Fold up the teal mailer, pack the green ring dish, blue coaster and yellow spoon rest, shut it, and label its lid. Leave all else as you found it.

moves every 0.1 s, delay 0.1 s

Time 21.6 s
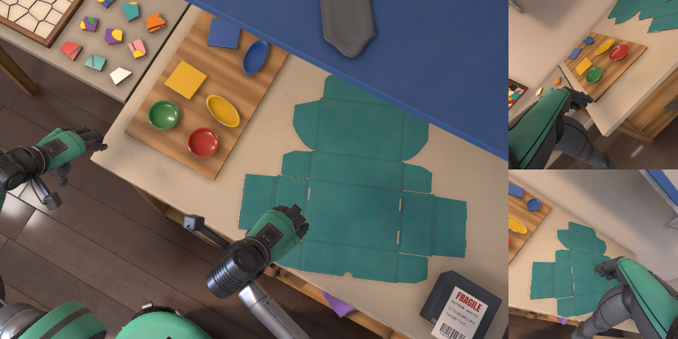C575 R504757288500600501567499574096t515488623i521606624m504606625r487607622l472604602e541724204 L404790332500600500433500426096t515512623i521394624m504394625r487393622l472396602e352797263

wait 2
Li501500500r500511501l500502501
Li502500500m501500500r500542494l502524507
Lm502500500r502564467l506554496
Li502500500m502500500r503553448l507562468
Lr502525453l504539454
Ll501512464
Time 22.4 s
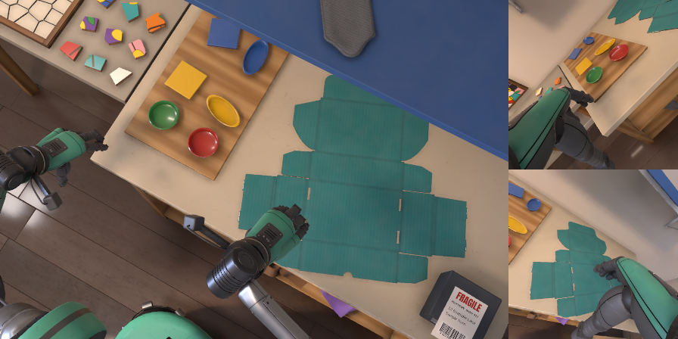C575 R504757288500600501567499574096t515488623i521606624m504606625r487607622l472604602e541724204 L404790332500600500433500426096t515512623i523394624m506394625r489456593l477449599e352797263

Ll501500485
Lr500499497l501500497
Lr500500498l501500498
Ri501500500r500489501l500498501
Ri502500500m501500500r500458494l502476507 Ll500500498
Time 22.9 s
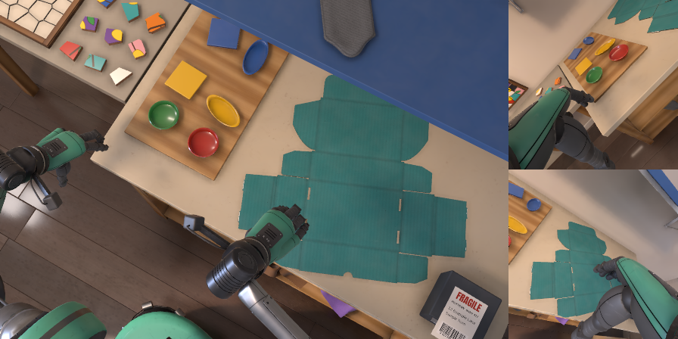C575 R504757288500600501567499574096t515488623i521606624m504606625r487605622l472604602e541724204 L404790332500600500433500426096t515512623i524395624m506394625r490460566l479461562e352797263

Rm502500500r502436467l506446496 Ll500500498
Rm502500500r503448447l507438468
Ri501500500r502476454l504461454
Rr501496475l502487462
Rr500500493l500501484
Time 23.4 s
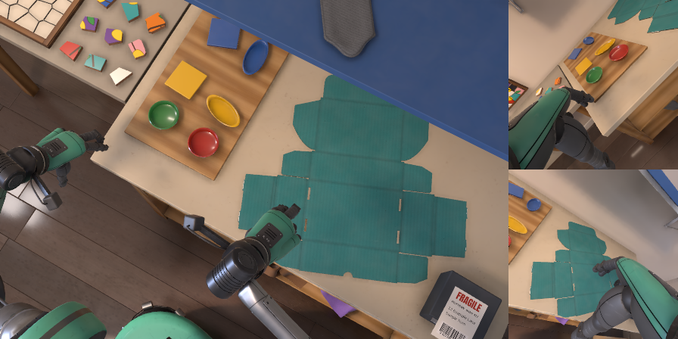C575 R504757288500600501567499574096t515488623i524605624m506606625r490540570l478539566e541724204 L404790332500600500433500426096t515512623i524395624m506394625r490460566l478461560e352797263

Rl501500495
R500501500r500500498
Rl501500498e500497499 L500501500e500497497
R500501500e499494498 Le499494493
Rl500500499e499490496 Le499490490
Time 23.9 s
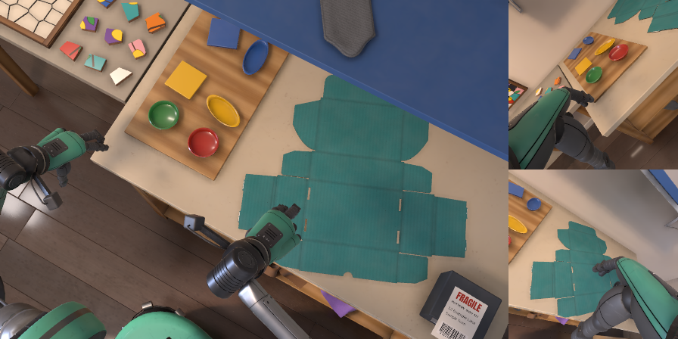C575 R504757288500600501567499574096t515488623i524605624m506606625r490540566l479539560e541722204 L404790332500600500433500426096t515512623i524395624m506394625r490460566l478461560e352796262

Re499488496 Le498488488
Re498486495 L500501499e498485487
Re498485496 Le498484486
Re498485496 Le499484486
R500501499e497485496 L500500500e500484488
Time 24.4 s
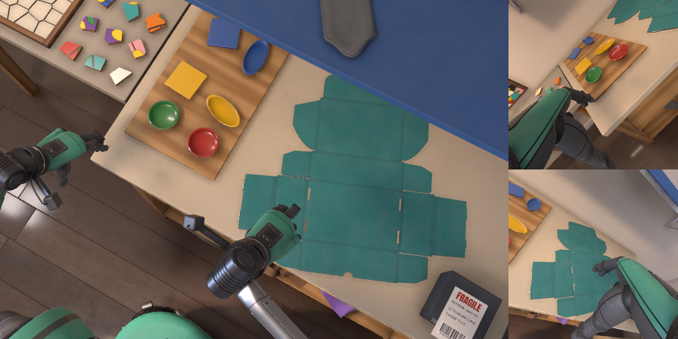C575 R504757288500600501567499574096t515488623i524605624m506606625r490540566l479539560e539716202 L404790332500600500433500426096t515512623i524395624m506394625r490460566l478461560e351789256

Re497486496 Le499485489
R500500499e498488497 L500499499e499486491
Re498491498 Le500489492
R500499500 L500499500
R500499500
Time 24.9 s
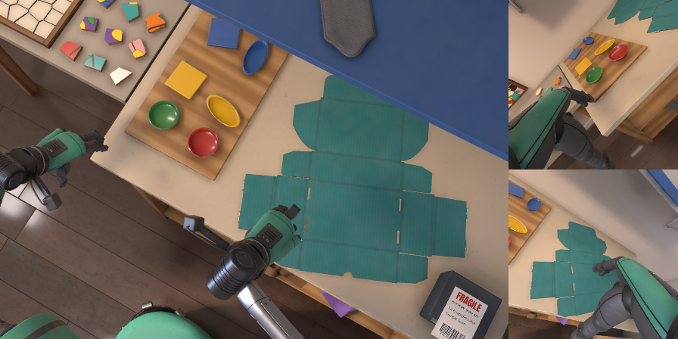C575 R504757288500600501567499574096t515488623i524605624m506606625r490540566l479539560e538710200 L404790332500600500433500426096t515512623i524395624m506394625r490460566l478461560e351782252

hold
hold
hold
hold
hold
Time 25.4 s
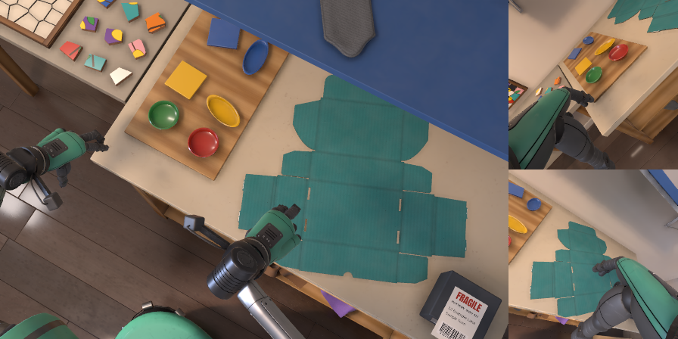C575 R504757288500600501567499574096t515488623i524605624m506606625r490540566l479539560e538710200 L404790332500600500433500426096t515512623i524395624m506394625r490460566l478461560e351783252

B505498503
R500500500 B513495508
B522491515
B530488520
B536486523
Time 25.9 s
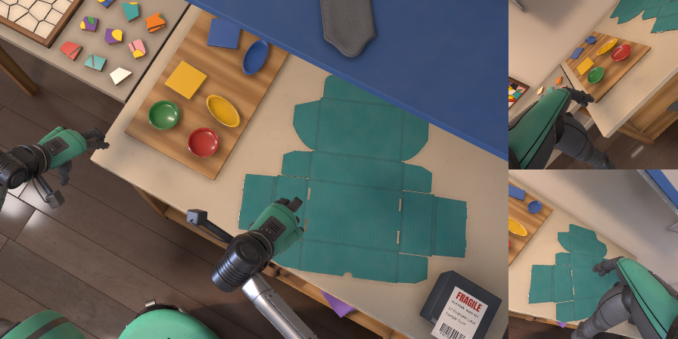C575 R506757292501600501565499576096t515488623i524605624m506606625r490540566l479539560e542710204 L405790334500600500435501424096t515512623i524395624m506394625r490460566l478461560e353783252

B540485525
B541485527
B541485527
B538486525
B533487521
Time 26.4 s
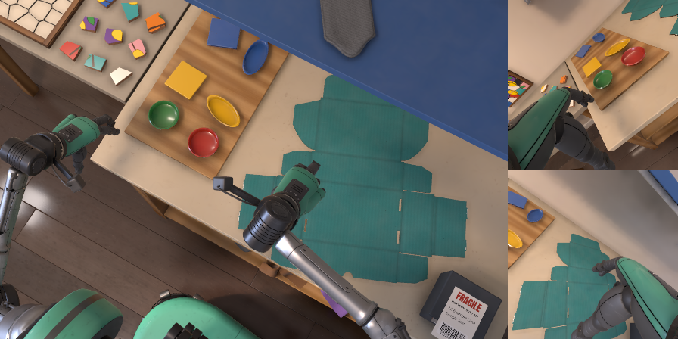C575 R515757309500600501558499581096t515488623i524605624m506606625r490540566l479539560e558710224 L411790341500600500442500418096t515512623i524395624m506394625r490460566l478461560e366783255

B526490517
B518493512
B509497506
hold
hold
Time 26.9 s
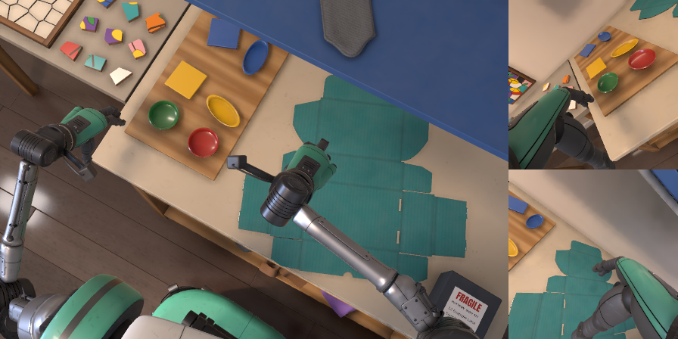C575 R519757318500600500555500584096t515488623i524605624m506606625r490540566l479539560e567710236 L414790345500600500446500416096t515512623i524395624m506394625r490460566l478461560e374783257

hold
hold
hold
R508502501498503518500t500504501i500493501m500496500 L504500500t500496501i500507501m500504500
R514505500497507535500t500510501i500487501m500490500 L507500499499499500500t500490501i500513501m500510500
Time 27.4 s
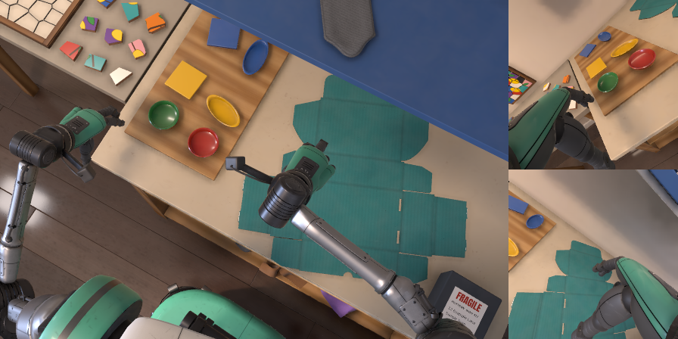C575 R519757317499600500555500584096t515488623i524605624m506606625r490540566l479539560e567710236 L414790345500600500446500416096t515512623i524395624m506394625r490460566l478461560e374783257

R522508499497511546500t500511501i500487501m500488500 L515499499499498501500t500489501i500514501m500512500
R523511498498513548500t500506500i500495500m500489500 L522499499499497501500t500488500i500512500m500512500
R522512497499516549500t500505500i500497500m500495500 L528500499498496501500t500488500i500511500m500512500
R520514496499518549500t500505501 L532501498497496501500t500487500i500511500m500512500
R520514495499521549500t500518501i500491501m500493500r500501498l500501498 L536500498497495501500t500486500i500511500m500512500
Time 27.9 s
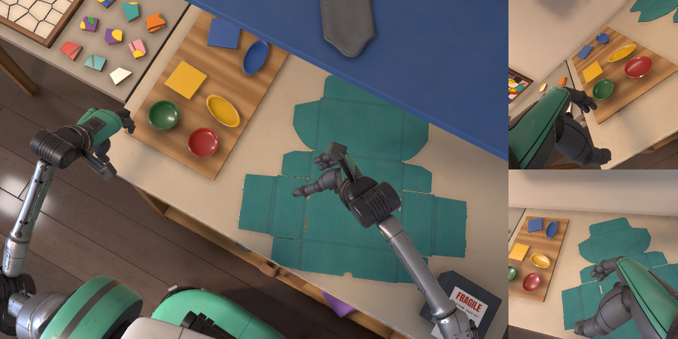C575 R526761317429570506552547571077t515500624i524592626m506592625r490540566l479539560e583729222 L423790344499600497450497413066t515495624i524415626m506412625r490460566l478461560e374782260

R520516494499523549500t500504500i500499500m500498500r500501500l501500500 L539500497497495501500t500488500i500512500m500512500
R521516494499525547500t500514499i500494500m500493499r500501498l500500498 L539500498497495501500t500490500i500512500m500512500
R520516495498527546500t500493499i500504499m500502500r500500501l500500501e504532457 L540501498497495501500t500491500i500506500m500512500
R521514498497528544500 L539501498498495500500t500492500i500505500m500505500
R520513500497529541500 L539501498498495500500t500497500m500504500
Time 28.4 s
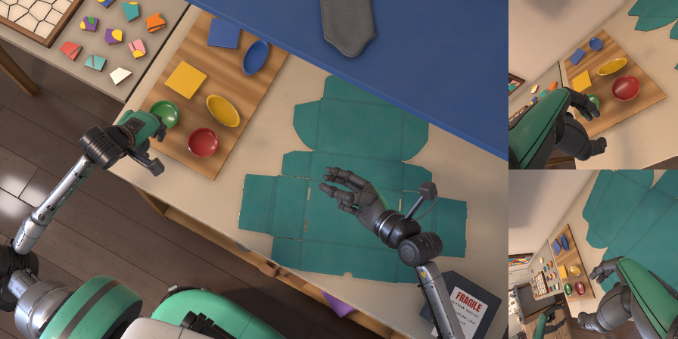C575 R535766316410498543524581554063t515510625i524587626m506588625r490540565l478539559e589750200 L443791343497600492458491410033t515478624i524430626m506430625r490460566l478461560e375777273

R521512501498529536500 L539501498497495501500t500497500
R521510502499528530500 L538500498497495501500t500494499i499504499m500505499r500499499l501500499
R518508502500523521500 L531500498498496501500t500499500i500500499m500501500r500499500
R513504502501517513500 L525500498498497500500t500499500i500499500
R510502502501514509500 L520501499498497500500
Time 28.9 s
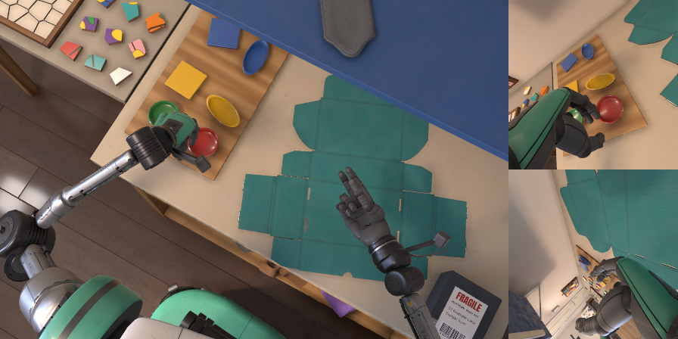C575 R547770318449460576501588547072t515504624i524590625m506590625r490540566l478539560e589755188 L460791342496599488466487407023t515473624i523434625m506434625r490460566l479461559e383774288

R512501503501515509500 L521501499498497500500t500501500
R518503504500522514500 L526501499498497500500
R521507505497528519500 L533501498498496501500
R523507506493532524500 L535502497498496501500
R523506507490533528500 L533503496498496501500
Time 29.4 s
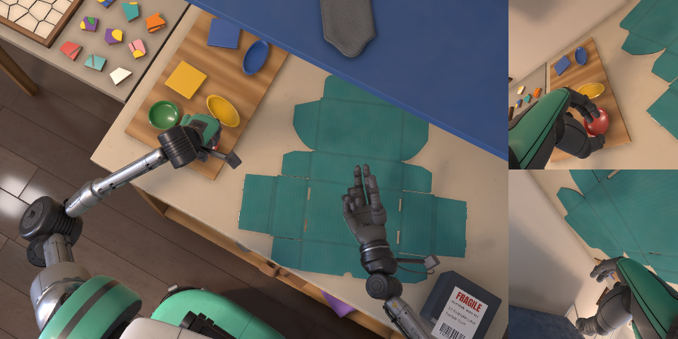C575 R558771321497454589495589546072t515504624i524590625m506590625r490540566l478539560e591738198 L475792341496598483472482406026t515474624i524432626m506433625r490459566l479461559e399777297

R522505507488530529500 L528504495498496500500
R521505507487525528500 L525504495498496500500
R523505508488519527500 L524505495498497500500
R524508508489513528500 L523505495499497501500
R525509508490511530500 L523506495499497501500
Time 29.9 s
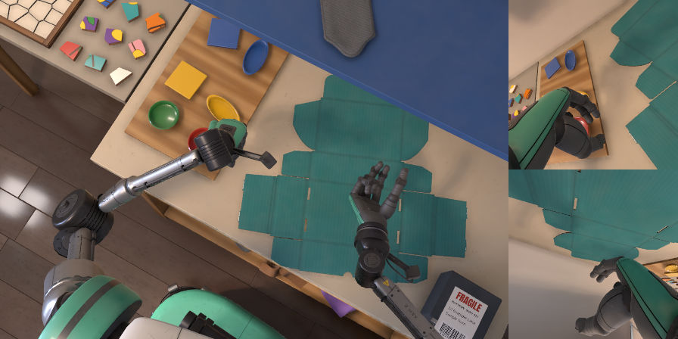C575 R572776324548484586468588535072t515503624i524590625m506590625r490540566l478539560e590733205 L488794338496598479478479405026t515474624i524432626m506433625r490459566l479461559e413780300

R525511507490511531500 L522505494499497501500
R523514508490512532500 L522505494498497500500
R523517508491513533500 L522506494498497500500
R522519507491514534500 L521506495498497500500
R522519507492514536500 L520505495499498501500
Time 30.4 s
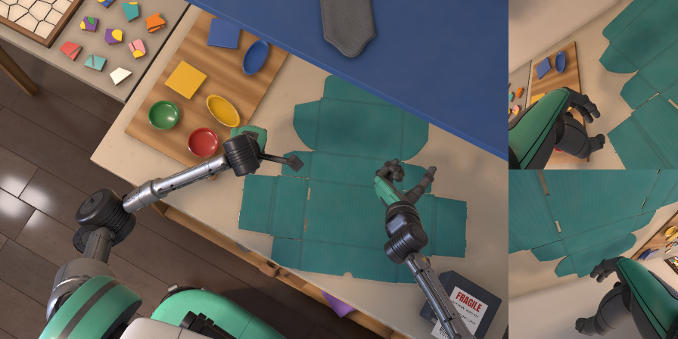C575 R584785328562528574431564534072t515503624i524590625m506590625r490540566l478539560e589729208 L499798335496597476484475404026t515474624i524432626m506433625r490459566l479461559e424782300

R521519507493515538500 L517504496499498501500
R521520506494517539500 L514503497499498500500
R519519505495518541500 L510502498e507498502
R517517505496518542500 L507501498
R516514505498518543500 L503501499
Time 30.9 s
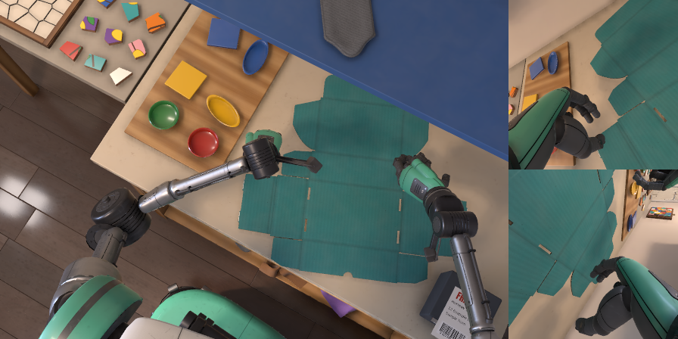C575 R594796330545572553416513553072t515503624i524590625m506590625r490540566l478539560e587737213 L506799334496597474486474404026t515474624i524432626m506433625r490459566l479461559e429781301

R515510504500518540500 L501500499500500500500
R510506501501512526500
R503502500501505511500
hold
hold
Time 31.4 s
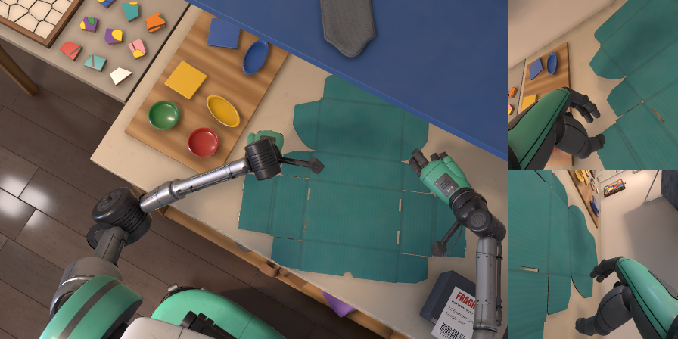C575 R598799331522585548427482566072t515503624i524590625m506590625r490540566l478539560e585746215 L506799334496597474486474404026t515474624i524432626m506433625r490459566l479461559e430781301

hold
hold
L500500500
R500499500e500504500
Re498511499
Re497516498
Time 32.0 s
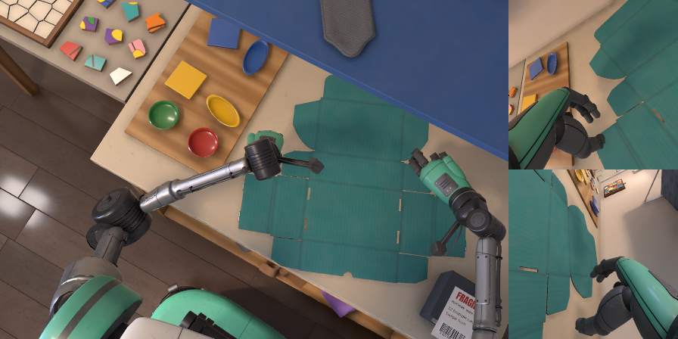C575 R597799331522585548427482566072t515503624i524590625m506590625r490540566l478539560e585748214 L506799334496597474486474404026t515474624i524432626m506433625r490459566l479461559e430781301

Re496517499
R499500500e495518500
Re494518500
Re493518501
Re492518501
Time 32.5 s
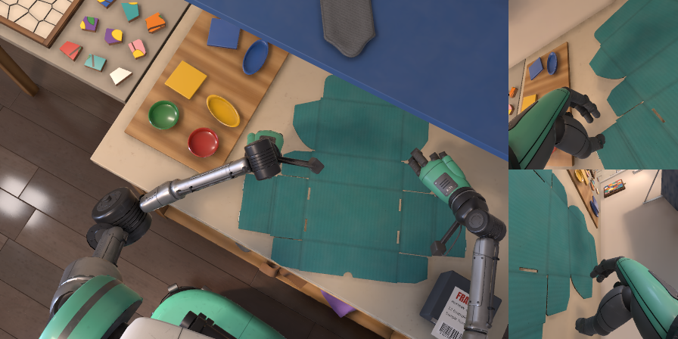C575 R597799331522585548427482566072t515503624i524590625m506590625r490540566l478539560e582757214 L506799334496597474486474404026t515474624i524432626m506433625r490459566l479461559e430781301

hold
Re497507501
hold
hold
hold
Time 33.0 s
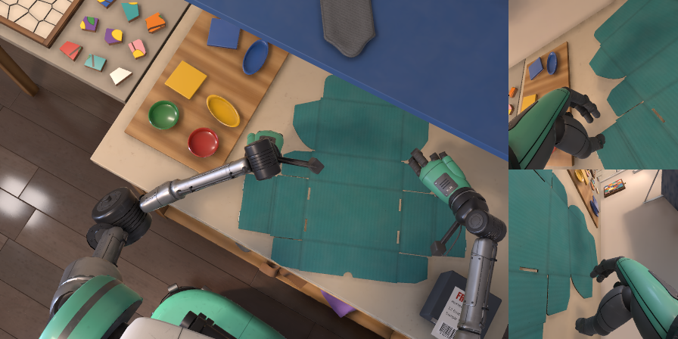C575 R597799331522585548427482566072t515503624i524590625m506590625r490540566l478539560e580760215 L506799334496597474486474404026t515474624i524432626m506433625r490459566l479461559e430781301

hold
R501504500 L500505500
R502510501 L501511501
R503519502 L501519501
R504523503 L501523502500499500500
R503521502500499500500 L501521501
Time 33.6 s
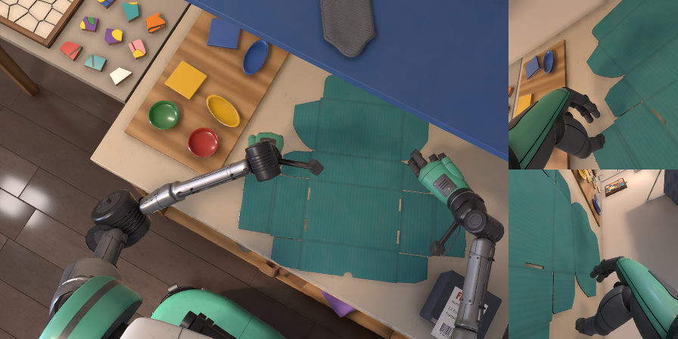C575 R599806331522585548427482566072t515503624i524590625m506590625r490540566l478539560e578762217 L507806334496597474487474404026t515474624i524432626m506433625r490459566l479461559e429783299

R502515502 L501515501
R501508500 L501507500
hold
hold
R500499500
hold
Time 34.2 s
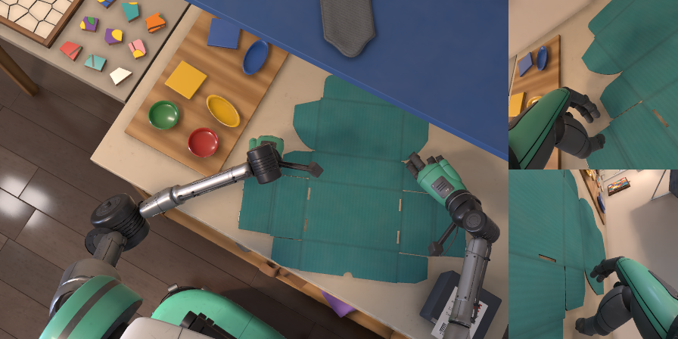C575 R599810332522585548426482565072t515503624i524590625m506590625r490540566l478539560e577764219 L507810334496597474487474404026t515474624i524432626m506433625r490459566l479461559e428784298

hold
hold
R500499500 L499499500
hold
R499499500
R499499500
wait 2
R500501500 L500501500
R500503500 L500503500
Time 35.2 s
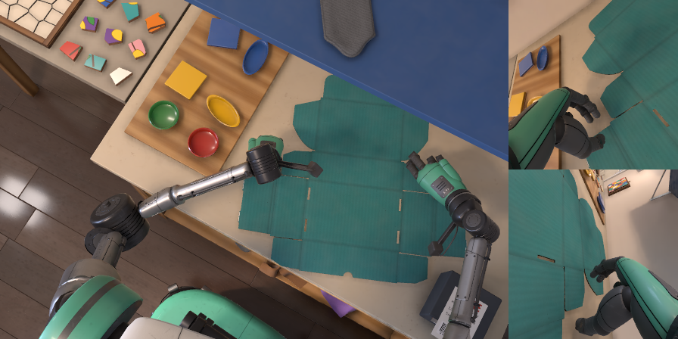C575 R599810332522585548426482565072t515503624i524590625m506590625r490540566l478539560e577764219 L507810334496597474487474404026t515474624i524432626m506433625r490459566l479461559e428784298

R500505500 L500506500
R500506500 L500506499
R500506500 L500506499
R500500500 L500499500
R500499500
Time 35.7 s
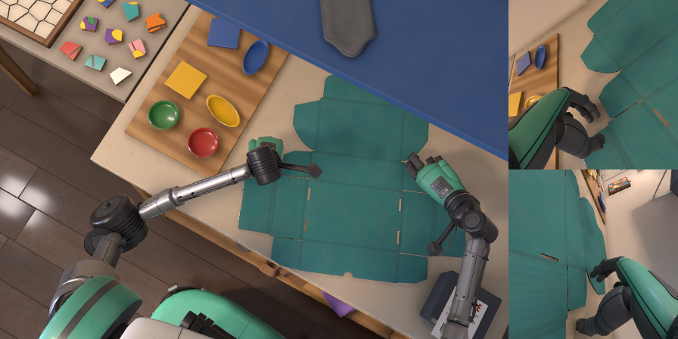C575 R599811332522585548426482565072t514503624i524590625m506590625r490540566l478539560e576764219 L507812334496597474487474404026t515474624i524432626m506433625r490459566l479461559e428785298

Rt501499500
hold
hold
hold
L499500499
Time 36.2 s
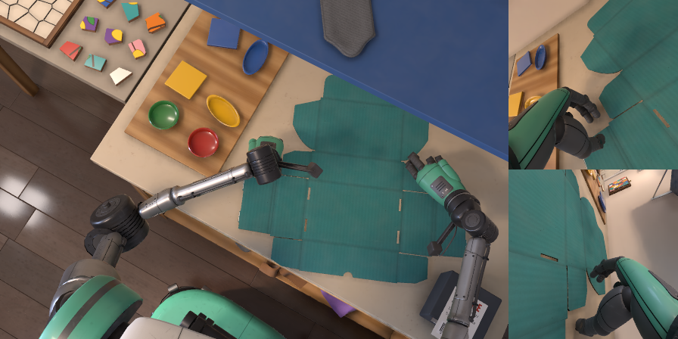C575 R599811332522585548426482565073t515503624i524590625m506590625r490540566l478539560e576764219 L507811335496597474487474404026t515474624i524432626m506433625r490459566l479461559e428784298

L499502499
L499504500
L500506500
L500506500
L500500500
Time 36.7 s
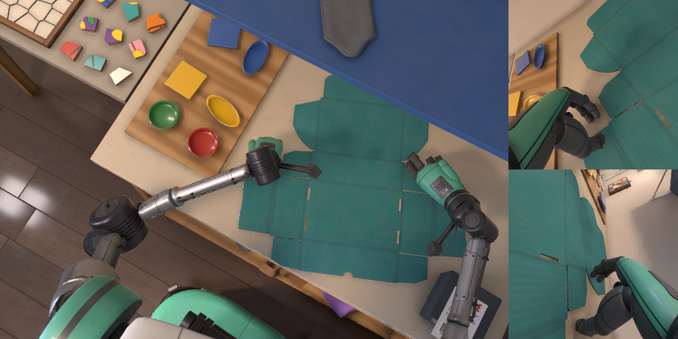C575 R599811332522585548426482565073t515502624i524590625m506590625r490540566l478539560e576764219 L507813335497597475487475404026t515474624i523433625m506433625r490459566l479461559e427785297

L500499499
hold
hold
Rt500501500
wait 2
R499500499 L501500498
R497500498 L502500497
R495500496 L503500495
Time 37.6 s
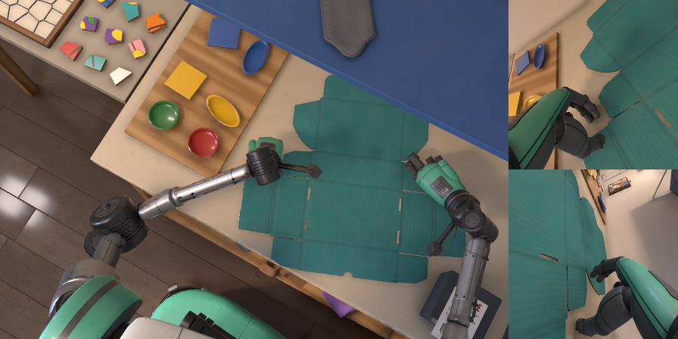C575 R599811332522585548426482565072t515503624i524590625m506590625r490540566l478539560e576764219 L507813334497597474487474404026t515474624i524433625m506433625r490459566l479461559e428785297

R493500494 L504500493
R492500493 L504501491
R489501493 L502501491
R485501492t501500500 L495501490
R481501491 L487501488
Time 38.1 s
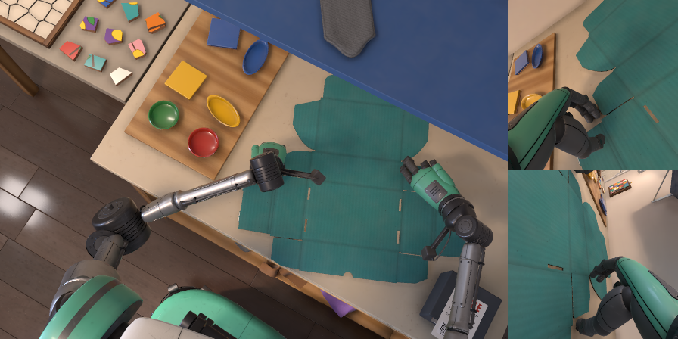C575 R595811329522585548426482565072t514503624i524590625m506590625r490540566l478539560e578766213 L508813331497597475487475404026t515474624i524433625m506433625r490459566l479461559e428786296

R479501490500499500500 L480501487499499500500
R476500490t503500501 L477501487
R476500490500499500500 L476501487499499500500
R476500490 L477501488
R478501489t504501500 L478501488
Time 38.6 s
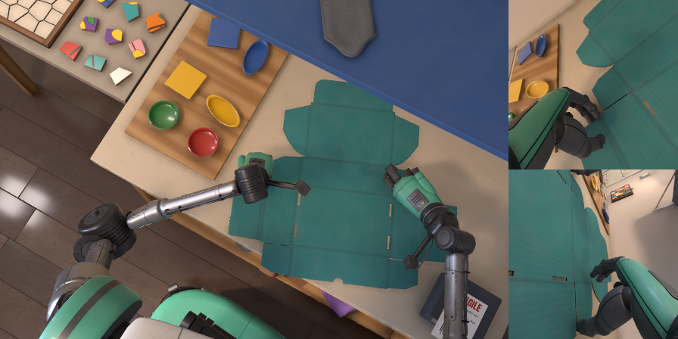C575 R584811324522585549425483564073t513502625i524590625m506590625r490540566l478539560e581768205 L499813324498597474488474404026t515474624i524433625m506433625r490459566l479461559e418788293

R480501488 L479501489
R483501485500501501500e506497483 L482501490499501501500
R485501482500503501500t505501500 L485501491499503501500
R489501479500505501500 L489501493500505501500
R491501478500506501500 L492501495500506500500
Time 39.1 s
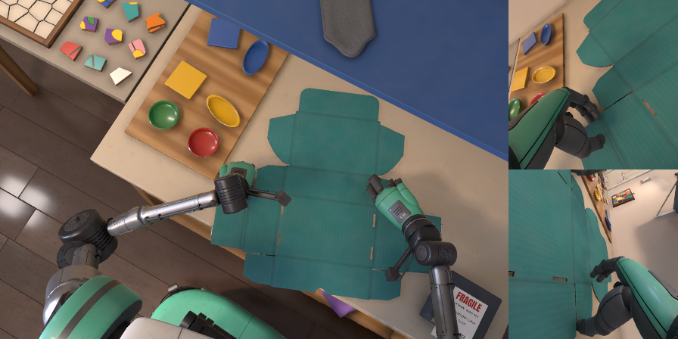C575 R575811317523584548427482566072t514503624i524590625m506590625r490540566l478539560e583766195 L490813319496597474486474404026t515474624i524433625m506433625r490459566l479461559e409788291

R494501476500507500500t505500501 L495501497500507500500
R495501475500508500500 L497501499499508500500
R496501475500509501500t506499501 L499501500499509501500
R497501475500509501500 L500501500499509501500i501500500
R497501475500509501500t506499500 L501501499500508500500
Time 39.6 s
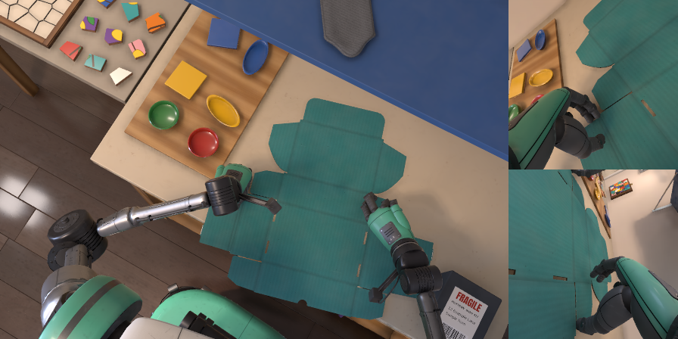C575 R572811306528584546435482574071t514504625i524590625m506590625r490540566l478539560e585765185 L488813319494597475475474407026t515474624i524433625m506433625r490459566l479461559e406787291

R497502475500509500500 L502501498500508500500
R498502475499509500500t505498499 L504501498500509500500
R498502475499509500500t505498499 L505501498500509500500
R498501475500509501500t505498499 L505500498500508500500i500498501
R498501476500509501500t505498500 L505500498499508500500
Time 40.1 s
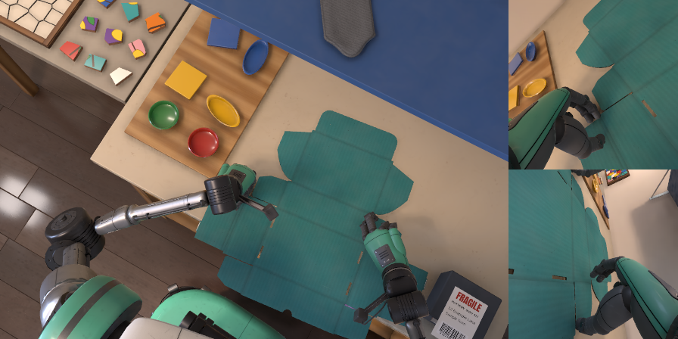C575 R570811293535585540447483583072t515503624i524590625m506590625r490540566l478539560e584763171 L490813318489597477461474412025t515474624i524434625m506433625r490459566l479461559e405786292

R499501481500507500500 L504500499499507500500i500497501
R500501486500505500500 L504501499500505500500
R501501492500503500500t504498500 L502501500500503500500
hold
Li501496500
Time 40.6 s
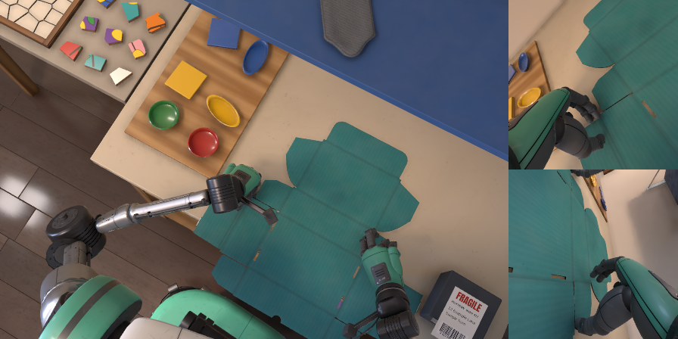C575 R569811285538585537455482587072t517504624i524590625m506590625r490540566l478539560e583762166 L491813318487597477453474416025t515474624i523434625m506433625r490459566l479461559e406786292

Rt502497500
Li501496501
R502499500t499500500i500495500m500496500 L500498500i501496501
R502494501i500494500m500495500 L500492501
R504485501t498501500i500494500m500495500 L500484502
R504474502i500495500m500495500 L499474504i500501500e505492510
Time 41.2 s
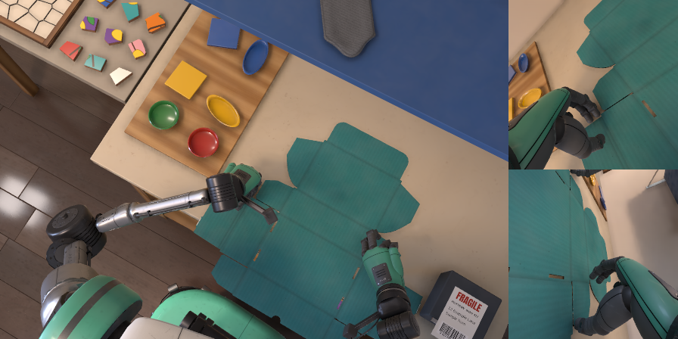C575 R570809285538585537455482588067t516504624i524585625m506586625r490540566l478539560e584760166 L491810318487596477453474416027t515474624i524430626m506433625r490459566l479461559e406785293

R505470501i500495500m500495500 L499470504i499502500
R504474501i500495500m500495500 L499474504
R503483501i500495500m500495500 L500483502
R501492501i500495500m500495500 L500492501i500501500
R500497500i500495500m500495500 L500497500
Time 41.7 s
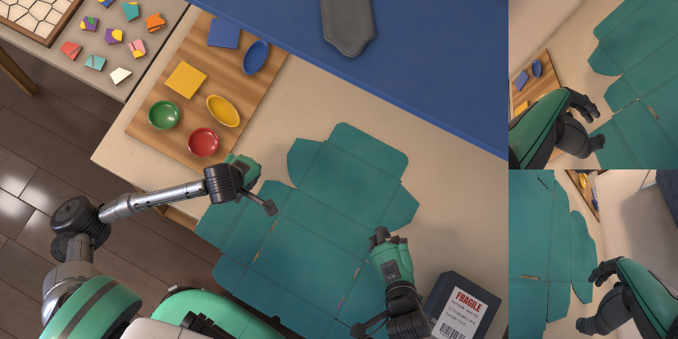C575 R571798286538585537455482588059t515504624i524578625m506578625r490540566l478539560e585756166 L491799319487597477453474416026t515474624i524432626m506433625r490459566l479461559e409782297

Ri500495500m500495500
Ri500495500m500495500
Ri500495500m500495500
Ri500496500m500495500
Ri500496500m500495500
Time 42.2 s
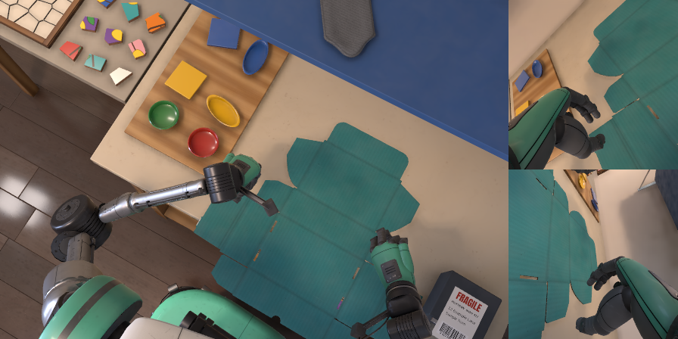C575 R571798286538585537455482588051t515504624i524570625m506571625r490540566l478539560e585756166 L491799319487596477453474416026t515474624i524433626m506433625r490459566l479461559e409782297

R500501500i500496500m500495500 L500501500
Ri500496500m500495500
Ri500495500m500495500 L500500500
Ri500495500m500495500
Ri500495500m500495500
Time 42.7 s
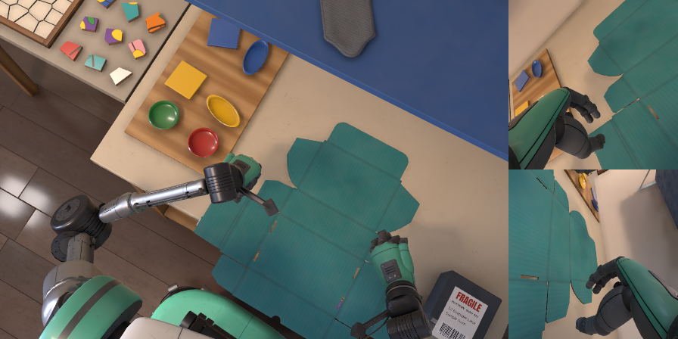C575 R572799286538585537455482588044t515504624i524563625m506563625r490540566l478539560e585756166 L491800319487596477453474416026t515474624i524433626m506433625r490459566l479461559e409782297

Ri500495500m500495500
Ri500495500m500495500
Ri500495500m500495500 Lt500504501i500494501m500503498
Ri500495500m500495500 Lt500515502i498482502m499516486
Ri500495500m500495500 Lt500528501i497470500m499522469
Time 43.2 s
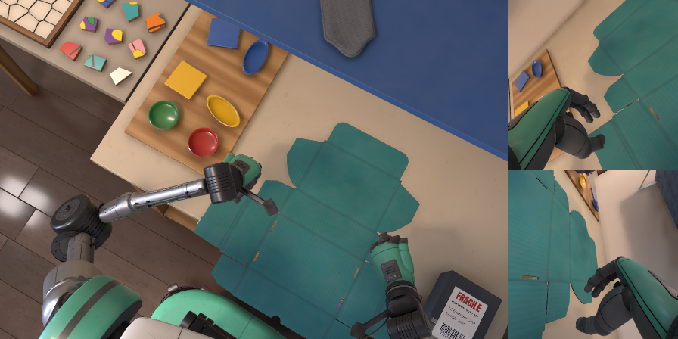C575 R572799286538585537455482588037t515504624i524557625m506556626r490540566l478539560e585756166 L491800319487596477453474416028t515476625i524430626m506435624r490459566l479461559e409782297

Ri500495500m500495500 L500500500t500532498i493470497m500519458
Rt500507500i500498499m500498499 Lt500525497i494479496m501508465
Rt500509500i499498499m500498499r500500498l501500498 Li495490497m501502483
Rt500510500i499498499m500498499r500500497 Lm501501494
Rt500508500i500496500m500497500l501500497 Lm500500496
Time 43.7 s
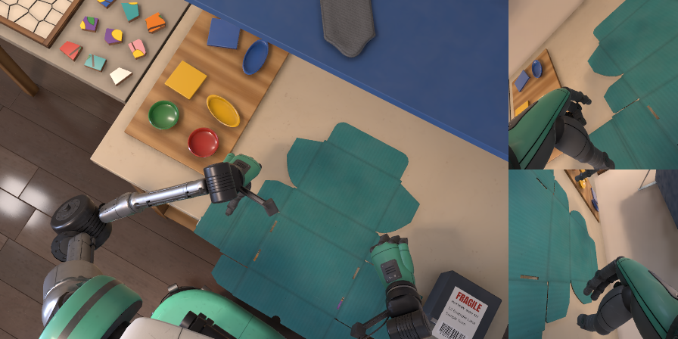C575 R572799286538585537455482588024t515512624i523551625m506551625r490540564l479539558e585756166 L491800319487596477453474416071t515512623i516395624m506457578r490459566l479461559e409782297

Rt500506500i500497500r500500497
Rt501517498i499493498m500494497r500501498l500501498 B498500500
Rt500507500i500501500m500501500r500500503l500500503 B489499498
Rt500508500 B475498494
Rt500505501l500499503 B465498492
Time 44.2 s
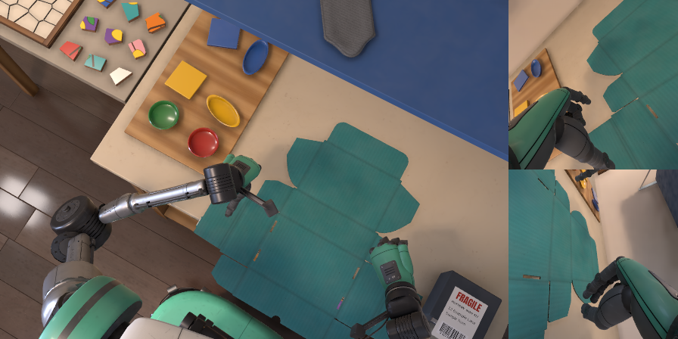C575 R571799283538585536456483588008t515525624i523548624m506548624r490540565l479539559e583756161 L490801317487596476452473416071t515512623i516395624m506456574r490459566l479461559e408782294

Rt500507500 B467498492
Rt500507500 B480499496
Rt500507500
Rt500506500
Rt500506500
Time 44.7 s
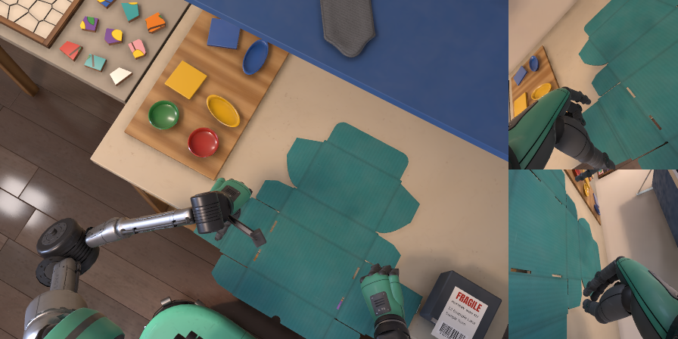C575 R566798271539584537457482588001t515534624i523550625m506550625r490540566l479539559e578756151 L486799306487597478451474417071t515512623i516395624m506456574r490459566l479461559e404782286

Rt500506500
Rt500505500
Rt500505499
Rt501517493i498492497m500492496r500500499l500500499
Rt504531484i496484493m499485491r500500497l501500497
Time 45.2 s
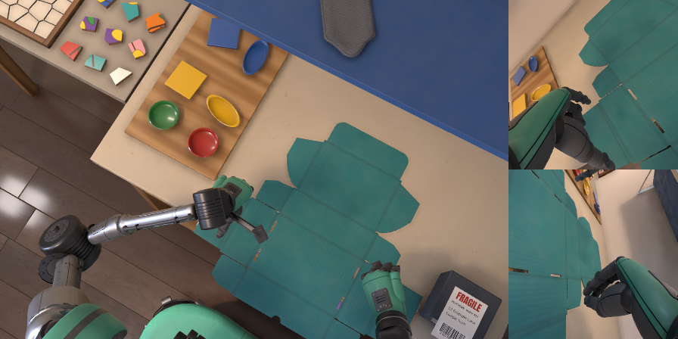C575 R566798272539585536457482588000t515542624i524550625m506550625r490540566l479539559e578756152 L487800307487596477451474417071t515512623i516395624m506456574r490459566l479461559e404782287

Rt503528485i496485493m499486492
Rt502519491i498489495m499492495r500500497l501501497
Rt501509496i502493497m500497498r500500497l501501497
Rt500500499i503498499m500501500r500500497
Rt499499499i501500500m499502501r500500497l500500498
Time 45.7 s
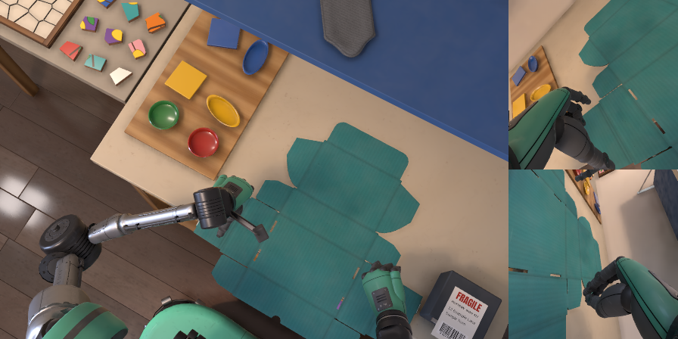C575 R567798272539585536457482588000t516543623i524550625m506548624r490540561l479540555e578756152 L487800307487596477451474417071t515512623i516395624m506456574r490459566l479461559e404782287

Rm499501501r500501498l500500498
Rl499501499
Ri499499500r499501500l500501500
Rl500500501
Rt500502500r500500501
R498500499 L501500501t500498501i499509502
R490501496498499503500i499498499 L506498506501501501500t500492501i499515502
R478502492496498507500m501499499l500500501 L514496514502502502500t500489501i500517496
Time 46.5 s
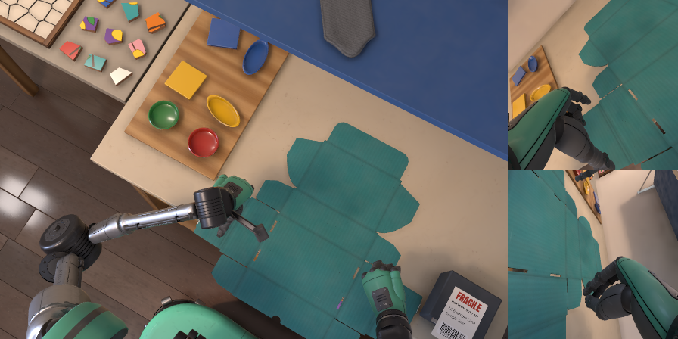C575 R566799272539585536457482588000t515541623i524550626m505550625r490541560l478540554e578756152 L487800308487596477451474417070t515512623i515396624m506456574r490459566l479461559e404782287

R462503486494496512500 L524493525504503504500t500486501i500512492
R449505481492495516500 L532492534506504506500i500511485
R441506479490494518500l501500500 L537490538507505506500t500495499i500506490
R439507478489493518500 L539490539507506506500t500499497i500504492
R440507479490493518500 L539490539507506506500t500496493i501502495
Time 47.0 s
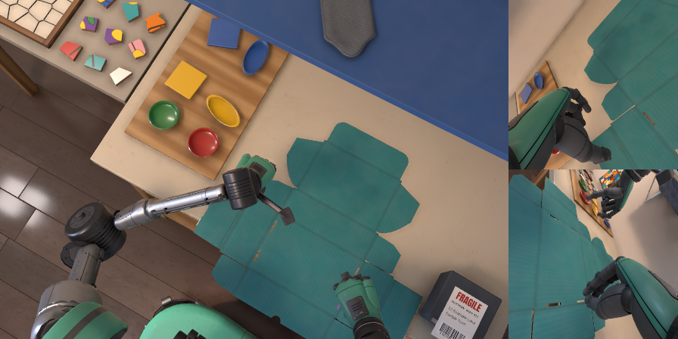C575 R546801265518594528455482587000t515541623i524550625m506550625r490541560l478540555e578756151 L499797321478596485448475418043t515496625i515420612m506456574r490459566l479461559e420778293

R443509480491494517500t500503500 L538490540508506506500t501490486i501502497
R452514485493496513500 L538490540508505506500t501487488i500502500
R463518490495497508500 L538490540508505506500t501485498i502510497m500500498r500500498l500500499
R477517495 L538490538507506505500t499503501i500500499m500500501r500501500l500500501
R489513498 L535490536507505505500t499501496i500500499m500500501
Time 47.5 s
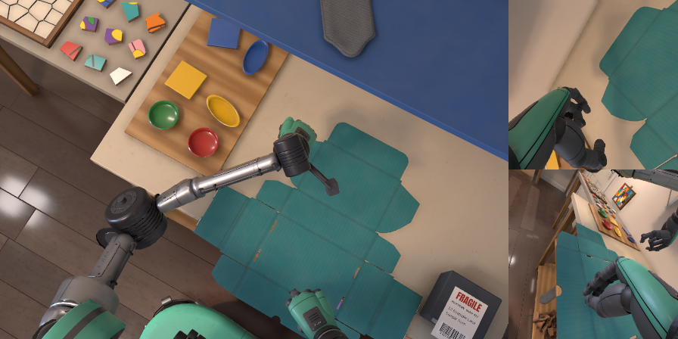C575 R519808256493598516451483586000t515542624i524550625m506550625r490541560l479540555e575764154 L518792340466594498443478421027t516483613i516424608m506456574r490459566l479461559e443765298

R496510499 L526492528506504504500t500503492i499494501r500500501l500500501
R499509499 L517495518505503502500
R500511500 L508498509
R500512500
R500513500
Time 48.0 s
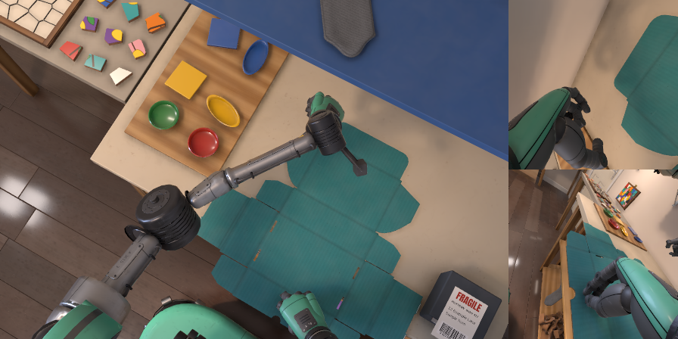C575 R516814256492599515451483585000t515542624i524551625m506550625r490541560l479540555e573768155 L529789353461592507440480423029t516484607i516422607m506456574r490460566l479461560e458753295

R500511500
R500508500
hold
hold
hold
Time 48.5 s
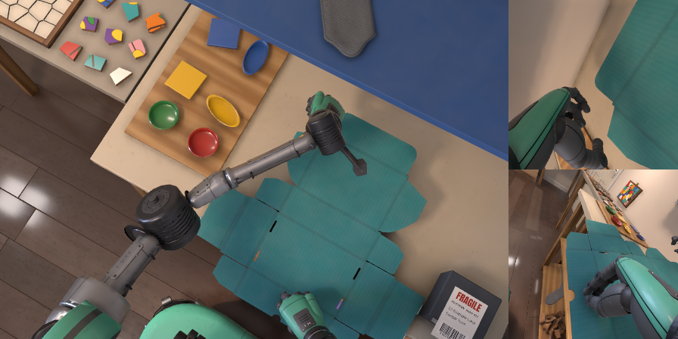C575 R516818256492599515451483585000t515542624i524551625m506550625r490541560l479540555e573769154 L529789353461592507440481423029t516484607i516422607m506456574r490460566l479461560e458754295

L498507497
L497514494
L496524492
L496527492
L496526494
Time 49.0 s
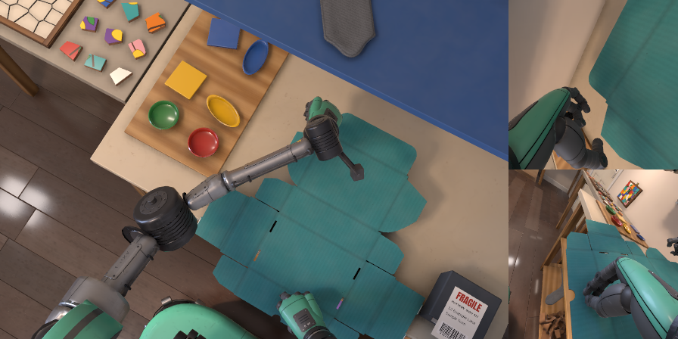C575 R516818256492599515451483585000t515542624i524551625m506550625r490541560l479540555e573769154 L528795351461592507439481423029t516484607i516422607m506456574r490460566l479461560e455759295

L497520496
L497511493e493505501
L495505490e490505503
L494500490e490506502
L494499491
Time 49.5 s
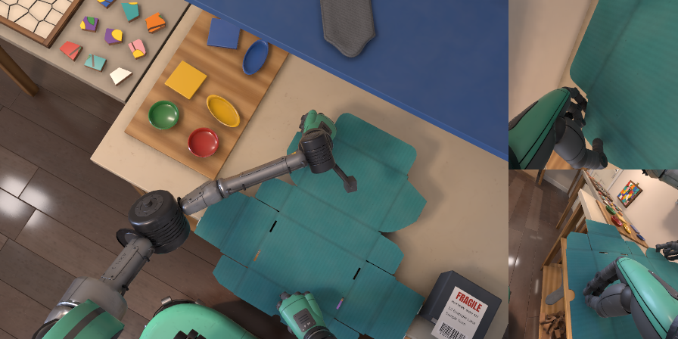C575 R516818256492599515451483585000t515542624i524551625m506550625r490541560l479540555e573769154 L526803347461592508440481423029t516484607i516422607m506456574r490460566l479461560e450763295

R500499501 L497495494
R501496501 L498493498
R502487503 L500493499
R503478506501501501500 L500494500
R506475510505505501500
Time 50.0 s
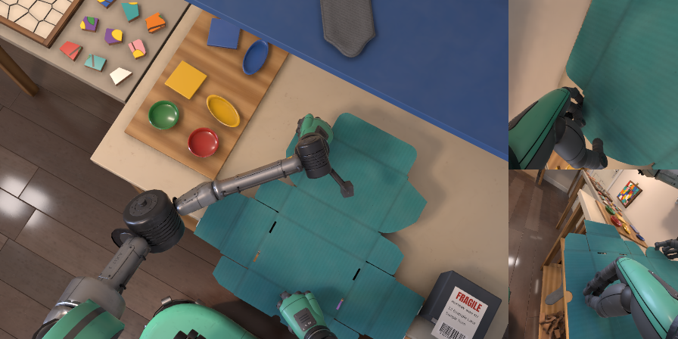C575 R517815256492599515451483585000t515542624i524551625m506550625r490541560l479540555e574768155 L525800345461592507440481423029t516484607i516422607m506456574r490460566l479461560e449764295

R509479512509511501500
R512487514515519501500
R514495517520524502500
R513499518524527503500
R513500519525528503500
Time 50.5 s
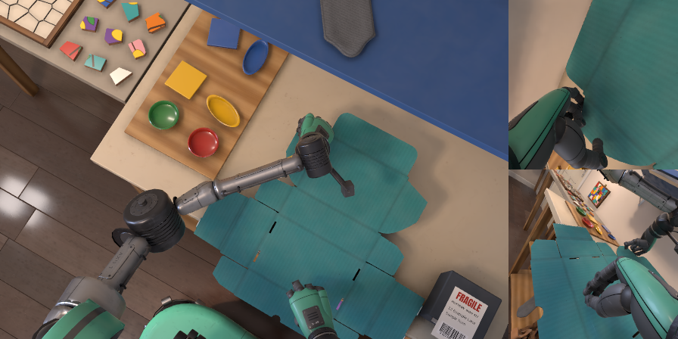C575 R522808263495594535472465589000t515542624i524551625m506550625r490541560l479540555e571770150 L525800345461592507440481423029t516484607i516422607m506456574r490460566l479461560e450763296

R514500519525528503500
R514501519524528502500
R513505517520525501500
R510509514516520501500 L499500499
R507513509509512500500
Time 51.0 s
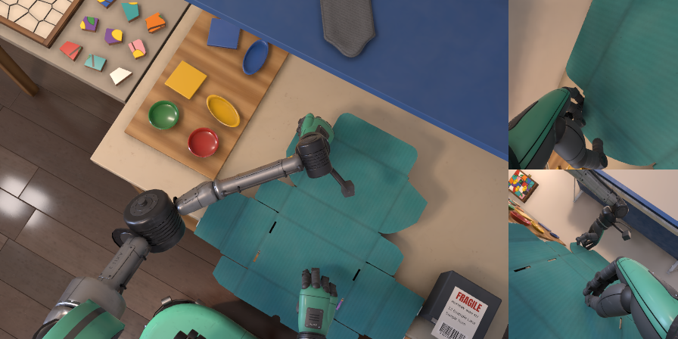C575 R529807274515573567512431572000t515542624i524551625m506550625r490541560l479540555e532794140 L525800345461592507440481423029t516484607i516422607m506456574r490460566l479461560e450763296

R503517505504506500500 L499501498
R502517504 L499500498
R502517503 L499500497
R502516503t501514493i497490496m499491495r500500501 Li500501500
R502515503t503526485i495482492m498483491r500501500 L500501499
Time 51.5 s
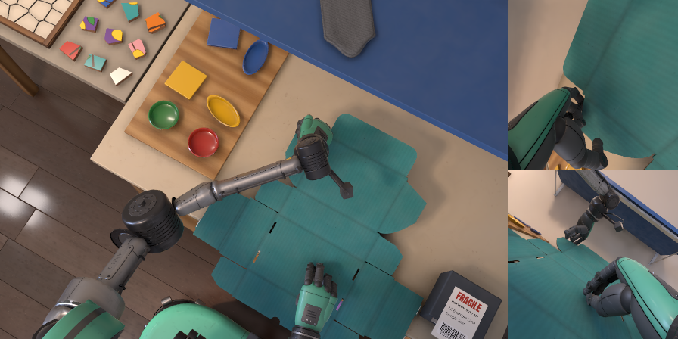C575 R532814277522566572520425563000t516546622i524553626m506552625r490541560l479540555e508799143 L524800344461592508440481423030t516484607i516421608m506456574r490460566l479461560e449764295

Rt504531479i493477488m498479487r499501498l500501498 Li500502500
R501510502t504526484i494480490m498481489
Rt504522488i495483492m498483491r499501498
Rt503517491i495487494m499486493
Rt502513495i496490496m499489495
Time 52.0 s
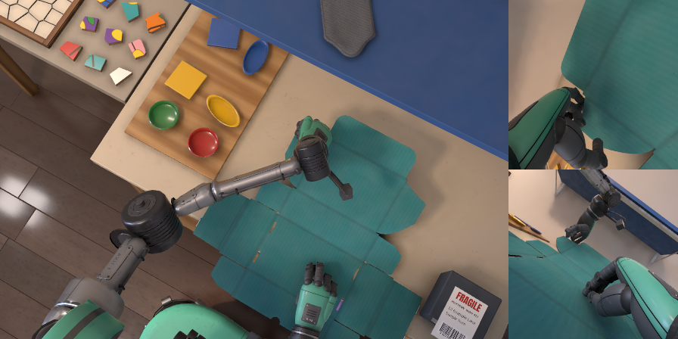C575 R532815277522566572519425563000t516549621i525549625m506550624r490542558l478541553e507799143 L524800344461592507440481423029t516484607i516422608m506456574r490460566l479461560e449764295

Rt501507497i498491496m499491496r500500501l500499501 L499497500498503499500i500502499
Rt502502500i501492497m500494498r500499502 L496491498496508496500
Rt500498501i499495498m500495499r500499503l501499502 L492483494493515492500
Rr500499503l501499502 L487475490489523489500
Rl501499502 L483471487487529487500
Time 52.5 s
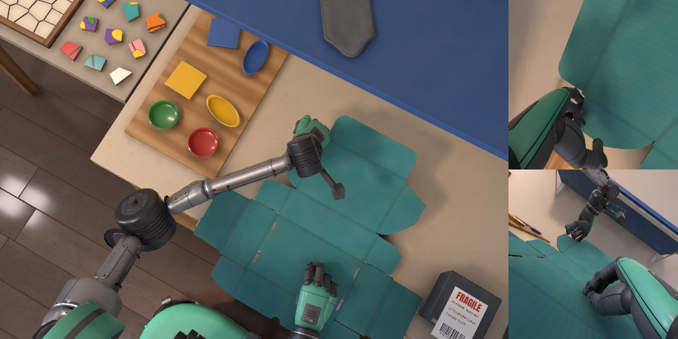C575 R532815277522566572519425563000t516549621i525552626m506552626r490541560l478540554e507799143 L522796342469595506428481433029t516484607i516422608m506456574r490460566l479461560e440766298

Rr500500502 L481470485486532487500
Rl500500501 L481472483487533488500
Rr500500501 L482474481488532489500
L482478477490530491500
L481482472492526493500
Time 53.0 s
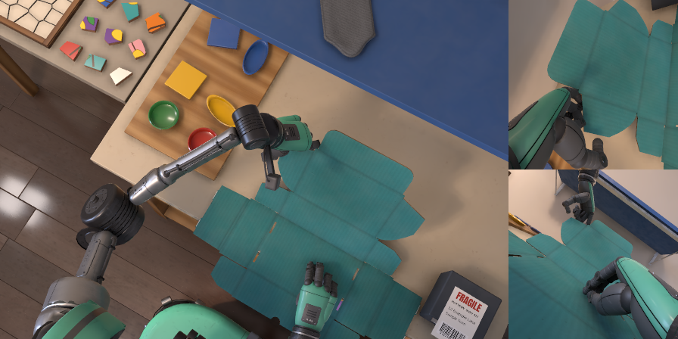C575 R532815277522566572519425563000t516549621i525553626m507552626r490541562l478539556e507799143 L514783334489599498403489479029t516484607i516422608m506456574r490460566l479461560e428767300

L480486469495523495500i500501499
L479490467496520495500
L479495467497516496500
L479501466497511498500
L481507468498508500500
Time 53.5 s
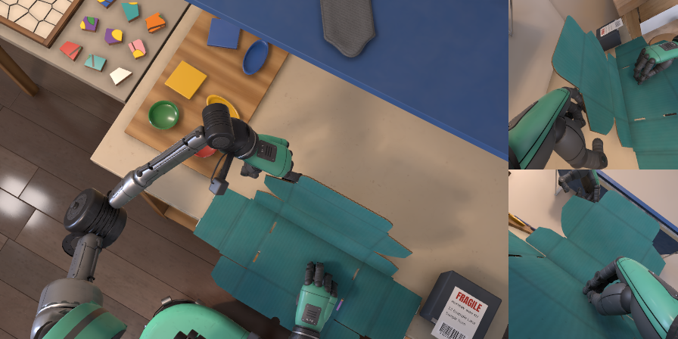C575 R532815277522566572519425563000t516549621i525553626m507552626r490541563l478539556e507799143 L503776317498600493402500520029t516484607i516423607m506456574r490460566l479461560e416772297

L483512471499505500500
L486515475499503500500i500500501
L488518479
L490519483i500499501
L491521485
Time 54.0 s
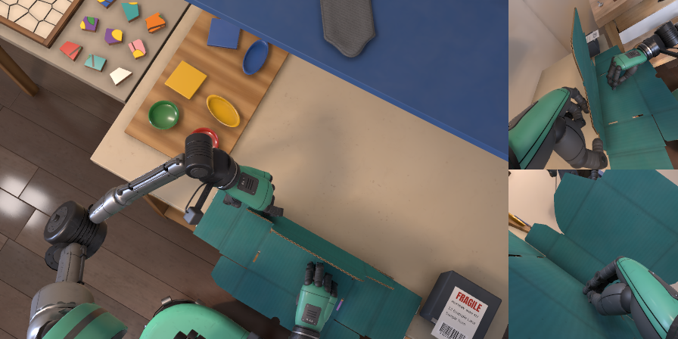C575 R532815277522566572519425563000t516549621i525553626m507552626r490541563l478539556e507799143 L495781304498600492403500526029t516484607i516423607m506456574r490460566l479461560e407777293

L493522487500501501500
L497523489499503502500
L504523492499506504500
L511523496499510507500i500499501
L514521498499511508500
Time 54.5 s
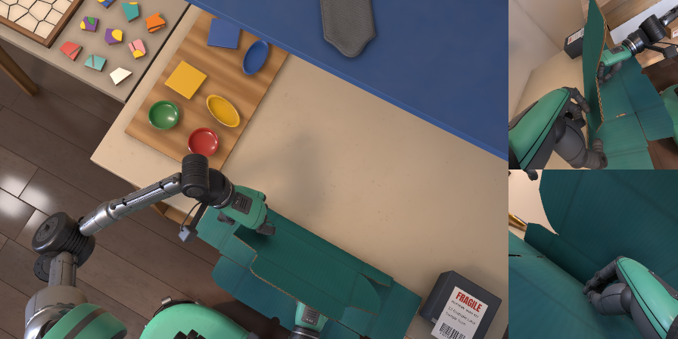C575 R532815277522566572519425563000t516549621i525553626m507552626r490541563l478539556e507799143 L493793297494599491405497531029t516484607i516423607m506456574r490460566l479461560e404780289

L513517500499510507500
L509512500500507504500
L505506501500504502500
L502503503
L502500507499500501500
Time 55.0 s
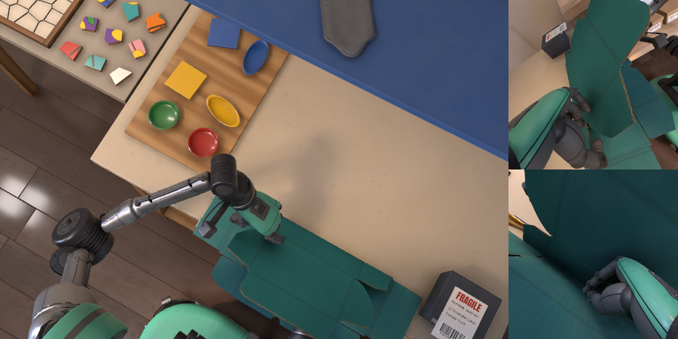C575 R532815277522566572519425563000t516549621i525553626m507552626r490541563l478539556e507799143 L497799296485598492410490543029t516484607i516422608m506456574r490460566l479461560e412780291

L504496514498499500500
L505489523496498500500
L505481528495496499500
L504474529496493499500
L504474526497492498500i500500499
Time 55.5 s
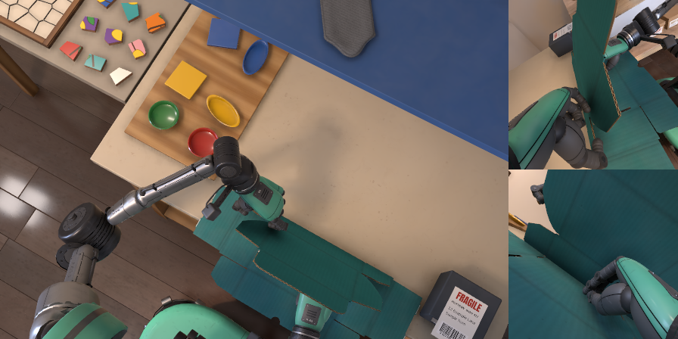C575 R532815277522566572520425563000t516549621i525553626m507552626r490541563l478539556e507799143 L499795304485598487409492541030t516484607i516422608m506456574r490460566l479461560e415778293

L504478524497492497500
L505485522498493497500
L506490522499493497500
L507493522500494497500i500501500
L506496522500494498500
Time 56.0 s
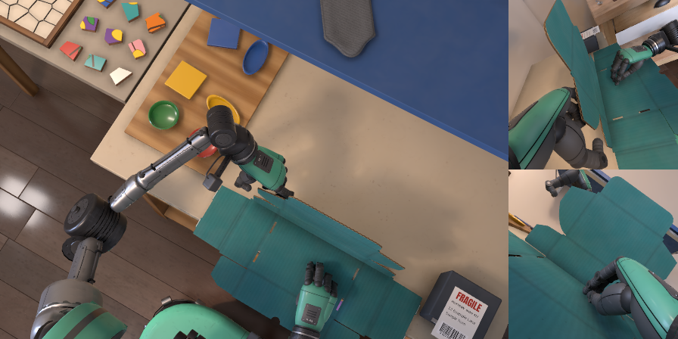C575 R532815277522566572519425563000t516549621i525553626m507552626r490541563l478539556e507799143 L502784316492598481404498528030t516484607i516421607m506456574r490460566l479461560e420773297

L506500521501494499500
L506504520502494499500
R501505502 L504506521502495499500
R500500501 L498507522503495499500
R500488500t500494501i498497499m500498498l501500501 L487506523504495499500
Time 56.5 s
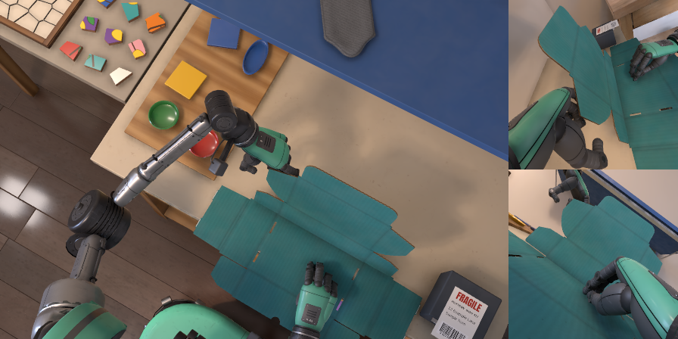C575 R532815277522566571520425563000t516549622i525553626m507551626r490541563l478539556e508799143 L504785326496598482402500519029t516484607i516422607m506456574r490460566l479461560e421771298

R499472498t499480504i501511502m500514501r500500502e528498496 L474503523505495499500
R497464497t499466503i500529501m501529501l500500502e531497496 L469500520505495499500
R497471496t499464502i502532500m501531501r500499503l500500502 L473500515504496500500
R499483497t500474500i499520499m499523499r500500502 L483501509503497500500
R500493499t500487499i498513498m499513498r500500501 L492501504
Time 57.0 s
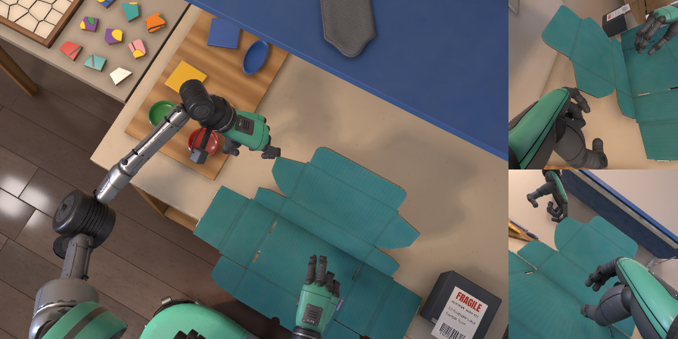C575 R531803276522567571520426564050t515514625i526580627m507579627r490540565l478539559e519798141 L493786337499599489401500511029t516484607i516422607m506456574r490460566l479461560e412771298

hold
hold
hold
B499500500
B490500501
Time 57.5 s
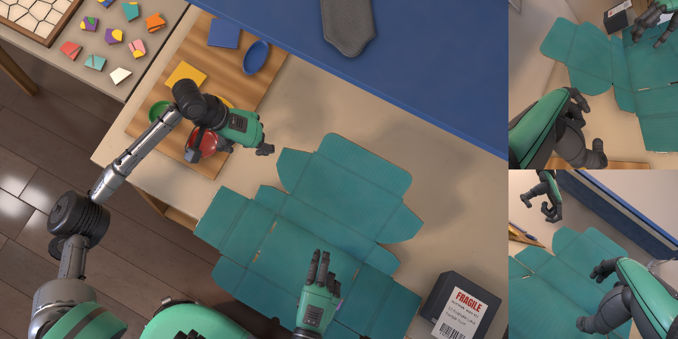C575 R531802276522567571520426564067t515506625i523588625m506588625r490541566l478539559e520798141 L492786337499599490401500510029t516484607i516422607m506456574r490460566l479461560e411771297

B475499503
R498498498 B459499505
B453499505
B456499505
B471499503
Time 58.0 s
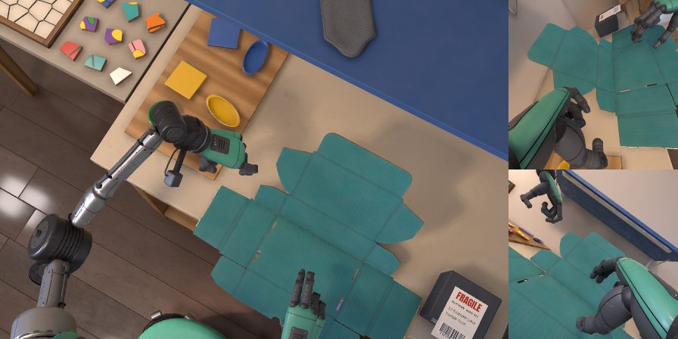C575 R519801261521567572519425564067t515506625i523588625m506588625r490541566l478539559e511798127 L480785321499600490400500509029t516484607i516422607m506456574r490460566l479461560e400771282

hold
hold
hold
hold
hold
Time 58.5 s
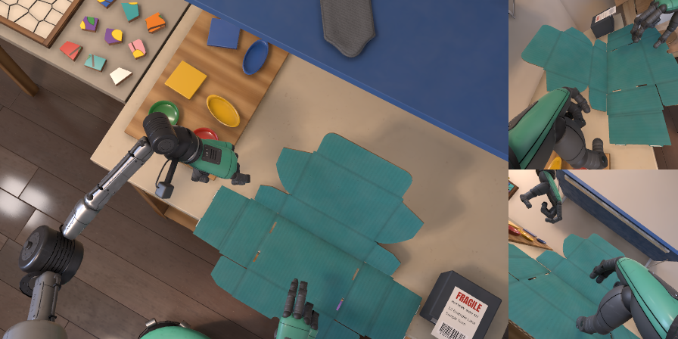C575 R519802261521567571519426565067t515506625i523588625m506588625r490541566l478539559e509798125 L479787321499599490400500509029t516484607i516422607m506456574r490460566l479461560e398771279

hold
hold
hold
hold
hold
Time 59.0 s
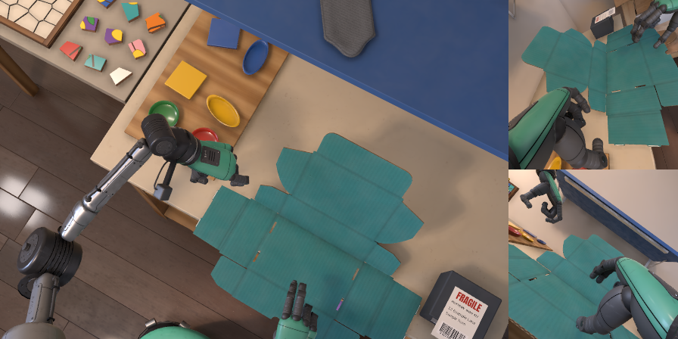C575 R519802260521567571519426564067t515506625i523588625m506588625r490541566l478539559e509798125 L479787320499599490400500509029t516484607i516422607m506456574r490460566l479461560e398771279

R503499503495499501500 L502503490499495497500
R508499508489497502500 L505508479499489494500
R516499516480495504500 L510517463498481489500
R520500520472494505500 L513521452498476486500
R523500523467493505500 L515524442500475484500
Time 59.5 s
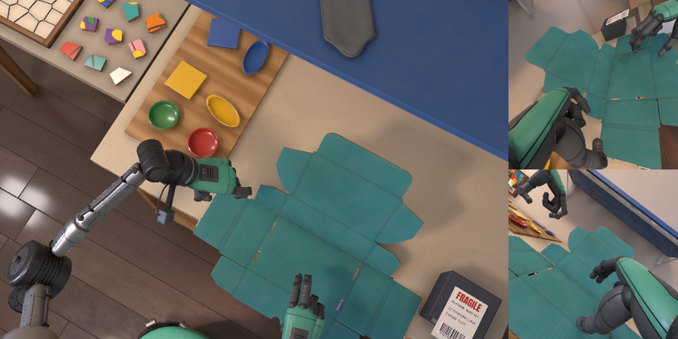C575 R523802264515580558519440578067t515506625i523588625m506588625r490541566l478539559e525797132 L482791310511599489401510490029t516484607i516422607m506456574r490460566l479461560e392777273

R522500523466492506500 L515523439503476485500e469533444
R522499523467491506500 L516523437508479487500e480533438
R520499522470489505500 L517523437511482489500e491532431
R517500518478484503500 L517522439513483490500e499530421
R512502513486478502500 L516523441512483491500e507525410
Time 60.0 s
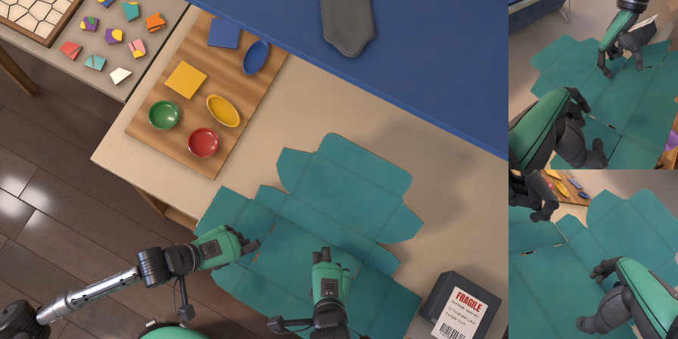C575 R534803273503600509508491599067t515506625i523588625m506588625r490541566l478539559e548788164 L490802281535593508416535458029t516484607i516422607m506456574r490460566l479461560e378793245

R509504507493472501500 L516524447511484493500e514517406
R507504505498468501500 L517524455510485495500
R506506504500466501500 L517527469506488497500e519499435
R505506504501466501500 L516526480503490499500e516498465
R504507505501468500500 L511521490501494500500e510500488
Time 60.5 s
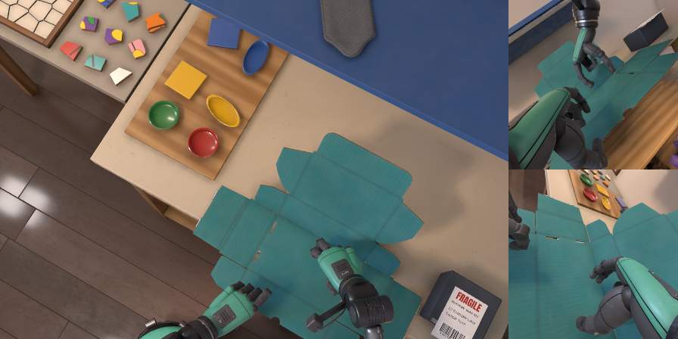C575 R538806276500600500452500588067t515506625i523588625m506588625r490541566l478539559e554779176 L499816259539587531434550444029t516484607i516422607m506456574r490460566l479461560e386800200

R503509504500472500500 L506513495501496500500e506501496
R503511503500481500500 L502506498e502501500
R503514502500491500500
R501517501500497500500 L500500500
R500517501
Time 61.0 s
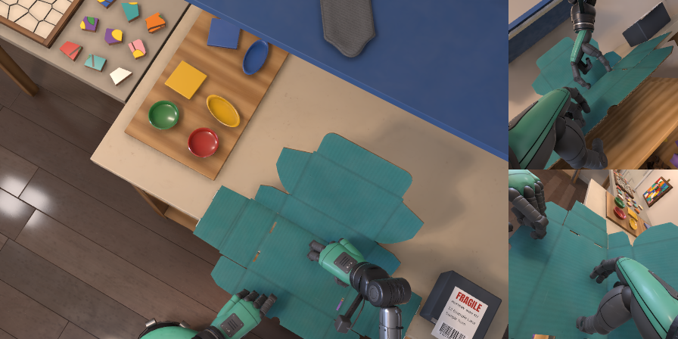C575 R539812278500600500429500571067t515506625i523588625m506588625r490541566l478539559e553778181 L501820257538586534436551442029t516484607i516422607m506456574r490460566l479461560e387800199

R500514501
R501513501
R502514500m500502501
Ri500501500
Rm500503501
Rm499503501
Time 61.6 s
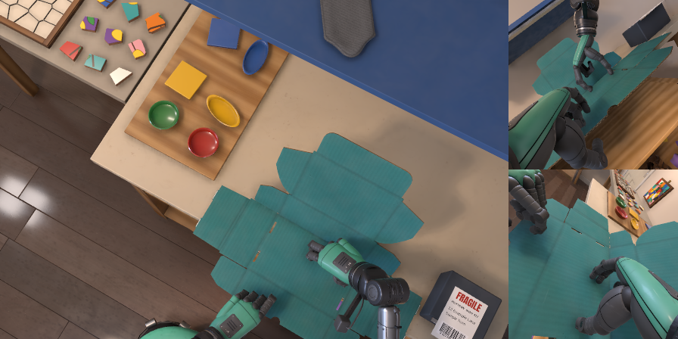C575 R539813278500600501429499570067t516505624i524587625m507587625r490541566l478539559e553778182 L501819257538586534436551443029t516484607i516422607m506456574r490460566l479461560e387800199

Rt499502500i500502500m499504501
Rm499504502
hold
Ri499502500m499505502 L502501503
Rt498502500 L502501504
Rt498503500
Rm499506502
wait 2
Rt498503501m498507502 L504500505e502502507
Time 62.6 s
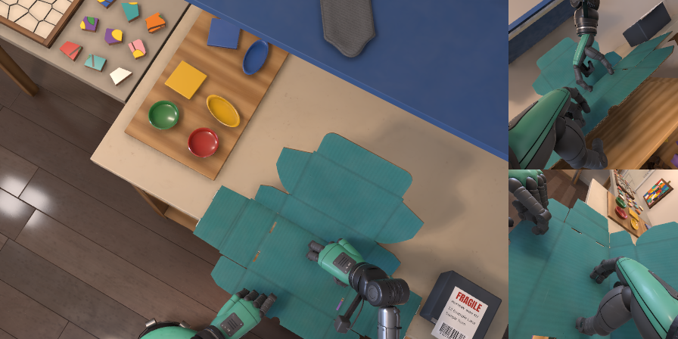C575 R539813278500600501429499570068t516505624i523589625m507587625r490541566l478539559e553779181 L501820258538586534436551443029t516484607i516422607m506456574r490460566l479461560e388800200

L506500510e504504515
Rt498504501 L509497515499498501500e507507524
Ri501499500 L509493519498497502500e511508528
Rm499508502 L509484518497495504500e517508530
L508477516495495505500e521507532
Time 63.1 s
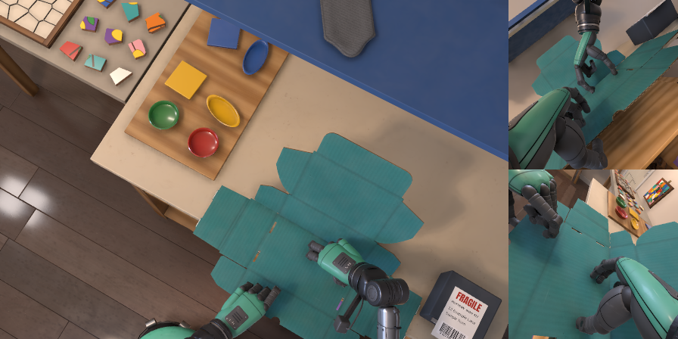C575 R539813278500600501429499570068t515505625i524589625m506587625r490541566l478539559e553778182 L504818263535587534437549440029t516484607i516422607m506456574r490460566l479461560e392803210

L509472515494496506500e525506540
R501514500m499508502 L511472517493499507500e528503549
L514476522492500508500t500498498e530498555
Rt497503499 L516481526492500508500e533495549
L516488527493500507500t500497498e530492542
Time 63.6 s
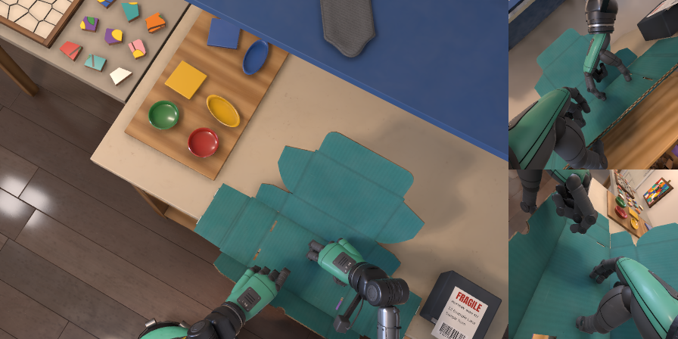C575 R539813278500600501429499571067t515506625i524588625m505588625r490541566l478539559e553778181 L508806271524594525435535433031t516485608i516422607m506456574r490460566l479461560e405804233

Rt497502499m500508502 L516494527494500506500e525491536
Rm501508502 L515499526495500504500t499497498e520490529
L514504524496500503500e514490525
Rm502508502 L512508521497500502500e508490523
L510510520498500502500e506492518
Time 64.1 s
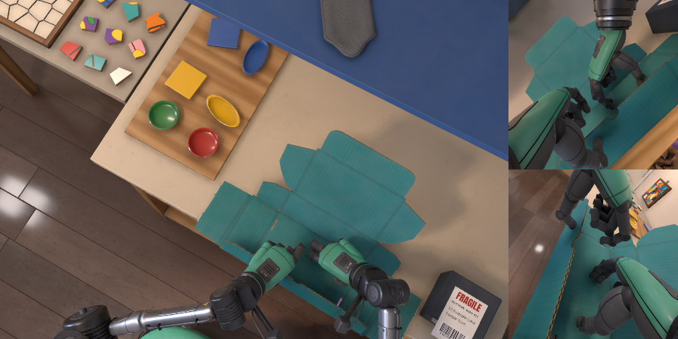C575 R539813279500600502430498571067t516507624i524588625m505588625r490541566l478539559e553779181 L514805281516597517432523430029t516483607i516422607m506456574r490460566l479461560e414799247

Rt496501501 L508509515498500501500
Rm502508502 L505507510
L503504506t499500499
Rt496500500 L501502503
Rm503508501 L498499498501500500500t499501499
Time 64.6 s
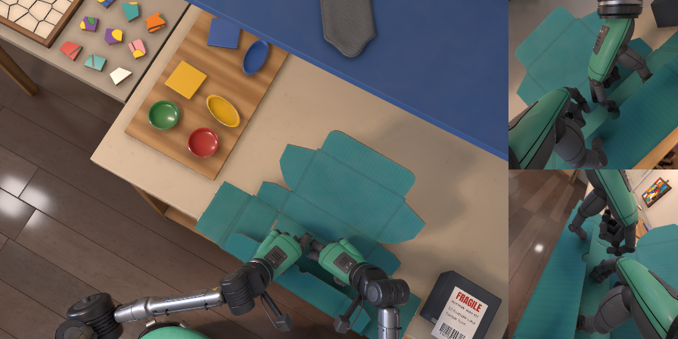C575 R539813279500600502430499571066t516507625i524588625m505588626r490541566l478539559e553779181 L517807285515598515432521430028t516483606i516422607m506456574r490460566l479461560e415798250

Rt496499500 L495496492501500499500
L490493484502500498500t499502500
Rt495499500 L487492478503500497500t499502500
Rm502508501 L485489477504500496500t499502500
L485485480503500496500
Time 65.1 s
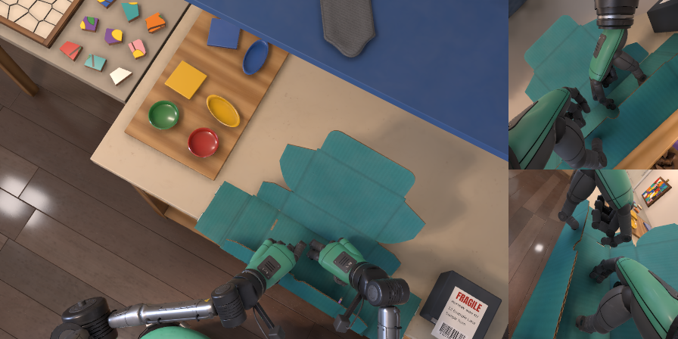C575 R539813279500600502430499572067t516506625i524588625m506588625r490541566l478539559e553779181 L512803278518597519433526431029t515484607i516422607m506456574r490460566l479461560e410800246

Rt494499499 L484478489501501497500
Rm502507501 L483475499496502497500
Rt494499499 L480481518487503496500t501500500
Rm502504501 L477490536477505495500
Rm502502502 L474497551469507494500
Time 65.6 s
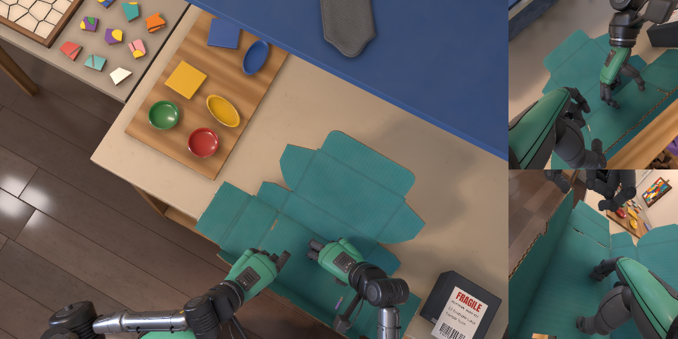C575 R539813279500600502430499571070t515505624i524588625m507593625r490541566l478539559e553779181 L503793277525596510433525430029t515484607i516422607m506456574r490460566l479461560e403799247

Rm501500502 L473501558465508493500
Rt495500500m501498502 L473503560464508492500
Rt498502500i500499500m500501501 L475503557465508492500
Rt501508500i499496500m499497500r500500499 L480502545472507493500
Rt502515500i499493500m499493500r500500497l501500497 L487502531480505495500
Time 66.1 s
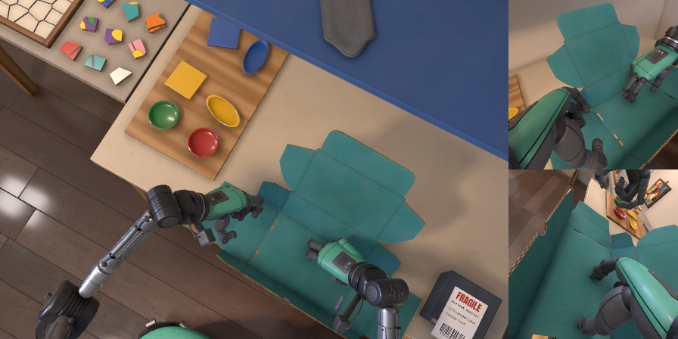C575 R539813279500600502430498571071t513505624i524588625m508595625r490541566l478539559e553779181 L490793303534581452424493435029t516484607i516422607m506456574r490460566l479461560e404793259

Rt502518500i499493500m499491500 L494502516490502498500
Rt502514500i500495500m499492500r500500497 L499501506496500500500
Rt501510500i500497500m499494500r500500497l501500498
Rt501505500i500499500l500500498
Rt501501500i500500501r500500497l500500498
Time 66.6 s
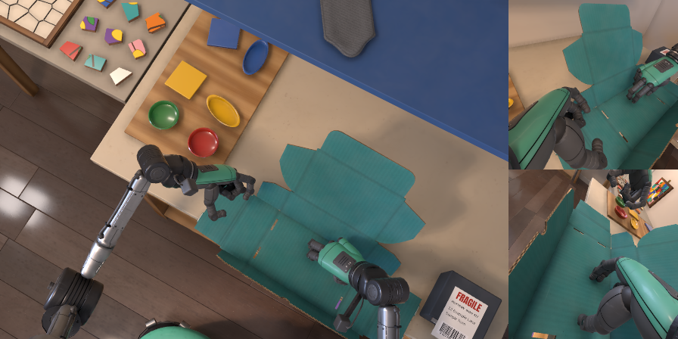C575 R539813279500600501429499571062t514510624i523585625m507590625r490540561l479540555e553778182 L487792308535573441422487439029t516484607i516422607m506456574r490460566l479461560e406791262

Rt501500501i500501501r500501498l500501498
Rt501499501m499499501r500501499l500501500
Rt500498501i500502500r500501501l500500501 L501502501
Rr500500502l500500502
Rm500501500r500500503l500499502 L501502501
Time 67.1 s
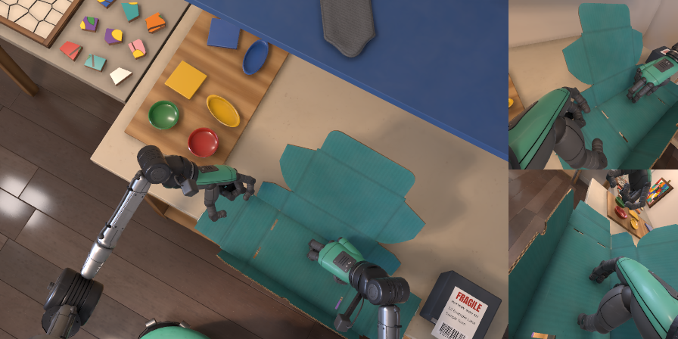C575 R539813279500600501429499571061t515510625i523585626m506588625r490541561l478540555e553778182 L487793308535573441422487438029t516484607i516422607m506456574r490460566l479461560e405791262

Rt501497500i500503500l501500502
Rr500500502 L502501501
Rl501500502
Rr500499501 Lt500500501i500499502
L501501501t502504508i500493510m500499511
Rr500500501 Lt503513515i502483517m499491532
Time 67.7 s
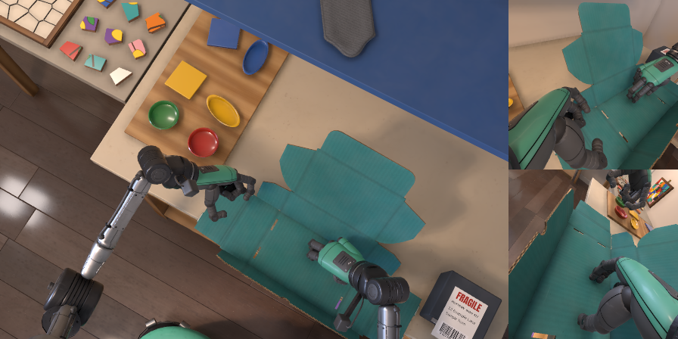C575 R539813279500600501429499571061t515510624i523585625m506588625r490541564l479540558e553778182 L488793308535573441422487438030t516484607i516422609m506456575r490460566l479461560e405791262

Lt498523515i505477514m499462547
Lt498523508i507481506m501440538
Lt499515502i506493501m501453519
Lt500506500i504496500m501472503
Lt500503500m501489500
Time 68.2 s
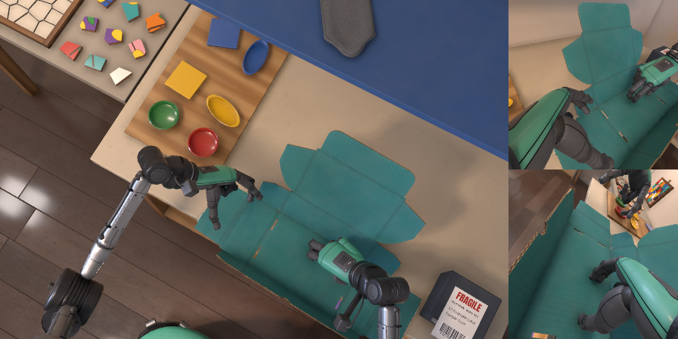C575 R539813279500600501429499571061t515510624i523585625m506588625r490541564l479540558e553778182 L487793307535573441422487438096t516511623i523396625m506402626r490460566l479461560e405791261

hold
hold
L501503504499499500500t499494501i500510501m500507499
L500506507499498499500t499488501i500515501m500511499
L499510511498496498500t499484501i500515501m500511500
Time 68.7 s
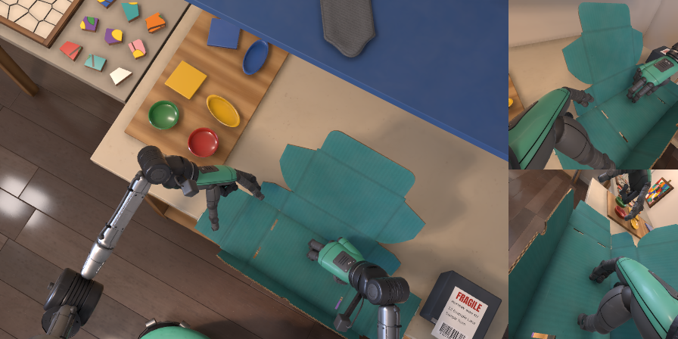C575 R539813279500600501429499571061t515510624i523585625m506588625r490541564l479540558e553778182 L487793308535573441423487438095t515509624i524400625m507398625r490460566l479461560e405791261

L498514513497494497500i500505500m500511500
L497516515496493497500i500504500m500505500
Rt500496500 L497515515496493497500m500505500
L497515516496493497500
L498516516496493497500
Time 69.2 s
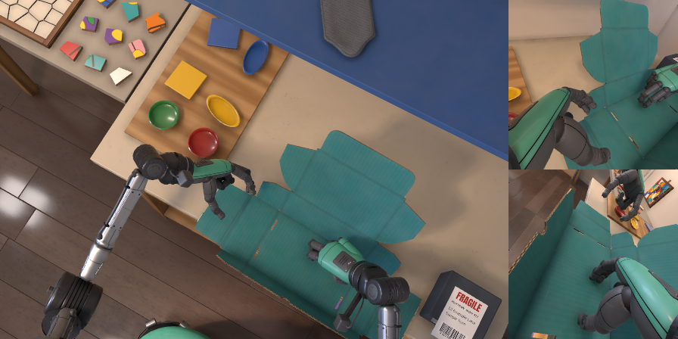C575 R539813279500600501429499571061t515510624i523585625m506588625r490541564l479540558e553778182 L486799314545567441429487431069t515495624i524411625m507410625r490460566l479461560e405793259

L500516517497494497500
L503517518498495498500
L509517519499496499500
L515517518
L521514509
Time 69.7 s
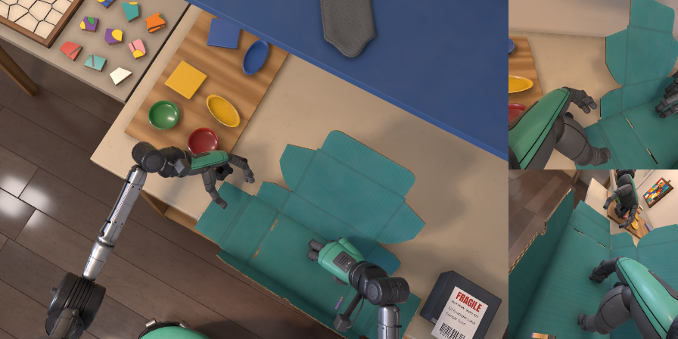C575 R539813279500600501429499571061t514510624i523585625m506588625r490541564l479540558e553778182 L487806322552563443434487426068t515495624i524412625m507412625r490460566l479461560e407792260

L522510498
L519504487501500500500
L512497480502501500500
L504489473505502500500
L499483470507503499500
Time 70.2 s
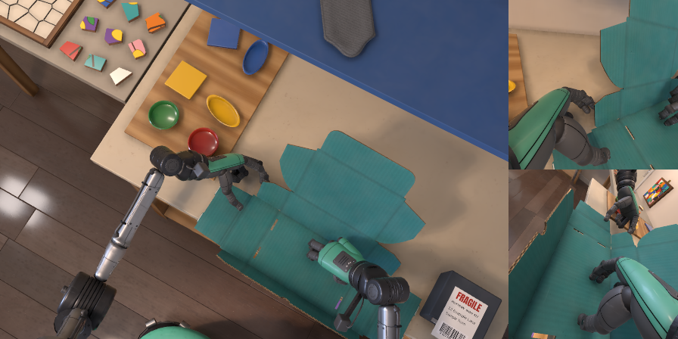C575 R539813279500600501429499571061t515510624i523585625m506588625r490541564l479540558e553778182 L496809318552564444434489426068t515495624i524412625m507412625r490460566l479461560e410794257

L503482467510505498500
L512486467511506498500
L524493471511506497500
L531499477510506497500
L530504486508505497500
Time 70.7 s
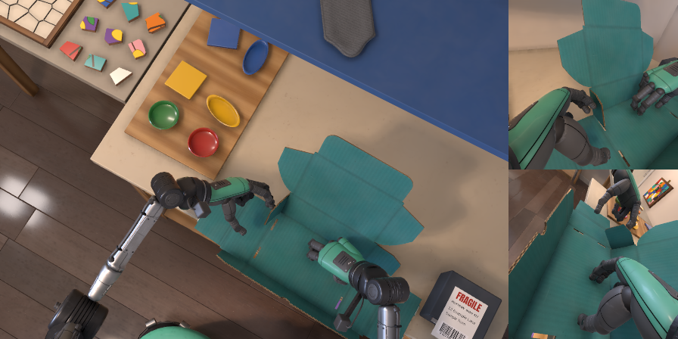C575 R539813279500600501429499571061t514510624i523585625m506588625r490541564l479540558e553778182 L499803304550571451429502430068t515495624i523411625m507412625r490460566l479461560e407798250

L524506493505504498500
L514505498502502499500
L505502501
L493499504498499500500
L483498507496498501500
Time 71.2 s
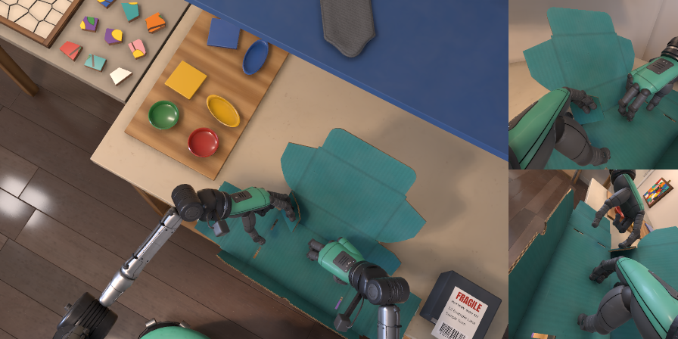C575 R539813279500600501429499571061t514510624i523585625m506588625r490541564l479540558e553778182 L508804300550574455425510434068t515495624i524412625m507412625r490460566l479461560e411799249

L472498514494496502500
L466499519495496502500
L465499513503500499500
L469499503514504494500e477505484
L472499491524508490500e474508471
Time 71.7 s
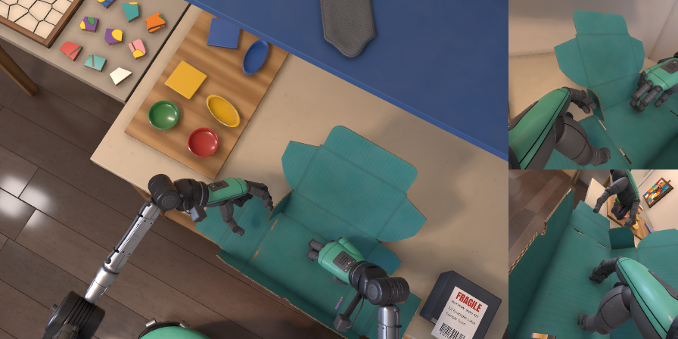C575 R539813279500600501429499571061t515510624i523585625m506588625r490541564l479540558e553778182 L493802305552573455427510432068t515495624i524412625m507412625r490460566l479461560e401799247

L474499484530510489500e473508464
L475499480531510489500
L478500478527509490500
L482502474518507493500
L489504471509504496500
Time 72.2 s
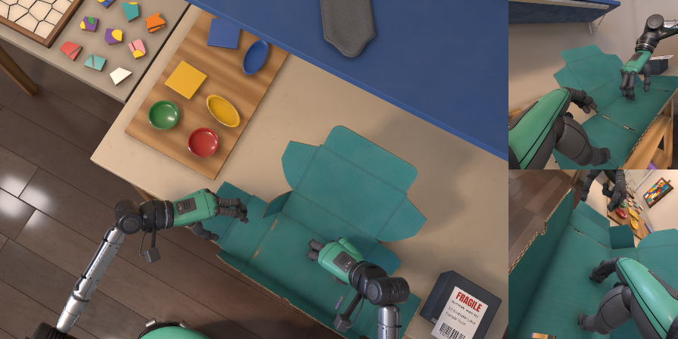C575 R539813279500600501429499571061t514510624i523585625m506588625r490541564l479540558e553778182 L481802297561578484424550458068t515495624i524412625m507412625r490460566l479461560e388802229

L500505473
L511504479
L521501489500501500500
L526497500500501499500
L528492512500501499500
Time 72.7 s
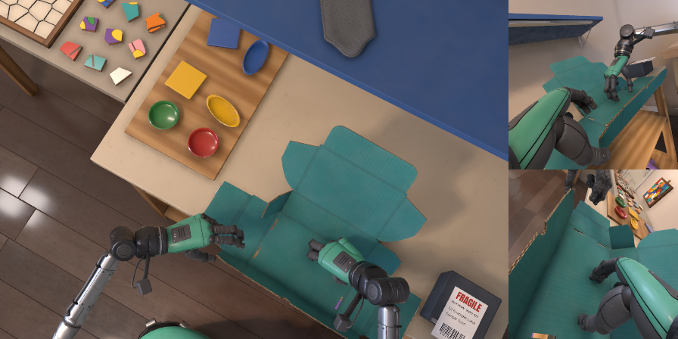C575 R539813279500600501429499571061t514510624i523585625m506588625r490541564l479540558e552778182 L484803287562577486425554463068t515495624i524412625m507412625r490460566l479461560e389802223

L528488519500501498500
L532487518501502498500e527502525
L536488510500502497500t501497500
L538492498500502497500e522501512
L536496489501502497500t501496501e509499510
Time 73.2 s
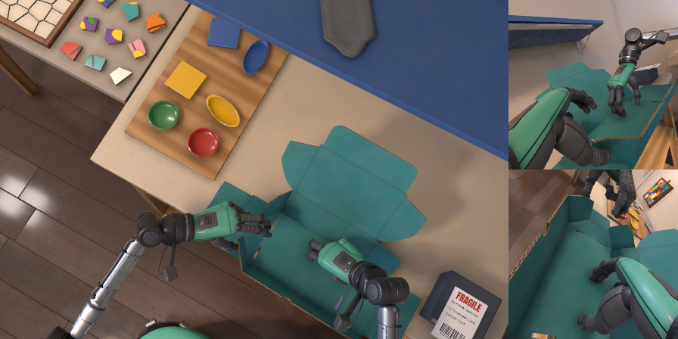C575 R539813279500600501429499571061t514510624i523584625m506588625r490541564l479540558e553778182 L497797293565575484426557465070t514497624i524412625m507412625r490460566l479461560e399803233

L529500483501502497500t501496501e503500503
L522502482
L513503487500500498500
hold
L498501504499500500500t501499500
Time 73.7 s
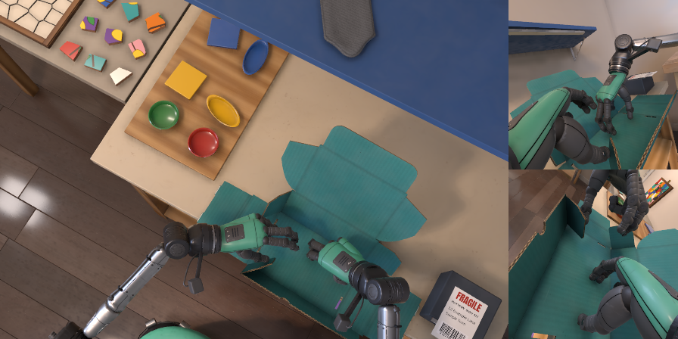C575 R539813279500600501429499571061t514510624i523585625m506588625r490541564l479540558e553778182 L510797285567572484427561468066t515493625i524412625m507412625r490460566l479461560e402804233

L492500511499500501500
L480500519500499502500t501501499
L471501523500498503500
L470503519499498503500
L476503513t500502500
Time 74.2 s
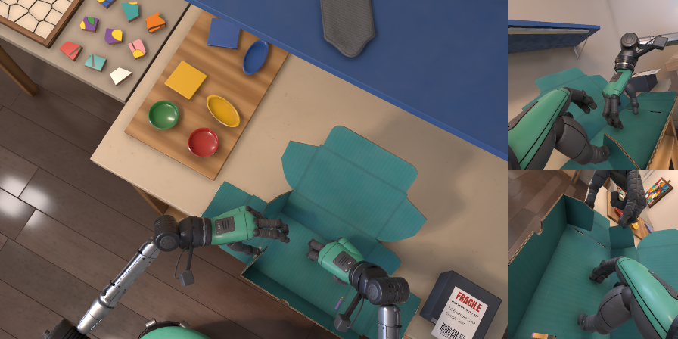C575 R539813279500600501429499571061t514510624i523585625m506588625r490541564l479540558e553778182 L503796291566573484426559467066t515493624i524412625m507412625r490460566l479461560e398802236

L487503506
L496502503500500501500
hold
hold
hold
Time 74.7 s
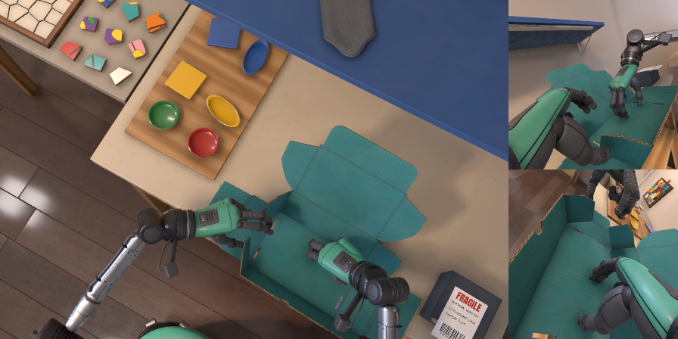C575 R539813279500600501429499571061t514510624i523585625m506588625r490541564l479540558e553778182 L496797294565574485426558466068t515495624i524412625m507412625r490460566l479461560e394802236

L490503503502498498500
L477506505504495496500
L459511508507492494500e479502466
L448515510509491492500e480500457
L443519511511490492500e484499454
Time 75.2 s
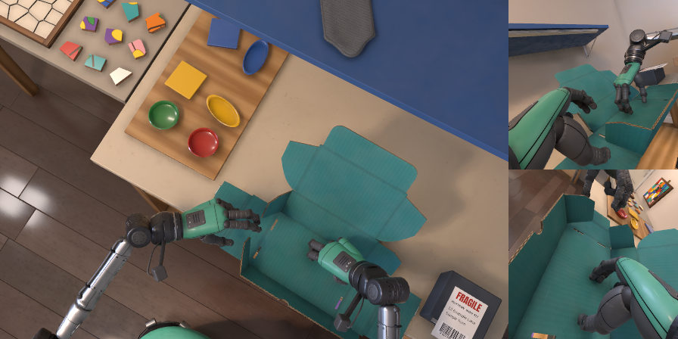C575 R539813279500600501429499571061t515510624i523585625m506588625r490541564l479540558e553778182 L488799296569572493431563465068t515495624i524412625m507412625r490460566l479461560e389802229

L446521511510490492500e492498459
L461527509507493495500e496498473
L479531508504497497500e495497490
L499528508e498499503
L512519507
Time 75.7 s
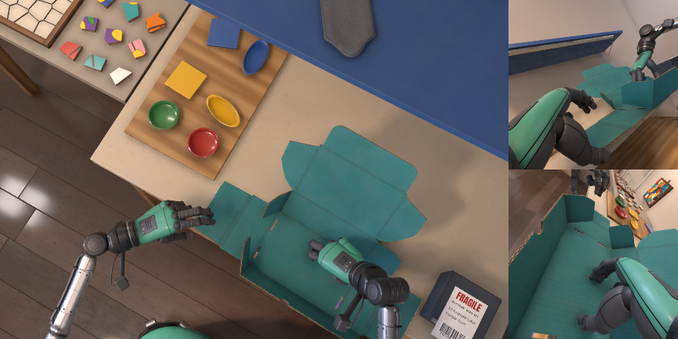C575 R539813279500600501429499571061t514510624i523585625m506588625r490541564l479540558e553778182 L465811301577563512443576467068t515495624i524412625m507412625r490460566l479461560e384801214

L521504507499500502500
L524490507498502505500
L522471505497505510500
L521457502495508515500
L524451497494509518500
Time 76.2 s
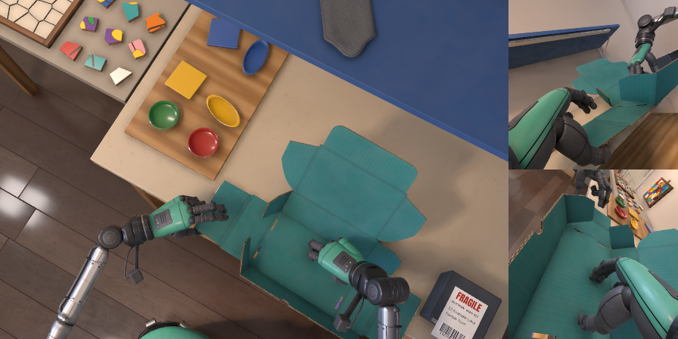C575 R539813279500600501429499571061t514510624i523585625m506588625r490541564l479540558e553778182 L474807303571570507435569467069t516496624i524412625m507412625r490460566l479461560e381799227

L530452493494509519500t499497500
L536457488494507519500e513484560
L540462484494505518500t498496501e527487555
L545471480495500516500t498496501
L548479477496497514500
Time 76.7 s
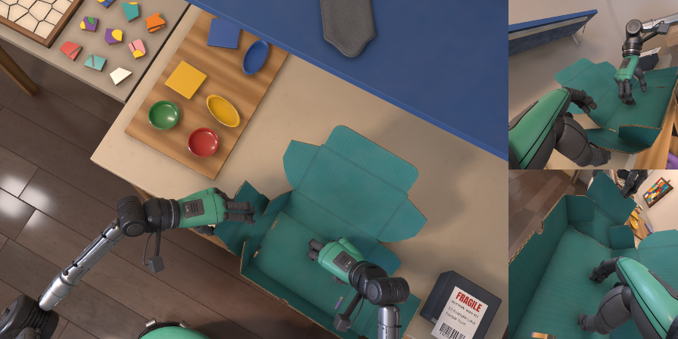C575 R539813279500600501429499571061t515510624i523585625m506588625r490541564l479540558e553778182 L490786297546589492414542471069t514496624i524412625m507412625r490460566l479461560e388792255

L550489474496494512500
L550497475496492512500t501497500
L547506477496492510500t502498500
L540509481497494508500t503498500
L524508488498497505500
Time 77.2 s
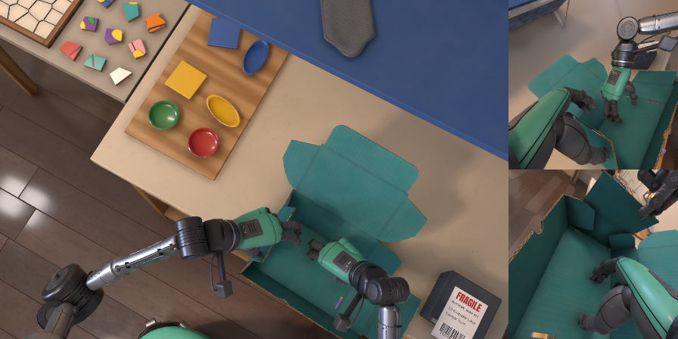C575 R539813279500600501429499571061t515510624i523585625m506588625r490541564l479540558e553778182 L512784284527596490411521459067t512494624i524412625m507412625r490460566l479461560e411790263

L508503497499499501500t504497500
L488497508500501497500t505497500
L473493516502504493500
L459493523503506490500t503499500
L452496526503508489500t502500500e449503488
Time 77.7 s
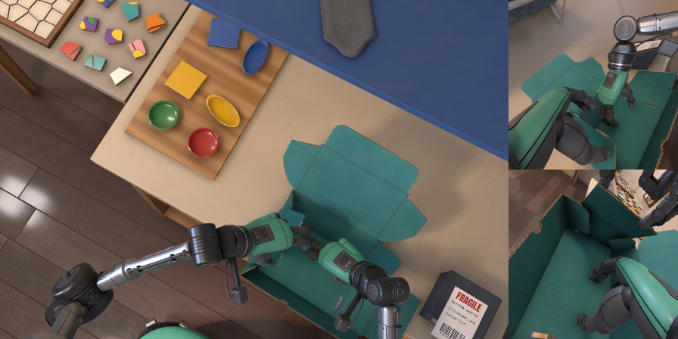C575 R539813279500600501429499571061t515510624i523585625m506588625r490541564l479540558e553778182 L511783285528595490411522460065t516492624i524412625m507412625r490460566l479461560e408790263

L448495525503508490500t501501500
L450493521503507491500t500501500
L460492515502504493500t499502500
L471493510500503496500t498502500
L485496505
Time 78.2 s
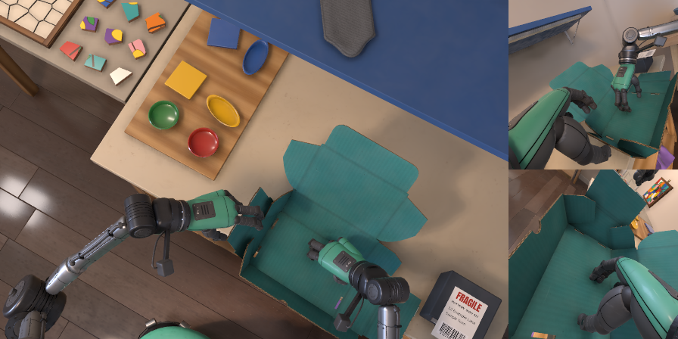C575 R539813279500600501429499571061t515510624i523585625m506588625r490541564l479540558e553778182 L487779295544590491413540472066t517494624i524412625m507412625r490460566l479461560e383789257

L496499503500501500500
hold
hold
L501501501
R501511497t500495501i501504501m500503501 L498500505
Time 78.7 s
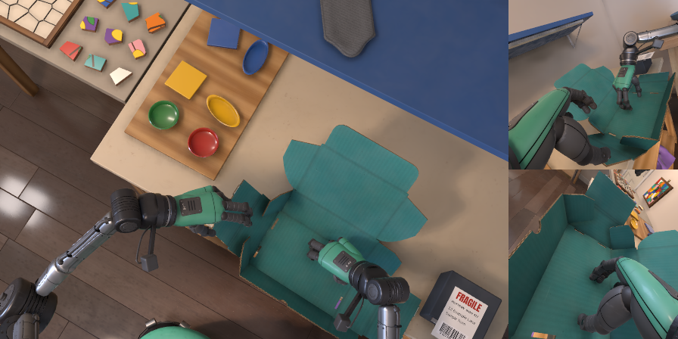C575 R539813279500600501429499571061t515510624i523585625m506588625r490541564l479540558e553778182 L484778296544589490412540473067t515495624i524412625m507412625r490460566l479461560e383789256

R501505497t500489501i501508501m500508501r500500501l500500501 L494499512
R500494498t501483500i501515500m500513500 L490499521496498501500
R497477498t500483499i501516499m500514500r500500502 L488500528490496502500
R493460498500502499500i500511499m500510500 L488502531482493504500
R489452495501505499500t500495499i500505499 L491506529475490505500
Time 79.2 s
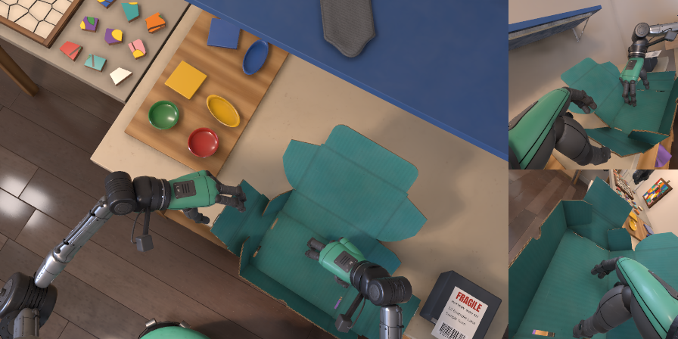C575 R539807278500600500429500571093t515493624i524600626m506602625r490541566l479540559e553778182 L480778305543589484413536467067t515495624i524412625m507412625r490460566l479461560e382787259

R486460492501512499500m500501500 L495510527470487507500
R485476488502521499500 L497512526468486507500
R484491484503529499500 L497512527468486507500
R483498482504534498500 L497512526468486507500
R482500481503536498500 L496513525468486507500
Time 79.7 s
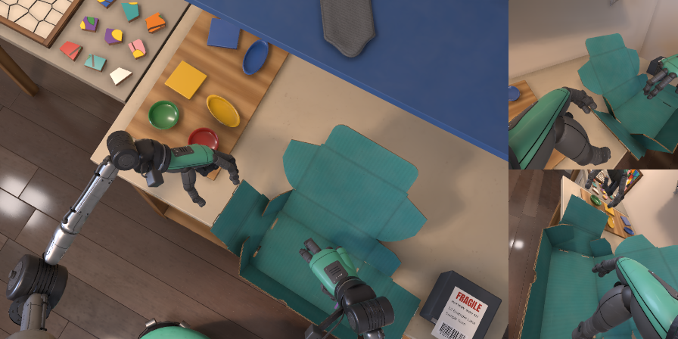C575 R532794273503600504456498590096t515490624i524603625m506604625r490541566l479540559e556777176 L477782317541575448421500438067t515495624i524412625m507412625r490460566l479461560e389782268

R482501482503536498500e489516485 L496513525468486508500
R482501482504535498500 L496514525468487508500i500499500
R482501482504535498500 L496513525469487507500
R484505484503533498500 L498516521472488506500t500505500i500495500m500495500
R487513487502528498500 L503518515478490505500t500506500i500495500m500494500
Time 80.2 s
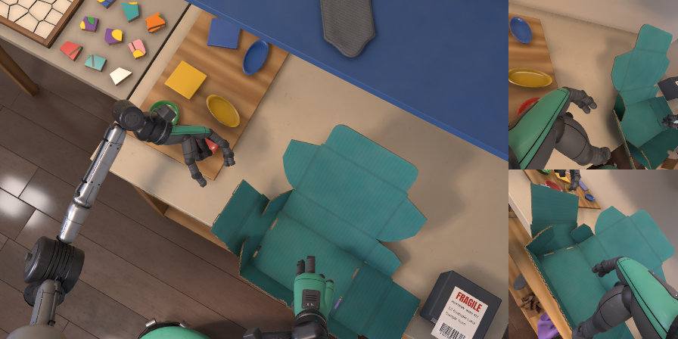C575 R522794263510599507521491597096t515490624i524603625m506604625r490541566l479540559e549787169 L476788330549540423441451436069t515495624i524411625m507411625r490460566l479461560e401775277

R492525493501519499500 L510521508486493504500t500505500m500495500
R499537500500509499500 L516523501494497502500t500506500i500495500m500495500
R504539506500503499500 L517522497498499501500t500504500
R506534508 L513516497
R504525506 L507508498
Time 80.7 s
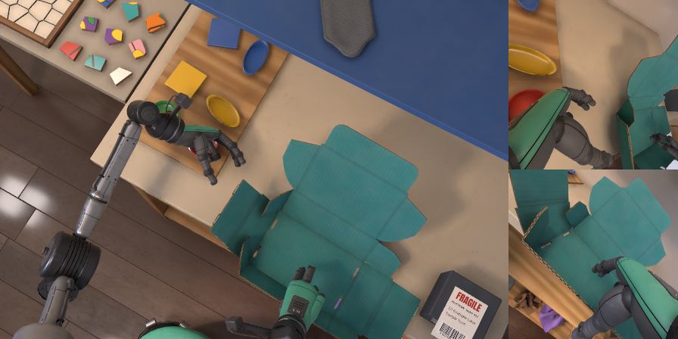C575 R522810263512599506537489592096t515490624i524603625m506604625r490541566l479540559e544791165 L483798331553531421446440441085t515504624i524403625m507403625r490460566l479461560e408774278

R502518503
R500512500 L500501499
R500509500
R500505500
R500505500
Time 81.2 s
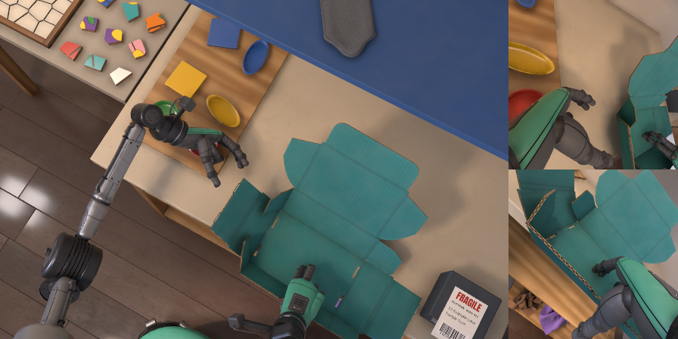C575 R522815264513599508537488592096t515490624i524604625m506605625r490541566l479540559e543792163 L483799330553532421446441440085t515504624i524403625m507403625r490460566l479461560e408775277

hold
hold
Rm501498501
hold
hold
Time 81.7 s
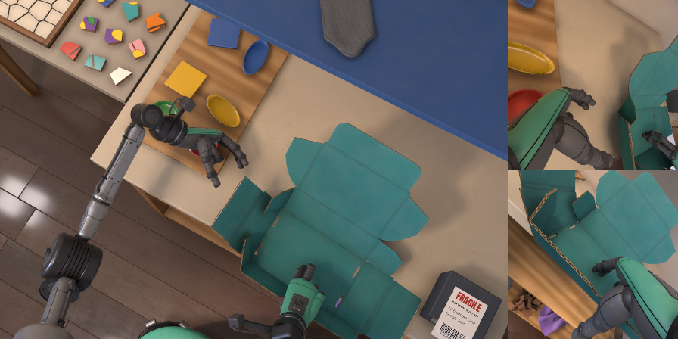C575 R522815264513599508537487592096t515490624i524604625m506605625r490541566l479540559e543792163 L483799330553532421446441440085t515504624i524403625m507403625r490460566l479461560e408775277

L500499500
Ri499498500m502497501 L499499500
hold
hold
Rm502496501
Ri500498501
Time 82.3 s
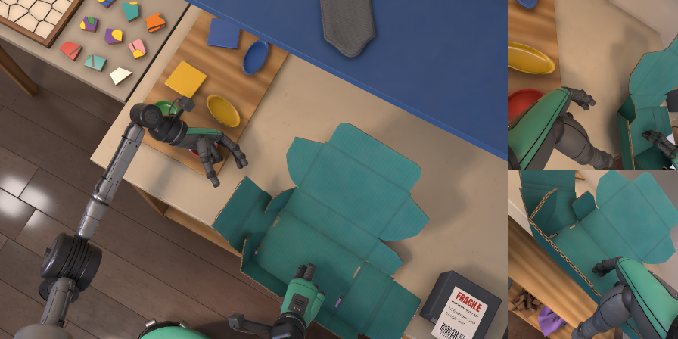C575 R523815264513599508538487592096t515490624i523603624m506605625r490541566l479540559e543792163 L483798330553532421446441440085t515504624i524403625m507403625r490460566l479461560e408775277

Ri500496501 L501500500501500500500t500497500i500502500m500502500
R499505499i500495502m501496502 L506502499504500498500t500493501i499504501m500503500l500500499
R499507499i500494502m501496502 L512504498507501495500t500499500i500501500m500501500l501500500
R499509499i500494502m501496502 L521506494507501493500
R499511499i500494501 L526505492506501494500t500505500i500496500m500496500
Ri500494501 L527502490499499497500t500504500
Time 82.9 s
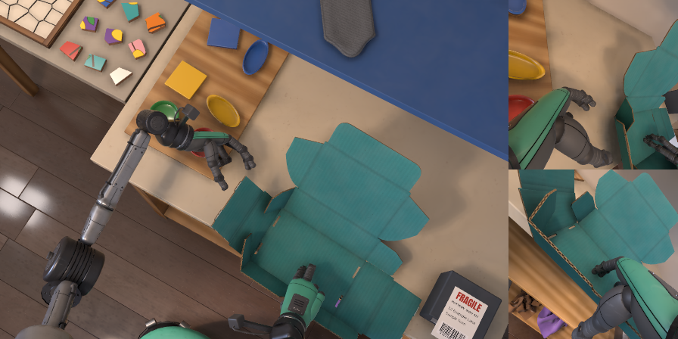C575 R523815265514599510538486592096t515490624i523600626m506604625r490541566l479540559e543792163 L488800329554535423442450436081t515501625i524405626m507405625r490460566l479461560e409777276

L523499491491498500500i500497500
Rm502496501 L519497493489497499500t500504500i500497500m500497500
Ri500494501 L515497496490497498500i500496500m500496500
L514498497492496497500t500504499i500496499m500495500
Ri500493502 L514497498492496496500t500503499
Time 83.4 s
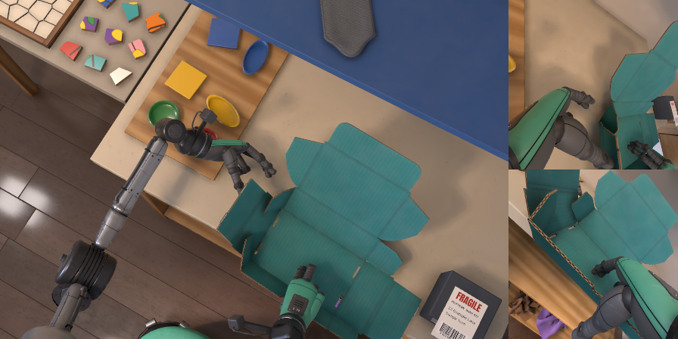C575 R523815265514598511538485591096t515490624i523600626m506604625r490541566l479540559e543792162 L498799324558523422443444441094t515508624i524398626m507399625r490460566l479461560e414779274

Ri500492502m502497501 L514497498492496496500t500505499i500496499m500496500
Ri500491502 L514497498493496496500t501504499
L516498497493497498500t501503499
R499510499495499502500 L518498494492498499500
R501510499494495503500t500501500 L521497492492498501500
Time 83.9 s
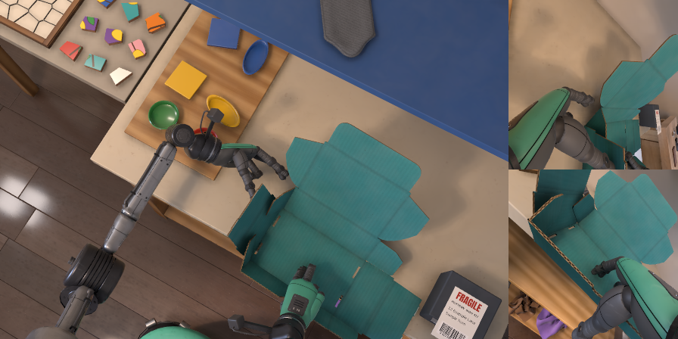C575 R523815265514598511538485591096t515490624i523599626m506603625r490541566l479540559e543792162 L507796322564509423443439446096t515514622i524396625m507394626r490460566l479461560e419780272

R504509500492491503500i501491502 L523497489493498503500t501500500
R507508501490486503500 L522497488497497506500
R510508502489483502500e518486504 L518497489501497507500t501497501i500501500m499501500
R511509502489481502500m502501501 L512498490503497506500t501496501i500501500
R511509501489480502500i501494501 L506498491503497505500t501494502m500502500
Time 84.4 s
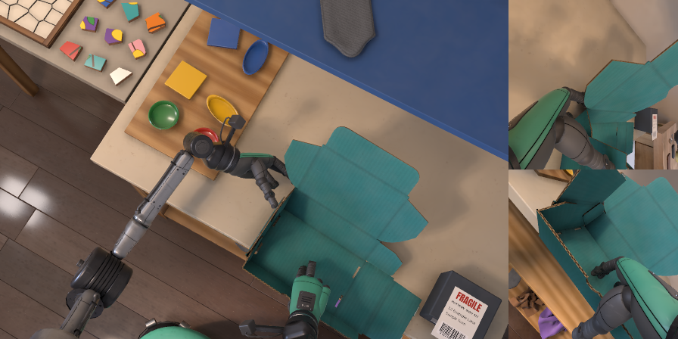C575 R526814266511599506516492598091t515491624i523596627m507599626r490541566l479540559e550787162 L516795316566511426451432445096t515512623i523399626m506395625r490460566l479461560e421782270

R511510501490480502500t500500499i502495500m501504500 L501499492502498504500t500491503i500499500
R510511501491480501500i502496501m501506500 L498498493t500484504i500502501m500505501r500500498l500500498
R510511501493481501500t500501500i502497501m500508500 L497498493500500501500t500470503i500510502m500513501r500500497
R509511500494483500500t500503501m500507500 L496498493500500501500t501456498i499519503m500521500l500500497
R507512500495488500500t500504501 L496499492500498503500t501459495i499518502m500519499r500500497l501500497
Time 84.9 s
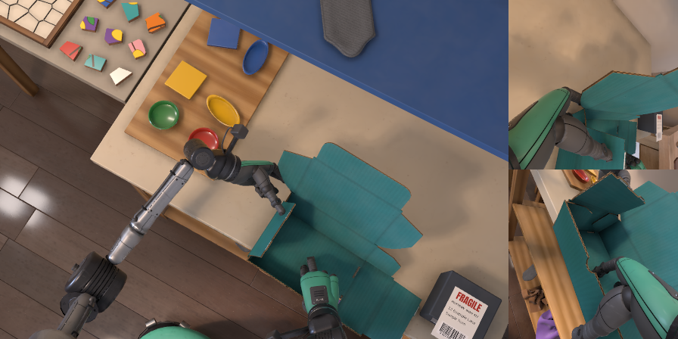C575 R530813266509600504487497599093t516491623i523597627m508602626r490541566l479540559e555782162 L515793313567515428454432443071t516492627i523407628m506404626r490460564l479461558e418784269

R504511500495493500500i501497500m499506499 L497500491501497505500t502469492i499513500m500515499r500500497
Rt499502500i501498500 L499503489504495507500t502470484i499522491m499527493l501499498
R501511499494499500500i501499500 L501505490507494508500t501482489i500513493m499521494r500500498l500500498
Rt498500500i502499500m499499500 L504507492510494507500t499500498i501501496m499512497r500499500l501500500
Rm499497500 L505508492512495506500t498514505i501499499m499511499r500500502l500500502
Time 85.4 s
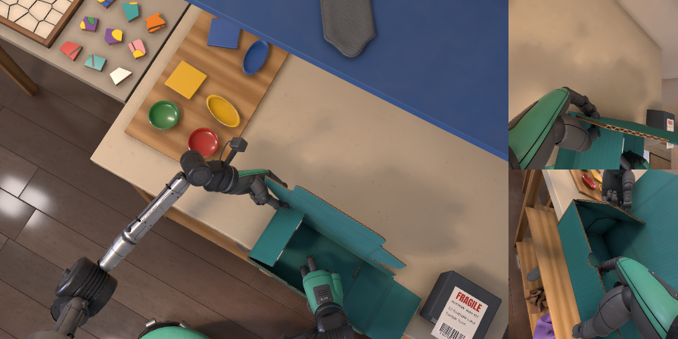C575 R531813266508600505479497598093t516494624i524597626m507607625r490541566l479540559e557780161 L514794309572529436467434433010t518453617i522434624m507422624r490460560l479460554e412787266

L504509492512495503500t497528507i501490501m499502501r500501503l500500504
L504509492511494500500t496527507i501494501m499504501r500501503
Ri501498501 L504510493511493498500t495529504i501490501m499498501r500500502l500501502
L503510494513493496500t496517501i500498500m499503500r500500502l500500502
R501511500i500497501 L501510495515492493500t496517499i500494500m498498500
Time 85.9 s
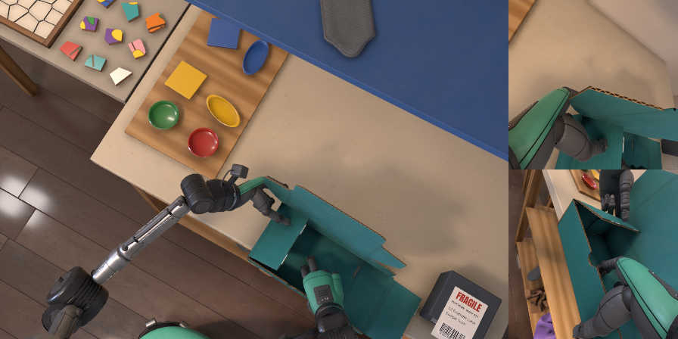C575 R531813266508600505479497598092t515494624i524598626m506605625r490541566l479540559e557780161 L515797307578540453475451417050t516488625i524424626m507421626r490460564l479461559e406792260

L500510495516492490500t497508499i500498500m499501500r500499501l500500501
L500510496516494488500t497510499i500493500m499495500r500499501
Ri500498500 L499510498515497489500t497508499i500493500m499492499
L499508499511499493500m499492499
L500506501506500497500t495503500m500496500
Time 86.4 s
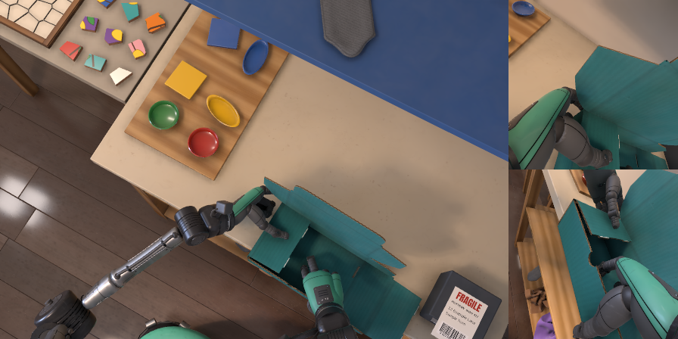C575 R531813266508600505479497598092t515494624i523598626m506605625r490541566l479540559e557780161 L515800305588536468476476406069t517500624i524416626m505415625r490460566l479461560e400797250

L501505502503500499500t497493501i500502500m501503500
Rt500501500 Lt499477501i499509500m501511499r500500498l500500498
Lt501460496i499517498m500518496r500500497l501500497
Rt501500500i500497501 Lt501456492i499521497m500520495
Ri500496501 Lt499476495i500511498m500512497r500500497l501499497
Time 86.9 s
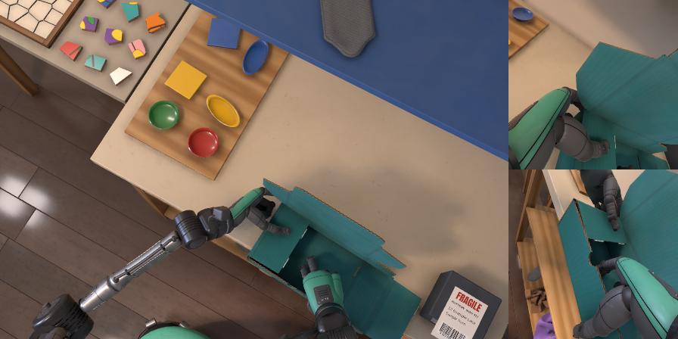C575 R531813266508600505479497598091t515495624i524598626m506605625r490541566l479540559e557780161 L515800305589535470476480405030t520471623i523428624m506423624r490460563l479461557e399798249

L500503501t497489496i500513498m500518497r500500497
Lt495503501i500508499m500513499l500500498
Lt495508502i500506500m500510500r500500497l500500498
Lt495510502i500502500m499507499l500500498
Lt495511502i500501500m499506499r499500497l500499498
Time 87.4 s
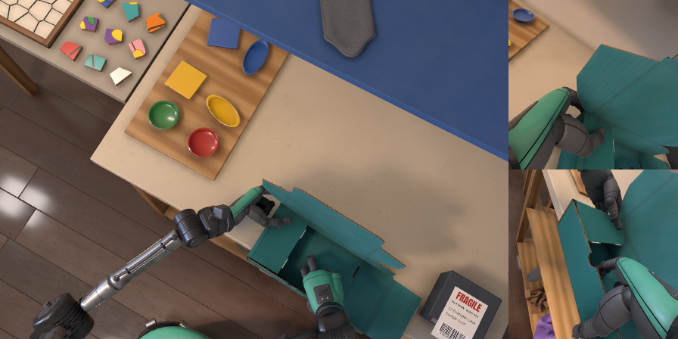C575 R531813267508600505478497598091t516494624i524597627m506605625r490541566l479540559e557780161 L515800306589535470476480405024t521468622i524432625m507427626r491460559l479460554e399798249

Lt495510502i500501500m500505499r499499498
Rt499500500 Lt495508502i500501500m500505499r499498500
Ri499497501 Lt496506501i500501500r500499501l500500501
Li500501500m500505499r500500503l500501502
Lt496504500l501501503
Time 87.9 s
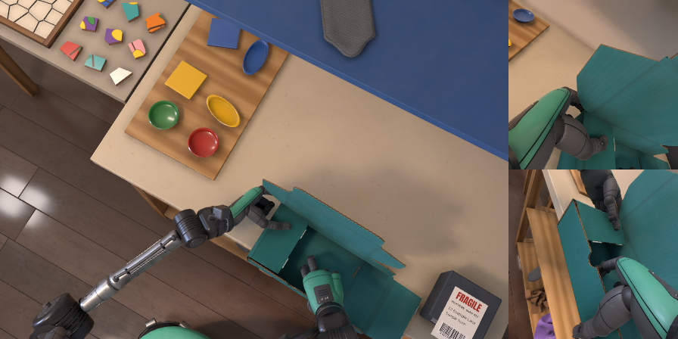C575 R531813266508600505478497598092t515494624i524597627m506605625r490541566l479540559e557780161 L515800306589535470476480405035t519478624i524430626m507426626r490459560l478460554e399798249

Li499500500m500505499l501500502
Ri499498500 L500503500499496502500t496506500i500496500m500501499r500500502l501500502
Ri499499500 L499503500499491503500t496502500i500497500r500501503l500500502
Rt500501500i499500500 L497503501500483506500t496506500i500491500m499495499r500502503l500500503
L495503502500478509500t496501500i500496500m499499499r500501503l500500502e522513469
L493502501501475513500t496507500i500491499m499495499l500500502e521509477
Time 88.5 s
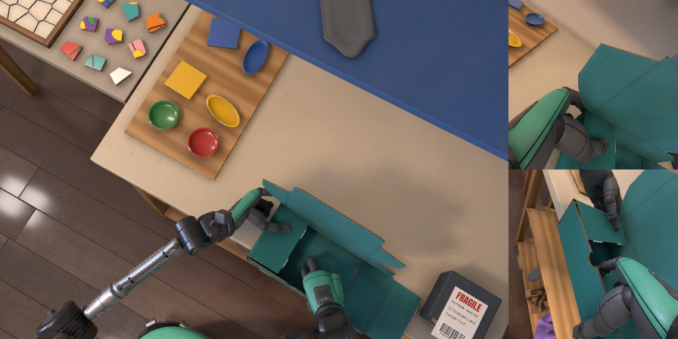C575 R531813266508600505478497598092t515494624i523598627m506605625r490541566l479540559e557780161 L514800306590540484492479403045t518483624i524424626m507422626r490461564l479460558e404802240

Ri500499500 L492500498501476517500t495504500i500498499m499499499e516503494
Rt500499500i500499500 L491498495503479521500t495510500i500493500m499495499r500499501l500501501e512497510
Rt499500500m500499501 L492495492505484522500t495506500i500498501m499501499e513495515
L494493490509491523500t495507500i499499501m500498500e513494515
Rt500501500 L497493489513499523500t497500500i500502500m500502500
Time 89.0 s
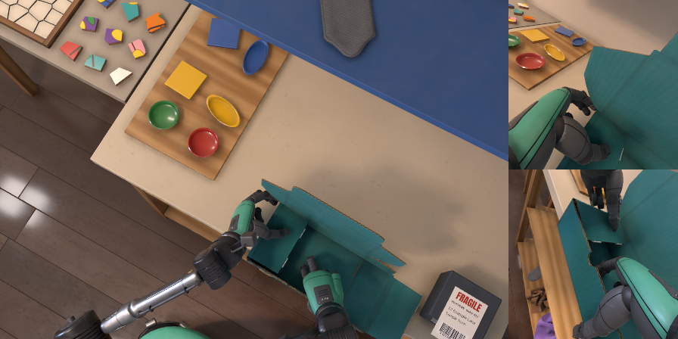C575 R531813266508600505478497598093t515494624i523599626m506604625r490541566l479540559e557780161 L509799305574565516531489405061t517492625i524416626m506415625r490460566l478461560e411801242

L500493490515505523500t499488499i499504499m500505499r500500499l501500499
L501494490515508523500t500475497i499510499m500510499r500500497l501500497
L502495491513513521500t501463492i499515498m500515497
L502497492509517518500t501466490i499517497m500517496r500500497
L503500494504522514500t497515502i501495500m501496501r500500502l500500502e486491520
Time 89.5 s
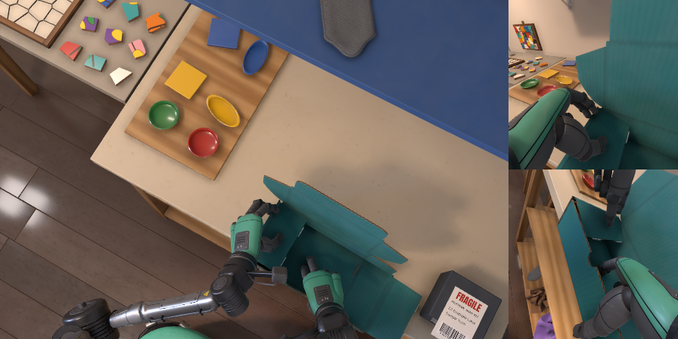C575 R531813266508600505478497598092t515495624i523599626m506605625r490541566l479540559e557780161 L508796299549583527517522404022t518465621i523429624m506427623r490460563l479461557e412798249

Rm500498500 L505502494500526512500t496529506i501492501m501493503r500500502l500500502
L505504495497528511500t495539507i501489502m500489504
Ri500498500 L505505494496528512500t494530503i500499501m500499501r500500502l500500501
L505507494494528512500t493529501i500499501m500499500
Rm501499501 L504507496493527513500t493524499r500500501
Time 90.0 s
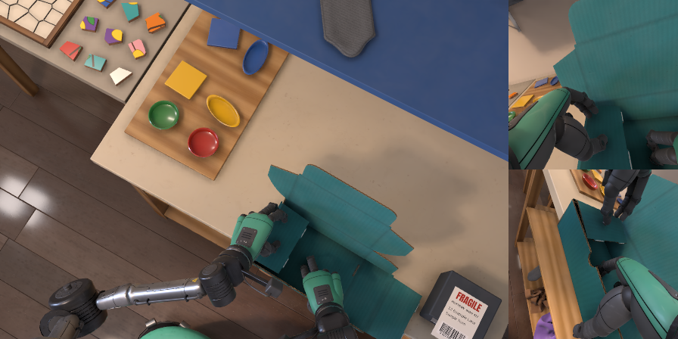C575 R531813266508600505478497598091t516495624i523599626m506604625r490541566l479540559e557780161 L510795294539592507470520407046t518484624i523423625m506422626r490460566l479461559e406793259

Ri500497501 L502505499490525513500t493517499i500498500
Rt500499500i500496501 L502503501488523514500t497504499i500500499m500501499
Ri499495501 L501503502487523515500t499479499i499507498m500507498r500499498l500500499
Ri499495501 L501503501487523515500t503458495i499514497m499514496r500500497l501500497
L501503501489523514500t505449488i498519496m499519495r500500497
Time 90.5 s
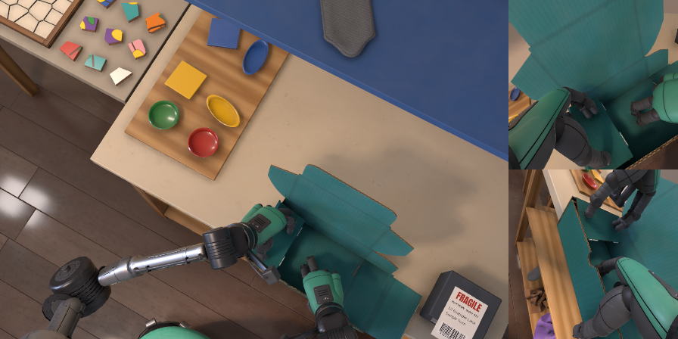C575 R531813266508600505479497598092t516494624i524599626m506603625r490541566l479540559e557780161 L510797292513597479433493426050t514490624i523426624m507424624r490460565l479461559e413784269

Ri499494502 L500503502492524513500t504465489i499512497m499514496r500500498
L498503503496526511500t501491497i500501500m500502500
Ri499493502 L497503503499528508500t498516507i501492503m500493504r500500502l500500502
Ri499494501 L496503503501528506500t497533509i502483504m500482506l500500503
Ri499495501m500499501 L496504504502528506500t498522507i501492503m500490506
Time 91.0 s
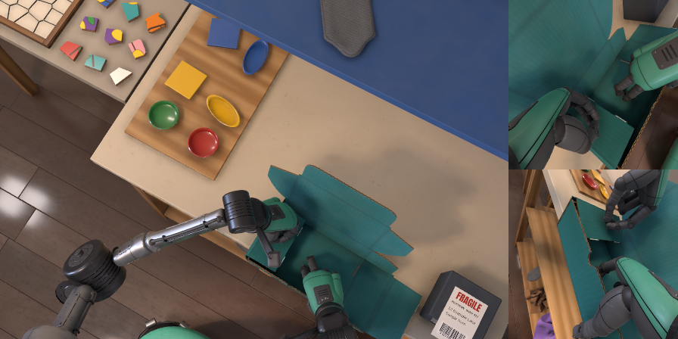C575 R531813266508600505479497598092t516494624i523598627m507604625r490541566l479540559e557780161 L508797292483595473411474463008t516460620i522435624m506438620r490460564l479461557e420776275

Ri499497500 L496505505504528504500t499517503i501491501m500483506r500500502
Ri500499500m500500501 L495507505505528501500t499504501i500501500m500488505
Ri500501500 L494511504505526495500t498509500i500495500m500481504
Ri500502499 L492514505505525491500t494507501i500501500m500488504
Ri500503499 L492517505505521490500t490513501i500496500m500486502
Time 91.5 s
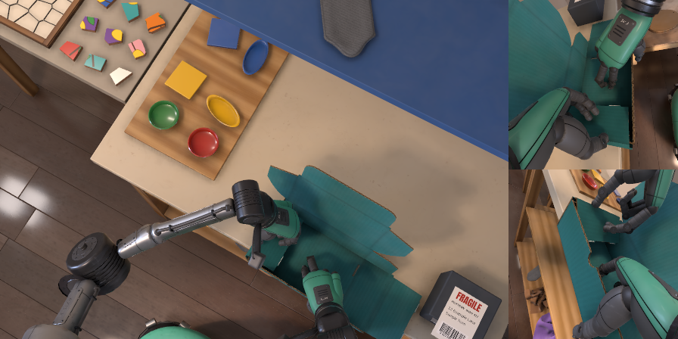C575 R531813266508600505479497598092t516494624i523598627m506604625r490541566l479540559e557780161 L506797292475597492403476505037t523475623i523424626m506423625r490460566l479461560e420774277

Ri500503499 L492520506505517491500t487512501i500501499m500494501
Ri501503499 L493523507504511493500t485515502m500497501
Ri501504499 L494525508504507495500t486511502i500504500m500501500
Rm501496501 L494526508504505496500t488510503m500510499
Ri501504499 L494528508504505496500t490494500i500506499m500509497r500500499l500500499
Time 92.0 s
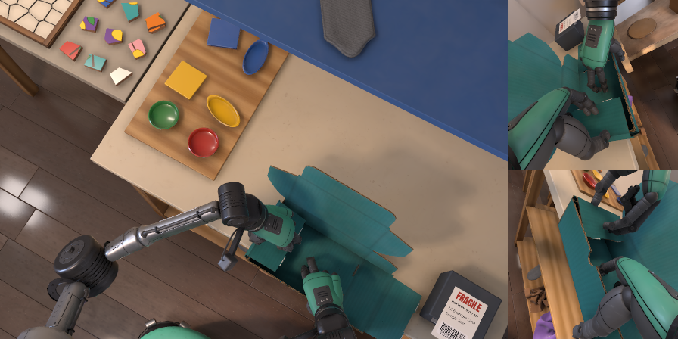C575 R531813266509600505479497598094t516494624i523601626m506606625r490541566l479540559e557780161 L505796292487599504404487524038t526473622i523425625m506416627r490460566l479461560e415775276

Rm501495502 L494529508503505496500t493479495i499513497m500517495r500500497l500500497
R501503505499500500500i501503499m501494502 L502503505499500500500t495467488i498520494m499520493
Rm501494502 Li498519495m500516495r500500497
Rm501495502 L507500504t497483494i499513496m500512497r500500497l501499497
Ri500499500 Lt499491497m500508499
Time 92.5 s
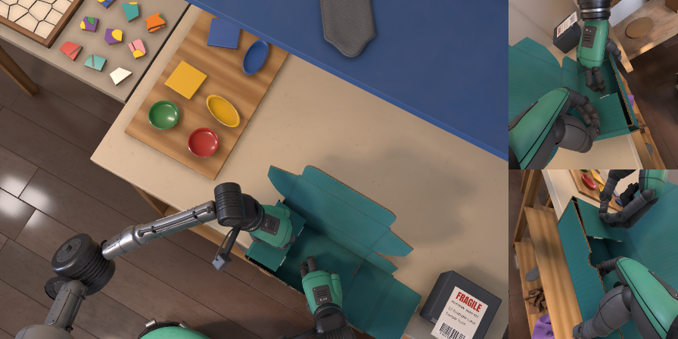C575 R531813267509599506479496598094t516494624i524605625m507601626r490541566l479540559e557780161 L505796293489599506405487527000t521448614i522441622m506438620r491460563l479461557e414776277

Rm499500501 Lm500507499r500500497
Lt495529509i501489503m500487506r499499504l500501505
Rm499499500 Lm501484507l500501505
Ri500504499
Rm499500500 L500503501500499501500t497521504i500495501r500500502
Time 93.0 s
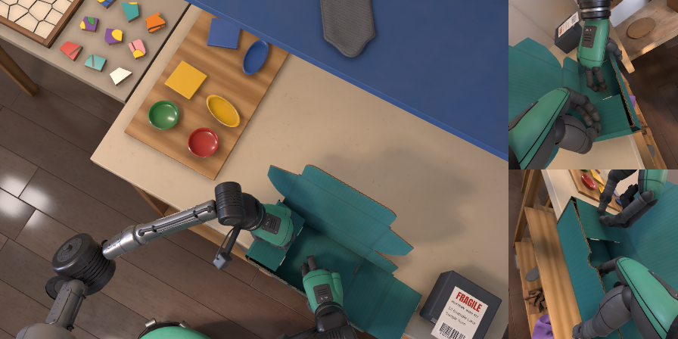C575 R531813267509599506479496598092t516494624i524600626m507603626r490541566l479540559e557780161 L505796293490599507404489527014t517462621i524432625m506433625r490459565l479461559e414776276

Ri500505498 Lt497519504
Lt498519503m500498500
Ri500501500 Lt498518503
hold
Lm500498500
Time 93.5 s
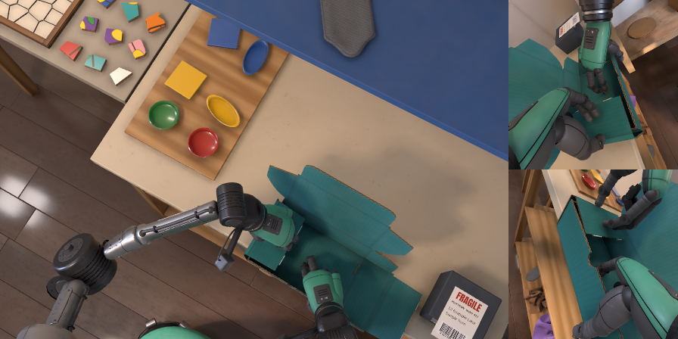C575 R531813267509599505479497598094t516494624i523602625m507604625r490541566l479540559e557780161 L505796293490599507404488527029t515474623i523430625m507430625r490460566l479461559e415776277

Lt499513502
Rm499499500
Lt499513502i501498501
Rt499501499i500499500 Li501497501m500501501
Rt499501500 Lt499513501m500501500
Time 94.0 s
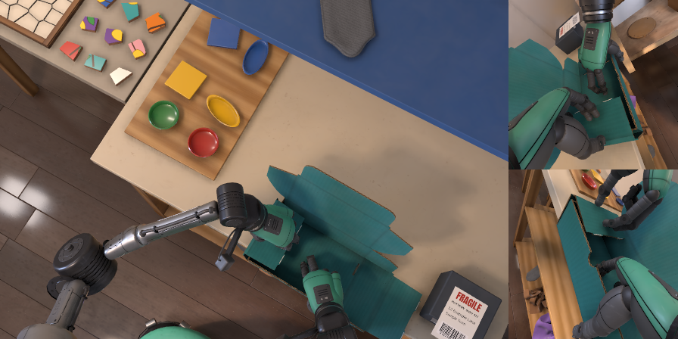C575 R531813267509599505479497598095t516494624i524604625m507604625r490541566l479540559e557780161 L506795293490599507404488527031t515476624i523432625m507428625r490460566l479461559e415775277

Rm498498501 Li501496501
Lt499513501
hold
Rt501501500 Li500496500
Lt499514501
hold
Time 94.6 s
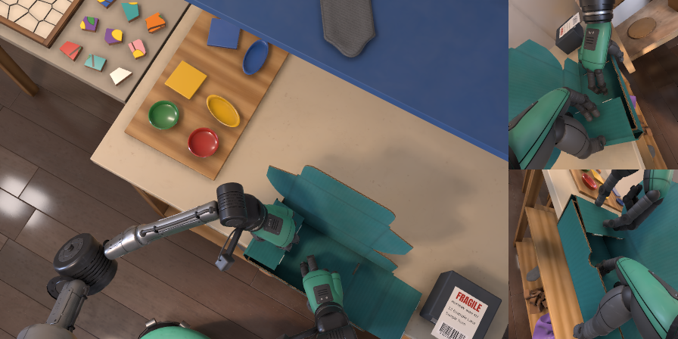C575 R531813267508600505479497598093t515495623i524603625m506604625r490541566l479540559e557780161 L506795293490599507404488527031t515476625i524430625m506429625r490460566l479461559e415776277

Li500496501
Rm499497501
Rm499497502
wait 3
Rt501500500
hold
Rm500498500 Lt500515500
hold
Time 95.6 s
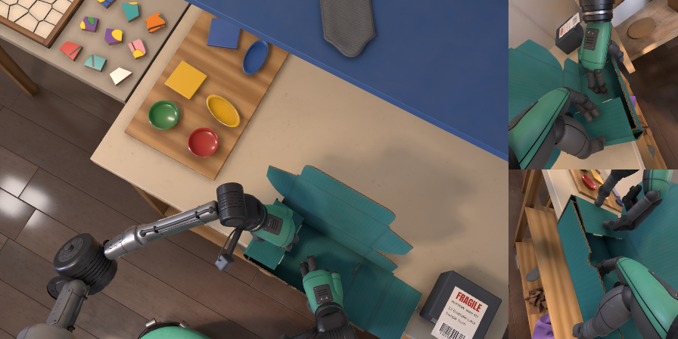C575 R531813267508599506479496598093t516495623i524603625m506604626r490541566l479540559e557780161 L506795293490599507404488527032t515476625i524429625m506429625r490460566l479461559e415776277

hold
Lt500514501
Rm499497501 Li501497500
hold
Lt500514502
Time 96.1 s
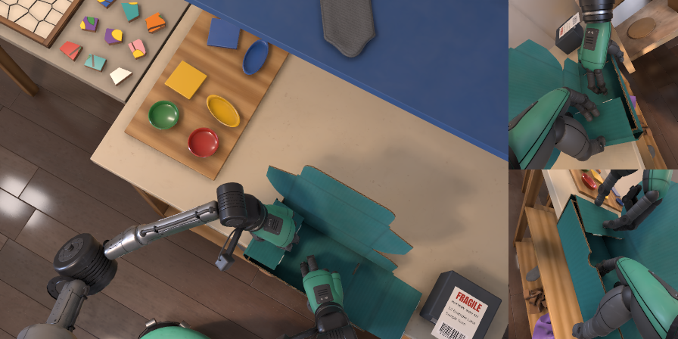C575 R531813267508599505479496598093t517495623i524603625m506604625r490541566l479540559e557780161 L506796293490599507404488527033t515477624i524429625m506429625r490460566l479461559e415776277

Rt499500500
Li500498501
hold
Lt500513501i500498501
hold
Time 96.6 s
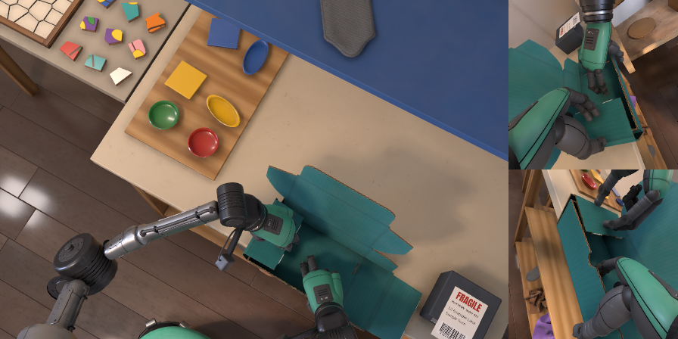C575 R531813267508599505479496598093t516495623i524603625m506604625r490541566l479540559e557780161 L506795293490599507404488527033t515478625i524429625m507429625r490460566l479461559e415776277

hold
hold
Rm499496501 Lt500512501
hold
hold
hold
Li500498500
hold
Lt501511501
hold
Li500499501
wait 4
Lt501510501
Li500499500
hold
hold
hold
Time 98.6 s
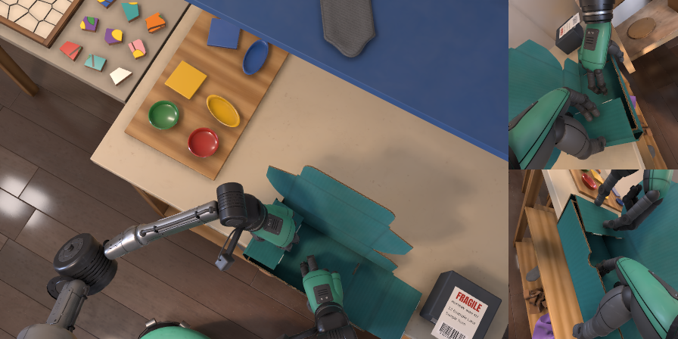C575 R531813267508599505479496598093t516495623i524603625m506604625r490541566l479540559e557780161 L506795293490599507404488527033t515477625i524429626m507429625r490460566l479461559e415776277

hold
Rm499495501 Lt501509501
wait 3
Li499499499
Lt501509500
L497506502500500501500t501501500i500503500m500503500
R501505500 L498505502500500505500t501492498i500504500m500504499
R501506500m500495502 L500503502501500509500t502475493i499512497m499511496r500500497l500500498
R501508500 L503501501503500515500t504462485i498521494m499517493
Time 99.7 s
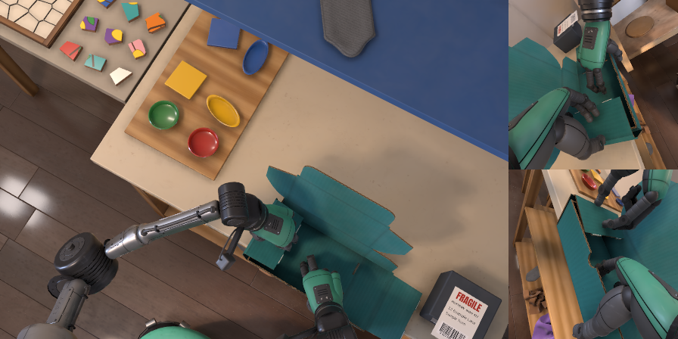C575 R531813267509599506479496598093t516495623i524603625m506603625r490541566l479540559e557780161 L505796293484598507405483527024t515472623i523431625m506434624r490460565l479461559e417774277

R501509500m500496502 L504498501504501518500t504464484i498519494r500500498l501500498
R501510499 L504496500503501514500t502487494i499506499m500504499
L501498501501501507500t499514506i501494502m500491504r500500502l500500501
Rm500498501 L498500502499501500500t498530509i501485504m501482506l500500502
L496500503497501495500t498523508i501490503m501489505r500500502
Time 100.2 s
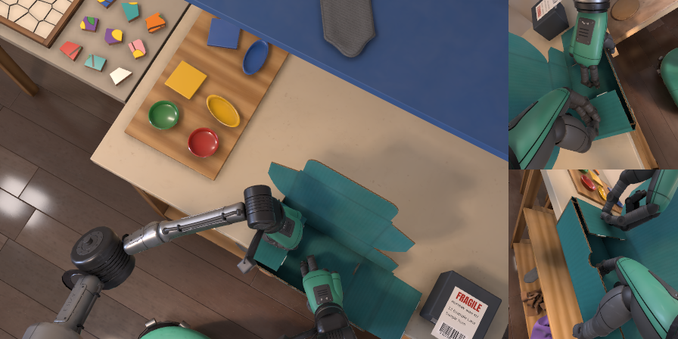C575 R531814267509599508479494598092t516495623i524603625m506602625r490541566l479540559e557780161 L505795293467594511411465527000t516455619i522441623m506440622r490460564l479461558e425769279

Rm500498501 L496501503497501492500t499519504i501484503m501489503
Rm500499501 L495503503497501491500t500504500i501492501m500497501r500500501
L495504503496502488500t500506500i501487501m500491501
L494505504495502486500t500508500i501485500m500487501
R501509499m499499502 L494506504494503483500i501486499m500485500
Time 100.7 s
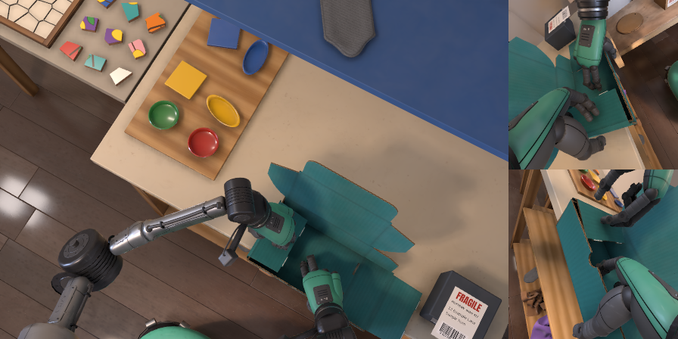C575 R531814267509599508479494598093t516495623i524603625m507603625r490541566l479540559e557780160 L503795294482598507407481531037t515478624i524424626m506428625r490460566l479461559e418772278

L494507504493503482500t500502500i500499500m500491501
L495508505492504480500t500502500m500492500
Rm499500502 L497509504491504479500t500499500i499504501m500501501
L500509503491504479500i500505500m500504500
L502508502492505481500t500498500i500505499m500505500
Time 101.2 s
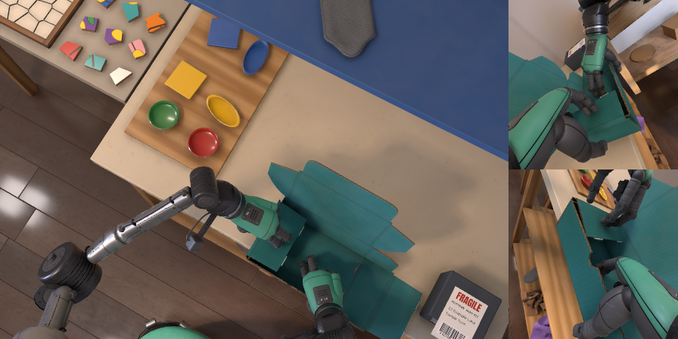C575 R531814267509599508479494598093t516495623i524603625m506603625r490541566l479540559e557780160 L502798295515599494409516537050t515484625i524419626m506417625r490460566l479461559e406780273

Rt501500500 L505507501493506485500m500505500
L507506500495506489500t500497500m500501500
Rm500501501 L507504500497504493500t501487498i499506500m500505499r500500498l500500499
L504502501498502497500t501488498i499505500r500500497l500500497
Lt500493499i499503500m500503500
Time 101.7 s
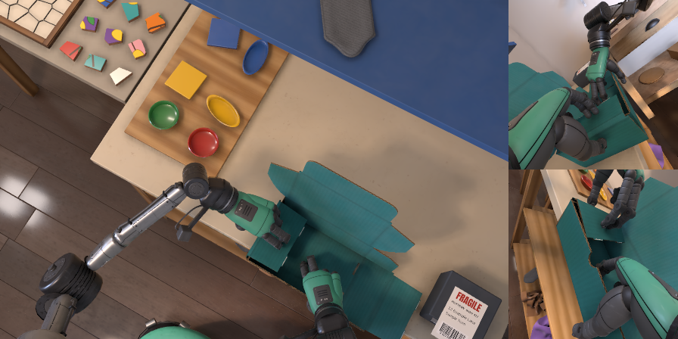C575 R531814267509599508479494598093t517495623i524603625m506603626r490541566l479540559e557780160 L504799294534593484418538542039t515479624i524426625m506424625r490460565l479461559e405785268

Lt500495499i500503499m500502500r500500497
Rt499500500 Lr500500497l501499498
Rm500502501 Ll501499498
Lt499496499i500501500r500499498
Lt499497500i500500501m500500501l500499499
Lt499498500
Rm499502501 Li500499500m500499500r500500501l500500501
Lt499498500m500499500r500500502l500501502
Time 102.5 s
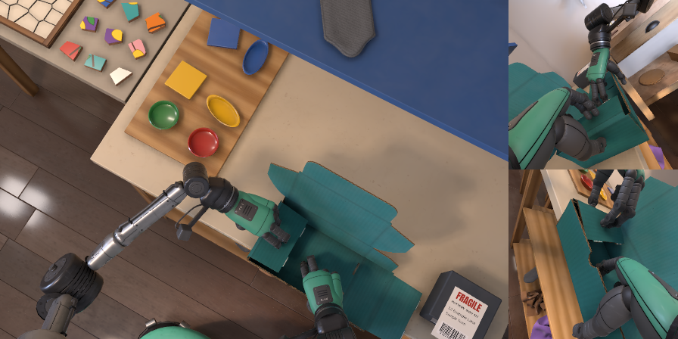C575 R531814267509599508479494598093t516495623i524603625m507603625r490541566l479540559e557780160 L504799294534592483418538542038t515479624i523428625m506425625r490459560l479459554e406785268

hold
Lr500500502l500500502
Rm499502501
Lt500499499
Lr500500501l501501501
Lt500499500
Rm500503500
Lr500500501
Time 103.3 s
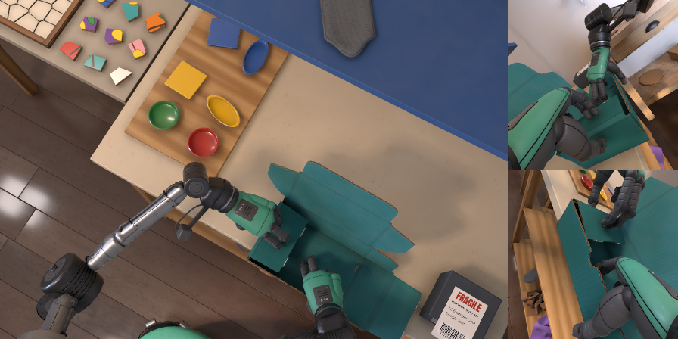C575 R531814267509599508479494598093t516495623i524603625m506604625r490541566l479540559e557780160 L505799294534592483418538542039t515480625i523427625m506425625r490459564l479461558e406785268

Rm500503501
hold
hold
Rm499503501
Ll500500501
Rm499503501
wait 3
L501503501502500501500t500499500
R501510500 L501504501505501501500r500500501l500500501
L501506500509501502500t500496499m500501500
L502507500512502503500t501492498i500502500m500503499r499500500l500500499
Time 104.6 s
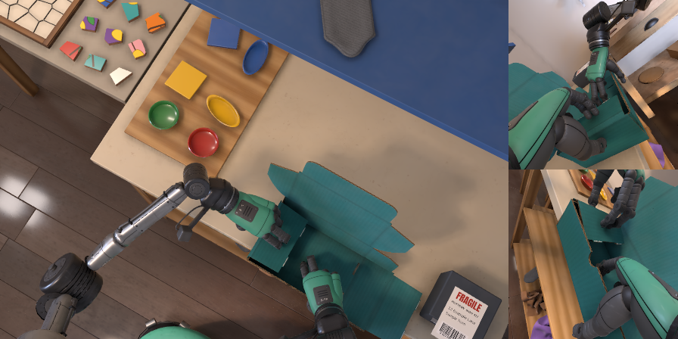C575 R531814267509599508479494598093t516495623i524603625m506604625r490541566l479540559e557780160 L504800294534593487418536545039t515480625i524427625m506425625r490459565l479461559e405785268

R501511500 L501508500513501504500r500500498
L501508501512501504500t500494499i500503500
L501509501511500503500t499496500m500501500l500499499
Rt500499500 L500510501511500503500i500504500
Rt499496501 L500511501510500503500
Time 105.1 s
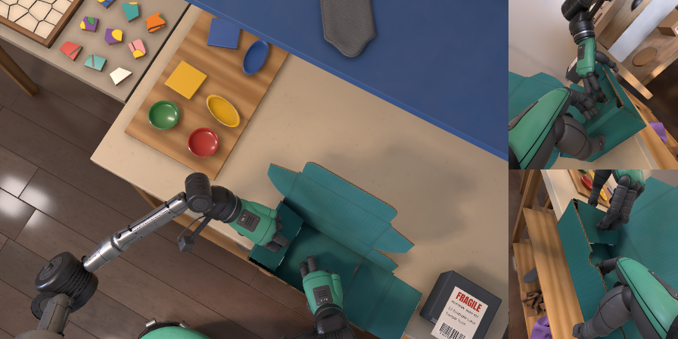C575 R531814267509599508479494598093t516495623i524603625m506604625r490541566l479540559e557780160 L504801294529595504417523551033t516476623i524426625m506427624r490459564l479461558e403785269

L499512502509499504500t500498500
Rt499497500 L499513502509499504500t501497499i500503499
Rt499499500m500503502 L498515502509499504500
L497516503508499505500
Rt500499500 L497516503506498505500i500505500
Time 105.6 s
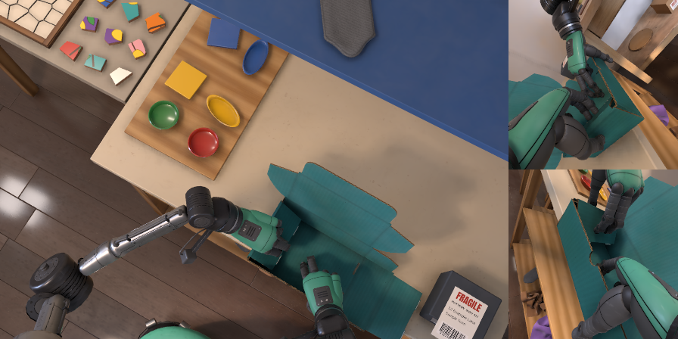C575 R531814267509599508479494598096t515490624i524604625m506605625r490541566l479540559e557780160 L504803294527594521416512553035t515475623i523423625m506426624r490459564l478460557e400785268

Rm500502501 L497517504505498505500
R501502503499500500500 L501502503499500500500
Rm500501501 L501501504498501502500
Li500508500
R500501501498500500500 Lt500496500i500506500m500501500
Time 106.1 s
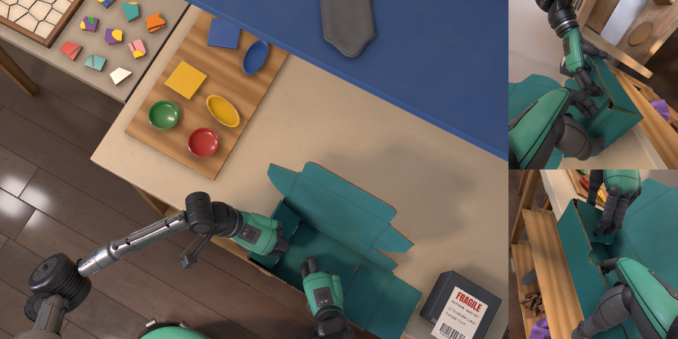C575 R531814267508599510479492597096t515489624i524603625m506606626r490541566l479540559e557781159 L504803295525594524415510552036t516476623i524423625m506427624r490459564l478460557e400785269

Rm500499500 Li500505500
R500502500t500501500 Lt499495499
L500500501500500500500
Rt499501500m500497499
Rt499500500
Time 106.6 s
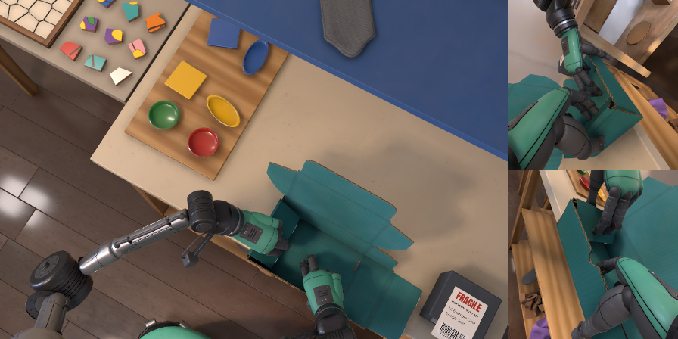C575 R531814267508599509479493597096t515490624i524603625m506606626r490541566l479540559e557781160 L504803295525594524415509552035t515476624i523423626m506427625r490459564l478460557e400784269

Rm500496500
hold
R500501500498500500500 Lm500501500l501500499
R501502500m500496500 Lr500500499
R501503501496499500500t500501499 L500502500500500501500
R501504502494499499500 L501503500500500502500
R501505502493499499500m500495501 L501504501
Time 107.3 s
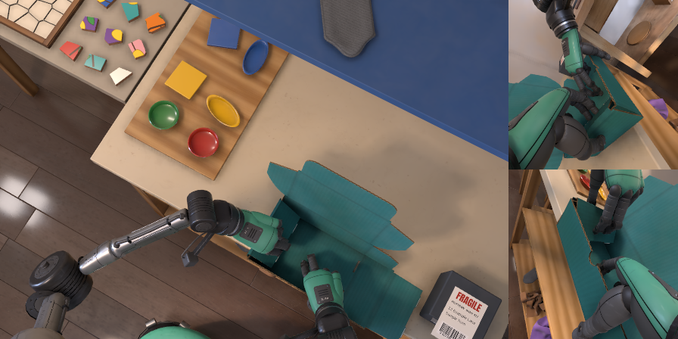C575 R531814268508599507478495598096t515491623i524603625m506605624r490541566l479540559e557780162 L504803295524594524415509552035t515476624i524424626m506427625r491459563l479460557e401784269

R502507502493499499500t500501500 L500505502499500502500
R502508501494499500500t500502501m501496502 L500505503498500502500
Rt500504501 L500506504
R501509500495500500500t500503501i500499500m500497503 L500507504499500502500
L499508504501500503500
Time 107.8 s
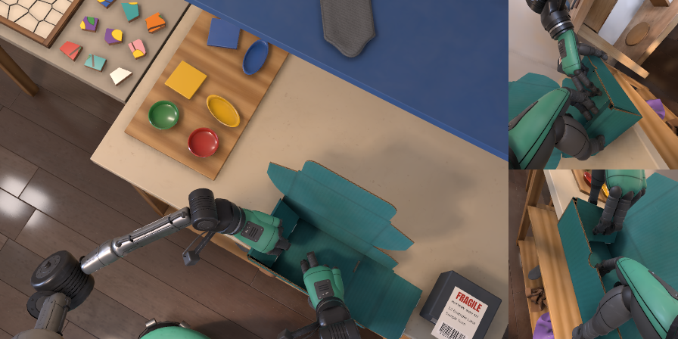C575 R532813268509600503477499597096t515492623i524603625m506604624r490541566l479540559e557780164 L504803295523595522415508552034t515475623i524424626m506427624r491459563l479460557e402784269

R501510500i500498501 L498509504503499504500
Ri500497501 L497510505506499505500
Ri500499501 L497511505506499505500t501498500
L497511505505499505500i500506499
Ri500501500 L497512506
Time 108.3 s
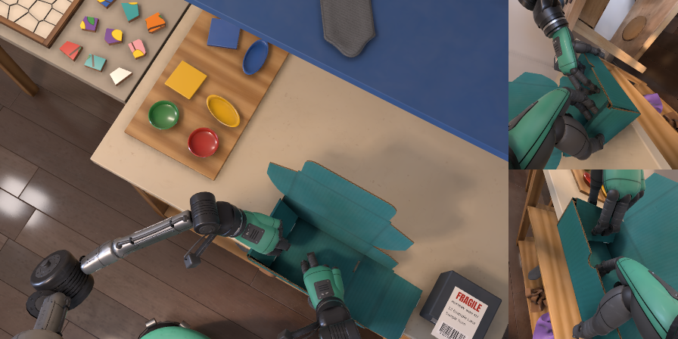C575 R531813268509600503477499597093t516494624i524601626m506603625r490541566l479540559e557780164 L504804295520594528414503552034t515473623i524423625m506426624r491459563l479460557e402783270

hold
Ri500501499 L496511506
Ri500502499 L496511506501499504500
L496510507
Ri500504499 Lt500499500
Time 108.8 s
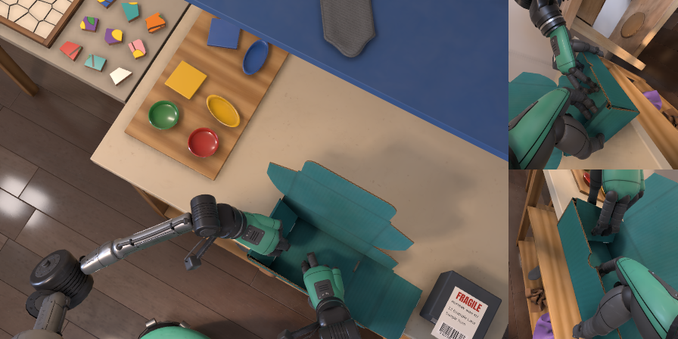C575 R531813268508600503477499597092t516494624i523600626m506603625r490541566l479540559e557780164 L503804295518594530414500551035t516473623i524421625m506425624r491459563l479460557e401783270

L495510507
Ri500505498 L495509507
hold
Ri500501500
Rm500498502 L495509507
hold
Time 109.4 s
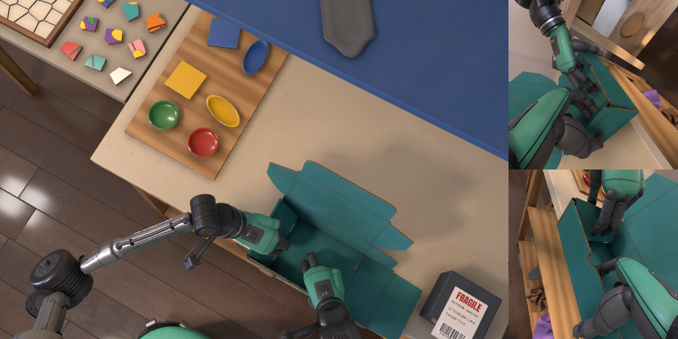C575 R531813268508600503477499597094t516494624i523603625m506603625r490541566l479540559e557780164 L503804296518594530414500551035t516472623i524420625m506423625r491459563l479460557e401783270

hold
hold
R500501503500500500500i500499500 L500502503500500500500
hold
hold
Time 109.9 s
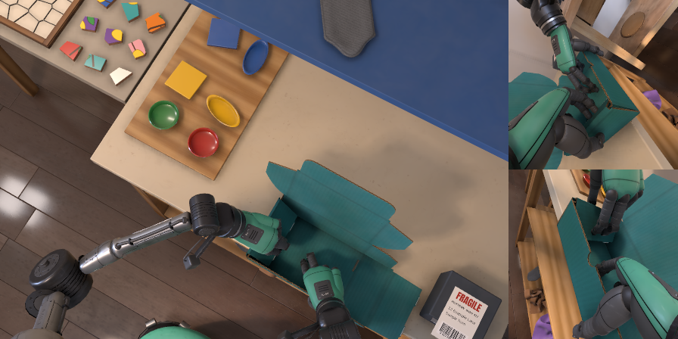C575 R531813269508600505477497597094t516494624i523603625m507603627r490541566l479540559e557780163 L503804296519594529414501551034t516474624i524423625m506426625r491459563l479460557e401783270

Lt500497500i500506500m500501500
Lt500497499
R501502500498500500500 L499502501500500501500
R501502500m500498500 Lm500502499
R501504499497500500500 L498505502499501500500m500501500
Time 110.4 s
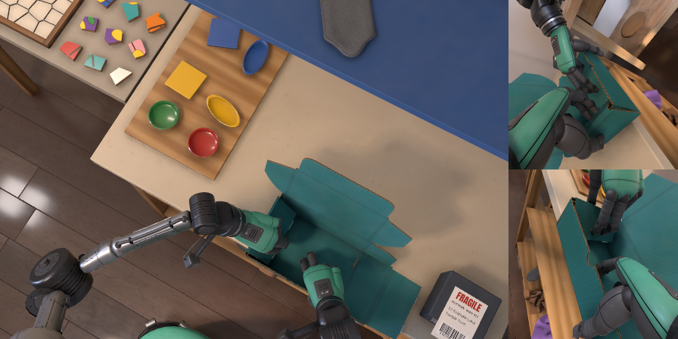C575 R531813269508600504477498597094t516494624i523603625m507604626r490541566l479540559e557780164 L503803296519594529414501551034t516474623i524423626m506426625r491459563l479460557e401783270

R502509497495500499500m499498499 L495509503498502498500
R502510497494500499500 L494510504496503496500
R502510497m499495500 L494510504495503493500t500498500
L495509504494504492500t500500501m500503499
Rm499492503 L495509504494504492500i500507499m500503499
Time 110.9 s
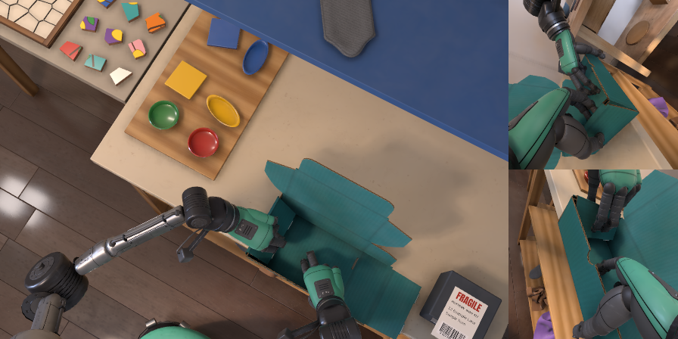C575 R532813268509600502477500597096t516494624i523604624m507608623r490541566l479540559e557780165 L502805297528593523417512554033t515472623i523422626m506425625r491459563l479460557e398784268

Rm499491503 L496507503495504494500
Ri501499501m499490503 L497506502496503495500
L497506502t500500499
Rm498489503 L497505502499501499500
Ri500499500m498488503
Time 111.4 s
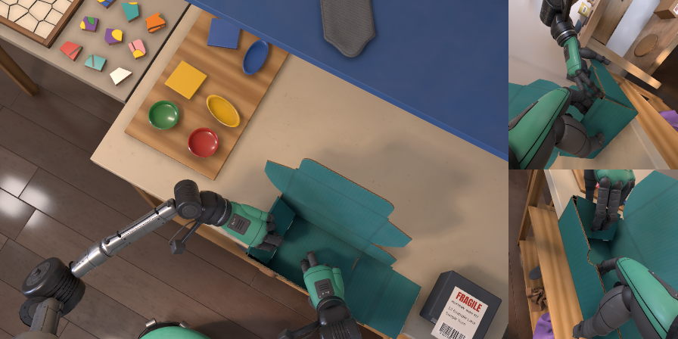C575 R532813268508600503476499597096t515494624i524604625m507607624r490541566l479540559e557780164 L502806297539591516421524557034t515472623i523421626m506425625r491459563l479460557e396786266

Ri500499500
R500500501500500500500m498487503 L500501501500500500500
Rm498487503
Rm499489502
L499501501t500499500m500501500
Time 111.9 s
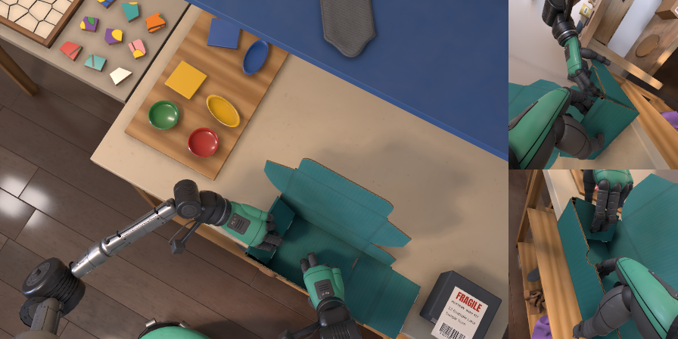C575 R531813269508600505476498597091t515494624i524603625m505599627r490541566l479540559e557780164 L502805297540590515421525557033t515473623i523423625m506427624r491459563l479460557e396786266

Ri500501500m500496500
Rm501497500
Rm501498500
R501503500498500500500m501499500
R501507499496501500500m501500500 L497503502500500501500
R501511498495501499500m501501500 L496504503
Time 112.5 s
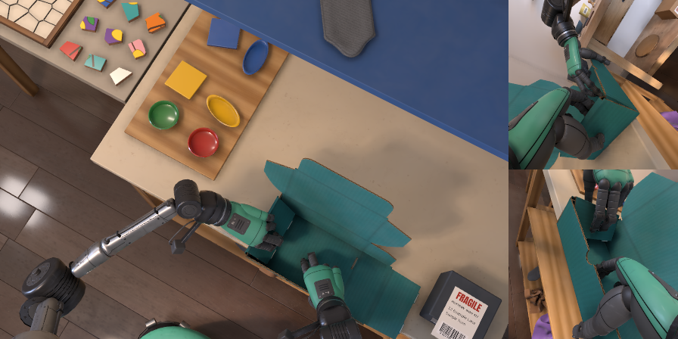C575 R532813269508600504476498597092t516494624i524604625m506599626r490541566l479540559e557780164 L502805297540590515421525557033t515473623i524423625m506426625r491459563l479460557e396786266

R501511498495501499500m501502500
Rm500502501 L498504502500501501500
R501511499 L498504502
Ri500499500m500502502
hold
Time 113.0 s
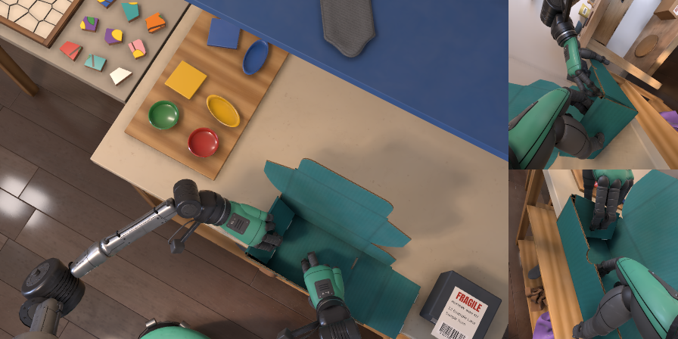C575 R532813268509600503478499597093t516494624i524604625m507601624r490541566l479540559e557780164 L502806297540591515422525557033t516472623i523422625m506426625r491459563l479460557e396786266

Rm500503502
R500501502500500500500i500499501m500504502 L500501502500500500500
hold
Rm499504501
Lt500498500
Ri500501500 Lt500496500i500507500m500502500
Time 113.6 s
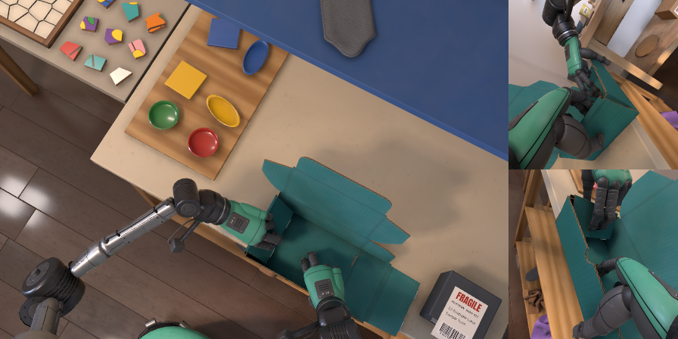C575 R532813269509600505477498597094t516494624i524603625m507604626r490541566l479540559e557780164 L502805298540590515422525557033t516473623i523423625m506427624r491459563l479460557e396786266

Lt500494499i500508499m500503500
R500502500498500500500 Lt500493498i500509499m500504499r499500499
R500505499496500500500m499501500 L499503500t500491498i500510499m500504499l500500499
R500509498495500500500 L499504500500501501500t500490498m500504499
R500510498495500500500 L499504500t501489497i499511498m500505499
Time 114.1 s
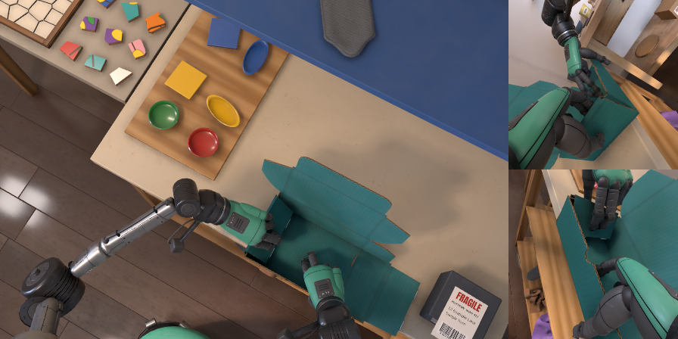C575 R532813269509600503477499597095t515494624i524603625m506605626r490541566l479540559e557780164 L502806298540590515422525557030t516472623i524424626m506428624r490460562l479460556e396786266

Rm500499500 Lt501488497r500499499
R501510499 Lt501487497i499512498m500506499l500500499
Rm501497501 Lt501486496
hold
Rm501496502 Lt502484495i500513498m500507498r500500499
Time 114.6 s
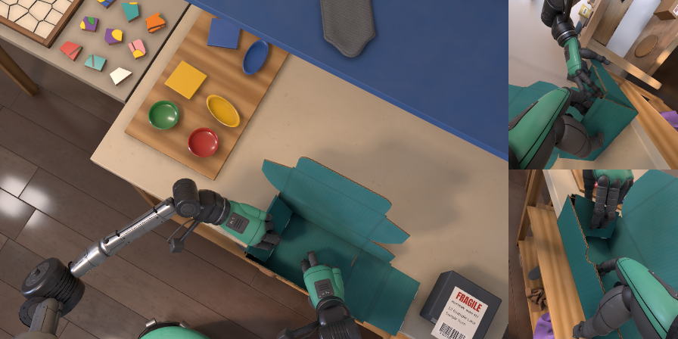C575 R532813268508600503477499597096t515494624i524604625m506606624r490541566l479540559e556780164 L501806298540590515422525557029t515471623i523425626m506429625r490459561l478460555e396786266

L499504500499501500500
Rm501495502 L499504501498502498500t502482494i500514497m500508497
L499504501496503495500
Rm501494503 L499503501495503493500t502481494i499516497m500509497r500499499l501499499
L499503500495503493500t502480493i499516496m500510497
Rm501493503 L499503500496503495500
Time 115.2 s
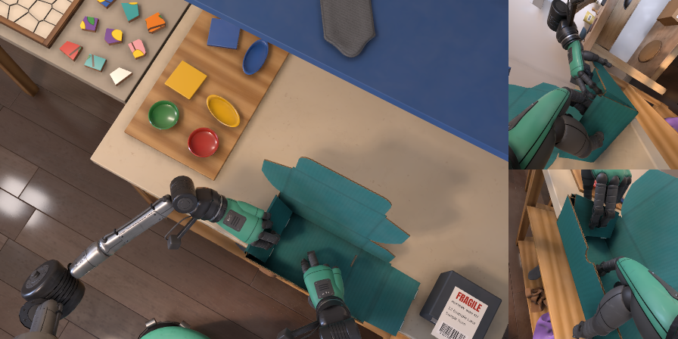C575 R532813269508600503478499597095t515494624i524603625m506606625r490541566l479540559e556780164 L501806298547588510426533558027t515470623i524425626m506430625r490458560l479460554e396788264

L500503500498503497500t503478492i499517496m500510497r500500499l500500499
hold
Rm502493502 Lt503477491i498518496m500511496r500500499
Lt503476491
Rt501500500m502492502 Lt503475490i498519495m500512495r500499499
hold
Lt504473489i499520495m500513495l500499499
Rm501492502 L501505499t503477492i499518496m500511496r500500498
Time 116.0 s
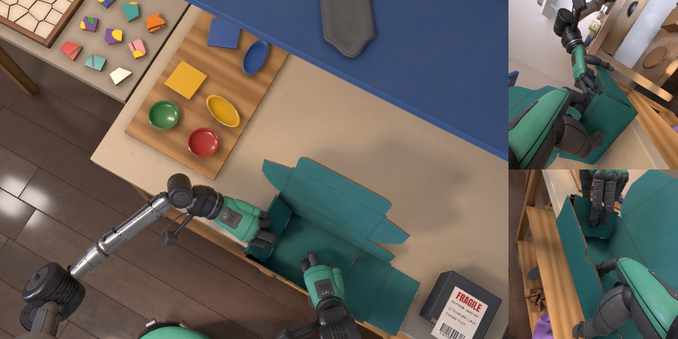C575 R532813269509600503478499597095t516494624i524603625m506605625r490541566l479540559e556780164 L501806298550586507428537559025t515469623i523426626m506430625r490457558l478459553e396788264

Rt499500500m501491502 L501508499t502484495i499514497m500507497l500499498
Ri500501499 L501510500497500501500t502490497i499511498m500505498r500499498
L502511500494500504500t502493498i499510498m500503499
Rm501490502 L502511500491500507500t502496499i500509498m501503499
Rt499501500 L503512501488500509500t502498500i500508498m501503499
Ri500503498 L503512501486499511500t503498500i500507499m501502500
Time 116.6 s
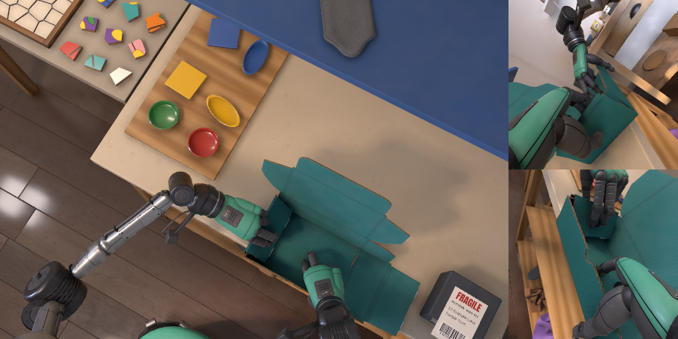C575 R532813269509600503478499597095t516494624i524602626m506605625r490541566l479540559e556780164 L501806298548588502427539556028t514470622i523425626m506428624r490457556l478458551e398787265

Rm502489502 L502511501485499512500t502499500
Ri500504498 L501513501488499511500t501498500i500506500
Ri501505497 L501515501490499508500m500502500r500501501
Ri501506497m502488502 L500516501493499506500t501497500r500501502l501500501
Ri501507497 L500517502t501497500
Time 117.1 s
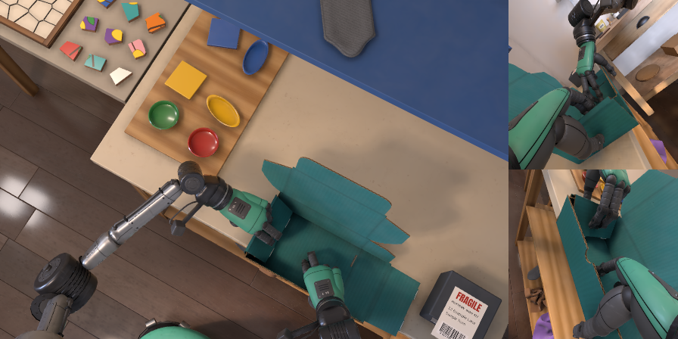C575 R532813268509600503478499598094t515495624i523602625m506606625r490541566l479540559e556780164 L501806297536592486421538547031t514474624i523427626m506428625r490456555l478458551e403785268

Ri501507497m502487502 L500518502i500504499r500501503l501501502
Ri501507497m502486502
Ri500503499
Rt501500500i500499500m502485502
Ri500498501 Lt501498499r500501503
Rm502484502 L500517502
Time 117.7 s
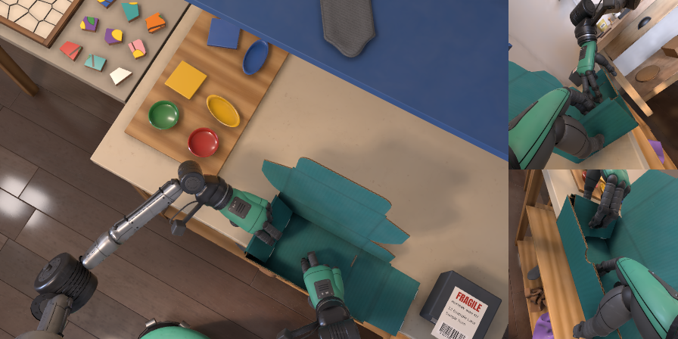C575 R532813268509600503478499598095t516495624i524603625m506606625r490541566l479540559e556780164 L501806297535592485420538547031t514473624i524427625m506427625r490457555l479459552e403785269

hold
Rm502484502 Lt501498500r500501504l500500501
Rm502483502
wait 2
Rt499500500
hold
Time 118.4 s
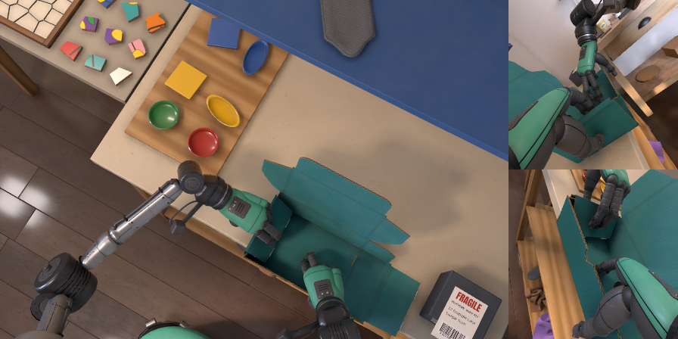C575 R531813268509600503478499597092t516494624i524603625m507600625r490541566l479540559e556780164 L501806297535592485420538546031t514473624i524427625m506427625r490457556l478459553e403785268

Rm501489502
hold
Rm500491502
Rm500492502
hold
Rm500493502
Rm500494502
Rm500495501
hold
Rm501496501
Rm501496502
Rm501497502
hold
Rm500498502
hold
Rm500499502
Rt501500500
Rm500500501
hold
Rm501501501
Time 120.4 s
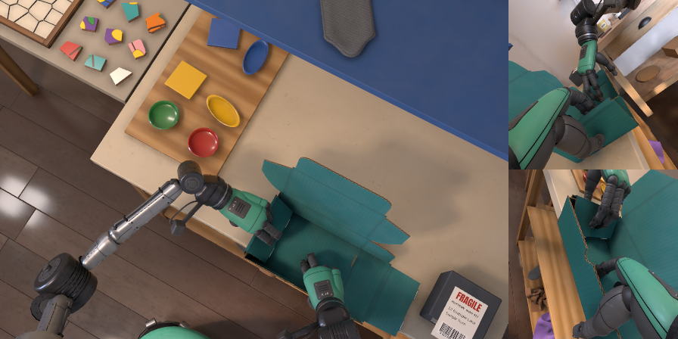C575 R531813268509600503478499597095t516492624i524603625m507602625r490541566l479540559e556780164 L501806297535592485420538546031t514473624i524427625m506427625r490457556l478459553e403785269

Rt499499500
Rt499497500m501502501
Rt499496499
Rm500502501
Rm500503501
Rt500501500 L501516502496501504500t501499500i500502500m500501500r500501502
R501511502t500500501 L501515501496501505500t500499500i500501500m500501500r500500501
R501512502m500504501 L502511501496501506500t500501500i500499500m500499500
R502513502 L502507501496501507500r500500501
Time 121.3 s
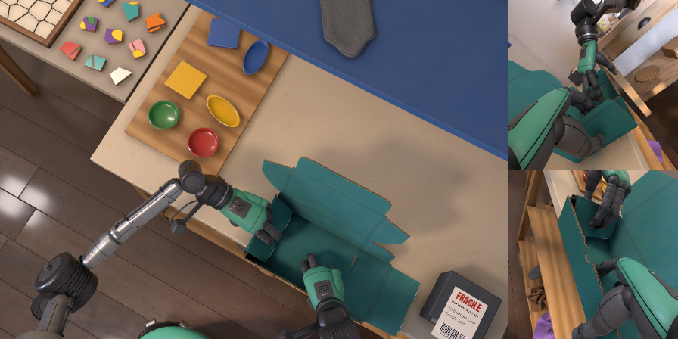C575 R531813268509600503478499597096t515490624i524603625m506601625r490541566l479540559e556780164 L501806297533593484419537546033t514474624i524426626m506426625r490457555l478459553e404784269

R502513501 L504504502496501507500
Rt499500500m500506501 L506502505
Rt499500500 L507501509497500504500i500501500m500501500
Rm500507501 L508502513
Rm500508501 L508503515t501496499i500503499m500503499r500503510l501502506
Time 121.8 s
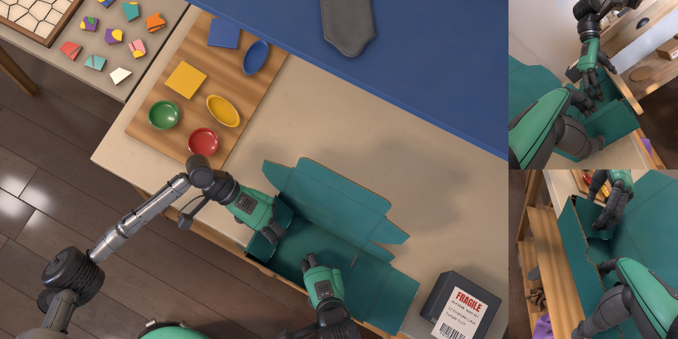C575 R531813268508600504477498597096t515490624i524603625m507601625r490541566l479540559e557780164 L503805299526595481417532545035t515475624i524425626m507425626r490457556l478459553e409782272

Rm499509501 L508504514t501490498i499506499m500506498r500503507l501501504
R501512500t500501500 L506506512t501481495i499510498m499510497r500501504l501500501
R501509501m499510500 L505510508t502473491i499513497m499513496r499499498
R501504501t500502500i500496500m500496500 L504512505t501475492i499510498m499510497l501500498
R500497503495502502500i500490500m501490500 L503512503t500479494i499506499m500506499r500499498l500500498
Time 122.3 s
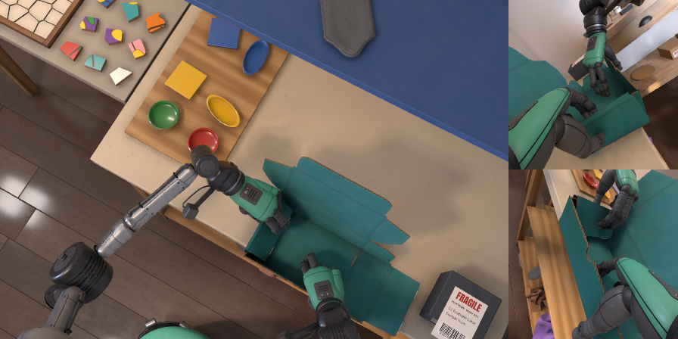C575 R531813268509600503478499597096t515491624i524603625m506604626r490541566l479540559e557780164 L505805303526595481417532546025t517472623i523432624m506431624r490458560l479460556e412780273

R497491505497505505500i500490500m501489500 L503512503t500484496i499504499m500504499r500499498l500500498
R494489506499509509500m500489500 Lt499490498i500503500m500502500r500499498l500500498
R491491505501512512500i500493499m500489499 L500512501t498495499i500502500m500501500l500499498
R489495505503514514500i500489500m500489500 Lt497497499i500501500m500500501r500501499l500499498
R489495507504515514500t500519502i499493500m500495499r500500499 Lt497499500i500501500m500499501
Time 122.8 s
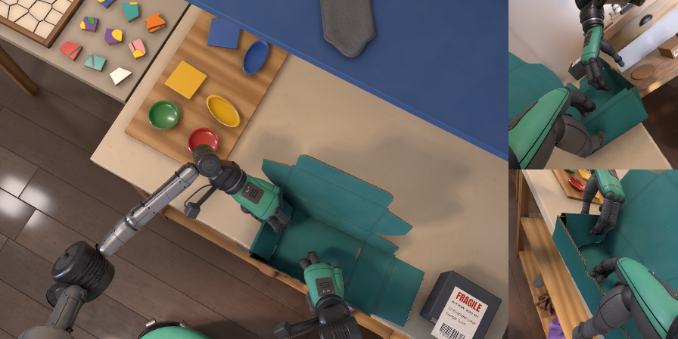C575 R528809269495600502491498600081t515492624i524589625m506587625r490541566l479540559e555781166 L505806303527595481417533546026t518470624i523429625m506430624r490455558l478459553e413780274

R489497506503516515500t500504501i500499500m500499500r500499500 Lt497500500i500499500r500502500l501500500
R489496506503516515500t500507500i500498500m500498500 Lt497500500m500499500r500503502l501500502
R489497506503516515500t500505499 L499511501t498500500r500503504l501501503
R488497506504516514500t500508499 Lt499500500
R488497506504516515500t500510500 Lt499497500i500502500m500501500r500502504l500501502
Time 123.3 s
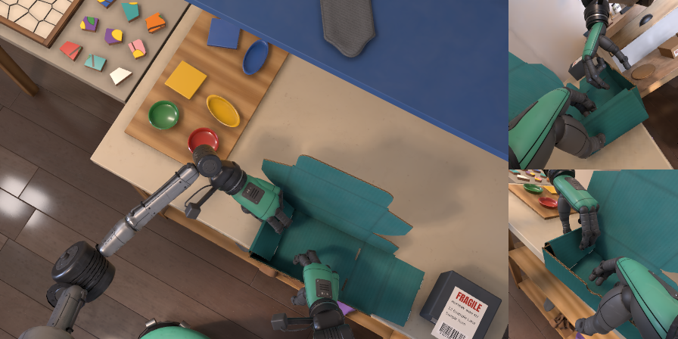C575 R521806272470594515523492597061t515506625i524582626m506582625r490540566l479540559e549788163 L506806303527594482417533546031t516474624i523427625m506427625r490458558l479460554e413780273

R488497506503515515500t501515500i499491499m500492499r500501498l500500499 Lt499495499i500503500m500503499r500501503
R489497506503515515500t502531495i499483497m500484496r500500497l500500497 Lt499494499i500504500r500500501l500499499
R487499507503514513500t500500499i500501500m500501500r499500500l500499501 Ll501499498
R485500510503511510500t499491500l500500501 Lt500496499i500502500m500502500
R483502513501506506500r500500502l500500502 Lt500497499m500501500l501500500
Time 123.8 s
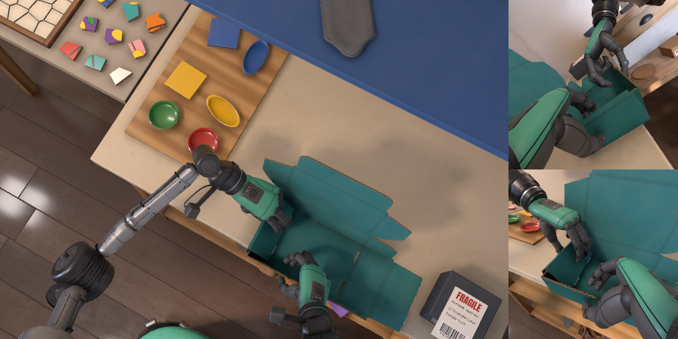C575 R515804276455585528545494589035t516524623i523574625m506574624r490540565l479539558e542793161 L505806304527595482417533546030t516473624i524428625m506428625r490457558l478459554e412780273

R482504516498501503500 Lt500498499r500502503l500500501
R484505517495496502500 Lt499499500i500501500l500501502
R490506515491490503500 Lr500502504l501501502
R495505511490488504500 Lr500502504l501501502
R499503507493491503500 Lr500502504l501500502
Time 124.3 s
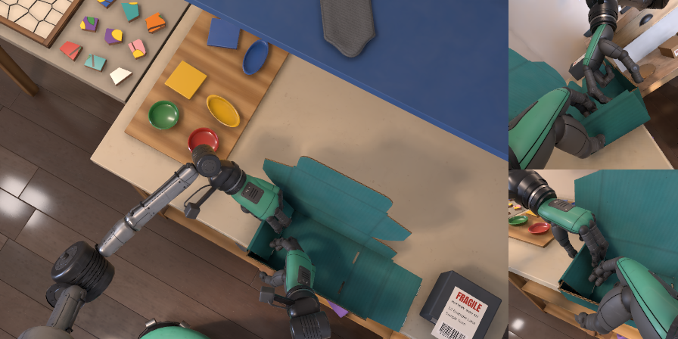C575 R507806282447583517539506592053t515512624i523580625m506581625r490540566l479539559e538794172 L505806304527594482417533546030t515474624i524429626m506429625r490458559l479460555e412780273

R498503504496495502500i501502500 Lt500503500i500501500r500502508l500500504
Lr500502508
Ri501503500 Lt499504500r500501509l500501502
Lt500501500r500500509l501500501
Ri502504500 Lr500499508
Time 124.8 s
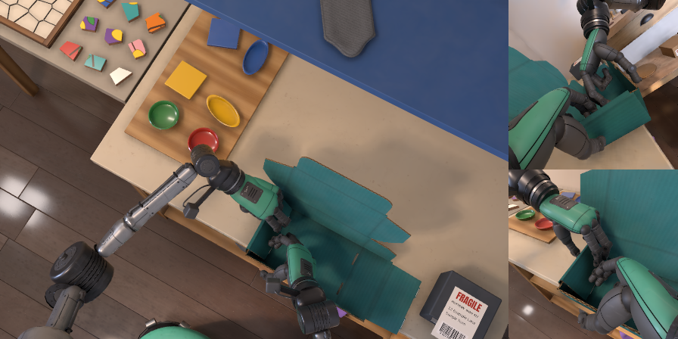C575 R507805283445583513535509593054t515512624i523580625m506581625r490540566l479539559e539793175 L505805304528594482417533546033t515478624i524430626m506429625r490461562l478461559e412780273

R501501502500500500500i502504501 L501501502500500500500r500499508
hold
Ri502504501 Lr500499507
L501503499r500499504
Ri500503500 Lr500499503
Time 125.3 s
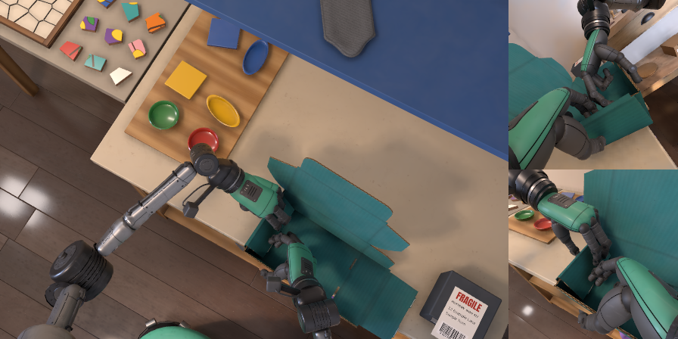C575 R507806283446583513536509593055t515512624i524582626m506581625r490540566l479539559e539793175 L505805305529594483417533546032t515477624i524430626m506429625r490460569l479461559e412780273

hold
Ri500502500
R499501500 L501505497r500500501
R498501500500499500500 L501507495
R497501499i500501500 L500508494r500500501
Lr500500501
L500507496499501501500r500500501
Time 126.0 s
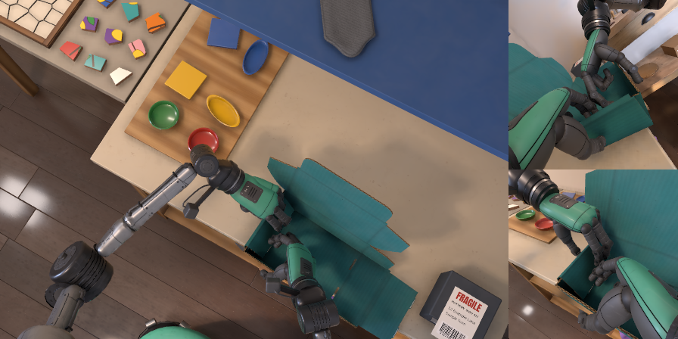C575 R507806283445583513535509593055t515512624i524583626m506581625r490540566l479539559e539793174 L505805304529594483417534545032t515477624i524430626m506429625r490460567l479461559e411780273

L500507497
Ri501500499 Lr500500501
Rt500501500i500499500m500499500 Lr500500501
R499501501500500500500t500504500 L500504498499499500500
R499500502500502501500t501510499i500496500m500496499r500500498l500500499 L502500500498498499500
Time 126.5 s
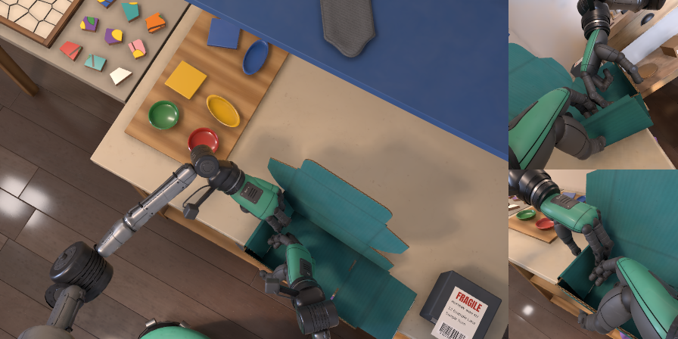C575 R507806283445583513535509593055t515512624i524583625m506581625r490540566l479539559e539793174 L506805304529594483418534546032t515477624i524430626m506429625r490460566l479461559e411780273

R498501502499504501500t501517498i500492500m500492499r500500497l501500497 L502495502497494496500r500501501
R498501502499506501500t500499500i500498500m500500501r499500500l501500500 L503490504496490493500
R498501502499505500500t499493501r500500501l500500501 L501489504495485489500
R499500502499504500500t499489501r500500502 L498491503494482485500r500500499
R499500501t500495500m500502500 L496494502494480483500
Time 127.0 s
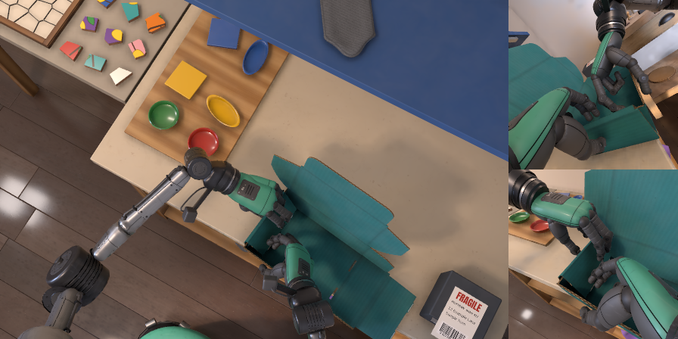C575 R506806284446582516542510590048t515516624i523578625m506579626r490540566l479539559e537794175 L507801305542589483416546530034t515479625i524430626m506429625r490460567l479461559e406786268

Rt500499500i501502500 L495495502494480483500i500499500
L496496501492480484500
Rt500501500 L496497502491480486500m500499501
L496498502488480488500
L497499503486480489500i500499500
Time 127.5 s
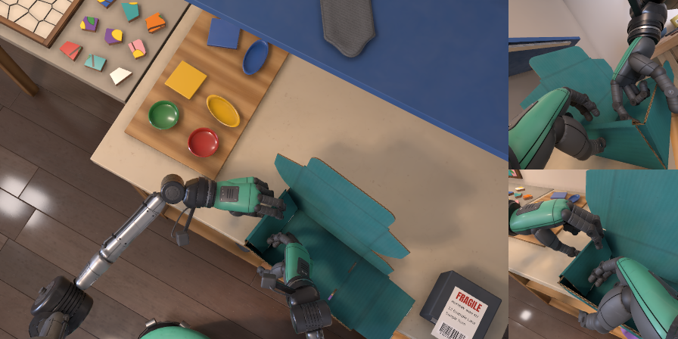C575 R506806284446582516543511590051t515513624i524579625m506580626r490540566l478539559e537794175 L505799307567574491426567498035t514479625i524429626m506429625r490460566l479461559e398794255

L497500503485480490500
L497500503484480491500t502498500m500499500
L497500503483481493500
L498500503482482494500i500499500
L499501503480485497500
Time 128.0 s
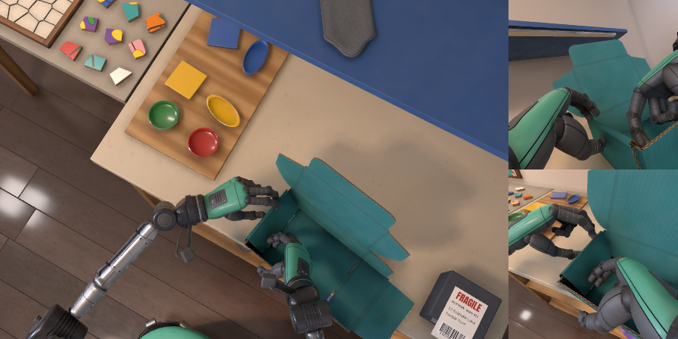C575 R506806284446582516543511590051t515514624i524580625m506580626r490540566l478539559e537794175 L504798310580560499447570453036t514479625i524428626m506427626r490460566l479461559e395801240

L500501503477487499500t503500500i500499500m500499500
Ri500501501 L501502504476489501500t503501500
L500503504475490502500t503501500
L500504504475490503500t503503500i500498500m500498500e519504493
Ri501502500 L500503504475490503500t503503500i500499500m500499500e511501502
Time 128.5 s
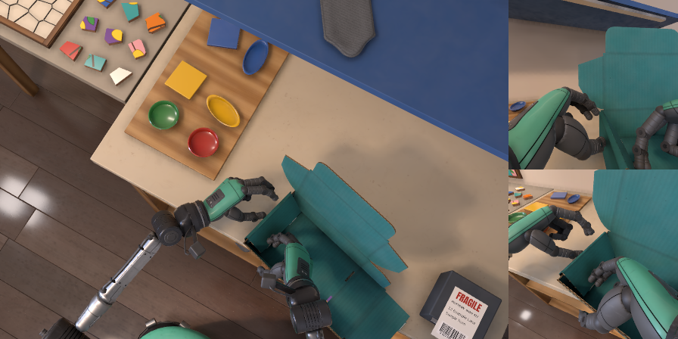C575 R506806284446582516543511590051t515514624i523579626m506580626r490540566l478539559e537794175 L503799311581558493461545420036t514478624i524427626m506426626r490460566l479461559e401803235

L501503505478494502500t504507500i500496500m500496500e507499508
L501503504480498501500t504505500i500499500m500499500e508498511
L502504504483502500500t504510500i500494500m500495500
L503504504485504500500t503506500i500499500m500499500
L503504504487505499500t503512500i500494500m500494500
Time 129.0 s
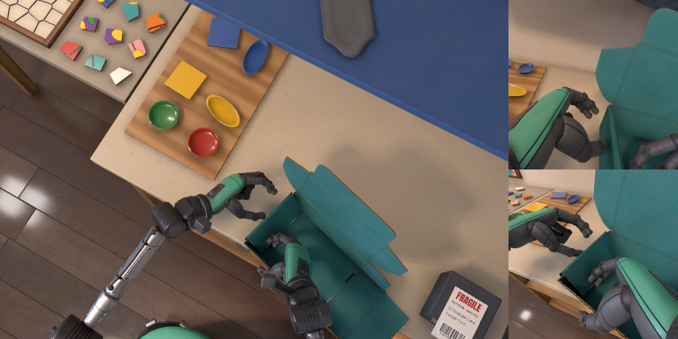C575 R506806284446582516543511590051t515514624i524579626m506580626r490540566l478539559e537794175 L503801313580556479465515407044t515482624i524423626m506423626r490460566l479461559e403802238

L503504503487505499500t502508500i500499500m500499500
Ri501503500 L503504503487505499500t503513499i500494499m500494499
L503504503487505499500t502509500i500499500m500499500
L504503503490506499500t503513500i500494500m500494500
L505503503493507499500t502510500i500497500m500497500
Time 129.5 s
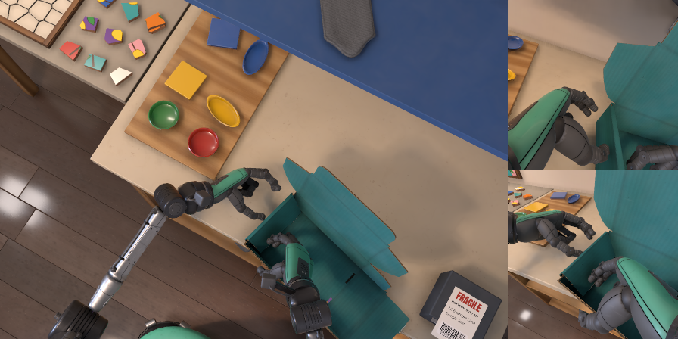C575 R506806284446582516543511590051t515513624i524579626m506580626r490540566l478539559e537794175 L504803315578546459457493410060t516492624i524417625m506417625r490460566l479461559e407799247

Ri500503500 L505502502495508498500t502515499i500492500m500492500
Rt501501501 L505502501496508498500t502510499i500496500m500497500
L505502501497508499500t502512499i500493500m500493500
Ri501503500 L506502501497508499500t502507499
Rt500501500 L507501501498511499500i500496500
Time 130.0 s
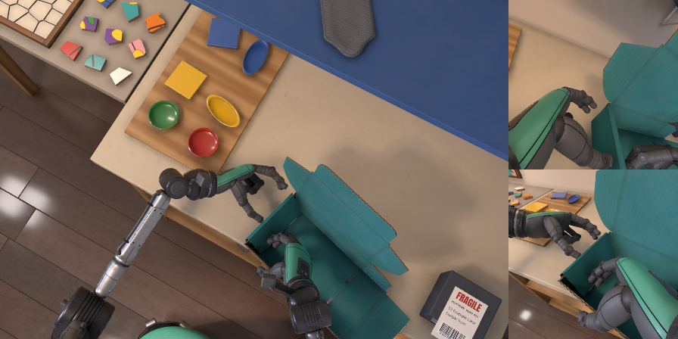C575 R506806284446582516543511590051t515514625i523580625m506580626r490540566l478539559e537794175 L506803315573540445444488418082t516506623i524409626m507409626r490460566l479461559e411796254

L508501500498515499500t501502500m500498500
L507500499499515499500t501500501
L505500498500512500500t500497501
L503499499501507500500t499495501
Ri500501500 Lt499494501
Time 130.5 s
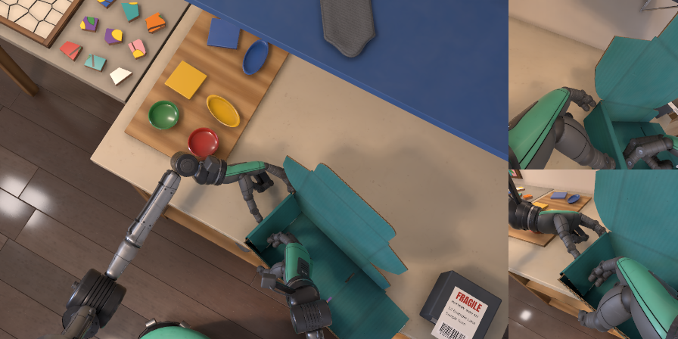C575 R506806284446582516543511590051t516514625i524581625m506580626r490540566l478539559e537794175 L509804314559538429427487432087t517508624i524406626m507406626r490460566l479461559e418790262

Lt499491502i499504501m500503500
Rt499499499 Lt499492502r500499498l500500499
Ri500499500 Lt499492501i500504500m500504499l500500498
Lt500496501m500502500r500500498
Lt500500499i500499500m500498500r499500500l500500499
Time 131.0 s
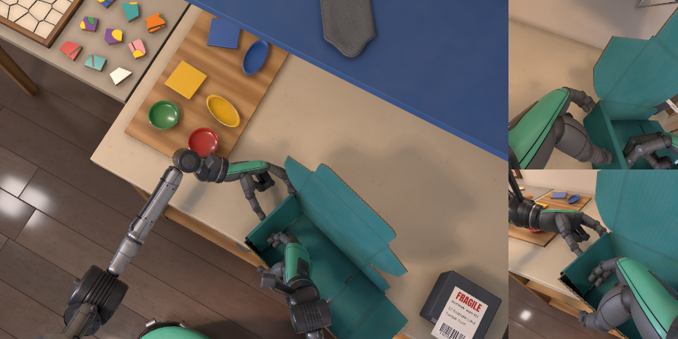C575 R506806284446582516543510590052t515514624i524581625m506580626r490540566l478539559e537794175 L509803314559538428427487433075t515499626i523408626m507409625r490460565l479461559e418790262

L501500500500499500500t501506499i500493500m500492500r500500501l500500501
L502500501500498500500t500508499i500492500m500491500r500500502l500500502
L503500501t501508499i500494499
Ri500499500 L504500501500501500500t501509499i500495500m500494500
L506500500500504500500
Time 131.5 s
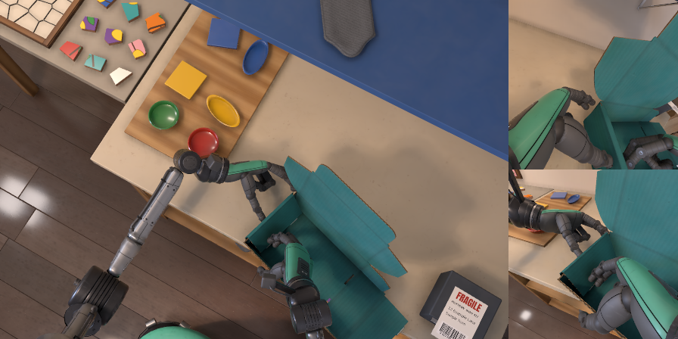C575 R506806284446582516543510590052t515513624i524580625m506580626r490540566l478539559e537794175 L510804315560538429428487432090t514506624i523401625m507401625r490460566l478461559e419790262

L507500499500509500500t501505499
L507500497500512500500
Rt500501501 L506499497501511500500
L503500498501508500500t501500500
L501500499t501499500
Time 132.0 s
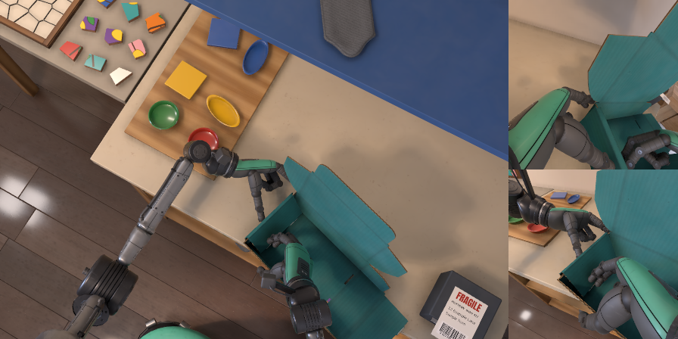C575 R506806284446582516543510590052t515513624i524579625m506580626r490540566l478539559e537794175 L513804314548538421418488444096t515512623i524398625m507397625r490460566l478461560e425783268

Lt501498501
Rt500502500
Lt500497501
Rt500500499i500498501m500497500 Lt500496501i500501500m500502500
R499500501500502501500t501512499i499494500m500494499r500500499 Lt500492502
R499500501500505501500t502525495i499488498m500488497r500500497l501500498 L499499499t500486503i500505501m500505500r500500498l500500498
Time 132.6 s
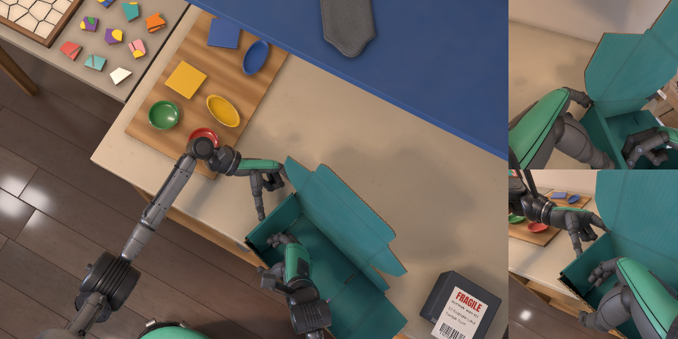C575 R506806284446582516543510590049t515514624i524578626m506579626r490540566l478539559e537794175 L513804313546539420417488446096t515510624i524399626m507398625r490460566l478461560e426782269

R499500501500508500500t503538489i498482496m499483495 L499499499500501500500t501476503i500510502m500510500r500500497l501500497
R499500502500511500500t502529490i499487497m499487496r500500497l501501497 L498499498t501474502i499512502m500512500
R499499503500512500500t502518494i500489498m500489498r500500497 L499499497500501499500t502468499i499516502m499515500r500500497l501499497
R499498503500512500500t501506499i500495500m500495500r500500498l500500498 L498499496500501500500t502473498i499514502m499514500r500500497
R500498503500509499500t501502500i501501501m500500501l501500499 Lt504476496i499515500m499515499l500500498
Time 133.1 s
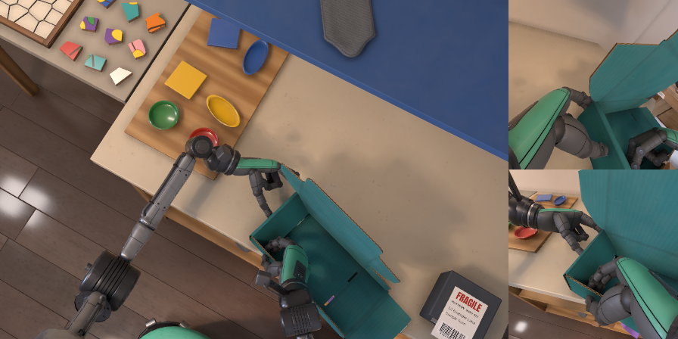C575 R505806285448582525558511581005t515538621i522557622m506559621r490541562l479540556e533796174 L512803313545539419416489447063t511484627i523406627m506406626r490460562l479460555e425782269

R501499503501505499500t500495502i501508503m500506503r500500502l500500501 L499501495499501500500t505480496i499515500m500515499r500500497l500500498
Rt500489503i502513504m501511504r500500502l500500503 L499502495499501500500t505488498i499512500m500512499l500500498
R502499503501502499500t501493502i501510503m501507503r500500502 Lt505490496i499517498m500519497
R502499503t501494501i501511502m500506502r500500502 L500501496499500501500t504499499i500510499m500512499r499500500l501500500
Rt501498500i501508501r500500502 Lt503515501i500498499m500499500r500500503l500500502
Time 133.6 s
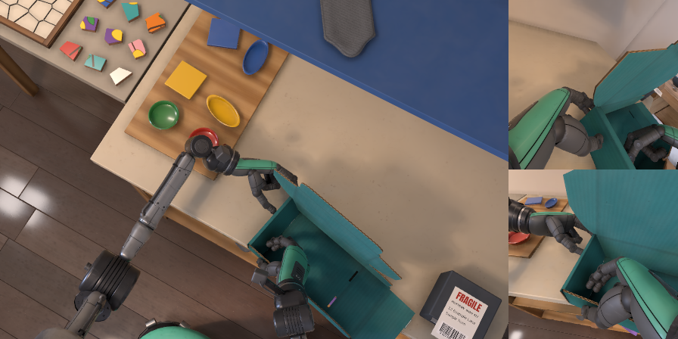C575 R506806286451582529562510578029t514522625i523566625m507568625r490540564l479540558e532797175 L511803313544538419415488449039t512472624i523417627m507418625r490460559l479460553e425782269

R501499502t502501500i501508501m500502500l500499501 L499500497t503527501i501488499m500488500r500500504l500501505
Rt502504500 L500500497500501500500t503528500i500486499m500486500
R501499501t502504500 Lt502523498m500488500r500500502l500501504
Rt501504499 Lt500509499i500496500m500493500r500500502
Rt501504499i500501500 Lt500501500m500499500r500500502
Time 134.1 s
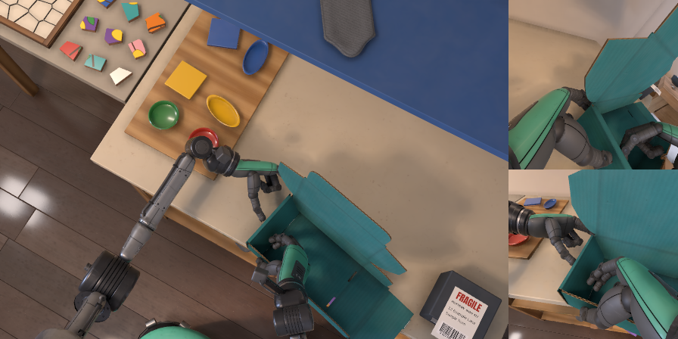C575 R506806286451582529563510577035t516521625i524574626m506570625r490540566l478539559e532797175 L511803312543538418414488450085t516504624i523404625m507403625r490460563l478461559e425782269

Rt500504499i500499500 Lt499497501m500502500r500500502
Li500502500r500500502
Rt500508498i499495499m500497499r500500499 Li500503500
Rt500513497i499492498m500494498r500500497l501500497 Lm500502500
Rt500516496i499492498m500493498 L499499499i500503500
Rt500513497m500496499r500500497
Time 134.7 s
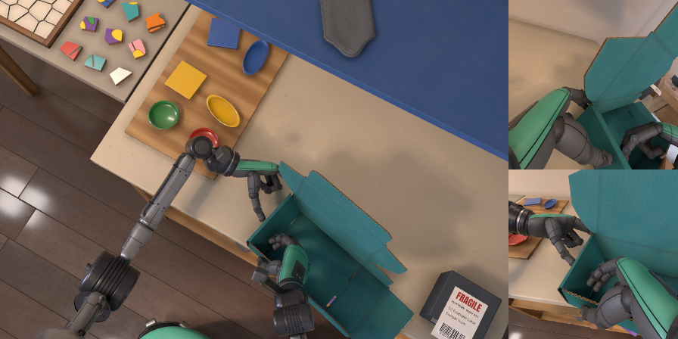C575 R506806286451582529563510577029t516525624i523570625m506567624r490540565l479539559e532797175 L511803312543538418415488450082t515501625i524404625m507404625r490460566l478461559e425782269

Rt500507499i500498500r500500497l501501497 Li500503501
Rt500503500i500500501m500501501 Lm499503501
Rt500501500i501502501m500502501r500500497
Rt501500500m500503501r500501498l500501498 Li501504501m500504501
Rt500499500i501504501l499501499 L500500499500500500500t500498500i500502500m500502500
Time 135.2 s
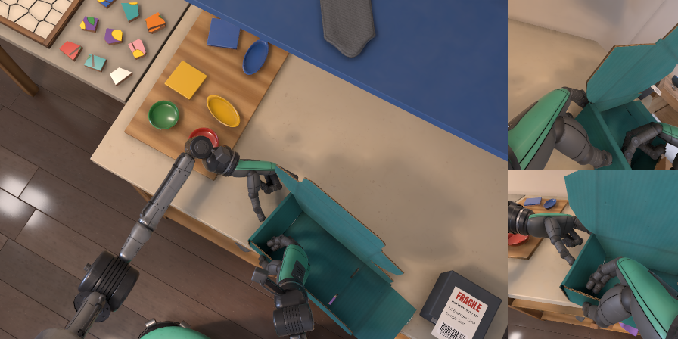C575 R506806286451582529562510577021t515528624i523565624m506565624r490540560l479540554e532797175 L511803312543538418415488449082t515501625i523404625m506404626r490460566l478461559e425783269

R500500501499498501500t500499500m500502501r499501501l500500501 L500500498501499499500t500491501i500505501m500505500r500499498l501500499
R500500502498496502500 L500501498503499499500t501483501i499508501m500508500r500500497l501500497
R500501502496493503500t500499500m500502500r500500502l501499502 L499501498505498498500t501478500i499511501m500511499
R500501503496491504500t500497500i500505500m500504500r500500502l500499504 L500501498506498497500t501485500i500509501m500508500r500500497
R500501504495490504500t500497500i500506500m500505500r500500502l500499504 L500502498506497497500t501491499i500508500m500507499r500500497l501499497
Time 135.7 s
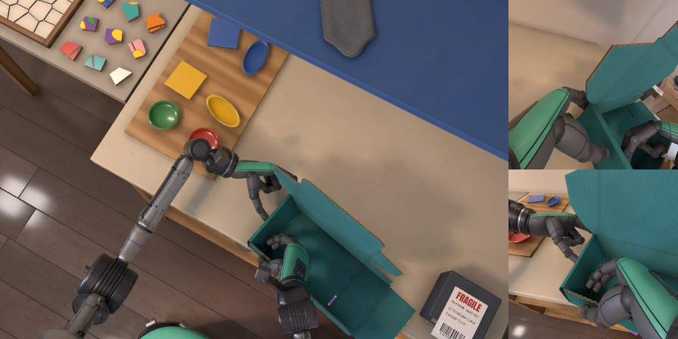C575 R506806286447582523557514581028t515523624i523567625m506568625r490541561l479540555e533795177 L511803312546541421416492447063t514488625i523409626m506410625r491460563l479461557e423785267

R500501504496490503500t500497500i500508501m500505501r500500502l500499504 L501502498505497497500t502497499
R499501504496491501500t501497500i501509501m500505500r500500502l500500502 L500502498505497497500t501499499i500505499r500500497
R498501504497491500500t501496500i501510501m500505500r500500502 Lt501500499m500502500r499500497l500500498
R498501504498491499500t501496500i501511500m500505500r500500502 L501502498502499499500t501502500i500503500m500501500r499499498l499499499
R498500504500492498500t501497500i501510500m500504500 Lt501503500i500502500m500500501r499498499
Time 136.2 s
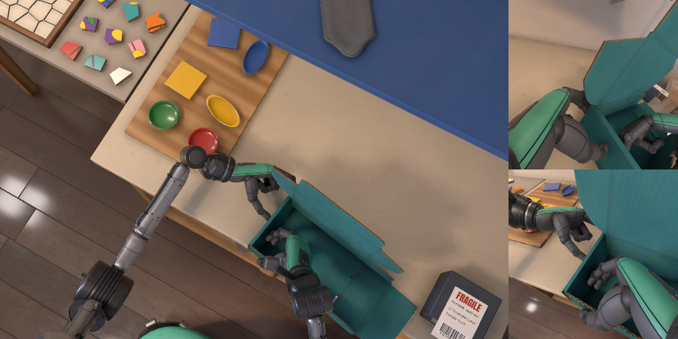C575 R506806288442581510544521587043t515517624i523574625m507575625r490541564l478539560e535793182 L511804312550545426417499444059t514488624i524412625m506414625r491460559l479460554e421788264

R499500504501493497500t500497500i501510500m500503500r500499501 Lm500499500r500499501l500500501
R498499504502493496500t500498500i501508500m500503500r500499501 L500501498500499500500t501503500i500501500r500500502l501501502
R498499504502494496500 Lr500500503l501501503
R497499504503494495500t500499500i501508500m500503500 L501501498500499500500i500501500r500500503
R497498504503493495500t500501500m500502500 L501501497500499499500t501502500l500500502
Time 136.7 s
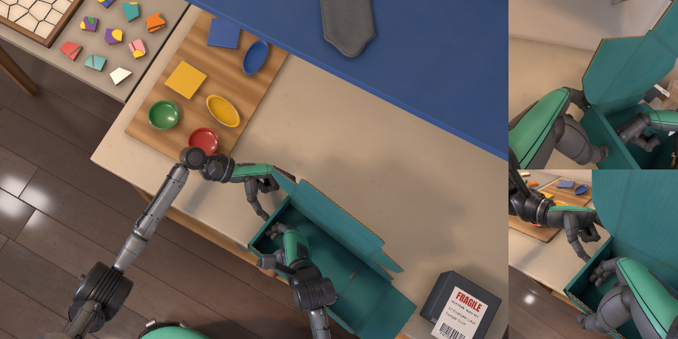C575 R505807289447584504534517592056t516510624i523581625m507580625r490540566l478539560e536790185 L511804312551545427418500443064t514491624i524411625m506412625r490459561l479460555e421788264

R497498503504493495500t499501500i502508500 Li500501500m500499500r500500502
R497497503504493496500t499502500i503509500 L502501497500499500500t502504500i500499500m500498500r500500502l500500502
R497497503503494497500 L502501497500499500500t502505500i500497500m500496500r500500502
R497497503502495498500t498503500i504508500 Lt503504500i500497500m500496500r500500502l500500502
R497498502502496499500 Lt504503501i500498500
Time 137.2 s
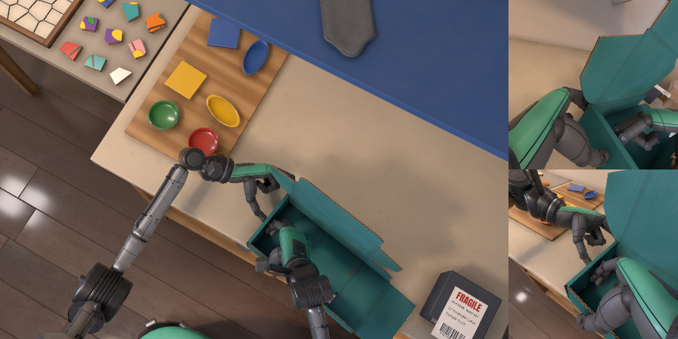C575 R505806290453588503527511596057t516509624i521582625m507582625r490540566l478539560e538789186 L511804312552545427418501442074t511498624i524408625m506409625r490459564l478460558e420789263

Rt498503500i505507500 Lt505501501i500499500r500501501
Rt498503500 L503500497t506500501
Ri505507500 Lt507497501
Ri505507501
Lt508495501
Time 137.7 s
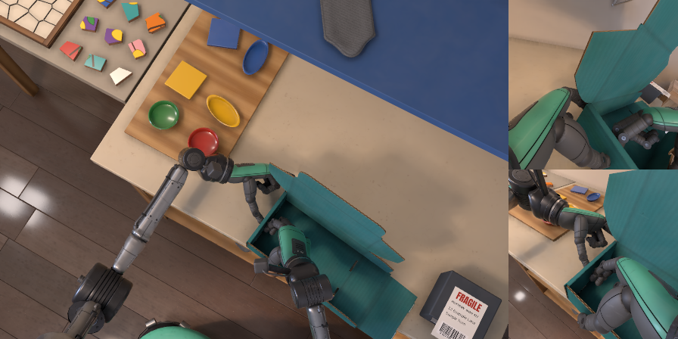C575 R505806290454589503525510596056t515511624i523583625m507582625r490540566l478539560e538789186 L511804312552545427418501442081t511503624i524406625m506407625r490460566l478460559e420788263

Lt509495501
Rt498503500i505507500 L503500497500498500500t507495501i500501500m500502500
R497500501501499502500 L503500498t504491501i500504500m500503500
R497500501501499504500t498502500m500501500 L503500499498498501500t504474501i499513501m500511499r500499498l501500499
R496500500501499507500 L502499500497497502500t505459497i499520500m500518498r500500497l501500497
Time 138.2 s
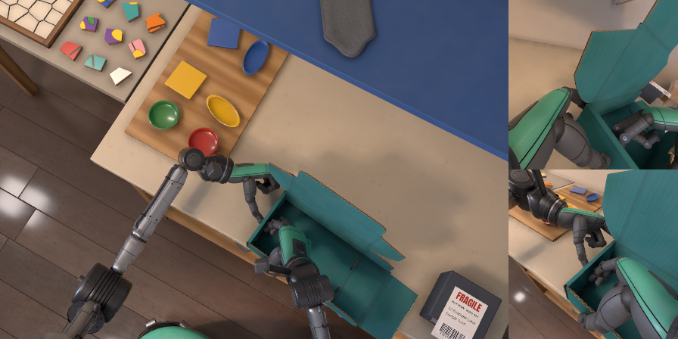C575 R506806290453588504526510596055t515512624i524583626m507582625r490540566l478539560e538789185 L510804312552545427419500442078t511502624i524408625m506410625r490460565l478460559e420788263

R496501499501499509500i505507499 L502499502496494503500t506457497i499519500m500517498r500500498l501500498
R496501499502499510500 L501499503496490502500t507469498i499512500m500510499
R496500500502499511500t499501500 L500499503495486501500t509492500i500502500m500499500r500500502l500500502
R495500499502498511500 L498499502496481501500t509509501i500493500m500492501
R495500499502498510500 L496499501498477501500t510505501i501499500m500498501r500500502
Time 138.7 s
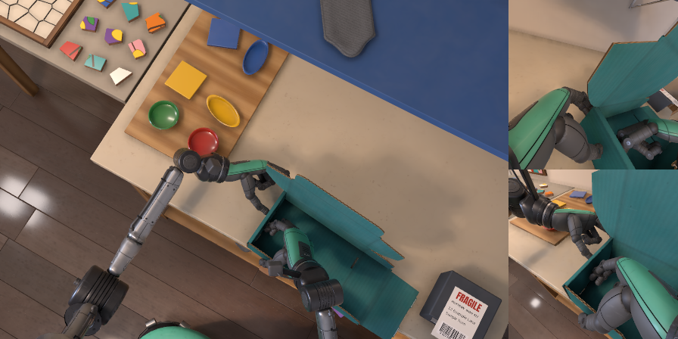C575 R505806289440580506525512596057t515511624i524584625m507583625r490540566l478539560e537791182 L509804316562543434430492429055t506487624i523416626m506416625r490460565l479460558e417791260

R495501499502498508500t499501500 L495498500500476501500t511509500i500496499m500496500l500500501
Rt499501500 L495497498501478501500t511503500i500500499m500502500r500500501
R496501501501498503500 L497496496503483500500t510502501i500500499
Ri504505500 L499496494504487499500t510498501i500503500m500502500
L500496493505490499500t508496501
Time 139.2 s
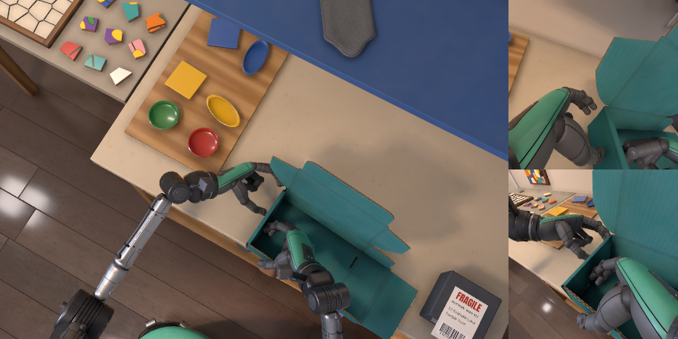C575 R505806289435576507524511596058t516510624i524584625m507583625r490540566l478539560e536792181 L506803317577546456454494412060t507490623i524414625m506415625r490460566l479460559e409798251

Ri504504500 L501496493506492499500t508488500i500507500m500506499r500499498l500500499
Ri504503501 L501496493506492499500t509476497i499513500m500513498r500500497l500500497
Rt498502500i503502501 L501496494506492498500t510470493i499517498m500517496l501500497
R495501499500498501500i502500501 L499497494506492499500t509472492i499517497m499517496r500500497e495505484
Rt499502500i499502500 L498497496506493499500t503517504i501498501m500498502r500500502l500500502e492504487
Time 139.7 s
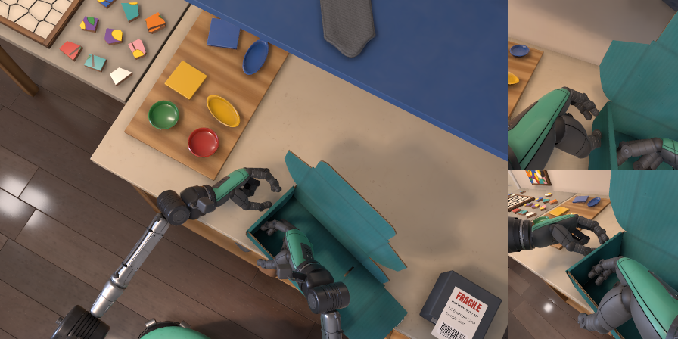C575 R504806289434575507523511597058t514512624i527587626m507583625r490540566l478539560e536793181 L506801315583549472466504406016t514461619i523430624m506430622r490460563l479460557e406801242

Rt501507500i497497500m500497500r500500499l501500499 L497496496508495498500t501531508i501492502r500500502l500501502e491503489
R499500500t502513498i497494499m500493499r500500497l501500497 L498497495510497496500t500535508i501493502m501494503l500500502e491503490
Rt502516498i498494500m499492499 L500497493514503494500t501529503i500498500m500498501r500500502l500500502e485500496
Rt501507499i499500500m500497499r500500497 L502498493518508492500i500502500m500502500l500500501
Rt500505500i501499500m500495500r500500497l501500498 L502498493521512490500t504517500i500501500m500501500
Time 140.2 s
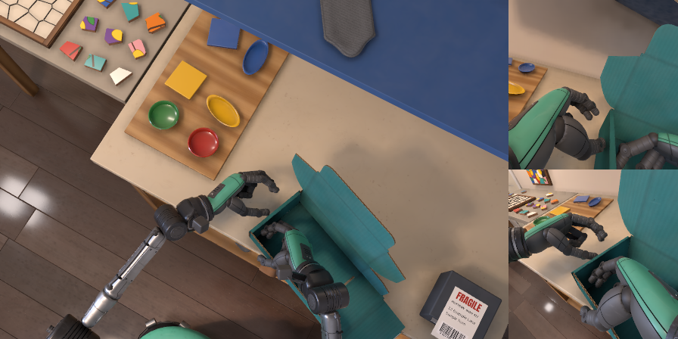C575 R504806289434575507523511597038t516523623i522577625m506576624r490540563l479539557e536793180 L505799314587547484468527409041t513483625i524427625m506427625r490460566l479461559e399802239

Rt499501501m500497501l500500498 L501499494521512490500t503505500i500502500m500502500e485493512
Rt499500501i502501500m500498501r500500497l500500498 L501499495521512491500t503493500e503499503
Rt499500500r500501498l500501498 L503498495522513492500t503479497i499506499m500506498r500500498l500500498
Rt499499500i501503500m500501500r500502499l500501499 L504497496522514497500t504468492i499511497m499511496r500500497l501500497
Rt500501500i501500500m500499500r500501501l500500501 L504496497521514503500t504466488i499515496m499514495
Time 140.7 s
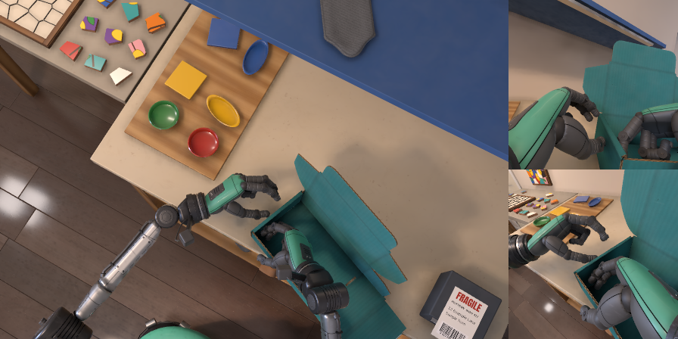C575 R504806289434575507523511597038t515522624i523577625m506573625r490541559l479540554e536793181 L506798311589542480456562435018t515467622i523434624m506434623r490460565l479461558e400801242

Rt500495500i500501500m500505500r500500502 L504496497521514508500t500510502i501497501m500497502r500500502l500500502
Rt500501500m500499500r500500503l500499502 L504497497520514511500r500500502l500500502
R500500500i500501500l500500502 L504498497520514512500t498523507i501491503m501491504
Rt499502500r500500502 L504502495520515513500t498520506i500499501m500500501l500500501
Rl501500502 L505505494519516513500t498522506i500502500m500502500
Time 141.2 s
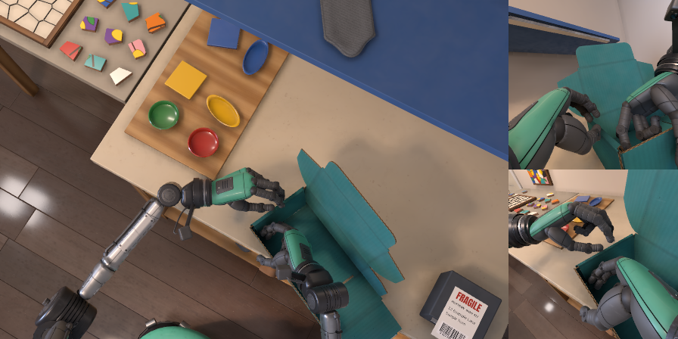C575 R504806289434575507523511597038t516522624i523576625m506573625r490541563l478540557e536792181 L507796310575563479434570472012t516458620i524431626m506431625r490460566l479461559e401795254

Rr500499501 L505508495518517513500t499518506i500503500
L505512495515519513500t499512504
Rr499500501 L504515495514521514500t500505503i499504499m500504499r500499499l500500499
L504517495514523515500t501496499i499509497m500509496r500500497l501500497
L504519496514524516500t502494498i498512496m500512495
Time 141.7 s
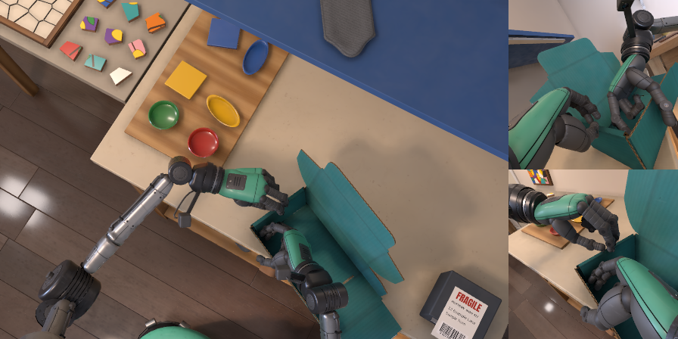C575 R504806289434575507523511597038t515522624i523576625m506573625r490540564l479539558e536793181 L507798309553582479419556515000t516449617i523437624m506436624r490460565l479461559e406786268

L503520496516525517500t503489495i498514495m499515494r500500497
L500523495517525518500t503484491i498515494m499517494r500500497l501500497
L497526495515521517500
L495527497510515515500r499500497
Rt500492500i500502500m500506500r500500502l500500501 L494526498505508511500t504486491i498515494m501512500r499500497l500500498
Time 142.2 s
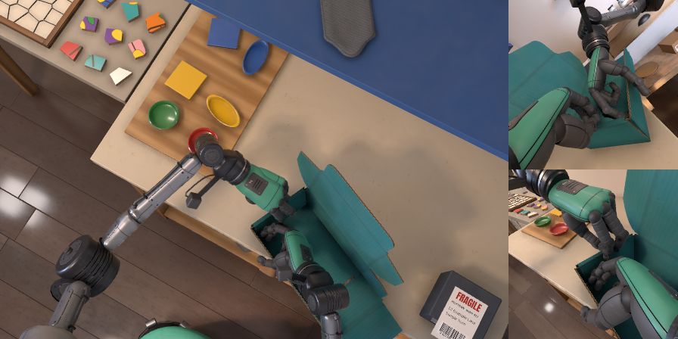C575 R504806289434575507523511597038t515522624i523577625m506573625r490540564l479539558e536792181 L509799308530595488423531555000t516444615i523442623m505443616r491460561l480461555e416776276

Rt500486500i500506500m500510500 Ll500500498
Rt500485500 Lt503486491m500509503r500499498l500499498
Rt500489499 Lt503485491m500501507
Rt499494499i501505500 Lt503484490i496515494m500504503r500499499l500499499
Rt499498500i502506500 Lm500504501r500499499l500499499
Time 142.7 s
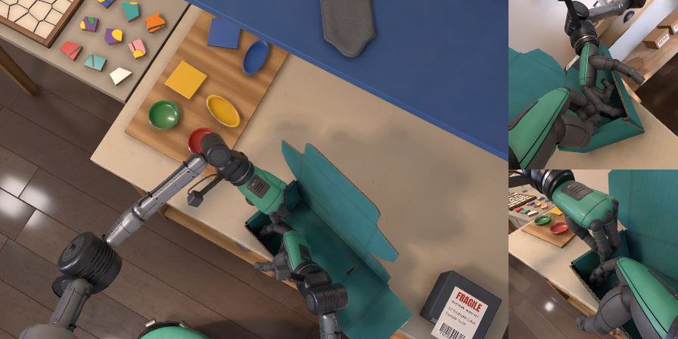C575 R503807289434575506523512597060t516506624i522579625m506582625r490540566l479539559e536793181 L507802308524597490423525559000t517444616i524443623m505452617r490459558l479460552e417774277

hold
Rt498502500i502506500 L498513500499500501500t503481488i497520492m500505499r500499499l500499499
Rt499503500i502506500 Lr500499499l500499499
Rt499503500
Rt499503501i502507500 Lt502479487m499506499r499498499
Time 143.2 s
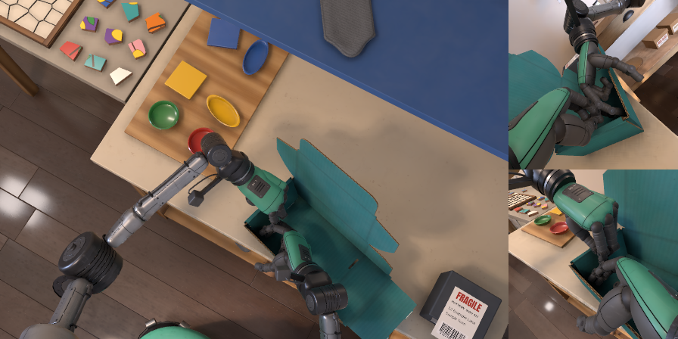C575 R504807289434575507523512597060t515508624i524582626m506582625r490540566l479539559e536793180 L507803308523597490423524560000t518444617i527448623m506455618r490458556l478458551e418774277

hold
Rt500503500 L500506499i493513494
L501500499i495509496m500505497
Ri500500499 L502495499t503490493i496507497m500504498
Rt501500500i500499499 L502493500t503494496i498507497m500502499
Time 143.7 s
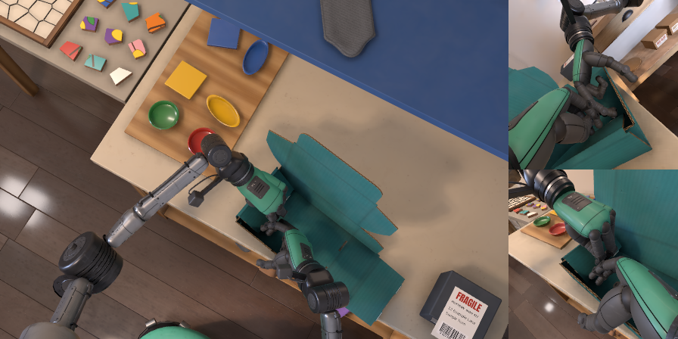C575 R504806289434575507523511597058t515511624i525587626m506582625r490540566l479539559e536793181 L506804308522597489423524559000t516436613i522452622m505458618r490457556l478458551e417775277

Ri499498499 Lr500500501l500500501
Lt503493495i498508496m500501500
Ri499498500 Lt504492495i498508496
R500500500 L500498500t504496498i498506498m501500501r500500499l500500499
Ri500498501 L500493500t501503503i500502499m500496503r500499498l500499498
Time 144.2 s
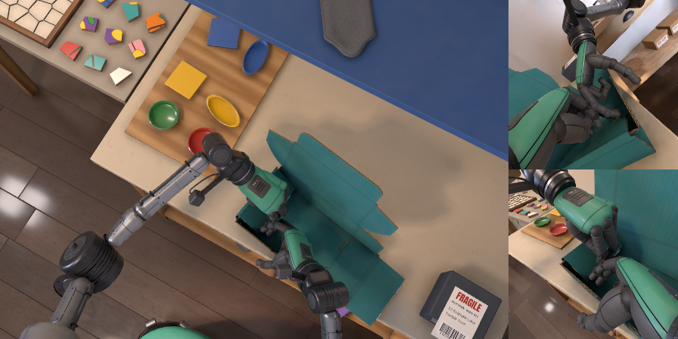C575 R504806289434575507523511597057t515511624i524584625m506582625r490540566l479539559e536792181 L507803308522597489423524559000t516435613i522453622m505457618r490457556l478458551e418774277

L500489500501500499500t499510507i501498500m500493504
L500487500t498518510i502496500m500490505r500499498l500499498
L500488500t497521511i502494501m500489505r500500499l501500500
L501488501i502495501r500501502l501501502
L501488502t496521509i502496500m500491504r500502504l501502504
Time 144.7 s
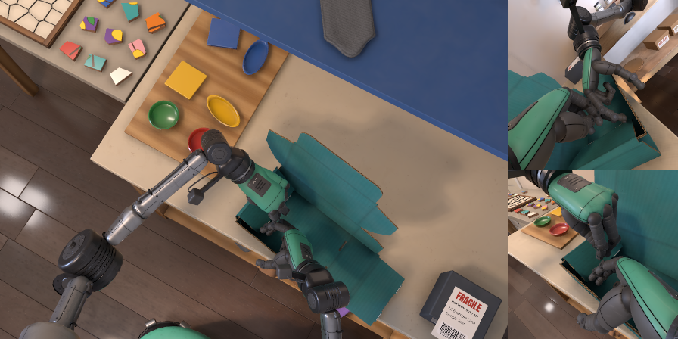C575 R504806289434575507523511597056t515511624i524583626m506582625r490540566l479539559e536792181 L507797308523597490423524559000t516438618i525448622m505453621r490456555l478457550e418773278

L499485503t496517506i502498500m500494503r500502504l501502504
L495484505t495518506i502497501m499493503
L491484507499499501500t495532507i503485505m499481506r500500502l501501502
L488486509497498501500t493552507i504464506m499457507r500500504l501501504
L488491511493495501500t494559503i503451502m498447504r500501503l500501503
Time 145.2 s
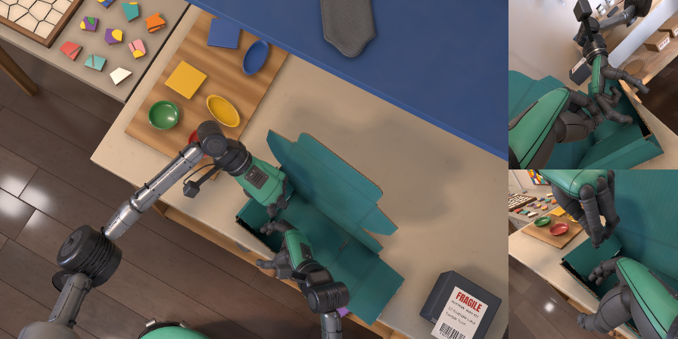C575 R504806289434575507523511597056t515511624i524583626m506582625r490540566l479539559e536792181 L504790311523597489423525558015t513464626i529434627m504435627r490458560l479460555e417770280

L488498511490492502500t499548497i500462498m501464500
L490501510489491502500t502528495i498479496m502479497r500500502l500500502
L490503510488490503500t503513497i496493498r500500502
L490503510488490503500i496498499
L490503510488490502500t502501500r500500502l501500502
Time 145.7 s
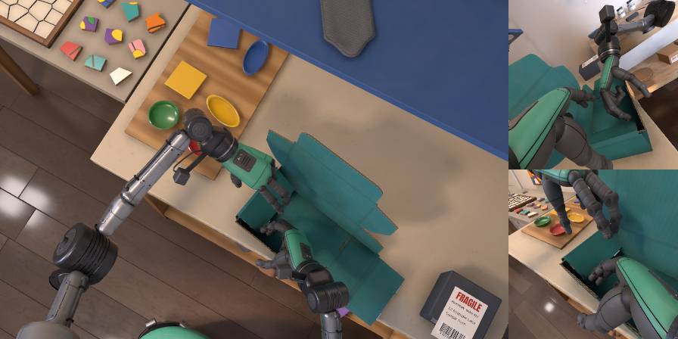C575 R504806289434575507523511597056t515511624i524583626m506582625r490540566l479539559e536792181 L499790316522594474414531540096t513511623i527395624m505395625r490459564l478461558e416769281

L490503510488490502500i498500500m501500500
L490503510488490502500
L489503510488490503500r500501501
L489504509488490503500
Ri499501499 L490503510488490502500t501499501i499501501m500501500
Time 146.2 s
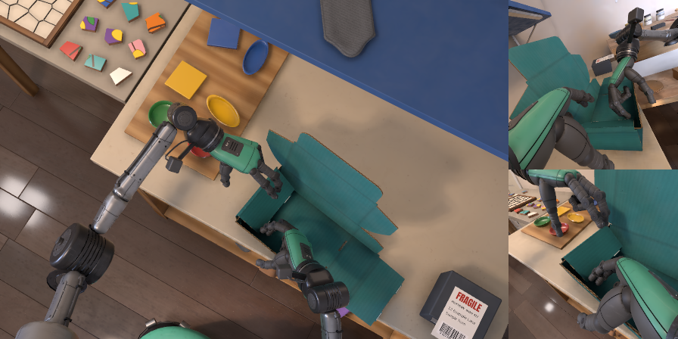C575 R504806289434575507523511597056t515511624i524583626m506582625r490540566l479539559e536792181 L494791320523589460408534520096t514512623i525395624m506394625r490459566l479461560e414769281

L490503510488490502500
L491503509488490502500
L492504508489490503500
Ri501500501 L496505508489491503500
L499506507489491502500
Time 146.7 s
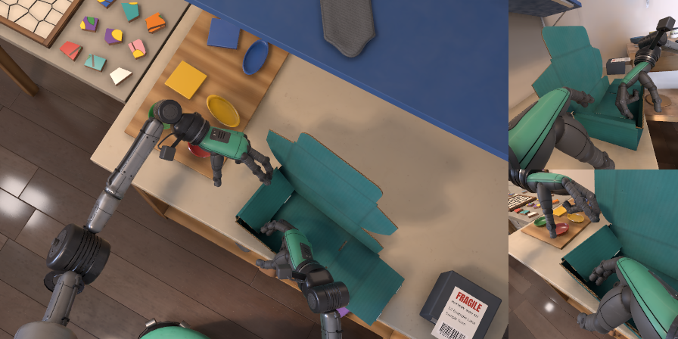C575 R504806289434575507523511597057t515511624i523583625m506582625r490540566l479539559e536792181 L490793324529579446405531495096t515511623i524396625m506395625r490460566l479461560e413770281

L503506506489491502500
L505506505489491502500
L506505505490492502500
L505506505490492502500
L505507506490491502500
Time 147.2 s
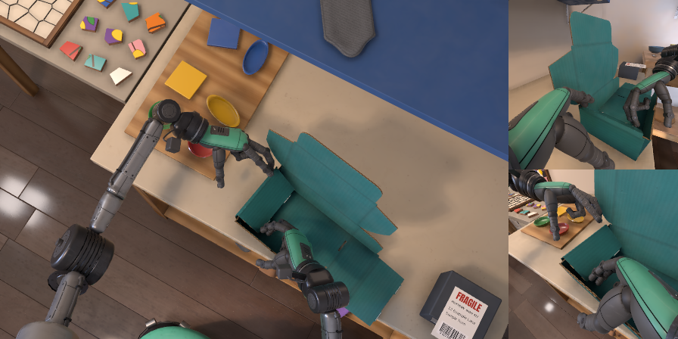C575 R504806289434575507523511597057t515511624i524583626m506582625r490540566l479539559e536792181 L492795327535569436406525476096t515511624i524396625m506395625r490460566l479461560e415770280

L505507506490491502500
L505507505489491502500
L505506505489491502500
L505506505490491502500
L505507505490491502500
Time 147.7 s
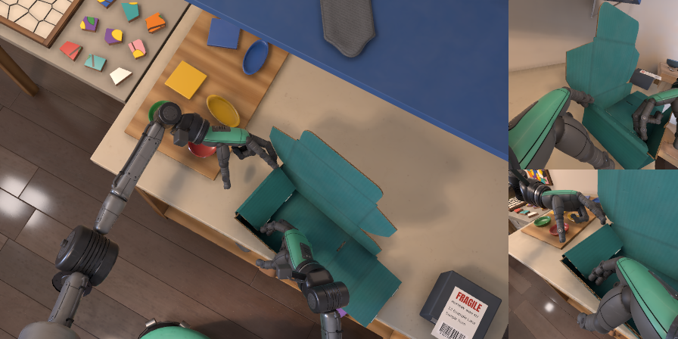C575 R504806289434575507523511597057t515511624i524583626m506582625r490540566l479539559e536792181 L495798329542558431410516459096t515511624i524396625m506395625r490460566l479461560e417770280

L505507505490491502500
L505507505489491502500
L505506504490492502500
L505506504490492502500
L504505503493494502500i500499500
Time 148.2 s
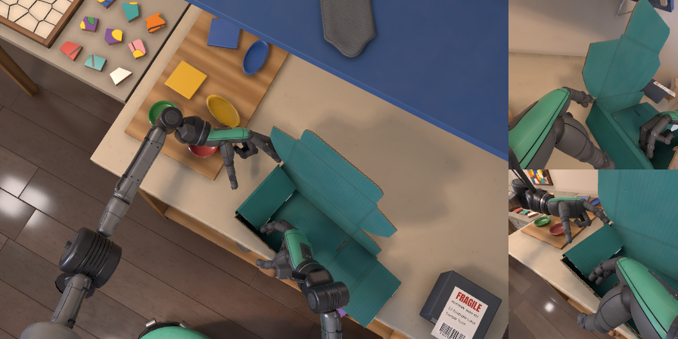C575 R504806289434575507523511597057t515511624i524583626m506582625r490540566l479539559e536792181 L498801332552546428418503443096t515511624i524396625m506395625r490460566l479461560e418771279

L502503503495496501500
L501501501498498501500
L500500500499499500500
hold
L500499500
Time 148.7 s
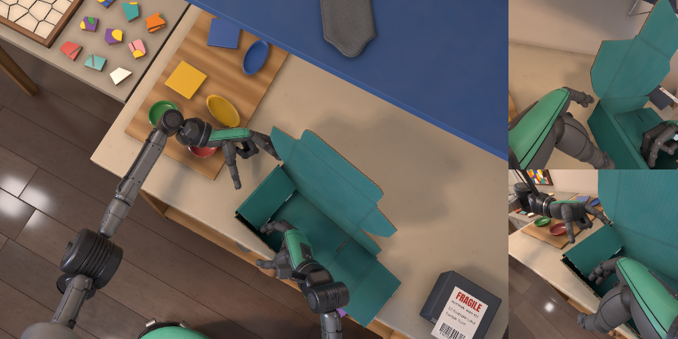C575 R504806289434575507523511597057t515511624i524583626m506582625r490540566l479539559e536792181 L499802332554543428420499440096t515511624i524396625m506395625r490460566l479461560e418772279

hold
Rt500503500i500499500m500499500 L501500500
R500499500500500499500t500512499i499494499m500495499r500500498l500500499 L502501500
R500499501499500497500t501523497i499489499m500489498r500500497l500500497 L504502501
R500499503498499496500t503536490i498481497m499482496l501500497 L505503502
R499499504498499495500t502523494i499487498m500486497r500500497l501501497 L506504501
R500499504498499495500t499487503i501502501m500502502r500500502l500500502 L507503500
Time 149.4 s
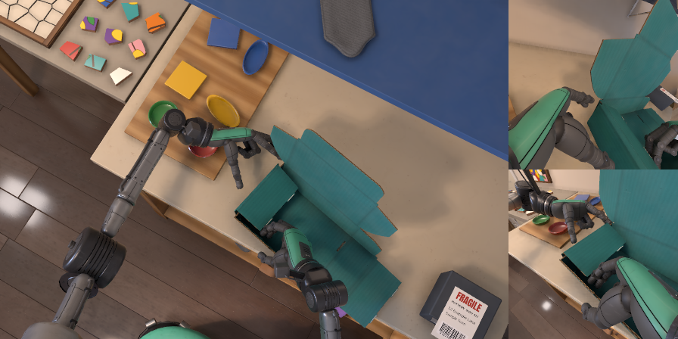C575 R504806290437577505522512597014t517539619i522568624m506568622r490540563l479539557e536791183 L501803333554543428420499440096t515511624i524396625m506395625r490460566l479461560e422770279

R500500503498499495500t497473506i502509502m501509503r500500502l500499503 L508503497
R500499503498499495500t498478505i501506502m500506503 L510501493t500499500i500501500m500501500
R499499503498499495500t499492501m500502501r500500502 L509501491
R499499503498499495500t500503500r500500501 L508501491t500497501i500499500
R499500503498499495500t500506500i500499500 L505500493t500495501i500497499
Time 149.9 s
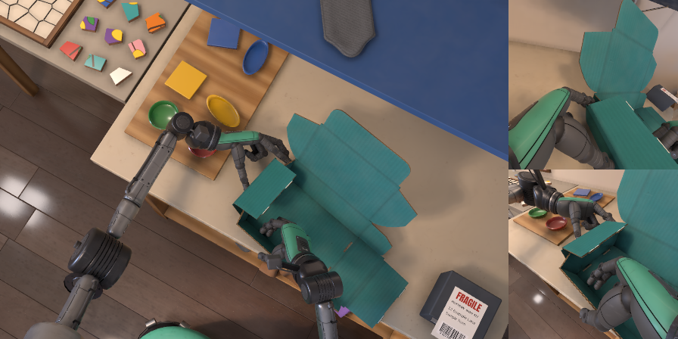C575 R504806291443582501522514597040t515518624i524573626m506573625r490540565l479539559e537789186 L505804331554543428420499440096t515510623i523400626m506396625r490460566l479461560e422771278

R500500503498499495500t501511499i500496499m500497499r500500499l500501499 L502500495500501500500t500488502i500501500m500505500r500500499l500500499
R500500503497500495500t501516497i499493498m500494498r500500497l501501498 L500500497500502500500t501479503i500507502m500509501r500500497l500500497
R499500503497501496500t502523494i499489498m500490497l501500497 L499500497t501471502i500512503m500514501
R499501504498504499500t499494501i500502501m500501501r500500501l500500501 Lt501482501i500506501m500508500r500500497
R498502504498507503500i501504501m500503502e499500502 Lt501495500m500503500r500500497l501499498
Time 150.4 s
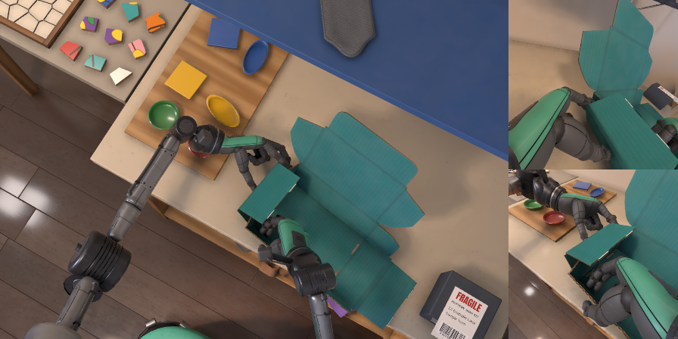C575 R504807293450587497523516596017t516534622i523566624m506567623r490540564l479539557e537787190 L506805328553543427419499441071t514491627i523405627m506405626r490460563l479461557e422773277

R496503505498510505500t498479503i501507501m500506502l500500502e499500500 Lt501506499i500499499l501499498
R496502505499511506500t500495501i500501500m500500501e501500499 Lt500514500i500496499m500496500r500500497l501499498
R495501505500511505500t500498500i500503500m500502500e500500499 Lt500521498i501492498m500493499r500500505l500502503
R496500505501509503500t501502500i500501500m500501500 Lt500518498i501492498m500492499l500502503
R497499505501507502500t500499500i500503500m500503500 Lt500512498
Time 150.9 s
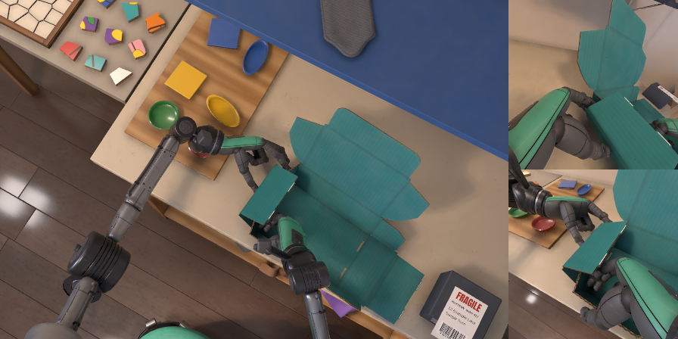C575 R502807296444582505538521590035t515521625i524571625m506571625r490540566l479539559e536787190 L505805328553543427419499441080t515499626i523403627m506403626r490460563l479461557e422773277

Li500498499l500500501
Rt500499500 Ll500499501
hold
hold
R499499502501503500500 Ll500500501
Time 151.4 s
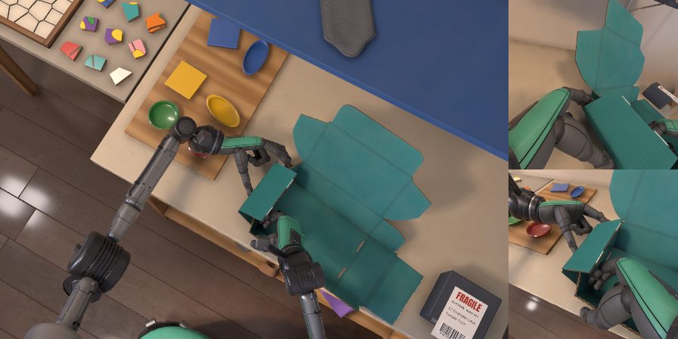C575 R502807297443582508541520589038t515520625i524573625m506573625r490540566l479539559e535788190 L505805328553543427419499441092t515507624i524400625m506400625r490460566l479461559e422773277

R498498504503506499500e502500499 L500500499
R496497505504508499500e501500498
R497496504504507498500
R497496504504506499500
R498498503503504499500 L500499499
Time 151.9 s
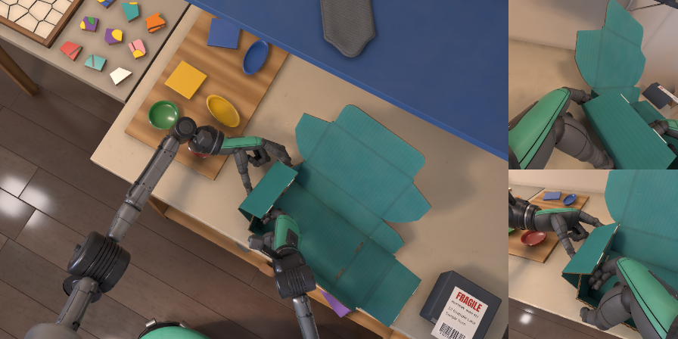C575 R501806300446582519551514585038t515520625i523573625m506573625r490540566l479539559e535788190 L505805328553543427419499441092t514507624i524400625m506400625r490460566l478461560e422773277

hold
Lt501499500
hold
Ri501500501
Lt502500500
R501499499500500499500t501494500i501506501m500506500 Li500500501
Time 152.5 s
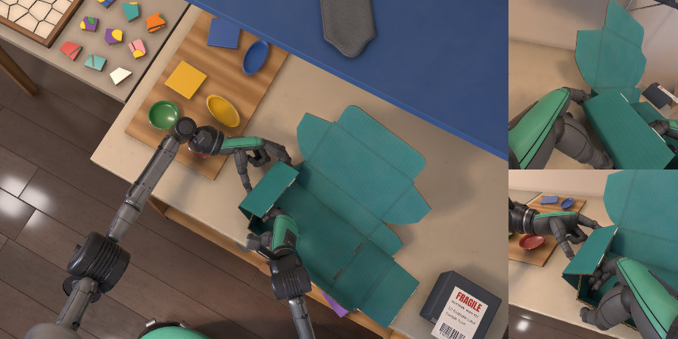C575 R500806300447582521553513584038t515520625i524573626m506573625r490540566l479539559e534789190 L505805328553543427419499441092t514507624i524399625m506399625r490460566l478461560e422773277

R502499498500500498500t501487500i501514500m500511500
R504499496499500496500t500482500i500520499m500516500
R506499494498499494500t500482500i499518499m500517500 Lt500499500i500501500
R507499493497499492500t500483500i499516500m500518500 Lt499500500
R507499492497499492500t500487499i499509500m500515500
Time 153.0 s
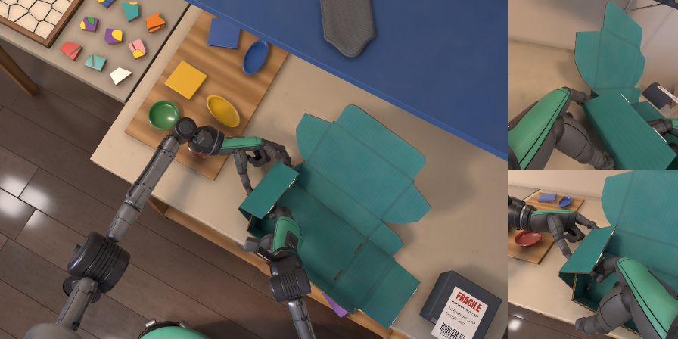C575 R503806298453586519553511584083t515498625i524598626m506595626r490540566l479539559e536788189 L505805328553543427419499442092t515507624i524400626m506399625r490460566l478461560e422773277

R508499492497499492500i500506499
R509499492497499492500
R509499492497499491500
R509499491497499491500
R510499491497499490500
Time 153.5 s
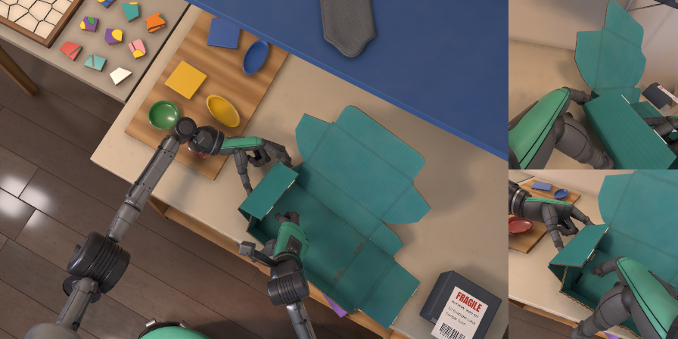C575 R508806294466593513554507584096t515490624i523599626m506604626r490540566l479539559e539786189 L505805328553543427419499441092t515507624i524400626m506399625r490460566l478461560e422773277

R511499491497499489500
R511499491496498489500
R511499490496498489500
R512499490496499489500
R512499491496499489500
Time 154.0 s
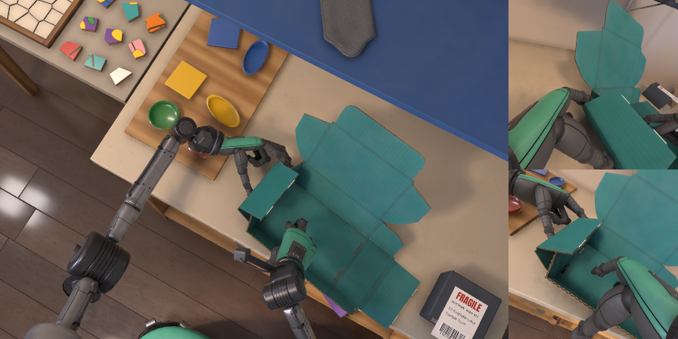C575 R514805289484598507553502585096t515490624i523599626m506604626r490540566l479539559e542783189 L505805328553543427419499441092t515507624i524400626m506399625r490460566l478461560e422773277

R512499491496499489500
R512499491496498489500
R512500491497498489500
R511500492497499490500
R510504493497499491500
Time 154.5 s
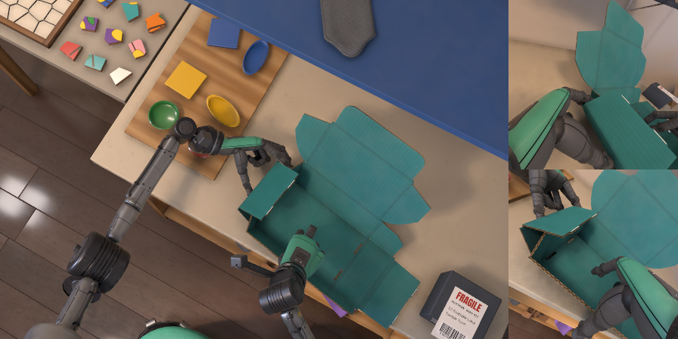C575 R521806284502600501551498586096t515490624i523599626m506604626r490540566l479539559e545781189 L505805328553543427419499441092t515507624i524400626m506399625r490460566l478461560e422773277

R508510496498499493500
R505516499498500496500
R502518500e501501498
R501515501500500500500
R501511500 L500500500
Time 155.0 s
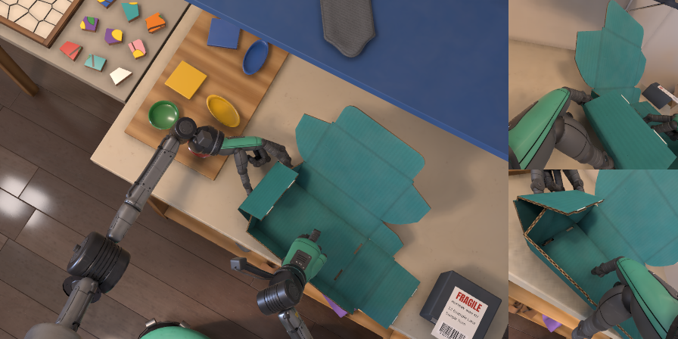C575 R523812283509600498550497586096t515490624i523599626m506604626r490540566l479539559e546781188 L505805328553543427419499441092t514507624i524400626m506399625r490460566l478461560e422773277

R499507498
R497504494
R494504490i500505499m500499500
R492503485i501505498
R490503482m500496500
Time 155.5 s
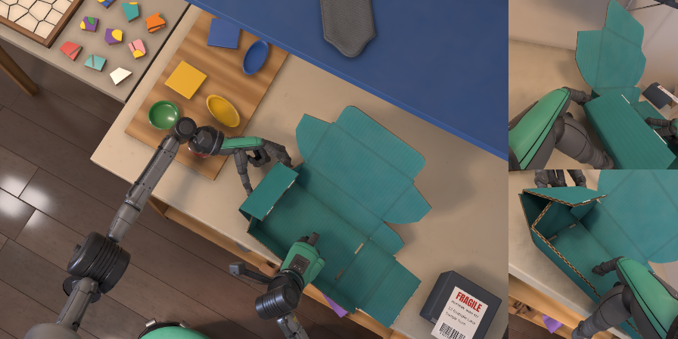C575 R522814280509600499550496586096t515490624i524605625m506608625r490540566l479539559e546783185 L506805328553543427419499441092t514507624i524400626m506399625r490460566l478461560e422773277

R490502481m500495501
R489502481i500499501m500494501
R490502481
R491502484m500494501
R493502487m500494501
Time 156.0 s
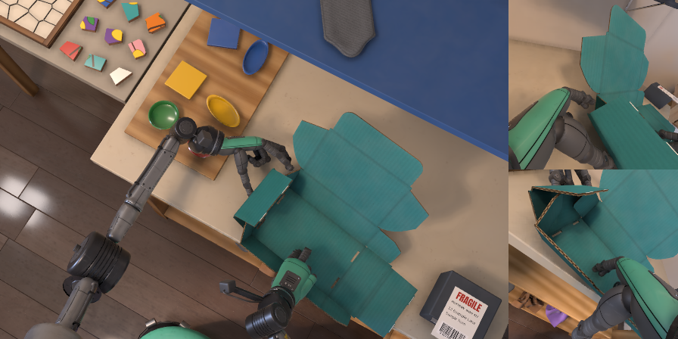C575 R518814273510600500550496586096t515490624i524605624m506606625r490540566l479539559e547784181 L506805328553543427419499441092t514507624i524400626m506399625r490460566l478461560e422773277

R495502492i499498501m500494501
hold
Rm501494501
R499502498
hold
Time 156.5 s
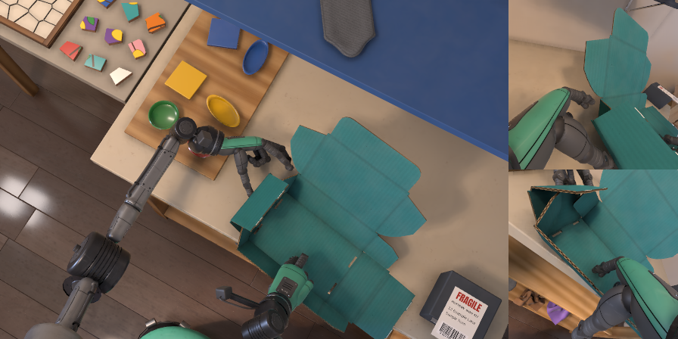C575 R516814270510600499550496586096t515490624i523603625m506603625r490540566l479539559e547785180 L505805328553543427419499441092t514507624i524400626m506399625r490460566l478461560e422773277

hold
Ri500501500m500496502
hold
R499501499
R500500499
R501497500
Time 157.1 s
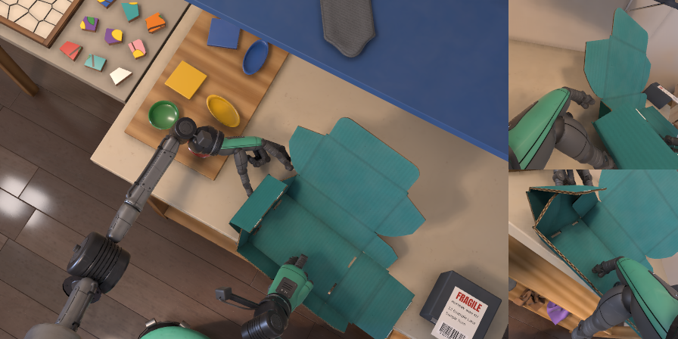C575 R516813270510600499550496586096t515490624i523603625m506603626r490540566l479539559e547785180 L505805328553543427419499441092t514507624i524400626m506399625r490460566l478461560e422773277

R501494501500500500500m500497500
R502494503503499499500
R503498504505498497500m500503499
R504504504506498497500m500504499
R503507503505498497500
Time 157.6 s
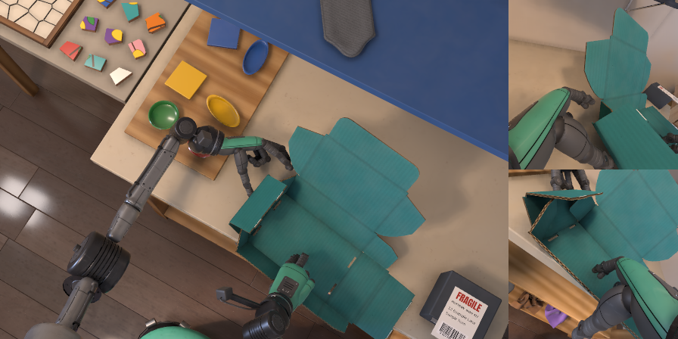C575 R517812271511599503549492587096t515490624i523603625m506600626r490540566l479539559e547785179 L506805328553543427419499441092t514507624i524400626m506399625r490460566l478461560e422773277

R502509502504499498500
R501510501
R500509501
R500508500 Lt501499500m500501500
R500508499e502499499 L500500499i500501500
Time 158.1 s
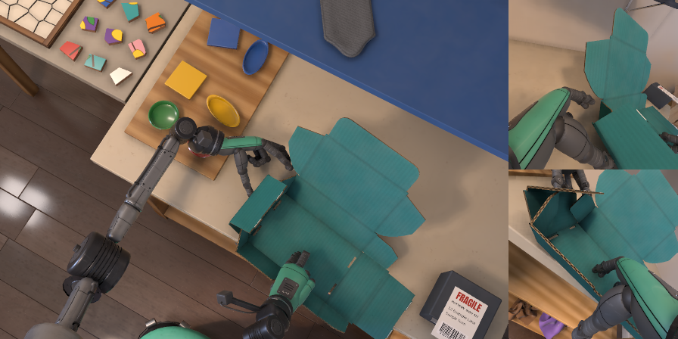C575 R518815273515598509547485587096t515490624i523603625m506603625r490540566l479539559e547786177 L505805328553543427419499441092t514507624i524400626m506399625r490460566l478461560e422773277

R499507497i501500500 L500501499t501498500
R498506495i501500500 L499502497500500501500t500496501m500502500
R496506492 L498503495499500501500t500490502i500503501m500505501r500500498l500500498
R495505490 L497503493t500484502i500507501m500508500r500500497l501500497
R494505488i500497501m501495502 L496502493499500500500t501480501i500510501m500510500
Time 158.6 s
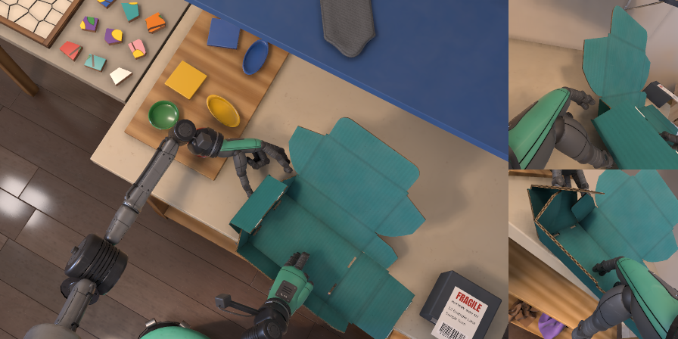C575 R517816271515598510547484587096t515490624i524606624m506608624r490540566l479539559e548785176 L505805327552544427419498442086t515502625i523401626m506402625r490460566l478461559e420775276

R495505489m501493502 L496502494499500501500t501507499i500498499m500497500r500500499l501500500
R496505491i500495502m501492502 L497501496t501515498i500495499m500494500r500500502l500500502
Rm501490502 L499501498
Ri500494502m501489502 Lt500506498
Rm500488502 Lr500500501l500500501
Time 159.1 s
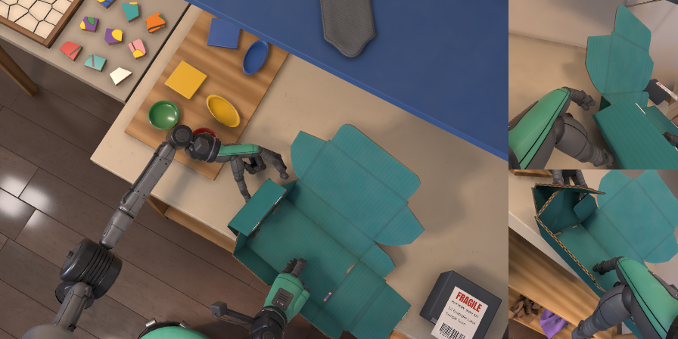C575 R515816268515598510547483587096t515490624i524606624m506610624r490540566l479539559e548786174 L503806324552543426419497442086t515504625i523403626m506402625r490460565l479461559e417778274

Ri500494502m500487502 Lt500499500
R498505497m500486502
Ri499495502
Rm500487502
Rm501487501
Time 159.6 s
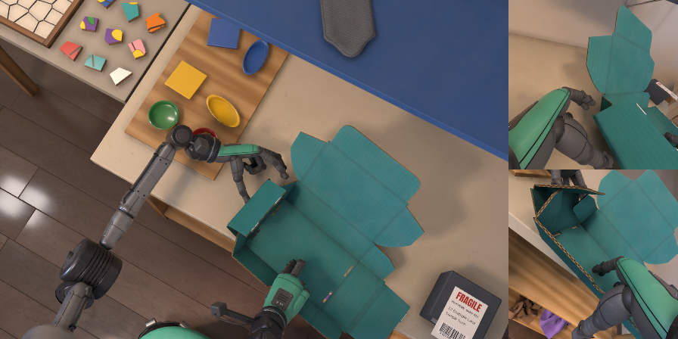C575 R515816268515598511547483587096t515490624i524603625m506606625r490540566l479539559e548786174 L503806324552543426419497442087t515504624i523402626m506402625r490460566l479461560e417778274

R499507497m501486501
R499508497 Lt500502500i500498500m500498500
R501509498496497502500 L502500499499500500500i500497500
R503510499495495502500m501487502 L504500499498500501500
R504510500494493503500i500497501 L506500499497499503500t500503500i500497500m500496500
R505510500493493503500 L509500499496499504500t500502500i500499500m500498500
R505510499492493503500m501491503 L510500498496500504500t500503499i500498499m500496500
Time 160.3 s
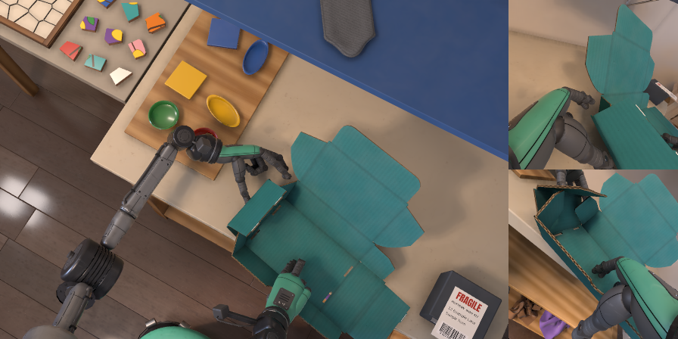C575 R516815268514598511541484590095t515490624i523601626m506600625r490540566l479539559e550784172 L505806323551542425419493441095t514508624i524398626m506399625r490460566l479461560e418777275

R505510499492492503500i501500500m501493503 L511500497496502503500t501502500m500498500
R506510498491490503500i501501500m501495503 L510501497496504503500t501502500
R507510498489487504500i501502499m501497502 L509500497497506502500t501498501i500498499m500502500
R508510498489486503500i501503499m502499502 L507499497498506502500t501493502i500497499m500501500
R509510499490485503500m502500502 L506499495499505501500t501478504i500504501m500508501r500500498l500500499
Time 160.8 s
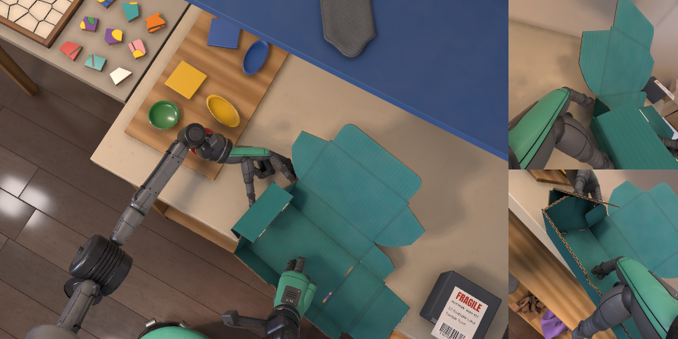C575 R519814268511599506526491596094t515490624i524601626m506597625r490540566l479539559e555780171 L509806321545540420416486447096t514511623i523401626m506397625r490460566l479461560e425772277

R509511498491486502500m502502503 L503499495t501478504m500508501r500500497l500500498
R508511499491486502500i500501500m502504503 L502499495501501500500t501481502i500504501m500508500l501500497
R507512499492487502500i499500500m501506502 L501499496t502488500i500503501m500505500r500500497
R507513499493488502500i499500500m501508502e508490499 L501499496501499499500t502490499i500504500m500504499l501499498
R508513499494488501500m501511501 L500499496500498499500t502491499i501505500m500505500r500499498l500499498
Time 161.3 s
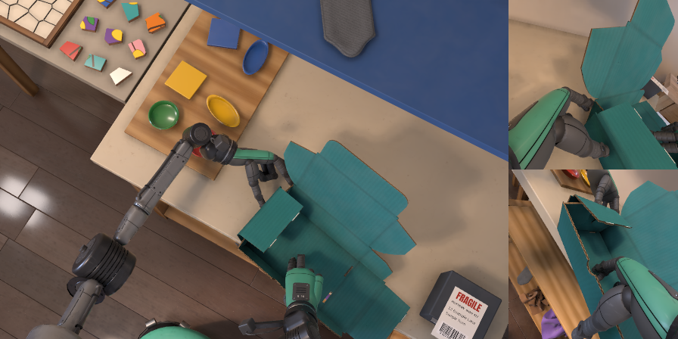C575 R522813268510599504503496600094t515490624i524603625m507595626r490540566l479539559e559775168 L509805318542541419415486450067t514488627i522406628m506407626r490460562l479461557e424774276

R508513500494487501500t499500500m501512501 L501499496500498499500t501490499i501507500m500506500
R508513500494488501500m501514501 L501499496500498499500t501489497i500509499m500508499r500499498l500499498
R507513500494490501500m500516500 L501500496500498500500t502484495i500515498m500513498
R507514501494491500500m500517500 L501500497500497500500t502480494i500519497m500516497r499499498
R506514501494490500500m500516499 L501500497500496500500t503482495m500514498l500500499
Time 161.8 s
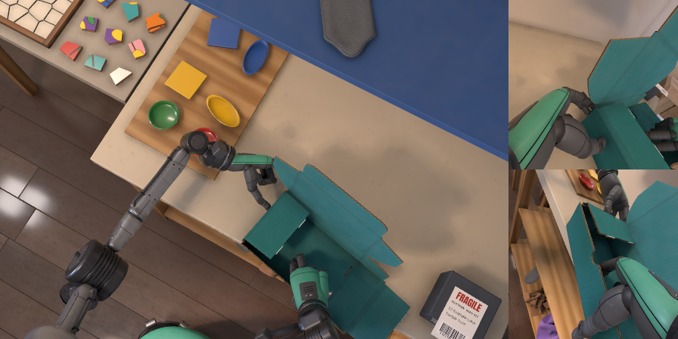C575 R525813268509599505483497599096t515490624i524603625m507599626r490540566l479539559e562772166 L509804316545541421417487446043t513476624i523417626m506417625r491459560l479459554e419779273

R506513501494493500500m500515499 L502501496499496499500t503491498i500509499m500509499
R504513499494496500500m500514499 L502501494499497499500t503507502i500501500m500501500r500501503l500500502
Lt503519502i500495500m500496500r500501505l501503504
L503501495500498500500t504522502i501494500m500494500r500501504
Rm500504500 Lt505523501i501494499l501501503
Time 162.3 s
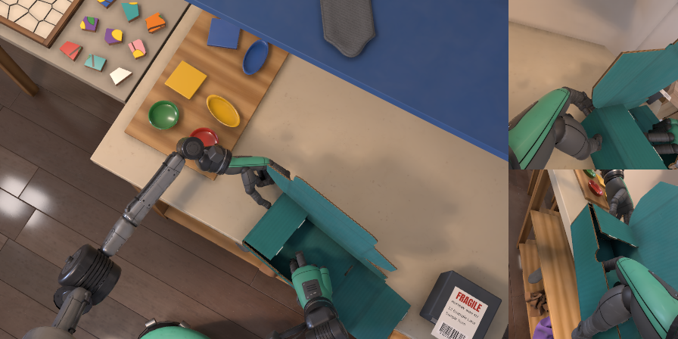C575 R526814269509599506475497597096t515490624i524604625m506610625r490540566l479539559e563771166 L509803315549540423419488443042t511475623i523418626m506418625r490459562l479460556e416781272

R502511500t499501500m500500501 Lt507516500i500497500r500500502
Rm500496501 Li500499500r500500502
Rm500494502 Lt505505500i500501500r500500502l500500501
Rm500493502 Lt502494501i500503500m500502500l500500501
Ri501499500m500491502 Lt501492501i500504500m500503500
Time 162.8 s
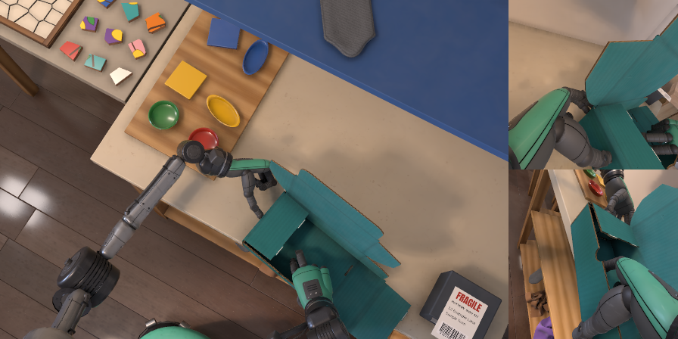C575 R526814269509599506475497597096t515491624i523604625m506613624r490540566l479539559e563771166 L509803314550540423420488441071t515500624i524413625m506413625r490460566l479461559e415782271

Rm500489502 Li500502500m500501500
Rm500488502 L502502501500498500500t500497500i500497500m500497500
Rm500486502 L503502502501497500500t500499500i500496500m500495500
Rt500500499m500486502 L503502503501496500500t500501500i500493500m500493500
Rm500485502 L504503503501495499500t500501500i500495500
Rm500485502 L504503503501495499500t501501501i500496500m500496500
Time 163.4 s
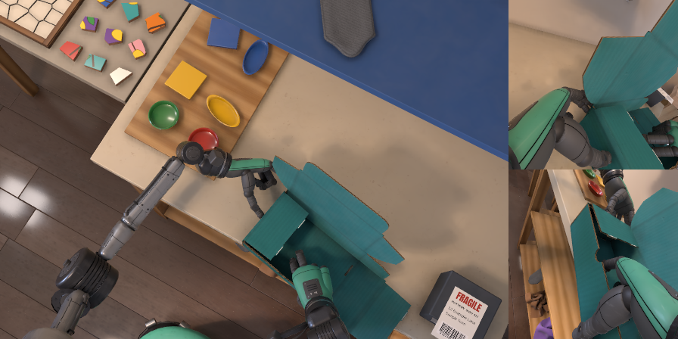C575 R526814269508599506475497597096t515491623i524603625m506609624r490540566l479539559e563771166 L510803315553541425422489439078t514501624i524408625m506408625r490460566l479461559e414783270

Rt500501500m500485502 L504503503501496499500
Rt501503501m500485503 L503502502500496500500t501498501
Rt501504501 L503502501500497500500t501496501
Rt500503501i500499500m500485503 Lt501495501
Ri500498501 Lt502494501
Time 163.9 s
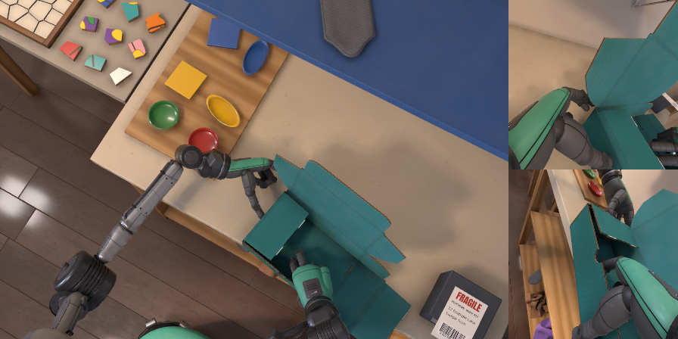C575 R526814270509599506474496597096t516493624i524602625m506606625r490540566l479539559e563771166 L510803316557541429425490434085t514505624i524405625m506405625r490460566l479461559e413784269

Rt499502501i500497501 Lt502493501
Rt499501500i500497501m500485503 Lt502492501
Ri500497501 Lt502491501
Ri500497501m500484503 Lt503491501
Ri500497501m500484502 Lt503490501
hold
Lt503491501
Rm501485502
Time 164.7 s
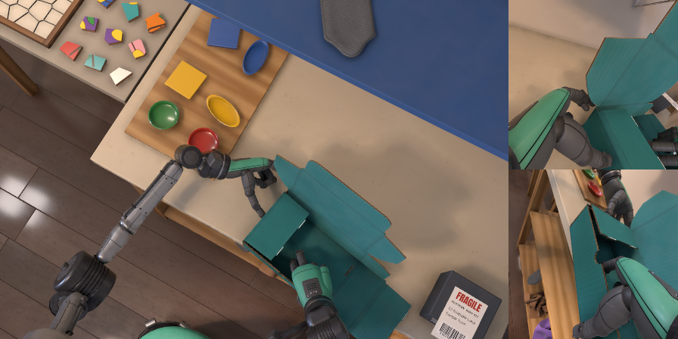C575 R526813270509599506475496597093t516494624i524600626m506604625r490540566l479539559e563771166 L510803316557541429425491435082t514502624i524405625m506405625r490460566l479461559e413784269

Ri500499500 Lt503491501
L504502500500498500500
Ri500500499
L503502500
Rt499501500 Lt504491501
Ri500498501
Ri500495502
Rt499500500
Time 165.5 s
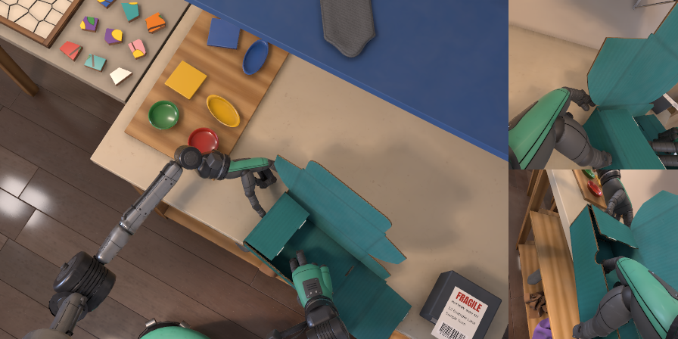C575 R526813270509599506475496597092t516495624i523600626m506604625r490540566l479539559e563771166 L510804316558540429425491434081t515501624i524405625m506405625r490460566l479461559e412785269

Lt504492502
Rm502485502
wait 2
Ri499496501m502486501
hold
Lt503492500
hold
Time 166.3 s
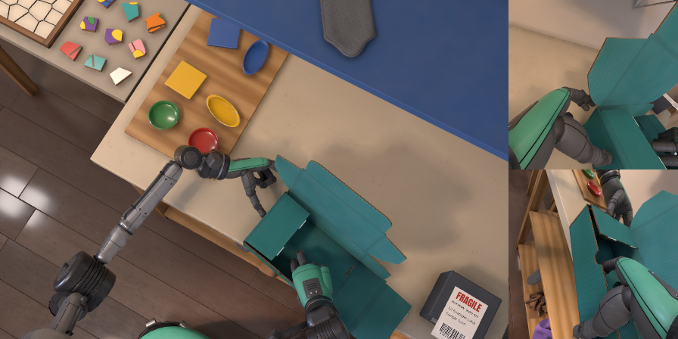C575 R526813270509599506475496597091t515494624i523599626m506602625r490540566l479539559e563771166 L510804316558540429425491434080t515501625i524405625m506405625r490460566l479461559e412785269

Rm501489502 Lt503493500
Rm501491502
Ri500497500m501492502 Lt503494500
Rm501493502 Lt503495500
Ri501498500
Ri501497501m501494502
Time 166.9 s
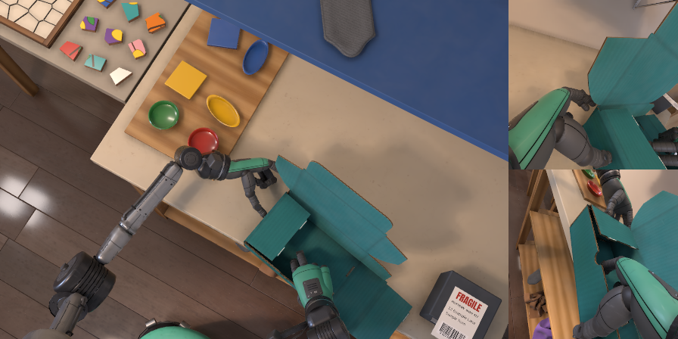C575 R526813270509599506475496597090t515494624i523599626m507600625r490540566l479539559e563771166 L510804316558541429426491434079t515500624i524405625m506405625r490460566l479461559e412785269

Ri501496501m501495502 Lt503496501
Ri501495501m501496502
hold
Ri500494501m501497502
Rm500498502 Lt503497501
Ri500493502
Ri500493502m500499502 Lt502497501
Ri500492502m500500502 Lt502498501
Rt500501500m500501502
Ri501493501
Rm501502502 Lt503499500
Ri501494501m501503501
Rm501504501
Ri500495501 Lt503500499
Rm500505501
hold
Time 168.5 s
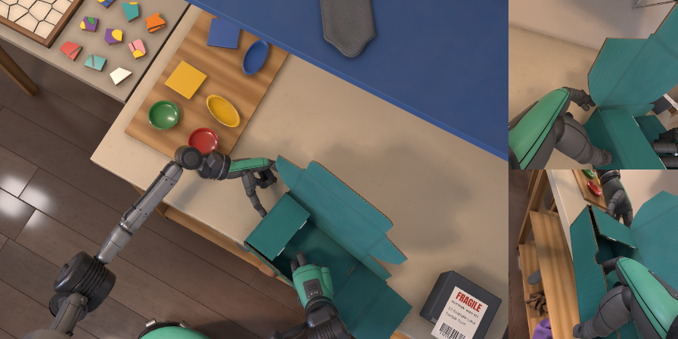C575 R526813269509599506475496597089t516495624i524597626m507601626r490540566l479539559e563771166 L510804316558541429426491434080t515500624i524405625m506405625r490460566l479461559e412785269

Rm500506500
hold
Rm500507500 Lt503500501
R501513498494500500500m500507500
Rt501500500m500508500
Lt503501500
hold
R501513498m500509499
Rm500510499
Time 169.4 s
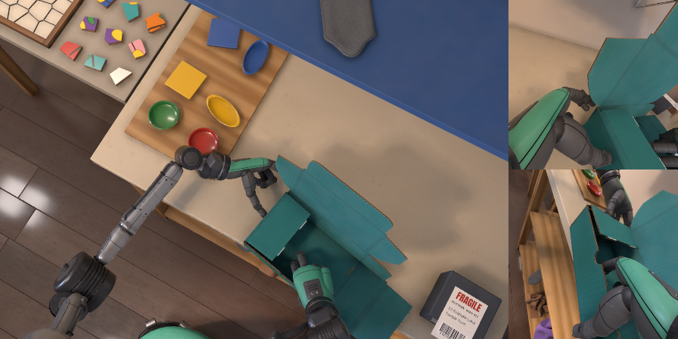C575 R526813269508599506475496597089t516495624i523598626m506601626r490540566l479539559e563771166 L510804316558541429426491434080t515501624i524405625m506405625r490460566l479461559e412785269

Rt499500500
Rm500498500 Lt503501500
Rm500494500
hold
Rm500497500
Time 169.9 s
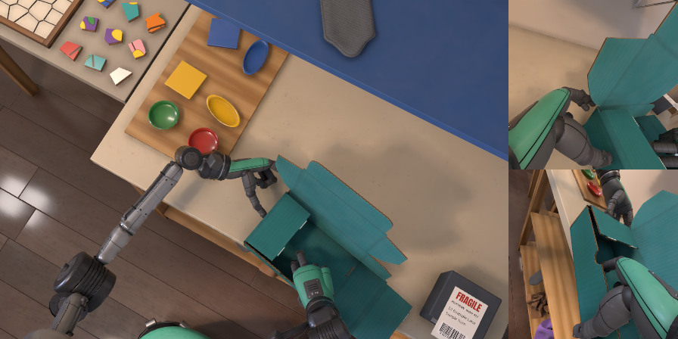C575 R526813269507600506475496597092t516495624i523598626m506606625r490540566l479539559e563771166 L510804316558541429426491434081t515501624i524405625m506405625r490460566l479461559e412785269

hold
hold
Ri501494501m500499500
hold
hold
hold
hold
Ri501493501
hold
hold
Ri502492502
Ri502491502
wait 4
Lt503501501
Ri501492501
hold
hold
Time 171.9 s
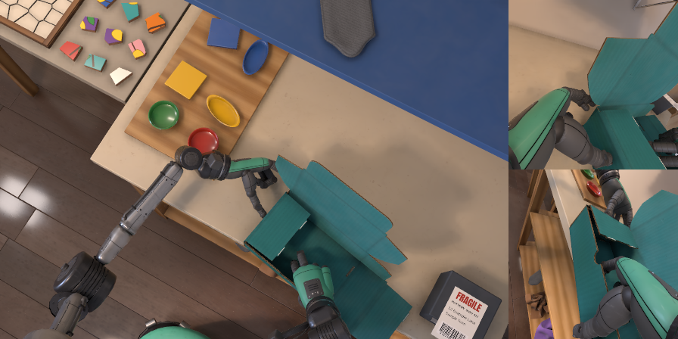C575 R526813269507600506475496597091t516495624i523597626m506604625r490540566l479539559e563771166 L510804316558541429426491434081t515502625i524405625m506405625r490460566l479461559e412785269

hold
Ri501492502 Lt503500499
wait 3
Rt499500500
Ri501493501
Ri501494501 Lt503499500
hold
Ri501495501 Lt503499501
hold
Lt503498501
hold
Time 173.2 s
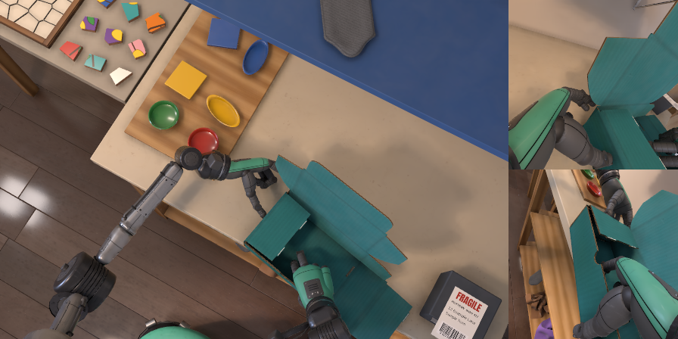C575 R526813269507600506475496597091t515495624i523598627m506604625r490540566l479539559e563771166 L510804316558541429426491434081t515502625i524405625m506405625r490460566l479461559e412785269

Ri501496501
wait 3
Ri501497500
Rt500499500
Ri502498500
hold
Ri502497501
Ri501496501 Lt503498500
Ri501495501 Lt502498500
Rt501501500 L502501501500497500500t501498500
Ri501494501 L500501501500493500500i500501500m500501500
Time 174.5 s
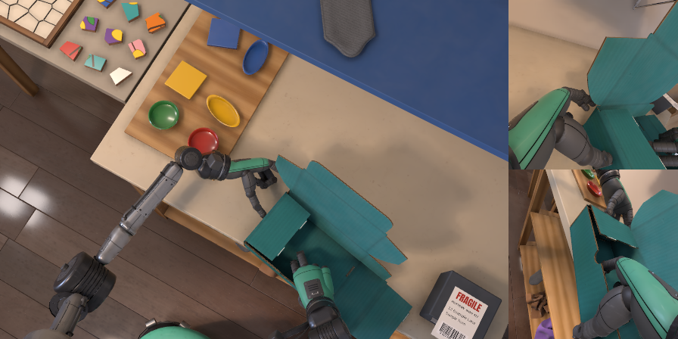C575 R526813269507600506475496597092t516494624i523598626m506604625r490540566l479539559e563771166 L510803316559541430426491433082t515502624i524405625m506405625r490460566l479461559e412785268

L498502500500487500500t501495501i500502500m500502500
Ri501494502 L496502499499482499500t501487501i499506501m500506500r500500498l500499498
Rt499500500i501493502 L496502497500482498500t502475501i499511501m500511500r500500497l501500497e472514481
L497501496502484498500t504459496i499518500m500518498l501500497e475511482
L500502495504487498500i499516499m500515498r500500497l501499497
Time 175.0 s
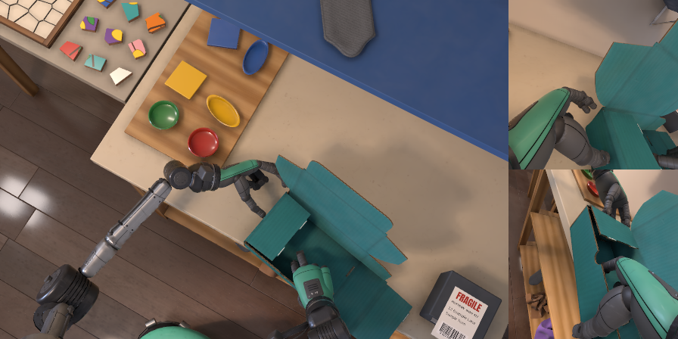C575 R526813269508600506475496597091t516494624i522597627m506604625r490540566l479539559e563771166 L507803317574540446444493417056t511488625i523417626m506417625r490460563l479461557e400790261

Ri502494501 L501500496504490497500t507463490i499518497m499517496r500500497l501500498
Ri502495501 L499500496505491497500t503523502i501492500m500493502r500500502l500500503
Ri502495501 L497499498505492498500t501531504i501492500m500492502r500500505l500500503
Ri502495501 L496500497505492498500t499529505i502492501m500493503l500499503
Ri502496501 L499500494504493498500t501520502i501501500r500500502l500500502
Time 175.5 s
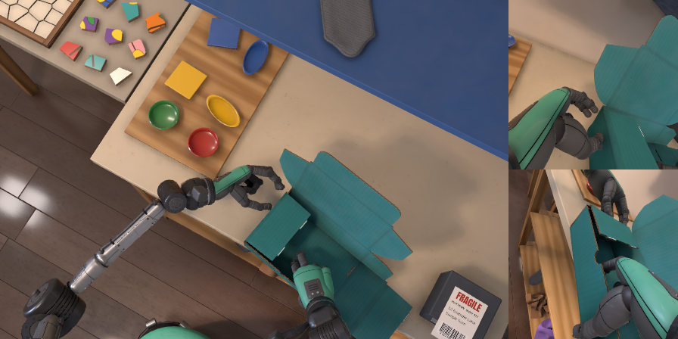C575 R526813269507600506475496597091t516494624i523598627m506604625r490540566l479539559e563771166 L506802316582541460456501410041t513476623i523420625m506419625r490460565l479461558e395793256

L500501493505493497500t503518501i500501500m500501500
Ri502497501 L500500493505494497500t504517501i500502500m500502500
Ri502498500 L500500493507496496500t505519501i500501500m500501500
L501499492511499495500t506516501
Ri502500500 L503498492516503494500t505510502i500501500m500502500
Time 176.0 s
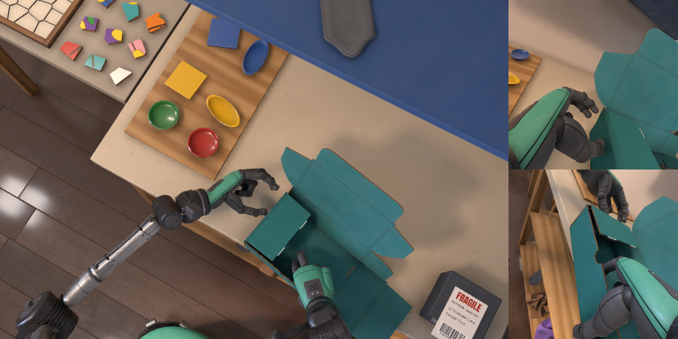C575 R526813269508600506475496597090t516494624i523596627m506603625r490540566l479539559e563771166 L504800315588539474466517408044t511481623i524422625m506422626r490460566l479461560e391796249

Ri502502499 L504498491519506493500t505508502m500501500
Ri503504499m500501501 L504498492520508492500t504502501i500502500m500502500
Ri503505499 L504499492521508491500t505494500i499506500m500505499r500500498l500500498
Ri503506498 L505498492522508492500t505489498i499508499m500508498r500500497l501500497
Ri503506498 L505497493522509493500t505504501i500501500m500501500r500500501l500500501
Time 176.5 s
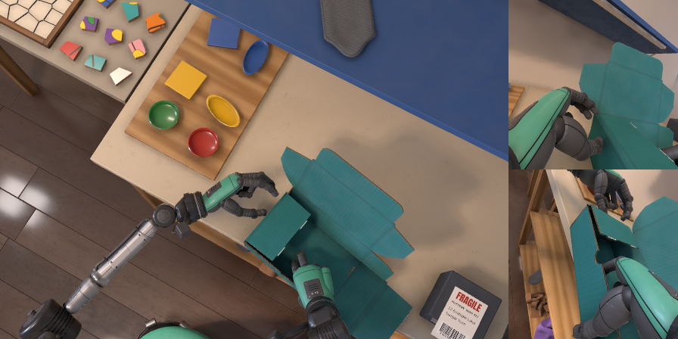C575 R526813269508600506475497597092t516494624i524599626m506605625r490540566l479539559e563771166 L503798312590536477460552424031t510474623i523427625m506427625r490460565l479461558e395799243

Rt501500500i503506498 L506496495521510497500i500499500m500499501r500500502l500500502
L506497495521510501500t507509502i501498500m500498501r500500502l500500502
Rm500499502 L506498493521510504500t509508502
Ri500501499m501499502 L506499492522511506500t510508502
Ri499501499 L506500492521511506500t511509502
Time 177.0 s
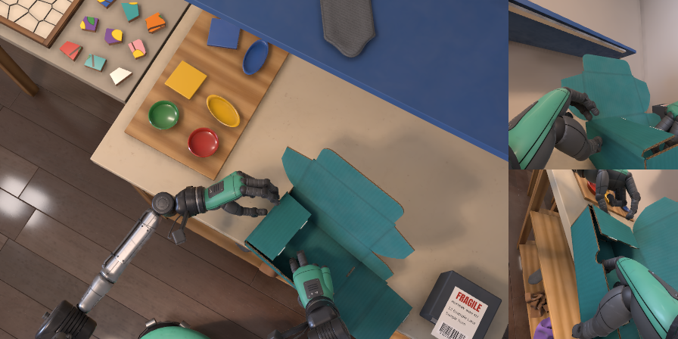C575 R526814269508599506475497597095t517494623i526605624m506604624r490540566l479539559e563771166 L504796310586547478448573456034t510476623i524427625m506427625r490460566l479461560e400799247

L506501492521512506500t512509502
Ri498499500 L506501492520513507500t512507501
Ri498498501 L505502492518515508500t512504501
Rt500501500m501499502 L505502493516517508500
Rm501499503 L504502494514518508500t509499500
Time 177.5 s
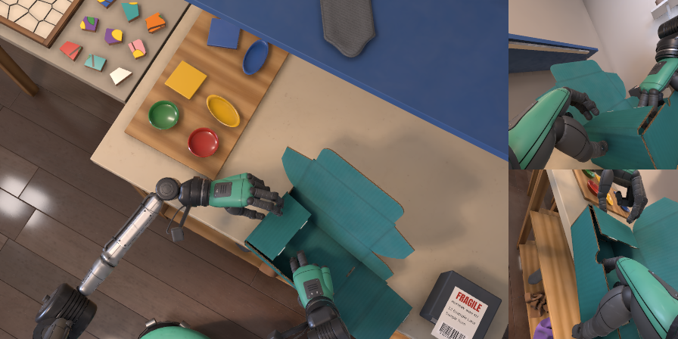C575 R526814269508599506475496597095t517494623i524604624m506604624r490540566l479539559e563771166 L505797306574564478434575495044t517486625i524427625m506427625r490460566l479461560e402794256

Rm502499503 L504502494514518508500t507496500
L503503494514518509500t505499499i500499500
Rt499500500 L503503494514519509500t498493499i499501500m500502499
L502503495513519509500t497490498i499503500m500504499r500500498l500500499
L502504496512518509500l500500498
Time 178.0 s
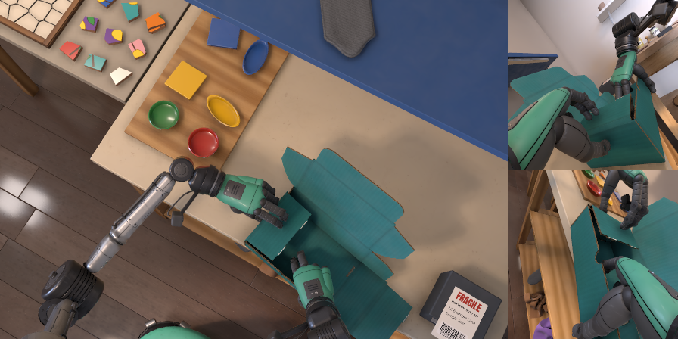C575 R526813269508599506475496597094t516495623i524603625m506604625r490540566l479539559e563771166 L506798303556579475429561534041t517484625i523428625m506428625r490460566l479461559e407786267

L501504497511517509500r500500497
L501505497511515509500t499493499i500502500m500503500r500499498
L501507497513511510500
L501509496516506510500t500494500l500500499
L500512496518502509500
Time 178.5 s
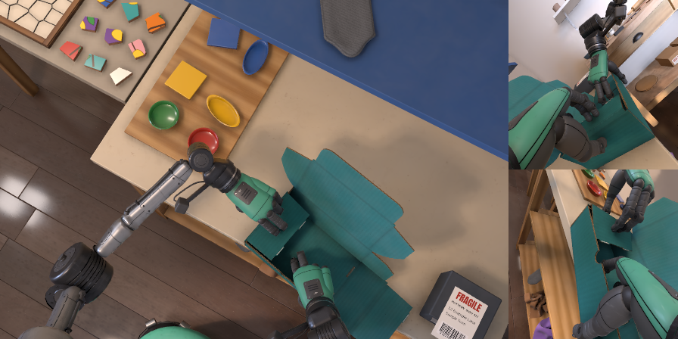C575 R526813269508599506475496597094t516495623i523603625m506604625r490540566l479539559e563771166 L505799301539591484431540561035t516479624i523429625m506430624r490459563l478461558e412779273

L499516497518499508500
Rt499498501m501498502 L498520498517498507500
Rt499496501 L498525499517498507500
Rt499496500 L497529500517497508500
Rm502496501 L497532502515497509500
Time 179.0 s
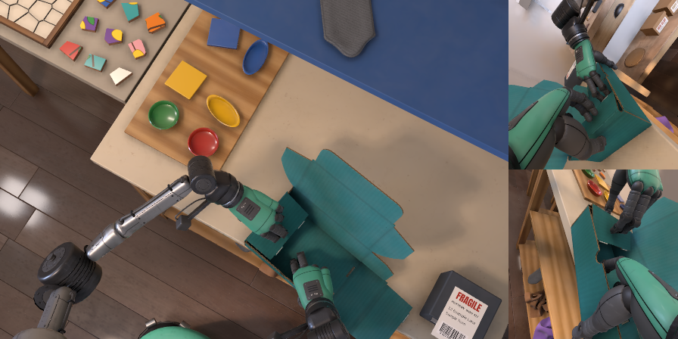C575 R526813269509599506475496597096t515491624i523603625m505606626r490540566l479539559e563771166 L505798300534593509428520566035t516478624i522425625m505431624r490459563l478461557e407779273

L497533503511498509500t500495499i502508500m501502500
R502503504499500500500m503494501 L502504505499500500500t500494499i502509500m501503500
L502504506498500500500t500493498i503510500m501504499r500500499
Rm503493501 Lt500492498i502511500l501499499
Lt500490498i500511499m500503499
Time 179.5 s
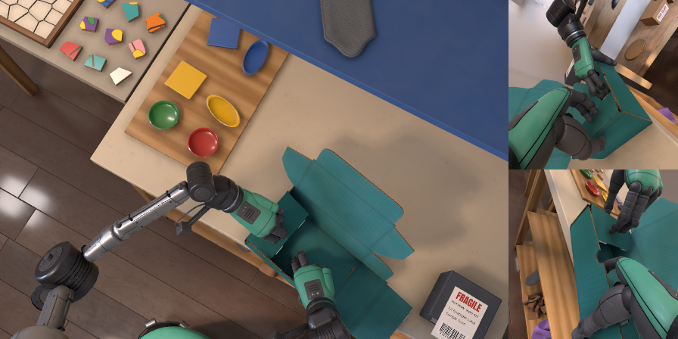C575 R527813270508599508476495597096t515490623i523603625m508603626r490540566l479539559e563771165 L505798301535593515426517566033t516477624i523424625m506433624r490459563l478461557e404780273

L500505501t500490498m500503500
Rm500496501 Lt500488498i500513498m500503500r500500499
Lt500487497i500514498m500503499l500500499
L500501501500500500500t500485497m500504499
Rm499497501 Lt500483496i499515497
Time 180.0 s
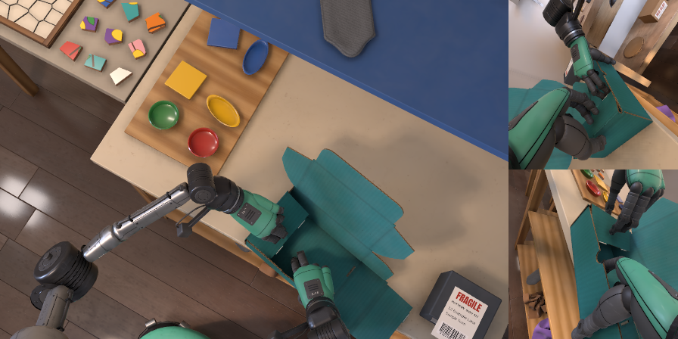C575 R526813270509599507475495597096t516490624i523603625m508603626r490540566l479539559e563771166 L505798301534592516426516566029t516476624i524426626m506438623r490459561l479460555e404780273

L501501501t500482495i499516497m499504499r500500499
L501502500t501481495i499516497m499504499
Rm500498500 Lt501480494l500500499
Rm500499500 Lt501479494i499517496m500503499
L500500500500500500500t501477493i498518496m500503499r499499499
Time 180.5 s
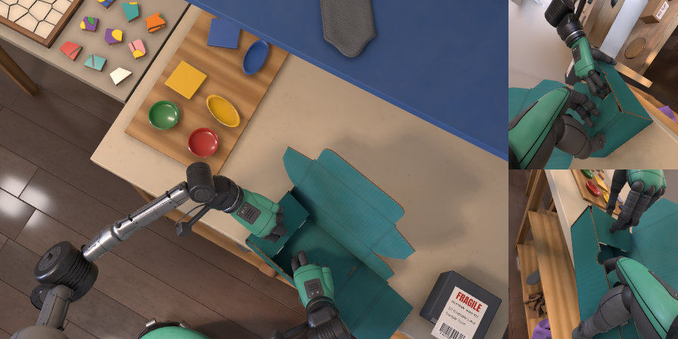C575 R526813270509599507475496597096t515490624i523603625m506602626r490540566l479539559e563771166 L505797301535592516426516565024t516474624i524428626m505443622r490459560l479460554e404780273

Lt501476492m500503499
Rm500499500 Lt501474491i498518495m500503499
Rm500501500 Lt502477493i499515496m500503500r500500499
Rm501501500 Lt502486496i500511497m500500501
R500503500m501502500 Lt501494499i500506499m500496502r501500500
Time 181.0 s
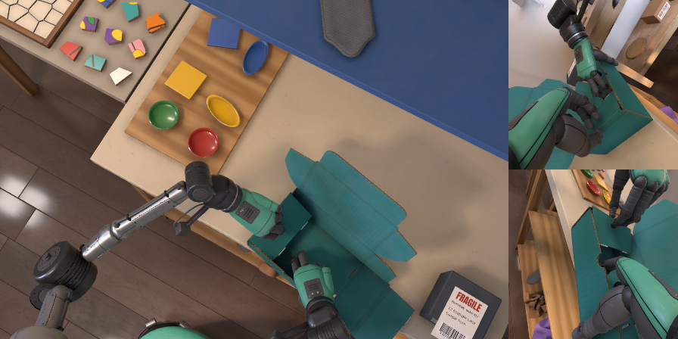C575 R526813270509599506475496597096t515490624i523603625m506602625r490540566l479539559e563771166 L505796301536592516426517565008t515465622i522437625m506447621r490459560l478460554e404780273

Lt500501501i501503500m501493503r500500501l501500501
Rm501502500 L501506500
L501508501t500501500i501501500m500496502r500500502l500500502
R500504500m501503500 L500512501499501502500t500504500i501496500m500494501r500501503
R500506500m501503501 L499513502496502502500t500508501i501491501m500490501r500501505l500500502
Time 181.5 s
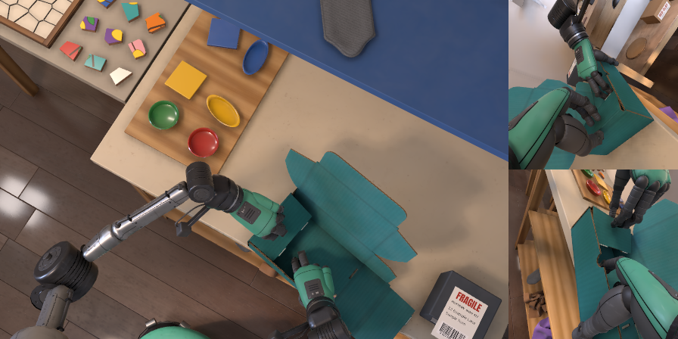C575 R527813269509599506476496597096t515490624i523603625m506602625r490540566l479539559e563771166 L506796301536592516426517566014t515469624i523439625m506440624r490459561l479460556e404780273

R500508500 L499513503493503500500t500509501i501490501m500489501
R499509500498501500500m501503501 L499511504491503499500i501490502r500500502l500500502
R499510500498502500500 L500509504490503498500i501493501r500500501
R498510500497503500500m501504501 L500506505490504497500i501496501r500500501
R498509499497504500500 L500504504490504497500i501498500l500500501
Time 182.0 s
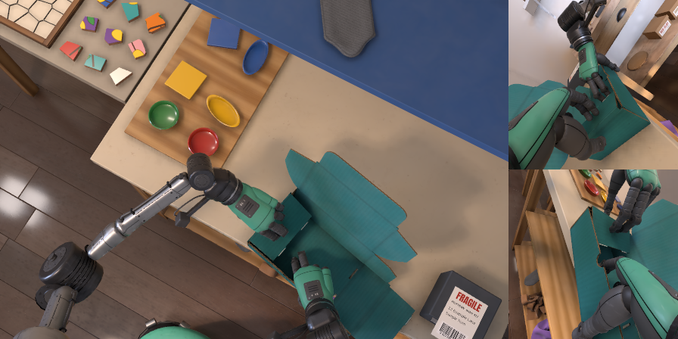C575 R526814270509599509478493597096t515490624i523603625m506602625r490540566l479539559e563772165 L505798301539592500431529566036t515478624i524425626m506428626r490460566l478460558e408780273

R498509499496504500500 L500502504491503497500i501500500
Rm501505501 L500502504493502498500
R499509500495501500500 L500502503496501499500i500502500l501501501
Rm500505501 Li500503500
Li500504500
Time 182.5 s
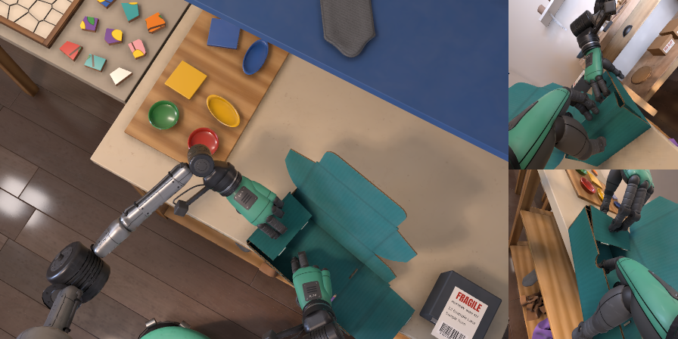C575 R526814269509599508482493598096t515490624i523603625m506603625r490540566l479539559e562772165 L505799302542590489434538565037t515478624i524425626m506428626r490460566l479461560e410780273

Rm501506500 Li500504499
Rm501506500 L500501502500500500500i499505499
hold
Rt500500499m501506500 L501502502i499505499
L502503501
R500509500496500500500m501506500 L504503501500501501500
Rt500501500 L505504501501502501500i500504500
Rt501503501m501505501 L505505501502501502500
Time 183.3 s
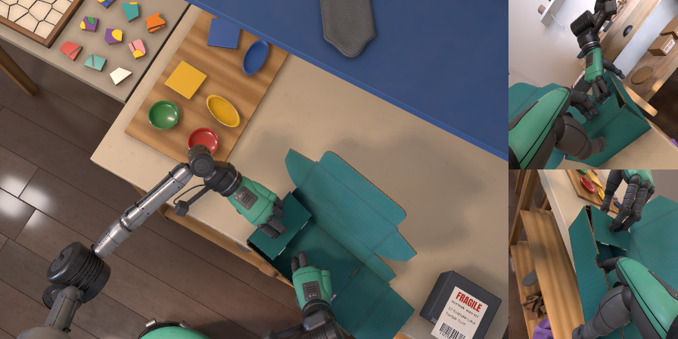C575 R526814269509599508482493598096t515490623i523604625m506605625r490540566l479539559e562772165 L506799301542590489435538565035t515478624i524428625m506428626r490460566l479461560e411780273

Rt501505501 L504506500503500503500t500499500i500501500m500501500
Rt501504501m501504501 L503508500504499503500i500501500
Rt500502500 L502510500505499504500
L502511500505499505500t500492499i499505500m500504499r500500499l500500499
L501512501506499505500r500500498l500500498
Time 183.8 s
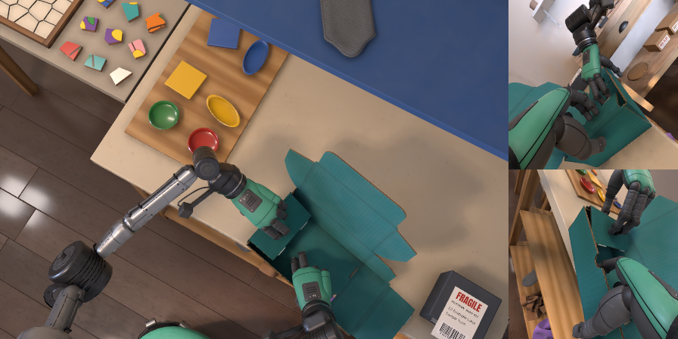C575 R526814269509599509482493598094t516495624i523604625m506605625r490540566l479539559e562772165 L507800301538592495433531568036t515478624i524426625m506429626r490460566l479461560e411779274

Rt499498500 L501514501507498505500m500503499r500500497
R501501502500500500500t499496500m501503500 L501502502499500500500i500506499
Rt499496500
Rm501500500 Ll500499499
Rt500499500m500497500
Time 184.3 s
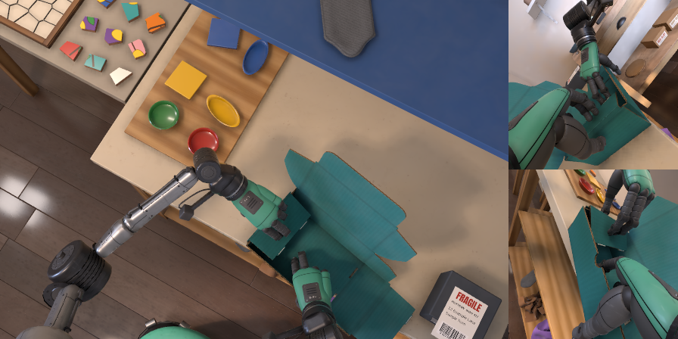C575 R526814270509599510482492598096t515490623i523603625m507608625r490540566l479539559e562773164 L507800302537593495433530568034t515477625i523426626m506429625r490460563l479461558e411779274

Rm500496500
R500501500
Rm500497500 Lt500494499i500505500
Lt500498500i500502500m500501500
Rt500503501i501498501m499494501 L500503500t500499500i500501500
R500498499 L501504500
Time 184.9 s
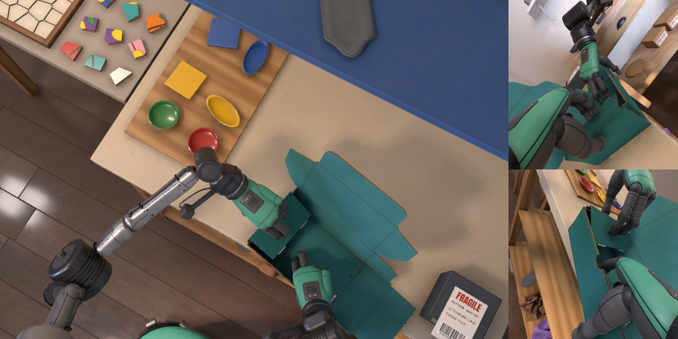C575 R526814270509599509482492598096t515490624i523603625m507604625r490540566l479539559e562772165 L507800301537593496433530568035t515478625i523426626m506429625r490460563l478460557e411779274

R499494499t500504501i500496501m500496500 L501505500t500499500
R498488498t500505501i500498501m500499500 Li500501500
R497482498t500519503i499492502m500494500r500500498l500500499 L500505500
R496480498501502502500t500531501i499486502m500486500r500500497l501500497
R495482499502503504500t501539499i499480502m500481500r500500497
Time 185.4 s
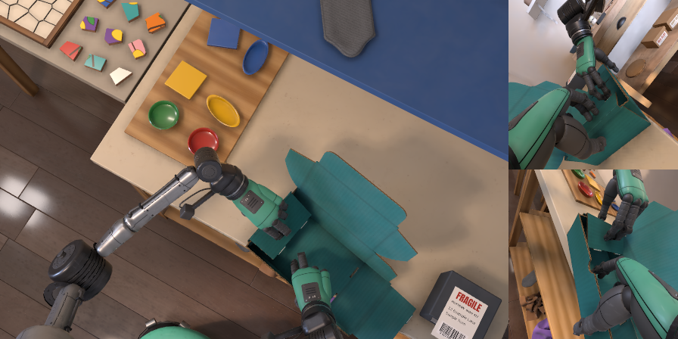C575 R525809269509599509482493598080t516502626i524597627m506597626r490540565l478539559e563771165 L507800301537593496433530568035t515478625i523426626m506429625r490460563l478460557e411779274

R493487501503505506500t501529497r500500497l501501497 Lm500501500
R493490503504507507500t498480498i501508498m500505500r500500502l500500502 Lt500498499
R492491504506509508500t497475498i501505497m500504500r500500502 L500505500
R492492504506509508500t497480498i501497498m500496500l500499504 Li500502499
R492493503506509508500t500495498i500496498m500497499r500500502l500500502 L501505500499501502500m501499501r500500503l500501503
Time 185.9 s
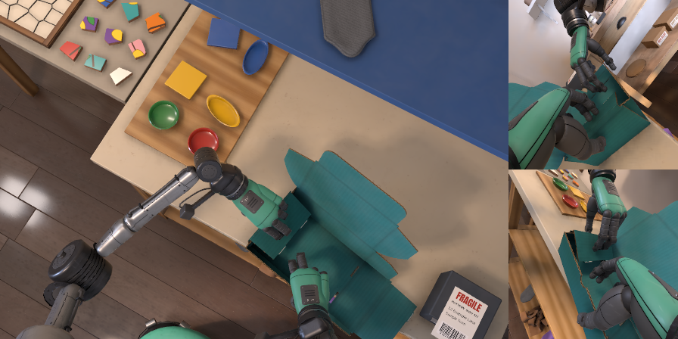C575 R520802270498599517497483598065t515506625i524586626m506586626r490540565l479539559e562773163 L507800302537593496433530568035t515478624i523425626m506429625r490460563l478460557e411779274

R492493503506509509500t500499500i500502500m500499500 L501504500498501504500t500493499i500505499m500502500r500500502l500501502
R491494504506509509500t501502501i500503500 L501504501497502504500r500499500l501500500
R491495505506509509500t500504500i500498500m500498500 L501504501497502505500r500499498
R490497508506509508500t501509500m500496500l500500499 L501504501497502505500
R489499510506509508500t500500499i500501500m500499500 L501504500497501505500r500500498l500500499
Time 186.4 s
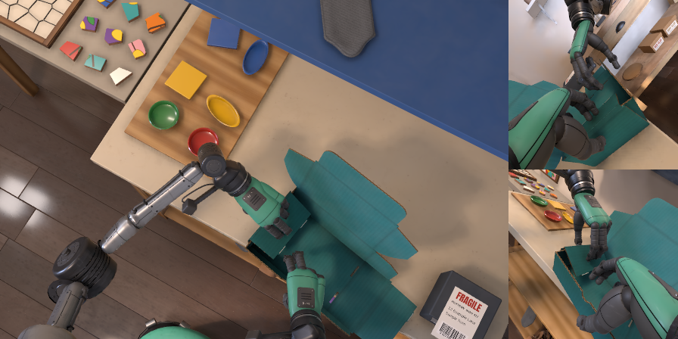C575 R516799272487595529515473595058t515510624i524583626m506583625r490540566l478539560e558778162 L507800302532594491433530568034t515477624i523426625m506429625r490459564l479460557e415777275

R488500510506509508500t500503500i500497500m500497500 L501504500496501504500l500500499
R488500510506509508500t500507500i500495500m500496500r500500499 L501504500497502504500
R489500510506509508500t500501500i500500499m500499500r500501500l501500501 L501504500498502504500
R489501510506509508500t500504500i500497500m500495500r500501500 L501504500499501503500
R490501510505507507500t500504500i500497500m500497500e487511504 Ll500500499
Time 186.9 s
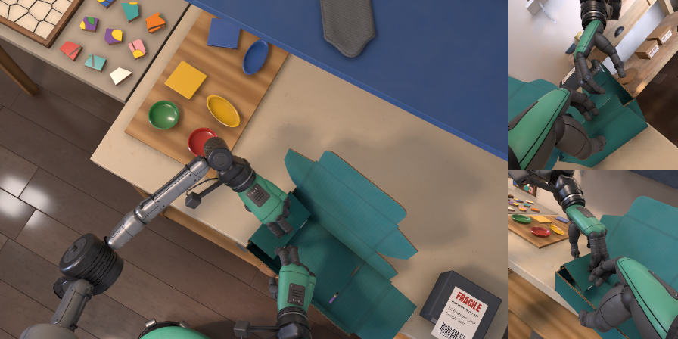C575 R509799278479589541534467588051t515514624i524582625m506580625r490541566l479539560e550787163 L507800302527595485433530568034t515477624i523427625m506429624r490459562l479460556e418775276

R491502509503505506500t501516498i499490499m500492498r500500498l500500498
R495504508501501503500t500502500i500498500m500497500r500499500l500500499 Lr500500499
R498507507499498501500t500502500i500498500m500498500
R501507507498497500500t500506499i500496500m500495500r500500499l500500499
R500506505497497500500t500498500i500498500m500500501r500500501l500500501
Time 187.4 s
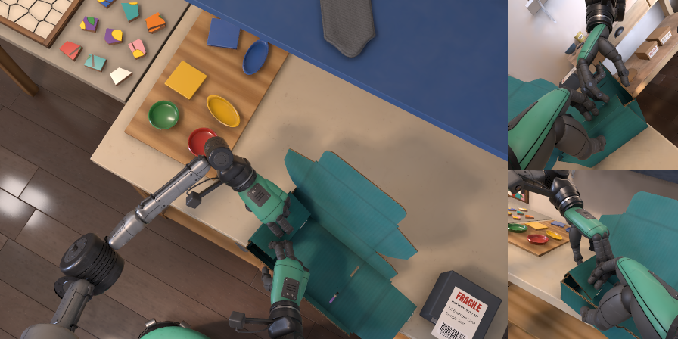C575 R507800282476587543537467587038t515521624i523576625m506574625r490540566l479539559e548788165 L507800302527595485433530568034t515477624i523427625m506429624r490459562l479460556e418775276

R500505503498498500500m500501500
Rt499495501r500500501
R500505502499499500500m500503501
Ri501501501m500503501 L500504500
Rt500501500i501502501
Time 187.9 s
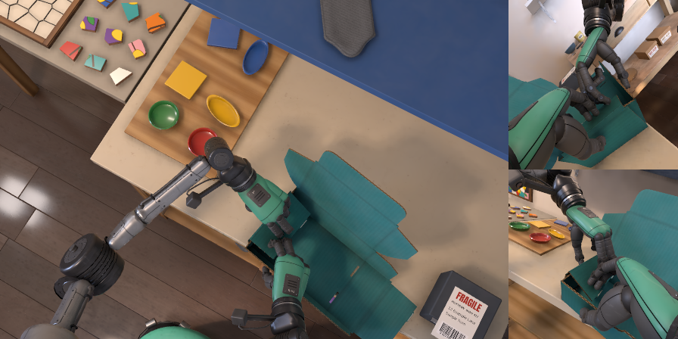C575 R507801283475588541535468588039t515519625i523572625m506573625r490540566l479539560e548787167 L507800302527595485433529568033t515477624i523428625m505429624r490459562l479460556e418775276

hold
Ri500503501
Ri500504501 L500504500498500500500
L500503501496498497500t500496499i500502500m501501500r500500501l500500501
L500501502492495493500t500501500i500500501m501499500r500500502l500501502
Ri501505501 L500499503488491489500t500503500i500499500m501498500r500501503l501501503
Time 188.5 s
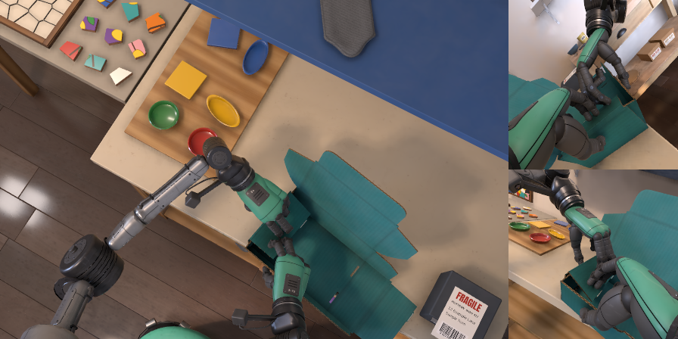C575 R507801282475587542535468588039t515519625i524572625m506575625r490540566l479539560e548787166 L507800302531593481432536564033t515477624i524428625m506429625r490459562l479461556e417776275

L500498504485488486500i500498500r500501503
Rt500502500 L499498504485485486500t500502501i500499500l500500502
L499498504485482487500t501501500i500499500r499500502
Ri500504500 L499498505485480490500
Rm501500500 L499499506484479491500m500499501
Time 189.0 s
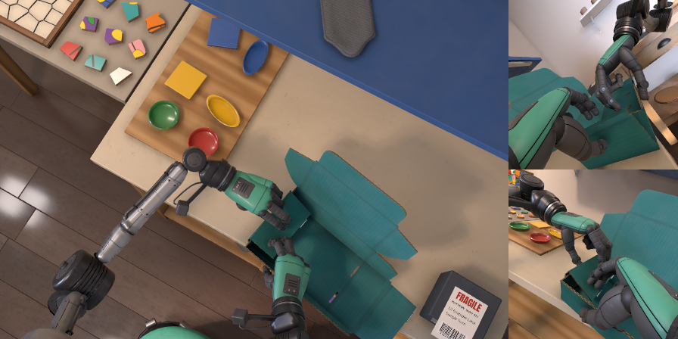C575 R507801283475587541535468588040t515520625i524574626m506575626r490540566l479539560e548787166 L507798303554579472430561537040t514482625i524427625m507427625r490460566l479461559e412784269

R499504501t500501499m501499500 L499499505484478492500t501498500
L499500505484478492500i500499500
Ri500502500 L499499505484479492500t501497500m500499500
L499500505483481493500t502497500i500498500
Rt500506500i499497500m499497500r500500499l500500499 L499501505480483494500e492511479
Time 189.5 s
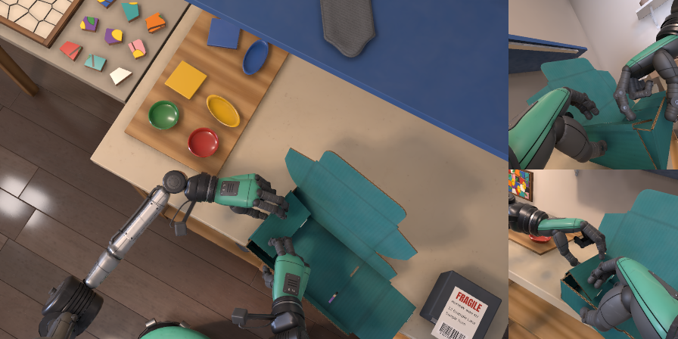C575 R507801283475588541535469588041t515520624i524576625m507575625r490540566l479539560e548787167 L507798307575562476434574488044t514484625i524426625m507425626r490460566l478461559e403795255

Rt501512498i499494499m499494498r500500497l500500497 L500502505478485494500i500498500m500498500
Rt501519496i499490498m499491497l501500497 L500502506476487494500
Rt501514497i499492499m500493498r500500497 L500502505475488494500t504497500i500498500m500498500
Rt500506499i500493500m500498500r500500497l501501497 L500502505475489495500
Rt499499501i500496500m500501501 L500503505476489497500t505499500i500497500m500497500
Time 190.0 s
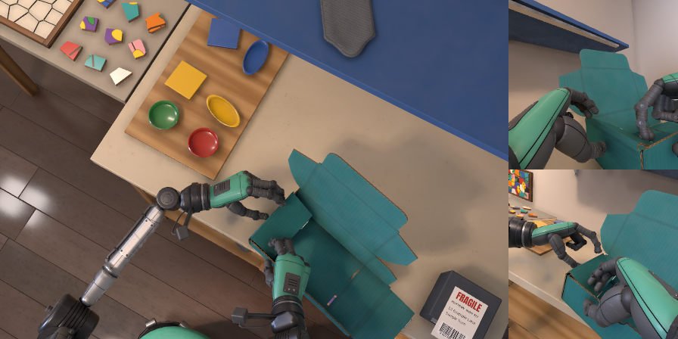C575 R507801283475588541535468588022t516533622i523573624m506567623r490540563l479539557e548787167 L506798310584547473446568449046t512484624i524423625m507423626r490460566l478461559e402798248

Rt499497501m500501501r500500497 L501503505476489500500t506500500
Rt499497501m500501501r500501497l500500498 L501504504475490504500t506502500i500497500m500496500
Rt499497501r500501498l500501499 L502505505475491507500t506503500i500497500
Rt499497501i501498501m500501501r499501500 L502505505476491509500t506504500i500497500m500497500
Rr499501502l500500502 L502505505476492510500t505506500i500496500m500497500
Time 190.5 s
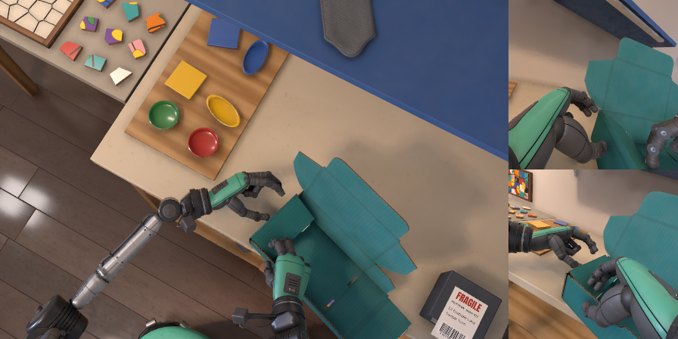C575 R507801283475587541535468588027t516528624i523571625m506569624r490541559l479541553e548787167 L506801313587540470456533417052t515486624i524419625m507419626r490460566l478461559e394796249

Rr500500503 L502505504478493509500t505506500
Rr500500503l500499503 L503504504482496507500t505509500i500496500m500496500
Ri500499500 L504503504487500506500i500498500
Rt499500500r500500502 L505502503492503504500t505511500i500495500m499495500
Rl501499501 L505502503495504503500t505508500i500498500m499498500
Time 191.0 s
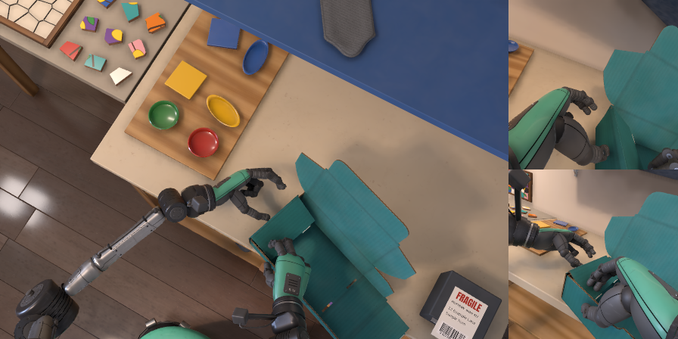C575 R507801283475587541535468588028t516526624i523570625m506569625r490541563l478540557e548787167 L507803315583541463457504410064t516493624i524414625m507414626r490460566l478461559e393792256

L505502502495505502500t504512499i500494500m500494500
Rr500500501l500500501 L506502502495506502500t504510499i500497500m500497500
Rl500500501 L506502502496506502500t503514499i500494500m500493500
Rt499500500 L506502501496505502500t503511499i500497500m500497500
L505502501496505503500t502513499i500494500m500494500
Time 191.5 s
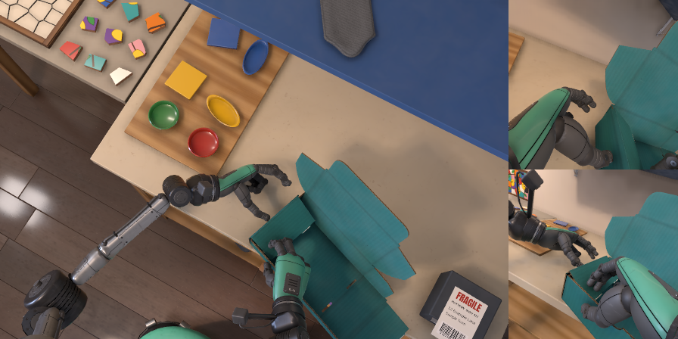C575 R507801283475587541535468588029t516526624i523570625m506569625r490541564l479539558e548787167 L509804316578540453450496414081t517502624i524407625m506406626r490460566l478461559e397790261

L506502501496506503500
L506502501496507502500t502511498i500495500m500495500
L507502501497509502500t501506498i500497500
L508502500498514502500t501503499
L509500499499517502500t499498501
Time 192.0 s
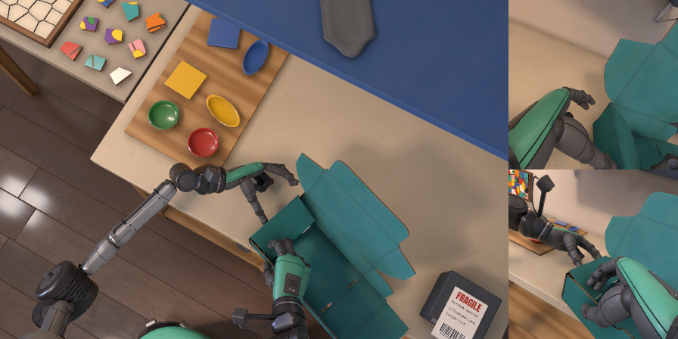C575 R507801283475587541535468588029t516526624i523571625m506569625r490541564l479539558e548787167 L512805316568540439437489423096t518515622i524400625m506401626r490460566l478461559e405787266

L508500499500516501500t497493502
L506499499501512501500t497492502
hold
hold
hold
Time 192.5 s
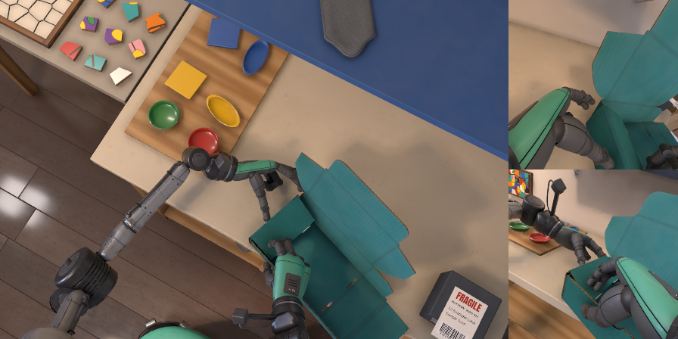C575 R507801283475587541535468588030t515525624i523571625m506569625r490541564l479539558e548787167 L514805315556541428425489435091t515507624i524400625m506401626r490460566l478461559e413783270

hold
hold
L500501502
L500502502
hold
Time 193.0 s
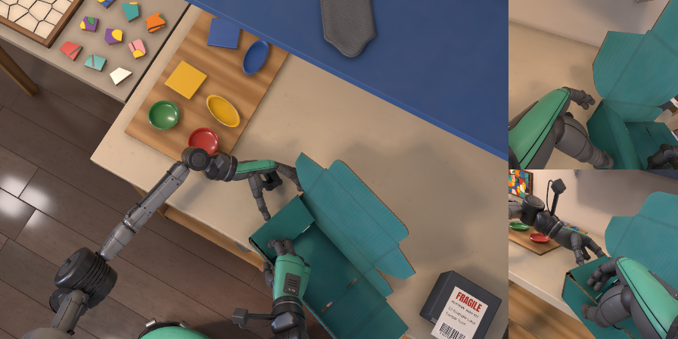C575 R507801283475587541535468588030t515525624i523571625m506569625r490541564l479539558e548787167 L514805315557541428425489434090t515506624i524400625m506401626r490460566l478461559e413783270

hold
hold
Rr500500501 L500500500500501499500t500503500i500497500m500497500
Rt500499500l500500501 L500500499500502499500
Rr500500501 L501499498500504499500t500503500i500497500m500496500
Rr500500501 L501499496501506499500t500501500i499500500m500499500
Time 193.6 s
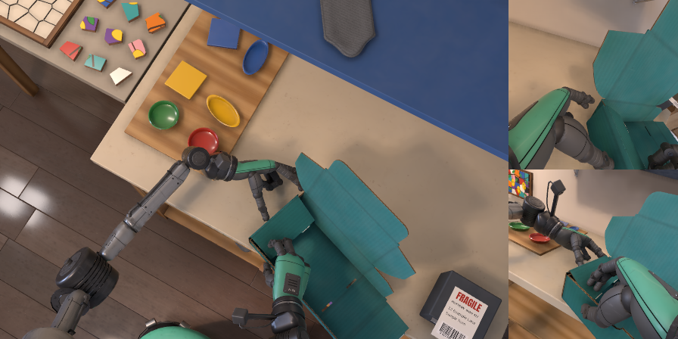C575 R507801283475587541535468588031t516525624i523571625m506569625r490541565l478539559e548787167 L514805315555540427424490436096t515509624i524397625m506398626r490460566l478461559e414782271

Rt499499500 L502499496501507499500i500501500
Rm500501500 L502500496501507499500t500498501i500501500m500502500
R499504500499500500500 L502500497500507500500t500494502i500499500m500501500r500500499
R499503500499501500500t499499500 L502500496500507500500t500486503i500502500m500505500r500499498l501500498
R499502500500502500500 L502499496500506500500t501474503i500509502m500511500r500500497l501500497
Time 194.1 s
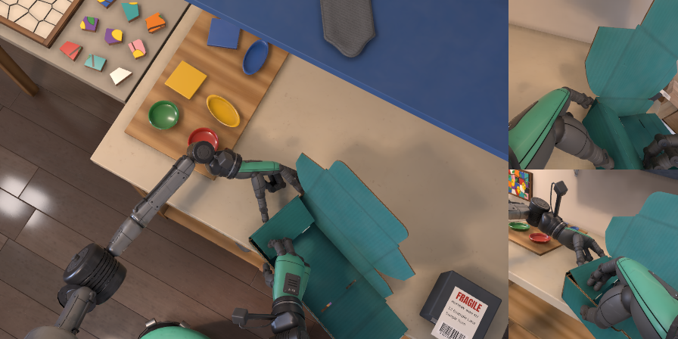C575 R507801283475587542535468588032t516523625i523571625m506570625r490541566l478539559e548787167 L514805313547541422417491445092t515506625i523399626m506398626r490460566l478461559e418780272

R499501500501502500500t498500499 L501499496501504500500t501471502i500513503m500513500r500500497
R500500500502502499500i501501500 L499500497t502462497i499519503m500517499r500500497l501500497
R501500501502502499500 L499501496500502500500t503467496i499518502m500513499r500500497
Rt499504500i501505501 Lt504475493i499519500m500511499r500500497l501499498
R501501501t500504500i500503501 L500500496t505479490i500524497m500519496l500500498
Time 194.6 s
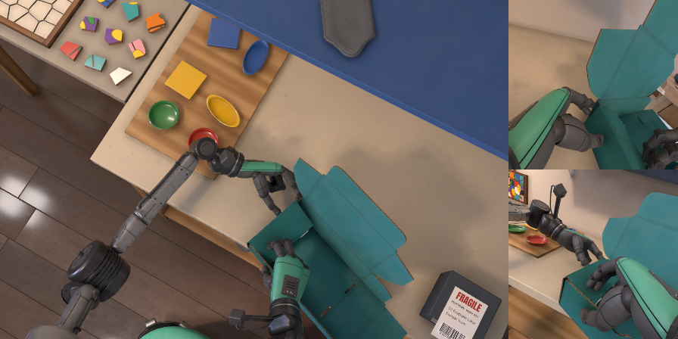C575 R507801283476586545538466586036t514518624i524567624m506570625r490541566l478539559e547789166 L514805312543541420414491450042t512469626i523409628m506415625r490460561l479461555e421778273

Rt501513498i499498500m500496499r500500499l501500499 Lt504496496i500516498m500511498r500499500l501500500
Rt502523496i499493499m500492498r500500497l501500497 L499501495t503523503i500502499m500496501r500500502l500500503
Rt503534492i499489497m500489496 L499501495500501500500t502541504i500489499m500484501r500499505l500500503
Rr500500497 Lt503543503i500488499m500482501
Rt501525494m500496499r500500497l501500498 Lt502531498i501494499m500486500r500499503l500500502
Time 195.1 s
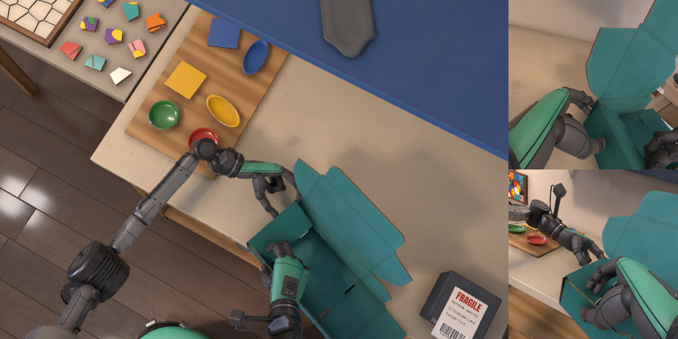C575 R507801283476586545539466586016t517529623i523560623m506560621r490540563l479539556e546789165 L514805312543541420414492450076t515494625i523399625m506406625r490460564l479461557e420778273

Rt499511498i500499501m500500502l501501498 Lt500510499m500493500r500500502
Rt498503499i500502501m500503502r500500497l500500498 Lt500501500i501507501l500500502
Rt498500500i500504502m500504502r500500497l500500498 L499500498t500496501i501510502
Rt498499500i501506502m500504501l500500498 Li500511502m501501500
Rt498498500i501506502m500504501r499501499l500501499 Lt500501500i500508503m501500500
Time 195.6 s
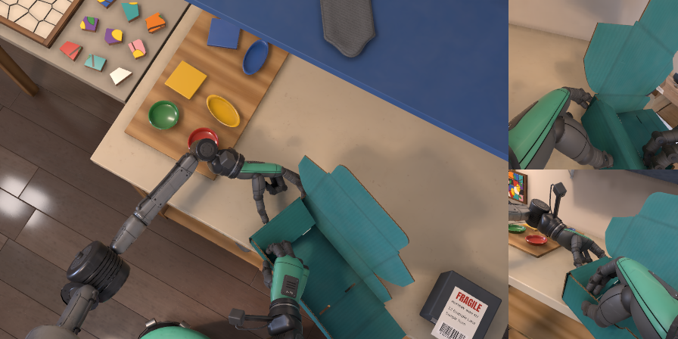C575 R507801283476586545539466586018t517528624i523560623m506563624r491540559l479540553e546789166 L514805311543541420414491450090t515503625i524397624m506399625r490460566l478461559e420778273

Rm500503501l500501500 L500500499i500508503m500502500
Rt499500500i500504501r500501502l500500502 Lt500505500i500505503m500499501
Rt499500500i500504501m500502501r500500503l500500503 L502500500m500499500
Rr500500503 L502500501t500505499i500503501m500496500
Rr500500503l500499502 L503500501i500503501
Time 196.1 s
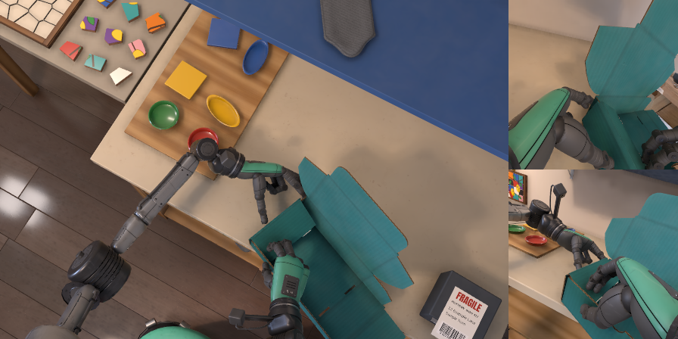C575 R507801283477586545539466586025t516524624i523563624m506566625r490541561l478540555e547789166 L514805312543541419414492450094t515508624i523399626m506398625r490460566l478461559e421778273

Rl501499502 L502500501501501499500i501501500
Rt499500500 L503500499i501499500
Ri501502501m500501500r500500501 L503500499501502500500t500499500m500501500
R500500500500501500500t499499500i501504501m500503500r500500502l500500501 L503499497500504500500
R500500500501502500500t499497500i500508501m500506500l500500502 L501499498500504500500t500498501m500502500
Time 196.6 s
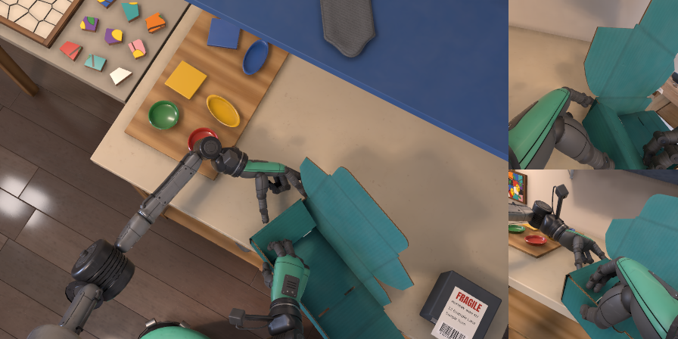C575 R507801283477586545539466586027t516524624i523564625m506567625r490541563l479539557e547789166 L516805312541542419413492452096t515510624i524399626m506396625r490460566l478461559e423777274

R500501500503504500500t499497500i500509500m500506500r500500502 L500500497500503500500
R500501501504506500500t498497500i500508500m500505500
R499501501505507500500t498496500i500508500m500504501r500499501 Li500502500m500501500
R500501501505507500500i500505500m500505501 L499499499t500496501i500501500m500502500
R500501500505507500500t499498500i500502500 Lt500487502i500504501m500506500r500500498l501500499
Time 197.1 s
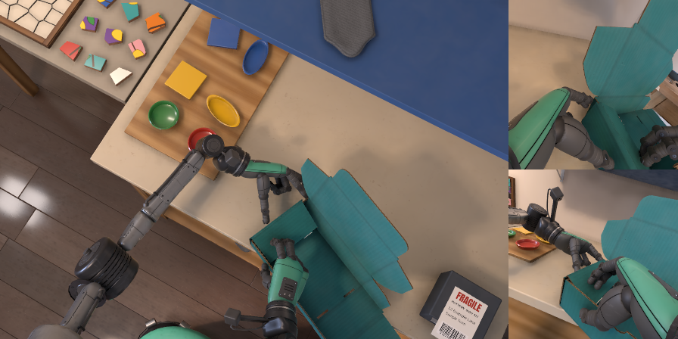C575 R508801283481583553547460579044t515517625i524577625m506574625r490540566l479539559e542793164 L516805311539541418411492455093t515508624i524399626m506398625r490460566l478461559e425775274

R500501500504506500500m500504500 L499500498t500477503i500508502m500511501r500500497l501500497
R500500500503504500500i500499500 L498500498500501500500t501465501i499515503m500517500
L498500498t501477500i499510502m500511500r500500497
R500500501t500503499m500499500 L498500498t501488498i499507500r500500497l500500498
Rt501511499i500496500m500495499r500500499l500500499 L498500498t501493497i500513498m500513499l501500498
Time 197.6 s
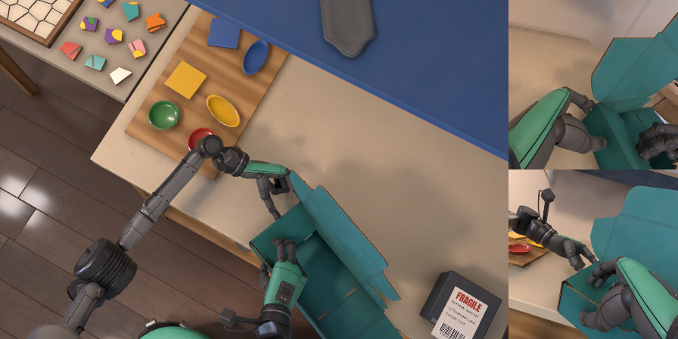C575 R508801283485581557551457574048t514514625i524576625m506578625r490540566l479539559e538795162 L515805310538542417411493455050t515477627i523411629m506413626r490460563l479461556e425776274

Rt502520497i499492499m500491498r500500497l500500497 L498500498t501491495i500517496m500517498r500500497l500499498
Rt502528494i499489498m500488497 Lt501496497i500513496m500514498r500500497l500499498
Rt502525495i499492498m500493498r500500497l501501497 Lt501500499i500508497m500509499l500500498
Rt502517497i500498500m500499500r500500497l501501498 L500500496500501500500t502503500i500505499m500506499r500499498l500499498
Rt502510499i500503501m500505502r500500497l501501498 L500501495t502504501i501504500m500505500l500499499
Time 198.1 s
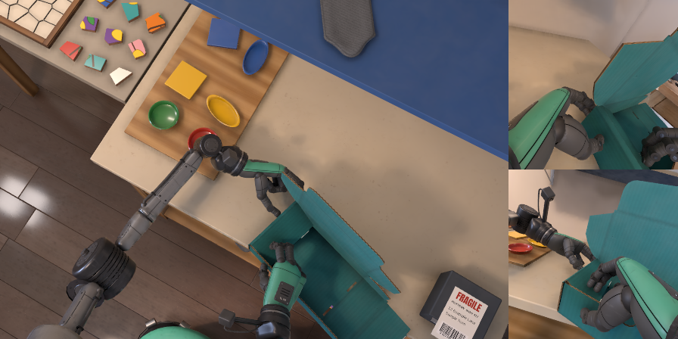C575 R507801283484581557551458575032t514519624i523568624m506567623r490540563l479540556e538795162 L514804311538542418411493455040t514474623i523419625m507419625r490460559l479460553e424776274

Rt501507499i501505501m500506502r500500497l500500498 Lt501505501r499499501l500500501
Rt501505500i501506501m500506501r500500497l500500498 Lt501505501r499499502l500501503
Rt500504500i501505501r500501498l500501498 Lt501504501i500504500m500505500r500500503
Rt500505500m500503501l500501500 Li500503500r500500503l501501503
Rt500505499i500502500r499501501l500500501 Lt501502501r500501503
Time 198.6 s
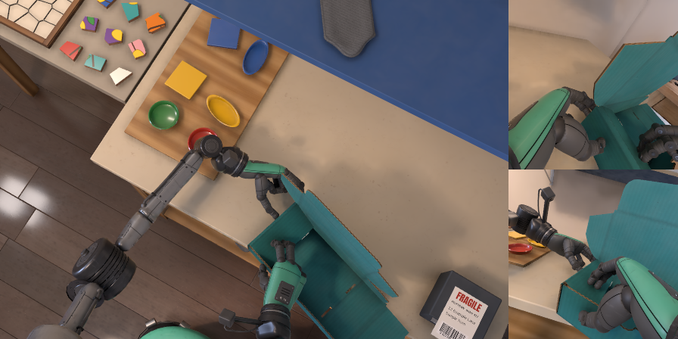C575 R507801283484581557551458575045t515514625i524574625m506574624r491540559l479541553e538795162 L515804310538542418411493455045t514479624i524419626m507419626r490459560l478460555e424776274

Rt500502500i500504500m500504501r500499505l500499504 Lt501502500m500504500l501500502
R502500502499501502500i500504500r500499505 L499501498r500500502
R502500502497502504500t500502500i500504500m500504500 Ll500500501
R503501502494503508500t500503500r500500502l500500502 Ll500500501
R503502502492503510500t500504500r500500502 Lt500505500i500501500m499500500r500500502l500500502
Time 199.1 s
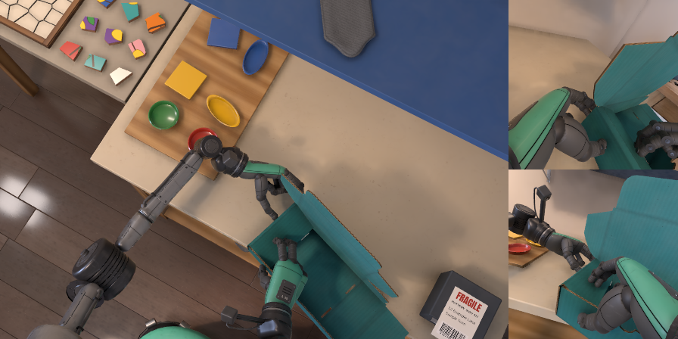C575 R508801284482582555554462575053t515511625i524579625m506579626r490540563l479540557e538795163 L515804310538542417411493455047t515482624i524419626m507420626r490459564l479460557e424776274

R503504502490503511500t500505500l500500502 Lt500511500i500495499m499493499
R502504502491502509500t500506500r500500502 Lt500516500i500487499m499486499
Rt500506499 Lt501519500i500481499m500480499
Rt500505499l501499501 Lt501517499i500483499m500487500
Lt501512499m500495500
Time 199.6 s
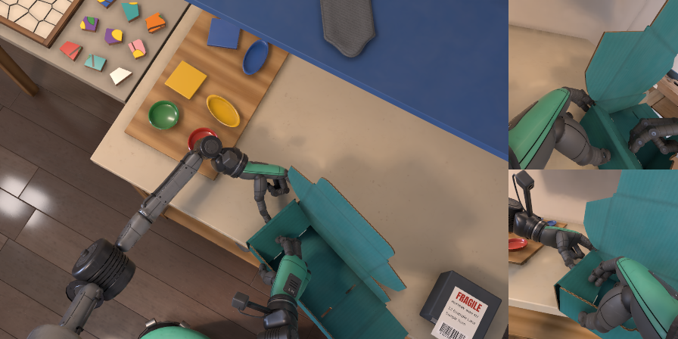C575 R508803284472585546561479576050t515515624i524580625m506580625r490540566l479540559e538795167 L514805310538542417411493456087t515503624i524400625m506401625r490459565l479460559e424776274

Rt500503500 Lt500503500i500501500
Rt500502500 Lt500498500i500504501
R500500500498500502500 Li500504501
R501502500494499506500t500501500 Lt500498500i500502501
R501504501491498509500t499500500 Li500503500
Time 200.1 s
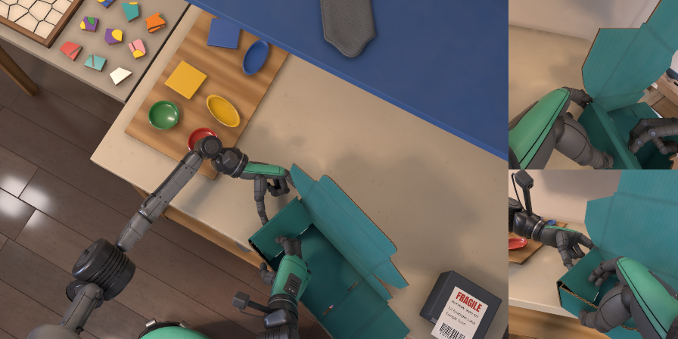C575 R508803284469585543561483577049t516516624i524580625m506580625r490540566l479539560e538794168 L514805310538542417411493456088t515504624i524400625m506402625r490459565l479460559e424776274

R500505502491495509500
R499505503492493507500t499499500i499500500 Li500503500
R499505503493491507500t500498500 Li500502501
R498504503494491507500t500497500i500501500m500501500
R498504503495491506500
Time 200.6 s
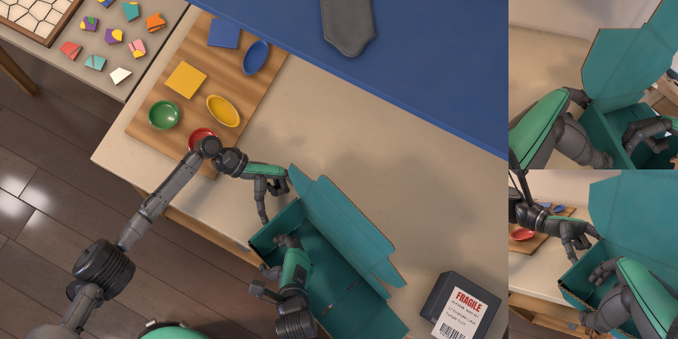C575 R508806285454584527553502585051t515514624i523580625m506580625r490540566l479539560e541792172 L514805310538542417411493456087t515505624i524403625m506402625r490459565l479460559e424776274

R497504503497491506500t500496500i500504500m500504500
R496504503498492506500t500496500i500504500m500503500
R496503502499493505500t499495500i500506500m500504500
R496502502501494504500
R496501502503495503500t499496500i501506500m500504500
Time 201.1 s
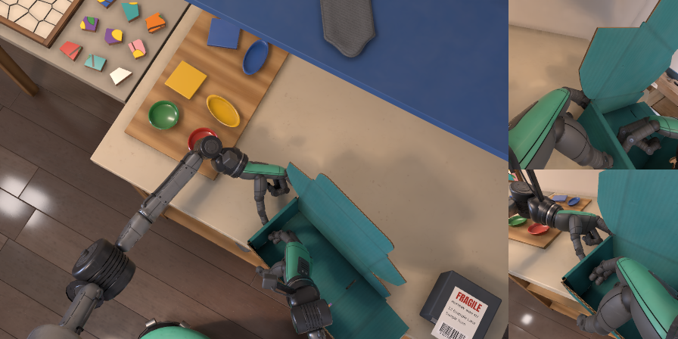C575 R505807286443580518541509591063t515507624i523586625m506584625r490540566l479539560e542790174 L514805310538542417411493456087t515505624i524403626m506402625r490459565l479460559e424776274

R497501502503496503500
R497501501503497502500t500497500i502504500 Li501500500
R497500501503497502500
R497500501t500500501 Lt501499501
Lt501498501
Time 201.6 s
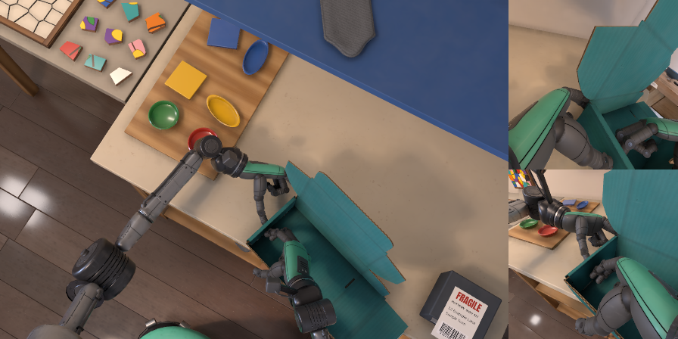C575 R504807286440578518536506593070t515503624i523589625m506587625r490540566l479539560e542791173 L514805310537542417411493456089t514506624i524403626m506402625r490459565l479460559e424776274

R499500501501499501500t499502501 Li499500500
Rt500505500i501499500m500498499 Lt502497501
Rt500515499i500493500m500493499r500501498l500500498 Lt502496501
Rt501527498i500487500m500488498r500500497
Rt501527497i500487500m500488499l500500497
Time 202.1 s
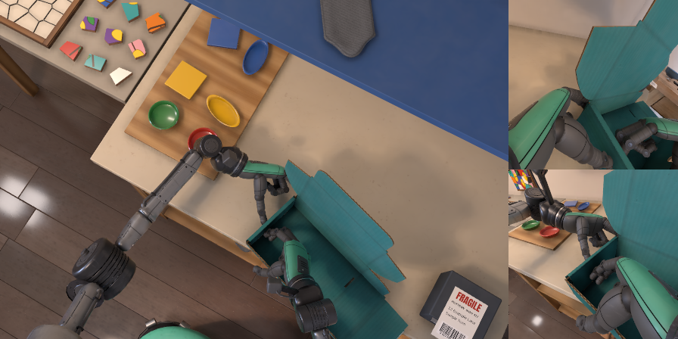C575 R504807286439577519535505593058t516511624i523585625m506583624r491540565l479539559e542791173 L514804310537542417410493456088t514505624i523402626m506402625r490459565l479460559e424776274

Rt500509499i500496500m500497500r500500497
Rt500508498i500490499m500490500r500500497l501501497 Lt502497500i500501500
Rt498481501i501506500m500507501r500500502l500500502 Lt502498500
Rt498472501i501514500m500513501r500500502l500500503 Li500502500
Rt498469500i501520500l500500504
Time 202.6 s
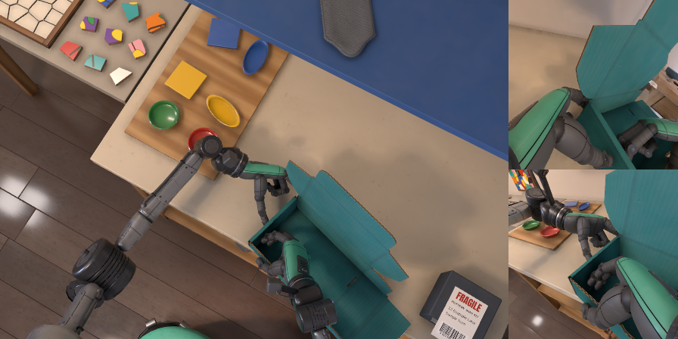C575 R504807286439577518535505593048t515515624i523576625m506579625r491540564l479539558e542791173 L514805310537542417411493456087t515503624i524401625m506402625r490459565l479460559e424776274

Rt500482499i501519499r499500502l500500502
Rt500497500i501516499 Li500503500
Rt500503500 Li500503501
Rt500506501i502511499r500501501 Li500504501
R498500500t500506500
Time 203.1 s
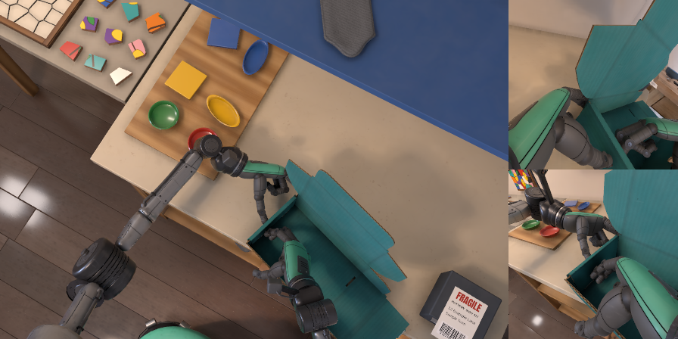C575 R504808286439577518535506593072t515501624i522589625m506588625r490540566l479539560e542791173 L514804310537542417410493456087t514504624i524401625m506402625r490459565l479460559e424776274

R497501500i503508499 Lt503499501
R496502499t500504500 Li500504501
R494505497
R493507496i503506500 Lt504497500
R492508496i503504500
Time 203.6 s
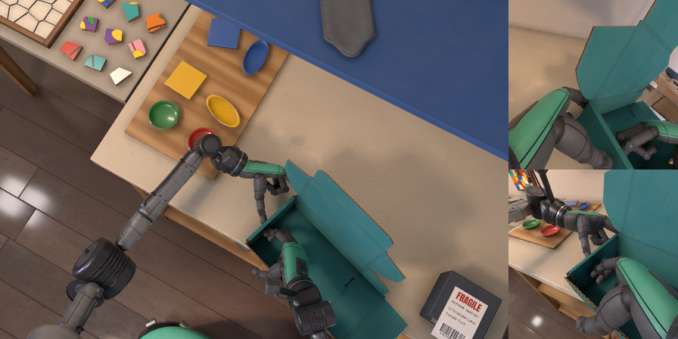C575 R503809285439577519536505593069t515506624i523593625m506588625r490540566l479539560e541792171 L514804310537542417410493456088t514506624i524403626m506402625r490459565l479460559e424776274

R493508497
R494508498i503500500 Lt505495501
R495509499t500501501i503499501
R496509500i502498501 Lt505494502i500501500
Ri502498501 Lt505493502
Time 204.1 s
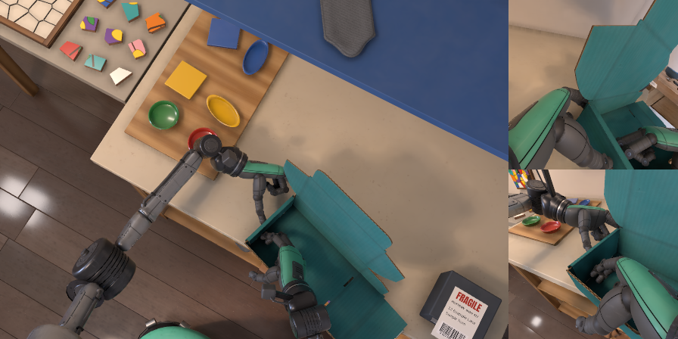C575 R502811284440577520536504593069t516506625i524591626m507587625r490540566l479539560e540792170 L514804310537542417410493456089t514507624i524403626m506402625r490459565l479460559e424776274

R497507500i502498500 Lt506493502
Rt499502500i502498500 Lt506493502i500501500
Lt506493502
Ri501499500m499501501
Rt498501500i501499500 Lt506492501
Ri501499500m499502502
Ri501499500 Lt506495501i500498500m500498500
Ri500499500 L502500500500497500500
L501500501500495500500t507496502i500498501
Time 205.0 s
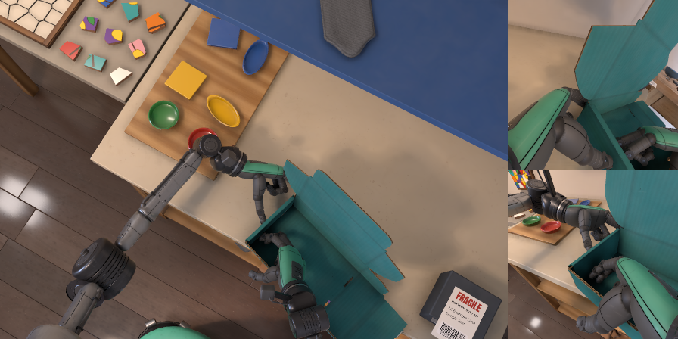C575 R502811284440577520536504593066t515507625i524587626m507587625r490540566l479539560e540793170 L514804310537542417410493457089t514505624i524401625m506401625r490459565l479460559e424776274

Rt499500499m498502501 L499500503500491499500t507496502i500498500m500498500
L497499504500488499500t504496501i500501500m500501500
L495499505499485499500t501492501i500504500m500504500
L494499506499482500500t500484501i500506500m500508500r500500497l500500498
Rt500500501m497502501 L493499506499481499500t501479501i500507500m500510500
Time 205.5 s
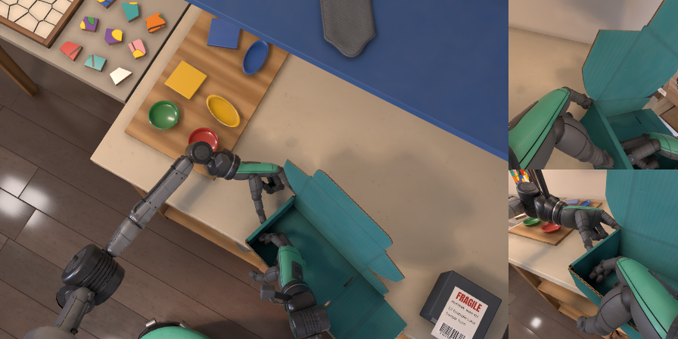C575 R501811284440577520536504593066t514506624i524587626m507588625r490540566l479539560e540793170 L512804313551541424419493442086t515504625i523405627m506402625r490459565l479460559e413783270

L494498505499482499500t501482501i500503499r500500497l501500497
L495498503500486498500t502484500i500503498m500506500r500500497
Rt501500500i500501500 L497498501502490498500i500502498m500504500l501499498
Rm497501501 L498498499503493497500t503490499i500505499m500506500r500500497l500500498
L499499499503495497500t502513499i501497499m500498500r500500502l500500502
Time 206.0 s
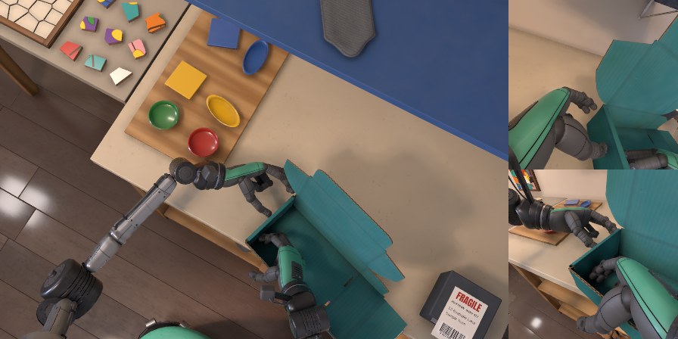C575 R501811284440577520536503593067t515506625i524587626m507588625r490540566l479539560e540793170 L509803315568541439435496425056t513484625i523413627m506413625r490459561l479460555e403788264

Lt503517498
L501500500t503520498
Ri501502499 Lt503515498r500500502l500500502
R500500500500500500500 L500500500t503511499r500500502l500500502
Rt500501499 Lr500500502
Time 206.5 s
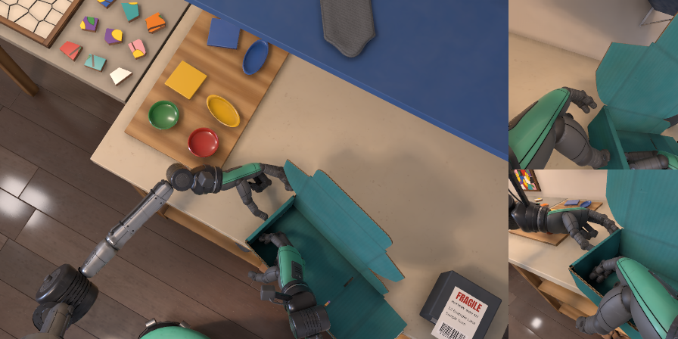C575 R501811284439577520535503593067t515505624i524587625m506588625r490540566l479539560e540793170 L509803315570541442437499423074t514500623i524410626m506410625r490459564l479460558e402789263

Rt500501500 Lt503504500r500500502
Lt502500500l500501501
Rm500501500 Lt502498500
Ri501502501 Lm500501500
R499504500498500501500m500499500 L500500499501498499500t500492501i500503499m500502500
R498508500497499501500m500499500 L499499498503496498500t500491501m500503500
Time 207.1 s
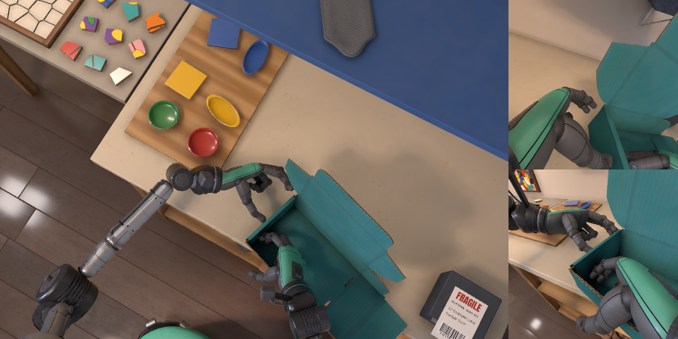C575 R502811284440577521536503593067t515506624i524588625m505589626r490540566l479539560e540793170 L509803315570540442437499423078t515503623i524410626m506410625r490459566l478461560e402789263

R498509499496499501500i500501500 L498498497504494498500i500504500m500504500
R497509499 L498498497504494498500t500492501i500504500m500505500
Rm499498501 L498499498504495498500t501492500i500505500m500505500
Rm499497501 L499499498504495497500t501493501i500505500m501505500
L499498498504495497500t502494500i500504500m501504500
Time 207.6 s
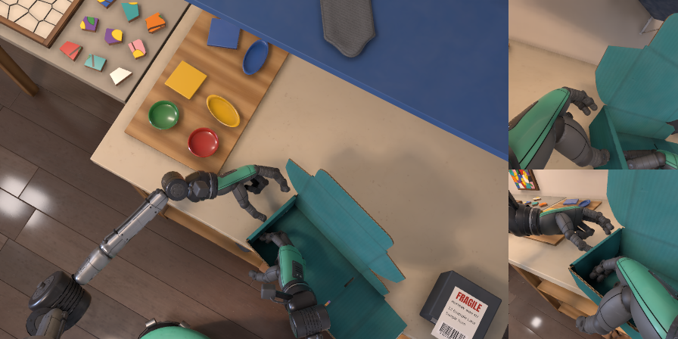C575 R502811284440577520536504593067t515506624i524588625m507589625r490540566l479539560e540792170 L507802314576542450443506418062t513494624i524417625m506417625r490459566l478461560e397792258

Rt499500500 L498498498505496496500t502494500i500504500m500504500
Ri501501500 L500497497509499494500t502495500i500504500m500504500
Rm498497502 L501496496515503491500t502495500i500504500m500504500
L502495496520507489500t502494500i500504500m500503500
L502495496523509488500i500503500m500503500
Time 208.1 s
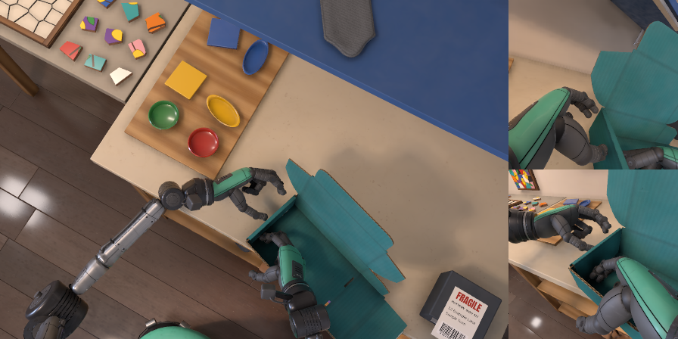C575 R502811284440577520536504593067t515506624i524588625m507588625r490540566l479539560e540792170 L507800313581541458445526420050t513488624i524423625m506423625r490459566l478461560e398795253

L503494496524510488500t501495500
Ri501500500m497497501 L503494495525511489500t501496500i500502500m500503500
L503494495525512493500t501495500m500502500
L503495495525513498500t501499500i500501500m500501500
L504496495525514502500t502491499i499504499m500504499r500500499l501499498
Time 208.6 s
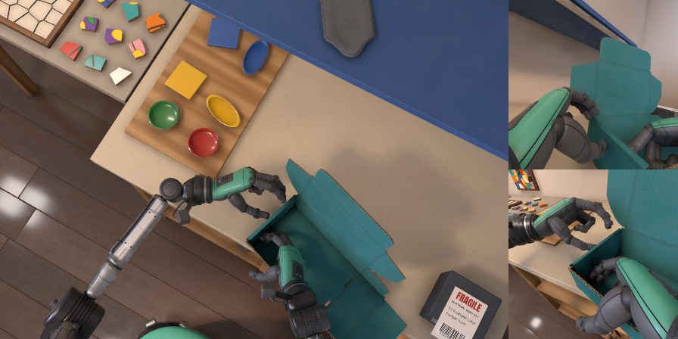C575 R502811285440577520536504593067t515506624i524588625m507588625r490540566l479539560e540792170 L507797311580545460440563450040t514482624i524426625m506427625r490459566l478461560e406796253

L504497495525514505500t502483498i499509499m500508498r500500497l501500497
Rm497497501 L504497495525514506500t502479496i499510498m500510497l501500497
L504497495525514506500t503477494i499512498m499511497r500500497l501500497
L504498495523516507500t501505502i501496501m500496502r500500499l500500499
L504499495520518508500i501495502m500495503r500500503l500500503
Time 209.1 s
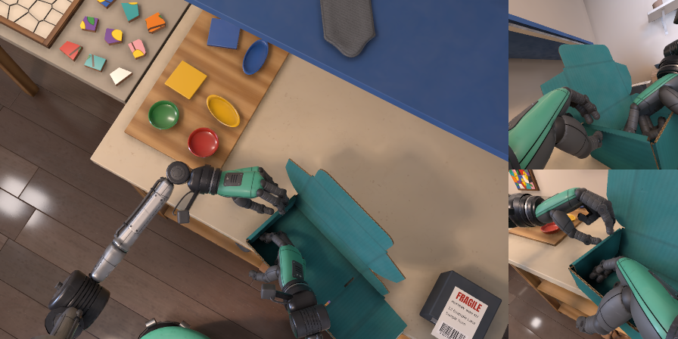C575 R502811285440577520536504593066t515506624i524587625m507588625r490540566l479539560e540792170 L508797308566568467428569496012t514466621i523439623m506438622r490460563l479461556e409790263

Ri501501500m497497501 L504500496517521511500r500500502l500500503
L502502497515522512500m500500501r500500503
L501502499514523513500t501497500m500501500
Rm496497501 L501503499514522513500t501490498i500503499m500504499r499500500l500500499
L501503498515521514500t500498500i500501500m500501500l500500501
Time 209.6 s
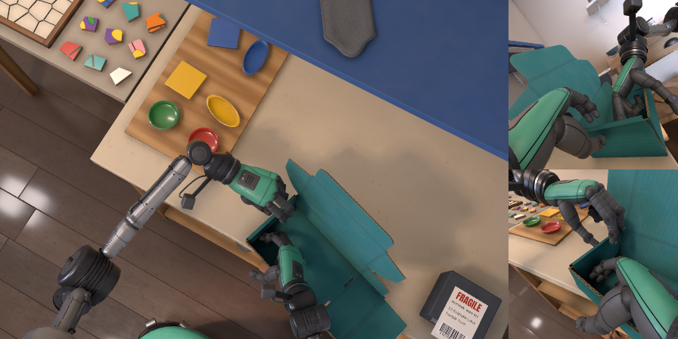C575 R502811285440577520536504593067t515506624i524587625m507588625r490540566l479539560e540792170 L509798306539587470424549542026t515474625i524432625m506433625r490460566l479461559e419777275

L501505498516519516500t500497500i500501500m500501500r499500500
L502508497518515518500t500492498i499504500m500504499r500500499l500500499
Ri501502500 L502511498521510519500t500498500i500502500m500503500r501500501l501500500
L502512498518506515500t500497500i500504500m500504500
L501510499512504510500i501503501m500503501r500500501l500500501
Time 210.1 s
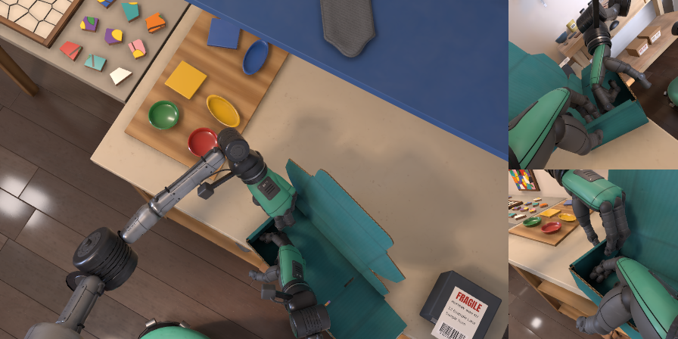C575 R502811285439577520536504593067t515506624i523587625m506588625r490540566l479539560e540792170 L508802305506600493430509571014t515466623i523436625m506437625r490460565l479461559e427768279

L501507500t500498500i500504500m500504500
L500505500t500497500i500505500m500505500
L500502501500500500500i500506500m500505500
L500501501t500497500m500505500
Lt500499501i500502500m500499500
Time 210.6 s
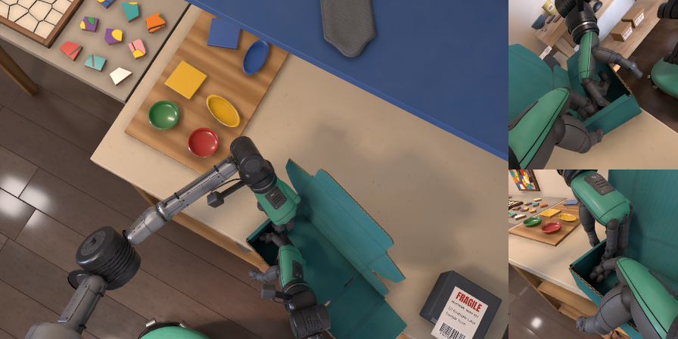C575 R502811285439577520536504593067t515506624i523587625m506588625r490540566l479539560e540792170 L508805305500600500432500573008t515465624i524441626m506442626r490460566l478461560e428768279

Lt501491497i499505498m500505497r500500499l501500499
Lt502481492i498510495m499510494r500500497l501500497
Lt503474488i497514494m499514493
Lr500500497
Rt501500500 Lr500500497l501500497
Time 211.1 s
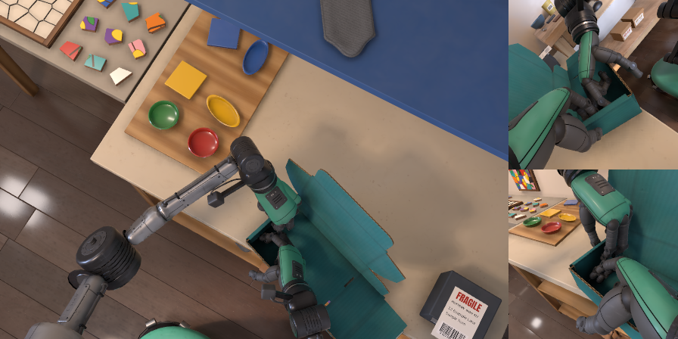C575 R502811285439577520536504593067t515506624i523588625m506588625r490540566l479539560e540792170 L508805305500600500432500573004t516462623i524443625m506443625r490460563l479461557e428768279

Lm499513494
Ri502502500 Lr500500497
Rm497496501 Lr500500497l500500498
Rt499501500 L500502501t502478491i497512496m499512495l500500498
L500509501502500502500t502482492i498510496m500510495r500499497l500499498
L499516501503500503500t501484494i498509497m500509496
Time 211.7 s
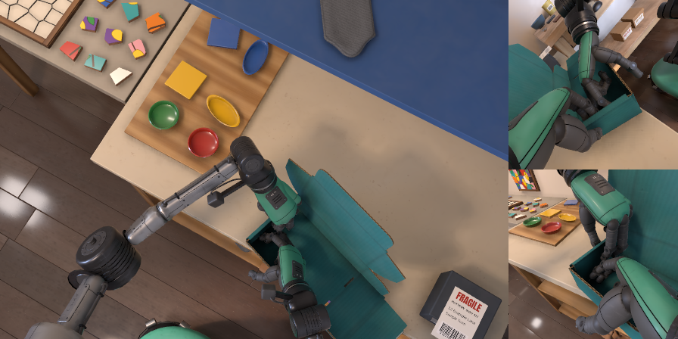C575 R502811285439577520536504593067t515506624i524588625m506588625r490540566l479539560e540792170 L508805305500600500432500573004t515462624i523444625m506444625r490460559l479461553e428768279

L499519502503500503500t501486495i499508497m500508497l500499499
R498509500497499501500m497495500 L498518503502500503500i499507498m499506498r500499499l500499499
L498514503t501487496r499498500
Rt500499500 Li498506498r499498500l500499499
Ri501501500 L498514503t501488496
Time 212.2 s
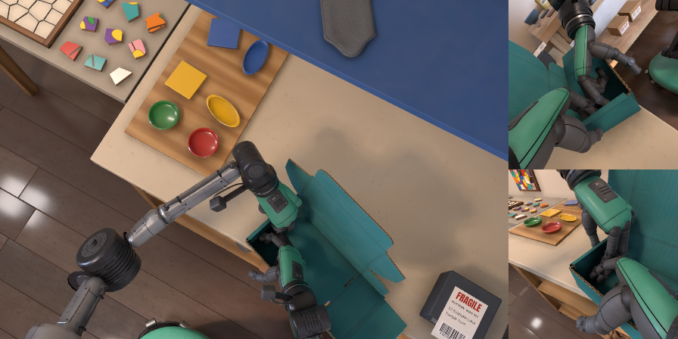C575 R502811284439577520535503593067t515506624i524588625m506589625r490540566l479539560e540792170 L509807305498600505432495573004t515464624i524444625m506444625r490458555l478459551e428768278

Rm497494500 L498514503
L498515503
hold
hold
R498506499 Lt501488496
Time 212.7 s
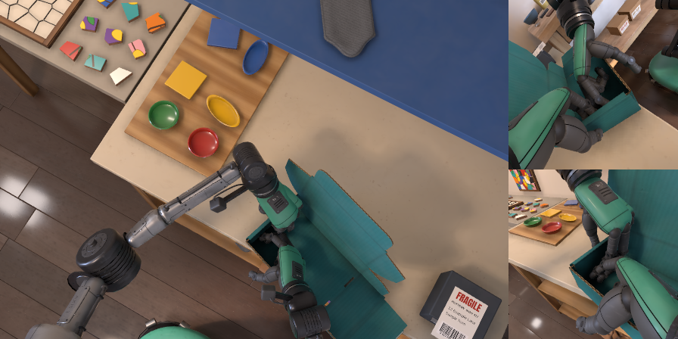C575 R502811284439577520535503593068t515505624i524588625m506589625r490540566l479539560e540792170 L509808305498600506432495573004t515464624i523444625m506444625r490457554l478458551e428768278

R499504497t500497500i501505500m497497501 Li499505498m500505498
R501500495497499500500t500491500i501511500m496503501
R503496494497499498500t500486500i501518499m497511501
R508494493496499494500t500487499i500514498m497514500
R512494492495499489500t500493499i499506499m498515499
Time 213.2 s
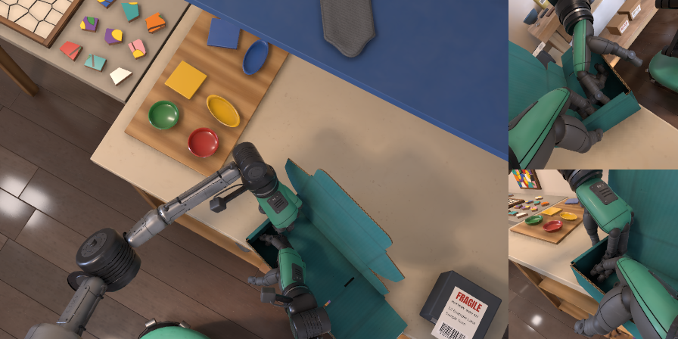C575 R502810282440578518535505594083t515497625i525599625m504592626r490540566l479539560e541792169 L509808305498600506432495573005t515464624i523444625m507444625r490457554l478458550e428768278

R515495490494498484500i499499501m502506499
R516497489494497482500m504501499
R517498488494497480500
R518499488494497480500m502499500
R517498489494497479500
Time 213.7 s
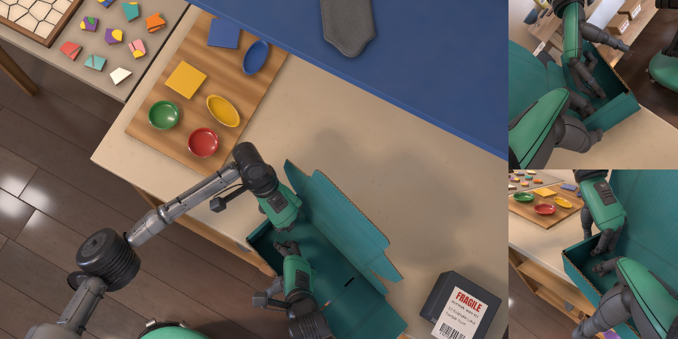C575 R510808275466594508533504594096t515490624i524604625m506604625r490540566l479539560e548787171 L509808305498600506432495573005t516464624i523444625m507444625r490457554l478458550e428768278

R517499489494497480500
R516499489494497480500
R516501489494497481500
R514504491495497484500
R512508494496497488500
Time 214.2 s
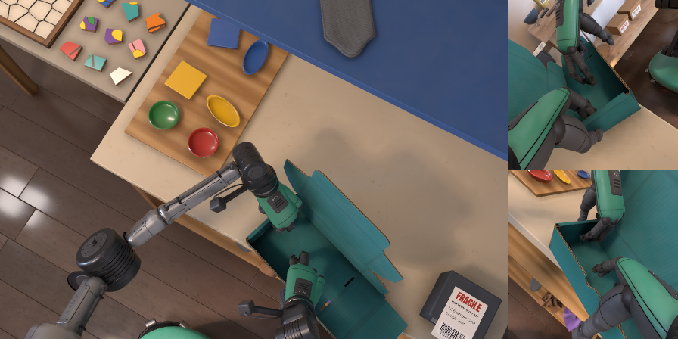C575 R520808268499600498529502596096t515490624i524604625m506604625r490540566l479539560e552782173 L509808305498600506432495573005t516464624i523444625m507444625r490457554l478458550e428768278

R508511498498495493500
R505512500499493497500
R506509501500489500500
R508505502500486501500
R508502502500486501500
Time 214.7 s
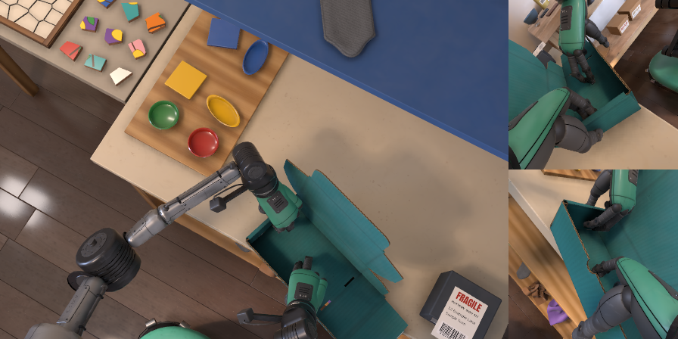C575 R523812266508600497517502599096t515490624i524604625m506604625r490540566l479539560e555780169 L509808305498600506432495573005t516464624i523444625m507444625r490457554l478458550e428768278

R507502502500488500500
R505502502500492500500
R503501502499496501500
R502501502499498501500
hold
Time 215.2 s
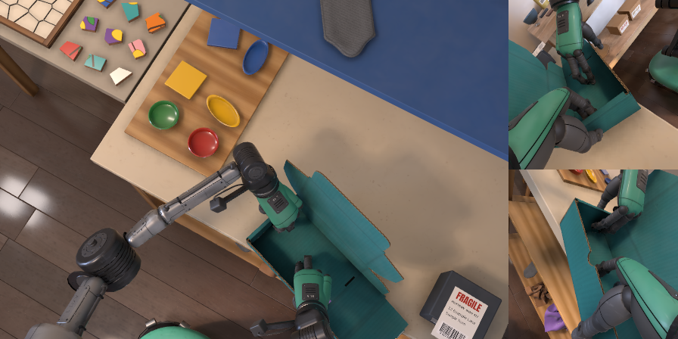C575 R525812266509600498502502600096t515490624i524604625m506604625r490540566l479539560e557779168 L509808305498600506432495573005t516464624i523444625m507444625r490457554l478458550e428768278

hold
hold
R501500502500501500500 L497513503t502481493i499509496m499508496
R500499502500502500500 L497512503499499500500t502476491i498511496m499511495
R499498503500504500500 L497510504499499499500t502476490
R498496503499506501500 L496508504500499497500i498511496
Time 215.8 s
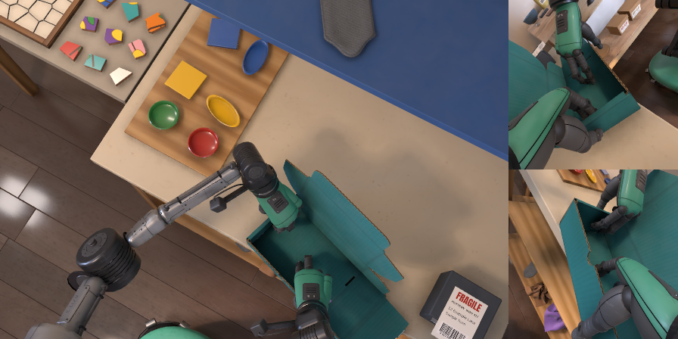C575 R526812266509600498503502600096t515490624i524604625m506604625r490540566l479539560e557779168 L509808305500600506432495573004t516463624i523444625m507445624r490457554l478458550e427769278

R496494504499507501500e499499508 L496505505501499496500
R494494504500506500500 L494503505501498495500
R491495506 L489502505501497496500
R488496507 L482501504500495497500
R483497508500497500500 L474500503500492499500
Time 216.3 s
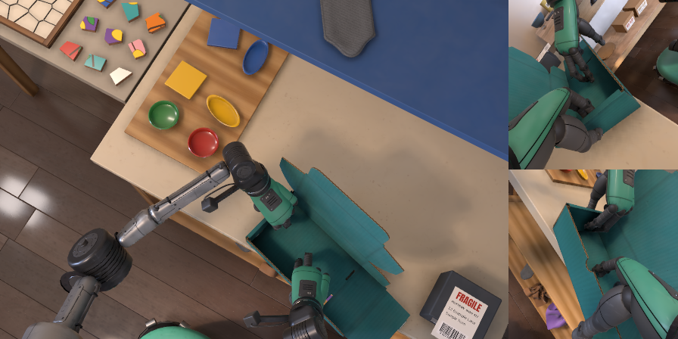C575 R523809268508600497512502599096t515490624i524604625m506604625r490540566l479539560e556779171 L507808307506599508430499572004t516463624i524444625m507444625r490457556l478458551e422771278

R480499509499494500500 L469500503499491500500
R478500510500492500500 L466500503499490501500
R478500511500492500500 L466500503499489501500
R479502510500493500500 L468500503499490501500
R480503509500493500500 L470500502499491501500
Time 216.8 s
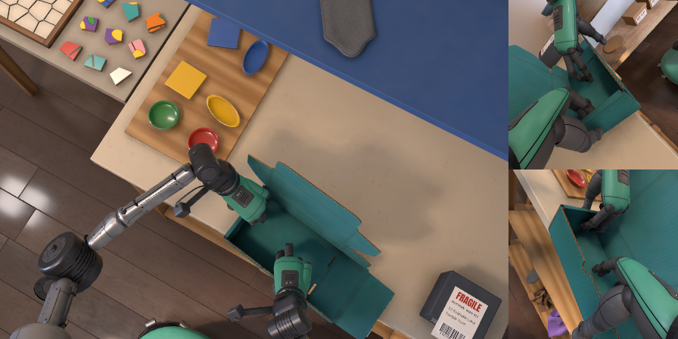C575 R514808273509600497503503600096t515490624i524604625m506604625r490540566l479539560e552780179 L492807309505600508420499560004t516463624i524444625m507444625r490457556l478458551e405775277

R485506507500494501500 L476501502499493501500
R489508505500496501500 L484502501499495501500
R495510502 L492502501499497500500
R498511500501499500500 L496503500
R500509500
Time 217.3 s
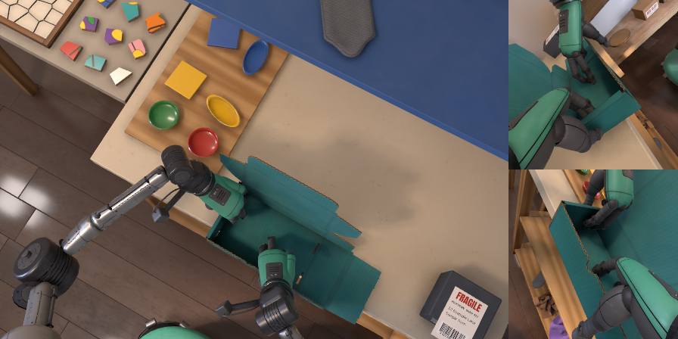C575 R507811276508600498494503600096t515490624i524604625m506604625r490540566l479539560e549781183 L482807310504600508414499550004t516463624i524444625m507444625r489457556l478458551e395776274

R500507500 L499503500
hold
hold
hold
Rt500499500i499501500m501502501 Lt501488496i498506498m499506497
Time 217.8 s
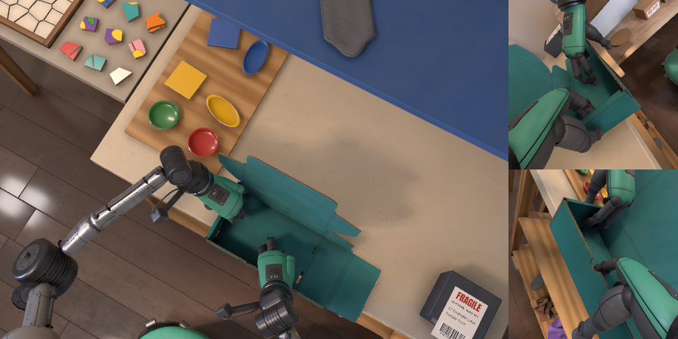C575 R507813276508600501494500600096t515489624i524604625m506603625r490540566l479539560e549782181 L482807310504600508413500550004t516463624i524444625m507444625r489457556l478458551e395776274

Rm501503501 L499502500t500499500i500501500m500501500
Rt500499500i499502499m501504501 L499500500t500501500i500499500m500499500
R500505500497500500500t500499500i500503499m501505501 L499499500t500501500i500498500m500498500
Rm501506501 L500496501t500502499i500498499m500498499
R500504500i501503499 L500491501500500500500t500502500i500498500m500498500
R500498500t500499500m501507500 L499479502501499500500t500508500i500491499m500490499r500501502l500501503
R500488501m501507499 L498470502502499499500t500504500i500496500m500496500r501503503
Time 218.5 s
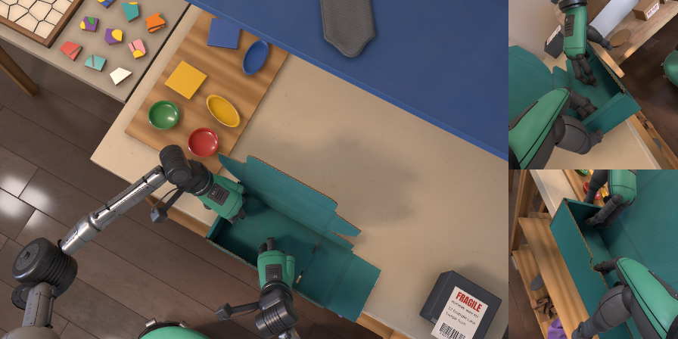C575 R507813276509600500494500600096t515488623i524606624m506604626r490540566l479539560e549782181 L481805310504600508413499550011t515466624i524440625m507441625r490457556l478458551e395775275

R499469503m501505499 L500467500502497499500t500508500i500492500m500492500r500502506l501503504
R500453503499501500500t500503501i500497501m500496500 L504471497500495500500t500503500i500498500m500498500r500501503l501501505
R503449501499502503500t500508501i500492501m499488500e506483517 L510481495498492501500t500507500i500493500m499493500r500500503l501500503
R511454501499503508500t500513501i500489501m499485500 L514492493497490501500t500502500i500498500m499498500r500500502l501500503
R526469500498505517500t500512501i500488500m500489500 L517499491496489501500t500506500i500494500m500495500l500500502
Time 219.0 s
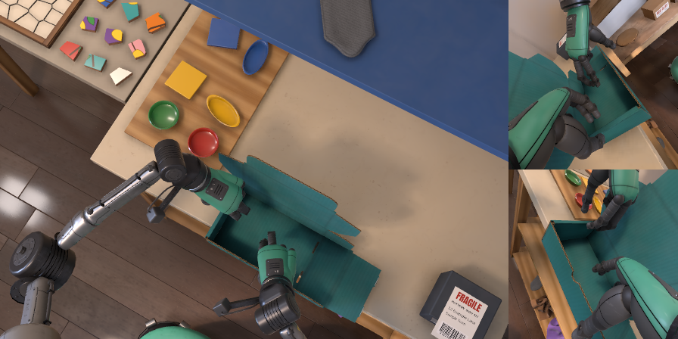C575 R507797277507600498495502600096t515491624i524602625m507605626r490540566l479539560e550778187 L482792309503600509410499544027t515474624i524432625m507432625r490459561l478461557e395772277

R539483499497508525500t500510500i500490500m500489500 L518499491496489502500t500503500i500497500r500500502
R549494497496510531500t500510501i500495501m500494500r500500499l500500499 L518499491496489502500t500505500i500496500m500495500r500500502l500500502
R552498496497510534500t500501500i500499500m500499500r500500499l501500500 L517500492496489502500m500497500r500500502
R553502496497510534500t500501500m500499500l501500500 L515505493496489501500i499498500r500500502
R551504497497510532500t501515499i499492500m500492499r500500499l500500499 L514512493497491501500
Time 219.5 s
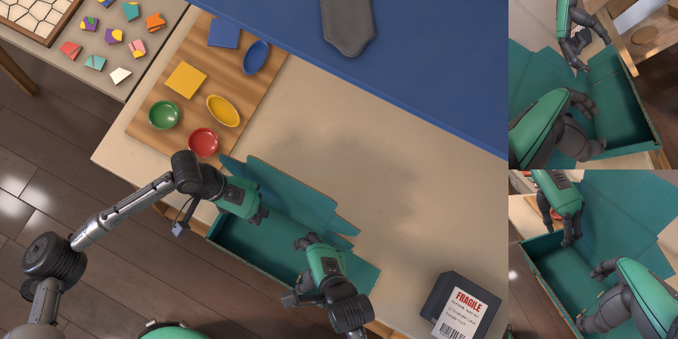C575 R527788276459591496507507599069t515506625i524589626m506591625r490540566l479539559e555778175 L491792305499600501403499524040t515481624i524426625m506425625r490459565l478461560e401774277

R548512499497508525500t500499500i500499500m500498500r500500501l500500501 L510526494498494501500i500499500
R543519501498506517500t500508500i500495500m500495500r500500499l500500499 L506538495499497500500
R530520502499503509500t500492499i500503499m500502500r500500501l500500501 L503543496
R518514502500501503500t500495499m500501500 L501540498
R507507501i500503500 L500530499
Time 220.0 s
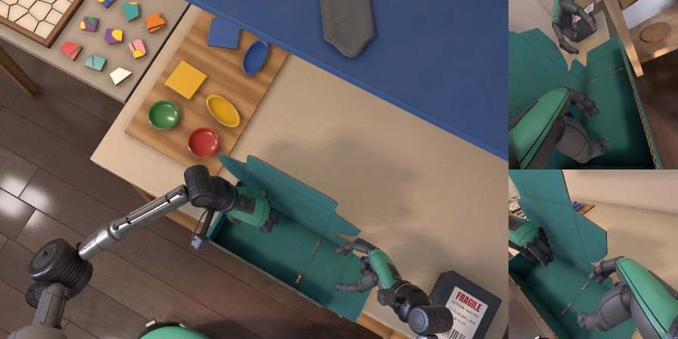C575 R546794276431572499514514598061t515510625i523586625m506586625r490540566l479539559e555779174 L496807302498600498401498517041t515481624i524425625m506425625r490459566l478461560e401780273

Rt500497500 L499521499
L500513499
L499511499t500500501
R500501501 Lm500498501
L499511500i500498501
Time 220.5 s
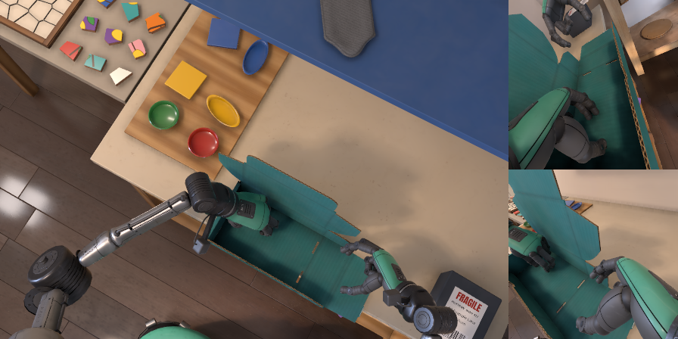C575 R547795275432573500514514598067t515505624i523588626m506588625r490540566l478539560e555779174 L496813302500600499401500516040t515481624i524426625m506427624r490459566l478461560e401781271

Lm500497501
hold
Li500497501
L498512500m500496502
hold
R502501503 Lt500501500i500496501
hold
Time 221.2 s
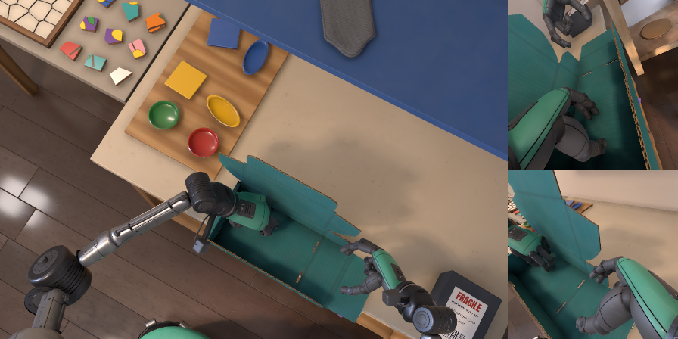C575 R547795276432573500514514598067t515505624i523588626m506588625r490540566l478539560e555779174 L496813302500600499401500517040t515481624i524426625m506426625r490459566l478461560e401781271

hold
Li499495501m500496502
Lm500495502
hold
R506503500500502501500 Li500494501
R515507498502505502500 L499512500
R524512499503507502500 Lm501495502
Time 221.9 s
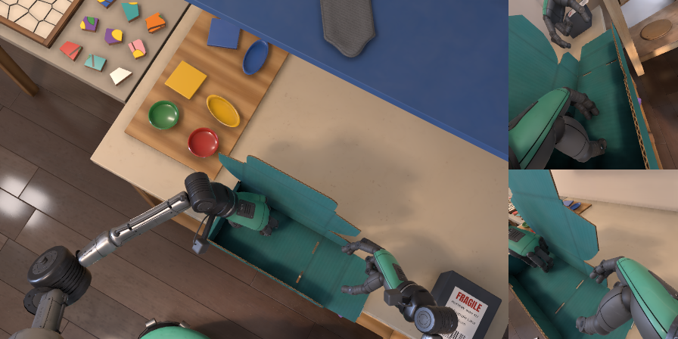C575 R548796276431572501515513598067t515505624i523588626m506588625r490540566l478539560e555779174 L496813302500600499401500517040t515481624i523426625m506426625r490459566l478461560e401781271

R529517504503508503500 Lt501502501
R524519512502507502500 Li500493501m501494502
R513519519
R498514521 Lt501502500i500493500
R485510517
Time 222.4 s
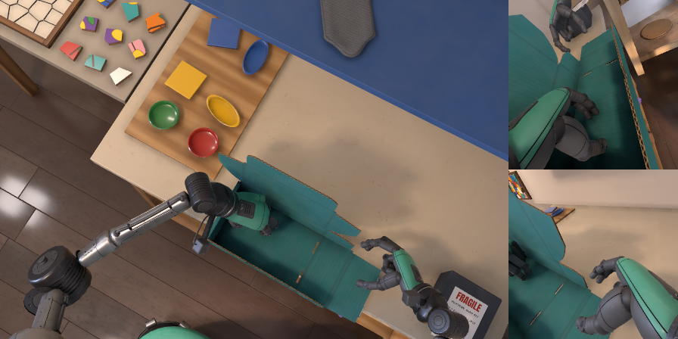C575 R558804281429570511525510596067t515505624i523588626m506588625r490540566l478539560e553780176 L496813302500600499401500517040t515481625i524426626m506426625r490459566l478461560e401781271

R478505508
R476503496501500498500
R474501485502499496500 Lm500493502
R471500479503498494500
R467500482503498493500 Li500496501
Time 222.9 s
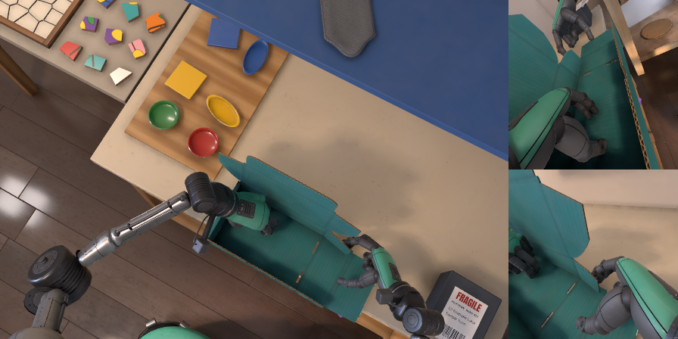C575 R547805279432573512525507597068t515505624i523589625m506588625r490540566l478539560e551784172 L496813302500600499401500517041t515481624i523424625m507426625r490459566l478461560e401781271

R463500490504499491500 Lt500502501
R461502500504504489500i501497500 Li501497501m500492502
R461503510505510487500
R464503518504516486500 Lt500503500
R469502524503520487500
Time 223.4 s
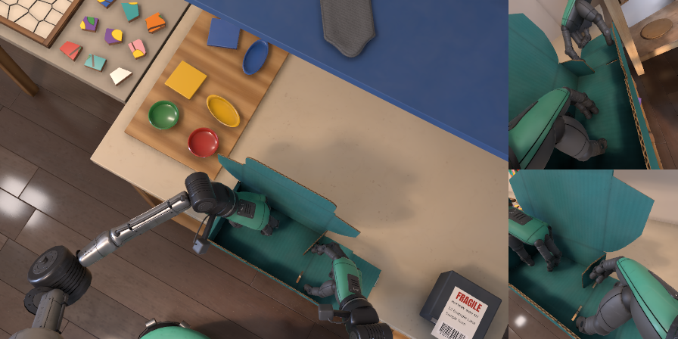C575 R527806279452584524535494593067t515505624i524587625m506588625r490540566l478539560e545790162 L496813302500600499401500516042t515481625i524424626m506424625r490459566l478461560e401781271

R476501526501521488500
R484501525499519491500 Li501498500
R491500520498514494500i500501500 Lm500494502
R496501513499508497500
R500501505i500501500m500501500
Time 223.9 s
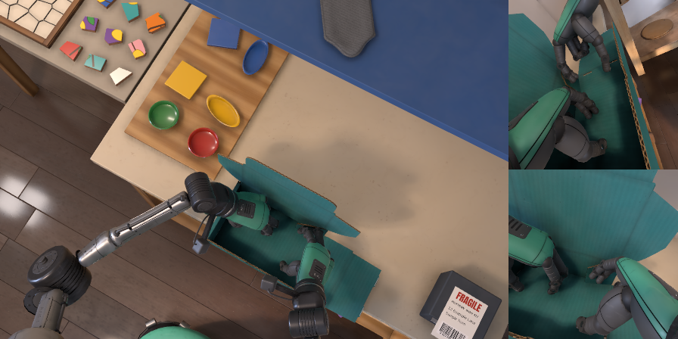C575 R520806289471589534558488580067t515505624i524587625m506587625r490540566l478539560e534796173 L496813302500600499401500516042t515482624i524424625m506424625r490459566l478461560e401781271

R504501498500498500500
R509501489500490504500m500502500 Li500499500
R517502478501481509500
R527501472500476513500
R537499472498475515500 Lt500497500i500501500m500500501
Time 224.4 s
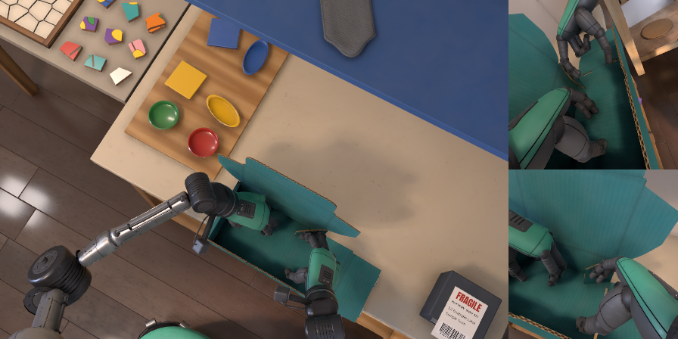C575 R525807281457586528541492591068t515505624i524588625m506589625r490540566l479539560e543792164 L496813302500600499401500516042t515482624i524424625m506425625r490459566l478461560e401781271

R538495477501478511500 Lt500491499i500504500m500504500r500500498l501500498
R533492480508482503500 Lt501485497i499507499m500506498r500500497l501500497
R524489482516485493500m500499500
R516487483523488486500 Lt501489498m500504499r500500497l501500497
R509487483526490483500 Lt500501501i500504501m500500501r500500497
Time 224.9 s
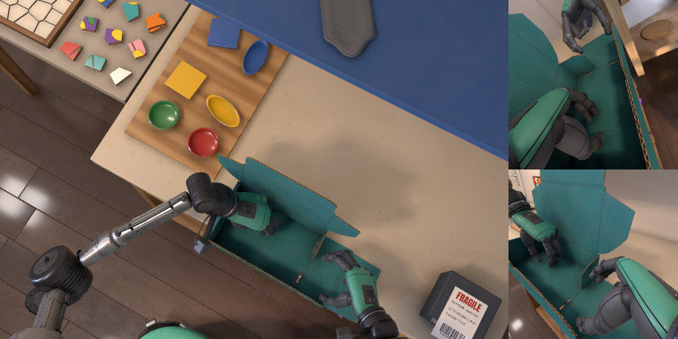C575 R539802270451583528512475596067t515505624i524588625m506588625r490540566l479539560e551785152 L497813302501600498401501517025t516468622i523426624m506430623r490460563l479461557e401781271

R505489482526491482500 Lt499513503i501498502m500494502r500500502l500500502
R499493481521493485500 Lr500500502
R490498479513495491500 Lt499513502
R482502482506497496500 Lt499513502i501498501r500500502l500500502
R477503490 Lt499513501m500498501r500500502
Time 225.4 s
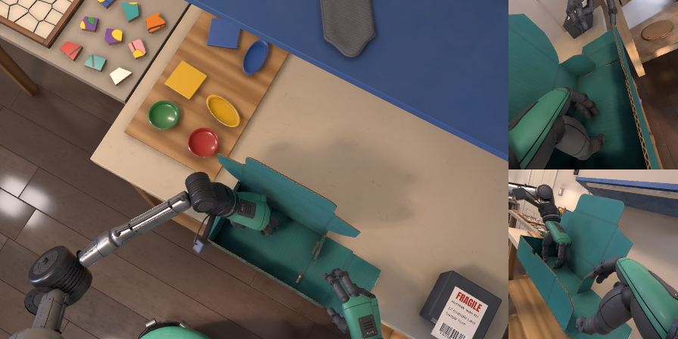C575 R537799261465580548493447584067t515505624i524588625m506588625r490540566l479539560e547785136 L496813302501600499401501516035t516476624i524426625m506425625r490460564l479461559e401781271

R477504503 Lt499513501r500500502
R481503515499500500500 Lt499512500
R490502526498500499500 Lt499510500i501498500
R500501533496500499500
R504501537494501499500 Lt499504500i500498500
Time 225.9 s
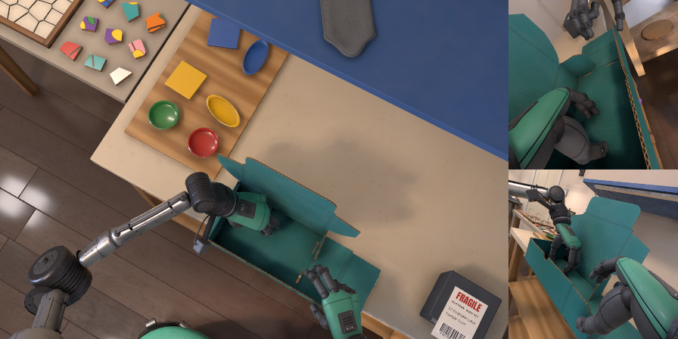C575 R530800268466582546492448585068t515505624i524588625m506588625r490540566l479539560e546788144 L496813302501600499401501516046t515486624i524425625m506425625r490460566l479461560e401781271

R501501540493501498500 Lt499502501
R492501540491503497500 Lt499501501
R483502537489506497500t499502500 Lt499500501i501497501
R477504530486512496500t499503500 Lt499500501
R474506522483520495500e476510540 Lt499499500
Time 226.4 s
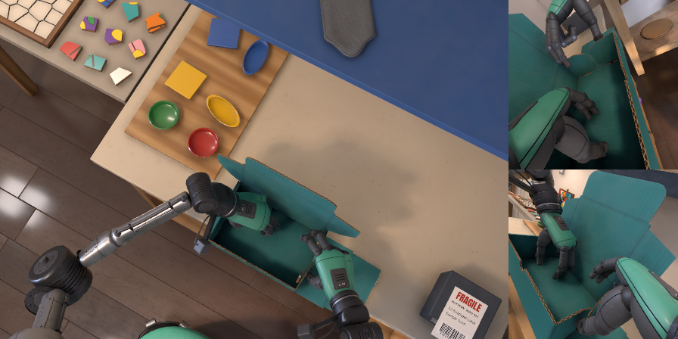C575 R525801285472590534498465593069t514504624i524588625m506588625r490540566l479539560e545790166 L496813302500600499401500516046t515485625i524425625m506425625r490460566l479461560e401781271

R476506513480526494500t501503500e471510539 Lt499499500
R480506506479528495500 Lt499498500
R486505500480525496500 Lt499497500
R490505497484520498500t502501501e486497526
R494504497490513499500t502500501e495495516 Lt499496500
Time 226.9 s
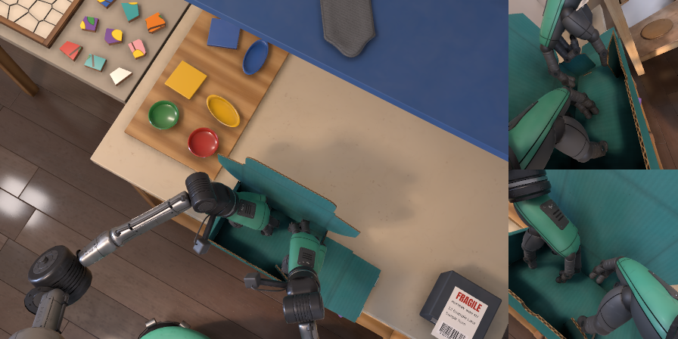C575 R517804287487599511536494593065t514508624i524588625m506588625r490540566l479539560e533792184 L496813302500600499401500516045t515485625i524424626m506424625r490460566l479461560e401781271

R498503499e500496507
R500502500498502500500t501499500 Lt499495499
Rt501498500 Li500499500m500501501
Lt499494499
Rt500498499
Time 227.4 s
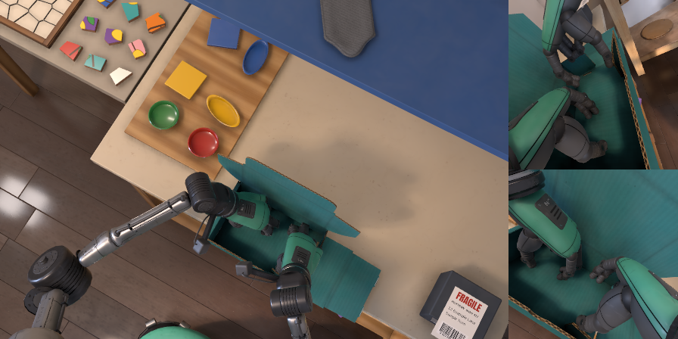C575 R516804287488599507542498591066t516507625i524588625m506588625r490540566l479539560e533791185 L496813302500600499401500516044t515483624i524424625m506424625r490460566l479461560e401781271

Rt500498499 Lt500495499m500501501
Rt500498499
R500502501t500497500 Lm500501501
Rt499498500 Lt500497500
Rt499498500
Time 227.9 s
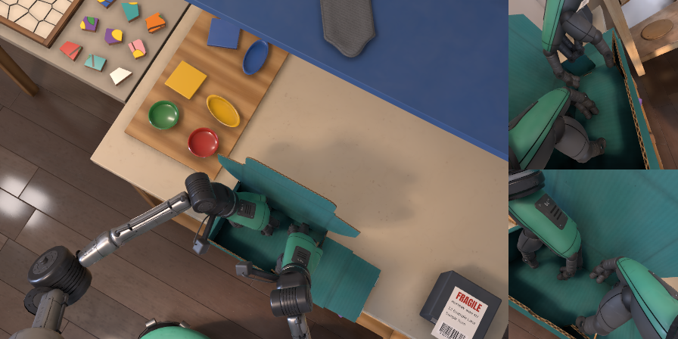C575 R516804287488599507542498591068t516505624i524588625m506588625r490540566l479539560e533791185 L496813302501600499401501517040t514480624i524425625m506425625r490460566l479461560e401781271

Li500499500
Lt500499500
Lt501499501m500501501
Rt499500500
R501501501501498500500 Lt501500501
R503500502505494500500
R507498503510488501500
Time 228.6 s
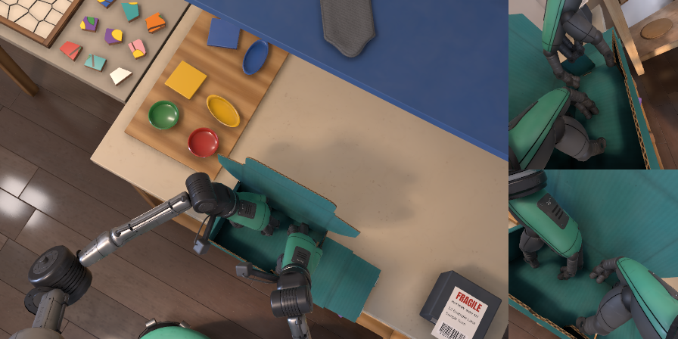C575 R516804287488599508540497592067t515505624i524588625m506588625r490540566l479539560e533791185 L496813302500600499401500517040t515479624i524425625m506424625r490460566l479461560e401781271

R511496503515480502500 Lt501501500m500502501
R515494502519475503500 Lt501502500
R521494496521473505500
R526495490521475506500 Li500499501
R527496487516481505500 Lt501502501
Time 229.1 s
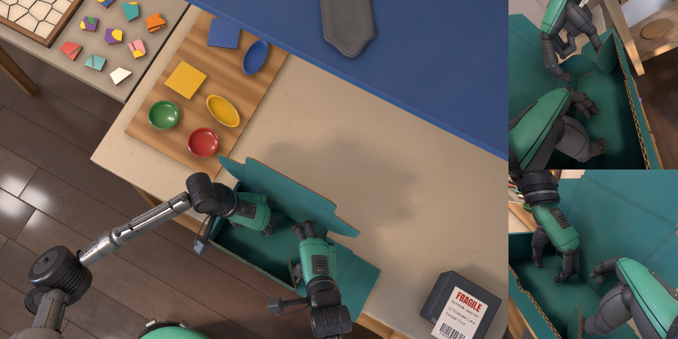C575 R524801286475592532501468595068t515505624i524588625m506588625r490540566l479539560e545790168 L496813302500600499401500517040t515480624i524425625m506425625r490460566l479461560e401781271

R521497488511488504500
R512499494
R505500498502498501500 Lt501503500m501500501
R501501501
Lt502503500
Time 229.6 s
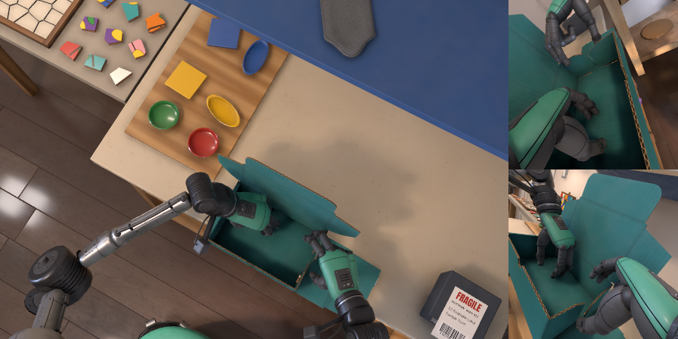C575 R530800283469587538492458590068t515505624i524588625m506588625r490540566l479539560e549787161 L496813302500600499401501517040t515480624i524426626m507425625r490460566l479461560e401781271

Lm500500501
Lt501503501i500498500
R501501500 Lt501504501
R506503492503501501500
R513505482507502501500 Li500498500m500500501
R522508466513504501500
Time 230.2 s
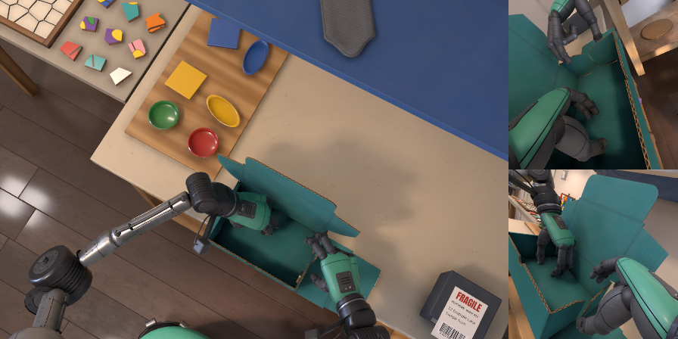C575 R532801279468585542493454588068t515505624i524588625m506588625r490540566l479539560e549788156 L496813302500600499401500517040t515480624i524425625m506425625r490460566l479461560e401781271

R530511454517505501500
R534513448519506501500e480499432 Lt502505500i500498500m500499501
R535514450519507501500e452516447
R531519457517506501500
R526525466513504501500t500501500
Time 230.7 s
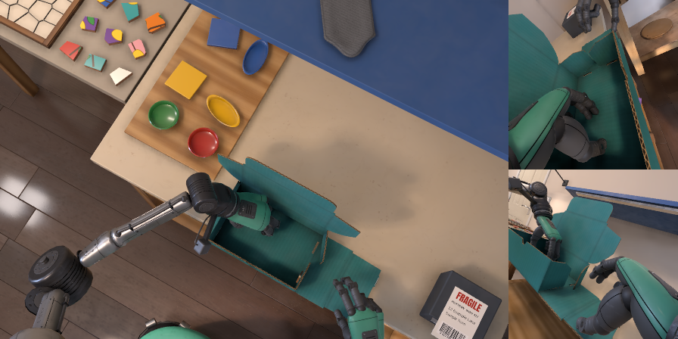C575 R546805258473570566501431573068t515505624i524588625m506588625r490540566l479539560e540788131 L496813302500600499401500517041t515481624i524425625m506425625r490460566l479461560e401781271

R516528483508502500500
R508528499503501500500 Lt501504501
R500519514
R496507522498499500500
R494489523495498499500
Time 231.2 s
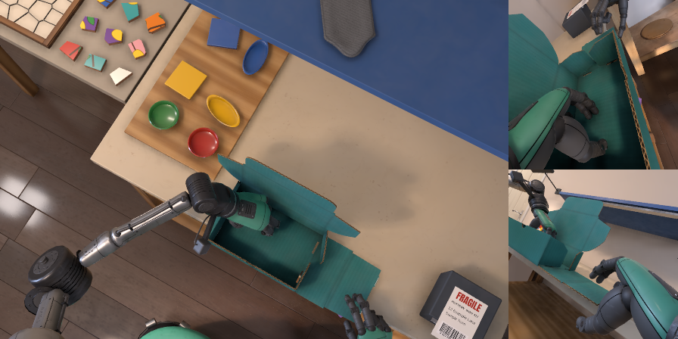C575 R551816256474563573503425566067t515506624i524588625m506588625r490540566l479539560e525797133 L496813302500600499401500517042t515482624i524424625m506425625r490460566l479461560e401781271

R494475520491496499500 Lm500499502
R492460517487494498500e560467500
R489452516483492497500e569456506 Li500499501
R482450517482491496500t500501500 Lt501503501
R476454520481491496500 Lt500502501
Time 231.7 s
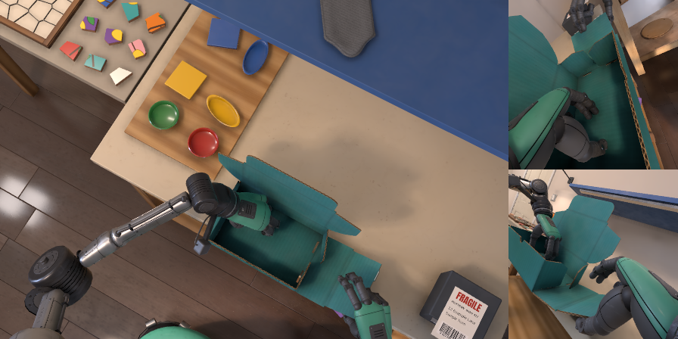C575 R545798264470579554492442581069t515504624i524588625m506588625r490540566l479539560e551782137 L496813302500600499401500517042t515483625i524425626m506426625r490460566l479461560e401781271

R469459523482494497500
R464465526483497497500t501504501 Lm500498501
R459474529485501497500 Lt500502500
R456481531486505497500t503505501
R454492532487507498500t503504500
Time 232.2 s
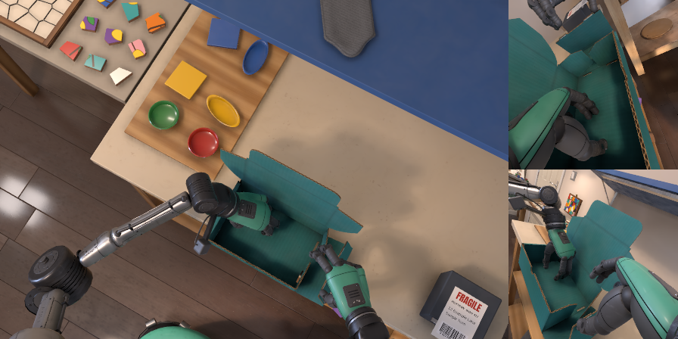C575 R527783275474592529487467594067t515506625i524588625m506588625r490540566l479539560e559777162 L496813302500600499401500517042t515482625i524424626m506425626r490460566l479461560e401781271

R455501531488508498500t501501500 Li501500500
R460508527490507498500t500499500 Lt500502500m501498501
R468509522493506498500
R483507513496503499500
R498502503500500500500 Lm500498501
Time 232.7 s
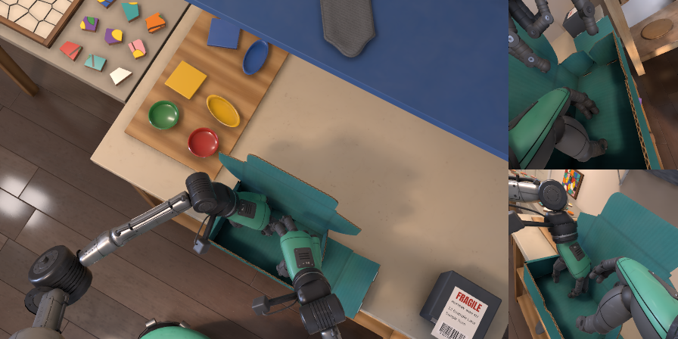C575 R510785287479596517496482598066t515506625i524588625m506588625r490540566l479539560e552778182 L496813302500600499401500516042t516482625i524424626m507425625r490460566l479461560e401781271

R517496491504498501500 Li500501500
R530491482507495502500 Lt499501500
R540492475509493502500 Li500501499
R545495471511492502500
R545495468510493503500
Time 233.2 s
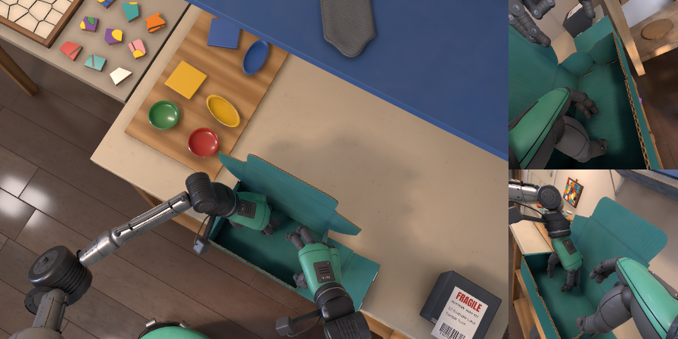C575 R524782277475593526488470595067t515506625i524588625m506588625r490540566l479539560e558777166 L496813302500600499401500516042t515482624i524425625m506425625r490460566l479461560e401781271

R541492467509494503500 Lt499501500
R531492473506496502500
R520493481504497501500 Li500500501
R510496491
hold
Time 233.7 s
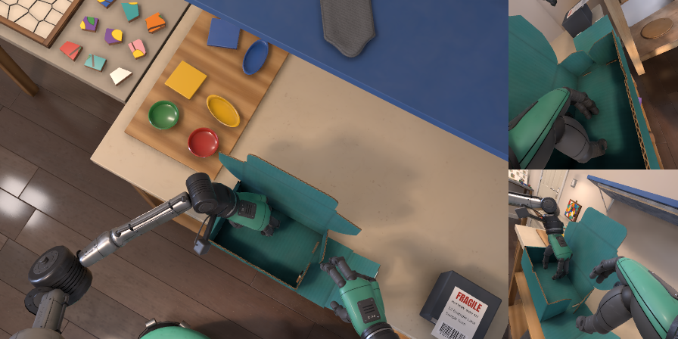C575 R537778265471589535483460590067t515506625i524588625m506588625r490540566l479539560e562772148 L496813302500600499401500516042t515482624i524425625m506425625r490460566l479461560e401781271

Li499499501
hold
Lt499500501
R502506503498500499500
R505514508496501497500 Li500499500
R510526514493501493500
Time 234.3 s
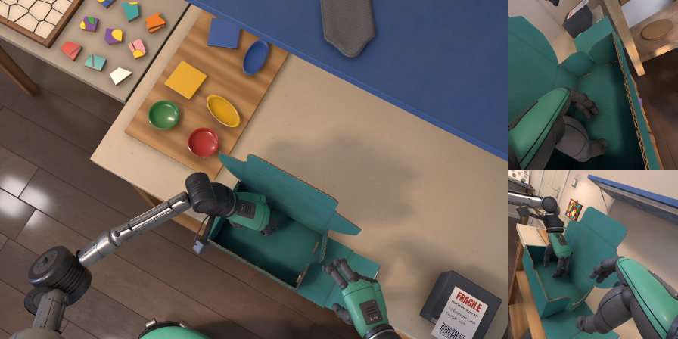C575 R538779265472590533482461591067t515506625i524588625m506588625r490540566l479539560e562772148 L496813302500600499401500516041t515481625i523425626m506424625r490460566l479461560e401781271

R514539521490502490500
R512546522489502489500
R505546519492501491500
R495537514496499492500 Lt499501500
R483526510501497491500 Lm500499502
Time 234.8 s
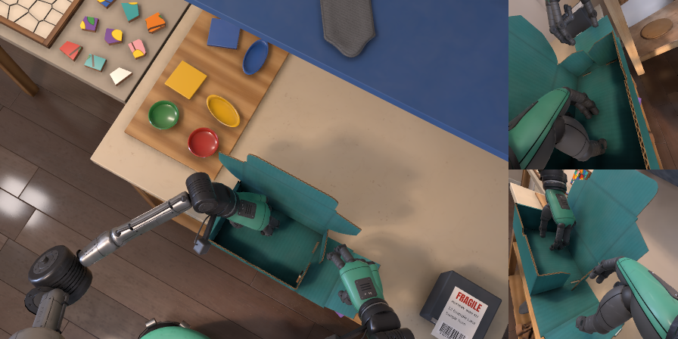C575 R543799273486597520480478595067t515506625i524588625m506588625r490540566l479539560e560775159 L496813302500600499401500517041t515481625i524425625m506424625r490460566l479461560e401781271

R474515510505494488500
R469508512507492486500
R472505517508491485500
R478504523509491484500 Li500498500
R485504526509492486500m500501500 Lt500500499m501499501
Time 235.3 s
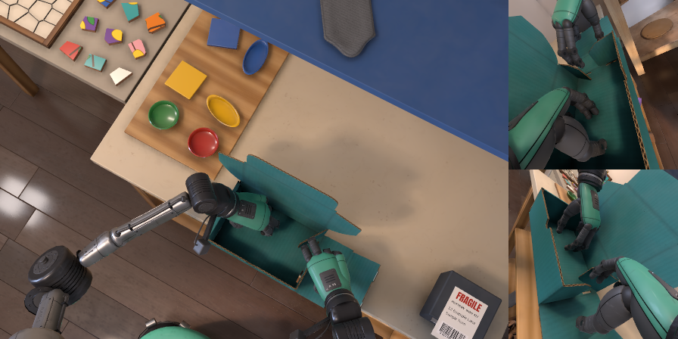C575 R530805281507595530462475589066t515506625i524588625m506587625r490540566l479539560e556780166 L496813302500600499401500517042t515482625i524425625m506425625r490460566l479461560e401781271

R492503525508494488500
R497504520506496492500
R500503514505497495500
R501502509503498497500
Lt499499501
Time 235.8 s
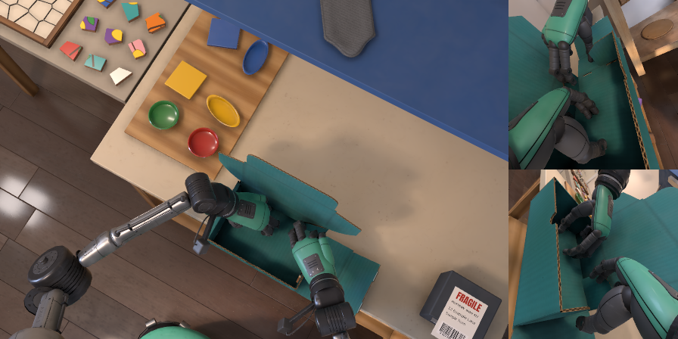C575 R528806290517590540452472583066t515506625i524588625m506588625r490540566l479539560e553782171 L496813302501600499401501517042t515482624i524425625m506425625r490460566l479461560e401781271

R501500500499501501500m500502500
R501500495498502503500 Lm500499502
R503499488496503506500
R506498478492505511500
R514496473489508515500
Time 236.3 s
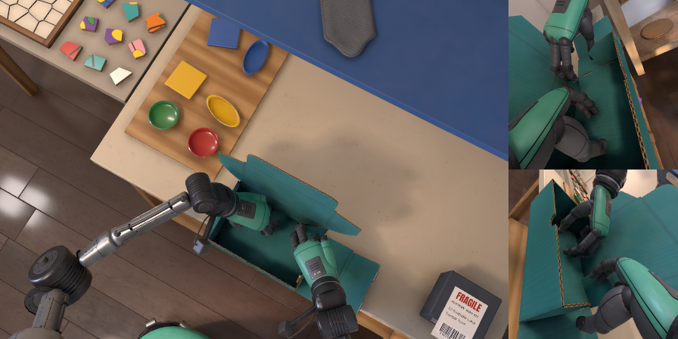C575 R529805285512593535457473586067t515506625i524588625m506589625r490540566l479539560e555781168 L496813302500600499401500517042t515482624i524424625m506424625r490460566l479461560e401781271

R524497472488510518500
R528498478490510517500 Li500500501
R525499486492508514500m500499500
R516500493495505509500
R508500498
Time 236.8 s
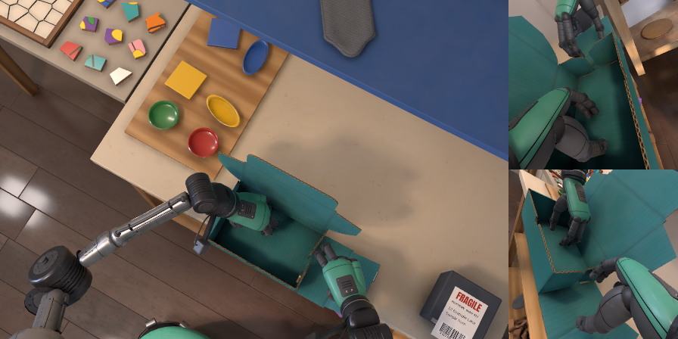C575 R539804274491597521476478595067t515506625i524588625m506589625r490540566l479539560e559778160 L496813302500600499401501517042t515482625i524425626m506425626r490460566l479461560e401781271

hold
Lt500499500i500499500
hold
hold
R501496495
R503491487501500500500
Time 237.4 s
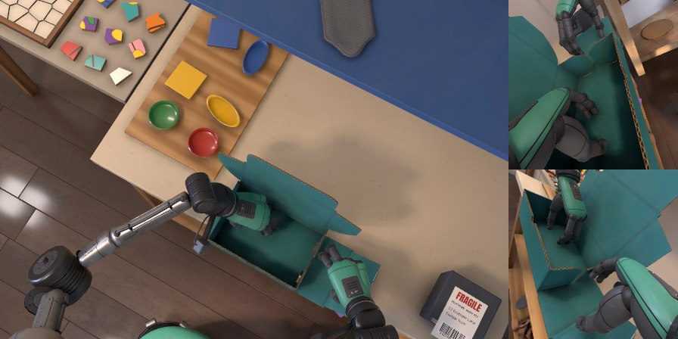C575 R539804274491597521477478595067t515506625i524588625m506589625r490540566l479539560e559777159 L496813302500600499401501517042t515482625i524425626m506425626r490460566l479461560e401781271

R508486476505502503500
R511485469512503507500 Lt499499500i500500499
R514487467520505511500
R515491469527506514500
R515495474528506514500e481495444 Lt500498500
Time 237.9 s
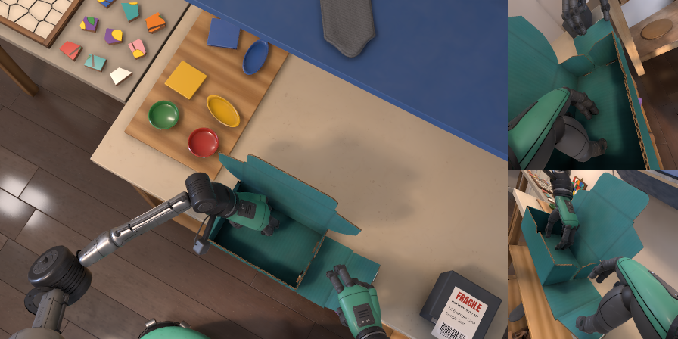C575 R543797261483590541484457589067t515506625i524588625m506588625r490540566l479539560e560770134 L496813302500600499401500517042t515482625i524425625m506425625r490460566l479461560e401781271

R516497479526507513500e455530459 Li500500501
R516506483520507511500
R516518487515505508500
R511526496509503504500 Lm500499501
R505527506504501502500
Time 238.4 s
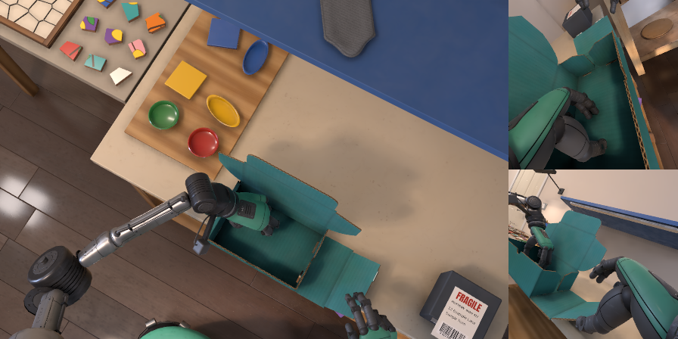C575 R550798252474565571502426568067t515506625i524588625m506588625r490540566l479539560e535788124 L496813302500600499401500517042t515482625i524425626m506424625r490460566l479461560e401781271

R500519516
R495508524498499500500
R490492527495498499500 Li500501500
R485477526490495498500 Lm500500501
R478467525485493497500
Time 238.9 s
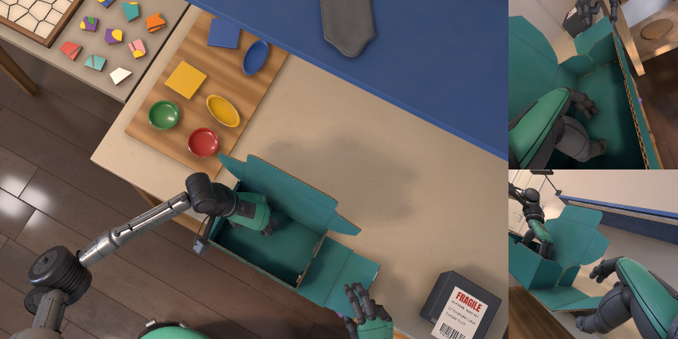C575 R548802261473567570501428569067t515506625i524588625m506588625r490540566l479539560e543786132 L496813302500600499401500517042t515482625i524425626m506425625r490460566l479461560e401781271

R474464524482491496500
R469466524481492496500
R463471527480494497500 Lt500498499
R458479530483499497500t501501499 Li500500499
R455487531487506498500
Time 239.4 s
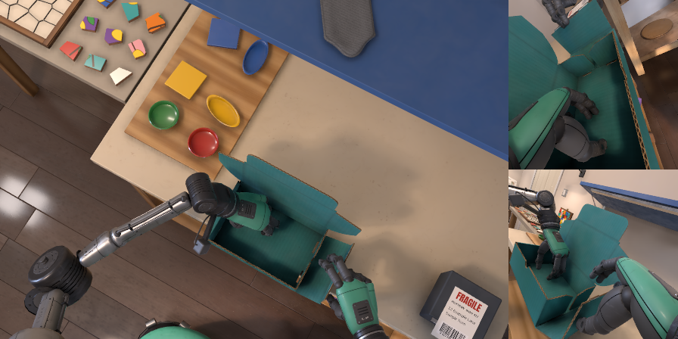C575 R534788271470584545488450586068t514504625i524588625m506588625r490540566l479539560e561773147 L496813302500600499401500517042t515482624i524425625m506425625r490460566l479461560e401781271

R455497531490512498500t502502500
R456506530492516499500t502502500 Lt500497500
R463512526494515499500 Li500500501
R473513519496511500500t502502500
R488507509 Lt500497501
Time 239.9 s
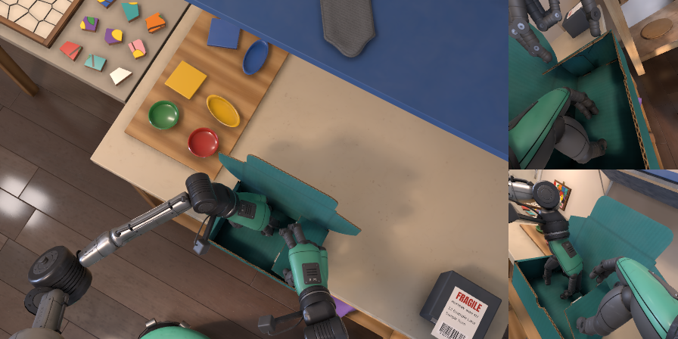C575 R512788286480592533505467594067t515506624i524588625m506588625r490540566l479539560e551783175 L496813302500600499401500517042t515482624i524425625m506425625r490460566l479461560e401781271

R503500499501499500500t502501501
R520493489504493500500
R533488480505488501500
R540484473505486502500t499499500
R542482469504486502500t499498500
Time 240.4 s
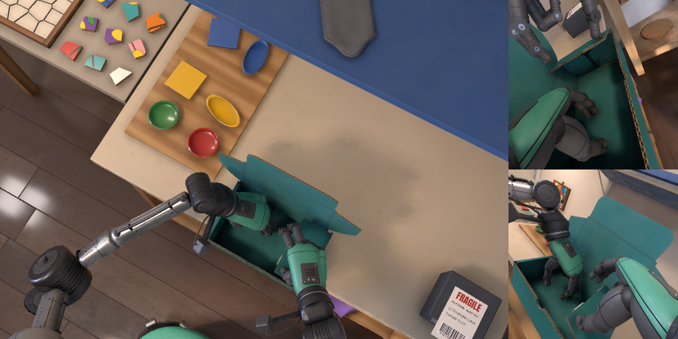C575 R518785281477591535497463593065t517507625i524588625m506588625r490540566l479539560e558778164 L496813302500600499401500517041t515481625i524425625m506424625r490460566l479461560e401781271

R535484471503488501500t498498500 Lt500498500
R525486477502492501500
R514491486501496501500
R507496495
R502500501500499500500
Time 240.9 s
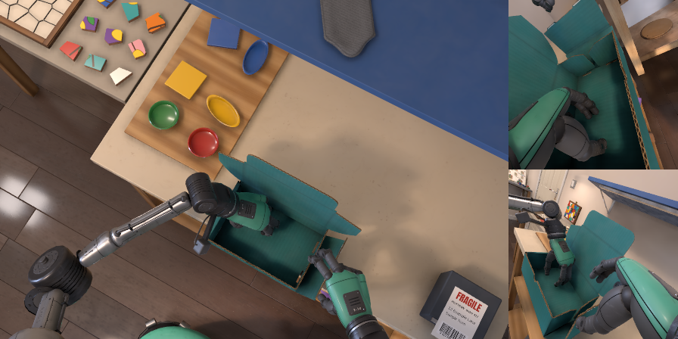C575 R531778269471589535484459590068t515505625i524588625m506588625r490540566l479539560e564769151 L496813302500600499401500517041t515481625i524425625m506424625r490460566l479461560e401781271

Lt500499499
hold
R502500501
R507498497 Lt500498500
R513496492t500499500i500497500m500497500
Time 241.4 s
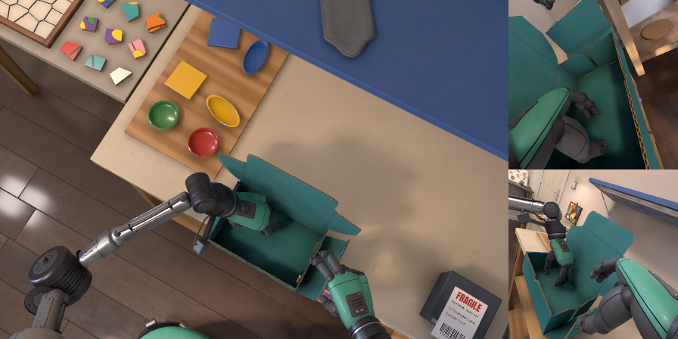C575 R532777269471589535483459590068t515505625i524588625m506588625r490540566l479539560e564769151 L496813302501600499401501517042t515482624i524425625m506425625r490460566l479461560e401781271

R522495487501499500500i500492500m500492500 Li501500500
R528495485502497499500i500488500m500488500
R528501488504494497500t500498500i500488500m500488500
R525508493507491496500i500489500m500489500
R522513497509489495500t501511500i499497499m500497499r500500499l500500499
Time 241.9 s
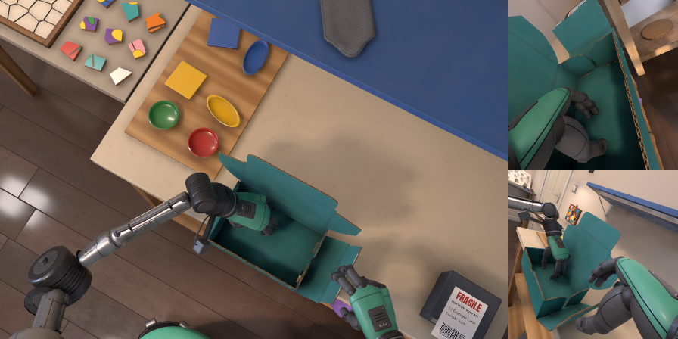C575 R542775262471588537479457588058t515504625i524577625m506577625r490540566l479539560e565765143 L496813302500600499401500517041t515482624i524425625m506425625r490460566l479461560e401781271

R521515499510488495500t500501500i500498500m500499500r500500499 Lm501500502
R518516500510488494500t500505499i500498500m500498500r499500500
R514517501508490495500t500506499r500500501l501500500 Li500499501
R505519504505493496500t500511499i500498500 Lm500500502
R497520506503496498500t500514500 Lt499498501i499499501
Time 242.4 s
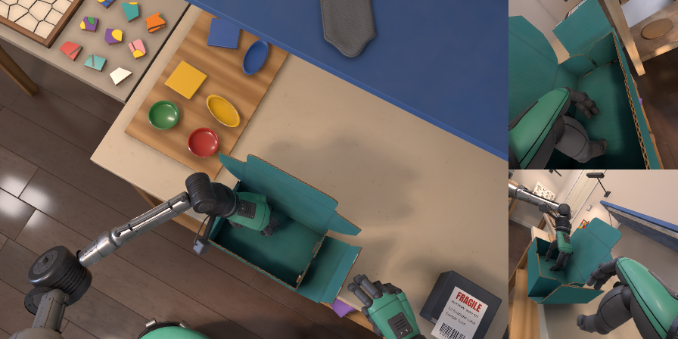C575 R551783261471584546458446573043t515512624i524570625m506571625r490540566l479539559e561772144 L496813302500600499401501516041t515482624i524425626m507425625r490460566l479461560e401781271

R493517507t501513499i499494499m500493498r500500499 Li499499500
R494512506t502527493i498486496m500486495r500500497l500500498
R496507504t500501500i500501500m500501500r500500499l500500501 Lm500500501
Rt499496501m500506502r500500501l500500501
hold
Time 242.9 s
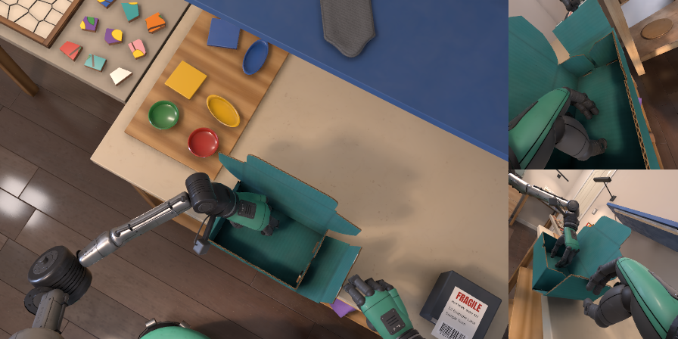C575 R549789263471584546456445571016t516532622i523563624m506564623r490540565l479539559e559775145 L496813302500600499401500517041t515481625i523425626m506425626r490460566l479461560e401781271

Lt500499500
Rt500498501 Lt500499499
hold
hold
Lm500499501
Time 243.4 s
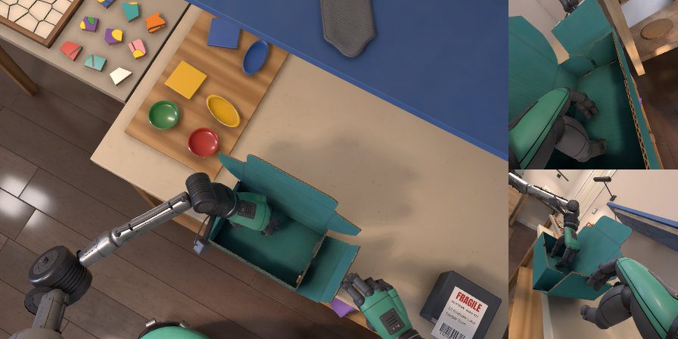C575 R549789263471584546456445571031t515523624i524569625m506570625r490540566l479539560e560775145 L496813302500600499401500517041t515482624i523425625m506425625r490460566l479461560e401781271

R501500502
Li501500500
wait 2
R498506502500502500500
R495510503499503500500t500498500i500503500m500502500
R488511507499501500500
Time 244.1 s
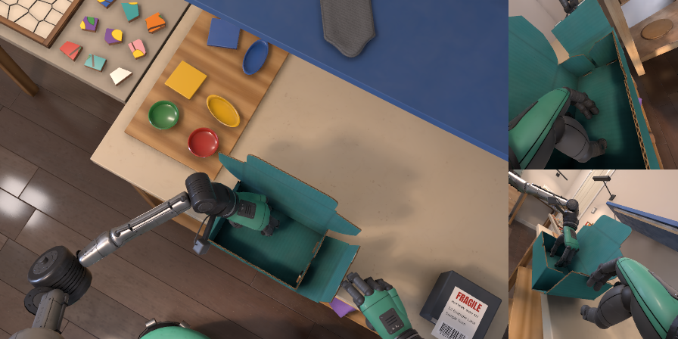C575 R548791264472584547457446572032t515523625i524570625m506570625r490540566l479539560e559775144 L496813302500600499401501517041t515481624i524425625m506425625r490460566l479461560e401781271

R482507512500498500500t500498500m500502500 Lt500499500
R476501517501491501500t500495500i500505500m500505500
R473496521502485501500t500498500i500503500m500503500
R471496524502481502500t500494500i500507500m500506500 Li500501500
R471501524502480501500t500498500i500504500m500502500
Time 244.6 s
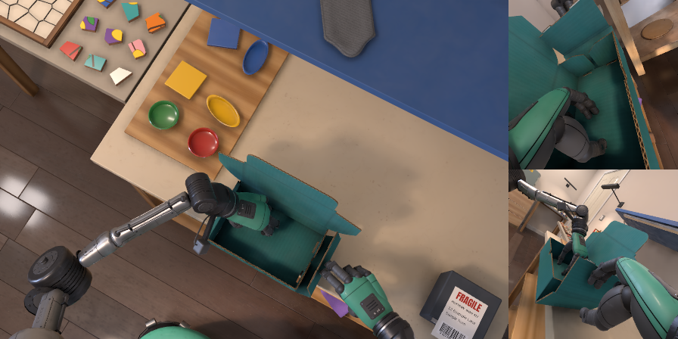C575 R536791272463583543446444563041t515519625i524575625m506575625r490540566l479539560e557780157 L496813302500600499401501517041t515481624i524425625m506425625r490460566l479461560e401781271

R475507523501481500500t500496500i500507500m500503500
R479511521499482498500t500499500i500504501m500501500e494497542 Lt500499501
R483515518497486493500
R486516515497490488500t500503500i500499500m500497500 Lm500499501
R489516510497495484500t500501500m500499500
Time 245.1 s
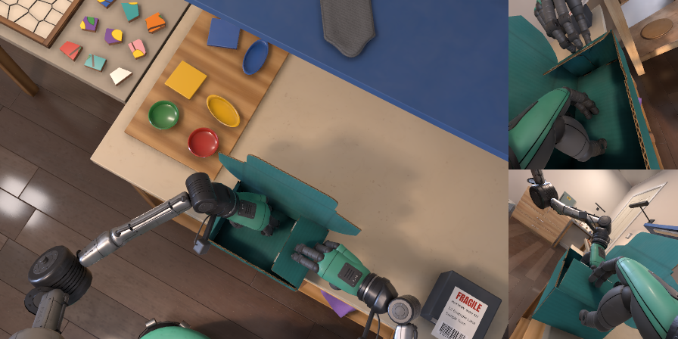C575 R526797280460586530427450546047t515516625i523580626m506577625r490540566l479539560e554779176 L496813302500600499401500517041t515481625i524425625m506425625r490460566l479461560e401781271

R493514506497499482500t501510498i500495499m500497499r500500499l500500499
R496511503497501482500t501509499m500498500r500500497l500500498
R497509502498501484500t501508499 Li499501500
R498507502499500488500l500500498
R498506502499500493500
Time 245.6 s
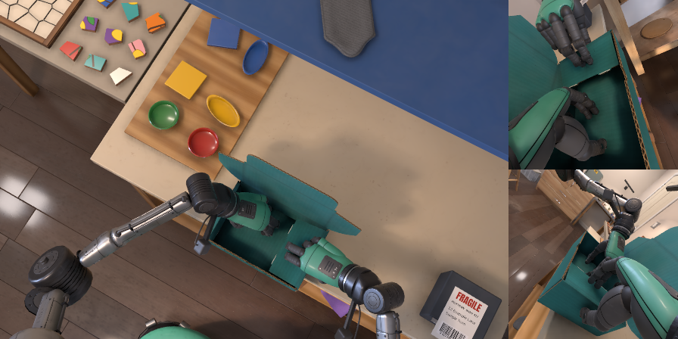C575 R525801281485595526416474547040t515520624i523576625m506574625r490540564l478539558e556775179 L496813302500600499401500517041t515481625i524425625m506425625r490460566l479461560e401781271

R499504502 Lt500500499i500501500
hold
hold
Rr500501499
Rt500505500
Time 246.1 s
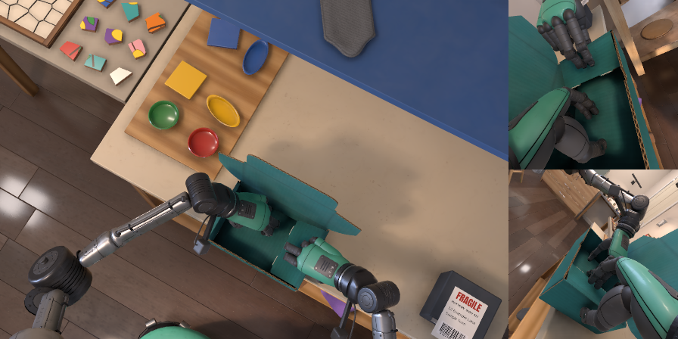C575 R525802281487596526415476547040t515520624i523576625m506574625r490540563l478539557e557775179 L496813302500600499401501516041t515482624i524425625m506425625r490460566l479461560e401781271

R500504501500501499500
R500505501501501497500 Lm500498502
R500507500502501494500t500505499m500499500 Lt501499501
R501509499503501491500t500506499i500497500m500496500
R501511499503501489500t500506499
R502512499503502488500
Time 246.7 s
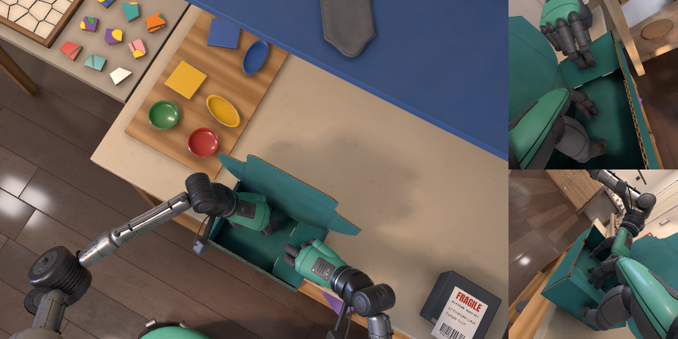C575 R525803281495596528414482547037t515522624i523575625m506574625r490541563l478539557e557775177 L496813302500600499401501517041t515481624i524425625m506425625r490460566l479461560e401781271

R502510499502502489500t500504500i500497500m500497500
R502508499501502490500t500504500i500497500 Lt501500500
R502505499500501493500i500496500m500497499
R503503500499501495500t500503500i500496500
R503500500499501496500t501504499i500497500m500498500 Lt501501500m501499501
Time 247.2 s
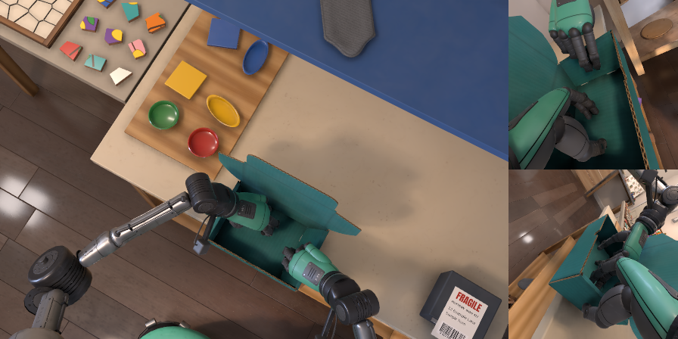C575 R526806280513594532413495549029t515527624i523572625m506570625r490541563l478539557e558774175 L496813302500600499401500517041t515481624i524425625m506425625r490460566l479461560e401781271

R502499501499501497500t501504499m500498500
R502499501i500497499
R502499501499500500500t500503500m500497500 Lm500499502
R502499501499500500500t500504499i499495499
Rt500504499m500496499
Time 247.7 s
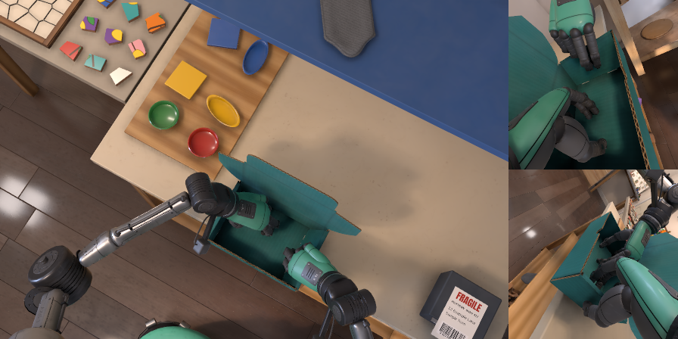C575 R527806280517594530413499550025t515531623i524571625m506569625r490541563l478539557e559773176 L496813302500600499401500517041t515481624i524425625m507425625r490460566l479461560e401781271

R502500501t500506498i499494499m500494498l501501499 Lm500498502
Rt500507498i500494499r500500499 Lt501500501
R503499500t500507498m500495498
Rt500508498i500495499m499495498l500500499
R502499500t500508498i499494499m499494498
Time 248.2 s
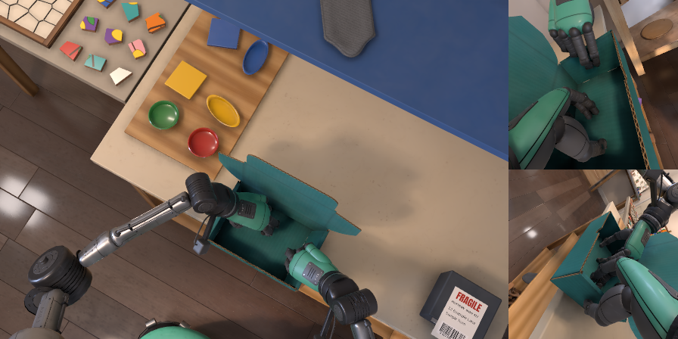C575 R528805280517594530413500550017t516535622i524568625m507566624r490541562l479540556e559773176 L496813302500600499401500517041t515481625i524425625m506425625r490460566l479461560e401781271

Rt500508498i499493499m499493498r500500499
Rt501509498i499492499m500492498 Li500499500
Rt501511497i499491498m500491497l500500499 Lt500501500
R502500501501499501500t501513496i499490498m500490497
R502500501502498503500t501515495r500501499 Lt500502500
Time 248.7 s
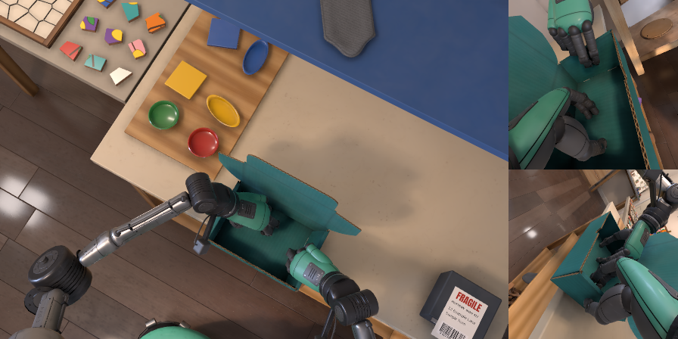C575 R528805279517594530413500550015t515535623i523567625m506565624r490541561l478540555e559773175 L496813302500600499401500517041t515481625i524425625m506425625r490460566l479461560e401781271

R502500501503498506500t501516494i499489497m500489496
R503501500504497509500t501517494i499488497m499488496
R503501500505496510500t501518493i499487496m499488495l500501499
R503502500506496510500t501519493m499487495r500500499
R503502500505496509500t501520492i498486496m500486494
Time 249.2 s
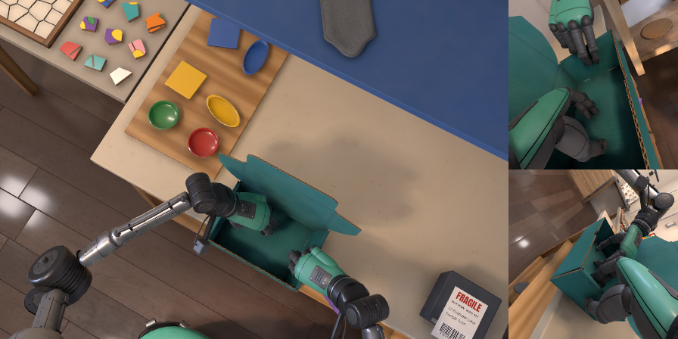C575 R528805279504593537412486545013t516537623i524566625m506564625r490542560l478540554e558775171 L496813302500600499401500517041t515481624i524425625m506425625r490460566l479461560e401781271

R502502501504497507500 Lm500498501
R501502501502498505500t502521491i498485495m499485493
hold
Rt502522490i498484494m499483492r499500499l501500499
Rt502523490i498483494
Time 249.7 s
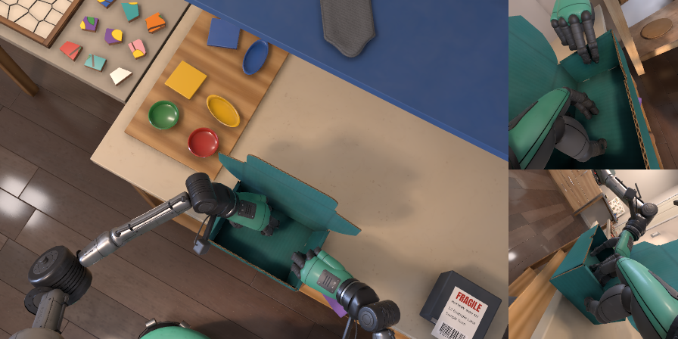C575 R528805279494591541412476541013t515538622i524566626m506564625r490542559l478541554e558777170 L496813302500600499401500517041t515481624i524425625m506425625r490460566l479461560e401781271

Rt502524489
Rt502525488i497482494m499482491r500501499l500500499
R501502501501499502500
R501502501502498503500t502527487i497481493m499481490r500501499 Lm500498502
R501501501503498505500 Lt500502500
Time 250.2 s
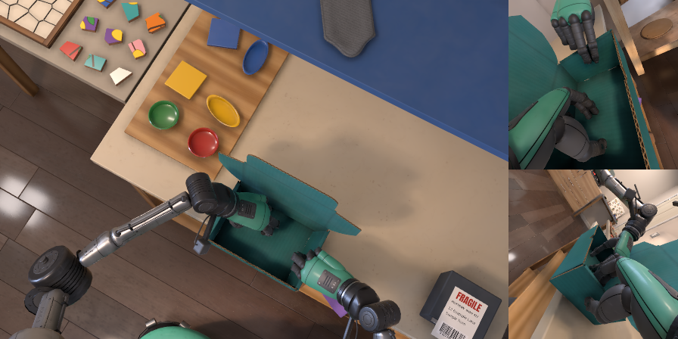C575 R528805279492590543412474540012t515538622i523566625m506564625r490543558l478541552e557777170 L496813302500600499401500517041t515481624i524425625m506425625r490460566l479461560e401781271

R501501501504497507500t503528487i498480493m499480490r500500499e499503498
R501501501504497508500t503529485m498479489l500501499
R501501501504497507500t503530485i497479492 Li501499501
R500501501502498505500
Rt503531484m499480489r500501499
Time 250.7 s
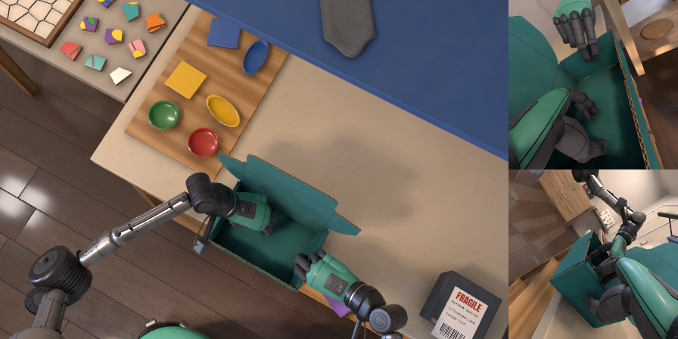C575 R529806279482586547414463534005t515540622i523560624m505560624r490542557l478542551e556779168 L496813302500600499401501517041t515482624i524426625m506425625r490460566l479461560e401781271

Lm500497502
Ri498487494
hold
hold
R499501504499500500500t504523489i499490496m504487493 Li500498500m500496502
R499504504496500499500t503517493i499493498m504489495
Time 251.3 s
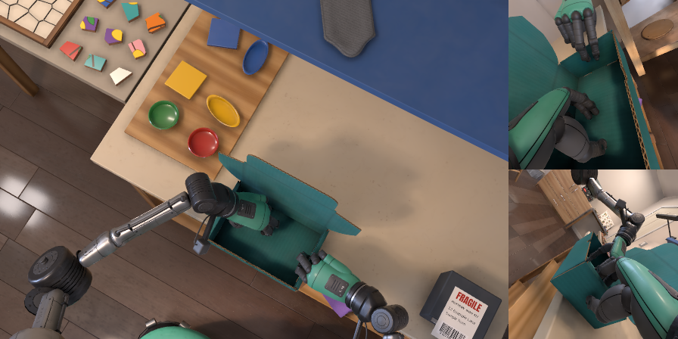C575 R529806279481587546414463534004t514541621i523559624m502559624r490543556l478542551e556779169 L496813302501600499401501516041t515482624i524426626m506425625r490460566l479461560e401781271

R498508504492501497500t502513495i500495498m503491495
R498511504487502494500t500509497i500496499m501493497 Lt501501501i501497500
R497514504483503493500t500507498i500497499
R497516505481503492500t500504499m500493497 Lm500496501
R498515505480503491500t503507498i499498499m499497499 Li500499500
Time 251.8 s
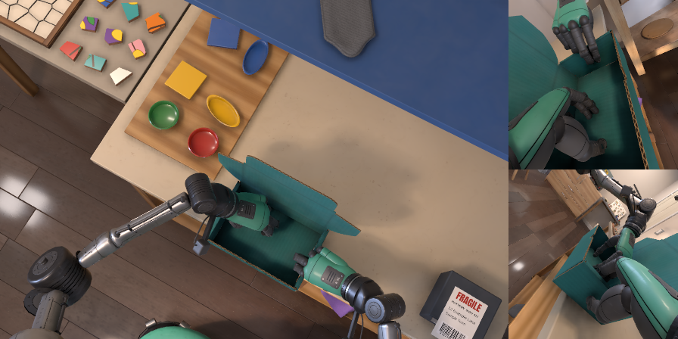C575 R529807279490595529412478543005t513539622i523560624m507559623r490543556l478542551e558775176 L496813302500600500401500516042t515481625i524423625m506425625r490460566l479461560e401781271

R499518504479503491500t503507498
R500520503480503492500t503507498 Li500501500
R501523503481503493500t503507498
R502524502484502495500t503507498m500499500 Lt502504500i500502500m501498501
R502524500488502497500i500500501 Li500503500m501499501
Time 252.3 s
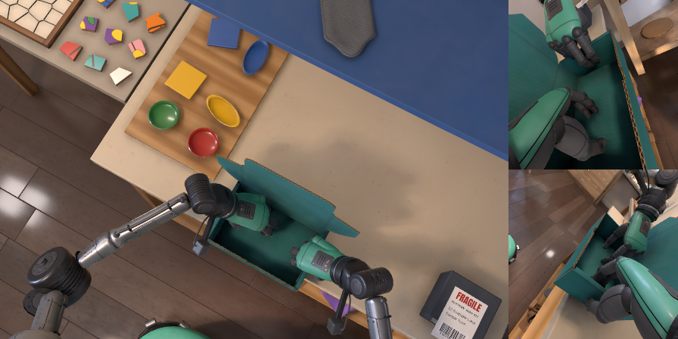C575 R528808280504600505413501549007t514536623i522559623m506558623r490543553l478542551e557769187 L496813302500600500401500516042t514480624i524422625m506423625r490460566l479461560e401781271

R503523499
R504522499493501501500 Lt502505500i499504500
Lt502505501i499504500m501499502
R504521500 Lt503504501i499504500
Lm501499501
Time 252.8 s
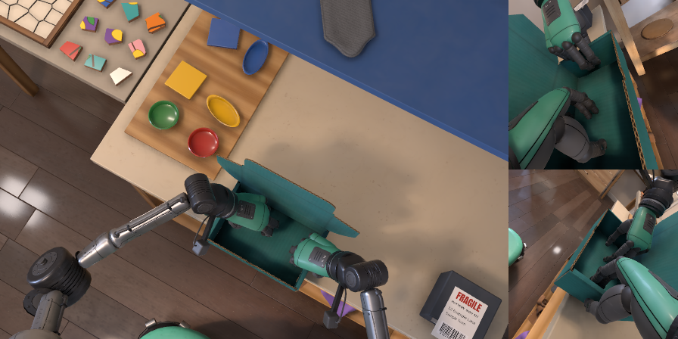C575 R528808280506600502413505549008t514536623i522559624m506558623r490543552l478542551e556768189 L496813302501600500401501516043t515482624i524425626m506424625r490460566l479461560e401781271

Rt502509497 Li500503500
R504520499 Lm501500501
R502503503500500500500 L502503503499500500500
Li500501500
Rt501510497i500498499m500498499 Lt501501500m501500501
Lt499498500i500498500
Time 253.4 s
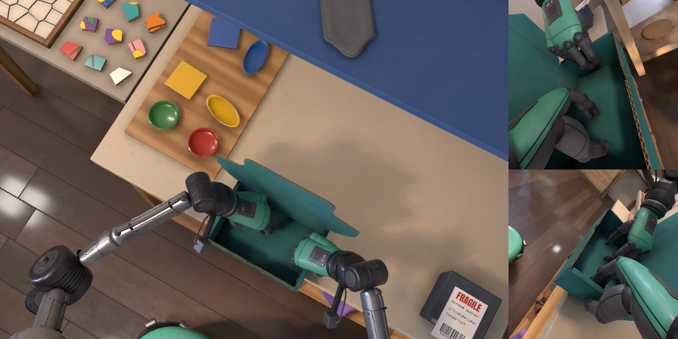C575 R528808280507600503413505549007t516536623i522559624m506558623r490544555l478542551e557768188 L497813302501600499401501516044t517485625i524427626m507426626r490460566l479461560e401781271

Rt500510497 Lm500498501
R501504501497501502500m500498500 Lt498497500
R501506499495501503500 Lt498497500i500499500
R502508497493502503500 Lt498496499m499499500
R503511495t501511497 Lm499499500
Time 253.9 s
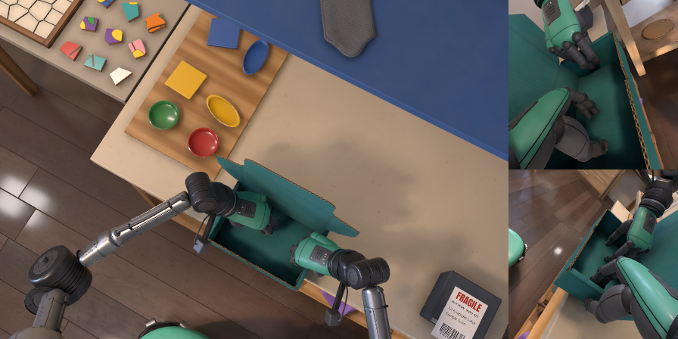C575 R528807280505600499413505549006t515536623i522558624m506557624r490544555l478542551e556768190 L496813302501600499401501516043t516483625i524425626m507425626r490460566l479461560e401781271

R503513495t502511497 L500503501500500501500
R503514494t502511497m500498499 Lt499498500
R503515494i500499500 Lt499500500
Lt500501500
R504515495 Lm500502500
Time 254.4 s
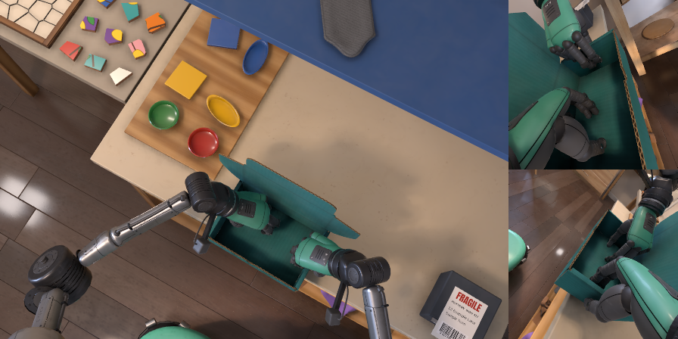C575 R528807279505600499413505549006t515536624i523558624m506557624r490543554l478542551e556768189 L496813302501600500401501516041t514480624i524425626m506423626r490460566l479461560e401781271

hold
Lm500503500
Lm500504500
hold
Lm500504499
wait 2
Lm500499501
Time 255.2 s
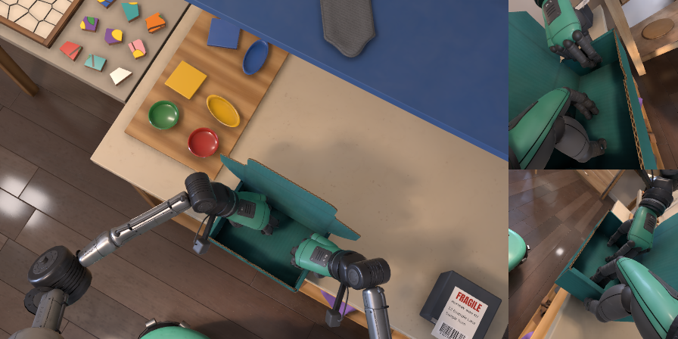C575 R528808279505600499413505549006t515537624i523558624m506557624r490543554l478542551e557768189 L496813302501600499401501516040t515481624i524425626m506426625r490460566l479461560e401781271

R503515497 Lm500498501
Lt500501501
Li500501500
Lm500498500
hold
Lt501502500
hold
hold
hold
Lt500502500
Lm500501500
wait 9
Li500500499
hold
hold
hold
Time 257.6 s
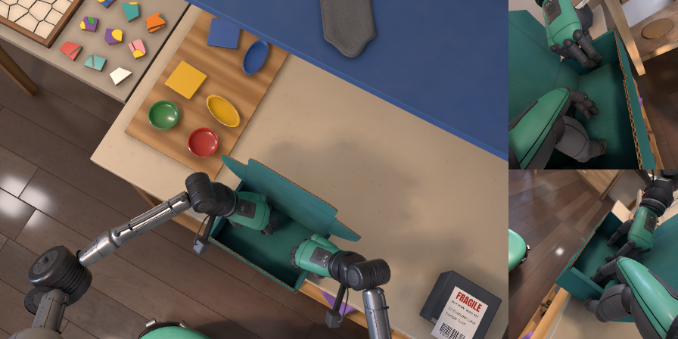C575 R528808279505600499413505549006t515537624i523558624m506557623r490543554l478542551e557768189 L496813302500600500401500516041t515482624i524425625m506425625r490460566l479461560e401781271

Li500500501
hold
Lm500499500
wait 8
Lm500501500
hold
hold
Lt500501500
Li500500499
hold
hold
hold
Li500500501
Lm500499500
hold
Lt500501501
hold
hold
Lt500501500m500501500
hold
hold
hold
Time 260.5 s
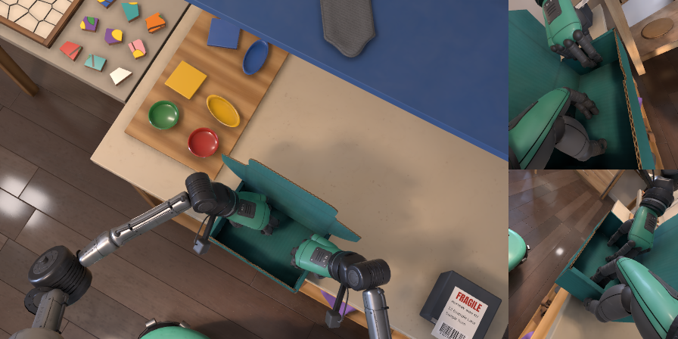C575 R528808279505600499413505549006t515537624i523558624m506557623r490543554l478542551e557768188 L496813302500600500401500516041t515481625i524425626m506425625r490460566l479461560e401781271

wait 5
R503514498498502502500 L501502501t500503499i500499499m500498500
R502512498499502501500 L501501500500501500500
R502510498501503501500 L502499500500502500500t500503500i500498500
R501507498503503500500 L503497500500503500500i500499500
R500504498505503500500 L503495500500503501500t500500501
R499502498505503500500 L502494499500503501500t500499500
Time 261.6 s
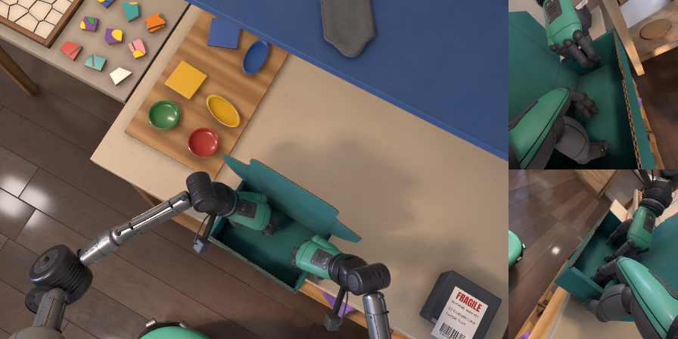C575 R528808279505600503414503552006t516537624i523558624m506557624r490544555l478542551e558769186 L497813302500600500402500518046t515484624i524423625m506424625r490460566l479461560e401781272

R499501499504503500500m500497499 L501492499
R499500499503502500500 L500492498500501500500t500499500
Ri500497499m500496498 L499493499
Ri500496499m500495498 L499495499
hold
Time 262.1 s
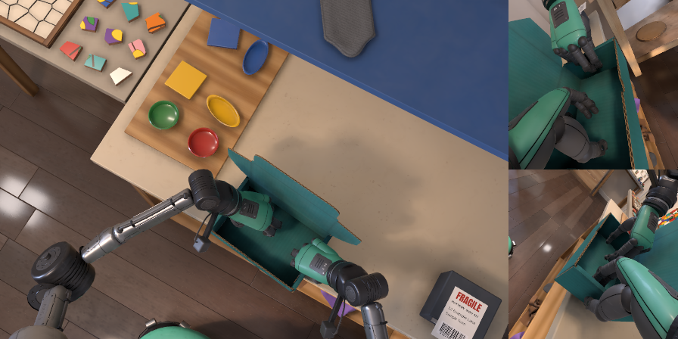C575 R528807278506599509416500554005t516538623i523559624m506558624r490544556l478542551e559770182 L497809301499600500402499521045t515483624i524424625m506423625r490460566l479461560e402780273

hold
L500500500
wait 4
R499500498 L500500499
L500500498
hold
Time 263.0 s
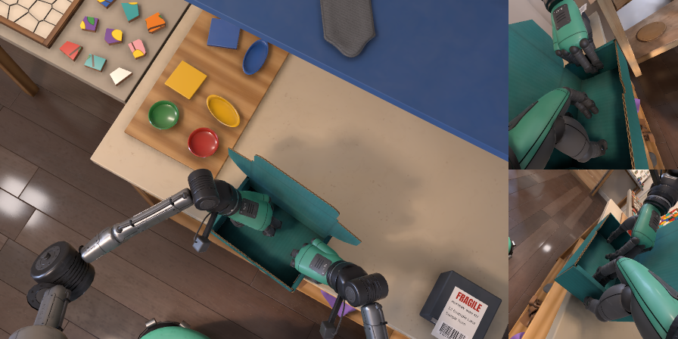C575 R528807278506599509416500555005t516538623i523559624m506558624r490543556l478542551e559770181 L497808301499600500402500521044t515483625i524424625m506423625r490460566l479461560e402780273

hold
hold
B502500501
B507499502
B515497503
B523496505
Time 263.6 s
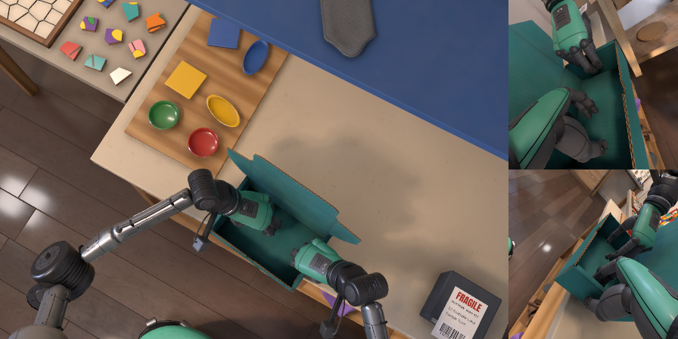C575 R529807280506599509416500554005t516538623i523559624m507558624r490543556l478542551e560770184 L498808303500600500402500521044t515483625i524424625m506423625r490460566l479461560e404780274

B529495507
B534494508
B537493509
B539493509
B538494509
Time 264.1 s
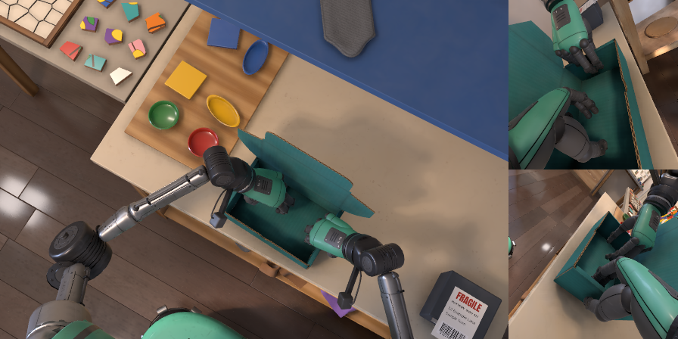C575 R538807295506599509414500552005t516538623i523559624m507558624r490543556l478542551e572770200 L506808317499600500402499518044t515483625i524424625m506423625r490460566l479461560e412780286

B535494508
L500500500 B530495507
Rm499494497 B524496506
B517497504
B509498502
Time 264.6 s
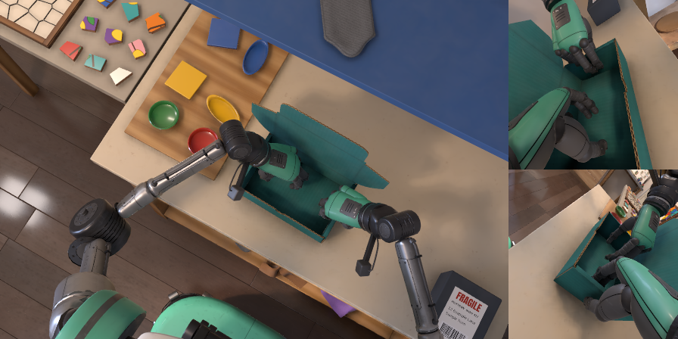C575 R545807307506599509413500550005t516538623i523559624m506558624r490543556l478542551e580770212 L513809328499600500401499516044t515483625i524424625m506423625r490460566l479461560e419780294

R499500499
hold
hold
hold
hold
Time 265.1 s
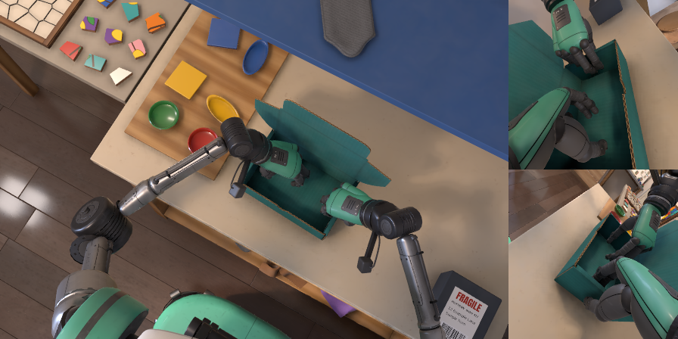C575 R545807308506599509413500550005t516538623i523559624m506558624r490543556l478542551e582770214 L513808329499600500401500516044t515483625i524424625m506423625r490460566l479461560e420780296

R500501500t501513496i499493498m500492497 L500504500500503500500t500499500
R500502500t502514495m500492496r500499501 L499507499500505499500t500494499i500502500m500503499r500500499l500500499
R500503500t500505499i500498500m500497499r500500501 L499511499500505499500t500499500i500501501m500501500r500500501l501500500
Rt500499500i500501500m500501500r500501500 L499513499500504500500t500494499i500502500m500503500r499500500l500500499
Rt500498500i500502500m499502500r500501500 L499514499t500502500i500500501m500500501r500500501l500500501
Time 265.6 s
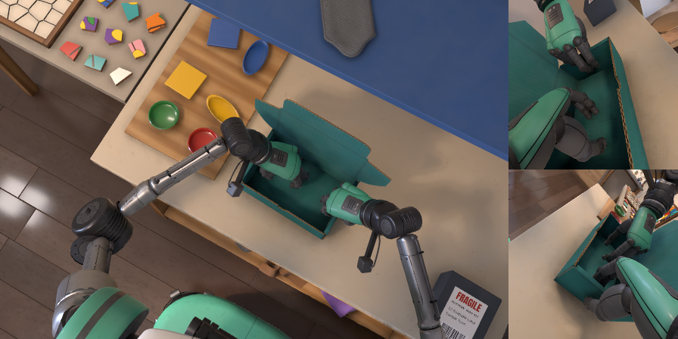C575 R545807308506599509413500550005t516537624i523559625m506558624r490543556l478542551e581770214 L513811329500600500402500521040t515480624i524425625m506425625r490460566l479461559e420780296

Rt500498500i500503500m500503500 L500511500
R500500500t500498500i500503500m500503500 L499509500i500499500
R500499500t500493500i500506500m500506500r500499501l500499501 Lt500503501m500498500
R501495501t500491500i500507500m500507500r500498503l500500503 Lt500503501l500500499
R501490501500501500500m500506501r500497506l500499504 Li500497500
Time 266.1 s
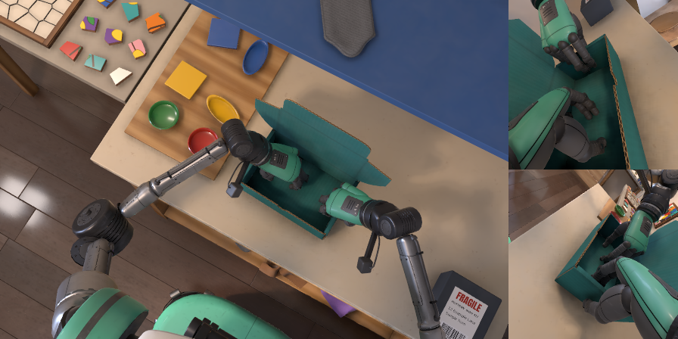C575 R545807308506599509413500550016t516532624i523564625m506563624r490543557l478541552e581770214 L513813329501600500403501523038t515480624i524426625m506426625r490460566l478461560e421781295

R499477501501502499500t499495500m500504501r500499504l501497504 Lt500504501i500497501
R499467500502504500500t499499501i500500501m500501501r500497504l501498504 Lt500505501m500498501
R504461498502508502500r500498503
R511464493502513506500t500502500m500498500r500499505l501500503
R521471488502521510500t500504499i500499499r500501503 Lt500506501i500496501
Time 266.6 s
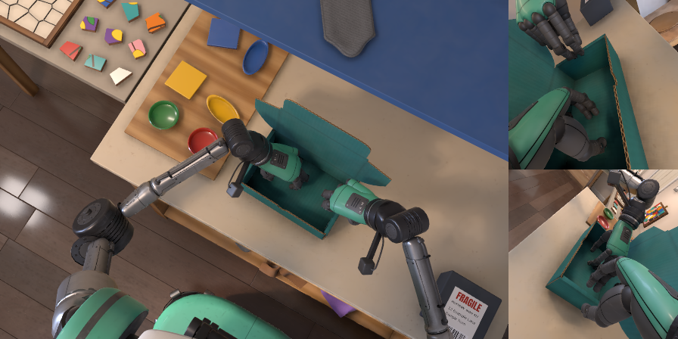C575 R546794307505599511418498557026t515526625i523568626m506568625r490539563l478539558e584767213 L513813329500600500403500523039t515479624i524426625m506425625r490460566l478461559e421781295

R529480482502527515500t500502500i500497500m500497500
R534486479502530518500t500505499i500497499m500498499 Lt499507501
R536487481503529518500t500500501i500499500m500499500 Li500495501
R538491491507527517500t500499500i500499500 Lt499507501
R540495503513525515500 Lt500508500i501494500
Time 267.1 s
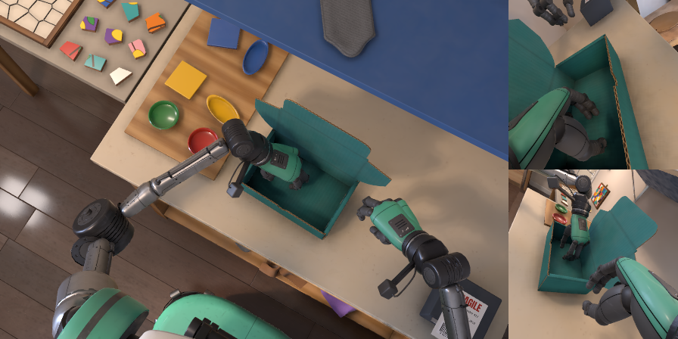C575 R560784298486597519455476586019t515530624i523565625m506565625r490540566l479539559e590766192 L513813329500600500403500523039t515480624i523427626m506425625r490460566l478461559e421781295

R543500516520522512500t500499500e497504468 Li501493500
R543503525524520509500
R536505524521515506500 Lt500508501
R525505519515511504500 L498509501
R513503511508506502500 Lt500497500i500501500m500502500r500500499
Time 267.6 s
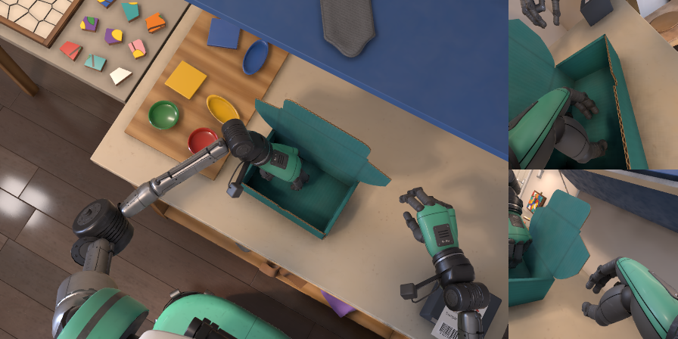C575 R579783307481581555490443581021t515529624i523564625m506565625r490540566l479539559e588769179 L513813329501600500403501523045t515484624i524423625m506424625r490460566l478461559e421781295

R505501505 Lt501488499i499506500m500505499r500500497l501500498
Lt501479496i499511499m500509498
Lt502474494i498513498m500510497r500500497l501499497
Lt501484496i499512498m500505498r500500497
Lt499514503i500501500m500493502r500500502l500500502
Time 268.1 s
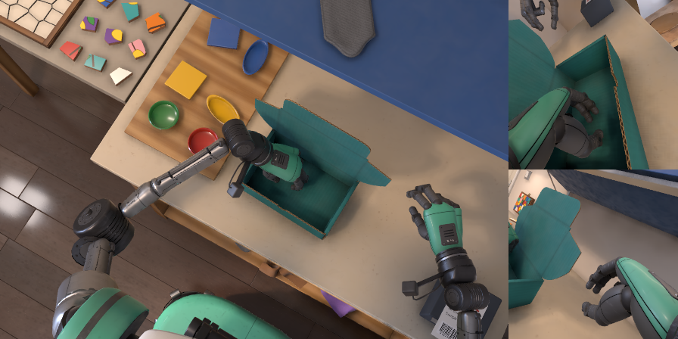C575 R582783309482578559494439579021t515529624i523564625m506565625r490540566l479539559e587772179 L514813329501600500403502523016t517462620i524426625m506434622r490460563l479460556e421781295

Li500499501m500490503r500500502
R498500502 Li500495501r500499503
Lt499514502i500495501r500500502
Lt499514502i500495501m500497501l500500501
R501501501 Lt499514502m500497501
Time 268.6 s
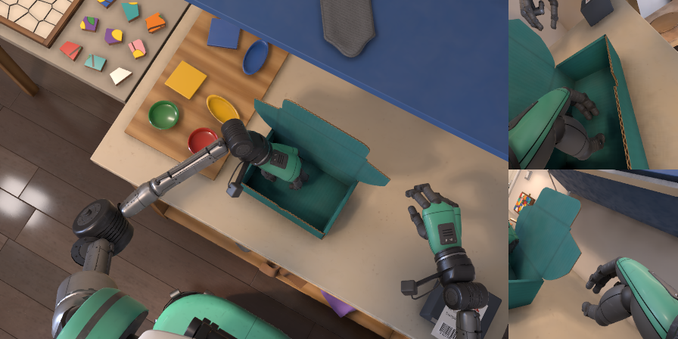C575 R581783309482578559494439579021t515529624i523564625m506565625r490540566l479539559e587772179 L513813329501600500403501523033t515475623i524427625m506426625r490460566l479461559e421781295

Lt499514501i500495501m500497501
Lt499513501i500495501m500497501
L500501501500500500500
Lt500510501
Lt500506500
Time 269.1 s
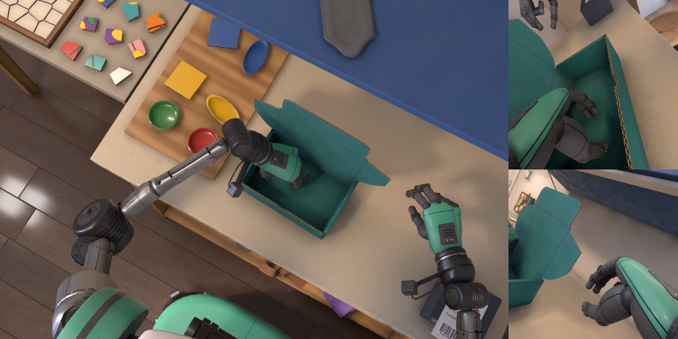C575 R582783309482579559494439579021t515529624i523564625m506565625r490540566l479539559e587772179 L514813329501600500403501523050t514489625i524423626m506424626r490460566l479461560e421781295

Lt500495500i501498500m500499500
Lt500493499
Lt500492500i501499500
L498504499t501493500i500501500
R500501499 L497509499500500501500t501495500m500501500
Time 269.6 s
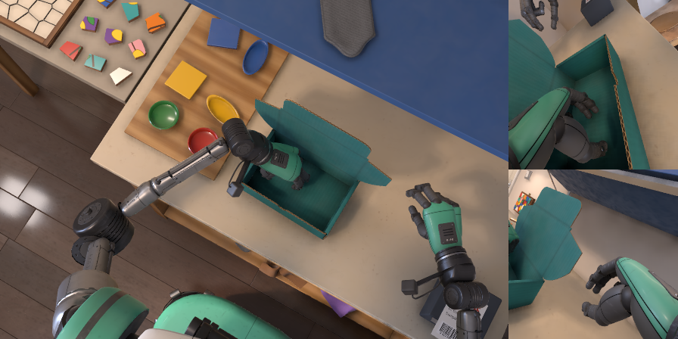C575 R582783309482578559494439579021t515529624i523564625m506565625r490540566l479539559e587772179 L514813329501600500403501523046t515484625i524421626m506423626r490460566l479461560e421781295

L496510498i500502499
Lt501496499i500503499m500502499
R500500501 Li500504499
Li499503500
L498510500499500501500t503496500i499504500
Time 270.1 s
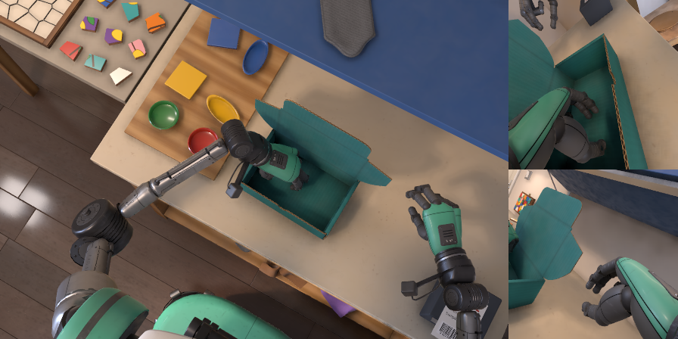C575 R581783309482578559494439579021t515529624i523564625m506565625r490540566l479539559e587772179 L513813329501600501403500523044t513482624i524423625m506424625r490460566l479461560e420781295

hold
Lt504496500
Li499505500
hold
R501501501 Lt505496500i499506500
R502501501
Li499507500
L498510500t504496501
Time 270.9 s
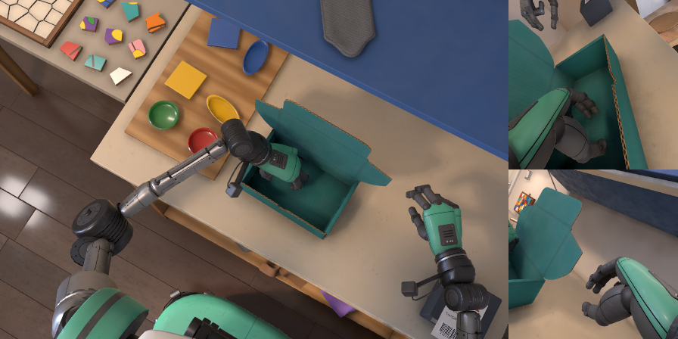C575 R582783308482578559494439579021t515529624i523564625m506565625r490540566l479539559e587772178 L513813329501600500403501523042t515481624i524423625m506425625r490460566l479461560e421781295

R500500502
hold
R499501503
R496502508 Lt503498500
R494503510 L498511499
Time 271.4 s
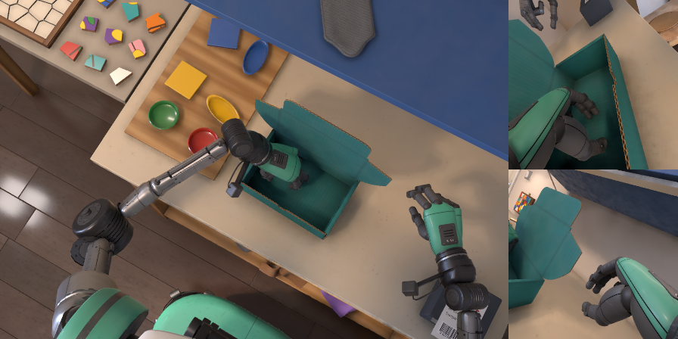C575 R582783309482578559494439579021t515529624i523564625m506565625r490540566l479539559e587772180 L513813329500600500403500523040t516480625i523426626m506425625r490460566l479461560e421781295

R496502507 Lt503499500
hold
Lt502499500i500503500
R500501501 L500500501500500500500
Li500502500
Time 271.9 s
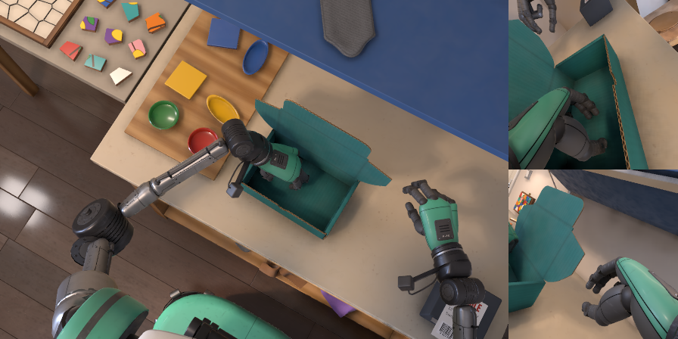C575 R580784311482578559494439579021t515529624i523564625m506565625r490540566l479539559e586773181 L513813329500600500403500523040t516481625i523427626m506425625r490460566l479461560e421781295

Lt501500500
Lt498501500i500498500
Lt498502500i500497500
R496501505 L499503499t497502500i500496500
R487503516 L498508499
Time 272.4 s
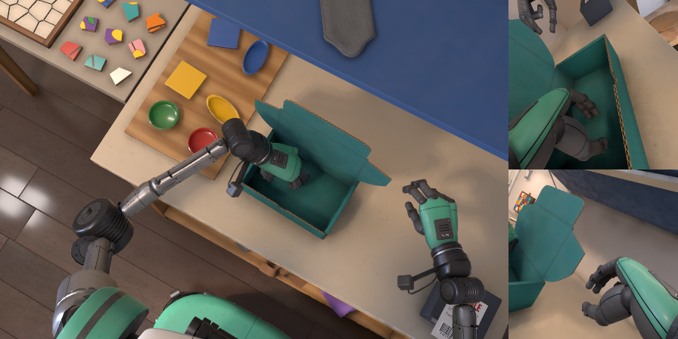C575 R580784311482578559494439579021t515529624i523564625m506565625r490540566l479539559e586773182 L513813329500600500403500523040t516481625i523427625m506425625r490460566l479461560e421781295

R479504521 L498511499499499501500i501497500
R476504518 L498512500t499502500
R478503508 L498512500499500501500
R481502496
R482501486500501500500
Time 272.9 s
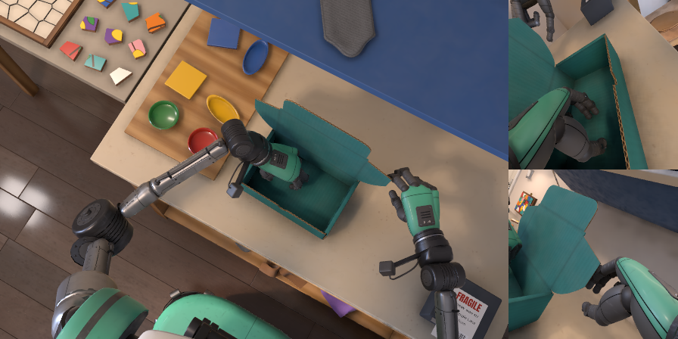C575 R570785318482578559494439579021t515529624i523564625m506565625r490540566l479539559e583777187 L513813329500600500402500522040t515481624i524425625m506425625r490460566l479461560e421781295

R482501481
R480501481500502500500 Lt498503501
R478501484500502500500i501501500 Li501497501
R475500490501503500500
R473497497502504500500
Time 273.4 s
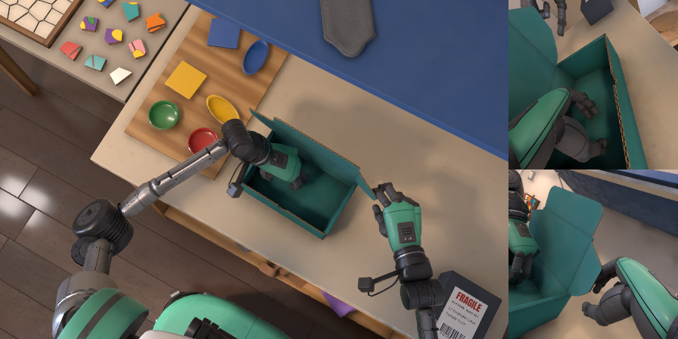C575 R561786309484578560497439579021t515529624i523565625m506565625r490540566l479539559e579782179 L513813329500600500402500522040t515481624i524425625m506425625r490460566l479461560e421781295

R473494504502506500500
R475492511503507500500 Lt498504500
R478493517504508500500
R480494522504510499500 Li500496500
R484496525504511499500i501502501 Li500496501
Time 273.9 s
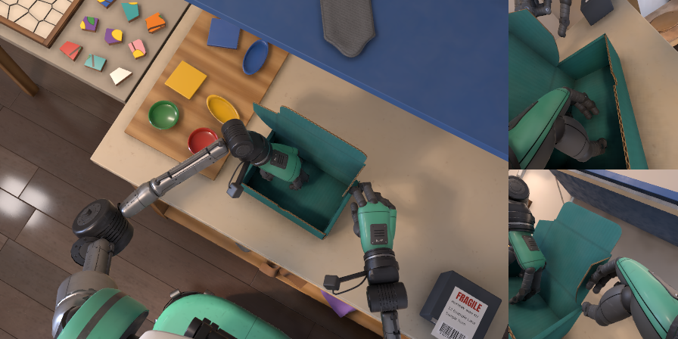C575 R550783313491575566506435575020t515529624i524563625m506565625r490540566l479539559e562796186 L513813329500600500402500522041t515481624i524426625m506425625r490460566l479461560e421781295

R487497527504511499500
R491500527503510499500i501503501 Li501496501
R495502525502509499500 Li501495501
R499503524502508499500i500503501e482503519 Lt499504501
R501504522502506499500m501501501e494499516 Lt499505501
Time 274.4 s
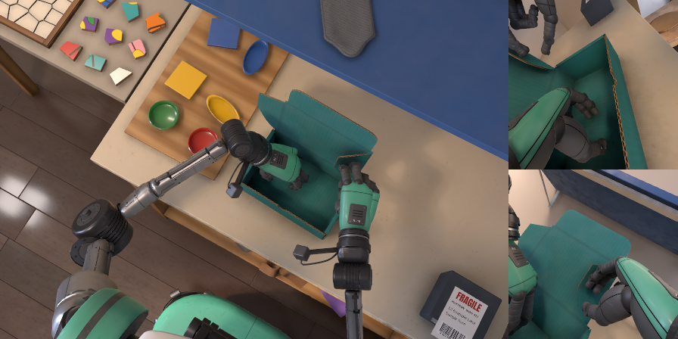C575 R546782324504571570518430570021t515529624i524565626m506564625r490540566l479539559e545801198 L513813329501600500402501522040t515481624i523426625m506425625r490460566l479461560e421781295

R502504518502505499500e501497513
R503503513i500499500m501502501e503497508
R502503508500502500500i500498499e505497505 Li501495501
Rm500504501e507497502
R500501500499499500500m500505502 Lt499506501
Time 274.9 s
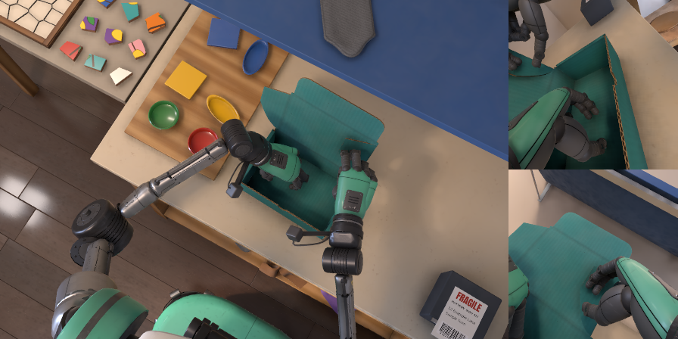C575 R547783330510569572522428566019t515529624i524565626m507562624r490540566l479539559e547800202 L513813329501600500402501522040t515481624i523425625m506425625r490460566l479461560e421781295

R499500493499496500500m500506502
R499499485498494501500
R499499477497491501500 Lt498507501i501494501
R503499473496489501500m500503501
R508501471495488501500
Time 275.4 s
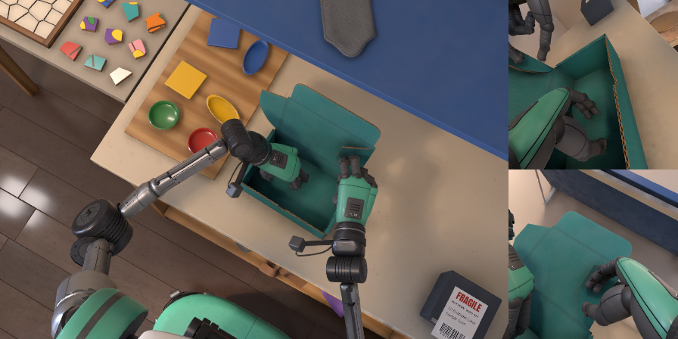C575 R545782323503571570516430570022t515529625i524565625m507567626r490540566l479539559e557797194 L513813329501600500403501522040t515480624i524425626m506425625r490460566l479461560e421781295

R514502474495488501500 Li501494500
R520502478495488501500m500498499 Lt498508500
R522502484495490501500m500497499
R520501490497493501500
R513501495498496501500
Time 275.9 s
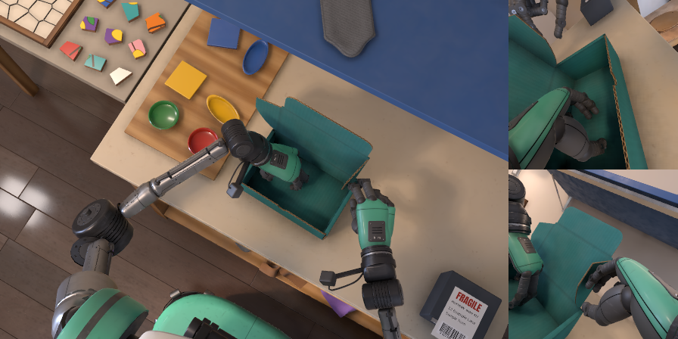C575 R553783311489576564503436577021t515529624i524564625m507566626r490540566l479539559e577784182 L513813329500600500403500522041t515481624i524425625m506425625r490460566l479461560e421781295

R507501499499498500500
hold
R500501501 Lt499508501
hold
R501500500 L498511500t499511501i501492501m500497501
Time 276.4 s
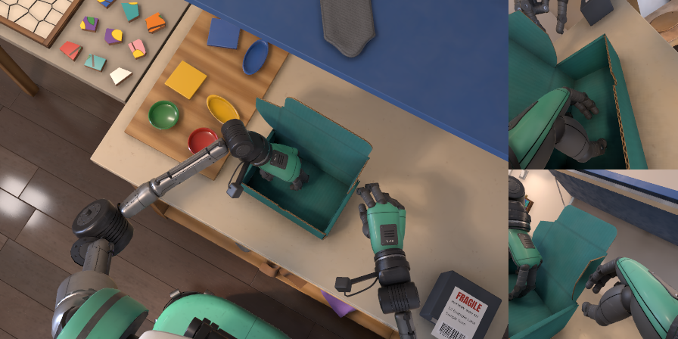C575 R555783310488576563501436577021t515529624i524564625m507565625r490540566l479539559e579782181 L513813329500600500403500522041t515481624i524424625m506425625r490460566l479461560e421781295

R506500495 L498508500
R513499488499499500500t500499500i500502500m500501500 L498503500t499512501
R522498485495495497500 L498491500m500498500
R528497489490490495500t500498500m500502500 L499475499t500507500i500491500m500497500
R530498500485486492500t500498500i500502500m500502500 L500460499t501503499i499492499m500492500
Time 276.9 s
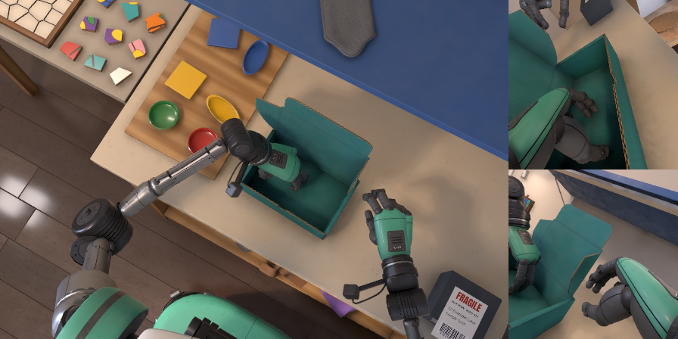C575 R561782305487579560496440580023t515528625i524566625m507566625r490540566l479539559e588769176 L512811329500600500403500522058t514492625i525417626m506422625r490460566l479461560e420780296

R527499512482483491500 L500454499t501506499i499491499m500487500
R521499520480479489500t500498500i500502500m500502500 L494456502t501510500i499489500m500484500
R518499524478477489500 L484460507500501500500t500514500i500490501m500483500
R515499521481479490500 L468471513499502500500
R510498515486485492500 L453483519498503500500i500495500
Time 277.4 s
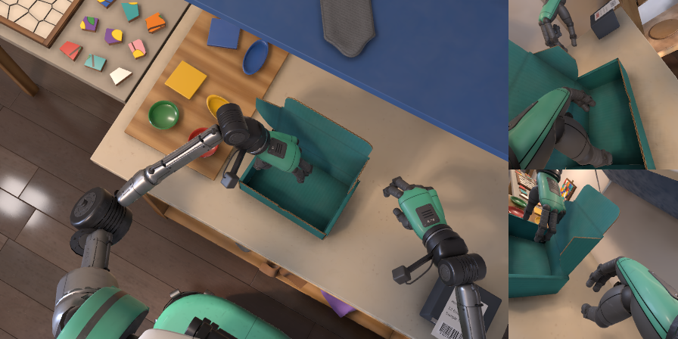C575 R572783310487595530465468588028t515525625i524568625m507568625r490540566l479539559e593760193 L510792329500600500403500523085t515503625i524403626m506404626r490460566l479461560e420774300

R506500507492491495500 L442493524497504500500
R502500502 L439495525498504500500
L438496523498501500500
L437497518498494500500
L437498512498486500500
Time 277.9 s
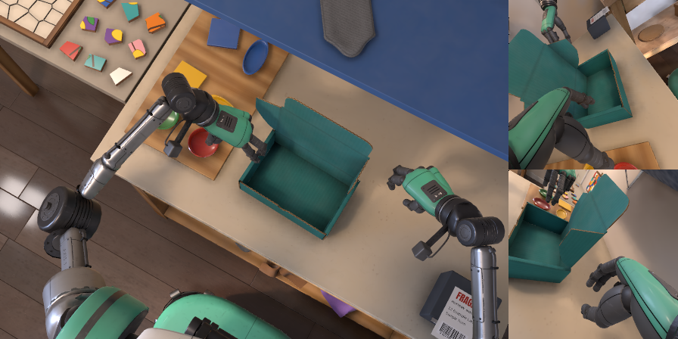C575 R575782314491598515450483585028t515525625i524568625m507569625r490540566l479539559e591757206 L480786341501600497404502527095t515509624i524399626m506398626r490460566l479461560e400768297

L438499504499477500500
L441499499500472500500e446490461
L444498496500470501500e459503456
L446499496500471501500e474514456
L454500497499475501500
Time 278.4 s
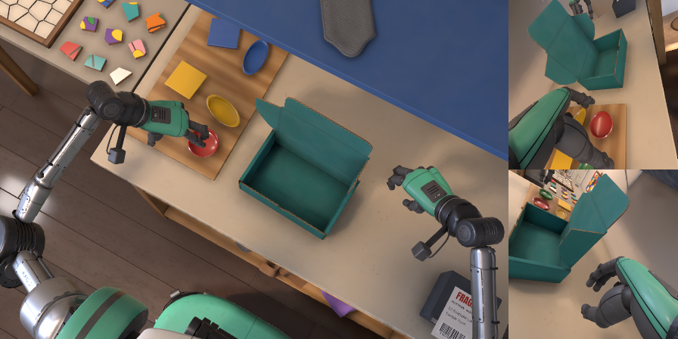C575 R575782314491598515450482585028t515525625i524568625m507569625r490540566l479539559e591757206 L450785343503600497401502485095t515509624i524399626m506398626r490460566l479461560e378767279

L464501498499481501500
L479501499499489501500
hold
hold
L501500500500500500500
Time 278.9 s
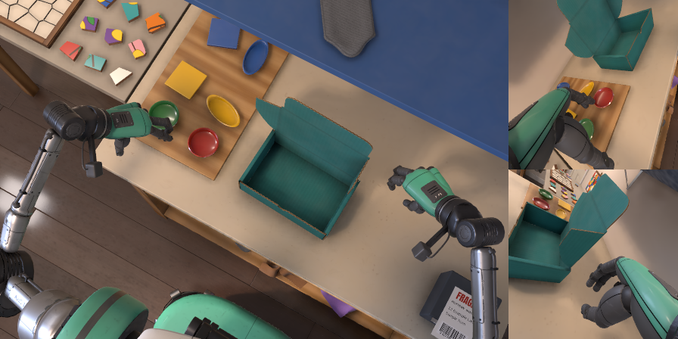C575 R575782314491598515450483585028t515525625i524568625m507569625r490540566l479539559e591757206 L438785342503600497407502463095t515509624i524399626m506398626r490460566l479461560e375771271

hold
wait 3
R500500499
hold
hold
R500499499
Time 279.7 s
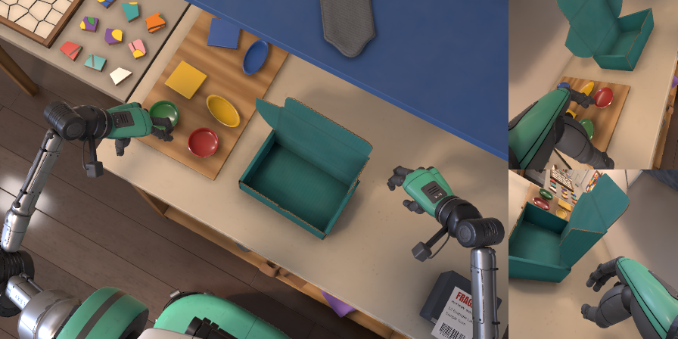C575 R575782313491598515450483585028t515525625i524568625m507569625r490540566l479539559e591757206 L438785342503600497407502463095t515509624i524399626m506398626r490460566l479461560e376771271

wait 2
R500500500 B500502498
B498508492
L499500500 B496518482
B494528472
B492537463
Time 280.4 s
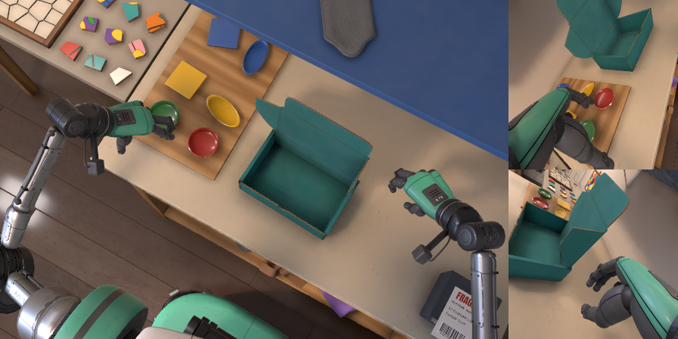C575 R576783312491598515452482586028t515525625i524568625m507569625r490540566l479539559e589757204 L439785344503600498406502465095t515509624i524399626m506398626r490460566l479461560e374771274

B491544456
B490550451
B490553447
B490554446
B490552447
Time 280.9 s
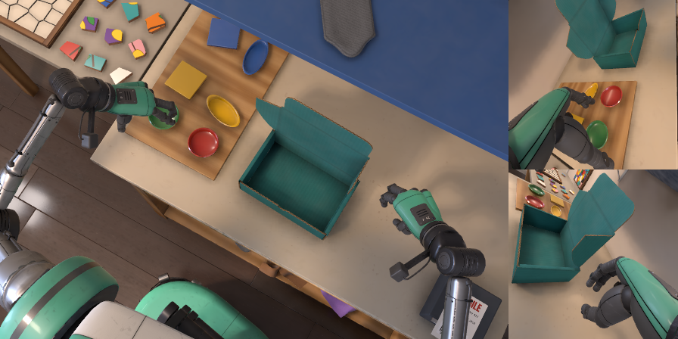C575 R569782302494598517468482593028t515525625i524568625m507569625r490540566l479539559e560757192 L439785357503600497402502481095t515509624i524399626m506398626r490460566l479461560e364771302

B491549451
B492543456
B493536464
B494527473
B496517483
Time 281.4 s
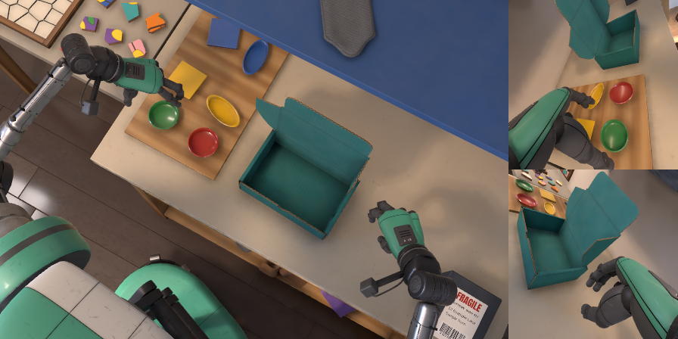C575 R562782294497598517482483597028t515525625i524568625m507569625r490540566l479539559e539757187 L442785368502600496400502497095t515509624i524399626m506398626r490460566l479461560e359771324

hold
hold
hold
hold
hold
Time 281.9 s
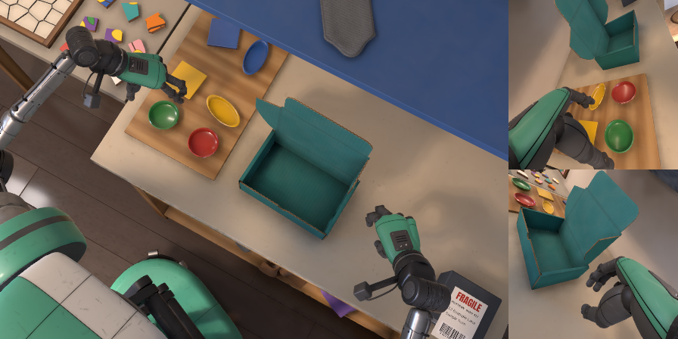C575 R561783292497598517485482597028t515525625i524568625m507569625r490540566l479539559e537757186 L444785369502600497400502499095t515509624i524399626m506398626r490460566l479461560e359771325

L499502501
L499509500
L500518499
L500532500
L499542500
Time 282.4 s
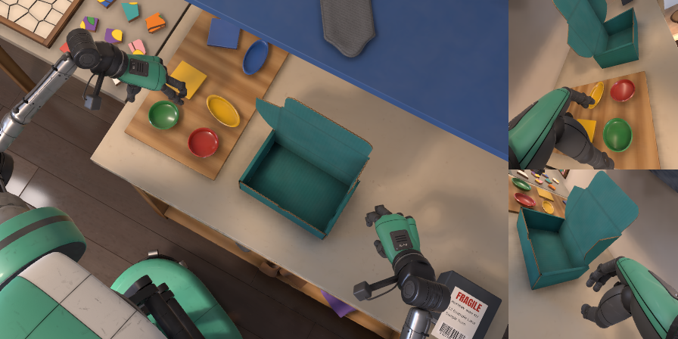C575 R561782293497598517484483597028t515525625i524568625m507569625r490540566l479539559e537757186 L443790369502600497400502499095t515509624i524399626m506398626r490460566l479461560e359774323

L498540500
L499529500
L500514500
hold
hold
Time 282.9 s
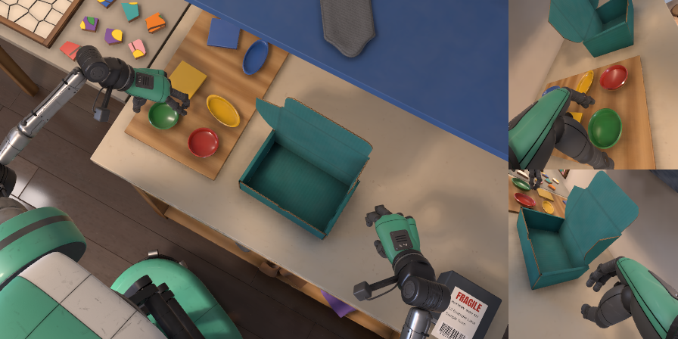C575 R561782293497598517484483597028t515525625i524568625m507569625r490540566l479539559e537757186 L443804370502600496400502499095t515509624i524399626m506398626r490460566l479461560e359777319

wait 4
L500499500
hold
hold
hold
L501501499
L502503499
L503504499
L502505500
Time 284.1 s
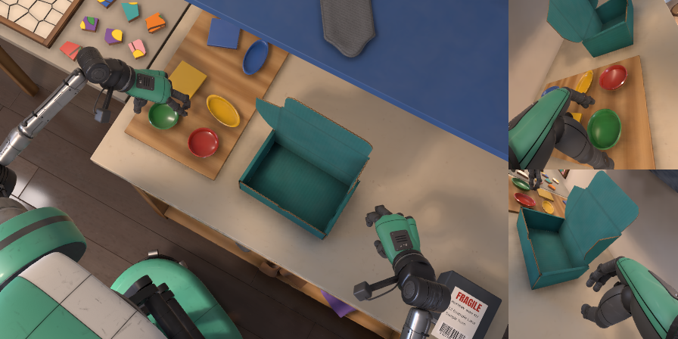C575 R561782293497598517484483597028t515525625i524568625m507569625r490540566l479539559e537757186 L443805369502600496400502499095t515509624i524399626m506398626r490460566l479461560e359778319

L501505500
L500506499
L500506499
L500506500
L500506500
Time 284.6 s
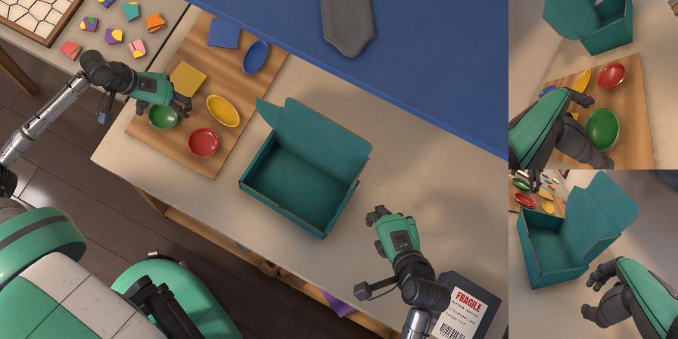C575 R561782293497598517484483597028t515525625i524568625m507569625r490540566l479539559e537757186 L444807369502600497400502499095t515509624i524399626m506398626r490460566l479461560e359778318

L500506500
L499506499
L499506500
L500506500
L500506500
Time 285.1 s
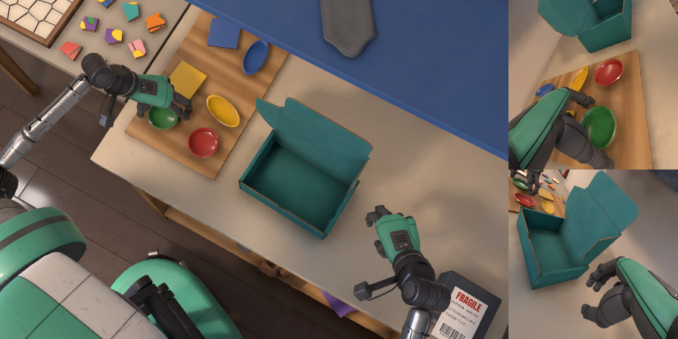C575 R561782293497598517484483597028t515525625i524568625m507569625r490540566l479539559e537757186 L443811369502600496400502499095t515509624i524399626m506398626r490460566l479461560e359779317

L500500500
hold
hold
hold
hold
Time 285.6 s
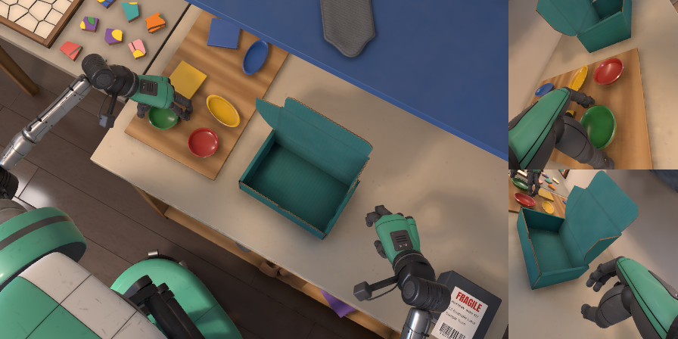C575 R561782293497598517484483597028t515525625i524568625m507569625r490540566l479539559e537757186 L444811369502600497400502499095t515509624i524399626m506398625r490460566l479461560e359779317

hold
Lt500496501m500502500
Lt500493501i500502500m500505500
Li500502500
Li500501499m500505500
Lt500497500m500505500
Lt500497500m500505500
Lt500497500i501491498m500505500
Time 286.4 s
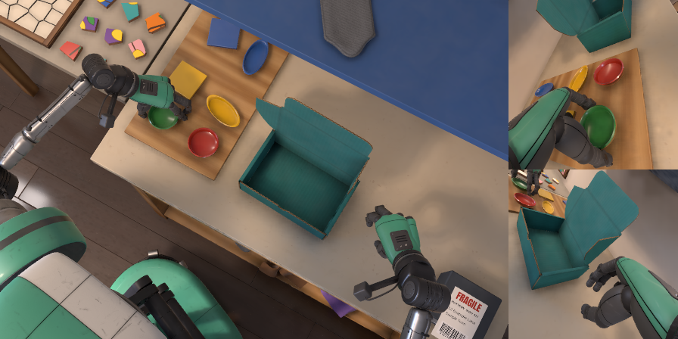C575 R561782293497598517484483597028t515525625i524568625m507569625r490540566l479539559e537757186 L444811369502600497400502499082t515502625i523405627m506404625r490460566l479461560e359779317

L501500499t500496500m500505500
Lm500505500
L500500500t500496500i500496499m500505500
Lt500496500m500505500
Lt500496500m500505500
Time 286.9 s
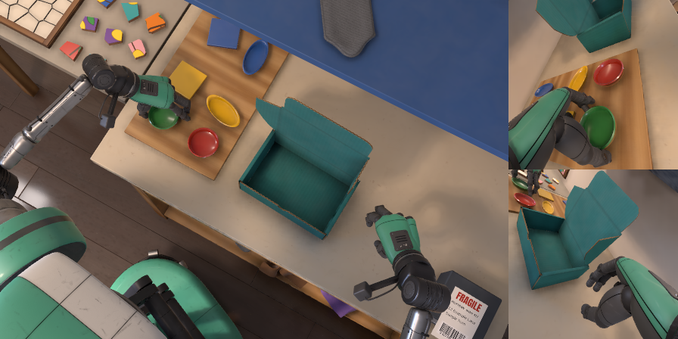C575 R561782293497598517484483597028t515525625i524568625m507569625r490540566l479539559e537757186 L444811369502600497400502499079t515498625i524398625m506411625r490460566l479461560e359779317

Lt500496500m500505500
Lt500496500m500505500
Lt500496500m500505500
Lt500498500i500501500m500501500
Lt500492500i500504501m500503499r500500498l500500498
Lt501485500i500507502m500507499r500500497
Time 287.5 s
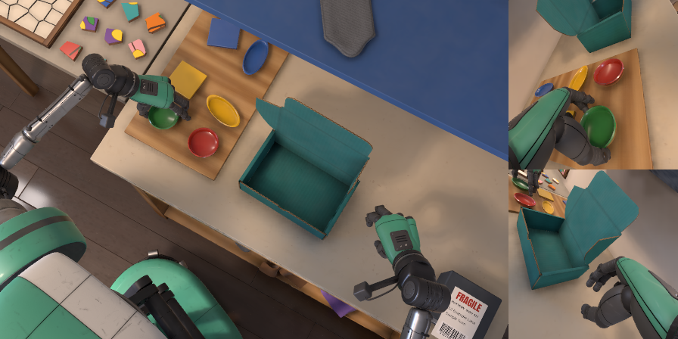C575 R561782293497598517484483597028t515525625i524568625m507569625r490540566l479539559e537757186 L444811369502600497400502499073t515495624i524398625m506416625r490460566l479461560e359779317

L500500500t501482500i500507502m500508499l501500497
L500495500t501482499i499507502m500510499r500500497l501499497
L501489500t500485499m500512498r500500497
L501479500i500503500m500514497l501500498
L500473500i500503500m500515497r500500497l500500498
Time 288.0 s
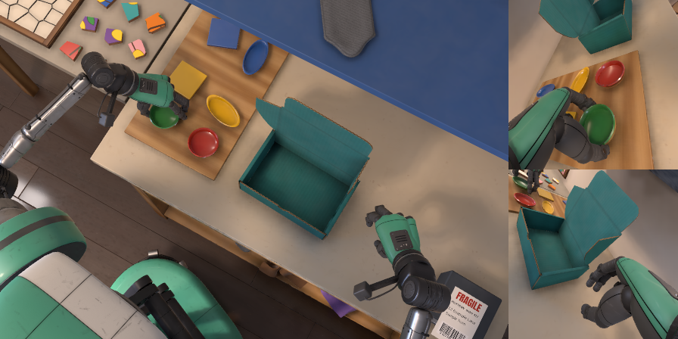C575 R561782293497598517484483597028t515525625i524568625m507569625r490540566l479539559e537757186 L444807369502600497400502499064t516490625i523406628m506414626r491460561l479460555e359778318

L499479500l500500498
hold
L500498500t499486499i500499500r499499497l500499498
hold
hold
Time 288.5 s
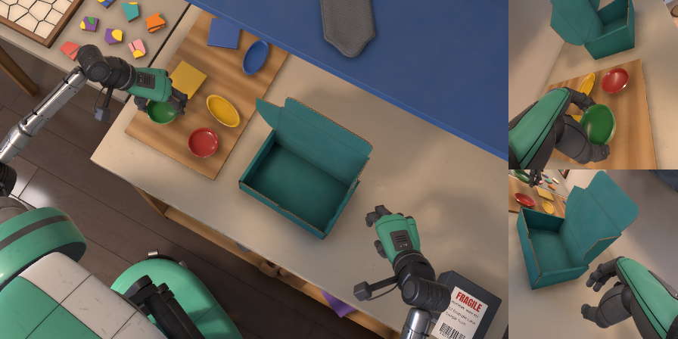C575 R561782293497598517484483597028t515525625i524568625m507569625r490540566l479539559e537757186 L444802369502600497400502499064t516490625i523407627m506415625r490460558l479459553e359777320

L504491497t499487499i500501500m500514498r500499499l500499499
L510481494500501500500
L520470489500502500500
L529466484500504500500r500499499l500500499
L540471478500505500500
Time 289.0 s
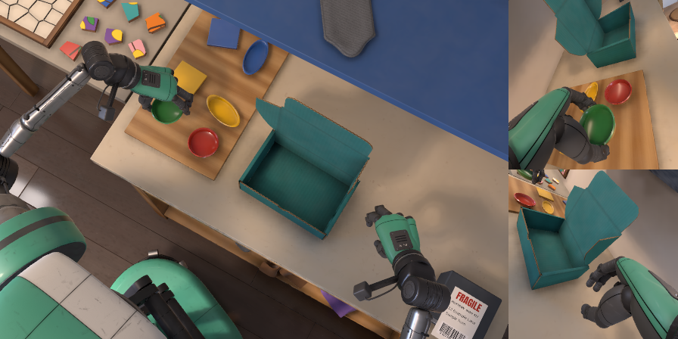C575 R561782293497598517484483597028t515525625i524568625m507569625r490540566l479539559e537757186 L451792365502600496400502501064t515490625i523407627m507415626r490458556l478458551e362773326

L549481473500505500500
L554489470500505500500
L555493469500504499500
L555495467500503499500
L555498465500503499500
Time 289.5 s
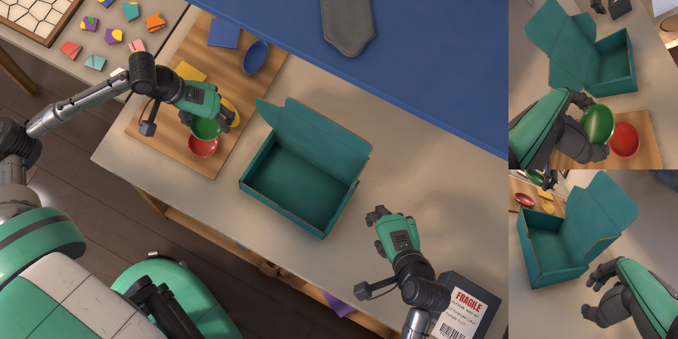C575 R561782293497598517484483597028t515525625i524568625m507569625r490540566l479539559e537757186 L476786351501600496400501509064t515490625i523407627m507415626r490458556l478458551e378770337

L555499464
L555500464
L555500464
L554500463500501499500
L554501463
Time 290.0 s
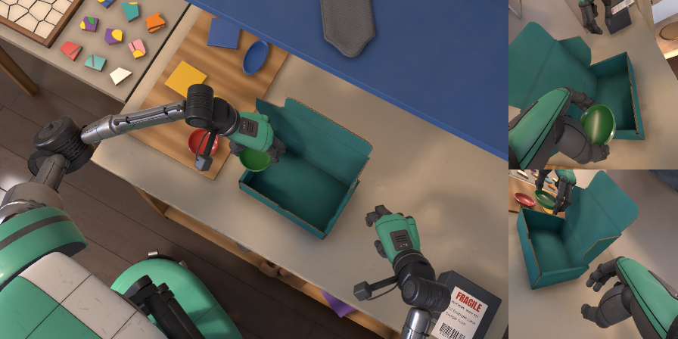C575 R561782293497598517484483597028t515525625i524568625m507569625r490540566l479539559e537757186 L503786333500600496401501511064t515490625i523407627m507415626r490458556l478458551e404775337

L553502464
L545509469
L535518476
L521531486500501499500
L511540493
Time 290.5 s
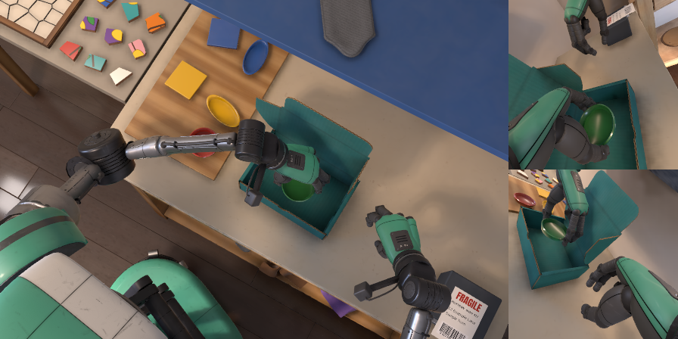C575 R561782293497598517484483597028t515525625i524568625m507569625r490540566l479539559e537757186 L522791320500600496401501511064t515490625i523407627m507415626r490458556l478458551e421776332

L507543496
L509539494
L510532494
L508525496
L504517498
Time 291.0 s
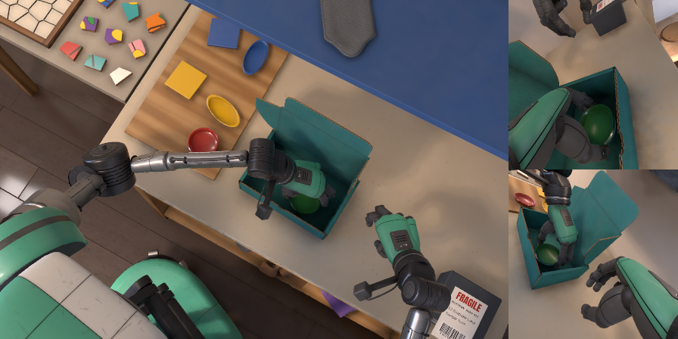C575 R561782293497598517484483597028t515525625i524568625m507569625r490540566l479539559e537757186 L527811317501600496401501512064t515490625i523407627m507415626r490458556l478458551e421783326

L501510499
L500505500
Lt498487499m500512498r500499500
Lm500514497
hold
hold
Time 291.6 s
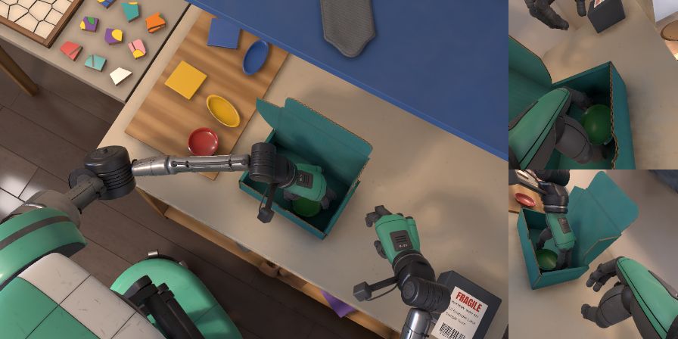C575 R561782292497598517484482597028t515525625i524568625m507569625r490540566l479539559e537757186 L528813317501600496401502512064t515490624i523407627m507415625r490457556l478458551e421783325

hold
L500500500
hold
hold
hold
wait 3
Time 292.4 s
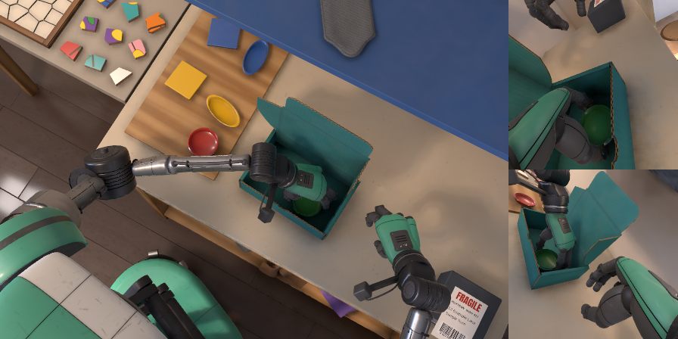C575 R561782293497598517484483597028t515525625i524568625m507569625r490540566l479539559e537757186 L528813317501600496401502512065t514491624i523407627m507414625r490457556l478458551e422783325

hold
Lt500491500m500509499
Lt500497500m500503500
Lt500501500i500499500m500499500
L500500500t500501500i500498500m500499500
Lt500502500i500497500m500498500
Lt500502500i500497500m500498500
Lt500503500m500496500
Lt500503500i500501500
Lt500503500i500502500m500497500
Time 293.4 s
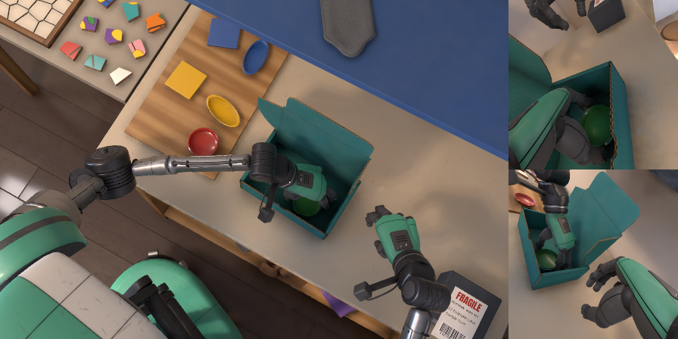C575 R561782293497598517484483597028t515525625i524568625m507569625r490540566l479539559e537757186 L528813317501600496401502512071t514494624i523404627m507411625r490457556l478458551e421783325

Lt500501500i500502500m500498500
Li500499499m500499500
L499501500t500499500m500501500
L499500500i500496498m500501500
L498493501t500498500i501495498
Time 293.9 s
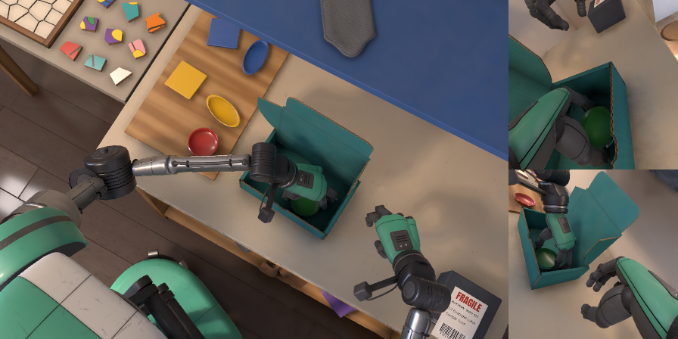C575 R561782293497598517484483597028t515525625i524568625m507569625r490540566l479539559e537757186 L528813317501600496401502512072t514497624i523409628m507409625r490457556l478458551e421783325

L497483501i501495497
L493469504i501494497
L488459505t500505500i500494499m500495500r500501502l500501501
L486454507500499500500t500513500i500492499m500488500r500502504l500501504
L483455509t500513499i500494499m500488500r500501503l501502506
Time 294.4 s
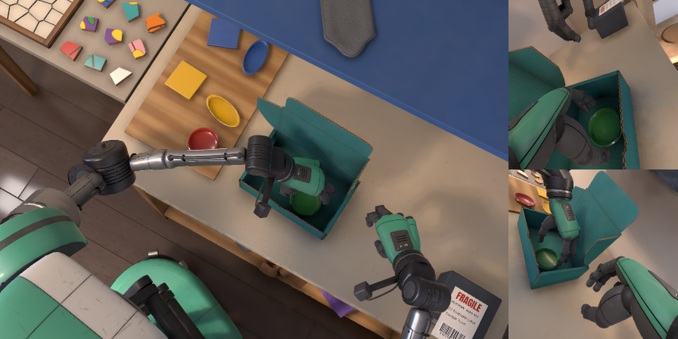C575 R561782293497598517484483597028t515525625i524568625m507569625r490540566l479539559e537757186 L525803318501600496401502512075t514496624i524403626m507409625r490457556l478459551e421781328

L473467517500498500500t501509499i500495499r500501506
L462479526500497501500i500497499r500501505l500500502
L452490533500495501500r500500504l500500502
L447494535499495500500i500499500r500500502
L444497536499495500500i500502500r500500502
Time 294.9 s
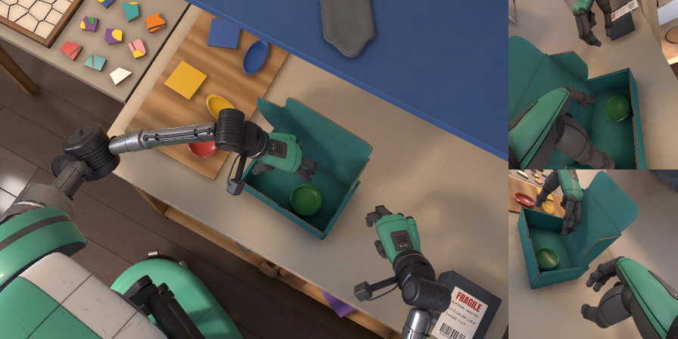C575 R561782293497598517484482597028t515525625i524568625m507569625r490540566l479539559e537757186 L507787330502600497400502506096t515510624i524395625m507397625r490459564l478460557e404777336

L444497537500495501500l500500502
L445497537500494501500
L449498539500493501500i500497499
L459499543499487501500l501500501
L472501548500480501500
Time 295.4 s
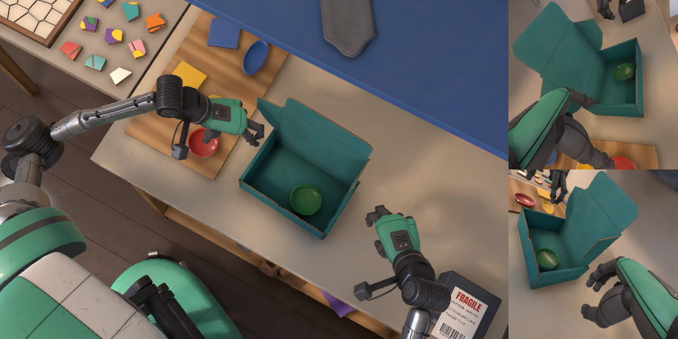C575 R561782293497598517484482597028t515525625i524568625m507569625r490540566l479539559e537757186 L481786349502600497400502496095t515510624i523401626m507397625r490459566l478460559e378770337

L487503554500472501500
L497505558500466501500
L502505560501464500500
L503506560501463500500
L503505560501463500500
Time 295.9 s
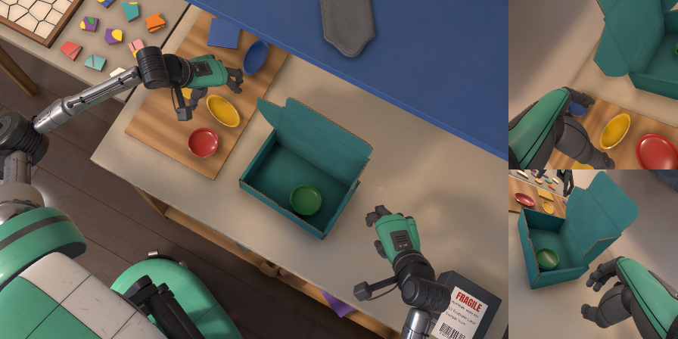C575 R561782293497598517484483597028t515525625i524568625m507569625r490540566l479539559e537757186 L476787374503600497412501452096t515510624i523400626m507397625r490459566l479461560e378768338

L503505560501463500500
L504505560501463501500
L504505560501463501500
L504508557502466501500
L503514551502472500500
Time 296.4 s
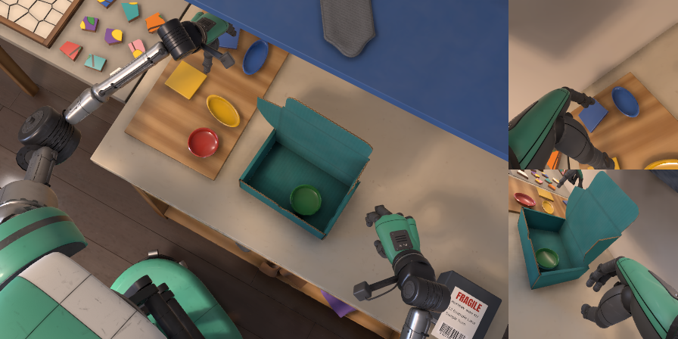C575 R561782293497598517484483597028t515525625i524568625m507569625r490540566l479539559e537757186 L477790407504600499464500407096t515510624i523400626m507397625r490459566l479461560e400768342

L503523540502482500500
L502530530502491501500
L502528520
L502521512
L502510505
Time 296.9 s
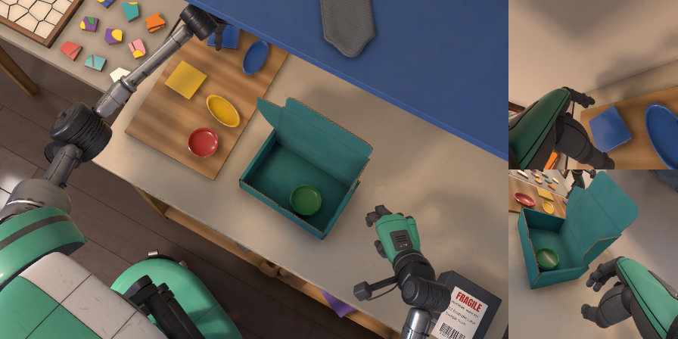C575 R561782293497598517484483597028t515525625i524568625m507569625r490540566l479539559e537757186 L478801423503600500486501401096t515510624i523400626m507397625r490459566l479461560e410767341

hold
hold
L500500500
hold
hold
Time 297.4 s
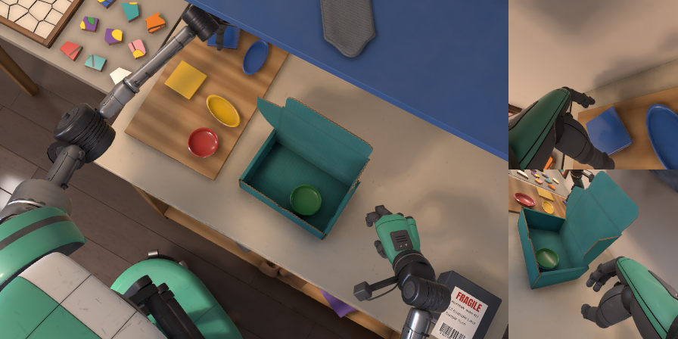C575 R561782293497598517484483597028t515525625i524568625m507569625r490540566l479539559e537757186 L478804425503600501486502401096t515510624i523400626m507397625r490459566l479461560e411767341

L500501499
L499503499
L498505499
L498505499
L499506499
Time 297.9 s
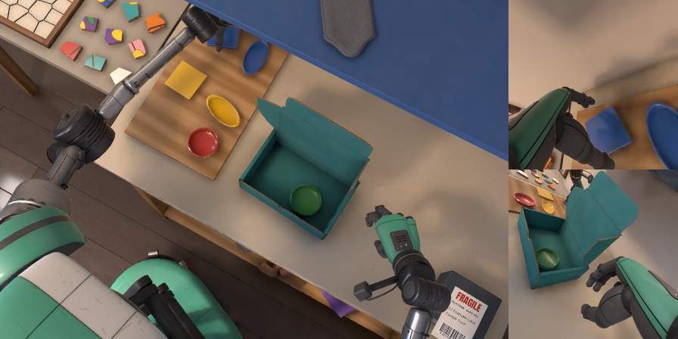C575 R561782293497598517484483597028t515525625i524568625m507569625r490540566l479539559e537757186 L478806424503600501486502401096t515510624i523400626m507397625r490459566l479461560e411767341

L500505500
L500506500
L500505500
L499506500
L500506500
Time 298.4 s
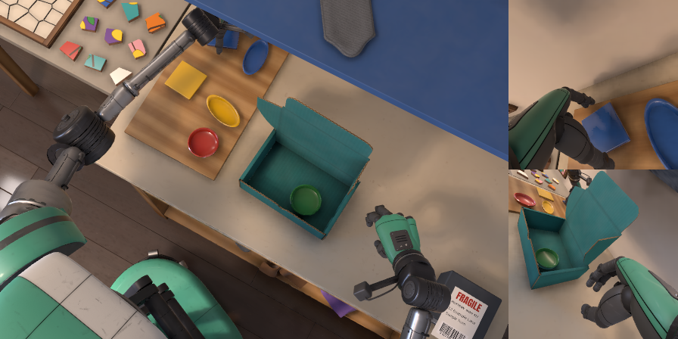C575 R561782293497598517484483597028t515525625i524568625m507569625r490540566l479539559e537757186 L478809424503600501486502401096t515510624i523400626m507397625r490459566l479461560e411768340

L500507500
L500506500
L500506500
L500505499
hold
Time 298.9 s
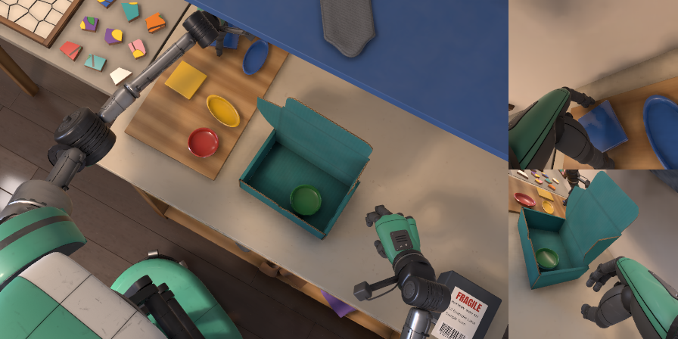C575 R561782293497598517484483597028t515525625i524568625m507569625r490540566l479539559e537757186 L478812424503600502486502401096t515510624i523400626m507397625r490459566l479461560e411769340

L500499500
Lm499500500
hold
hold
hold
hold
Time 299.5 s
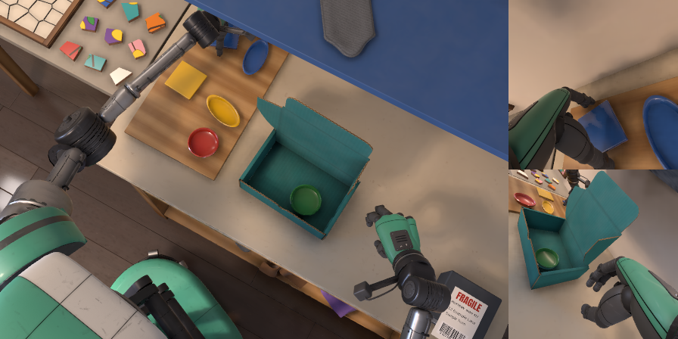C575 R561782293497598517484483597028t515525625i524568625m507569625r490540566l479539559e537757186 L478812424503600501486502401096t515510624i523400626m506397625r490459566l479461560e411769340

L499500499t500492501i500501499m501505500
Li500501499
Lm500505500
L500500500t500495500m500506500
Lt500496500
Lt500496500i501496498m500505500
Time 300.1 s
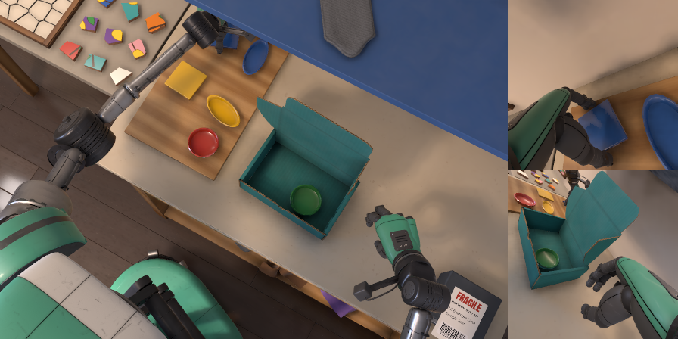C575 R561782293497598517484483597028t515525625i524568625m507569625r490540566l479539559e537757186 L478811424503600501486502401084t515502624i523404627m506403625r490459566l479461560e411769340

Lt500495500i501492498m500505500
Lt500495500m500505500
Lt500494500m500505500
Lt500497500i500497499m500505500
Lt500495500i500501500m500502500
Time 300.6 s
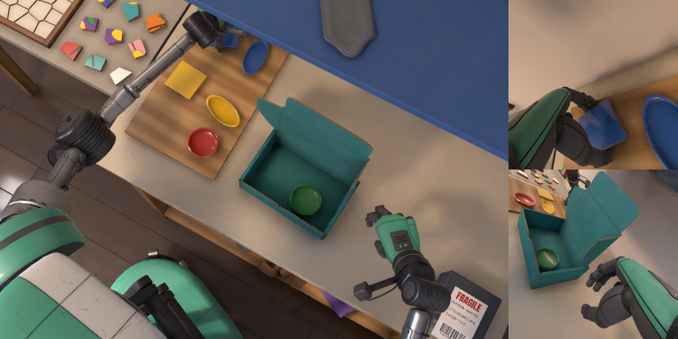C575 R561782293497598517484483597028t515525625i524568625m507569625r490540566l479539559e537757186 L478811424503600501486502401080t515499624i524397625m506410625r490459566l479461560e411769340

Lt500488501i500504501m500505500r500500498l500500498
Lt500481501i499507502m500508500r500500497
Lt500480500m500509499l501500497
L500498501i500502501m500510499r500500497
L500493501t500484499m500512498r500500497l501500498
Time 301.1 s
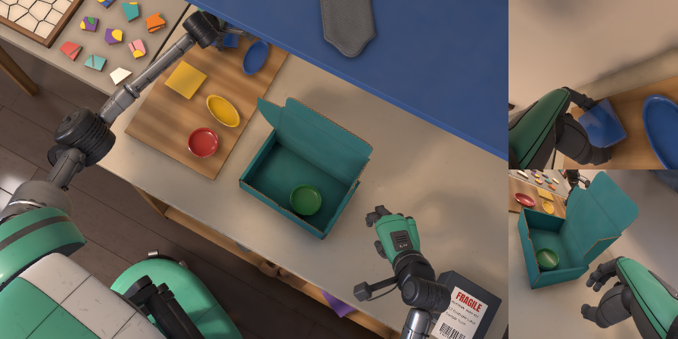C575 R561782292497598517484482597028t515525625i524568625m507569625r490540566l479539559e537757186 L478811424503600501485502401073t516495625i523405627m506409626r490459563l479460558e411769340

L500485501i500502500l500500498
L500474500m500514498r499500497l500500498
L500473500i500501500l500500498
L500482500
Lm500513499r500499497l500499498
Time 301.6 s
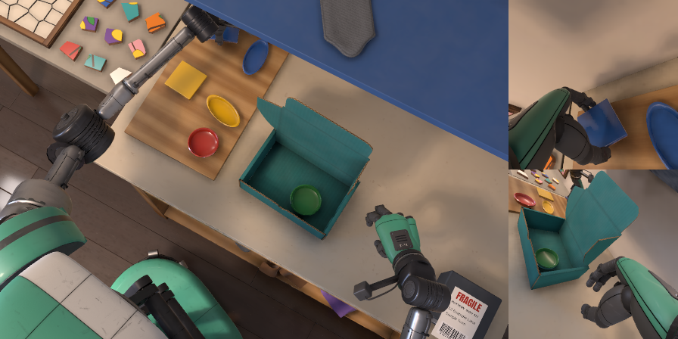C575 R561782293497598517484483597028t515525625i524568625m507569625r490540566l479539559e537757186 L478803424503600502486502401072t516494625i523406627m506409625r490460559l479460554e411767341

hold
hold
Lt499485500r500499499l500499498
hold
L500495496500503499500
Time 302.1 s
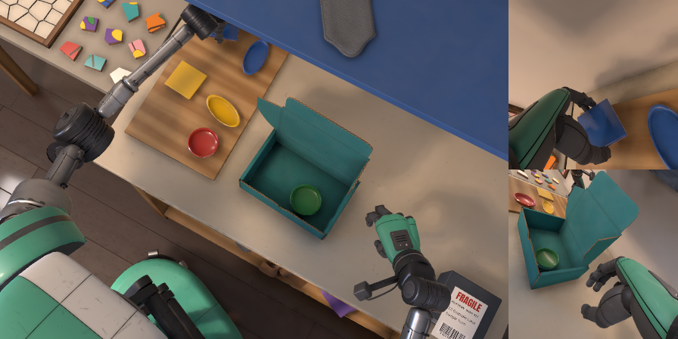C575 R561782293497598517484483597028t515525625i524568625m507569625r490540566l479539559e537757186 L478802424503600501486502401072t516494625i523406627m506408625r490458556l478459551e411767341

L500488489500509499500r500498499
L499479478500517500500
L498469465499527500500
L498466454499534500500
L498473447499537500500
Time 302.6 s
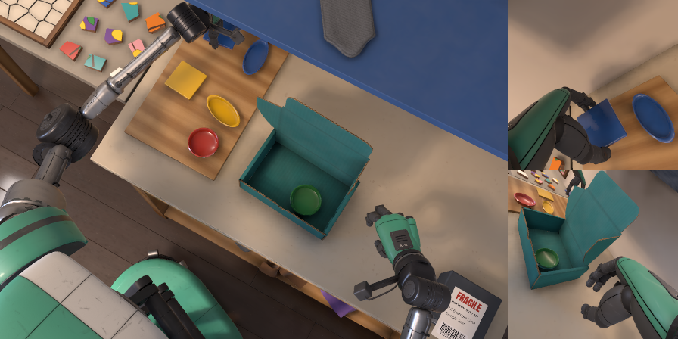C575 R561782293497598517484483597028t515525625i524568625m507569625r490540566l479539559e537757186 L477791412504600500453502412072t516494625i523406627m506408625r490457556l478458551e398768342

L499484443499538500500
L499492442499538500500
L498495441499538500500
L498496441499538500500
L498496441498538500500
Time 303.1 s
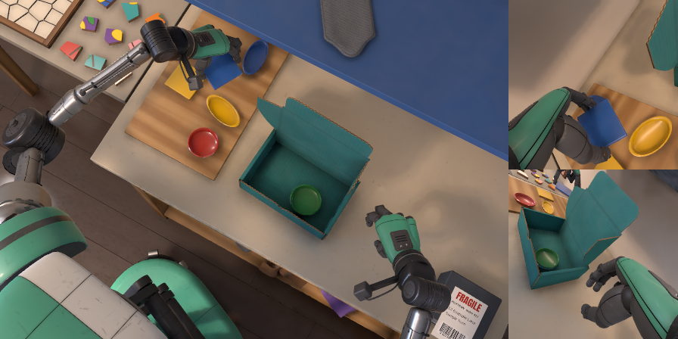C575 R561782293497598517484483597028t515525625i524568625m507569625r490540566l479539559e537757186 L477787383503600499409502458072t516494625i523406627m506408625r490457556l478458551e383769339

L499496441498538500500
L501496441498537500500
L504496443499535500500
L513497446499531500500
L529498451499524500500
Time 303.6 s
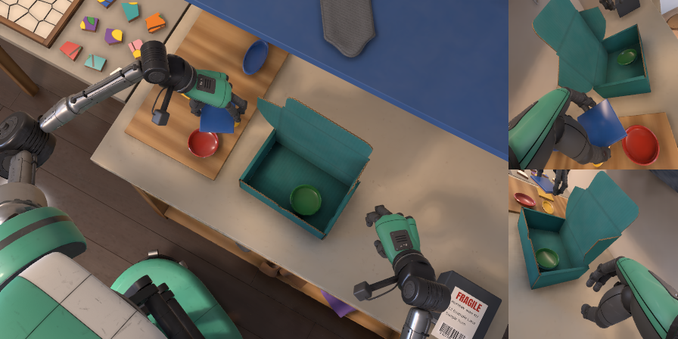C575 R561782293497598517484483597028t515525625i524568625m507569625r490540566l479539559e537757186 L478785355501600497401501517072t516494625i523406627m506408625r490457556l478458551e382770338

L543499456499517500500
L552499460499512500500
L555500461499510499500
L555500461500510499500
L554500462500510499500
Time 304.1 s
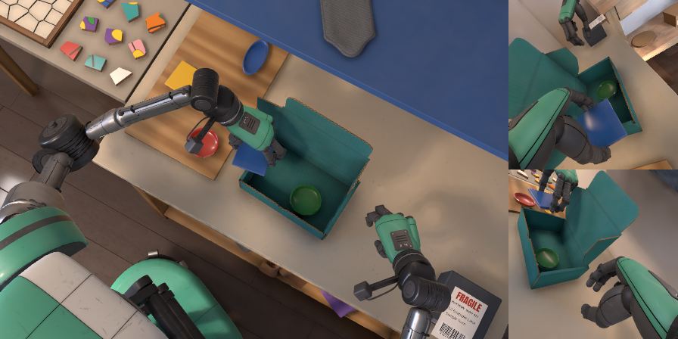C575 R561782293497598517484483597028t515525625i524568625m507569625r490540566l479539559e537757186 L500786336500600496408501538072t516494625i523406627m506408625r490457556l478458551e402773338

L554501463500509500500
L548508468500508499500
L535519476500506499500
L522531485500503499500
L514538491500501499500
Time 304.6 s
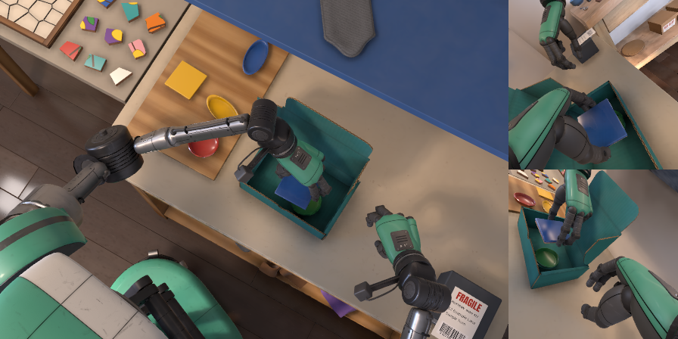C575 R561782293497598517484483597028t515525625i524568625m507569625r490540566l479539559e537757186 L522791320499600496414501551072t516494625i523406627m506408625r490457556l478458551e425773332

L510539494
L509533496
L507525497
L504515498t498485499
L501509500
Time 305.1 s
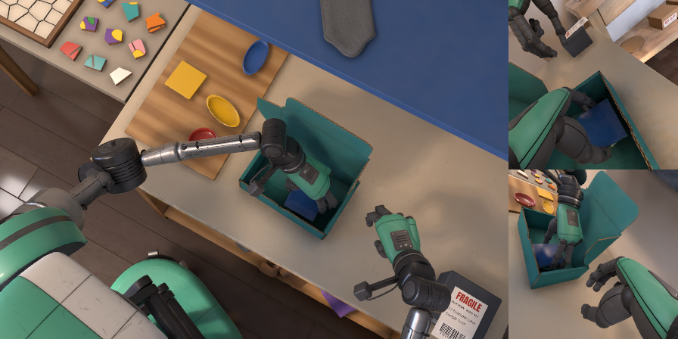C575 R561782293497598517484483597028t515525625i524568625m507569625r490540566l479539559e537757186 L527808317499600496414502551072t516494625i523406627m506408625r490457556l478458551e427778327

L500504500
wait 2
Lt500492500m500508500
L499498500t500499500m500501500
L498490501t500501500i500499500m500499500
L497479502i500495498r500503510l501502509
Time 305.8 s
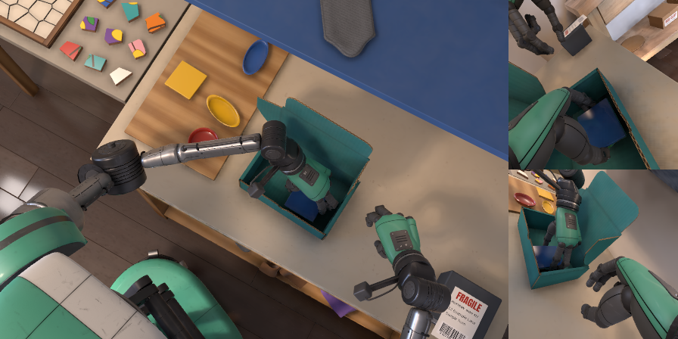C575 R561782293497598517484483597028t515525625i524568625m507569625r490540566l479539559e537757186 L527808317500600496414502551073t515495625i523406627m506408625r490457556l478458551e427779327

L493465504i500501498
L486458506t501499500i500496499m500502500
L479459512500496500500t501492500i500500501m500506500r500500501l500500501
L471467518500492500500t500502500i500502500m500501500r500500501l500500501
L460481527500487501500t500504500i500502499
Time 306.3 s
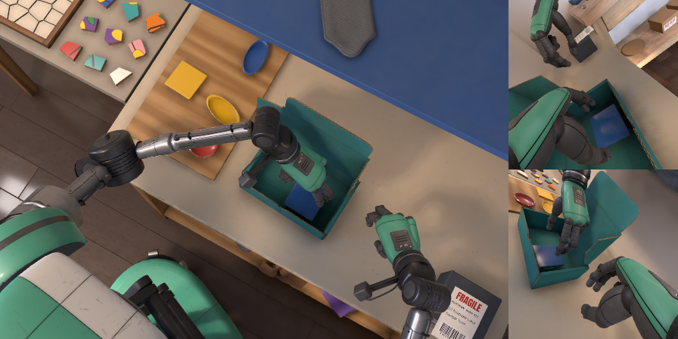C575 R561782293497598517484482597028t515525625i524568625m507569625r490540566l479539559e537757186 L522793320500600496413502550073t515494625i523402626m506409625r490460565l479461559e425775331

L451490533499484501500i500505499
L446495537499482501500
L445496537499482500500
L445497538500482500500
L446497537500481501500
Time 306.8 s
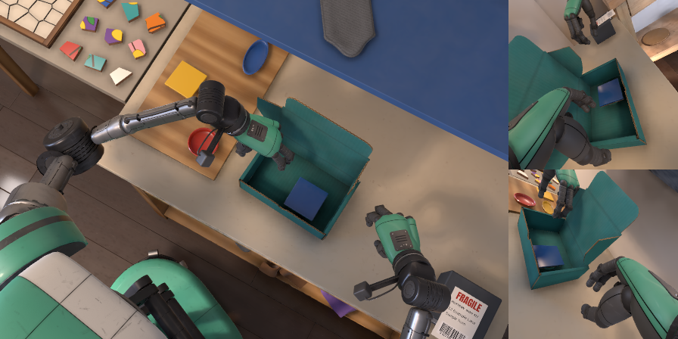C575 R561782293497598517484482597028t515525625i524568625m507569625r490540566l479539559e537757186 L496786338502600496402503522074t515497625i523408626m506409625r490460566l479461560e394774338

L451497536500480501500
L459498535500477501500
L474501532500472501500
L489503529500468501500
L499504526500465500500
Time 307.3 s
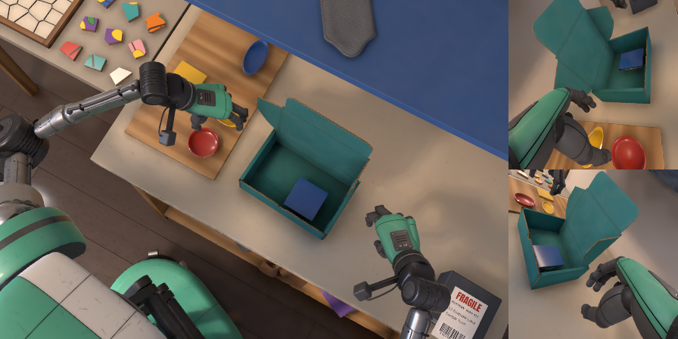C575 R561782293497598517484482597028t515525625i524568625m507569625r490540566l479539559e537757186 L477785354502600497401502486074t515497625i523409626m506409625r490460566l479461560e376769337

L503505525500464500500
L504510523501468500500
L504518522501475501500
L503530519500485501500
L503537516500493500500
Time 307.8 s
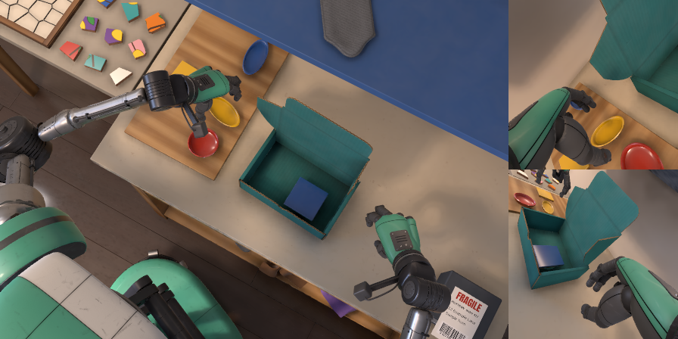C575 R561782293497598517484483597028t515525625i524568625m507569625r490540566l479539559e537757186 L478791368503600498425501434074t515497625i523409626m506409625r490460566l479461560e379773336

L502534511
L501524507
L501512504
hold
hold
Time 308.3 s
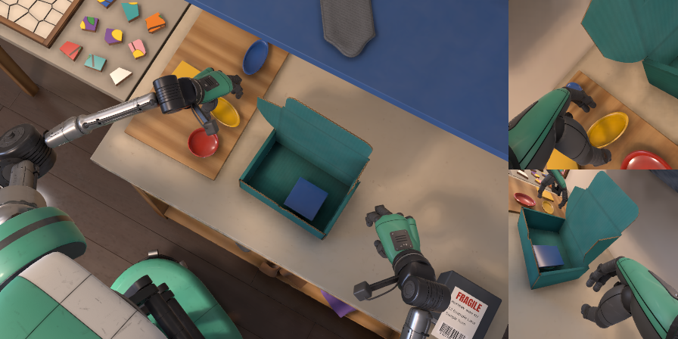C575 R561782293497598517484483597028t515525625i524568625m507569625r490540566l479539559e537757186 L479804372504600498427502432074t515497625i523409626m506409625r490460566l479461560e379776333

hold
L500501500
L500503500500498500500
L500505500500497500500
L500506499
L500506499
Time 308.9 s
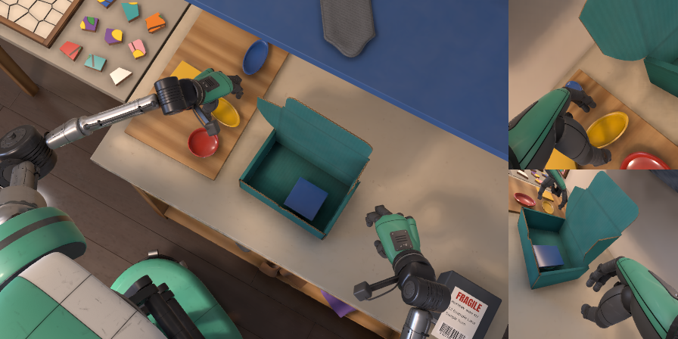C575 R561782293497598517484483597028t515525625i524568625m507569625r490540566l479539559e537757186 L479805372504600499429502430074t515497625i523409626m506409625r490460566l479461560e379776333

L500506500
L500506500
L500506500
L500506499
L500506500
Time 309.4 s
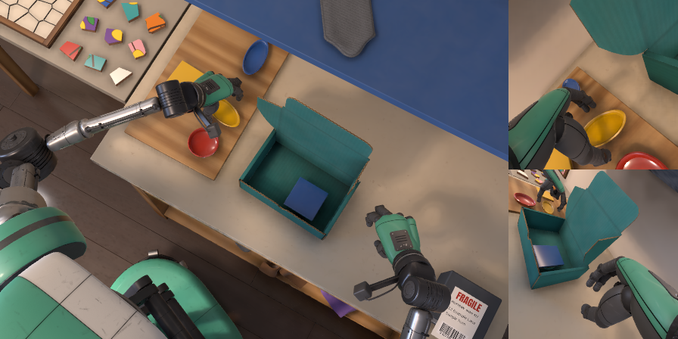C575 R561782293497598517484483597028t515525625i524568625m507569625r490540566l479539559e537757186 L479808372504600499429502430074t515497625i523409626m506409625r490460566l479461560e379777332

L500506500
L500506500
L500506500
L499505500
L500500500
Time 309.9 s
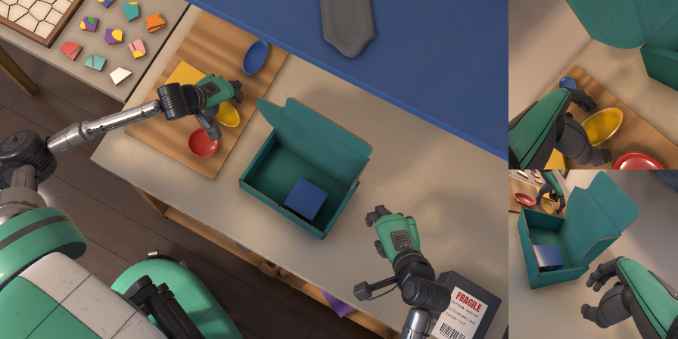C575 R561782293497598517484483597028t515525625i524568625m507569625r490540566l479539559e537757186 L479811372504600499429502430074t515498625i523409626m506409625r490460566l479461560e379778331

hold
L500500500
hold
hold
hold
Li500499500m500501501
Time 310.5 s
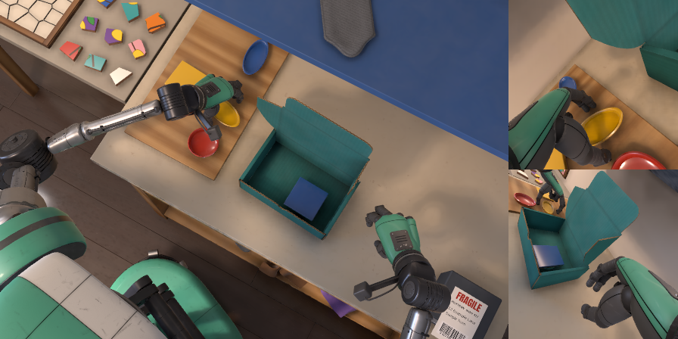C575 R561782293497598517484483597028t515525625i524568625m507569625r490540566l479539559e537757186 L479811372504600499429502430074t515498625i523408626m506408625r490460566l479461560e379778331

Lt500496500i500503500m500505500
hold
Lt500496500
Lt500496500i500503500m500505500
Lt500496500i500503500m500505500
Lt500496500i500503500m500505500
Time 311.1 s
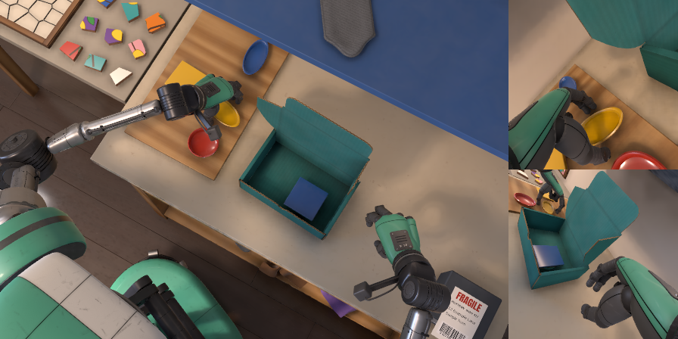C575 R561782293497598517484483597028t515525625i524568625m507569625r490540566l479539559e537757186 L479811372504600499429502430064t515493624i523413626m506415625r490460566l479461560e379778331

Lt500496500i501503500m500505500
Lt500496500i501504500m500505500
Lt500496500m500505500
Lt500495500i500504500m500505500
Li500505500m500505500
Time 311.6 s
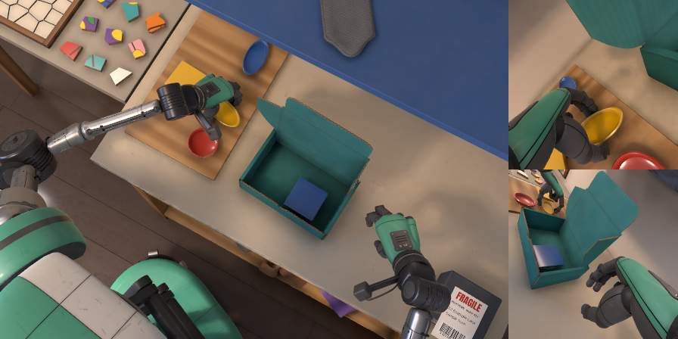C575 R561782293497598517484483597028t515525625i524568625m507569625r490540566l479539559e537757186 L479811372504600499429502430055t515490624i524418626m506422625r490460566l479461560e379778331

Lt500495500m500505500
Li500505500m500505500
Lt500495500i500506500m500505500
Lt499500500i500506500m500499500
Li500506500m500499500
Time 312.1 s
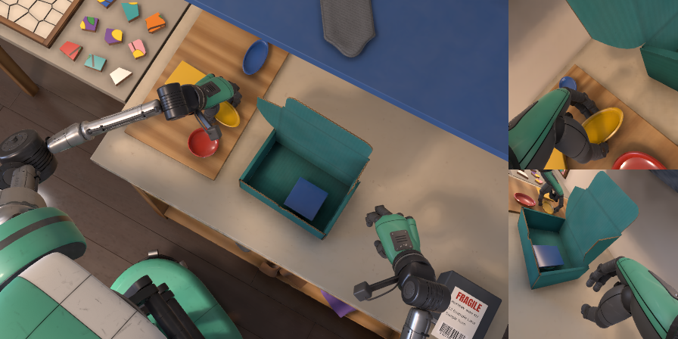C575 R561782293497598517484483597028t515525625i524568625m507569625r490540566l479539559e537757186 L479811372504600499429502430046t515487625i524426626m506426626r490460566l479461560e379778331

Lt500497500i499502500m500502500l500500499
Lt501489499i499504499m500506499r500500498l500500498
Lt502482498i499506498m500509498r500500497l500500497
Lt502480497i499508498m500509497l501500497
L500496500t501480497i499510498m500510497r500500497
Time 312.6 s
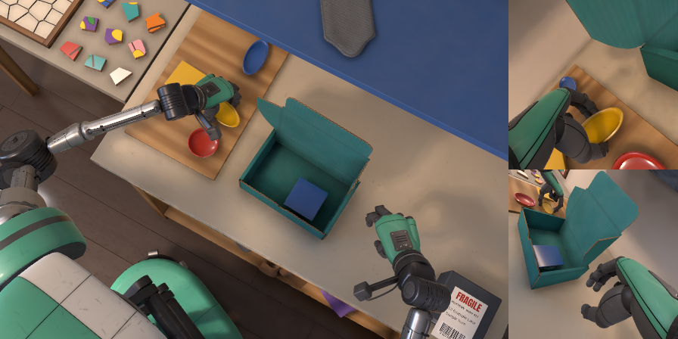C575 R561782293497598517484483597028t515525625i524568625m507569625r490540566l479539559e537757186 L479811372504600499429502430044t515486624i524427625m507428625r490460563l479461557e379778331

L500490500r500500497l501499498
L500480501l500500498
L500473500r500500497l500500498
L500477500l500500498
L500488500r500500497l500499498
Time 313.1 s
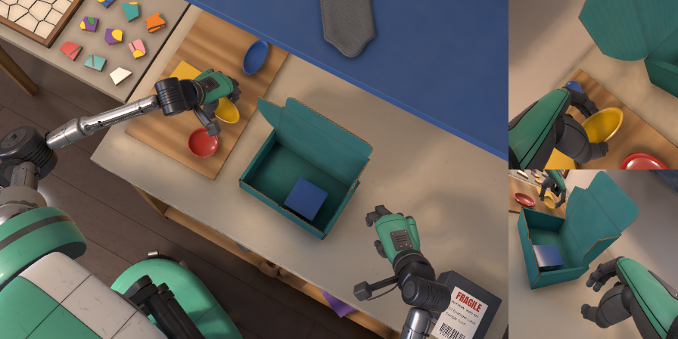C575 R561782293497598517484483597028t515525625i524568625m507569625r490540566l479539559e537757186 L479803372504600499429502430043t515486624i524427625m507428625r491460560l479460555e380776333

hold
Lr499499498l500499498
hold
hold
L500489496500504500500r500499499l500499499
L499478492500509500500
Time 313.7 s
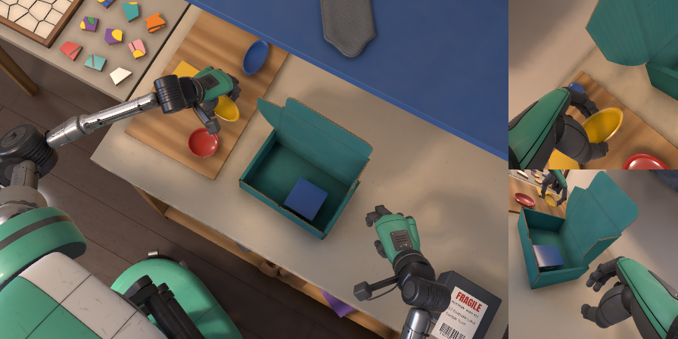C575 R561782293497598517484483597028t515525625i524568625m507569625r490540566l479539559e537757186 L479802372504600499429502430043t515486624i524427625m507428625r490459557l478459552e380776334

L498467486500517500500
L497465479500524500500r500498499
L496472473500531500500
L496483468500534500500
L500491466499534500500
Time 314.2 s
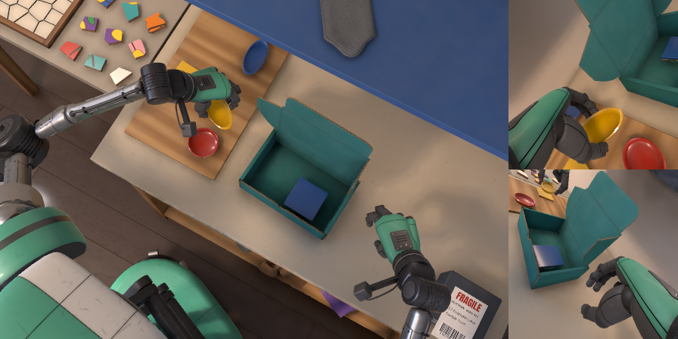C575 R561782293497598517484483597028t515525625i524568625m507569625r490540566l479539559e537757186 L477788363503600498408502461043t515486624i524427625m507428625r490457556l478458551e377770337

L508494465499531500500
L524497466499524500500
L540499467500516500500
L552501468500510500500
L557501468500508500500
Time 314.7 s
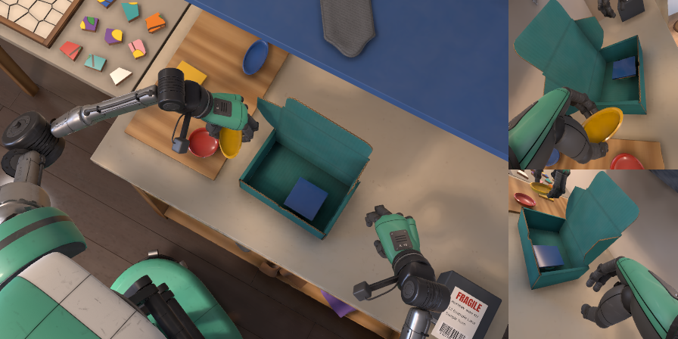C575 R561782293497598517484483597028t515525625i524568625m507569625r490540566l479539559e537757186 L491786344501600497400501504043t515486624i524427625m507428625r490457556l478458551e390772339

L555505470500506500500
L549511473500505499500
L535524480500503499500
L521535487
L509543495
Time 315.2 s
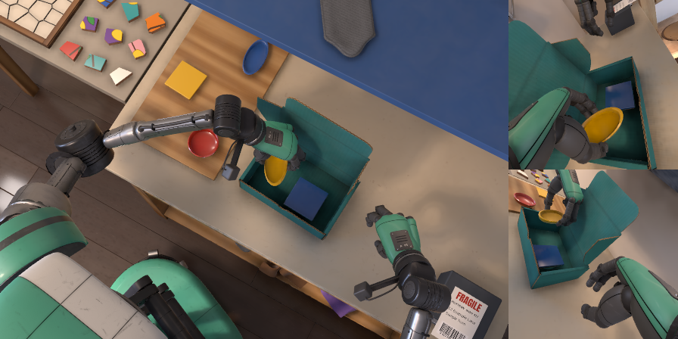C575 R561782293497598517484483597028t515525625i524568625m507569625r490540566l479539559e537757186 L511793333500600497401501512043t515486624i524427625m507428625r490457556l478458551e409775336

L503544499500500499500
L500538502
L500530502
L500520501
L500512500
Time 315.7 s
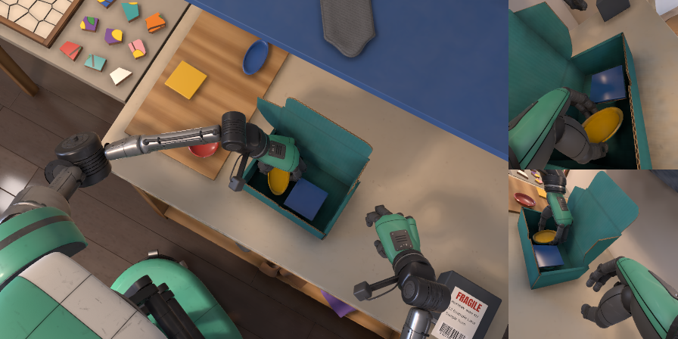C575 R561782293497598517484483597028t515525625i524568625m507569625r490540566l479539559e537757186 L513812333501600497401501512043t515486624i524427625m507428625r490457556l478458551e407782331

L500506500
hold
hold
hold
L500500500
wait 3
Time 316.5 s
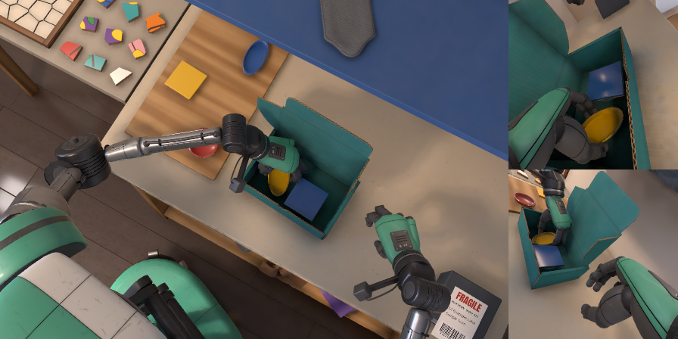C575 R561782293497598517484483597028t515525625i524568625m507569625r490540566l479539559e537757186 L513813333501600497401501511043t515486624i524427625m507428625r490457556l478458551e407782331

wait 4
R499500500t500502500m500499500 Lt502482497i500508499m499509498
R495500501500503501500t500504500i499499500m500498500 Lt501491499i500504499m499504499
R489501501501508502500t501512497i499495499m499495498r500500499l500500499 Lt500501500i499500500m501500500
R480503502502513503500t500503500i500499500m500498500r499500500l500500501 Li499499500m500499500
R473504503503517505500t500498500i500499500 Lt500501500i500498500m500498500
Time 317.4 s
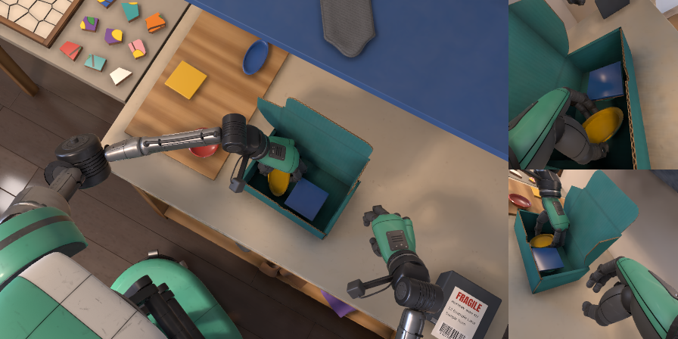C575 R557783293496598519494481598017t515533623i523565625m506565624r490540565l479539559e536758183 L513813333501600497401502511046t516488624i523426625m507427625r490457556l478458551e407782331

R469504504504519506500r500500501l500500501 Lt500501500i500498500m500497500
R469504504504520506500 L500499500t500503500i500497500m500496500
R468504504504520506500 L499489499t500506500i500492500m500490500r500501502l500500502
R468503504503520506500 L499476499t499505500i500493500r500502506l501502505
R468503504503520506500 L499460499t500501500m500495500r500502504l500502503
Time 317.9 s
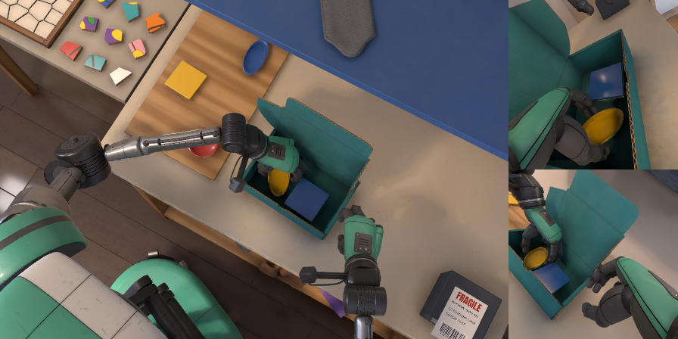C575 R543785295494596526526476594023t515528624i524566625m507566625r490540566l479539560e534761177 L513810333501600497401502512056t515492624i524420626m507420625r490457557l478458552e407782331

R468504504504520506500 L498451499t500495500i500504500m500504500r500502508l501502507
R469505506504520506500 L490450505499499498500t500494500
R470507509503517505500 L478458511498497496500t500492500i500507500m500507500
R473510513502512503500 L461471522497495492500t500489500i500505500m500505500l500500501
R478513515501506502500 L447481529496493490500t500489500i500507500m500507500
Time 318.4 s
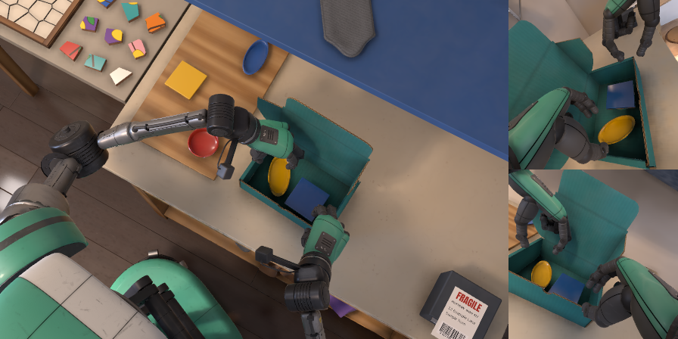C575 R526788300495594534557475578023t515528624i524566625m507566625r490540566l479539560e529771182 L505788336507600495401508508045t515484624i524424626m507424625r490460566l479461560e401776336

R487510512500503501500 L440488533496492489500t500489500i500511500m500511500
R494505506 L441489531496492489500t500491500i500506500m500505500e428490488
L453492525497494491500t500497500i500506500m500505500
L467494518498496494500t500496500m500503500
L483498510498498497500t500497499i500504499m500504499
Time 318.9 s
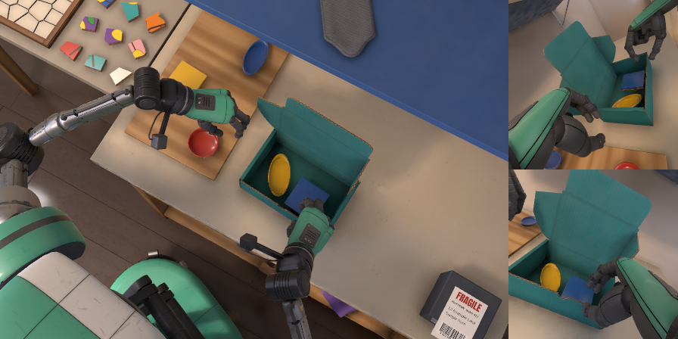C575 R523791303495594534559475577023t515528624i524566625m507566625r490540566l479539560e528774186 L481782350525596492403525496024t515473625i524435626m507433625r490460566l479461560e371772332

Lt500498500i500501500m500502500
L499501501
hold
hold
hold
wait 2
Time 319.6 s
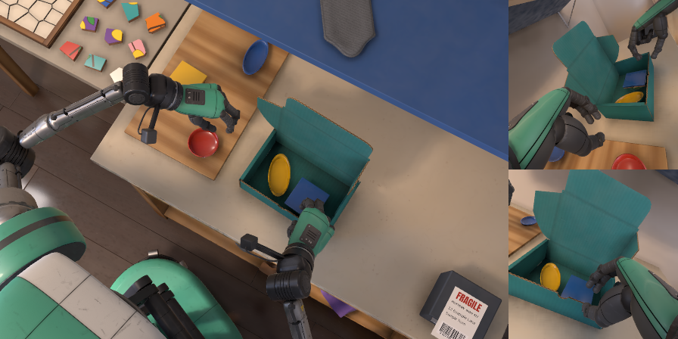C575 R523791303495594534559475577023t515528624i524566625m507566625r490540566l479539560e528774186 L479782351526596491403525495021t515471625i524435626m507435625r490460566l479461560e369772331

L499500500
hold
L500500500
hold
L500500500
R500503500t500501500i500499500m500499500 L500500503500499498500
R500508500 L501500508501497496500
R499515500t500505500i500496500m500495500 L503501516501495492500
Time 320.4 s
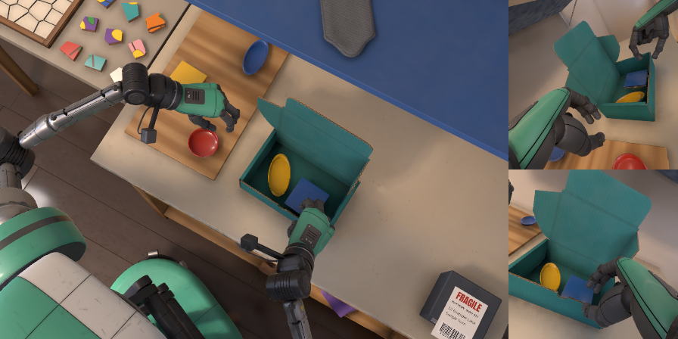C575 R523792303495594534559475577022t515528624i524566625m507565625r490540566l479539560e528774186 L479782352528596491404528493021t515471625i524435626m507435625r490460566l479461560e369773330

R499522500i500496500m500495500 L504502523502492488500
R500523500500501500500i500496500m500495500 L505502530502490484500
R500518500t500504500i500496500m500494500 L505503532503489483500
R500510500i500496500m500494500 L506503532503489484500
Rt500504500i500496500m500494500e502499499 L506502529502490485500
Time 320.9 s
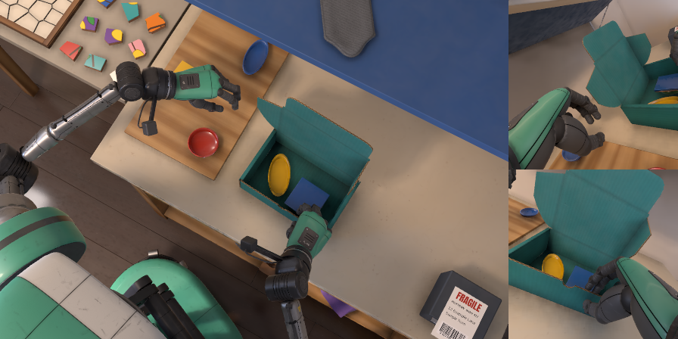C575 R523801303495594534560475576009t515534624i524560625m507557626r490540566l479539560e525778184 L483783367552586501416551480021t515471625i524435626m507435625r490460566l479461560e369782323

Rt500504500i500495500m500494499 L504502523502492488500
Rt500504500i500495500m500495499 L502501514501495492500
Rt500504500i500495500m500499499 L501500506501497496500
Rt500501500i500495500
R499501499t501509497i499496498m499494497r500500499l500500499
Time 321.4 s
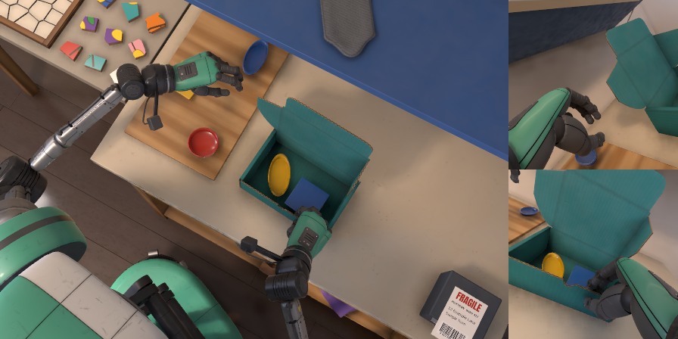C575 R523802303495594534560475576001t515538625i524554626m507554626r490540566l479539560e526777184 L484783374562578507425561475021t515471625i524435626m507435625r490460566l479461560e372786319

R499502500t502519492i498492496m499488495r500500497l500500497
R499505500t503527487i497488493m498485492l501500497 L500500500
R500507500t503525488i497488494r500500497
R500508500r500500497l501501497
R500509500m496486493r500500497
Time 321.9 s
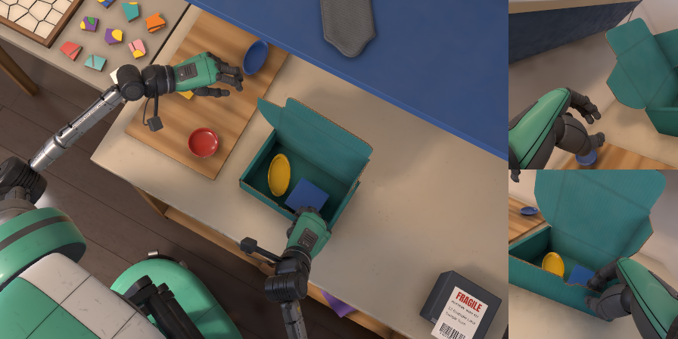C575 R523802303496594535560474576000t516541623i524553624m509552625r490540563l479539557e525777184 L484783374562578507425561475021t515471625i524435626m507435625r490460566l479461560e372786319

R500510500i497488495r500500497
Rt503524489m497485492r500500497l500500498
hold
Rt503522490m500484491r500501497l500500498
hold
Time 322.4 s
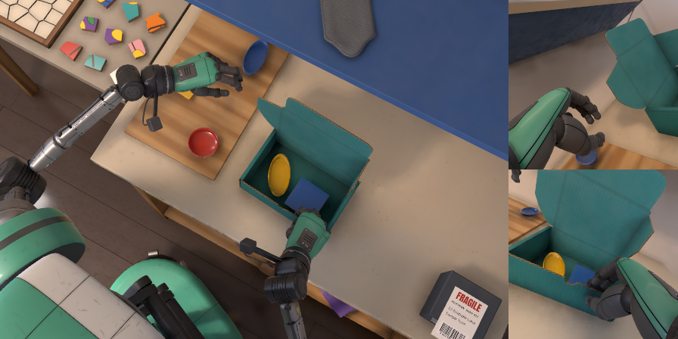C575 R523803303496593535559474576000t515542623i524553625m504553626r491540558l479540553e525778184 L484783374562578507425561475021t515471625i524435626m507435625r490460566l479461560e372786319

hold
Ri497486494r499501499l500501499
L501500501
L502500502
Rt501522490r500501499l500501499
hold
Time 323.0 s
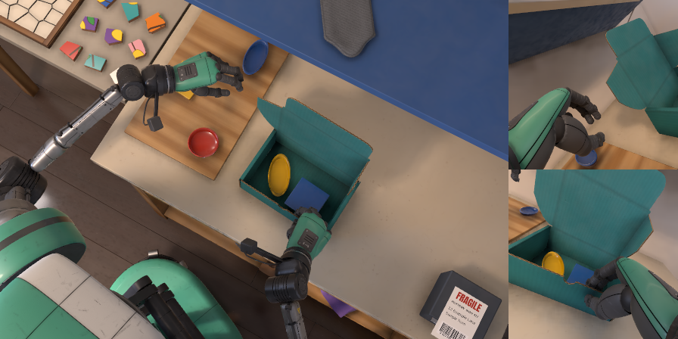C575 R523803303496593535560474576000t517542623i526553625m508553626r490542557l478541552e525778184 L485783374562578507425561475021t515471625i524435626m507435625r490460566l479461560e372786320

hold
L507502499
L515504498
R499509501 L525506495
L530507492
L527505488
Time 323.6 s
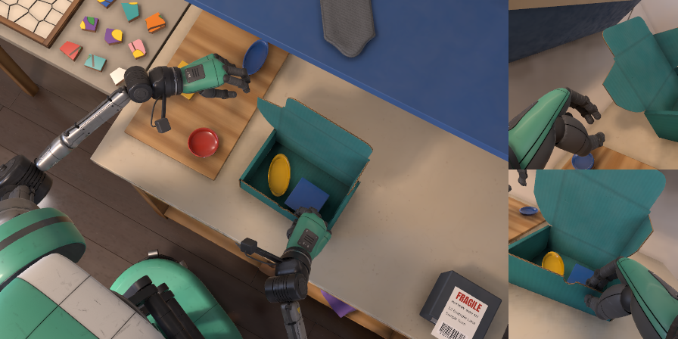C575 R523803303496593535560474576000t517542623i526553625m508553626r490542556l478542551e525778184 L491785372562578507425561475021t515471625i524435626m507435625r490460566l479461560e378787321

L519502485
L507500481
L497501478500499500500
L491501477
L490501476500499500500
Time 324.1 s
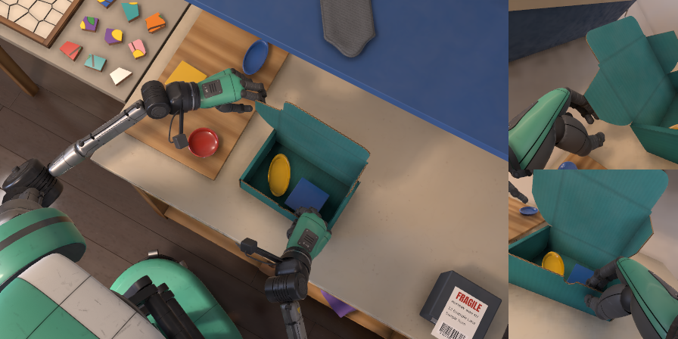C575 R523803303496593535560474576000t517542623i526553625m508553626r490542556l478542551e525778184 L497786364562578508425561474021t515471625i524436626m507435625r490460566l479461560e379790318

L494501474500498500500
R499510500 L499501473500497500500
L506498474500496499500
L512495477501495498500
L519494481501493497500i501498500
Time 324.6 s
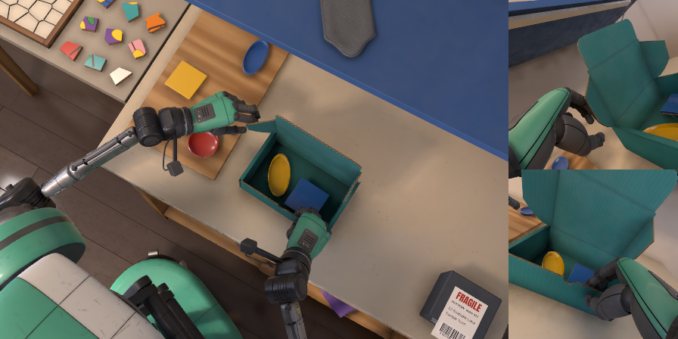C575 R523803303496593535560474576000t517542623i526553625m508553626r490542556l478542551e525778184 L494786351562578511428562470020t515471625i523437625m507435625r490460566l479461560e377796306

L524493485502492497500
Rt502521491i494486493m496483490r500501500 L527493490502491497500
L528495494502490497500i501496501
L529497498502490497500i501495501e537510476
L529499501503490497500e532506484
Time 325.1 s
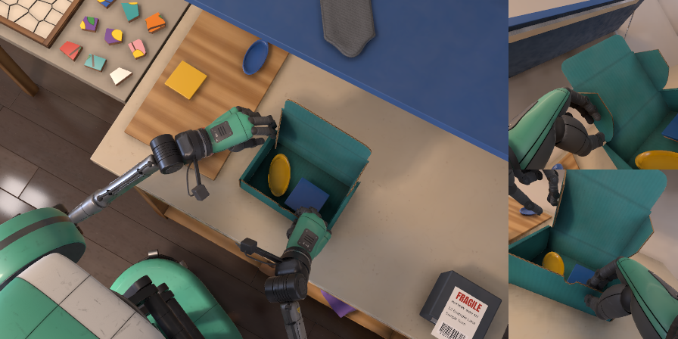C575 R523803303496593535560474576000t516542623i523553625m508553626r490543556l478542551e525778184 L506783346563574523436567461020t515471625i523438625m507435625r490460566l479461560e394803293

L526500505503491497500i501495501e525502493
L522503507502492498500e520501497
L519503509502493498500e516499502
L516504509501494499500e512499505
L511503507501496499500e507498506
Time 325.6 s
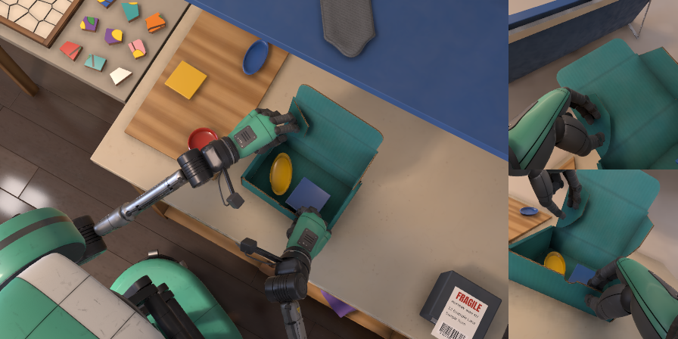C575 R523803303496593536559474576000t517542623i523554625m508553626r490543556l478542551e525778184 L516783348562570534445571456021t515471625i524434625m506436625r490460566l479461560e402804292

Rt501520492 L507502505m500498501e502498506
Li499500500m500497501e498498507
L500501501m500496501e495499509
L495500497499502501500i500501500
L488499494499505502500m500496502
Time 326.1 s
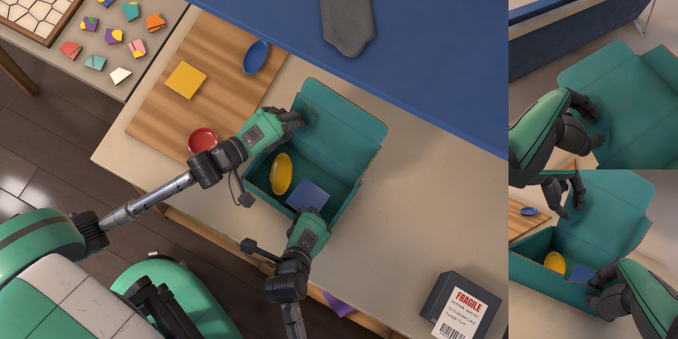C575 R523803303496593536559474576000t517542623i523554625m508553626r490543556l478542551e525778184 L518783350562569537447572455021t515471625i524433626m506437624r490460566l479461560e403803295

L480499491498508502500i500502500m500496502
L474500491497510503500m500497501
L471500494497511504500
L470501500497512504500m500500499
L471502507497512504500m500502499
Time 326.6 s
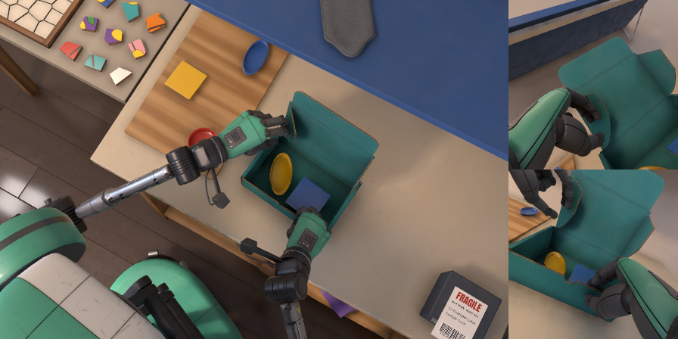C575 R523803303496593536559474576000t517542623i523554625m508553626r490543556l478542551e525778184 L508783346563572527439568460022t515471625i524436625m506433626r490460566l479461560e389800303

Rt500519491m496482489 L473502512497511504500
L480501514498508503500m500502500
L487501511499505502500
L494501507
hold
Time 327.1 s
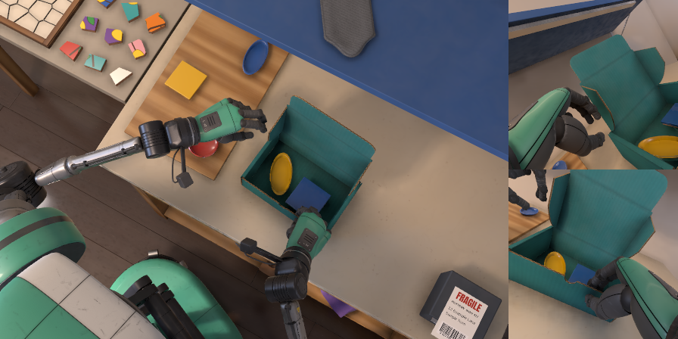C575 R523803303496593536559474576000t516542623i523554625m507553625r490543556l478542551e525778184 L497783350563576514430564469021t515471625i524436626m506435625r490460566l479461560e370786318

hold
hold
R499507499t502529485i496480490m497477485 L495499505t500499500i500501500m500501500
R499505499t501524489i497484493m497482489 L490498511499502502500t500497500i500504500m500503500
R499503499t500508497i499495498m499493497 L487497517498506508500t500495500i500506500m500505500
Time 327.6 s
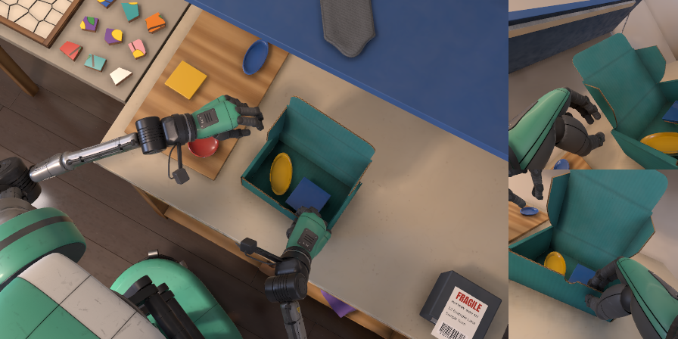C575 R523803303496593535559474576000t516542623i523554625m507553625r490543556l478542551e525778184 L495783351563577514429563469020t515471625i524436626m506436625r490460566l479461560e369785319

R500501499t500499500i500501500m501500500 L489496519496510514500t499495500i500506500m500505500
R499499500t500498500i498501500m501501500 L494496521495513521500t499495500i500506500m500505500e506447545
R500497500t500498500i499502500m500501499 L499496518494515525500t500495500i500506500m500505500e526469535
R500490500t500498500i500502500m500502499 L502495512495514521500t500495500i500506500m500505500
R501480500t500494500i500506499m500507499r500499501l500499501 L502495505496511514500t500495500i500506500m500506500
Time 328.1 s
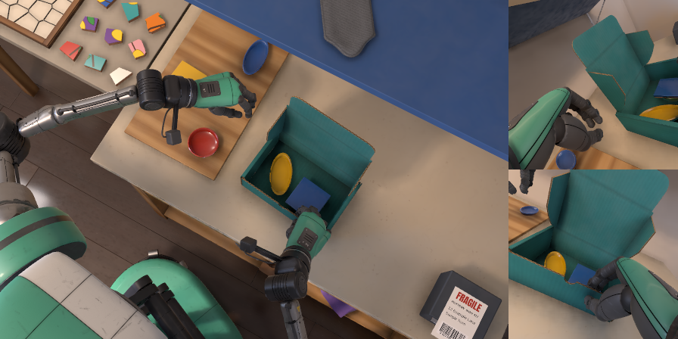C575 R523801303495594534560475576002t516539623i523557625m507556625r490543556l478542551e526777184 L491782360535594496407534483003t515463625i524446626m506444626r490460566l479461560e373764338

R501466502500500498500t500485501i500511500m500514500r500500503 L501498502498505507500t500495500m500505500
R502453506500500496500t499486501i500510500m499512500r500499504l501498505 L500499500499502503500t500496499i499504499m500502499
R505444512500501493500t499491501m499507500r500497504l501499503e513482525 Lt502482493i498509496m499508495r500500498l500500498
R508441517500502491500r500498506l500500504e513478533 Lt504470485i496515493m499514492r500500497
R510439520500502489500l500499504e512476537 Lt505466481i495517491m498516490l501500497
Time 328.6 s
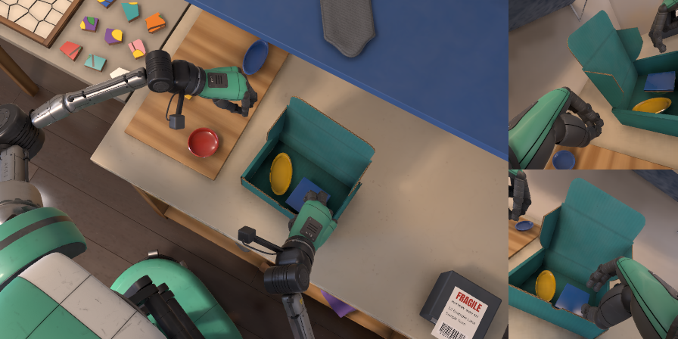C575 R525778307504594534558470575028t515525624i523568625m507569625r490540561l478540555e531770194 L491781360528596493405527487000t515455623i524451625m505450624r490460564l478461558e376764340

R511440521500502488500r500500504e510475539 Lt504476488i495512494m500511494r500500497l501499497
R511440522500502487500l501499503e508472539 Lt502490495i496506497m501504498r500500497
R512442524501502488500r500500502e505469538 Lt500499499i500503499m500500501r500500497l501500498
R516446530501501491500 Lt500506501i503501500m501496502r500500497l500500498
R520454535500501494500 L500500500t498506501i501500501m500497503l500500498
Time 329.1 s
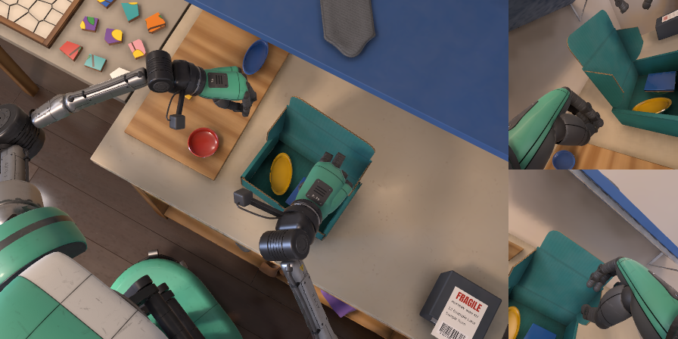C575 R531751317522591534554460574029t515525624i523568625m507569625r490540566l479539559e534759210 L491781360528596493405527487000t515450621i524450625m505453623r490460560l479460555e376764340

R523467538 Lm500497502r500499499
R524479537 Lt497505501r499498500
R520492529 Li501500500m499496502l500500501
R514498519i500501500 Lt497505500i501499500r500499501
R507502509 Lr500500501
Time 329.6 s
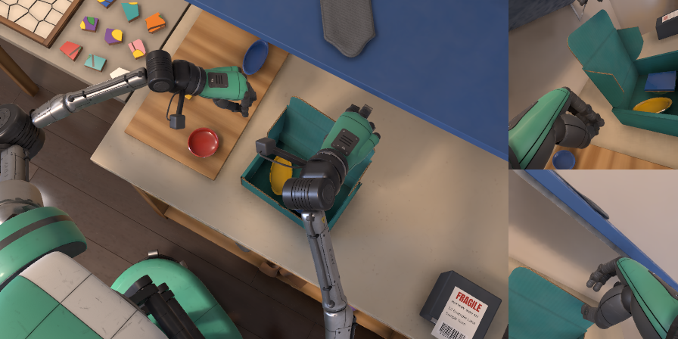C575 R542739334525591533553459574029t515525624i523568625m507569625r490540566l479539559e532747226 L491781360528596493405527487000t515452621i525450626m505453623r490459559l479460554e377764340

hold
Li501497501m500495503
Lt497504501
Lm499495503
hold
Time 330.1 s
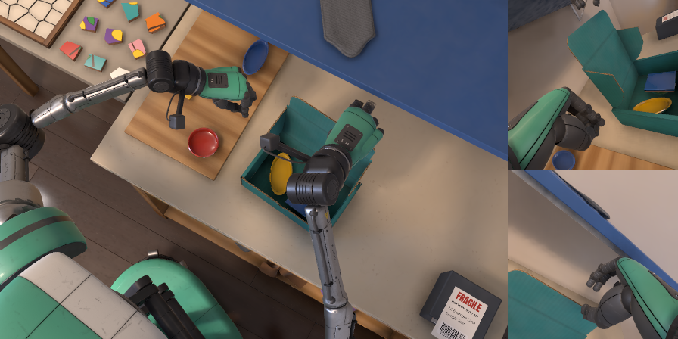C575 R543739335525591534553458573029t515525624i523569625m507569625r490540566l479539559e531747227 L491781360528596493405527487000t515453620i526450626m504453624r490459560l478460554e377764340

Lm499495502
L499499499
Lm500499500
Lt500487494i497508497m500507496r500500501l501500501
Lt503473485i494515493m500515491r500499500l501500500
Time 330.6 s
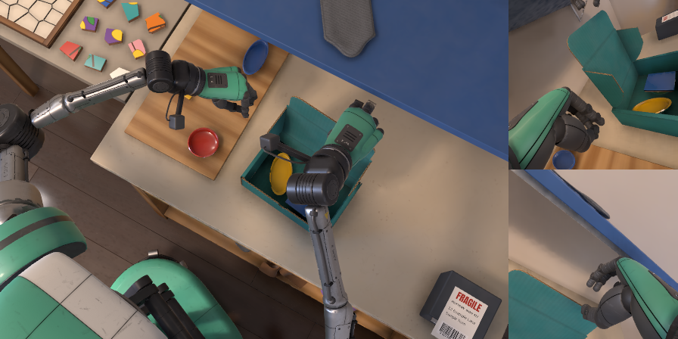C575 R543739335525591534553458573029t515525624i523569625m507569625r490540566l479539559e531747227 L491781360528596493405527487000t513455620i525451625m503448626r490459560l478460554e376764340

Lt504467479i494518490m499518488r500499498l500499498
Lt503476486i496509495m498514492
R500502499t500502500m500499500 Lt501484490i499503498m493510494r500499497
R499507499t501507499i500497500m499497499r500500498l500500499 Lt502493495i503501500m494507497r500499497l500499498
R499514499t500504500i500496500m500495500r499500500l500500501 Lt502502499i506496502m495503499
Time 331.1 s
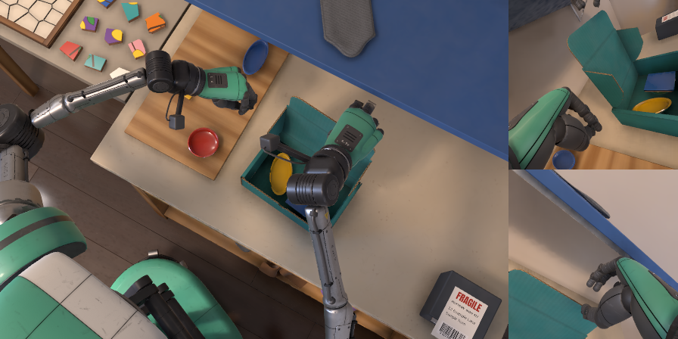C575 R543740335525591534553458573026t515527624i523568625m506568625r490540566l479539559e531748226 L491781360528596493405527487000t510450617i522457623m500446626r490457557l478459552e376764340

R498521499t500504500i500496500l500500501 Lt502509502i504492503m503501500r499499498l500499498
R499523499i500496500m500496501r500500501l500500501e501510492 Lr499500500l501500500
R500521499t500503500i500496500m500495500 Lt500507503r500501502l501501502
R500513499i500496500m500495500 Lt501496500i499502500m501504498r500502503l501502503
R499507500t500503500i500496500m500495500 Lt501508503i499499500m502500500r500503510l501503508
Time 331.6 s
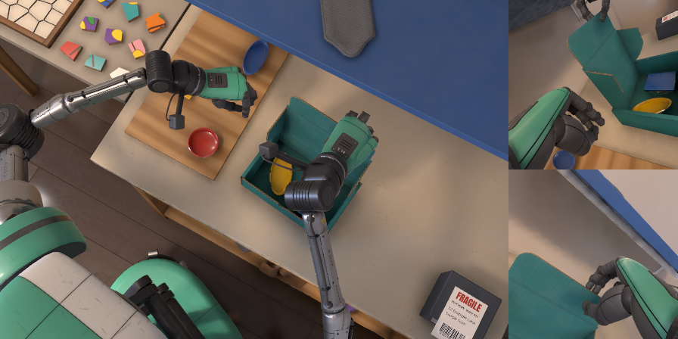C575 R543750335525591534553458573014t515532624i523562625m506561625r490540566l479539560e531752223 L491781360528596493405527487000t512458620i526450626m503448626r490458558l479459553e376764340

Rt500503500i500496500m500495500 Lt501507503m502500500
Rt500503500i500495500m500495500 Lt501507503l500501505
R499499499501501500500t500503500i500495500m500495500 Lt501503502m501500500
R498500498502501499500t500503500i500495500m500495500 Lt501500501i499500500m500501500
R496501494506500496500t500504500i500495500m500496500 Lt501499501m500501500
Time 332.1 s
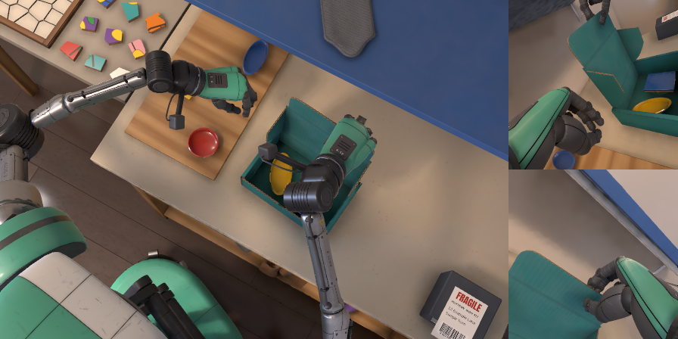C575 R542750335526590535554457572004t515536624i523555625m506554626r490540566l479539560e531753223 L491781360528596493405527487001t513465623i525449625m506448626r490460566l478461559e376764340

R493503489511500492500i500495500m500499499 Lt501498500
R490505484514500490500t500504499i500498499m499497498r500500499l500500499 Lt501498500
R488508481515500489500t501511496i499495497m499494496r500500497l501500497 Lt501497500
R487511481516500489500t501516494i498492496m499491496 Lt501497501i500501500m501501499
R487514482516500488500t501514494m499491495r500500497l501501497
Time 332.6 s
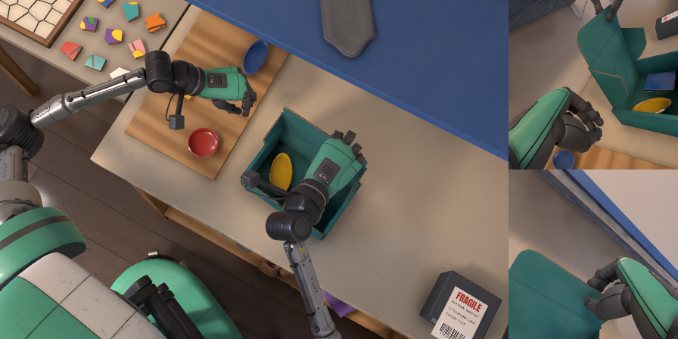C575 R538751329538577552546436562000t516538624i524554625m506553625r490540565l479539558e532761214 L491781360528596493405527487000t515462624i524449625m505449626r490460566l478461559e376764340

R488517484516500488500t501513495i498491497m499490495r500500497l501501497e493526471 Lt500497501
R490521486517500488500m499489495r500500497e490527472 Lt500495499i499502499m500502499
R493525489518500487500t501511496i497490496r500500497l500500498e485529474 Lt502480492i497509496m499509495r500499498l501499499
R495529492519500486500t501510497m500488494r500500497l500500498e480531478 Lt505467482i495516492m498516490r500500497l501500497
R498532496520501485500t501510496i497491496m500489494l500500498e479529484 Lt504474487i496513494m498513493l501499497
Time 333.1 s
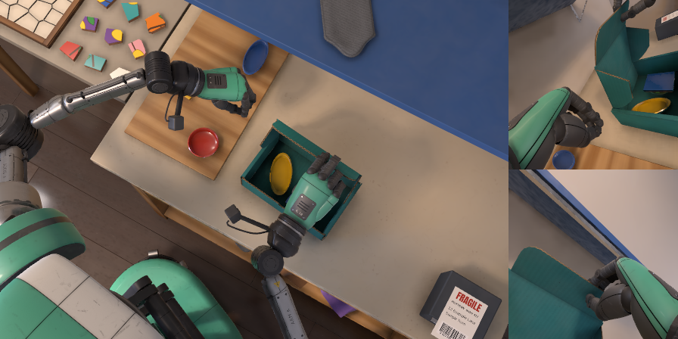C575 R533757321553544572526410535000t515544622i524555626m505555627r490540560l479540554e526777198 L491781360528596493405527487000t515456623i523451625m506451624r490460565l479461558e376764340

R501534499520500485500i498490496r500501497l500501498e480525492 Lt502484493i498509497m499508496r500500497
R503533503520500485500e483518501 Lt501494497i500504499m499503499r500500497l501500498
R504530504520500486500e487511511 Lt500501499i502501499m498499500r500500497l500500498
R503525504518500487500t501512496i498491497m500489495r499501499l500501499 Lr500500497l500500498
R502520504514499490500 Ll500499498
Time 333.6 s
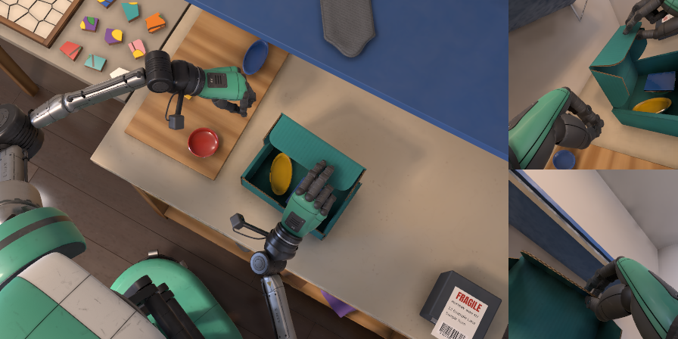C575 R533768322560502580501400502000t515540623i524555626m505555626r490541557l479541552e519785199 L491781360528596493405527487000t515459623i524452625m505451625r490460561l479460555e376764340

R502514504508499494500t501515494i498492497r500501499 Lt501498499r500499499
Lr500498500l500499500
R501507502 Ll500500501
Rr499501499 Lt501498499
Lm500501500
Rt501511496i498493498m500491496r500501500
R500504501495500503500t500504499i499498499m500497499r501500500
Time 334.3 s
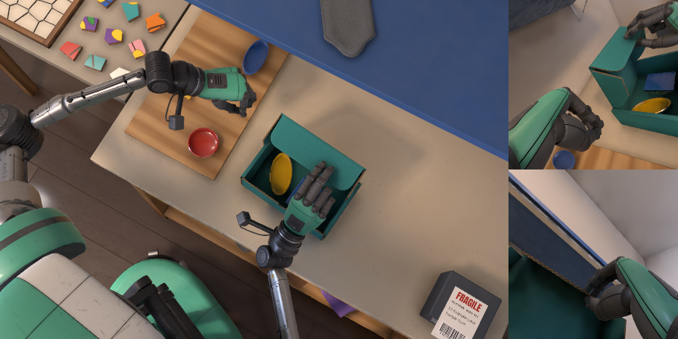C575 R533770322559491580495400493001t516540623i524556626m506556627r490543556l478542551e518785203 L491781360528596493405527487000t514460623i523453625m505451625r490458560l478460554e376764340

R500500500492500506500t500499500i500501500m500501500 Li501497501m501501500
R499495498487500509500t500499500r500499500
R498490496484500511500i500498500 L500500500
R497487495482500512500i500499499
R497486496482500513500t500496500i500502499m499502499e505496489
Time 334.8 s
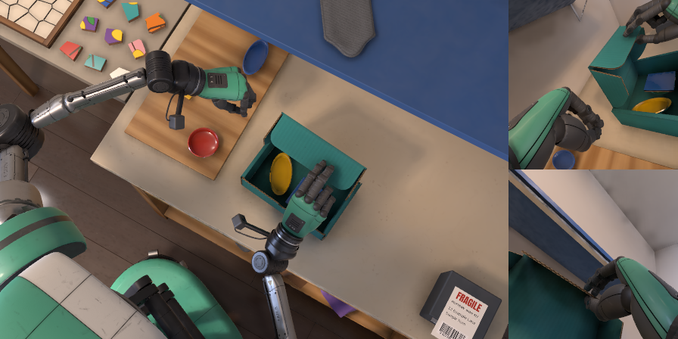C575 R533769322559509580506400507005t515539623i525559627m506559628r490542556l478542551e518785197 L491781360528596493405527487000t515460623i524452625m506451625r490458560l478460554e376764340

R496487498483500512500t500489501i499510499m499510498r500499502l500500502e507493496
R496488500485500511500t500483501i500516498m500516497r500499506l500499503e508492502 Li500499500
R496491502486500510500t500480501i500521497m500521496l501497504e508491507
R495492504487499509500t500480500i498522497m501518498l501498505
R495492505488499509500t500480500i499516500m500515500r500500502l500500503
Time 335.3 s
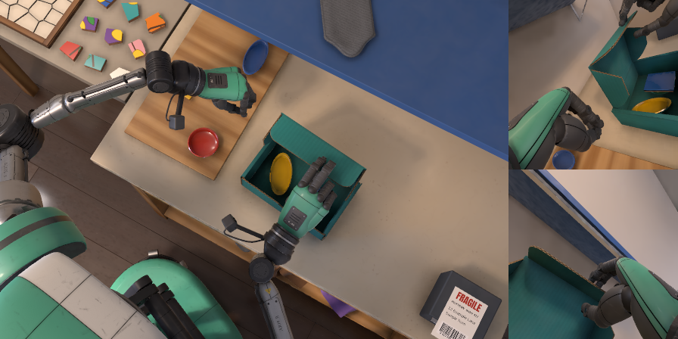C575 R531764321553545572527411536042t515521624i525578624m506578624r490541562l479540555e522781197 L491781360528596493405527487000t515460623i523452625m506451625r490458560l478460554e376764340

R495493506488500509500t500480500i499512502m500513502r500500502l500500503
R494493508489500508500t500481500i500509502m500514501
R493495511490500507500t500487500i500508502m500512501r500500502l500500502
R491496514491500506500i500507500r500500502l500500502
R490496516492500505500
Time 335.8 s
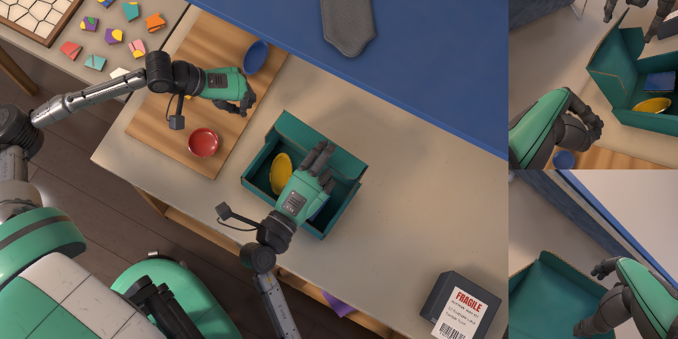C575 R528761325545564562538423552091t515493625i524598626m506599625r490541564l478539559e524777207 L491781360528596493405527487000t515460623i523453625m506451625r490458560l478460554e376764340

R489496517493500504500
R491497517493500504500i500501500e498491525
R493498514493500505500e499490522
R496500510492500506500
R499502506492500507500
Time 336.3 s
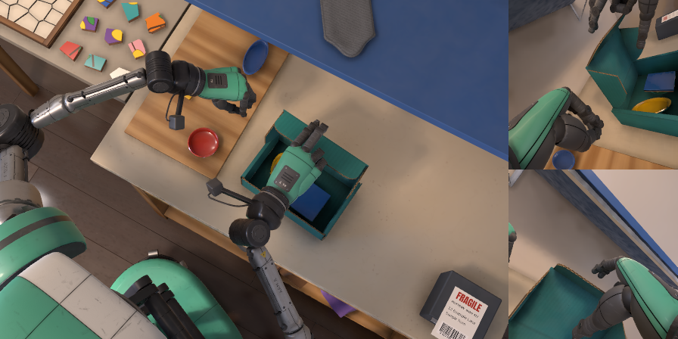C575 R523760332539575553544434561093t515492624i524601625m506601626r490541566l478539560e523773218 L491781360528596493405527487000t515460623i523453625m506451625r490458560l478460554e376764340

R501502504491500507500 Lt500497499
R502504503490500507500
R501504503491500506500
R502505502491500506500
R501506501490500507500r499499501
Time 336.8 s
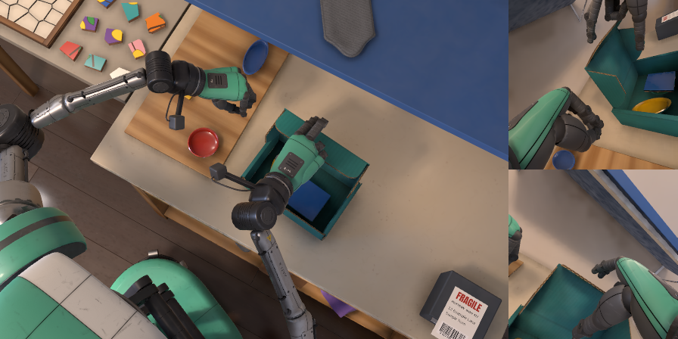C575 R523763334530586541551450570093t515492624i524601626m506601626r490541565l478539560e522769224 L491781360528596493405527487000t514460623i523453625m506451625r490458560l478460554e376764340

R500508499490500507500
R500509499491500507500
R499510499491500507500r500500501
R499510498491500507500
R500511498492500506500
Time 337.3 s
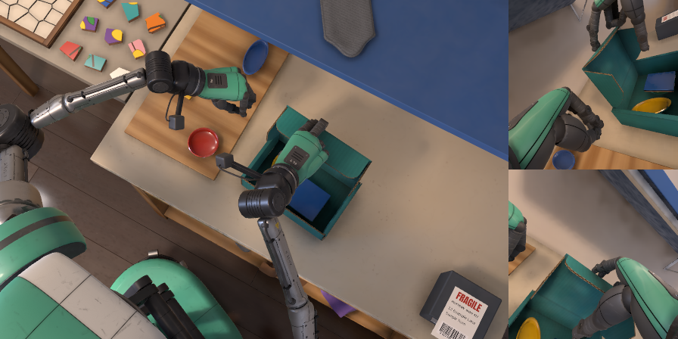C575 R522765333519594527556467576096t515492624i523604625m506604625r490540566l478539560e521767228 L491781360528596493405527487000t514460623i523453625m506451625r490458560l478460554e376764340

R501513499493500504500i500495501m501495501
R501513500494500503500i500493502m501492501
Ri500491503m501491502
Ri500489503m500489502r500501500 Li501497501
Ri500488504m500488503
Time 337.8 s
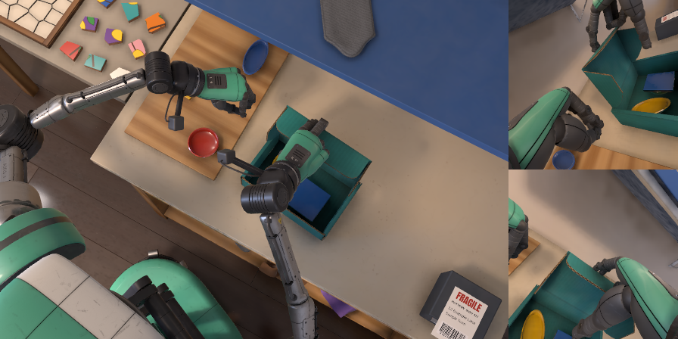C575 R522765332517596523556471577096t515493624i524607624m506607624r490540567l478539560e521766229 L491781360528596493405527487000t514460623i523452625m506451625r490458560l478460554e376764340

Ri500487504m500487503
R501514501i500487503m500487503
Ri500487503 Li501499500
Ri500487502m501487502 Li500499500
hold
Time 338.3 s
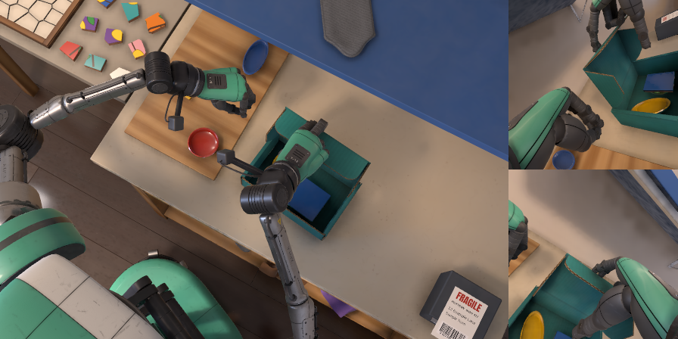C575 R522765332517596524556470577095t515493624i523602625m506602625r490541566l478539560e521766229 L491781360528596493405527487000t514460623i524452625m506451625r490458560l478460554e376764340

hold
Rr500499500
Ri500491502
R501514501i500492502
R502507502i500495502m500495502
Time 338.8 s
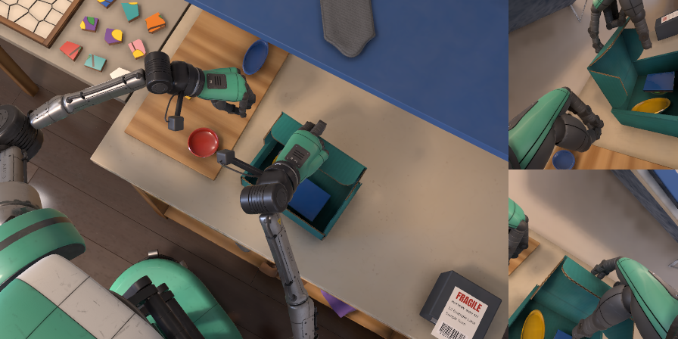C575 R522768332516596522557473578087t515492624i524594626m507594626r490540566l478539560e521766229 L491781360528596493405527487000t514460623i523452625m506451625r490458560l478460554e376764340

R502489502499500501500i500503500m500506500
R502483502501500500500i500506499m499509499e503489504
R503485503i500507498r500501500
R505493506501500499500
R505504507i500503499
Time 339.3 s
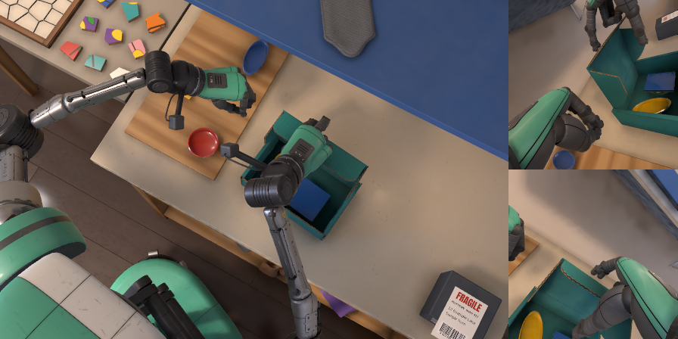C575 R523763334515597521557474578092t515492624i524600626m506600626r490540566l478539560e522763231 L491781360528596493405527487000t514460623i523452625m506451625r490458560l478460554e376764340

R503512505500500500500
R499515499498500501500
R495514493498500502500
R491510487498500502500r500499500
R488507482498500502500
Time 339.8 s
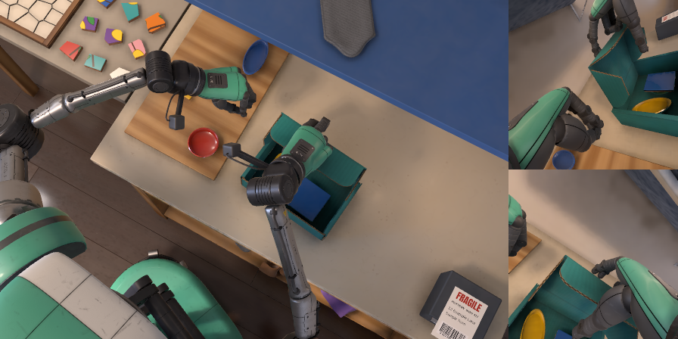C575 R522769333514597519557477579093t515493624i524601625m506601626r490541566l478539560e521766230 L491781360528596493405527487000t514460623i523452625m506451625r490458560l478460554e376764340

R485504479497500502500
R485504478497500502500
R485506479496500503500e505502490
R485509479495500503500e509497490
R487511481492500505500e508495493
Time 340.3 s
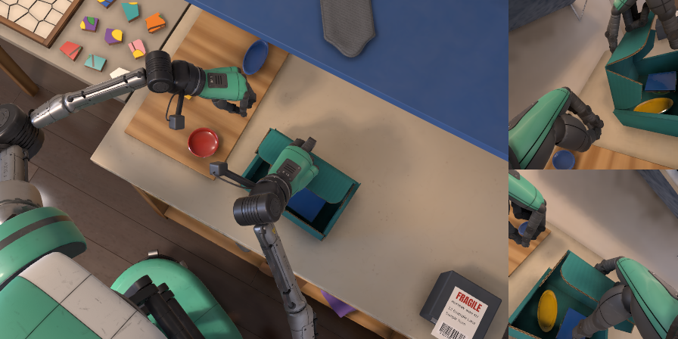C575 R515772322510599514558483580095t515492624i524602625m506602625r490540566l478539560e523768225 L491781360528596493405527487000t514460623i523452625m506451625r490458560l478460554e376764340

R488514482489500507500i500498501m501500500e505495498
R491515486488500509500t500503501i500496501m500498500r500501500l501500499e502496501
R493517490488500509500t500512503i500492502m500493501r500501498l501500498e502496501
R495514495492500506500t500508501i500494501m500495500r500500497l501500497e501496501
R498512498t500507502r500500497
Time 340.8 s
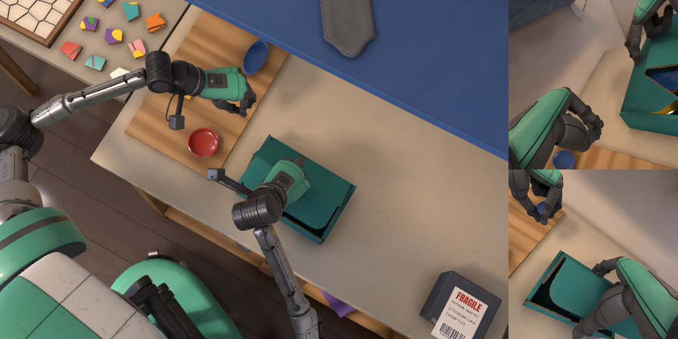C575 R510778315498600498559503581092t515495625i524601625m506602625r490540564l479539558e525765224 L491781360528596493405527487000t514460623i523452625m506451625r490458560l478460554e376764340

R501510502i500495501m500496501
R503508504499500500500i500496501m500498501
R503507504500500500500t501509502i500497501
R503506504501500499500
R503505504501500499500
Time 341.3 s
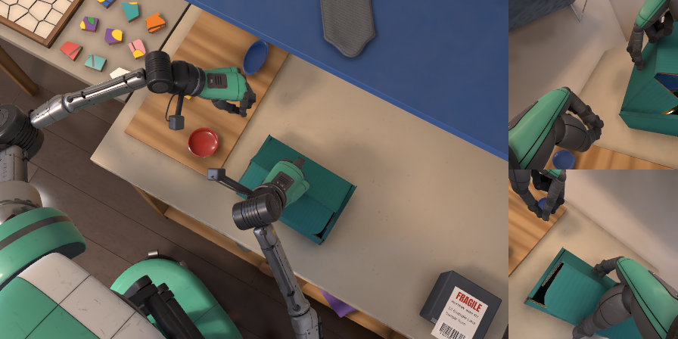C575 R510780317500600500559501581093t515494625i524601625m506602625r490540563l479539557e525766223 L491781360528596493405527487000t514460623i523452625m506451625r490458560l478460554e376764340

R503505504501500499500
R504506504501500499500
R504506505502500499500
R504506504503500499500
R504506503505500497500i500497500m500498500
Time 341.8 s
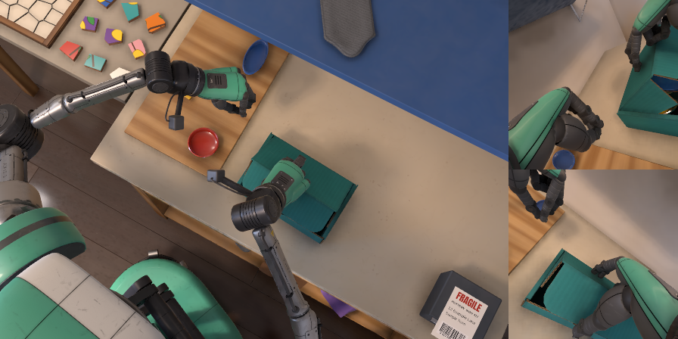C575 R511781318503600503559496581091t516494625i524600626m506601625r490540562l479539557e525766223 L491781360528596493405527487000t514460623i523452625m506451625r490458560l478460554e376764340

R503506503509500494500t499507501
R502507502512500492500
R502507502514500491500t499509501i500498500m500497500
R502506502514500491500t499509501i500496500m500497500
R502505502514500491500t499510501m500496500
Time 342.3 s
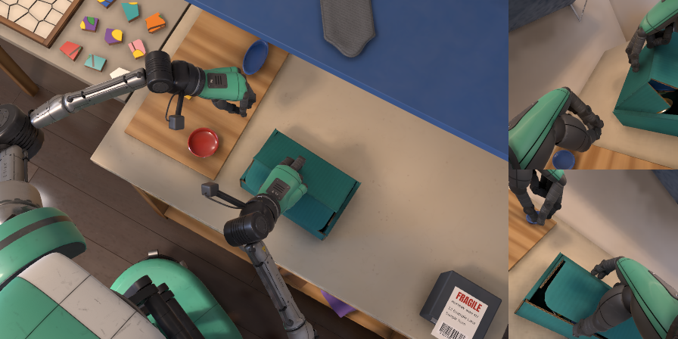C575 R513784319515597520557475578085t516497625i524596626m506598625r490540563l479539557e525770217 L491781360528596493405527487000t514460623i523452625m506451625r490458560l478460554e376764340

R501504502512500492500t499510501i500495501m500496500l500500499
R502503502511500493500t499512500i500495500m500495500r500501499
R502502503510500493500t500512500i500495500m500495500e501504490
R502503502510500493500t500513500i500494500m500496500l500501499
R502503503510500493500t500514499i499492500m500494499r500500499
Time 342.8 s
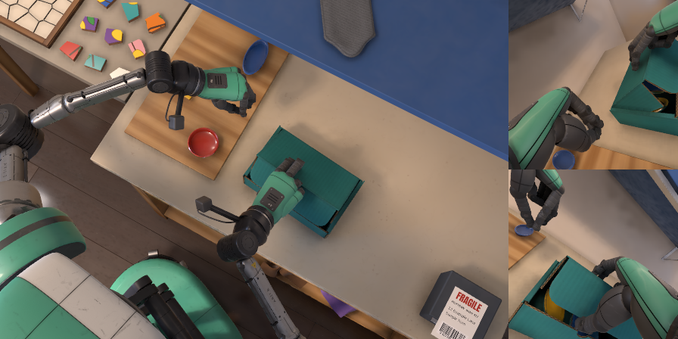C575 R514785321528588538552452571071t516505625i524591626m506591625r490541562l479540556e525774210 L491781360528596493405527487000t514460623i523452625m506451625r490458560l478460554e376764340

R502503502510500493500t500514499i499490500m500493499
R503502503510500493500t500516499i499490500m500492500r500500499
R502503503509500495500t500517498i499487499m500490499r500500499
R502502502506499496500t500518498i499486499m500489499r500500499l500500499
R501502501504499498500t501518498i499485499m500487499r500500499
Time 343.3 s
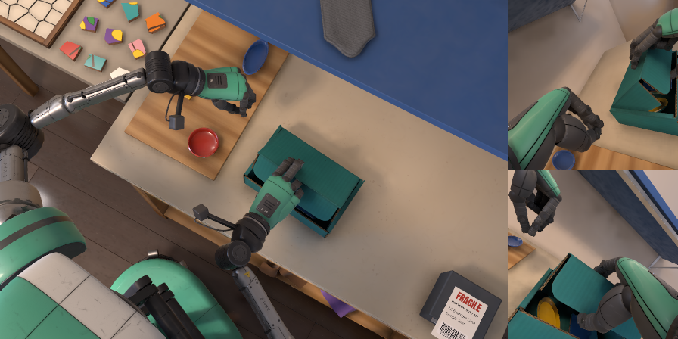C575 R515785322537578550546438563061t516511625i523587626m506588625r490541561l478540555e524777207 L491781360528596493405527487000t514460623i523452625m506451625r490458560l478460554e376764340

R501502501t501520497i499484499m500487498
Rt501521497i499484499m500487498r500500499
Rt501522497i499484499m500487498l501500499
Rt501523496i499483498m500486497r500501499
hold
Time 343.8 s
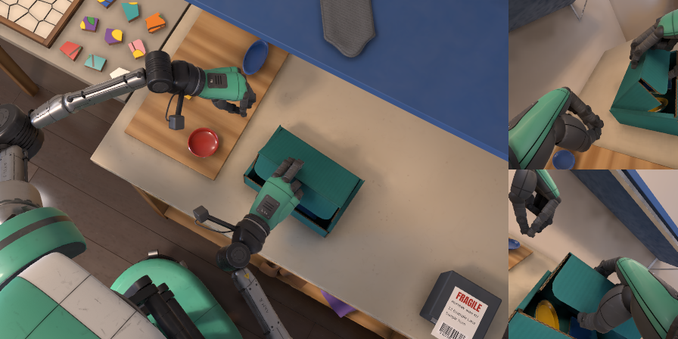C575 R515785322538576552545435562058t516513625i523586625m506586625r490541560l479540554e524778206 L491781360528596493405527487000t514460623i523452625m506451625r490458560l478460554e376764340

R500500500500500500500t501525495i499482498m500485497
hold
Rt501526495i499481498m499484497r499500499l500501499
Rt502526495
Rt502527494i498480498m499483497
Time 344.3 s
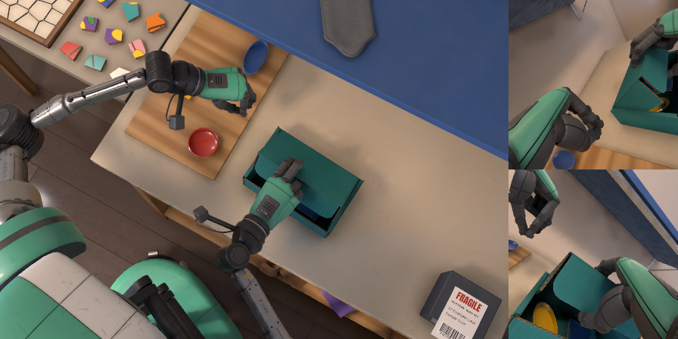C575 R515785323539575553544434561056t515514624i524585625m506585625r490542558l478541553e524778206 L491781360528596493405527487000t514460623i523452625m506451625r490458560l478460554e376764340

Rt501514498i499490500m500491499
R500502499498499502500t501500500i500501500m501500500r501500501l500499501
R500502499497499502500t500499500m500501500
R502500500497499502500t500499500i500501500m500501500
R503499502497499502500t500499500i500501500m500501500
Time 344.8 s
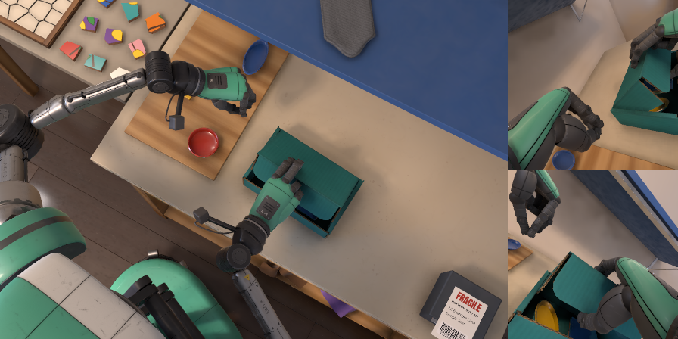C575 R515785322537577552545436562061t516512624i524588625m506588625r491541559l478540554e524777205 L491781360528596493405527487000t514460623i523452625m506451625r490458560l478460554e376764340

R503499502497499502500t500498500i500501500m500501500
R502499501496500503500t500489500i500507500m500508500r499500502l501500502
R501498499494500504500t500481499i500513500m500514500r499500504l501499503
R500498498493500505500t500479498i500517498m500518500r499500505l501498503
R499498498492499506500t500485498i500511498m500511500r500501506l500499503
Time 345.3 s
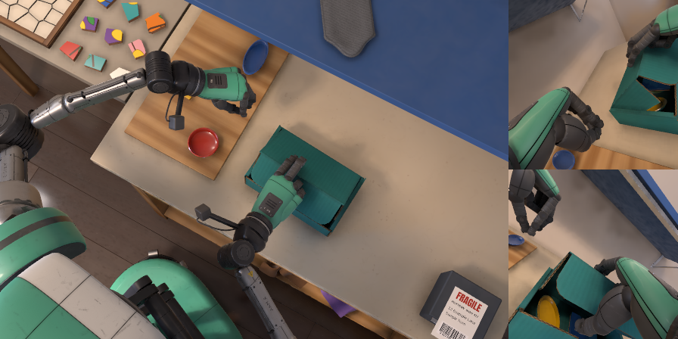C575 R515784321533583546548444567093t515494624i524602625m507603625r490541562l479539556e525776207 L491781360528596493405527487000t514460623i523452625m506451625r490458560l478460554e376764340

R499499497491499507500t500493499i500504499m500504500r500500505
R499499497491500506500r500500505
R499498497491500506500r500499504l500500502
R499497498490500507500r500499503
R499497498489500508500e503490511
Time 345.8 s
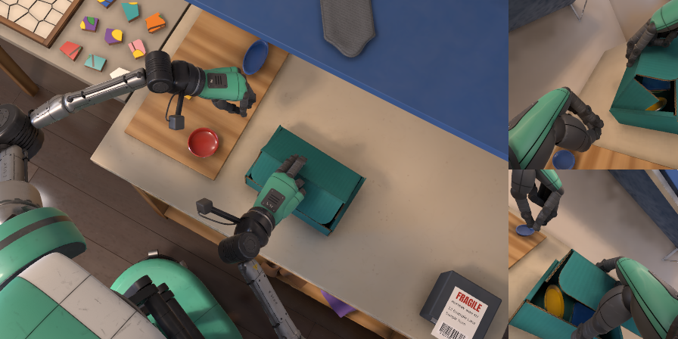C575 R514784319525591534552458574096t515487623i524606624m507607625r490541569l478539559e526774210 L491781360528596493405527487000t514460623i523452625m506451625r490458560l478460554e376764340

R498497497489500509500
R498496497488500509500r500499500
R498496497487500509500m499498501r500500498
R498495497487500508500i499498501r500501497
R498496497488500508500r500501497
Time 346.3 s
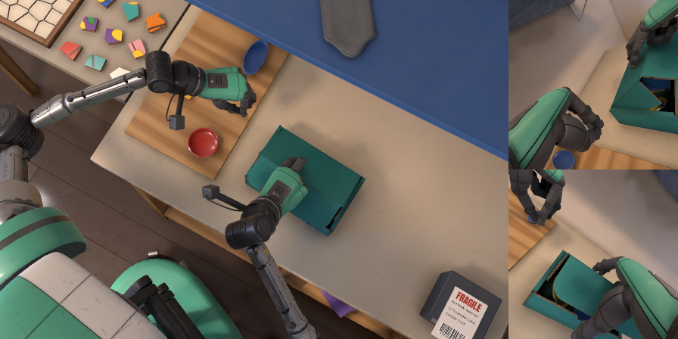C575 R512782317509599512557485581096t515487623i524607624m506608625r490540568l478539560e526769218 L491781360528596493405527487000t514460623i523452625m506451625r490458560l478460554e376764340

R498496497488500508500m500497501r500500498
R498496497488500508500i500497501m500496501
R498496497490500507500
R498498498493500506500
R499499498495500503500
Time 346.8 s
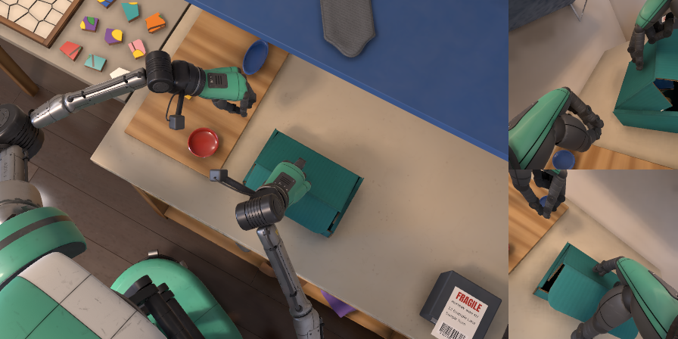C575 R511780315497600496558505582096t515487623i523605625m506606626r490540566l478539560e525766223 L491781360528596493405527487000t514460623i523452625m506451625r490458560l478460554e376764340

Lt500497500
Ri500500499
Rm500497500
R500500500500500501500 Li500499500
Ri500501500
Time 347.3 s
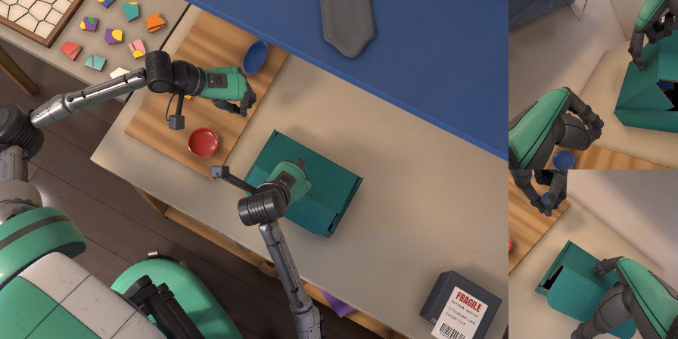C575 R511780315495600493557509581096t515487623i524604624m506606625r490540566l478539560e525765225 L491781360528596493405527487000t514460623i523452625m506451625r490458560l478460554e376764340

hold
hold
Li501499500
Rm500498500
hold
hold
Rm500499501
hold
hold
hold
Li500498500
hold
hold
hold
hold
hold
Rm501498500
hold
hold
hold
hold
Li501498500
Rm500499501
hold
hold
Rm499498500
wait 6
Rm500499501 Lt500498498
hold
Lt500498499
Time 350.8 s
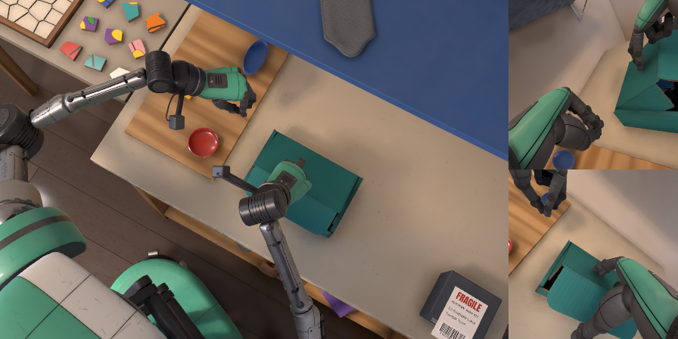C575 R510780315495600493557509581096t515487623i524605624m506607626r490540566l478539560e525765225 L491781360528596493405527487000t514461623i523453625m506451625r490458560l478460554e376764340

Rm501498500
hold
hold
hold
hold
Lt500497499
hold
hold
Rm500499501
hold
hold
hold
hold
Rm499498500
hold
hold
hold
hold
hold
Rm500499500
hold
hold
Rm501498500
hold
hold
hold
Rm500499501
hold
hold
hold
Lt501497499
hold
hold
hold
hold
Rm500498500
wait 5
Rm499498501
hold
hold
hold
hold
Rm500498500
hold
Rt500510501i500491501m500495500
R500501500500500500500t500515501i500485501m500490500
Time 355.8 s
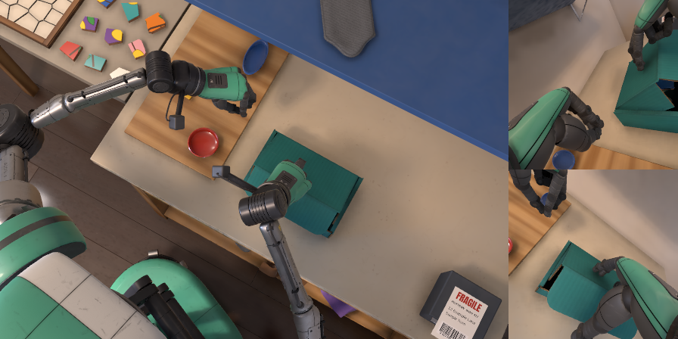C575 R510780315495600493557509581096t515487623i524605624m506606625r490540566l478539560e525765225 L491781360528596493405527487000t514460623i523453625m506451625r490458560l478460554e376764340

R501501500t500516501i500485501m500488500
R501501500501499499500t499514500i500486500m500488500
R502501501t500514500i500486500m500488500
R502502501501498499500t500513500i500500501m500501500
R502501501t500513500i500504500 Li500499500
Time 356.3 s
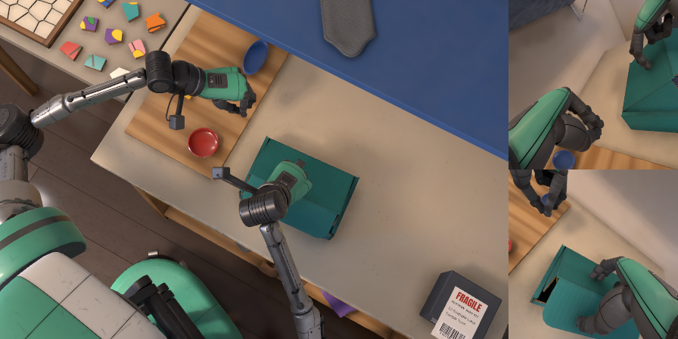C575 R511781315496600494557507582066t515508624i524586625m506592625r490540566l478539560e525765224 L491781360528596493405527487000t514460623i524452625m506451625r490458560l478460554e376764340

R502501501501498499500t500503500i500497500m500498500
R502501502t500503500i500490500m500492500r500500499l501501499
R503502502502498499500i500490500r500500498l501501498
R502502502t500505500
R502502501502499500500t500507500m500497500r500500498
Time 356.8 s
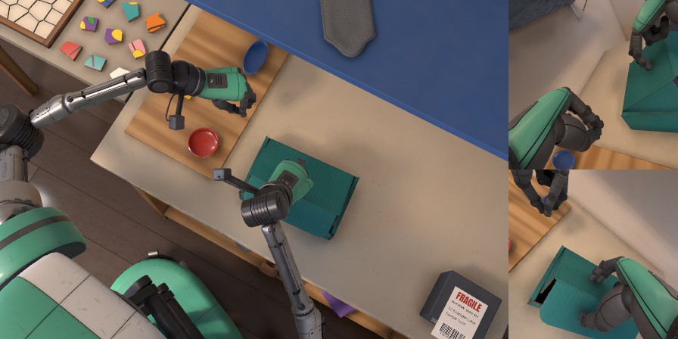C575 R512781316498600496554505584055t515514624i524581626m506586625r490540565l479540558e525766223 L491781360528596493405527487000t514461623i523453625m506451625r490458560l478460554e376764340

R502502501501499500500t500508499m500497500l500500499
R503502501501498499500
R503503502501498499500t500508499i500497500m500497500 Li501498500
R502503502502499498500i500496500
R502503502503499498500m500498500
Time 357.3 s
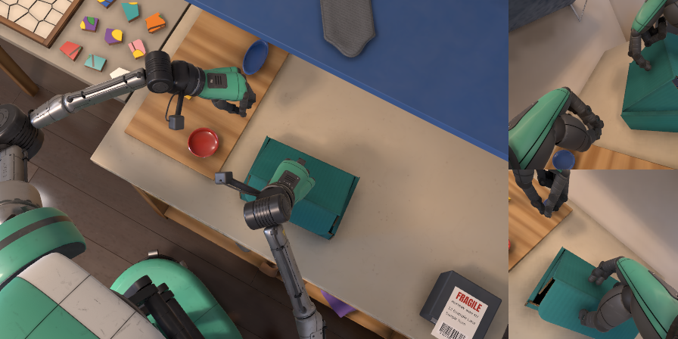C575 R513782317499600498552502586049t516517624i524578625m506583625r490540564l479540557e526766222 L491781360528596493405527487000t514461623i523453625m506451625r490458560l478460554e376764340

R502503502505499497500t499508499m500498500
R502503502506500497500m500498500
R501503502507500496500i499496499
R500502502507500496500t500507499m500497499
R500503502507500496500e503503491 Lt500497499
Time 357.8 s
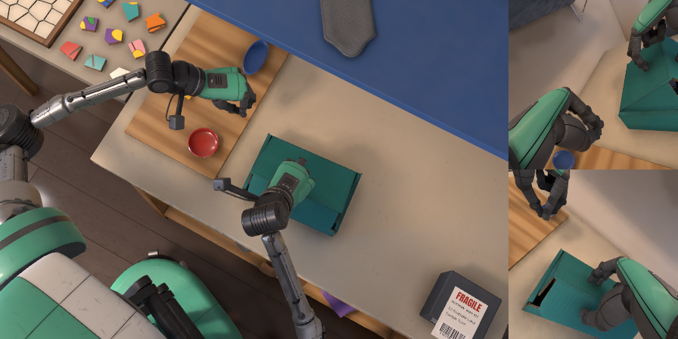C575 R514783318505600507551491586044t515519624i524576625m506581625r490540564l479540557e526768218 L491781360528596493405527487000t514461623i523453625m506451625r490458560l478460554e376764340

R501503502507500496500t501507499i500497500
R501502503507500496500m500499500
R501503502507500496500i500497500
R500503502507500496500i500496500m500499500
R500504501506500497500t500505500i500496500m500499500
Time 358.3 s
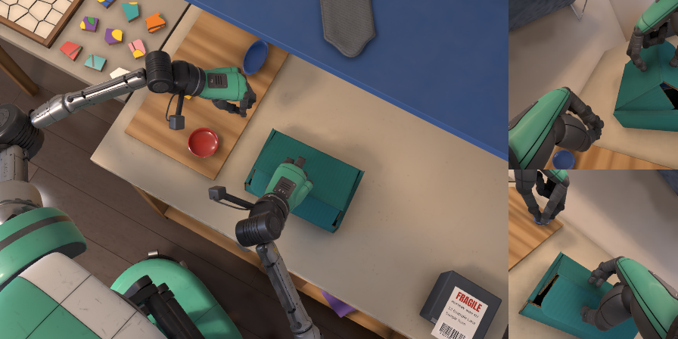C575 R514783320512597519550478584039t515522623i523575625m506578624r490540564l479540557e527770214 L491781360528596493405527487000t514461623i523453625m506451625r490458560l478460554e376764340

R501504502506500497500
R501504502506500496500m500498500
R501504502506500496500t500505499i500496499
R501503501506500497500t500505499i500495499m500498500
R501503501505500498500
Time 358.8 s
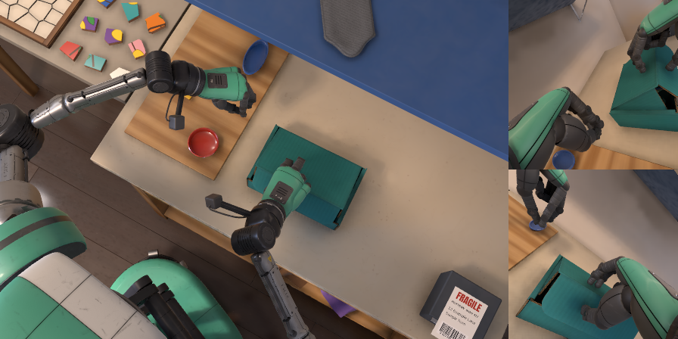C575 R515785321517594529548466581036t515524624i524573625m506576624r490540564l479540557e526773211 L491781360528596493405527487000t514461623i523453625m506451625r490458560l478460554e376764340

Rt500505499
R500502501501500499500
Rm500499500
hold
hold
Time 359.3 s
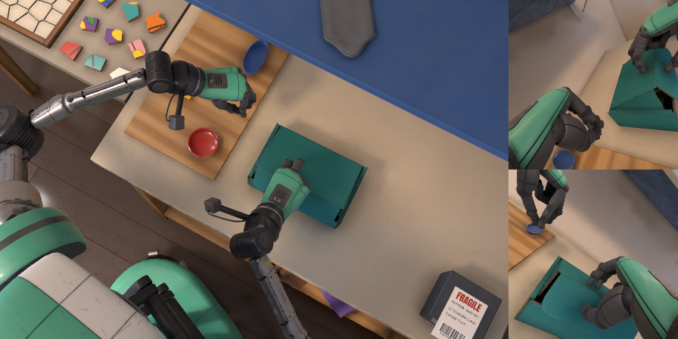C575 R515785321519593532548463580034t515524624i524572625m506575624r490540564l479540557e526774210 L491781360528596493405527487000t514461623i523453625m506451625r490458560l478460554e376764340

L507503503500503500500
L516507506499508501500
Rt501505500 L529513511498515501500
L539517514497520501500
L545520514496522501500
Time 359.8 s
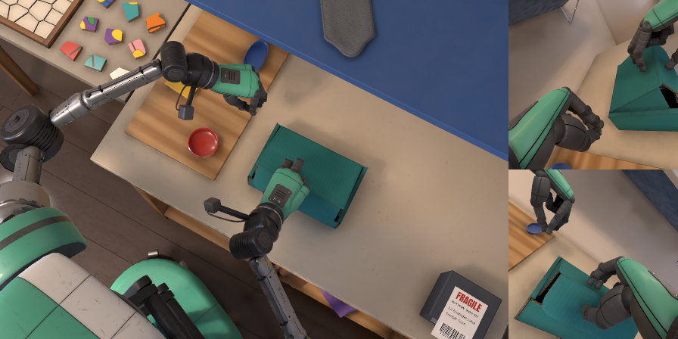C575 R515785321519593532548463580033t515525624i524572625m506575624r490540564l479540557e526774210 L501786364525596485403526504000t514461623i523453625m506451625r490458560l478460554e392769341

Rt501506499i499496500m500499500 L545520510497521501500
L542521501498516501500
L538522492500510501500
R501500500i500495499 L534523485500504500500
R501500500501500500500t501506499m500499500 L530521482
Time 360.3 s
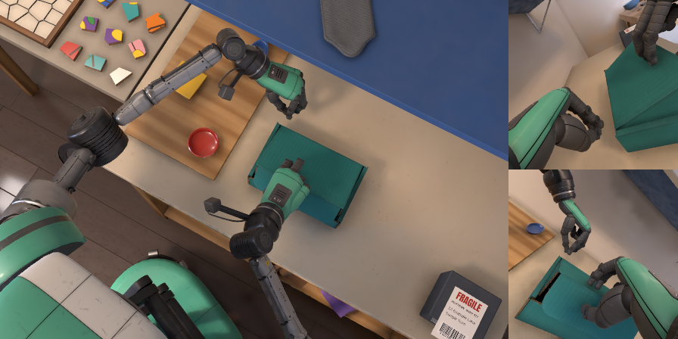C575 R515785321519593532547463580032t515525624i524572625m506574624r490540564l479540557e526774210 L521796362519595476407525526000t514461623i523453625m506451625r490458560l478460554e421767338

R501499501502500499500 L522517483
R501498502502500499500 L515511485
R501497503502500499500t500506499r500501499 L508507489
R502498504502500499500 L503504494
R503499505503500498500 L500502498
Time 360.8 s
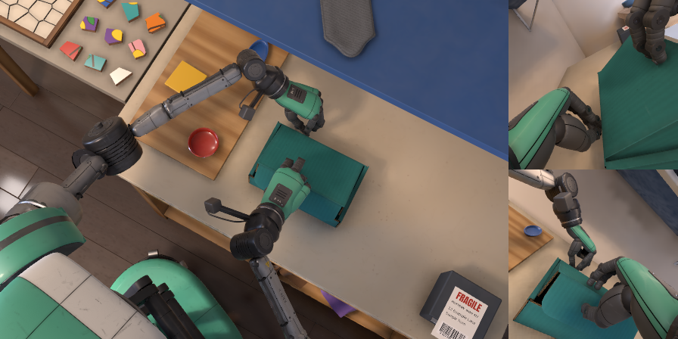C575 R516784322521591535547460578030t515526624i524570625m506573624r490541563l479540557e526774210 L528802355519595476407525526000t514461623i523453625m506451625r490458560l478460554e425769335

R503500507t500506499 L500501499
R504501507502500498500
R504501508502500498500
R504502507502500499500
hold
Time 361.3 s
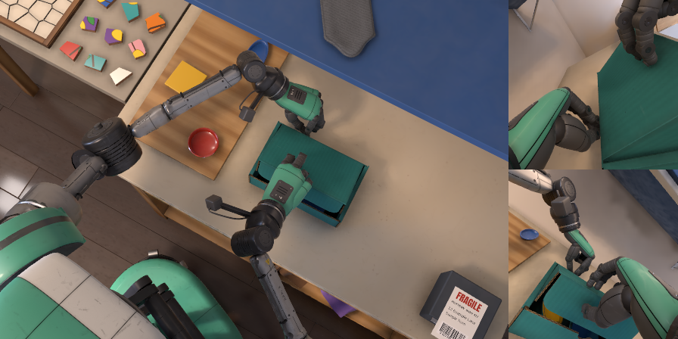C575 R517784325523590538546456577029t515526624i524567624m506573624r490541563l479540557e525774210 L528802355520595476407526525000t514461623i523453624m506451625r490458560l478460554e425770335

R503501503501500500500
Rt501507499i500500501l500500499
Rt501505499i500499500
hold
Li501497500
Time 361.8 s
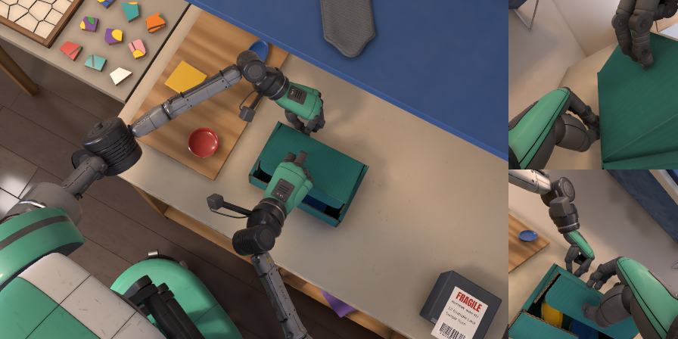C575 R517784325523589539546455577028t515527624i524567625m506573624r490541563l478540556e525774210 L528802355520595476407526525000t514461623i523453624m506451625r490458560l478460554e425770335

R501503501
R500504500
R500507498
R499510497
R498512496
R498513495
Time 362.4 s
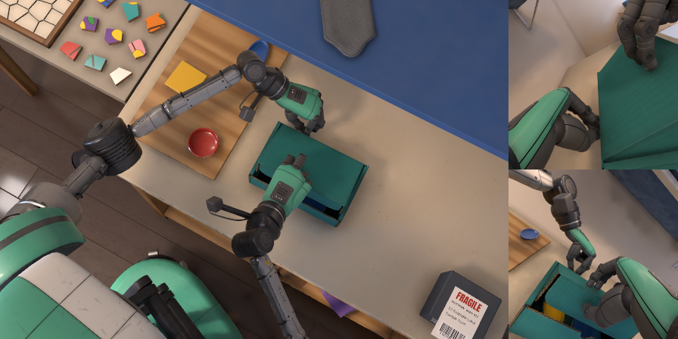C575 R517786324523589539546455577028t515527624i524568625m506573624r490541563l478540556e525775209 L528802355520595476407526525000t514461623i523453624m506451625r490458560l478460554e425770335

R498512496
R499510497e500501495
R500507499e501499497
R500504500
hold
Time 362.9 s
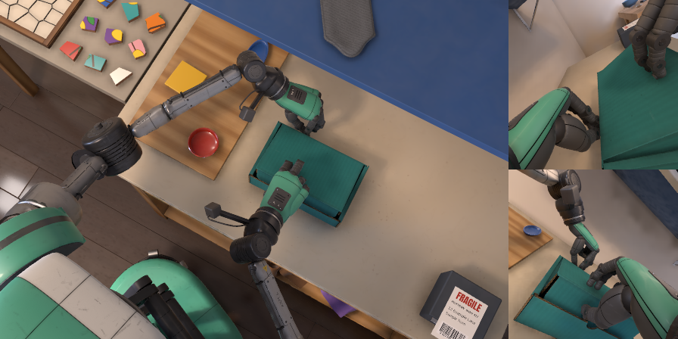C575 R516790323523589539546455576031t515525624i524569625m506573624r490541563l478540556e524776207 L528802355520595476407526526000t514461623i523453624m506451625r490458560l478460554e425769335

Lt500498499i501497501
hold
Rt500505499
R501502500t500502500i500499500
R502503500498499501500t500499500i500501500m500501500
R503503500496498502500t500499500i500502500m500502500
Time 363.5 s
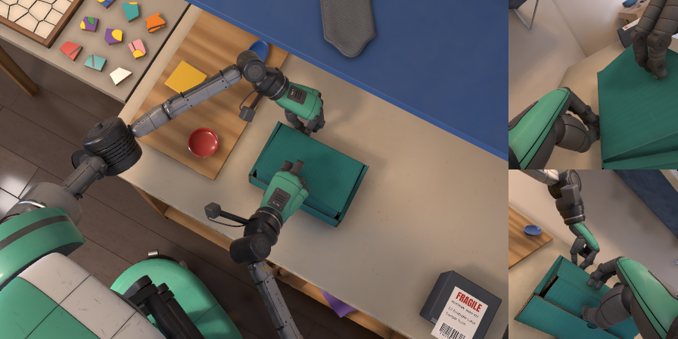C575 R516790323523589539546455577033t515523624i524569625m506573624r490541563l478540556e524776207 L528802355520595476407526526000t514461623i523453625m506451625r490458560l478460554e425769335

R503503499494498503500t500501500i500501500m500501500
R503503498494498503500t500501500i500501500m500501500
R502503497494498503500t500498500i500502500m500503500 Lt500497499
R501504496494498503500t500489499i500509500m500509500r500500501l500500501
R499505495493499504500t500495499i499504500m500502500r500500502
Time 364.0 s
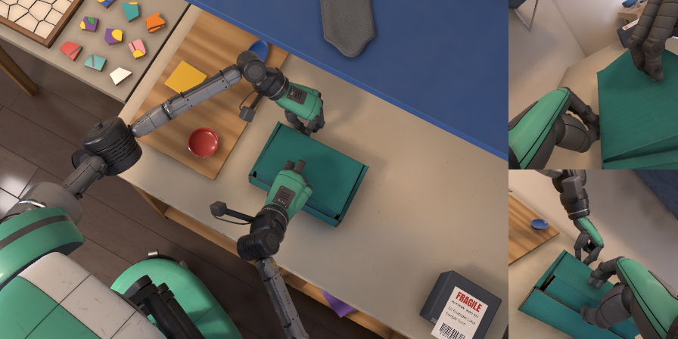C575 R517791322517593532545464582038t515522625i524573625m506576624r490541563l478540556e526774207 L528802355519595476407526526000t514461623i523453625m506451625r490458560l478460554e425769335

R498505494493500504500t500493500i499508500m500506501l500500502
R497505495493500503500t500495500i499508500m500505500r500500502
R497506494493500503500m500505500 Lt500497500
R497507494494500503500t500497500i500502500r500499501l501500501
R497509495495500503500i500498500m501501501 Li500499500
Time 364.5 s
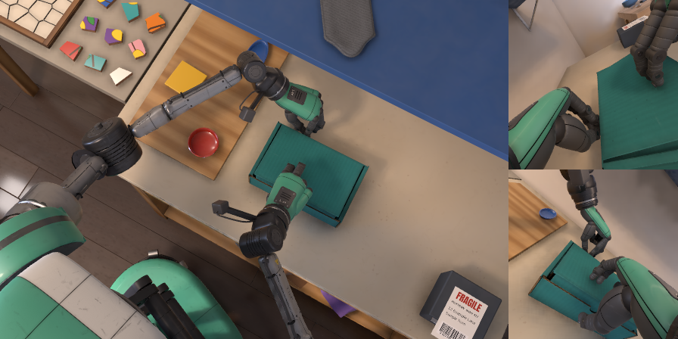C575 R515794318511597521546477586060t515511624i523586625m506587625r490541565l478540558e526773208 L528802355519595476407525526000t514460623i524452625m506451625r490458560l478460554e425770335

R497509496495500503500m501498501
R498509497 Lt500497499
R499507497m500496500
R499506498m500496500
Rm500495500
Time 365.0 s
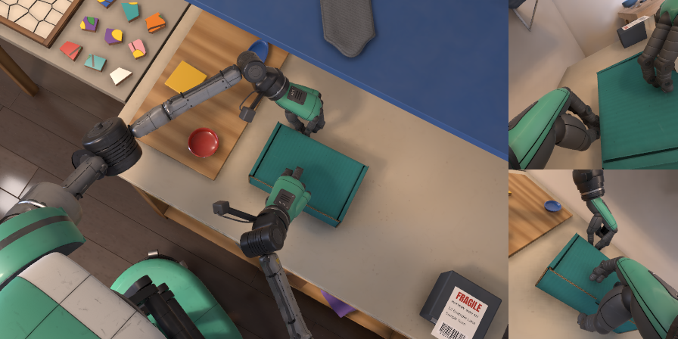C575 R514798317509598516547481586061t515511624i523583625m507590625r490540566l479540559e526774208 L528802355519595476407526526000t514460623i523453625m506451625r490458560l478460554e425769335

R499505499m500493500
Rm499493500
Ri501499501m499492500
Rm499491500
Rm500491500
Rm500492500
hold
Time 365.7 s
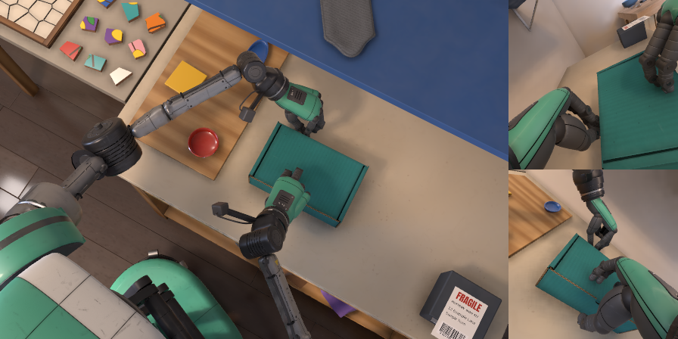C575 R514798317509598517547481586059t515511624i524583626m506586625r490540566l479540559e526774208 L528802355519595476407526526000t514460623i523453625m506451625r490458560l478460554e425770335

Rm500493500
hold
R500502499 L500498502
R500496499i500499499 L501495505
R500487498t500502500m500497500 L498488509
R502477496500501500500t500501500e507490502 L493479513
R507475489503501498500t500502500i500499500m500501500 L481472517
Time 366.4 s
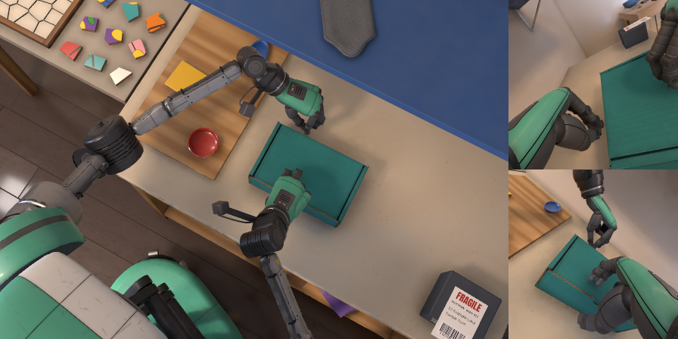C575 R514793316509598516547482586055t515512624i524582625m506581625r490540566l479540559e527772209 L527798358519595476407526526000t514460623i523453625m506451625r490458560l478460554e426767336

R515484478507501496500 L467468520501497501500
R522495468511501494500t500502500m500499500 L456473522500494502500
R527501462514501493500t501510499i499495500m500495499r500500499l500500499 L449482524500490503500e451498513
R528505459514501492500t500502500i500499500m500499500r500500501l500500501 L445491527500487504500
R529506458514502492500t500511499i499494500m500494499r500500499l500500499 L443494529500485505500
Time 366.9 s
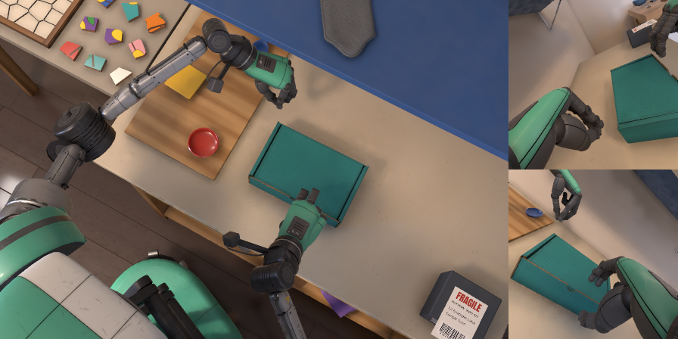C575 R526790301519592533546461580045t516518624i523578625m506578625r490540565l479540559e530772184 L506787370519596480403522514000t514460623i523453625m506451625r490458560l478460554e406766343

R529506459515502492500t499498500i500499500m500499500r500500501l500500501e491486432 L443494529500485504500
R529505459515502492500t500505500i500497500m500497500r500500499l500499500 L443495529500485504500i501498500
R529506458515501491500t500497501i501500500m500500501r500500501 L446495527500486504500
R529507458514501491500 L451495525500487504500
R530507459514502492500t500498500i500499500m500499500 L462496520500490503500
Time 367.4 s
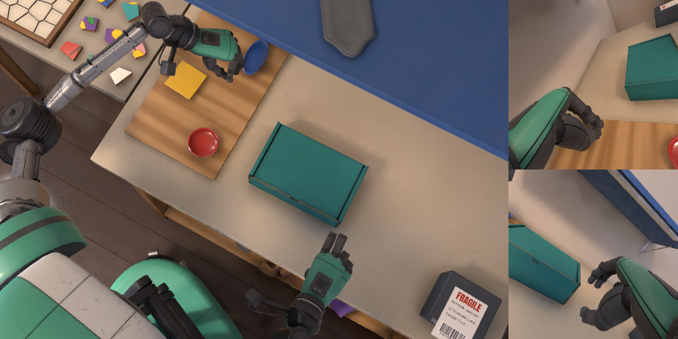C575 R540792281533577554539436566042t515519624i524576625m506576625r490540566l478539559e522763153 L479784384517597484402516489000t514460623i524453625m506451625r490458560l478460554e382761343

R530507461514502492500e484479465 L477498513500494502500
R526507466512501493500 L489500506
R520505474510501495500 L497500502500499501500
R512502484506501497500
R505501493
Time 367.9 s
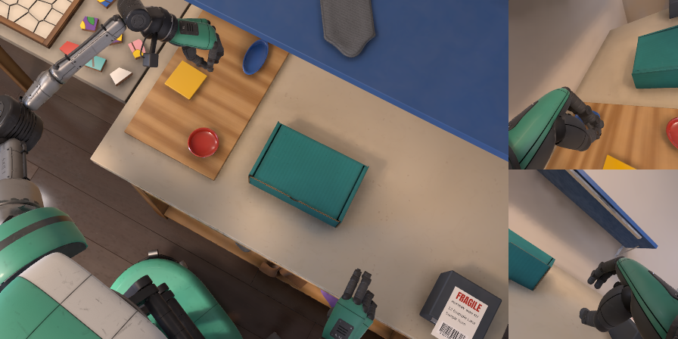C575 R551794266541562566533422553041t515518624i524575625m506575625r490540566l478539559e517754142 L472784388516598486402514483000t514460623i524453625m506451625r490458560l478460554e377759343

hold
hold
B500499500
B501493499
B502481498
R502500499501500500500 L501499498 B503466497
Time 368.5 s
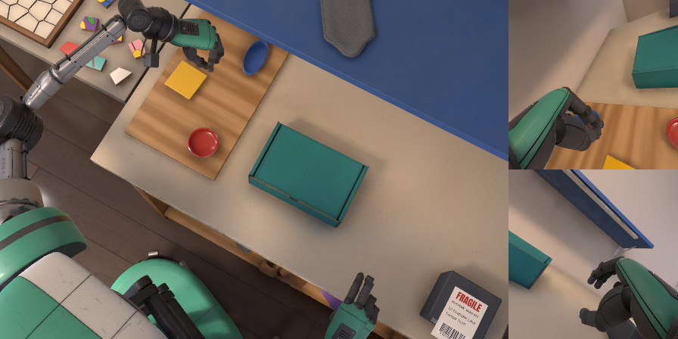C575 R552794266542562566533422553041t515518624i524575625m506575625r490540566l478539559e517754141 L473784388516598485402514483000t514460623i524453625m506451625r490458560l478460554e378759342

B504453496
B505443495
B506438494
B506437495
B505440495
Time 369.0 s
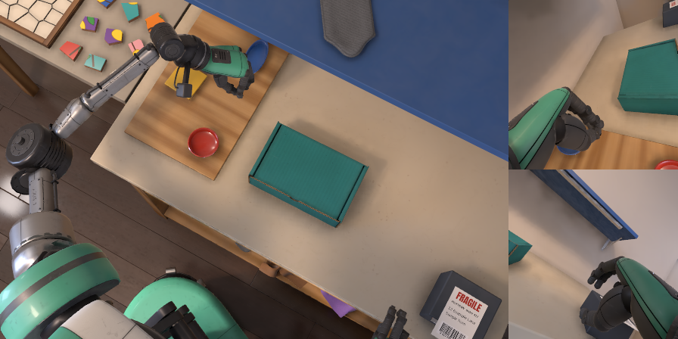C575 R569794246543561566534421551041t515518624i524575625m506575625r490540566l478539559e532755123 L492784370516598485402514485000t514460623i524453625m506451625r490458560l478460554e396759326

B505447495
B504456496
B503469497
B501483499
hold
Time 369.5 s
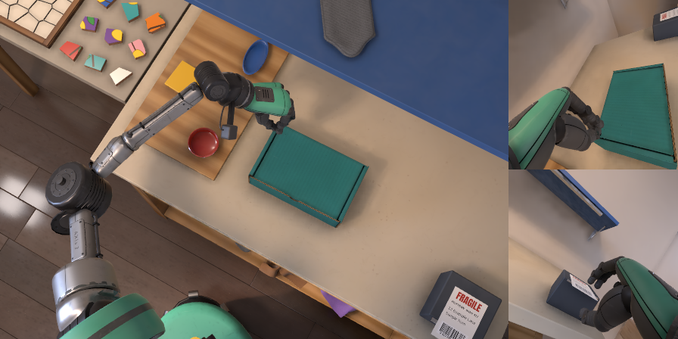C575 R588794225543561566535421551041t515518624i524575625m506575625r490540566l478539559e549755102 L512783349515598485402513486000t514460623i524453625m506451625r490458560l478460554e415759307

hold
hold
hold
hold
R504502503t500502500i500498500m500498500
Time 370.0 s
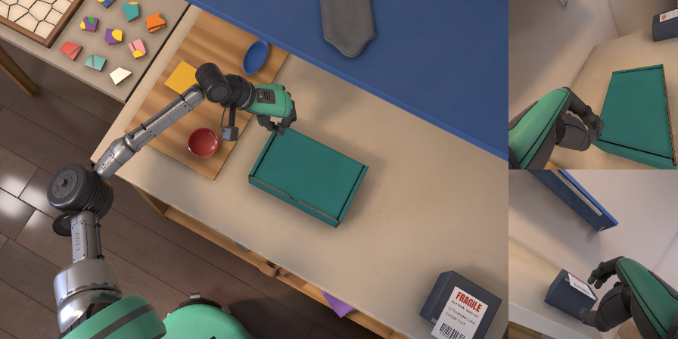C575 R587794225544562566534421551041t515518624i524575625m506575625r490540566l478539559e549755102 L512784350516598485402514486000t514460623i524453625m506451625r490458560l478460554e415759307

R507503509t500504500r500500499l501501500
R512506517500501500500t500501500r500501500
R516508521t500504500i500496500m500495500
R518507523500501500500i500496500
R516504521i500496500m500495500
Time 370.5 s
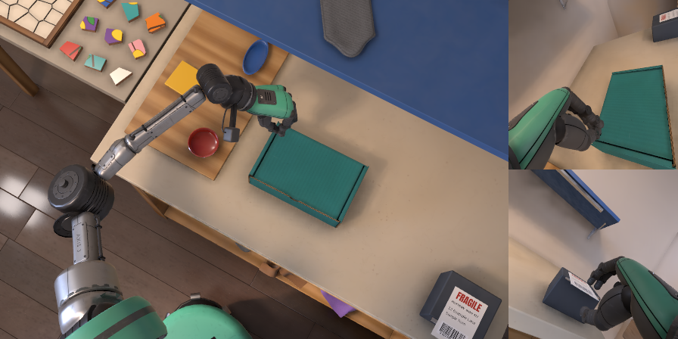C575 R592796231544562565535421551036t515521624i524573625m506572625r490541566l479539559e549763106 L512784350516598485402514486000t514460623i524453625m506451625r490458560l478460554e415759307

R512501518t500503500i500496500m500495500
R508500514t500503500i500496500m500495500r500499500
R505499508t500503500i500496500m500495500
R502500503t500504500i500496500m500495500
Rt500504500i500496500m500495500
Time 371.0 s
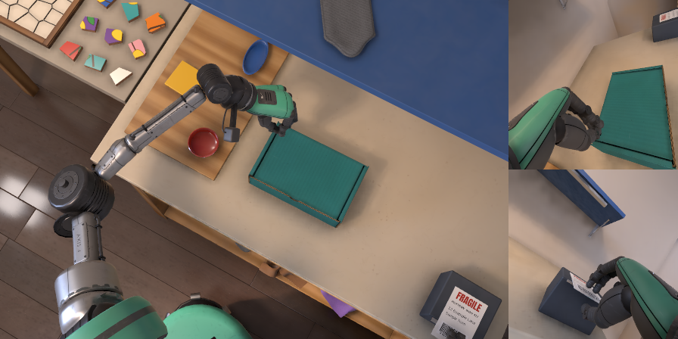C575 R598797239544562565535421551024t515526624i524566625m506564625r490540566l479539559e550771114 L512784350516598485402514486000t514460623i524453625m506451625r490458560l478460554e415759307

Rt500504500i500496500m500495500
Rt500504500i500496500m500495500
Rt500504500i500496500m500495500
Rt500504500i500496500m500495500
Rt499504500i500495500m500501500
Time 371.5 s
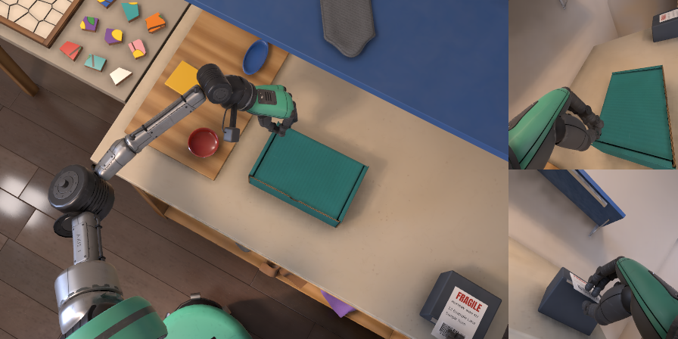C575 R598797239545561565535421551011t516532624i524559625m506557626r490540566l479539559e550771114 L512784350516598485402514486000t514460623i524453625m506451625r490458560l478460554e415759307

Rt499504500i500495500m500501499
Rt500504500i500495500m500501499 Li500498500
Rt500504500i500499500
Rt500505500i500500499
Rt500503499i499497499m500499500
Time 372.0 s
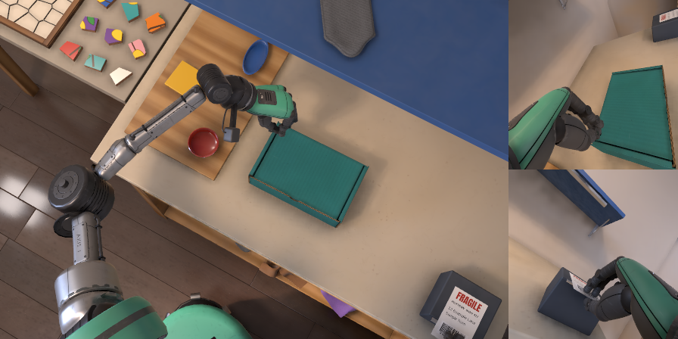C575 R598797239545561565535421551005t515536625i524556626m506558625r490540566l479539559e550771114 L512784350516598485402514486000t514460623i523453625m506451625r490458560l478460554e415759307

Rt501506498i499493498m500497499r500500498l500500498
Rt501507497i498492498m500496498r500500497
R500498501l500500497
R499496501r500500497
R499490501i499494498r500500497l501500498
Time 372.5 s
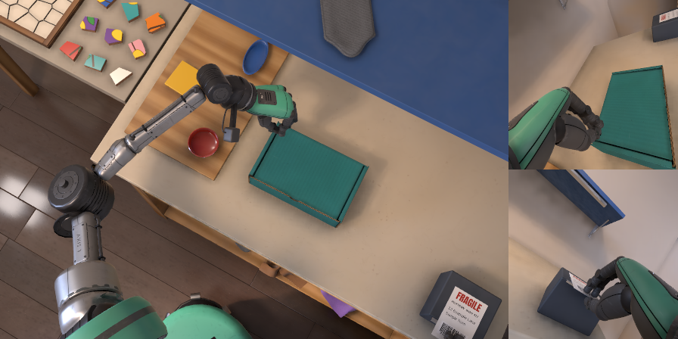C575 R598797239545561565535421550001t515539624i524555626m506556624r490540564l479540557e550770114 L512784350516598485402514486000t514460623i523453625m506451625r490458560l478460554e415759307

R498484501m500499500r500500497l501501498
R497474498r500500497l500501498
R494466494i499495498m500499500r500500497l500500498
R493461491i499497499m500498499l500500498e509469488
R491459492r500501498l500500498
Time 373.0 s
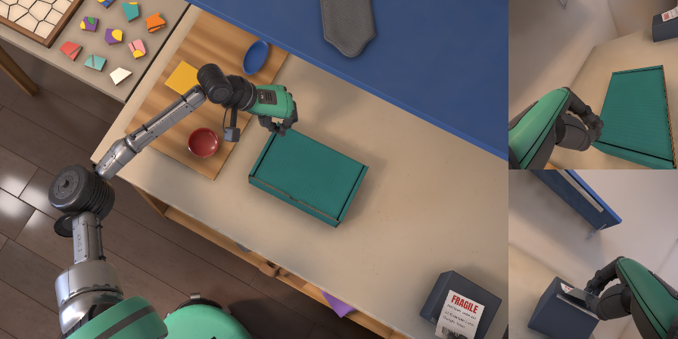C575 R597788239544562565535421551000t515541623i523552625m506555624r491540560l479540554e553765112 L512784350516598485402514486000t514460623i523453625m506451625r490458560l478460554e415759307

R487464501m499497499
R480474515500499500500r499501498l500501499
R473486531r499501499l500501499
R467494544500499500500
R464497551500498500500e509536551
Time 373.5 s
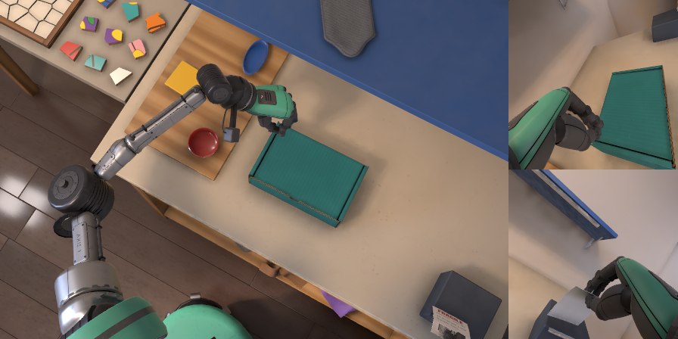C575 R587772245544562565535421551000t515541623i523552625m506554624r490541557l478541552e557764118 L512784350516598485402514486000t514460623i523453625m506451625r490458560l478460554e415759307

R462499553r500502499e507533556
R463499552e503530558
R462500552500499500500e498528560
R463499552500498499500e494523560
R463498552e490518559
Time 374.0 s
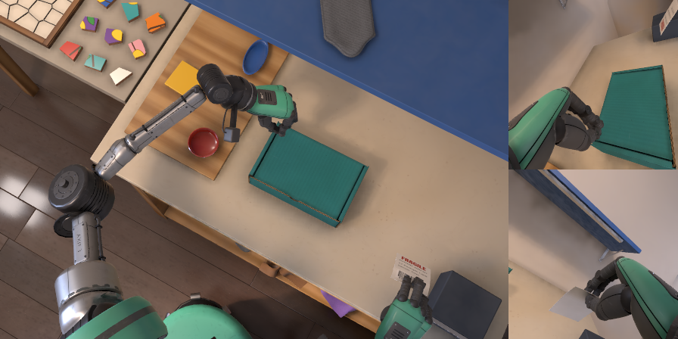C575 R569772271543562566534421552000t515541623i523552625m506554624r490543556l478541551e558778147 L512784350516598485402513486000t514460623i523453625m506451625r490458560l478460554e415759307

R463498551500498500500e486513558
R463498551e483509557
R463500551500498500500e480506556
R463500551e478502555 Lt500498499
R463499552501498500500e475498553
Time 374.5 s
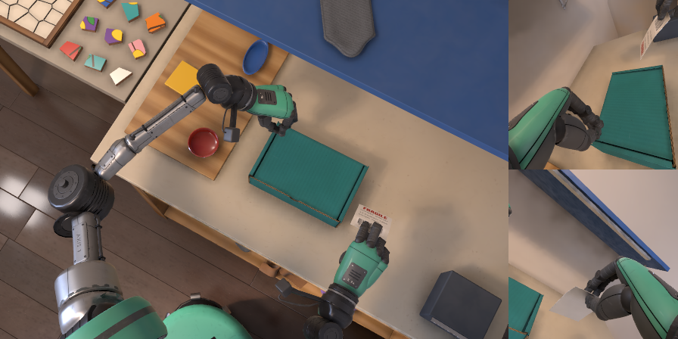C575 R552772295541562567532421553000t515541623i523552625m506554624r490543556l478541551e552782171 L512784350516598485402514486000t514460623i523453625m506451625r490458560l478460554e415758307

R463498552t500503499i500498499m500497498e472494551
R464499551e475485550 Lt500497499
R464500549500499500500e482473550
R470500543e488467543
R478500532e491471532
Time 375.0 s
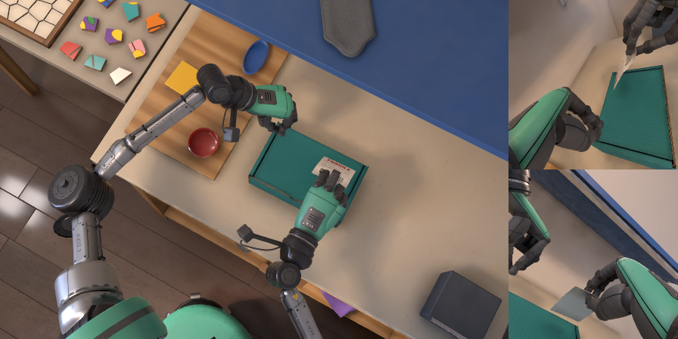C575 R532772324540562568530421553000t514540623i524552625m506554623r490543556l478541551e539773202 L512784350516598485402514486000t514461623i523453625m506451625r490458560l478460554e415759307

R489499519500499501500e494481519
R496500508e498491507
hold
hold
hold
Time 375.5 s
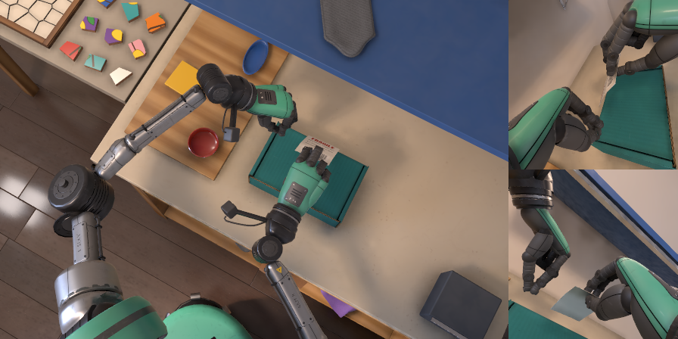C575 R527772331539562568531421554000t514540623i524552625m506554623r490543556l478541551e537768207 L512784350516598485402514486000t514461623i523453625m506451625r490458560l478460554e415758307

hold
hold
R500499500
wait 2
R499504499501500499500 L502500499
R498508498502500499500e503499499 L504501499
R496515495503500499500e505498498 L508501497
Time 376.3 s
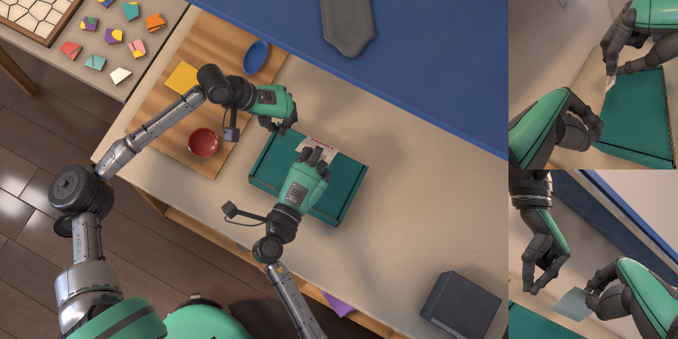C575 R527772331539561569530421554000t514540623i524552625m506554623r490543556l478541551e537768207 L512784350516598485402514486000t514461623i523453625m506451625r490458560l478460554e415759307

R496518492504500498500e504502496 L510502496
R494522489504500497500 L512502496
R493522487505500497500 L513503495
R492521486506500497500 L516505493
R493522487505500497500 L520508490
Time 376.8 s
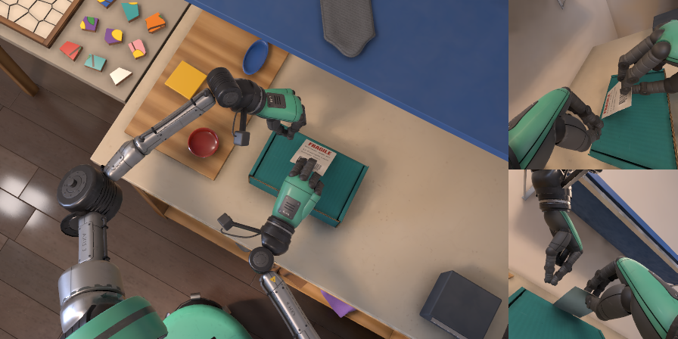C575 R524782326541554573527416547000t514540623i524552625m506554623r490543556l478541551e538772203 L518785348516598485402513486000t514461623i523453625m506451625r490458560l478460554e420761308

R494522489505500497500 L526512486
R495521491504500498500 L530515484
R496517493503500499500 L526516486
R498510496 L518516489
R499505498 L509514494
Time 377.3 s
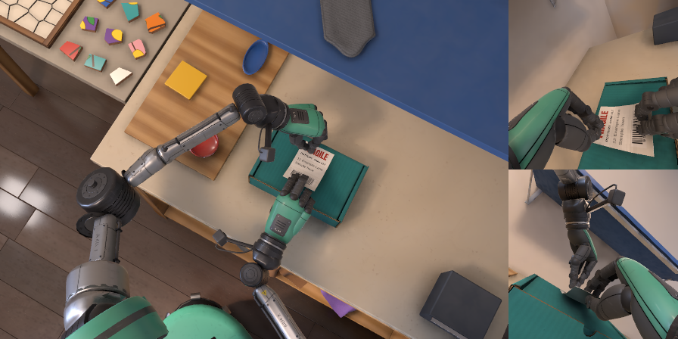C575 R522791322543548577523412541000t514540623i524552625m506554623r490543556l478541551e536777200 L529791342515598485402513486000t514461623i523453625m506451625r490458560l478460554e427765307

L504513496
R500500500 L501511498
L500512498
L500511499499501501500t501490497i500502499m500502499r500500501l501500501
Lt503474489i497509495m499509495l501500500
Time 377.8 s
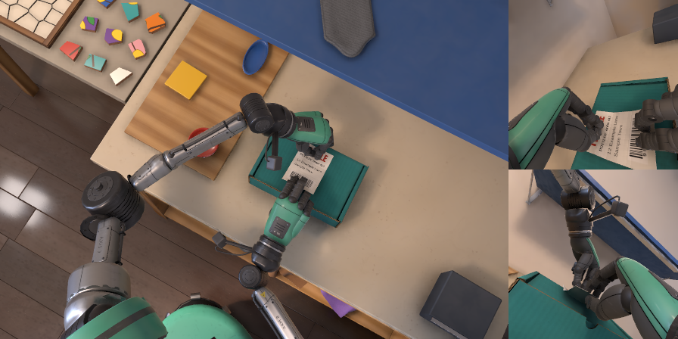C575 R522792321543547577523412541000t514540623i524552625m506553623r490543556l478541551e536777200 L532795340517598486402515486000t514461623i523453625m506452623r490458560l478460554e429767306

Lt506461479i495516491m498516490r500500499l500500499
L499511499t506461478i495515491r500499497l500500498
Lt507463478i495516491
Li495517490r500499497l500499498
hold
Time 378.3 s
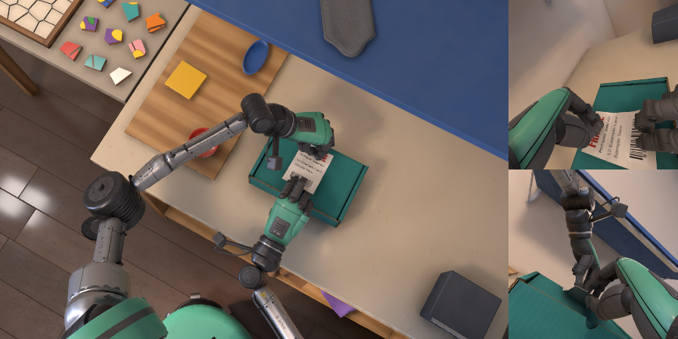C575 R522792321543547577524412541000t514540623i524552625m506553623r490543556l478541551e536777200 L533795340517598485402515487000t515455622i523453624m506453622r490458558l478460553e429767306

Ll500499498
hold
R501500502 Lr500499499
hold
hold
R500501501
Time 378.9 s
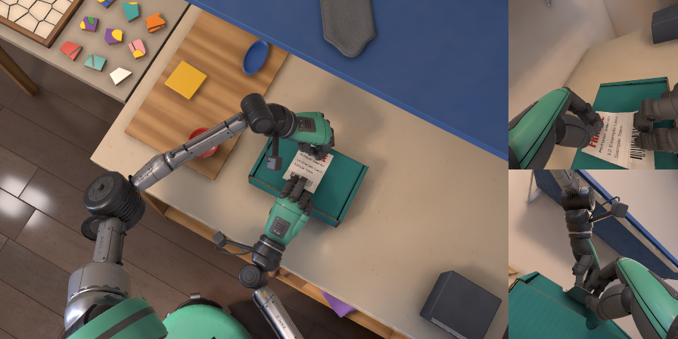C575 R522792321543547577523412541000t514540623i524552625m506553623r490543556l478541551e536777200 L533795340517598486402515487000t515455622i523452624m506453622r490457556l478458551e429767306

hold
hold
R500500501t500502500i500499500m500499500 L498511500
R500499501t501500500i500500501m500499500 L498512500t505471484i496514493m499512494r499499498l500499499
R501498501t500499500i500501500m500501500 L498513500t505470483i496515492
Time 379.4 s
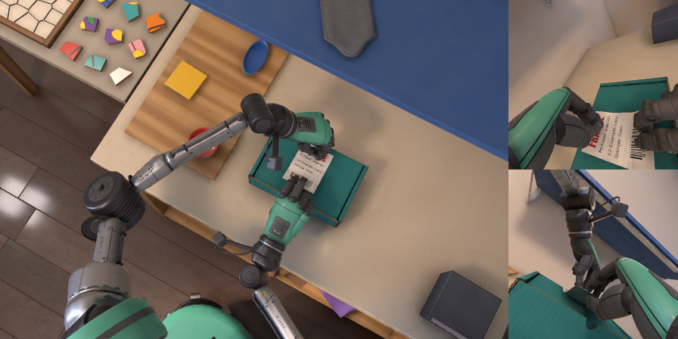C575 R522792321543547577523412541000t514540623i524553625m506553623r490543556l478541551e536777200 L533796340517598486402515487000t515455622i523452624m506453622r490456556l478458551e429767306

R501498502t500500499i500500499m500500499 L498514500t506466478i495518490m499515491
R500498502t500500499m500501500 L498515500r500501500
R500498501t500499500i500502500m500502500 Lm499515492
R498498498t500497500i500504500m500503500 Ll501501501
R497498495t500497500 Lt506466479r500500501
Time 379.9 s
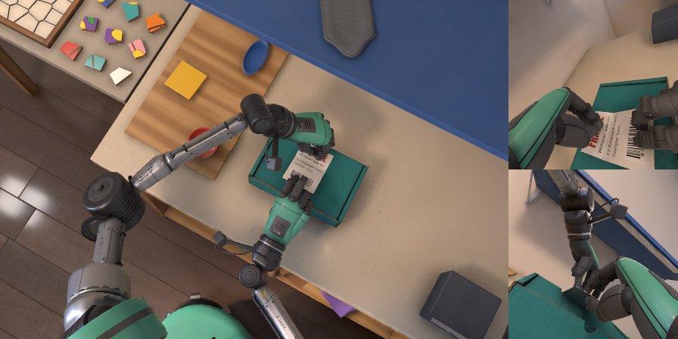C575 R522791321543547577523412541001t515537623i524554625m506554623r490543556l478541551e536777200 L533796340517597486402515487000t514454622i523452625m505453621r490457555l478457550e429767306

R495499492
R493499489
R491499487
R491498487t499504498
R493498490
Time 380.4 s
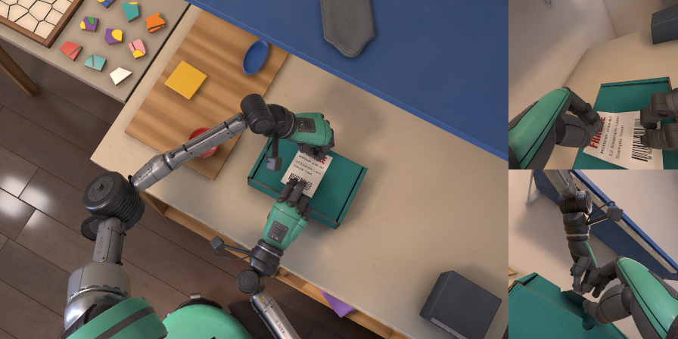C575 R520791318544547577523412541009t515532624i524557625m506556623r490543556l478541551e537779197 L532796339517597485402515487000t515454622i523452625m505453622r490457556l478458551e429767306

R496500493500500500500t499504498 Lt506466479
Rt499503498
Rt499503499
hold
hold
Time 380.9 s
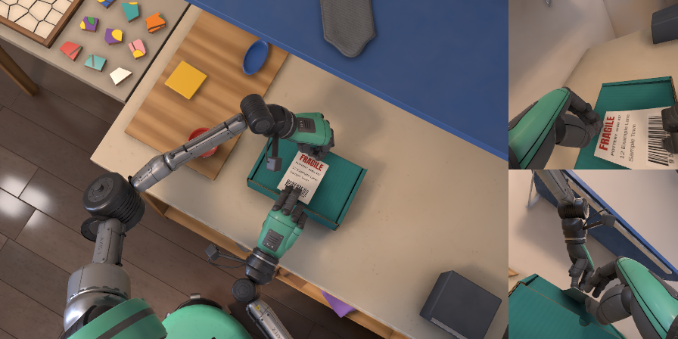C575 R518790315544547577523412541004t514537622i524557625m506556623r490543556l478541551e538780196 L532796339517597485402515487000t515454622i523452625m505453621r490457556l478458551e429767306

Rt500499501
hold
R501502503
Rt501499501
hold
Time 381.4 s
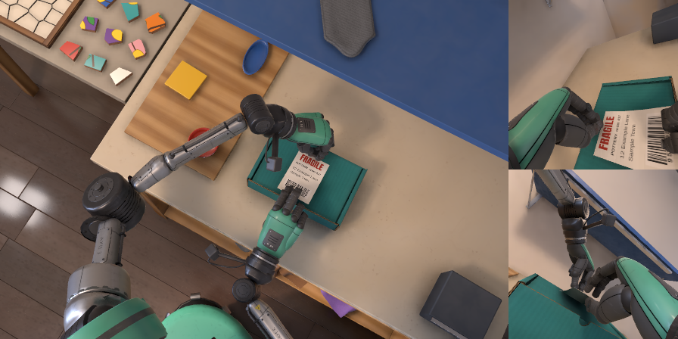C575 R518790315544547577523412541004t513537623i524557625m506556623r490543556l478541551e538779196 L532796339517598486402515487000t515454622i523452625m505453621r490457556l478458551e429767306

hold
Rt501499500
hold
R500502501
R500502500
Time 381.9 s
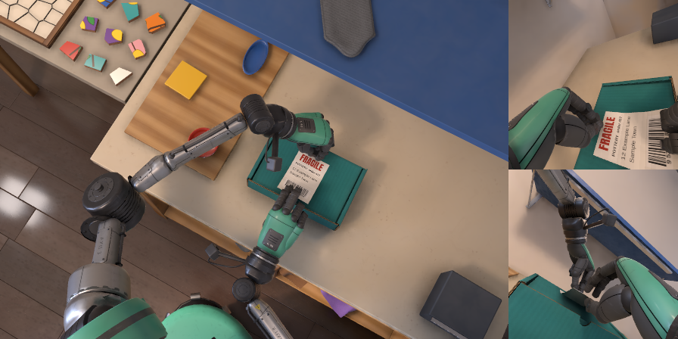C575 R518791315544547577523412541006t514536623i524557625m506556623r490543556l478541551e538780196 L532796339517598486402515487000t515454622i523452625m505453621r490457556l478458551e429767306

R498503498
R497502495e499507494
R496502494t500501500e497510492
R498502496e496509492
Rt500501500e497505495
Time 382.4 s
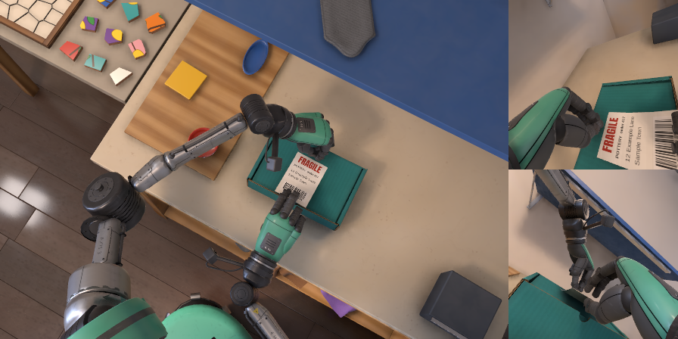C575 R517791313544547577523412541006t515535623i524557625m506556623r490543556l478541551e537782194 L532796339517598486402515487000t515454622i523452625m505453621r490457556l478458551e429768306

hold
hold
hold
L498510501
L498505501
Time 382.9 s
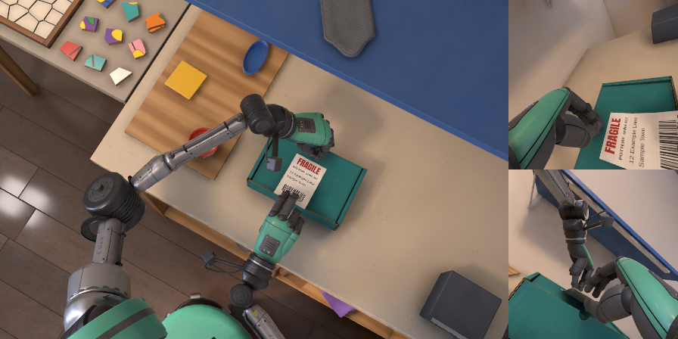C575 R517791312544547577523412541005t515536623i524557625m506556623r490543556l478541551e536783193 L532796339517598486402515487000t515454622i523452625m505453621r490457556l478458551e429767306

L498498500500500501500
L498490500501500501500
R501500502 L499485499505501501500
R502499503t499500499 L499485497508503501500m499516490
R503500505 L499491496510503501500
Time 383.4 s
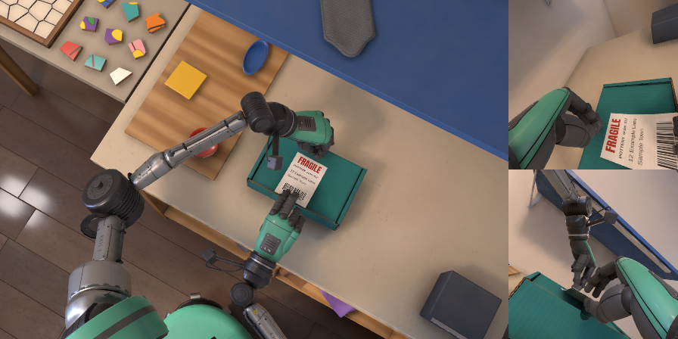C575 R517792313544547577523412541005t515536623i524557625m506556623r490543556l478541551e536783194 L532792340515598489402514488000t515454622i523452625m505453623r490457556l478458551e428765307

R503500506 L499495497509503501500
R503501506 L500498498
R502500504 L500499499502501500500t506468481i495517491m499514491r500499499l500499499
Lt504476486i497512494m499510494r500499498l500499498
Rt500500501 Lt502484491i499508496m499506497
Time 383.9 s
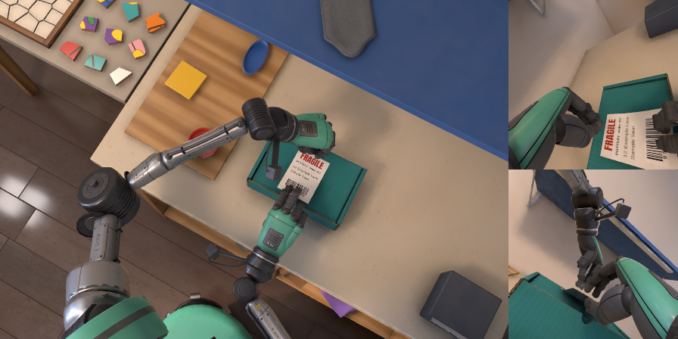C575 R519792316544547577523412541005t514536622i524557625m506556623r490543556l478541551e536782195 L532790339514599499401514493000t515454622i523452624m505453623r490456555l478458550e427765307

Lt500492496i499503499m499502500r500499498l500499498
Lt499501500i500498501m499498502r500499498
Lt499505501i499497501m501497502r500500501l500500501
Lr500501503l501502504
Rt501500500 Lt499503500m500498501r500502505l501502505
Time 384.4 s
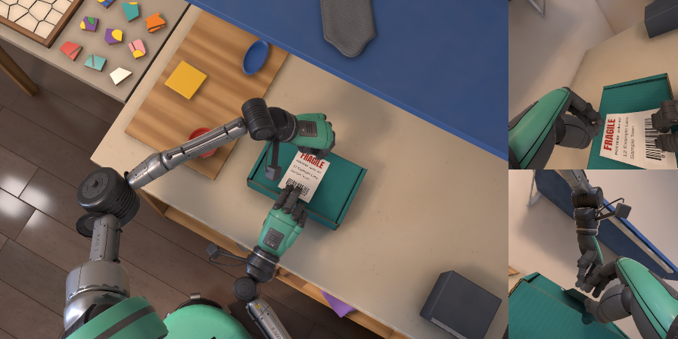C575 R519792315544547577523412541005t514536623i524557625m506556623r490543556l478541551e536782195 L532790339514599499401514493000t515455622i525449626m505451624r490456554l477457548e427765307

R499499498 Lr500502504l501502504
Li500501500r500501503l501501503
R499499498
Lr500500501
Lt499500500
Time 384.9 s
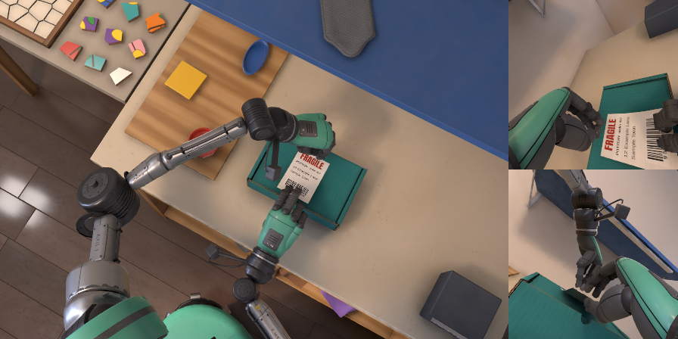C575 R518791315544547577523412541005t515536623i524557625m506556623r490543556l478541551e536783194 L532790339514599499401514493000t515458622i525449626m505450625r490458560l479460554e427765307

Lt501486494i497508497m499507496r500501501l500500501
Lt503472485i495515492m498514491r499500500l501500500
R500500502 Lt504469482i495517492m499516490r500499497l500499498
R501500503 L499500500500501500500t503479489i498513494m499511494r500499497
R503500505 L499502500t501485493i504510496m495507496
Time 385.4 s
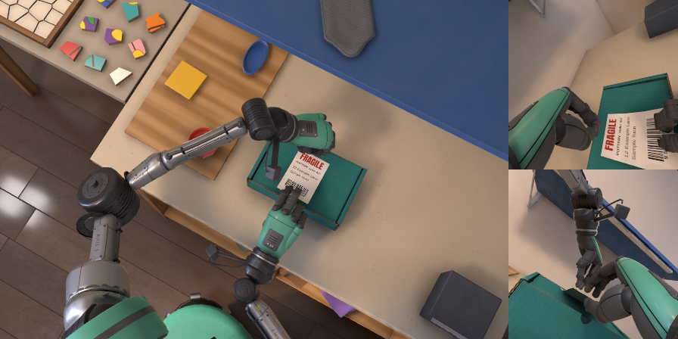C575 R518791315544547577523412541005t515536623i524557625m506556623r490543556l478541551e536782195 L532790339514599499401514493000t514455621i518450625m508451625r490458560l479459554e427765307

R504500507 L498503500500502500500t500495497i502505498m495503499r500499498l500499498
R504499508t499500499 L499503500t498504500i499497501m496498501r500499498
R504499507 L498503501500502500500t499508502i500495502m501497502l500499498
R503500505 L499505500i500497501r500500501l501501501
L499506500500501500500r500501502l501501502
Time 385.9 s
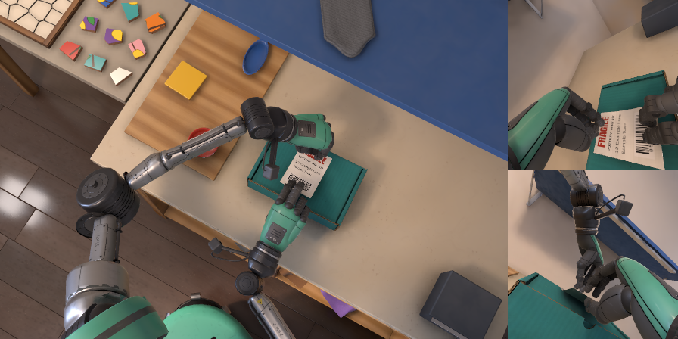C575 R520791319544547577523412541005t514536623i524557625m506556623r490543556l478541551e535781197 L531791339514599499401514496000t514457621i526449626m504449626r490457556l478458551e426765307

L499509500t501494498i498504499m500503498r500501503l501502503
R500499500t500500501 L499511500t503478490i496512495m500511493r500501503
L500511499t506465480i494519490m499518487r499500501l500500501
L500509500t505471483i495516491m501515490r499499498l500499498
L499507500t503484491i497510495m501508495
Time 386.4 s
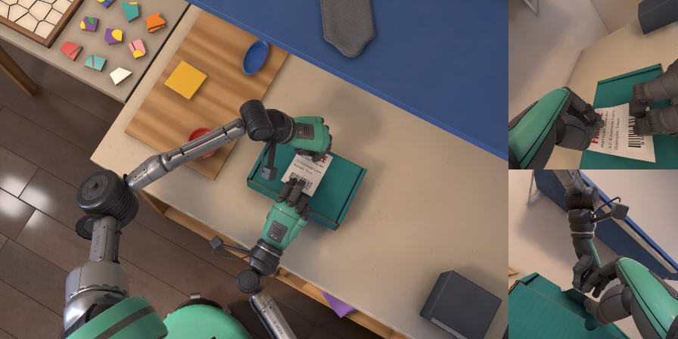C575 R520791319544547577523412541006t514536623i524557625m506556623r490543556l478541551e535781197 L531795339514599498401514496000t514449618i524453624m503454623r490458559l479460554e426766306

Rt501500500 Lt501493496i500507498m499505498
L499502500t498501499i500502500m498500501r500499498l500499498
L499498499t495509502i500497501m497496503r500499498
L499493496t497511503i500496502m500494504r500499498
L497489493r500501501l501501501
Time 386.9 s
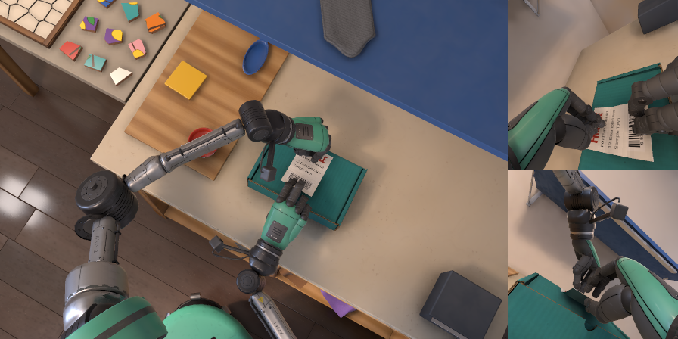C575 R520792319544547577523412541006t514536623i524557625m506556623r490543556l478541551e535781197 L530795339514599498401514496000t515450618i525452625m504455623r490457556l478458550e425766306

L494490488t497509502i501497501r500501503l501501503
L491496485r500502504l501501503
L492503487l500501503
L495508491t496506502
L498511496i499501500m500499500r500500501
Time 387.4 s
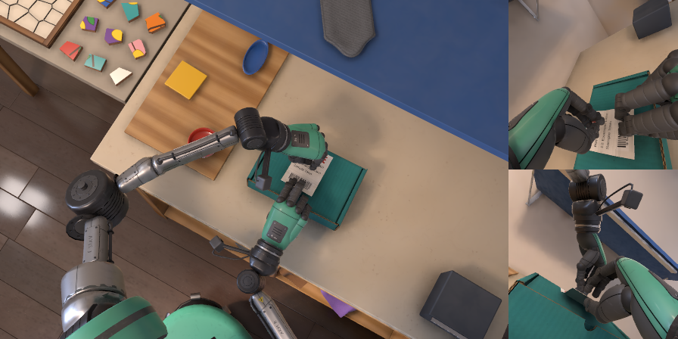C575 R520791319544547577523412541006t515536623i524557625m506556623r490543556l478541551e535781197 L528793333514599499401514496000t515457619i527448626m504450626r490458559l479459553e421765306

L500511498t501487495i497508497m499507495r500500501l501500501
L500508499t504472486i494515493m499515490r500499500l501500500
Rt499501499 L499508500t506466480i493518490m499518488r500499498l501499498
Lt503476487i494510495m499514492
Lt499484492i497505498m497509496r500499497
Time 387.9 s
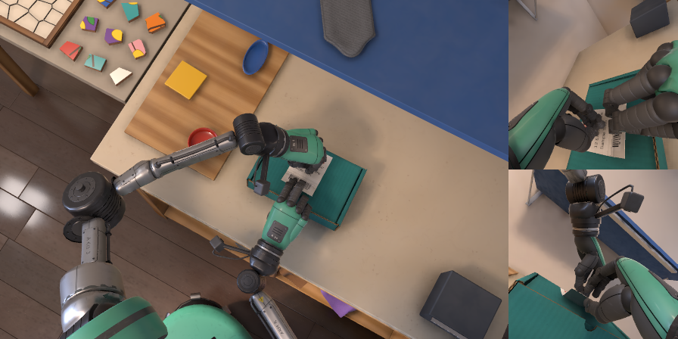C575 R521791319544547577523412541007t515534624i524557625m506556623r490543556l478541551e534781197 L528796332515599499401515496000t516452619i525455624m507451624r490458560l479460554e419766305

Lt498492495i500502499m496505498l500500498
Rt500501500i500503500m500501501r500499502l500499502 Lt497500499i500498501m497501501r500499498
Rt501499501m500503502r500499504l500499504 L499507499t498510502i501495502m502496503r500499498l500499498
Rt501498501i500503501l500499503 Li501495502r500500499l500499500
Ri500502501m500503502r500499506l501499505 Lt497508502m501497502r500501501l500500502
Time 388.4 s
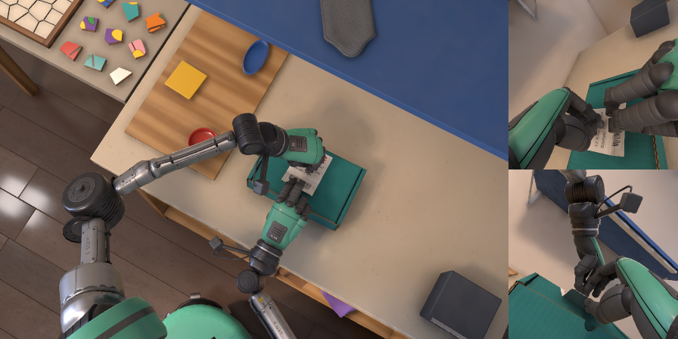C575 R520791319544547577523412541008t515535623i524559625m506558624r490542559l478540554e534781197 L527796333515599499401515496000t515452618i525452625m504452624r490456556l478458551e419765305

Lr500502503
Rt500499501r500499505l501499504 Li502496501r500501503l501501503
R501500501r500500502l500500502 Ll501501502
Rr500500502 Lr500500502
Rl500500501
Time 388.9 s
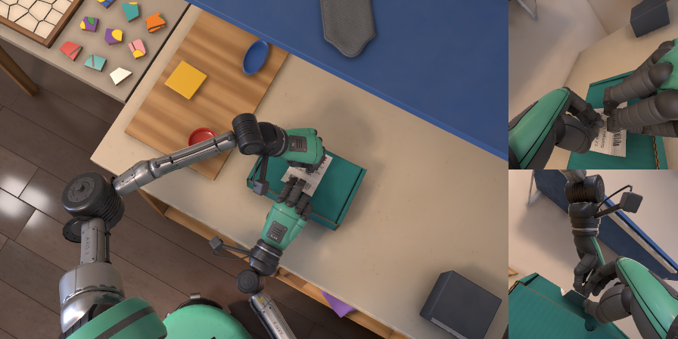C575 R521791319544547577523412541012t515533625i524561626m506560625r490541565l479539559e534781197 L527796333515599499401515496000t515454618i525452625m504453624r490458559l479459554e419765305

Lt496507502
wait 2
L500508499
R500500499 L500509499i502496502
R498500496 L500510499
R497500493 L500511499
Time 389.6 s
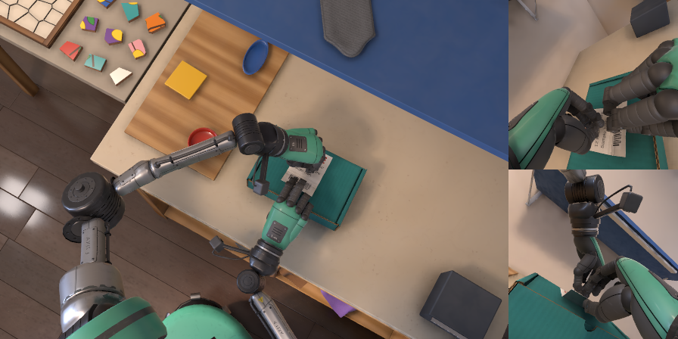C575 R520791319544547577523412541012t515533625i524561626m506560625r490541566l479539560e535781196 L527796333515599499401515496000t515454618i525452625m504453624r490458560l479460554e419766305

R496500491 Lt495506501
R495500491
R496501493 Li503494502
R498500495
hold
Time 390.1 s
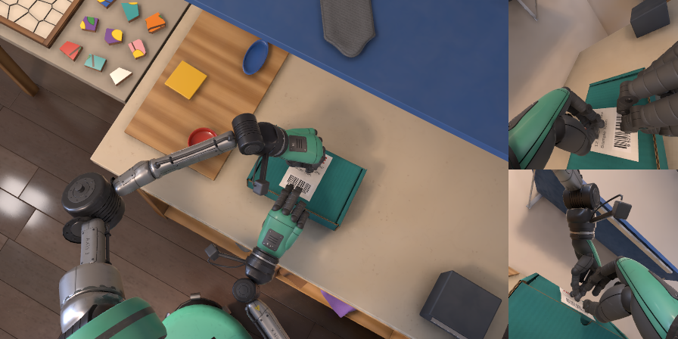C575 R518791314544547577523412541012t515533625i524561626m506560625r490541566l479539560e536783194 L527796333515599499401515496000t515455617i525453625m504453624r490458560l479460554e419766305

R500500500
hold
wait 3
R500501502
Li503493502
hold
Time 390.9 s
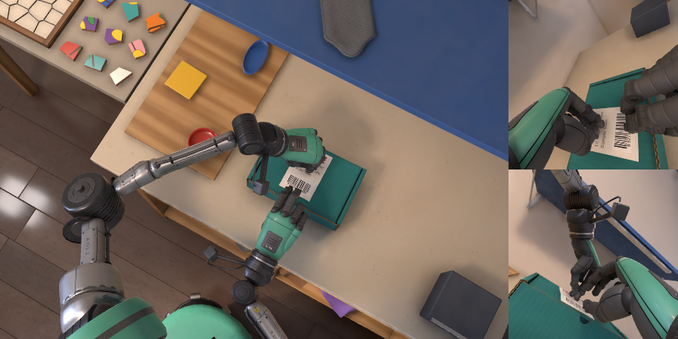C575 R518791314544547577523412541012t515533625i524561626m506560625r490541566l479539560e536783194 L527796333515599499401515496000t515455617i525453625m504453624r490458560l479460554e419766305

hold
R508499497t500506500i500494500m500495500e508497496
R516498493e516496490 L499509499
R529497488497496501500t500506500i500494500m500494500 L499508499
R536498487494492502500t500506500i500494500m500494500 L500506499
R542500490489484504500t500503499i500498499m500498499
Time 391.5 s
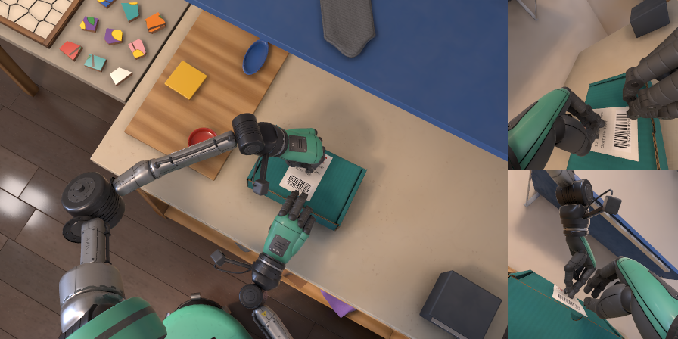C575 R523790311542548577523412542002t515538625i524555626m506555626r490541566l479539560e541782190 L527796333515599499401515497000t515455617i525452625m504453624r490458560l479460554e419766305

R539503495485479505500t501508497i499495498m500496498r500500499l500500499e547468472 L500505499
R532506499486480505500t501510497i499495498m500496498r500500497l501500497
R522510501490485504500i499495499 Lt496505502
R511514501494491503500t500503500i499497500m500498500r500500497
R505516502t500503499r500500497l500500498
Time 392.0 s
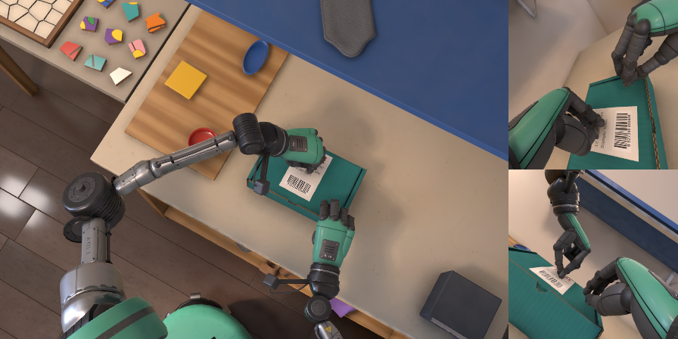C575 R539794308515566574512425565000t515544624i524551626m506551625r490541563l479539557e560770178 L527796333515599499401514497000t515456617i526451625m504453624r490458560l479460554e419766305

R501515502m500498499 L499505502i502496501m500497502
R501514502m500498499r500501498l500501499 L498505506
R501513502t501504499i499494498m500495498l500501499 L498505514
R501512502t500504499i498493497m500494497r500501498l500501498 L498505522i500498501
Rr500500497 L501505522i500499501
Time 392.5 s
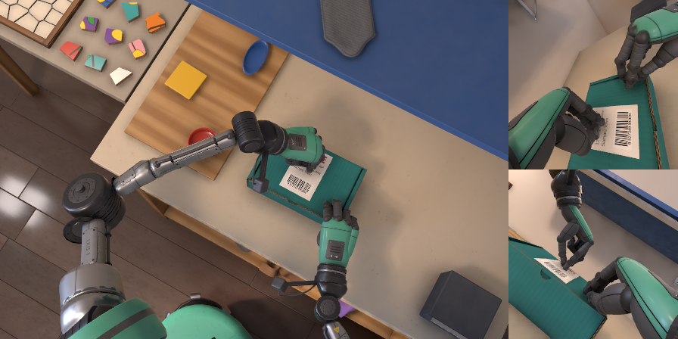C575 R540797308513566574512425565000t515549622i525554627m506554626r490541560l479540555e558772177 L527796335514599499401514497000t515457618i526450626m505453624r490458560l479460554e421766305

Rt500501499i498493497m499494497r500501497l500501498 L507505515i499500500
Ri499493498l500501498 L515505504
Rt500500499r499501498l500501498 L521505496i499501500m500496502
Rm499494498r499501498 L520505489t496503501i499500500e512502501
Rt500498500i498495498r500501499 L513505485
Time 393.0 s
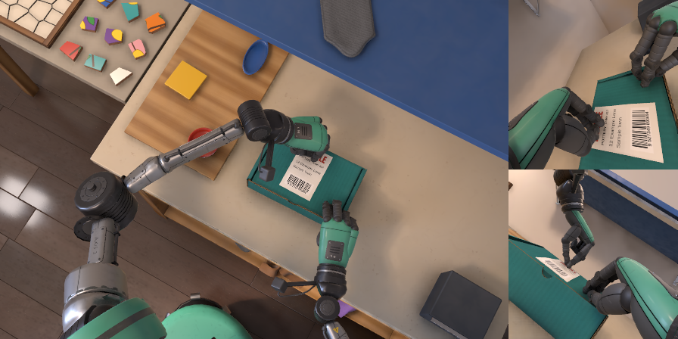C575 R540798308513566574512425565000t515551621i526553626m506554626r490542557l478542552e558772177 L532795338514599499401514496000t514458618i525451625m505454623r490458560l479460554e428767306

Ri498495498r500500501l501500501 L503505481t496503501
Rt501499501 L494506478
Ri498495498m501495498 L489506476
Rm501494497r500500501l500499501 L487506476i500501500m500497502
Rt501500501 L487506476
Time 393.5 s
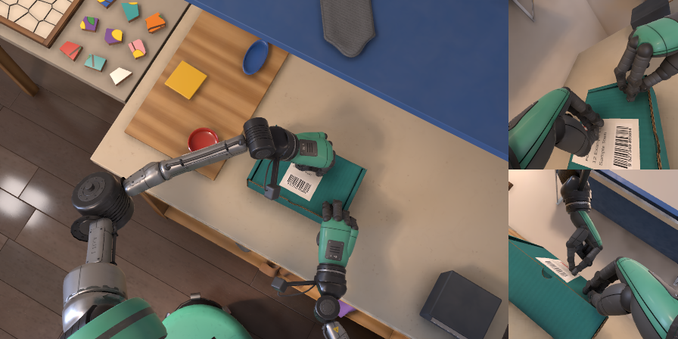C575 R540798308513566574511425565000t515550621i525553626m506554626r490542557l479542552e558772178 L531796328515599500401515496000t513458619i524450626m505452624r490458560l479460554e421766305

L487506477i499501500
L485506481
L483506488m500499501
L479506499
L477506508t500487495i498507497m500507497l500500501
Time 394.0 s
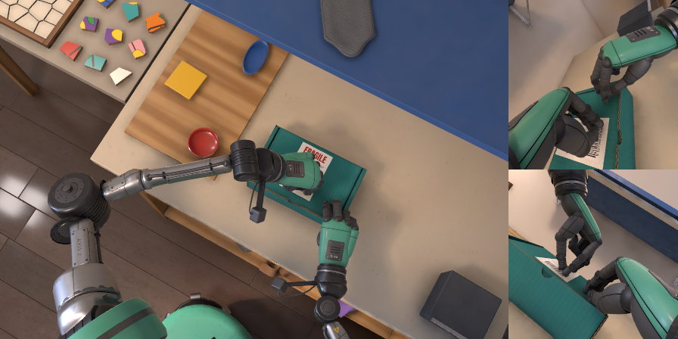C575 R540798308513566574512425565000t516551621i525554626m507554626r490542558l478541553e558772177 L525796319515599500401515497000t512460619i523452625m505450625r490458560l479460554e412763305

L479506515t502473486i496514493m499515492r500500499l501500500
L485505518t504467480i495517490m498518488r500500498l500499498
L495505522t503476486i497511494m498515491r500499497
L504506525t502485491i499505497m496511494
L511505526t501493496i501499501m495507497r499499497l500499498
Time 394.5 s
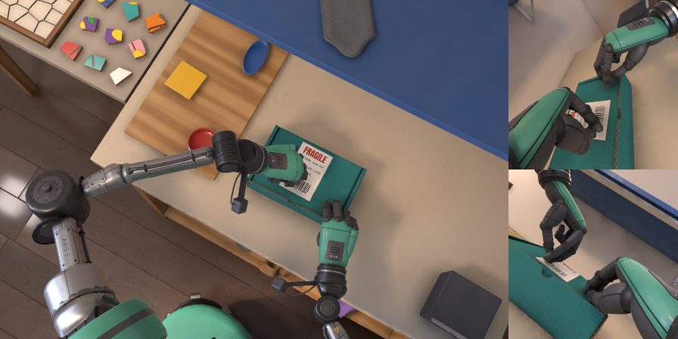C575 R540798308513566574512425565000t516551621i525554626m507555626r490542558l478541553e558773178 L517796325515599499401515497000t511454617i521459621m509449625r490458559l479459553e406757304

L512505525t501501500i502495503m497503500
L511505521t502506502i503492504m503499502r499499498l500499498
L508505515l500500499
L505506509t501504501i501497501r500501502l501501501
L502506505r500501503l501502503
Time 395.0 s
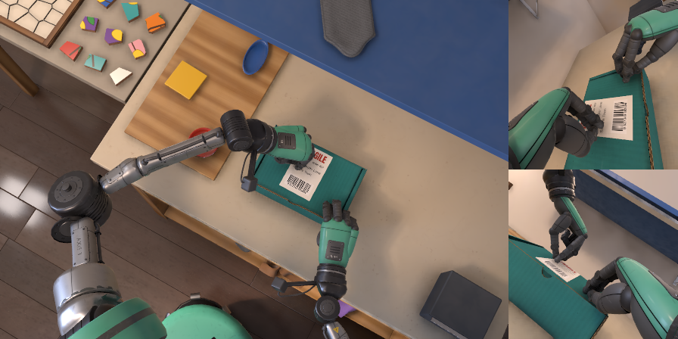C575 R540798308513566574512425565000t516551621i525554626m507554626r490542558l478541553e558773178 L522795335514599499401514497000t512459619i524452625m505452624r489457556l478458551e415763305

Lr500501504
Ll500501502
Lm500496503r500501502
L501505505l501500501
L502505508m500495503l501500501
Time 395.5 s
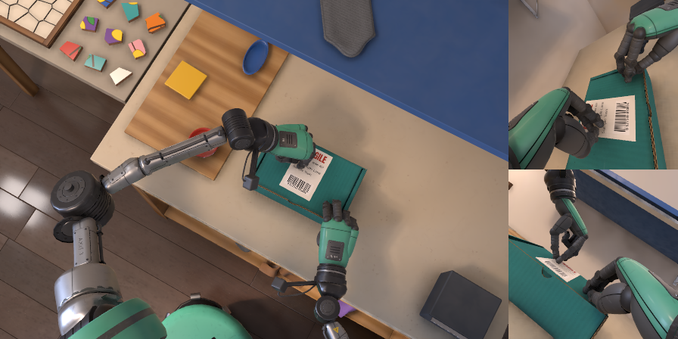C575 R540798308513566574512425565000t516551621i525554626m507554626r490542558l478541553e558773178 L522795335514599499401514497000t512461619i524452625m505453624r490458560l478460554e415763305

R501508503 L504506513
L507506517
L509506519
L511506516
L514506509
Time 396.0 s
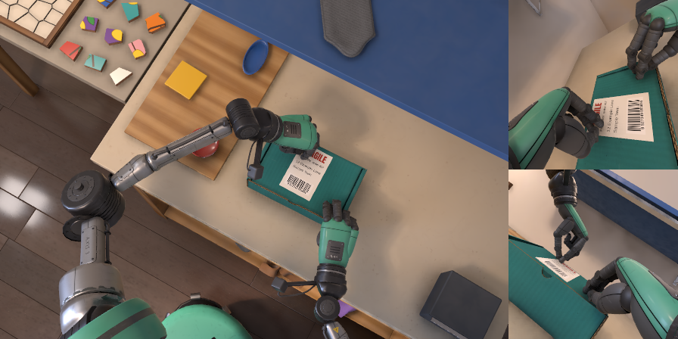C575 R540798308513566574512425565000t516551621i525554626m507554626r490542558l478541553e558773178 L525795341514599499401514496000t512461619i524452625m505453624r490459561l479460555e421764306

L517506501
L519506495i499500500
L520506491
L521506490
L520506491
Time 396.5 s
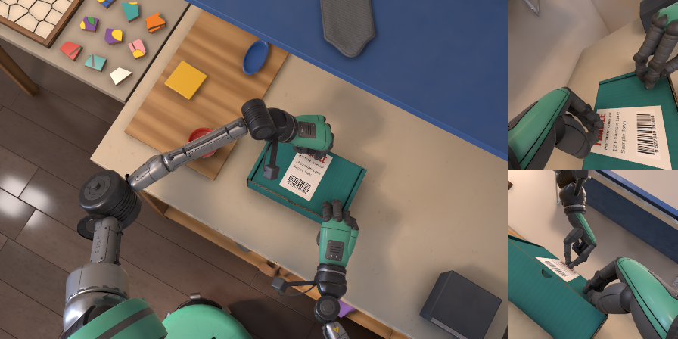C575 R540798308513566574512425565000t516551621i525554626m507554626r490542558l478541553e558772178 L534795339514599499401514496000t512461619i523451625m505453624r490459561l479460555e429766306

L518506492
L514506494
L509506496
hold
Lm499494503
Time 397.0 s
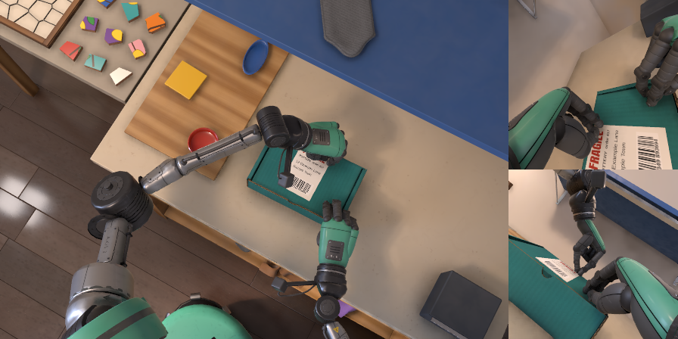C575 R540798308513566574512425565000t516551621i525554626m507554626r490542558l478541553e558772178 L539795336514599499401514496000t512461619i523451625m504453624r490459561l479460555e433767306

L502506500
hold
R501507503r500499501 L502505500
R501503502r500499502l501500502 L502500501
R501496501t500498501m499494498 L500494501
R502485498t500490503i499501500m500502499r500500502e509486499 L493485504t500507501i501493501m500489504r500500501l500500501
R504473492t499475503i501515501m500516500r500498503l500500502e514480495 L484477506t500520503i502480502m500478502r500500502l501501502
R506465480t499466502i500522500m500526500r500498504e519477484 L470477509t501527502i502469501m501475500l500501504
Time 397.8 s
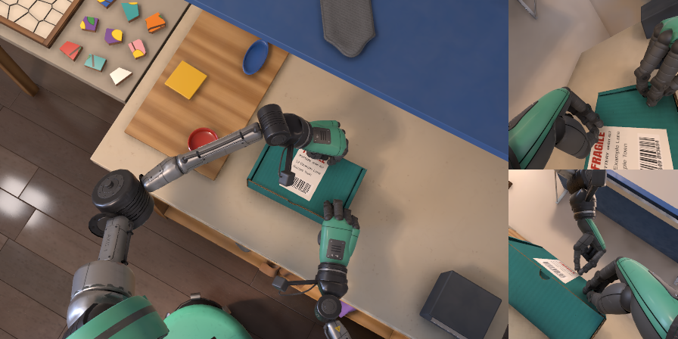C575 R540796308513567573512426566000t515548623i525553626m506553626r490541560l479541555e560770177 L538793337514599498401514496000t512462619i523451625m504447627r490459561l479460555e433767307

R509466469t500471501i499522499e520478473 L459482510t502522502i500478500m501479499r500500502l500501504
R510471467i498515498m500514499r500500502l500500502e518480470 L452486513t502512501i499485498m502487498r500500502l500500502
R509479472i499508499m500505499r500500502e513484473 L450486515t501503501i499495499m501494499r500500502l501500501
R505489483 L449487516t501500501m501498499r500500502
R502495493r500501501l500499501 L450487515i500499500
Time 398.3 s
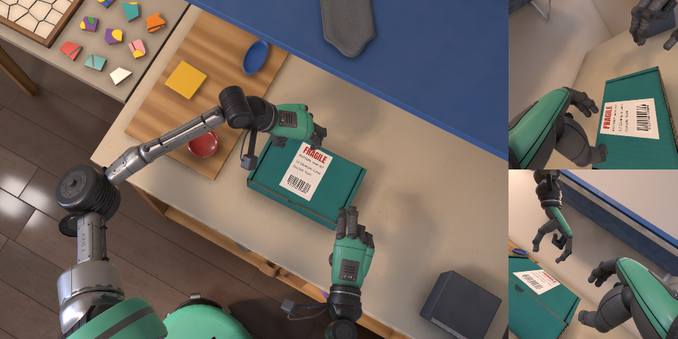C575 R544780294513567573512426566051t515514625i524579625m506580625r490540565l478540558e569759164 L516783343514599499401514497054t514489623i524420625m506418627r490459564l479461559e412756307

Rr500501501 L454488514t501499501m500501499r500501501
L461490512r500501501
Rl501500501 L474493507e481475496
Rl501500501 L487496503t501499501m501500500e490484498
hold
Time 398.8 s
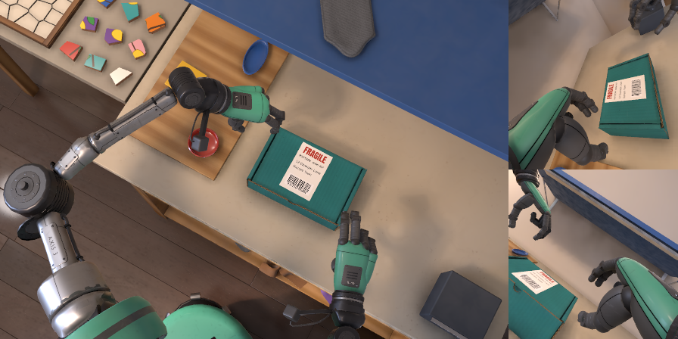C575 R544779294513567573512426566051t515513625i524580625m506580625r490540566l479540559e569759164 L498778349514599499401514497053t514488624i524420625m506419626r490460566l479461559e399744305

hold
hold
hold
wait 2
R500500499 L499501500
R500500498
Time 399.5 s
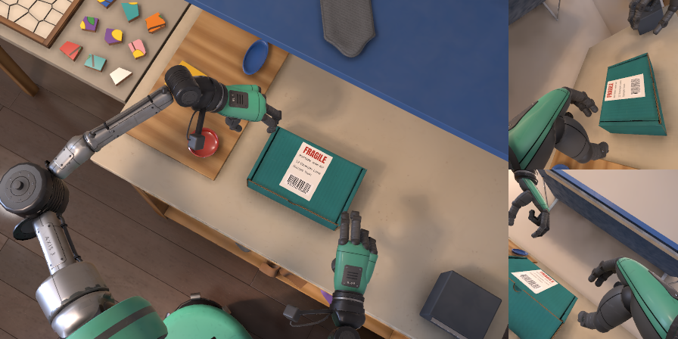C575 R545779294513567573512426566051t515513625i524580625m506580625r490540566l479540559e569759164 L498778349514599499401514497052t515487625i524420625m507419626r490460566l479461559e399743304

L499500500
hold
hold
hold
hold
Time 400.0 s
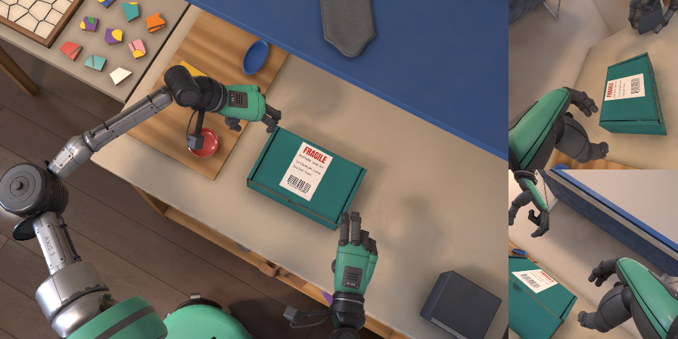C575 R545779293513567573512426566051t515513625i524580625m506580625r490540566l479540559e569759164 L497778349514599499401514497052t515487625i524420625m507419626r490460566l479461559e398743304

hold
hold
hold
hold
hold
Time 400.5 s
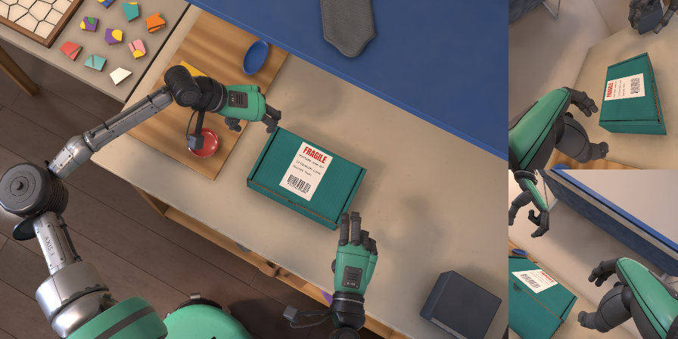C575 R545779293513567573512426566051t515513625i524580625m506580625r490540566l479540559e569759164 L497778349514599499401514497052t515487625i524420625m507419626r490460566l479461559e398743304

done
